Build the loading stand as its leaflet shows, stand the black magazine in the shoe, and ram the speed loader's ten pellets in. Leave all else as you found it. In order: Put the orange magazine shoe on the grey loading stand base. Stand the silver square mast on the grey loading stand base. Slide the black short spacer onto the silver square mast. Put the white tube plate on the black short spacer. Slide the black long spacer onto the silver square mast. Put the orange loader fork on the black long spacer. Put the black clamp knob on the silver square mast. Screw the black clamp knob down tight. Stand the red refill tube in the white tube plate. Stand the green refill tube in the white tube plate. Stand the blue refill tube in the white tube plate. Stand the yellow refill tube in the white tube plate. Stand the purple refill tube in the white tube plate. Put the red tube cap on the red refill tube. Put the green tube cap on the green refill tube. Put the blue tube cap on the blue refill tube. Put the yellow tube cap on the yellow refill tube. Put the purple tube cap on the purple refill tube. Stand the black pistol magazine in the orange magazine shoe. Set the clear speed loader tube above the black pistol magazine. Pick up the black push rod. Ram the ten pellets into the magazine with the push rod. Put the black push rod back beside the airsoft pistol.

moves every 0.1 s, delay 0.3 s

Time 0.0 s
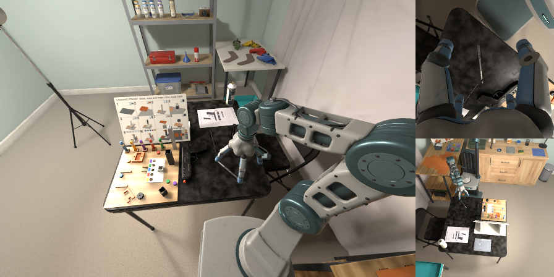C549 R535637337500600500400500508160t500407658i593500658m500593658r407500658e576549282 E504549

hold
E509500
E531500
E562499
E595499
E621499
E638499
E641498
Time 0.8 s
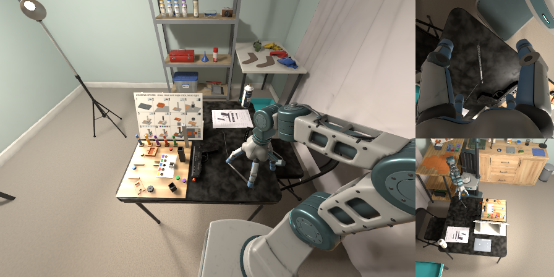C548 R553637330500600500403500524160t500407658i593500658m500593658r407500658e584549269 E514549

E632498
E611499
E580499
E546500
hold
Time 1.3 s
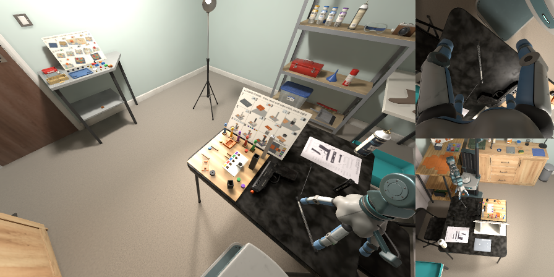C548 R607638270500600500444500583160t500407658i593500658m500593658r407500658e589549204 E556548

hold
hold
hold
hold
hold
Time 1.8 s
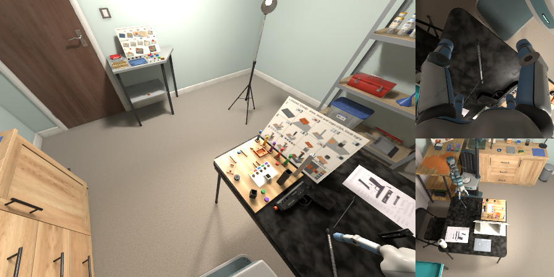C548 R613638246500600500463500593160t500407658i593500658m500593658r407500658e582549185 E568548

R500499500
R500494500e500494500
R500486500e500485500
R500478500e500479500
R500474500e499478499
R500474500e499479499
R500478500e500479500
R500480500e501479500
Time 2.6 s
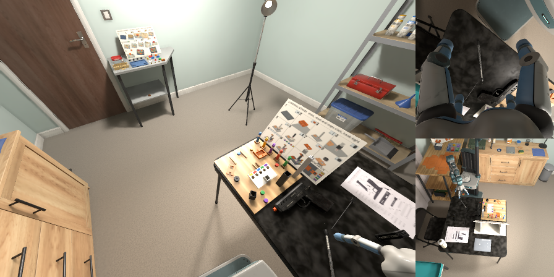C548 R613637246500600500463500593160t500407658i593500658m500593658r407500658e582549185 E568548

R500483500e501479501
R500490500e501484502
hold
hold
hold
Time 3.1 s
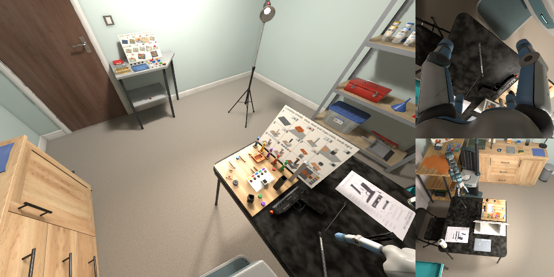C548 R613636246500600500463500593160t500407658i593500658m500593658r407500658e582549185 E568548

hold
hold
B498500505
B494500518
B489500536
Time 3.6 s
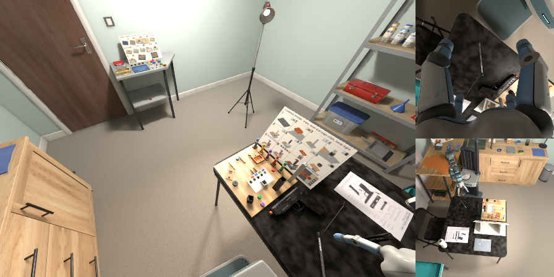C548 R613638246500600500463500593160t500407658i593500658m500593658r407500658e582549185 E568548

R499499501 B484499552
B481499561
B480499563
R499500500 B481499560
B483499553
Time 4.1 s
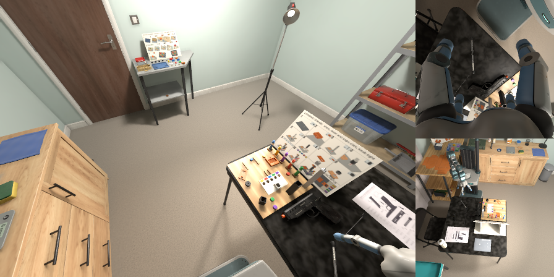C548 R613638246500600500463500593160t500407658i593500658m500593658r407500658e583549184 E568548

R500500500 B487499540
R501500499 B492500523
B497500507
R502500499 B499500500
B499500501
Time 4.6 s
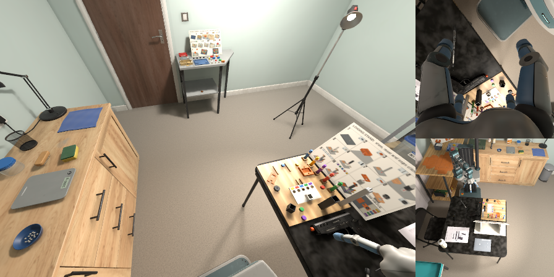C548 R613637246500600500463500593160t500407658i593500658m500593658r407500658e583549185 E568548

B499500504
B499500506
R500500500 B498500508
B497500509
B497500510
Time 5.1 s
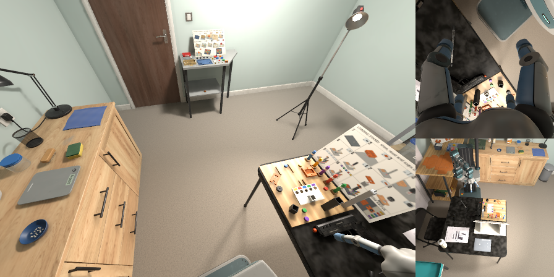C548 R613638246500600500463500593160t500407658i593500658m500593658r407500658e582549185 E568548

B497500511
B496500513
B496500514
B495500514
B495500514
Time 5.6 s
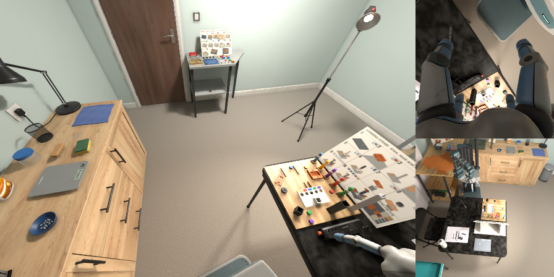C548 R613638246500600500463500593160t500407658i593500658m500593658r407500658e582549185 E568548

B495500515
B495500517
B495500517
B495500517
B494500517
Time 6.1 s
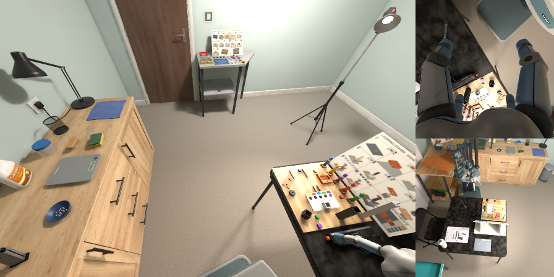C548 R613638246500600500463500593160t500407658i593500658m500593658r407500658e582549185 E568548

B494500518
B494500517
B495500517
B495500517
B495500516
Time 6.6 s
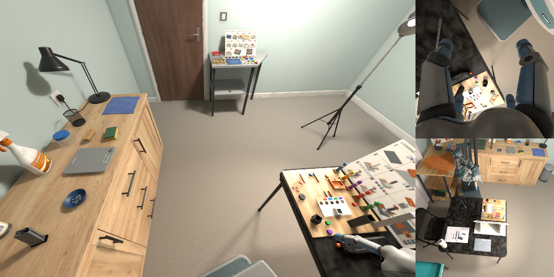C548 R613637246500600500463500593160t500407658i593500658m500593658r407500658e582549185 E568548

B495500515
B495500515
B495500515
B496500513
B496500512
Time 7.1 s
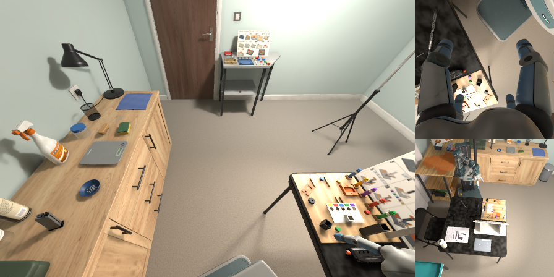C548 R613638246500600500463500593160t500407658i593500658m500593658r407500658e582549185 E568548

B496500511
B497500510
B498500509
B498500507
B498500506
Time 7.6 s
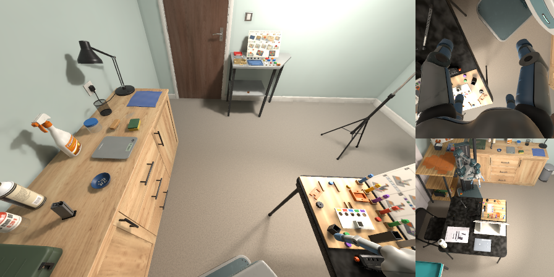C548 R613637246500600500463500593160t500407658i593500658m500593658r407500658e582549185 E568548

B498500504
B499500503
hold
hold
hold
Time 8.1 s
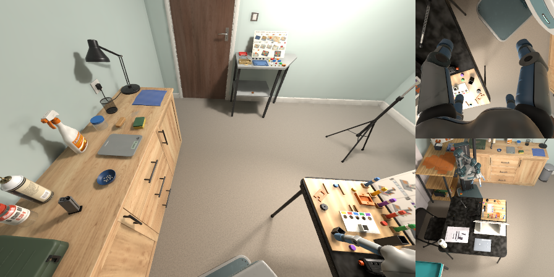C548 R613638246500600500463500593160t500407658i593500658m500593658r407500658e582549185 E568548

hold
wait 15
B502500504
B505500510
B508500518
B511500524
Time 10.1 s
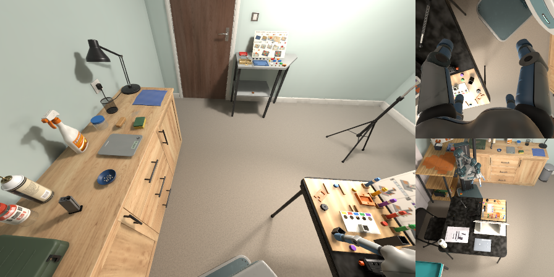C548 R613638246500600500463500593160t500407658i593500658m500593658r407500658e582549185 E568548

B514500530
R500500501 B517501535
B520501541
B522501545
B525501550
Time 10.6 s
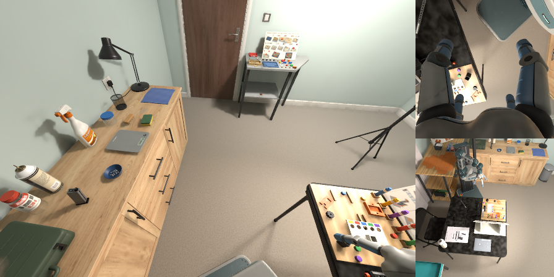C548 R613637246500600500463500593160t500407658i593500658m500593658r407500658e582549185 E568548

B527501555
B529502560
B532502565
B534502568
B535502571
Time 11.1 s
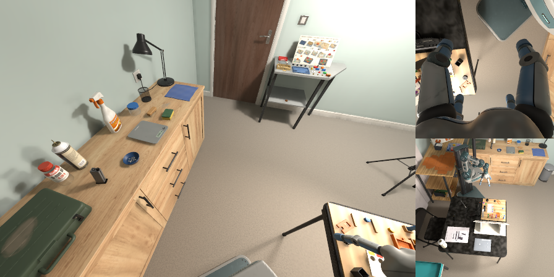C548 R613638246500600500463500593160t500407658i593500658m500593658r407500658e582549185 E568548

B536503575
R499500501 B537503577
B539503578
B540503579
B540503581
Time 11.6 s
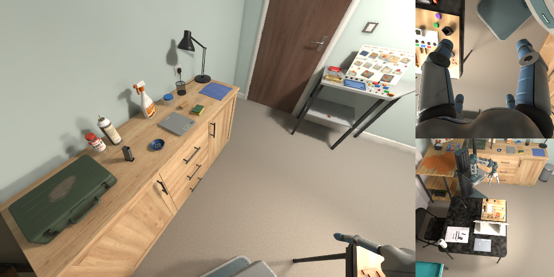C548 R613637246500600500463500593160t500407658i593500658m500593658r407500658e582549185 E568548

B540503582
B540503583
B540504582
B540504581
B540503579
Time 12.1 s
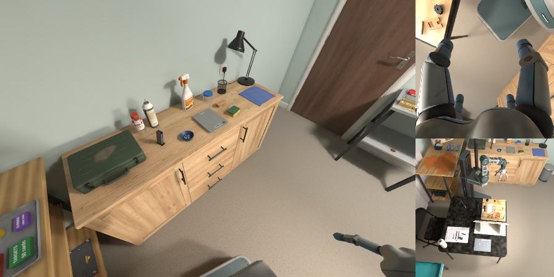C548 R613638246500600500463500593160t500407658i593500658m500593658r407500658e582549185 E568548

B539503576
B537503576
B536503574
B534503570
B533503566
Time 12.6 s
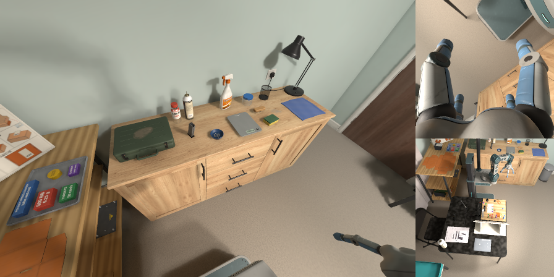C548 R613638246500600500463500593160t500407658i593500658m500593658r407500658e582549185 E568548

B531503562
B529502557
B526502552
R500500499 B524502549
B522502545
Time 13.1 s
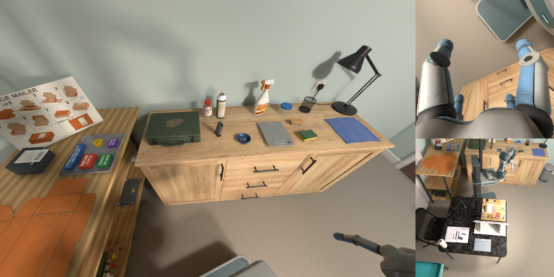C548 R613638246500600500463500593160t500407658i593500658m500593658r407500658e582549185 E568548

B519502538
B516502531
B513501526
B510501521
B507501516
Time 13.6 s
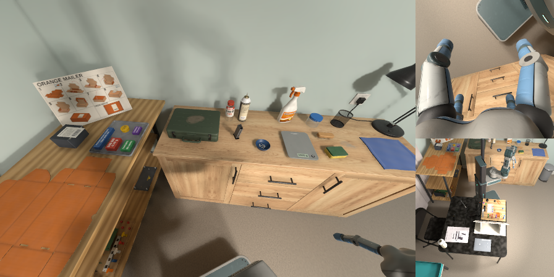C548 R613638246500600500463500593160t500407658i593500658m500593658r407500658e582549185 E568548

R500499499 B505501510
hold
B502501499
R500500500 B505501494
B510501487
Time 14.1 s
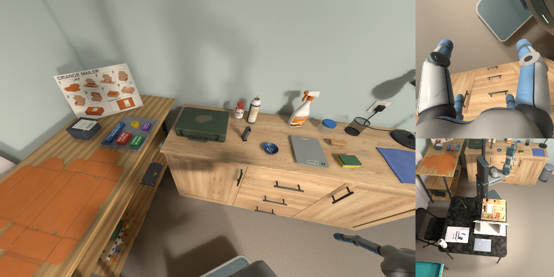C548 R613637246500600500463500593160t500407658i593500658m500593658r407500658e582549185 E568548

B514501479
B517501472
R500500499 B521500465
B525500458
B528499451
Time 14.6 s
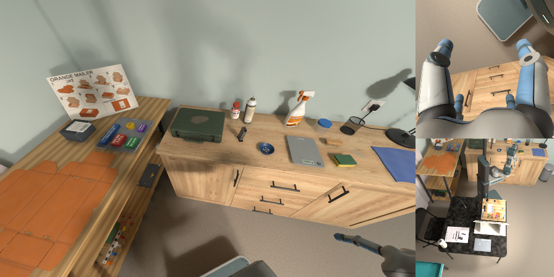C548 R613637246500600500463500593160t500407658i593500658m500593658r407500658e582549185 E568548

B532499445
B535498440
B538497436
R501500499 B542497433
B545496432
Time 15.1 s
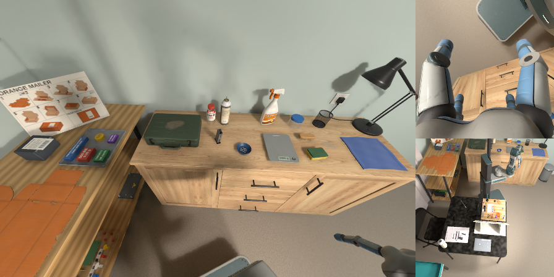C548 R613637246500600500463500593160t500407658i593500658m500593658r407500658e582549185 E568548

B547496428
B550495426
B553495425
B554494423
B556494422
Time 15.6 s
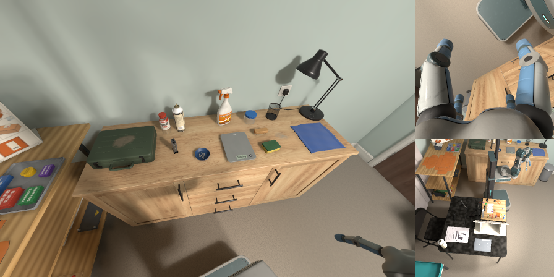C548 R613637245500600500463500593160t500407658i593500658m500593658r407500658e582549185 E568548

B558494422
B559494423
B560494421
B561494420
B562494420
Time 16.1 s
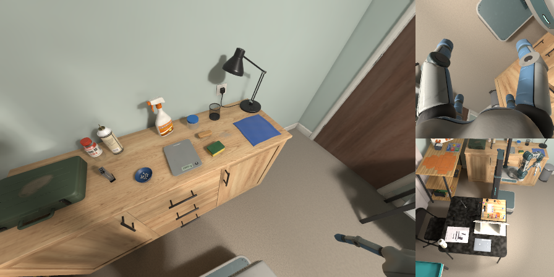C548 R614637245500600500463500593160t500407658i593500658m500593658r407500658e582549185 E568548

B562494420
B562494419
B562494419
B562494420
B561494420
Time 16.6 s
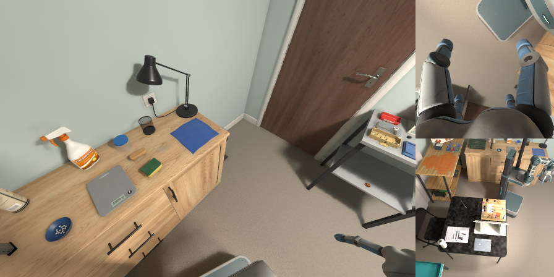C548 R613638245500600500463500593160t500407658i593500658m500593658r407500658e582549185 E568548

B560494421
B559494423
B558494426
B557495429
B555495432
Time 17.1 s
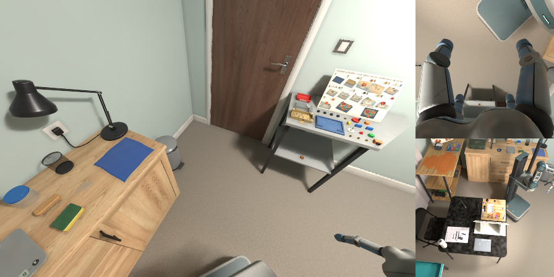C548 R613637245500600500463500593160t500407658i593500658m500593658r407500658e582549185 E568548

B553496434
B551496438
B548496441
B546497444
B543497449
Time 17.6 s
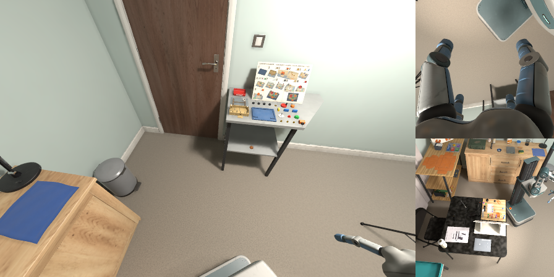C548 R613638245500600500463500593160t500407658i593500658m500593658r407500658e582549185 E568548

B540498452
R499500500 B537498456
B535499460
B531499464
B528499468
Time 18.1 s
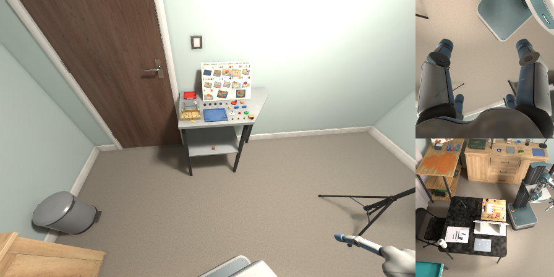C548 R613638245500600500463500593160t500407658i593500658m500593658r407500658e582549185 E568548

B524499473
B521500478
B517500482
R499500501 B513500485
B509500488
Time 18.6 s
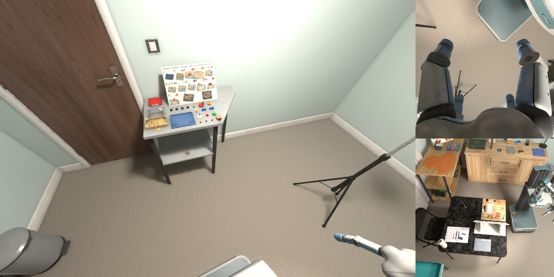C548 R613638246500600500463500593160t500407658i593500658m500593658r407500658e582549185 E568548

B506500492
hold
hold
hold
hold
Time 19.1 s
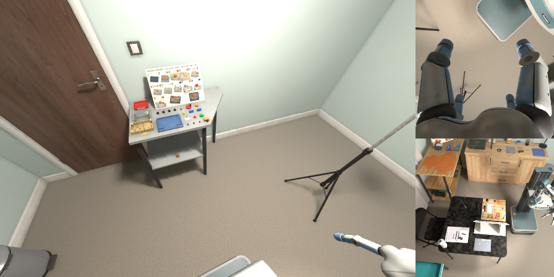C548 R613638246500600500463500593160t500407658i593500658m500593658r407500658e582549185 E568548

hold
B502500498
B510500490
B520500478
B530499467
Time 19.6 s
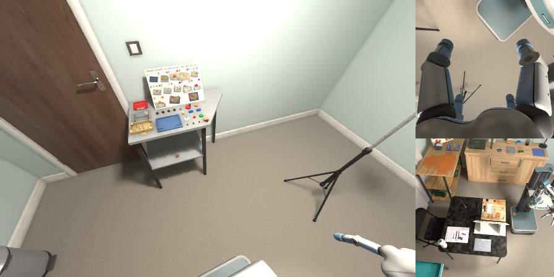C548 R613638246500600500463500593160t500407658i593500658m500593658r407500658e582549185 E568548

B538499459
R501500499 B546498450
B553498441
B558497433
B562496428
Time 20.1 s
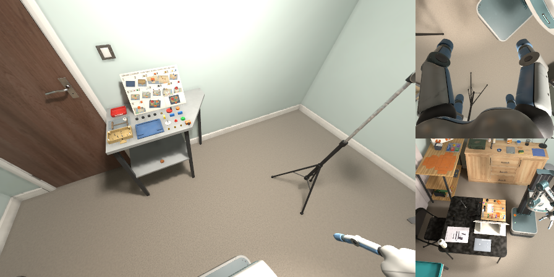C548 R613638246500600500463500593160t500407658i593500658m500593658r407500658e582549185 E568548

B564496425
B564496426
B562496427
B559496431
B554497437
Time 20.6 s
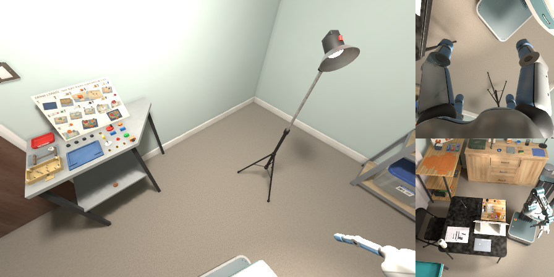C548 R613638245500600500463500593160t500407658i593500658m500593658r407500658e582549185 E568548

B547497445
B539498454
B531499465
B522499476
B511499487
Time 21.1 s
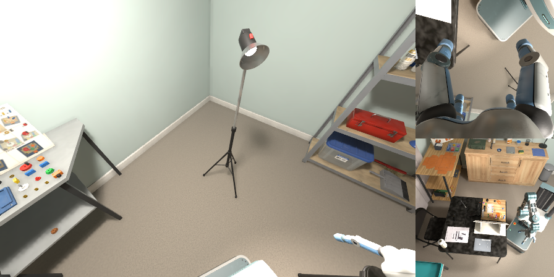C548 R613638245500600500463500593160t500407658i593500658m500593658r407500658e581549185 E568548

R498500501
R498499501
hold
hold
hold
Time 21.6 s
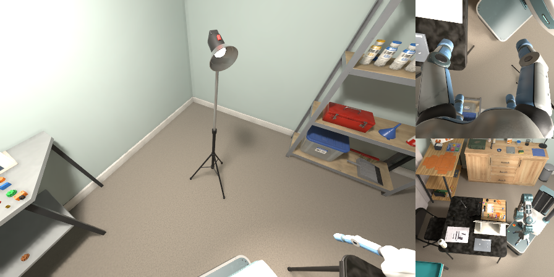C548 R613638246500600500463500593160t500407658i593500658m500593658r407500658e582549185 E568548

hold
hold
hold
hold
E498500
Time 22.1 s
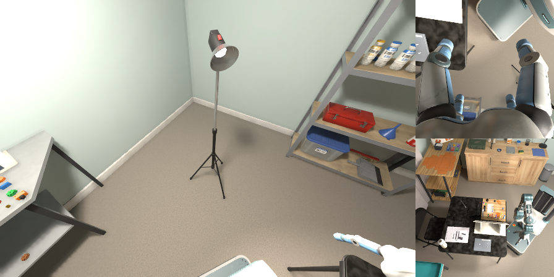C548 R613638246500600500463500593160t500407658i593500658m500593658r407500658e582549185 E568548

E489499
E470499
E446499
E420499
E395499
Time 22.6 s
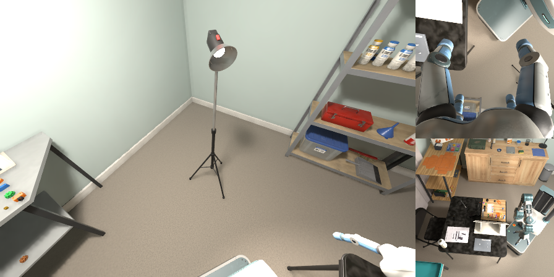C548 R613638247500600500462500592160t500407658i593500658m500593658r407500658e582549186 E567548

E373498
E355498
E341498
E332498
E328497
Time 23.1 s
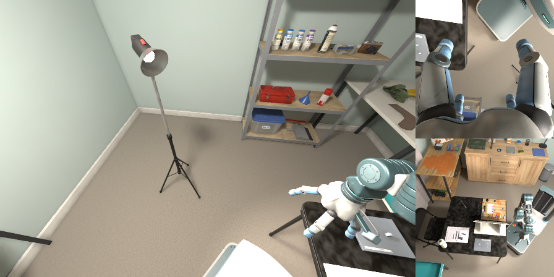C548 R594638294500600500425500566160t500407658i593500658m500593658r407500658e593549226 E541548

E329497
E334497
E345498
E360498
E379498
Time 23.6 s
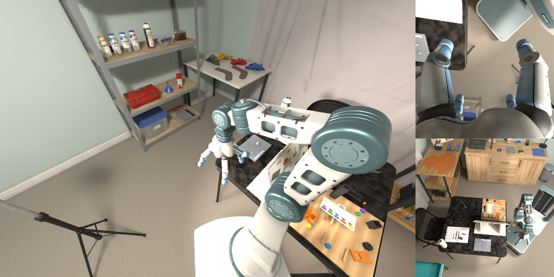C547 R505638342500600500402500481160t500407658i593500658m500593658r407500658e559550300 E489547

E402499
E428499
E456500
hold
hold
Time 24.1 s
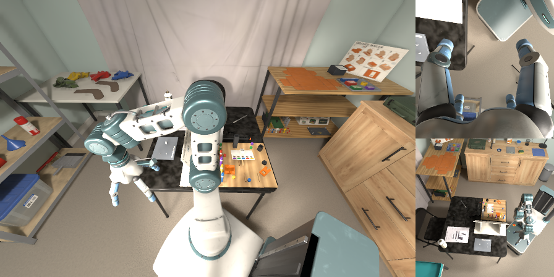C546 R426638314500600500441500419160t500407658i593500658m500593658r407500658e495550320 E446546

hold
hold
hold
hold
Rt500496498i503500499m500504498r497500499
Rt500481489m500516492
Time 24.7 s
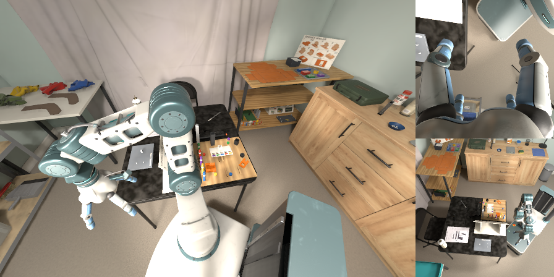C546 R414638301500600500455500411160t500407658i593500658m500593658r407500658e481550318 E437546

Rt500476486m500516492
Rt500478485m500516491
Rt500488491m500512492
Rm500510493
Rm500509493
Rm500507495
Rm500504496
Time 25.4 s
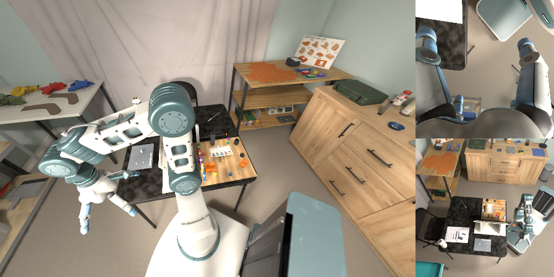C546 R414638301500600500455500411160t500381642i596500657m500611648r404500657e481550318 E437546

Rm500502498
Rm500502498
Rm500503497
R500499502m500500499
R498497511500499500500m500499501
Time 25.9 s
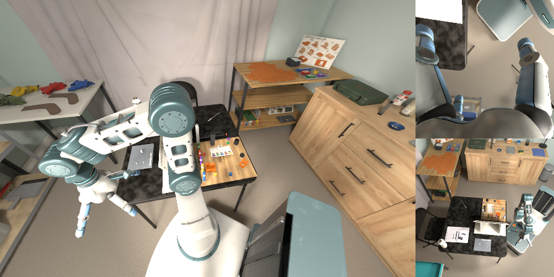C546 R414638301500600500455500411160t500380640i596500657m500621641r404500657e481550318 E437546

R496497523500498500500
R492510536500495500500
R489525545500492500500
R487533549500490500500
R487535551501489501500
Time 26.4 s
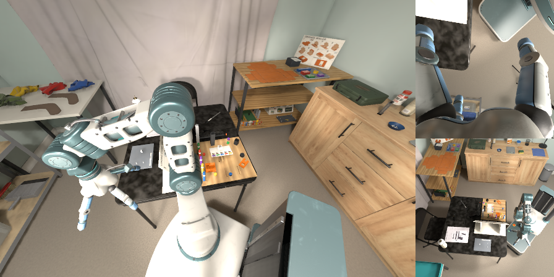C546 R413638308500600500457500410160t500380640i596500657m500622640r404500657e481550318 E437546

R487535551501489501500
R487535551501490501500m500500499
R486535552501490501500
R485534552501489501500
R484532552501489501500
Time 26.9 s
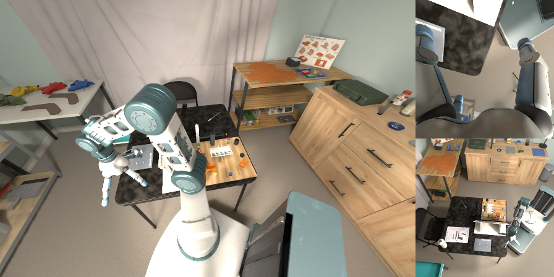C546 R406656335501600499475499403160t500380640i596500657m500621641r404500657e468552322 E437546

R484532552501490501500
R482531553501490501500m500500501
R481530553501489501500
R481529553501489501500
R481527553502490501500m500499500
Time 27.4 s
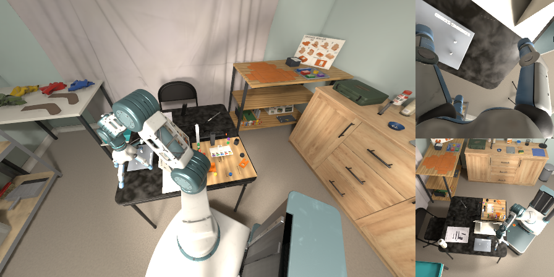C546 R398673363501600499495499400160t500380640i596500657m500621640r404500657e451563336 E437546

R482525549502491501500m500500499
R484523544501492501500m500500499
R489519537501494501500
R493515529501496501500
R496510519
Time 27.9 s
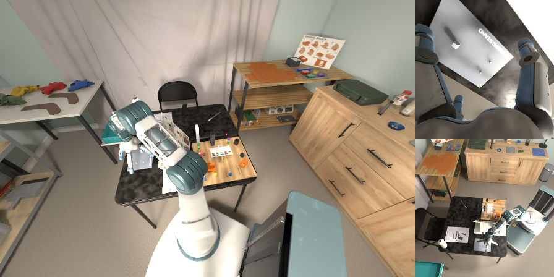C546 R389688390501600499514499401160t500380640i596500657m500621640r404500657e437582352 E437546

R497507512
R498503505
R500501502
hold
R500500500
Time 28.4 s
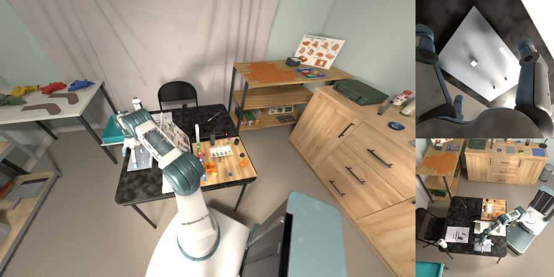C546 R386694402500600499519499402160t500380640i596500657m500621640r404500657e433595360 E437546

hold
hold
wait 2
R500507499
R500513499
R500516499m500500501
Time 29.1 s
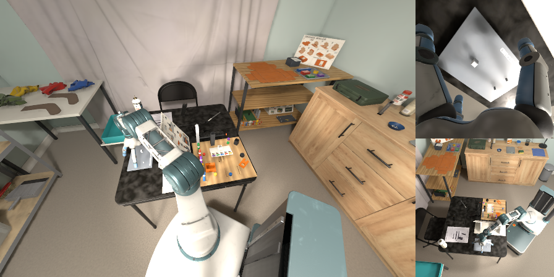C546 R386694402500600500518500402160t500380640i596500657m500621640r404500657e433595360 E437546

R501515499
R501512499
R500507500
R500503500
R500501500
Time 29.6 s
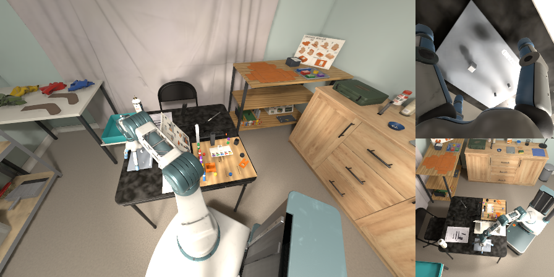C546 R387701402500600500518499402160t500380640i596500657m500621640r404500657e432598360 E437546

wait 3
R500501500
R500503500
R500504500
R499503500
R500503500m500500499r500500499
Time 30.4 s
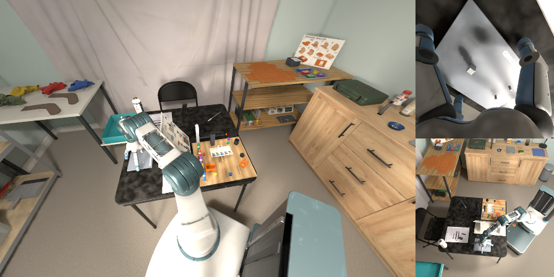C546 R387703402500600500518500402160t500380640i596500657m500621641r404500657e432600361 E437546

R500504500i500500499
R500500500i501500499r499500499 B500500500
Ri501500499
Ri500500499
Ri499500500
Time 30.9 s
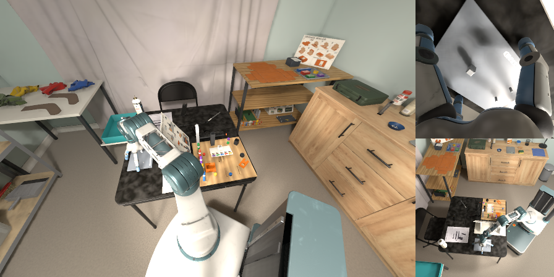C546 R386704402500600500518500402160t500380640i597500656m500621640r404500656e431601361 E437546

Ri499500501r500500501
Rr501500502
Rr503500502
R499499499i499500501
R499498499501500500500i498500501
Ri499500501r499500499
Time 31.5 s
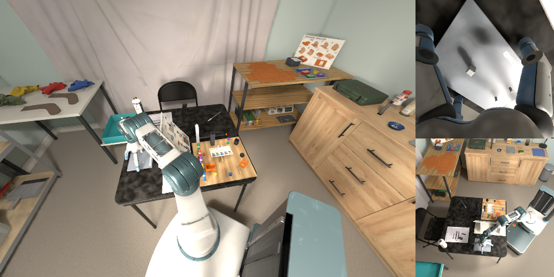C546 R386704402500600500518500402160t500380640i597500656m500621640r403500656e432600361 E437546

Rr497500498
Ri501500500r498500499
hold
Ri504500497r500500499
Ri496500501r508500502
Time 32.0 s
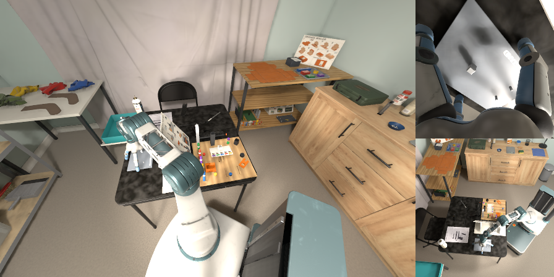C546 R386703402500600501518501402160t500380640i596500657m500621640r404500657e432600360 E437546

Ri483500506r517500506
Ri483500506r517500506
Ri483500506r517500505
Ri483500505r517500504
Ri483500505r517500504
Ri483500504
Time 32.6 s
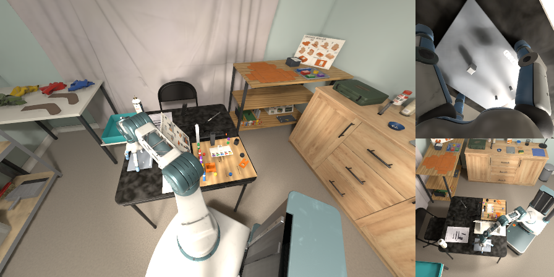C546 R386703402500600501518501402160t500380640i589500659m500621640r414500660e431600360 E437546

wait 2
R499501499500504500500
R499501497500509500500
R499501496500512500500i483500504
R499501496500514500500
R499502496500520500500
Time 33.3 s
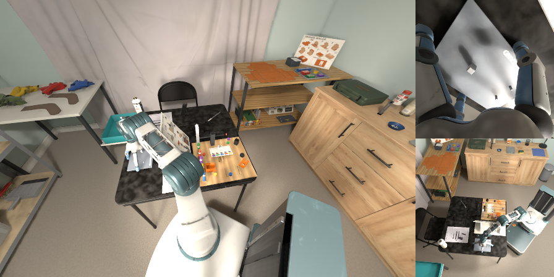C546 R386703402500600501517501401160t500380640i587500660m500621640r417500661e431599360 E437546

R499502495500526500500
R499502495500529500500
R499502495499530500500
R498502494499534500500i474499507r518501504
R498503495500539500500i470499509r520502505
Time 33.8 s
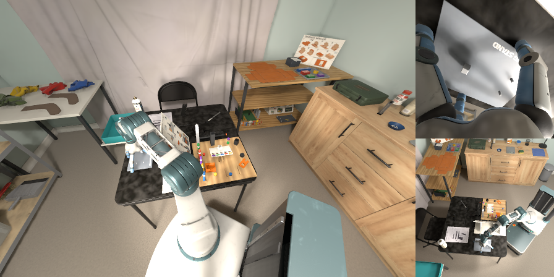C546 R386703400500600501489501401160t500380640i592500658m500621640r415500661e431597359 E437546

R501506496501541501500i472498509r521502505
R506507500502542502500i479500506
R510508502501543502500r520500505
R509512500500541501500
R502513496500538500500
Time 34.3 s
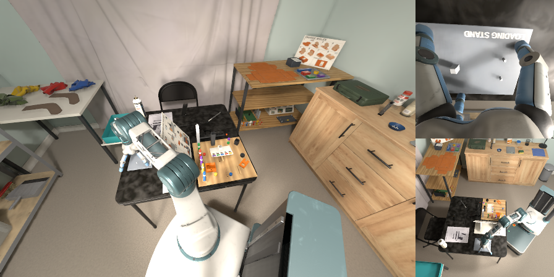C546 R383701395502600499441500419160t500380640i589500659m500621640r412500660e428596357 E437546

R501513494500537500500
R500513496499537500500
R500513497499537500500
R503513499499537499500
R506511501498537499500
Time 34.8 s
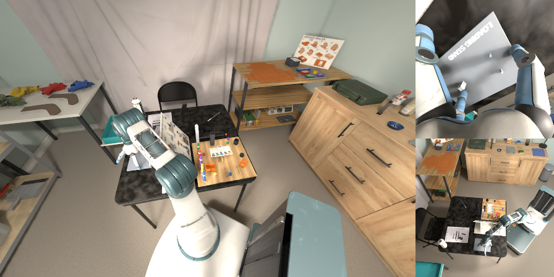C546 R384700395500600501404500473160t500379640i580500661m500621640r420500662e427592356 E437546

R506510501497538500500
R504509502496539501500
R503509504496539501500
R502510506497539501500
R504512501497535500500
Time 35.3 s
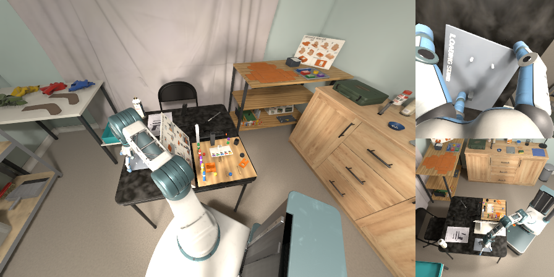C546 R384701394500600503406499534160t500379640i589500659m500621640r416500661e425590355 E437546

R504513498497532500500e500508505
R505512497497530501500i489500503e503506506
R505511497497528502500i490500502
R504511497496522503500i489500502
R504510497496517503500i489500502
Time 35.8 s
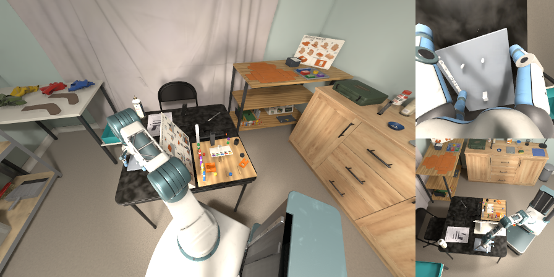C546 R384700395501600503442498582160t500379640i578500662m500621640r419500662e424591354 E437546

R504510498496514503500
R503510499497512504500
R503510499498508504500
hold
Ri490500502
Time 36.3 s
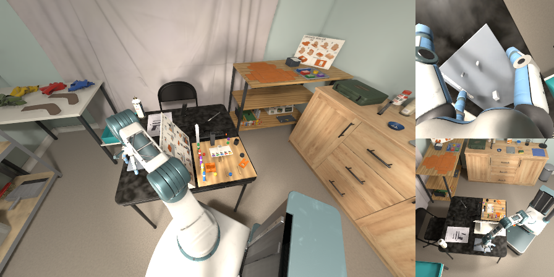C546 R384701395504600503474498597160t500379640i572500664m500621640r419500662e423591353 E437546

Ri488500502
Ri487500502
Ri487500501
R504508499t500521514i518500495m500470517r496500497
R504498499t500539517i522500493m500460518r501500496
R503486499r501500496
R501474500499502504500t500523505m500477505r505500497
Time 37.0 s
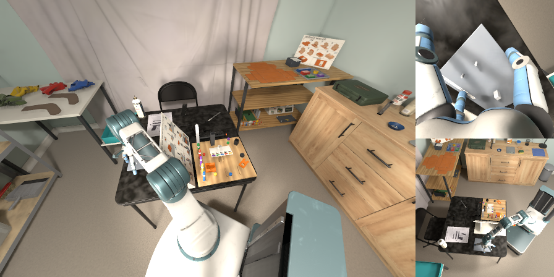C546 R384701395503600503479498598160t500380641i571500665m500621640r418500662e423592353 E437546

R500471500t500514501m500485501r509500499
R500478500t500513500m500487500r511500499
R500486500t500513500m500488500r512500500
R500494500t500503500i499500500m500499500r501500500
Rt500505501i488500502m500492501r508500501
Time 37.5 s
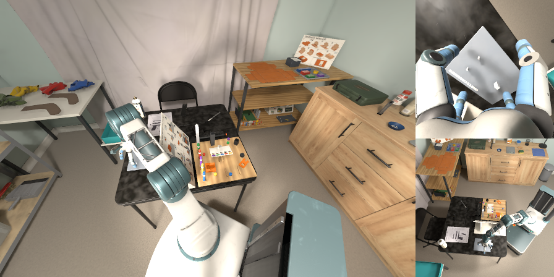C546 R385691394500600501481499598136t500422657i592500658m500578657r424500658e426584352 E437546

Rt500504500i496500500m500495500r504500500
R500500500i490500499m500495500
Ri492500499m500497500
Rt500501500i491500499m500498500
Ri490500499
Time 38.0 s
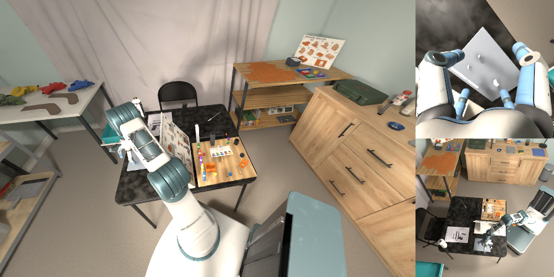C546 R385688394500600501481499598114t500434658i586500659m500567658r435500658e428582352 E437546

Ri490500499
R501498500t500506500i489500500m500494500r506500500
R502489499t500512500i488500500m500488500r512500500
R504477498t500512500i488500500r512500500
R506461497t500511500i488500500m500488500r512500500
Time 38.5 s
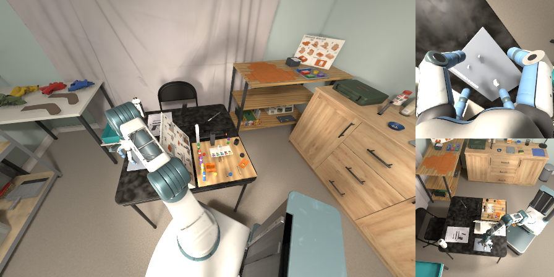C546 R385688394500600501481499598110t500435657i572500657m500565658r436500657e428582352 E437546

R509448496t500505500i488500500m500495500r505500500
R511442496t500504500i488500500m500495500r504500500
R513441496t500504499i495500499m500494499r506500499
R517442496t500501500i496500500m500498500r502500500
R524444495t500505499i494500499m500493499r507500499
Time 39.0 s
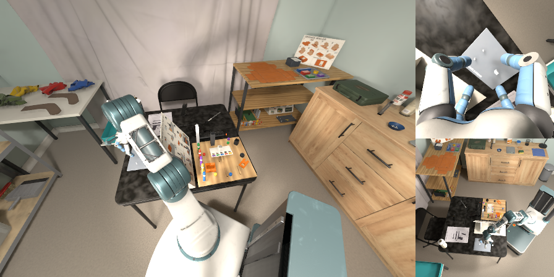C546 R388669393499600501481499598082t500450658i555500658m500551658r449500658e433573347 E437546

R533449495t500499500i498500500m500501500r499500500
R541456495499501499500
R549465496
R555474496499501499500e540485485
R559484496
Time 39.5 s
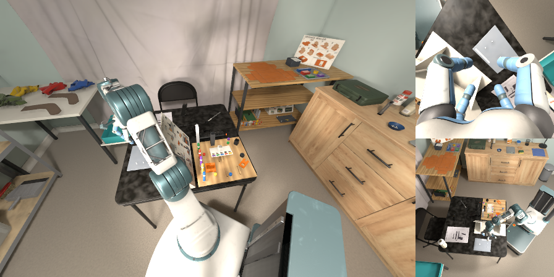C546 R401640390499600501481498598074t500454657i548500657m500546657r454500657e446559338 E437546

R562492496499501499500
R562497497
R562499497499501499500
R563500497
R562500497499501499500
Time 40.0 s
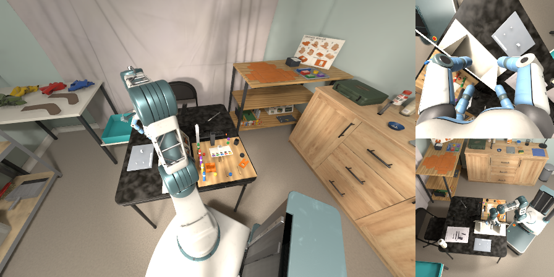C546 R431630388499600501483499599078t500452657i548500657m500548657r452500657e467552328 E437546

R562500497
R562501497500501500500
R561505495500502500500
R559510492e522501488
R553520487e520502489
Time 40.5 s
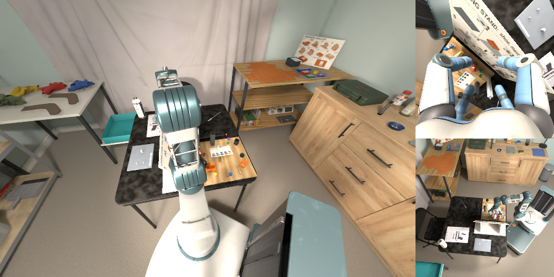C546 R465630386500600500484500599078t500452657i548500657m500548657r452500657e484550319 E437546

R547531483500501499500
R537541483
R529549487500501499500
R520555493
R512559498
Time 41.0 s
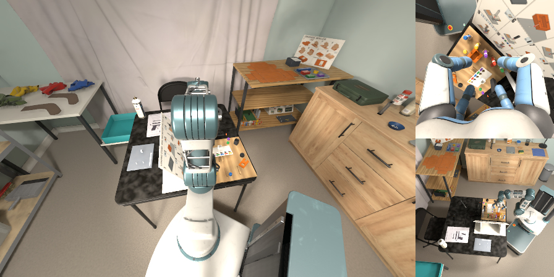C546 R494640380499600501486499599078t500452657i548500657m500548657r452500657e494550312 E437546

R508560500500501500500
R507559501
R507554502
R505548501501501499500
R504539501
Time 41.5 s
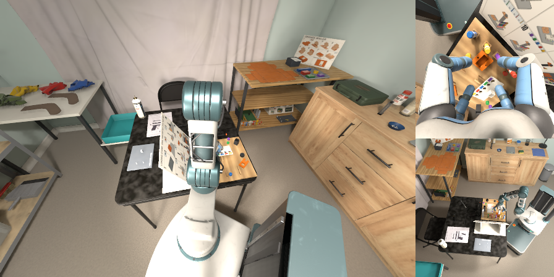C546 R502671377499600499488500599078t500452657i548500657m500548657r452500657e498550328 E437546

R503531501
R502521501
R501513501
hold
hold
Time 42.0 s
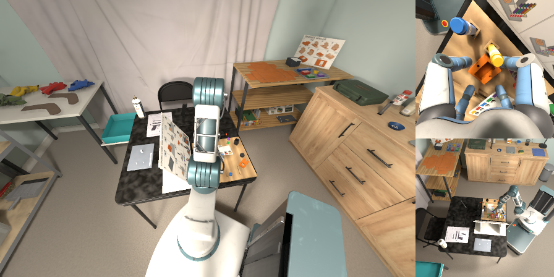C546 R505693377500600500488500599078t500452657i548500657m500548657r452500657e502559353 E437546

R500500500
hold
hold
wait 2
R500507501
R499513501
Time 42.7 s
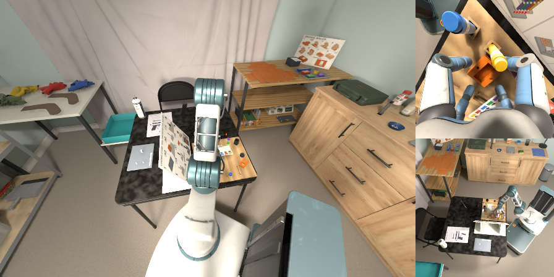C546 R505696378500600500489500599078t500452657i548500657m500548657r452500657e503561356 E437546

R499513501
R499509500500499500500
hold
hold
hold
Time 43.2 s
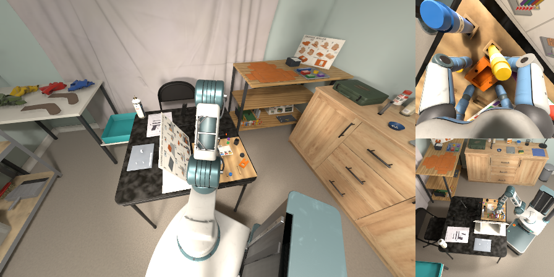C546 R505700378500600500488500599078t500452657i548500657m500548657r452500657e503565360 E437546

hold
Rt500504500i496500500m500495500r504500500
hold
Rt500504500i496500500r504500500
Rt500504500i496500500m500495500r504500500
Rt500504500i496500500m500495500r504500500
Rt500504500i496500500r504500500
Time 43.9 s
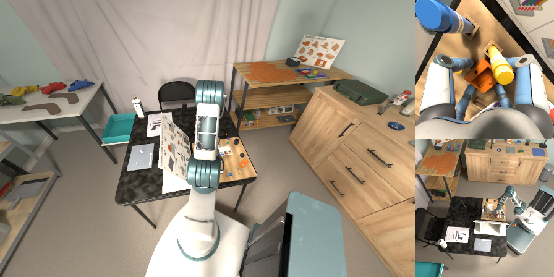C546 R505701378500600500488500599071t500455657i546500657m500545657r455500657e503565361 E437546

Rt500504500i496500500m500495500r504500500
Rt500504500i496500500m500496500r504500500
Rt500504500i496500500m500496500r504500500
Rt500499500i501500500m500495500r499500500
Rt500504499i492500498m500492498r508500498
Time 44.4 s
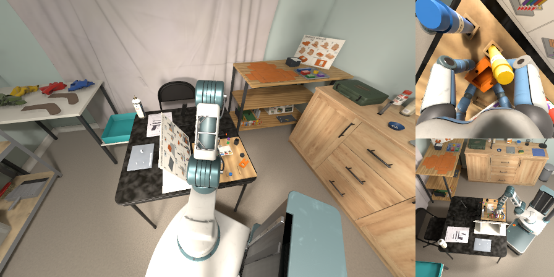C546 R505701378500600500488500599059t500460657i541500657m500539657r459500657e503565361 E437546

Rt500510497i483500495m500484495r517500495
Rt500516495i476500492m500478491r524500492
hold
Rr523500492
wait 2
R500488499
R500474499
R499458496
R498447494
R497440493
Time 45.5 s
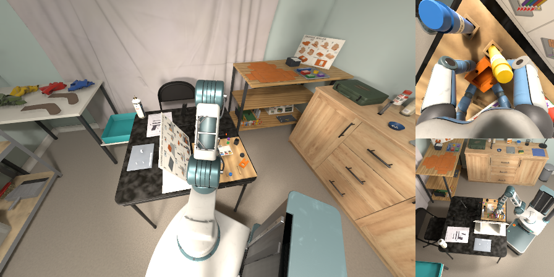C546 R505699378500600500488500599054t500462657i539500657m500535657r462500657e503564359 E437546

R496438493e495483432
R493439495499498500500
R489440497499496500500
R478443500499492500500
R469447504499488500500
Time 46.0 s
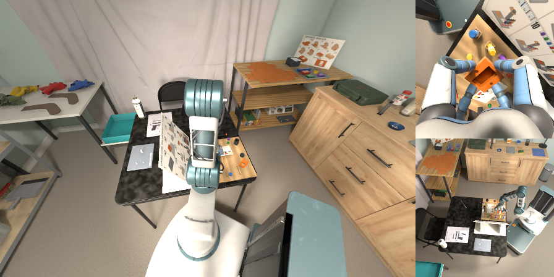C546 R504671376500600501488499599054t500462657i539500657m500535657r462500657e499551328 E437546

R460455508499483500500
R452463511499479500500
R446471514499477500500
R442478516499476500500
R440482517499475501500
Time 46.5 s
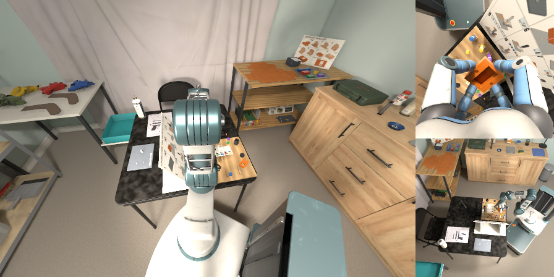C546 R491641376500600501470499595054t500462657i539500657m500535657r462500657e495551308 E437546

R440485516500474501500
R440489514500474500500
R439493511500473500500
R438499508500473501500
R438505505501473501500i478499492r522499492
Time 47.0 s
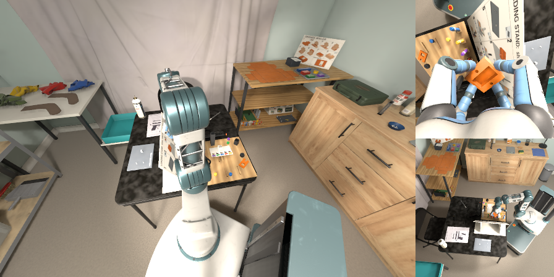C546 R460629384500600500431500573054t500462657i539500657m500535657r462500657e487550319 E437546

R439512502501474501500i478499492r522499492
R440517499500475500500i478499492r522499492
R443523497500476500500i478499492r522499492
R445530496501477501500i478499492r522499492
R451538496501480501500i478499492r523499492
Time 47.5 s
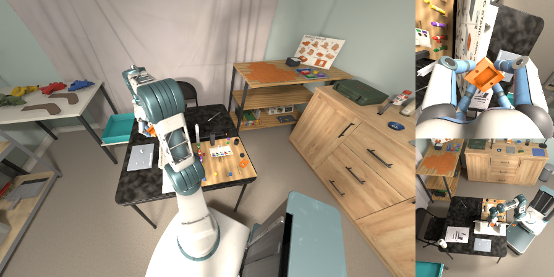C546 R427630388500600500405500531054t500462657i539500657m500535657r462500657e470552332 E437546

R458545497501484501500i478498492r523498492
R467552498501488501500i478498492r522498492
R476556499500492501500i478498492r522498492
R484559500500496501500i478498492r522498492
R490560502i478498492r522498492
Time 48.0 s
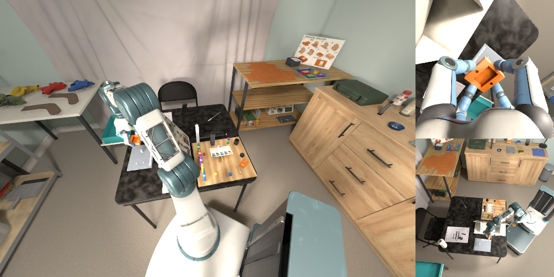C546 R399648387501600500400501492054t500462657i539500657m500535657r462500657e449560340 E437546

R493557502501500501500i478498492r523498492
R494550502501500501500i478498492r523498492
R496541502i478498492r522498492
R498532501i478498492r522498492
R498522501i478498492r522498492
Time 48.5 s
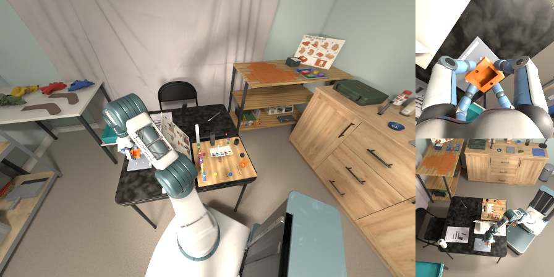C546 R390679386501600499401501483054t500462657i539500657m500535657r462500657e435573348 E437546

R499513501i478498492r523498492
R500506500i478498492r523498492
Ri478498492r523498492
Ri478498492r522498492
Ri478498492r522498492
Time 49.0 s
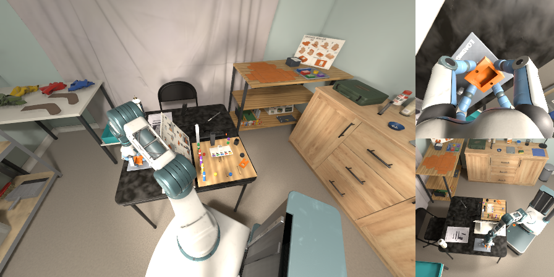C546 R388695387500600500401500483054t500462657i539500657m500535657r462500657e430582351 E437546

Ri478498492r523498492
Ri478498492r523498492
Ri478498492r523498492
Ri478498492r523498492
Ri478498492r523498492
Ri478498492r523498492
Ri478497492r523497492
R501501501i478497492r523497492
R501503501i478497492r523497492
R501503501i478497492r523497492
R501503500i478497492r523497492
R501504500i478497492r523497492
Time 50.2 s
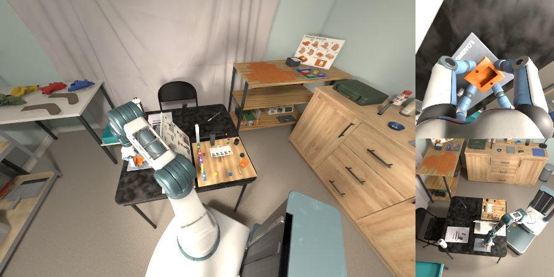C546 R388695387500600500401500483054t500462657i539500657m500535657r462500657e429582351 E437546

R501505500i478497492r523497492
R500505500i478497492r523497492
R500506500i477497492r522497492
R500505501i477497492r522497492
R500504501i477497492r522497492
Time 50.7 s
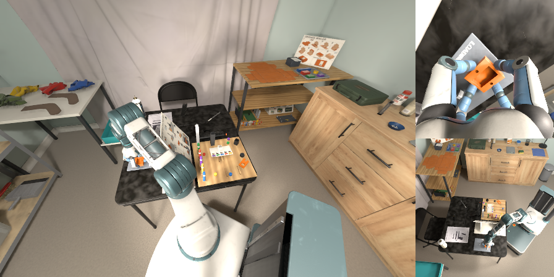C546 R389697387500600500401500483054t500462657i539500657m500535657r462500657e429584352 E437546

R500505500i477497492r522497492
R500505500500500501500i477497492r522497492e503503502
R500504500i477497492r522497492e503504503
Ri478497492r522497492
Ri477497492r522497492
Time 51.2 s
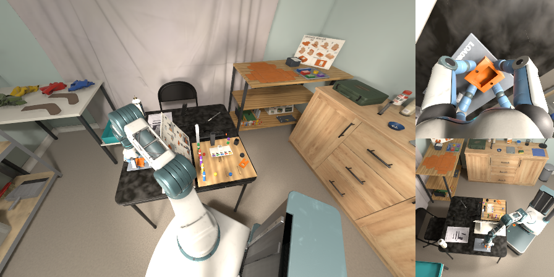C546 R389700387500600500401500483054t500462657i539500657m500535657r462500657e428585353 E437546

Ri477497492r522497492
Rt500516494i474497489m500475489r526497489
R500502501t500518493i471497488m500473488r529497488
R499500501t500519493i470497487m500472487r529497487
R497499500500504500500i470497487r529497487
R495499499501508500500i470497487r529497487
R492499497501512500500i470497488r529497488
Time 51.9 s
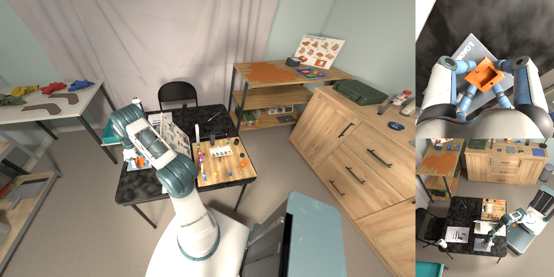C546 R389700387499600500401499483054t500463656i539500657m500535657r462500657e429586353 E437546

R488499496500516501500i470497488r529497488
R486499496500520501500i470496487m500473488r529496487
R486499495500522501500i470496487r529496487
R486499495500522500500i470496488m500474489r529496488
R487499496500522500500i471496488m500475489r530496488
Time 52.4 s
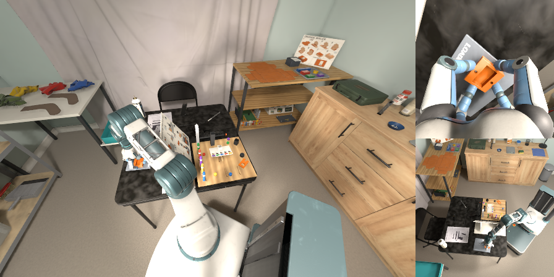C546 R386700386500600500400500499054t500461657i539500657m500534656r462500657e428586352 E437546

R489500497500520501500i471496487r530496487
R492500498501517501500i471496488r530496487
R494499498500512501500i470496487r530496487
Ri470496487r530496487
Ri470496487r530496487
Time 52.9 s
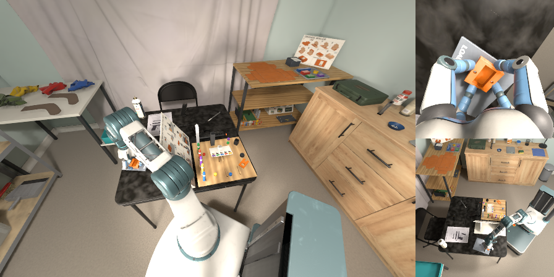C546 R382700385500600500403500526055t500461657i539500657m500534656r461500657e424588351 E437546

Ri470495487m500475489r530495487
R499500498500506500500t500525490i465496484m500471486r534496484
R501500498500508500500t500528488i461496480m500466482r539496480
R502500498500511500500t500529488i460496480m500465482r540496480
R502500499500516500500t500527489i459496479r540496479
R502500499500520500500i459496479r540496479
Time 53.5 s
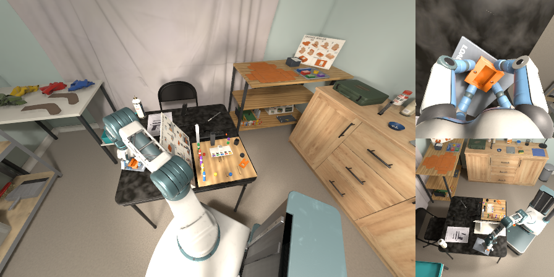C546 R381700385500600500405499530054t500461657i539500657m500534657r462500657e424588350 E437546

R501500500500523499500i459496479r540496479
R501500501499526499500t500527489i459495479r540495479
R501500502500528500500i459495479r540495479
R502500503500528500500i459495479r540495479
R500500504500528499500i459495479r540495479
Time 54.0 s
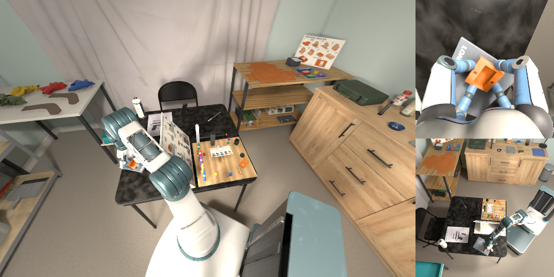C546 R380700385499600501411499545054t500461656i539500657m500535657r462500657e423588350 E437546

R498500504500528500500i459495479r540495479
R496500505500529500500i459495479r540495479
R495500504500528500500i459495479r540495479
R495499504500528500500i459495479r540495479
R495499505500528500500i459495479r540495479
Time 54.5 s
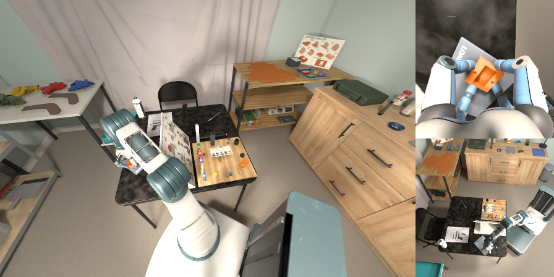C546 R378700386499600501431499573054t500461656i539500657m500535657r462500657e422589350 E437546

R496500505499527499500i459495479r540495479
R496500505500527500500i459495479r540495479
R497499506500527500500i459495479r540495479
R497499507500527500500i459495479r540495479
R498500506500527500500t500528488i459495479m501465482r540495479
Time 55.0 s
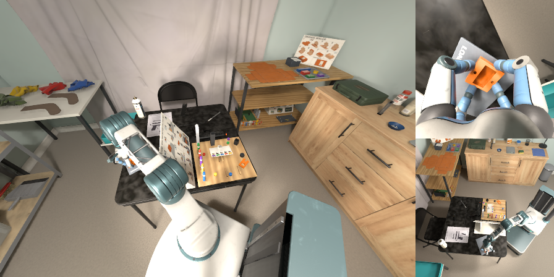C546 R375700388500600500461500592054t500461656i539500657m500535657r462500657e419592350 E437546

R498499506500526500500t500527489i459495479r540495479
R499499503500519500500i459495479r540495479
Ri459495479r540495479
Ri459495479m501465482r540495479
Ri459495479m501465482r540495479
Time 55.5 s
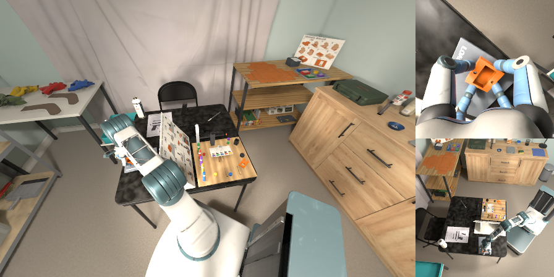C546 R374700392500600501495499600054t500462656i539500657m500535657r462500657e418595351 E437546

R500499500500507500500i459495478r540495479
R500499501500512500500i459495478r540494479
R499499503500518500500i459494478r540494479
R499499505500522500500i459494478r540494479
R500499507500525500500i459494478r540494479
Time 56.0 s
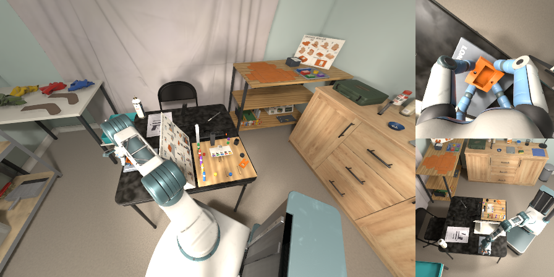C546 R374700392500600501500499600054t500462656i539500657m500535657r462500657e418595350 E437546

R501499509500526501500i459494479m501466483r540494479
R501499509500526501500i459494479m501466483r540494479
R501499510500527500500i459494479m501466483r540494479
R502499510500527500500i459494479m501466483r540494479
R503499510500526501500i459494479m501466483r540494479
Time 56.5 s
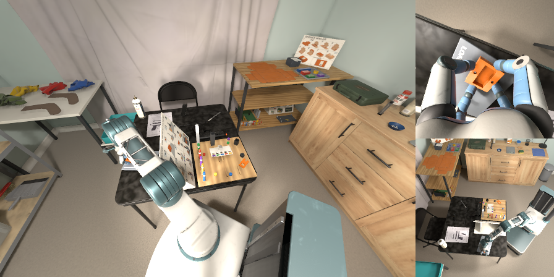C546 R373700395500600501526499596054t500461656i539500657m500535657r462500657e418598352 E437546

R504499510500526501500i459494478m501466483r540494479
R504499509500527500500i459494478m501466483r540494479
R504499508500526500500i459494478m501466483r540494479
R506499509500528501500i459494478m501466483r540494479
R506499509500528501500i459494478m501466483r540494479
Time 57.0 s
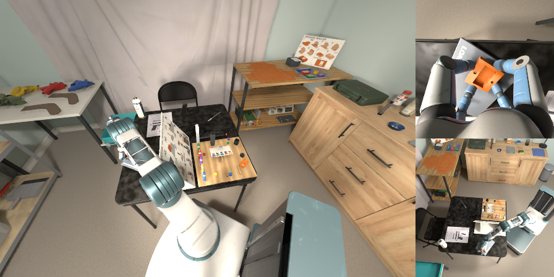C546 R375700401500600501558499581054t500461656i539500657m500535657r462500657e418601353 E437546

R506499508500527500500i459494478m501466483r540494479
R506499507500526500500i459494478m501466483r540494479
R505499505500526501500i459494478m501466483r540494479
R504499505500526501500i459494478m501466483r540494479
R503499505500526500500i459494478m501467483r540494479
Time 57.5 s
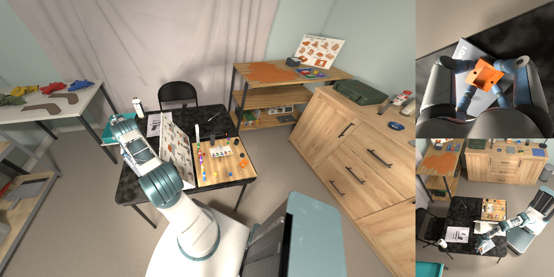C546 R378700405501600500584499555054t500461656i539500657m500535657r462500657e420604355 E437546

R503499504500526500500i459494478m501467483r540494479
R503499503501526500500i459494478m501466483r540494479
R503499502501525500500i459494478m501467483r540494479
R503499502500524501500i459494478m501467483r540493479
R503499502500521501500i459493478m501467483r540493479
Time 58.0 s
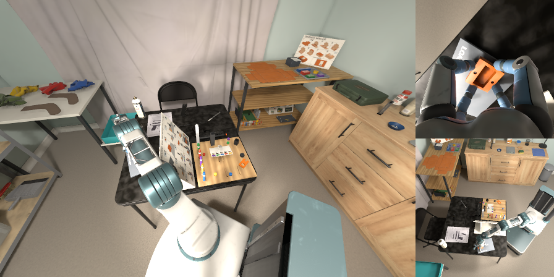C546 R380700408501600500597500523055t500462656i539500657m500535657r462500657e421605357 E437546

R500499500500509500500t500528489i458493478m501467484r540493480
R499499500500497500500t500527489i459493478m501467484r540493479
R499499500500497501500i459493478m501467484r540493479
Rt500528488i459493478m501467484r540493479
R499499499501501500500t500529488i459493478m501467484r540493479
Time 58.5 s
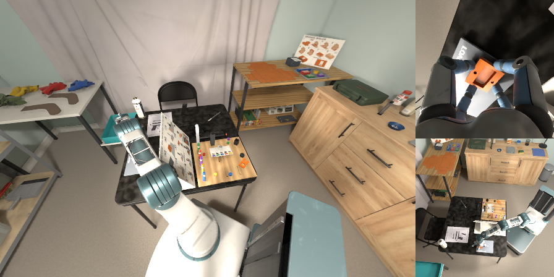C546 R382700409501600500600499499054t500462656i539500657m500535657r462500657e422604357 E437546

Rt500528488i459493478m501467484r540493479
Rt500527489i458493478m501467484r540493479
Ri458493478m501467484r540493479
R499498500i458493478m501467484r540493479
Rt500528488i458493478m501467484r540493479
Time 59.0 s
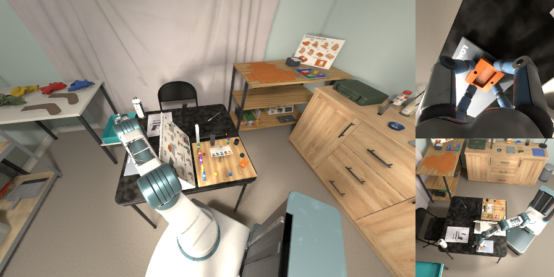C546 R382700409501600501600499502054t500462656i539500657m500535657r462500657e421604357 E437546

Ri458493477m501467484r540493479
Ri458493478m501467485r540493480
Rt500527489i458493478m501467485r540493480
Ri458493478m501468485r540493480
Ri458493477m501467484r540493479
Rt500528488i458493477m501468484r540493479
Ri458493477m501468484r540493479
Ri458493478m501468485r540493480
R500499500500502500500t500527489i458493478m501468485r540493480
Ri458493478m501468485r540493480
Ri458493477m501468484r540493479
Ri458493478m501468485r540493480
R500500500500502500500i458493478m501468485r540493480
Ri458493478m501468485r540493480
Ri458493477m501468484r540492479
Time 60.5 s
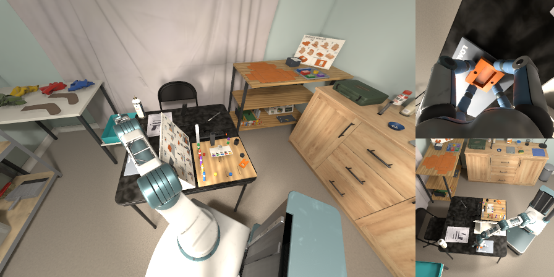C546 R382700409501600500600499501054t500462656i539500657m500535657r462500657e421604357 E437546

Ri458493477m501468484r540492479
Rt500526490i459495478m501469486r539495480
R500500500500500500500t500513496i479497493m501485495r519497493
Rt500499500i501500500m500501500r499500500
Rt500498500i502500500m500503500r498500500
Rt500496500i504500500m500504500r496500500
Rt500489500i510500500m500514500r490500500
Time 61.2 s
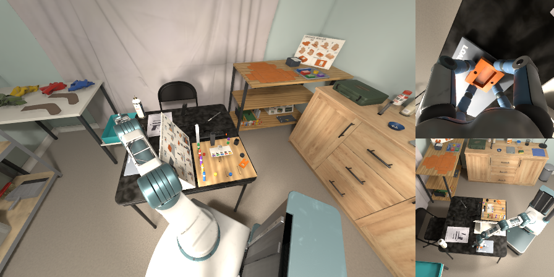C546 R382700409501600500600499502055t500461656i539500657m500535657r461500657e421605357 E437546

Rt500487500i511500500m500514500r488500500
Rt500492500i508500500m500511500r492500500
Rt500498500i503500500
Rt500501500m500501500
Rt500501500
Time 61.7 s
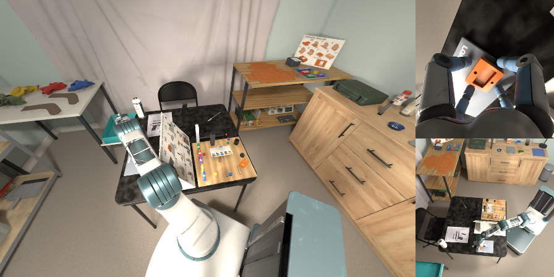C546 R382700409501600500600499501080t500449657i549500657m500548657r451500657e421605357 E437546

Rt500500501
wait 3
R500487499500497500500t500507500i493500500m500493500r507500500
R500472499t500512500i488500500m500488500r511500500
R502455500t500512500r511500500
R504445500500500500500t500512500i488500500m500488500r511500500
R505439500t500512500i489500500m500489500r511500500
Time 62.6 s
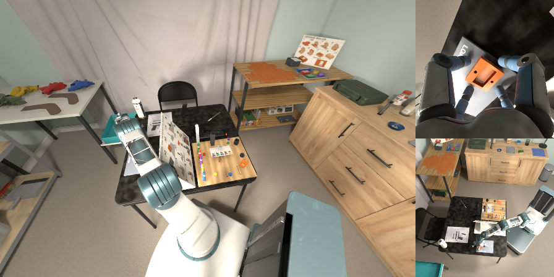C546 R382698409501600500600499502081t500450658i550500657m500550657r450500657e422603356 E437546

R506438499t500511500i489500500m500489500r511500500
R507437500t500505500i496500500m500496500r509500500
R509438501t500503500i496500500m500496500r504500500
R517440503499499500500i499500500m500499500r501500500
R527445505t500506498i493500498m500493498r505500498
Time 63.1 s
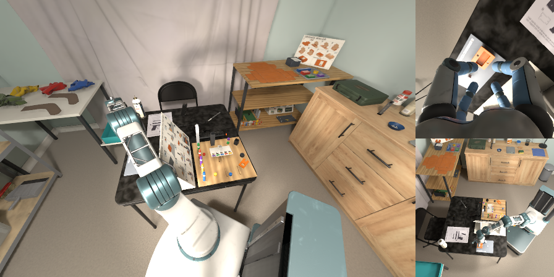C546 R384669409500600501600500504044t500469658i533500657m500533657r467500657e426586352 E437546

R539454509500498500500t500501500i498500500m500498500r502500500
R548464511500498499500t500504498i494500498m500494498r506500498
R555474513499498499500t500498501i501500501m500501501r499500501
R559481514499497500500r499500501
R561487515499497500500
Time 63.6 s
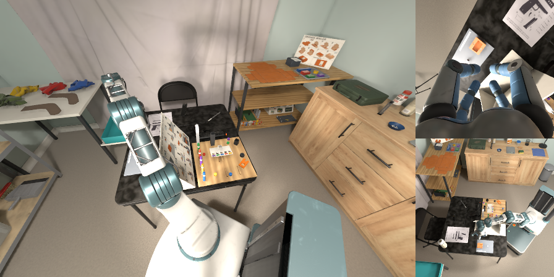C546 R396639411500600501600500506033t500475657i527500656m500527656r473500656e435574349 E437546

R561490514499497499500i501500501
R561494513500497499500
R561497513500498500500
R562499513500498500500
R562503513500497500500
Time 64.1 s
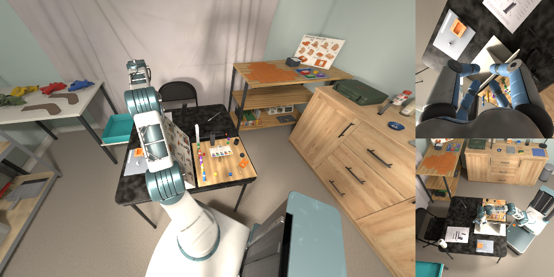C546 R427629419500600500599500511035t500473658i527500657m500527657r473500657e451566350 E437546

R560509511500497500500
R558517510500498500500
R552529509500498499500
R544540507500498499500
R531545504
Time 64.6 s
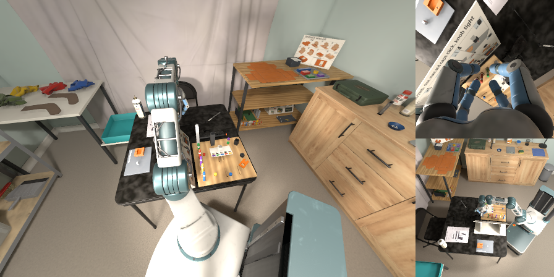C546 R460630425499600501599500516035t500473658i528500658m500527657r473500657e467563353 E437546

R520545502
R510539501
R505532500
R502522499
R501513499
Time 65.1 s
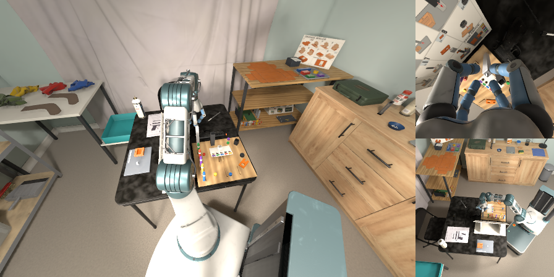C546 R481651428500600500598500519035t500473658i528500658m500527657r473500657e476567359 E437546

R500506499
hold
hold
hold
hold
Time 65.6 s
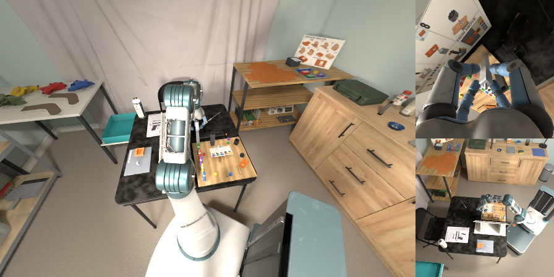C546 R483662428500600500598500518035t500473658i528500658m500527657r473500657e477569361 E437546

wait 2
R500506501
R501513501
R501516501
R501515500
R501511500
R500507500
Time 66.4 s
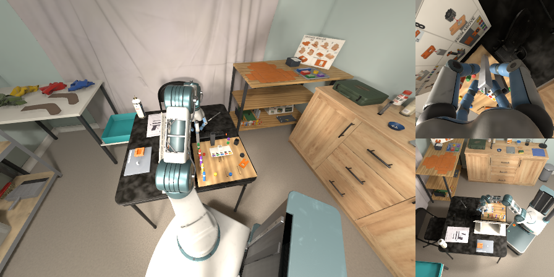C546 R483665428500600500598500518035t500473658i528500658m500527657r473500657e477570362 E437546

hold
hold
hold
Rt500505500i495500500m500496500r505500500
hold
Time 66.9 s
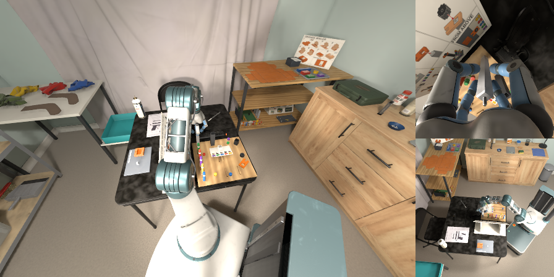C546 R483670429500600501598500518035t500473658i528500658m500527657r473500657e477572364 E437546

Rt500505500i494500500m500495500
Rt500505500i494500500m500495500r505500500
Rt500505500i494500500m500495500r505500500
Rt500505500i494500500m500495500r505500500
Rt500505500i494500500m500495500r505500500
Rt500505500i494500500m500498500r501500500
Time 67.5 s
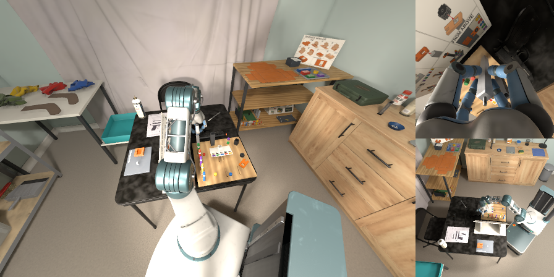C546 R483670429500600501598500518023t500480658i521500658m500522657r478500657e477572364 E437546

Rt500504498i494500497m500494497r506500497
Rt500510494i484500490m500484491r516500491
Rt500515491i476500485m500476486r524500486
Rt500512493i481500489m500481490r519500490
Ri481500489r519500490
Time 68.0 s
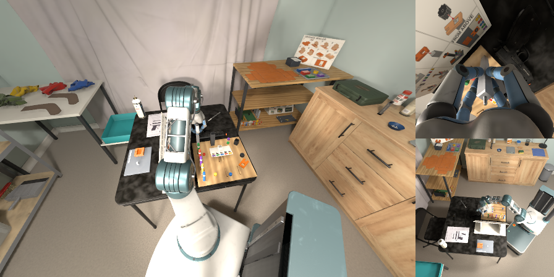C546 R483669429500600501598500518016t500484658i517500659m500519658r481500658e477572364 E437546

Rm500481490
Ri480500488m500480489r520500489
Rt500512493
Rt500513493r521500488
R500494500i479500487m500479488
R499483499i478500487m500478488r522500488
R492470496501500501500m500478487r522500487
R481459492502499502500t500514492i477500486m500477487r523500487
R473452488503500503500t500516491i475500484m500475485r525500485
R471449487504500504500
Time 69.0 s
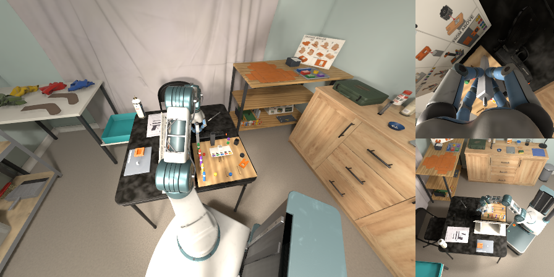C546 R483667428500600501598500518014t500485657i516500657m500518657r483500657e477571363 E437546

R471449486504500504500
R472448486504500504500
R471448486504500505500
R472448486504500505500
R472448487504500505500
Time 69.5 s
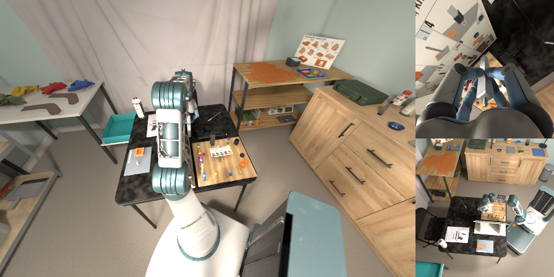C546 R470642423495600507598504519014t500485656i515500657m500518657r483500657e472560348 E437546

R470448487504500505500
R469451485504500504500
R467454483504500505500
R462463478503499505500
R458476474502499505500
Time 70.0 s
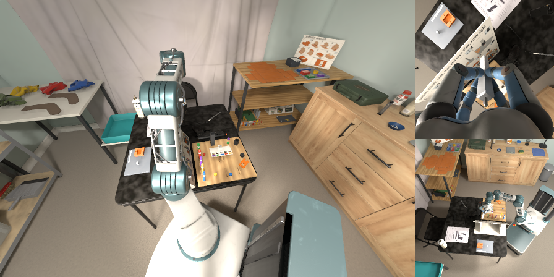C546 R454613416487598516598510519014t500485656i515500657m500518657r483500657e471554336 E437546

R452494470501500505500
R450512467
R455526468499499502500
R463536471498499501500
R468541475498500500500
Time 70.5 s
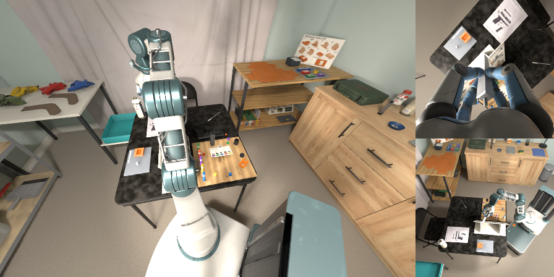C546 R432597404480595522597516520014t500485656i515500657m500518657r483500657e471552330 E437546

R468544474498500499500
R469546475498500499500
R473549478
R477552481499500500500i475501484m499474484r526501484
R481554483
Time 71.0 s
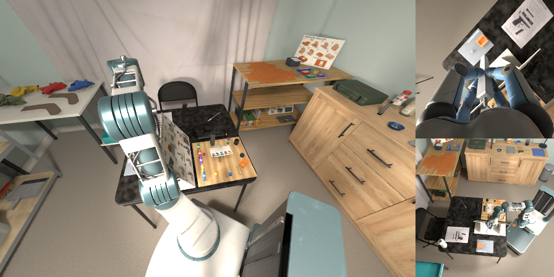C546 R412616388478596518596518521014t500485656i515500657m500518657r483500657e458550313 E437546

R486553487499500501500
R491550490
R495543494
R498535496
R499525498501500501500
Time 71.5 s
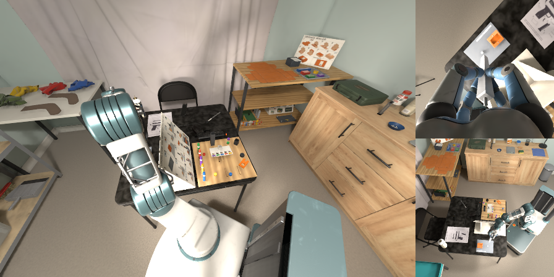C546 R400644379478596515596519520014t500485656i515500657m500518657r483500657e450552313 E437546

R500516499
R501509499t500515492i475501484m499474485r526501485
Ri475501484m499474484r526501484
Ri475501484m499474484r526501484
Ri475501484m499474484r526501484
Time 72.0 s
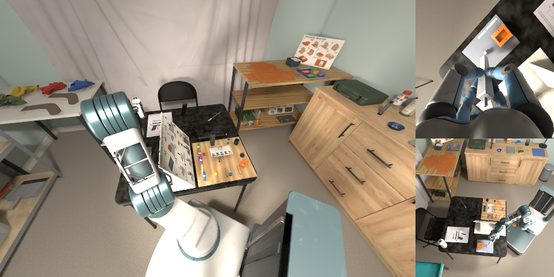C546 R398661376477596516596519520014t500485656i515500657m500518657r483500657e445554318 E437546

R500500500i475501484m499474485r526501485
Ri475501484m499474484r526501484
Ri475501484m499474484r526501484
Ri475501484m499474484r526501484
Ri475501484m499474484r526501484
Ri475501484m499474484r526501484
Ri475501484m499474484r526501484
R499500501i475501484m499474484r526501484
R497501502i475501484m498474484r526501484
R496502503i475501484m498474484r526501484
R496502503501499499500i475501484m498474484r526501484
R496502503i475501484m498474484r526501484
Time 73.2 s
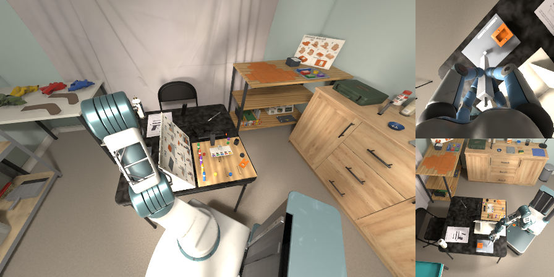C546 R398662377477596516596519520014t500485657i515500657m500518657r483500657e444554319 E437546

R496503502i475501484m498474484r526501484
R496503503i475501484m498474484r526501484
R497502503i475501484m498474484r526501484
R498502502i475501484m498474484r526501484
R498502502i475501484m498474484r526501484
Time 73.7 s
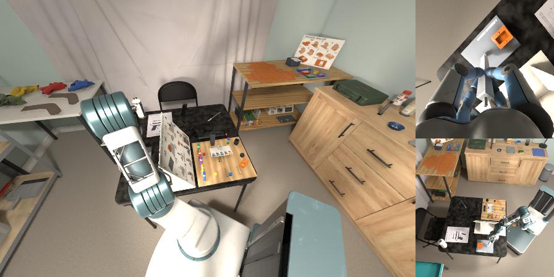C546 R396663378478596516596518521014t500485657i515500657m500518657r483500657e442556321 E437546

R497501502i475501484m498474484r526501484
R496500502i475501484m498474484r526501484
R495500503i475501484m498474484r526501484
R495501503500500499500i475501484m498474484r526501484
R495501503499500498500i475501484m498474484r526501484
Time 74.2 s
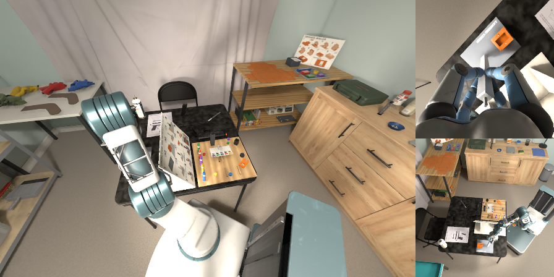C546 R394665379478596516596518521014t500485657i515500657m500518657r483500657e441557323 E437546

R495502503498500497500i474501484m498474484r525501485
R495503504497500496500i474501484m498475484r525501485
R495503504497500496500i474501484m498475484r525501485
R494504504497500496500i474501484m498475484r525501485
R494504503497500495500i474501484m498475485r525501485
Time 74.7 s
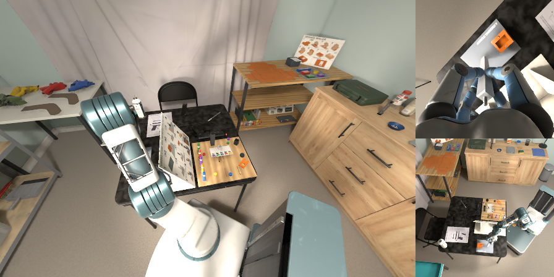C546 R392664381481597515596516521014t500485657i516500657m500518657r483500657e439558325 E437546

R495505504497500495500i474501484m498475485r525501485
R495506504497500495500i474501484m498475485r525501485
R495507504497501495500i474501484m498475485r525501485
R501500500501500501500i474501484m498475485r525501485
R503500498i474501484m498475485r525501485
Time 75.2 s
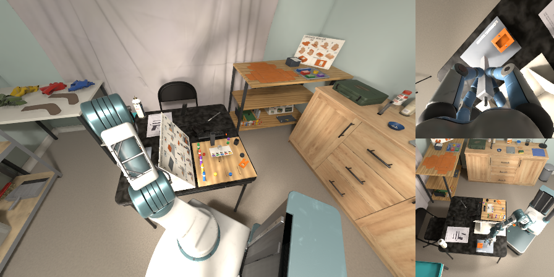C546 R389664383489599510597509520014t500485657i515500657m500518656r483500657e434561329 E437546

Ri474501484m498475485r525501485
Ri474501484m498475485r525501485
Ri474501484m498475485r525501485
Ri474501484m498475485r525501485
R501499500i474501484m498475485r525502485
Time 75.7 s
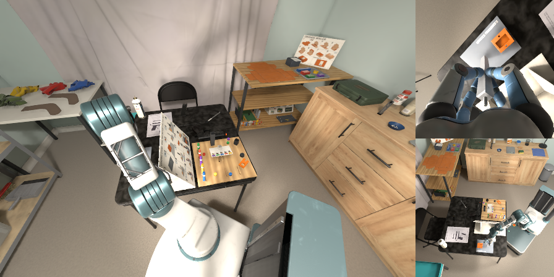C546 R389664383489599509597509521014t500485657i516500657m500518656r483500657e434562329 E437546

R503492500i474502484m498475485r525502485
R506486499501500502500i474502484m498475485r525502485
R513488492503500506500i474502484m498475485r525502485
R519494485505501508500i474502484m498475485r525502485
R519501485504501507500i474502484m498475485r525502485
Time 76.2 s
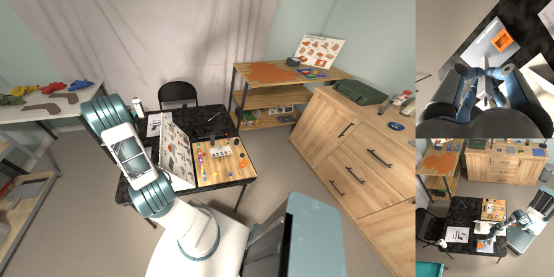C546 R390662383489599510597509521014t500485657i516500657m500518656r483500657e435561328 E437546

R514505489502500505500i474502484m498475485r525502485
R510507494501500502500i474502484m498475485r525502485
R507505496i474502484m498475485r525502485
R503502498i474502484m498475485r525502485
Ri474502484m498475485r525502485
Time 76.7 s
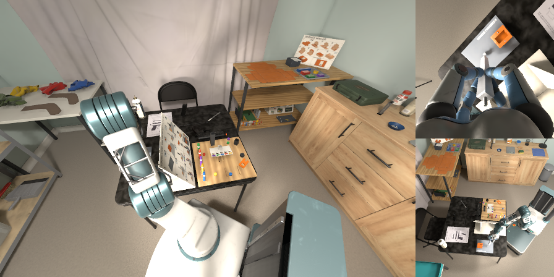C546 R398661377478596516596518521014t500485657i515500657m500518656r483500657e444555319 E437546

Ri474502484m498475485r525502485
Ri474502484m498475485r525502485
Ri474502484m498475485r525502485
Rt499514492i474502483m498475484r525502484
Rt499514492i474502483m498475485r525502485
Rt499514492i474502483m498475485r525502485
Ri474502484m498475485r525502485
Ri474502484m498475485r525502485
R500500500i474502484m498475485r525502485
R498501501i474502484m498475485r525502485
R496502502501500501500i474502484m497475485r525502485
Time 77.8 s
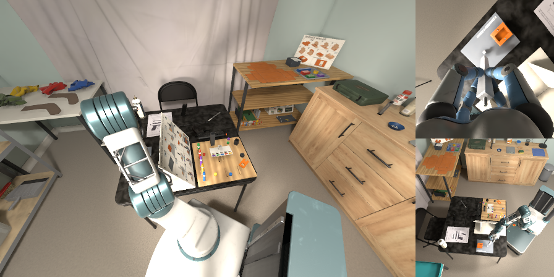C546 R399662377478596516596518520014t500485656i515500657m500518656r483500657e444554319 E437546

R495502503i474502484m497475485r525502485
R496502502501500501500i474502484m497475485r525502485
R496502502501499501500i474502483m497475485r525502485
R496503502i474502483m497475485r525502485
R497503503501500501500t499514493i474502483m497475485r525502485
R498503502t499514493i474502483m497475485r525502485
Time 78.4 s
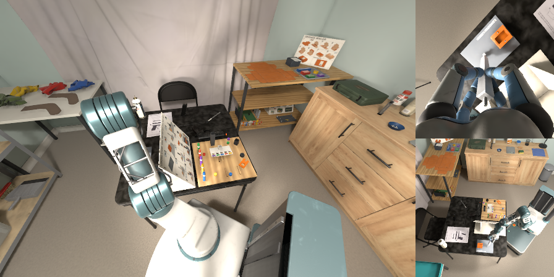C546 R397663378477596517596519521014t500485656i515500657m500518656r483500657e443555320 E437546

R498502501t499514493i474502484m497475485r525502485
R497501502t499514492i474502483m497475484r525502484
R496500503t499514492i474502483m497475485r525502485
R495500503t499514492i474502483m497475485r525502485
R495500503499500500500t499514493i474502483m497475485r525502485
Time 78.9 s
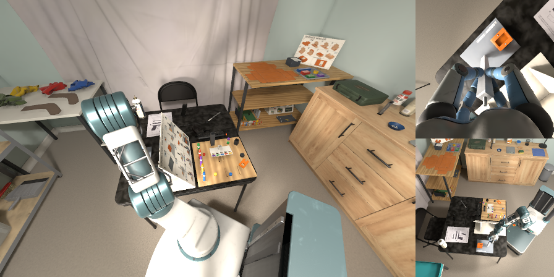C546 R395665379476595518596520521014t500485657i515500657m500518656r483500657e442556322 E437546

R495501503498500498500t499514493i474502483m497475485r525502485
R495500504498500497500i474502483m497475485r525502485
R495500504498500497500t499514492i474502483m497475485r525502485
R495500504498500496500t499514492i474502483m497475485r525502485
R495501504498500496500t499514492i474502483m497475485r525502485
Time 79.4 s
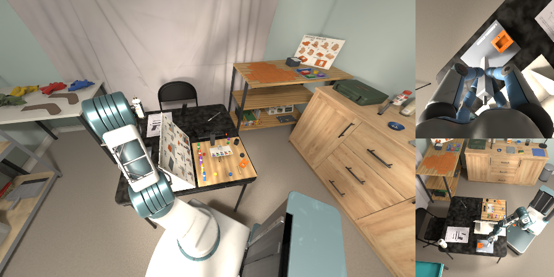C546 R393665381478596516596519521014t500485657i516500657m500518656r483500657e440557324 E437546

R494501503497500496500i474502483m497475485r525502485
R494500504497500496500i474502483m497475485r525502485
R495500504498500496500i474502483m497475485r525502485
R495501504498500496500i474502483m497475485r525502485
R495501503497500496500t499514493i474502483m497475485r525502485
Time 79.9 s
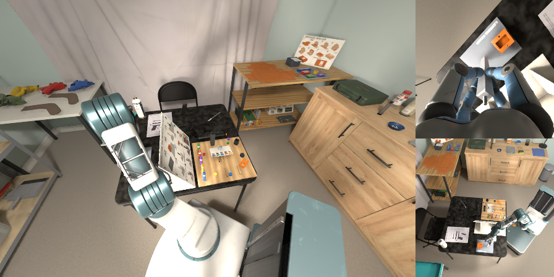C546 R390666382485598511597513520014t500485657i516500657m500518656r483500657e436560328 E437546

R495501504497500496500t499514493i474502483m497475485r525502485
R495501504497500496500t499514493i474502483m497475485r525502485
R495502503497500496500t499514492i474502483m497475485r525502485
R496503503498500496500t499514492i474502483m497475485r525502485
R497504502t499514492i474502483m497475485r525502485
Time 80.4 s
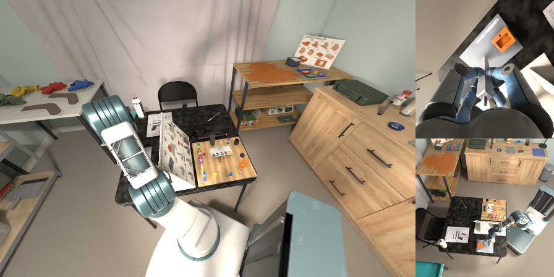C546 R388666384493600506598506520014t500485657i516500657m500518656r483500657e431564332 E437546

R499504500500500499500t499514493i474502483m497475485r525502485
R500504500500500500500t499514493i474502483m497475485r525502485
R500505500t499514493i474502483m497475485r525502485
R500505500i474502483m497475485r525502485
R500506500i474502483m497475485r525502485
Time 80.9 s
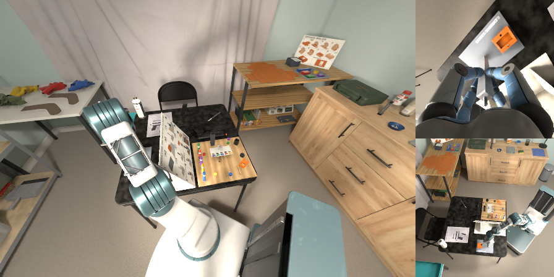C546 R386668385499600503598501520014t500485657i515500657m500518656r483500657e428568335 E437546

R500506499i474502483m497475485r525502485
Rt499514493i474502483m497475485r525502485
Rt499514493i474502483m497475485r525502485
Rt499514493i474502483m497475485r525502485
R499500500500500500500t499514492i474502483m497475485r525502485
Rt499514492i474502483m497475485r525502485
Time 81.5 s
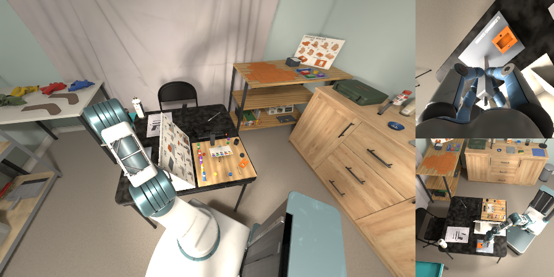C546 R386669385498600503598501520014t500485657i515500657m500518656r483500656e427569335 E437546

Rt499514493i474502483m497475485r525502485
Rt499514493i474502483m497475485r525502485
R500500500t499514493i474502483m497475485r525502485
Rt499514493i474502483m497475485r525502485
Ri474502483m497475485r525502485
Ri474502483m497475485r525502485
Rt499513493i475502484m497476486r524502486
Rt500507497i487501493m498488494r512501494
Rt500499500i501500500m500501500r499500500
Rt500498500i502500500m500502500r498500500
Rt500496500i504500500m500504500r496500500
Rt500490500i510500500m500509500r491500500
Rt500489500i511500500m500511500r489500500
Rt500493500i508500500m500506500r494500500
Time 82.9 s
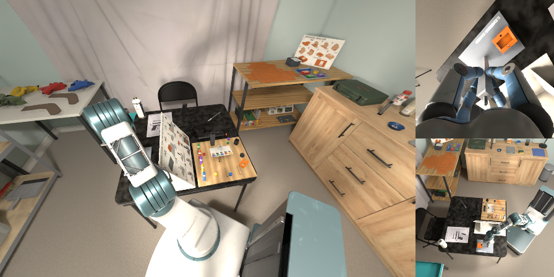C546 R386669385498600503598501520018t500483657i518500658m500520657r481500657e428569335 E437546

Ri503500500m500501500
hold
hold
R500491500499500500500t500497501i502500500m500502501r498500501
R501479500
R503461501t500498500
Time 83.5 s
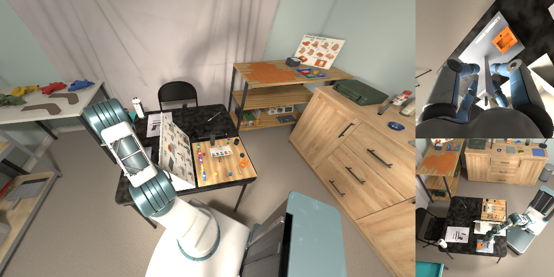C546 R386669385498600503598501520036t500473657i528500657m500528657r472500657e428569335 E437546

R508448503t500499500r499500500
R518443508m500501500
R529446513500500499500
R539452516500498499500
R545459518500496499500
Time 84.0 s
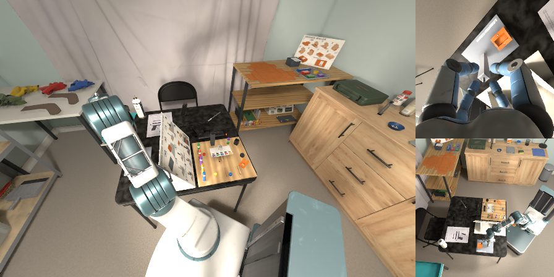C546 R387654386498600502598502520040t500470658i529500657m500529658r470500658e432564332 E437546

R551470520501494500500
R556480521502492500500
R560488521503490499500
R560493521503489499500
R560496520503489499500
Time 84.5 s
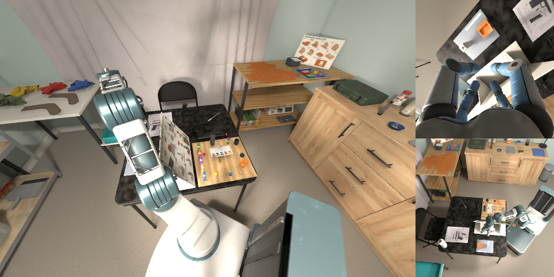C546 R408630394498600504597501525041t500470658i530500657m500530658r470500657e446557330 E437546

R561498520503489499500
R561502519504489499500
R561506518504489498500
R561510515503489498500
R561513514503489498500
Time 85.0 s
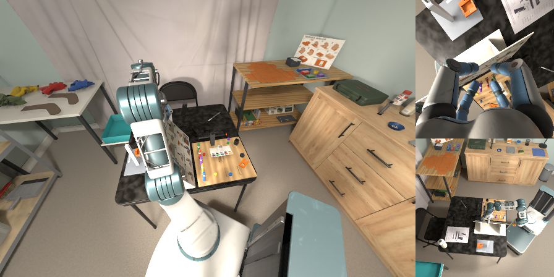C546 R441626405497600509590498544041t500470658i530500657m500530658r470500657e460553330 E437546

R560517513504489499500
R559520512504489499500
R558523510504489498500
R557526510504490498500
R556528509503491498500
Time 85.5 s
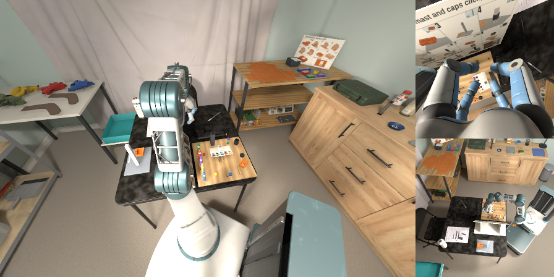C546 R473632414497599515578493562041t500470658i530500657m500530658r470500657e473553333 E437546

R555530510503492498500
R553534510502494499500
R551536510502495499500
R550538511502496499500
R548539511
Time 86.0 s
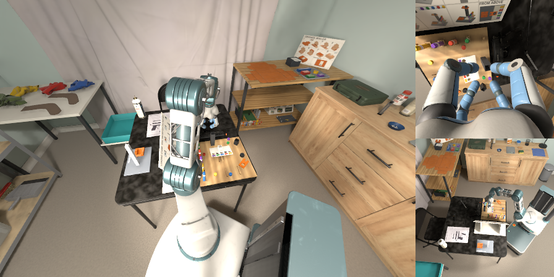C546 R504647420497598521565487574041t500470658i530500657m500530658r470500657e488555342 E437546

R545542511501499499500
R543543511
R540541511
R536537510
R529530508
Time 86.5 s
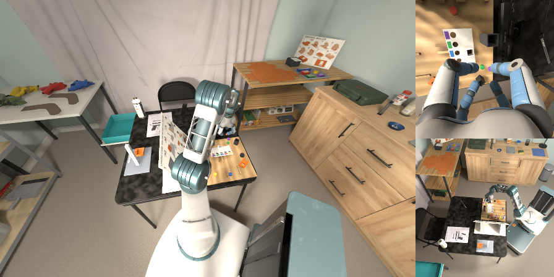C546 R531668425496598522560485578041t500470658i530500657m500530658r470500657e507565356 E437546

R522523506
R514516504
R509510503
R504504502
hold
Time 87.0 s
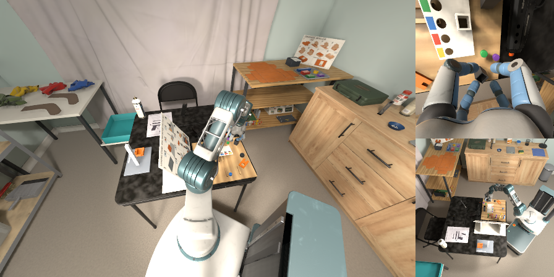C546 R549686430496597522560484578041t500470658i530500657m500530658r470500657e523579365 E437546

hold
hold
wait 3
R504506500
R508512501
R508517501
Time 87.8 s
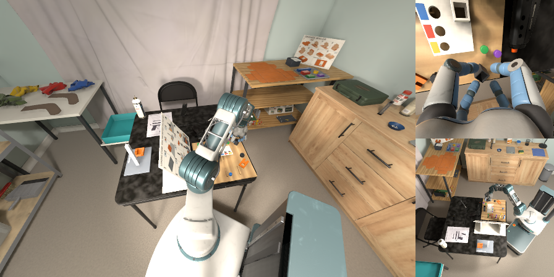C546 R551689430497597523560484578041t500470658i530500657m500530658r470500657e525581366 E437546

R503517500
R500513500
R500509500
hold
R500501499
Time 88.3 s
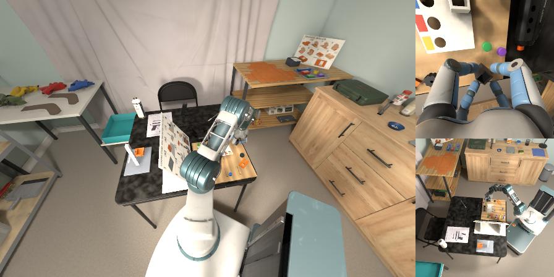C546 R554695431497597522560484578041t500470658i530500657m500530658r470500657e528586368 E437546

hold
hold
Rt500505500i495500500m500495500r505500500
hold
Rt500506500i495500500m500495500r505500500
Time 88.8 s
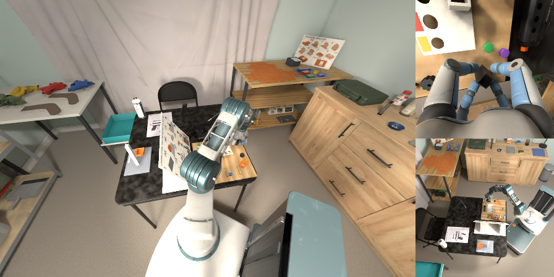C546 R554697431497597523560484578041t500470658i530500657m500530658r470500657e528587369 E437546

Rt500506500i495500500m500495500r505500500
Rt500506500i495500500m500495500r505500500
Rt500506500i495500500m500495500r505500500
Rt500501500i495500500m500499500r501500500
Rt500505498i493500497m500492497r507500497
Rt500509495i487500493m500485493r514500493
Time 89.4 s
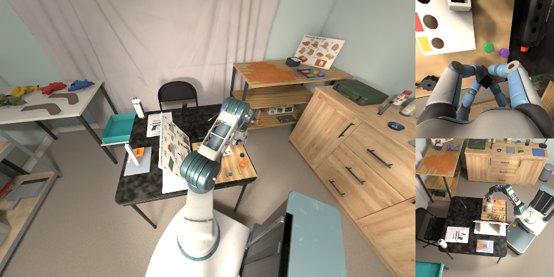C546 R554697431497597523560484578027t500478658i523500658m500524658r477500658e528587369 E437546

Rt500513493i482500490m500480490r520500490
Rr519500490
Rr518500491
hold
hold
R495489498
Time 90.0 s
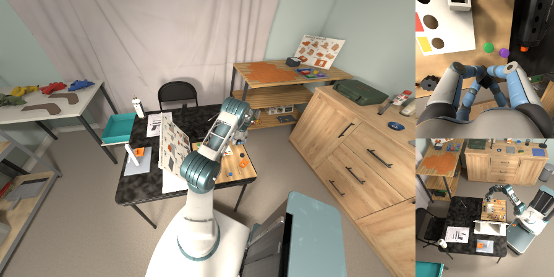C546 R554697431497597523560484578023t500480657i520500657m500522658r479500657e528587369 E437546

R489476495
R478464490
R468458484
R460456482500501500500
R457456482499502501500
R453459484499503501500
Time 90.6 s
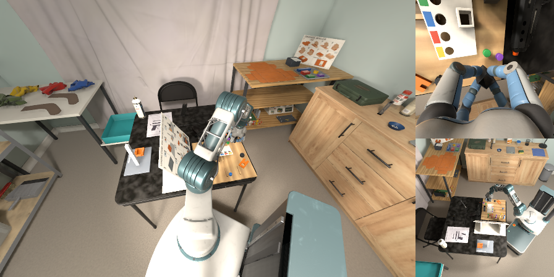C546 R547686427497597523560483578023t500480657i520500657m500522658r479500657e523579365 E437546

R450462486498505501500
R446465488498508500500
R444468489498509500500
R443471490498510501500
R443471490498510501500
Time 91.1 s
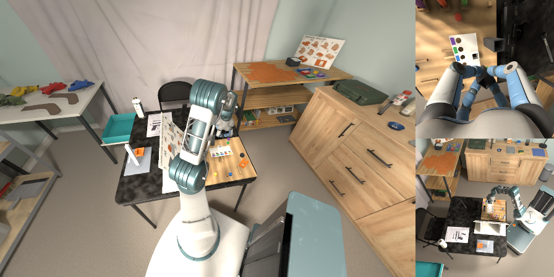C546 R523664419498597523565484574023t500480657i520500657m500522658r479500657e502561351 E437546

R443471490498510501500
R442472489498510500500
R443472489498510500500
R442472489499510500500
R443473488499510500500
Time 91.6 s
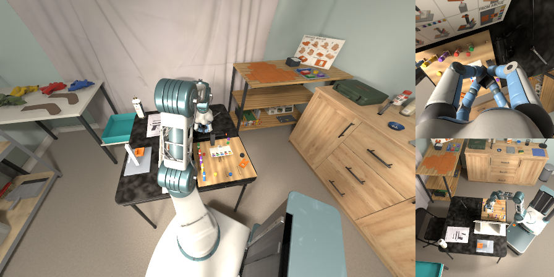C546 R492648413501598520578486561023t500480657i520500657m500522658r479500657e481554337 E437546

R443474487499510500500
R443474487499510500500
R442475486499509500500
R442476485499509500500
R442478485499510500500
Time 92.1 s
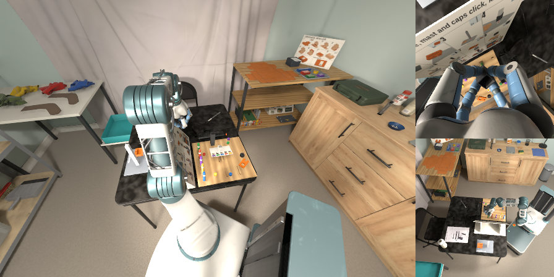C546 R462633406505598518588487545023t500480657i520500657m500522658r479500657e465552326 E437546

R441482484499510500500
R440488483499509500500
R439498483499508500500
R439508483500506500500t500511495m499481490
R442520484500505499500
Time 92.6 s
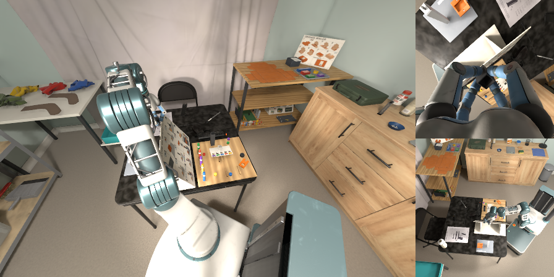C546 R430622398508598516595488529023t500480657i520500657m500522658r479500657e452553322 E437546

R446527485500504500500
R454532487500502500500
R462533489
R470530491
R478525494
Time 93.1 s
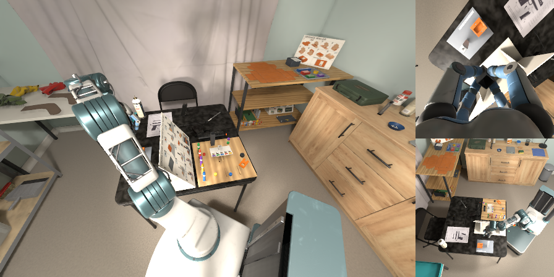C546 R399630389510599514598488518023t500480657i520500657m500522657r479500657e434559323 E437546

R486517497
R492511498500500501500
Rm499481491
R499501500m499481491
Rm499481491
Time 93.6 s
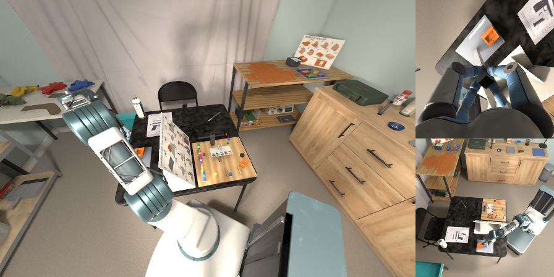C546 R386644385510598514597487518023t500480657i520500657m500522657r479500657e425564324 E437546

Rm499481490
Rm499481490
Rm499481490
Rm498481491
Rm498481491
Rm498481491
Rm498481490
Rm498481490
R500502500501500500500m498481490
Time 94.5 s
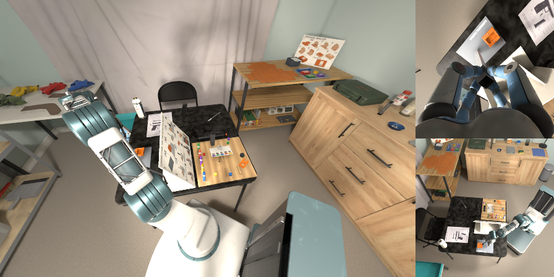C546 R386644385510599514598488518023t500480657i520500657m500522657r479500657e425564324 E437546

R500504500m498481490
R500505500m498481490
R500505500m498481490
R500505500m498481491
R500505500m498481491
R500505500m498481490
R500505500m498481490
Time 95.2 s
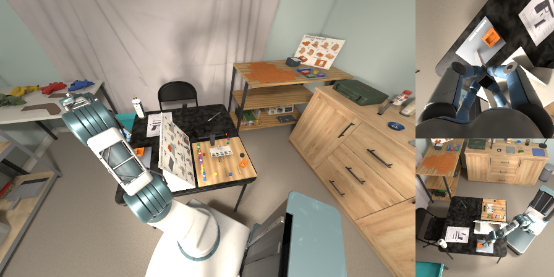C546 R386646385510598515598488518023t500480657i520500657m500522657r479500657e424565323 E437546

R500505500m498481490
R500505500m498481490
R500505500m498481490
R500505500m498481490
Rm498481491
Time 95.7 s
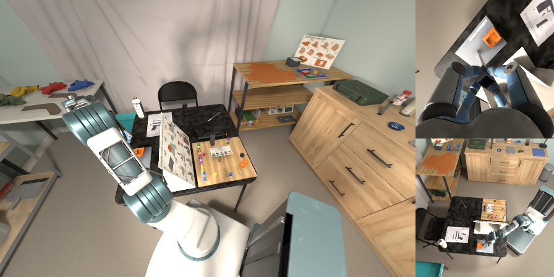C546 R386649385510598515598487518023t500480657i520500657m500522657r479500657e424565324 E437546

Rm498481490r518500490
Rm498481490
Rm498481490
R500502500t500509496i486500493m498483492r516500492
R500510500t500507497i489500495m498486493r513500494
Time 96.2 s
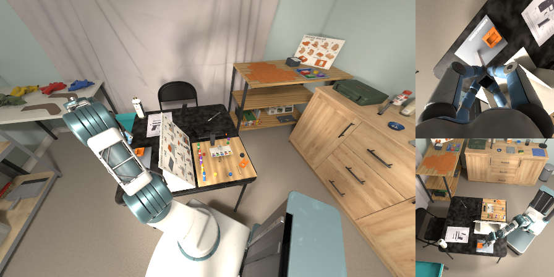C546 R386651385510598515598487518023t500480657i520500657m500522657r479500657e424565324 E437546

R500519500501500500500t500506498i492500496m498489495r511500495
R499526499502500499500t500505498i493500497m498490496r509500496
R499528499505500497500t500504498i495500497m498492496r508500496
R498529498512500492500i495500498m498492496r507500497
R497529497519500487500i496500498m498493496
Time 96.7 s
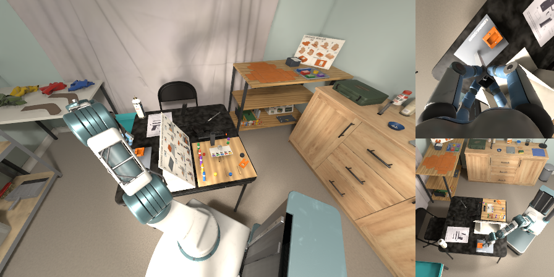C546 R386655385510598515598487518023t500480657i521500657m500522657r478500657e423566325 E437546

R497529497523500485500t500503499m498493497r506500498
R497529497523500485500m498493497
R498530498518500488500m499492497r505500498
R499530499511500492500m499492497
R500530500506500496500m499491496
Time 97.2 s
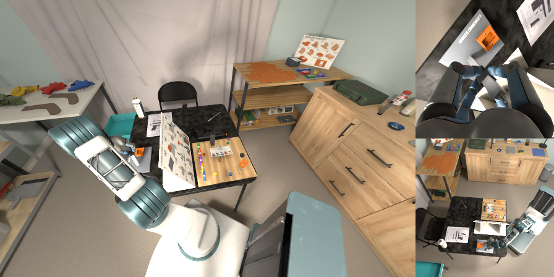C546 R385671385526589538594468512025t500480657i522500658m500524658r478500657e410575319 E437546

R500531501t500502500m499491496
R500531501i493501497m499491496r504501499
R500529501i493501497r504501499
R500522501i493501497r504501499
R500514501i493501497r504501499
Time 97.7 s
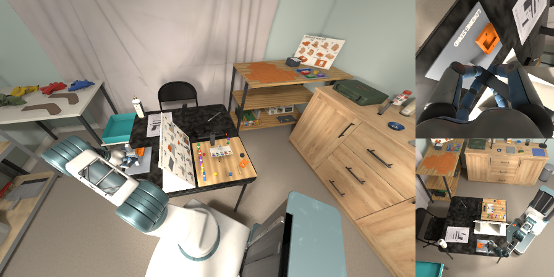C546 R385686384536577553589455505027t500480657i524500658m500526659r478500656e398590316 E437546

R500508501
Ri493501497r503501499
Ri492502497r503502499
Ri492502497r503502500
Ri492502497r503502500
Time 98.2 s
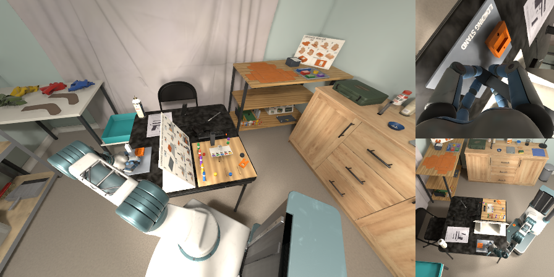C546 R385695384536577553589455505028t500480658i524500658m500526659r478500656e396597317 E437546

R501504501i492502497r503502500
R501506501i493502497r504502499
R501507501i493502497r504502499
R500506501i492502497r504502499
R500505501i492502497r504502499
R500506501i492502497r503502499
Ri492502497r503502499
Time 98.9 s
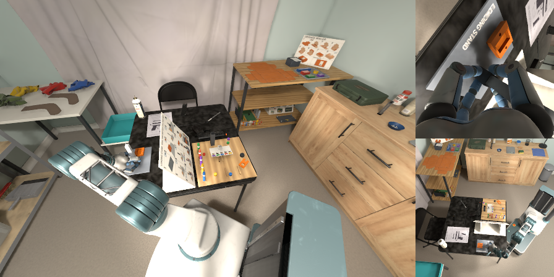C546 R385696384536577553589455505028t500480658i524500658m500526659r478500657e396597317 E437546

Ri493502497r504502499
Ri493502497r504502499
Ri493502497r504502499
R500500500500500500500i493502497r503502499
Ri493502497r503502499
Ri492502497r504502499
Rt500502499i493502497r504502499
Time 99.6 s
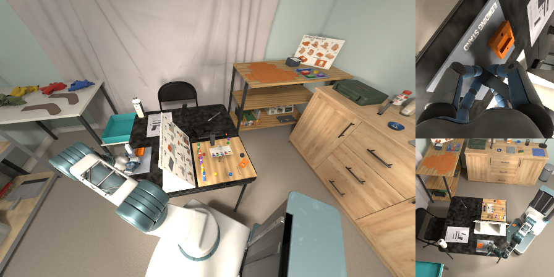C546 R385697384536577553589455505028t500480658i524500658m500526659r478500657e395598318 E437546

R500500500500500500500i493502497m501490496r504502499
Ri493502497m501490496r504502499
Ri493502497m501490496r503502499
Ri493502497r504502499
Ri493502497m501491496r503502499
Rt500501500i497501499m500496499r502501500
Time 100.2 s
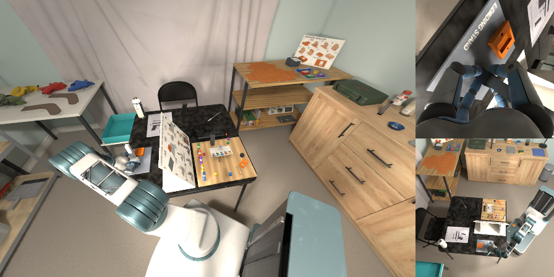C546 R385697384535577552589455506028t500479658i525500658m500526659r477500657e396598317 E437546

Rt500499500i501500500m500501500r499500500
Rt500497500i503500500m500503500r497500500
Rt500495500i504500500m500504500r495500500
Rt500489500i508500499m500508499r490500500
Rt500491500i506500499m500505499r493500500
Rt500494500i503500499m500502499r496500500
Rm500499499r498500501
Rm500498499r498500501
hold
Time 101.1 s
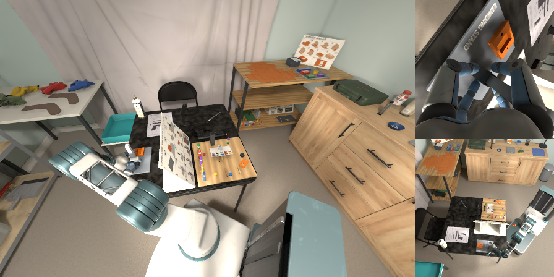C546 R385697384535577553589455506045t500470657i532500658m500534658r470500657e396598317 E437546

Rt500497501
Rr497500501
Rt500499501i499500500m500499500r499500501
R500495501t500502499i495500498m500496498r503500499
R501484501t500506498i489500497m500489497r510500497
R501467501t500511496i485500494m500485494r516500494
R500451501t500508497i489500496m500488496r512500495
R500442501t500495502i507500503m500506503r493500503
R499438499500500499500t500492503i511500504m500509503
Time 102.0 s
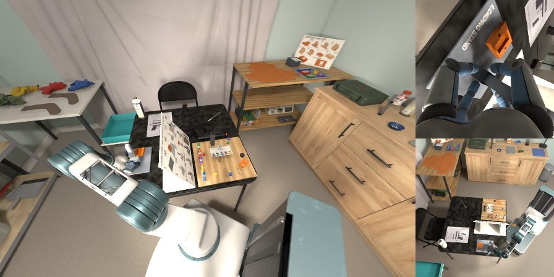C546 R385694384536577553589455506038t500471657i528500656m500528656r472500657e397595317 E437546

R499436498i513500504m500511504r488500504
R501437497i505500501m500505501r495500501
R511441498499501500500i501500500m500501500
R525447500497501502500i498500500
R539454505495501503500m500499500
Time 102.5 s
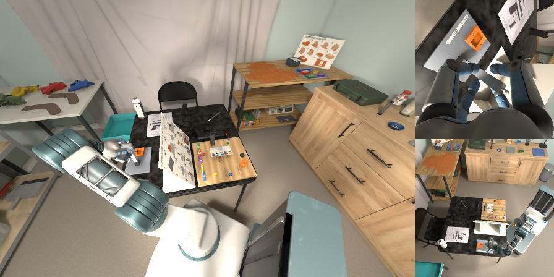C546 R385664384535577553589455506040t500471657i530500657m500530657r471500657e404578312 E437546

R549461509494501503500m500499500
R553467511493500504500
R554469511492500504500
R556473511493501504500
R557479512493501504500
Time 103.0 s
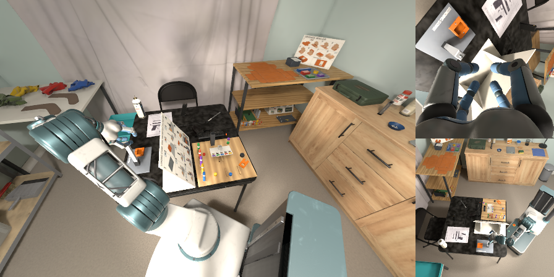C546 R400637385532582548591459508041t500470657i530500658m500531658r470500657e422561309 E437546

R559488513493501504500
R561497515494501504500
R560507515495500503500
R558516514496500503500
R556523514497500503500
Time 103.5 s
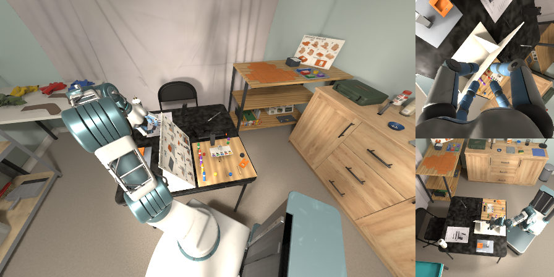C546 R430625391525589537594468513041t500470657i530500658m500530658r470500657e445552309 E437546

R554527514497500502500
R553529514497500502500
R553530514498500502500
R553531514498500502500
R553531513498500502500
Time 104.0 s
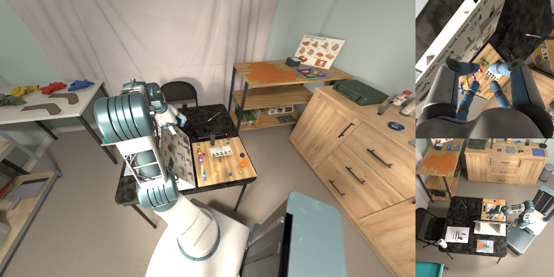C546 R461634399521593530595474515041t500470657i530500658m500530658r470500657e458550313 E437546

R553530514498500502500
R553530514498500502500
R552531514498500502500
R552531514498500502500
R549535514496500502500
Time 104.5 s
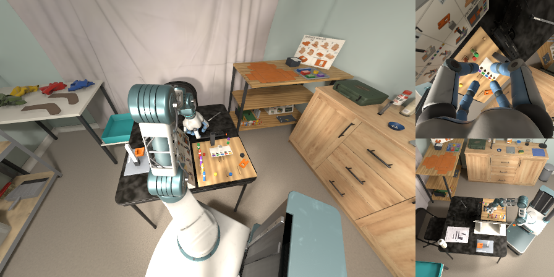C546 R490651406517595525596478516041t500470657i530500658m500530658r470500657e470552328 E437546

R544541512494500504500
R534545510492500506500
R523546507491500507500
R513542505491500506500
R506535503492500505500
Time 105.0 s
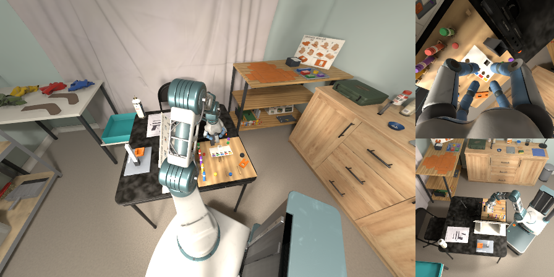C546 R516670413513598517597484517041t500470657i530500658m500530658r470500657e489560350 E437546

R502525501494500504500
R500516500496500503500
R499508501498500502500
R500503500499500501500
hold
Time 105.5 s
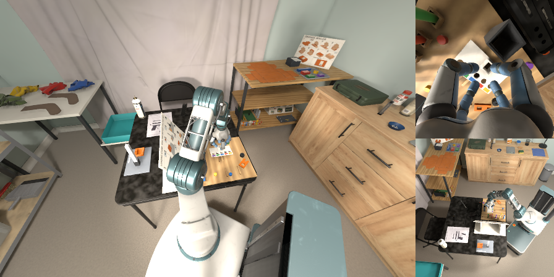C546 R523690415502600501598498518041t500470657i530500658m500530658r470500657e502574366 E437546

hold
hold
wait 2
R499507506
R499513510501500500500
R499514508
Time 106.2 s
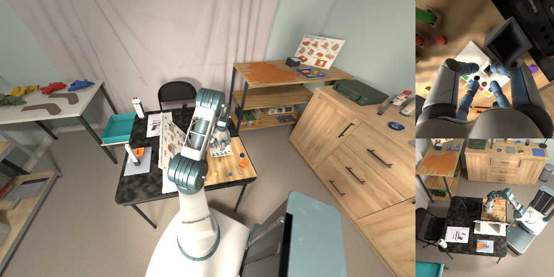C546 R523692415500600499598500519041t500470657i530500658m500530658r470500657e504577368 E437546

R500510503
R500505501
hold
Rr500500501
hold
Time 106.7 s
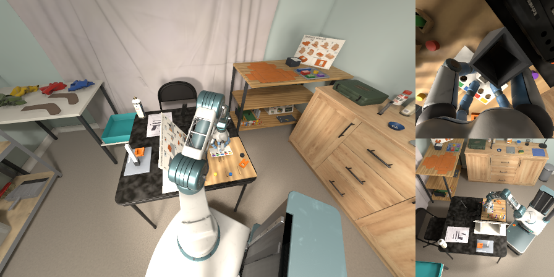C546 R523698418500600500598500518041t500470657i530500658m500530658r470500657e504581371 E437546

Rt500504500i495500500m500495500r504500501
hold
Rt500504500i495500500m500495500r505500500
Rt500504500i494500500m500495500r505500500
Rt500504500i495500500m500495500r505500500
Rt500504500i495500500m500495500r504500500
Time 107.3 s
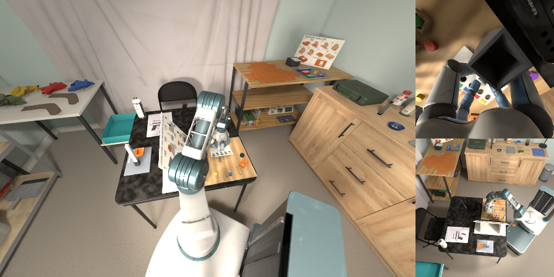C546 R523698418500600500598500518034t500473657i526500658m500526658r474500657e504581371 E437546

Rt500505500i499500500m500497500r499500500
Rt500505500m500500499r499500500
Rt500503499i493500497m500493497r506500498
Rt500509495i481500491m500481491r518500492
R500501500t500516491i471500484m500471484r528500485
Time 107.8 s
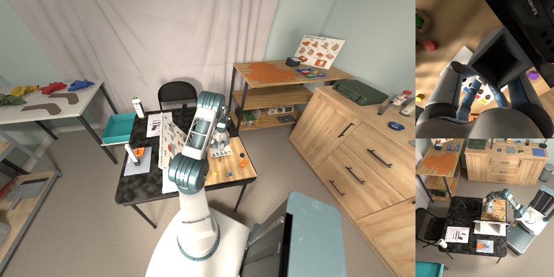C546 R523698418500600500598500518025t500479658i522500658m500523658r477500658e504581371 E437546

Rt500518489i469500481m500469481r530500482
Rt500517490i470500482m500470482r529500483
Rm500470482
hold
hold
R500488500
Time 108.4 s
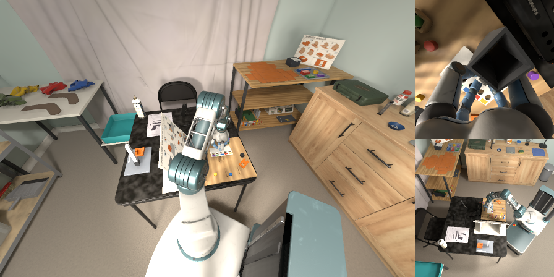C546 R523698418500600500598500518022t500480656i520500657m500521657r479500657e504581371 E437546

R499474500
R498458499
R496446499
R496439499
R496438499
R494438498
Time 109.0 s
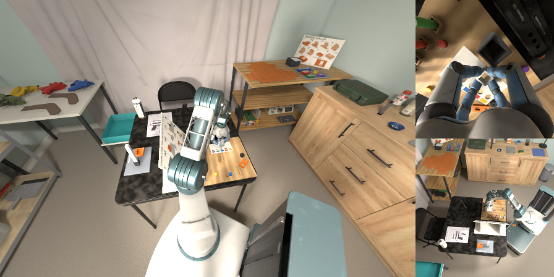C546 R522685418500600501598500519022t500481656i520500657m500521657r479500657e502575367 E437546

R489438498
R481441496
R472446494500500500500
R461454492
R452462490501500501500
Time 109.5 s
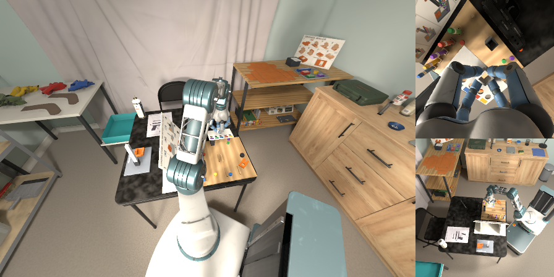C546 R518652417500600501598500518022t500481656i520500657m500521657r479500657e496562354 E437546

R446472489501500501500
R442480488
R440486487501500500500
R439490487t500516491i471501482r529501482
R440491487501500501500i471501482r529501483
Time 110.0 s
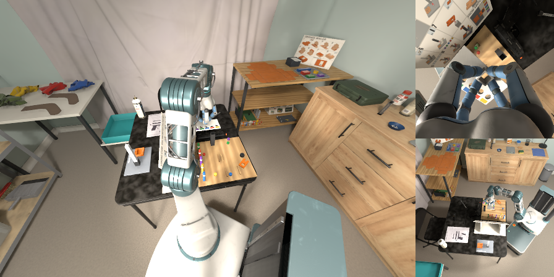C546 R494631412500600503598500519022t500481656i520500657m500521657r479500657e483555341 E437546

R440491487501500501500i471501482r529501482
R440492485502500501500i471501482r529501482
R439493484i471501482r529501482
R440495484501499501500i471501482r529501483
R441496483502499501500t500516492i471501482m499470482r529501483
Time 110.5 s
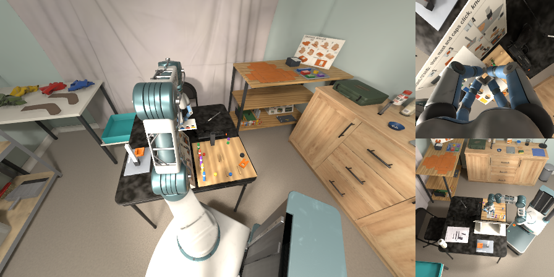C546 R461626405499600506598500518022t500480656i520500657m500521657r479500657e469552331 E437546

R441497481i471502482m499470482r529502483
R440498480501500500500i471502483m499470482r529502483
R441504482501500500500i471502482m499470482r529502482
R442510482502500501500i471502482m499470482r529502482
R444517484i471502482m499470482r529502482
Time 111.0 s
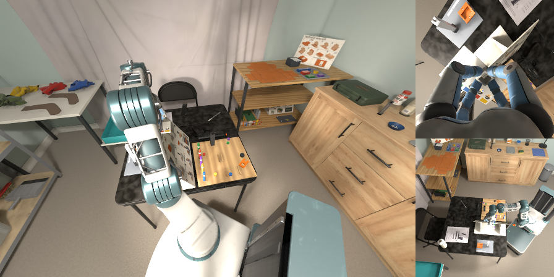C546 R429624396498600509598500519022t500480656i520500657m500521657r479500657e457552323 E437546

R447524486i471502483m499470482r529502483
R454530490i471502483m499470482r529502483
R462531493i471502483m499470482r529502483
R472528496501499501500i471502483m499470482r529502483
R480524498i471502483m499470482r529502483
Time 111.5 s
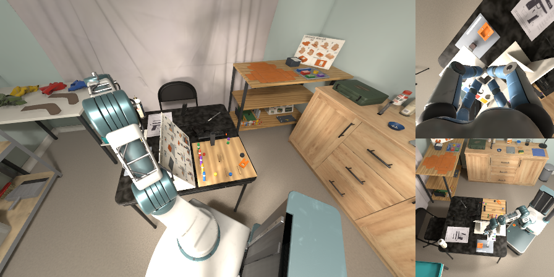C546 R399632387498599510598500519022t500480656i520500657m500521657r479500657e443555322 E437546

R487517498i471502483m499470482r529502483
R492510499i471502483m499470482r529502483
R497504500i471502482m499470482r529502482
Ri471502482m499470482r529502482
Ri471502482m499470482r529502482
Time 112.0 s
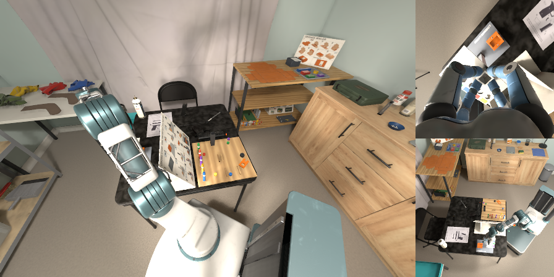C546 R386645385498599511598500519022t500480656i520500657m500521657r479500657e433560325 E437546

Ri471502483m499470482r529502483
Ri471502483m499470482r529502483
Ri471502482m499470482r529502482
R500500500i471502482m499470482r529502482
Ri471502482m499470482r529502482
Ri471502482m499470482r529502482
Ri471502482m499470482r529502482
R500500500500501499500i471503482m499470482r529502482
R500501500i471503482m499470482r529503482
R500503499501501498500i471503482m499470482r529503482
R501504500i471503482m499470482r529503482
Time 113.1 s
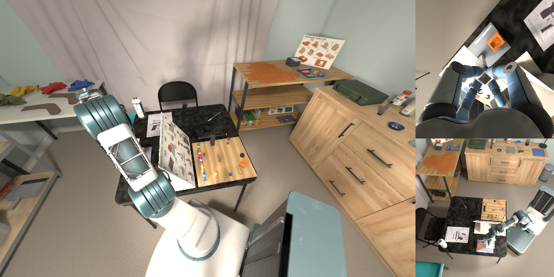C546 R386646385497599511598501519022t500480656i520500657m500521657r479500657e433561325 E437546

R500505500i471503482m499470482r529503482
R500505500i471503482m499470482r529503482
R500505500i471503482m499470482r529503482
R500505499i471503482m499470482r529503482
R500505500i471503482m499470482r529503482
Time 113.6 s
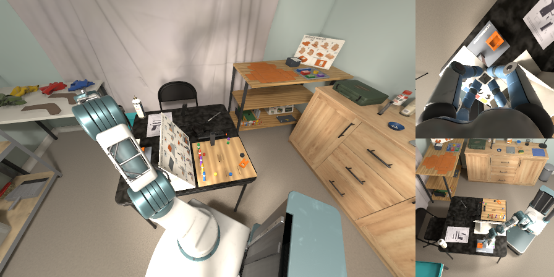C546 R386648385500599512598498518022t500480656i520500657m500521657r479500657e431561325 E437546

R500504500i471503482m499469481r530503482
R500505500i471503482m499469481r530503482
R500505500i471503482m499469481r530503482
R500505500i471503482m499469481r530503482
Rt500515492i471503482m499469481r530503482
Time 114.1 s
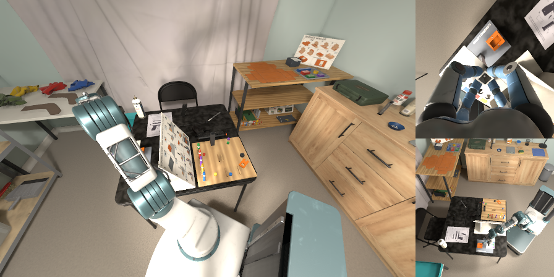C546 R386651385500599512598498518022t500480656i520500657m500521657r479500657e431562326 E437546

Ri471503482m499469481r529503482
Ri471503482m499469481r530503482
Ri471503482m499469481r530503482
R500501500t500513494i474503485m498473485r526503485
R500509500t500509496i480503490m498479489r521503489
R500518500t500506498i484503493m498483492r516503492
R500524499503499497500t500504499i488503495m499486494r514503494
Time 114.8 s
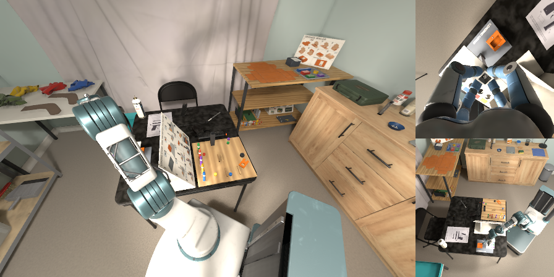C546 R386653385500599512598498518022t500480656i520500657m500521657r479500657e430562326 E437546

R499525498507500494500t500502499i490503495m499488495r511503495
R498523497513501489500t500502499i491503496m499490495r510503495
R497520497517501485500t500501500i493503497m499490496r509502496
R496520496520501483500i493503497m499491496r507502497
R496527496520501482500t500502499m500492496r505500499
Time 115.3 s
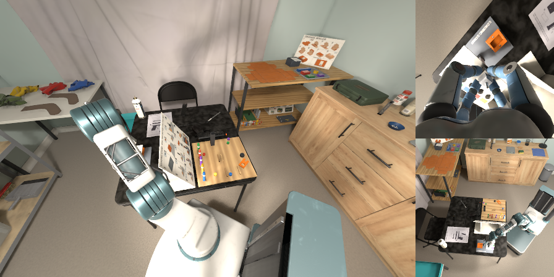C546 R386662385504599517598493518023t500479657i521500658m500522658r478500657e426565327 E437546

R497537498518501483500m500491496r503500500
R498541499515500485500t500499501r502500501
R499526498511500491500i492500497m500491497
R500522499t500501500i497500499m499494498
R500521500m499495498
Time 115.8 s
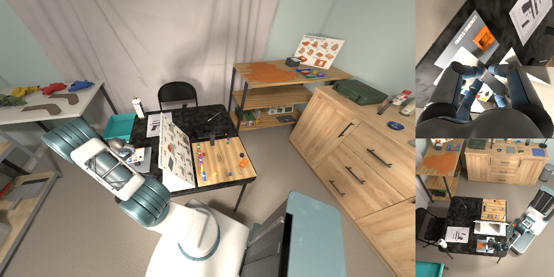C546 R385673384530584545592462509025t500481656i524500659m500525659r480500655e407577317 E437546

R500515500m499495498
Rm499495498
Ri496499498m499494498r505499498
Ri496499498m498494498r504499498
Ri495499498m498495498r504499498
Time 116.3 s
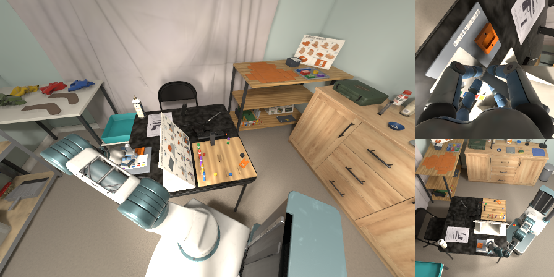C546 R385683384536577553589454505024t500480656i522500658m500524658r480500656e399588316 E437546

R500502501i495499498m498495498
R500504501i495499499m498495498r504499499
R500505501i495499499m498495498r504499499
R500505501i495499499m498495498r504499499
R500505500i496499498m498494498
R500505500i496499498m498494498
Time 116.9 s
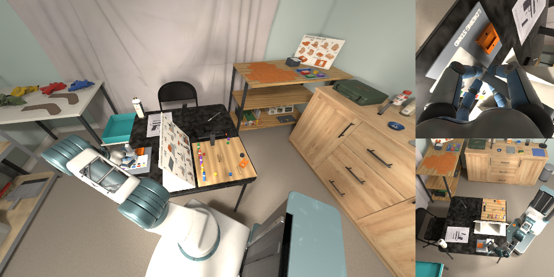C546 R385684384536577553589454505024t500480656i522500658m500524658r480500656e398589316 E437546

R500505501i496499498m498494498
R500504501i495499498m499494498
Ri495499498m499494498
Ri496499498m499494498
Ri496499498m499494498
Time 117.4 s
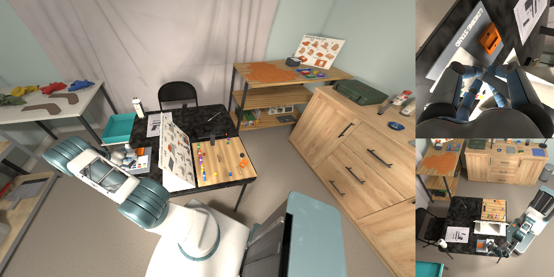C546 R385686384536577553589454505024t500480656i522500658m500524659r480500656e398590317 E437546

R500500500i496499498m498495497
Ri495499498m498495497
Ri495499498m499495498
Ri495499498m499494498
Ri496499499m499495499
Ri498500499m500498499r502500499
Rt500499500i501500500m500501500r499500500
Rt500497500i503500500m500503500r497500500
Rt500495500i505500499m500505499r495500500
Rt500490500i510500499m500508499r490500500
Rt500492501i507500499m500506499
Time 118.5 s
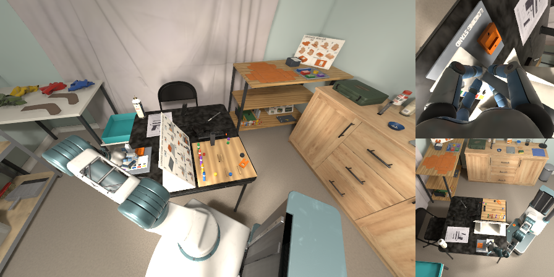C546 R385686384536577553589454505026t500480656i523500659m500525659r479500657e398590316 E437546

Rt500492501r493500501
Rt500493502i501500500m500501500r494500502
Rt500493502r494500502
Rt500493502r494500502
Rr493500502
Rt500493502
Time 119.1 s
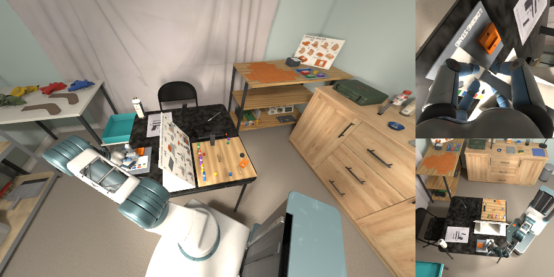C546 R385685384536577553589455505042t500471656i532500657m500532658r471500656e398590316 E437546

R500502500t500497502i498500500m500497500r497500502
R500494500t500502500i492500498m500492498r504500499
R500482500t500509497i484500494m500484494r514500495
R501463501t500515494i478500491m500479491r522500491
R501446501t500499500i504500501m500504501r497500501
R499445499t500494503i509500503m500508503r490500504
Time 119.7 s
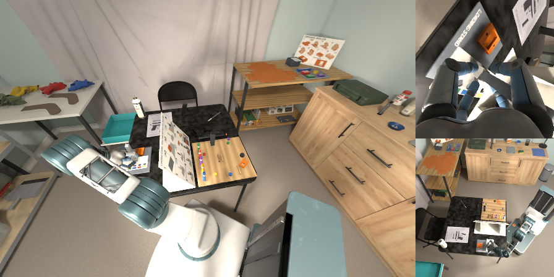C546 R385683384536577553589454505040t500469657i528500657m500528657r470500657e399589316 E437546

R498466498i512500504m500511504r487500505
Ri506500502m500506502r493500503
Ri501500500m500501500r498500501
R500500500
hold
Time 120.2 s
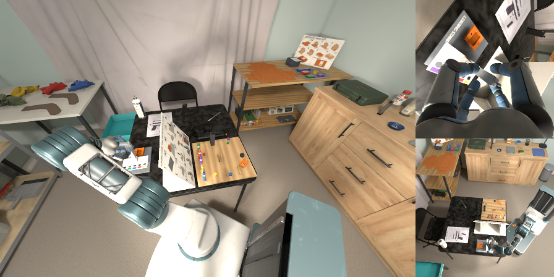C546 R385662384536577553589455506040t500471657i530500658m500530658r471500657e404577313 E437546

R500489500
R501470501
R504452502
R509444504500500501500
R522448508498500501500
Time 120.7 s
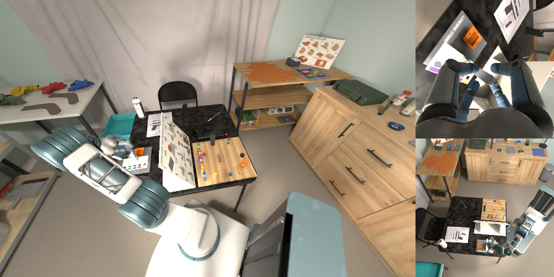C546 R385659384536577553589454505040t500471657i530500657m500530658r470500658e405577313 E437546

R540459513496500502500
R553470517495501503500
R558476518495501503500
R558479518495500503500
R559481518494500504500
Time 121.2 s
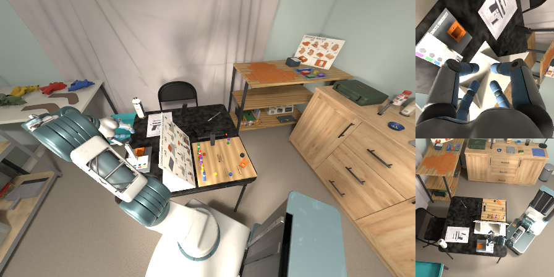C546 R398634388533580550590458507040t500471657i530500657m500530658r470500658e417565312 E437546

R560484519494500504500
R560488520494501504500
R560491521494501504500
R561494522494500504500
R561497523494500504500
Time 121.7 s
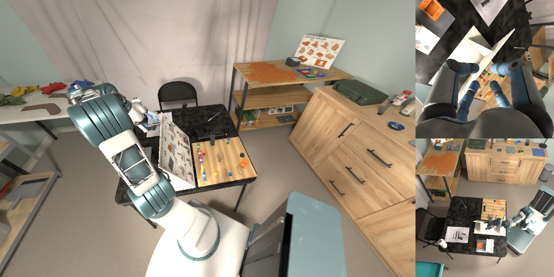C546 R429624398528586542593465511040t500471657i530500657m500530658r470500658e442553313 E437546

R560500523495500504500
R559503524495500504500
R560506524495500504500
R560510525494500504500
R558513524494500504500
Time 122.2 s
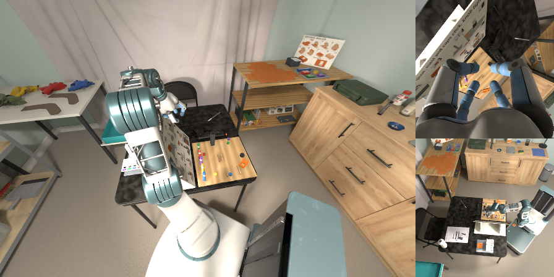C546 R462623410521592532595473515040t500471657i530500657m500530658r470500658e459551319 E437546

R555520523494500504500
R552529522494500505500
R546538520494500505500
R538547516493500505500
R528554512493500505500
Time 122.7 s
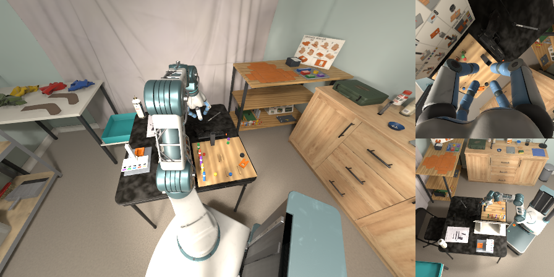C546 R492630422515597521597482517040t500471657i530500657m500530658r470500658e473553336 E437546

R519560509494501505500
R510560506495500505500
R504556504495500504500
R501548503496500503500
R500539502497500502500
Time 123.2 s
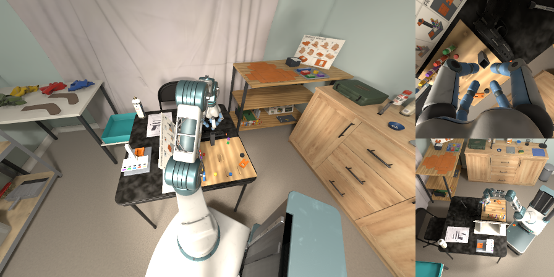C546 R509658429505600507598493518040t500471657i530500657m500530658r470500658e489564357 E437546

R501528501498500502500
R500519500
R500510500
hold
R500500500500500500500
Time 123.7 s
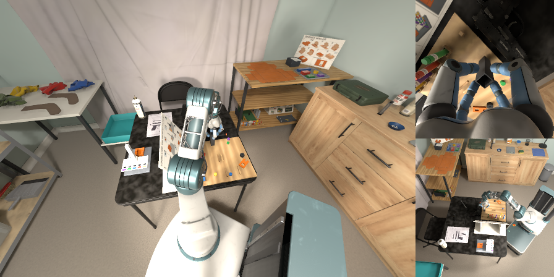C546 R510680430500600500598500519040t500471657i530500657m500530658r470500658e495576370 E437546

R500500500
hold
hold
hold
hold
R500506500
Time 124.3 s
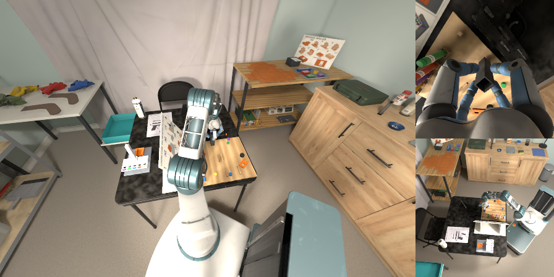C546 R510682430500600500598500519040t500471657i530500657m500530658r470500658e495577371 E437546

R500512500
R500515500
R500514500
R500510499
R500506499
R499503500
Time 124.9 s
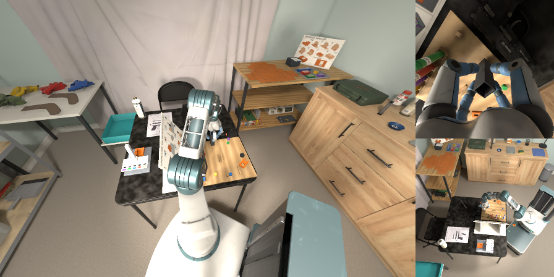C546 R510686430500600500598500519040t500471657i530500657m500530658r470500658e496579372 E437546

hold
R500500500
hold
Rt500505500i496500500m500495500r506500500
hold
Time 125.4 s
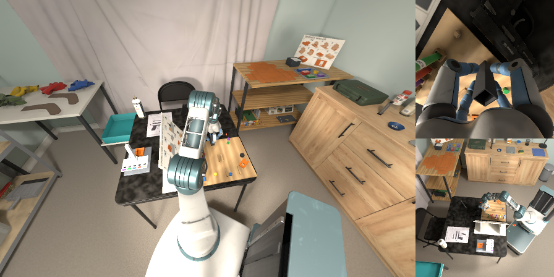C546 R510689430500600500598500519040t500471657i530500657m500530658r470500658e496581373 E437546

Rt500505500m500495500r506500500
Rt500505500i496500501m500495500r506500500
Rt500505500i496500501m500495500r506500500
Rt500505500i495500500m500495500r506500500
Rt500501500i494500500m500499500r501500500
Rt500502499i498500499m500498499r503500499
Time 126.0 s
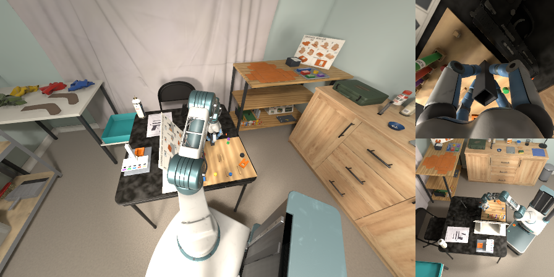C546 R510689430500600500598500519028t500477658i525500658m500524658r477500658e496581373 E437546

Rt500506497i492500496m500491496r510500495
Rt500511495i486500493m500484493r517500492
Rm500485493
Rt500509496i487500494r515500493
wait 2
R499488499
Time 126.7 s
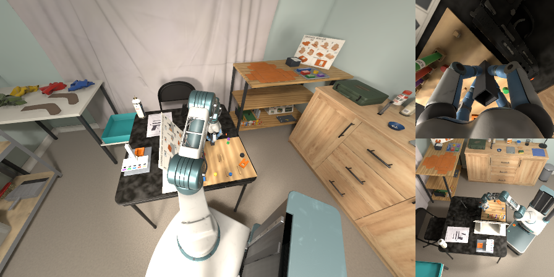C546 R510689430500600500598500519023t500480657i522500657m500522658r480500658e496581373 E437546

R496475498
R487462493
R477455487
R467453485501500501500t500509496i486500494m500485493r516500493
R461454485t500511495i485500492m500483492r517500491
R459455484501500501500t500512494i483500491m500482491r519500490
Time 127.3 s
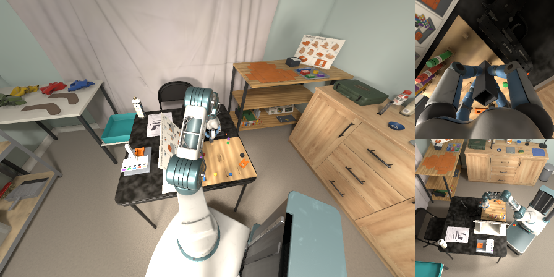C546 R506677427500600501598500519023t500480657i522500657m500522658r480500658e493575369 E437546

R458456484i482500491m500481490r520500489
R458456484501500501500r520500490
R458456485
R458456485500500501500
R458456486501500502500
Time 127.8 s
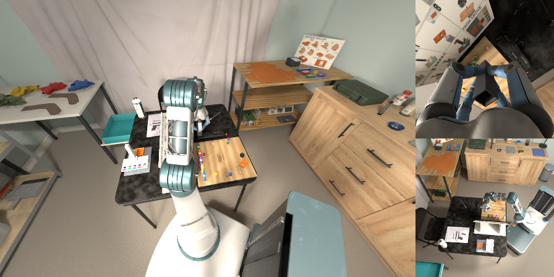C546 R485652419499600504598500519022t500480657i521500657m500522657r480500658e481561352 E437546

R458456485
R458456485501500501500
R455460485
R452464484500500501500
R448472483
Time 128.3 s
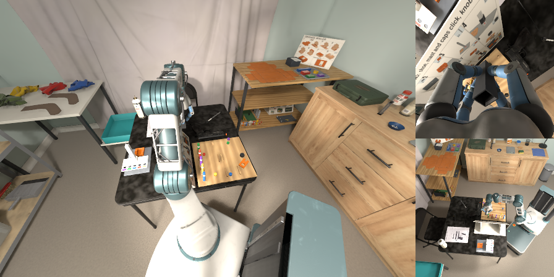C546 R463629411497600506598502519022t500480657i521500657m500522657r480500658e471554337 E437546

R445482482
R442494482
R442504482499499499500
R443513483498499499500
R444520484498500499500
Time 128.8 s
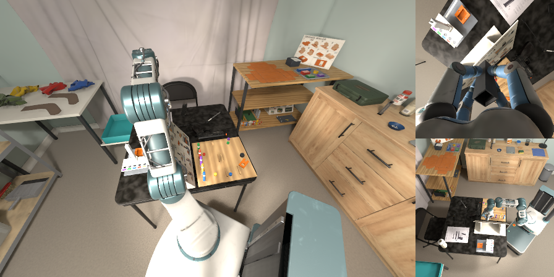C546 R436614402496600507598502518022t500480657i521500657m500522657r480500658e462553330 E437546

R446525485498500499500
R447527485498500499500
R452525486497500499500
R458522488
R468519488499500500500
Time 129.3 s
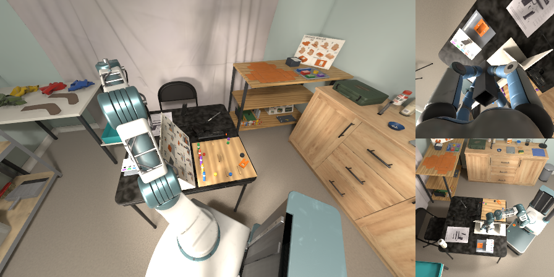C546 R406623393499600503598501519022t500480657i521500657m500522657r480500658e446556330 E437546

R477516487
R486512489500499500500t500510495i485500493m499483492r517500491
R493508493t500508497i488500495m499486494r515500493
R497504497m499486494
Rm499486494
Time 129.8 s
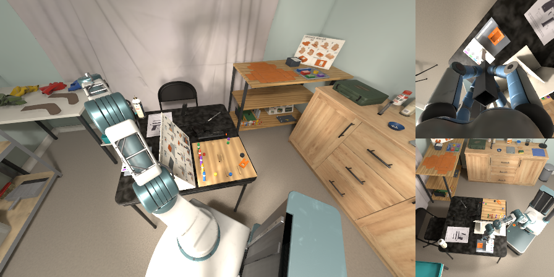C546 R387634386500600500598500519022t500480657i521500657m500522657r480500658e434562332 E437546

Rm499486493
hold
hold
hold
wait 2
R500501499
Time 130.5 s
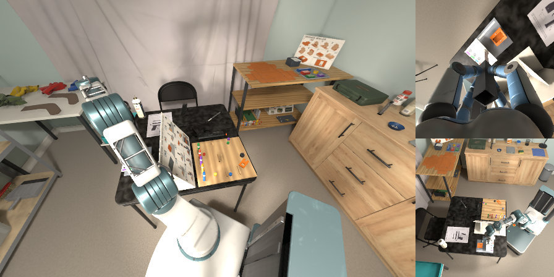C546 R386636385500600500598500519023t500480658i522500657m500522657r480500658e433562331 E437546

R500503499
R500503500499500501500t500509496m499486494
R500503500
R501504500m499486493
R500505500m499486493
R500505500m499486493
R500505500m499486493
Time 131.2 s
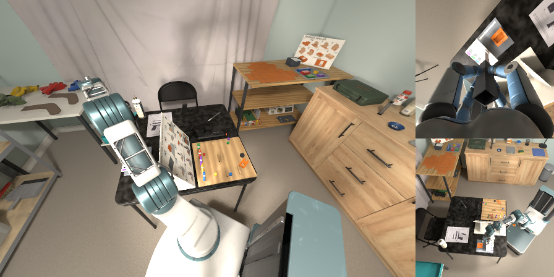C546 R386637385499600499598501519023t500480657i522500657m500522658r480500658e433563331 E437546

R500505500m499486494
R500505500m499486494
R500505500m499486494
R500505500m499486493
R500505500m499486493
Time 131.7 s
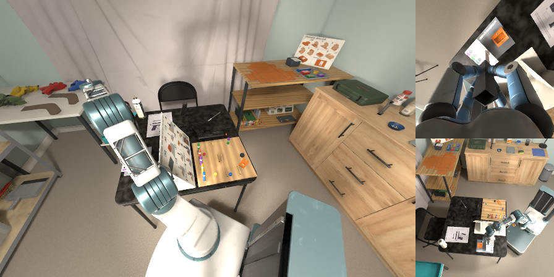C546 R386640385499600499598501519023t500480657i522500657m500522657r480500658e433563331 E437546

R500504500m499486493
Rm499486494
Rm499486494
Rm499486494
Rm499486494
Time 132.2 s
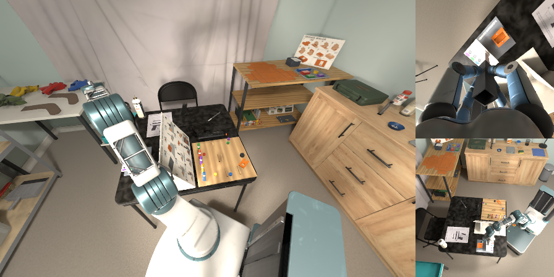C546 R386643385499600499598501519023t500480657i522500657m500522657r480500658e433563332 E437546

R500505500m499486493
R500515500m499486493
R500524500m499486493
R500529501m499486494
R500532501i487500494m499485494
R500533500t500511495i485500493m499483492r517500491
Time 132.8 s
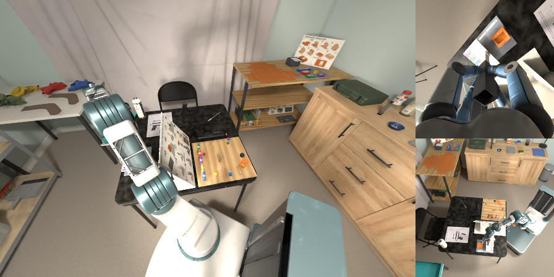C546 R386647385499600499598501519023t500480657i522500657m500522657r480500658e432564332 E437546

R500531500t500512494i483500492m499481491r519500490
R500528500i482500491m498481490r520500489
R500522500m498481490
R500514500t500508496i488500494m498486493r515500493
R500508501m498486493
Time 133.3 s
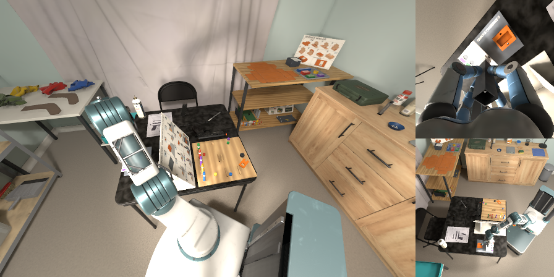C546 R386664385500600499598501519022t500480657i521500657m500522658r480500658e429568335 E437546

Rm498486493
Rm498486494
Rt500509496i487500494m498485493
Rt500510495i485500493m498483492r517500491
R499500500t500512494i482500491m498481490r520500489
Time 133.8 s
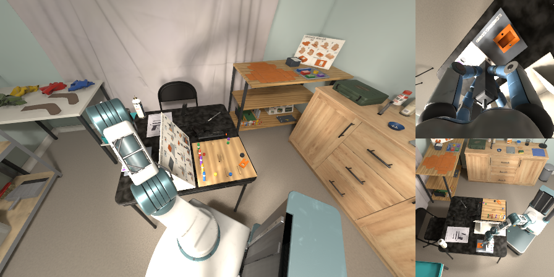C546 R386670385499600499598501519023t500480657i521500657m500522657r480500658e427570337 E437546

R499502500m498481490
R500503500m498481491
R500504500i483500492m498481491r520500490
R500504501m498481491
R500504501t500508497i488500495m498486494r514500493
R500503500t500509496i487500494m498485493r515500492
R500500500t500510495i485500493m498483492r517500491
Rm498483492
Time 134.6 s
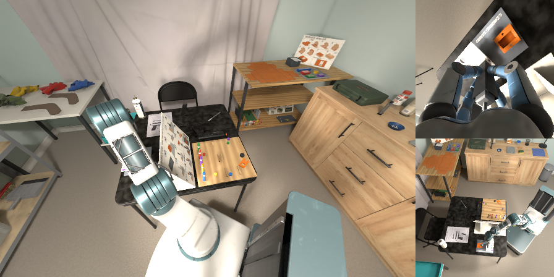C546 R386671385499600499598501519022t500480657i521500657m500521657r480500658e427571338 E437546

Rm498483492
Rm498483492
Rt500510496m498483492
Rm498483492
Rt500505498i492500497m499491496r509500496
Rt500500499i499500500m500501500r500500499
Rt500498500i502500500m500502500r498500500
Rt500496500i504500500m500504500r496500500
Rt500490500i510500500m500509500r490500500
Rt500490500i510500500m500510500r489500500
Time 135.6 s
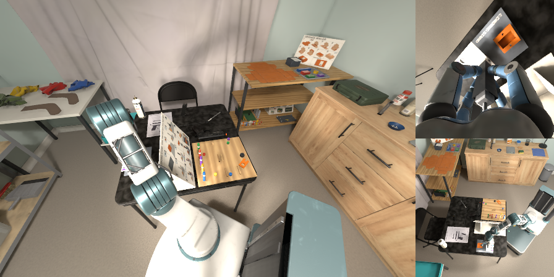C546 R386671385499600500598501519025t500479657i522500658m500523658r478500658e427571337 E437546

Rt500493500i506500500m500506500r493500500
hold
hold
hold
Rt500497500i503500500m500506500r497500500
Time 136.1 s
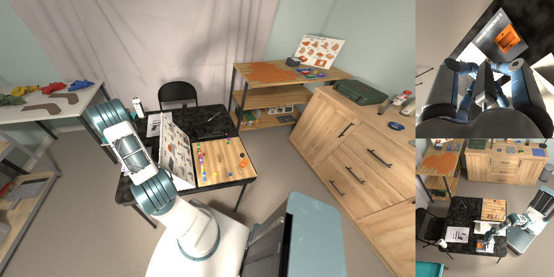C546 R386671385499600499598501519045t500468657i532500658m500532658r468500658e427571338 E437546

Rm500509502
Rm500509502
Rm500509502
Rm500510502
Rm500510501
Rm500510501
Rm500510501
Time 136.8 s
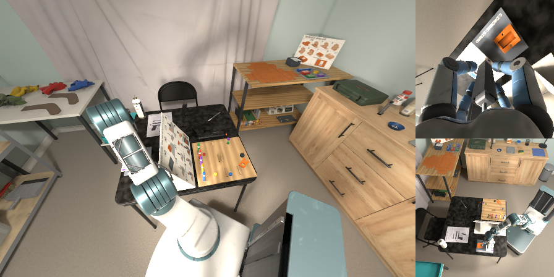C546 R386671385499600499598501519058t500465657i535500658m500542660r465500658e427571338 E437546

Rm500510500
Rm500510500
Rm500510500
Rm500510500
R499498500m500510499
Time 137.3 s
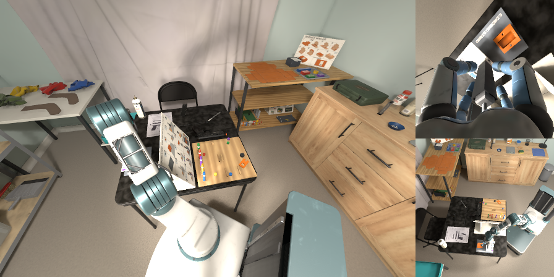C546 R386671385499600499598501519072t500465657i535500658m500556661r465500658e427571338 E437546

R499488500m500510499
R500474500m500510499
R501458500m500510498
R502446500m500510498
R509440499m500510498
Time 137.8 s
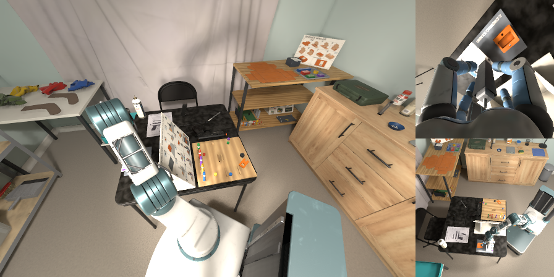C546 R386668385499600499598501519086t500465657i535500658m500570660r465500658e428570337 E437546

R517440499m500510498
R527443500500499499500m500510497
R535449501500498499500m500510497
R547464503499496499500m500510497
R557480505499494499500m500509496
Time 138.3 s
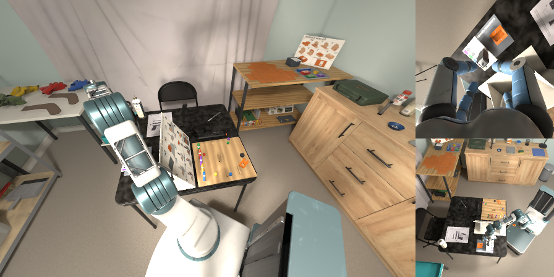C546 R391638385499600500598501520100t500465657i535500658m500585658r465500658e435561330 E437546

R562493506499492500500m500509496
R564500506500491500500m500509496
R564503506500491499500m500509496
R564503506499491499500m500509495
R564504505499491499500m500509495
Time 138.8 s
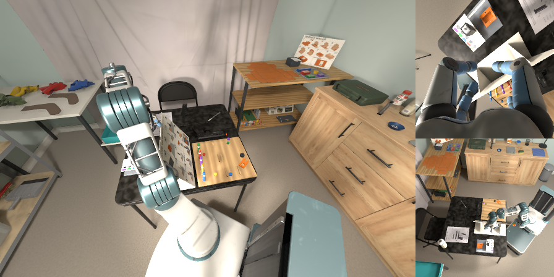C546 R419625387499600500595501530114t500465657i535500658m500598653r465500658e451553324 E437546

R564505504500492499500m500509495
R563507502500492499500m500508495
R563508501500491499500m500507496
R563509501500491499500m500506496
R562509499500491499500m500505497
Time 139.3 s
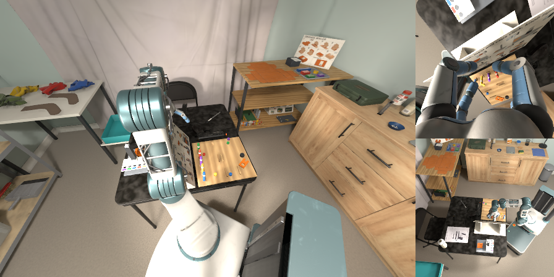C546 R453627389499600500589501546126t500465657i535500658m500611646r465500658e465551319 E437546

R562511498500492499500m500505497
R562512497500492499500m500504497
R562513497500491499500m500504497
R561514496500491499500m500504497e526500510
R560518496500492500500
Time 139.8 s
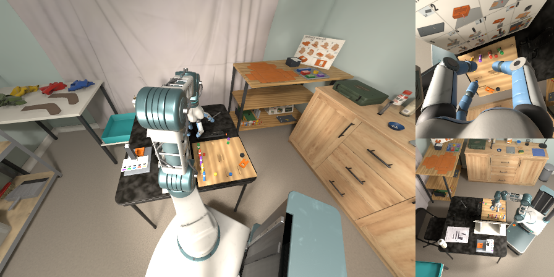C546 R487633389499600501580500560135t500465657i535500658m500619641r465500658e476550319 E437546

R559522497500493500500m500503498
R557526499500494499500m500502498
R555530500500495499500m500502498
R553534501500495499500
R550538501501496499500
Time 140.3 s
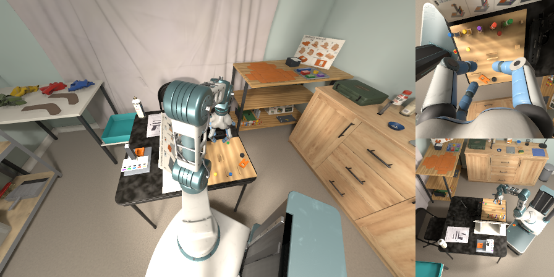C546 R519643387499600500570500571140t500465657i535500658m500624637r465500658e490550325 E437546

R546543503501498499500
R543546504501499499500
R540548505
R536549505
R533547505
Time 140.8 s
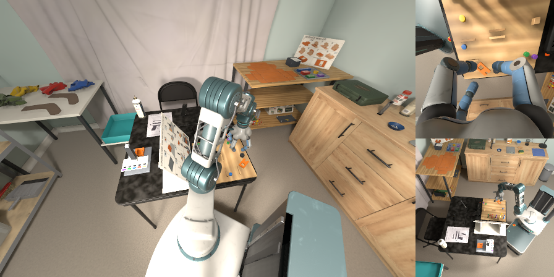C546 R547664388499600500565500576141t500465657i535500658m500625636r465500658e510555340 E437546

R530542505
R524534504
R518527503
R512518503
R507511502
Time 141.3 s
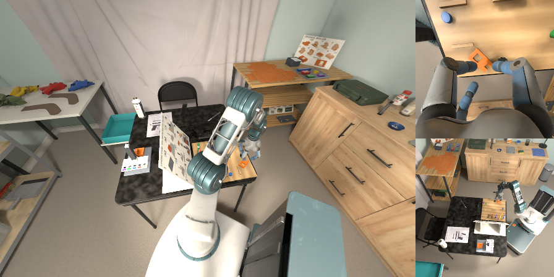C546 R565688390499600500565500576141t500465657i535500658m500625636r465500658e531568353 E437546

R503505501
R501501500500500500500
R500500500
hold
hold
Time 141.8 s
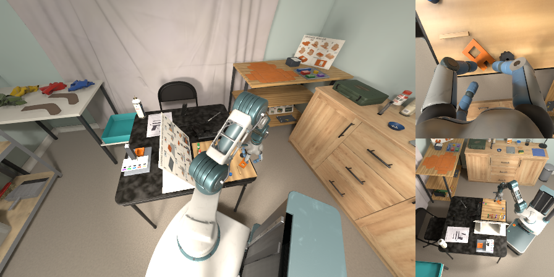C546 R570695391500600501565500576141t500465657i535500658m500625636r465500658e538575356 E437546

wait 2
R494503501
R488507501
R486510501
R488510500
R492508500
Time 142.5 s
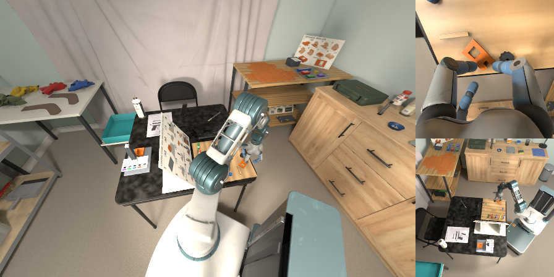C546 R569696391500600500565500576141t500465657i535500658m500625636r465500658e538575357 E437546

R496506500
hold
R500501500500499500500
hold
hold
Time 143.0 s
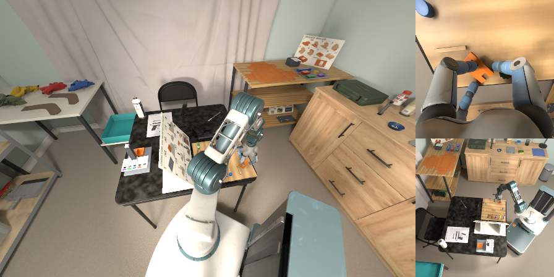C546 R564700391500600500565500576141t500465657i535500658m500625636r465500658e536577359 E437546

R501500496500491500500
R502500492500481500500
R502500490500476500500
R502500490500474500500
R501500490500473500500
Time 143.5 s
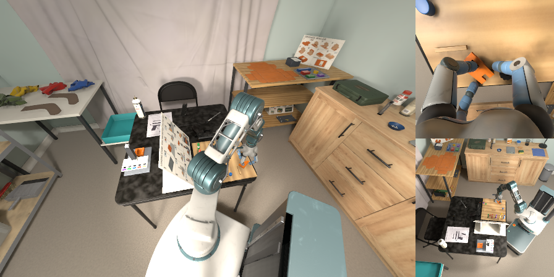C546 R564701390500600500560500580141t500465657i535500658m500625636r465500658e536577359 E437546

R502500489500473500500
R502500490500473500500
R502500489500474500500
R502500484500479500500
R504500478500485499500
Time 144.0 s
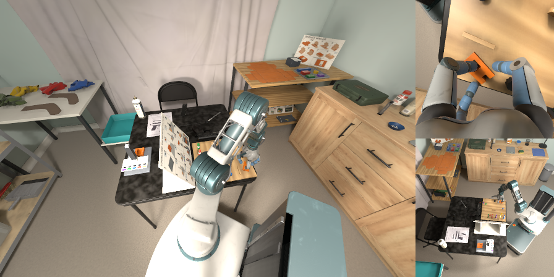C546 R565701385500600500516500599141t500465657i535500658m500625636r465500658e539575356 E437546

R504500475500492500500
R505500475
R504500479
R502500486
R501500494
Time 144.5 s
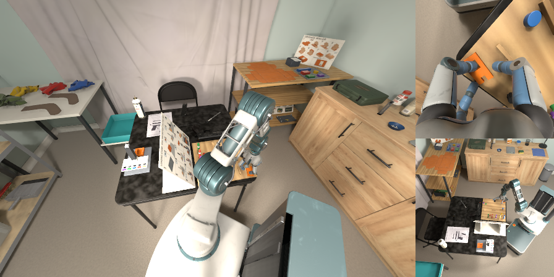C546 R567701375500600501481499598141t500465657i535500658m500625636r465500658e542572351 E437546

hold
hold
hold
R501492495
R502485489
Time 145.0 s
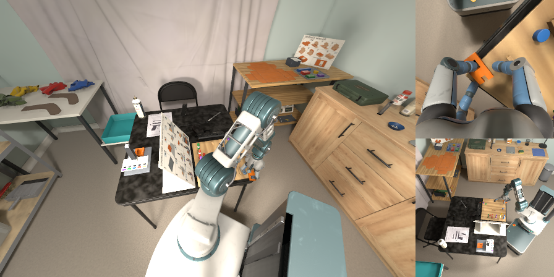C546 R568701369500600501481499598141t500465657i535500658m500625636r465500658e544571348 E437546

R503486481
R503492478
R503497481
R502498488
R501499495
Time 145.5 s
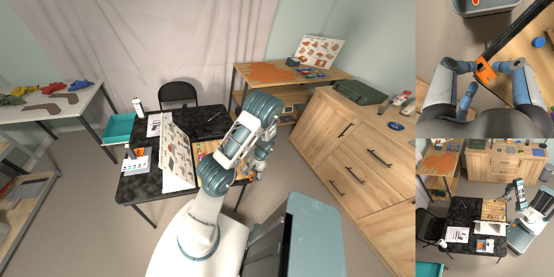C546 R569696363500600501482499598141t500465657i535500658m500625636r465500658e543567344 E437546

hold
hold
hold
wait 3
R499503499500505500500
R498507498500509500500
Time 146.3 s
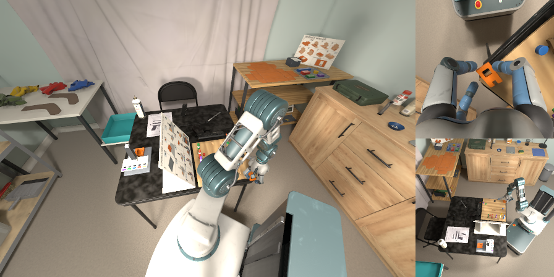C546 R570695359500600501482499598141t500465657i535500658m500625636r465500658e544565340 E437546

R498511498500510500500
R498514498500510500500
R499513499
R499509499500502500500
R500505499
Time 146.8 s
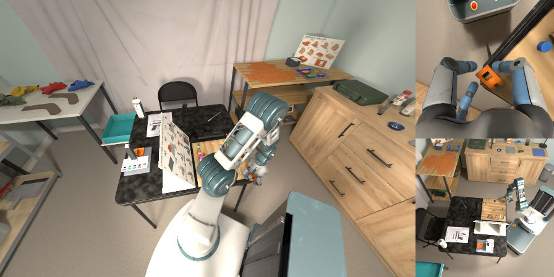C546 R569699358500600501494499600141t500465657i535500658m500625636r465500658e546567341 E437546

hold
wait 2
Ri494500501r507500500
Rr506500501
hold
Ri494500501r506500501
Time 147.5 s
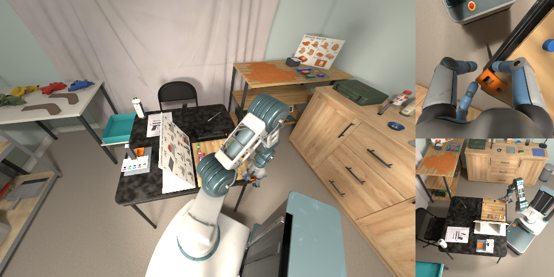C546 R569703358500600501498499600141t500465657i535500658m500625636r465500658e548570343 E437546

Ri494500501r506500501
Ri494500501r506500501
hold
Ri494500500r506500500
Ri494500500r506500500
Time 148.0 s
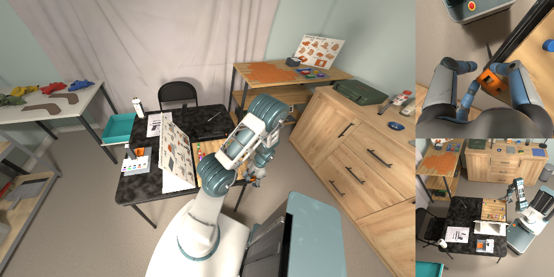C546 R569703358500600501497499600141t500465657i528500660m500625636r472500660e548570343 E437546

Ri494500500r506500500
Ri494500500r506500500
Ri494500500r507500500
Rr508500499
Ri496500499
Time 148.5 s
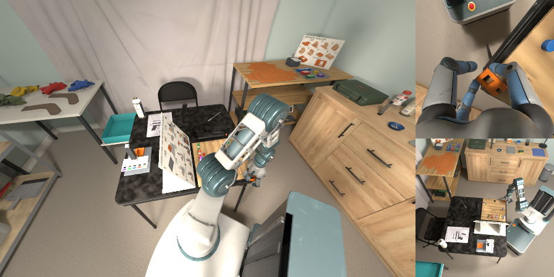C546 R569702358499600501497499600141t500465657i527500662m500625636r472500662e548570343 E437546

Rr509500498
R500501500i495500499
R496491500r508500498
R490478500
R479463500r506500498
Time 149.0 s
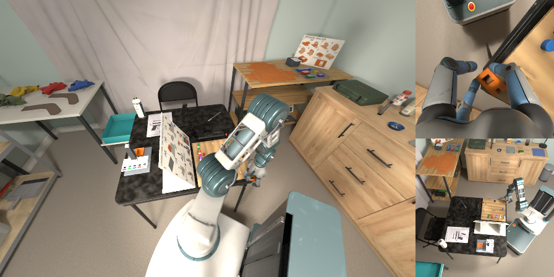C546 R569702358499600501497499600141t500465657i527500663m500625636r472500664e548569343 E437546

R469453500
R463449501499499500500
R460450501499498500500i494500499
R456453502
R452457504500499501500e431490474
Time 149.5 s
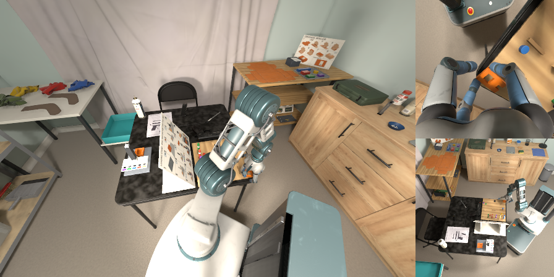C546 R561687358500600501497499600141t500465657i528500664m500625636r473500664e533559337 E437546

R448462505499498501500e429496480
R445466507e433498482
R443469508499498501500e440499482
R442472508e448500479
R441474508499498500500e458501474
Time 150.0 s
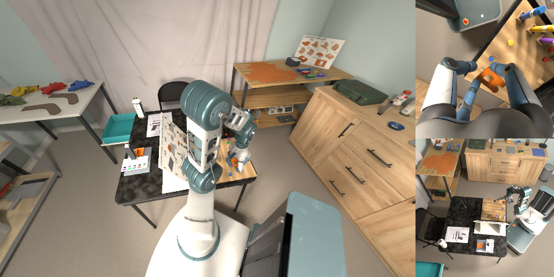C546 R537663360501600501494499600141t500465657i529500664m500625636r473500664e496550322 E437546

R441474508500498500500e467501472
R441474509500498501500
R440475509
R440476510499498501500
R440477511500497501500
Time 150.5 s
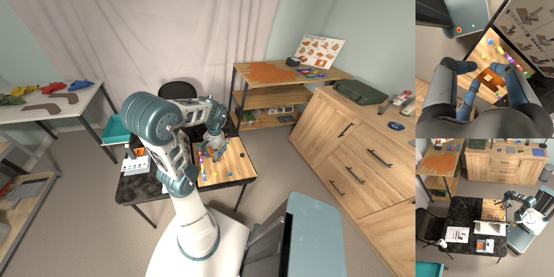C546 R506648364501600501491499600141t500465657i529500664m500625636r473500664e470550309 E437546

R440478511
R439479512500498501500
R439480512
R439481513500498501500
R438482513500498501500
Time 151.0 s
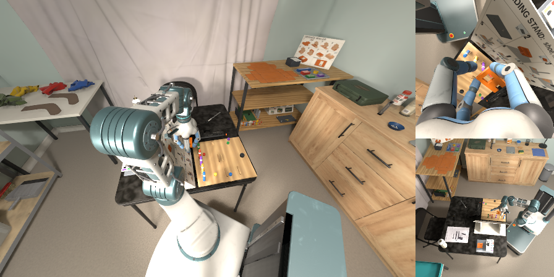C546 R474635369501600501488499599141t500465657i529500664m500625636r473500664e463550300 E437546

R438484513500498501500
R437488513500498501500
R437493513500498501500
R437502513500498501500
R437511511501498501500
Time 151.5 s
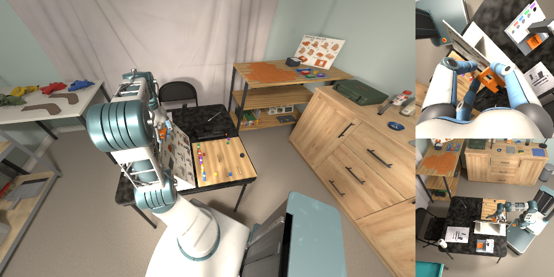C546 R441625375501600500485500599141t500465657i529500664m500625636r473500664e458550306 E437546

R440521509501498501500
R444530507
R453536505
R461537503
R470534501
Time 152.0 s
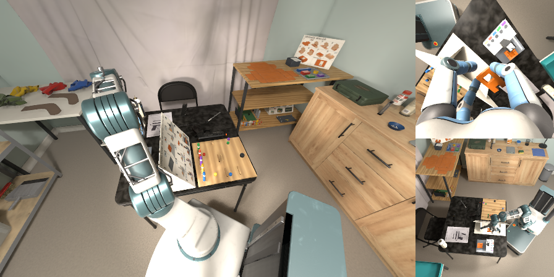C546 R408627381501600500482500598141t500465657i529500664m500625636r473500664e444555320 E437546

R479529501
R486520500
R492512500
R497506500
hold
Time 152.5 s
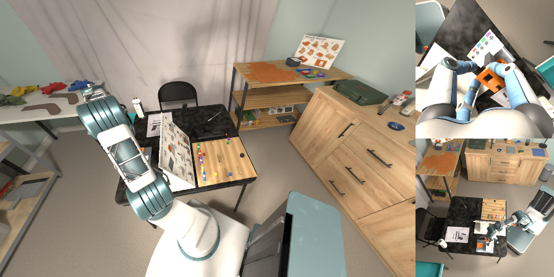C546 R389645382501600500482500598141t500465657i529500664m500625636r473500664e432563327 E437546

hold
hold
hold
hold
hold
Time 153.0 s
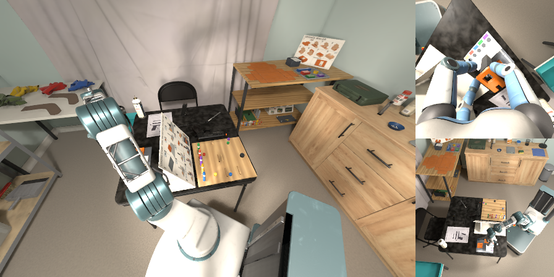C546 R386649382500600500481500598141t500465657i529500664m500625636r473500664e430564328 E437546

R500501500
R500502500502499500500
R501503499
R501503498503499501500
R501504499503499501500
R501504499503499501500
R500503499
R500502499
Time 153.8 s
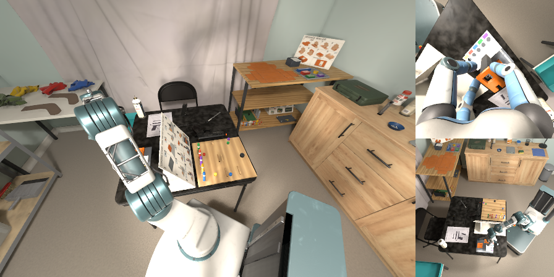C546 R387650382499600503480497598141t500465657i529500664m500625636r473500664e430563326 E437546

R500502500
R500502500
R500502500
R500502500
R500502500
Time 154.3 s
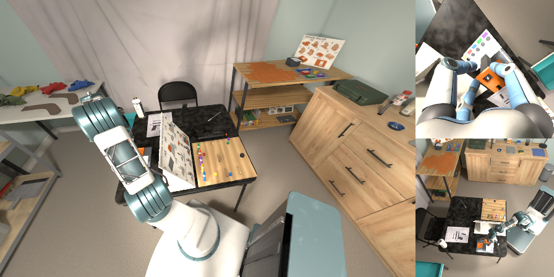C546 R387652382499600506480494598141t500465657i529500664m500625636r473500664e431562325 E437546

R500503500
R500503500
R500503500
R500503500
R499504500
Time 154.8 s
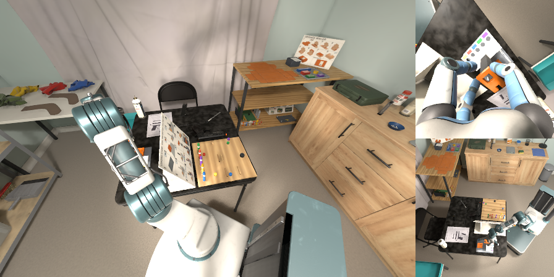C546 R387653382499600506480494598141t500465657i528500664m500625636r473500664e430562325 E437546

R499503500
hold
R500500500
hold
hold
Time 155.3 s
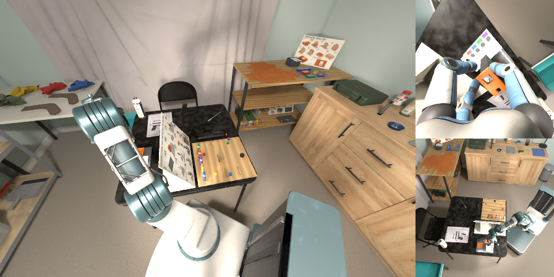C546 R387654382499600506480494598141t500465657i528500664m500625636r473500664e430563326 E437546

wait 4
R500502500
hold
R500503500
R500504500
hold
R500499500
hold
hold
hold
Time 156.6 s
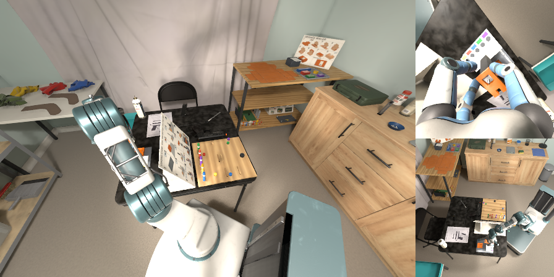C546 R387655382498600506480494598141t500465657i528500664m500625636r473500664e430563326 E437546

hold
hold
Ri506500499r494500499
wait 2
Ri506500499r494500499
Ri506500499r494500499
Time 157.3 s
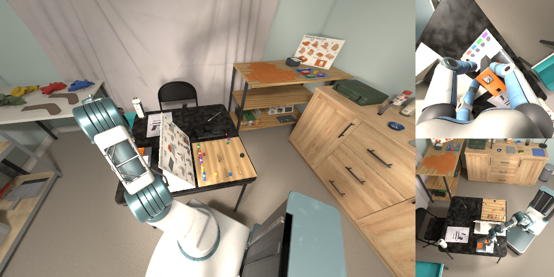C546 R387655382499600506480494598141t500465657i528500664m500625636r472500664e430563326 E437546

Ri506500499r494500499
Ri506500499r494500499
Ri506500499r495500499
Ri504500498r497500498
Ri501500498r499500498
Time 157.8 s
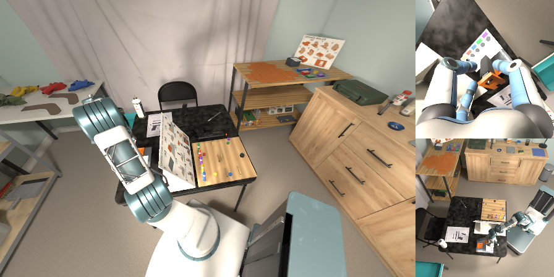C546 R387655382499600506480494598141t500465657i537500662m500625636r463500662e430563326 E437546

Ri498500498r501500498
Ri496500498r503500498
R500499499i496500498r504500498
R500492499i496500498
R500484500
R500477504
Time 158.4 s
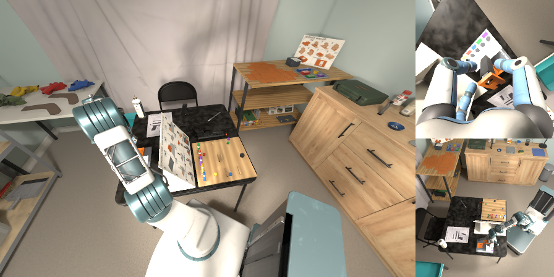C546 R387655382499600506480494598141t500465657i541500660m500625636r460500659e430563326 E437546

R499474507499500499500
R498480509497500499500
R497488510495501499500
R498498508496501499500
R499504503498500499500
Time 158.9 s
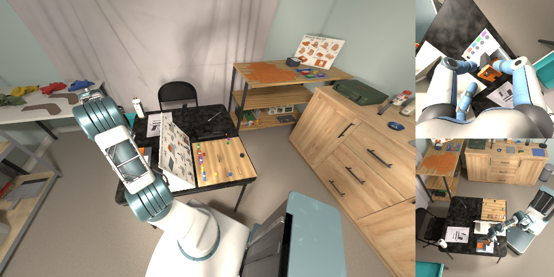C546 R387646383499600506479494598141t500465657i537500658m500625636r463500658e431562325 E437546

R500504500
hold
hold
hold
Rt500496500i502500500m500494505r498500500
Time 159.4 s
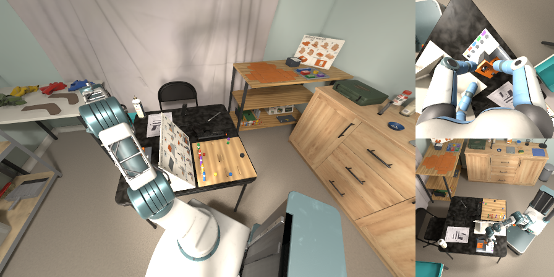C546 R386644386501600500480500598141t500465657i537500658m500625636r463500658e430565331 E437546

Rm500488510
Rm500488510
Rm500487509
Rm500487509
Rm500487508
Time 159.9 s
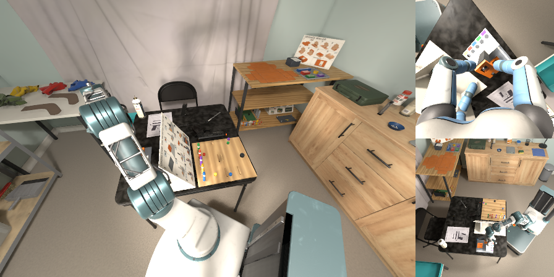C546 R386644386500600500480500598138t500462657i538500658m500619642r461500658e430565331 E437546

Rm500486507
Rm500486507
Rm500486506
Rm500486506
Rm500485505
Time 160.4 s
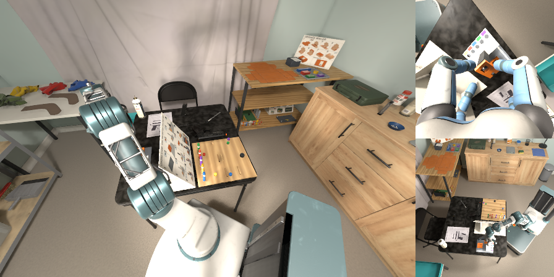C546 R386644386500600500480500598120t500461657i539500658m500600654r461500658e430565330 E437546

Rm500485504
R500501500m500485504
R500508500m500485503
R500515500m500485502
R500519500m500488501
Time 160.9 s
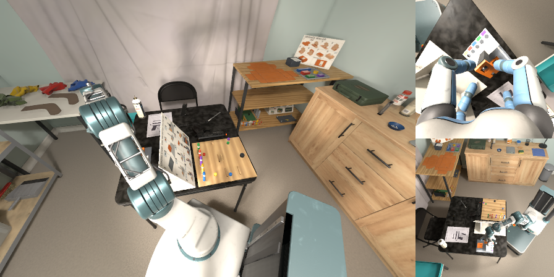C546 R386644386500600500480500598099t500461657i539500658m500580662r461500658e430565330 E437546

R500519500m500490501
R500514500m500492500
R500509500m500493500
Rm500495499
R500501500m500495499
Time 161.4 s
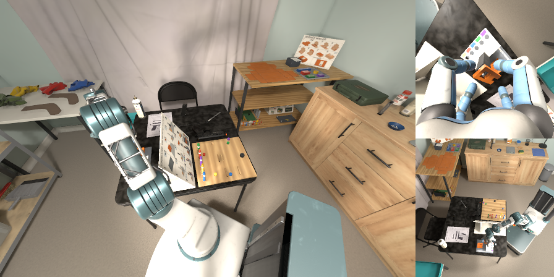C546 R386652386501600500480500598081t500461657i539500658m500562664r461500658e429566332 E437546

Rm500496499
Rm500496499
Ri493500501m500496499r508500500
Ri494500501m500496498r506500501
Rm500496498
Ri494500501m500496498r506500501
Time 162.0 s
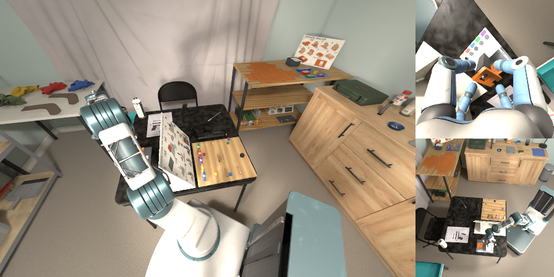C546 R386654386500600500480500598072t500461657i539500658m500553663r461500658e429567332 E437546

Ri494500501m500495498r506500501
Ri494500501m500494498r506500501
Ri494500501m500494498r506500501
Ri494500501m500494498r506500501
hold
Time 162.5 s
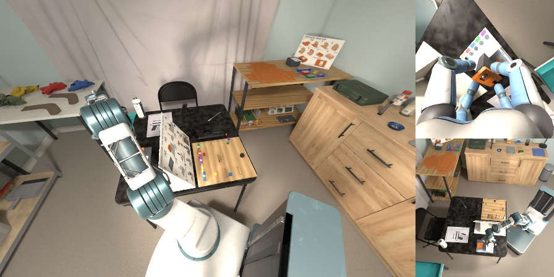C546 R386654386500600500480500598066t500461657i530500659m500546660r470500659e429567332 E437546

Ri494500500r506500500
Ri494500500r506500500
Ri494500500m500499499r506500500
Ri493500500
R500500500i492500499r508500499
R500491500
R500482499502500501500
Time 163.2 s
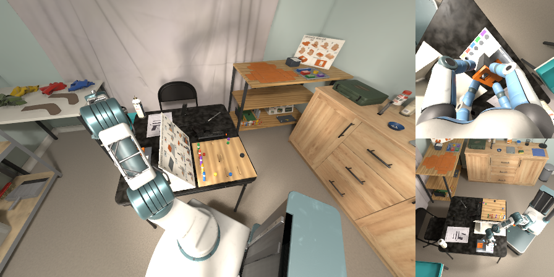C546 R386653386500600500480500598059t500461657i527500663m500540658r472500663e429567332 E437546

R500479496510500503500
R500483493519501504500
R500491492522501503500
R501498495521500503500
R502504497517500503500
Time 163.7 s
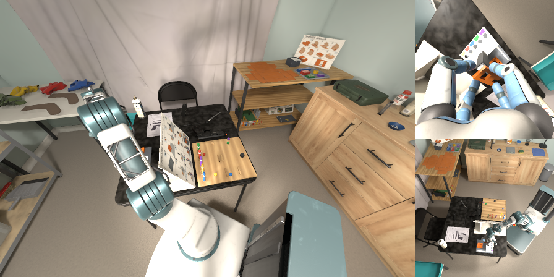C546 R386647385498600506480493598059t500461657i527500664m500539657r472500664e430563327 E437546

R502506496513500502500
R502507496508500501500
R501508496
R501505498501501500500
hold
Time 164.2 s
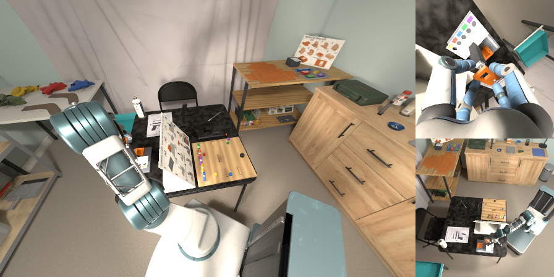C546 R386646384492592539482461590059t500461657i527500664m500539657r472500664e434556310 E437546

hold
hold
hold
hold
hold
R500501500
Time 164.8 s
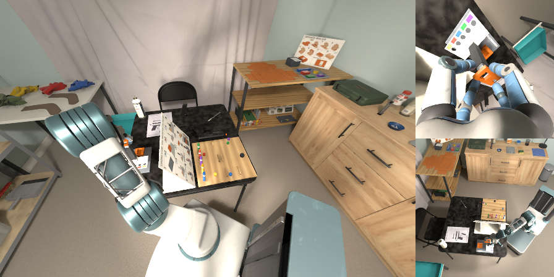C546 R386648383492591542483458589059t500461657i527500664m500539657r472500664e433556308 E437546

R500503500500499500500
R500504500
R500504500
R500504499
R500504499
R501503500500499500500
R501502500
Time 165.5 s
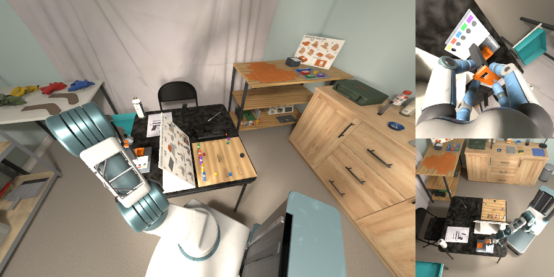C546 R386650383492591541482458589059t500461657i527500664m500539657r472500664e433556309 E437546

R501502500
R500502500
R500502500
R500501500
R500502500
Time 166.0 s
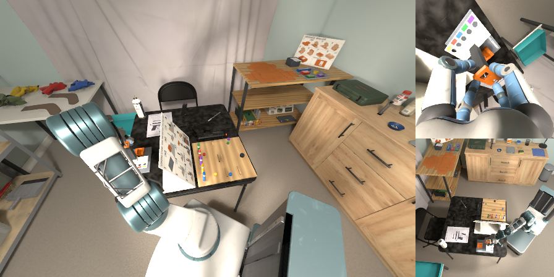C546 R386652383492591541481458589059t500461657i527500664m500539657r472500664e433556309 E437546

R500503500
R500503500
R500503500
R499504499
R499504500
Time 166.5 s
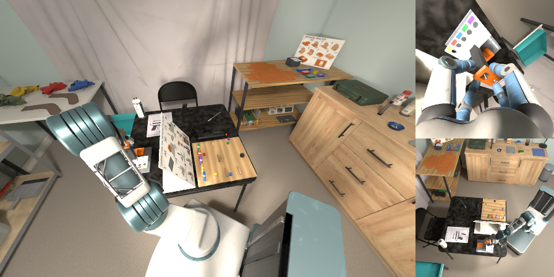C546 R387653383492591541481458589059t500461657i527500664m500539657r472500664e432556310 E437546

R500503500
R500499500
R500498499
hold
hold
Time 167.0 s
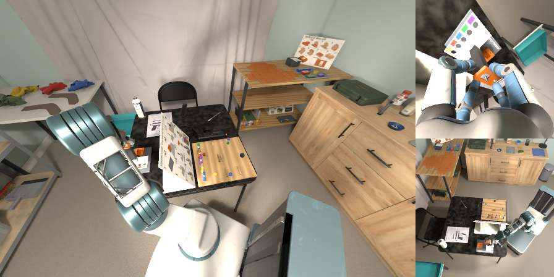C546 R386654383492591541481458589059t500461657i526500664m500539657r472500664e432557310 E437546

hold
hold
Ri506500499r494500499
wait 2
Ri506500499r494500499
Ri506500499r494500499
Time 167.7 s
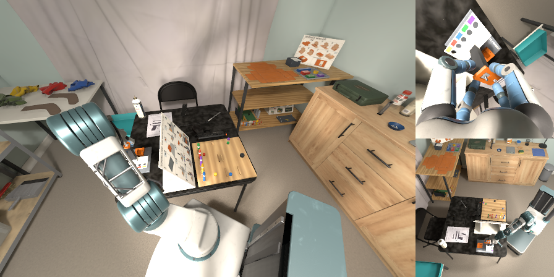C546 R386654383492591541481458589059t500461657i528500663m500539657r470500664e432557310 E437546

Ri506500499r494500499
Ri506500499r494500499
Ri506500498r495500498
Rr497500498
Ri502500498r500500498
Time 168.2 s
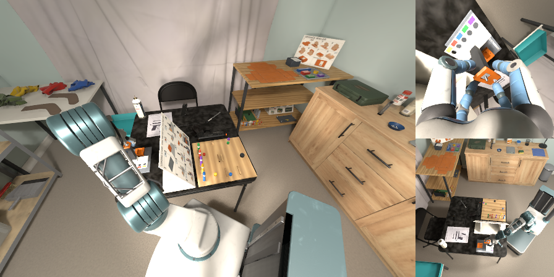C546 R386654383492591541481458589059t500461657i537500662m500539657r461500662e432557310 E437546

Ri498500498r503500498
Ri497500498r504500498
R500498500t500505500i492500497m500495500r509500497
R501488500i493500498r507500498
R503475500
R513461501i496500499r504500499
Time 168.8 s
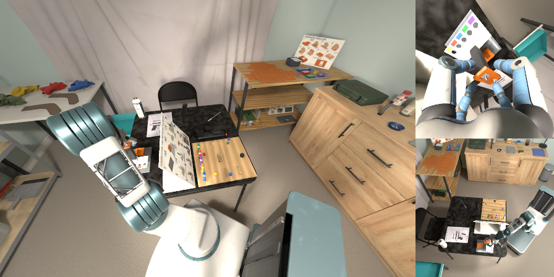C546 R386654383492591541481458589059t500461657i539500659m500539657r461500659e432557310 E437546

R525453502t500507498i488500496m500489496r513500496
R535450503500499499500t500503499i496500499m500495499r505500499
R541453504500498498500t500507497i490500496m500489496r511500496
R548463504499495496500t500497501i506500502m500504502r494500502
R555473505498491495500
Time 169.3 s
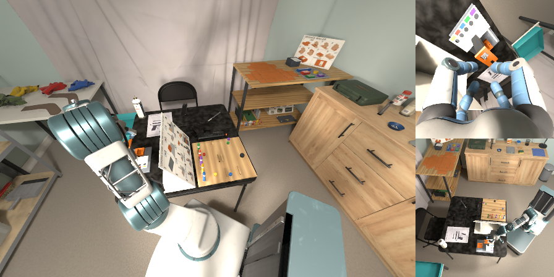C546 R394636383491590542481457588042t500469656i528500656m500530656r472500656e440553304 E437546

R560486507497487493500
R563497507497485492500
R563507507497483492500
R561514507496483492500
R559522508496483492500r499500500
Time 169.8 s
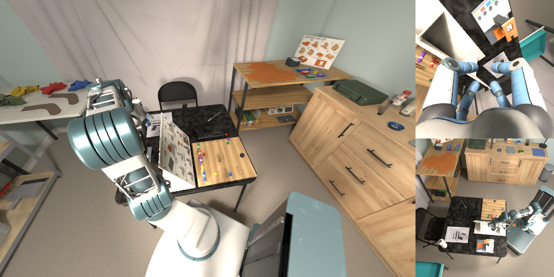C546 R422621386492592538463462585045t500468657i532500657m500532657r469500657e456550296 E437546

R557527508497483493500
R556528508497483493500
R556528508497483493500
R555529508497483494500
R555529508497483494500
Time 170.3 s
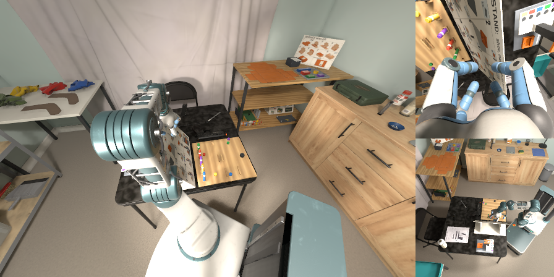C546 R454631389494595531433473570046t500467657i532500657m500532657r468500657e464550299 E437546

R556528507497483494500
R556528507496483495500
R555528508496483495500
R555529508497482495500
R555529507497482495500
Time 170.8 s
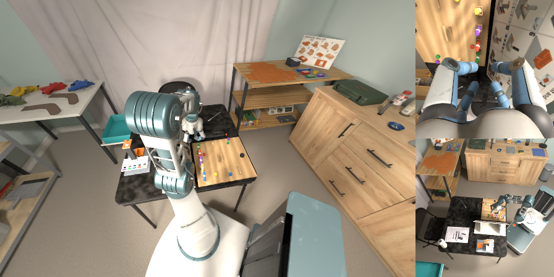C546 R484647393495597523412485545046t500467657i532500657m500532657r467500657e473550314 E437546

R555528508497482495500
R555528508497483496500
R555528507497483496500
R556529507497482496500
R554530508497481496500
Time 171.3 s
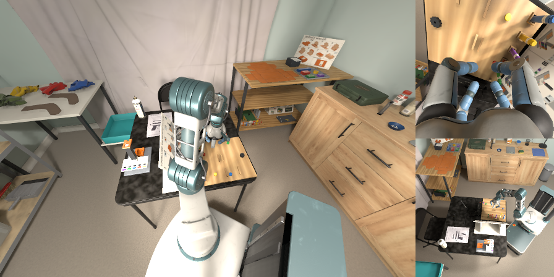C546 R514663397497599515401495514046t500467657i532500657m500532657r467500657e491552334 E437546

R553532508497480497500
R552533507497480497500
R547532505497481497500
R540529505497482497500
R532525504497484498500
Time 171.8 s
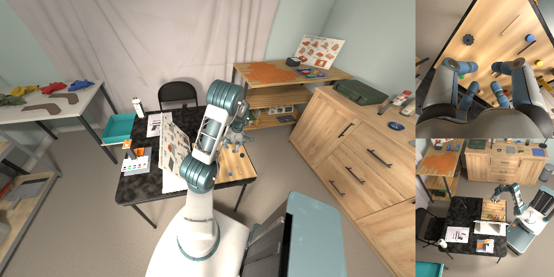C546 R543679401498600507402499479046t500467657i532500657m500532657r467500657e515562352 E437546

R525520503498487498500
R517513503499492498500
R509508502499495499500
R505504500
R502501500
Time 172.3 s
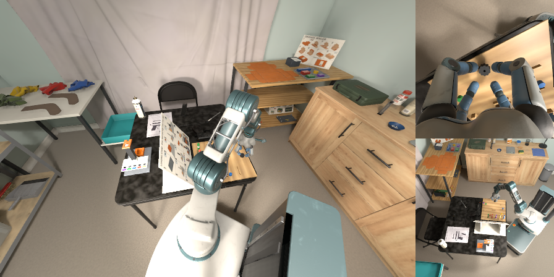C546 R562693402500600501412500452046t500467657i532500657m500532657r467500657e532575361 E437546

hold
hold
hold
hold
hold
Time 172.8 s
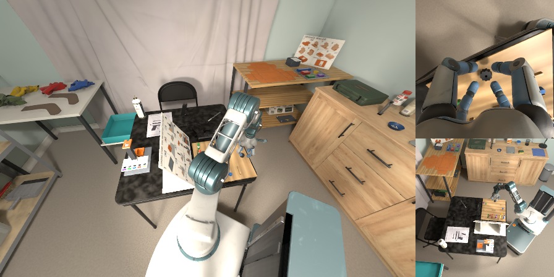C546 R564695403500600500414500449046t500467657i532500657m500532657r467500657e534578362 E437546

R495504500
R490508500
R490511500
R494512499
R498511499
R499507500
hold
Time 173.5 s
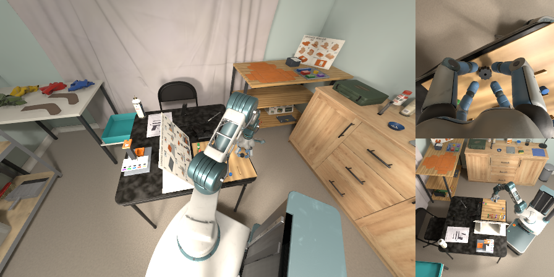C546 R561698403500600500414500449046t500467657i532500657m500532657r467500657e533579363 E437546

hold
R500500500
hold
Rt500504500i496500500m500496500r504500500
hold
Rm500495500r504500500
Rt500504500i496500500m500495500r505500500
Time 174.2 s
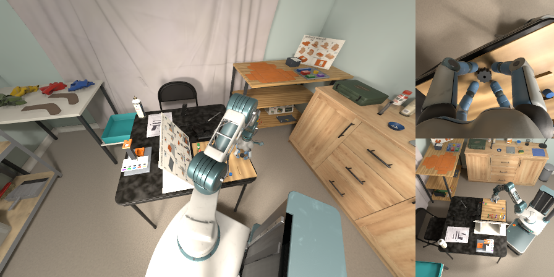C546 R560701403500600500414500449046t500467657i532500657m500532657r468500657e533581365 E437546

Rt500504500i496500500m500496500
Ri496500500m500495500r504500500
Rt500504500i496500500m500495500r505500500
Rt500504500i496500500
Rt500504500i496500500m500498500r505500500
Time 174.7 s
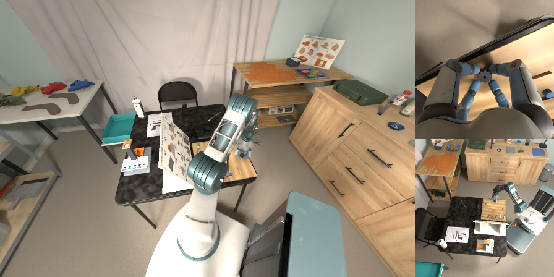C546 R560701403500600500414500449033t500474657i526500657m500526657r474500657e533581365 E437546

Rt500501500i497500499m500496499r503500499
Rt500506497i490500495m500489495r510500495
Rt500510495i484500492m500482492r516500492
Rt500511494i482500491m500481491r518500491
Ri483500492m500482491
hold
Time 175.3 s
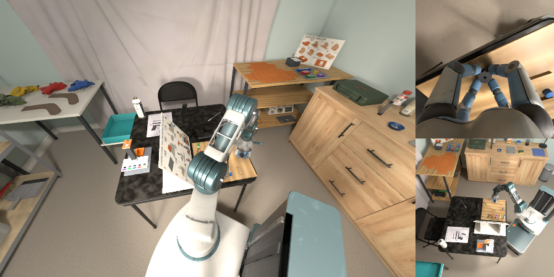C546 R560701403500600500414500449028t500476658i524500657m500523658r477500658e533581365 E437546

hold
R496489499500499500500
R491476497500498500500
R481463492500496500500
R472454488500495500500
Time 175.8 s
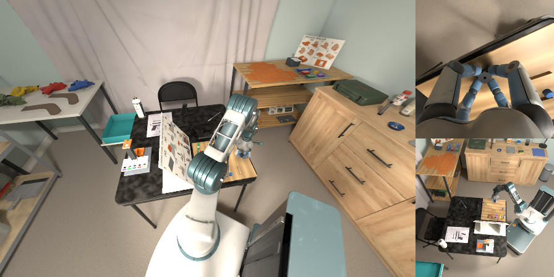C546 R560701403500600500414500449026t500477656i523500657m500522657r478500657e533581365 E437546

R467450487500494500500
R464450487499493500500
R461453488499492500500
R456456489499491501500
R451460490499490501500e459482471
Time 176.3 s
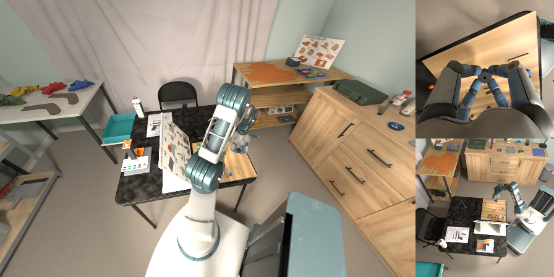C546 R549681399501600501418501443026t500477656i523500657m500522657r478500657e521565355 E437546

R447465492499490501500e459487472
R444470493499490500500
R443473494499489500500
R441475494499489500500
R441475494499489501500
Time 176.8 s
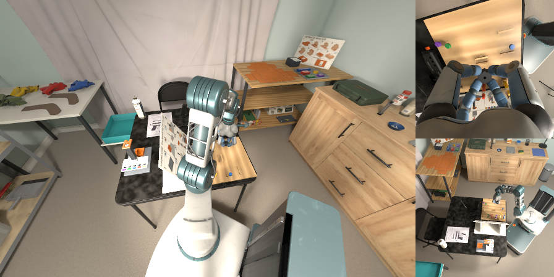C546 R525658393501600502429502430026t500477656i523500657m500522657r478500657e499553338 E437546

R441475494499489501500
R441476495499488501500
R440477495499488500500
R440478495499489500500
R440479494499489501500
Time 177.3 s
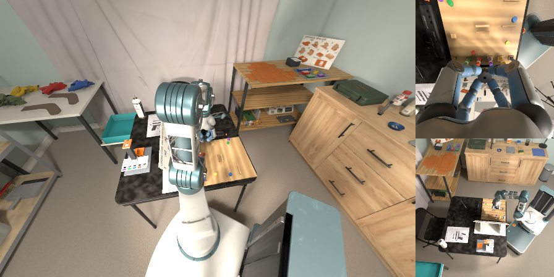C546 R494644390501600501444502417026t500477656i523500657m500522657r478500657e483550323 E437546

R441480494499489501500
R440481495499489500500
R439482495500489500500
R439483495500489501500
R440484494500489501500
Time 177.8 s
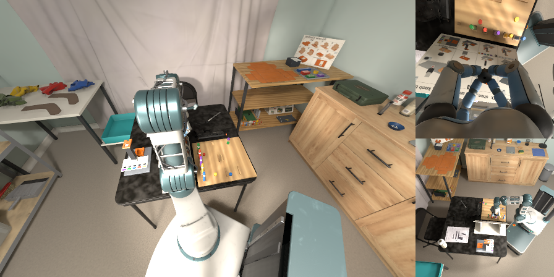C546 R462632387501600501463501407026t500477656i523500657m500522657r478500657e474550317 E437546

R439488494499489500500
R438493495500489500500
R438501496500490501500
R439509496500492501500t500509497
R442520496500493501500
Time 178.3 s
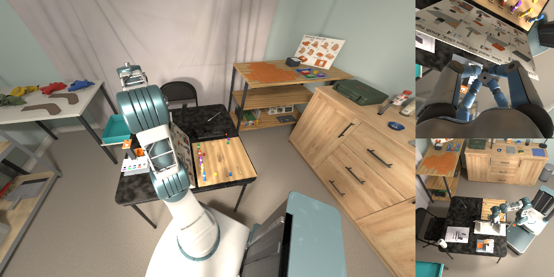C546 R429624384501600500482500402026t500477656i523500657m500522657r478500657e463551321 E437546

R446529497500494501500
R454534498
R463536500501498501500
R473532500
R481526501
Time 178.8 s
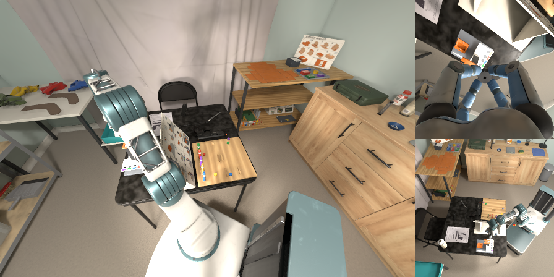C546 R397631381501600500497500400026t500477657i523500657m500522657r478500657e444556329 E437546

R488519500
R493512500
R497505501
R500502501
hold
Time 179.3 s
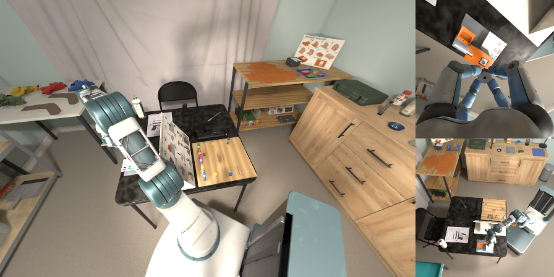C546 R383646381501600500499500400026t500477657i523500657m500522657r478500657e433563333 E437546

hold
hold
hold
hold
R505500504
R509501508
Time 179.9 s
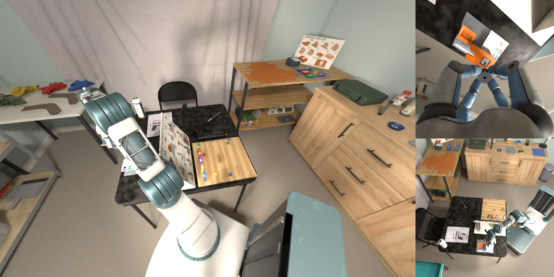C546 R382648381500600501499501400026t500477657i523500657m500522657r478500657e433563333 E437546

R510501510
R508501508
hold
R502500502
hold
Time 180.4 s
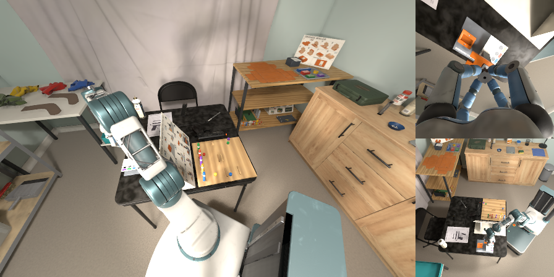C546 R385648384500600501499501400026t500477657i523500657m500522657r478500657e434563335 E437546

R500500500
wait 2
R500502500
R500503500
R500504500
R500504500
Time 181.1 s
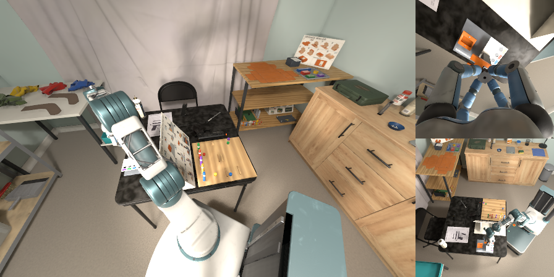C546 R386648385500600501499501400026t500477657i523500657m500522657r478500657e435563335 E437546

R500504500
R500504500
R500504500
R500504500
R500504500
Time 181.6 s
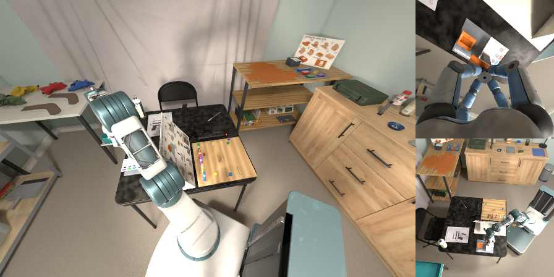C546 R386650385500600501499501400026t500477657i523500657m500522657r478500657e434564336 E437546

R500500500
hold
hold
hold
hold
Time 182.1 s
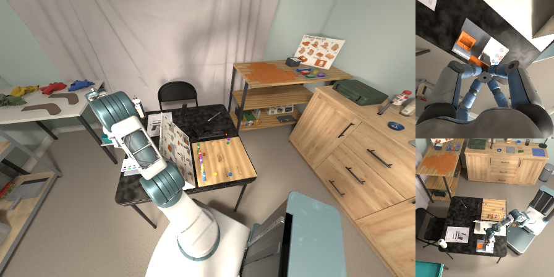C546 R386651385500600501499501400026t500477657i523500657m500522657r478500657e434564336 E437546

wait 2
R499501500500504500500
R499501500500522500500
R500501500500542500500
R500501500500552500500
R500501500500554500500
R499501500500554500500
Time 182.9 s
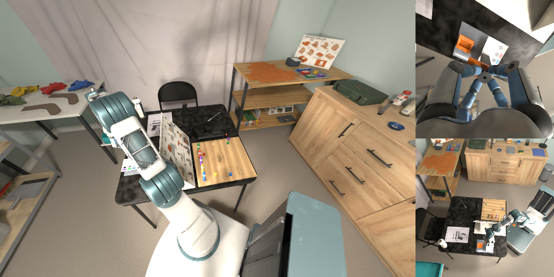C546 R386651385500600500477501403026t500477657i523500657m500522657r478500657e434564336 E437546

R499501500500553500500
R500501500500553500500
R500501500500554500500
R500501500500554500500
R499501500501553500500
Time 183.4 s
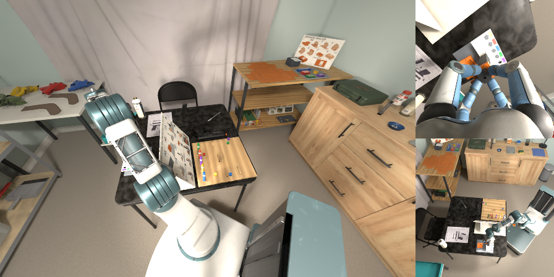C546 R386651385501600500406501466026t500477657i523500657m500522657r478500657e432565334 E437546

R499501499501553500500
R499500499500554501500t500510495m501483491
R499500500500554501500
R499501500500553500500
R499500499500553500500
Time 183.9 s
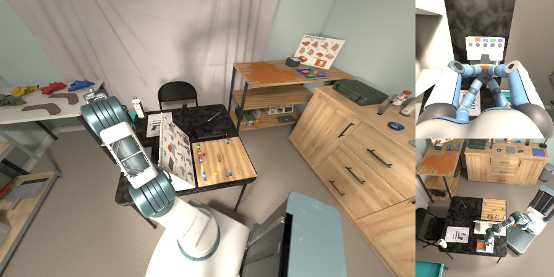C546 R386651385501600501421500562026t500477657i523500657m500522657r478500657e430565332 E437546

R499500499500553500500
R499500500501553501500
R499500500501553501500
R499500500500554500500
R498500500500554500500
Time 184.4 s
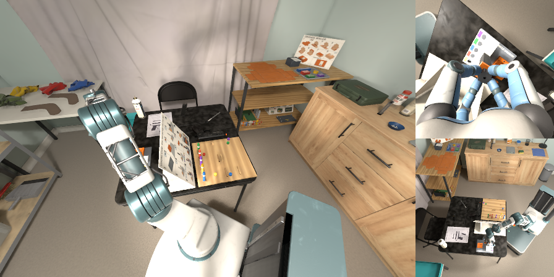C546 R386651385501600500509500600026t500477656i523500657m500522657r478500657e428566330 E437546

R498500500501553500500
R498500500501553501500
R499500500500554501500
R499500500500554501500
R498500500501553500500
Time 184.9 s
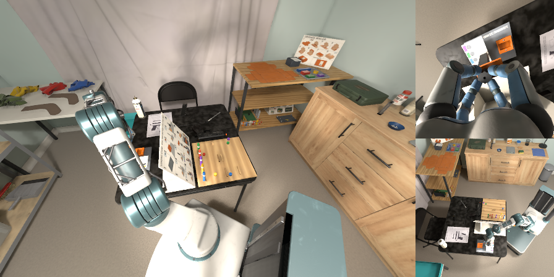C546 R386651385501600500589499546026t500477656i523500657m500522657r478500657e427568329 E437546

R499500500501549500500
R499500500500531500500
R499500501500512500500
hold
hold
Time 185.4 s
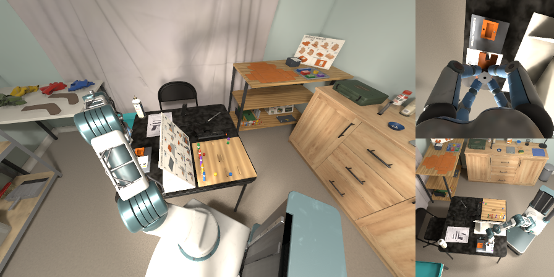C546 R386652385500600500590500456026t500477656i523500657m500522657r478500657e426569327 E437546

Rt500507497i487500494m501486494r513500494
Rt500502499i496500498m500495498r504500498
Rt500499500i501500500m500501500r499500500
Rt500497500i503500500m500503500r497500500
Rt500495500i505500500m500505500r495500500
Rt500493501i506500500m500507500r492500500
R500500500t500495501m500508500
Rm500504500r496500500
hold
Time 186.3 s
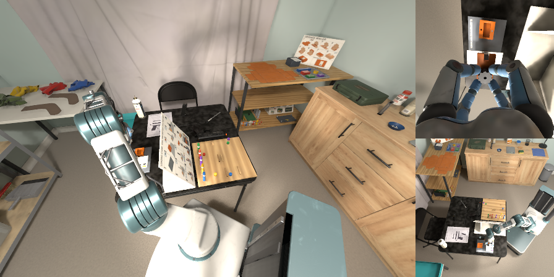C546 R386652385501600500587500451032t500474656i526500657m500525657r475500657e426569327 E437546

hold
R500499500500496501500
R500499500500478501500e501501499
R501499500500459500500
R500500500500449500500
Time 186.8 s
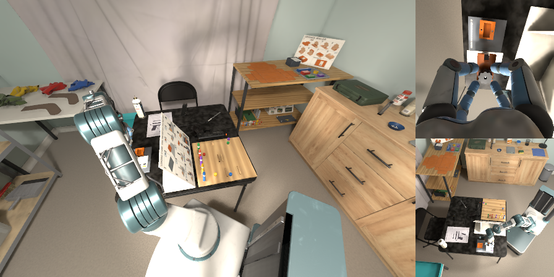C546 R386652385500600500588500452043t500470657i531500657m500532657r469500657e426569327 E437546

R500500500500447500500
R501500500500447500500
R500500500500447500500
R500500500500448500500
R500500500500448500500
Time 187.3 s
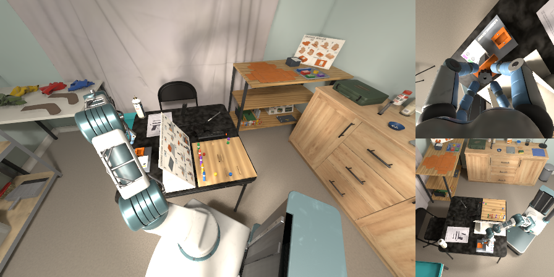C546 R386651385500600500595500530043t500470657i531500657m500532657r469500657e427568328 E437546

R500500500500447500500
R500500500500447499500
R500500500500447500500
R500500500500448500500
R500500500500448500500
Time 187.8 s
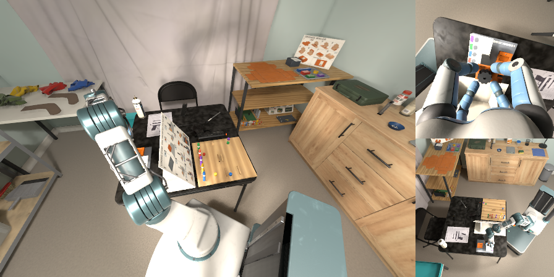C546 R386651385500600500527500596043t500470657i531500657m500532657r469500657e428567329 E437546

R500500500500447500500
R500500500500447500500
R500500500500448500500
R500500500501448500500
R500500500501447500500e500499500
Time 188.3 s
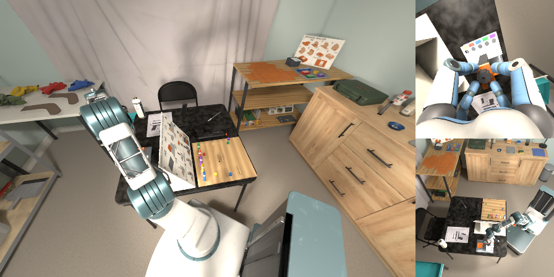C546 R386651385500600500435500576043t500470657i531500657m500532657r469500657e430565331 E437546

R500499500500447499500
R499500499500448499500
R500500500500448500500
R501500500500447500500
R500500500500447500500
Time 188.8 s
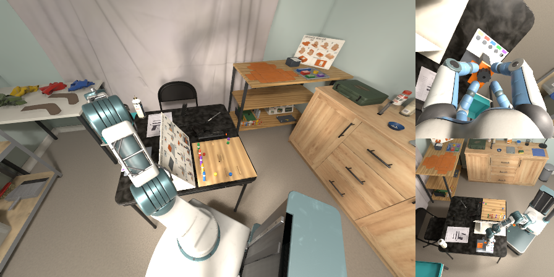C546 R386651385500600500401500487043t500470657i531500657m500532657r469500657e431565333 E437546

R500500500500448500500
R500500501501448500500
R500499500501447500500
R500499500500447500500
R501500500500451500500
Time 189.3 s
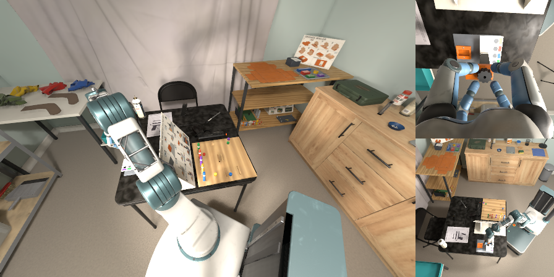C546 R386651385500600500455500411043t500470657i531500657m500532657r469500657e433564335 E437546

R501500500500469500500
R500500499
hold
hold
Rt500506500i495500500m500494500r505500500
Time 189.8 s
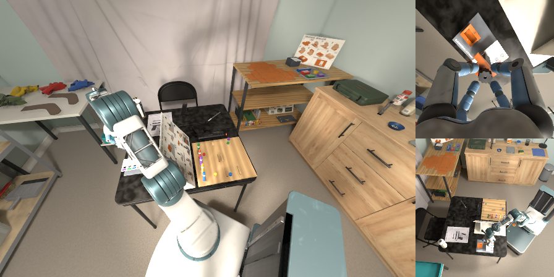C546 R386651385500600500531500405043t500470657i531500657m500532657r469500657e435564337 E437546

Rt500512500i489500500m500488500r511500500
Ri489500500m500488500r511500500
Rt500503499i496500499m500496499r504500499
Rt500506496i489500494m500490494r509500495
Rt500512492i481500489m500481489r517500490
Rt500511494i482500491m500483491r515500492
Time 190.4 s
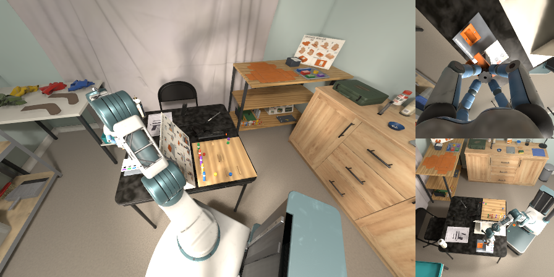C546 R386651385500600500530500405028t500477658i525500658m500524658r477500657e435564337 E437546

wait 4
R499498500
hold
hold
Rt500512494i479500489m500480490r518500491
R500498500500503500500t500514493i477500487m500478488r520500489
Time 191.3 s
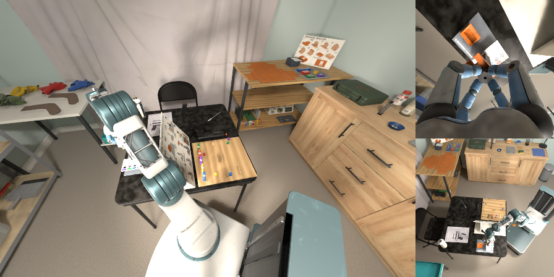C546 R386651385500600500530500405026t500478656i523500657m500523657r478500656e435564337 E437546

R500499500500522500500t500515492i476500486m500477487r521500488
R500499500500542500500t500513494i479500489m501480489r518500490
R500498499500551500500t500510495i482499491m501483491r515499492
R500498499500552500500t500512494i480499489m501481490r517499491
R499498499500552500500t500514493i477499487m501478488r520499489
R499498499500552500500t500515493i476499487m501477488r521499489
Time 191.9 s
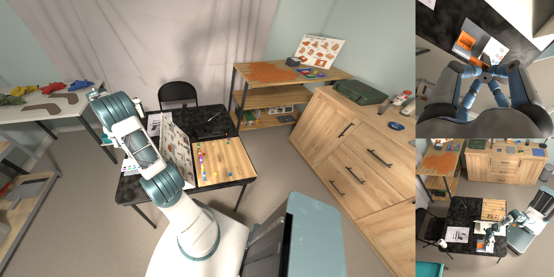C546 R386651385500600500489500401026t500478656i523500656m500523656r479500656e434564336 E437546

R499498499500553500500i476499487r521499489
R499498499500553500500i476499487r521499489
R499498499500552500500
R499498499500552500500
R499498499500552500500
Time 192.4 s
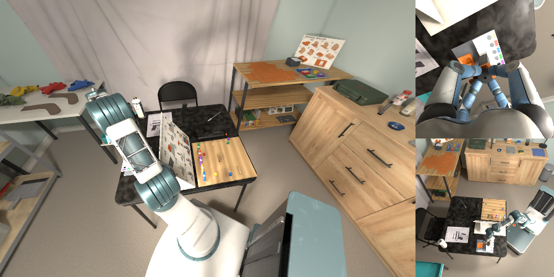C546 R386652385500600500411500454025t500478656i523500656m500522656r479500656e432564334 E437546

R499498499500552500500
R499498499500552500500
R499498499500553501500
R498498499500553501500
R498498499500552500500i476499487m501477488r521499489
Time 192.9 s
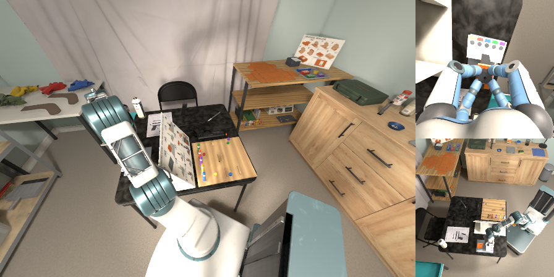C546 R386652385500600500412500548025t500478656i523500656m500522656r478500656e430565332 E437546

R498498499500552500500i476499487m501477488r521499489
R498498499500552500500i476499487m501477488r521499489
R498498500500552501500i476499487m501477487r521499488
R498498500501552501500i476499487m501477487r521499488
R498498500501552500500i476499487m501477487r521498488
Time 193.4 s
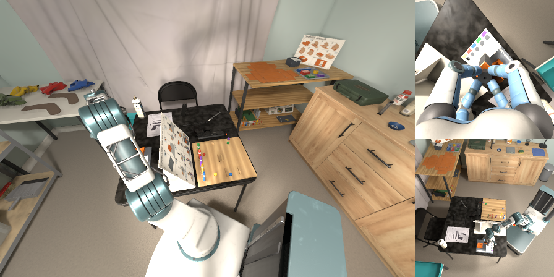C546 R386652385500600500491500600025t500478656i523500656m500522656r478500656e429566330 E437546

R498498500500552500500i476498487m501477487r521498488
R498498500500553501500i476498487m501477487r521498489
R499498500500553501500i476498487m501477487r521498489
R499498500500552500500i476498486m501477487r521498488e496505495
R499498500500552500500i476498486m501477487r521498488
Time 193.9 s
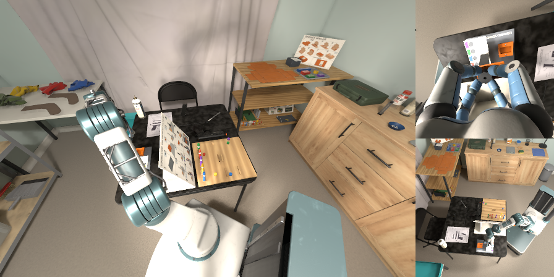C546 R386652385500600500578500563025t500478656i523500656m500523656r478500656e427567329 E437546

R499498500501552500500i476498486m501477487r521498488
R499498500501549500500t500514493i476498487m501477487r521498489
R499497500501531501500i476498487m501477487r521498489
R499497500500511501500i476498486m501477487r521498489
Ri476498486m501477487r521498489
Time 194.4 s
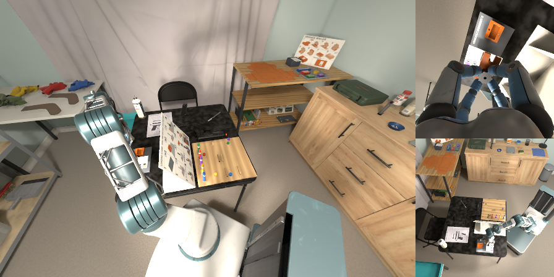C546 R386652385500600500596500471025t500478656i523500656m500523656r478500656e426570327 E437546

Ri476498486m501477487r521498489
Rt500511495i481498490m501482491r516498492
Rt500504498i493499497m500494497r506499497
Rt500499500i501500500m500501500r499500500
Rt500497500i503500500m500503500r497500500
Rt500495500i505500500m500504500r495500500
hold
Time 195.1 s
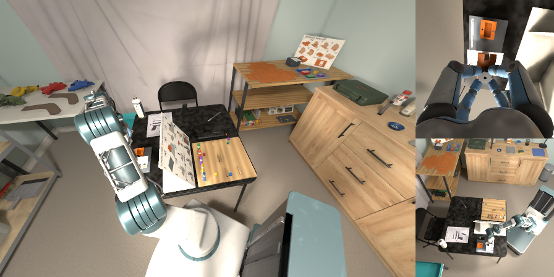C546 R386652385500600500589500454026t500478656i523500656m500523657r478500656e426570327 E437546

Ri502500500
R501501500t500498500i501500500m500502500r498500500
Rt500498500i501500500m500502500r498500500
Rt500497501i502500501m500502501r497500501
R501500500500497500500m500502500
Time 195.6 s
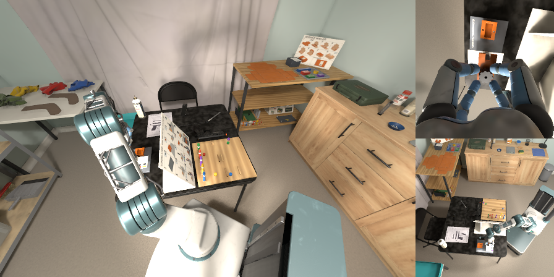C546 R386651385499600500589501454036t500473656i528500657m500528657r473500656e426570327 E437546

R501500500500478500500r498500501
R500499500500458500500i501500500m500501500
R500499500501449500500
R500500500501448500500
R500500500500448499500r499500500
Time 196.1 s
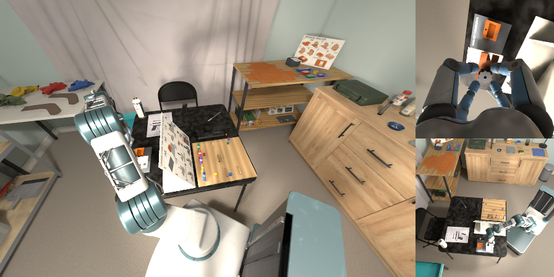C546 R386651385499600500597501475042t500470657i530500658m500530657r470500657e426569327 E437546

R500500500500448499500
R500500500500447500500
R500500500500447500500
R500500501500448500500
R500500500500448500500
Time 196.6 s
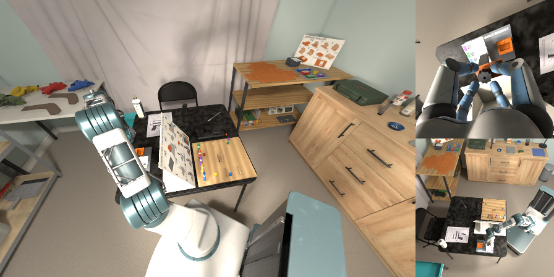C546 R386651385500600501575500566042t500470657i531500657m500531657r469500657e427568328 E437546

R500499500500448500500
R500500500500448499500
R500500500500447499500
R500500500500447500500
R501500500500448500500
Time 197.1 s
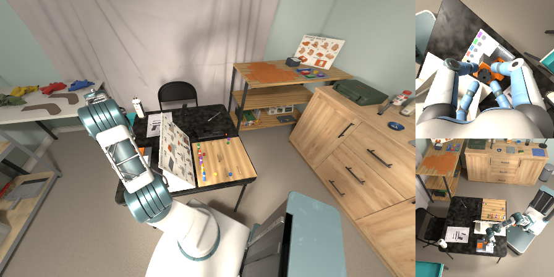C546 R386651385499600501487499599042t500470657i531500657m500531657r469500657e429566330 E437546

R500500500500448500500
R499500500500448500500e501500501
R500500500500448499500
R500500499500447499500
R500499500500447500500
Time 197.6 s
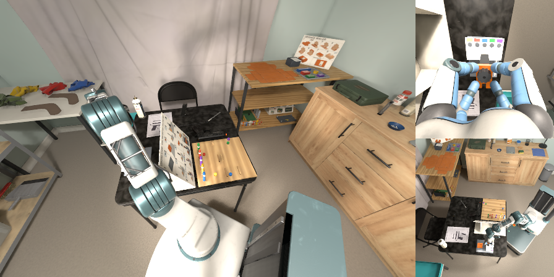C546 R386651385499600500410499544042t500470657i531500657m500531657r469500657e430565332 E437546

R501500500500448500500
R500500500500448500500
R499500500500448500500
R500500500501448500500
R500500500501447500500
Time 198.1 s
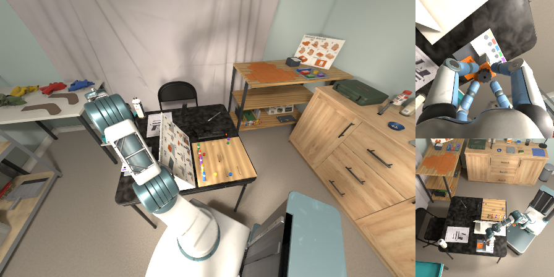C546 R386651385500600500414500450042t500470657i531500657m500531657r469500657e432564333 E437546

R500499500500447500500
R501500500500448500500
R501500500500452500500
R500500500500469500500
hold
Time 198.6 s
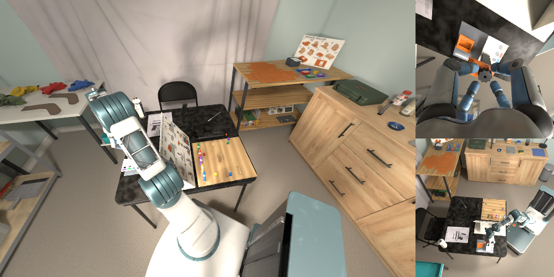C546 R386651385500600500494500400042t500470657i531500657m500531657r469500657e434564336 E437546

R500500500
hold
hold
hold
hold
R500501500
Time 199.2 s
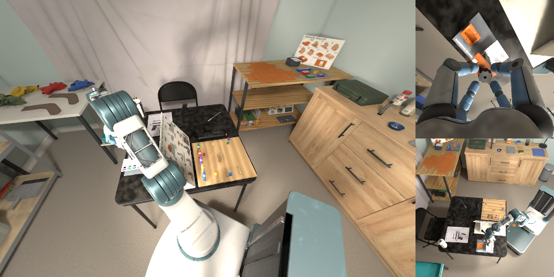C546 R386651385500600500531500405042t500470657i531500657m500531657r469500657e435564337 E437546

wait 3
Rt500511500i488500500m500489500r511500500
hold
Rt500510500m500489500r511500500
Rt500502498i495500497m500495498r504500498
Rt500506495i488500493m500488493r510500494
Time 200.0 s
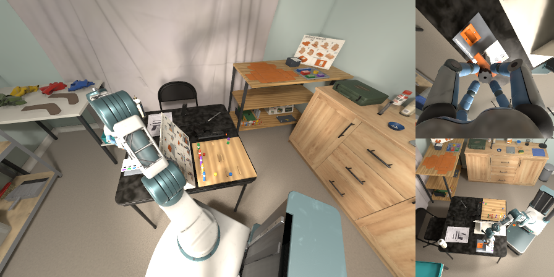C546 R386652385500600500530500405034t500474658i526500658m500527657r473500657e435564337 E437546

Rt500510494i482500490m500483490r515500491
Rt500510495
hold
hold
Ri483500491
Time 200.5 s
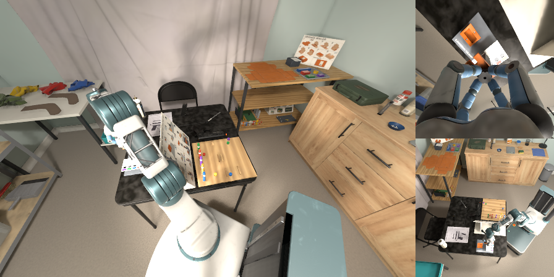C546 R386652385500600500530500405026t500477656i523500657m500523657r478500656e435564337 E437546

hold
R500498500
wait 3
R500498500500503500500
R500499500500521500500
R500499500500541500500
R500498500500551500500t500510495i482499491m501483491r515499492
R500498500500553500500t500512494i480499489m501481489r518499490
R500498500500553500500t500514493i477499487m501478488r520499489
R500498500500552500500i476499486m501477487r521499488
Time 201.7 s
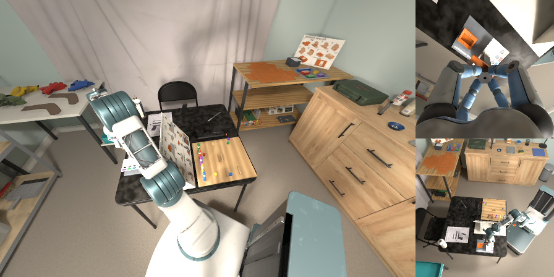C546 R386652385500600500500500400026t500478656i523500657m500523657r478500656e435564336 E437546

R500498499500552500500i476499486m501477487r521499488
R499498499500553500500i476499486m501477487r521499488
R499498500500553500500
R499498500500552500500
R499498500500552501500
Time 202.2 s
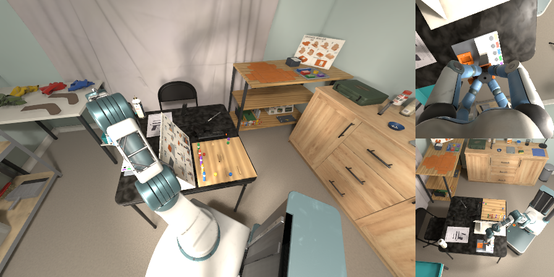C546 R386652385500600500417500445025t500478656i522500656m500522656r478500656e433564334 E437546

R499498500500552501500
R499498500500552500500
R499498500500553500500
R499498500500553500500
R499498500500552501500i476499487m501477487r521499488e495504494
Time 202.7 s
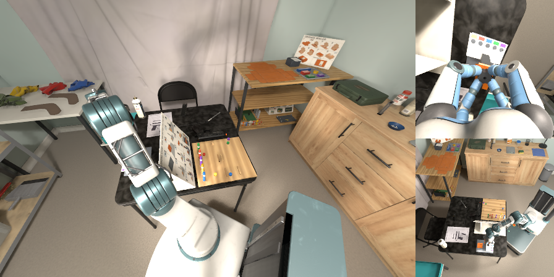C546 R386652385500600500408500539025t500478656i522500656m500522656r478500656e431565332 E437546

R499498500500552501500i476499487m501477487r521499488
R499498500501552500500i476499487m501477487r521499488
R499498500500552500500i477499487m501477487r521499488
R499498500500553500500i476499487m501477487r521499488
R499498500500553501500i476499487m501477487r521499488
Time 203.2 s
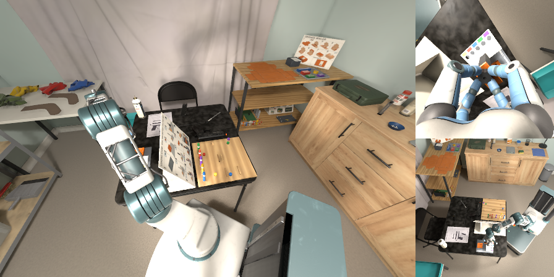C546 R386652385500600500481500598025t500478656i522500656m500522656r478500656e428567330 E437546

R499498500501552501500i476499487m501477487r521499488
R499498500501552500500i476499487m501477487r521499488
R499497500500553500500i476499487m501477487r521498489
R499497500500553501500i476498487m501477487r521498489
R500498500500552501500i476498487m501477487r521498489
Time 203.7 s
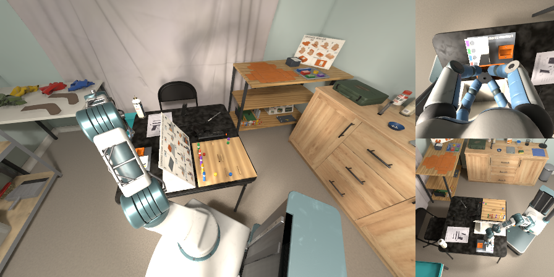C546 R386652385500600500571500570025t500478656i522500656m500522656r478500656e427568328 E437546

R499498500500552500500i476498487m501477487r521498489
R499497500500549500500i476498487m502477487r521498489
R500497500500531500500i476498487m502477487r521498489
Ri476498487m502477487r521498489
Ri476498487m502477487r521498489
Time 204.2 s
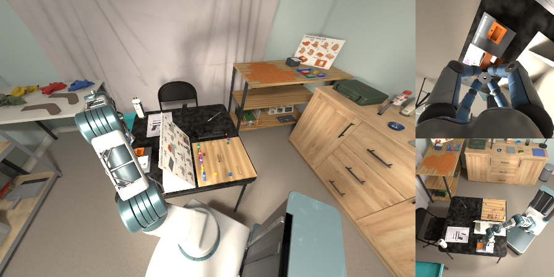C546 R386652385500600500598500480025t500478656i522500656m500522656r478500656e426569327 E437546

Ri476498487m502477487r521498489
Rt500510496i482499491m501482491r516499492
Rt500503498i494500497m500494497r506500497
Rt500499500i501500500m500501500r499500500
Rt500497500i503500500m500503500r497500500
R500498500t500495500i504500500m500504500r495500500
Rt500496500
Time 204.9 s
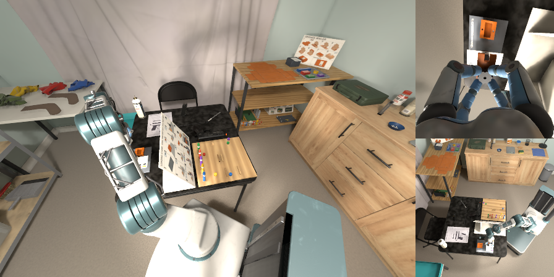C546 R386652385500600500589500454027t500477656i523500657m500523657r478500656e426570327 E437546

Rt500498500
Rt500498500i503500500m500502500r498500500
Rt500498501m500503500r497500501
Rt500497501i503500500
R500500499500497500500m500502501
R500500499500479500500r498500501
R500500500500459500500m500501501
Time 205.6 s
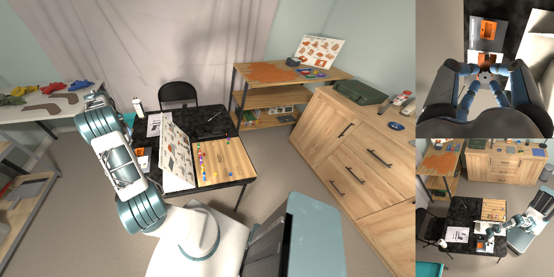C546 R386651385500600500589500454038t500472656i529500657m500528657r472500656e426570327 E437546

R501500501500449500500
R501500500500448500500
R500500500500448500500
R500500500500447500500
R500500500500447500500
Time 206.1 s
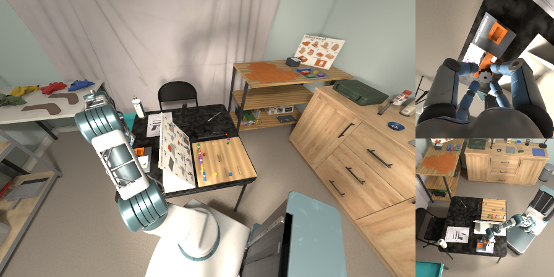C546 R386651385500600500600500503042t500470657i531500657m500531658r469500658e427569328 E437546

R500499500500448500500i500500501
R500500500500448500500e500500501
R500500500500448500500
R500500500500448500500
R500500500500448500500
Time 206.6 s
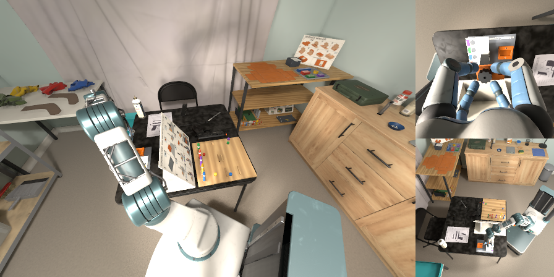C546 R386651385500600500553500585042t500470657i531500657m500531658r469500658e428567329 E437546

R500499500500447500500
R500499499500447500500
R500500500500448500500
R500500501500448500500
R500500500501448500500
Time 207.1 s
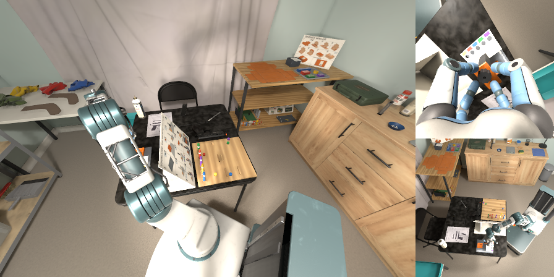C546 R386651385500600500458500591042t500470657i531500658m500531658r469500658e429566330 E437546

R500500500501448500500
R500500500500448499500
R500500500500447499500
R500500500500447500500
R501500500500448500500
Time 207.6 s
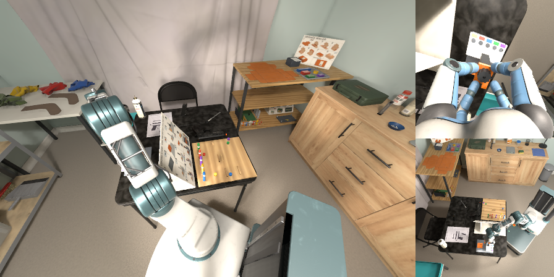C546 R386651385499600501401499516042t500470657i531500658m500531658r469500658e431565332 E437546

R501500500500448500500
R500500500500448500500
R500499500500448500500
R500499500500448500500
R500500500501448500500
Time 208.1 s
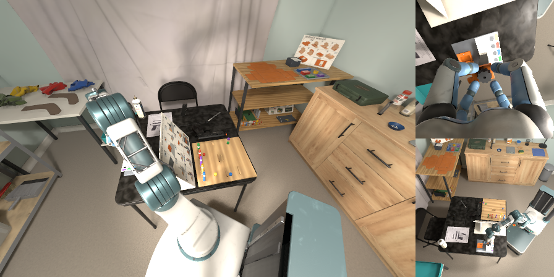C546 R386651385500600500432500427042t500470657i531500658m500531658r469500658e433564334 E437546

R500500500501451500500
R500500500500469500500
R500500500
hold
R500500500500500500500
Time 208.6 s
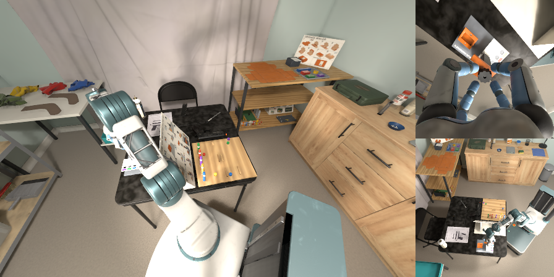C546 R386651385500600501521501402042t500470657i531500658m500531658r469500658e435564337 E437546

R500500500
hold
hold
hold
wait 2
R500501500
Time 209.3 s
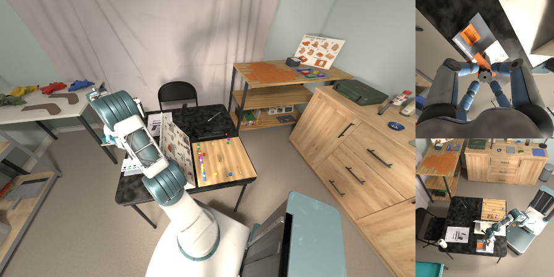C546 R386651385500600500530500405042t500470657i531500658m500531658r469500658e435564337 E437546

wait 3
Rt500511501i488500500m500488500r512500500
hold
Rt500508500i492500499m500492499r509500499
Rt500504497i491500496m500492496r507500496
Rt500509494i483500491m500484491r515500492
Rt500513492i477500488m500478488r520500489
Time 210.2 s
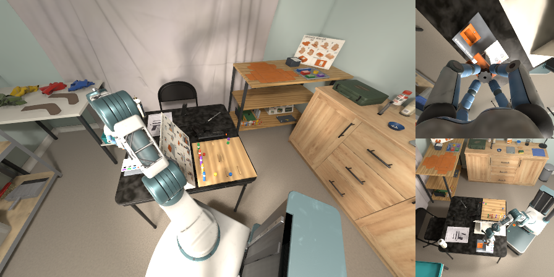C546 R386652385500600500530500405029t500476658i524500658m500524658r476500658e435564337 E437546

Rt500514493i477500487m500478488r522500489
Rt500514493i476500487m500477488r522500488
Rr522500488
Ri475500486m500476487r523500487
Rt500515493
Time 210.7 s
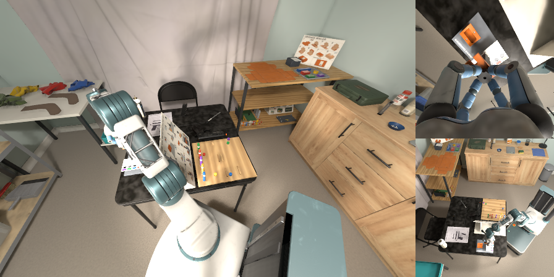C546 R386652385500600500530500405026t500478656i523500657m500522657r478500657e435564337 E437546

Rr524500487
R500498500t500515492i474500485m500475486
R500497500
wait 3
R500498499500504500500
R500498499500522500500
R500498500500541500500
R500498500500551500500e494499492
R500498499501553500500
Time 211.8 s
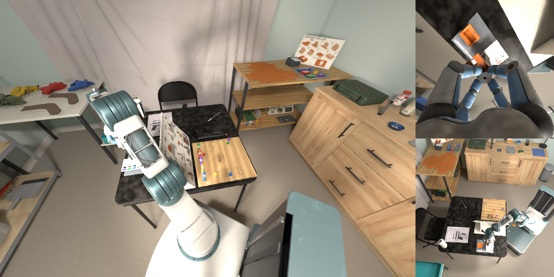C546 R386652385500600500524500403025t500478656i522500657m500522657r478500657e435564337 E437546

R500498499501553500500
R500498500500552500500
R500498500500552500500
R500498499500553500500
R500498499500553500500
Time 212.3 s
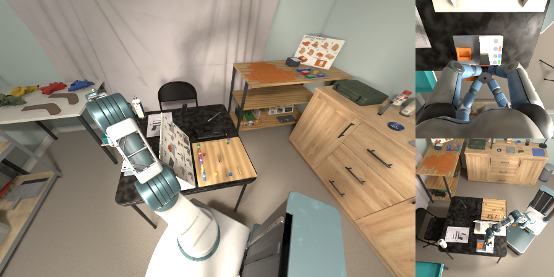C546 R386652385500600500436500423025t500478656i522500657m500522657r478500657e433564334 E437546

R500498499500552500500
R500498499500552500500
R500498499500552500500
R500498499500552500500
R500498499500553500500t500515493i473499485r524499487
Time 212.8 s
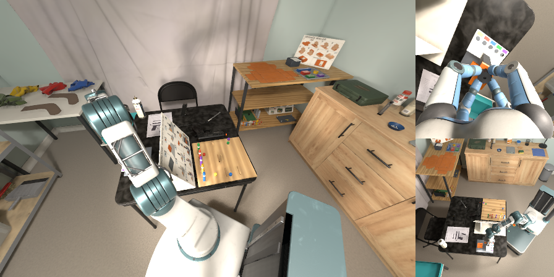C546 R386652385500600500401500511025t500478656i522500657m500522657r478500657e431565332 E437546

R500498499500553501500
R500498500500552501500i473499485r524499487
R500498499500552500500i473499485r524499487
R499498499500553500500i473499485r524499487
R500498500500553500500i473499484r525499486
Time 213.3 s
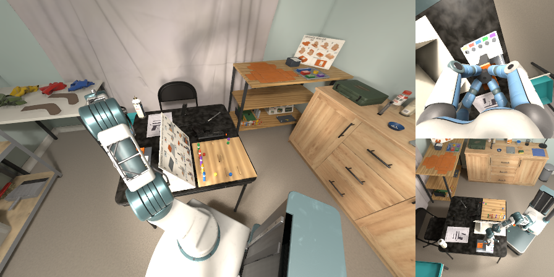C546 R386652385500600500454499589025t500478656i522500657m500522657r478500657e429566330 E437546

R500498500500552500500i473499484r524499486
R500498499500552501500i473499484r524499486
R500497499500552501500i473499484r524499486
R499497500500553500500i473499484r524499486
R499498500500553500500i473499484r524499486
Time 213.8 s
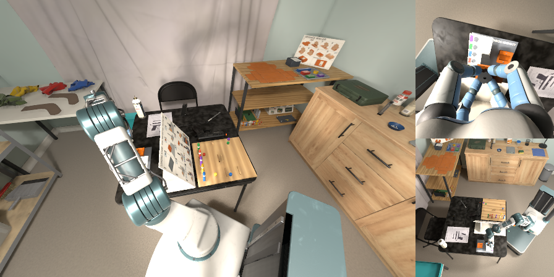C546 R386652385500600500548500588025t500478656i522500657m500522657r478500657e428567329 E437546

R500497500500552501500i473499484r524499486
R500497499500552501500i473499484r524499486
R500497500500553500500i473499484r524499486
R500497500500549500500i473499484r524499486e497506496
R500497500500531500500i473498484r524498486
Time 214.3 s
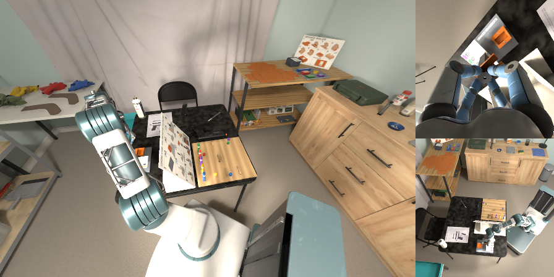C546 R386652385500600500600500509025t500478656i522500657m500522657r478500657e427568328 E437546

Rt500514493i473498484r524498486
Ri473498484r524498486
Ri473498484r524498486
Rt500511495i479499489m501480490r519499490
Rt500504498i493500497m500493497r506500497
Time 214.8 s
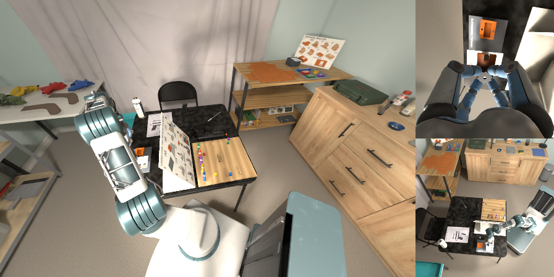C546 R386652385500600500589500454025t500478656i522500657m500522657r478500657e426570327 E437546

Rt500499500i501500500m500501500r499500500
Rt500497500i503500500m500503500r497500500
Rt500495500i505500500m500505500r495500500
Rt500492500i507500499m500507499r493500500
R500501499t500495501i506500500m500506500
Rt500497501m500504500
Ri501500500
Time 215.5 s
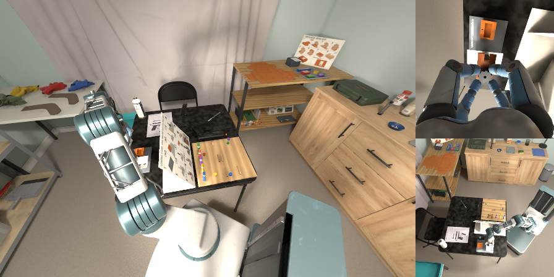C546 R386651385500600500589500454034t500474656i526500658m500526657r474500657e426570327 E437546

hold
R500500500500497500500
R500500500500479500500
R500499500500459500500
R501499501500449500500
R501500501501448500500
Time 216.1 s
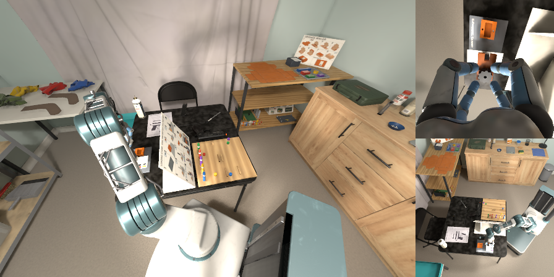C546 R386651385500600500590500456043t500469657i531500657m500531657r469500657e426570327 E437546

R500500500500448500500
R500500500500447500500
R500500500500447500500
R500500500500448500500
R500499500500448500500
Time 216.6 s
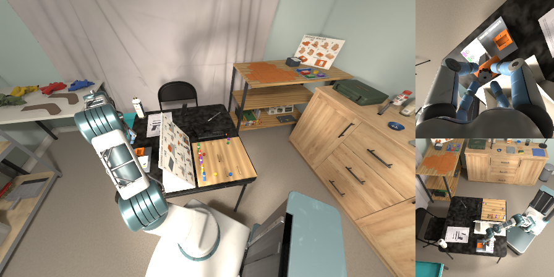C546 R386651385500600500591500541043t500469657i531500657m500531657r469500657e427568328 E437546

R500500500500448500500
R500500500500448500500
R500500500500447499500
R500500500500447499500
R500500500500448500500
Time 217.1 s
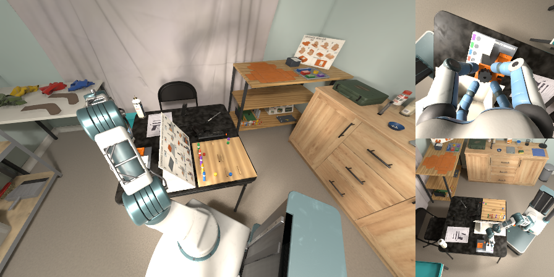C546 R386651385499600500517500599043t500469657i531500657m500531657r469500657e428567329 E437546

R500500500500448500500
R501500500500448500500
R500499500500448500500
R500499500500448500500
R500500500500448500500
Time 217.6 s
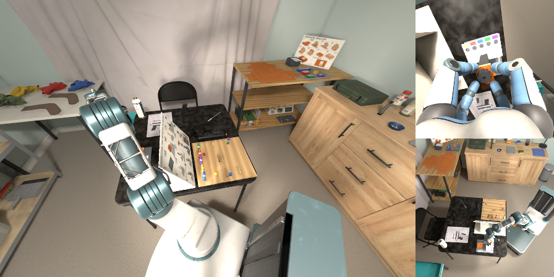C546 R386652385500600500427500568043t500469657i531500657m500531657r469500657e430565331 E437546

R500500500500448500500e500500501
R500500500500447499500
R499500499501447499500
R500500501501448500500
R501500501500448500500
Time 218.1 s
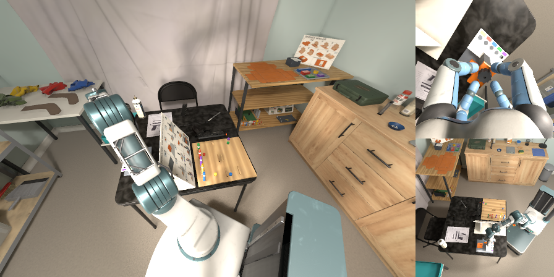C546 R386651385499600500402499478043t500469657i531500657m500531657r469500657e431564333 E437546

R500500499500448500500
R500500499500448500500
R500499500500448500500
R500500500500451500500
R500500500500469500500
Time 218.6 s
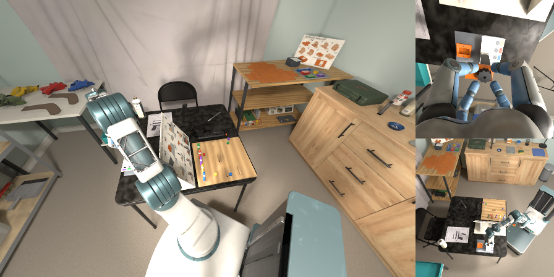C546 R386652385500600500464500407043t500469657i531500657m500531657r469500657e433564335 E437546

hold
hold
hold
R500500500500500500500
hold
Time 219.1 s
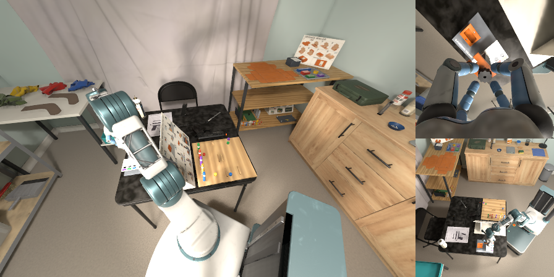C546 R386651385500600500530500405043t500469657i531500657m500531657r469500657e435564336 E437546

Rt500512500i489500500m500489500r511500500
hold
Ri489500500m500489500r511500500
Rt500503497i494500497m500495497r505500497
Rt500509494i486500492m500487492r512500493
Rt500512492i481500488m500482489r518500489
Rt500511495i483500491m500485492r515500492
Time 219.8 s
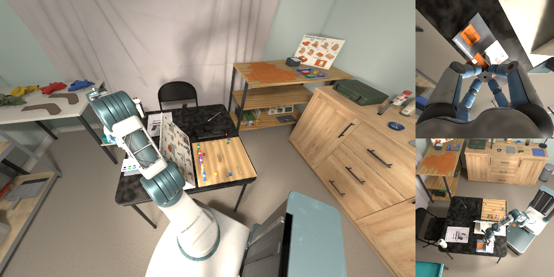C546 R386651385500600500530500405028t500477659i524500659m500524658r477500658e435564336 E437546

Rt500510495
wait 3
R500499500500503500500
R500500500500522500500
R500500499500542500500
R500499499500551500500t500511495i482499491m500484492r515499492
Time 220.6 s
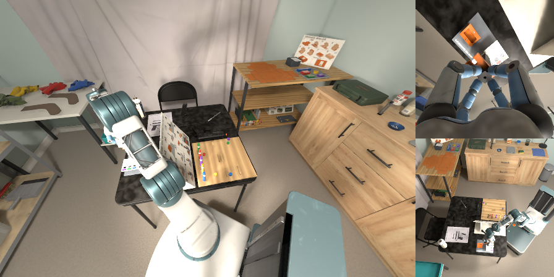C546 R386652385500600500530500404026t500478656i523500656m500523656r478500656e435564336 E437546

R500499499500552500500t500512494i480499489m500481490r518499490
R500499499500552500500t500514493i477499488m500479489r521499489
R500499499500553500500t500515493i476499487m500478488r522499488
R500499499500553500500i476499487r522499488
R500499499500552500500i477499487r522499488
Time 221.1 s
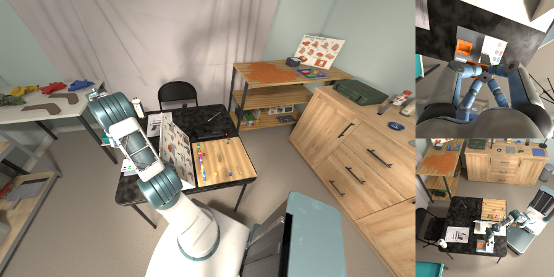C546 R386652385500600500460500408026t500478656i523500656m500522656r478500656e433564335 E437546

R500499499500552500500
R500499499500552500500
R500499499500553500500
R500499499500553501500
R499499500500552501500
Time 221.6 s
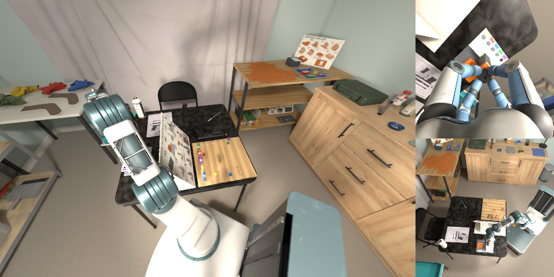C546 R386652385500600501402500482025t500478656i522500656m500522656r478500656e431564333 E437546

R499499499499552500500
R499499499499553500500i477499487m501478488r522499488
R499499500500552500500i477499487m501478488r522499488
R500499500500552500500i477499487m501478488r522499488
R500499500500553501500i477499487m501478488r522499488
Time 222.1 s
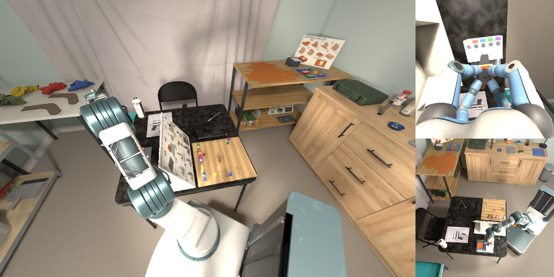C546 R386652385500600500430500572025t500478656i522500656m500522656r478500656e429566331 E437546

R499499500500553501500i477499487m501478488r522499488
R499499500500553500500t500512494i479499489m501480490r519499490
R500499500500553500500t500514493i477499487m501478488r522499488
R501500500500485500500i478498488m501477487r525498486
Ri479498488r524498486
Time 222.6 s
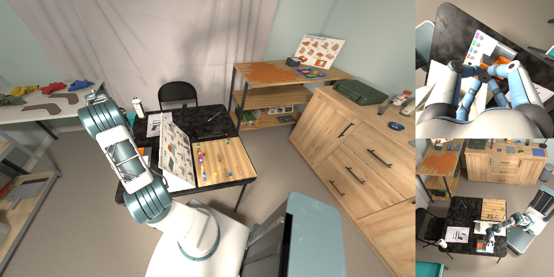C546 R386652385500600500520500598025t500478656i522500656m500522656r478500656e428567330 E437546

Ri479498488r524498487
Ri479498488r524499487
Ri479498488r524499487
R500500500500508500500t500513494i479498488r524499487
R500500500500527500500i479498488r524499487
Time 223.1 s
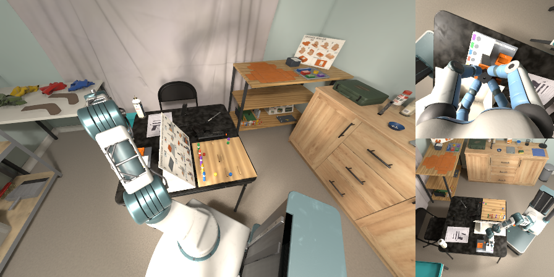C546 R386652385500600500526500597025t500479656i521500656m500523656r477500656e428567330 E437546

R500500500500536500500i479498488m500477487r524499487
R500500500500523500500i479498489r524499487
Ri479498489r524498487
R501500500500502500500i479498489r524498487
Ri479498489r524498487
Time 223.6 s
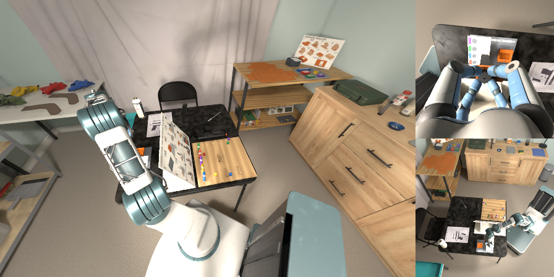C546 R386652385500600500555500584025t500479656i521500656m500523656r477500656e428567329 E437546

Ri479498489r524498487
R500500500t500508497i487499494m500486493r515499493
Rt500501499i498500499m500498499r503500499
Rt500498500i502500500m500502500r498500500
Rt500496500i504500500m500504500r496500500
Rt500493500i506500500m500507500r493500500
Rt500492501i508500501m500508501r492500501
Rm500506501r494500501
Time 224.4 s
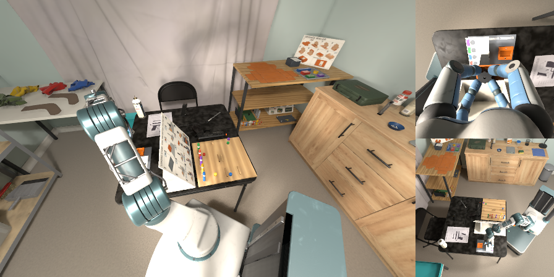C546 R386652385500600500560500580029t500477656i523500656m500524656r476500657e428567329 E437546

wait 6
Ri501500500
R500501500
hold
hold
hold
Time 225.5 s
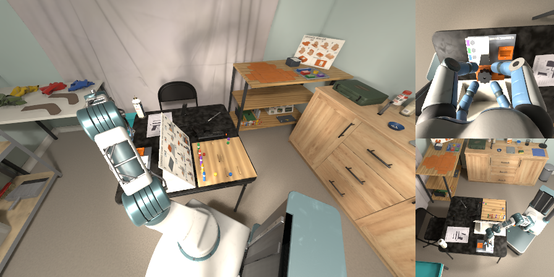C546 R386652385500600500560500580045t500468657i532500657m500532657r468500657e428567329 E437546

R501489500t500504500i496500500m500496500r505500500
R501475500
R502459501502499501500
R506450503504499501500t500504500i496500500m500496500r504500500
R523456503505499501500t500501500i498500499m500498499r503500499
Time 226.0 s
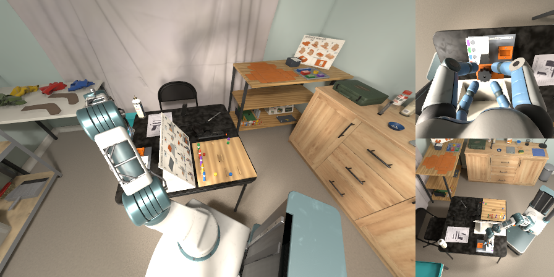C546 R386649385500600500560500580042t500470657i531500657m500531657r470500657e428567329 E437546

R541468504506498501500t500507498i489500496m500489496r511500496
R555482504507498501500t500502500i496500499m500496499r504500499
R560491503507498501500t500508497i488500496m500488496r512500495
R561496503506498501500t500500501i501500501m500501501r499500501
R561496504506498501500t500497501i504500502m500505502r495500502
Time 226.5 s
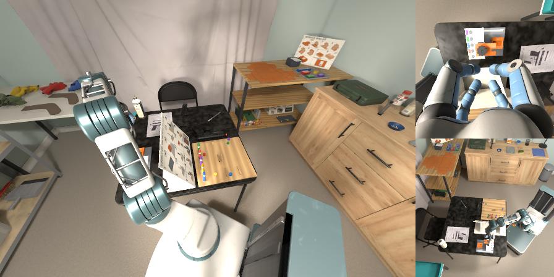C546 R399628387497600509558494581028t500476656i524500655m500523655r478500656e436558321 E437546

R561496503507498501500i507500503m500507503
R561497503507498500500t500497501
R561499503506498500500r497500501
R561502504506499500500i501500501m500501501
R560508504506499501500
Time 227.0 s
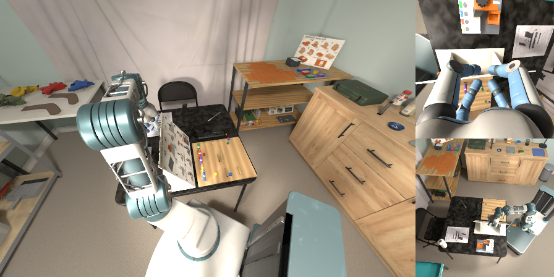C546 R431626389493597522555485582030t500475657i524500656m500524657r477500657e452551307 E437546

R558515503506499501500
R555524504505499500500
R551531505504499500500
R545539505503499500500
R539546505
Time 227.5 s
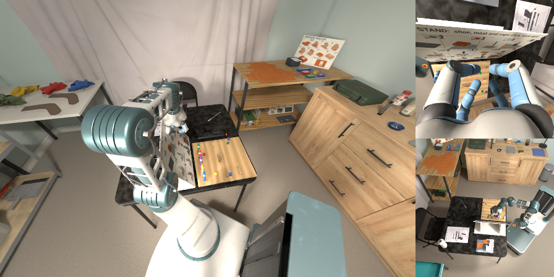C546 R464630391491594533553476581032t500475657i526500658m500526658r475500657e459550301 E437546

R532551504501500500500
R526552504
R522549504e524510538
R518545503
R513537502
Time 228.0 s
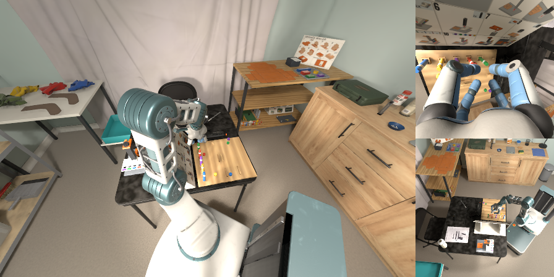C546 R485654394490592537552474581032t500475657i526500658m500526658r475500657e468550315 E437546

R511529502
R507520502
R504512501
R502505500
hold
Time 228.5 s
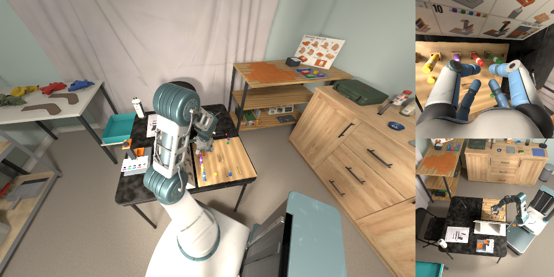C546 R493674395490593537552474581032t500475657i526500658m500526658r475500657e481556333 E437546

hold
hold
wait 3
R494505501
R487510501
R485513500
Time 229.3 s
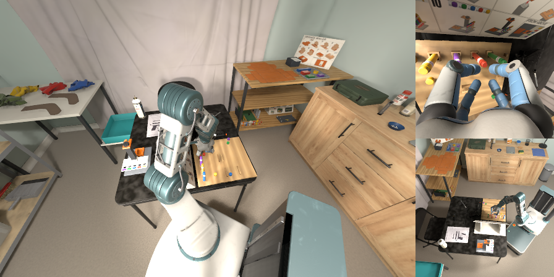C546 R494676396490592537552473581032t500475657i526500658m500526658r475500657e483557335 E437546

R488514499
R494511500
R497508500
R499504500
hold
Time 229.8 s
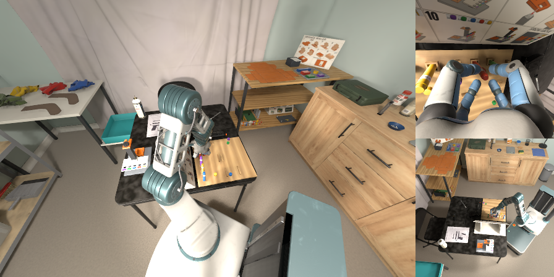C546 R488682396490593537552473581032t500475657i526500658m500526658r475500657e482559338 E437546

hold
Rt500504500i495500500m500495500r504500500
hold
Rt500505500i495500500m500494500r504500500
Rt500505500i494500500m500494500r504500500
Rt500505500i495500500m500494500r504500500
Rt500505500i494500500m500494500r504500500
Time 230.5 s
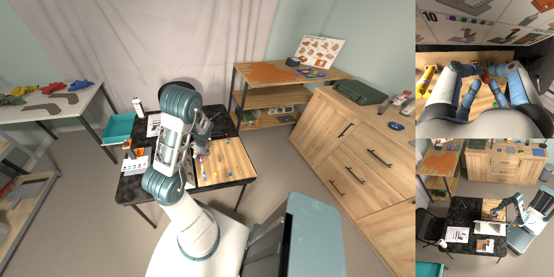C546 R488684396490592537552473581026t500477657i523500658m500523658r477500657e482560340 E437546

Rt500505500i494500500m500494500r505500500
Rt500499500i494500500m500499500r505500500
Rt500502499i498500499m500497498r501500499
Rt500505497i493500496m500491495r507500496
Rt500510495i487500492m500485492r512500493
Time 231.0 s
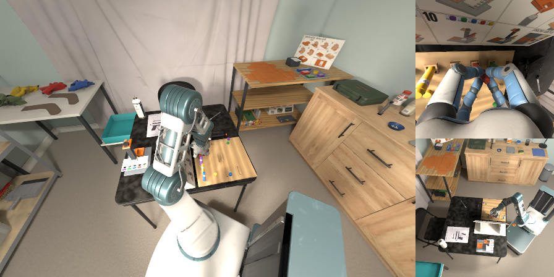C546 R488684396490592537552473581014t500483658i516500658m500516658r482500658e482560340 E437546

Rt500511495i485500491m500483491r515500492
hold
hold
R499488500
R496475500
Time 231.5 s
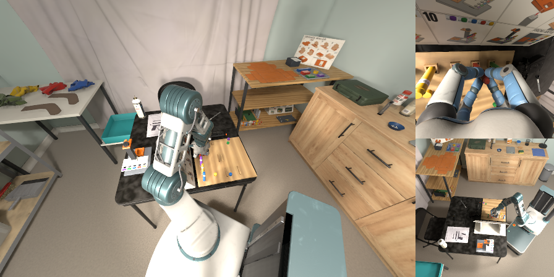C546 R488684396490593537552473581012t500484657i514500657m500515658r483500657e482560340 E437546

R486462499
R476453499
R470448497500499500500
R467448495
R467448493499497499500
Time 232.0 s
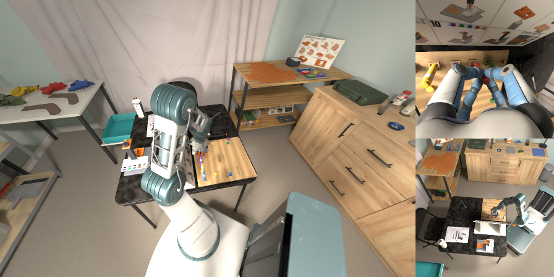C546 R486674396490592537552473581011t500485657i513500657m500515657r483500657e477556332 E437546

R466449491498495499500
R466449488498494499500
R466450487498494499500
R466450486498493499500
R465450486498493500500
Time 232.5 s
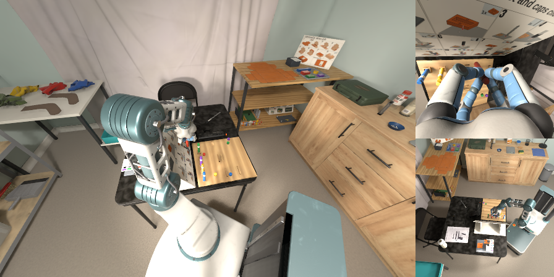C546 R469646393490593536548473583011t500485657i513500657m500515657r483500657e462550308 E437546

R464452486498493500500
R461455485498492499500
R454464484498490499500
R449477484498490499500
R448502486498490500500
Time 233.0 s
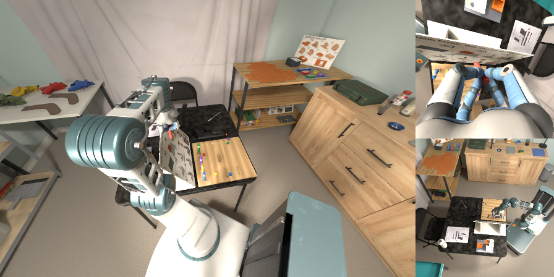C546 R450619385487594532538475589011t500485657i513500657m500515657r483500657e457550293 E437546

R450524489498491500500
R457541492498493500500i487500493m499485492r515500492
R465550495499494500500m499485492
R471554497500495500500m499485492
R473556498500496501500m499485492
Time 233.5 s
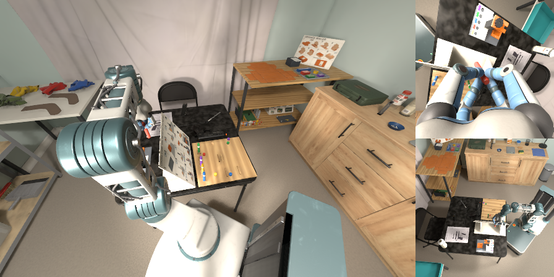C546 R424614377484595526521477595011t500485657i513500657m500515657r483500657e455550291 E437546

R474557498500496501500m499485492
R475556498500496501500m498485492
R477551498500496500500m498485492
R480545498500496500500m498485492
R482536500500496501500m498485492
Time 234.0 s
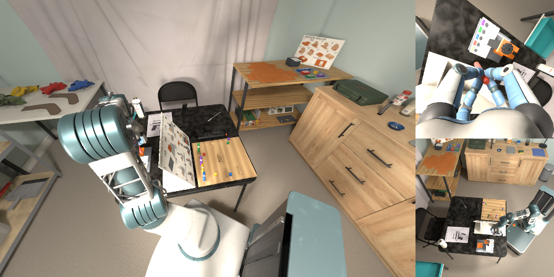C546 R407643375482596523512479597011t500485657i513500657m500515657r483500657e448551301 E437546

R486528503500496501500m498485492
R491519504500496501500m498485492
R495512503m498485492
R498505501m498485492
Rm498485492
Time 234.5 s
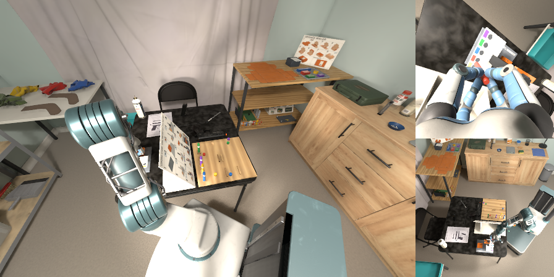C546 R397665375480596521505480598011t500485657i513500657m500515657r483500657e439556314 E437546

Rm498485492
Rm498485492
Rm498485492
Rm498485492
Rm498485492
Rm498485492
Rm498485492
Ri488499493m498485492
Rm498485493r516499492
R500502501m498485493r516499492
R500504501i488499494m498485492r516499492
R500505502500500499500i488499494m498485492
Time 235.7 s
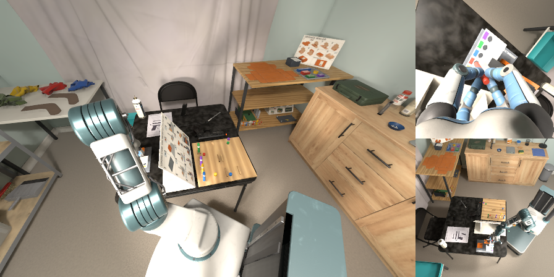C546 R395668376479596520503480598011t500485657i513500657m500515657r483500657e437558317 E437546

R500505501i488499494m498485492
R500505501m498485492
R500505500m498485492
R500505500i488499494m497485492
R500505500i488499494m497485492
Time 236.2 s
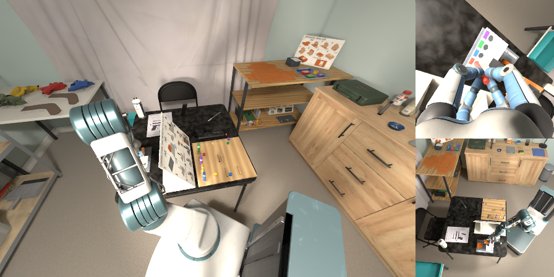C546 R395670376480596520503480598011t500485657i514500657m500514658r483500657e436558318 E437546

R500505500i488499494m497485493
R500506500m497485492r516499491
R500506500i488499494m497485492r516499491
R500506500i488499494m497485492r516499491
R500505500i488499494m497485492r516499492
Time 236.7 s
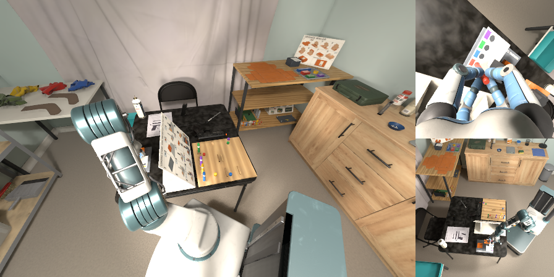C546 R395673376480596520503480598011t500485657i514500657m500514658r483500657e436560320 E437546

R500505500i488499494m497485492r516499492
R500505500i488499494m497485492r516499491
R500506500t499510495i488499494m497485492r516499491
R500506500i488499494m497485492r516499491
R500505500i488499494m497485492r516499491
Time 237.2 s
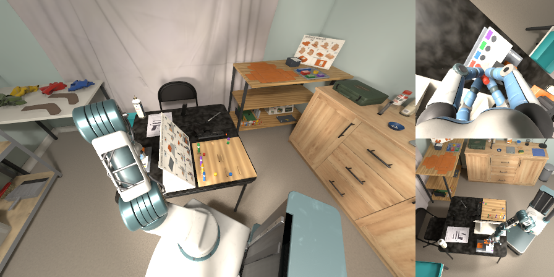C546 R395676376480596520503480598011t500485657i514500657m500514658r483500657e434561321 E437546

R500505500i488499494m497485492r516499491
R501505500i488499494m497485492r516499491
R501506500t499510495i488499494m497485492r516499491
R500506500t499510495i488499494m497485492r516499491
R500505500t499510495i488499494m497485492r516499491
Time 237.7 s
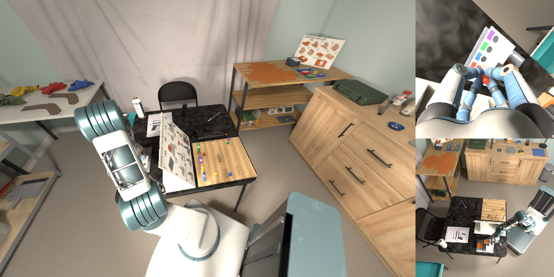C546 R395679376480596520503480598011t500485657i514500657m500514658r483500657e433562323 E437546

R500505500t499510495i488499494m497485492r516499491
R500506500t499510495i488499494m497485492r516499491
R500505500t499510495i488499494m497485492r516499491
R500503500t499510495i488499494m497485492r516499491
R500500500t499510495i488499494m497485492r515499492
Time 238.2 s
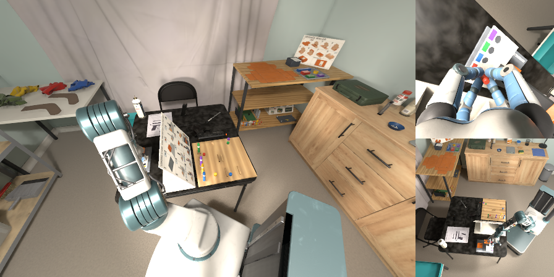C546 R395682376480596520503480598011t500485657i514500657m500514658r483500657e433563325 E437546

Rt499510495i488499494m497485492r515499492
R500500500t499510495i488499494m497485492r516499491
Rt499510495i488499494m497485492r516499491
Rt499510495i488499494m497485492r516499491
Rt499510495i488499494m497485492r516499491
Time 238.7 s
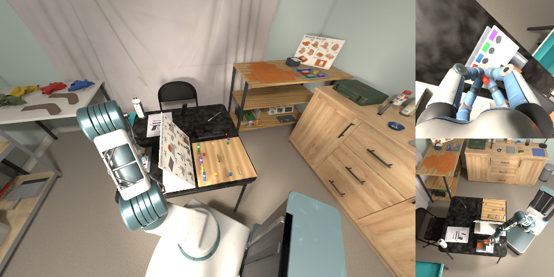C546 R395683376480596520503480598011t500485657i514500657m500514658r483500657e432564325 E437546

Rt500506497i493499497m498492496r509499495
Rt500501500i499500500m500499500r501500500
Rt500498500i502500500m500502500r498500500
Rt500496500i504500500m500504500r496500500
Rt500495499i505500499m500504499r496500499
Rt500496500
Ri504500500m500504500r499500500
hold
Ri502500501r500500501
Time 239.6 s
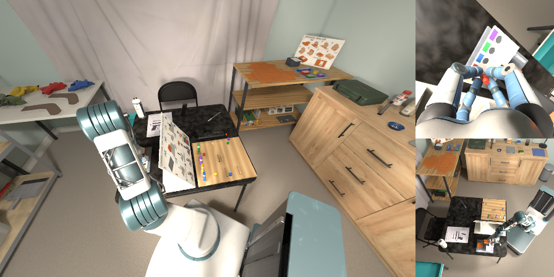C546 R395683376480596520503480598018t500481657i517500657m500518658r480500657e432564325 E437546

Rm500501500
Ri501500500
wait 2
R503489498t500496500i504500500m500504500r496500500
R505476496
R507460495m500503500
R508449498500499500500
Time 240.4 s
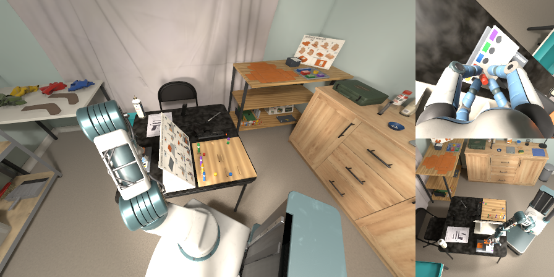C546 R395683376480596520503480598024t500479657i522500657m500522658r478500658e432564325 E437546

R512443501500499499500
R516442504500499499500
R522444508501498498500
R528446512502497497500
R533449514502496496500
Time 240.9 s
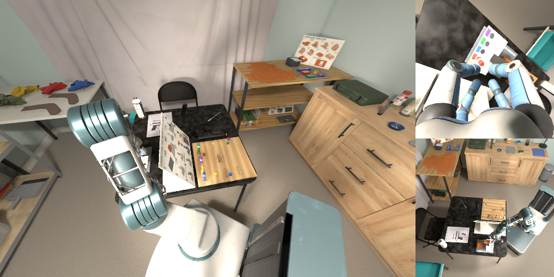C546 R399661375480596521502479598032t500475657i525500657m500525658r474500658e441555312 E437546

R536453515502495495500
R542460518502495494500
R547469520502494493500
R552485523503494492500
R554501524503494491500
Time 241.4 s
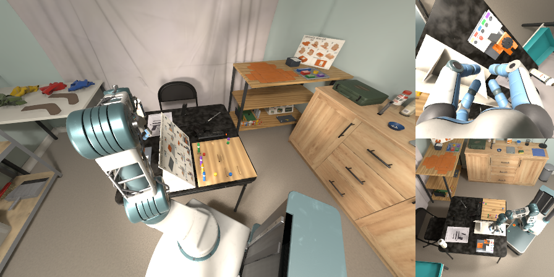C546 R415632381483596524495475597032t500475657i525500657m500525658r474500658e452550301 E437546

R553516523503494491500
R551526522503494491500
R550530521504495491500
R548531520504495491500
R548532520503495490500
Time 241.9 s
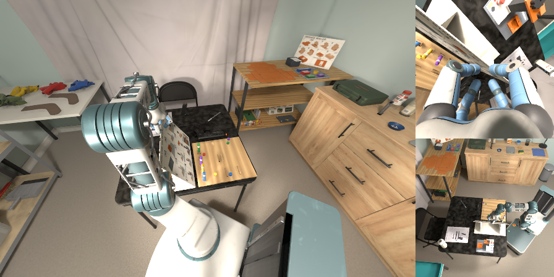C546 R442627392494596527480472594032t500475657i525500657m500525658r474500658e457550305 E437546

R547534520503495490500
R543539518503495492500
R538543515503496493500
R530545511502497494500
R522543508501498496500
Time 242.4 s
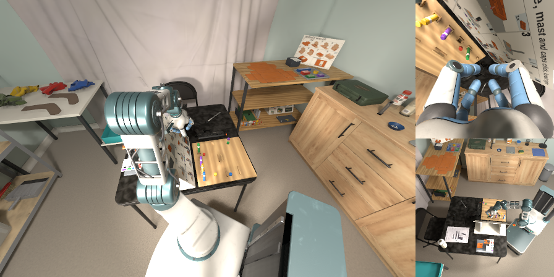C546 R468644403507594532466472590032t500475657i525500657m500525658r474500658e461551317 E437546

R515537505501499497500
R509530503501499498500
R504521501
R502514500
hold
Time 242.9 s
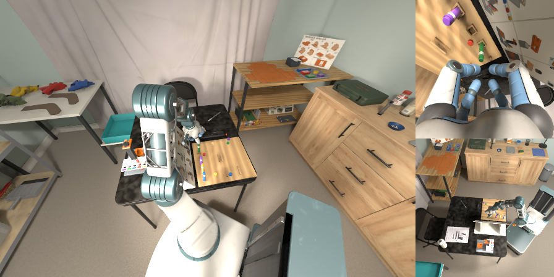C546 R483667409513593535459473587032t500475657i525500657m500525658r474500658e467556335 E437546

R501502500
hold
hold
hold
hold
hold
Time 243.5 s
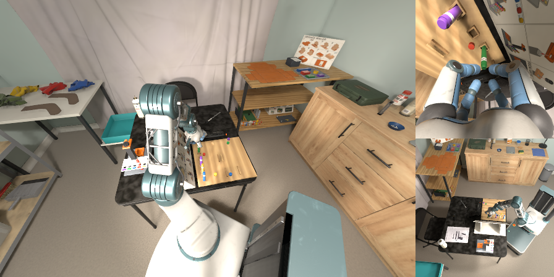C546 R485673409514592536458473587032t500475657i525500657m500525658r474500658e468558340 E437546

R500508500
R500517500
R500521500
R500519500
R500514500
R500510500
hold
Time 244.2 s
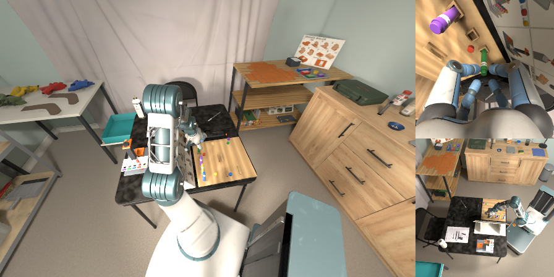C546 R485679410514592535458473587032t500475657i525500657m500525658r474500658e469561344 E437546

hold
hold
hold
Rt500504500i495500500m500494500r505500500
hold
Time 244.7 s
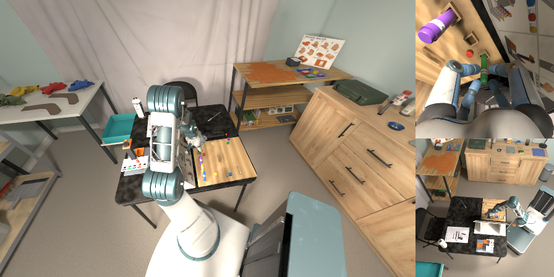C546 R485684410514592536458473587032t500475657i525500657m500525658r474500658e469563348 E437546

Rt500504500i495500500r505500500
Rt500505500i495500500m500494500r505500500
Ri495500500m500494500r505500500
Rt500505500i495500500m500494500r505500500
Rt500505500i495500500m500494500r505500500
Rt500499500i495500500m500499499r503500500
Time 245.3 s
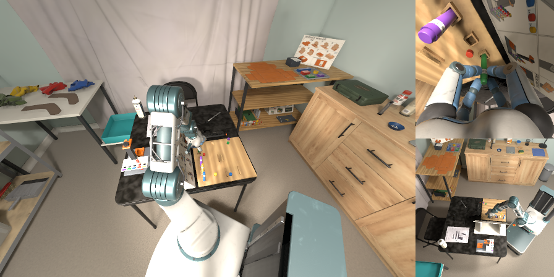C546 R485684410514592536458473587019t500480657i519500658m500518658r480500658e469563347 E437546

Rt500502499i496500498m500494497r505500498
Rt500506496i491500494m500489493r510500494
Rt500511494i486500491m500484491r516500491
Ri485500492m500484492
hold
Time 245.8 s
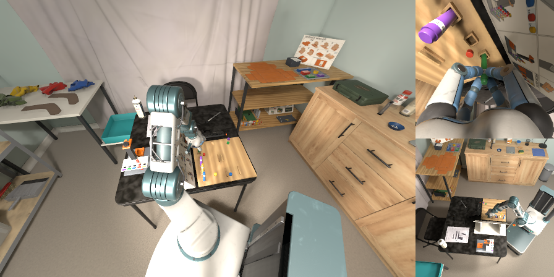C546 R485684410514592536458473587014t500482658i516500658m500515658r483500658e469563347 E437546

Rt500509496
Rm500485492
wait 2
R499489500
R498476497
R491464488
R483457480
R475453477
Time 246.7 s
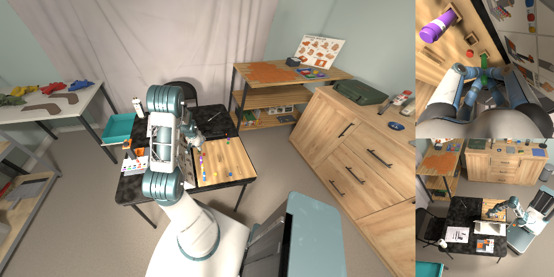C546 R485682409514592536458473587012t500484657i515500657m500514657r485500657e469562346 E437546

R471453477
R468453478
R468453478499500499500e483494450
R468453478e486496454
R468453477
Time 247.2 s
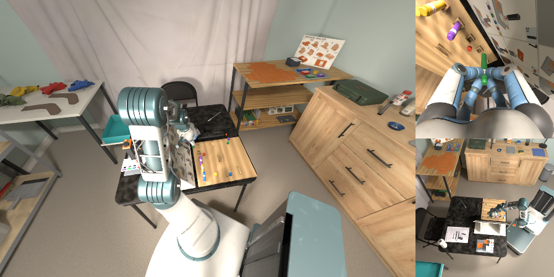C546 R475659400514592536458472586011t500484657i515500657m500514657r485500657e462552322 E437546

R468453478
R468453478
R467453478
R466454478
R462459478499501499500
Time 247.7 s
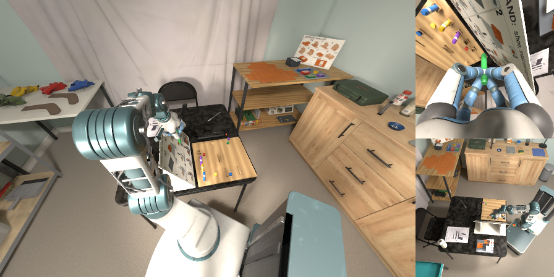C546 R458634388514592536458473586011t500484657i515500657m500514657r485500657e456550297 E437546

R456465478
R449477479498500500500
R444490480
R442505484498500500500
R443518487497500501500
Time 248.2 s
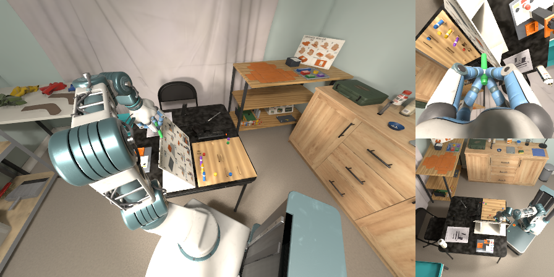C546 R439610376515592536458473587011t500484657i515500657m500514657r485500657e453550289 E437546

R447528492
R450534494498500501500
R451537495498500502500
R452539496498499502500
R455541498498499502500
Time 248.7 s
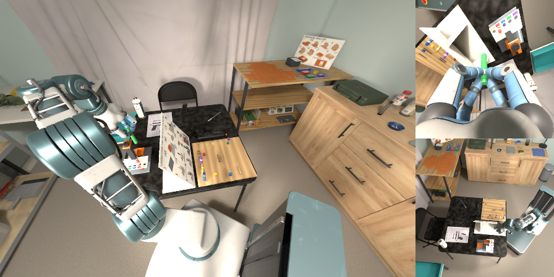C546 R410614368514594532458476588011t500484657i515500657m500514657r485500657e440552294 E437546

R458543499498499503500
R468549503
R480553507499499502500
R492552511
R500547513
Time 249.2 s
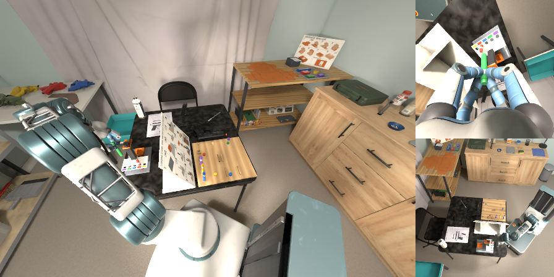C546 R385636366512595529459479589011t500484657i515500657m500514657r485500657e425558301 E437546

R504538511
R504530508e494511509
R503521506
R501513503500500501500
hold
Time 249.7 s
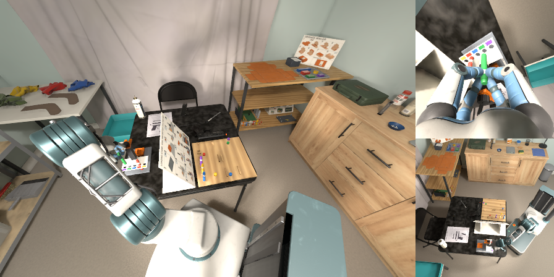C546 R380661371511595528458479589011t500484657i515500657m500514657r485500657e417566309 E437546

hold
R500500500
hold
hold
Ri485499492r514499492
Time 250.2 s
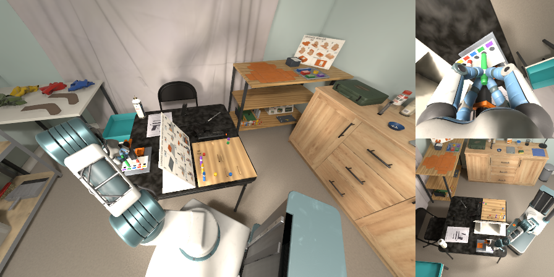C546 R381668373511596528459479589011t500484657i515500657m500514657r485500657e416569311 E437546

hold
hold
R500501500
R500503500
R500505500501500499500
R501505500
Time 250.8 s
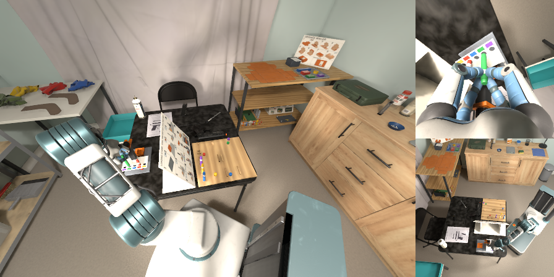C546 R381668373510596528459479589011t500484657i515500657m500514657r485500657e416569311 E437546

R500504500
R500505500501500500500i485499492r514499493
R500505500
R500506500
R500506500i485499492r514499493
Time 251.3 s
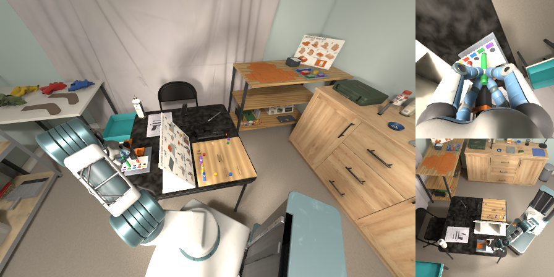C546 R381670373511595528459479588011t500484657i515500657m500514657r485500657e415570311 E437546

R500506500i485499492r514499493
R500505500i485499492r514499493
R500505500i485499492r514499493
R500505500i485499492r514499493
R500505500i485499492r514499493
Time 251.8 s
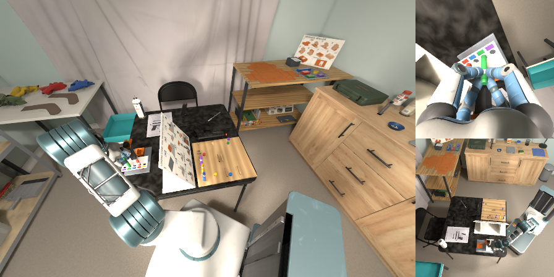C546 R381673373511595529459478588011t500484657i515500657m500514657r485500657e414571312 E437546

R500506500i485499492r514499493
R500506500i485499492r514499493
R500506500i485499492r514498493
R500505500i485498492r514498493
R500505500i485498492r514498493
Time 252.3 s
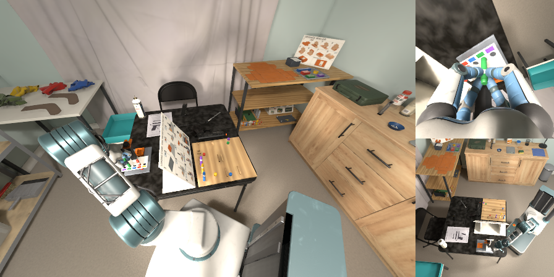C546 R381676373511595529458478588011t500484657i515500657m500514657r485500657e413572313 E437546

R500505500i485498492r514498493
R500506500i485498492r514498493
R500506500i485498492r514498493
R500505500i485498492r514498493
R500505500i485498492r514498493
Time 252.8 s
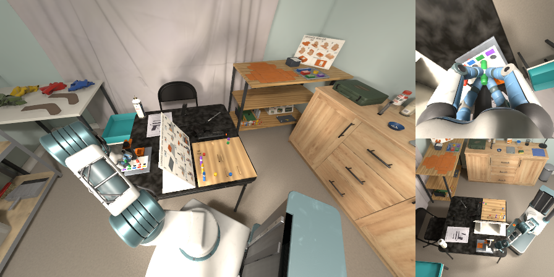C546 R381679373511595529459478588011t500484657i515500657m500514657r485500657e412573313 E437546

R501506500i485498492r514498493
R500506500i485498492r514498493
R500504500i485498492r514498493
R500500500i485498492r514498493
Ri485498492r514498493
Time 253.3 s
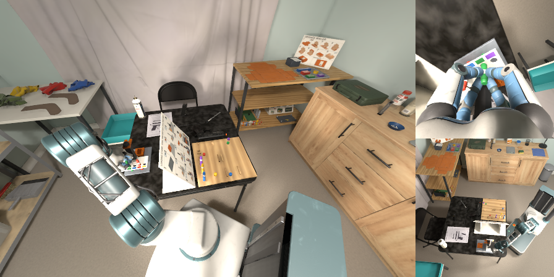C546 R381682373511595529458478588011t500484657i515500657m500514657r485500657e411575314 E437546

Ri485498492r514498493
Ri485498492r514498493
Ri485498492r514498493
Ri485498492m501486493r514498493
Rt500508496i486498492m501487493r513498493
Rt500504498i494499497m500494497r506499497
Rt500499500i501500500m500501500r499500500
Rt500497500i503500500m500503500r497500500
Rt500495500i504500500m500504500r496500500
hold
Rt500498500i504500500m500505500r497500500
hold
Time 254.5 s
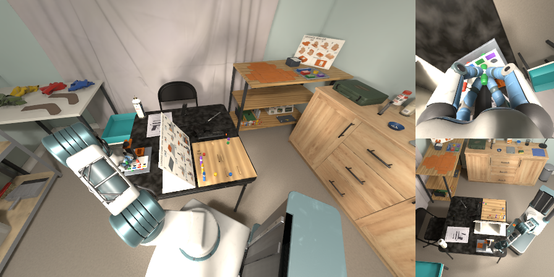C546 R381683373511595529458478588015t500482657i517500657m500516658r483500657e411575314 E437546

Rr498500500
Rm500502500
hold
Rt500500501
hold
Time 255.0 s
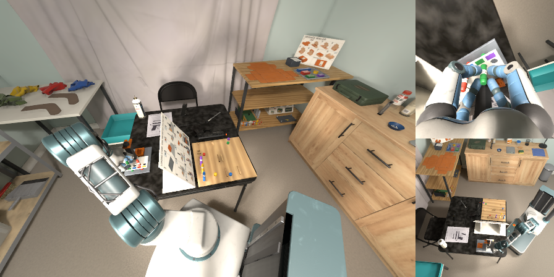C546 R381683373511595529458478588024t500479657i521500657m500522658r478500657e411575314 E437546

Rt500497500i503500500m500503500r497500500
R499492498t500496500i504500500r496500500
R498481495m500503500
R498465493
R498451494
R498443495
R500440495
R507441495498499500500
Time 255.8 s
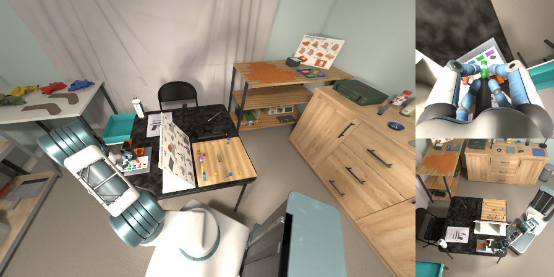C546 R380675371511595529459478588031t500475658i525500657m500525658r475500657e413571311 E437546

R517443495497497501500
R532451496496495502500
R545461496495494503500
R554471495494493504500
R559479495493492504500
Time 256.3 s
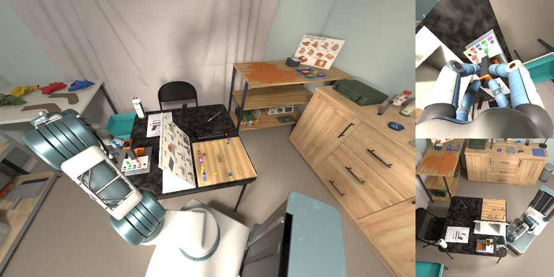C546 R383644369509596528457479587032t500474658i525500657m500525658r475500657e424559303 E437546

R561484495493491504500
R561485496493491505500
R562489495494491506500
R563494495494491506500e514501486
R562501494494491506500
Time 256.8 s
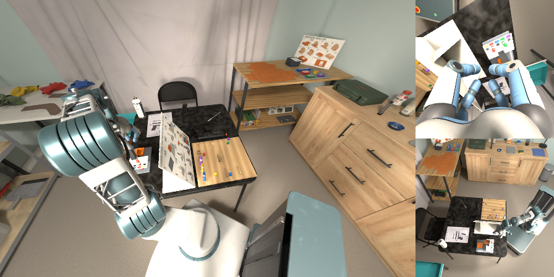C546 R411629366498598519446483582032t500474658i525500657m500525658r474500657e448550293 E437546

R561508494494491506500
R560517495495492506500
R558524495496492505500
R553531494496493505500
R549537494497494505500
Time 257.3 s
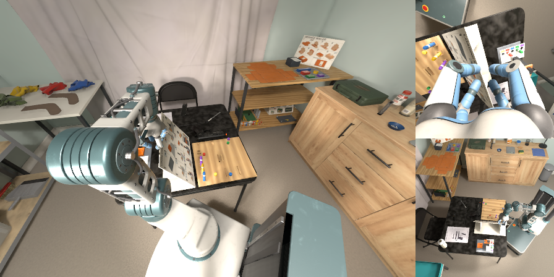C546 R443627362485598508435483574032t500474658i525500657m500525658r474500657e455551287 E437546

R546541495498495505500
R543544495498496504500
R541546495498496503500
R541546495498496503500e538504543
R538542495499496503500
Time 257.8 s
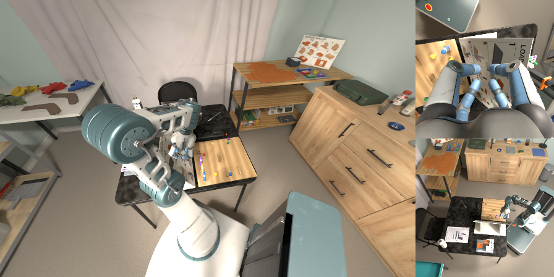C546 R470644359473596501428479566032t500474658i525500657m500525658r474500657e460550302 E437546

R533539493499495503500
R530532495499495503500
R524525495499496503500
R516517495499497502500
R510511496499498501500
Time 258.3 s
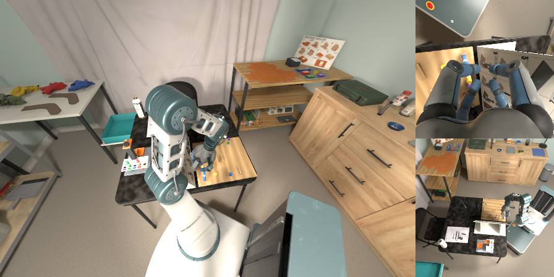C546 R491668356465593496424474560032t500474658i525500657m500525658r474500657e482553324 E437546

R505506498
R501502499500500500500
hold
hold
hold
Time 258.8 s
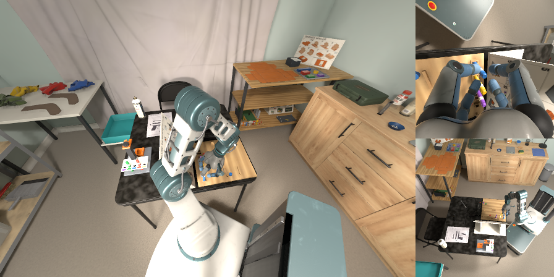C546 R498676354461592492423472557032t500474658i525500657m500525658r474500657e494558331 E437546

R500500500
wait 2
R497505503
R495511505
R495514505
R496513503
R497510502
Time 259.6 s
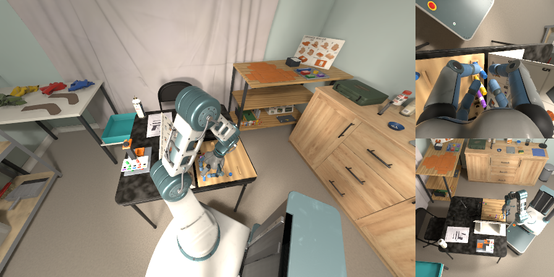C546 R498677354461592492423472557032t500474658i525500657m500525658r474500657e495558332 E437546

R499507501
R500504500
R500501500
hold
hold
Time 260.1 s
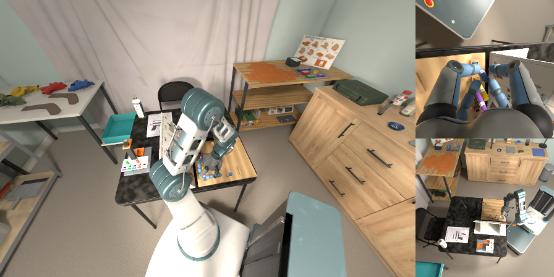C546 R496683356461592492423472557032t500474658i525500657m500525658r474500657e498561335 E437546

Rt500505500i496500500m500495500r504500500
hold
Rt500505500i496500500m500495500r504500500
Rt500505500i496500500m500495500r505500500
Rt500505500i496500500m500495500
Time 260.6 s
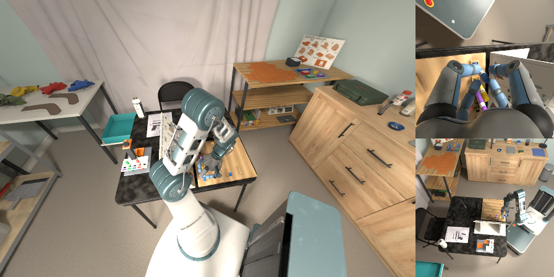C546 R496684356461592492423472557028t500477658i524500657m500524658r476500657e498561336 E437546

Rt500505500i496500500m500495500r505500500
Rt500506500i495500500m500495500r505500500
Rt500500499m500499499r505500500
Rt500500499i495500500r500500499
Rt500505498i497500498m500493497r504500498
Rt500509497i492500495m500487495r509500495
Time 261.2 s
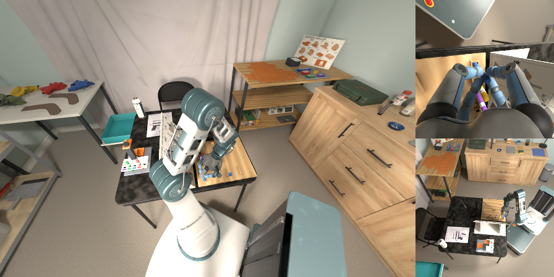C546 R496684356461592492423472557015t500484658i518500657m500517658r482500657e498561336 E437546

Rt500512495i487500492m500482492r516500492
Rt500512494i486500492m500482491r516500492
hold
hold
R499488500i487500493
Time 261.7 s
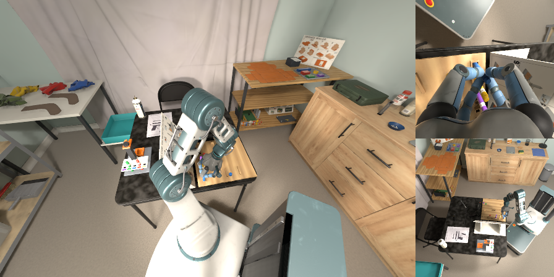C546 R496684356461592492423472557012t500485658i515500657m500516658r484500657e498561336 E437546

R499474499
R496459496
R493449495
R486444496499503500500
R478444499499507499500
R469448504498512498500
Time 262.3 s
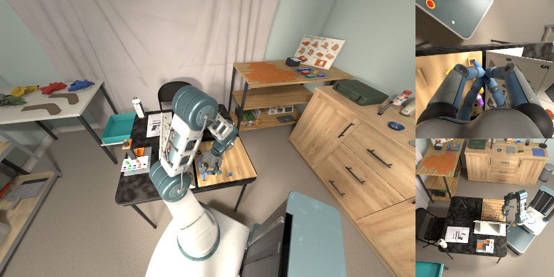C546 R495674355461592492423472557012t500485658i515500656m500516658r484500657e491556330 E437546

R462452508498515497500
R459454510498517497500
R457455511498519498500
R457456511499519499500
R457456511499519499500
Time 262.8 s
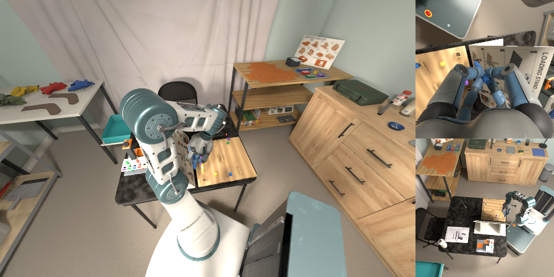C546 R482645357465594497431477569012t500485658i515500656m500516658r484500657e467550311 E437546

R457457511500519499500
R455459512500520500500
R451465512500522500500
R447472512500523500500
R442486511501525500500
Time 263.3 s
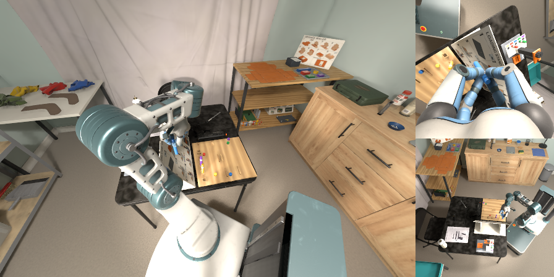C546 R460621363472596507458482589012t500485658i515500656m500516658r484500657e456550298 E437546

R440501510501526501500
R443518506501524501500
R449532504502522500500
R457543502503520499500
R462549500503517499500
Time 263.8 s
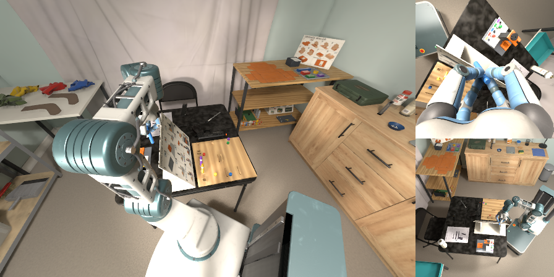C546 R431610369479596517500483599012t500485658i515500656m500516658r484500657e455550290 E437546

R466552499502515500500
R467553500502514500500
R468554499502514500500
R468553499503513500500
R471549500503512500500
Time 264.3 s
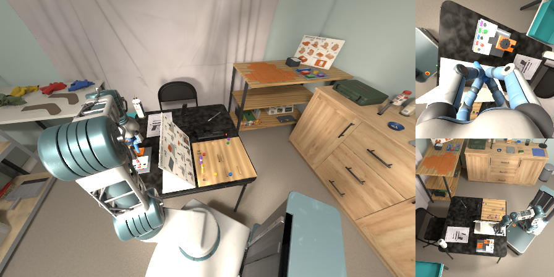C546 R409633370487596524533481593012t500485658i515500656m500516658r484500657e447551292 E437546

R474543501502511500500
R479534506501507501500
R485525512501503501500
R492517511
R496511507
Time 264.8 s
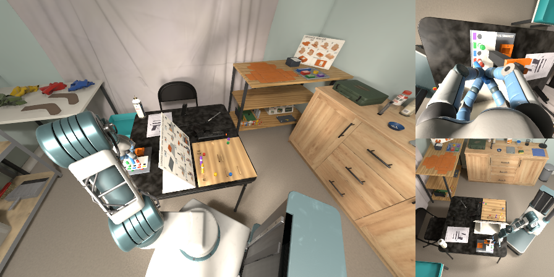C546 R393659370494596529554479582012t500485658i515500656m500516658r484500657e432557303 E437546

hold
hold
Rt500510495i488500494m499483491
Rm499483491
Rm499483491
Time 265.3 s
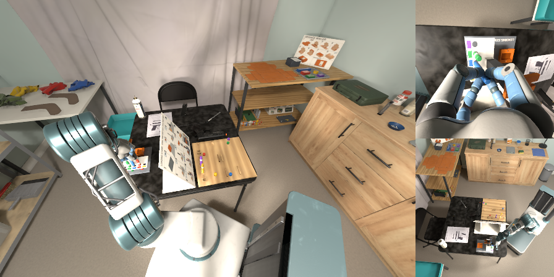C546 R388668374494595530556479580012t500485658i515500656m500516658r484500657e427562309 E437546

Rm499483491
Rm499483491
Rm499483491
Rm499483491
Rm499483491
R500501500m498483491
R500502501501500500500m498483491
R500504501m498483491
R500505500501500499500m498483491
R500505500501500499500m498483491
R499505500m498483491
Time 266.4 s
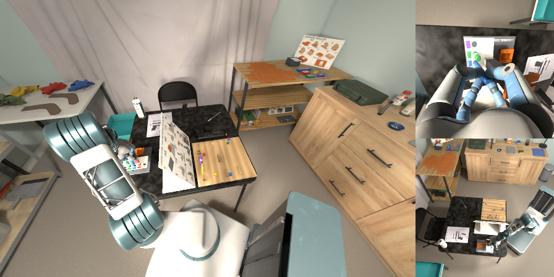C546 R388668375494595531556478580012t500485658i515500656m500516658r484500657e427562309 E437546

R500505500501500500500m498483491
R500505500m498483491
R501506499m498483491
R501506500m498483491r515500492
R500505500m498483491
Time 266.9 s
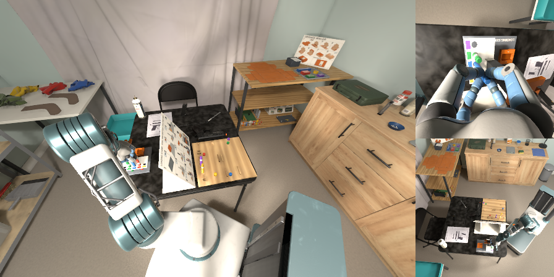C546 R388671375494594532556476580012t500485658i515500656m500516658r484500657e425563310 E437546

R500505500m498483491
R500506500m498483491
R500506500m498483491
R500505500m498483491
R500505500m498483491
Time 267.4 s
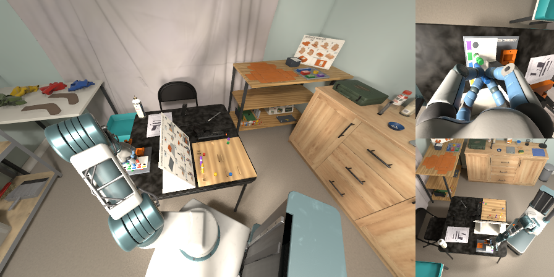C546 R388674374494594532556476579012t500485658i515500656m500516658r484500657e424564311 E437546

R500505500m498483491
R500506500m498483491
R500506500m498483491
R500506500m498483491
R500505500m498483491
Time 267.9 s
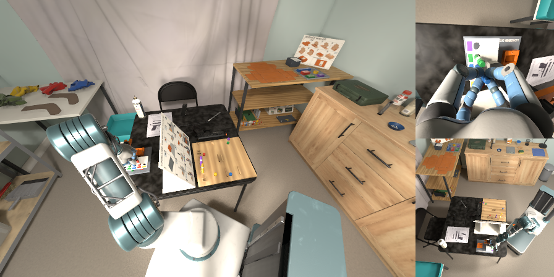C546 R388677374494594532556476579012t500485658i515500656m500516658r484500657e423566312 E437546

R500505500m498483491
R500505500m498483491
R500505500m498483491
R500506500m498483491
R500506500m498483491e498505499
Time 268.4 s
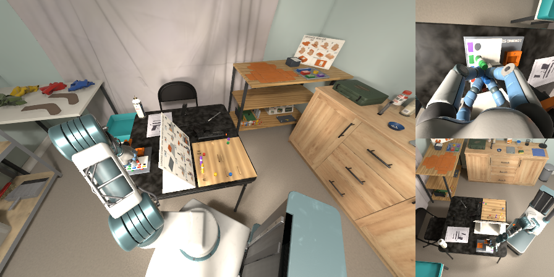C546 R388680375494594532556476580012t500485658i515500656m500516658r484500657e422567313 E437546

R500505500m498483491
Rm498483491
R500500500m498483491
Rm498483491
R500500500m498483491
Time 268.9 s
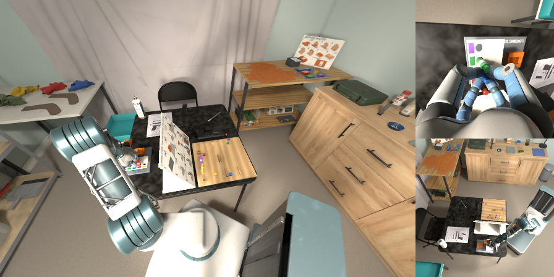C546 R388683375494594533556476579011t500485658i515500656m500516658r484500657e421569314 E437546

Rm498483491
Rm498483491
Rm498483491r516500492
Rt500506497i493500497m498489495r510500495
Rt500501499i499500499m500498499r502500499
Rt500498500i502500500m500502500r498500500
Rt500496500i504500500m500504500r496500500
Rt500493500i506500500m500506500r494500500
Ri506500500m500505499r494500500
Ri503500500m500503499r497500500
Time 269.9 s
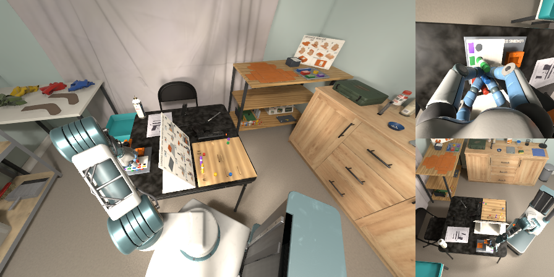C546 R388683375494594532556476580015t500484658i517500657m500518658r483500657e421569313 E437546

Rt500499500i501500501
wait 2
R502489495t500497500i503500500m500503500r497500500
R506476491500498500500
R517463486499494500500
R528456485498491499500
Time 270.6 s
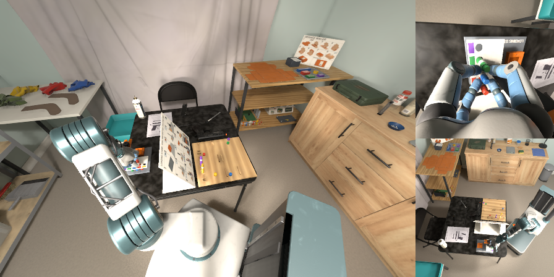C546 R388683375494594532556476580026t500477658i522500658m500522657r477500657e421569313 E437546

R533450488498489499500
R533447493498489499500
R533446497498490500500
R533446498498491500500
R535446498498490499500
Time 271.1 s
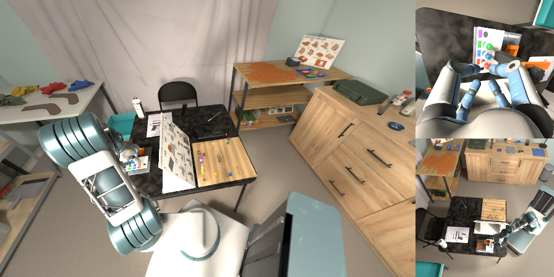C546 R398663368491595530546477586032t500474658i525500657m500525657r475500657e435556301 E437546

R538449498498488499500
R545456499498486500500
R552466500499483500500
R558483502499481500500
R562500504500479500500
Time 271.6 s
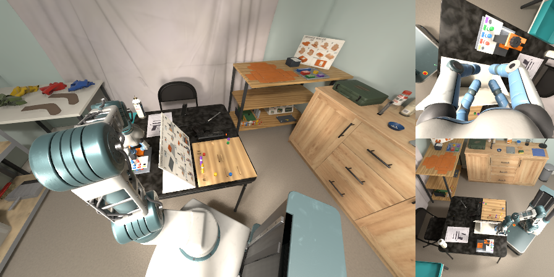C546 R417634366485595526528478594032t500474658i525500657m500525657r475500657e451550285 E437546

R561516506500479500500
R558527506501480500500
R555534506501481500500
R553536506501482500500
R552537506502483501500
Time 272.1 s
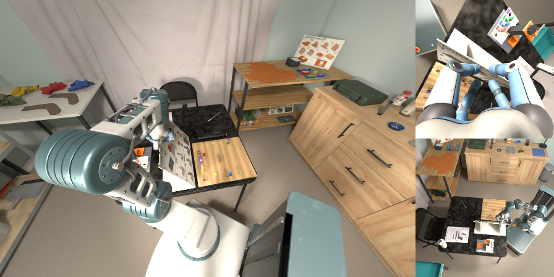C546 R447628367476595520493478597032t500474658i525500657m500525657r475500657e452551286 E437546

R551539505503483501500
R548542502503484500500
R544544500503487500500
R537543497502490500500e539511532
R530541495501493499500e535513526
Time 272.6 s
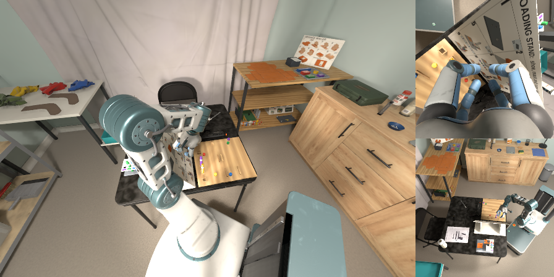C546 R475648370468594514462474589032t500474658i525500657m500525657r475500657e465550309 E437546

R521535494501495499500
R515529495
R510520496
R506512497500499499500
hold
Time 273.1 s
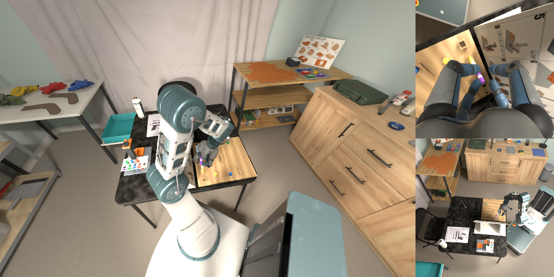C546 R493670368464593511447470579032t500474658i525500657m500525657r474500657e486555326 E437546

R501502500
hold
hold
hold
hold
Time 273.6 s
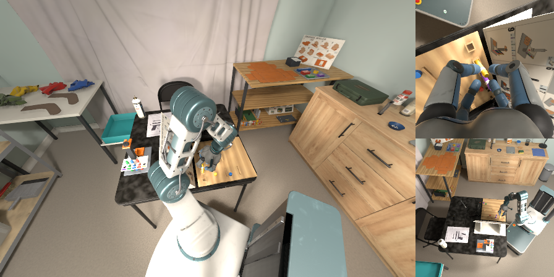C546 R496676367465593511446470579032t500474658i525500657m500525657r475500657e491557329 E437546

hold
R496505503
R494510506
R494513506
R496514504
R498511502e502507505
R499507501
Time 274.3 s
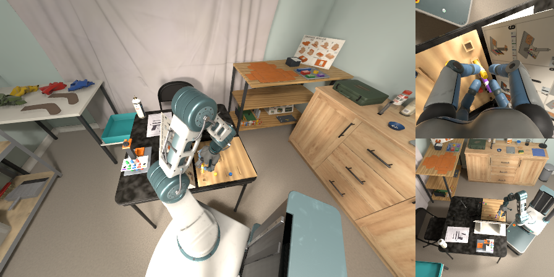C546 R494679368465593511446470579032t500474658i525500657m500525657r474500657e492558331 E437546

R499504500
hold
R500500500
hold
Rt500506500i495500500m500496500r505500500
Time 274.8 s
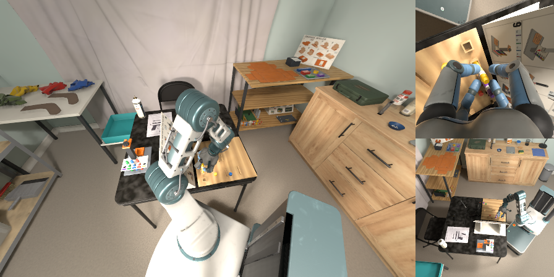C546 R493683369465593511446470579032t500474658i525500657m500525657r474500657e494561334 E437546

hold
Ri495500500m500496500
Rt500506500i495500500m500496500r505500500
Rt500506500i495500500m500496500r505500500
Rt500506500i495500500m500496500
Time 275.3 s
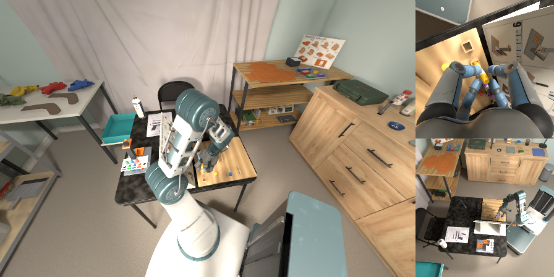C546 R493683369465593511446470579024t500479658i521500657m500522657r478500657e494561334 E437546

Rt500506500i495500500m500496500r505500500
Rt500501499i495500500m500501500r501500500
Rt500503498i499500499m500498499r502500499
Rt500506496i493500496m500492496r507500496
Rt500510495i488500493m500486493r513500493
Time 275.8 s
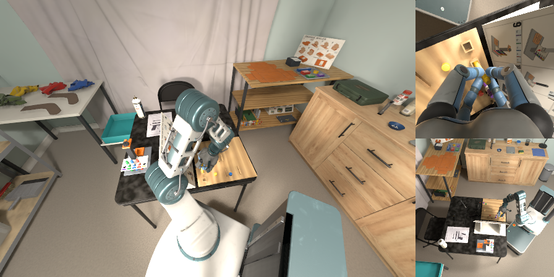C546 R493683369465593511446470579015t500485659i516500658m500519658r483500658e494561334 E437546

Rt500511495i485500492m500483492r516500492
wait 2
R500488500
R499474499
R495459496
R489449495
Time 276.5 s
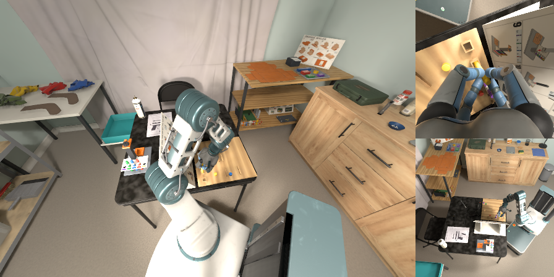C546 R493683369465593511446470579012t500487657i514500657m500518657r484500657e494561334 E437546

R480446498500498500500
R470448503500497499500
R464451507500496499500
R460453508499495500500
R460453509499495500500
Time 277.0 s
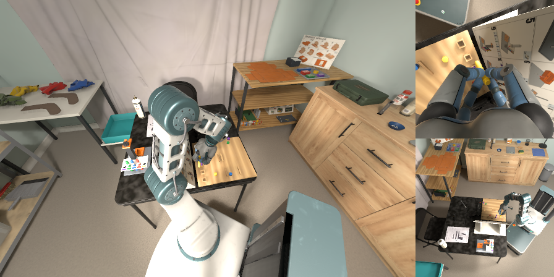C546 R489661368466593511445470578012t500487657i514500657m500518657r484500657e478552321 E437546

R460453510500495500500
R459453509500494500500
R459453509499494501500
R459454510499495501500
R458456510500495501500
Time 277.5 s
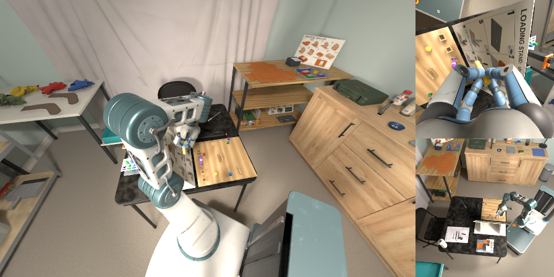C546 R468635372468594508438473574012t500487657i514500657m500518657r484500657e463550308 E437546

R453464509500494500500
R448476508499494500500e506499522
R444498506499494501500e496498510
R445518504499495501500
R450535500500496500500
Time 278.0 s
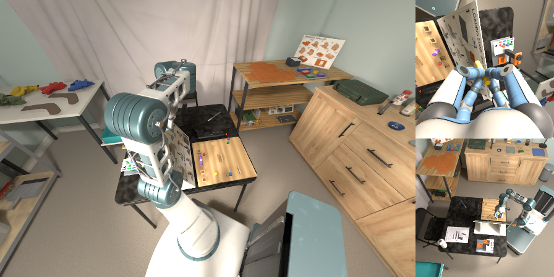C546 R446612377470595505431474568012t500487657i514500657m500518657r484500657e464550312 E437546

R457544499501497500500
R464549498502498499500
R467552498502498499500
R471555498501498499500i487501493m499485492r516501492
R478557499501497499500
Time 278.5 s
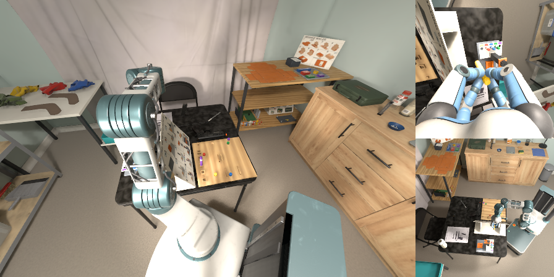C546 R419623378470595500425476562012t500487657i514500657m500518657r484500657e457551314 E437546

R485554500501497499500
R490549499501498499500
R494541499501498499500i487501493m499485492r516501491
R496533500i487501493m499485492r516501491
R498523500501499500500i487501493m499485492r516501491
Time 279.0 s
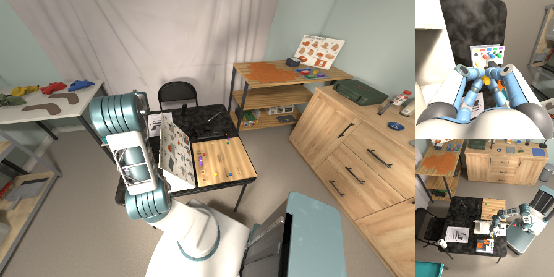C546 R405652377472596499422478558012t500487657i514500657m500518657r484500657e448555321 E437546

R499514500i487501493m499485492r516501491
R499506500i487501493m499485492r516501491
Ri487501493m499485492r516501491
Ri487501493m498485492r516501491
Ri487501493m498485492r516501491
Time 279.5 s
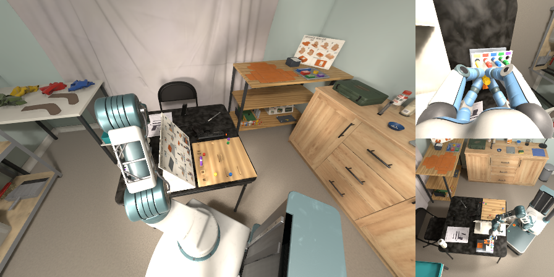C546 R403668377472596499420478556012t500487657i514500657m500518657r484500657e444560328 E437546

Ri487501493m498485492r516501491
Ri487501493m498485492r516501491
Ri487501493m498485492r516501491
Ri487501493m498485492r516501491
Ri487501493m498485492r516501491
Ri487501493m498485492r516501491
Ri487501493m498485492r516501491
R500502500i487501493m498485492r516501491
R500504500i487501493m498485492r516501491
R500505500i487501493m498485492r516501491
R499504500i487501493m498485492r516501491
R499504500i487501493m498485492r516501491
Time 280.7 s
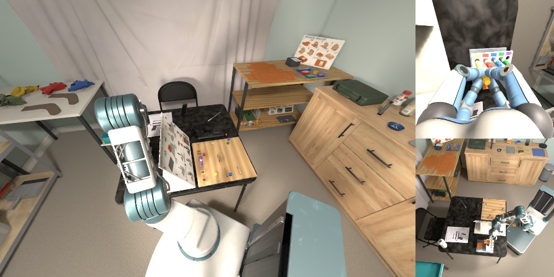C546 R403668377472596499420478556012t500487657i514500657m500518657r484500657e444560328 E437546

R500505500i487501493m498485492r516501491
R500506500i487501493m498485492r516501491
R500506500i487501493m498485492r516501491
R500505500i487501493m498485492r516501491
R500505500i487501493m498485492r516501491
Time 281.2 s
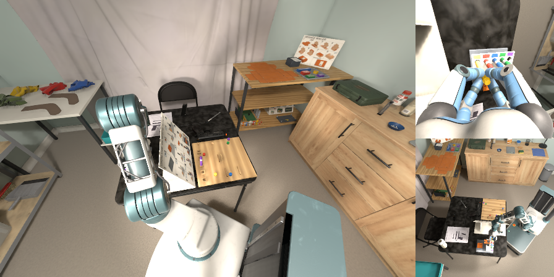C546 R403671377472596499420478556012t500487657i514500657m500518657r484500657e443561329 E437546

R500505500t499509495i487501493m498485492r516501491
R500506499i487501493m498485492r516501491
R500506499i487501493m498485493r516501491
R500505500i487501493m498485493r516501491
R501505500t499509496i487501493m498485492r516501491
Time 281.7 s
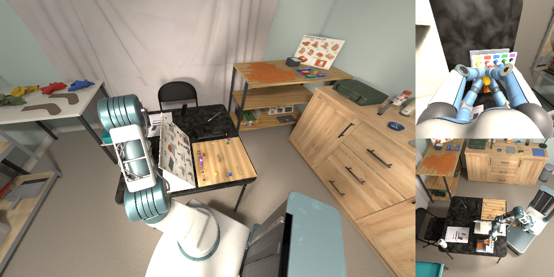C546 R403674377472596499420478556012t500487657i514500657m500518657r484500657e443562331 E437546

R501506500i487501493m498485492r516501491
R500506500i487501493m498485492r516501491
R500505500i487501493m498485492r516501491
R500505500i487501493m498485492r516501491
R500505500i487501493m498485492r517501491
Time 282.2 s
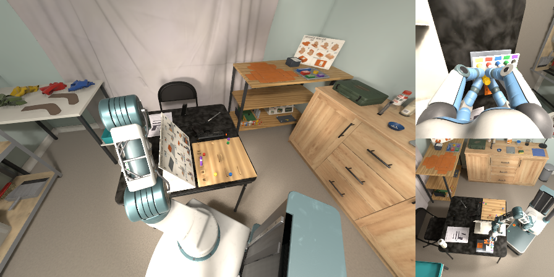C546 R403677377472596499420478556012t500487657i514500657m500518657r484500657e442563333 E437546

R500506500i487501493m498485492
R500506500i487501493m498485492
R500505500i487501493m498485492
R500505500i487501493m498485492
R500505500i487501493m498485492
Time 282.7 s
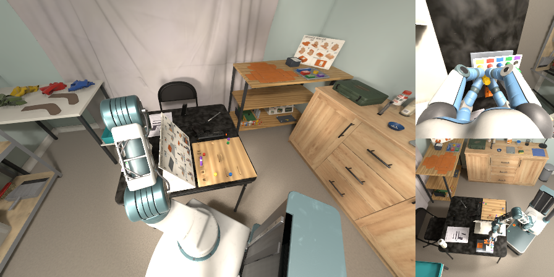C546 R403680377472596499420478556012t500487658i514500657m500518657r484500657e442565334 E437546

R500505500i487501493m498485492
R500503500i487501493m498485492r517501490
R500500500m498485493r516501491
Ri487501493m498485492
R500500500i487501493m498485492
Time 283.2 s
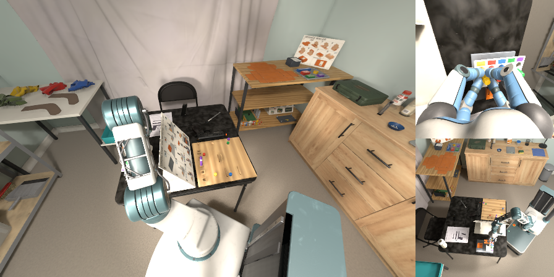C546 R403683377472596499420478556012t500487658i514500657m500517657r484500657e441566336 E437546

Ri487501493m498485492r517501490
Ri488501493m497485492r517501490
Ri488501493m497485492
Ri488501494m498486493r516501491
Rt500504498i494500497m499493497r508500496
Rt500499500i500500501m500501500r499500500
Rt500497500i502500500m500502500r498500500
Rt500496500i504500500m500504500r496500500
Rt500492500i507500500m500506500r494500500
Rm500506500r494500500
Rm500502500r498500500
Rt500499500m500498500
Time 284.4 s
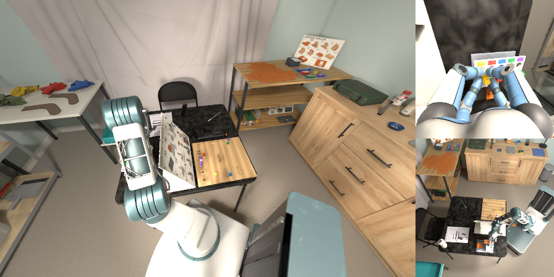C546 R403683377472596499420478556018t500483658i517500657m500521657r481500657e441566336 E437546

hold
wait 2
R504488500t500497500i503500500m500503500r497500500
R509475501
R514459502t500497500i503500500
R516448503
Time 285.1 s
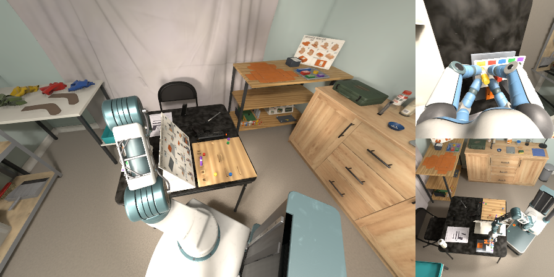C546 R403683377472596499420478556025t500478658i522500658m500522657r478500657e441566336 E437546

R517442504
R518440504
R520440504500500499500
R524442504500500498500
R532448504500500495500
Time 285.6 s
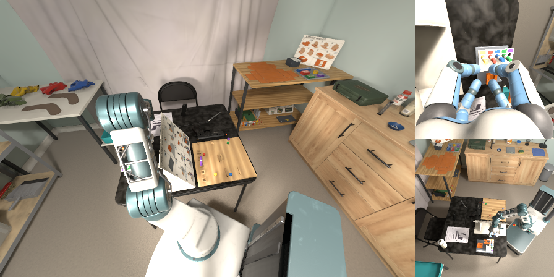C546 R411657379472596500420477556031t500475658i525500658m500525657r475500657e449556324 E437546

R541456504501500492500
R551469504502500488500
R558484503502500485500
R559499502503500483500
R560510501504501482500
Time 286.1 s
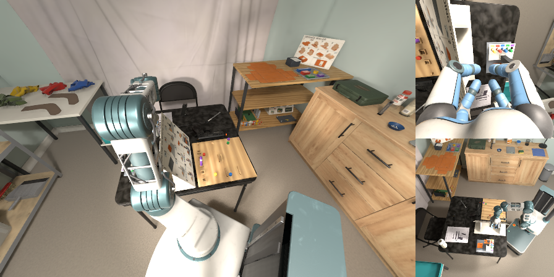C546 R428630381481598502419483556032t500475658i525500658m500525657r475500657e456551313 E437546

R559519499504501481500
R557526499503501481500
R553534500503500482500
R548541500503500484500
R541548499503501487500
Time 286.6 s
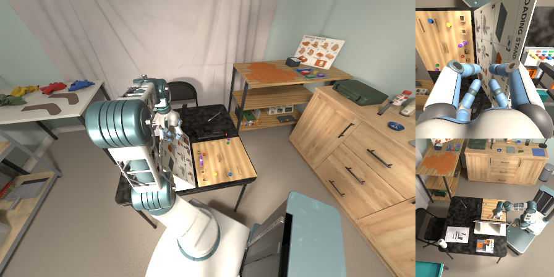C546 R461633381510599508417503556032t500475658i525500658m500525657r475500657e457550307 E437546

R534552498503501490500
R524552498502500493500
R516549498
R511542499501500498500
R507534499e499512525
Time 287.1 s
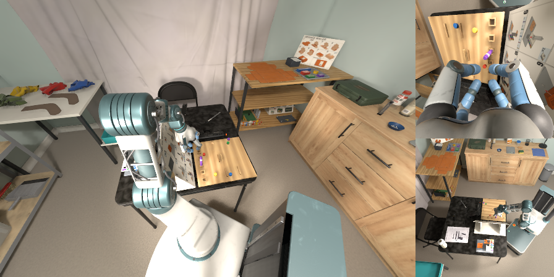C546 R483657381531594512420519557032t500475658i525500658m500525657r475500657e458551316 E437546

R504523499
R501514499
R501507500
hold
hold
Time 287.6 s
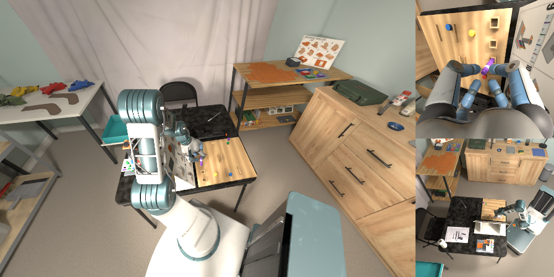C546 R488675381534593513421521557032t500475658i525500658m500525657r475500657e459557331 E437546

hold
hold
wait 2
R503506502
R505512505
R505515505
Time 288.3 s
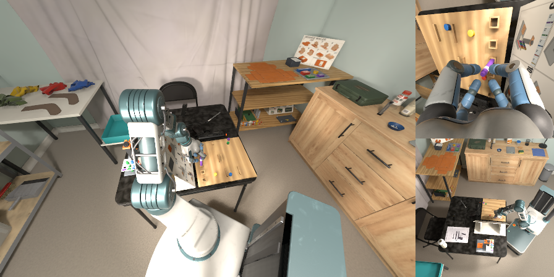C546 R488677381534593513421521557032t500475658i525500658m500525657r475500657e459557332 E437546

R503514504
R502510502
R501507501
hold
hold
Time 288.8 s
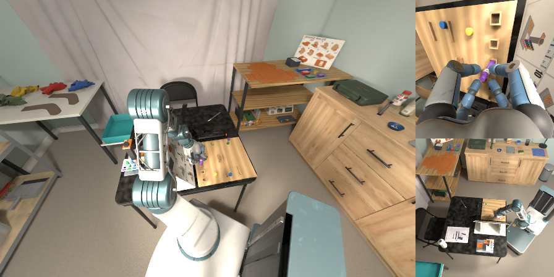C546 R490683383534593513421521557032t500475658i525500658m500525657r475500657e460560338 E437546

hold
R500500499
Rt500506500i495500500m500495500r505500500
hold
Rt500506500i495500500
Rt500506500i495500500m500495500r505500500
Rt500506500i495500500m500495500r505500500
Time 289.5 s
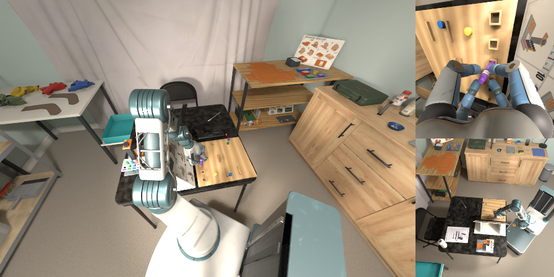C546 R490684383534593513421521557030t500475658i525500658m500525657r475500657e460561339 E437546

Rt500506500i495500500
Rt500506500i495500500m500495500r505500500
Rt500502499i499500499m500499499r501500499
Rt500505497i494500497m500493497r507500497
Rt500508494i488500493m500487493r512500493
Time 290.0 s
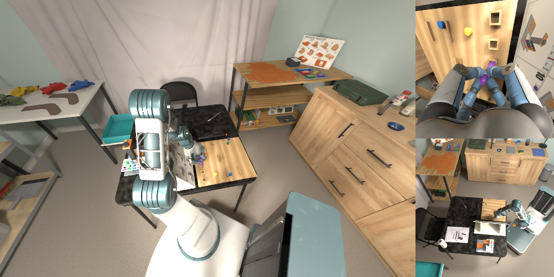C546 R490684383534593513421521557014t500485658i517500658m500518658r482500658e460561339 E437546

Rt500511494i484500492m500483491r516500492
Ri485500492
Rr514500493
Rm500485492
hold
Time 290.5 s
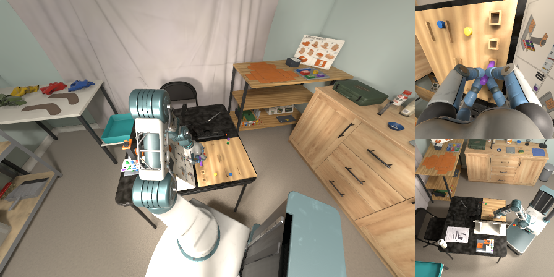C546 R490684383534593513421521557011t500487657i515500657m500517657r484500657e460561339 E437546

R500498500
R500487500
R500474500
R499457498
R496445497
R489439494
R482440492500500501500
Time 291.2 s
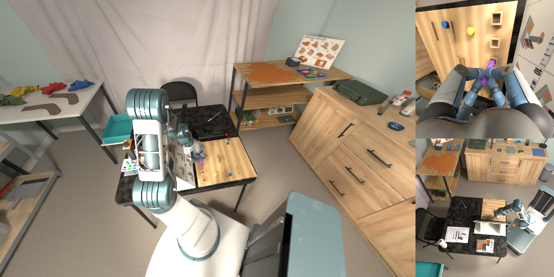C546 R490679383534593514421520557011t500487657i515500657m500517657r485500657e460559335 E437546

R472445489501499502500
R464449486502499503500
R460452484502500504500i486501493m500484492r513501493
R458454483502500504500
R458454483502499504500
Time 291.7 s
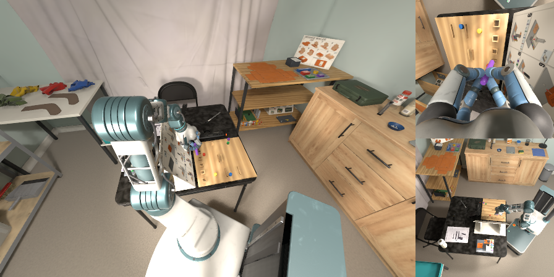C546 R482648379532593515420518557011t500487657i515500657m500517657r485500657e457550308 E437546

R457455483502499504500
R454457484502499504500
R451461485501499504500
R445470487501500504500
R440480489500500503500
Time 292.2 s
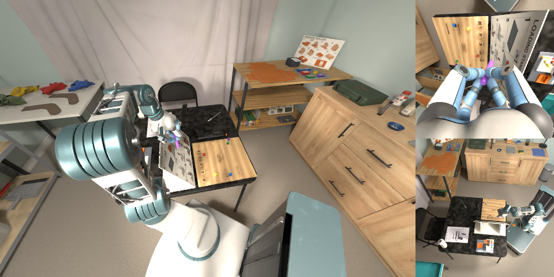C546 R460623370525595521418509557011t500487657i515500657m500517657r485500657e455550289 E437546

R437495493499500502500
R437510496t500509496i486501493m500483491r513501493
R441524501498500500500i486501493r513501493
R445534504497500499500i486501493r513501493e466512515
R450541507497500499500i486501492r513501493e465515515
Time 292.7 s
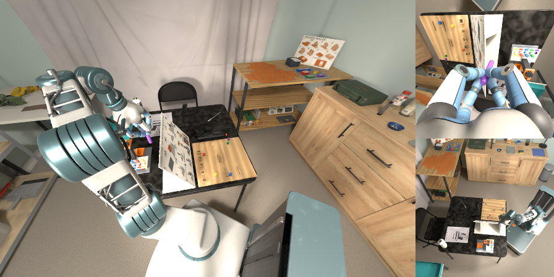C546 R431609364519596523417503556011t500487657i515500657m500517657r485500657e446550292 E437546

R453546509497500499500i486501492r513501493
R456548510497500499500i486502492r513502493
R456549510497500499500i486502493r513502493
R456549510497500499500i486502493r513502493
R457548510497500499500i486502493r513502493
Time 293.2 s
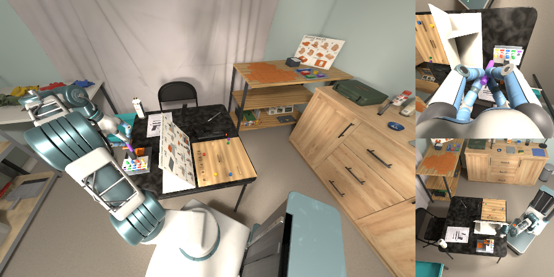C546 R403627366522596517418508557011t500487657i515500657m500517657r485500657e428557302 E437546

R461546510498500500500i486502492r513502493
R467543508498500500500i486502492r513502493
R477538505i486502492r513502493
R486532504i486502493r513502493
R493523501i486502493r513502493
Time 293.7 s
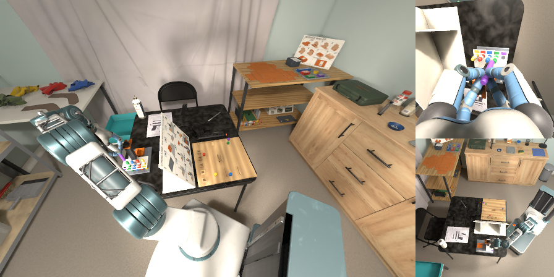C546 R381653370526596511419515557011t500487657i515500657m500517657r485500657e410574315 E437546

R496515500i486502493r513502493e497509498
Ri486502492r513502493e499505497
R499502501i486502492r513502493
Ri486502492r513502493
Ri486502492r513502493
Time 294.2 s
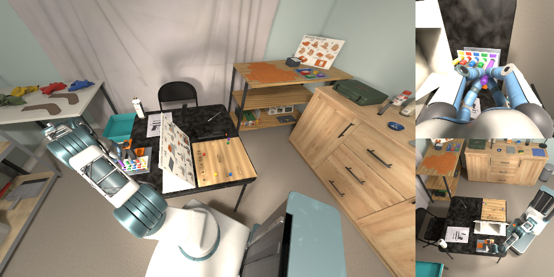C546 R374668371526596510419516557011t500487657i515500657m500517657r485500657e404585318 E437546

Ri486502492r513502493
Ri486502493r513502494
Ri486502493r513502494
Ri486502492r513502493
Ri486502492r513502493
Ri486502492r513502493
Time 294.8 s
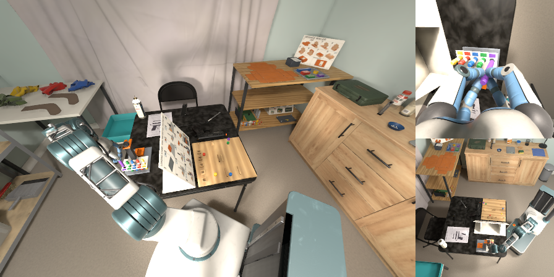C546 R374668372525596510419515557011t500487657i515500657m500517657r485500657e404585318 E437546

Ri486502493m500483490r513502493
R501502500i486502493r513502493
R501504500500500499500i486502492r513502493
R500504500i486502492m500483491r513503493
R500504500i486503492r513503493
R500505500i486503493r513503493
R500505500i486503493r513503493
R500505500i486503493r513503493
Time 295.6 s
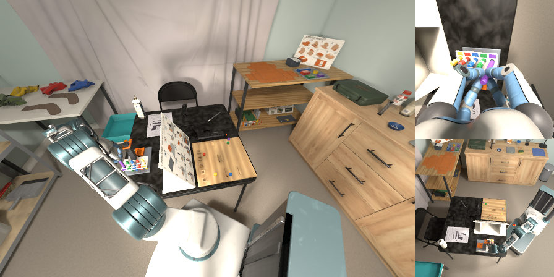C546 R374670372526596510419516557011t500487657i515500657m500517657r485500657e403586318 E437546

R500505500i486503492r513503493
R500506500i486503492r513503493
R500506500i486503493r513503494
R500506500i486503493r513503494
R500505500i486503493r513503494
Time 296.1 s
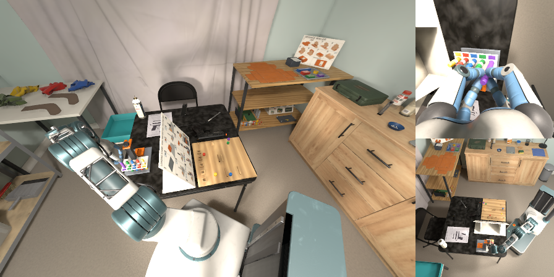C546 R374672372526596510419516556011t500487657i515500657m500517657r485500657e403587318 E437546

R500505500i486503493r513503493
R500505500i486503493r513503493
R500505500t500508496i486503493r513503493
R500506500i486503493r513503493
R500506500i486503492r513503493
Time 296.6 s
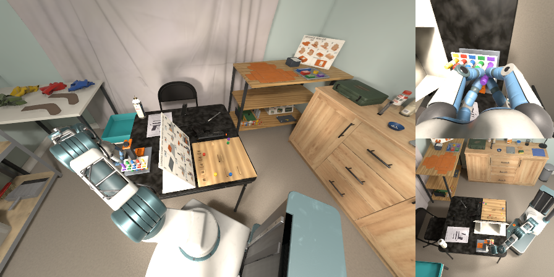C546 R374676372526596510419516557011t500487657i515500657m500517657r485500657e403588319 E437546

R500506500i486503492r513503493
R500505500i486503492r513503493
R500505500i486503492r513503493
R500505500i486503493r513503493
R500505500i486503493r513503493
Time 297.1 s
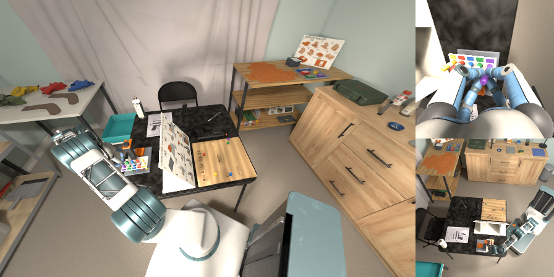C546 R374679372526596510419516557011t500487657i515500657m500517657r485500657e402590319 E437546

R500506500i486503493r513503494
R500506500i486503492r513503493
R500505500i486503492r513503493
R500505500i486503492r513503493
Ri486503493r513503494
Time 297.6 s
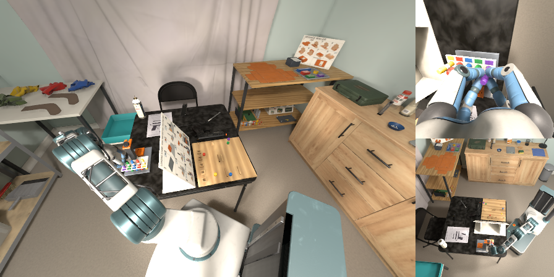C546 R374682371526596510419516556011t500487657i515500657m500517657r485500657e402591319 E437546

R500500500i486503493r513503493
Ri486503493r513503493
Ri486503493r513503493
Ri486503493r513503494
Ri486503493r513503494
Ri486503493r513503494
Rt500507496i488503494m500485492r511503494
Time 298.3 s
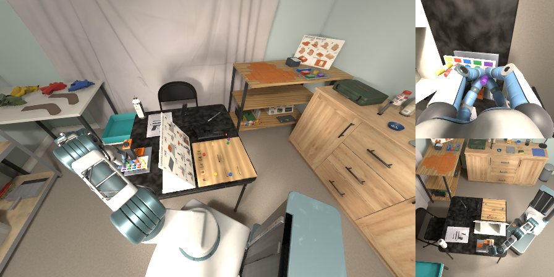C546 R374683371526596510419516557013t500486658i516500657m500518657r484500657e402592319 E437546

Rt500503499i495501498m500494497r505501498
Rt500499500i501500500m500501500r499500500
Rt500497500i503500500m500503500r497500500
Rt500495500i505500500m500505500r495500500
Rt500492500i507500500m500506500r494500500
Ri505500500m500504500
Rt500496500i502500500m500501500r498500500
Rt500499500m500499500
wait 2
R497488499t500496500i504500500m500504500r496500500
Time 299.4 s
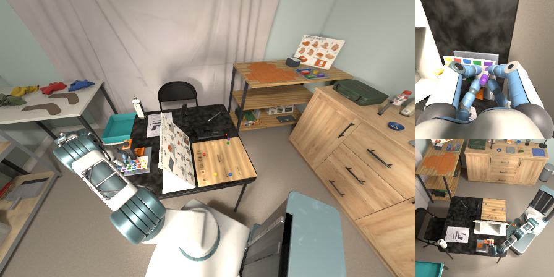C546 R374683371526596510419516557026t500478658i522500657m500523657r478500657e402592319 E437546

R495475497
R495460493i504500500
R499449490
R510444491501502500500
R524446493501504501500
R539454498501506503500
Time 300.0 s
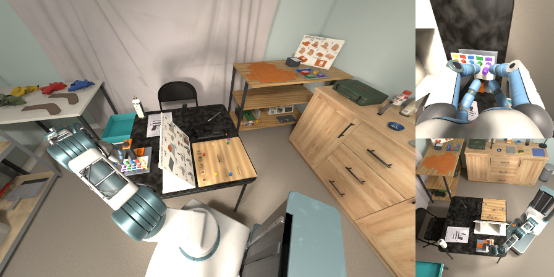C546 R372670369526596511419515556033t500474658i526500657m500526657r474500657e402587318 E437546

R549462502502507504500
R554466504502508504500e539470481
R554467505502508504500e537475481
R554468505502508504500
R555468505502508504500
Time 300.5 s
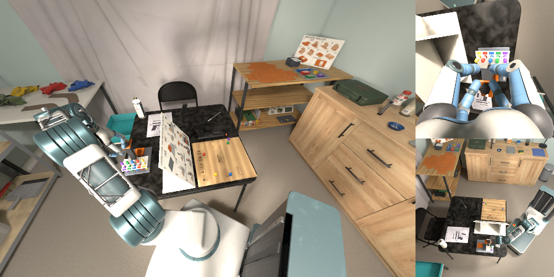C546 R389645368521597512423509564034t500474658i526500657m500526657r474500657e416568310 E437546

R556471506501508505500
R557475508501508505500
R560483510501509504500
R560492513500508504500
R559503515500507504500
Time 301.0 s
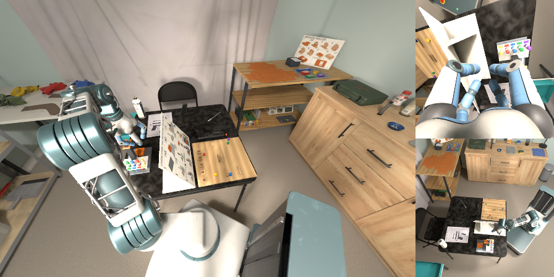C546 R418629371513598513433499574034t500474658i526500657m500526657r474500657e436556300 E437546

R557514517500507504500
R552526519500506503500
R546535520500505502500
R540542520499504502500
R536546520499503502500
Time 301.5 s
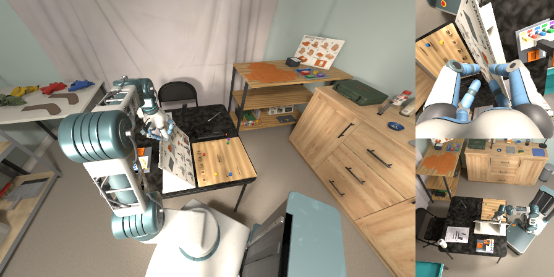C546 R450630379507599512444494583034t500474658i526500657m500526657r474500657e449552300 E437546

R532549520500502501500
R530551520500502500500
R529551519500502500500e516520540
R529551520500502501500e518525538
R529551520
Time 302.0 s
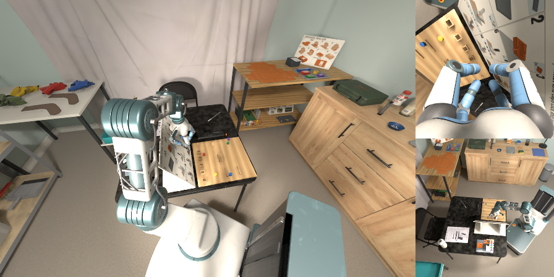C546 R470654389504599510450494586034t500474658i526500657m500526657r474500657e456556317 E437546

R529551519500502500500
R526548518500504502500
R522543514500507503500
R517533509500510505500
R511523505500511506500
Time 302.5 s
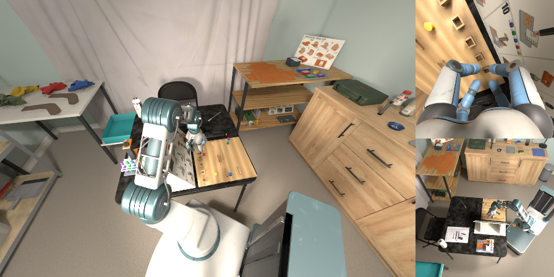C546 R486681400503600508454495588034t500474658i526500657m500526657r474500657e467569339 E437546

R506514502500509504500
R503508500500505503500
R500503500500502502500
hold
hold
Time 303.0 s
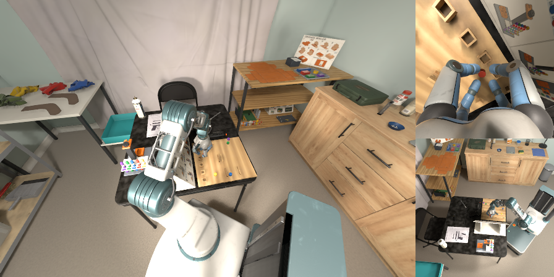C546 R492695403496600507469492595034t500474658i526500657m500526657r474500657e477579350 E437546

hold
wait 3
R504508503
R507515507
R506515506
R503511502
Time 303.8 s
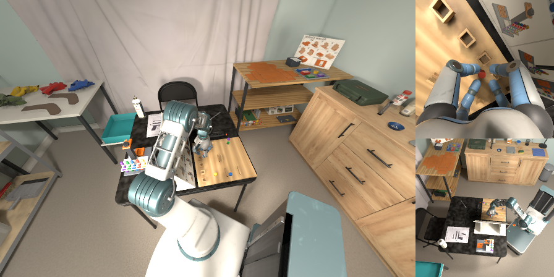C546 R492695403494600507470492595034t500474658i526500657m500526657r474500657e478579351 E437546

R501506500
hold
hold
Rt500504500i495500500m500495500r505500500
hold
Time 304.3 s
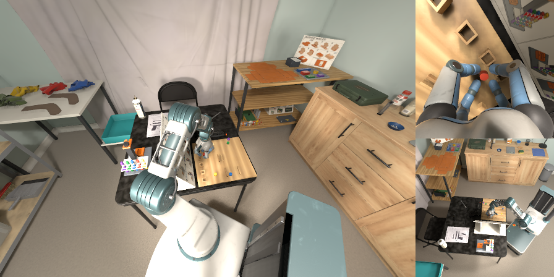C546 R495701405495600506470492595033t500475657i526500657m500526657r474500657e480584355 E437546

Ri495500500r505500500
Rt500503501i495500500m500495500r505500500
Rt500503501i495500500m500495500r505500500
Rt500503501i495500500m500495500r505500500
Rt500504500i495500500m500495500r505500500
Rt500505500i500500499m500499500r500500499
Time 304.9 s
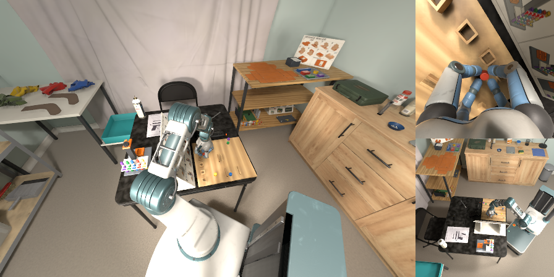C546 R495701405495600507471492595024t500479657i521500657m500521657r479500657e480584355 E437546

Rt500502499i495500498m500496498r505500498
Rt500505497i490500495m500491495r509500495
Rt500506496i486500493m500486493r514500493
Rr513500494
R499502500500500500500i488500494m500488494r512500494
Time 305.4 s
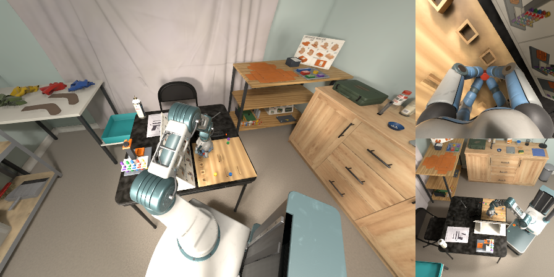C546 R495701405495600507471492595017t500482658i518500658m500518658r482500658e480584354 E437546

hold
hold
R498490498
R496476496
R493459492500501500500
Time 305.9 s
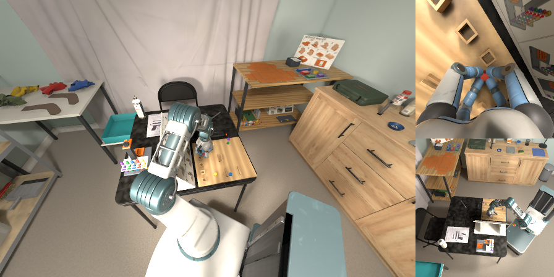C546 R495701405495600507471492595015t500483657i517500657m500517657r483500657e480584354 E437546

R489448487500502500500
R487442485500502500500
R485441484500502501500
R481443485500503501500
R475445485500504500500
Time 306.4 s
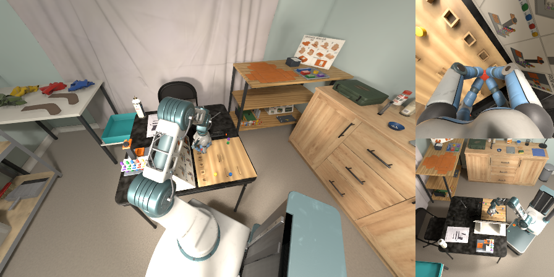C546 R491682401495600508472491596015t500483657i517500657m500517657r483500657e476573346 E437546

R468448485500506500500
R462451485501507501500
R456457486501508501500
R451462487501509501500
R448465488501509501500
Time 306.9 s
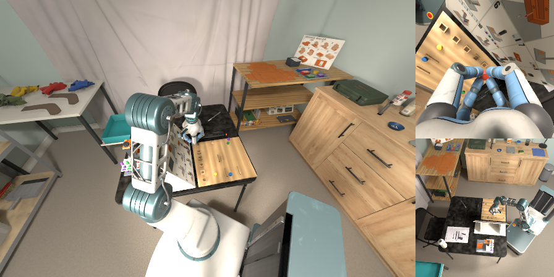C546 R478652393496599510480489597015t500483657i517500657m500517657r483500657e465558326 E437546

R447467488501509502500
R446469488501510502500
R446470488502510501500
R445473488502510501500
R443479487502510502500
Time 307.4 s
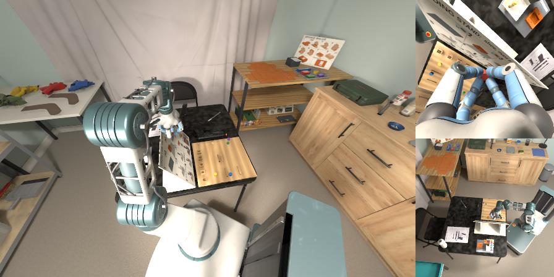C546 R451633386496599514497486599015t500483657i517500657m500517657r483500657e454553308 E437546

R442492487502509502500
R442507487502508502500
R449526488502507501500e479508498
R459542490501505501500
R470552492
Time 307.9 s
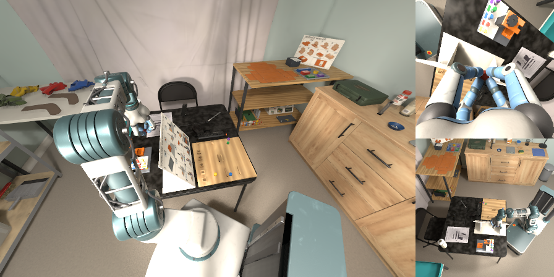C546 R421623380497598518516482597015t500483657i517500657m500517657r483500657e446552300 E437546

R478556494501501501500
R484555495
R487550495
R491541497
R493532498
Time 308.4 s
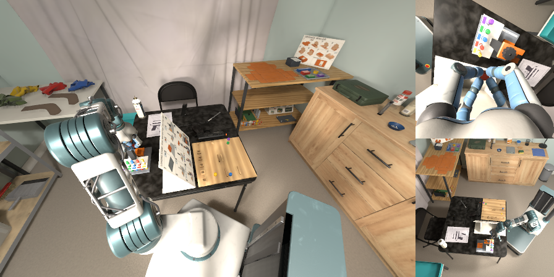C546 R402648375497598520523481596015t500483657i517500657m500517657r483500657e436557302 E437546

R495522498
R497513499
R499506500
hold
hold
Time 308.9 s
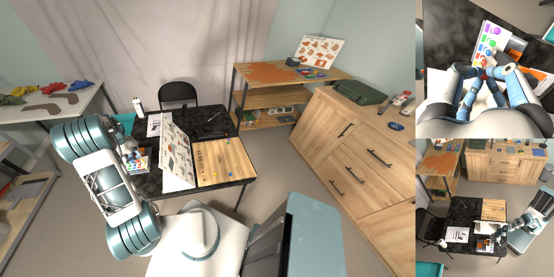C546 R398665374497598520523481596015t500483657i517500657m500517657r483500657e431563308 E437546

hold
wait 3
R498507502
R497513503
R496516504
R497515504
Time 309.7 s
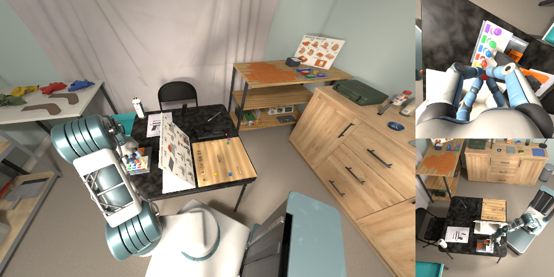C546 R397666374497598520522481596015t500483657i517500657m500517657r483500657e430563308 E437546

R498512503
R499508502
hold
hold
hold
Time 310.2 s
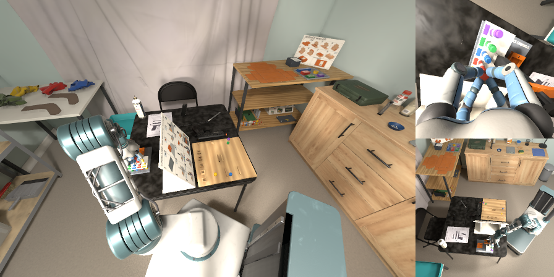C546 R396674375497598520523481596015t500483657i517500657m500517657r483500657e428567312 E437546

R500501500
R499503499
R499503499
R500503499
R500503500
hold
R500500500
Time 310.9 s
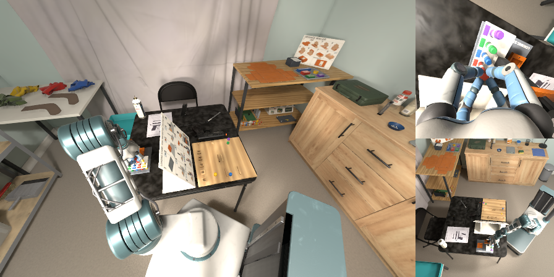C546 R396675375497598520522481596015t500483657i517500657m500517657r483500657e427568313 E437546

hold
hold
hold
hold
hold
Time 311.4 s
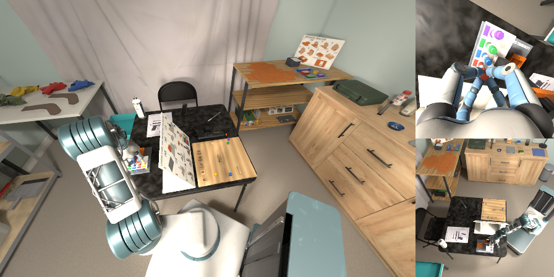C546 R395675375497598520522481596015t500483656i517500657m500517657r483500657e427568313 E437546

hold
R501499500
hold
R501499501
hold
R501501501
R501502501
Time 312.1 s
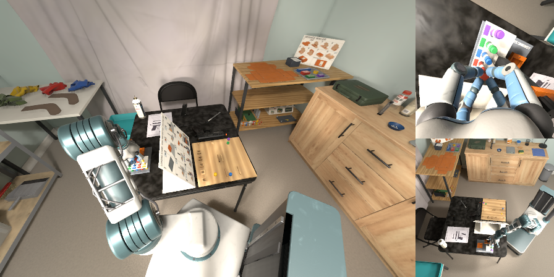C546 R396675375497598520522481596015t500483656i517500657m500517657r483500657e427567313 E437546

R500503501499500500500
R500503500
hold
hold
hold
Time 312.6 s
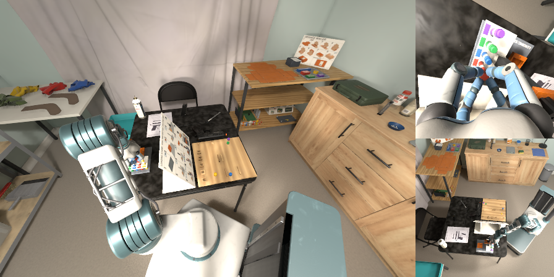C546 R396676376497598519523482596015t500483656i517500657m500517657r483500657e427568314 E437546

hold
R500501500
R499503500
R499505500
R499505499
R500506499
R500508499
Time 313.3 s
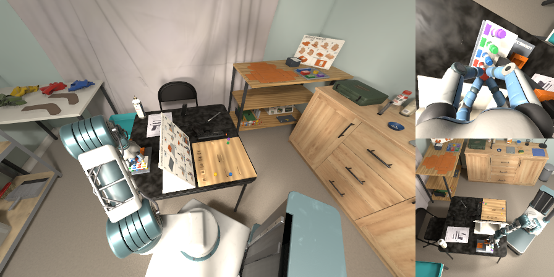C546 R396677376497598519522482596015t500483656i517500657m500517657r483500657e427568314 E437546

R500508499
hold
Rt500504498m500487493r511501495
hold
Ri487501493r511501495
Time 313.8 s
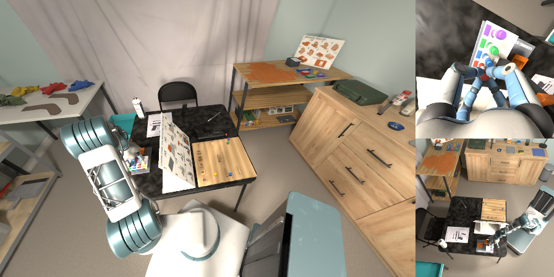C546 R395678376496598520523481596015t500483656i517500657m500517657r483500657e426569315 E437546

R499501501500500500500
hold
R500502500
hold
R500502500
hold
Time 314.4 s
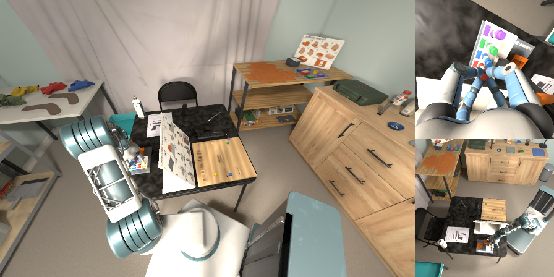C546 R395678376496598520523481596015t500483656i517500657m500517657r483500657e427569314 E437546

R500500500
hold
hold
hold
Ri488501494m500489494r510501495
Rt500502500i495500498m500495498r505500498
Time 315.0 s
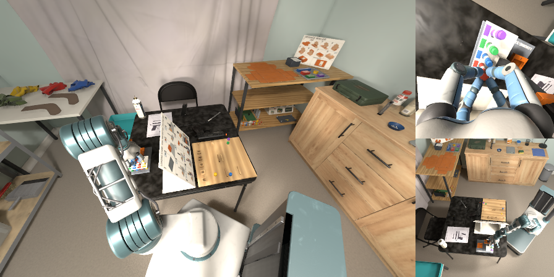C546 R396678375496598520523482596015t500483656i517500657m500517657r483500657e427568314 E437546

Rt500499500i501500500m500501500r499500500
Rt500497500i503500500m500503500r497500500
Rt500496500i503500500m500503500r496500500
Rt500497500
Rt500499500i503500500m500502500r497500500
Rt500499500m500502500
Rm500503500r498500500
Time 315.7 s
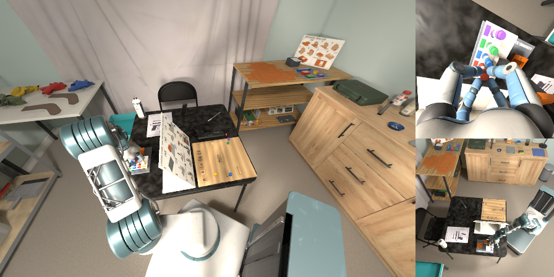C546 R396678375496598520523482596021t500480656i520500657m500519657r481500657e427568314 E437546

Rt500499501i502500500
Rt500499501i501500500
hold
hold
R502493497t500497500i503500500m500503500r497500500
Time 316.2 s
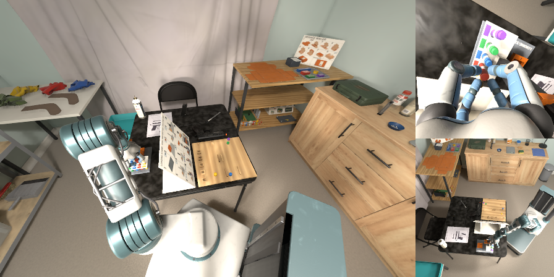C546 R396678375496598520523481596026t500478657i522500657m500523657r477500657e427568314 E437546

R506483495
R513467495t500497500i503500500
R521454496
R524446497r499500500
R525444497
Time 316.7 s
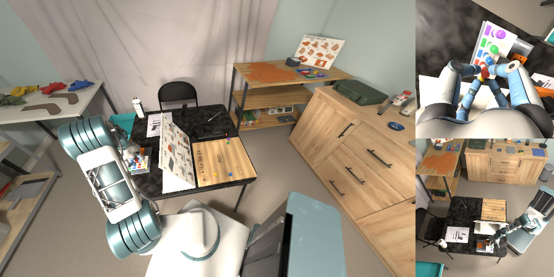C546 R397674374496598520523481596031t500475657i525500657m500525657r475500657e428566312 E437546

R526444498
R528445499499499499500
R533449504499498499500
R539455510498496499500
R546468519498494498500
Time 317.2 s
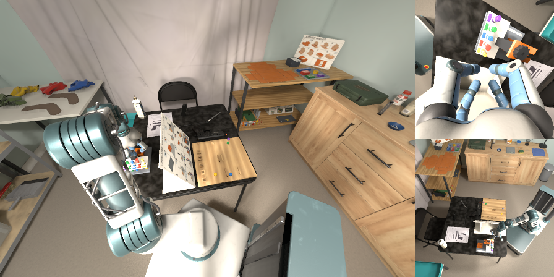C546 R409646373496598521522481596033t500474658i526500657m500526657r474500657e440555299 E437546

R550481527498491497500
R551496532498490497500
R551508535499489497500
R549516535499488498500
R548520534499488498500
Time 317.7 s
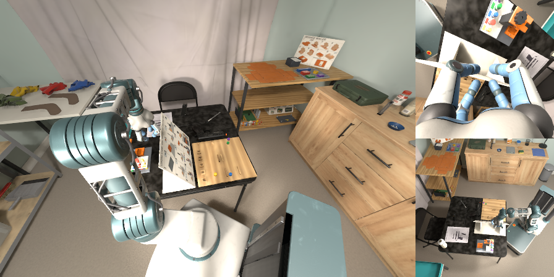C546 R431626380496598518512482598033t500474658i526500657m500526657r474500657e448552298 E437546

R547523533499488498500
R547526531499488497500e516513538
R546528529499489497500
R546531527499489498500
R546533525499488498500
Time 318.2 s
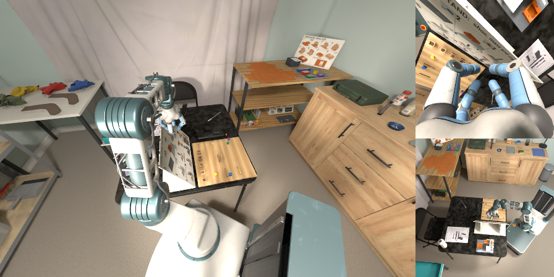C546 R457634398496599515490485598033t500474658i526500657m500526657r474500657e456554318 E437546

R545535524500488498500
R543536522500489498500
R544537521500489498500
R545537520500489498500
R546537518499491498500
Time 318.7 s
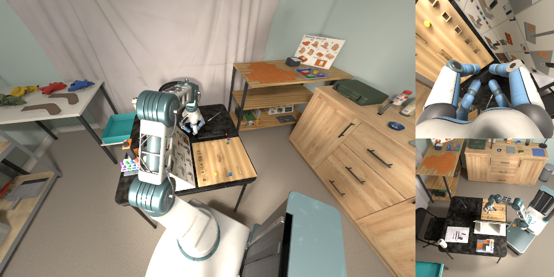C546 R482651412497599511467488594033t500474658i526500657m500526657r474500657e468563338 E437546

R546537516499492499500
R546537515500493499500
R547536513501494499500
R547535512501495499500e532531519
R544532510500497499500
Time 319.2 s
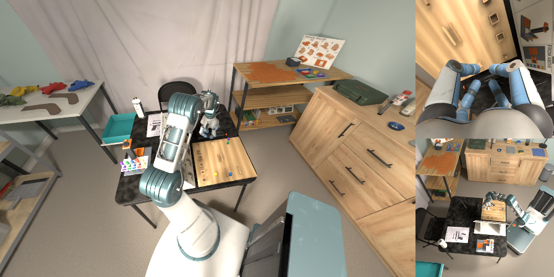C546 R506672422498600508450492586033t500474658i526500657m500526657r474500657e484575356 E437546

R540529507500498499500
R532523505
R525518504
R517511503
R510507501
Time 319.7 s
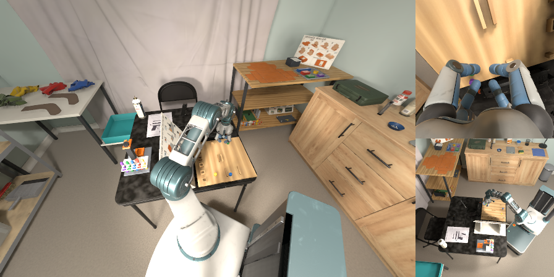C546 R531690428498600507443493582033t500474658i526500657m500526657r474500657e502591367 E437546

R504503500
hold
hold
R500500500
hold
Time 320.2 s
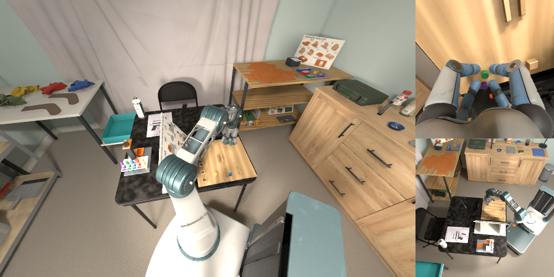C546 R539696429498600508442493581033t500474658i526500657m500526657r474500657e508596369 E437546

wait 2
R500506505
R499512509
R499514508
R499510504
R500505500
hold
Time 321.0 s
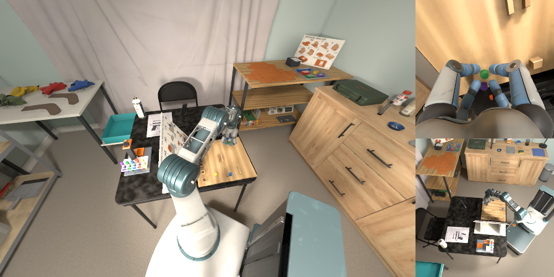C546 R539699431498600508443493582033t500474658i526500657m500526657r474500657e508599371 E437546

hold
Rt500504500i495500500m500496500r504500500
hold
Rr504500500
R499502501t500504500i495500500m500496500r504500500
Ri495500500m500496500r504500500
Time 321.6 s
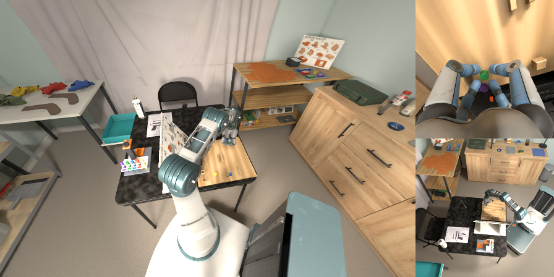C546 R539701432499600508443493582032t500475657i526500657m500526657r474500657e509601372 E437546

Rt500503500m500496500r504500500
Rt500503500i495500500m500496500r504500500
Rt500503500i495500500m500496500r505500500
Rt500499501i499500500m500499500r501500500
Rt500502499i495500497m500495497r506500497
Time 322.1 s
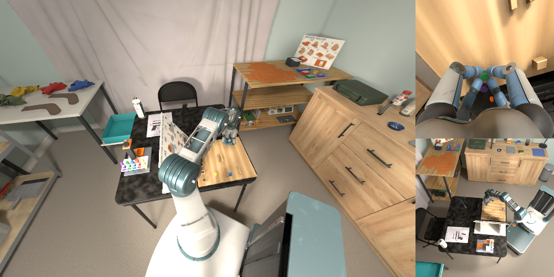C546 R539701432499600508443493582020t500481657i518500657m500520657r480500657e509601372 E437546

Rt500505497i491500495m500491495r510500494
Rt500507496i488500493m500488493r513500493
Rt500506497m500489495r511500494
Rm500490495
Ri489500495
hold
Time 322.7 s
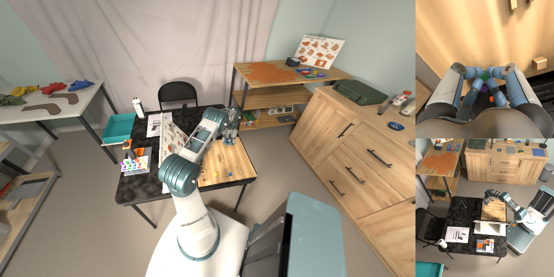C546 R539701432499600508443493582015t500483656i516500657m500517656r482500657e509601372 E437546

hold
R498490497
R495477494
R490462486
R486454479
R480450476
R474450476500500500500
R466455477
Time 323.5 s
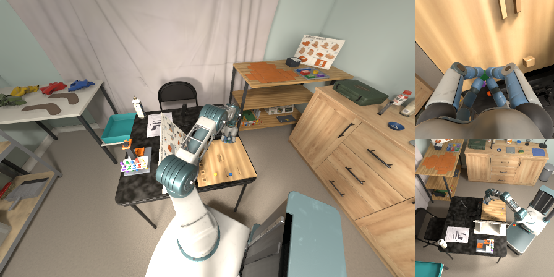C546 R537692429499600508443492582015t500483656i516500657m500517656r482500657e506593368 E437546

R459460479500500501500
R453465481500500501500
R450468482
R448469483500499501500
R448469483501500501500
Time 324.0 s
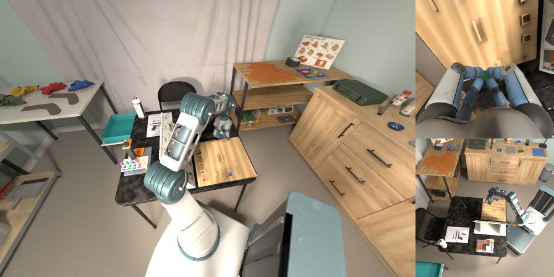C546 R521668417499599510443491581015t500483656i516500657m500517656r482500657e491573353 E437546

R448470483
R448470483500500500500
R448471483500499500500
R447472482501499501500
R447474482501500501500
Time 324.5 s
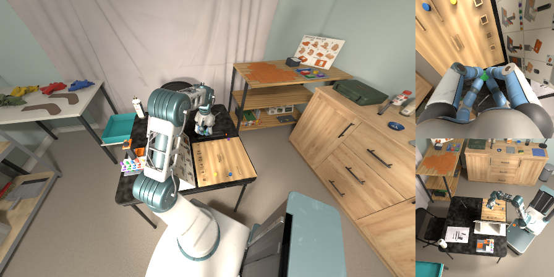C546 R494651408498599512443489581015t500483656i516500657m500517656r482500657e472561336 E437546

R447476482
R446478482500500501500
R445480481501500501500
R444482480
R444484479
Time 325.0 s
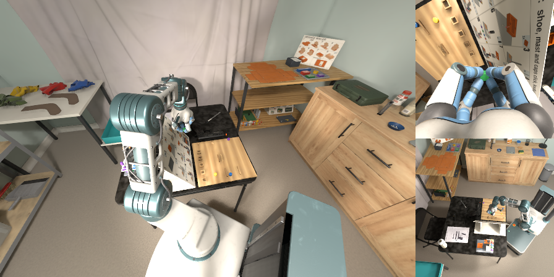C546 R466636398498599514443487581015t500483656i516500657m500517656r482500657e459554319 E437546

R444487480501499500500
R444489480e482502482
R443491480501500501500
R442495479501500501500
R443502480
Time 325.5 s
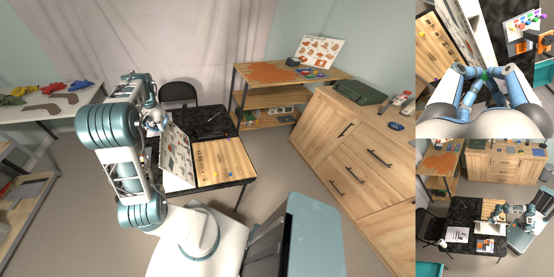C546 R436627387497599516443485581015t500483656i516500657m500517656r482500657e449553306 E437546

R444509480501500500500
R447521482502500501500
R452531484
R460542487
R468549491
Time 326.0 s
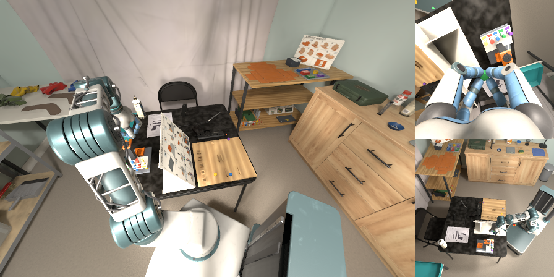C546 R405626377497598518443484580015t500483656i516500657m500517656r482500657e439555301 E437546

R478550495
R486547497
R491539498
R494531499
R497521499
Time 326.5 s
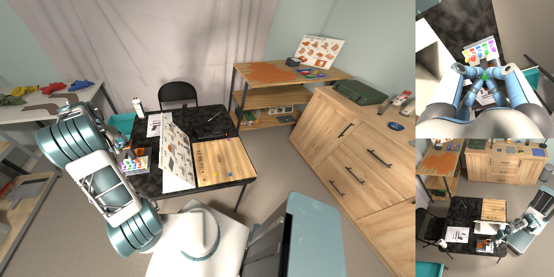C546 R385648370497598519443483580015t500483656i516500657m500517656r482500657e428561304 E437546

R498512500
R499506500
hold
hold
hold
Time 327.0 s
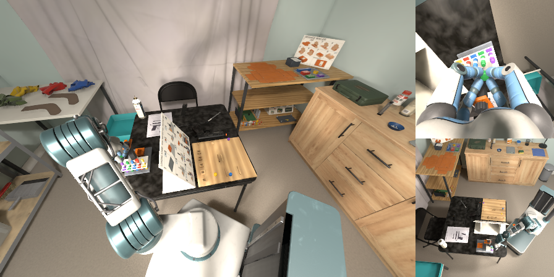C546 R381663370496598519443482580015t500483656i516500657m500517656r482500657e424565308 E437546

hold
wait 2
R500509503
R500518505i488499494
R500522506
R500520506e494513508
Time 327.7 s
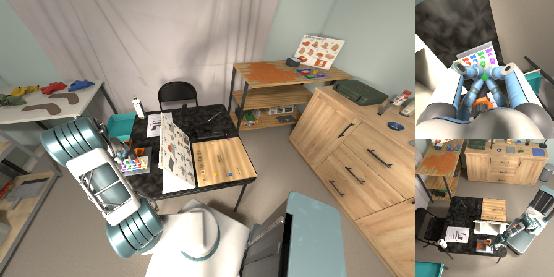C546 R381664370496598519443482580015t500483656i516500657m500517656r482500657e423565308 E437546

R501516504
R500510502501500500500
R500504501
hold
hold
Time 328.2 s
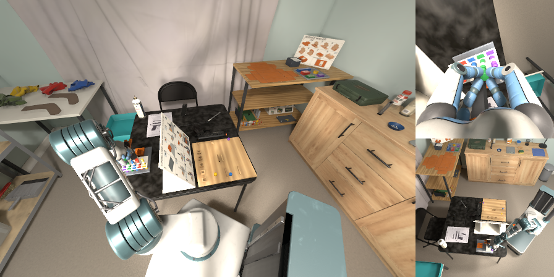C546 R381674372496598519443482580015t500483656i516500657m500517656r482500657e421570312 E437546

hold
R500501501
R500503501
R500504501
R500503500
R500503500
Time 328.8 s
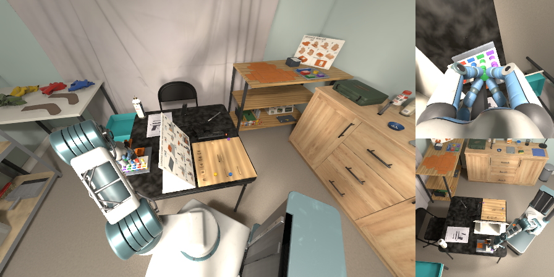C546 R381675373496598520443482580015t500483656i516500657m500517656r482500657e420571312 E437546

hold
R500500500
hold
hold
hold
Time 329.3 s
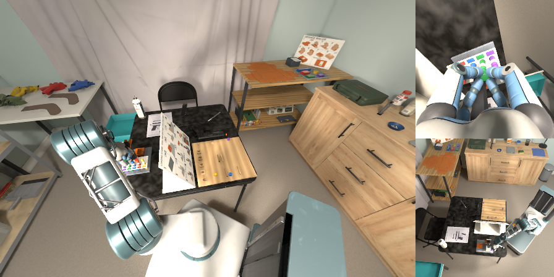C546 R381676373496598520443481580015t500483656i516500657m500517657r482500657e420571313 E437546

hold
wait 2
R500499500
R500497500
R501498500
R501499501
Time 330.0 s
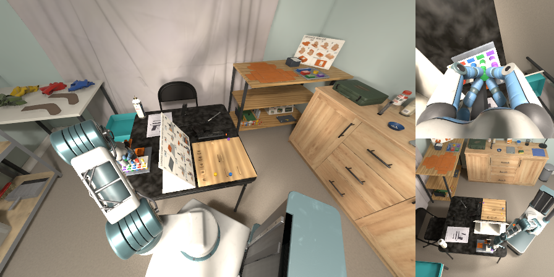C546 R381675373496598520443482580015t500483656i516500657m500517656r482500657e420571313 E437546

R501501501
R500502501
R500503500
R500503500
hold
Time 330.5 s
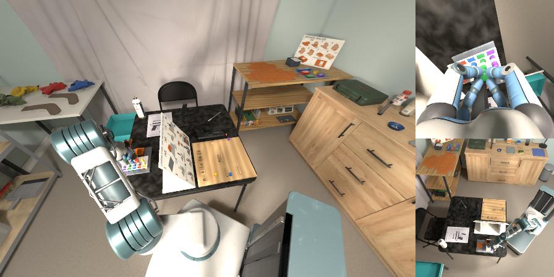C546 R382675373496598520443482580015t500483656i516500657m500517656r482500657e420571313 E437546

hold
hold
R500500500i488499494r510499496
R500498500
R499498499
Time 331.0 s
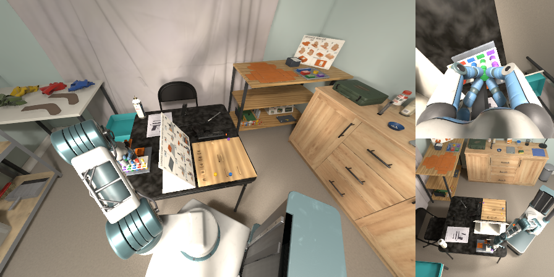C546 R381676373496598520443481580015t500483656i516500657m500517657r482500657e420571313 E437546

R498498497i488499494r511499495
R498500497
R499502499
R500503501
R500503501
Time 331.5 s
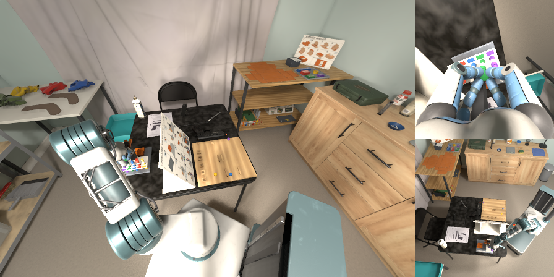C546 R381675372496598520443482580015t500483656i516500657m500517656r482500657e420571312 E437546

hold
hold
hold
R501500500
R501498500
R502498500
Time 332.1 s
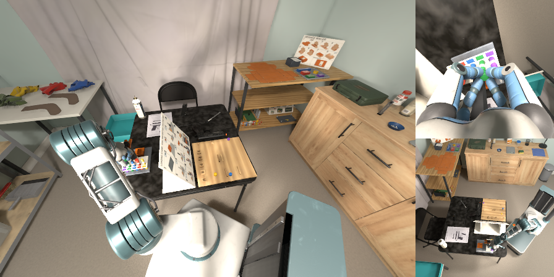C546 R381676373496598520443481580015t500483656i516500657m500517657r482500657e420571313 E437546

R502499500
R502500500
R501502500
R500502500
R500503500
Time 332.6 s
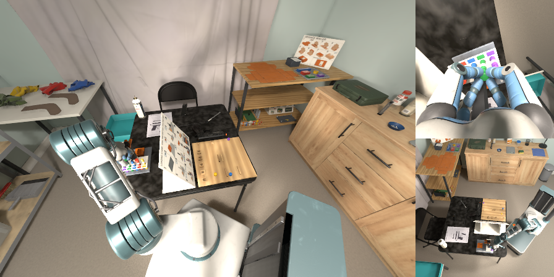C546 R381675372496598520443482580015t500483656i516500657m500517656r482500657e420571312 E437546

Ri488499494m500491496r511499495
Ri488499494r511499494
hold
hold
R500501500
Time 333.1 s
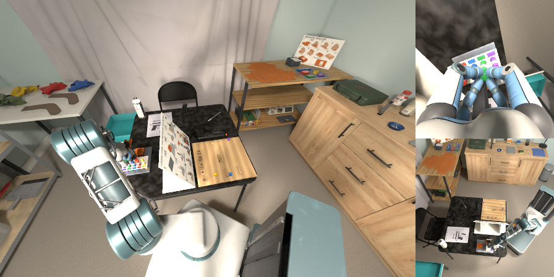C546 R382676372496598520443482580015t500483656i516500657m500517657r482500657e420571313 E437546

R500503500
R499504500
R499505501
R499505501
R500507500
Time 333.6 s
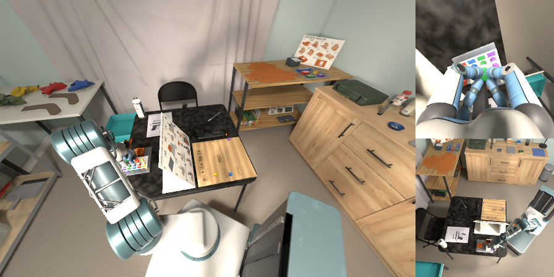C546 R382677372496598520443482580015t500483656i516500657m500517657r482500657e420571313 E437546

R500507500
hold
hold
R500501500500500500500
hold
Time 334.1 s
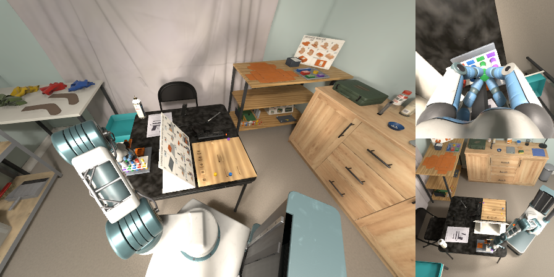C546 R381678373496598520443481580015t500483656i516500657m500518657r482500656e419572314 E437546

hold
hold
R500500500
hold
hold
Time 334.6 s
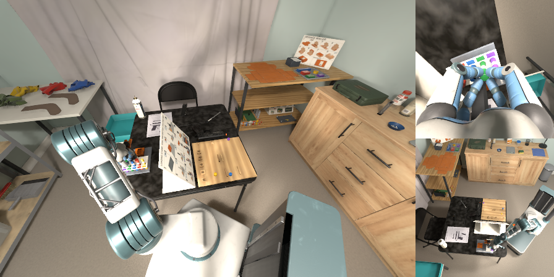C546 R381678373496598520443481580015t500483656i516500657m500518657r482500657e420572313 E437546

hold
Rt500503499i491499496m500492497r508499497
Rt500501500i497500499m500497499r503500499
Rt500499500i501500500m500501500r499500500
Rt500497500i503500500m500503500r497500500
Ri503500500m500503500
hold
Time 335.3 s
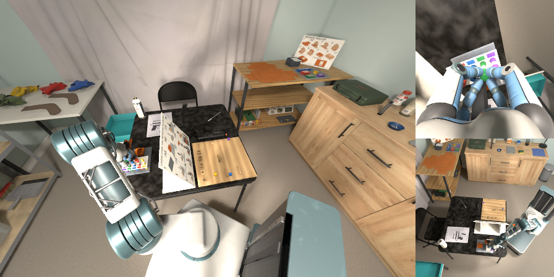C546 R381678373496598520443481580016t500483656i516500657m500518657r481500657e420572313 E437546

Rt500499500i503500500m500502500
Rt500498501i503500500m500502500r499500500
Rt500497501i503500500r498500500
hold
Ri502500500m500501500
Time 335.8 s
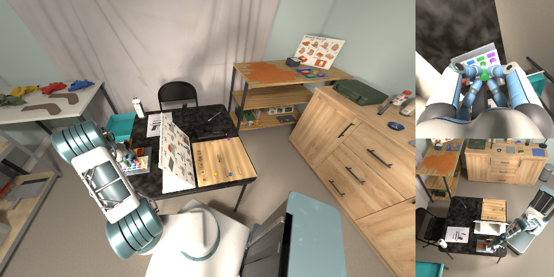C546 R381678373496598520443481580022t500480656i520500657m500521657r479500657e420572313 E437546

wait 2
R502492496499500499500t500496500i503500500m500503500r497500500
R504480491499499499500
R509464485499496499500t500497500m500503500
R516451483498494498500
R528448487498494498500
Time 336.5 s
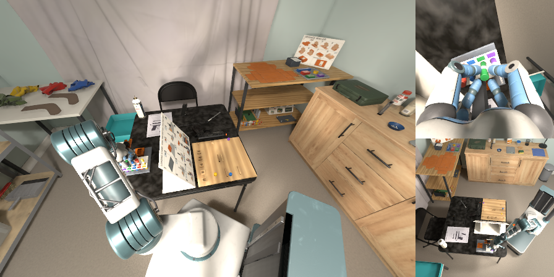C546 R382677372496598520443482580028t500476657i524500657m500524657r476500657e420571313 E437546

R538450492498495498500
R545455497498496498500
R549458501498497498500
R551460504497497498500
R553461504497497498500
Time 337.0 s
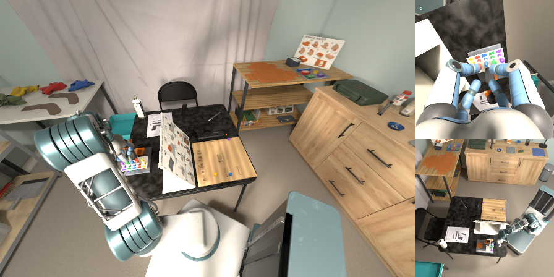C546 R393653365497598517435485575034t500474657i526500657m500526657r474500657e432558300 E437546

R555465503498496497500
R557470502498496497500
R561479502498496498500
R564490503497495498500
R564503501497495498500
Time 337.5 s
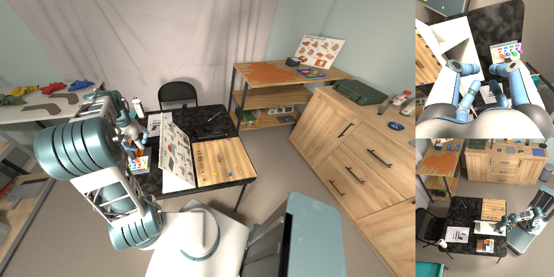C546 R420632366498599514430488570034t500474657i526500657m500526657r474500657e446551291 E437546

R562515500497495498500
R558527499498495498500
R555535499498495498500
R552539498498495499500
R550542498498495499500
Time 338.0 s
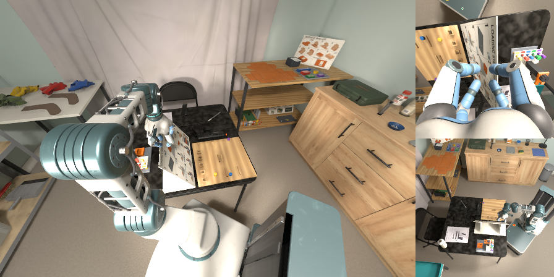C546 R453629366499599510423493564034t500474657i526500657m500526657r474500657e452550289 E437546

R549543498498495499500
R548543498498495499500e521507533
R548543498498495499500
R548544497499495498500
R549544498499495498500
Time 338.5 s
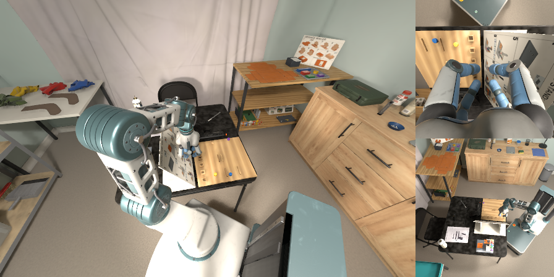C546 R481650365499600506417496556034t500474657i526500657m500526657r474500657e458550302 E437546

R549543498498495499500
R549543498498495499500
R549543499499495499500
R546539498499496499500
R543533498499497499500
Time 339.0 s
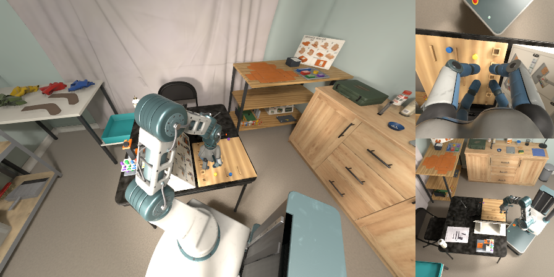C546 R507673364499600503412498548034t500474657i526500657m500526657r474500657e475558322 E437546

R537525499500497499500
R530518500500498499500
R521511500
R514506500
R507502500500500499500
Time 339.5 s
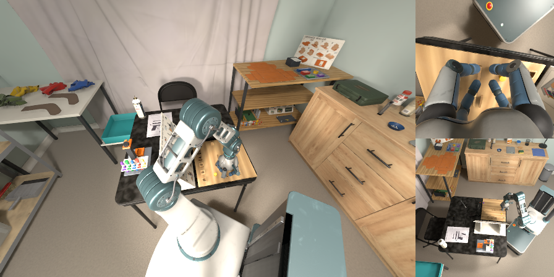C546 R530692363499600500409499541034t500474657i526500657m500526657r474500657e497570335 E437546

hold
hold
hold
Rt500498500i502500500m500504499r498500500
hold
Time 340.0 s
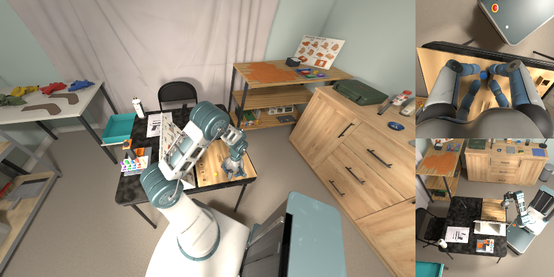C546 R537695363500600500408500540034t500474657i526500657m500526657r474500657e502573337 E437546

hold
Rm500506500
Rm500506500
Rm500507501
Rm500507501
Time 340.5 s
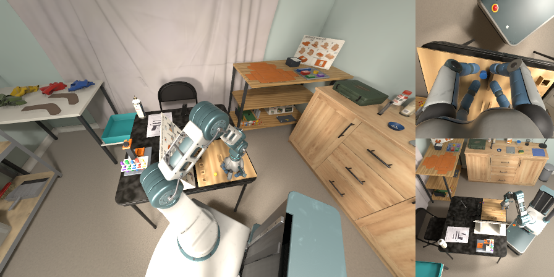C546 R537695363500600500408500540039t500472657i528500657m500530656r472500657e502573337 E437546

Rm500507501
Rm500507500
Rm500506500
Rm500506500
Rm500507500
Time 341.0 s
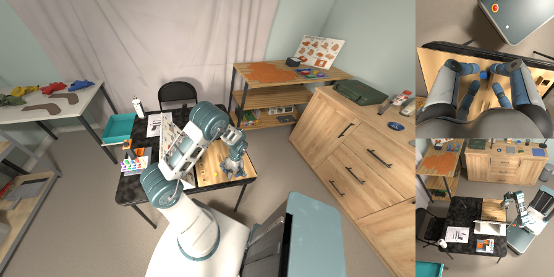C546 R537695363500600500408500540049t500472657i528500657m500540658r472500657e502573337 E437546

Rm500507500
Rm500506500
hold
hold
hold
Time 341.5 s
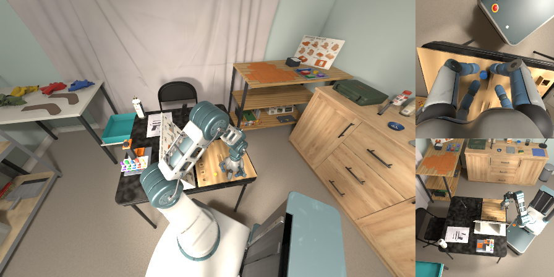C546 R537695363500600500408500540058t500472657i528500657m500549657r472500657e502573337 E437546

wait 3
R499507505
R498513510
R498514508
R499511504
hold
hold
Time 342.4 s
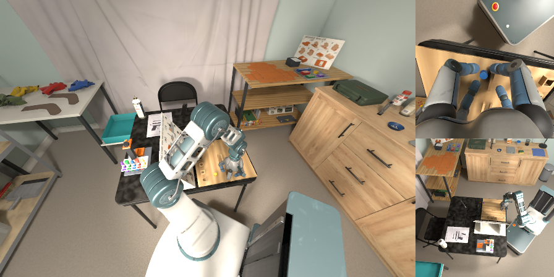C546 R536698365500600500408500540061t500472657i528500657m500551657r472500657e503575339 E437546

hold
hold
R500501500i496500501r504500501
hold
R500500500
Ri496500500r504500500
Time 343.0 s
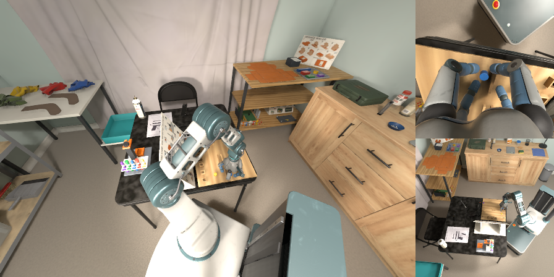C546 R536701366500600500408500540061t500472657i528500657m500551657r472500657e504577340 E437546

Ri496500500r504500500
hold
Ri496500500r504500500
Ri496500500r504500500
Rr504500500
Ri496500500r504500500
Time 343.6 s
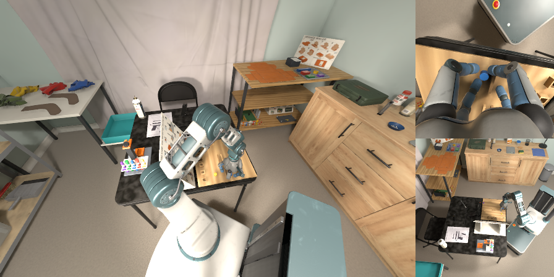C546 R536701366500600500408500540061t500472657i522500658m500551657r478500658e504577340 E437546

Ri496500500r504500500
Rr504500500
Ri496500500r504500500
R501500501i496500500r504500500
R505495503
R509491505r504500500
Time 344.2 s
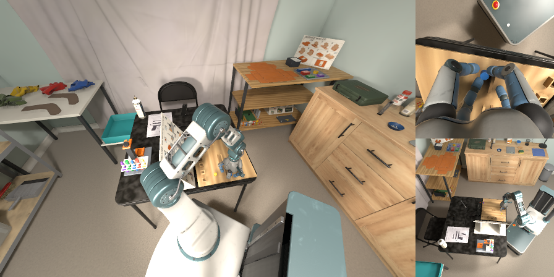C546 R536701366500600500408500540061t500472657i519500659m500551657r482500659e504577340 E437546

R510496506
R511504506i496500499r505500499
R507507504
R504507502
Ri496500499
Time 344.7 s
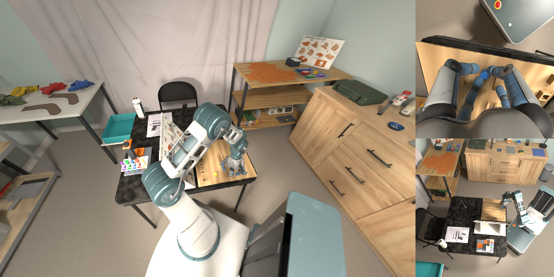C546 R540699368500600500408500540061t500472657i519500660m500551657r483500661e505576341 E437546

R502506501
hold
hold
Ri504500500m500500501r496500500
Rm500501500
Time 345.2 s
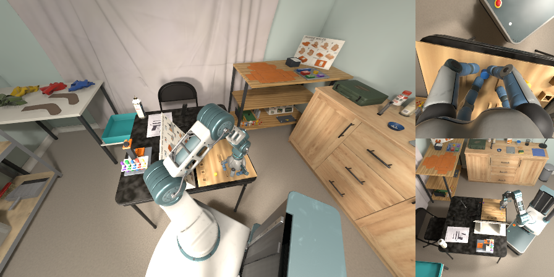C546 R541700369498600500408498539063t500472657i519500661m500553656r483500661e508578342 E437546

Rm500499500
Ri504500500m500499500r496500500
Ri505500500r495500500
Ri506500501m500499501r494500501
Ri507500501
Ri506500502r495500502
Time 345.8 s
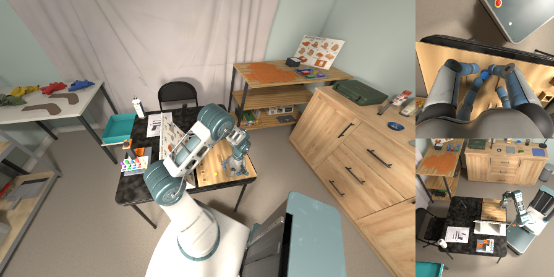C546 R541700368498600500408498539063t500472657i523500661m500554656r480500661e508578342 E437546

Rr494500502
Ri501500501r493500502
Ri499500501r493500502
Ri497500500r493500502
R501503501i491500496m500500502r506500497
R501495501t500504498i482500492m500493501r518500492
R501486500501501498500t500509496i476500488m500485499r526500488
R500483494504501500500t500513494i475500486m500476496r528500485
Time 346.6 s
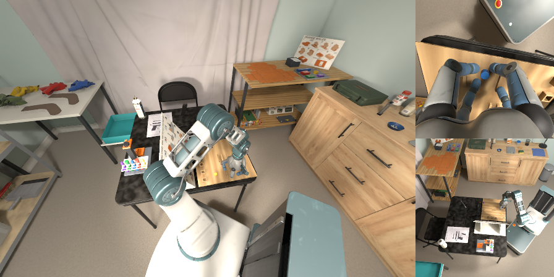C546 R541700368499600500408499540064t500472657i527500662m500554656r474500662e507578342 E437546

R500487488507500502500t500512495i491500491m500479495r509500491
R501497491506500502500t500494504i519500504m500496503r482500504
R501504496i520500505m500491504r481500505
R500505499i517500506m500494504r482500506
hold
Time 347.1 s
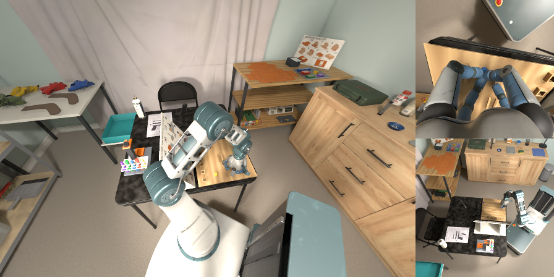C546 R541694366498600506409496540033t500483652i507500653m500535654r493500653e506573336 E437546

hold
R500500500
hold
hold
hold
R499507505
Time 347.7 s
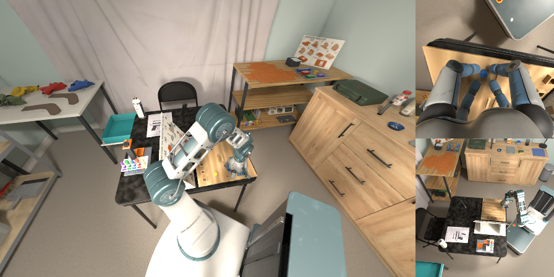C546 R541696365497600508409495540034t500474658i526500657m500527658r474500658e507573335 E437546

R498514509
R498515508
R499511504
R500505501
R499503500i501500500
hold
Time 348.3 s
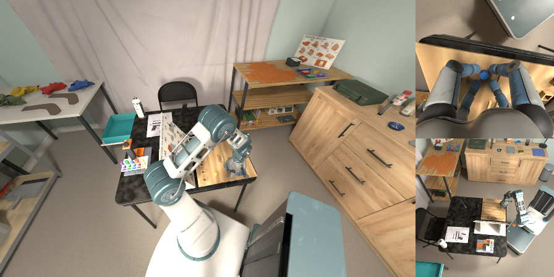C546 R541701368497600508409494540034t500474658i526500657m500527658r474500658e508577338 E437546

hold
Rt500504500i496500501m500495500r505500500
hold
Rm500495500r506500500
Rt500505500i495500500m500495500r506500500
Ri495500500m500495500r506500500
Rt500505500m500495500r506500500
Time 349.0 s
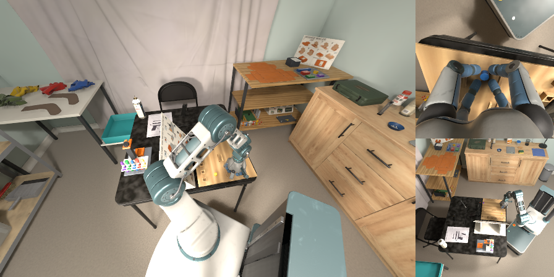C546 R541701368498600507409495540028t500477657i523500657m500524658r476500658e509577339 E437546

Rt500504501i496500501m500494500r506500500
Rt500501500i499500500m500497499r503500499
Rt500503498i494500497m500493496r507500496
Rt500506496i489500494m500488493r512500493
Rt500507496i488500494m500487493r513500493
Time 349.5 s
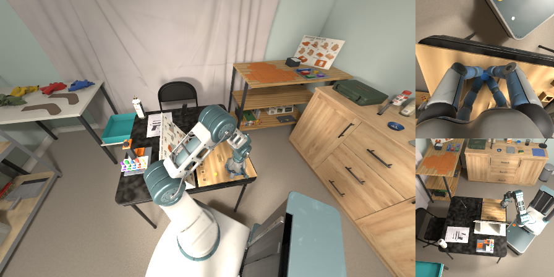C546 R541701368498600507409495540017t500482658i519500658m500518658r483500659e509577339 E437546

Rm500488494
Rm500489494
hold
hold
R495492500
R488480499
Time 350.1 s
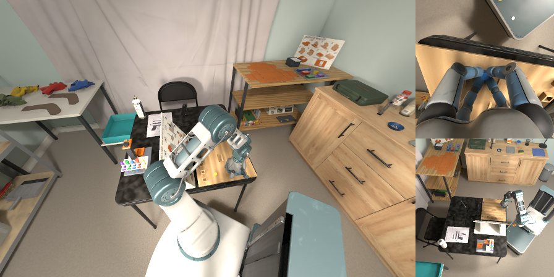C546 R541701368498600507409495540015t500483657i518500657m500517657r484500658e509577338 E437546

R475468495
R464461494
R457459498501501501500
R454459502
R453459505501502501500
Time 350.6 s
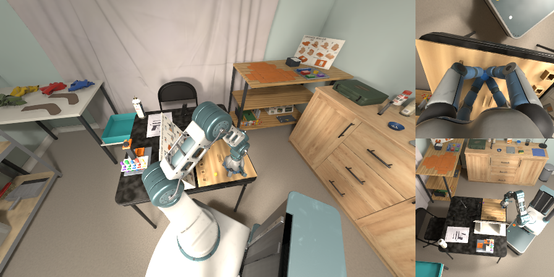C546 R535693367498600508409495540015t500483657i518500657m500517657r484500658e502571335 E437546

R452459507501502501500
R453460507501502501500
R453460507501502501500
R451461507501502502500
R450462506501502502500
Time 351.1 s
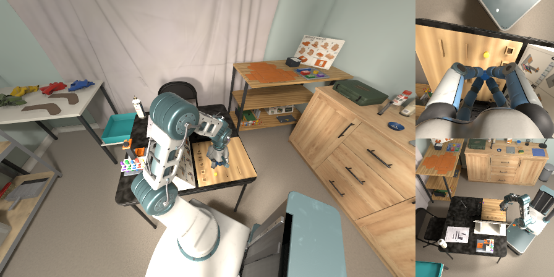C546 R511671368498599511410493543015t500483657i518500657m500517657r484500658e478557322 E437546

R449463505501502501500
R448464503501502501500
R447466502501502501500
R447468501501502501500
R446470499501502501500
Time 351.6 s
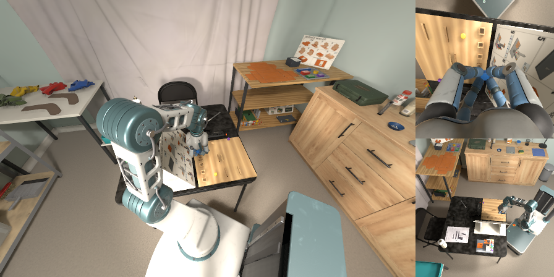C546 R485650371497599513412491546015t500483657i518500657m500517657r484500658e460551305 E437546

R444471498501502501500
R444473497501502501500
R443475496501502501500
R442480496501502502500
R440487496501502502500
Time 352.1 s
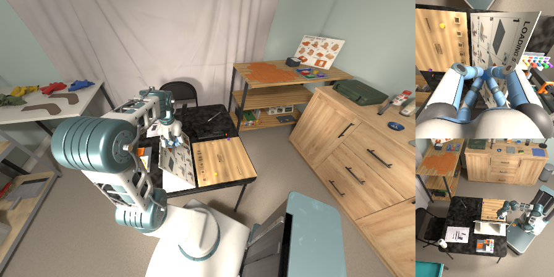C546 R456633371498599516414490550015t500483657i518500657m500517657r484500658e453550291 E437546

R439497497501502501500
R440508498501501501500
R443520499501501501500m501490495
R447530500e476510515
R453539502501500501500
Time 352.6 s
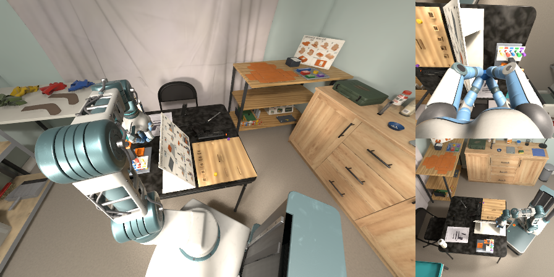C546 R424624369497598518416488553015t500483657i518500657m500517657r484500658e448550290 E437546

R459545502
R467545503
R472542503
R478535502
R483527502
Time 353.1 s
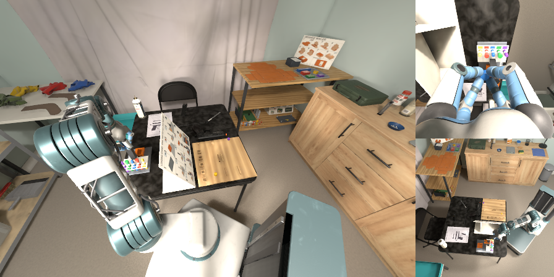C546 R397641369497598518417487554015t500483657i518500657m500517657r484500658e436556299 E437546

R489518502
R494512502
R498506501
hold
Ri489499494m501490495r512499493
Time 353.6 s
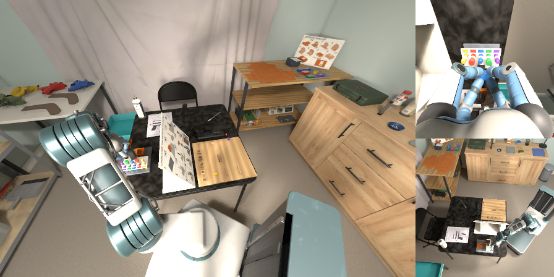C546 R385658370497598519417487554015t500483657i518500657m500517657r484500658e427562306 E437546

Ri489499494m501490495r512499493
Ri489499494m501490495r512499493
Ri489499495m501490496r512499494
Ri489499495m501490495r512499494
Ri489499495m501490495r512499494
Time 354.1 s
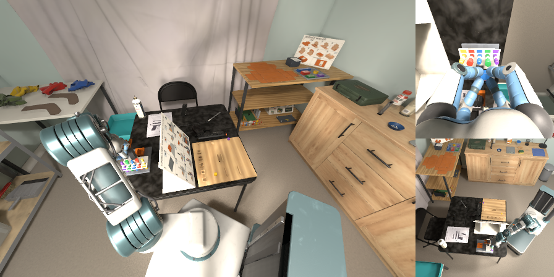C546 R385659370496598519417486554015t500483657i518500657m500517657r484500657e426563307 E437546

Ri488499494m501489495r512499494
Ri488499494m501490495r512499494
R500501500i488499494m502490495r512499494
R501507502i488499494m502490495r512499494
R503515504i488499494m502490495r512499494
R505522506i488499494m502490495r512499494
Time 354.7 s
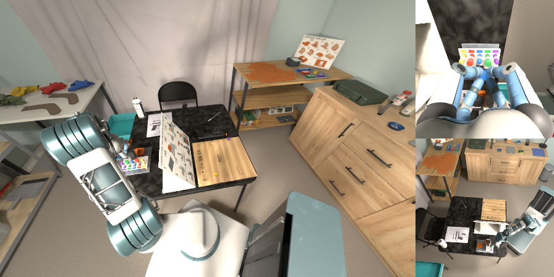C546 R385659370496598519417486554015t500483657i518500657m500517657r484500657e426563307 E437546

R506526506i488499494m502490495r512499494
R506523507i489499495m502490495r511499495
R505522510i488499494m502490495r511499494
R504514507i488499494m502490495r512499494
R502507502i488499494m502490495r512499494
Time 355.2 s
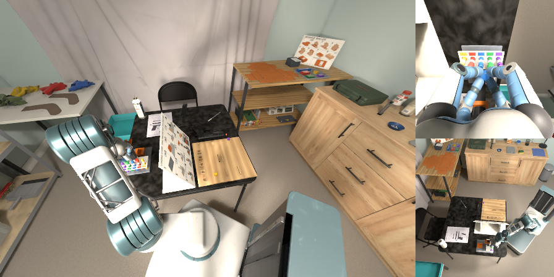C546 R386667372497598520417486554015t500483657i518500657m500517657r484500657e424565311 E437546

Ri488499494m502490495r512499494
Ri488499494m502490495r512499494
Ri488499494m502490495r512499494
Ri488499494m502490495r512499494
R501500500i488499494m502490495r512499494
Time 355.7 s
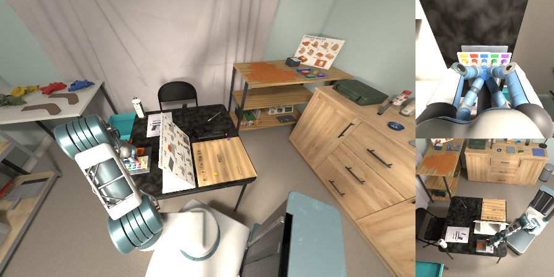C546 R388675374496598519417486554015t500483657i518500657m500517657r484500657e424568314 E437546

Ri488499494m502490495r512499494
R500500500i488499494m502490495r512499494
R500501500i488499494m502490495r512499494
R500503500i488499494m502490495r512499494
R500504500i488499494m502490495r512499494
R500503500i488499494m502490495r511499494
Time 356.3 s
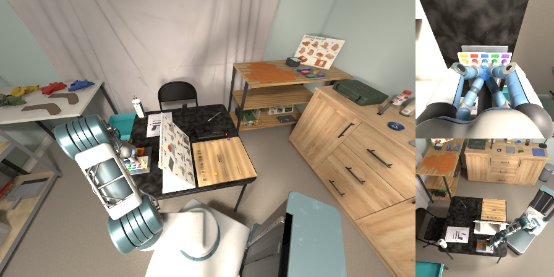C546 R388674374496598519417486554015t500483657i518500657m500517657r484500657e424568314 E437546

Ri488499494m502490495r511499494
Ri488499494m502490495r511499494
Ri488499494m502490495r512499494
Ri488499494m502490495r511499494
R500501500i488499494m502490495r511499494
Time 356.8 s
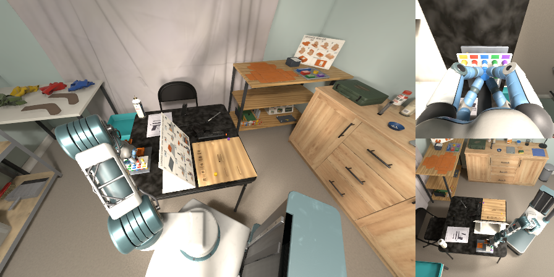C546 R388676374496598519417486554015t500483657i518500656m500517657r484500657e424568315 E437546

R500502500i488499494m502490495r511499494
R500504499i488499494m502490495r511499495
R501505499i488499494m502490495r511499495
R501505499i488499494m502490495r511499495
R501506499i488499494m502490495r512499494
R500507499i488499495m502490496r512499495
R500506499i489499495m502490495r512499494
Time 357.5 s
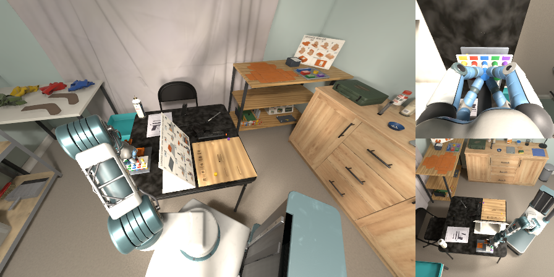C546 R389677374496598519417486554015t500483657i518500656m500517657r483500657e424569315 E437546

Ri489499495m502490495r512499494
Ri489499495m502489495r512499494
Ri489499495m502489495r512499494
R500500500500500500500i489499495m502489495r512499494
Ri489499495m502489495r512499494
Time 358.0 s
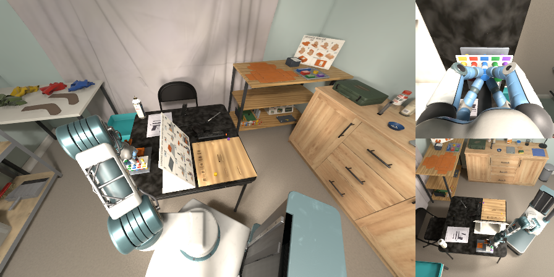C546 R388678374496598519417486554015t500483656i517500656m500517657r483500657e423569315 E437546

Ri489499495m502489495r512499494
Ri489499495m502489495r512499494
R500500500i489499495m502489495r512499494
Ri489499495m502489495r512499494
Ri488499494m502489495r512499494
Ri488499494m502489494r512499494
Ri489499495m502489495r511499495
Rt500503499i495500498m501495498r505500498
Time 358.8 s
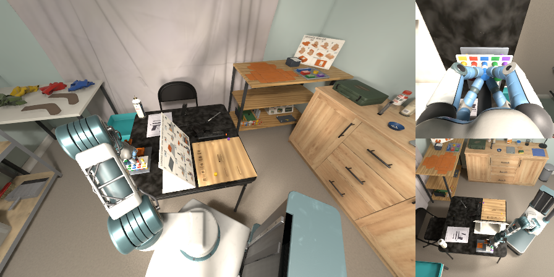C546 R388678374496598519417486554015t500483656i518500656m500517657r483500657e423569315 E437546

Rt500499500i501500500m500501500r499500500
Rt500498500i503500500m500503500r498500500
Rt500496500i504500500m500504500r496500500
hold
Rm500503500r496500500
Rt500498501
Ri501500501
Rt500498501m500501500
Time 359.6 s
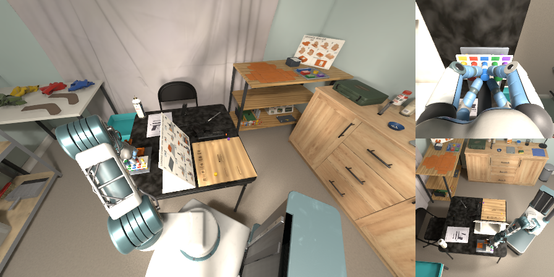C546 R388678374496598519417486554023t500480657i521500657m500521658r480500658e423569315 E437546

Ri501500501r499500500
Rt500499500i501500500
hold
Rt500499500i501500500m500501500r499500500
R501495498t500497500i503500500m500503500r497500500
R503487494499500499500
R509472490
R516458489498500500500
R525450489497500501500
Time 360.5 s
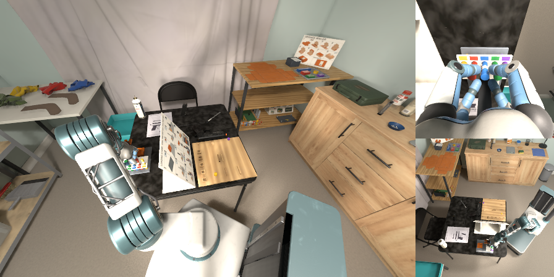C546 R389676373496598519417486554031t500475658i525500657m500525658r475500658e424568314 E437546

R533448491497500501500
R536449491497500500500
R538450491497500500500
R540452492497500500500
R543455493496500500500
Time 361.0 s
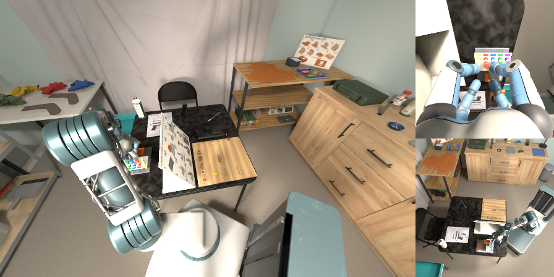C546 R401652367495599516417487554033t500474658i526500657m500526658r474500658e435557303 E437546

R549462494496500500500
R555470496496500500500
R560483498
R562496501497500500500
R562508502497500500500
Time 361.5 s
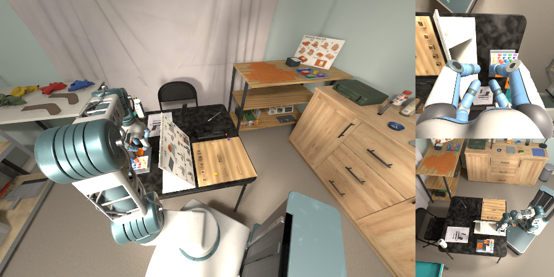C546 R424629363494599511417489555033t500474658i526500657m500526658r474500658e449550289 E437546

R561517504497500500500
R559523505
R558525506498500499500
R556528505
R554532504498501499500
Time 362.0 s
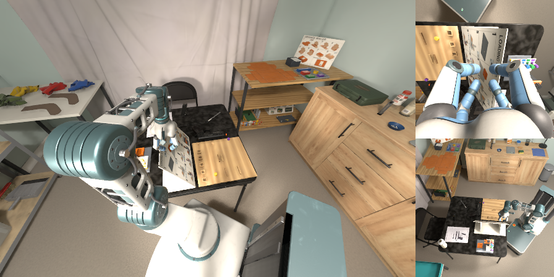C546 R457631364493599507417490555033t500474658i526500657m500526658r474500658e453550289 E437546

R552536503
R550539503499500500500
R546543501498500500500e528508534
R541548499
R536552497499500499500
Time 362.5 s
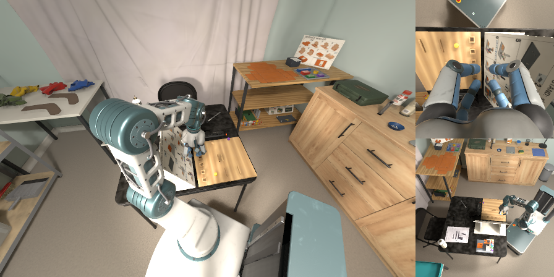C546 R486648366492600504417492555033t500474658i526500657m500526658r474500658e460550305 E437546

R533554497499500499500
R527553497498500499500
R520550496
R515543496499500499500
R512534497
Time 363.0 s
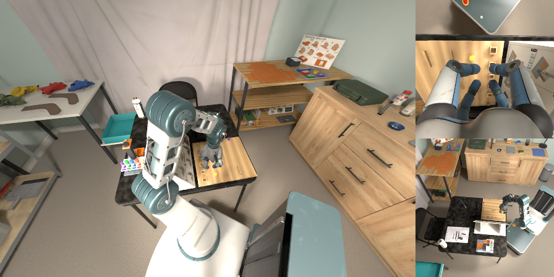C546 R506675365491600500417492555033t500474658i526500657m500526658r474500658e478557324 E437546

R509525498
R505516498
R503509499
hold
hold
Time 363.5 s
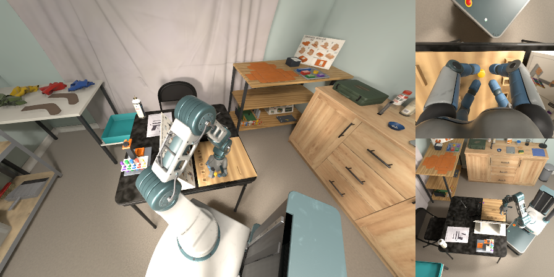C546 R513694363491600498417494555033t500474658i526500657m500526658r474500658e492567336 E437546

hold
hold
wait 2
R499506506
R499512511
R499514510
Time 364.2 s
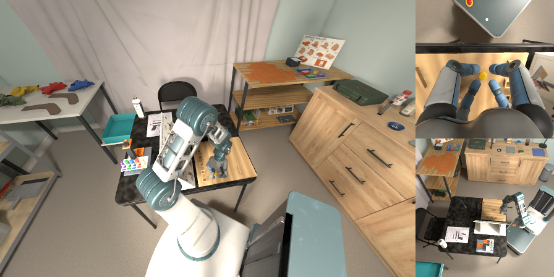C546 R513696363492600499417494555033t500474658i526500657m500526658r474500658e493569337 E437546

R499511504
R499506501500500500500
hold
hold
Rt500504500i495500500m500495500r504500500
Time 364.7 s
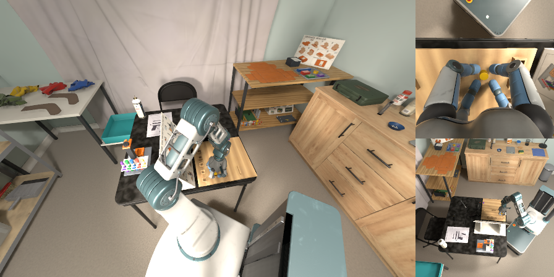C546 R513701366492600498417494555033t500474657i526500657m500526658r474500657e495572341 E437546

hold
Rt500504500i495500500m500495500r504500500
Rt500504500i495500500m500495500r504500500
R499502499t500504500i495500500m500495500r504500500
Rt500504501i495500500m500495500
Rt500504501i495500500m500495500r504500501
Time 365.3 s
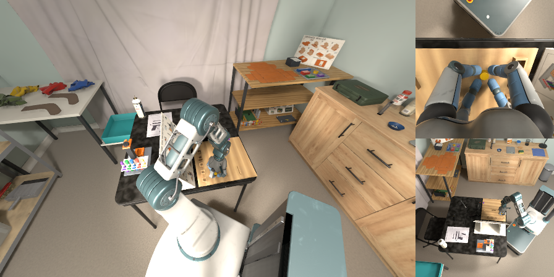C546 R513701366492600498417495555025t500478657i522500657m500522658r478500657e495573341 E437546

Rt500499501i499500500m500499500r504500501
Rt500502498i495500497m500495497r503500498
Rt500505497i491500495m500490495r508500496
Rt500508496i486500493m500486493r510500494
Ri488500494
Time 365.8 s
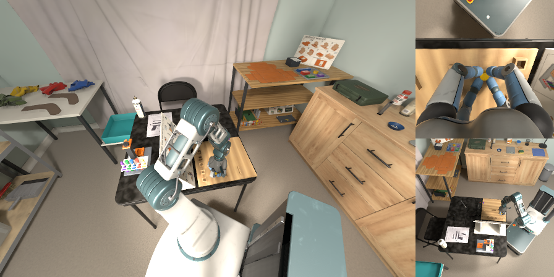C546 R513701366493600498417495555017t500482658i518500658m500518659r481500658e495572341 E437546

Rm500488494
Rr510500495
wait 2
R494490500
R489476500
R480462502
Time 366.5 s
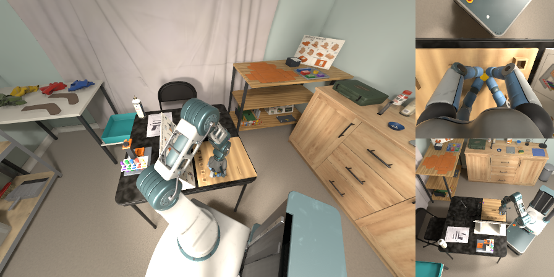C546 R513701366492600498417494555015t500482657i517500657m500517657r482500657e495573341 E437546

R470454504
R464450509499500501500
R461450512499500502500
R459452514499500503500
R457454513499500503500
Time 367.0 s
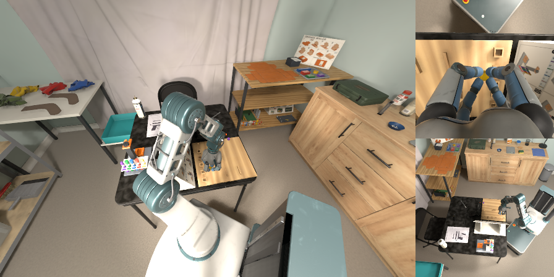C546 R503684368492600499417494555015t500482657i517500657m500517657r482500657e484563334 E437546

R454456511499500503500
R452457508
R451458507499500503500
R451458506
R451458506499500503500
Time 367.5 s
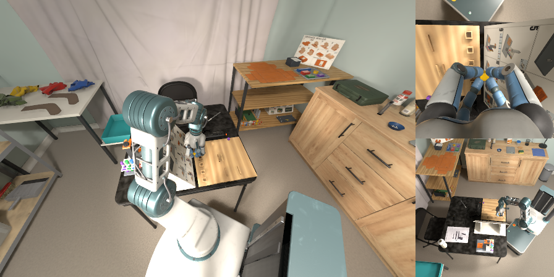C546 R480658374489599498417492556015t500482657i517500657m500517657r482500657e467554321 E437546

R450458506
R449460506499499503500
R447464506
R444475507500500503500
R441488506500500504500
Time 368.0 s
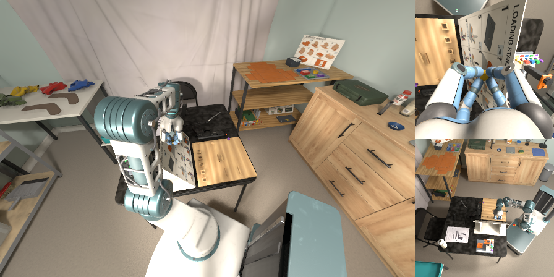C546 R453636377486599497418490556015t500483657i517500657m500517657r482500657e458552311 E437546

R443511504
R449531503499500503500
R457547501
R467555501e480514513
R476555500
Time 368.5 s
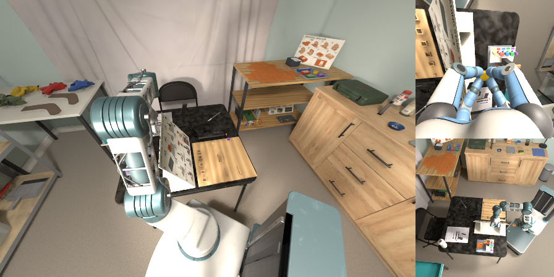C546 R423630380482598496418487555015t500483657i517500657m500517657r482500657e453553315 E437546

R480550499
R485542500
R488534500
R491523500
R495514500
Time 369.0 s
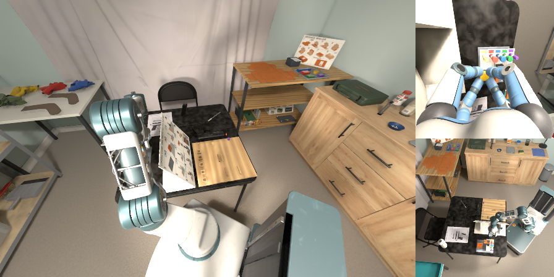C546 R408657380481598495418487556015t500483657i517500657m500517657r482500657e444560323 E437546

R498507500
hold
hold
hold
hold
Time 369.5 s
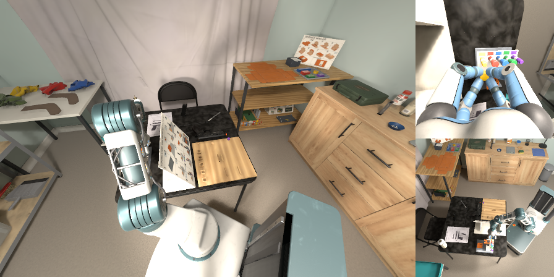C546 R405666380481598496418486556015t500483657i517500657m500517657r482500657e441563327 E437546

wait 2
R498506498
R496512496
R495515496
R496515497
R497512497
R498507498
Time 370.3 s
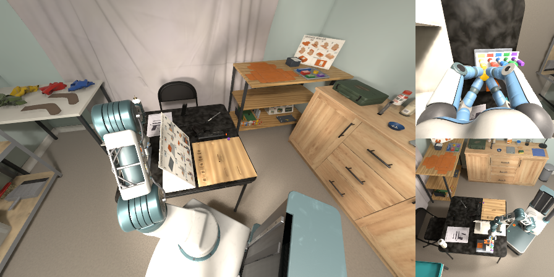C546 R404670379481598496418486556015t500483657i517500657m500517657r482500657e440564327 E437546

R499503499
hold
hold
hold
R500501500
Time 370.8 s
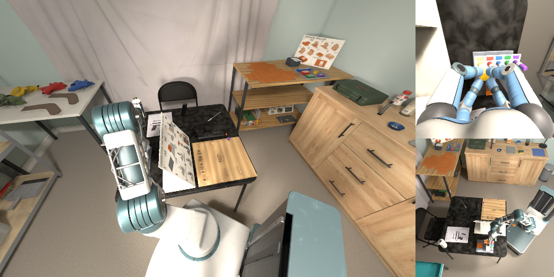C546 R403674378481598496418486556015t500483657i517500657m500517657r482500657e438566329 E437546

R500502500
R500503500
R500503500
R500502500
hold
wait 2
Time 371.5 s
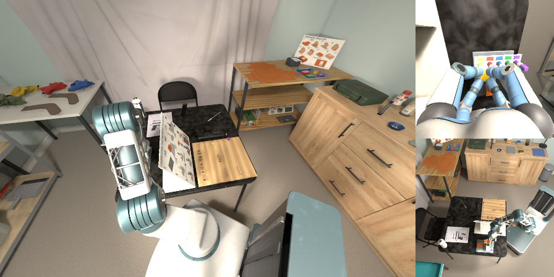C546 R403675378481598496418486556015t500483657i517500657m500517657r482500657e438567329 E437546

R500498500
R501497500
R501498501
R501500501i489499495r511499495
R500502501
R500503500
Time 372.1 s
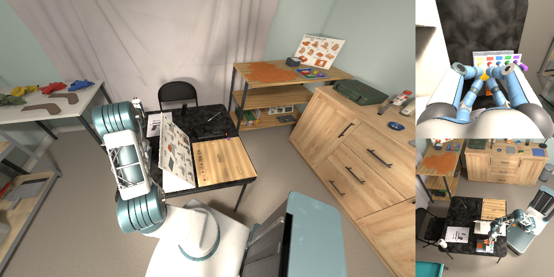C546 R403675378481598496418486556015t500483657i517500657m500517657r482500657e438566329 E437546

R500502500
R500502500
hold
hold
R500500500
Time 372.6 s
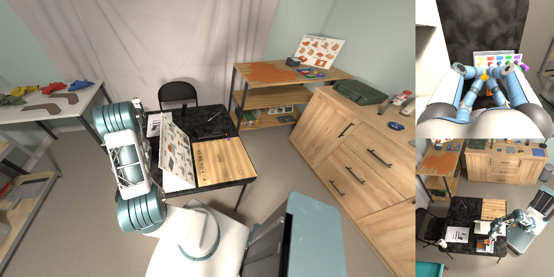C546 R403675378481598496418486556015t500483657i517500657m500517657r482500657e438567330 E437546

hold
hold
hold
hold
hold
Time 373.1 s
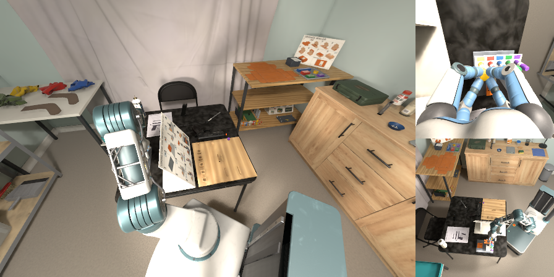C546 R403675378481598496418486556015t500483657i517500657m500517657r482500657e438567330 E437546

R500500500
R500498500
R500497499i489499495r511499495
R499498498i489499495r511499495
R498500498i489499495r511499495
R498502499i489499494r511499494
R499503500i489499494r511499494
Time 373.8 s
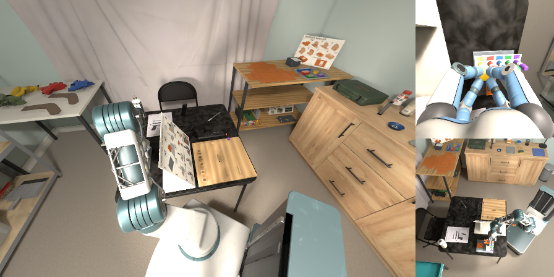C546 R403674378481598496418486556015t500483657i517500657m500517657r482500657e438566329 E437546

R500503500i489499494r511499494
Ri489499495r510499495
Ri489499495m501488494r510499495
Ri489499495m501488494r510499495
Ri489499494m501488494r510499495
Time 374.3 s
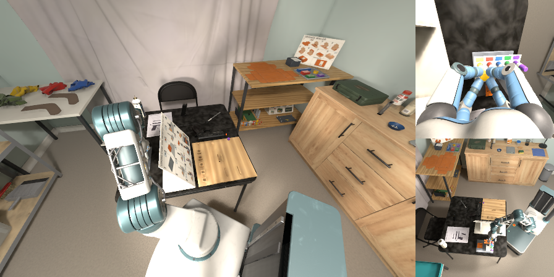C546 R402675378481598496418486556015t500483657i517500657m500517657r483500656e438567329 E437546

Ri488499494m501488494r510499495
Ri488499494m501488494r510499495
R500498500i489499495m501488494r510499495
R501497500i489499495m501488494r510499495
R502498500i489499495m501488494r510499495
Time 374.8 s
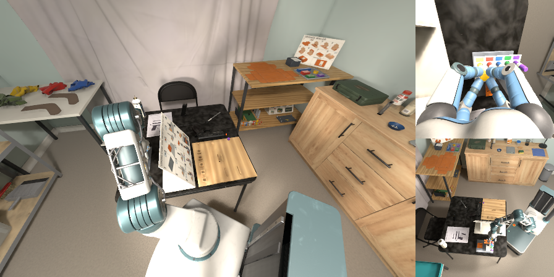C546 R402675378481598496418486556015t500483657i517500657m500517657r483500656e438566329 E437546

R503500500i489499495m501488494r510499495
R502502500i489499495m501488494r510499495
Ri489499495m501488494r510499495
R500503500i489499494m501488494r510499495
Ri489499494m501488494r510499495
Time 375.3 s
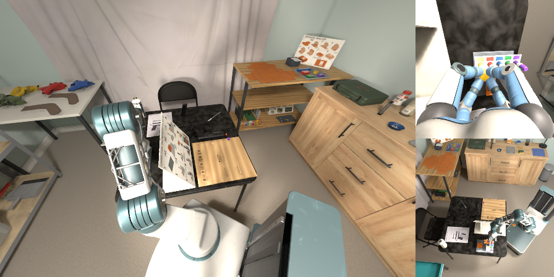C546 R403675378481598496418486556015t500483657i517500657m500517657r482500656e438566329 E437546

Ri489499494m501488494r510499495
Ri489499495m501488494r510499495
Ri489499495m501488494r510499495
Ri489499495m501488494r510499495
R500501500i489498495m501488494r510499495
R500503500i489498495m501488494r510498495
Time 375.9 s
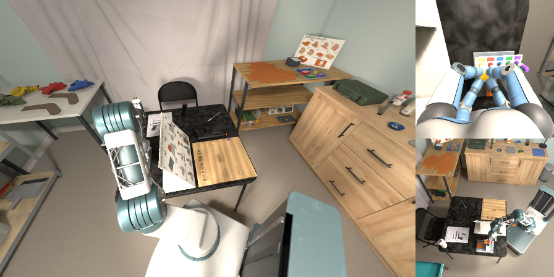C546 R403676378481598496418486556015t500483657i517500657m500517657r482500656e438566329 E437546

R499505500i489498495m501488494r510498495
R499505500i489498495m501488494r510498495
R499505501i489498494m501488494r510498495
R500506501i489498495m501488494r510498496
R500506500i489498495m501488494r510498496
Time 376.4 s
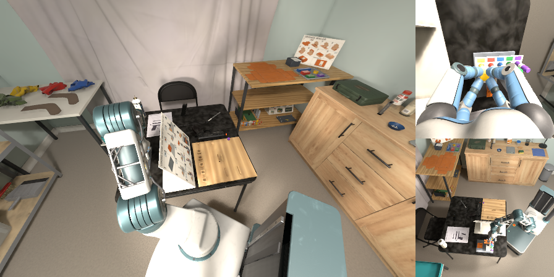C546 R403677378481598496418486556015t500483657i517500657m500517657r482500656e438567330 E437546

R500506500i489498495m501488494r510498496
Ri488498494m501488494r510498495
Ri488498494m501488494r509498495
Ri488498494m501488494r509498495
R500500500i489498495m501488494r509498496
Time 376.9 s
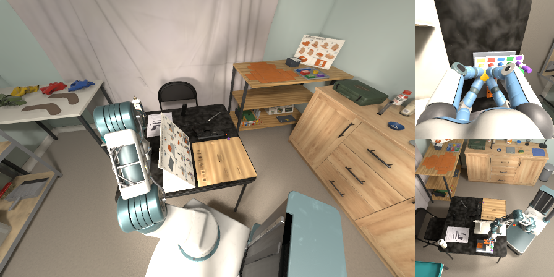C546 R403678378481598496418486556015t500483657i517500657m500517657r483500656e437568331 E437546

Ri489499495m501488494r509499496
R499502501i488499494m501488494r510499496
Ri488499494m501488494r510499496
R500500500i488499494m501488494r510499496
Ri488499494m501488494r510499496
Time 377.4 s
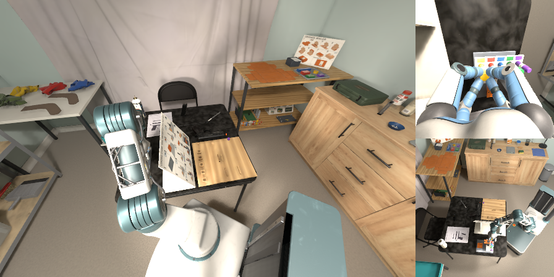C546 R403677378481598496418486556015t500483657i517500657m500517657r482500656e438567330 E437546

Ri488499494m501488494r510499495
Ri488499494m501488494r510499495
Ri488499494m501488494r510499495
Rt500504498i493499497m501493497r505499498
Rt500501500i499500500m500499500r501500500
Rt500498500i502500500m500502500r498500500
Rt500496500i504500500m500504500r496500500
hold
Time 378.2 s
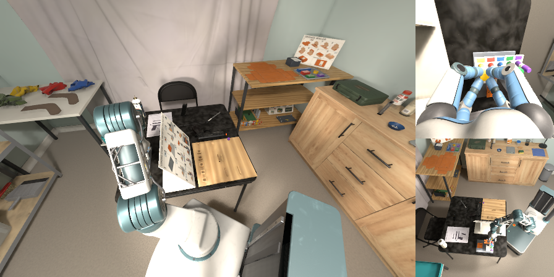C546 R403677378481598496418486556015t500483657i517500657m500517658r482500656e438567330 E437546

Rt500497500r497500500
Ri503500499m500503499
Ri503500500m500503500
Rt500499501m500502500r499500501
hold
hold
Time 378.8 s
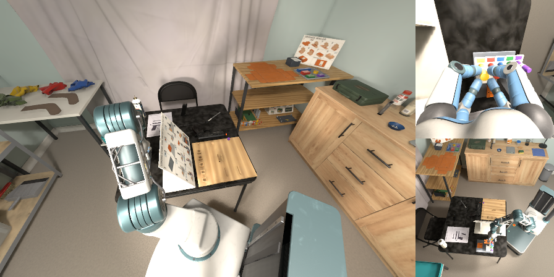C546 R403677378481598496418486556025t500478657i522500657m500522657r478500657e438567330 E437546

R504492500t500496500i503500500m500503500r496500500
R509482500
R514465501r497500500
R517452501t500499500
R521445502501499500500
R523444503501499499500
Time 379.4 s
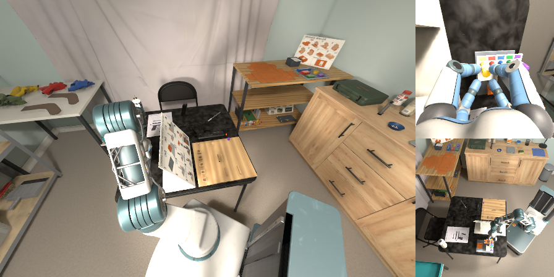C546 R405672378481598496418486556033t500474658i525500657m500525658r474500657e439565329 E437546

R526444505501499499500
R528446507502499499500
R531448509503500498500
R534449511503500498500
R536451513503499498500
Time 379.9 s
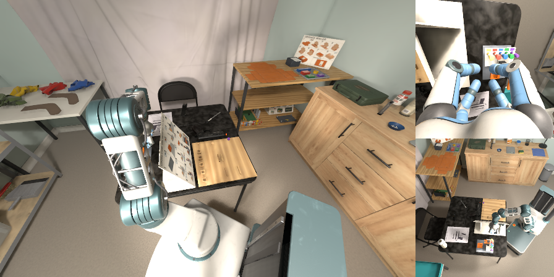C546 R418643380481598499417485554034t500473658i526500657m500526658r474500658e448555317 E437546

R538454515504499498500
R542461517504499498500
R547471520504499498500
R552489525503498498500
R553506526
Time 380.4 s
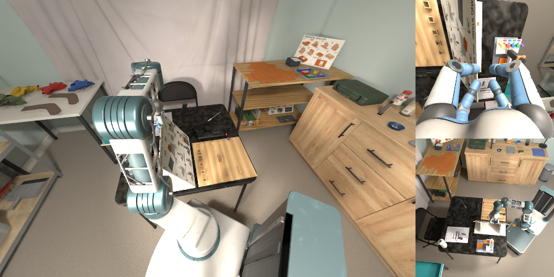C546 R436617387485599507417484553034t500473658i526500657m500526658r474500658e456552313 E437546

R549521526500499499500
R545532525
R542537523e508513521
R541539523500499499500
R540540524
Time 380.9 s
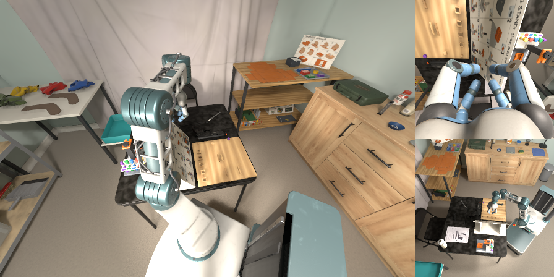C546 R463618400487599509415484550034t500473658i526500657m500526658r474500658e465553323 E437546

R540541524
R540541523501500498500
R541540523500499498500
R540540524
R540541524
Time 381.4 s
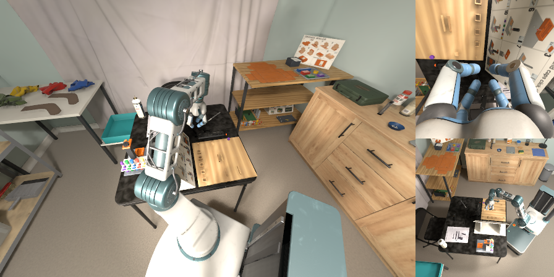C546 R485639412487599508414484549034t500473658i526500657m500526658r474500658e474561338 E437546

R540541523501500499500
R540540524501499499500
R540541524500499499500
R540541524
R540541523501499498500
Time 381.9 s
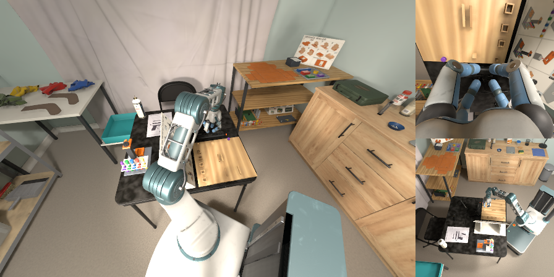C546 R507661424488599507413486548034t500473658i526500657m500526658r474500658e488573355 E437546

R539540522
R536538517502498498500
R533534512504497497500
R526528507505497496500e510521502
R520522503505497495500e504518501
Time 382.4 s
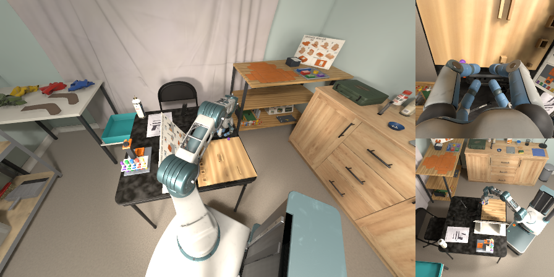C546 R528683436489599506412487546034t500473658i526500657m500526658r474500658e505592370 E437546

R513516502504497496500e501510499
R509509501
R504504500
R501501500501500499500
hold
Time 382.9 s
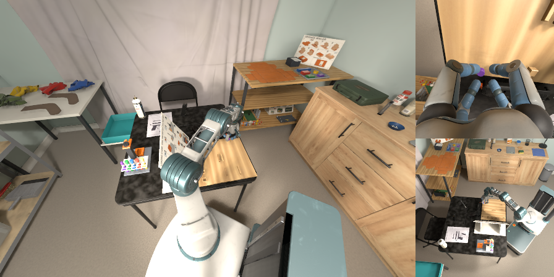C546 R540695439494599512409490540034t500473658i526500657m500526658r474500658e512603372 E437546

hold
hold
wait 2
R499507505
R499513510
R500514509
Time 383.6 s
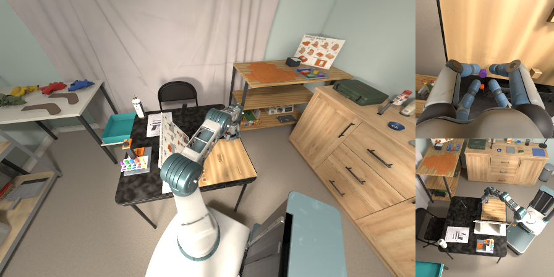C546 R541695439495599513409490540034t500473658i526500657m500526658r474500658e512603372 E437546

R500510504
R500505501
hold
hold
Rt500504500i496500500m500495500r505500500
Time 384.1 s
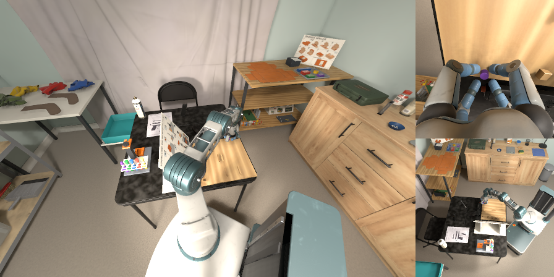C546 R541700442495599513409490540033t500474657i526500657m500526658r474500658e514608375 E437546

hold
Rt500504500m500495500r505500500
Rt500504501i496500501m500494500r505500500
Rt500504501m500495500r505500500
Rt500504501i496500501m500495500r505500500
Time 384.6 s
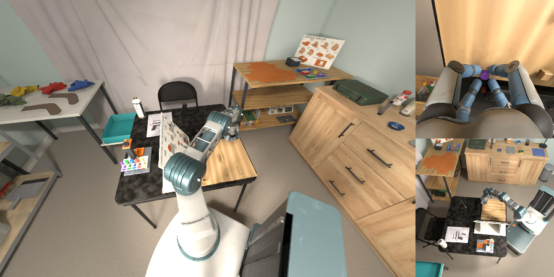C546 R541700442496599513409491540026t500477657i523500657m500522658r477500658e514608375 E437546

Rt500505500i495500500m500494500r505500500
Rt500501500i495500500m500499500r506500500
Rt500503498i496500498m500495497r504500498
Rt500506497i492500496m500491495r508500496
Rt500509495i488500493m500486492r513500492
hold
Rm500487494
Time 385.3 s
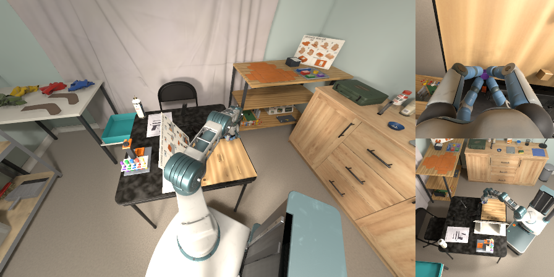C546 R541700442496599513409491540017t500482658i518500658m500518658r483500659e514608375 E437546

Rm500488494
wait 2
R496492495499503500500
R490482490499506500500
R477471484499510500500
R465467479499513500500
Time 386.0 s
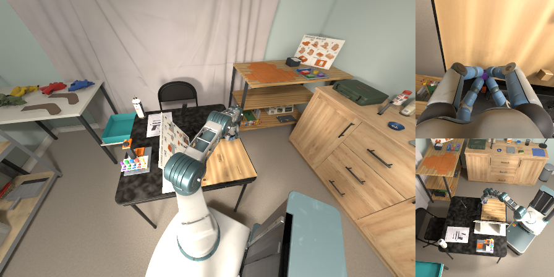C546 R541700442495599513409490541015t500483657i518500657m500516657r484500657e514608375 E437546

R457465477498514500500
R455464476498514499500
R454463476497514499500
R453464476497513500500
R454464476498513500500e463473473
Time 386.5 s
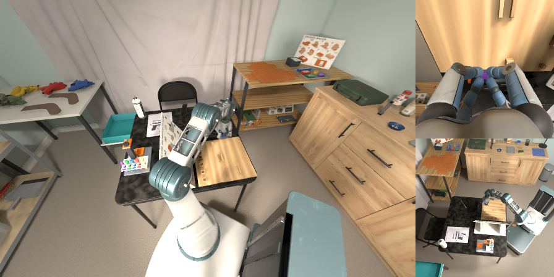C546 R525684432498599512420491559015t500483657i518500657m500516657r484500657e499592366 E437546

R454464476498514500500e463476470
R453464476498514499500
R454464477498513499500
R454464477498513499500
R454464477498514499500
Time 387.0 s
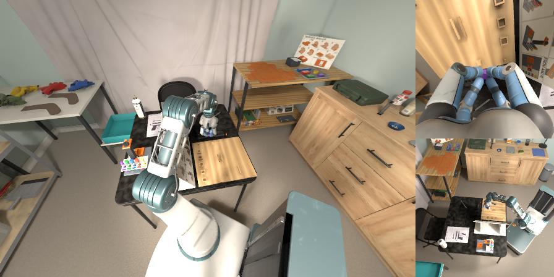C546 R501665419502599510437493578015t500483657i518500657m500516657r484500657e478575351 E437546

R454464477499514499500
R454464477499513500500
R453464476499513500500
R452465477499514499500
R450469477499515498500
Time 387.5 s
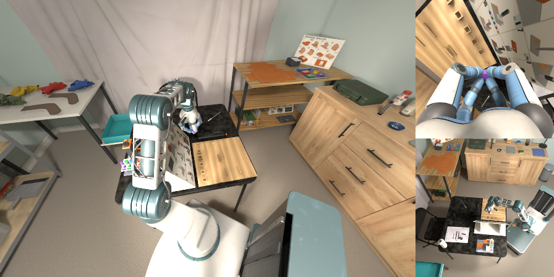C546 R476646407506599508458495591015t500483657i518500657m500516657r484500657e461563334 E437546

R447473477499515499500
R445479478500515499500
R443484479500515498500
R441492480500515498500
R440499481501516499500
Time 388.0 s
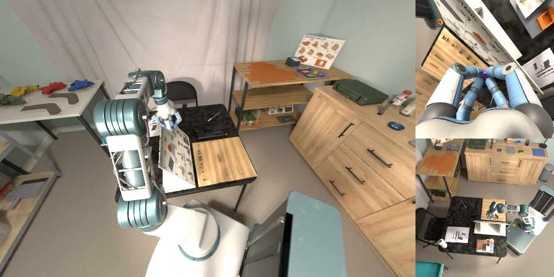C546 R450629394510599506484496599015t500483657i518500657m500516657r484500657e449558321 E437546

R440505482501516499500
R441510483501515498500
R442515486502515498500
R443518487502514499500
R448517488502512499500
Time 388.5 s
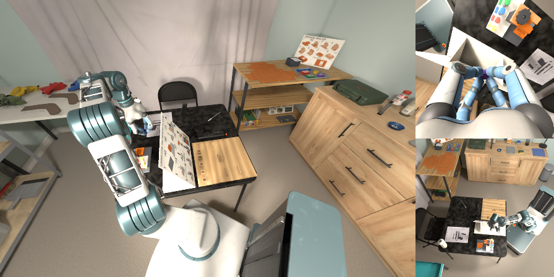C546 R418627384514599504513494599015t500483657i518500657m500516657r484500657e435560318 E437546

R455516491502511500500
R458519492502511500500
R455527489502511499500
R456535490502511499500
R465539493502510500500
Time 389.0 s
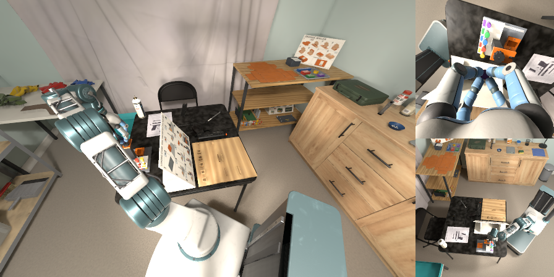C546 R391637377518598504537489592015t500483657i518500657m500516657r484500657e419568322 E437546

R474537494501507501500
R483533496501504501500
R490526499501503500500
R495518500t500506498i490500495m500490495r510500495
R497511500t500504498i492500496m500491496r508500496
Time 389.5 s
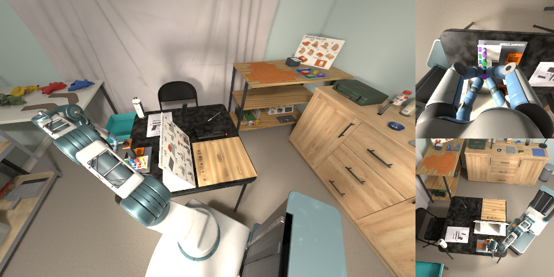C546 R373656372521598504552486584015t500483657i518500657m500516657r484500657e404585324 E437546

R499504500500500501500
Rt500505498
hold
hold
hold
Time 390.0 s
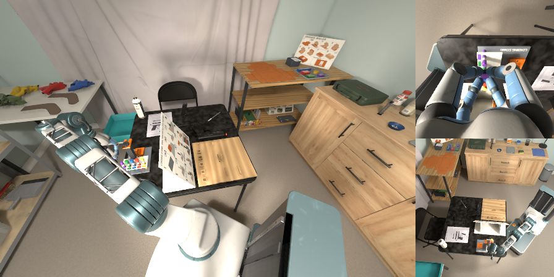C546 R371663372520598504554485583015t500482657i518500657m500516657r484500657e400595322 E437546

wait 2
R502509500
R505518500
R506523501
R506521501
R505516501
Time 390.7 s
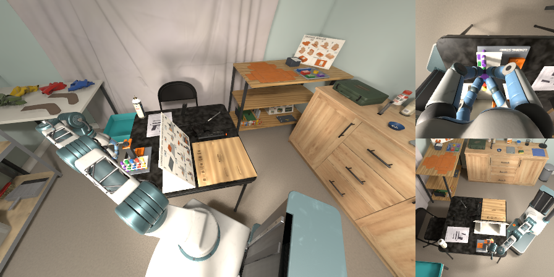C546 R371664372520598504554486583015t500482657i518500657m500516657r484500657e399596322 E437546

R503510500
R501505500
R501502500
hold
hold
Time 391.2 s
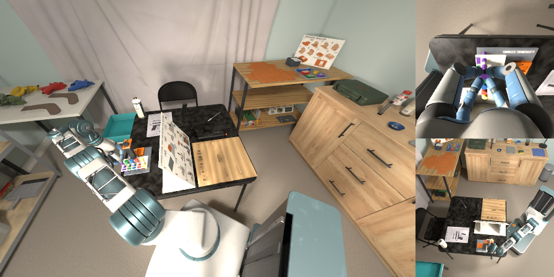C546 R374674372520598504554486583015t500482657i518500657m500516657r484500657e399607320 E437546

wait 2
R500501500i492499497m501491496r508499496
R500503500
R499503500
R499502500
hold
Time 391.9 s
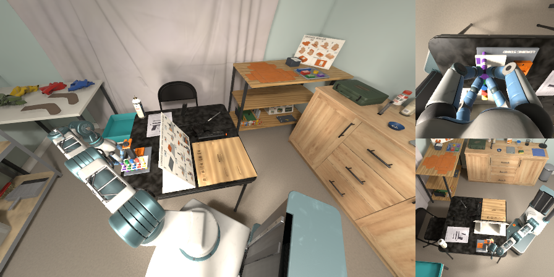C546 R374674372520598504554486583015t500482657i518500657m500516657r484500657e398607320 E437546

hold
Ri492499496m501491496r508499496
hold
R500501500
R500503500
R500505500i492499496m501491496r508499496
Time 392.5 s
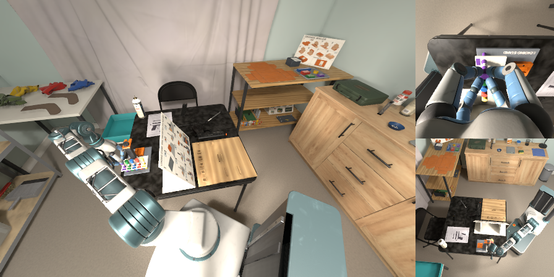C546 R374675372520598504554486583015t500482657i518500657m500516657r484500657e398608320 E437546

R500506499i492499496m501491496r508499496
R500506499i492499496m501491496r508499496
R500507500t500506498i491499496m501490495r509499496
R500507501t500507497i490499495m501489494r511499495
Rt500508497i489499495m501487494r512499494
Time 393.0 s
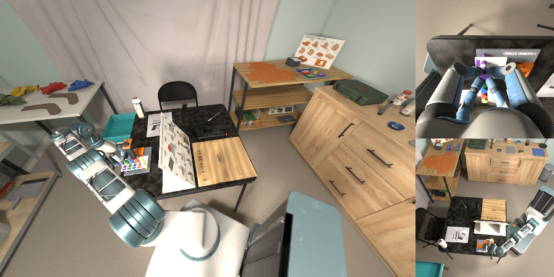C546 R373677372520598504554486583015t500482657i518500657m500517658r484500657e398610320 E437546

Ri489499495m501487494r512499494
Rt500507497i489499495m501487494r512499494
Ri489499495m501487494r512499495
R499501501500500500500i489499495m501487494r512499495
Ri489499495m501487494r512499495
R500502500i488499494m501487493r512499494
Ri488499494m501487493r512499494
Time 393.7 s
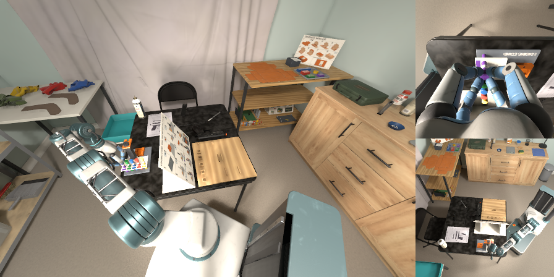C546 R373677372520598504554485583015t500483657i518500657m500517658r484500657e398611320 E437546

R500502500i488499494m501487493r511499494
Ri488499495m501487494r511499495
Ri488499495m501487494r511499495
R500500500i488499495m501487494r511499495
Ri488499494m501487494r511499494
Ri488499494m501487494r511499494
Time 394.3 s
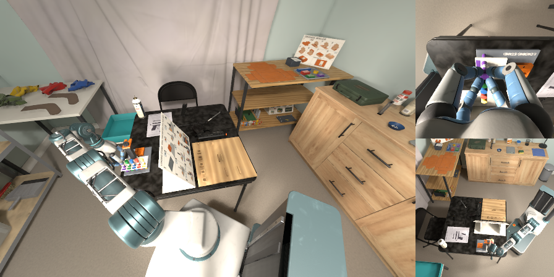C546 R373677372520598504554485583015t500483657i518500657m500516657r484500657e398610320 E437546

Ri488499494m501487494r511499495
R500500500i488499494m501487494r511499495
Ri488499494m501487494r511499495
Ri488498494m501487494r511499495
Ri488498494m501487494r511498495
Rt500506497i490499495m501490495r509499496
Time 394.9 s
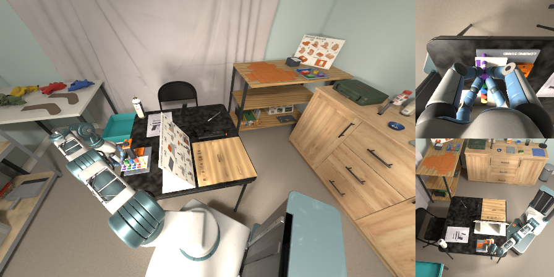C546 R373677372520598504554485583015t500483657i518500657m500516658r484500657e398610320 E437546

Rt500502499i496500498m500496498r503500498
Rt500499500i501500500m500501500r499500500
Rt500497500i503500500m500503500r497500500
Rt500495500i505500500m500505500r495500500
Rt500495500i506500500m500507500r494500500
Ri503500500m500505499
Rt500499500
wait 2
R497493499
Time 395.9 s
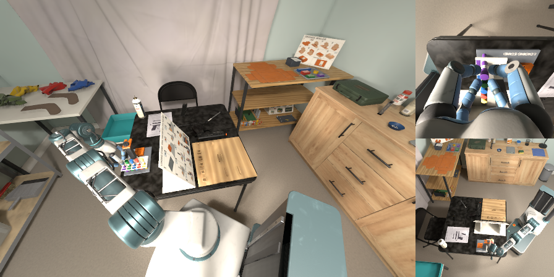C546 R373677372520598504554485583029t500476658i524500658m500524657r477500657e398610319 E437546

R494483499
R491465498
R492450497
R508445497500500501500
R526448498500500502500
R538453497500500503500
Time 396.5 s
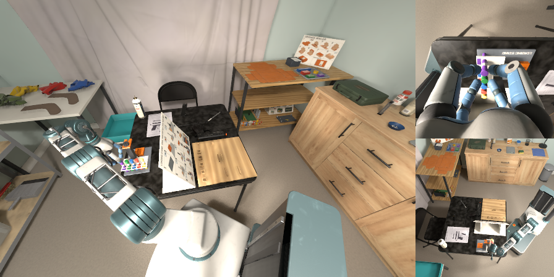C546 R371669371520598504554485583029t500476658i524500658m500524657r476500657e398602320 E437546

R545458498500500502500e530465480
R549460499500500502500e535463480
R550460499501500502500
R552464501501500502500
R554469503500500502500
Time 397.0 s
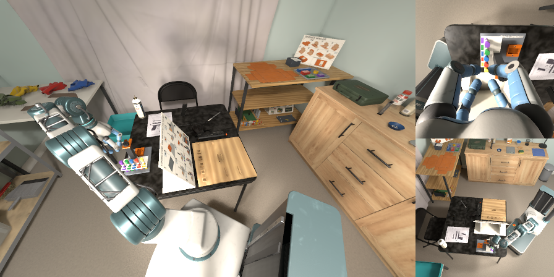C546 R384642370516599505554487583029t500477658i524500658m500524657r476500657e410578315 E437546

R558476506499500502500
R560485510499500502500
R560496514499501502500
R560505517
R558514520499500501500
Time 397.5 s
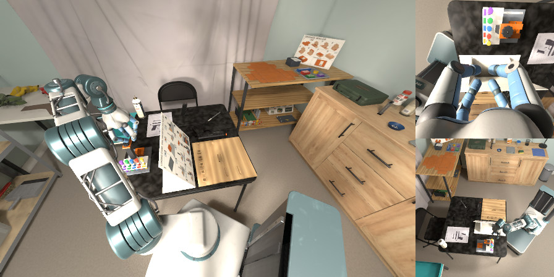C546 R412623372510599506555489583029t500477658i524500658m500524657r476500657e427564308 E437546

R555521522499500501500
R552527523499500501500
R550530524499500501500
R549531524498500501500
R548532523
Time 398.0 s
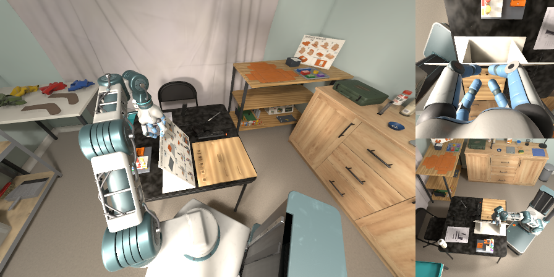C546 R443627381506600504555493583029t500477658i524500658m500524657r476500657e440570313 E437546

R543532518499500501500
R536531511500500502500
R527529505500500502500e514536513
R519526500500500502500
R511519499500500502500
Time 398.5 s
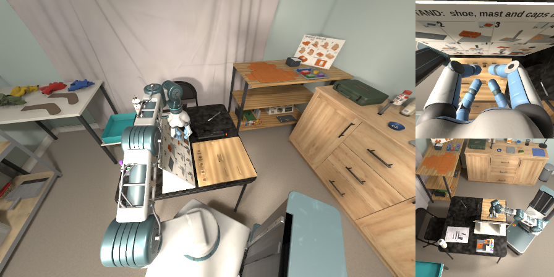C546 R468644393504600500555497583029t500477658i524500658m500524657r476500657e452586327 E437546

R506511497
R502505498
R500502500
hold
hold
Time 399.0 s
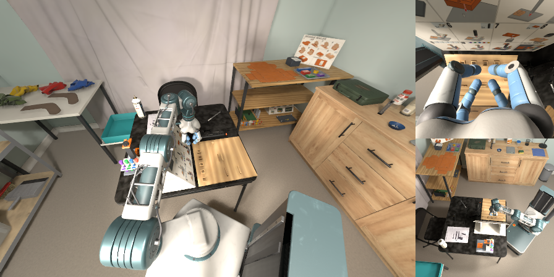C546 R478655393500600500555500583029t500477658i524500658m500524657r476500657e458599330 E437546

hold
B498500502
B495500507
B491500512
B486500517
B482500521
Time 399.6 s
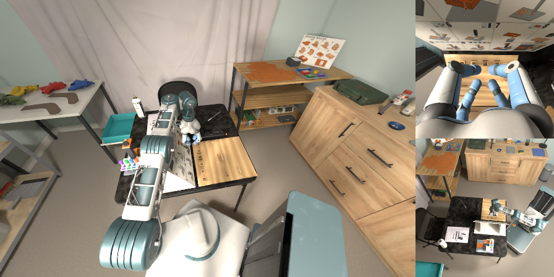C546 R478656393500600500555500583029t500477658i524500658m500524657r476500657e458599330 E437546

B479500525
B476499529
R499500499 B472499534
B468499538
B465499541
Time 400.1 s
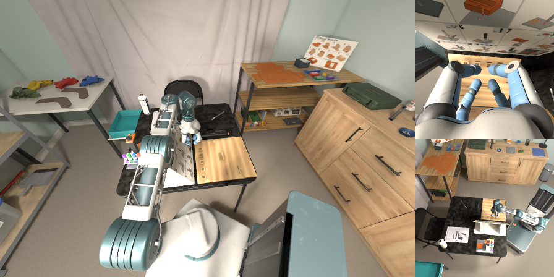C546 R478655393500600500555500583029t500477658i524500658m500524657r476500657e458599330 E437546

B462498547
B459498551
B455498554
B452498556
B450497561
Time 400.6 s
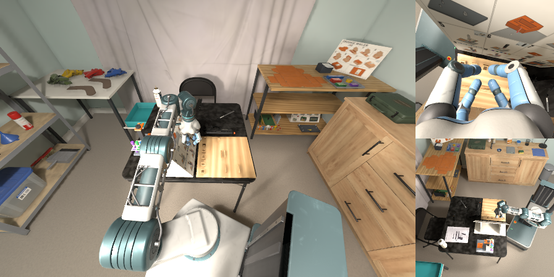C546 R478656393500600500556500583029t500477658i524500658m500524657r476500657e458599330 E437546

B447497565
R499500500 B445496567
B443496570
B440496572
B438496573
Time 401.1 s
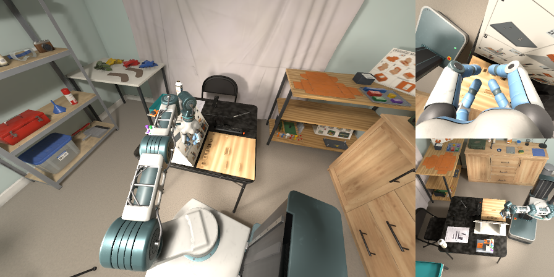C546 R478656393500600500555500583029t500477658i524500658m500524657r476500657e458599330 E437546

B437495577
B435495579
B434495579
B433495580
B432494582
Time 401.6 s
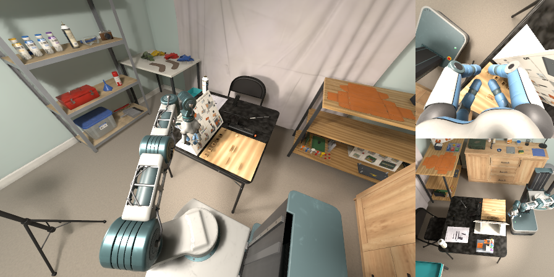C546 R478655393500600500556500583029t500477658i524500658m500524657r476500657e458599330 E437546

B432494583
B431494582
B431494582
B431494583
B431494583
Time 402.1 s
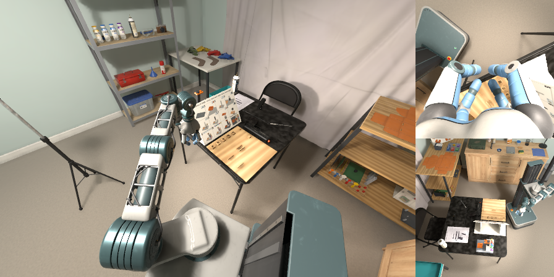C546 R477655393500600500555500583029t500477658i524500658m500524657r476500657e458599330 E437546

B431494582
B432494581
B433494580
B434494578
B436494576
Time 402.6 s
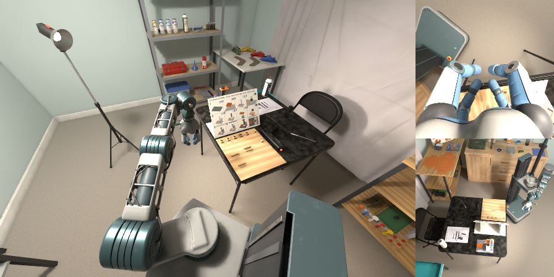C546 R478655393500600500555500583029t500477658i524500658m500524657r476500657e458599330 E437546

B437495573
B439495570
B441495568
B443496566
B445496561
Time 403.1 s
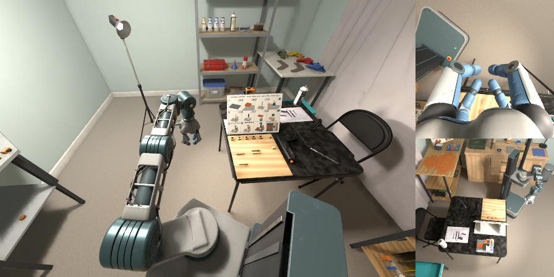C546 R477655393501600500555499583029t500477658i524500658m500524657r476500657e458599330 E437546

B447497559
B450497556
B453497553
R500500501 B456497550
B459498545
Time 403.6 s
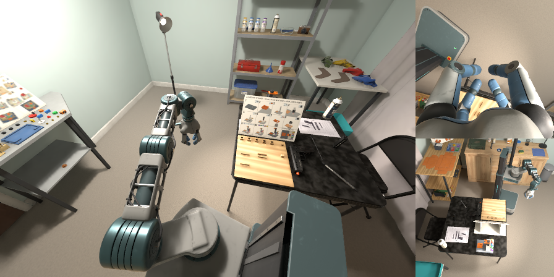C546 R477655393500600500555500583029t500477658i524500658m500524657r476500657e458599330 E437546

B462498541
B465499538
R500500500 B468499534
B472499529
B475499526
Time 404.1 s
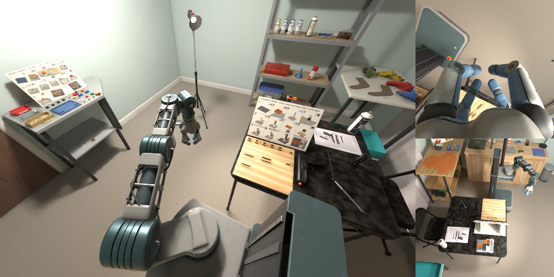C546 R478655393500600500555500583029t500477658i524500658m500524657r476500657e458599330 E437546

B479500521
B483500516
R501500501 B487500514
B490500512
R500500500 B494500508
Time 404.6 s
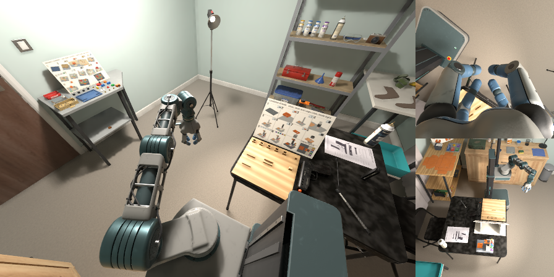C546 R477655393500600500555500583029t500477658i524500658m500524657r476500657e457599330 E437546

hold
B499500499
B497500494
B495500486
B493500478
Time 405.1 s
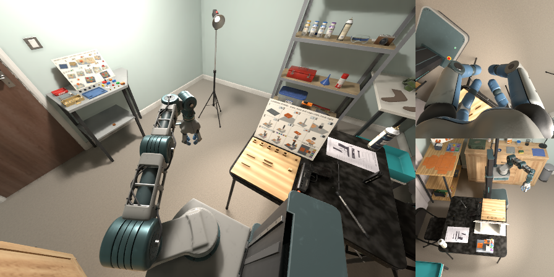C546 R478655393500600500555500583029t500477658i524500658m500524657r476500657e458599330 E437546

R501500500 B491500471
R501500500 B489501465
R501500500 B487501459
B485501454
B483501449
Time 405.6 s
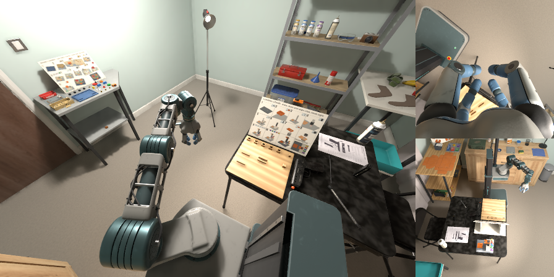C546 R478655393501600500555500583029t500477658i524500658m500524657r476500657e458599330 E437546

R501500500500501500500 B481501443
B480501438
B479502433
B477502429
B476502426
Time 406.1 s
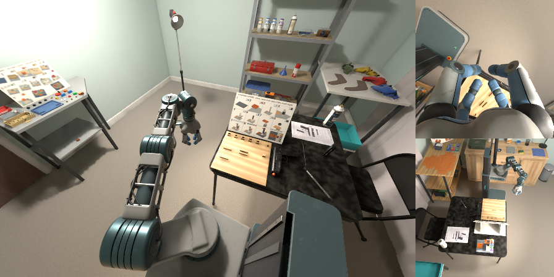C546 R478656393501600500556500583029t500477658i524500658m500524657r476500657e458599330 E437546

B475502424
B474503420
B473503418
B472503418
B472503418
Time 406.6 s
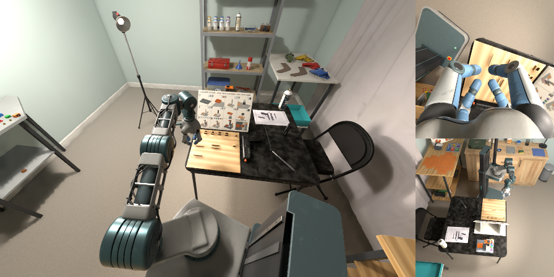C546 R478656393501600500556500583029t500477658i524500658m500524657r476500657e458599330 E437546

B472503417
B472503417
B472503418
B472503419
B472503421
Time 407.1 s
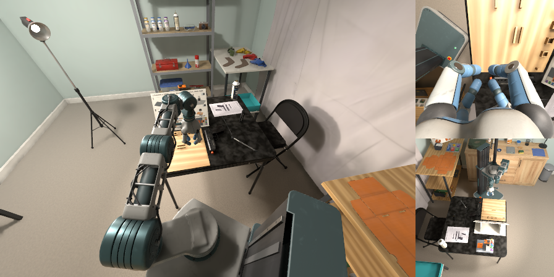C546 R478656393500600500556500583029t500477658i524500658m500524657r476500657e458599330 E437546

B473503422
B474503424
B474503427
B475502430
B477502432
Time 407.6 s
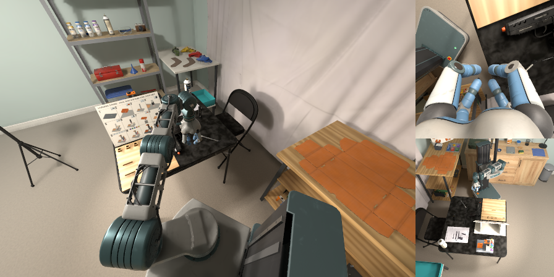C546 R478656393500600500556500583029t500477658i524500658m500524657r476500657e458599330 E437546

B478502434
B479502438
B481502443
B483502447
B484502452
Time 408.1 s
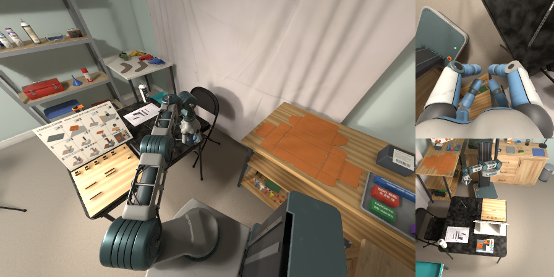C546 R478656393500600500556500583029t500477658i524500658m500524657r476500657e458599330 E437546

B485502457
B487502463
R499500500 B490502469
B492501474
B494501479
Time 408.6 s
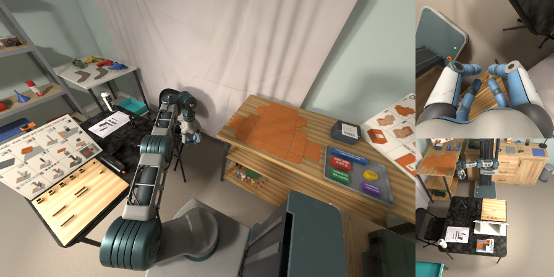C546 R478656393500600500556500583029t500477658i524500658m500524657r476500657e458599330 E437546

B495501484
R499500500 B497501490
hold
hold
hold
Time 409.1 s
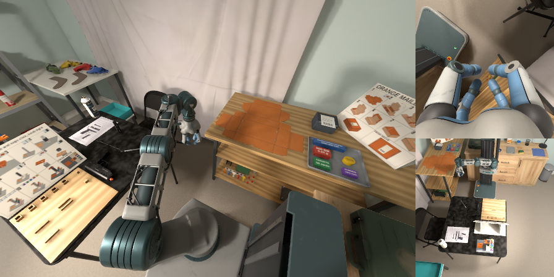C546 R478656393500600500556500583029t500477658i524500658m500524657r476500657e458599330 E437546

hold
B501500500
B505500501
B511500501
B518500498
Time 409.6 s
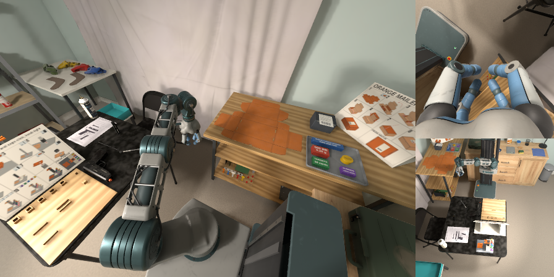C546 R478656393500600500556500583029t500477658i524500658m500524657r476500657e458599330 E437546

B525500495
B531499493
B537499493
B542499494
B548499496
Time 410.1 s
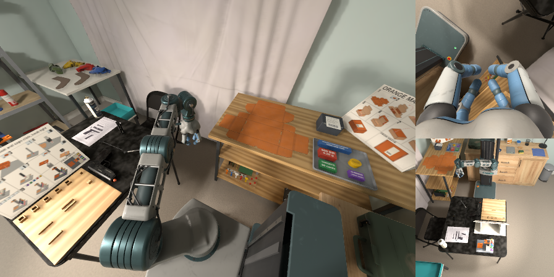C546 R478655393500600500556500583029t500477658i524500658m500524657r476500657e458599330 E437546

B553499497
B557499498
B560498499
B564498499
B567499502
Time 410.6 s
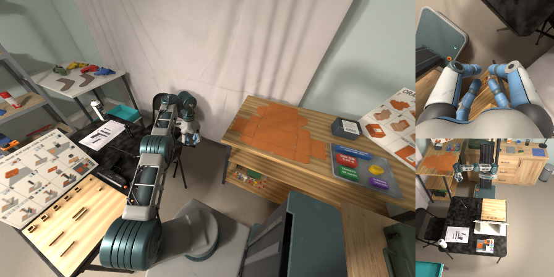C546 R478656393500600500556500583029t500477658i524500658m500524657r476500657e458599330 E437546

B569499504
B570499504
B571499503
B571499505
B570499505
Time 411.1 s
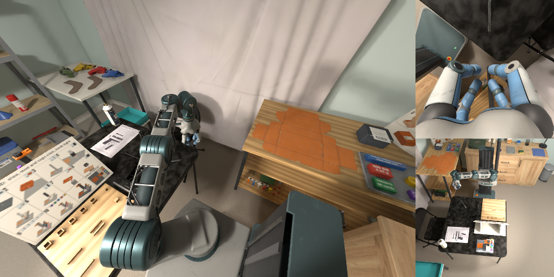C546 R478656393500600500556500583029t500477658i524500658m500524657r476500657e458599330 E437546

B569499505
B567500505
B565500505
B562500504
B558500502
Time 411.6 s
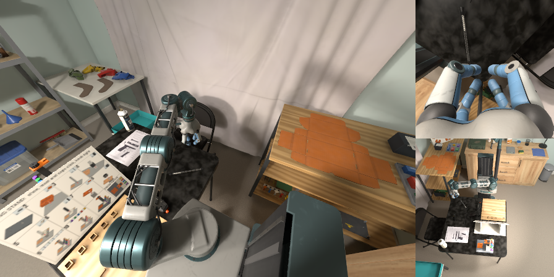C546 R478656393500600500556500583029t500477658i524500658m500524657r476500657e458599330 E437546

B554500503
B550500502
B545500502
B539500502
B533500502
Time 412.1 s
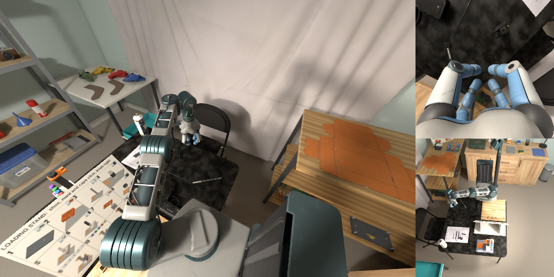C546 R478656393501600500556500583029t500477658i524500658m500524657r476500657e458599330 E437546

B527500501
B521500501
B514500500
B507500500
hold
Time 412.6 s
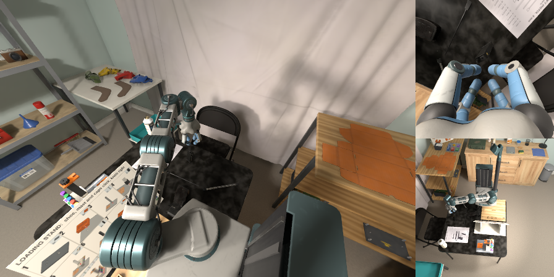C546 R478656393501600500556500583029t500477658i524500658m500524657r476500657e458599330 E437546

hold
hold
hold
B500500500 E502500
E517502
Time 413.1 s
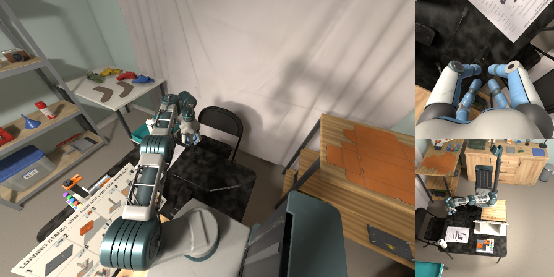C546 R478656393501600500556500583029t500477658i524500658m500524657r476500657e458599330 E437546

E542506
E562509
E563509
E544506
hold
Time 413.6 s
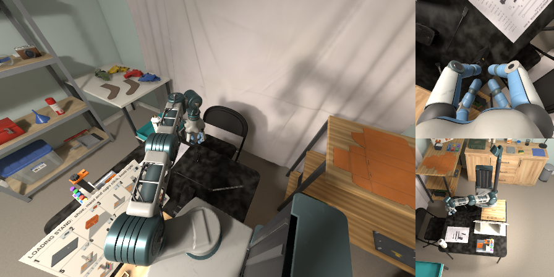C547 R489655394500600500562500579029t500477658i524500658m500524657r476500657e465599333 E441547

hold
hold
hold
hold
hold
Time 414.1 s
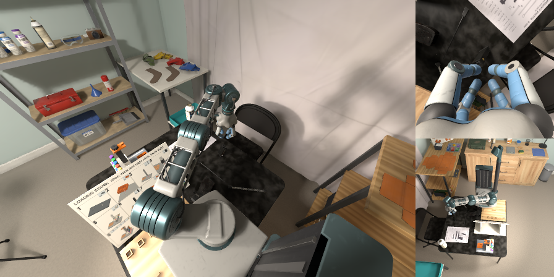C548 R527655393501600500578500563029t500477658i524500658m500524657r476500657e489598339 E454548

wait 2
R500500501499500500500
R500500503499499500500
R500500505498499500500
R499500505497499501500
R500499506497498501500
R501499507496498501500
R501499508495497501500
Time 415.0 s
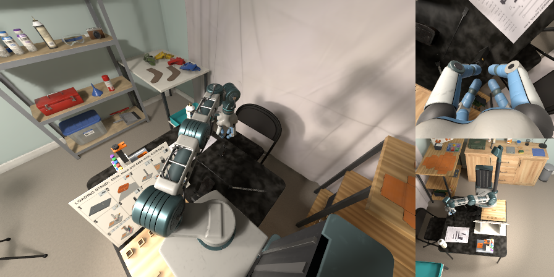C548 R527655394500600498577501564029t500477658i524500658m500524657r476500657e489597341 E454549

R502500508495497501500
R504500508495497501500
R506499507494497501500
R508499506494496502500
R510499504494496503500
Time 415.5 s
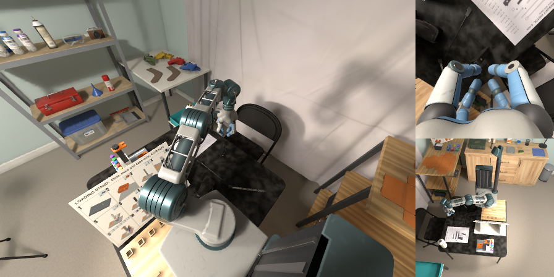C548 R527655398499599490574508566029t500477658i524500658m500524657r476500657e491590348 E454549

R511499501493496503500
R514499499493496503500
R516499496493495503500
R518499491493495503500e524481510
R518500488492495503500e525480506
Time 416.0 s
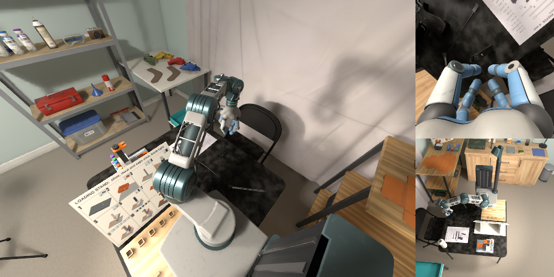C548 R532654400496597477569519570029t500477658i524500658m500524657r476500657e497581358 E454549

R517500486493495503500e527480503
R514500487494495503500e524483500
R508501490496495501500e519486498
R502502496497494499500e513488497
R496503501499493498500e509490497
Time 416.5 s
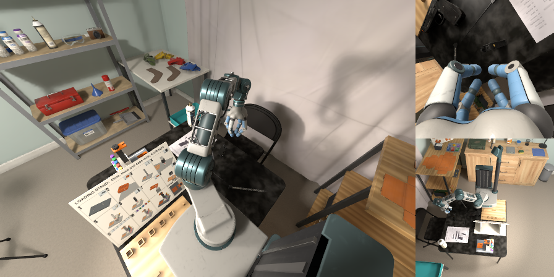C548 R541654395495593464561532573029t500477658i524500658m500524657r476500657e510570362 E454549

R491504506501493497500e505490496
R486505507502494497500e502491495
R484505506503494497500e501492493
R484505503503494498500e501493491
R484504501504494498500e502493490
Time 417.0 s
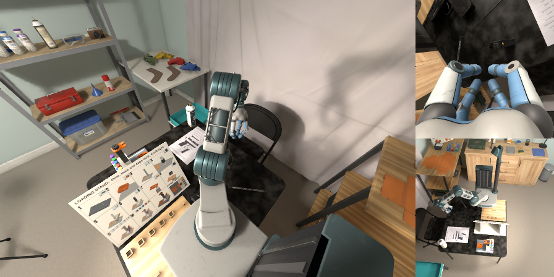C548 R541656393501592460553534578029t500477658i524500658m500524657r476500657e516564361 E454549

R484504499504495499500e503493489
R485504497503496500500e504495490
R486504496503496500500e504496490
R486504495502497500500e503496490
R488503493502497501500e503496491
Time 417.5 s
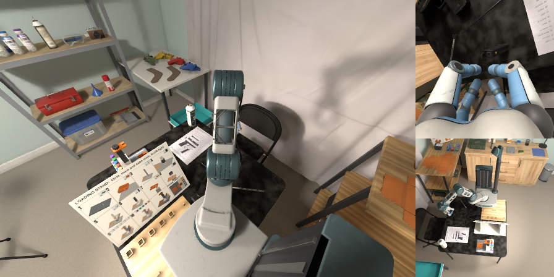C548 R533659395510593466545526585029t500477658i524500658m500524657r476500657e517561357 E454549

R490502494502498501500e503496491
R491502495502498501500e503497493
R493501495e503498494
R495501496e502499496
hold
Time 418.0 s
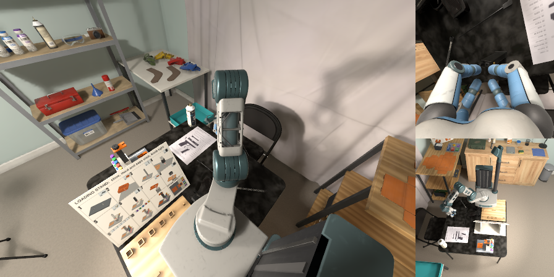C548 R526660392512595470540523589029t500477658i524500658m500524657r476500657e518558352 E454549

R499501499500499500500
hold
hold
hold
Rt500491500i508500500m500508500r492500500
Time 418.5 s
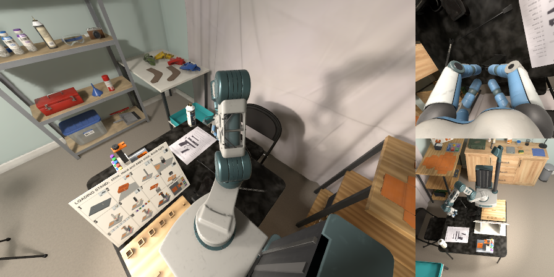C548 R524661390512595471539522590029t500477658i524500658m500524657r476500657e519558350 E454549

R501501499t500487500i513500500m500512500r487500500
R501506499
R500512500500501501500
R499512501
R499508501
R499503501
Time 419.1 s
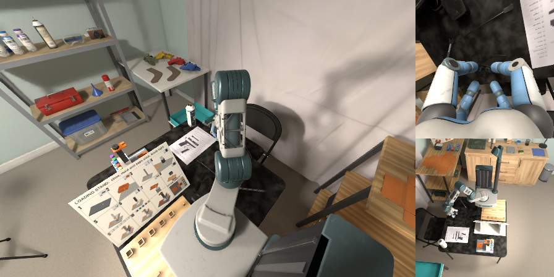C548 R524662390513595471539522590049t500466658i533500658m500533657r467500657e519558351 E454549

hold
hold
hold
hold
hold
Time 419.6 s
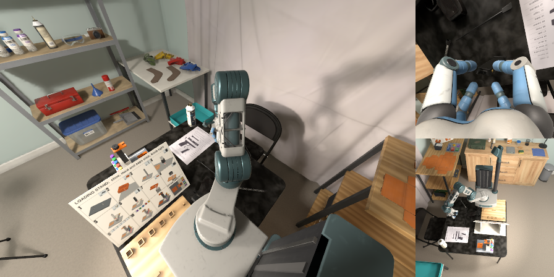C548 R523666390511595471539522589053t500464658i536500658m500536657r464500657e519559353 E454549

hold
R504507499500496500500
R507515497500494500500
R506521497500495500500
R504524498
R502523500
R501520500
R499514500
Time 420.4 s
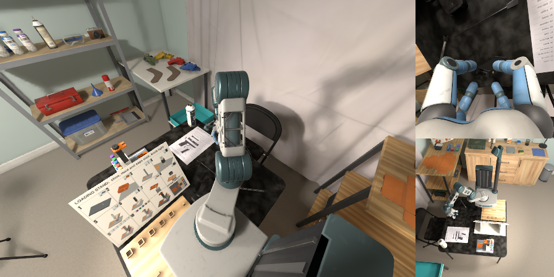C548 R525671390513595472533522592053t500464658i536500658m500536657r464500657e519561355 E454549

R499508500
R500504500
hold
R500500500
hold
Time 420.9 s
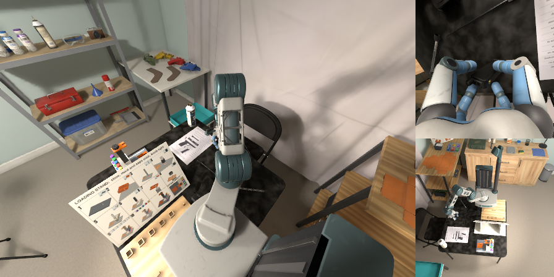C548 R526681390513595472533522592053t500464658i536500658m500536657r464500657e519565360 E454549

Rt500505500i495500500m500496500r505500500
hold
Rt500505500i495500500
Rt500505500i495500500m500496500r505500500
Rt500505500i495500500m500496500r505500500
Rt500505500i495500500r505500500
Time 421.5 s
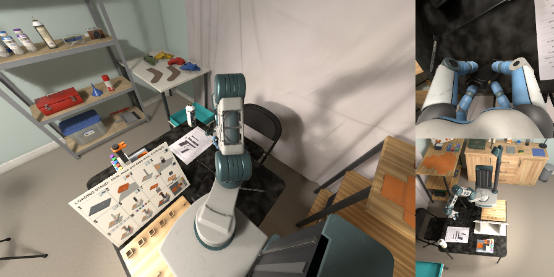C548 R526681390513595472533522592046t500468658i533500658m500533657r467500657e519565360 E454549

Rt500505500i495500500m500496501r505500500
Rt500500499i495500500m500496501r505500500
Rt500499500i495500500m500496501r501500500
Rt500505498i495500498m500495498r505500498
Rt500514495i484500492m500485492r516500492
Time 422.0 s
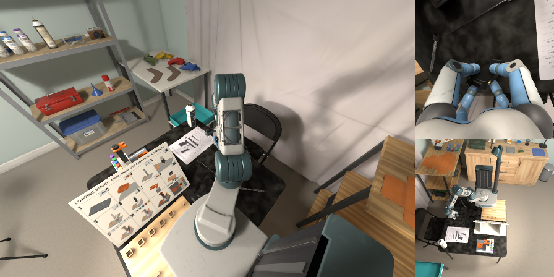C548 R526681390513595472533522592036t500474658i526500658m500528657r473500658e519565360 E454549

Rt500520491i474500485m500475486r527500486
Rt500520490i471500483m500472484r530500483
Rr529500484
Rt500518491
hold
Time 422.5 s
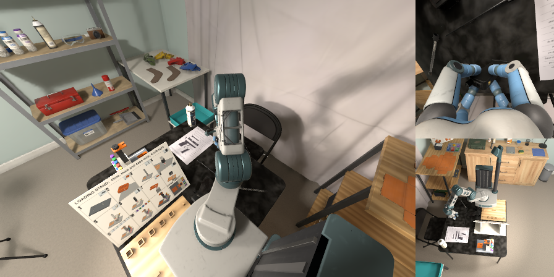C548 R526681390513595472533522592029t500477656i523500657m500525657r476500657e519565360 E454549

hold
hold
hold
R500498500
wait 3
R493490501
R484482503
R466481505501503500500
R451483505501508500500
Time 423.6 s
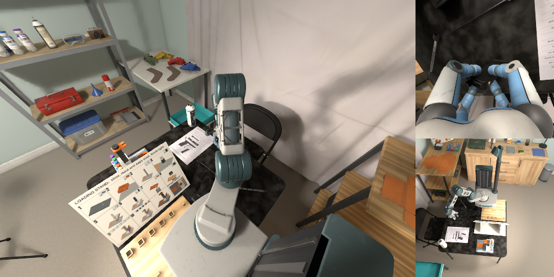C548 R526681390513595472533522592029t500477656i523500657m500525656r476500657e519565360 E454549

R442487502501514501500
R440491498500519502500
R440493496500521503500e480499500
R439493497500521502500e480500500
R439493497499521502500
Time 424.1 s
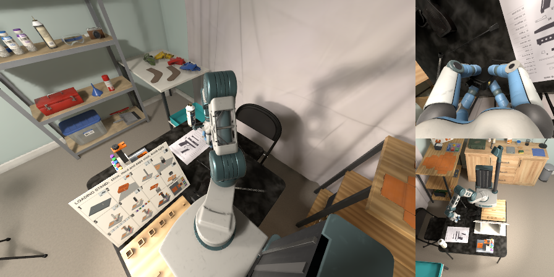C548 R506673391510596472543521588029t500477656i523500657m500525656r476500657e509562357 E454549

R438493496499521503500
R439493497498521503500
R439493497498521503500
R439494497497521502500
R439494496496521502500
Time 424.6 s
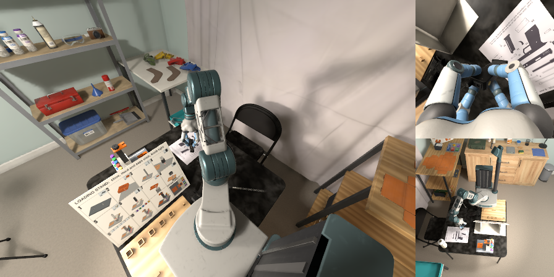C548 R473669389496595470573523565029t500477656i523500657m500525656r476500657e496562357 E454549

R439494496496520502500
R439495496495520502500
R438496496495521503500
R439497496495520503500
R444498497495517502500
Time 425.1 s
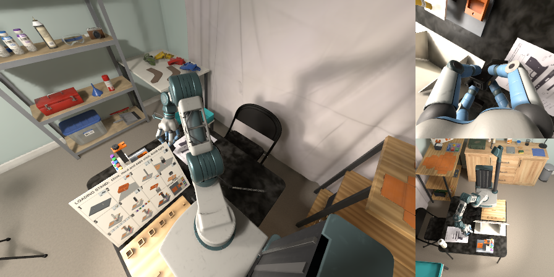C548 R440666388482593469591528532029t500477656i523500657m500525656r476500657e481565359 E454549

R450501499495513501500
R460504502497509501500
R469505503499505502500
R479504503
R487503503
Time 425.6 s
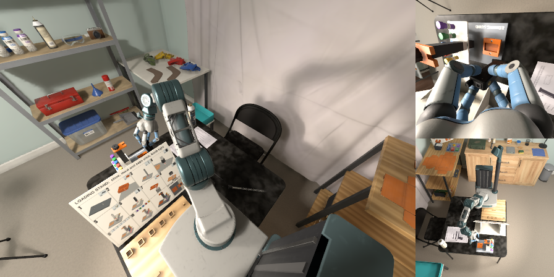C548 R408665386470590468595531499029t500477656i523500657m500525656r476500657e466573361 E454549

R494501502
hold
hold
hold
Rt500517492i473499485m499473485r528499484
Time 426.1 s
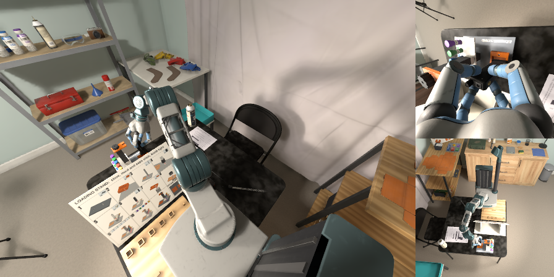C548 R398667387468589468594532494029t500477656i523500657m500525656r476500657e460579363 E454549

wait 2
R500500499
R498501498499501499500
R497502497499501498500i473499485m499473485r529499484
R497503497i473499485m499473485r529499484
R498503497499500500500i473499485m499473485r529499484
R498503497499500501500i473499484m499473484r528499483
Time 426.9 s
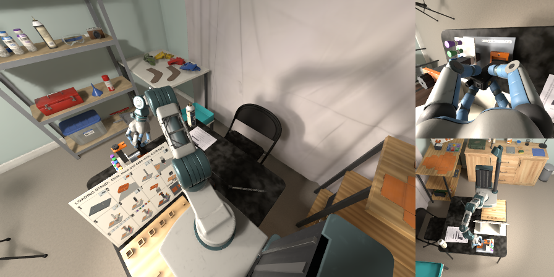C548 R397668387468589468594532494029t500477656i523500657m500525656r476500657e459579363 E454549

R497503497i473499484m499473484r528499483
R497503496i473499485m499473485r529499484
R497503497i473499484m499473485r528499484
R498503499i473499484m499473485r528499484
R499504500i473499484m499473485r528499484
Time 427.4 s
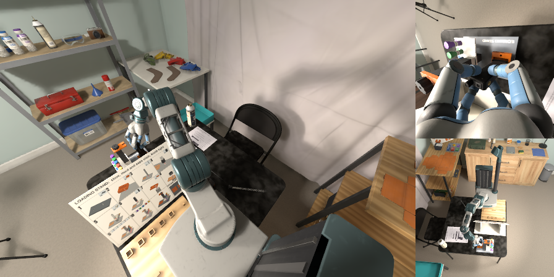C548 R396670385468589467595532493029t500477656i523500657m500525656r476500656e458580363 E454549

R501504500i473499484m499473485r528499484
R502504500i473499484m499473485r528499484
R502502501i473498484m499473485r528499484
R502501501501500499500i473498484m498473485r528498484
R500501500503500497500i473498484m498473485r528498484
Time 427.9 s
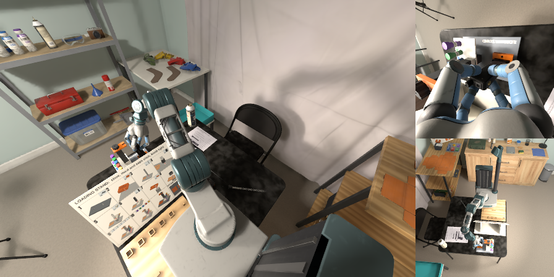C548 R395673384468589467595532493029t500477656i523500656m500525656r476500656e457581363 E454549

R498501498504500496500i473498484m498473485r528498484
R497502497504500496500i473498484m498473485r528498484
R497502497504500496500i473498484m498473485r528498484
R497502497504500496500i473498484m498473485r528498484
R497502497504500496500i473498484m498473485r528498484
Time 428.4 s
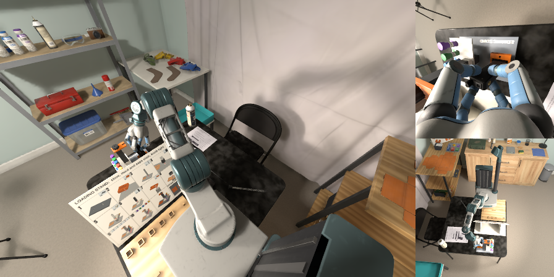C548 R395674384471591470596529494029t500477656i523500656m500525656r476500656e456580361 E454549

R497502497504500496500i473498485m498473485r528498484
R497502497503500497500i473498485m498473485r528498484
R498503497503500497500i473498485m498473485r528498484
R499503498i473498485m498473485r528498484
R499502499i473498485m498473485r528498484
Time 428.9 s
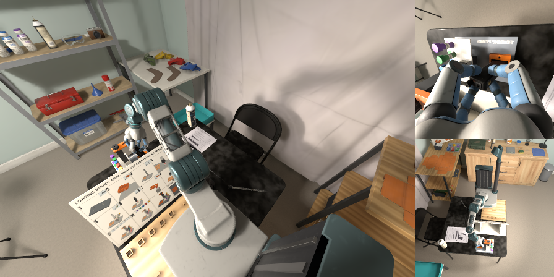C548 R394676383477594476597523495029t500477656i523500657m500525656r476500656e452577357 E454549

R500501500i473498485m498473485r528498484
Ri473498485m498473485r528498484
Ri473498485m498473485r528498484
Ri473498485m498473485r528498484
R500499500i473498485m498473485r528498484
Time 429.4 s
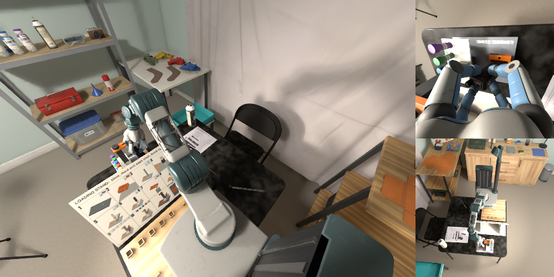C548 R393677382479595479598520496029t500477656i523500657m500525656r476500656e450577355 E454549

Ri473498485m498473485r528498484
Ri473498484m498473485r528498484
Rt500516493i473498484m498473485r528498484
R500500500t500515494i475498487m498476487r526498486
Rt500507498i488499495m499489495r512499495
Rt500499500i501500500m500501500r499500500
Rt500498500i503500500m500503500r497500500
Rt500496500i504500500m500504500r496500500
Rt500490500i510500500m500509500r491500500
Rt500489500i512500500m500511500r490500500
Rt500492500i508500500r492500500
Rt500497500m500502500r497500500
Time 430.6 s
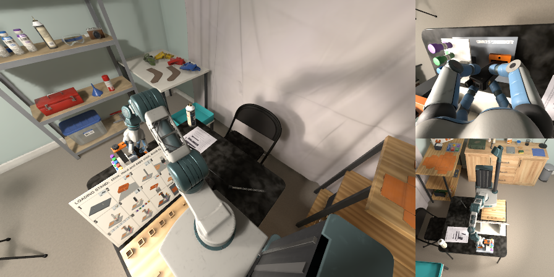C548 R393677382479595479598520496035t500474657i526500657m500528657r472500657e450577355 E454549

hold
Rt500501500
hold
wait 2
Rm500500501
R500501500
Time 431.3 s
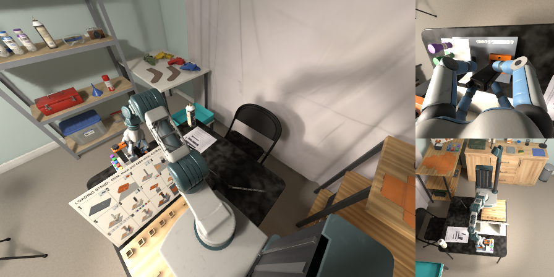C548 R393677382479596479598520496052t500465657i536500657m500536657r464500657e450577355 E454549

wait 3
R503490502t500504501i496500501m500495500r504500501
R506480505
R515469511t500504500i496500500m500495500r504500500
R524464515501500499500t500503499i497500499m500497499r503500499
R537468518504500496500t500508497i489500496m500489496r511500496
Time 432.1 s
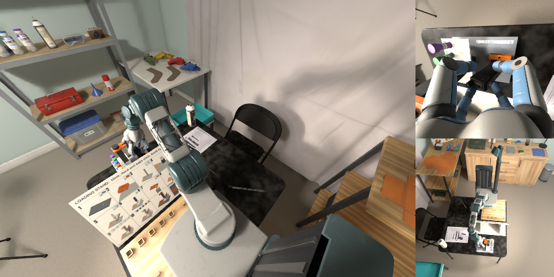C548 R393676382479596479598520496051t500465657i535500657m500535658r464500657e450577355 E454549

R545476518507500493500t500503499i495500499m500496499r505500499
R548478517509500491500t500506498i490500497m500490497r510500497
R548477516509500490500t500497502i503500502m500504502r497500502
R542477514508500491500i504500502
R536479512507500492500
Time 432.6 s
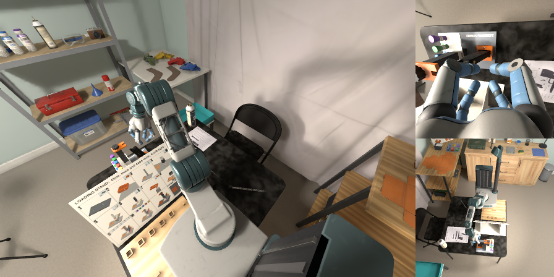C548 R409660390484598485599516497033t500474656i526500656m500525655r474500656e461567351 E454549

R529487510506500493500
R525496508504500495500
R517502506
R510504504
R505503501
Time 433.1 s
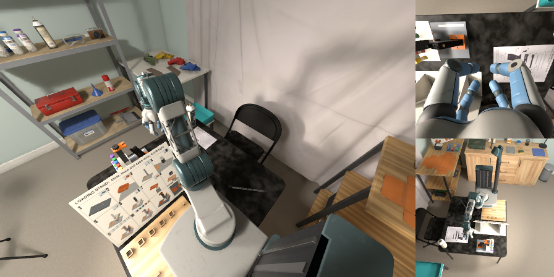C548 R430650398497600499600503498039t500471658i529500657m500529657r471500657e470558343 E454549

hold
hold
hold
hold
Re495500497
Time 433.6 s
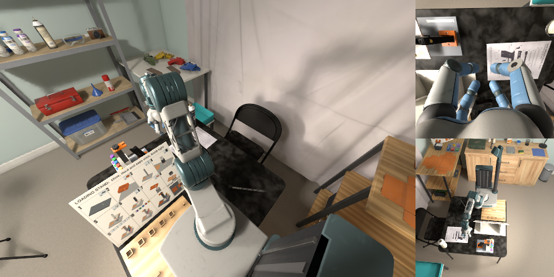C548 R436651399500600500600500498039t500471658i529500657m500529657r471500657e472557343 E454549

Re489500494
R499500500e487500493
Re487501493
Re488502493
Re488503493
Re488504493
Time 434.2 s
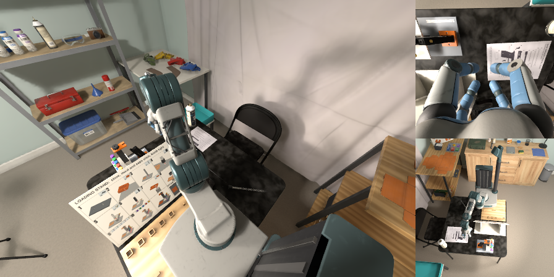C548 R436651400499600500600501498039t500471658i529500657m500529657r471500657e468558341 E454549

Re489504493
Re489505493
Re490506493
R504498498
R514494495
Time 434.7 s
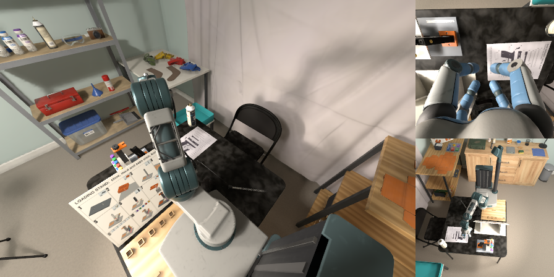C548 R436651400499600500600501498039t500471658i529500657m500529657r471500657e462559338 E454549

R528496491500503500500
R542506483500507500500e513490482
R549514477500509500500
R552518474500511499500
R554519474500511499500
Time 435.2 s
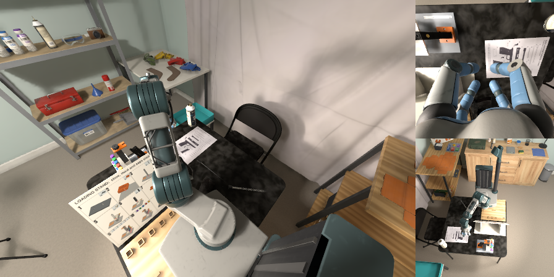C548 R442649397499600500600501496039t500471658i529500657m500529657r471500657e463558333 E454549

R554519475500511500500
R553519474499511500500
R553519474499511499500
R554520474500511499500
R554519474500511499500
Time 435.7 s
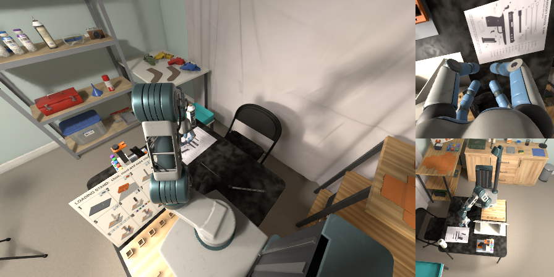C548 R470659384499600501597501477039t500471658i529500657m500529657r471500657e471554324 E454549

R553519474499511500500
R553519474499510500500
R554519474500510499500
R553519475500511499500e528506509
R553519475500511499500e530509508
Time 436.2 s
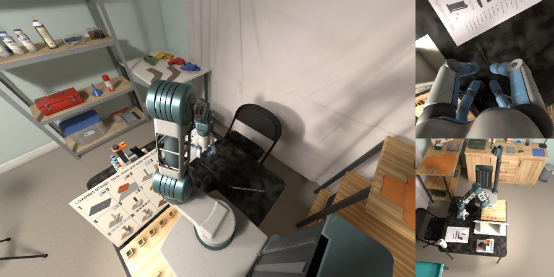C548 R499670370499600500591501458039t500471658i529500657m500529657r471500657e482552323 E454549

R553519474500511499500e534510506
R554518474500511500500e540511506
R554518474499511500500
R554517474500511499500
R555517475500511499500
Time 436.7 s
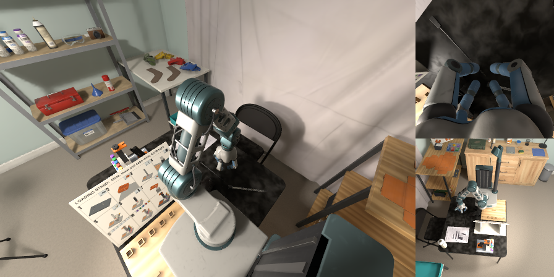C548 R528680356499600500580501440039t500471658i529500657m500529657r471500657e498555328 E454549

R552515475500510499500
R547514477500509499500
R540513481500507499500
R533512484
R524509488500502499500
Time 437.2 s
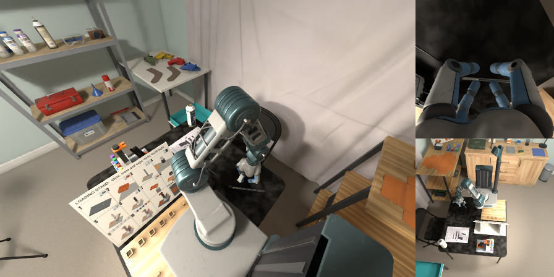C548 R556690342499600500567501426039t500471658i529500657m500529657r471500657e523562329 E454549

R515506492
R508503496
hold
R501500499
hold
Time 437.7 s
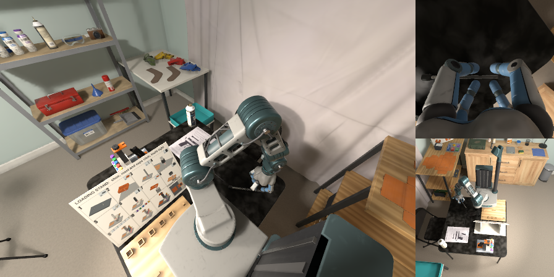C548 R572695335500600500561501421039t500471658i529500657m500529657r471500657e536568327 E454549

hold
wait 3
R492503496
R486506493500499500500
R486511492
R489514494
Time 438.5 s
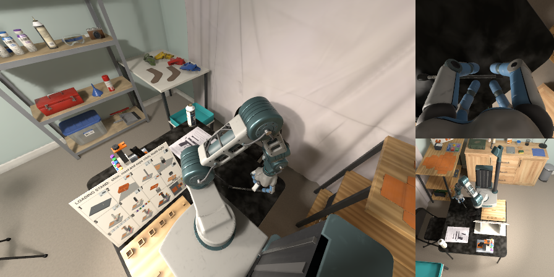C548 R573696334500600500561500421039t500471658i529500657m500529657r471500657e537568326 E454549

R494513497
R498509499
R500505500
R501504500m500501500r499500500
hold
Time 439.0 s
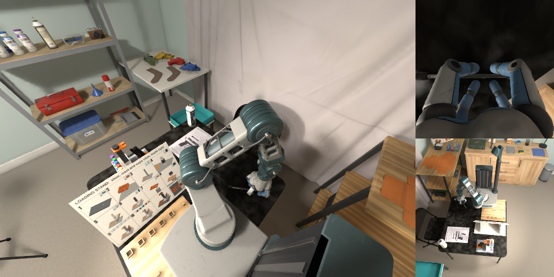C548 R567701331500600500562500422039t500471658i529500657m500529657r471500657e538570325 E454549

Rt500499500i501500500
Rt500505500i496500500m500496500r504500500
R500504500499500500500
hold
R500504500t500505500i495500500m500496500r504500500
Rt500505500m500496500r504500500
Ri496500500r504500500
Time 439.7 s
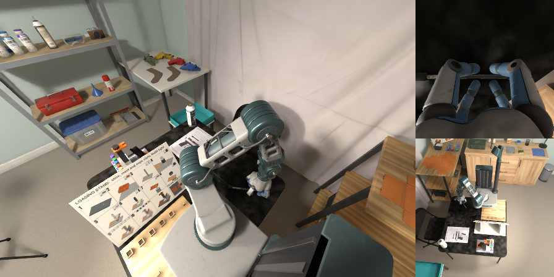C548 R568702331500600501562500422034t500474657i527500657m500527657r473500657e539571325 E454549

Rt500504500i496500500m500496500r504500500
Rt500504500i496500500m500496500r504500500
Rt500504500i496500500r504500500
Rt500504500i496500500m500496500r504500500
Rt500504501i496500501m500496501r504500501
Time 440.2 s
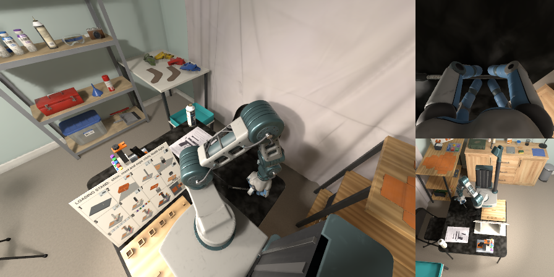C548 R568702331500600500562500422023t500480657i522500657m500522657r478500657e539571326 E454549

Rt500499500i496500500r499500500
Ri496500500m500501500r498500500
Rt500506497i492500496m500492496r509500496
Rt500517491i479500487m500478487r525500486
Rt500522488i471500480m500470481r532500481
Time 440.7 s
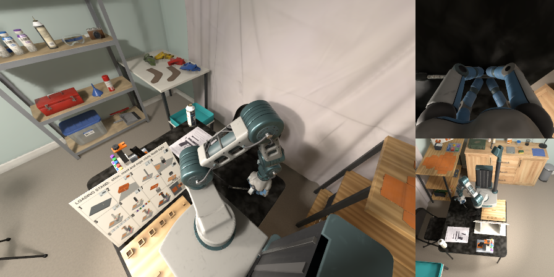C548 R568701331500600500562500422015t500484658i517500658m500518658r482500658e539571326 E454549

Rt500515492i477500486m500476486r523500487
Rt500513493i480500488m500479487r521500488
hold
Rm500479487
hold
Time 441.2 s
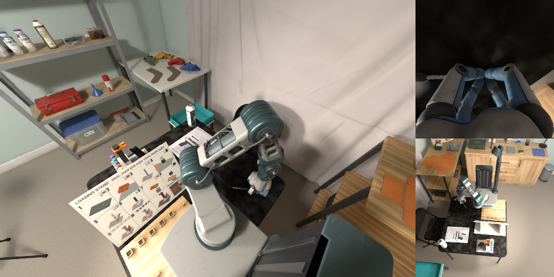C548 R568702331500600500562500422008t500487656i513500655m500514656r485500656e538571326 E454549

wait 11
Ri481501489m501479487r521501487
hold
hold
hold
Ri481501489m501479487r521501487
Ri481501489m501479487r521501487
Ri481501489m501479487r521501487
Ri481501489m501479487r521501487
R499501500i481501489m502479487r521501487
R499491501i481501489m502479487r521501487
R499478505i482501489m502480488r520501488
R498462515500500498500t500511494m502482490r517501491
R496452525500499496500t500511494i483500489m500483490r517500490
R493447531499495495500t500512493i482500488m500482489r518500489
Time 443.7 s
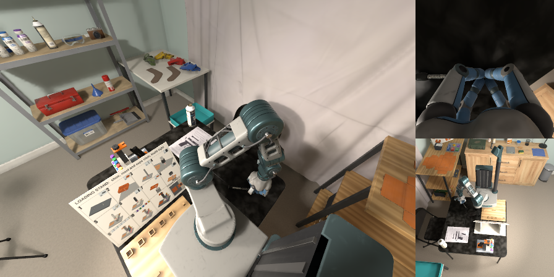C548 R567700331500600500562500422006t500488655i512500655m500513655r487500655e537570325 E454549

R491447533499490494500i481500488m500481488r519500488
R484451536500485494500t500513492i480500487m500480487r520500487
R476456539500480496500t500514492i478500486m500479486r521500487
R466465541500476498500t500515491i477500485m500478485r522500486
R459473540500474500500i476500484m500477484r523500485
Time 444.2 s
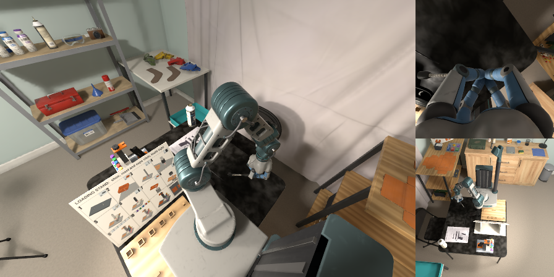C548 R565675344508600500567494426004t500489655i511500655m500512655r489500654e515557326 E454549

R455479539500472500500t500516490i475500483m500476483r524500484
R455483538500471500500t500517489i474500482m500475482r525500483
R456486536500470501500t500518489i474500481m500474481r526500482
R457487534500470501500t500518488i473500480m500473480r527500481
R458486532501470501500t500519488i472500479m500472480r528500480
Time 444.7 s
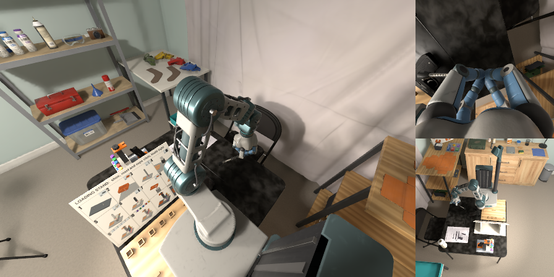C548 R547658365512599505592491462004t500489655i511500655m500512655r488500654e494552323 E454549

R458486529501471501500t500520487i471500478m500471478r529500479
R459487526500471500500i470500477m500470477r530500478
R458488525500470500500t500521486i469500476r530500477
R458489522503471500500t500522485i468500475m500469475r531500476
R459489519505472500500
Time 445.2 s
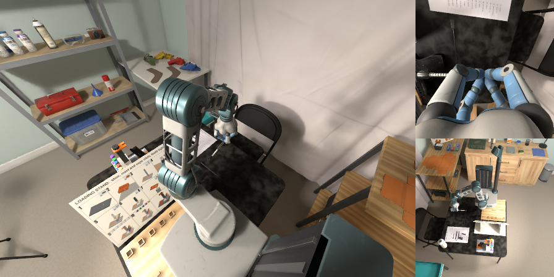C548 R523650383507599510598491517004t500489655i511500655m500512655r488500654e486551322 E454549

R459489517508472500500
R459490516509472500500
R460490513511473501500
R460490511511473502500
R461490510512474503500
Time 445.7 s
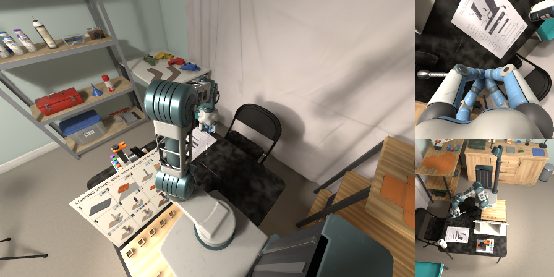C548 R500644395501598519575487565004t500489655i511500655m500512655r488500654e480551319 E454549

R461491510512475505500
R462491509511475506500
R463492509511476507500
R464492509511477509500
R465492509511477510500
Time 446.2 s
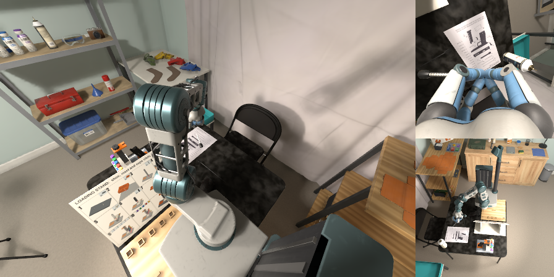C548 R478638401484592535537473589004t500489655i511500655m500512655r488500654e477550314 E454549

R466492508510477511500
R465493507509478511500
R465494505509478512500
R465494502509479513500
R467495496507480513500e511512528
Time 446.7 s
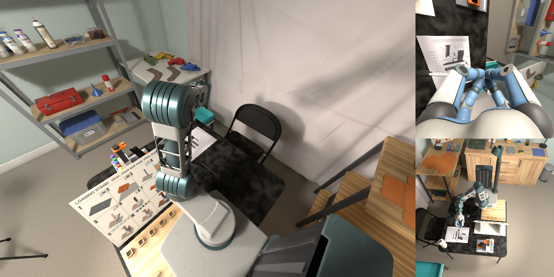C548 R457633406454580539502457590004t500488655i511500655m500512655r488500654e481551319 E454549

R468497490506480513500
R467498485506480513500
R467498484505480513500
R467498484504481513500
R466498484503481513500
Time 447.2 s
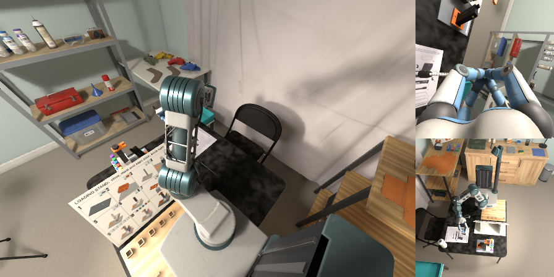C548 R438629405426562525479442579004t500488655i511500655m500512655r488500654e486555333 E454549

R464498483502482512500
R463498483502482512500
R463498483501484511500
R465498485500486509500e489516527
R464499482500487509500e490511526
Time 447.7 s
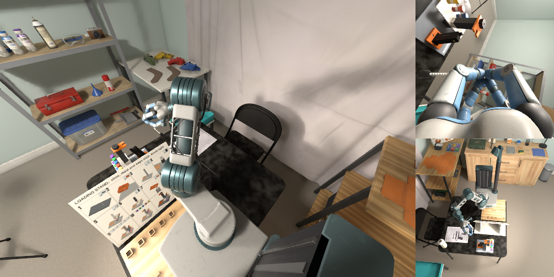C548 R418628395409542499467431565004t500488655i511500655m500512655r488500654e487563348 E454549

R463501479500488509500e488510523
R466503477500492507500e485508513
R472505477e484503501
R482505482
R492503492500500500500
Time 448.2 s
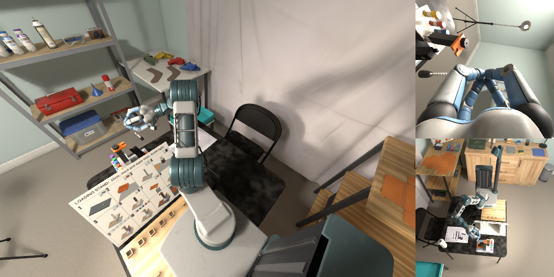C548 R398627384407526475464424554004t500488655i511500655m500512655r488500654e480571362 E454549

R499501499
hold
hold
R497501496
R494502494
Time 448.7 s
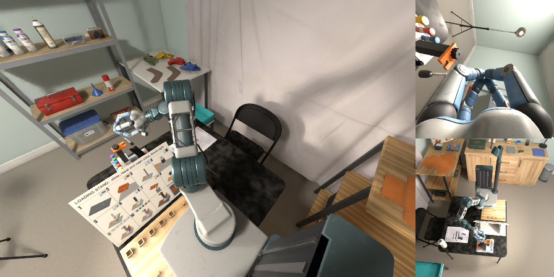C548 R390629377407523472465423553004t500488655i511500655m500512655r488500654e476572362 E454549

R495502495
hold
hold
hold
hold
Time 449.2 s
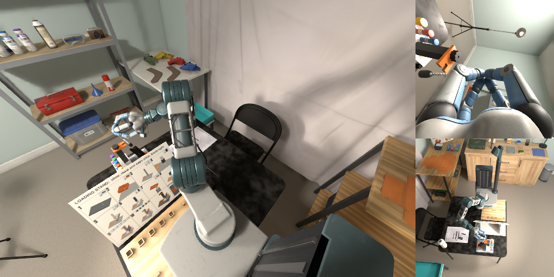C548 R388629376407523472465423553004t500488655i511500655m500512655r488500654e475571362 E454549

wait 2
R499500496
R499501492500500499500
R496502491
R494502492501500499500
R494504494
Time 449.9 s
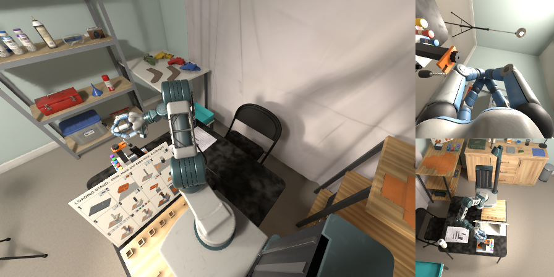C548 R388629374407523472465423553004t500488655i511500655m500512655r488500654e474571361 E454549

R497504497500500500500
R499503499
hold
hold
hold
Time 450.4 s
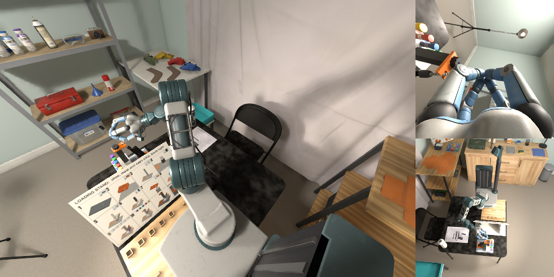C548 R386631372407524472464423553004t500488655i511500655m500512655r488500654e472570360 E454549

hold
R501501500
R501502501
R501503501
R501503501
R501504500
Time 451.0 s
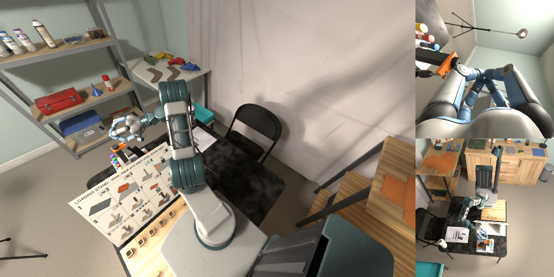C548 R386631371407524472464423553004t500488655i511500655m500512655r488500654e472570360 E454549

R501505501
R501505501
R501505501
R501505501
R501505501
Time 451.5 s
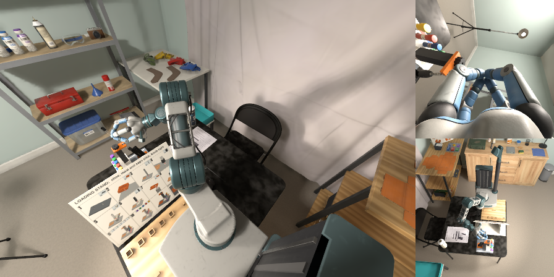C548 R387634372407524472464423553004t500488655i511500655m500512655r488500654e472572361 E454549

R501505501
R501505501
R500500500
hold
hold
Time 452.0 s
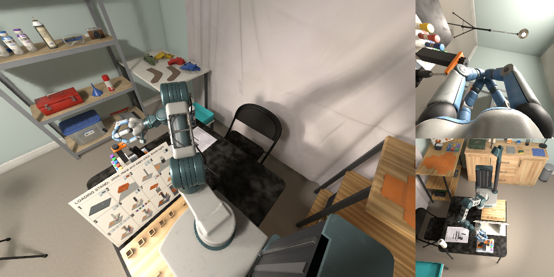C548 R387636372407524472464423553004t500488655i511500655m500512655r488500654e472573363 E454549

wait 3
Ri469500476m500469476
Rt500515490i477500483m500477483r523500484
Rt500499498i496500496m500496496r504500497
Rt500487502i512500502m500512502r488500503
Rt500484503i516500503m500516503r484500504
Rt500485503i518500504m500517504r484500504
Rt500494501i509500502m500509502r491500502
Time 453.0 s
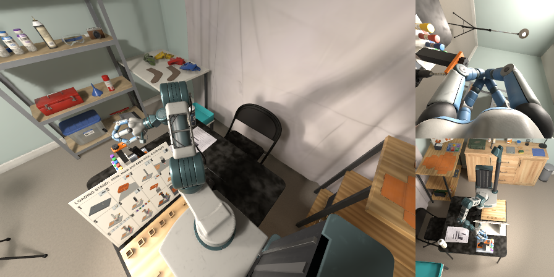C548 R387636372407524472464423553006t500488654i512500654m500512654r488500654e472573362 E454549

Rt500499500m500502500r497500500
Rt500501500i499500500m500499500
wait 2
R511497504t500499500i501500500m500501500r499500500
R523493507i501500500
R537487512499500499500
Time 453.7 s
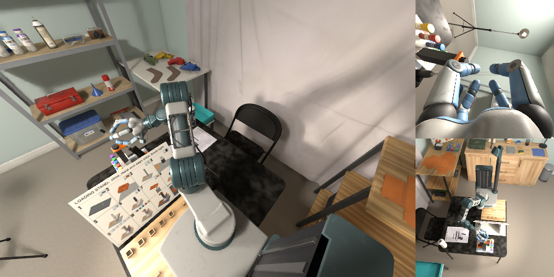C548 R387636372407524472464423553035t500473657i527500658m500527657r473500657e472573362 E454549

R546486514498501496500
R551500514495503488500
R551517513492505480500
R550526513490506476500
R550529512490507474500
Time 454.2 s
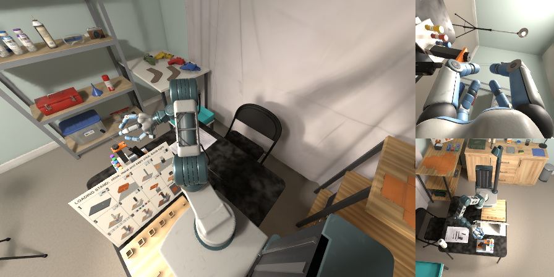C548 R401631377408526473462425554036t500472657i528500658m500527657r472500657e483569362 E454549

R550530511491509474500
R550531510492511474500
R550531509492512475500
R550532508493513475500
R548533505495514475500
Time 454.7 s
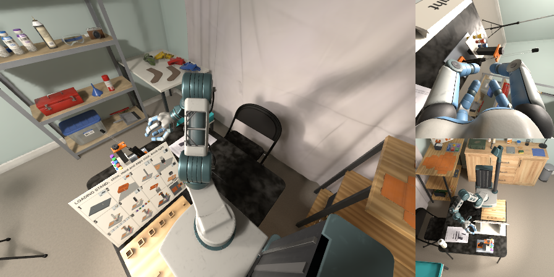C548 R429645383422558477446454571037t500472657i528500658m500528657r472500657e494562356 E454549

R547534502496515475500
R547535500497516475500
R547536499498516475500
R546537497499517476500
R545536496501517477500
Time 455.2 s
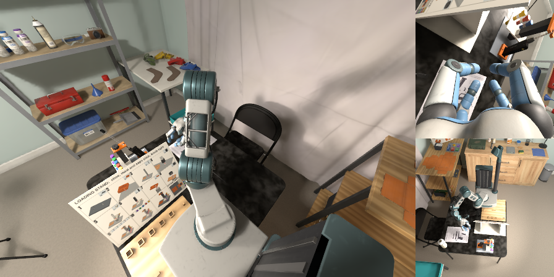C548 R456663387448584485453487587037t500472657i528500658m500528657r472500657e496558350 E454549

R542533496502516479500
R537530496503514481500
R529525495503512484500
R522520494502509488500
R514514495502506492500
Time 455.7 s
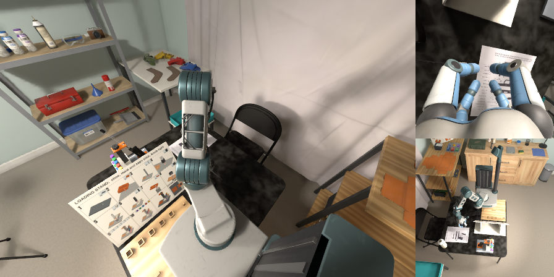C548 R481682386482598495480502598037t500472657i528500658m500528657r472500657e492558350 E454549

R508509496
R503504498501501498500
hold
hold
hold
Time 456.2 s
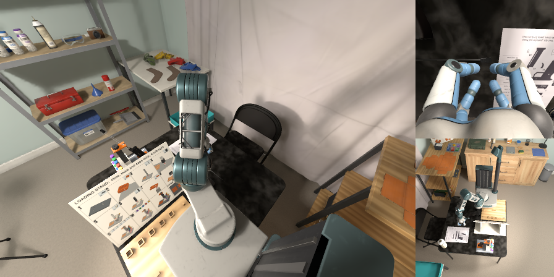C548 R492692383499600499495501600037t500472657i528500658m500528657r472500657e490561353 E454549

hold
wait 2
R495507496
R491515493
R489518493
R490517493
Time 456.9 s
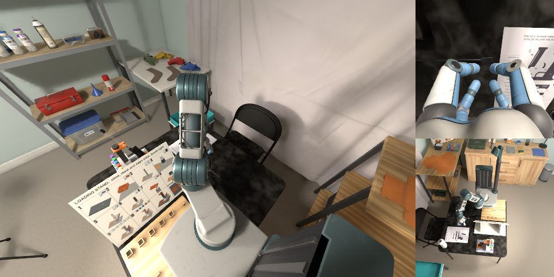C548 R492693383500600500495500600037t500472657i528500658m500528657r472500657e490562353 E454549

R493513495
R497509498
hold
R500503500
hold
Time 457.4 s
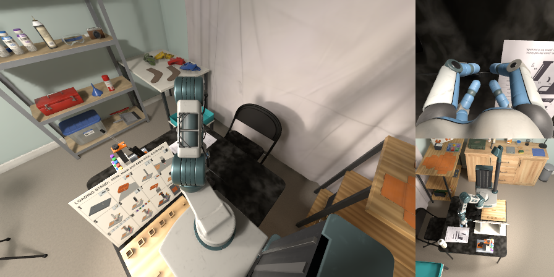C548 R487701380500600500495500600036t500472657i528500657m500528657r472500657e487566359 E454549

hold
Rt500504500i496500500m500496500r504500500
hold
Rt500504500m500496500r504500500
Rt500504500i496500500m500496500r504500500
Rt500504500i496500500m500496500r504500500
Rt500504500i496500500m500496500r504500500
Rt500504500i496500500m500496500r504500500
Rt500504500i496500500m500496500r504500500
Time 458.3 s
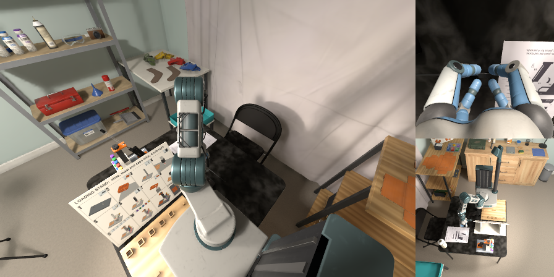C548 R487701380500600500495500600028t500476657i524500657m500524657r476500657e486567359 E454549

Rt500504500i496500500m500496500r504500500
Rt500502500i499500500m500501500r504500500
Ri498500499m500498499r502500499
Rt500503498i493500497m500493497r506500497
Rt500504498
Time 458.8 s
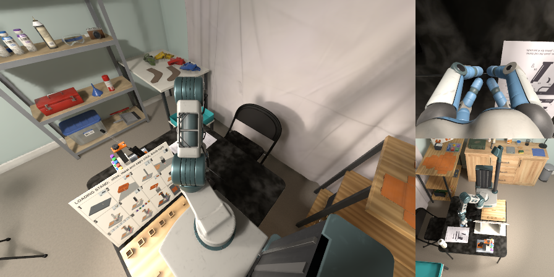C548 R487701380500600500495500600018t500482657i519500657m500519657r481500657e486567359 E454549

Ri493500497m500493497
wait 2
R506491500500503500500
R513480502500507500500
R529477510500515500500t500502499i496500498m500496498r504500498
R544481519500524500500t500502499i496500498m500496498r504500498
R543489520499523500500t500501502i501500503m500501503r499500503
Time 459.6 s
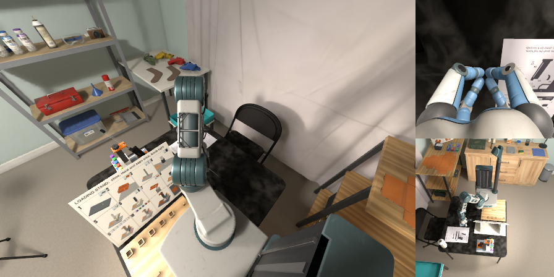C548 R488699380500600500498500600009t500486656i514500655m500514655r486500655e487566358 E454549

R522496511499512500500
Rt500501502i501500503m500501503r499500503
R499500500t500504500i497500501m500497501r503500501
Rt500505500i496500500m500496500r505500500
Rt500505500i495500500m500495500r505500500
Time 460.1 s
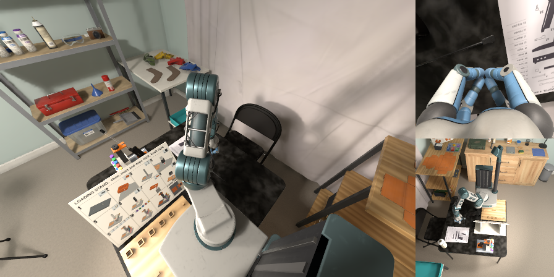C548 R504692387500600499528501596008t500487657i513500657m500514657r486500657e497562355 E454549

R499500500t500502500i499500500m500499500r501500500
R493501497500496500500t500485500i514500499m500514499r487500499
R485502494500490500500t500483500i515500499m500516499r485500499
R478502491500485500500t500485499i514500499m500514499
R475503489500483500500
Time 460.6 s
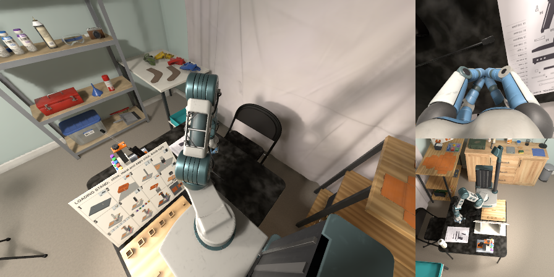C548 R504692387500600500527500596005t500489659i512500659m500512658r488500659e497562355 E454549

R476505490501485500500
R477509491501487500500
R482510493500492500500
R489510495500497500500
R495506498500499500500
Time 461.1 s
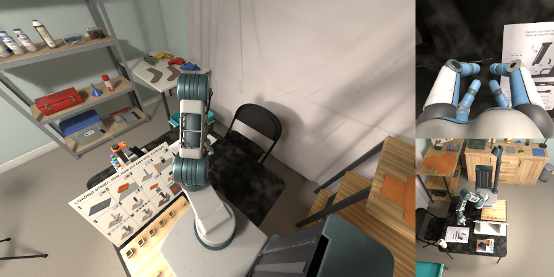C548 R492694382500600500501500600036t500472658i527500657m500527657r473500658e490562354 E454549

hold
R500500500
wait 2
R500505500
R500510500
R500510500
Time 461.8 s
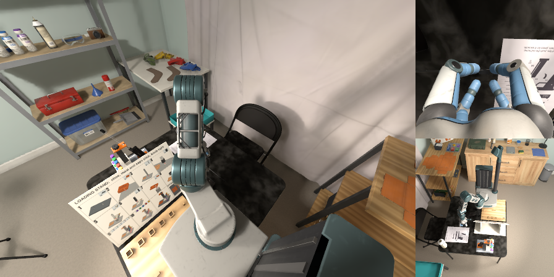C548 R487697380500600500495500600036t500472658i528500657m500528657r473500658e486564356 E454549

R501506500
R500503500
R500501500
Rr499500500
hold
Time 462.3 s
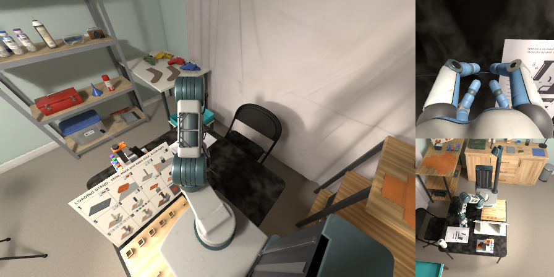C548 R488701380500600500495500600036t500472658i528500657m500528657r473500658e487567359 E454549

Rt500505500i495500500m500495500r505500500
hold
Rt500505500
Rt500505500i495500500m500495500r505500500
Rt500505500i495500500m500495500r505500500
Rt500505500r505500500
Rt500505500i495500500m500495500r505500500
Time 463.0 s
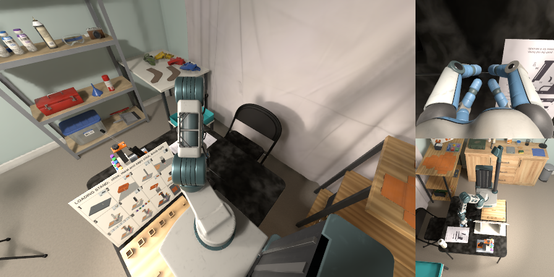C548 R488701380500600500495500600027t500477658i523500657m500523657r478500658e487567359 E454549

Rt500503500i495500500m500498500r505500500
Rt500502499i497500498m500497498r504500498
Rt500504497i494500496m500494496r506500496
Rr506500496
Rt500503498i495500497m500495498
hold
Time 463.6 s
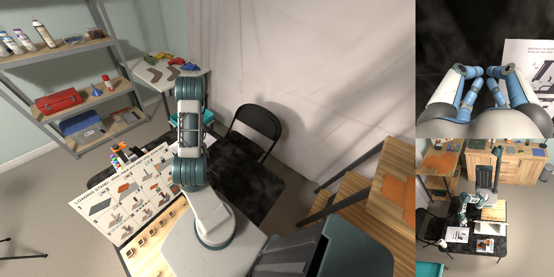C548 R488701380500600500495500600017t500483658i518500658m500519657r483500658e487567359 E454549

hold
R500500500i498500500
hold
hold
hold
R500500500
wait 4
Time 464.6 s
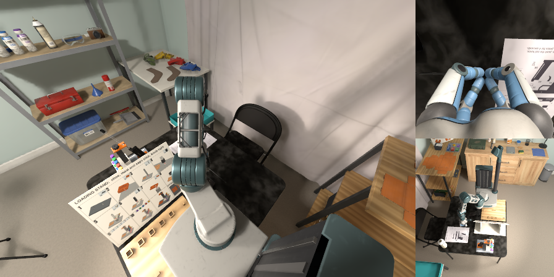C548 R488701380500600500495500600010t500485656i514500655m500513655r486500655e487566359 E454549

R500501500t500499500i501500500m500501500r501500500
R500502499t500496501i505500501m500505501r496500501
Rt500492502i509500502m500509502r491500502
Rt500492502i510500503m500510503r490500502
Ri509500503m500510503r491500502
Ri504500501
Rt500498500m500502500r498500500
Rt500498500
hold
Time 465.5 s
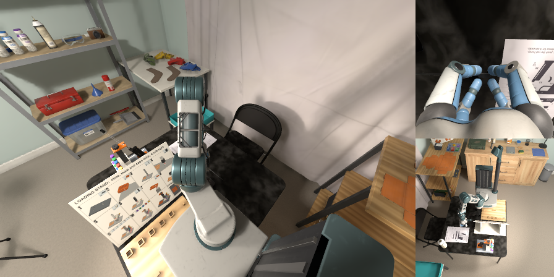C548 R488701380500600500495500600027t500477657i523500657m500523657r477500658e487567359 E454549

Rt500499500
hold
R500500500i501500500
R503499498t500501500
R507499494
R507500494
R503500497
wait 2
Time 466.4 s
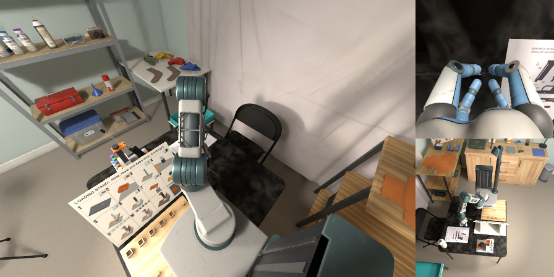C548 R489701379500600500495500600029t500476657i524500657m500524657r476500657e488566359 E454549

Rt500503501r502500500
hold
hold
Rt500504500r502500500
Rr502500500
Rt500505499r502500500
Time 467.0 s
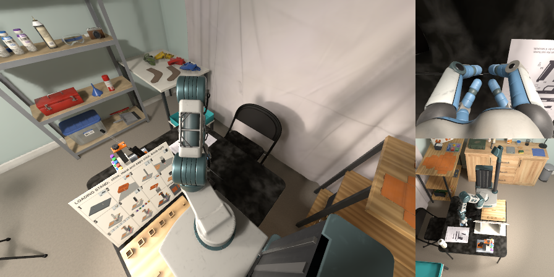C548 R490701378500600500495500600026t500479658i524500657m500524657r477500657e488566359 E454549

Rr502500500
Rr502500500
Rr502500500
Rr502500500
Rr502500500
Rr502500500
R501500501500501500500r502500500
R508500506500506500500r502500500
R516500513500511500500
R522500518500515500500
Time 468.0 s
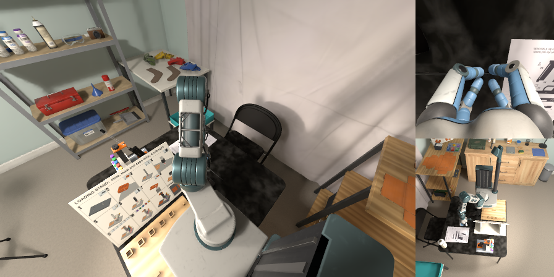C548 R490701378500600500495500600021t500484657i524500657m500524657r482500657e488566359 E454549

R524500520500517500500
R524500520500517500500
R524500520500517500500
R523500520500518500500
R524500520501518500500
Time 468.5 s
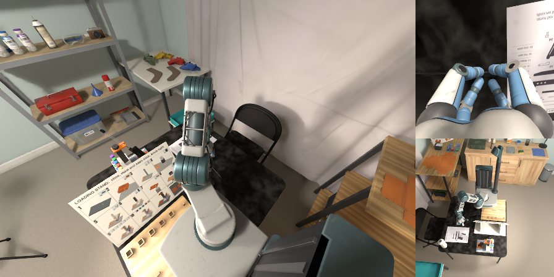C548 R498701385500600500516500599021t500484657i524500657m500524657r484500657e494568361 E454549

R524500520501517500500
R524500520500517500500
R523500520500517500500
R524500521500517500500
R524500521500518500500
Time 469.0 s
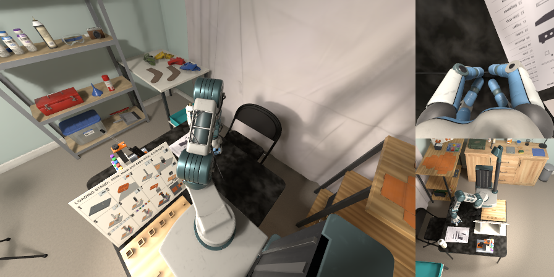C548 R511701396500600500547500588021t500484657i524500657m500524657r484500657e503571365 E454549

R524500521501518500500
R523500520501517500500
R524500519500517500500
R524499520500517500500
R524500520501517499500
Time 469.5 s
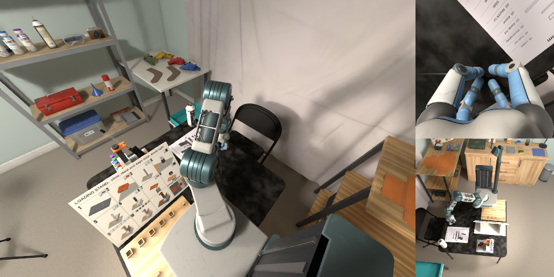C548 R524701407500600500573500568021t500484657i524500657m500524657r484500657e511576369 E454549

R523500520501517499500
R524500520500517500500
R523500520500517500500
R521500518501516500500
R515500513501511500500
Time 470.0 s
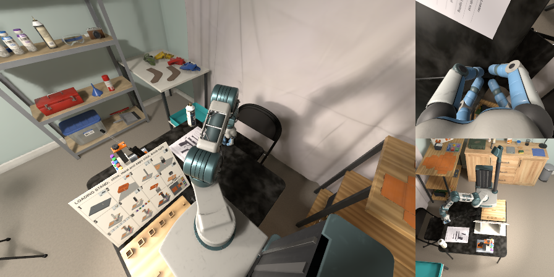C548 R537701418500600500591500541021t500484657i524500657m500524657r484500657e518583373 E454549

R510500508500507500500
R505500504
hold
hold
hold
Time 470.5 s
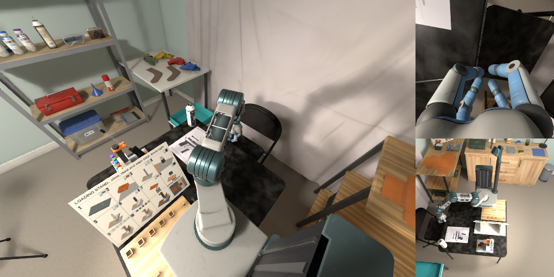C548 R546701426500600500598500518021t500484657i524500657m500524657r484500657e524589376 E454549

hold
R500498500t500492500i499500500m500499500r493500500
R500496501
R502495503499494501500
R503496505498489502500
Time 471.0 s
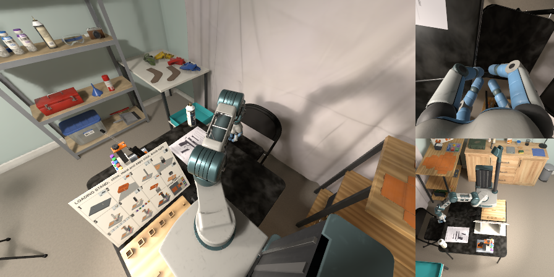C548 R547701426500600500599500517021t500484657i524500657m500524657r484500657e525589376 E454549

R505498504496492502500
R505499503495497502500r499500500
R503501501495499503500
R502503500496500503500
R501504500496500502500
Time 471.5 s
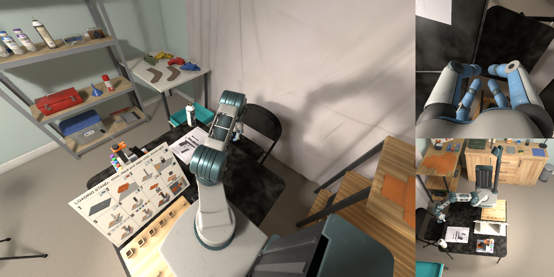C548 R548699428498600495596503527028t500477657i524500657m500524657r477500657e526591377 E454549

R500505500497500502500
R500506500498500501500
R499506500
R497504502
R497503502
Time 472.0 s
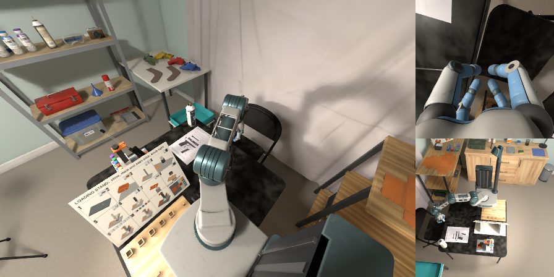C548 R549701428494599488596509527028t500477657i524500657m500523657r476500657e530597379 E454549

R498502502
R498501501
hold
R499499500
hold
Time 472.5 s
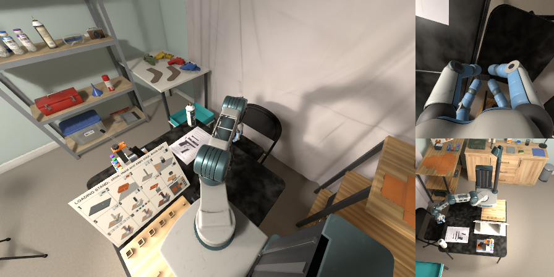C548 R548703428494599488596510527028t500477657i524500657m500523657r476500657e530599380 E454549

R500500500
hold
hold
hold
Rt500505500i495500500m500495500r505500500
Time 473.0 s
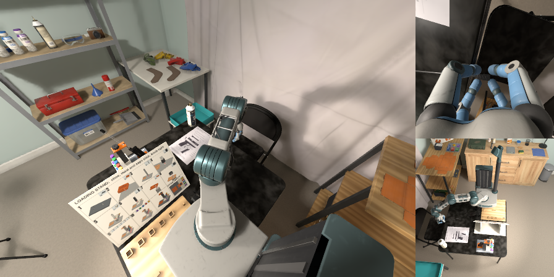C548 R547703428494599488596510527028t500477657i524500657m500523657r476500657e529599380 E454549

hold
Rt500505500r505500500
Rt500499500i495500500m500500499r501500500
Rt500504498i494500497m500493497r507500497
Rt500509495i487500493m500486493r513500493
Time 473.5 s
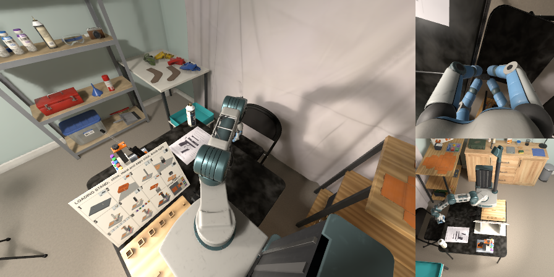C548 R548703428494599488596510527022t500480658i520500658m500521658r479500658e529599380 E454549

Rt500513494i483500491m500481491r519500490
hold
Rt500510495i485500492m500484492
hold
hold
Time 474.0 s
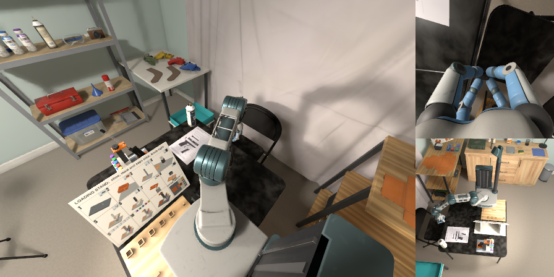C548 R548703428494599488596510527017t500482656i517500656m500518656r482500657e529599380 E454549

R502500503
R503499506
R503499505
hold
R500500500
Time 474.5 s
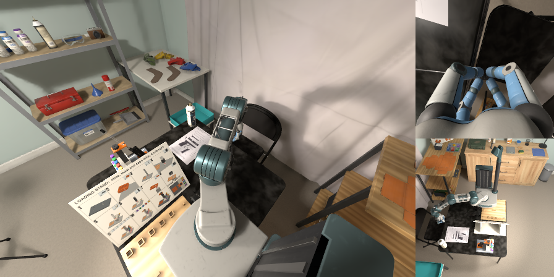C548 R548703429494599488596510527012t500485655i515500656m500516656r484500656e530600380 E454549

hold
Rr508500496
Rt500504498i497500498m500496498r504500498
Rt500498501i506500502m500505502r495500502
Rt500493502i512500504m500511504r489500504
Rt500493502i511500504m500511504r488500504
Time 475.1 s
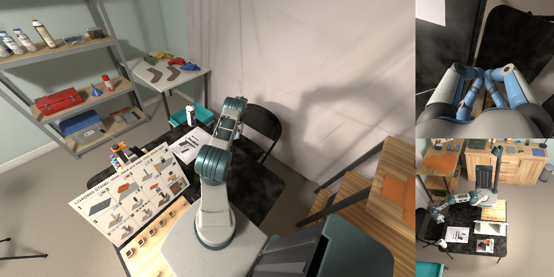C548 R548703430494599488596510527007t500485655i510500653m500511653r489500653e530601380 E454549

Rt500494502
Rt500498501r496500502
R500497500r499500501
R500495500
R499492498502502499500
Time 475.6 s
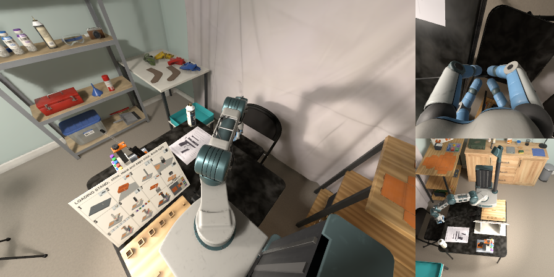C548 R548703430494599488596509527025t500478657i521500657m500521657r478500657e530601380 E454549

R498492494503503499500
R499494492502502499500
R502498492
R503502495
R501505498
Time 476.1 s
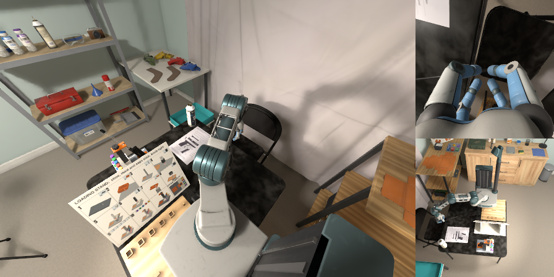C548 R548699429494599491597508525026t500478658i522500657m500522657r477500658e529596379 E454549

R500506500
R500506501
R500505500
R500504500
R500503500
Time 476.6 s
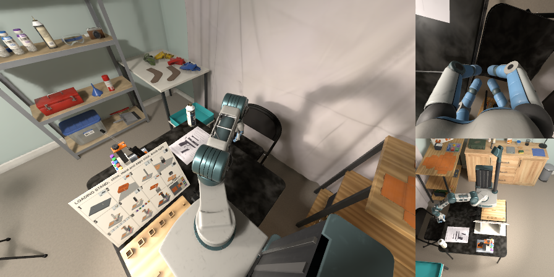C548 R549701427495599491597507525026t500478658i522500657m500522657r477500658e529595378 E454549

R500502501
hold
hold
hold
hold
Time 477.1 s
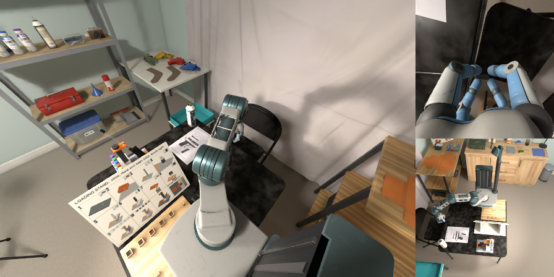C548 R549703427495599491597507525026t500478658i522500657m500522657r477500658e529597379 E454549

R500500500502501502500t500496500i504500500m500504500r497500500
R500501500504501506500
R502501499505500510500t500497500
R503501499507499514500
R503501498508499516500
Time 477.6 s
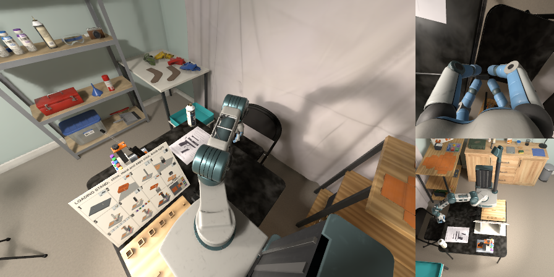C548 R549703428493599493597509524029t500476658i523500657m500524658r476500658e530597378 E454549

R503500498508499517500
R503500498509498517500
R503501498509498517500
R502501498509499517500
R501502497509499517500
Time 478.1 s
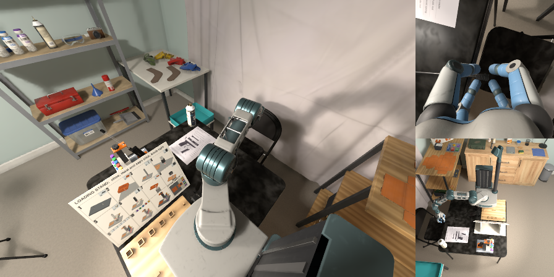C548 R549703427468595505591530528033t500474658i526500657m500526658r474500658e544599374 E454549

R501502496508498517500
R501501497508498516500
R501502497507499514500
R500502497506499512500
R499501496504499509500e520541482
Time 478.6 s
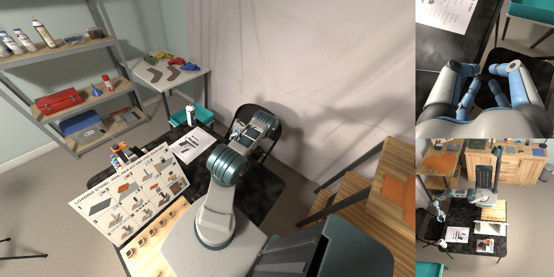C548 R549704427442580516578550537033t500474658i526500657m500526658r474500658e562611368 E454549

Re511521488
hold
R499500499
hold
hold
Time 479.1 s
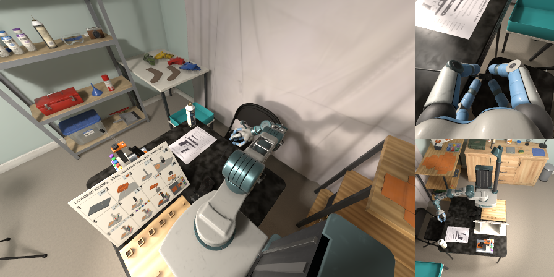C548 R549703426431569521570558542033t500474658i526500657m500526658r474500658e574629362 E454549

hold
Rt500504500i497500500m500496500r505500500
Rt500505500i496500500m500495500r506500500
Rt500505500i496500500m500495500
Rt500506500i496500500m500495500r506500500
Rt500506500i496500500m500495500r506500500
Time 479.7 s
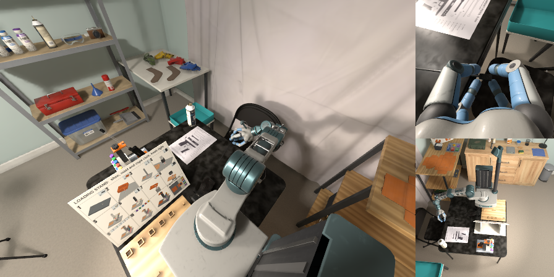C548 R549703426431569521570558542030t500476658i525500657m500525658r476500658e574629361 E454549

Rt500506500i496500500m500495500r506500500
Rt500506500i496500501m500495500r506500500
Rt500501499i496500500m500495499r501500499
Rt500500499i495500500m500494500
Ri494500500m500500499
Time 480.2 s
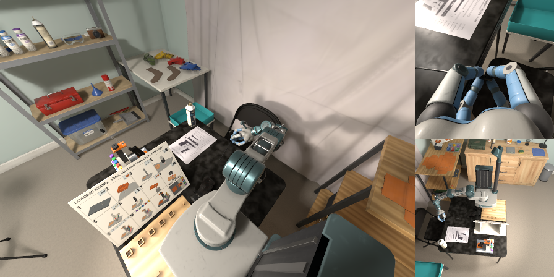C548 R549703426431569521570558542015t500484658i519500657m500518658r484500658e574629361 E454549

Rt500506498i495500498m500495498r508500497
Rt500510496i489500494m500489494r515500494
Rt500514493i483500489m500481489r521500489
Ri483500489
Rt500512494i484500490
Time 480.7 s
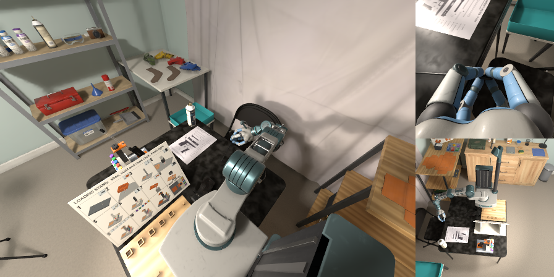C548 R549703426431569521570558542012t500485657i515500658m500516658r485500658e574629361 E454549

hold
hold
R498488500e491477506
R493477500501500500500e486455511
R478471498503498500500
R468469495505496500500
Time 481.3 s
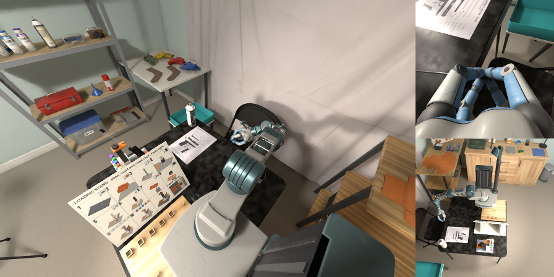C548 R549703426430569521570558542009t500486657i514500657m500514657r487500657e574629361 E454549

R459466493508495499500e468440502
R452463491511494499500e466442498
R451462490513493499500e463450493
R450462491513493499500
R450462491512493499500
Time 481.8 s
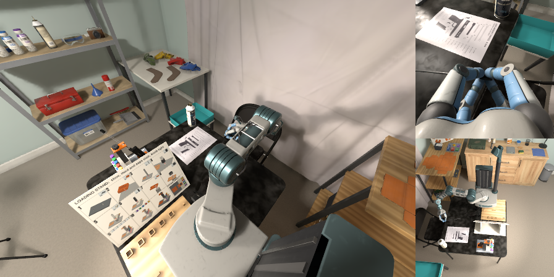C548 R534687424430567525568552551008t500486657i514500657m500514657r487500657e562603365 E454549

R451462491512492499500
R451462491513493499500
R451462491513493499500
R451462490513493499500
R451462490514493499500
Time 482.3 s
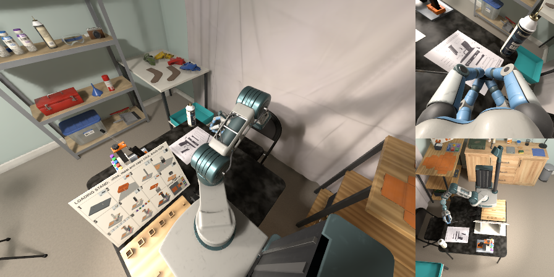C548 R507666419428562532561535571008t500486657i514500657m500514657r487500657e542578360 E454549

R451462489514494499500m499484491
R451462488513494499500m499484491
R452463486514494498500m499483490
R453463485514494498500m499483490
R452463483514495498500m499483490
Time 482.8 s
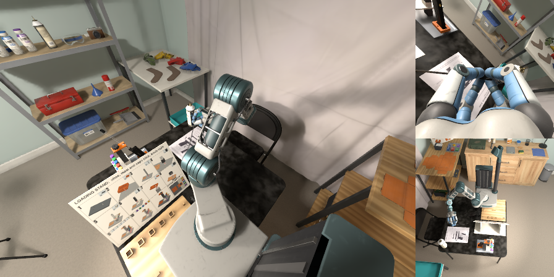C548 R481645414426555539553513583008t500486657i514500657m500514657r487500657e521562350 E454549

R453463482514495497500m499484490
R453463480514495497500m499484490
R454464479514495497500m498484491
R454464477514495497500i484499491m498484491
R454464476514495497500i484499491m498484491
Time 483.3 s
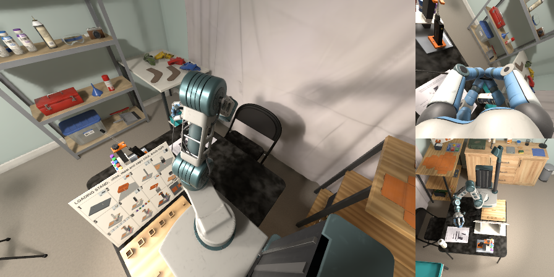C548 R455625405425548545545488589008t500486657i514500657m500514656r487500657e498552332 E454549

R455465474514496497500i484499491m498483491e465499453
R456465473515496497500i484499491m498484491e468501451
R456465472515496497500i484499491m498484491e475504449
R457465471514497497500i484499491m498483491r519499489e481506448
R458466470514497496500i484499491m498483491r519499489
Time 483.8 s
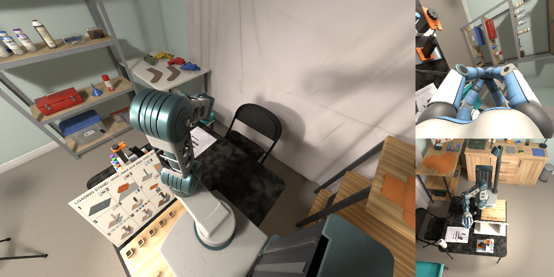C548 R430605392423540550536462585009t500486657i514500657m500514656r487500657e478549307 E454549

R457466468514497496500i484499491m498483491r519499489
R458466469514497496500i484499491m498483491r519499489
R458466469514498496500i484499491m498483490r519499489
R458466468515498496500i484499491m498483490r519499489
R458466468515498496500i484499491m498483490r519499489
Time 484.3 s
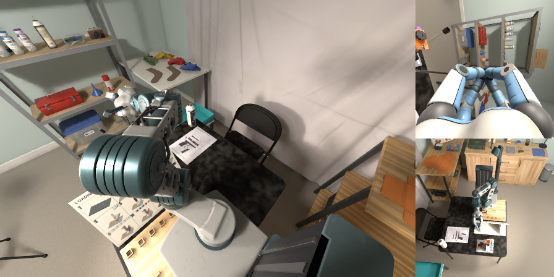C548 R407587377423532555527439574009t500486657i514500657m500514657r487500657e470552279 E454549

R461468470513499496500i484499491m498483490r519499489
R464471473512499496500i484499491m498484491r519499489
R469479476510500497500i484499491m498484490r519499489
R475489480507500497500i484499491m498483490r519499489
R482498485505500498500i484499491m498483490r519499489
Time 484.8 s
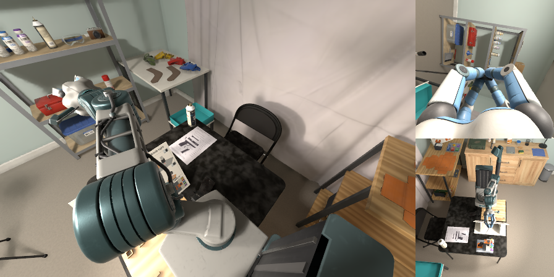C548 R385568360422523559519420557008t500486657i514500657m500514657r487500657e476552264 E454549

R488503491i484499491m498484491r519499489
R494504496i484499491m497484491r519499489
Ri484499491m497484491r519499489
Ri484499491m497484491r519499489
R500501500i484499491m497484491r519499489
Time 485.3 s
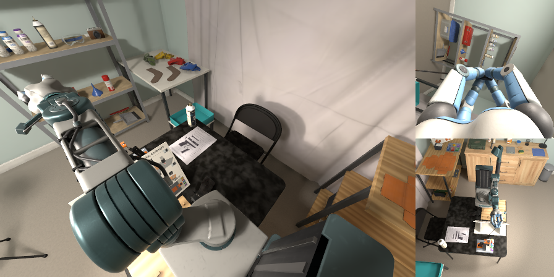C548 R374565352423520560516414548008t500486657i514500657m500514656r487500657e477551263 E454549

Ri484499491m497484491r519499489
Ri484499491m497484491r519499489
Ri485499491m497484491r519499489
Rt499511494i485499491m497484491r519499489
Rt499511494i485499491m497484491r519499489
Ri484499491m497484491r519499489
Ri485499491m497484491r519499489
R497501502i485499491m497484491r519499489
R493502506t499511495i485499492m497484491r519499489
R489503509t499511495i485499492m497484491r519499489
R488503511500500499500t499511495i485499492m497484491r519499489
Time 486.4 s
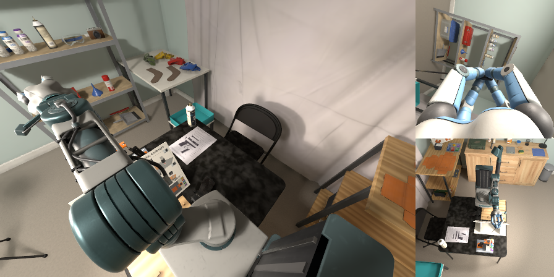C548 R374565352423520561516414549008t500486657i514500656m500514656r487500657e477551263 E454549

R490502509t499511494i485499491m497484491r519499489
R493501506t499511494i485499491m497484491r519499489
R497501503t499511494i485499491m497484491r519499489
R499500501t499511494i485499491m497484491r519499489
Rt499511495i485499492m497484491r519499489
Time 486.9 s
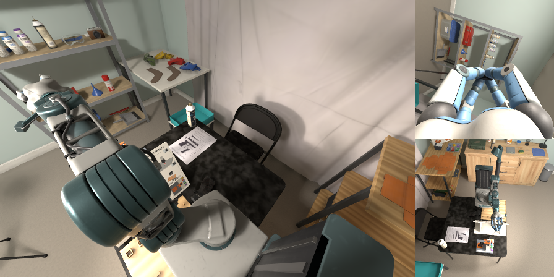C548 R368567356423521560515414549008t500486657i514500656m500514656r487500657e473550268 E454549

Rt499511494i485499492m497484491r519499489
Rt499511494i485499492m497484491r519499489
Rt499511494i485499492m497484491r519499489
Rt499511495i485499492m497484491r519499489
R500500500499500499500t499511495i485499492m497484491r519499489
R500500500497501499500t499511495i485499492m497484491r519499489
R501501501t499511494i485499492m497484491r519499489
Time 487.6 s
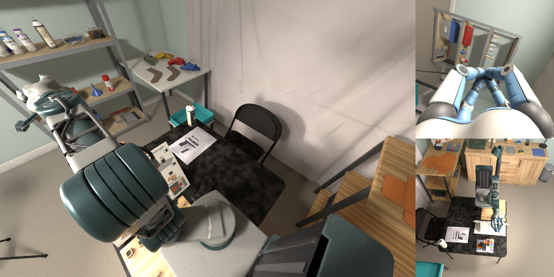C548 R368567356423521560515414549008t500486657i514500656m500514656r487500657e472549269 E454549

R501502501t499511494i485499492m497484491r519499489
R501502501t499511494i485499492m497484491r519499489
Rt499511494i485499492m497484491r520499489
Rt499511494i485499492m497484491r520499489
Rt499511494i485499492m497484491r520499489
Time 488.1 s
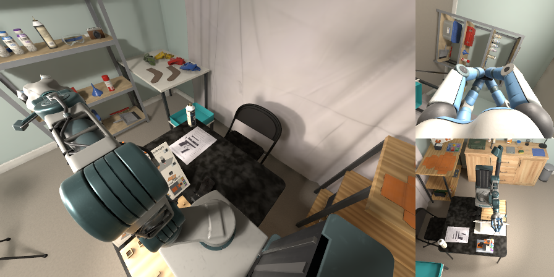C548 R368567357424523561515415551008t500486657i514500656m500514656r487500657e472549269 E454549

Rt499511495i485499492m497484492r519499489
R500501501t499511495i485499492m497484492r520499489
R501503501t499511495i485499492m497484492r520499489
R502505501t499511494i485499492m497484491r520499489
R502505501t499511494i485499492m497484491r520499489
R501504501t499511494i485499492m497484491r520499489
R501505501t499511494i485499492m497484491r520499488
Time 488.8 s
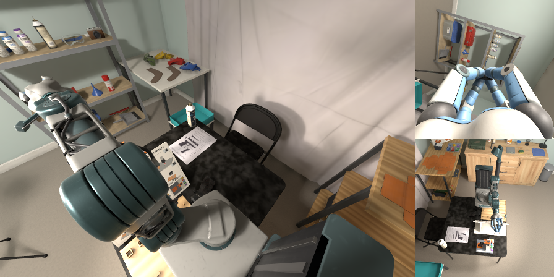C548 R368569357424523561515415551008t500486657i514500657m500514657r487500658e472549269 E454549

R501505501t499511494i485499492m497484491r520499488
R501505501t499511494i485499492m497484491r520499488
R501505501t499511495i485499492m497484491r520499489
R501505501t499511495i485499492m497484491r520499489
Rt499511494i485499492m497484491r520499488
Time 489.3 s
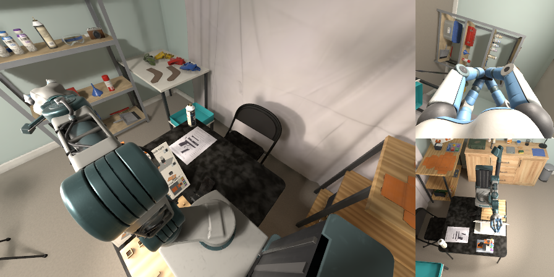C548 R369571357424523561515415551008t500486657i514500657m500514657r487500658e472549269 E454549

R501501500t499511494i485499492m496484491r520499488
Rt499511494i485499492m496484491r520499488
Rt499511494i485499492m496484491r520499488
Rt499508496m499484491r515499491
Rt500496499i490500495m500489494r497500500
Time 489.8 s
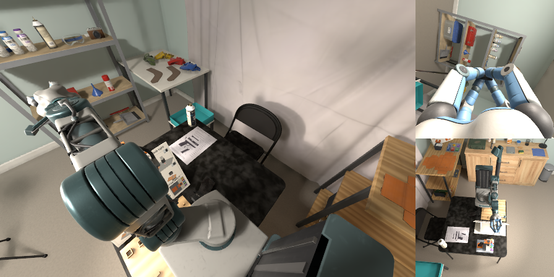C548 R369573357424523561515415551008t500486657i514500657m500514657r487500658e472549269 E454549

R500500500
Rt500496499r497500500
Rt500496499r497500500
Rt500496499r497500500
Rt500496499i494500497m500494497r497500500
Rt500495499r497500500
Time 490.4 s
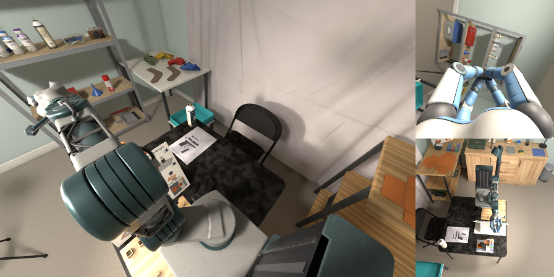C548 R369573357424523561515415551012t500482656i514500657m500513657r484500658e472549269 E454549

hold
hold
hold
hold
R502511502
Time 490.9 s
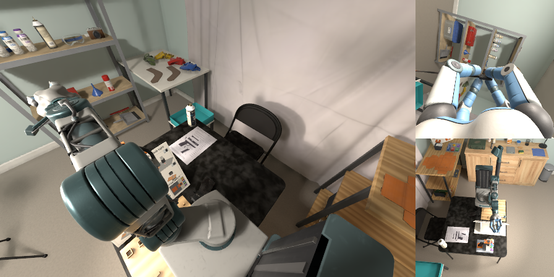C548 R369573357424523561515415551020t500475655i515500657m500514657r480500658e472549269 E454549

R505523505
R507531507
R508534507
R508535507
R508535507
R508535507
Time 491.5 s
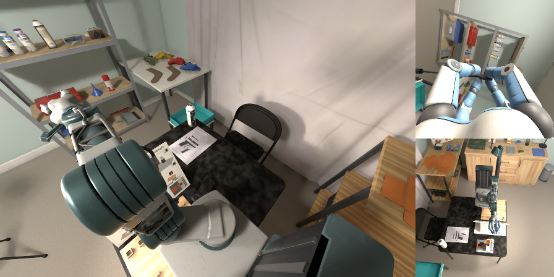C548 R371583359424523561515415551020t500475655i515500657m500514657r479500658e471549271 E454549

R508534507
R506530506
R505525505e490500513
R505520504t500491502r497500500
R504518503
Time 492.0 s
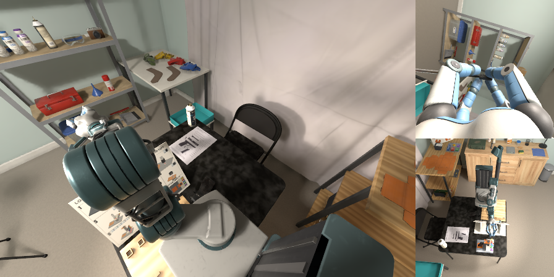C548 R376602363424523561515415551020t500475655i515500657m500514657r479500658e467549278 E454549

R504517504499500499500t500491502
R503516503t500492501r497500500
R503514503t500492500r497500499e491502511
R503512503t500494500e491502509
R501507501r497500499
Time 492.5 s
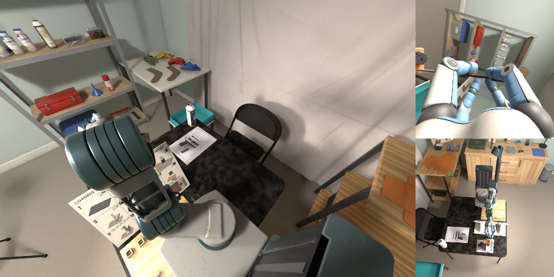C548 R378611365424523561514415551027t500466657i513500656m500512656r477500658e463549284 E454549

R500502500r497500499
Rt500500501r497500500
Rr496500500
Rr495500500
hold
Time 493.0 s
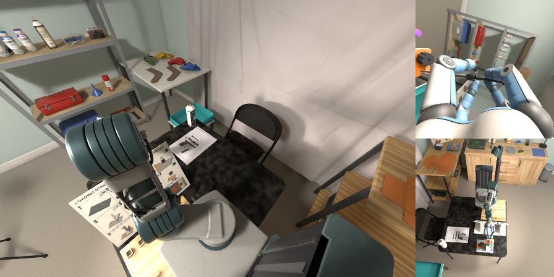C548 R379616366424524560514415551033t500459657i512500655m500511655r473500656e460550288 E454549

Rr495500501
Rr494500501
Rr494500501
Rr495500500
Rr495500500
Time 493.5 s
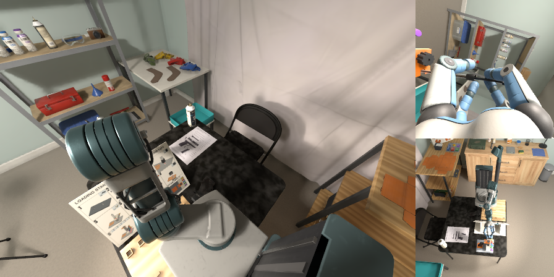C548 R379616366424524560514415551033t500459658i512500655m500511655r467500657e460550288 E454549

hold
hold
hold
Rt500503500i504500500m500504500r502500500
Rt500506500i519500502m500520502r510500500
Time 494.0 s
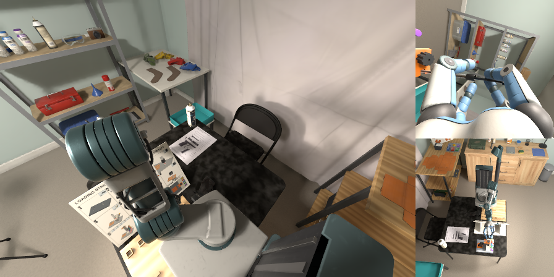C548 R379616366424524560514415551033t500459658i512500655m500511655r460500657e460550288 E454549

hold
Rt500506500r505500500
Rt500505500r504500500
Rt500503499i497500499m500498499r503500499
Rt500501500i501500500m500501500r501500500
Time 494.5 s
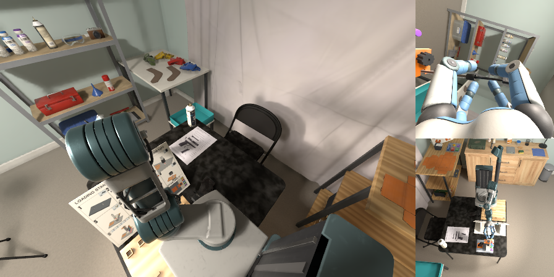C548 R379616366424524560514415551043t500465658i527500657m500526657r467500657e460550288 E454549

Rt500501500r501500500
R499494498501500501500
R498485495502499502500
R498477492503499504500e504499484
R498474491504499505500e503500481
R497474490505498504500
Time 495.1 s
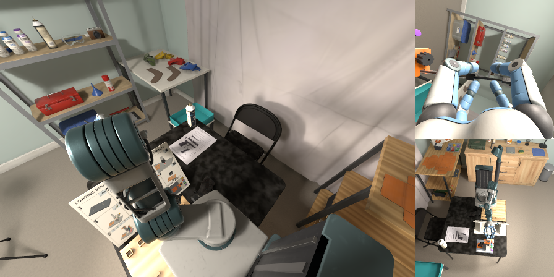C548 R378615365424523561515415551042t500469658i530500657m500530657r469500657e461550287 E454549

R497476491504498504500
R498481494503499503500
R499488495502500502500
R499494498
R500498500
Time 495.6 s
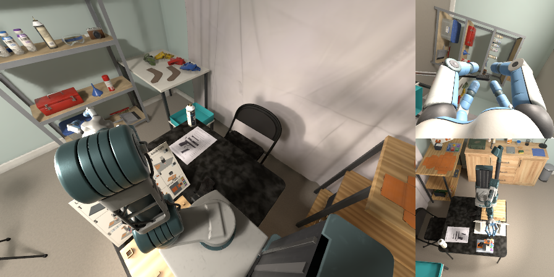C548 R377602361421513559519413545042t500469658i530500657m500530657r470500657e463549279 E454549

hold
hold
hold
Ri496500500m500496500
Ri496500501m500496501
hold
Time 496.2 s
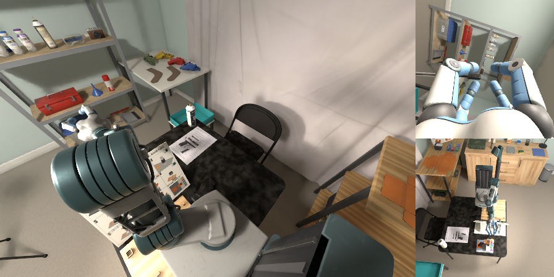C548 R377598360421511560521413544042t500469658i530500657m500530657r470500657e464549276 E454549

Ri496500501m500496501
Ri496500500m500496500
Ri496500500m500496500
Ri496500500m500496500
Ri496500500m500496500
Ri496500500m500496500
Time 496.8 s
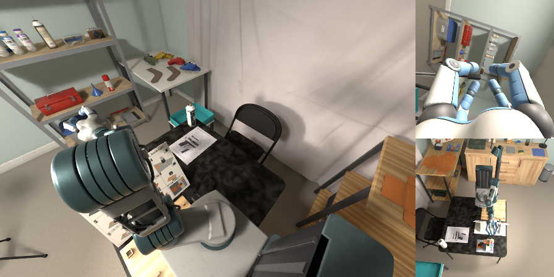C548 R377598360421511560521413544037t500469658i525500658m500525658r470500657e464549276 E454549

Ri496500500m500496500
Ri496500500m500496500
Ri496500500m500496500
Ri496500500m500496500
Ri496500500m500496500
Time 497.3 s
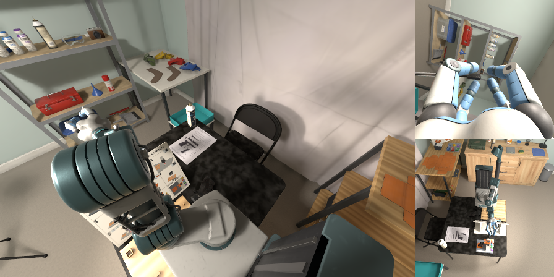C548 R377598360421511560521413544032t500469658i520500658m500520658r470500657e464549276 E454549

R500500501i496500500m500496500
Ri496500500m500496500
Ri496500499m500495499
Ri496500499
hold
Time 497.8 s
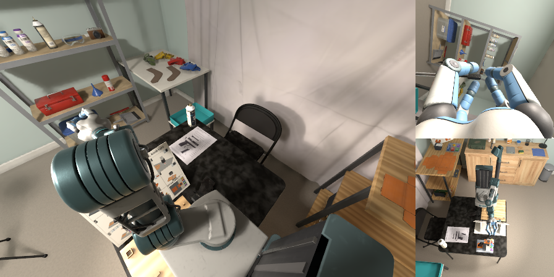C548 R377598360421511560521413544026t500469658i514500658m500514658r470500657e464549277 E454549

R501502501
R501504501
R501505502
R501506502
R501506502
R501505501
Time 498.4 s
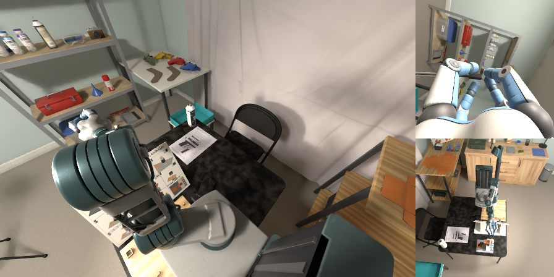C548 R377599360421511560521413544023t500469658i512500658m500511658r470500657e464549277 E454549

R501506501i495500498
R501507502i493500497
R501508502i492500496e495503506
R501507502i492500496e495503505
R501507501500500500500i491500496m500498499e496503505
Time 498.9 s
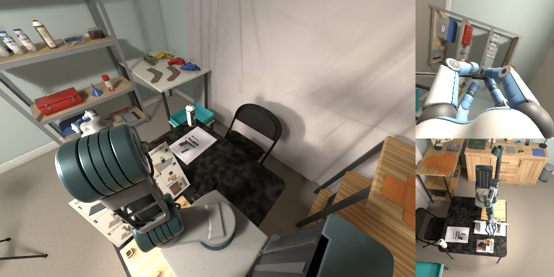C548 R377601361420511560521413544023t500469658i512500659m500511658r470500657e463549280 E454549

R502507502i491500496
R502507502
R501506503i493500496
R501507503i495500497m500498499
R501507502i497500498m500496498
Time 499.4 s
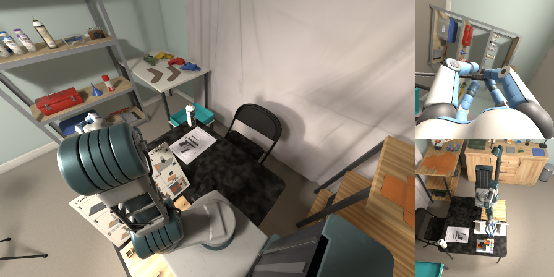C548 R378605361420510560521413544023t500469658i510500658m500511658r470500657e461551283 E454549

R502507501i501500500m500494498
R501506501i502500501m500495498e498504504
R501505502i502500501m500497499
R501505501
R501505502
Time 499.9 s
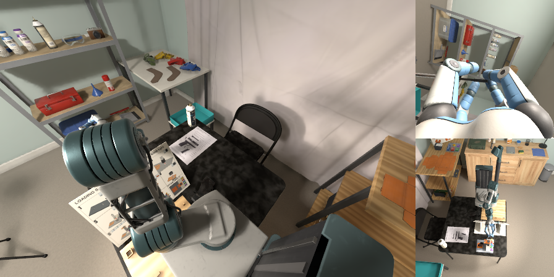C548 R378608362421511560521413544024t500469658i507500656m500512659r470500657e460551286 E454549

R501505502
R501505501
R501505501
hold
hold
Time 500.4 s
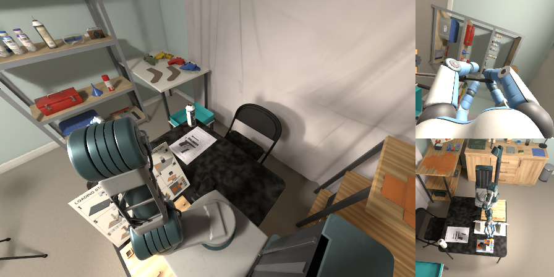C548 R379611363421511560521413544025t500469658i510500657m500513659r470500657e459553289 E454549

R500500500
hold
hold
Rt500501500i513500501m500510499r501500500
Ri520500500m500517498
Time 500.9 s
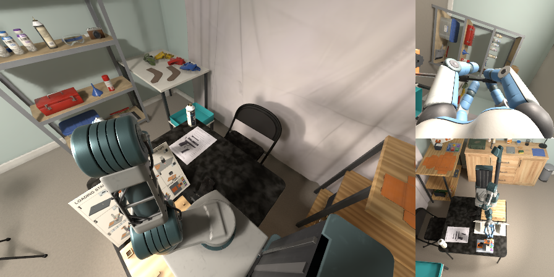C548 R379612364420511560521413544025t500469658i510500657m500513659r470500657e459553291 E454549

hold
hold
hold
hold
hold
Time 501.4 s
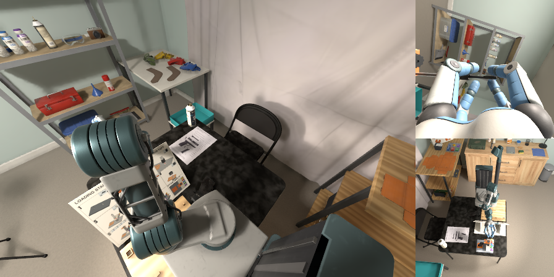C548 R379612364420511560521413544036t500470657i525500658m500525658r470500657e459553291 E454549

hold
R499499499500503500500
R499497498501506501500
R499495497501507501500
R499494497502508501500
R499494498502509502500
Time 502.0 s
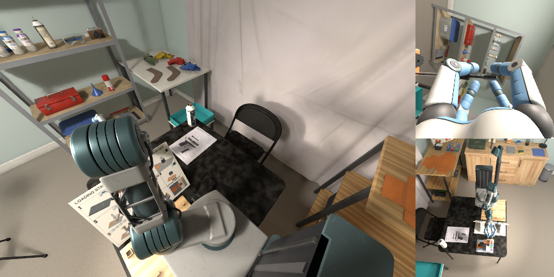C548 R379612363421511561522413543041t500470657i530500657m500530657r470500657e458553289 E454549

R499494496502508503500
R500494497502508502500
R500494498503508502500
R499495498502507502500
R499496498502505502500
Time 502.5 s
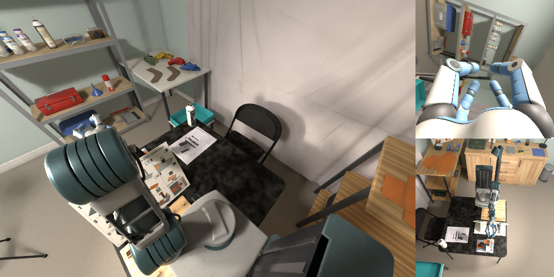C548 R378609362430506571530412537041t500470657i530500657m500530657r471500657e457552280 E454549

hold
hold
hold
hold
hold
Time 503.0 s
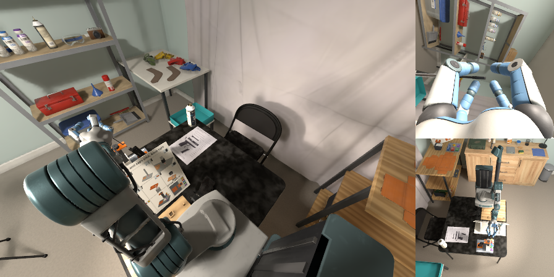C548 R378607361436501577536412531041t500470657i530500657m500530657r471500657e453554274 E454549

R501500500t500505500i495500500m500496500r504500500
R502500499
Rt500505500i495500500m500496500r504500500
Rt500505500i495500500m500496500r504500500
Rt500505500i495500500m500496500r504500500
Rt500505500i495500500m500496500r504500500
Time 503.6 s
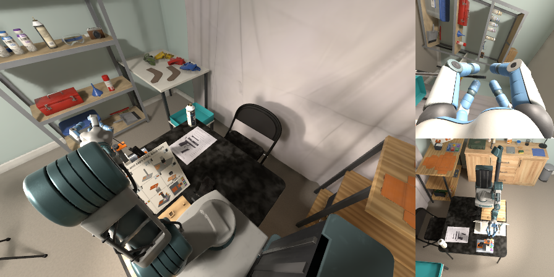C548 R378607361437501578536412531035t500473658i527500657m500527657r473500657e453554274 E454549

Rt500505500i495500500m500496500r504500500
Rt500505500i495500500m500496500r504500500
Rt500505500i495500500m500496500r504500500
Rt500505500i495500500m500496500r505500500
Rt500505500i495500500m500496500r505500500
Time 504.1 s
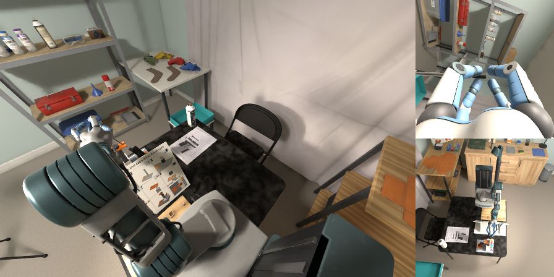C548 R379607361437501578536412531023t500480658i520500657m500522657r478500657e453554274 E454549

Rt500506500i495500500m500496500r505500500
Rt500500499i495500500m500496501r499500500
Rt500499499i495500500m500496500
Ri499500500m500495500
Rm500494499
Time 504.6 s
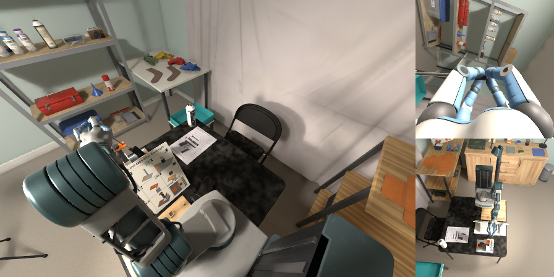C548 R379607361437501578536412531011t500487658i513500658m500516657r483500658e453554274 E454549

Rt500507497i490500494m500491495r511500495
Rt500514493i478500487m500481488r522500489
Rt500520488i469500479m500472480r530500481
Ri471500480r528500482
Rr527500483
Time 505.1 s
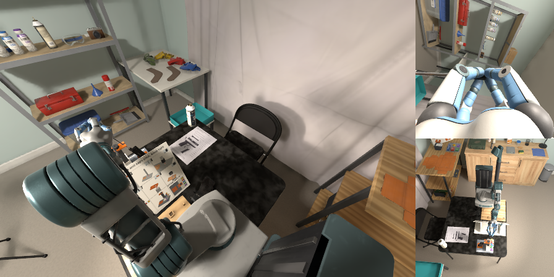C548 R379607361437501578536412531008t500486657i511500658m500513658r482500658e453554274 E454549

Ri473500481m500475483
R500503501
R501506502
R501507502
R501508502
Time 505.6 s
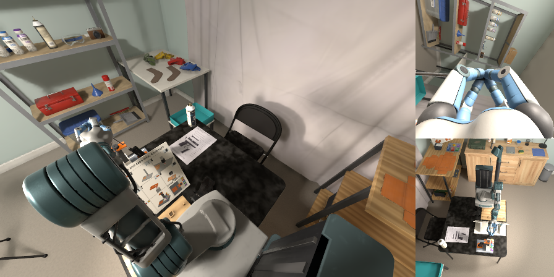C548 R378606361437501578536412530003t500488656i509500657m500510656r485500656e453554274 E454549

R501507502
R502508502
R502508502
R501507502
R501507502
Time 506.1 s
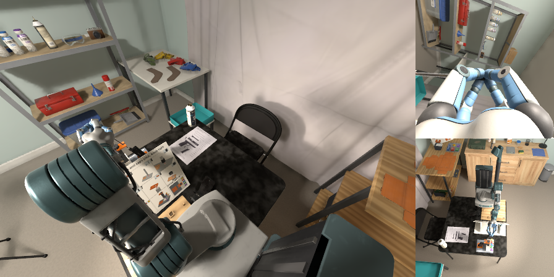C548 R379609362437500577536412530003t500488656i509500657m500510656r485500656e452555276 E454549

R501507502
R501507502
R501506502
R501505502
Rm501476484
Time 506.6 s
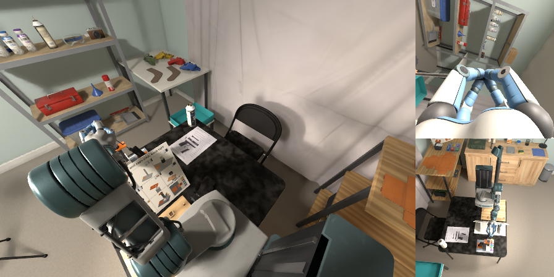C548 R379612362437500577536412530003t500488656i509500657m500510656r485500656e451556277 E454549

R501504502
R501505501
R501505501
R500505501
R501506502
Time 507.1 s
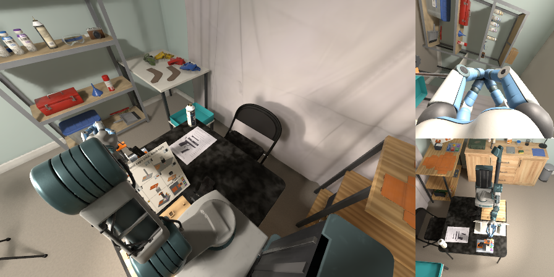C548 R379613363437500578536412530003t500488656i509500657m500510656r485500656e450557278 E454549

R500500501500500500500
R500500500499500500500
hold
hold
hold
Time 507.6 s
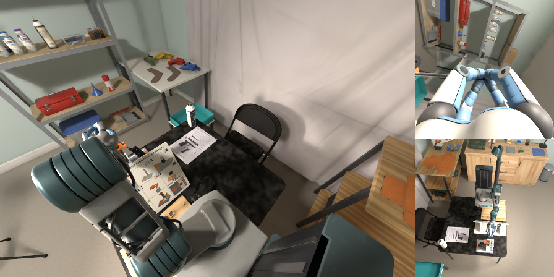C548 R380614363437500577537412530003t500488656i509500657m500510656r485500656e449557279 E454549

hold
Rm501477484r527500482
R500502501499501500500m501477485
R501502501m501477484
R501503501m501477485
R501504501m501477485
Ri473499481m501477485
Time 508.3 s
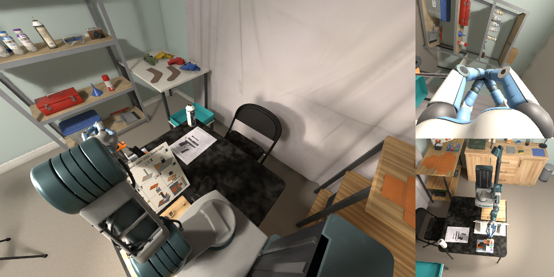C548 R379614363437500578537412530003t500488656i509500657m500510656r485500656e449557278 E454549

R501504501i473499481m501477485
Ri473499481m501477485
Ri473499481m502477485
Ri473499481m502477485
Ri473499481m502477485
Ri473499481m502477485
Rm502477485r527499482
R500500501500500500500i473499480m502477485r527499482
R499494499i473499480m502477485r527499482
R497486497499500499500i473499481m502478485r527499482
R495475494i473499481m502478485r527499482
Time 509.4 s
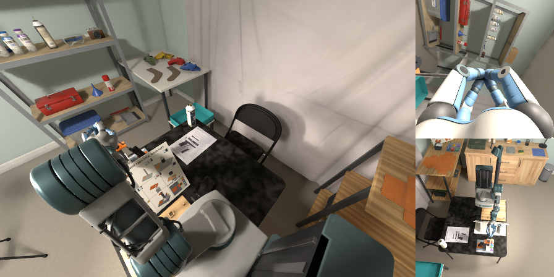C548 R379614363437500578537412530003t500488656i509500657m500510656r485500656e449557279 E454549

R494467493t501518489i473499481m502478485r527499482
R493463492i473499481m502477485r527499482
R493462491i473499481m502478486r527499482
R493463491i473499481m502478486r527499482
R493463492t501518489i473499481m502478486r527499482
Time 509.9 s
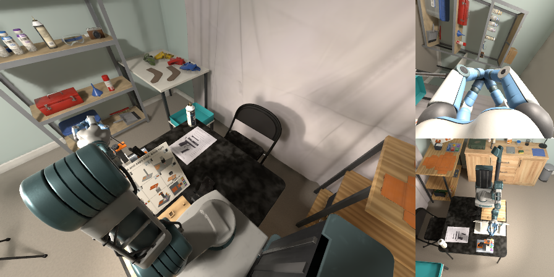C548 R377602360437501578536412531003t500488656i508500657m500510656r485500656e454554272 E454549

R493463492t501518489i473499481m502478486r527499483
R493463492500500501500t501518489i473499481m502478486r528499482
R493463492t501518489i473499481m502478486r528499482
R493463492t501518489i473499481m502478486r528499482
R493467492t501518489i473499481m502478486r527499482
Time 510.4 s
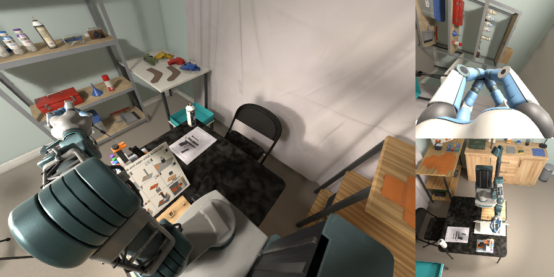C548 R373582356437501578536412531003t500488656i509500657m500510656r485500656e462550264 E454549

R495471494t501518489i473499481m502478486r528499482
R496478495t501518489i473499481m502478486r528499482
R497486497t501518489i473499481m502478486r528499482
R498493499t501518489i473499481m503478486r527499482
Rt501518489i473499481m500474482r527499482
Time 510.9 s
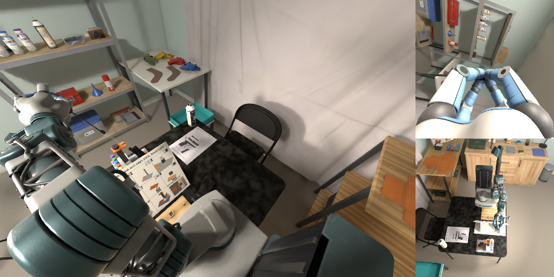C548 R370565352437501578537412531003t500488656i509500657m500510656r485500656e467549260 E454549

Rt501518489r528499482
Rt501518489r528499482
R501500500t501518489r528499482
R506496499497500498500t501518489r528499482
R514490499494500495500t501518489r528499482
R528492504489500491500t501518489r528499482
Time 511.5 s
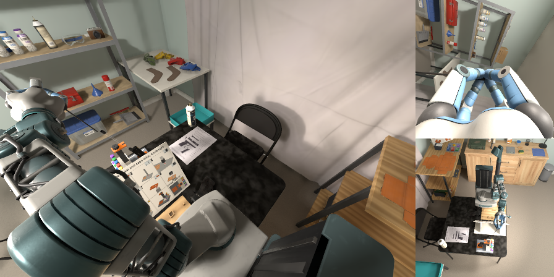C548 R369562351437501578537412531003t500488656i509500657m500510656r485500656e467549259 E454549

R542501510483500488500t501518489r528499482
R548512517481500487500t501518489r528498482
R548522522482500487500t501518489r528498482
R547529526482500487500t501518489r528498482
R547531527482501487500t501518489r528498482
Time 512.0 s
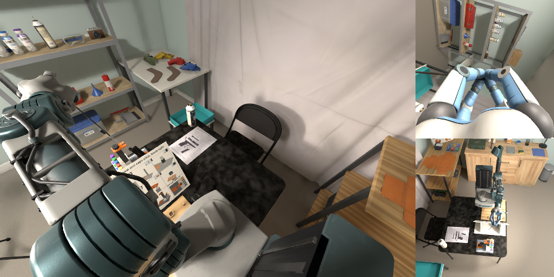C548 R383561354439524575525416547003t500488656i509500657m500510656r485500656e475549256 E454549

R548530526483501487500t501518489r527498482
R548530524483500487500t501518489r527498482
R549531523482500487500t501518489r527498482
R549531523482501487500t501518489r527498482
R550530522482501487500t501518489r528498482
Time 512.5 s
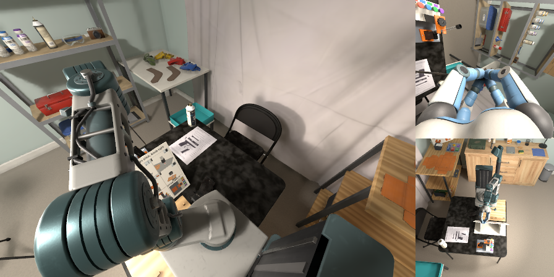C548 R409577366450559563507430571003t500488656i509500657m500510656r485500656e472550260 E454549

R550530520482501487500t501518489r527498482
R551531520483501487500t501518489r527498482
R550531520483501487500t501518489r527498482
R549533519483501487500t501518489r527498482
R548535519484501488500t501518489r527498482e506507545
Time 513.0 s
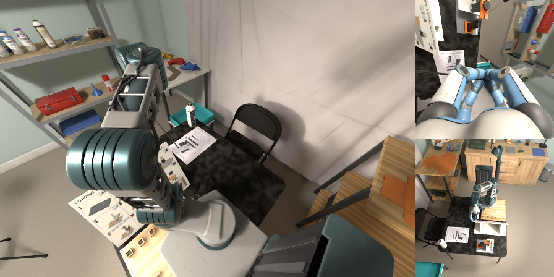C548 R436594376468586540495456590003t500488656i509500657m500510656r485500656e467549281 E454549

R545538516485501489500t501518489r527498482
R541542512487501489500t501518489r527498482
R538546511489501490500t501518489r527498482
R533550507491501491500t501518489r527498482
R528554504493501492500t501518489r527498482
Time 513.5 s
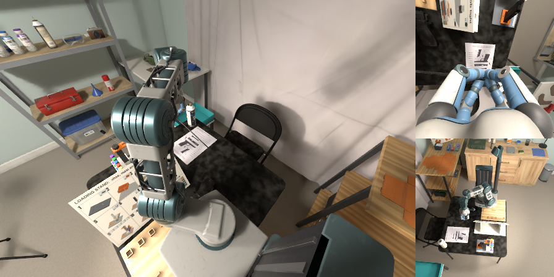C548 R462613385489598513490486598003t500488656i509500657m500510656r485500656e470551305 E454549

R524557501495501494500t501518489r527498482
R519559498497500495500t501518489r527498482
R515560496t501518489r527497482
R511561494t501518489r527497482
R510561493t501518489r527497482
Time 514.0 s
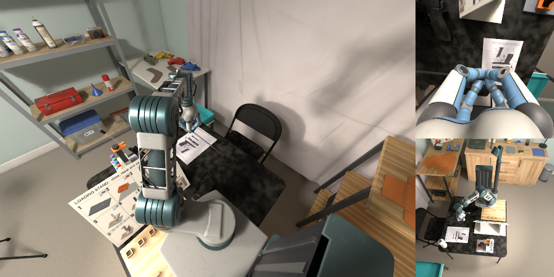C548 R478641387500600498490502599003t500488656i509500657m500510656r485500656e470558317 E454549

R509561493t501518489r527497482e506524511
R509561493t501518489r527497482
R508557492t501518489r527497482
R508552494t501518489r527497482
R506543496t501518489r527497482
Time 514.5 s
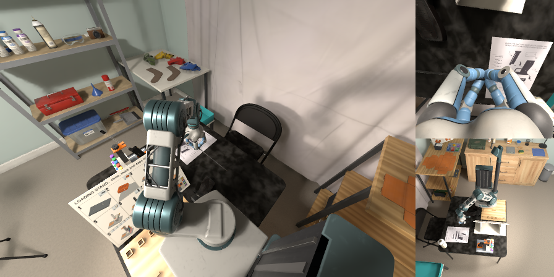C548 R484674383502600497489503599003t500488656i509500657m500510656r485500656e473567325 E454549

R503534497t501518488r527497482
R501524498t501518488r527497482
R500516499t501518488r527497482
R500508500t501518489r527497482
Rt501518489r527497482
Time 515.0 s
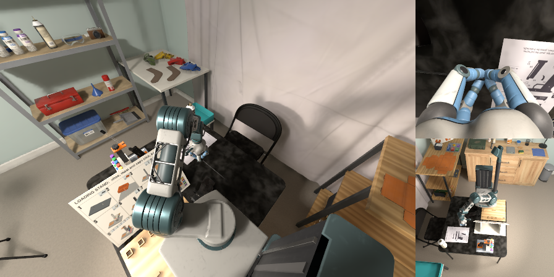C548 R487697381502600497490503599003t500488656i509500657m500510656r485500656e476578334 E454549

Rt501518489r527497482
Rt501518489r527497482
Rt501518489r527497482
Rt501518489r527497482
R500501500t501518489r527497482
Rt501518489r527497482
Rt501518489r527497482
Rt501518489r527497482
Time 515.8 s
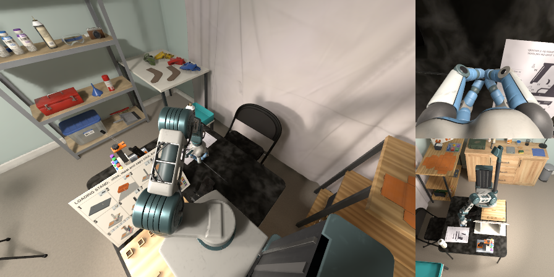C548 R487700381502600498490502599003t500488656i509500657m500510656r485500656e477580336 E454549

Rt501518489r527497482
Rt501516491i475500483m500477484r525497485
Rt501508496i488500493m500489494r512498494
Rt500499500i501500500m500501500r499500500
Rt500498500i503500500m500503500r497500500
Rt500496500i504500500m500504500r496500500
Rt500491500i512500500m500510500r491500500
Rt500489500r490500500
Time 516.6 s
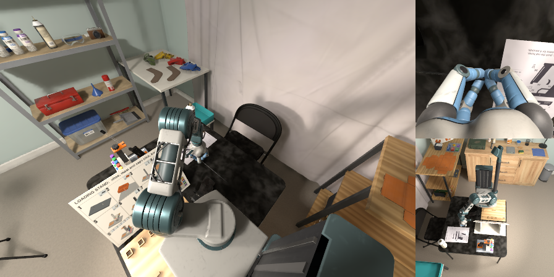C548 R487700381502600498490502599005t500487656i510500657m500511657r484500657e477581336 E454549

Rt500493500r494500500
Rt500498501i505500500m500504500r500500501
Rr503500500
hold
hold
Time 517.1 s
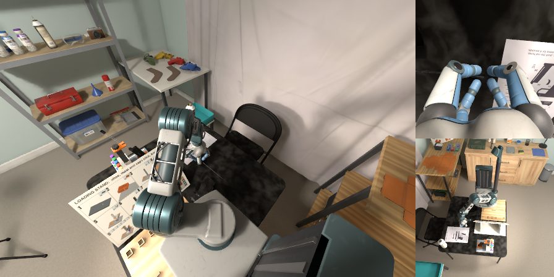C548 R487700381502600498490502599026t500476656i521500657m500521657r474500657e477581336 E454549

R501490500t500497500i503500500m500503500r498500500
R502479501t500485500i514500500m500515500r486500500
R507467504t500484500i516500500m500516500r484500500
R513458507i513500500r487500500e503482487
R519455511499501500500e505485489
R522456513
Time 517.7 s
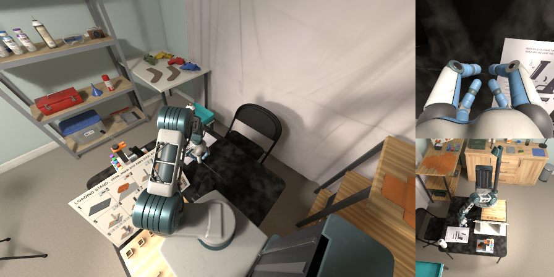C548 R488696381502600498490502599034t500473658i527500657m500526657r474500657e476578334 E454549

R522461513
R519466511
R515473509
R511479507
R508486505
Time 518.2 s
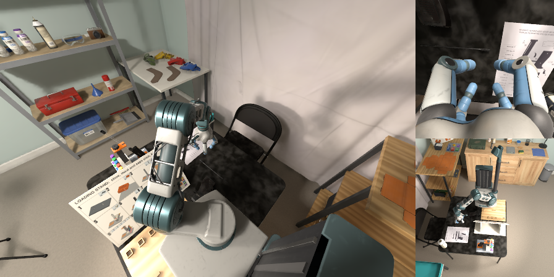C548 R497674386502600498490502600060t500461658i539500657m500539657r461500657e479570329 E454549

R506491503
hold
hold
hold
hold
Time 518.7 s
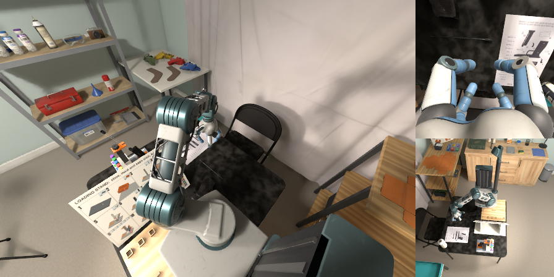C548 R503663390502600497490503599060t500461658i539500657m500539657r461500657e481567330 E454549

hold
hold
hold
hold
hold
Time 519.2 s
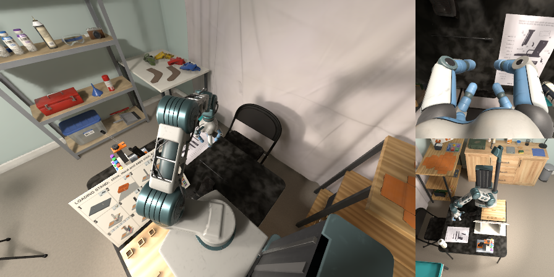C548 R503663390502600497490503599060t500461658i539500657m500539657r461500657e481567330 E454549

hold
hold
hold
hold
hold
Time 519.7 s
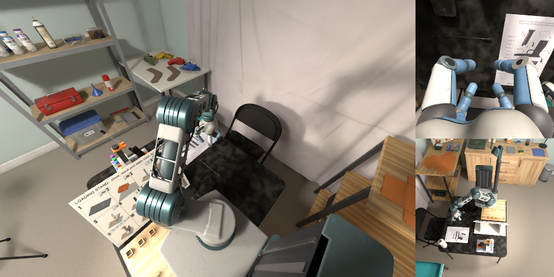C548 R503663390502600497490503599060t500461658i539500657m500539657r461500657e481567330 E454549

done
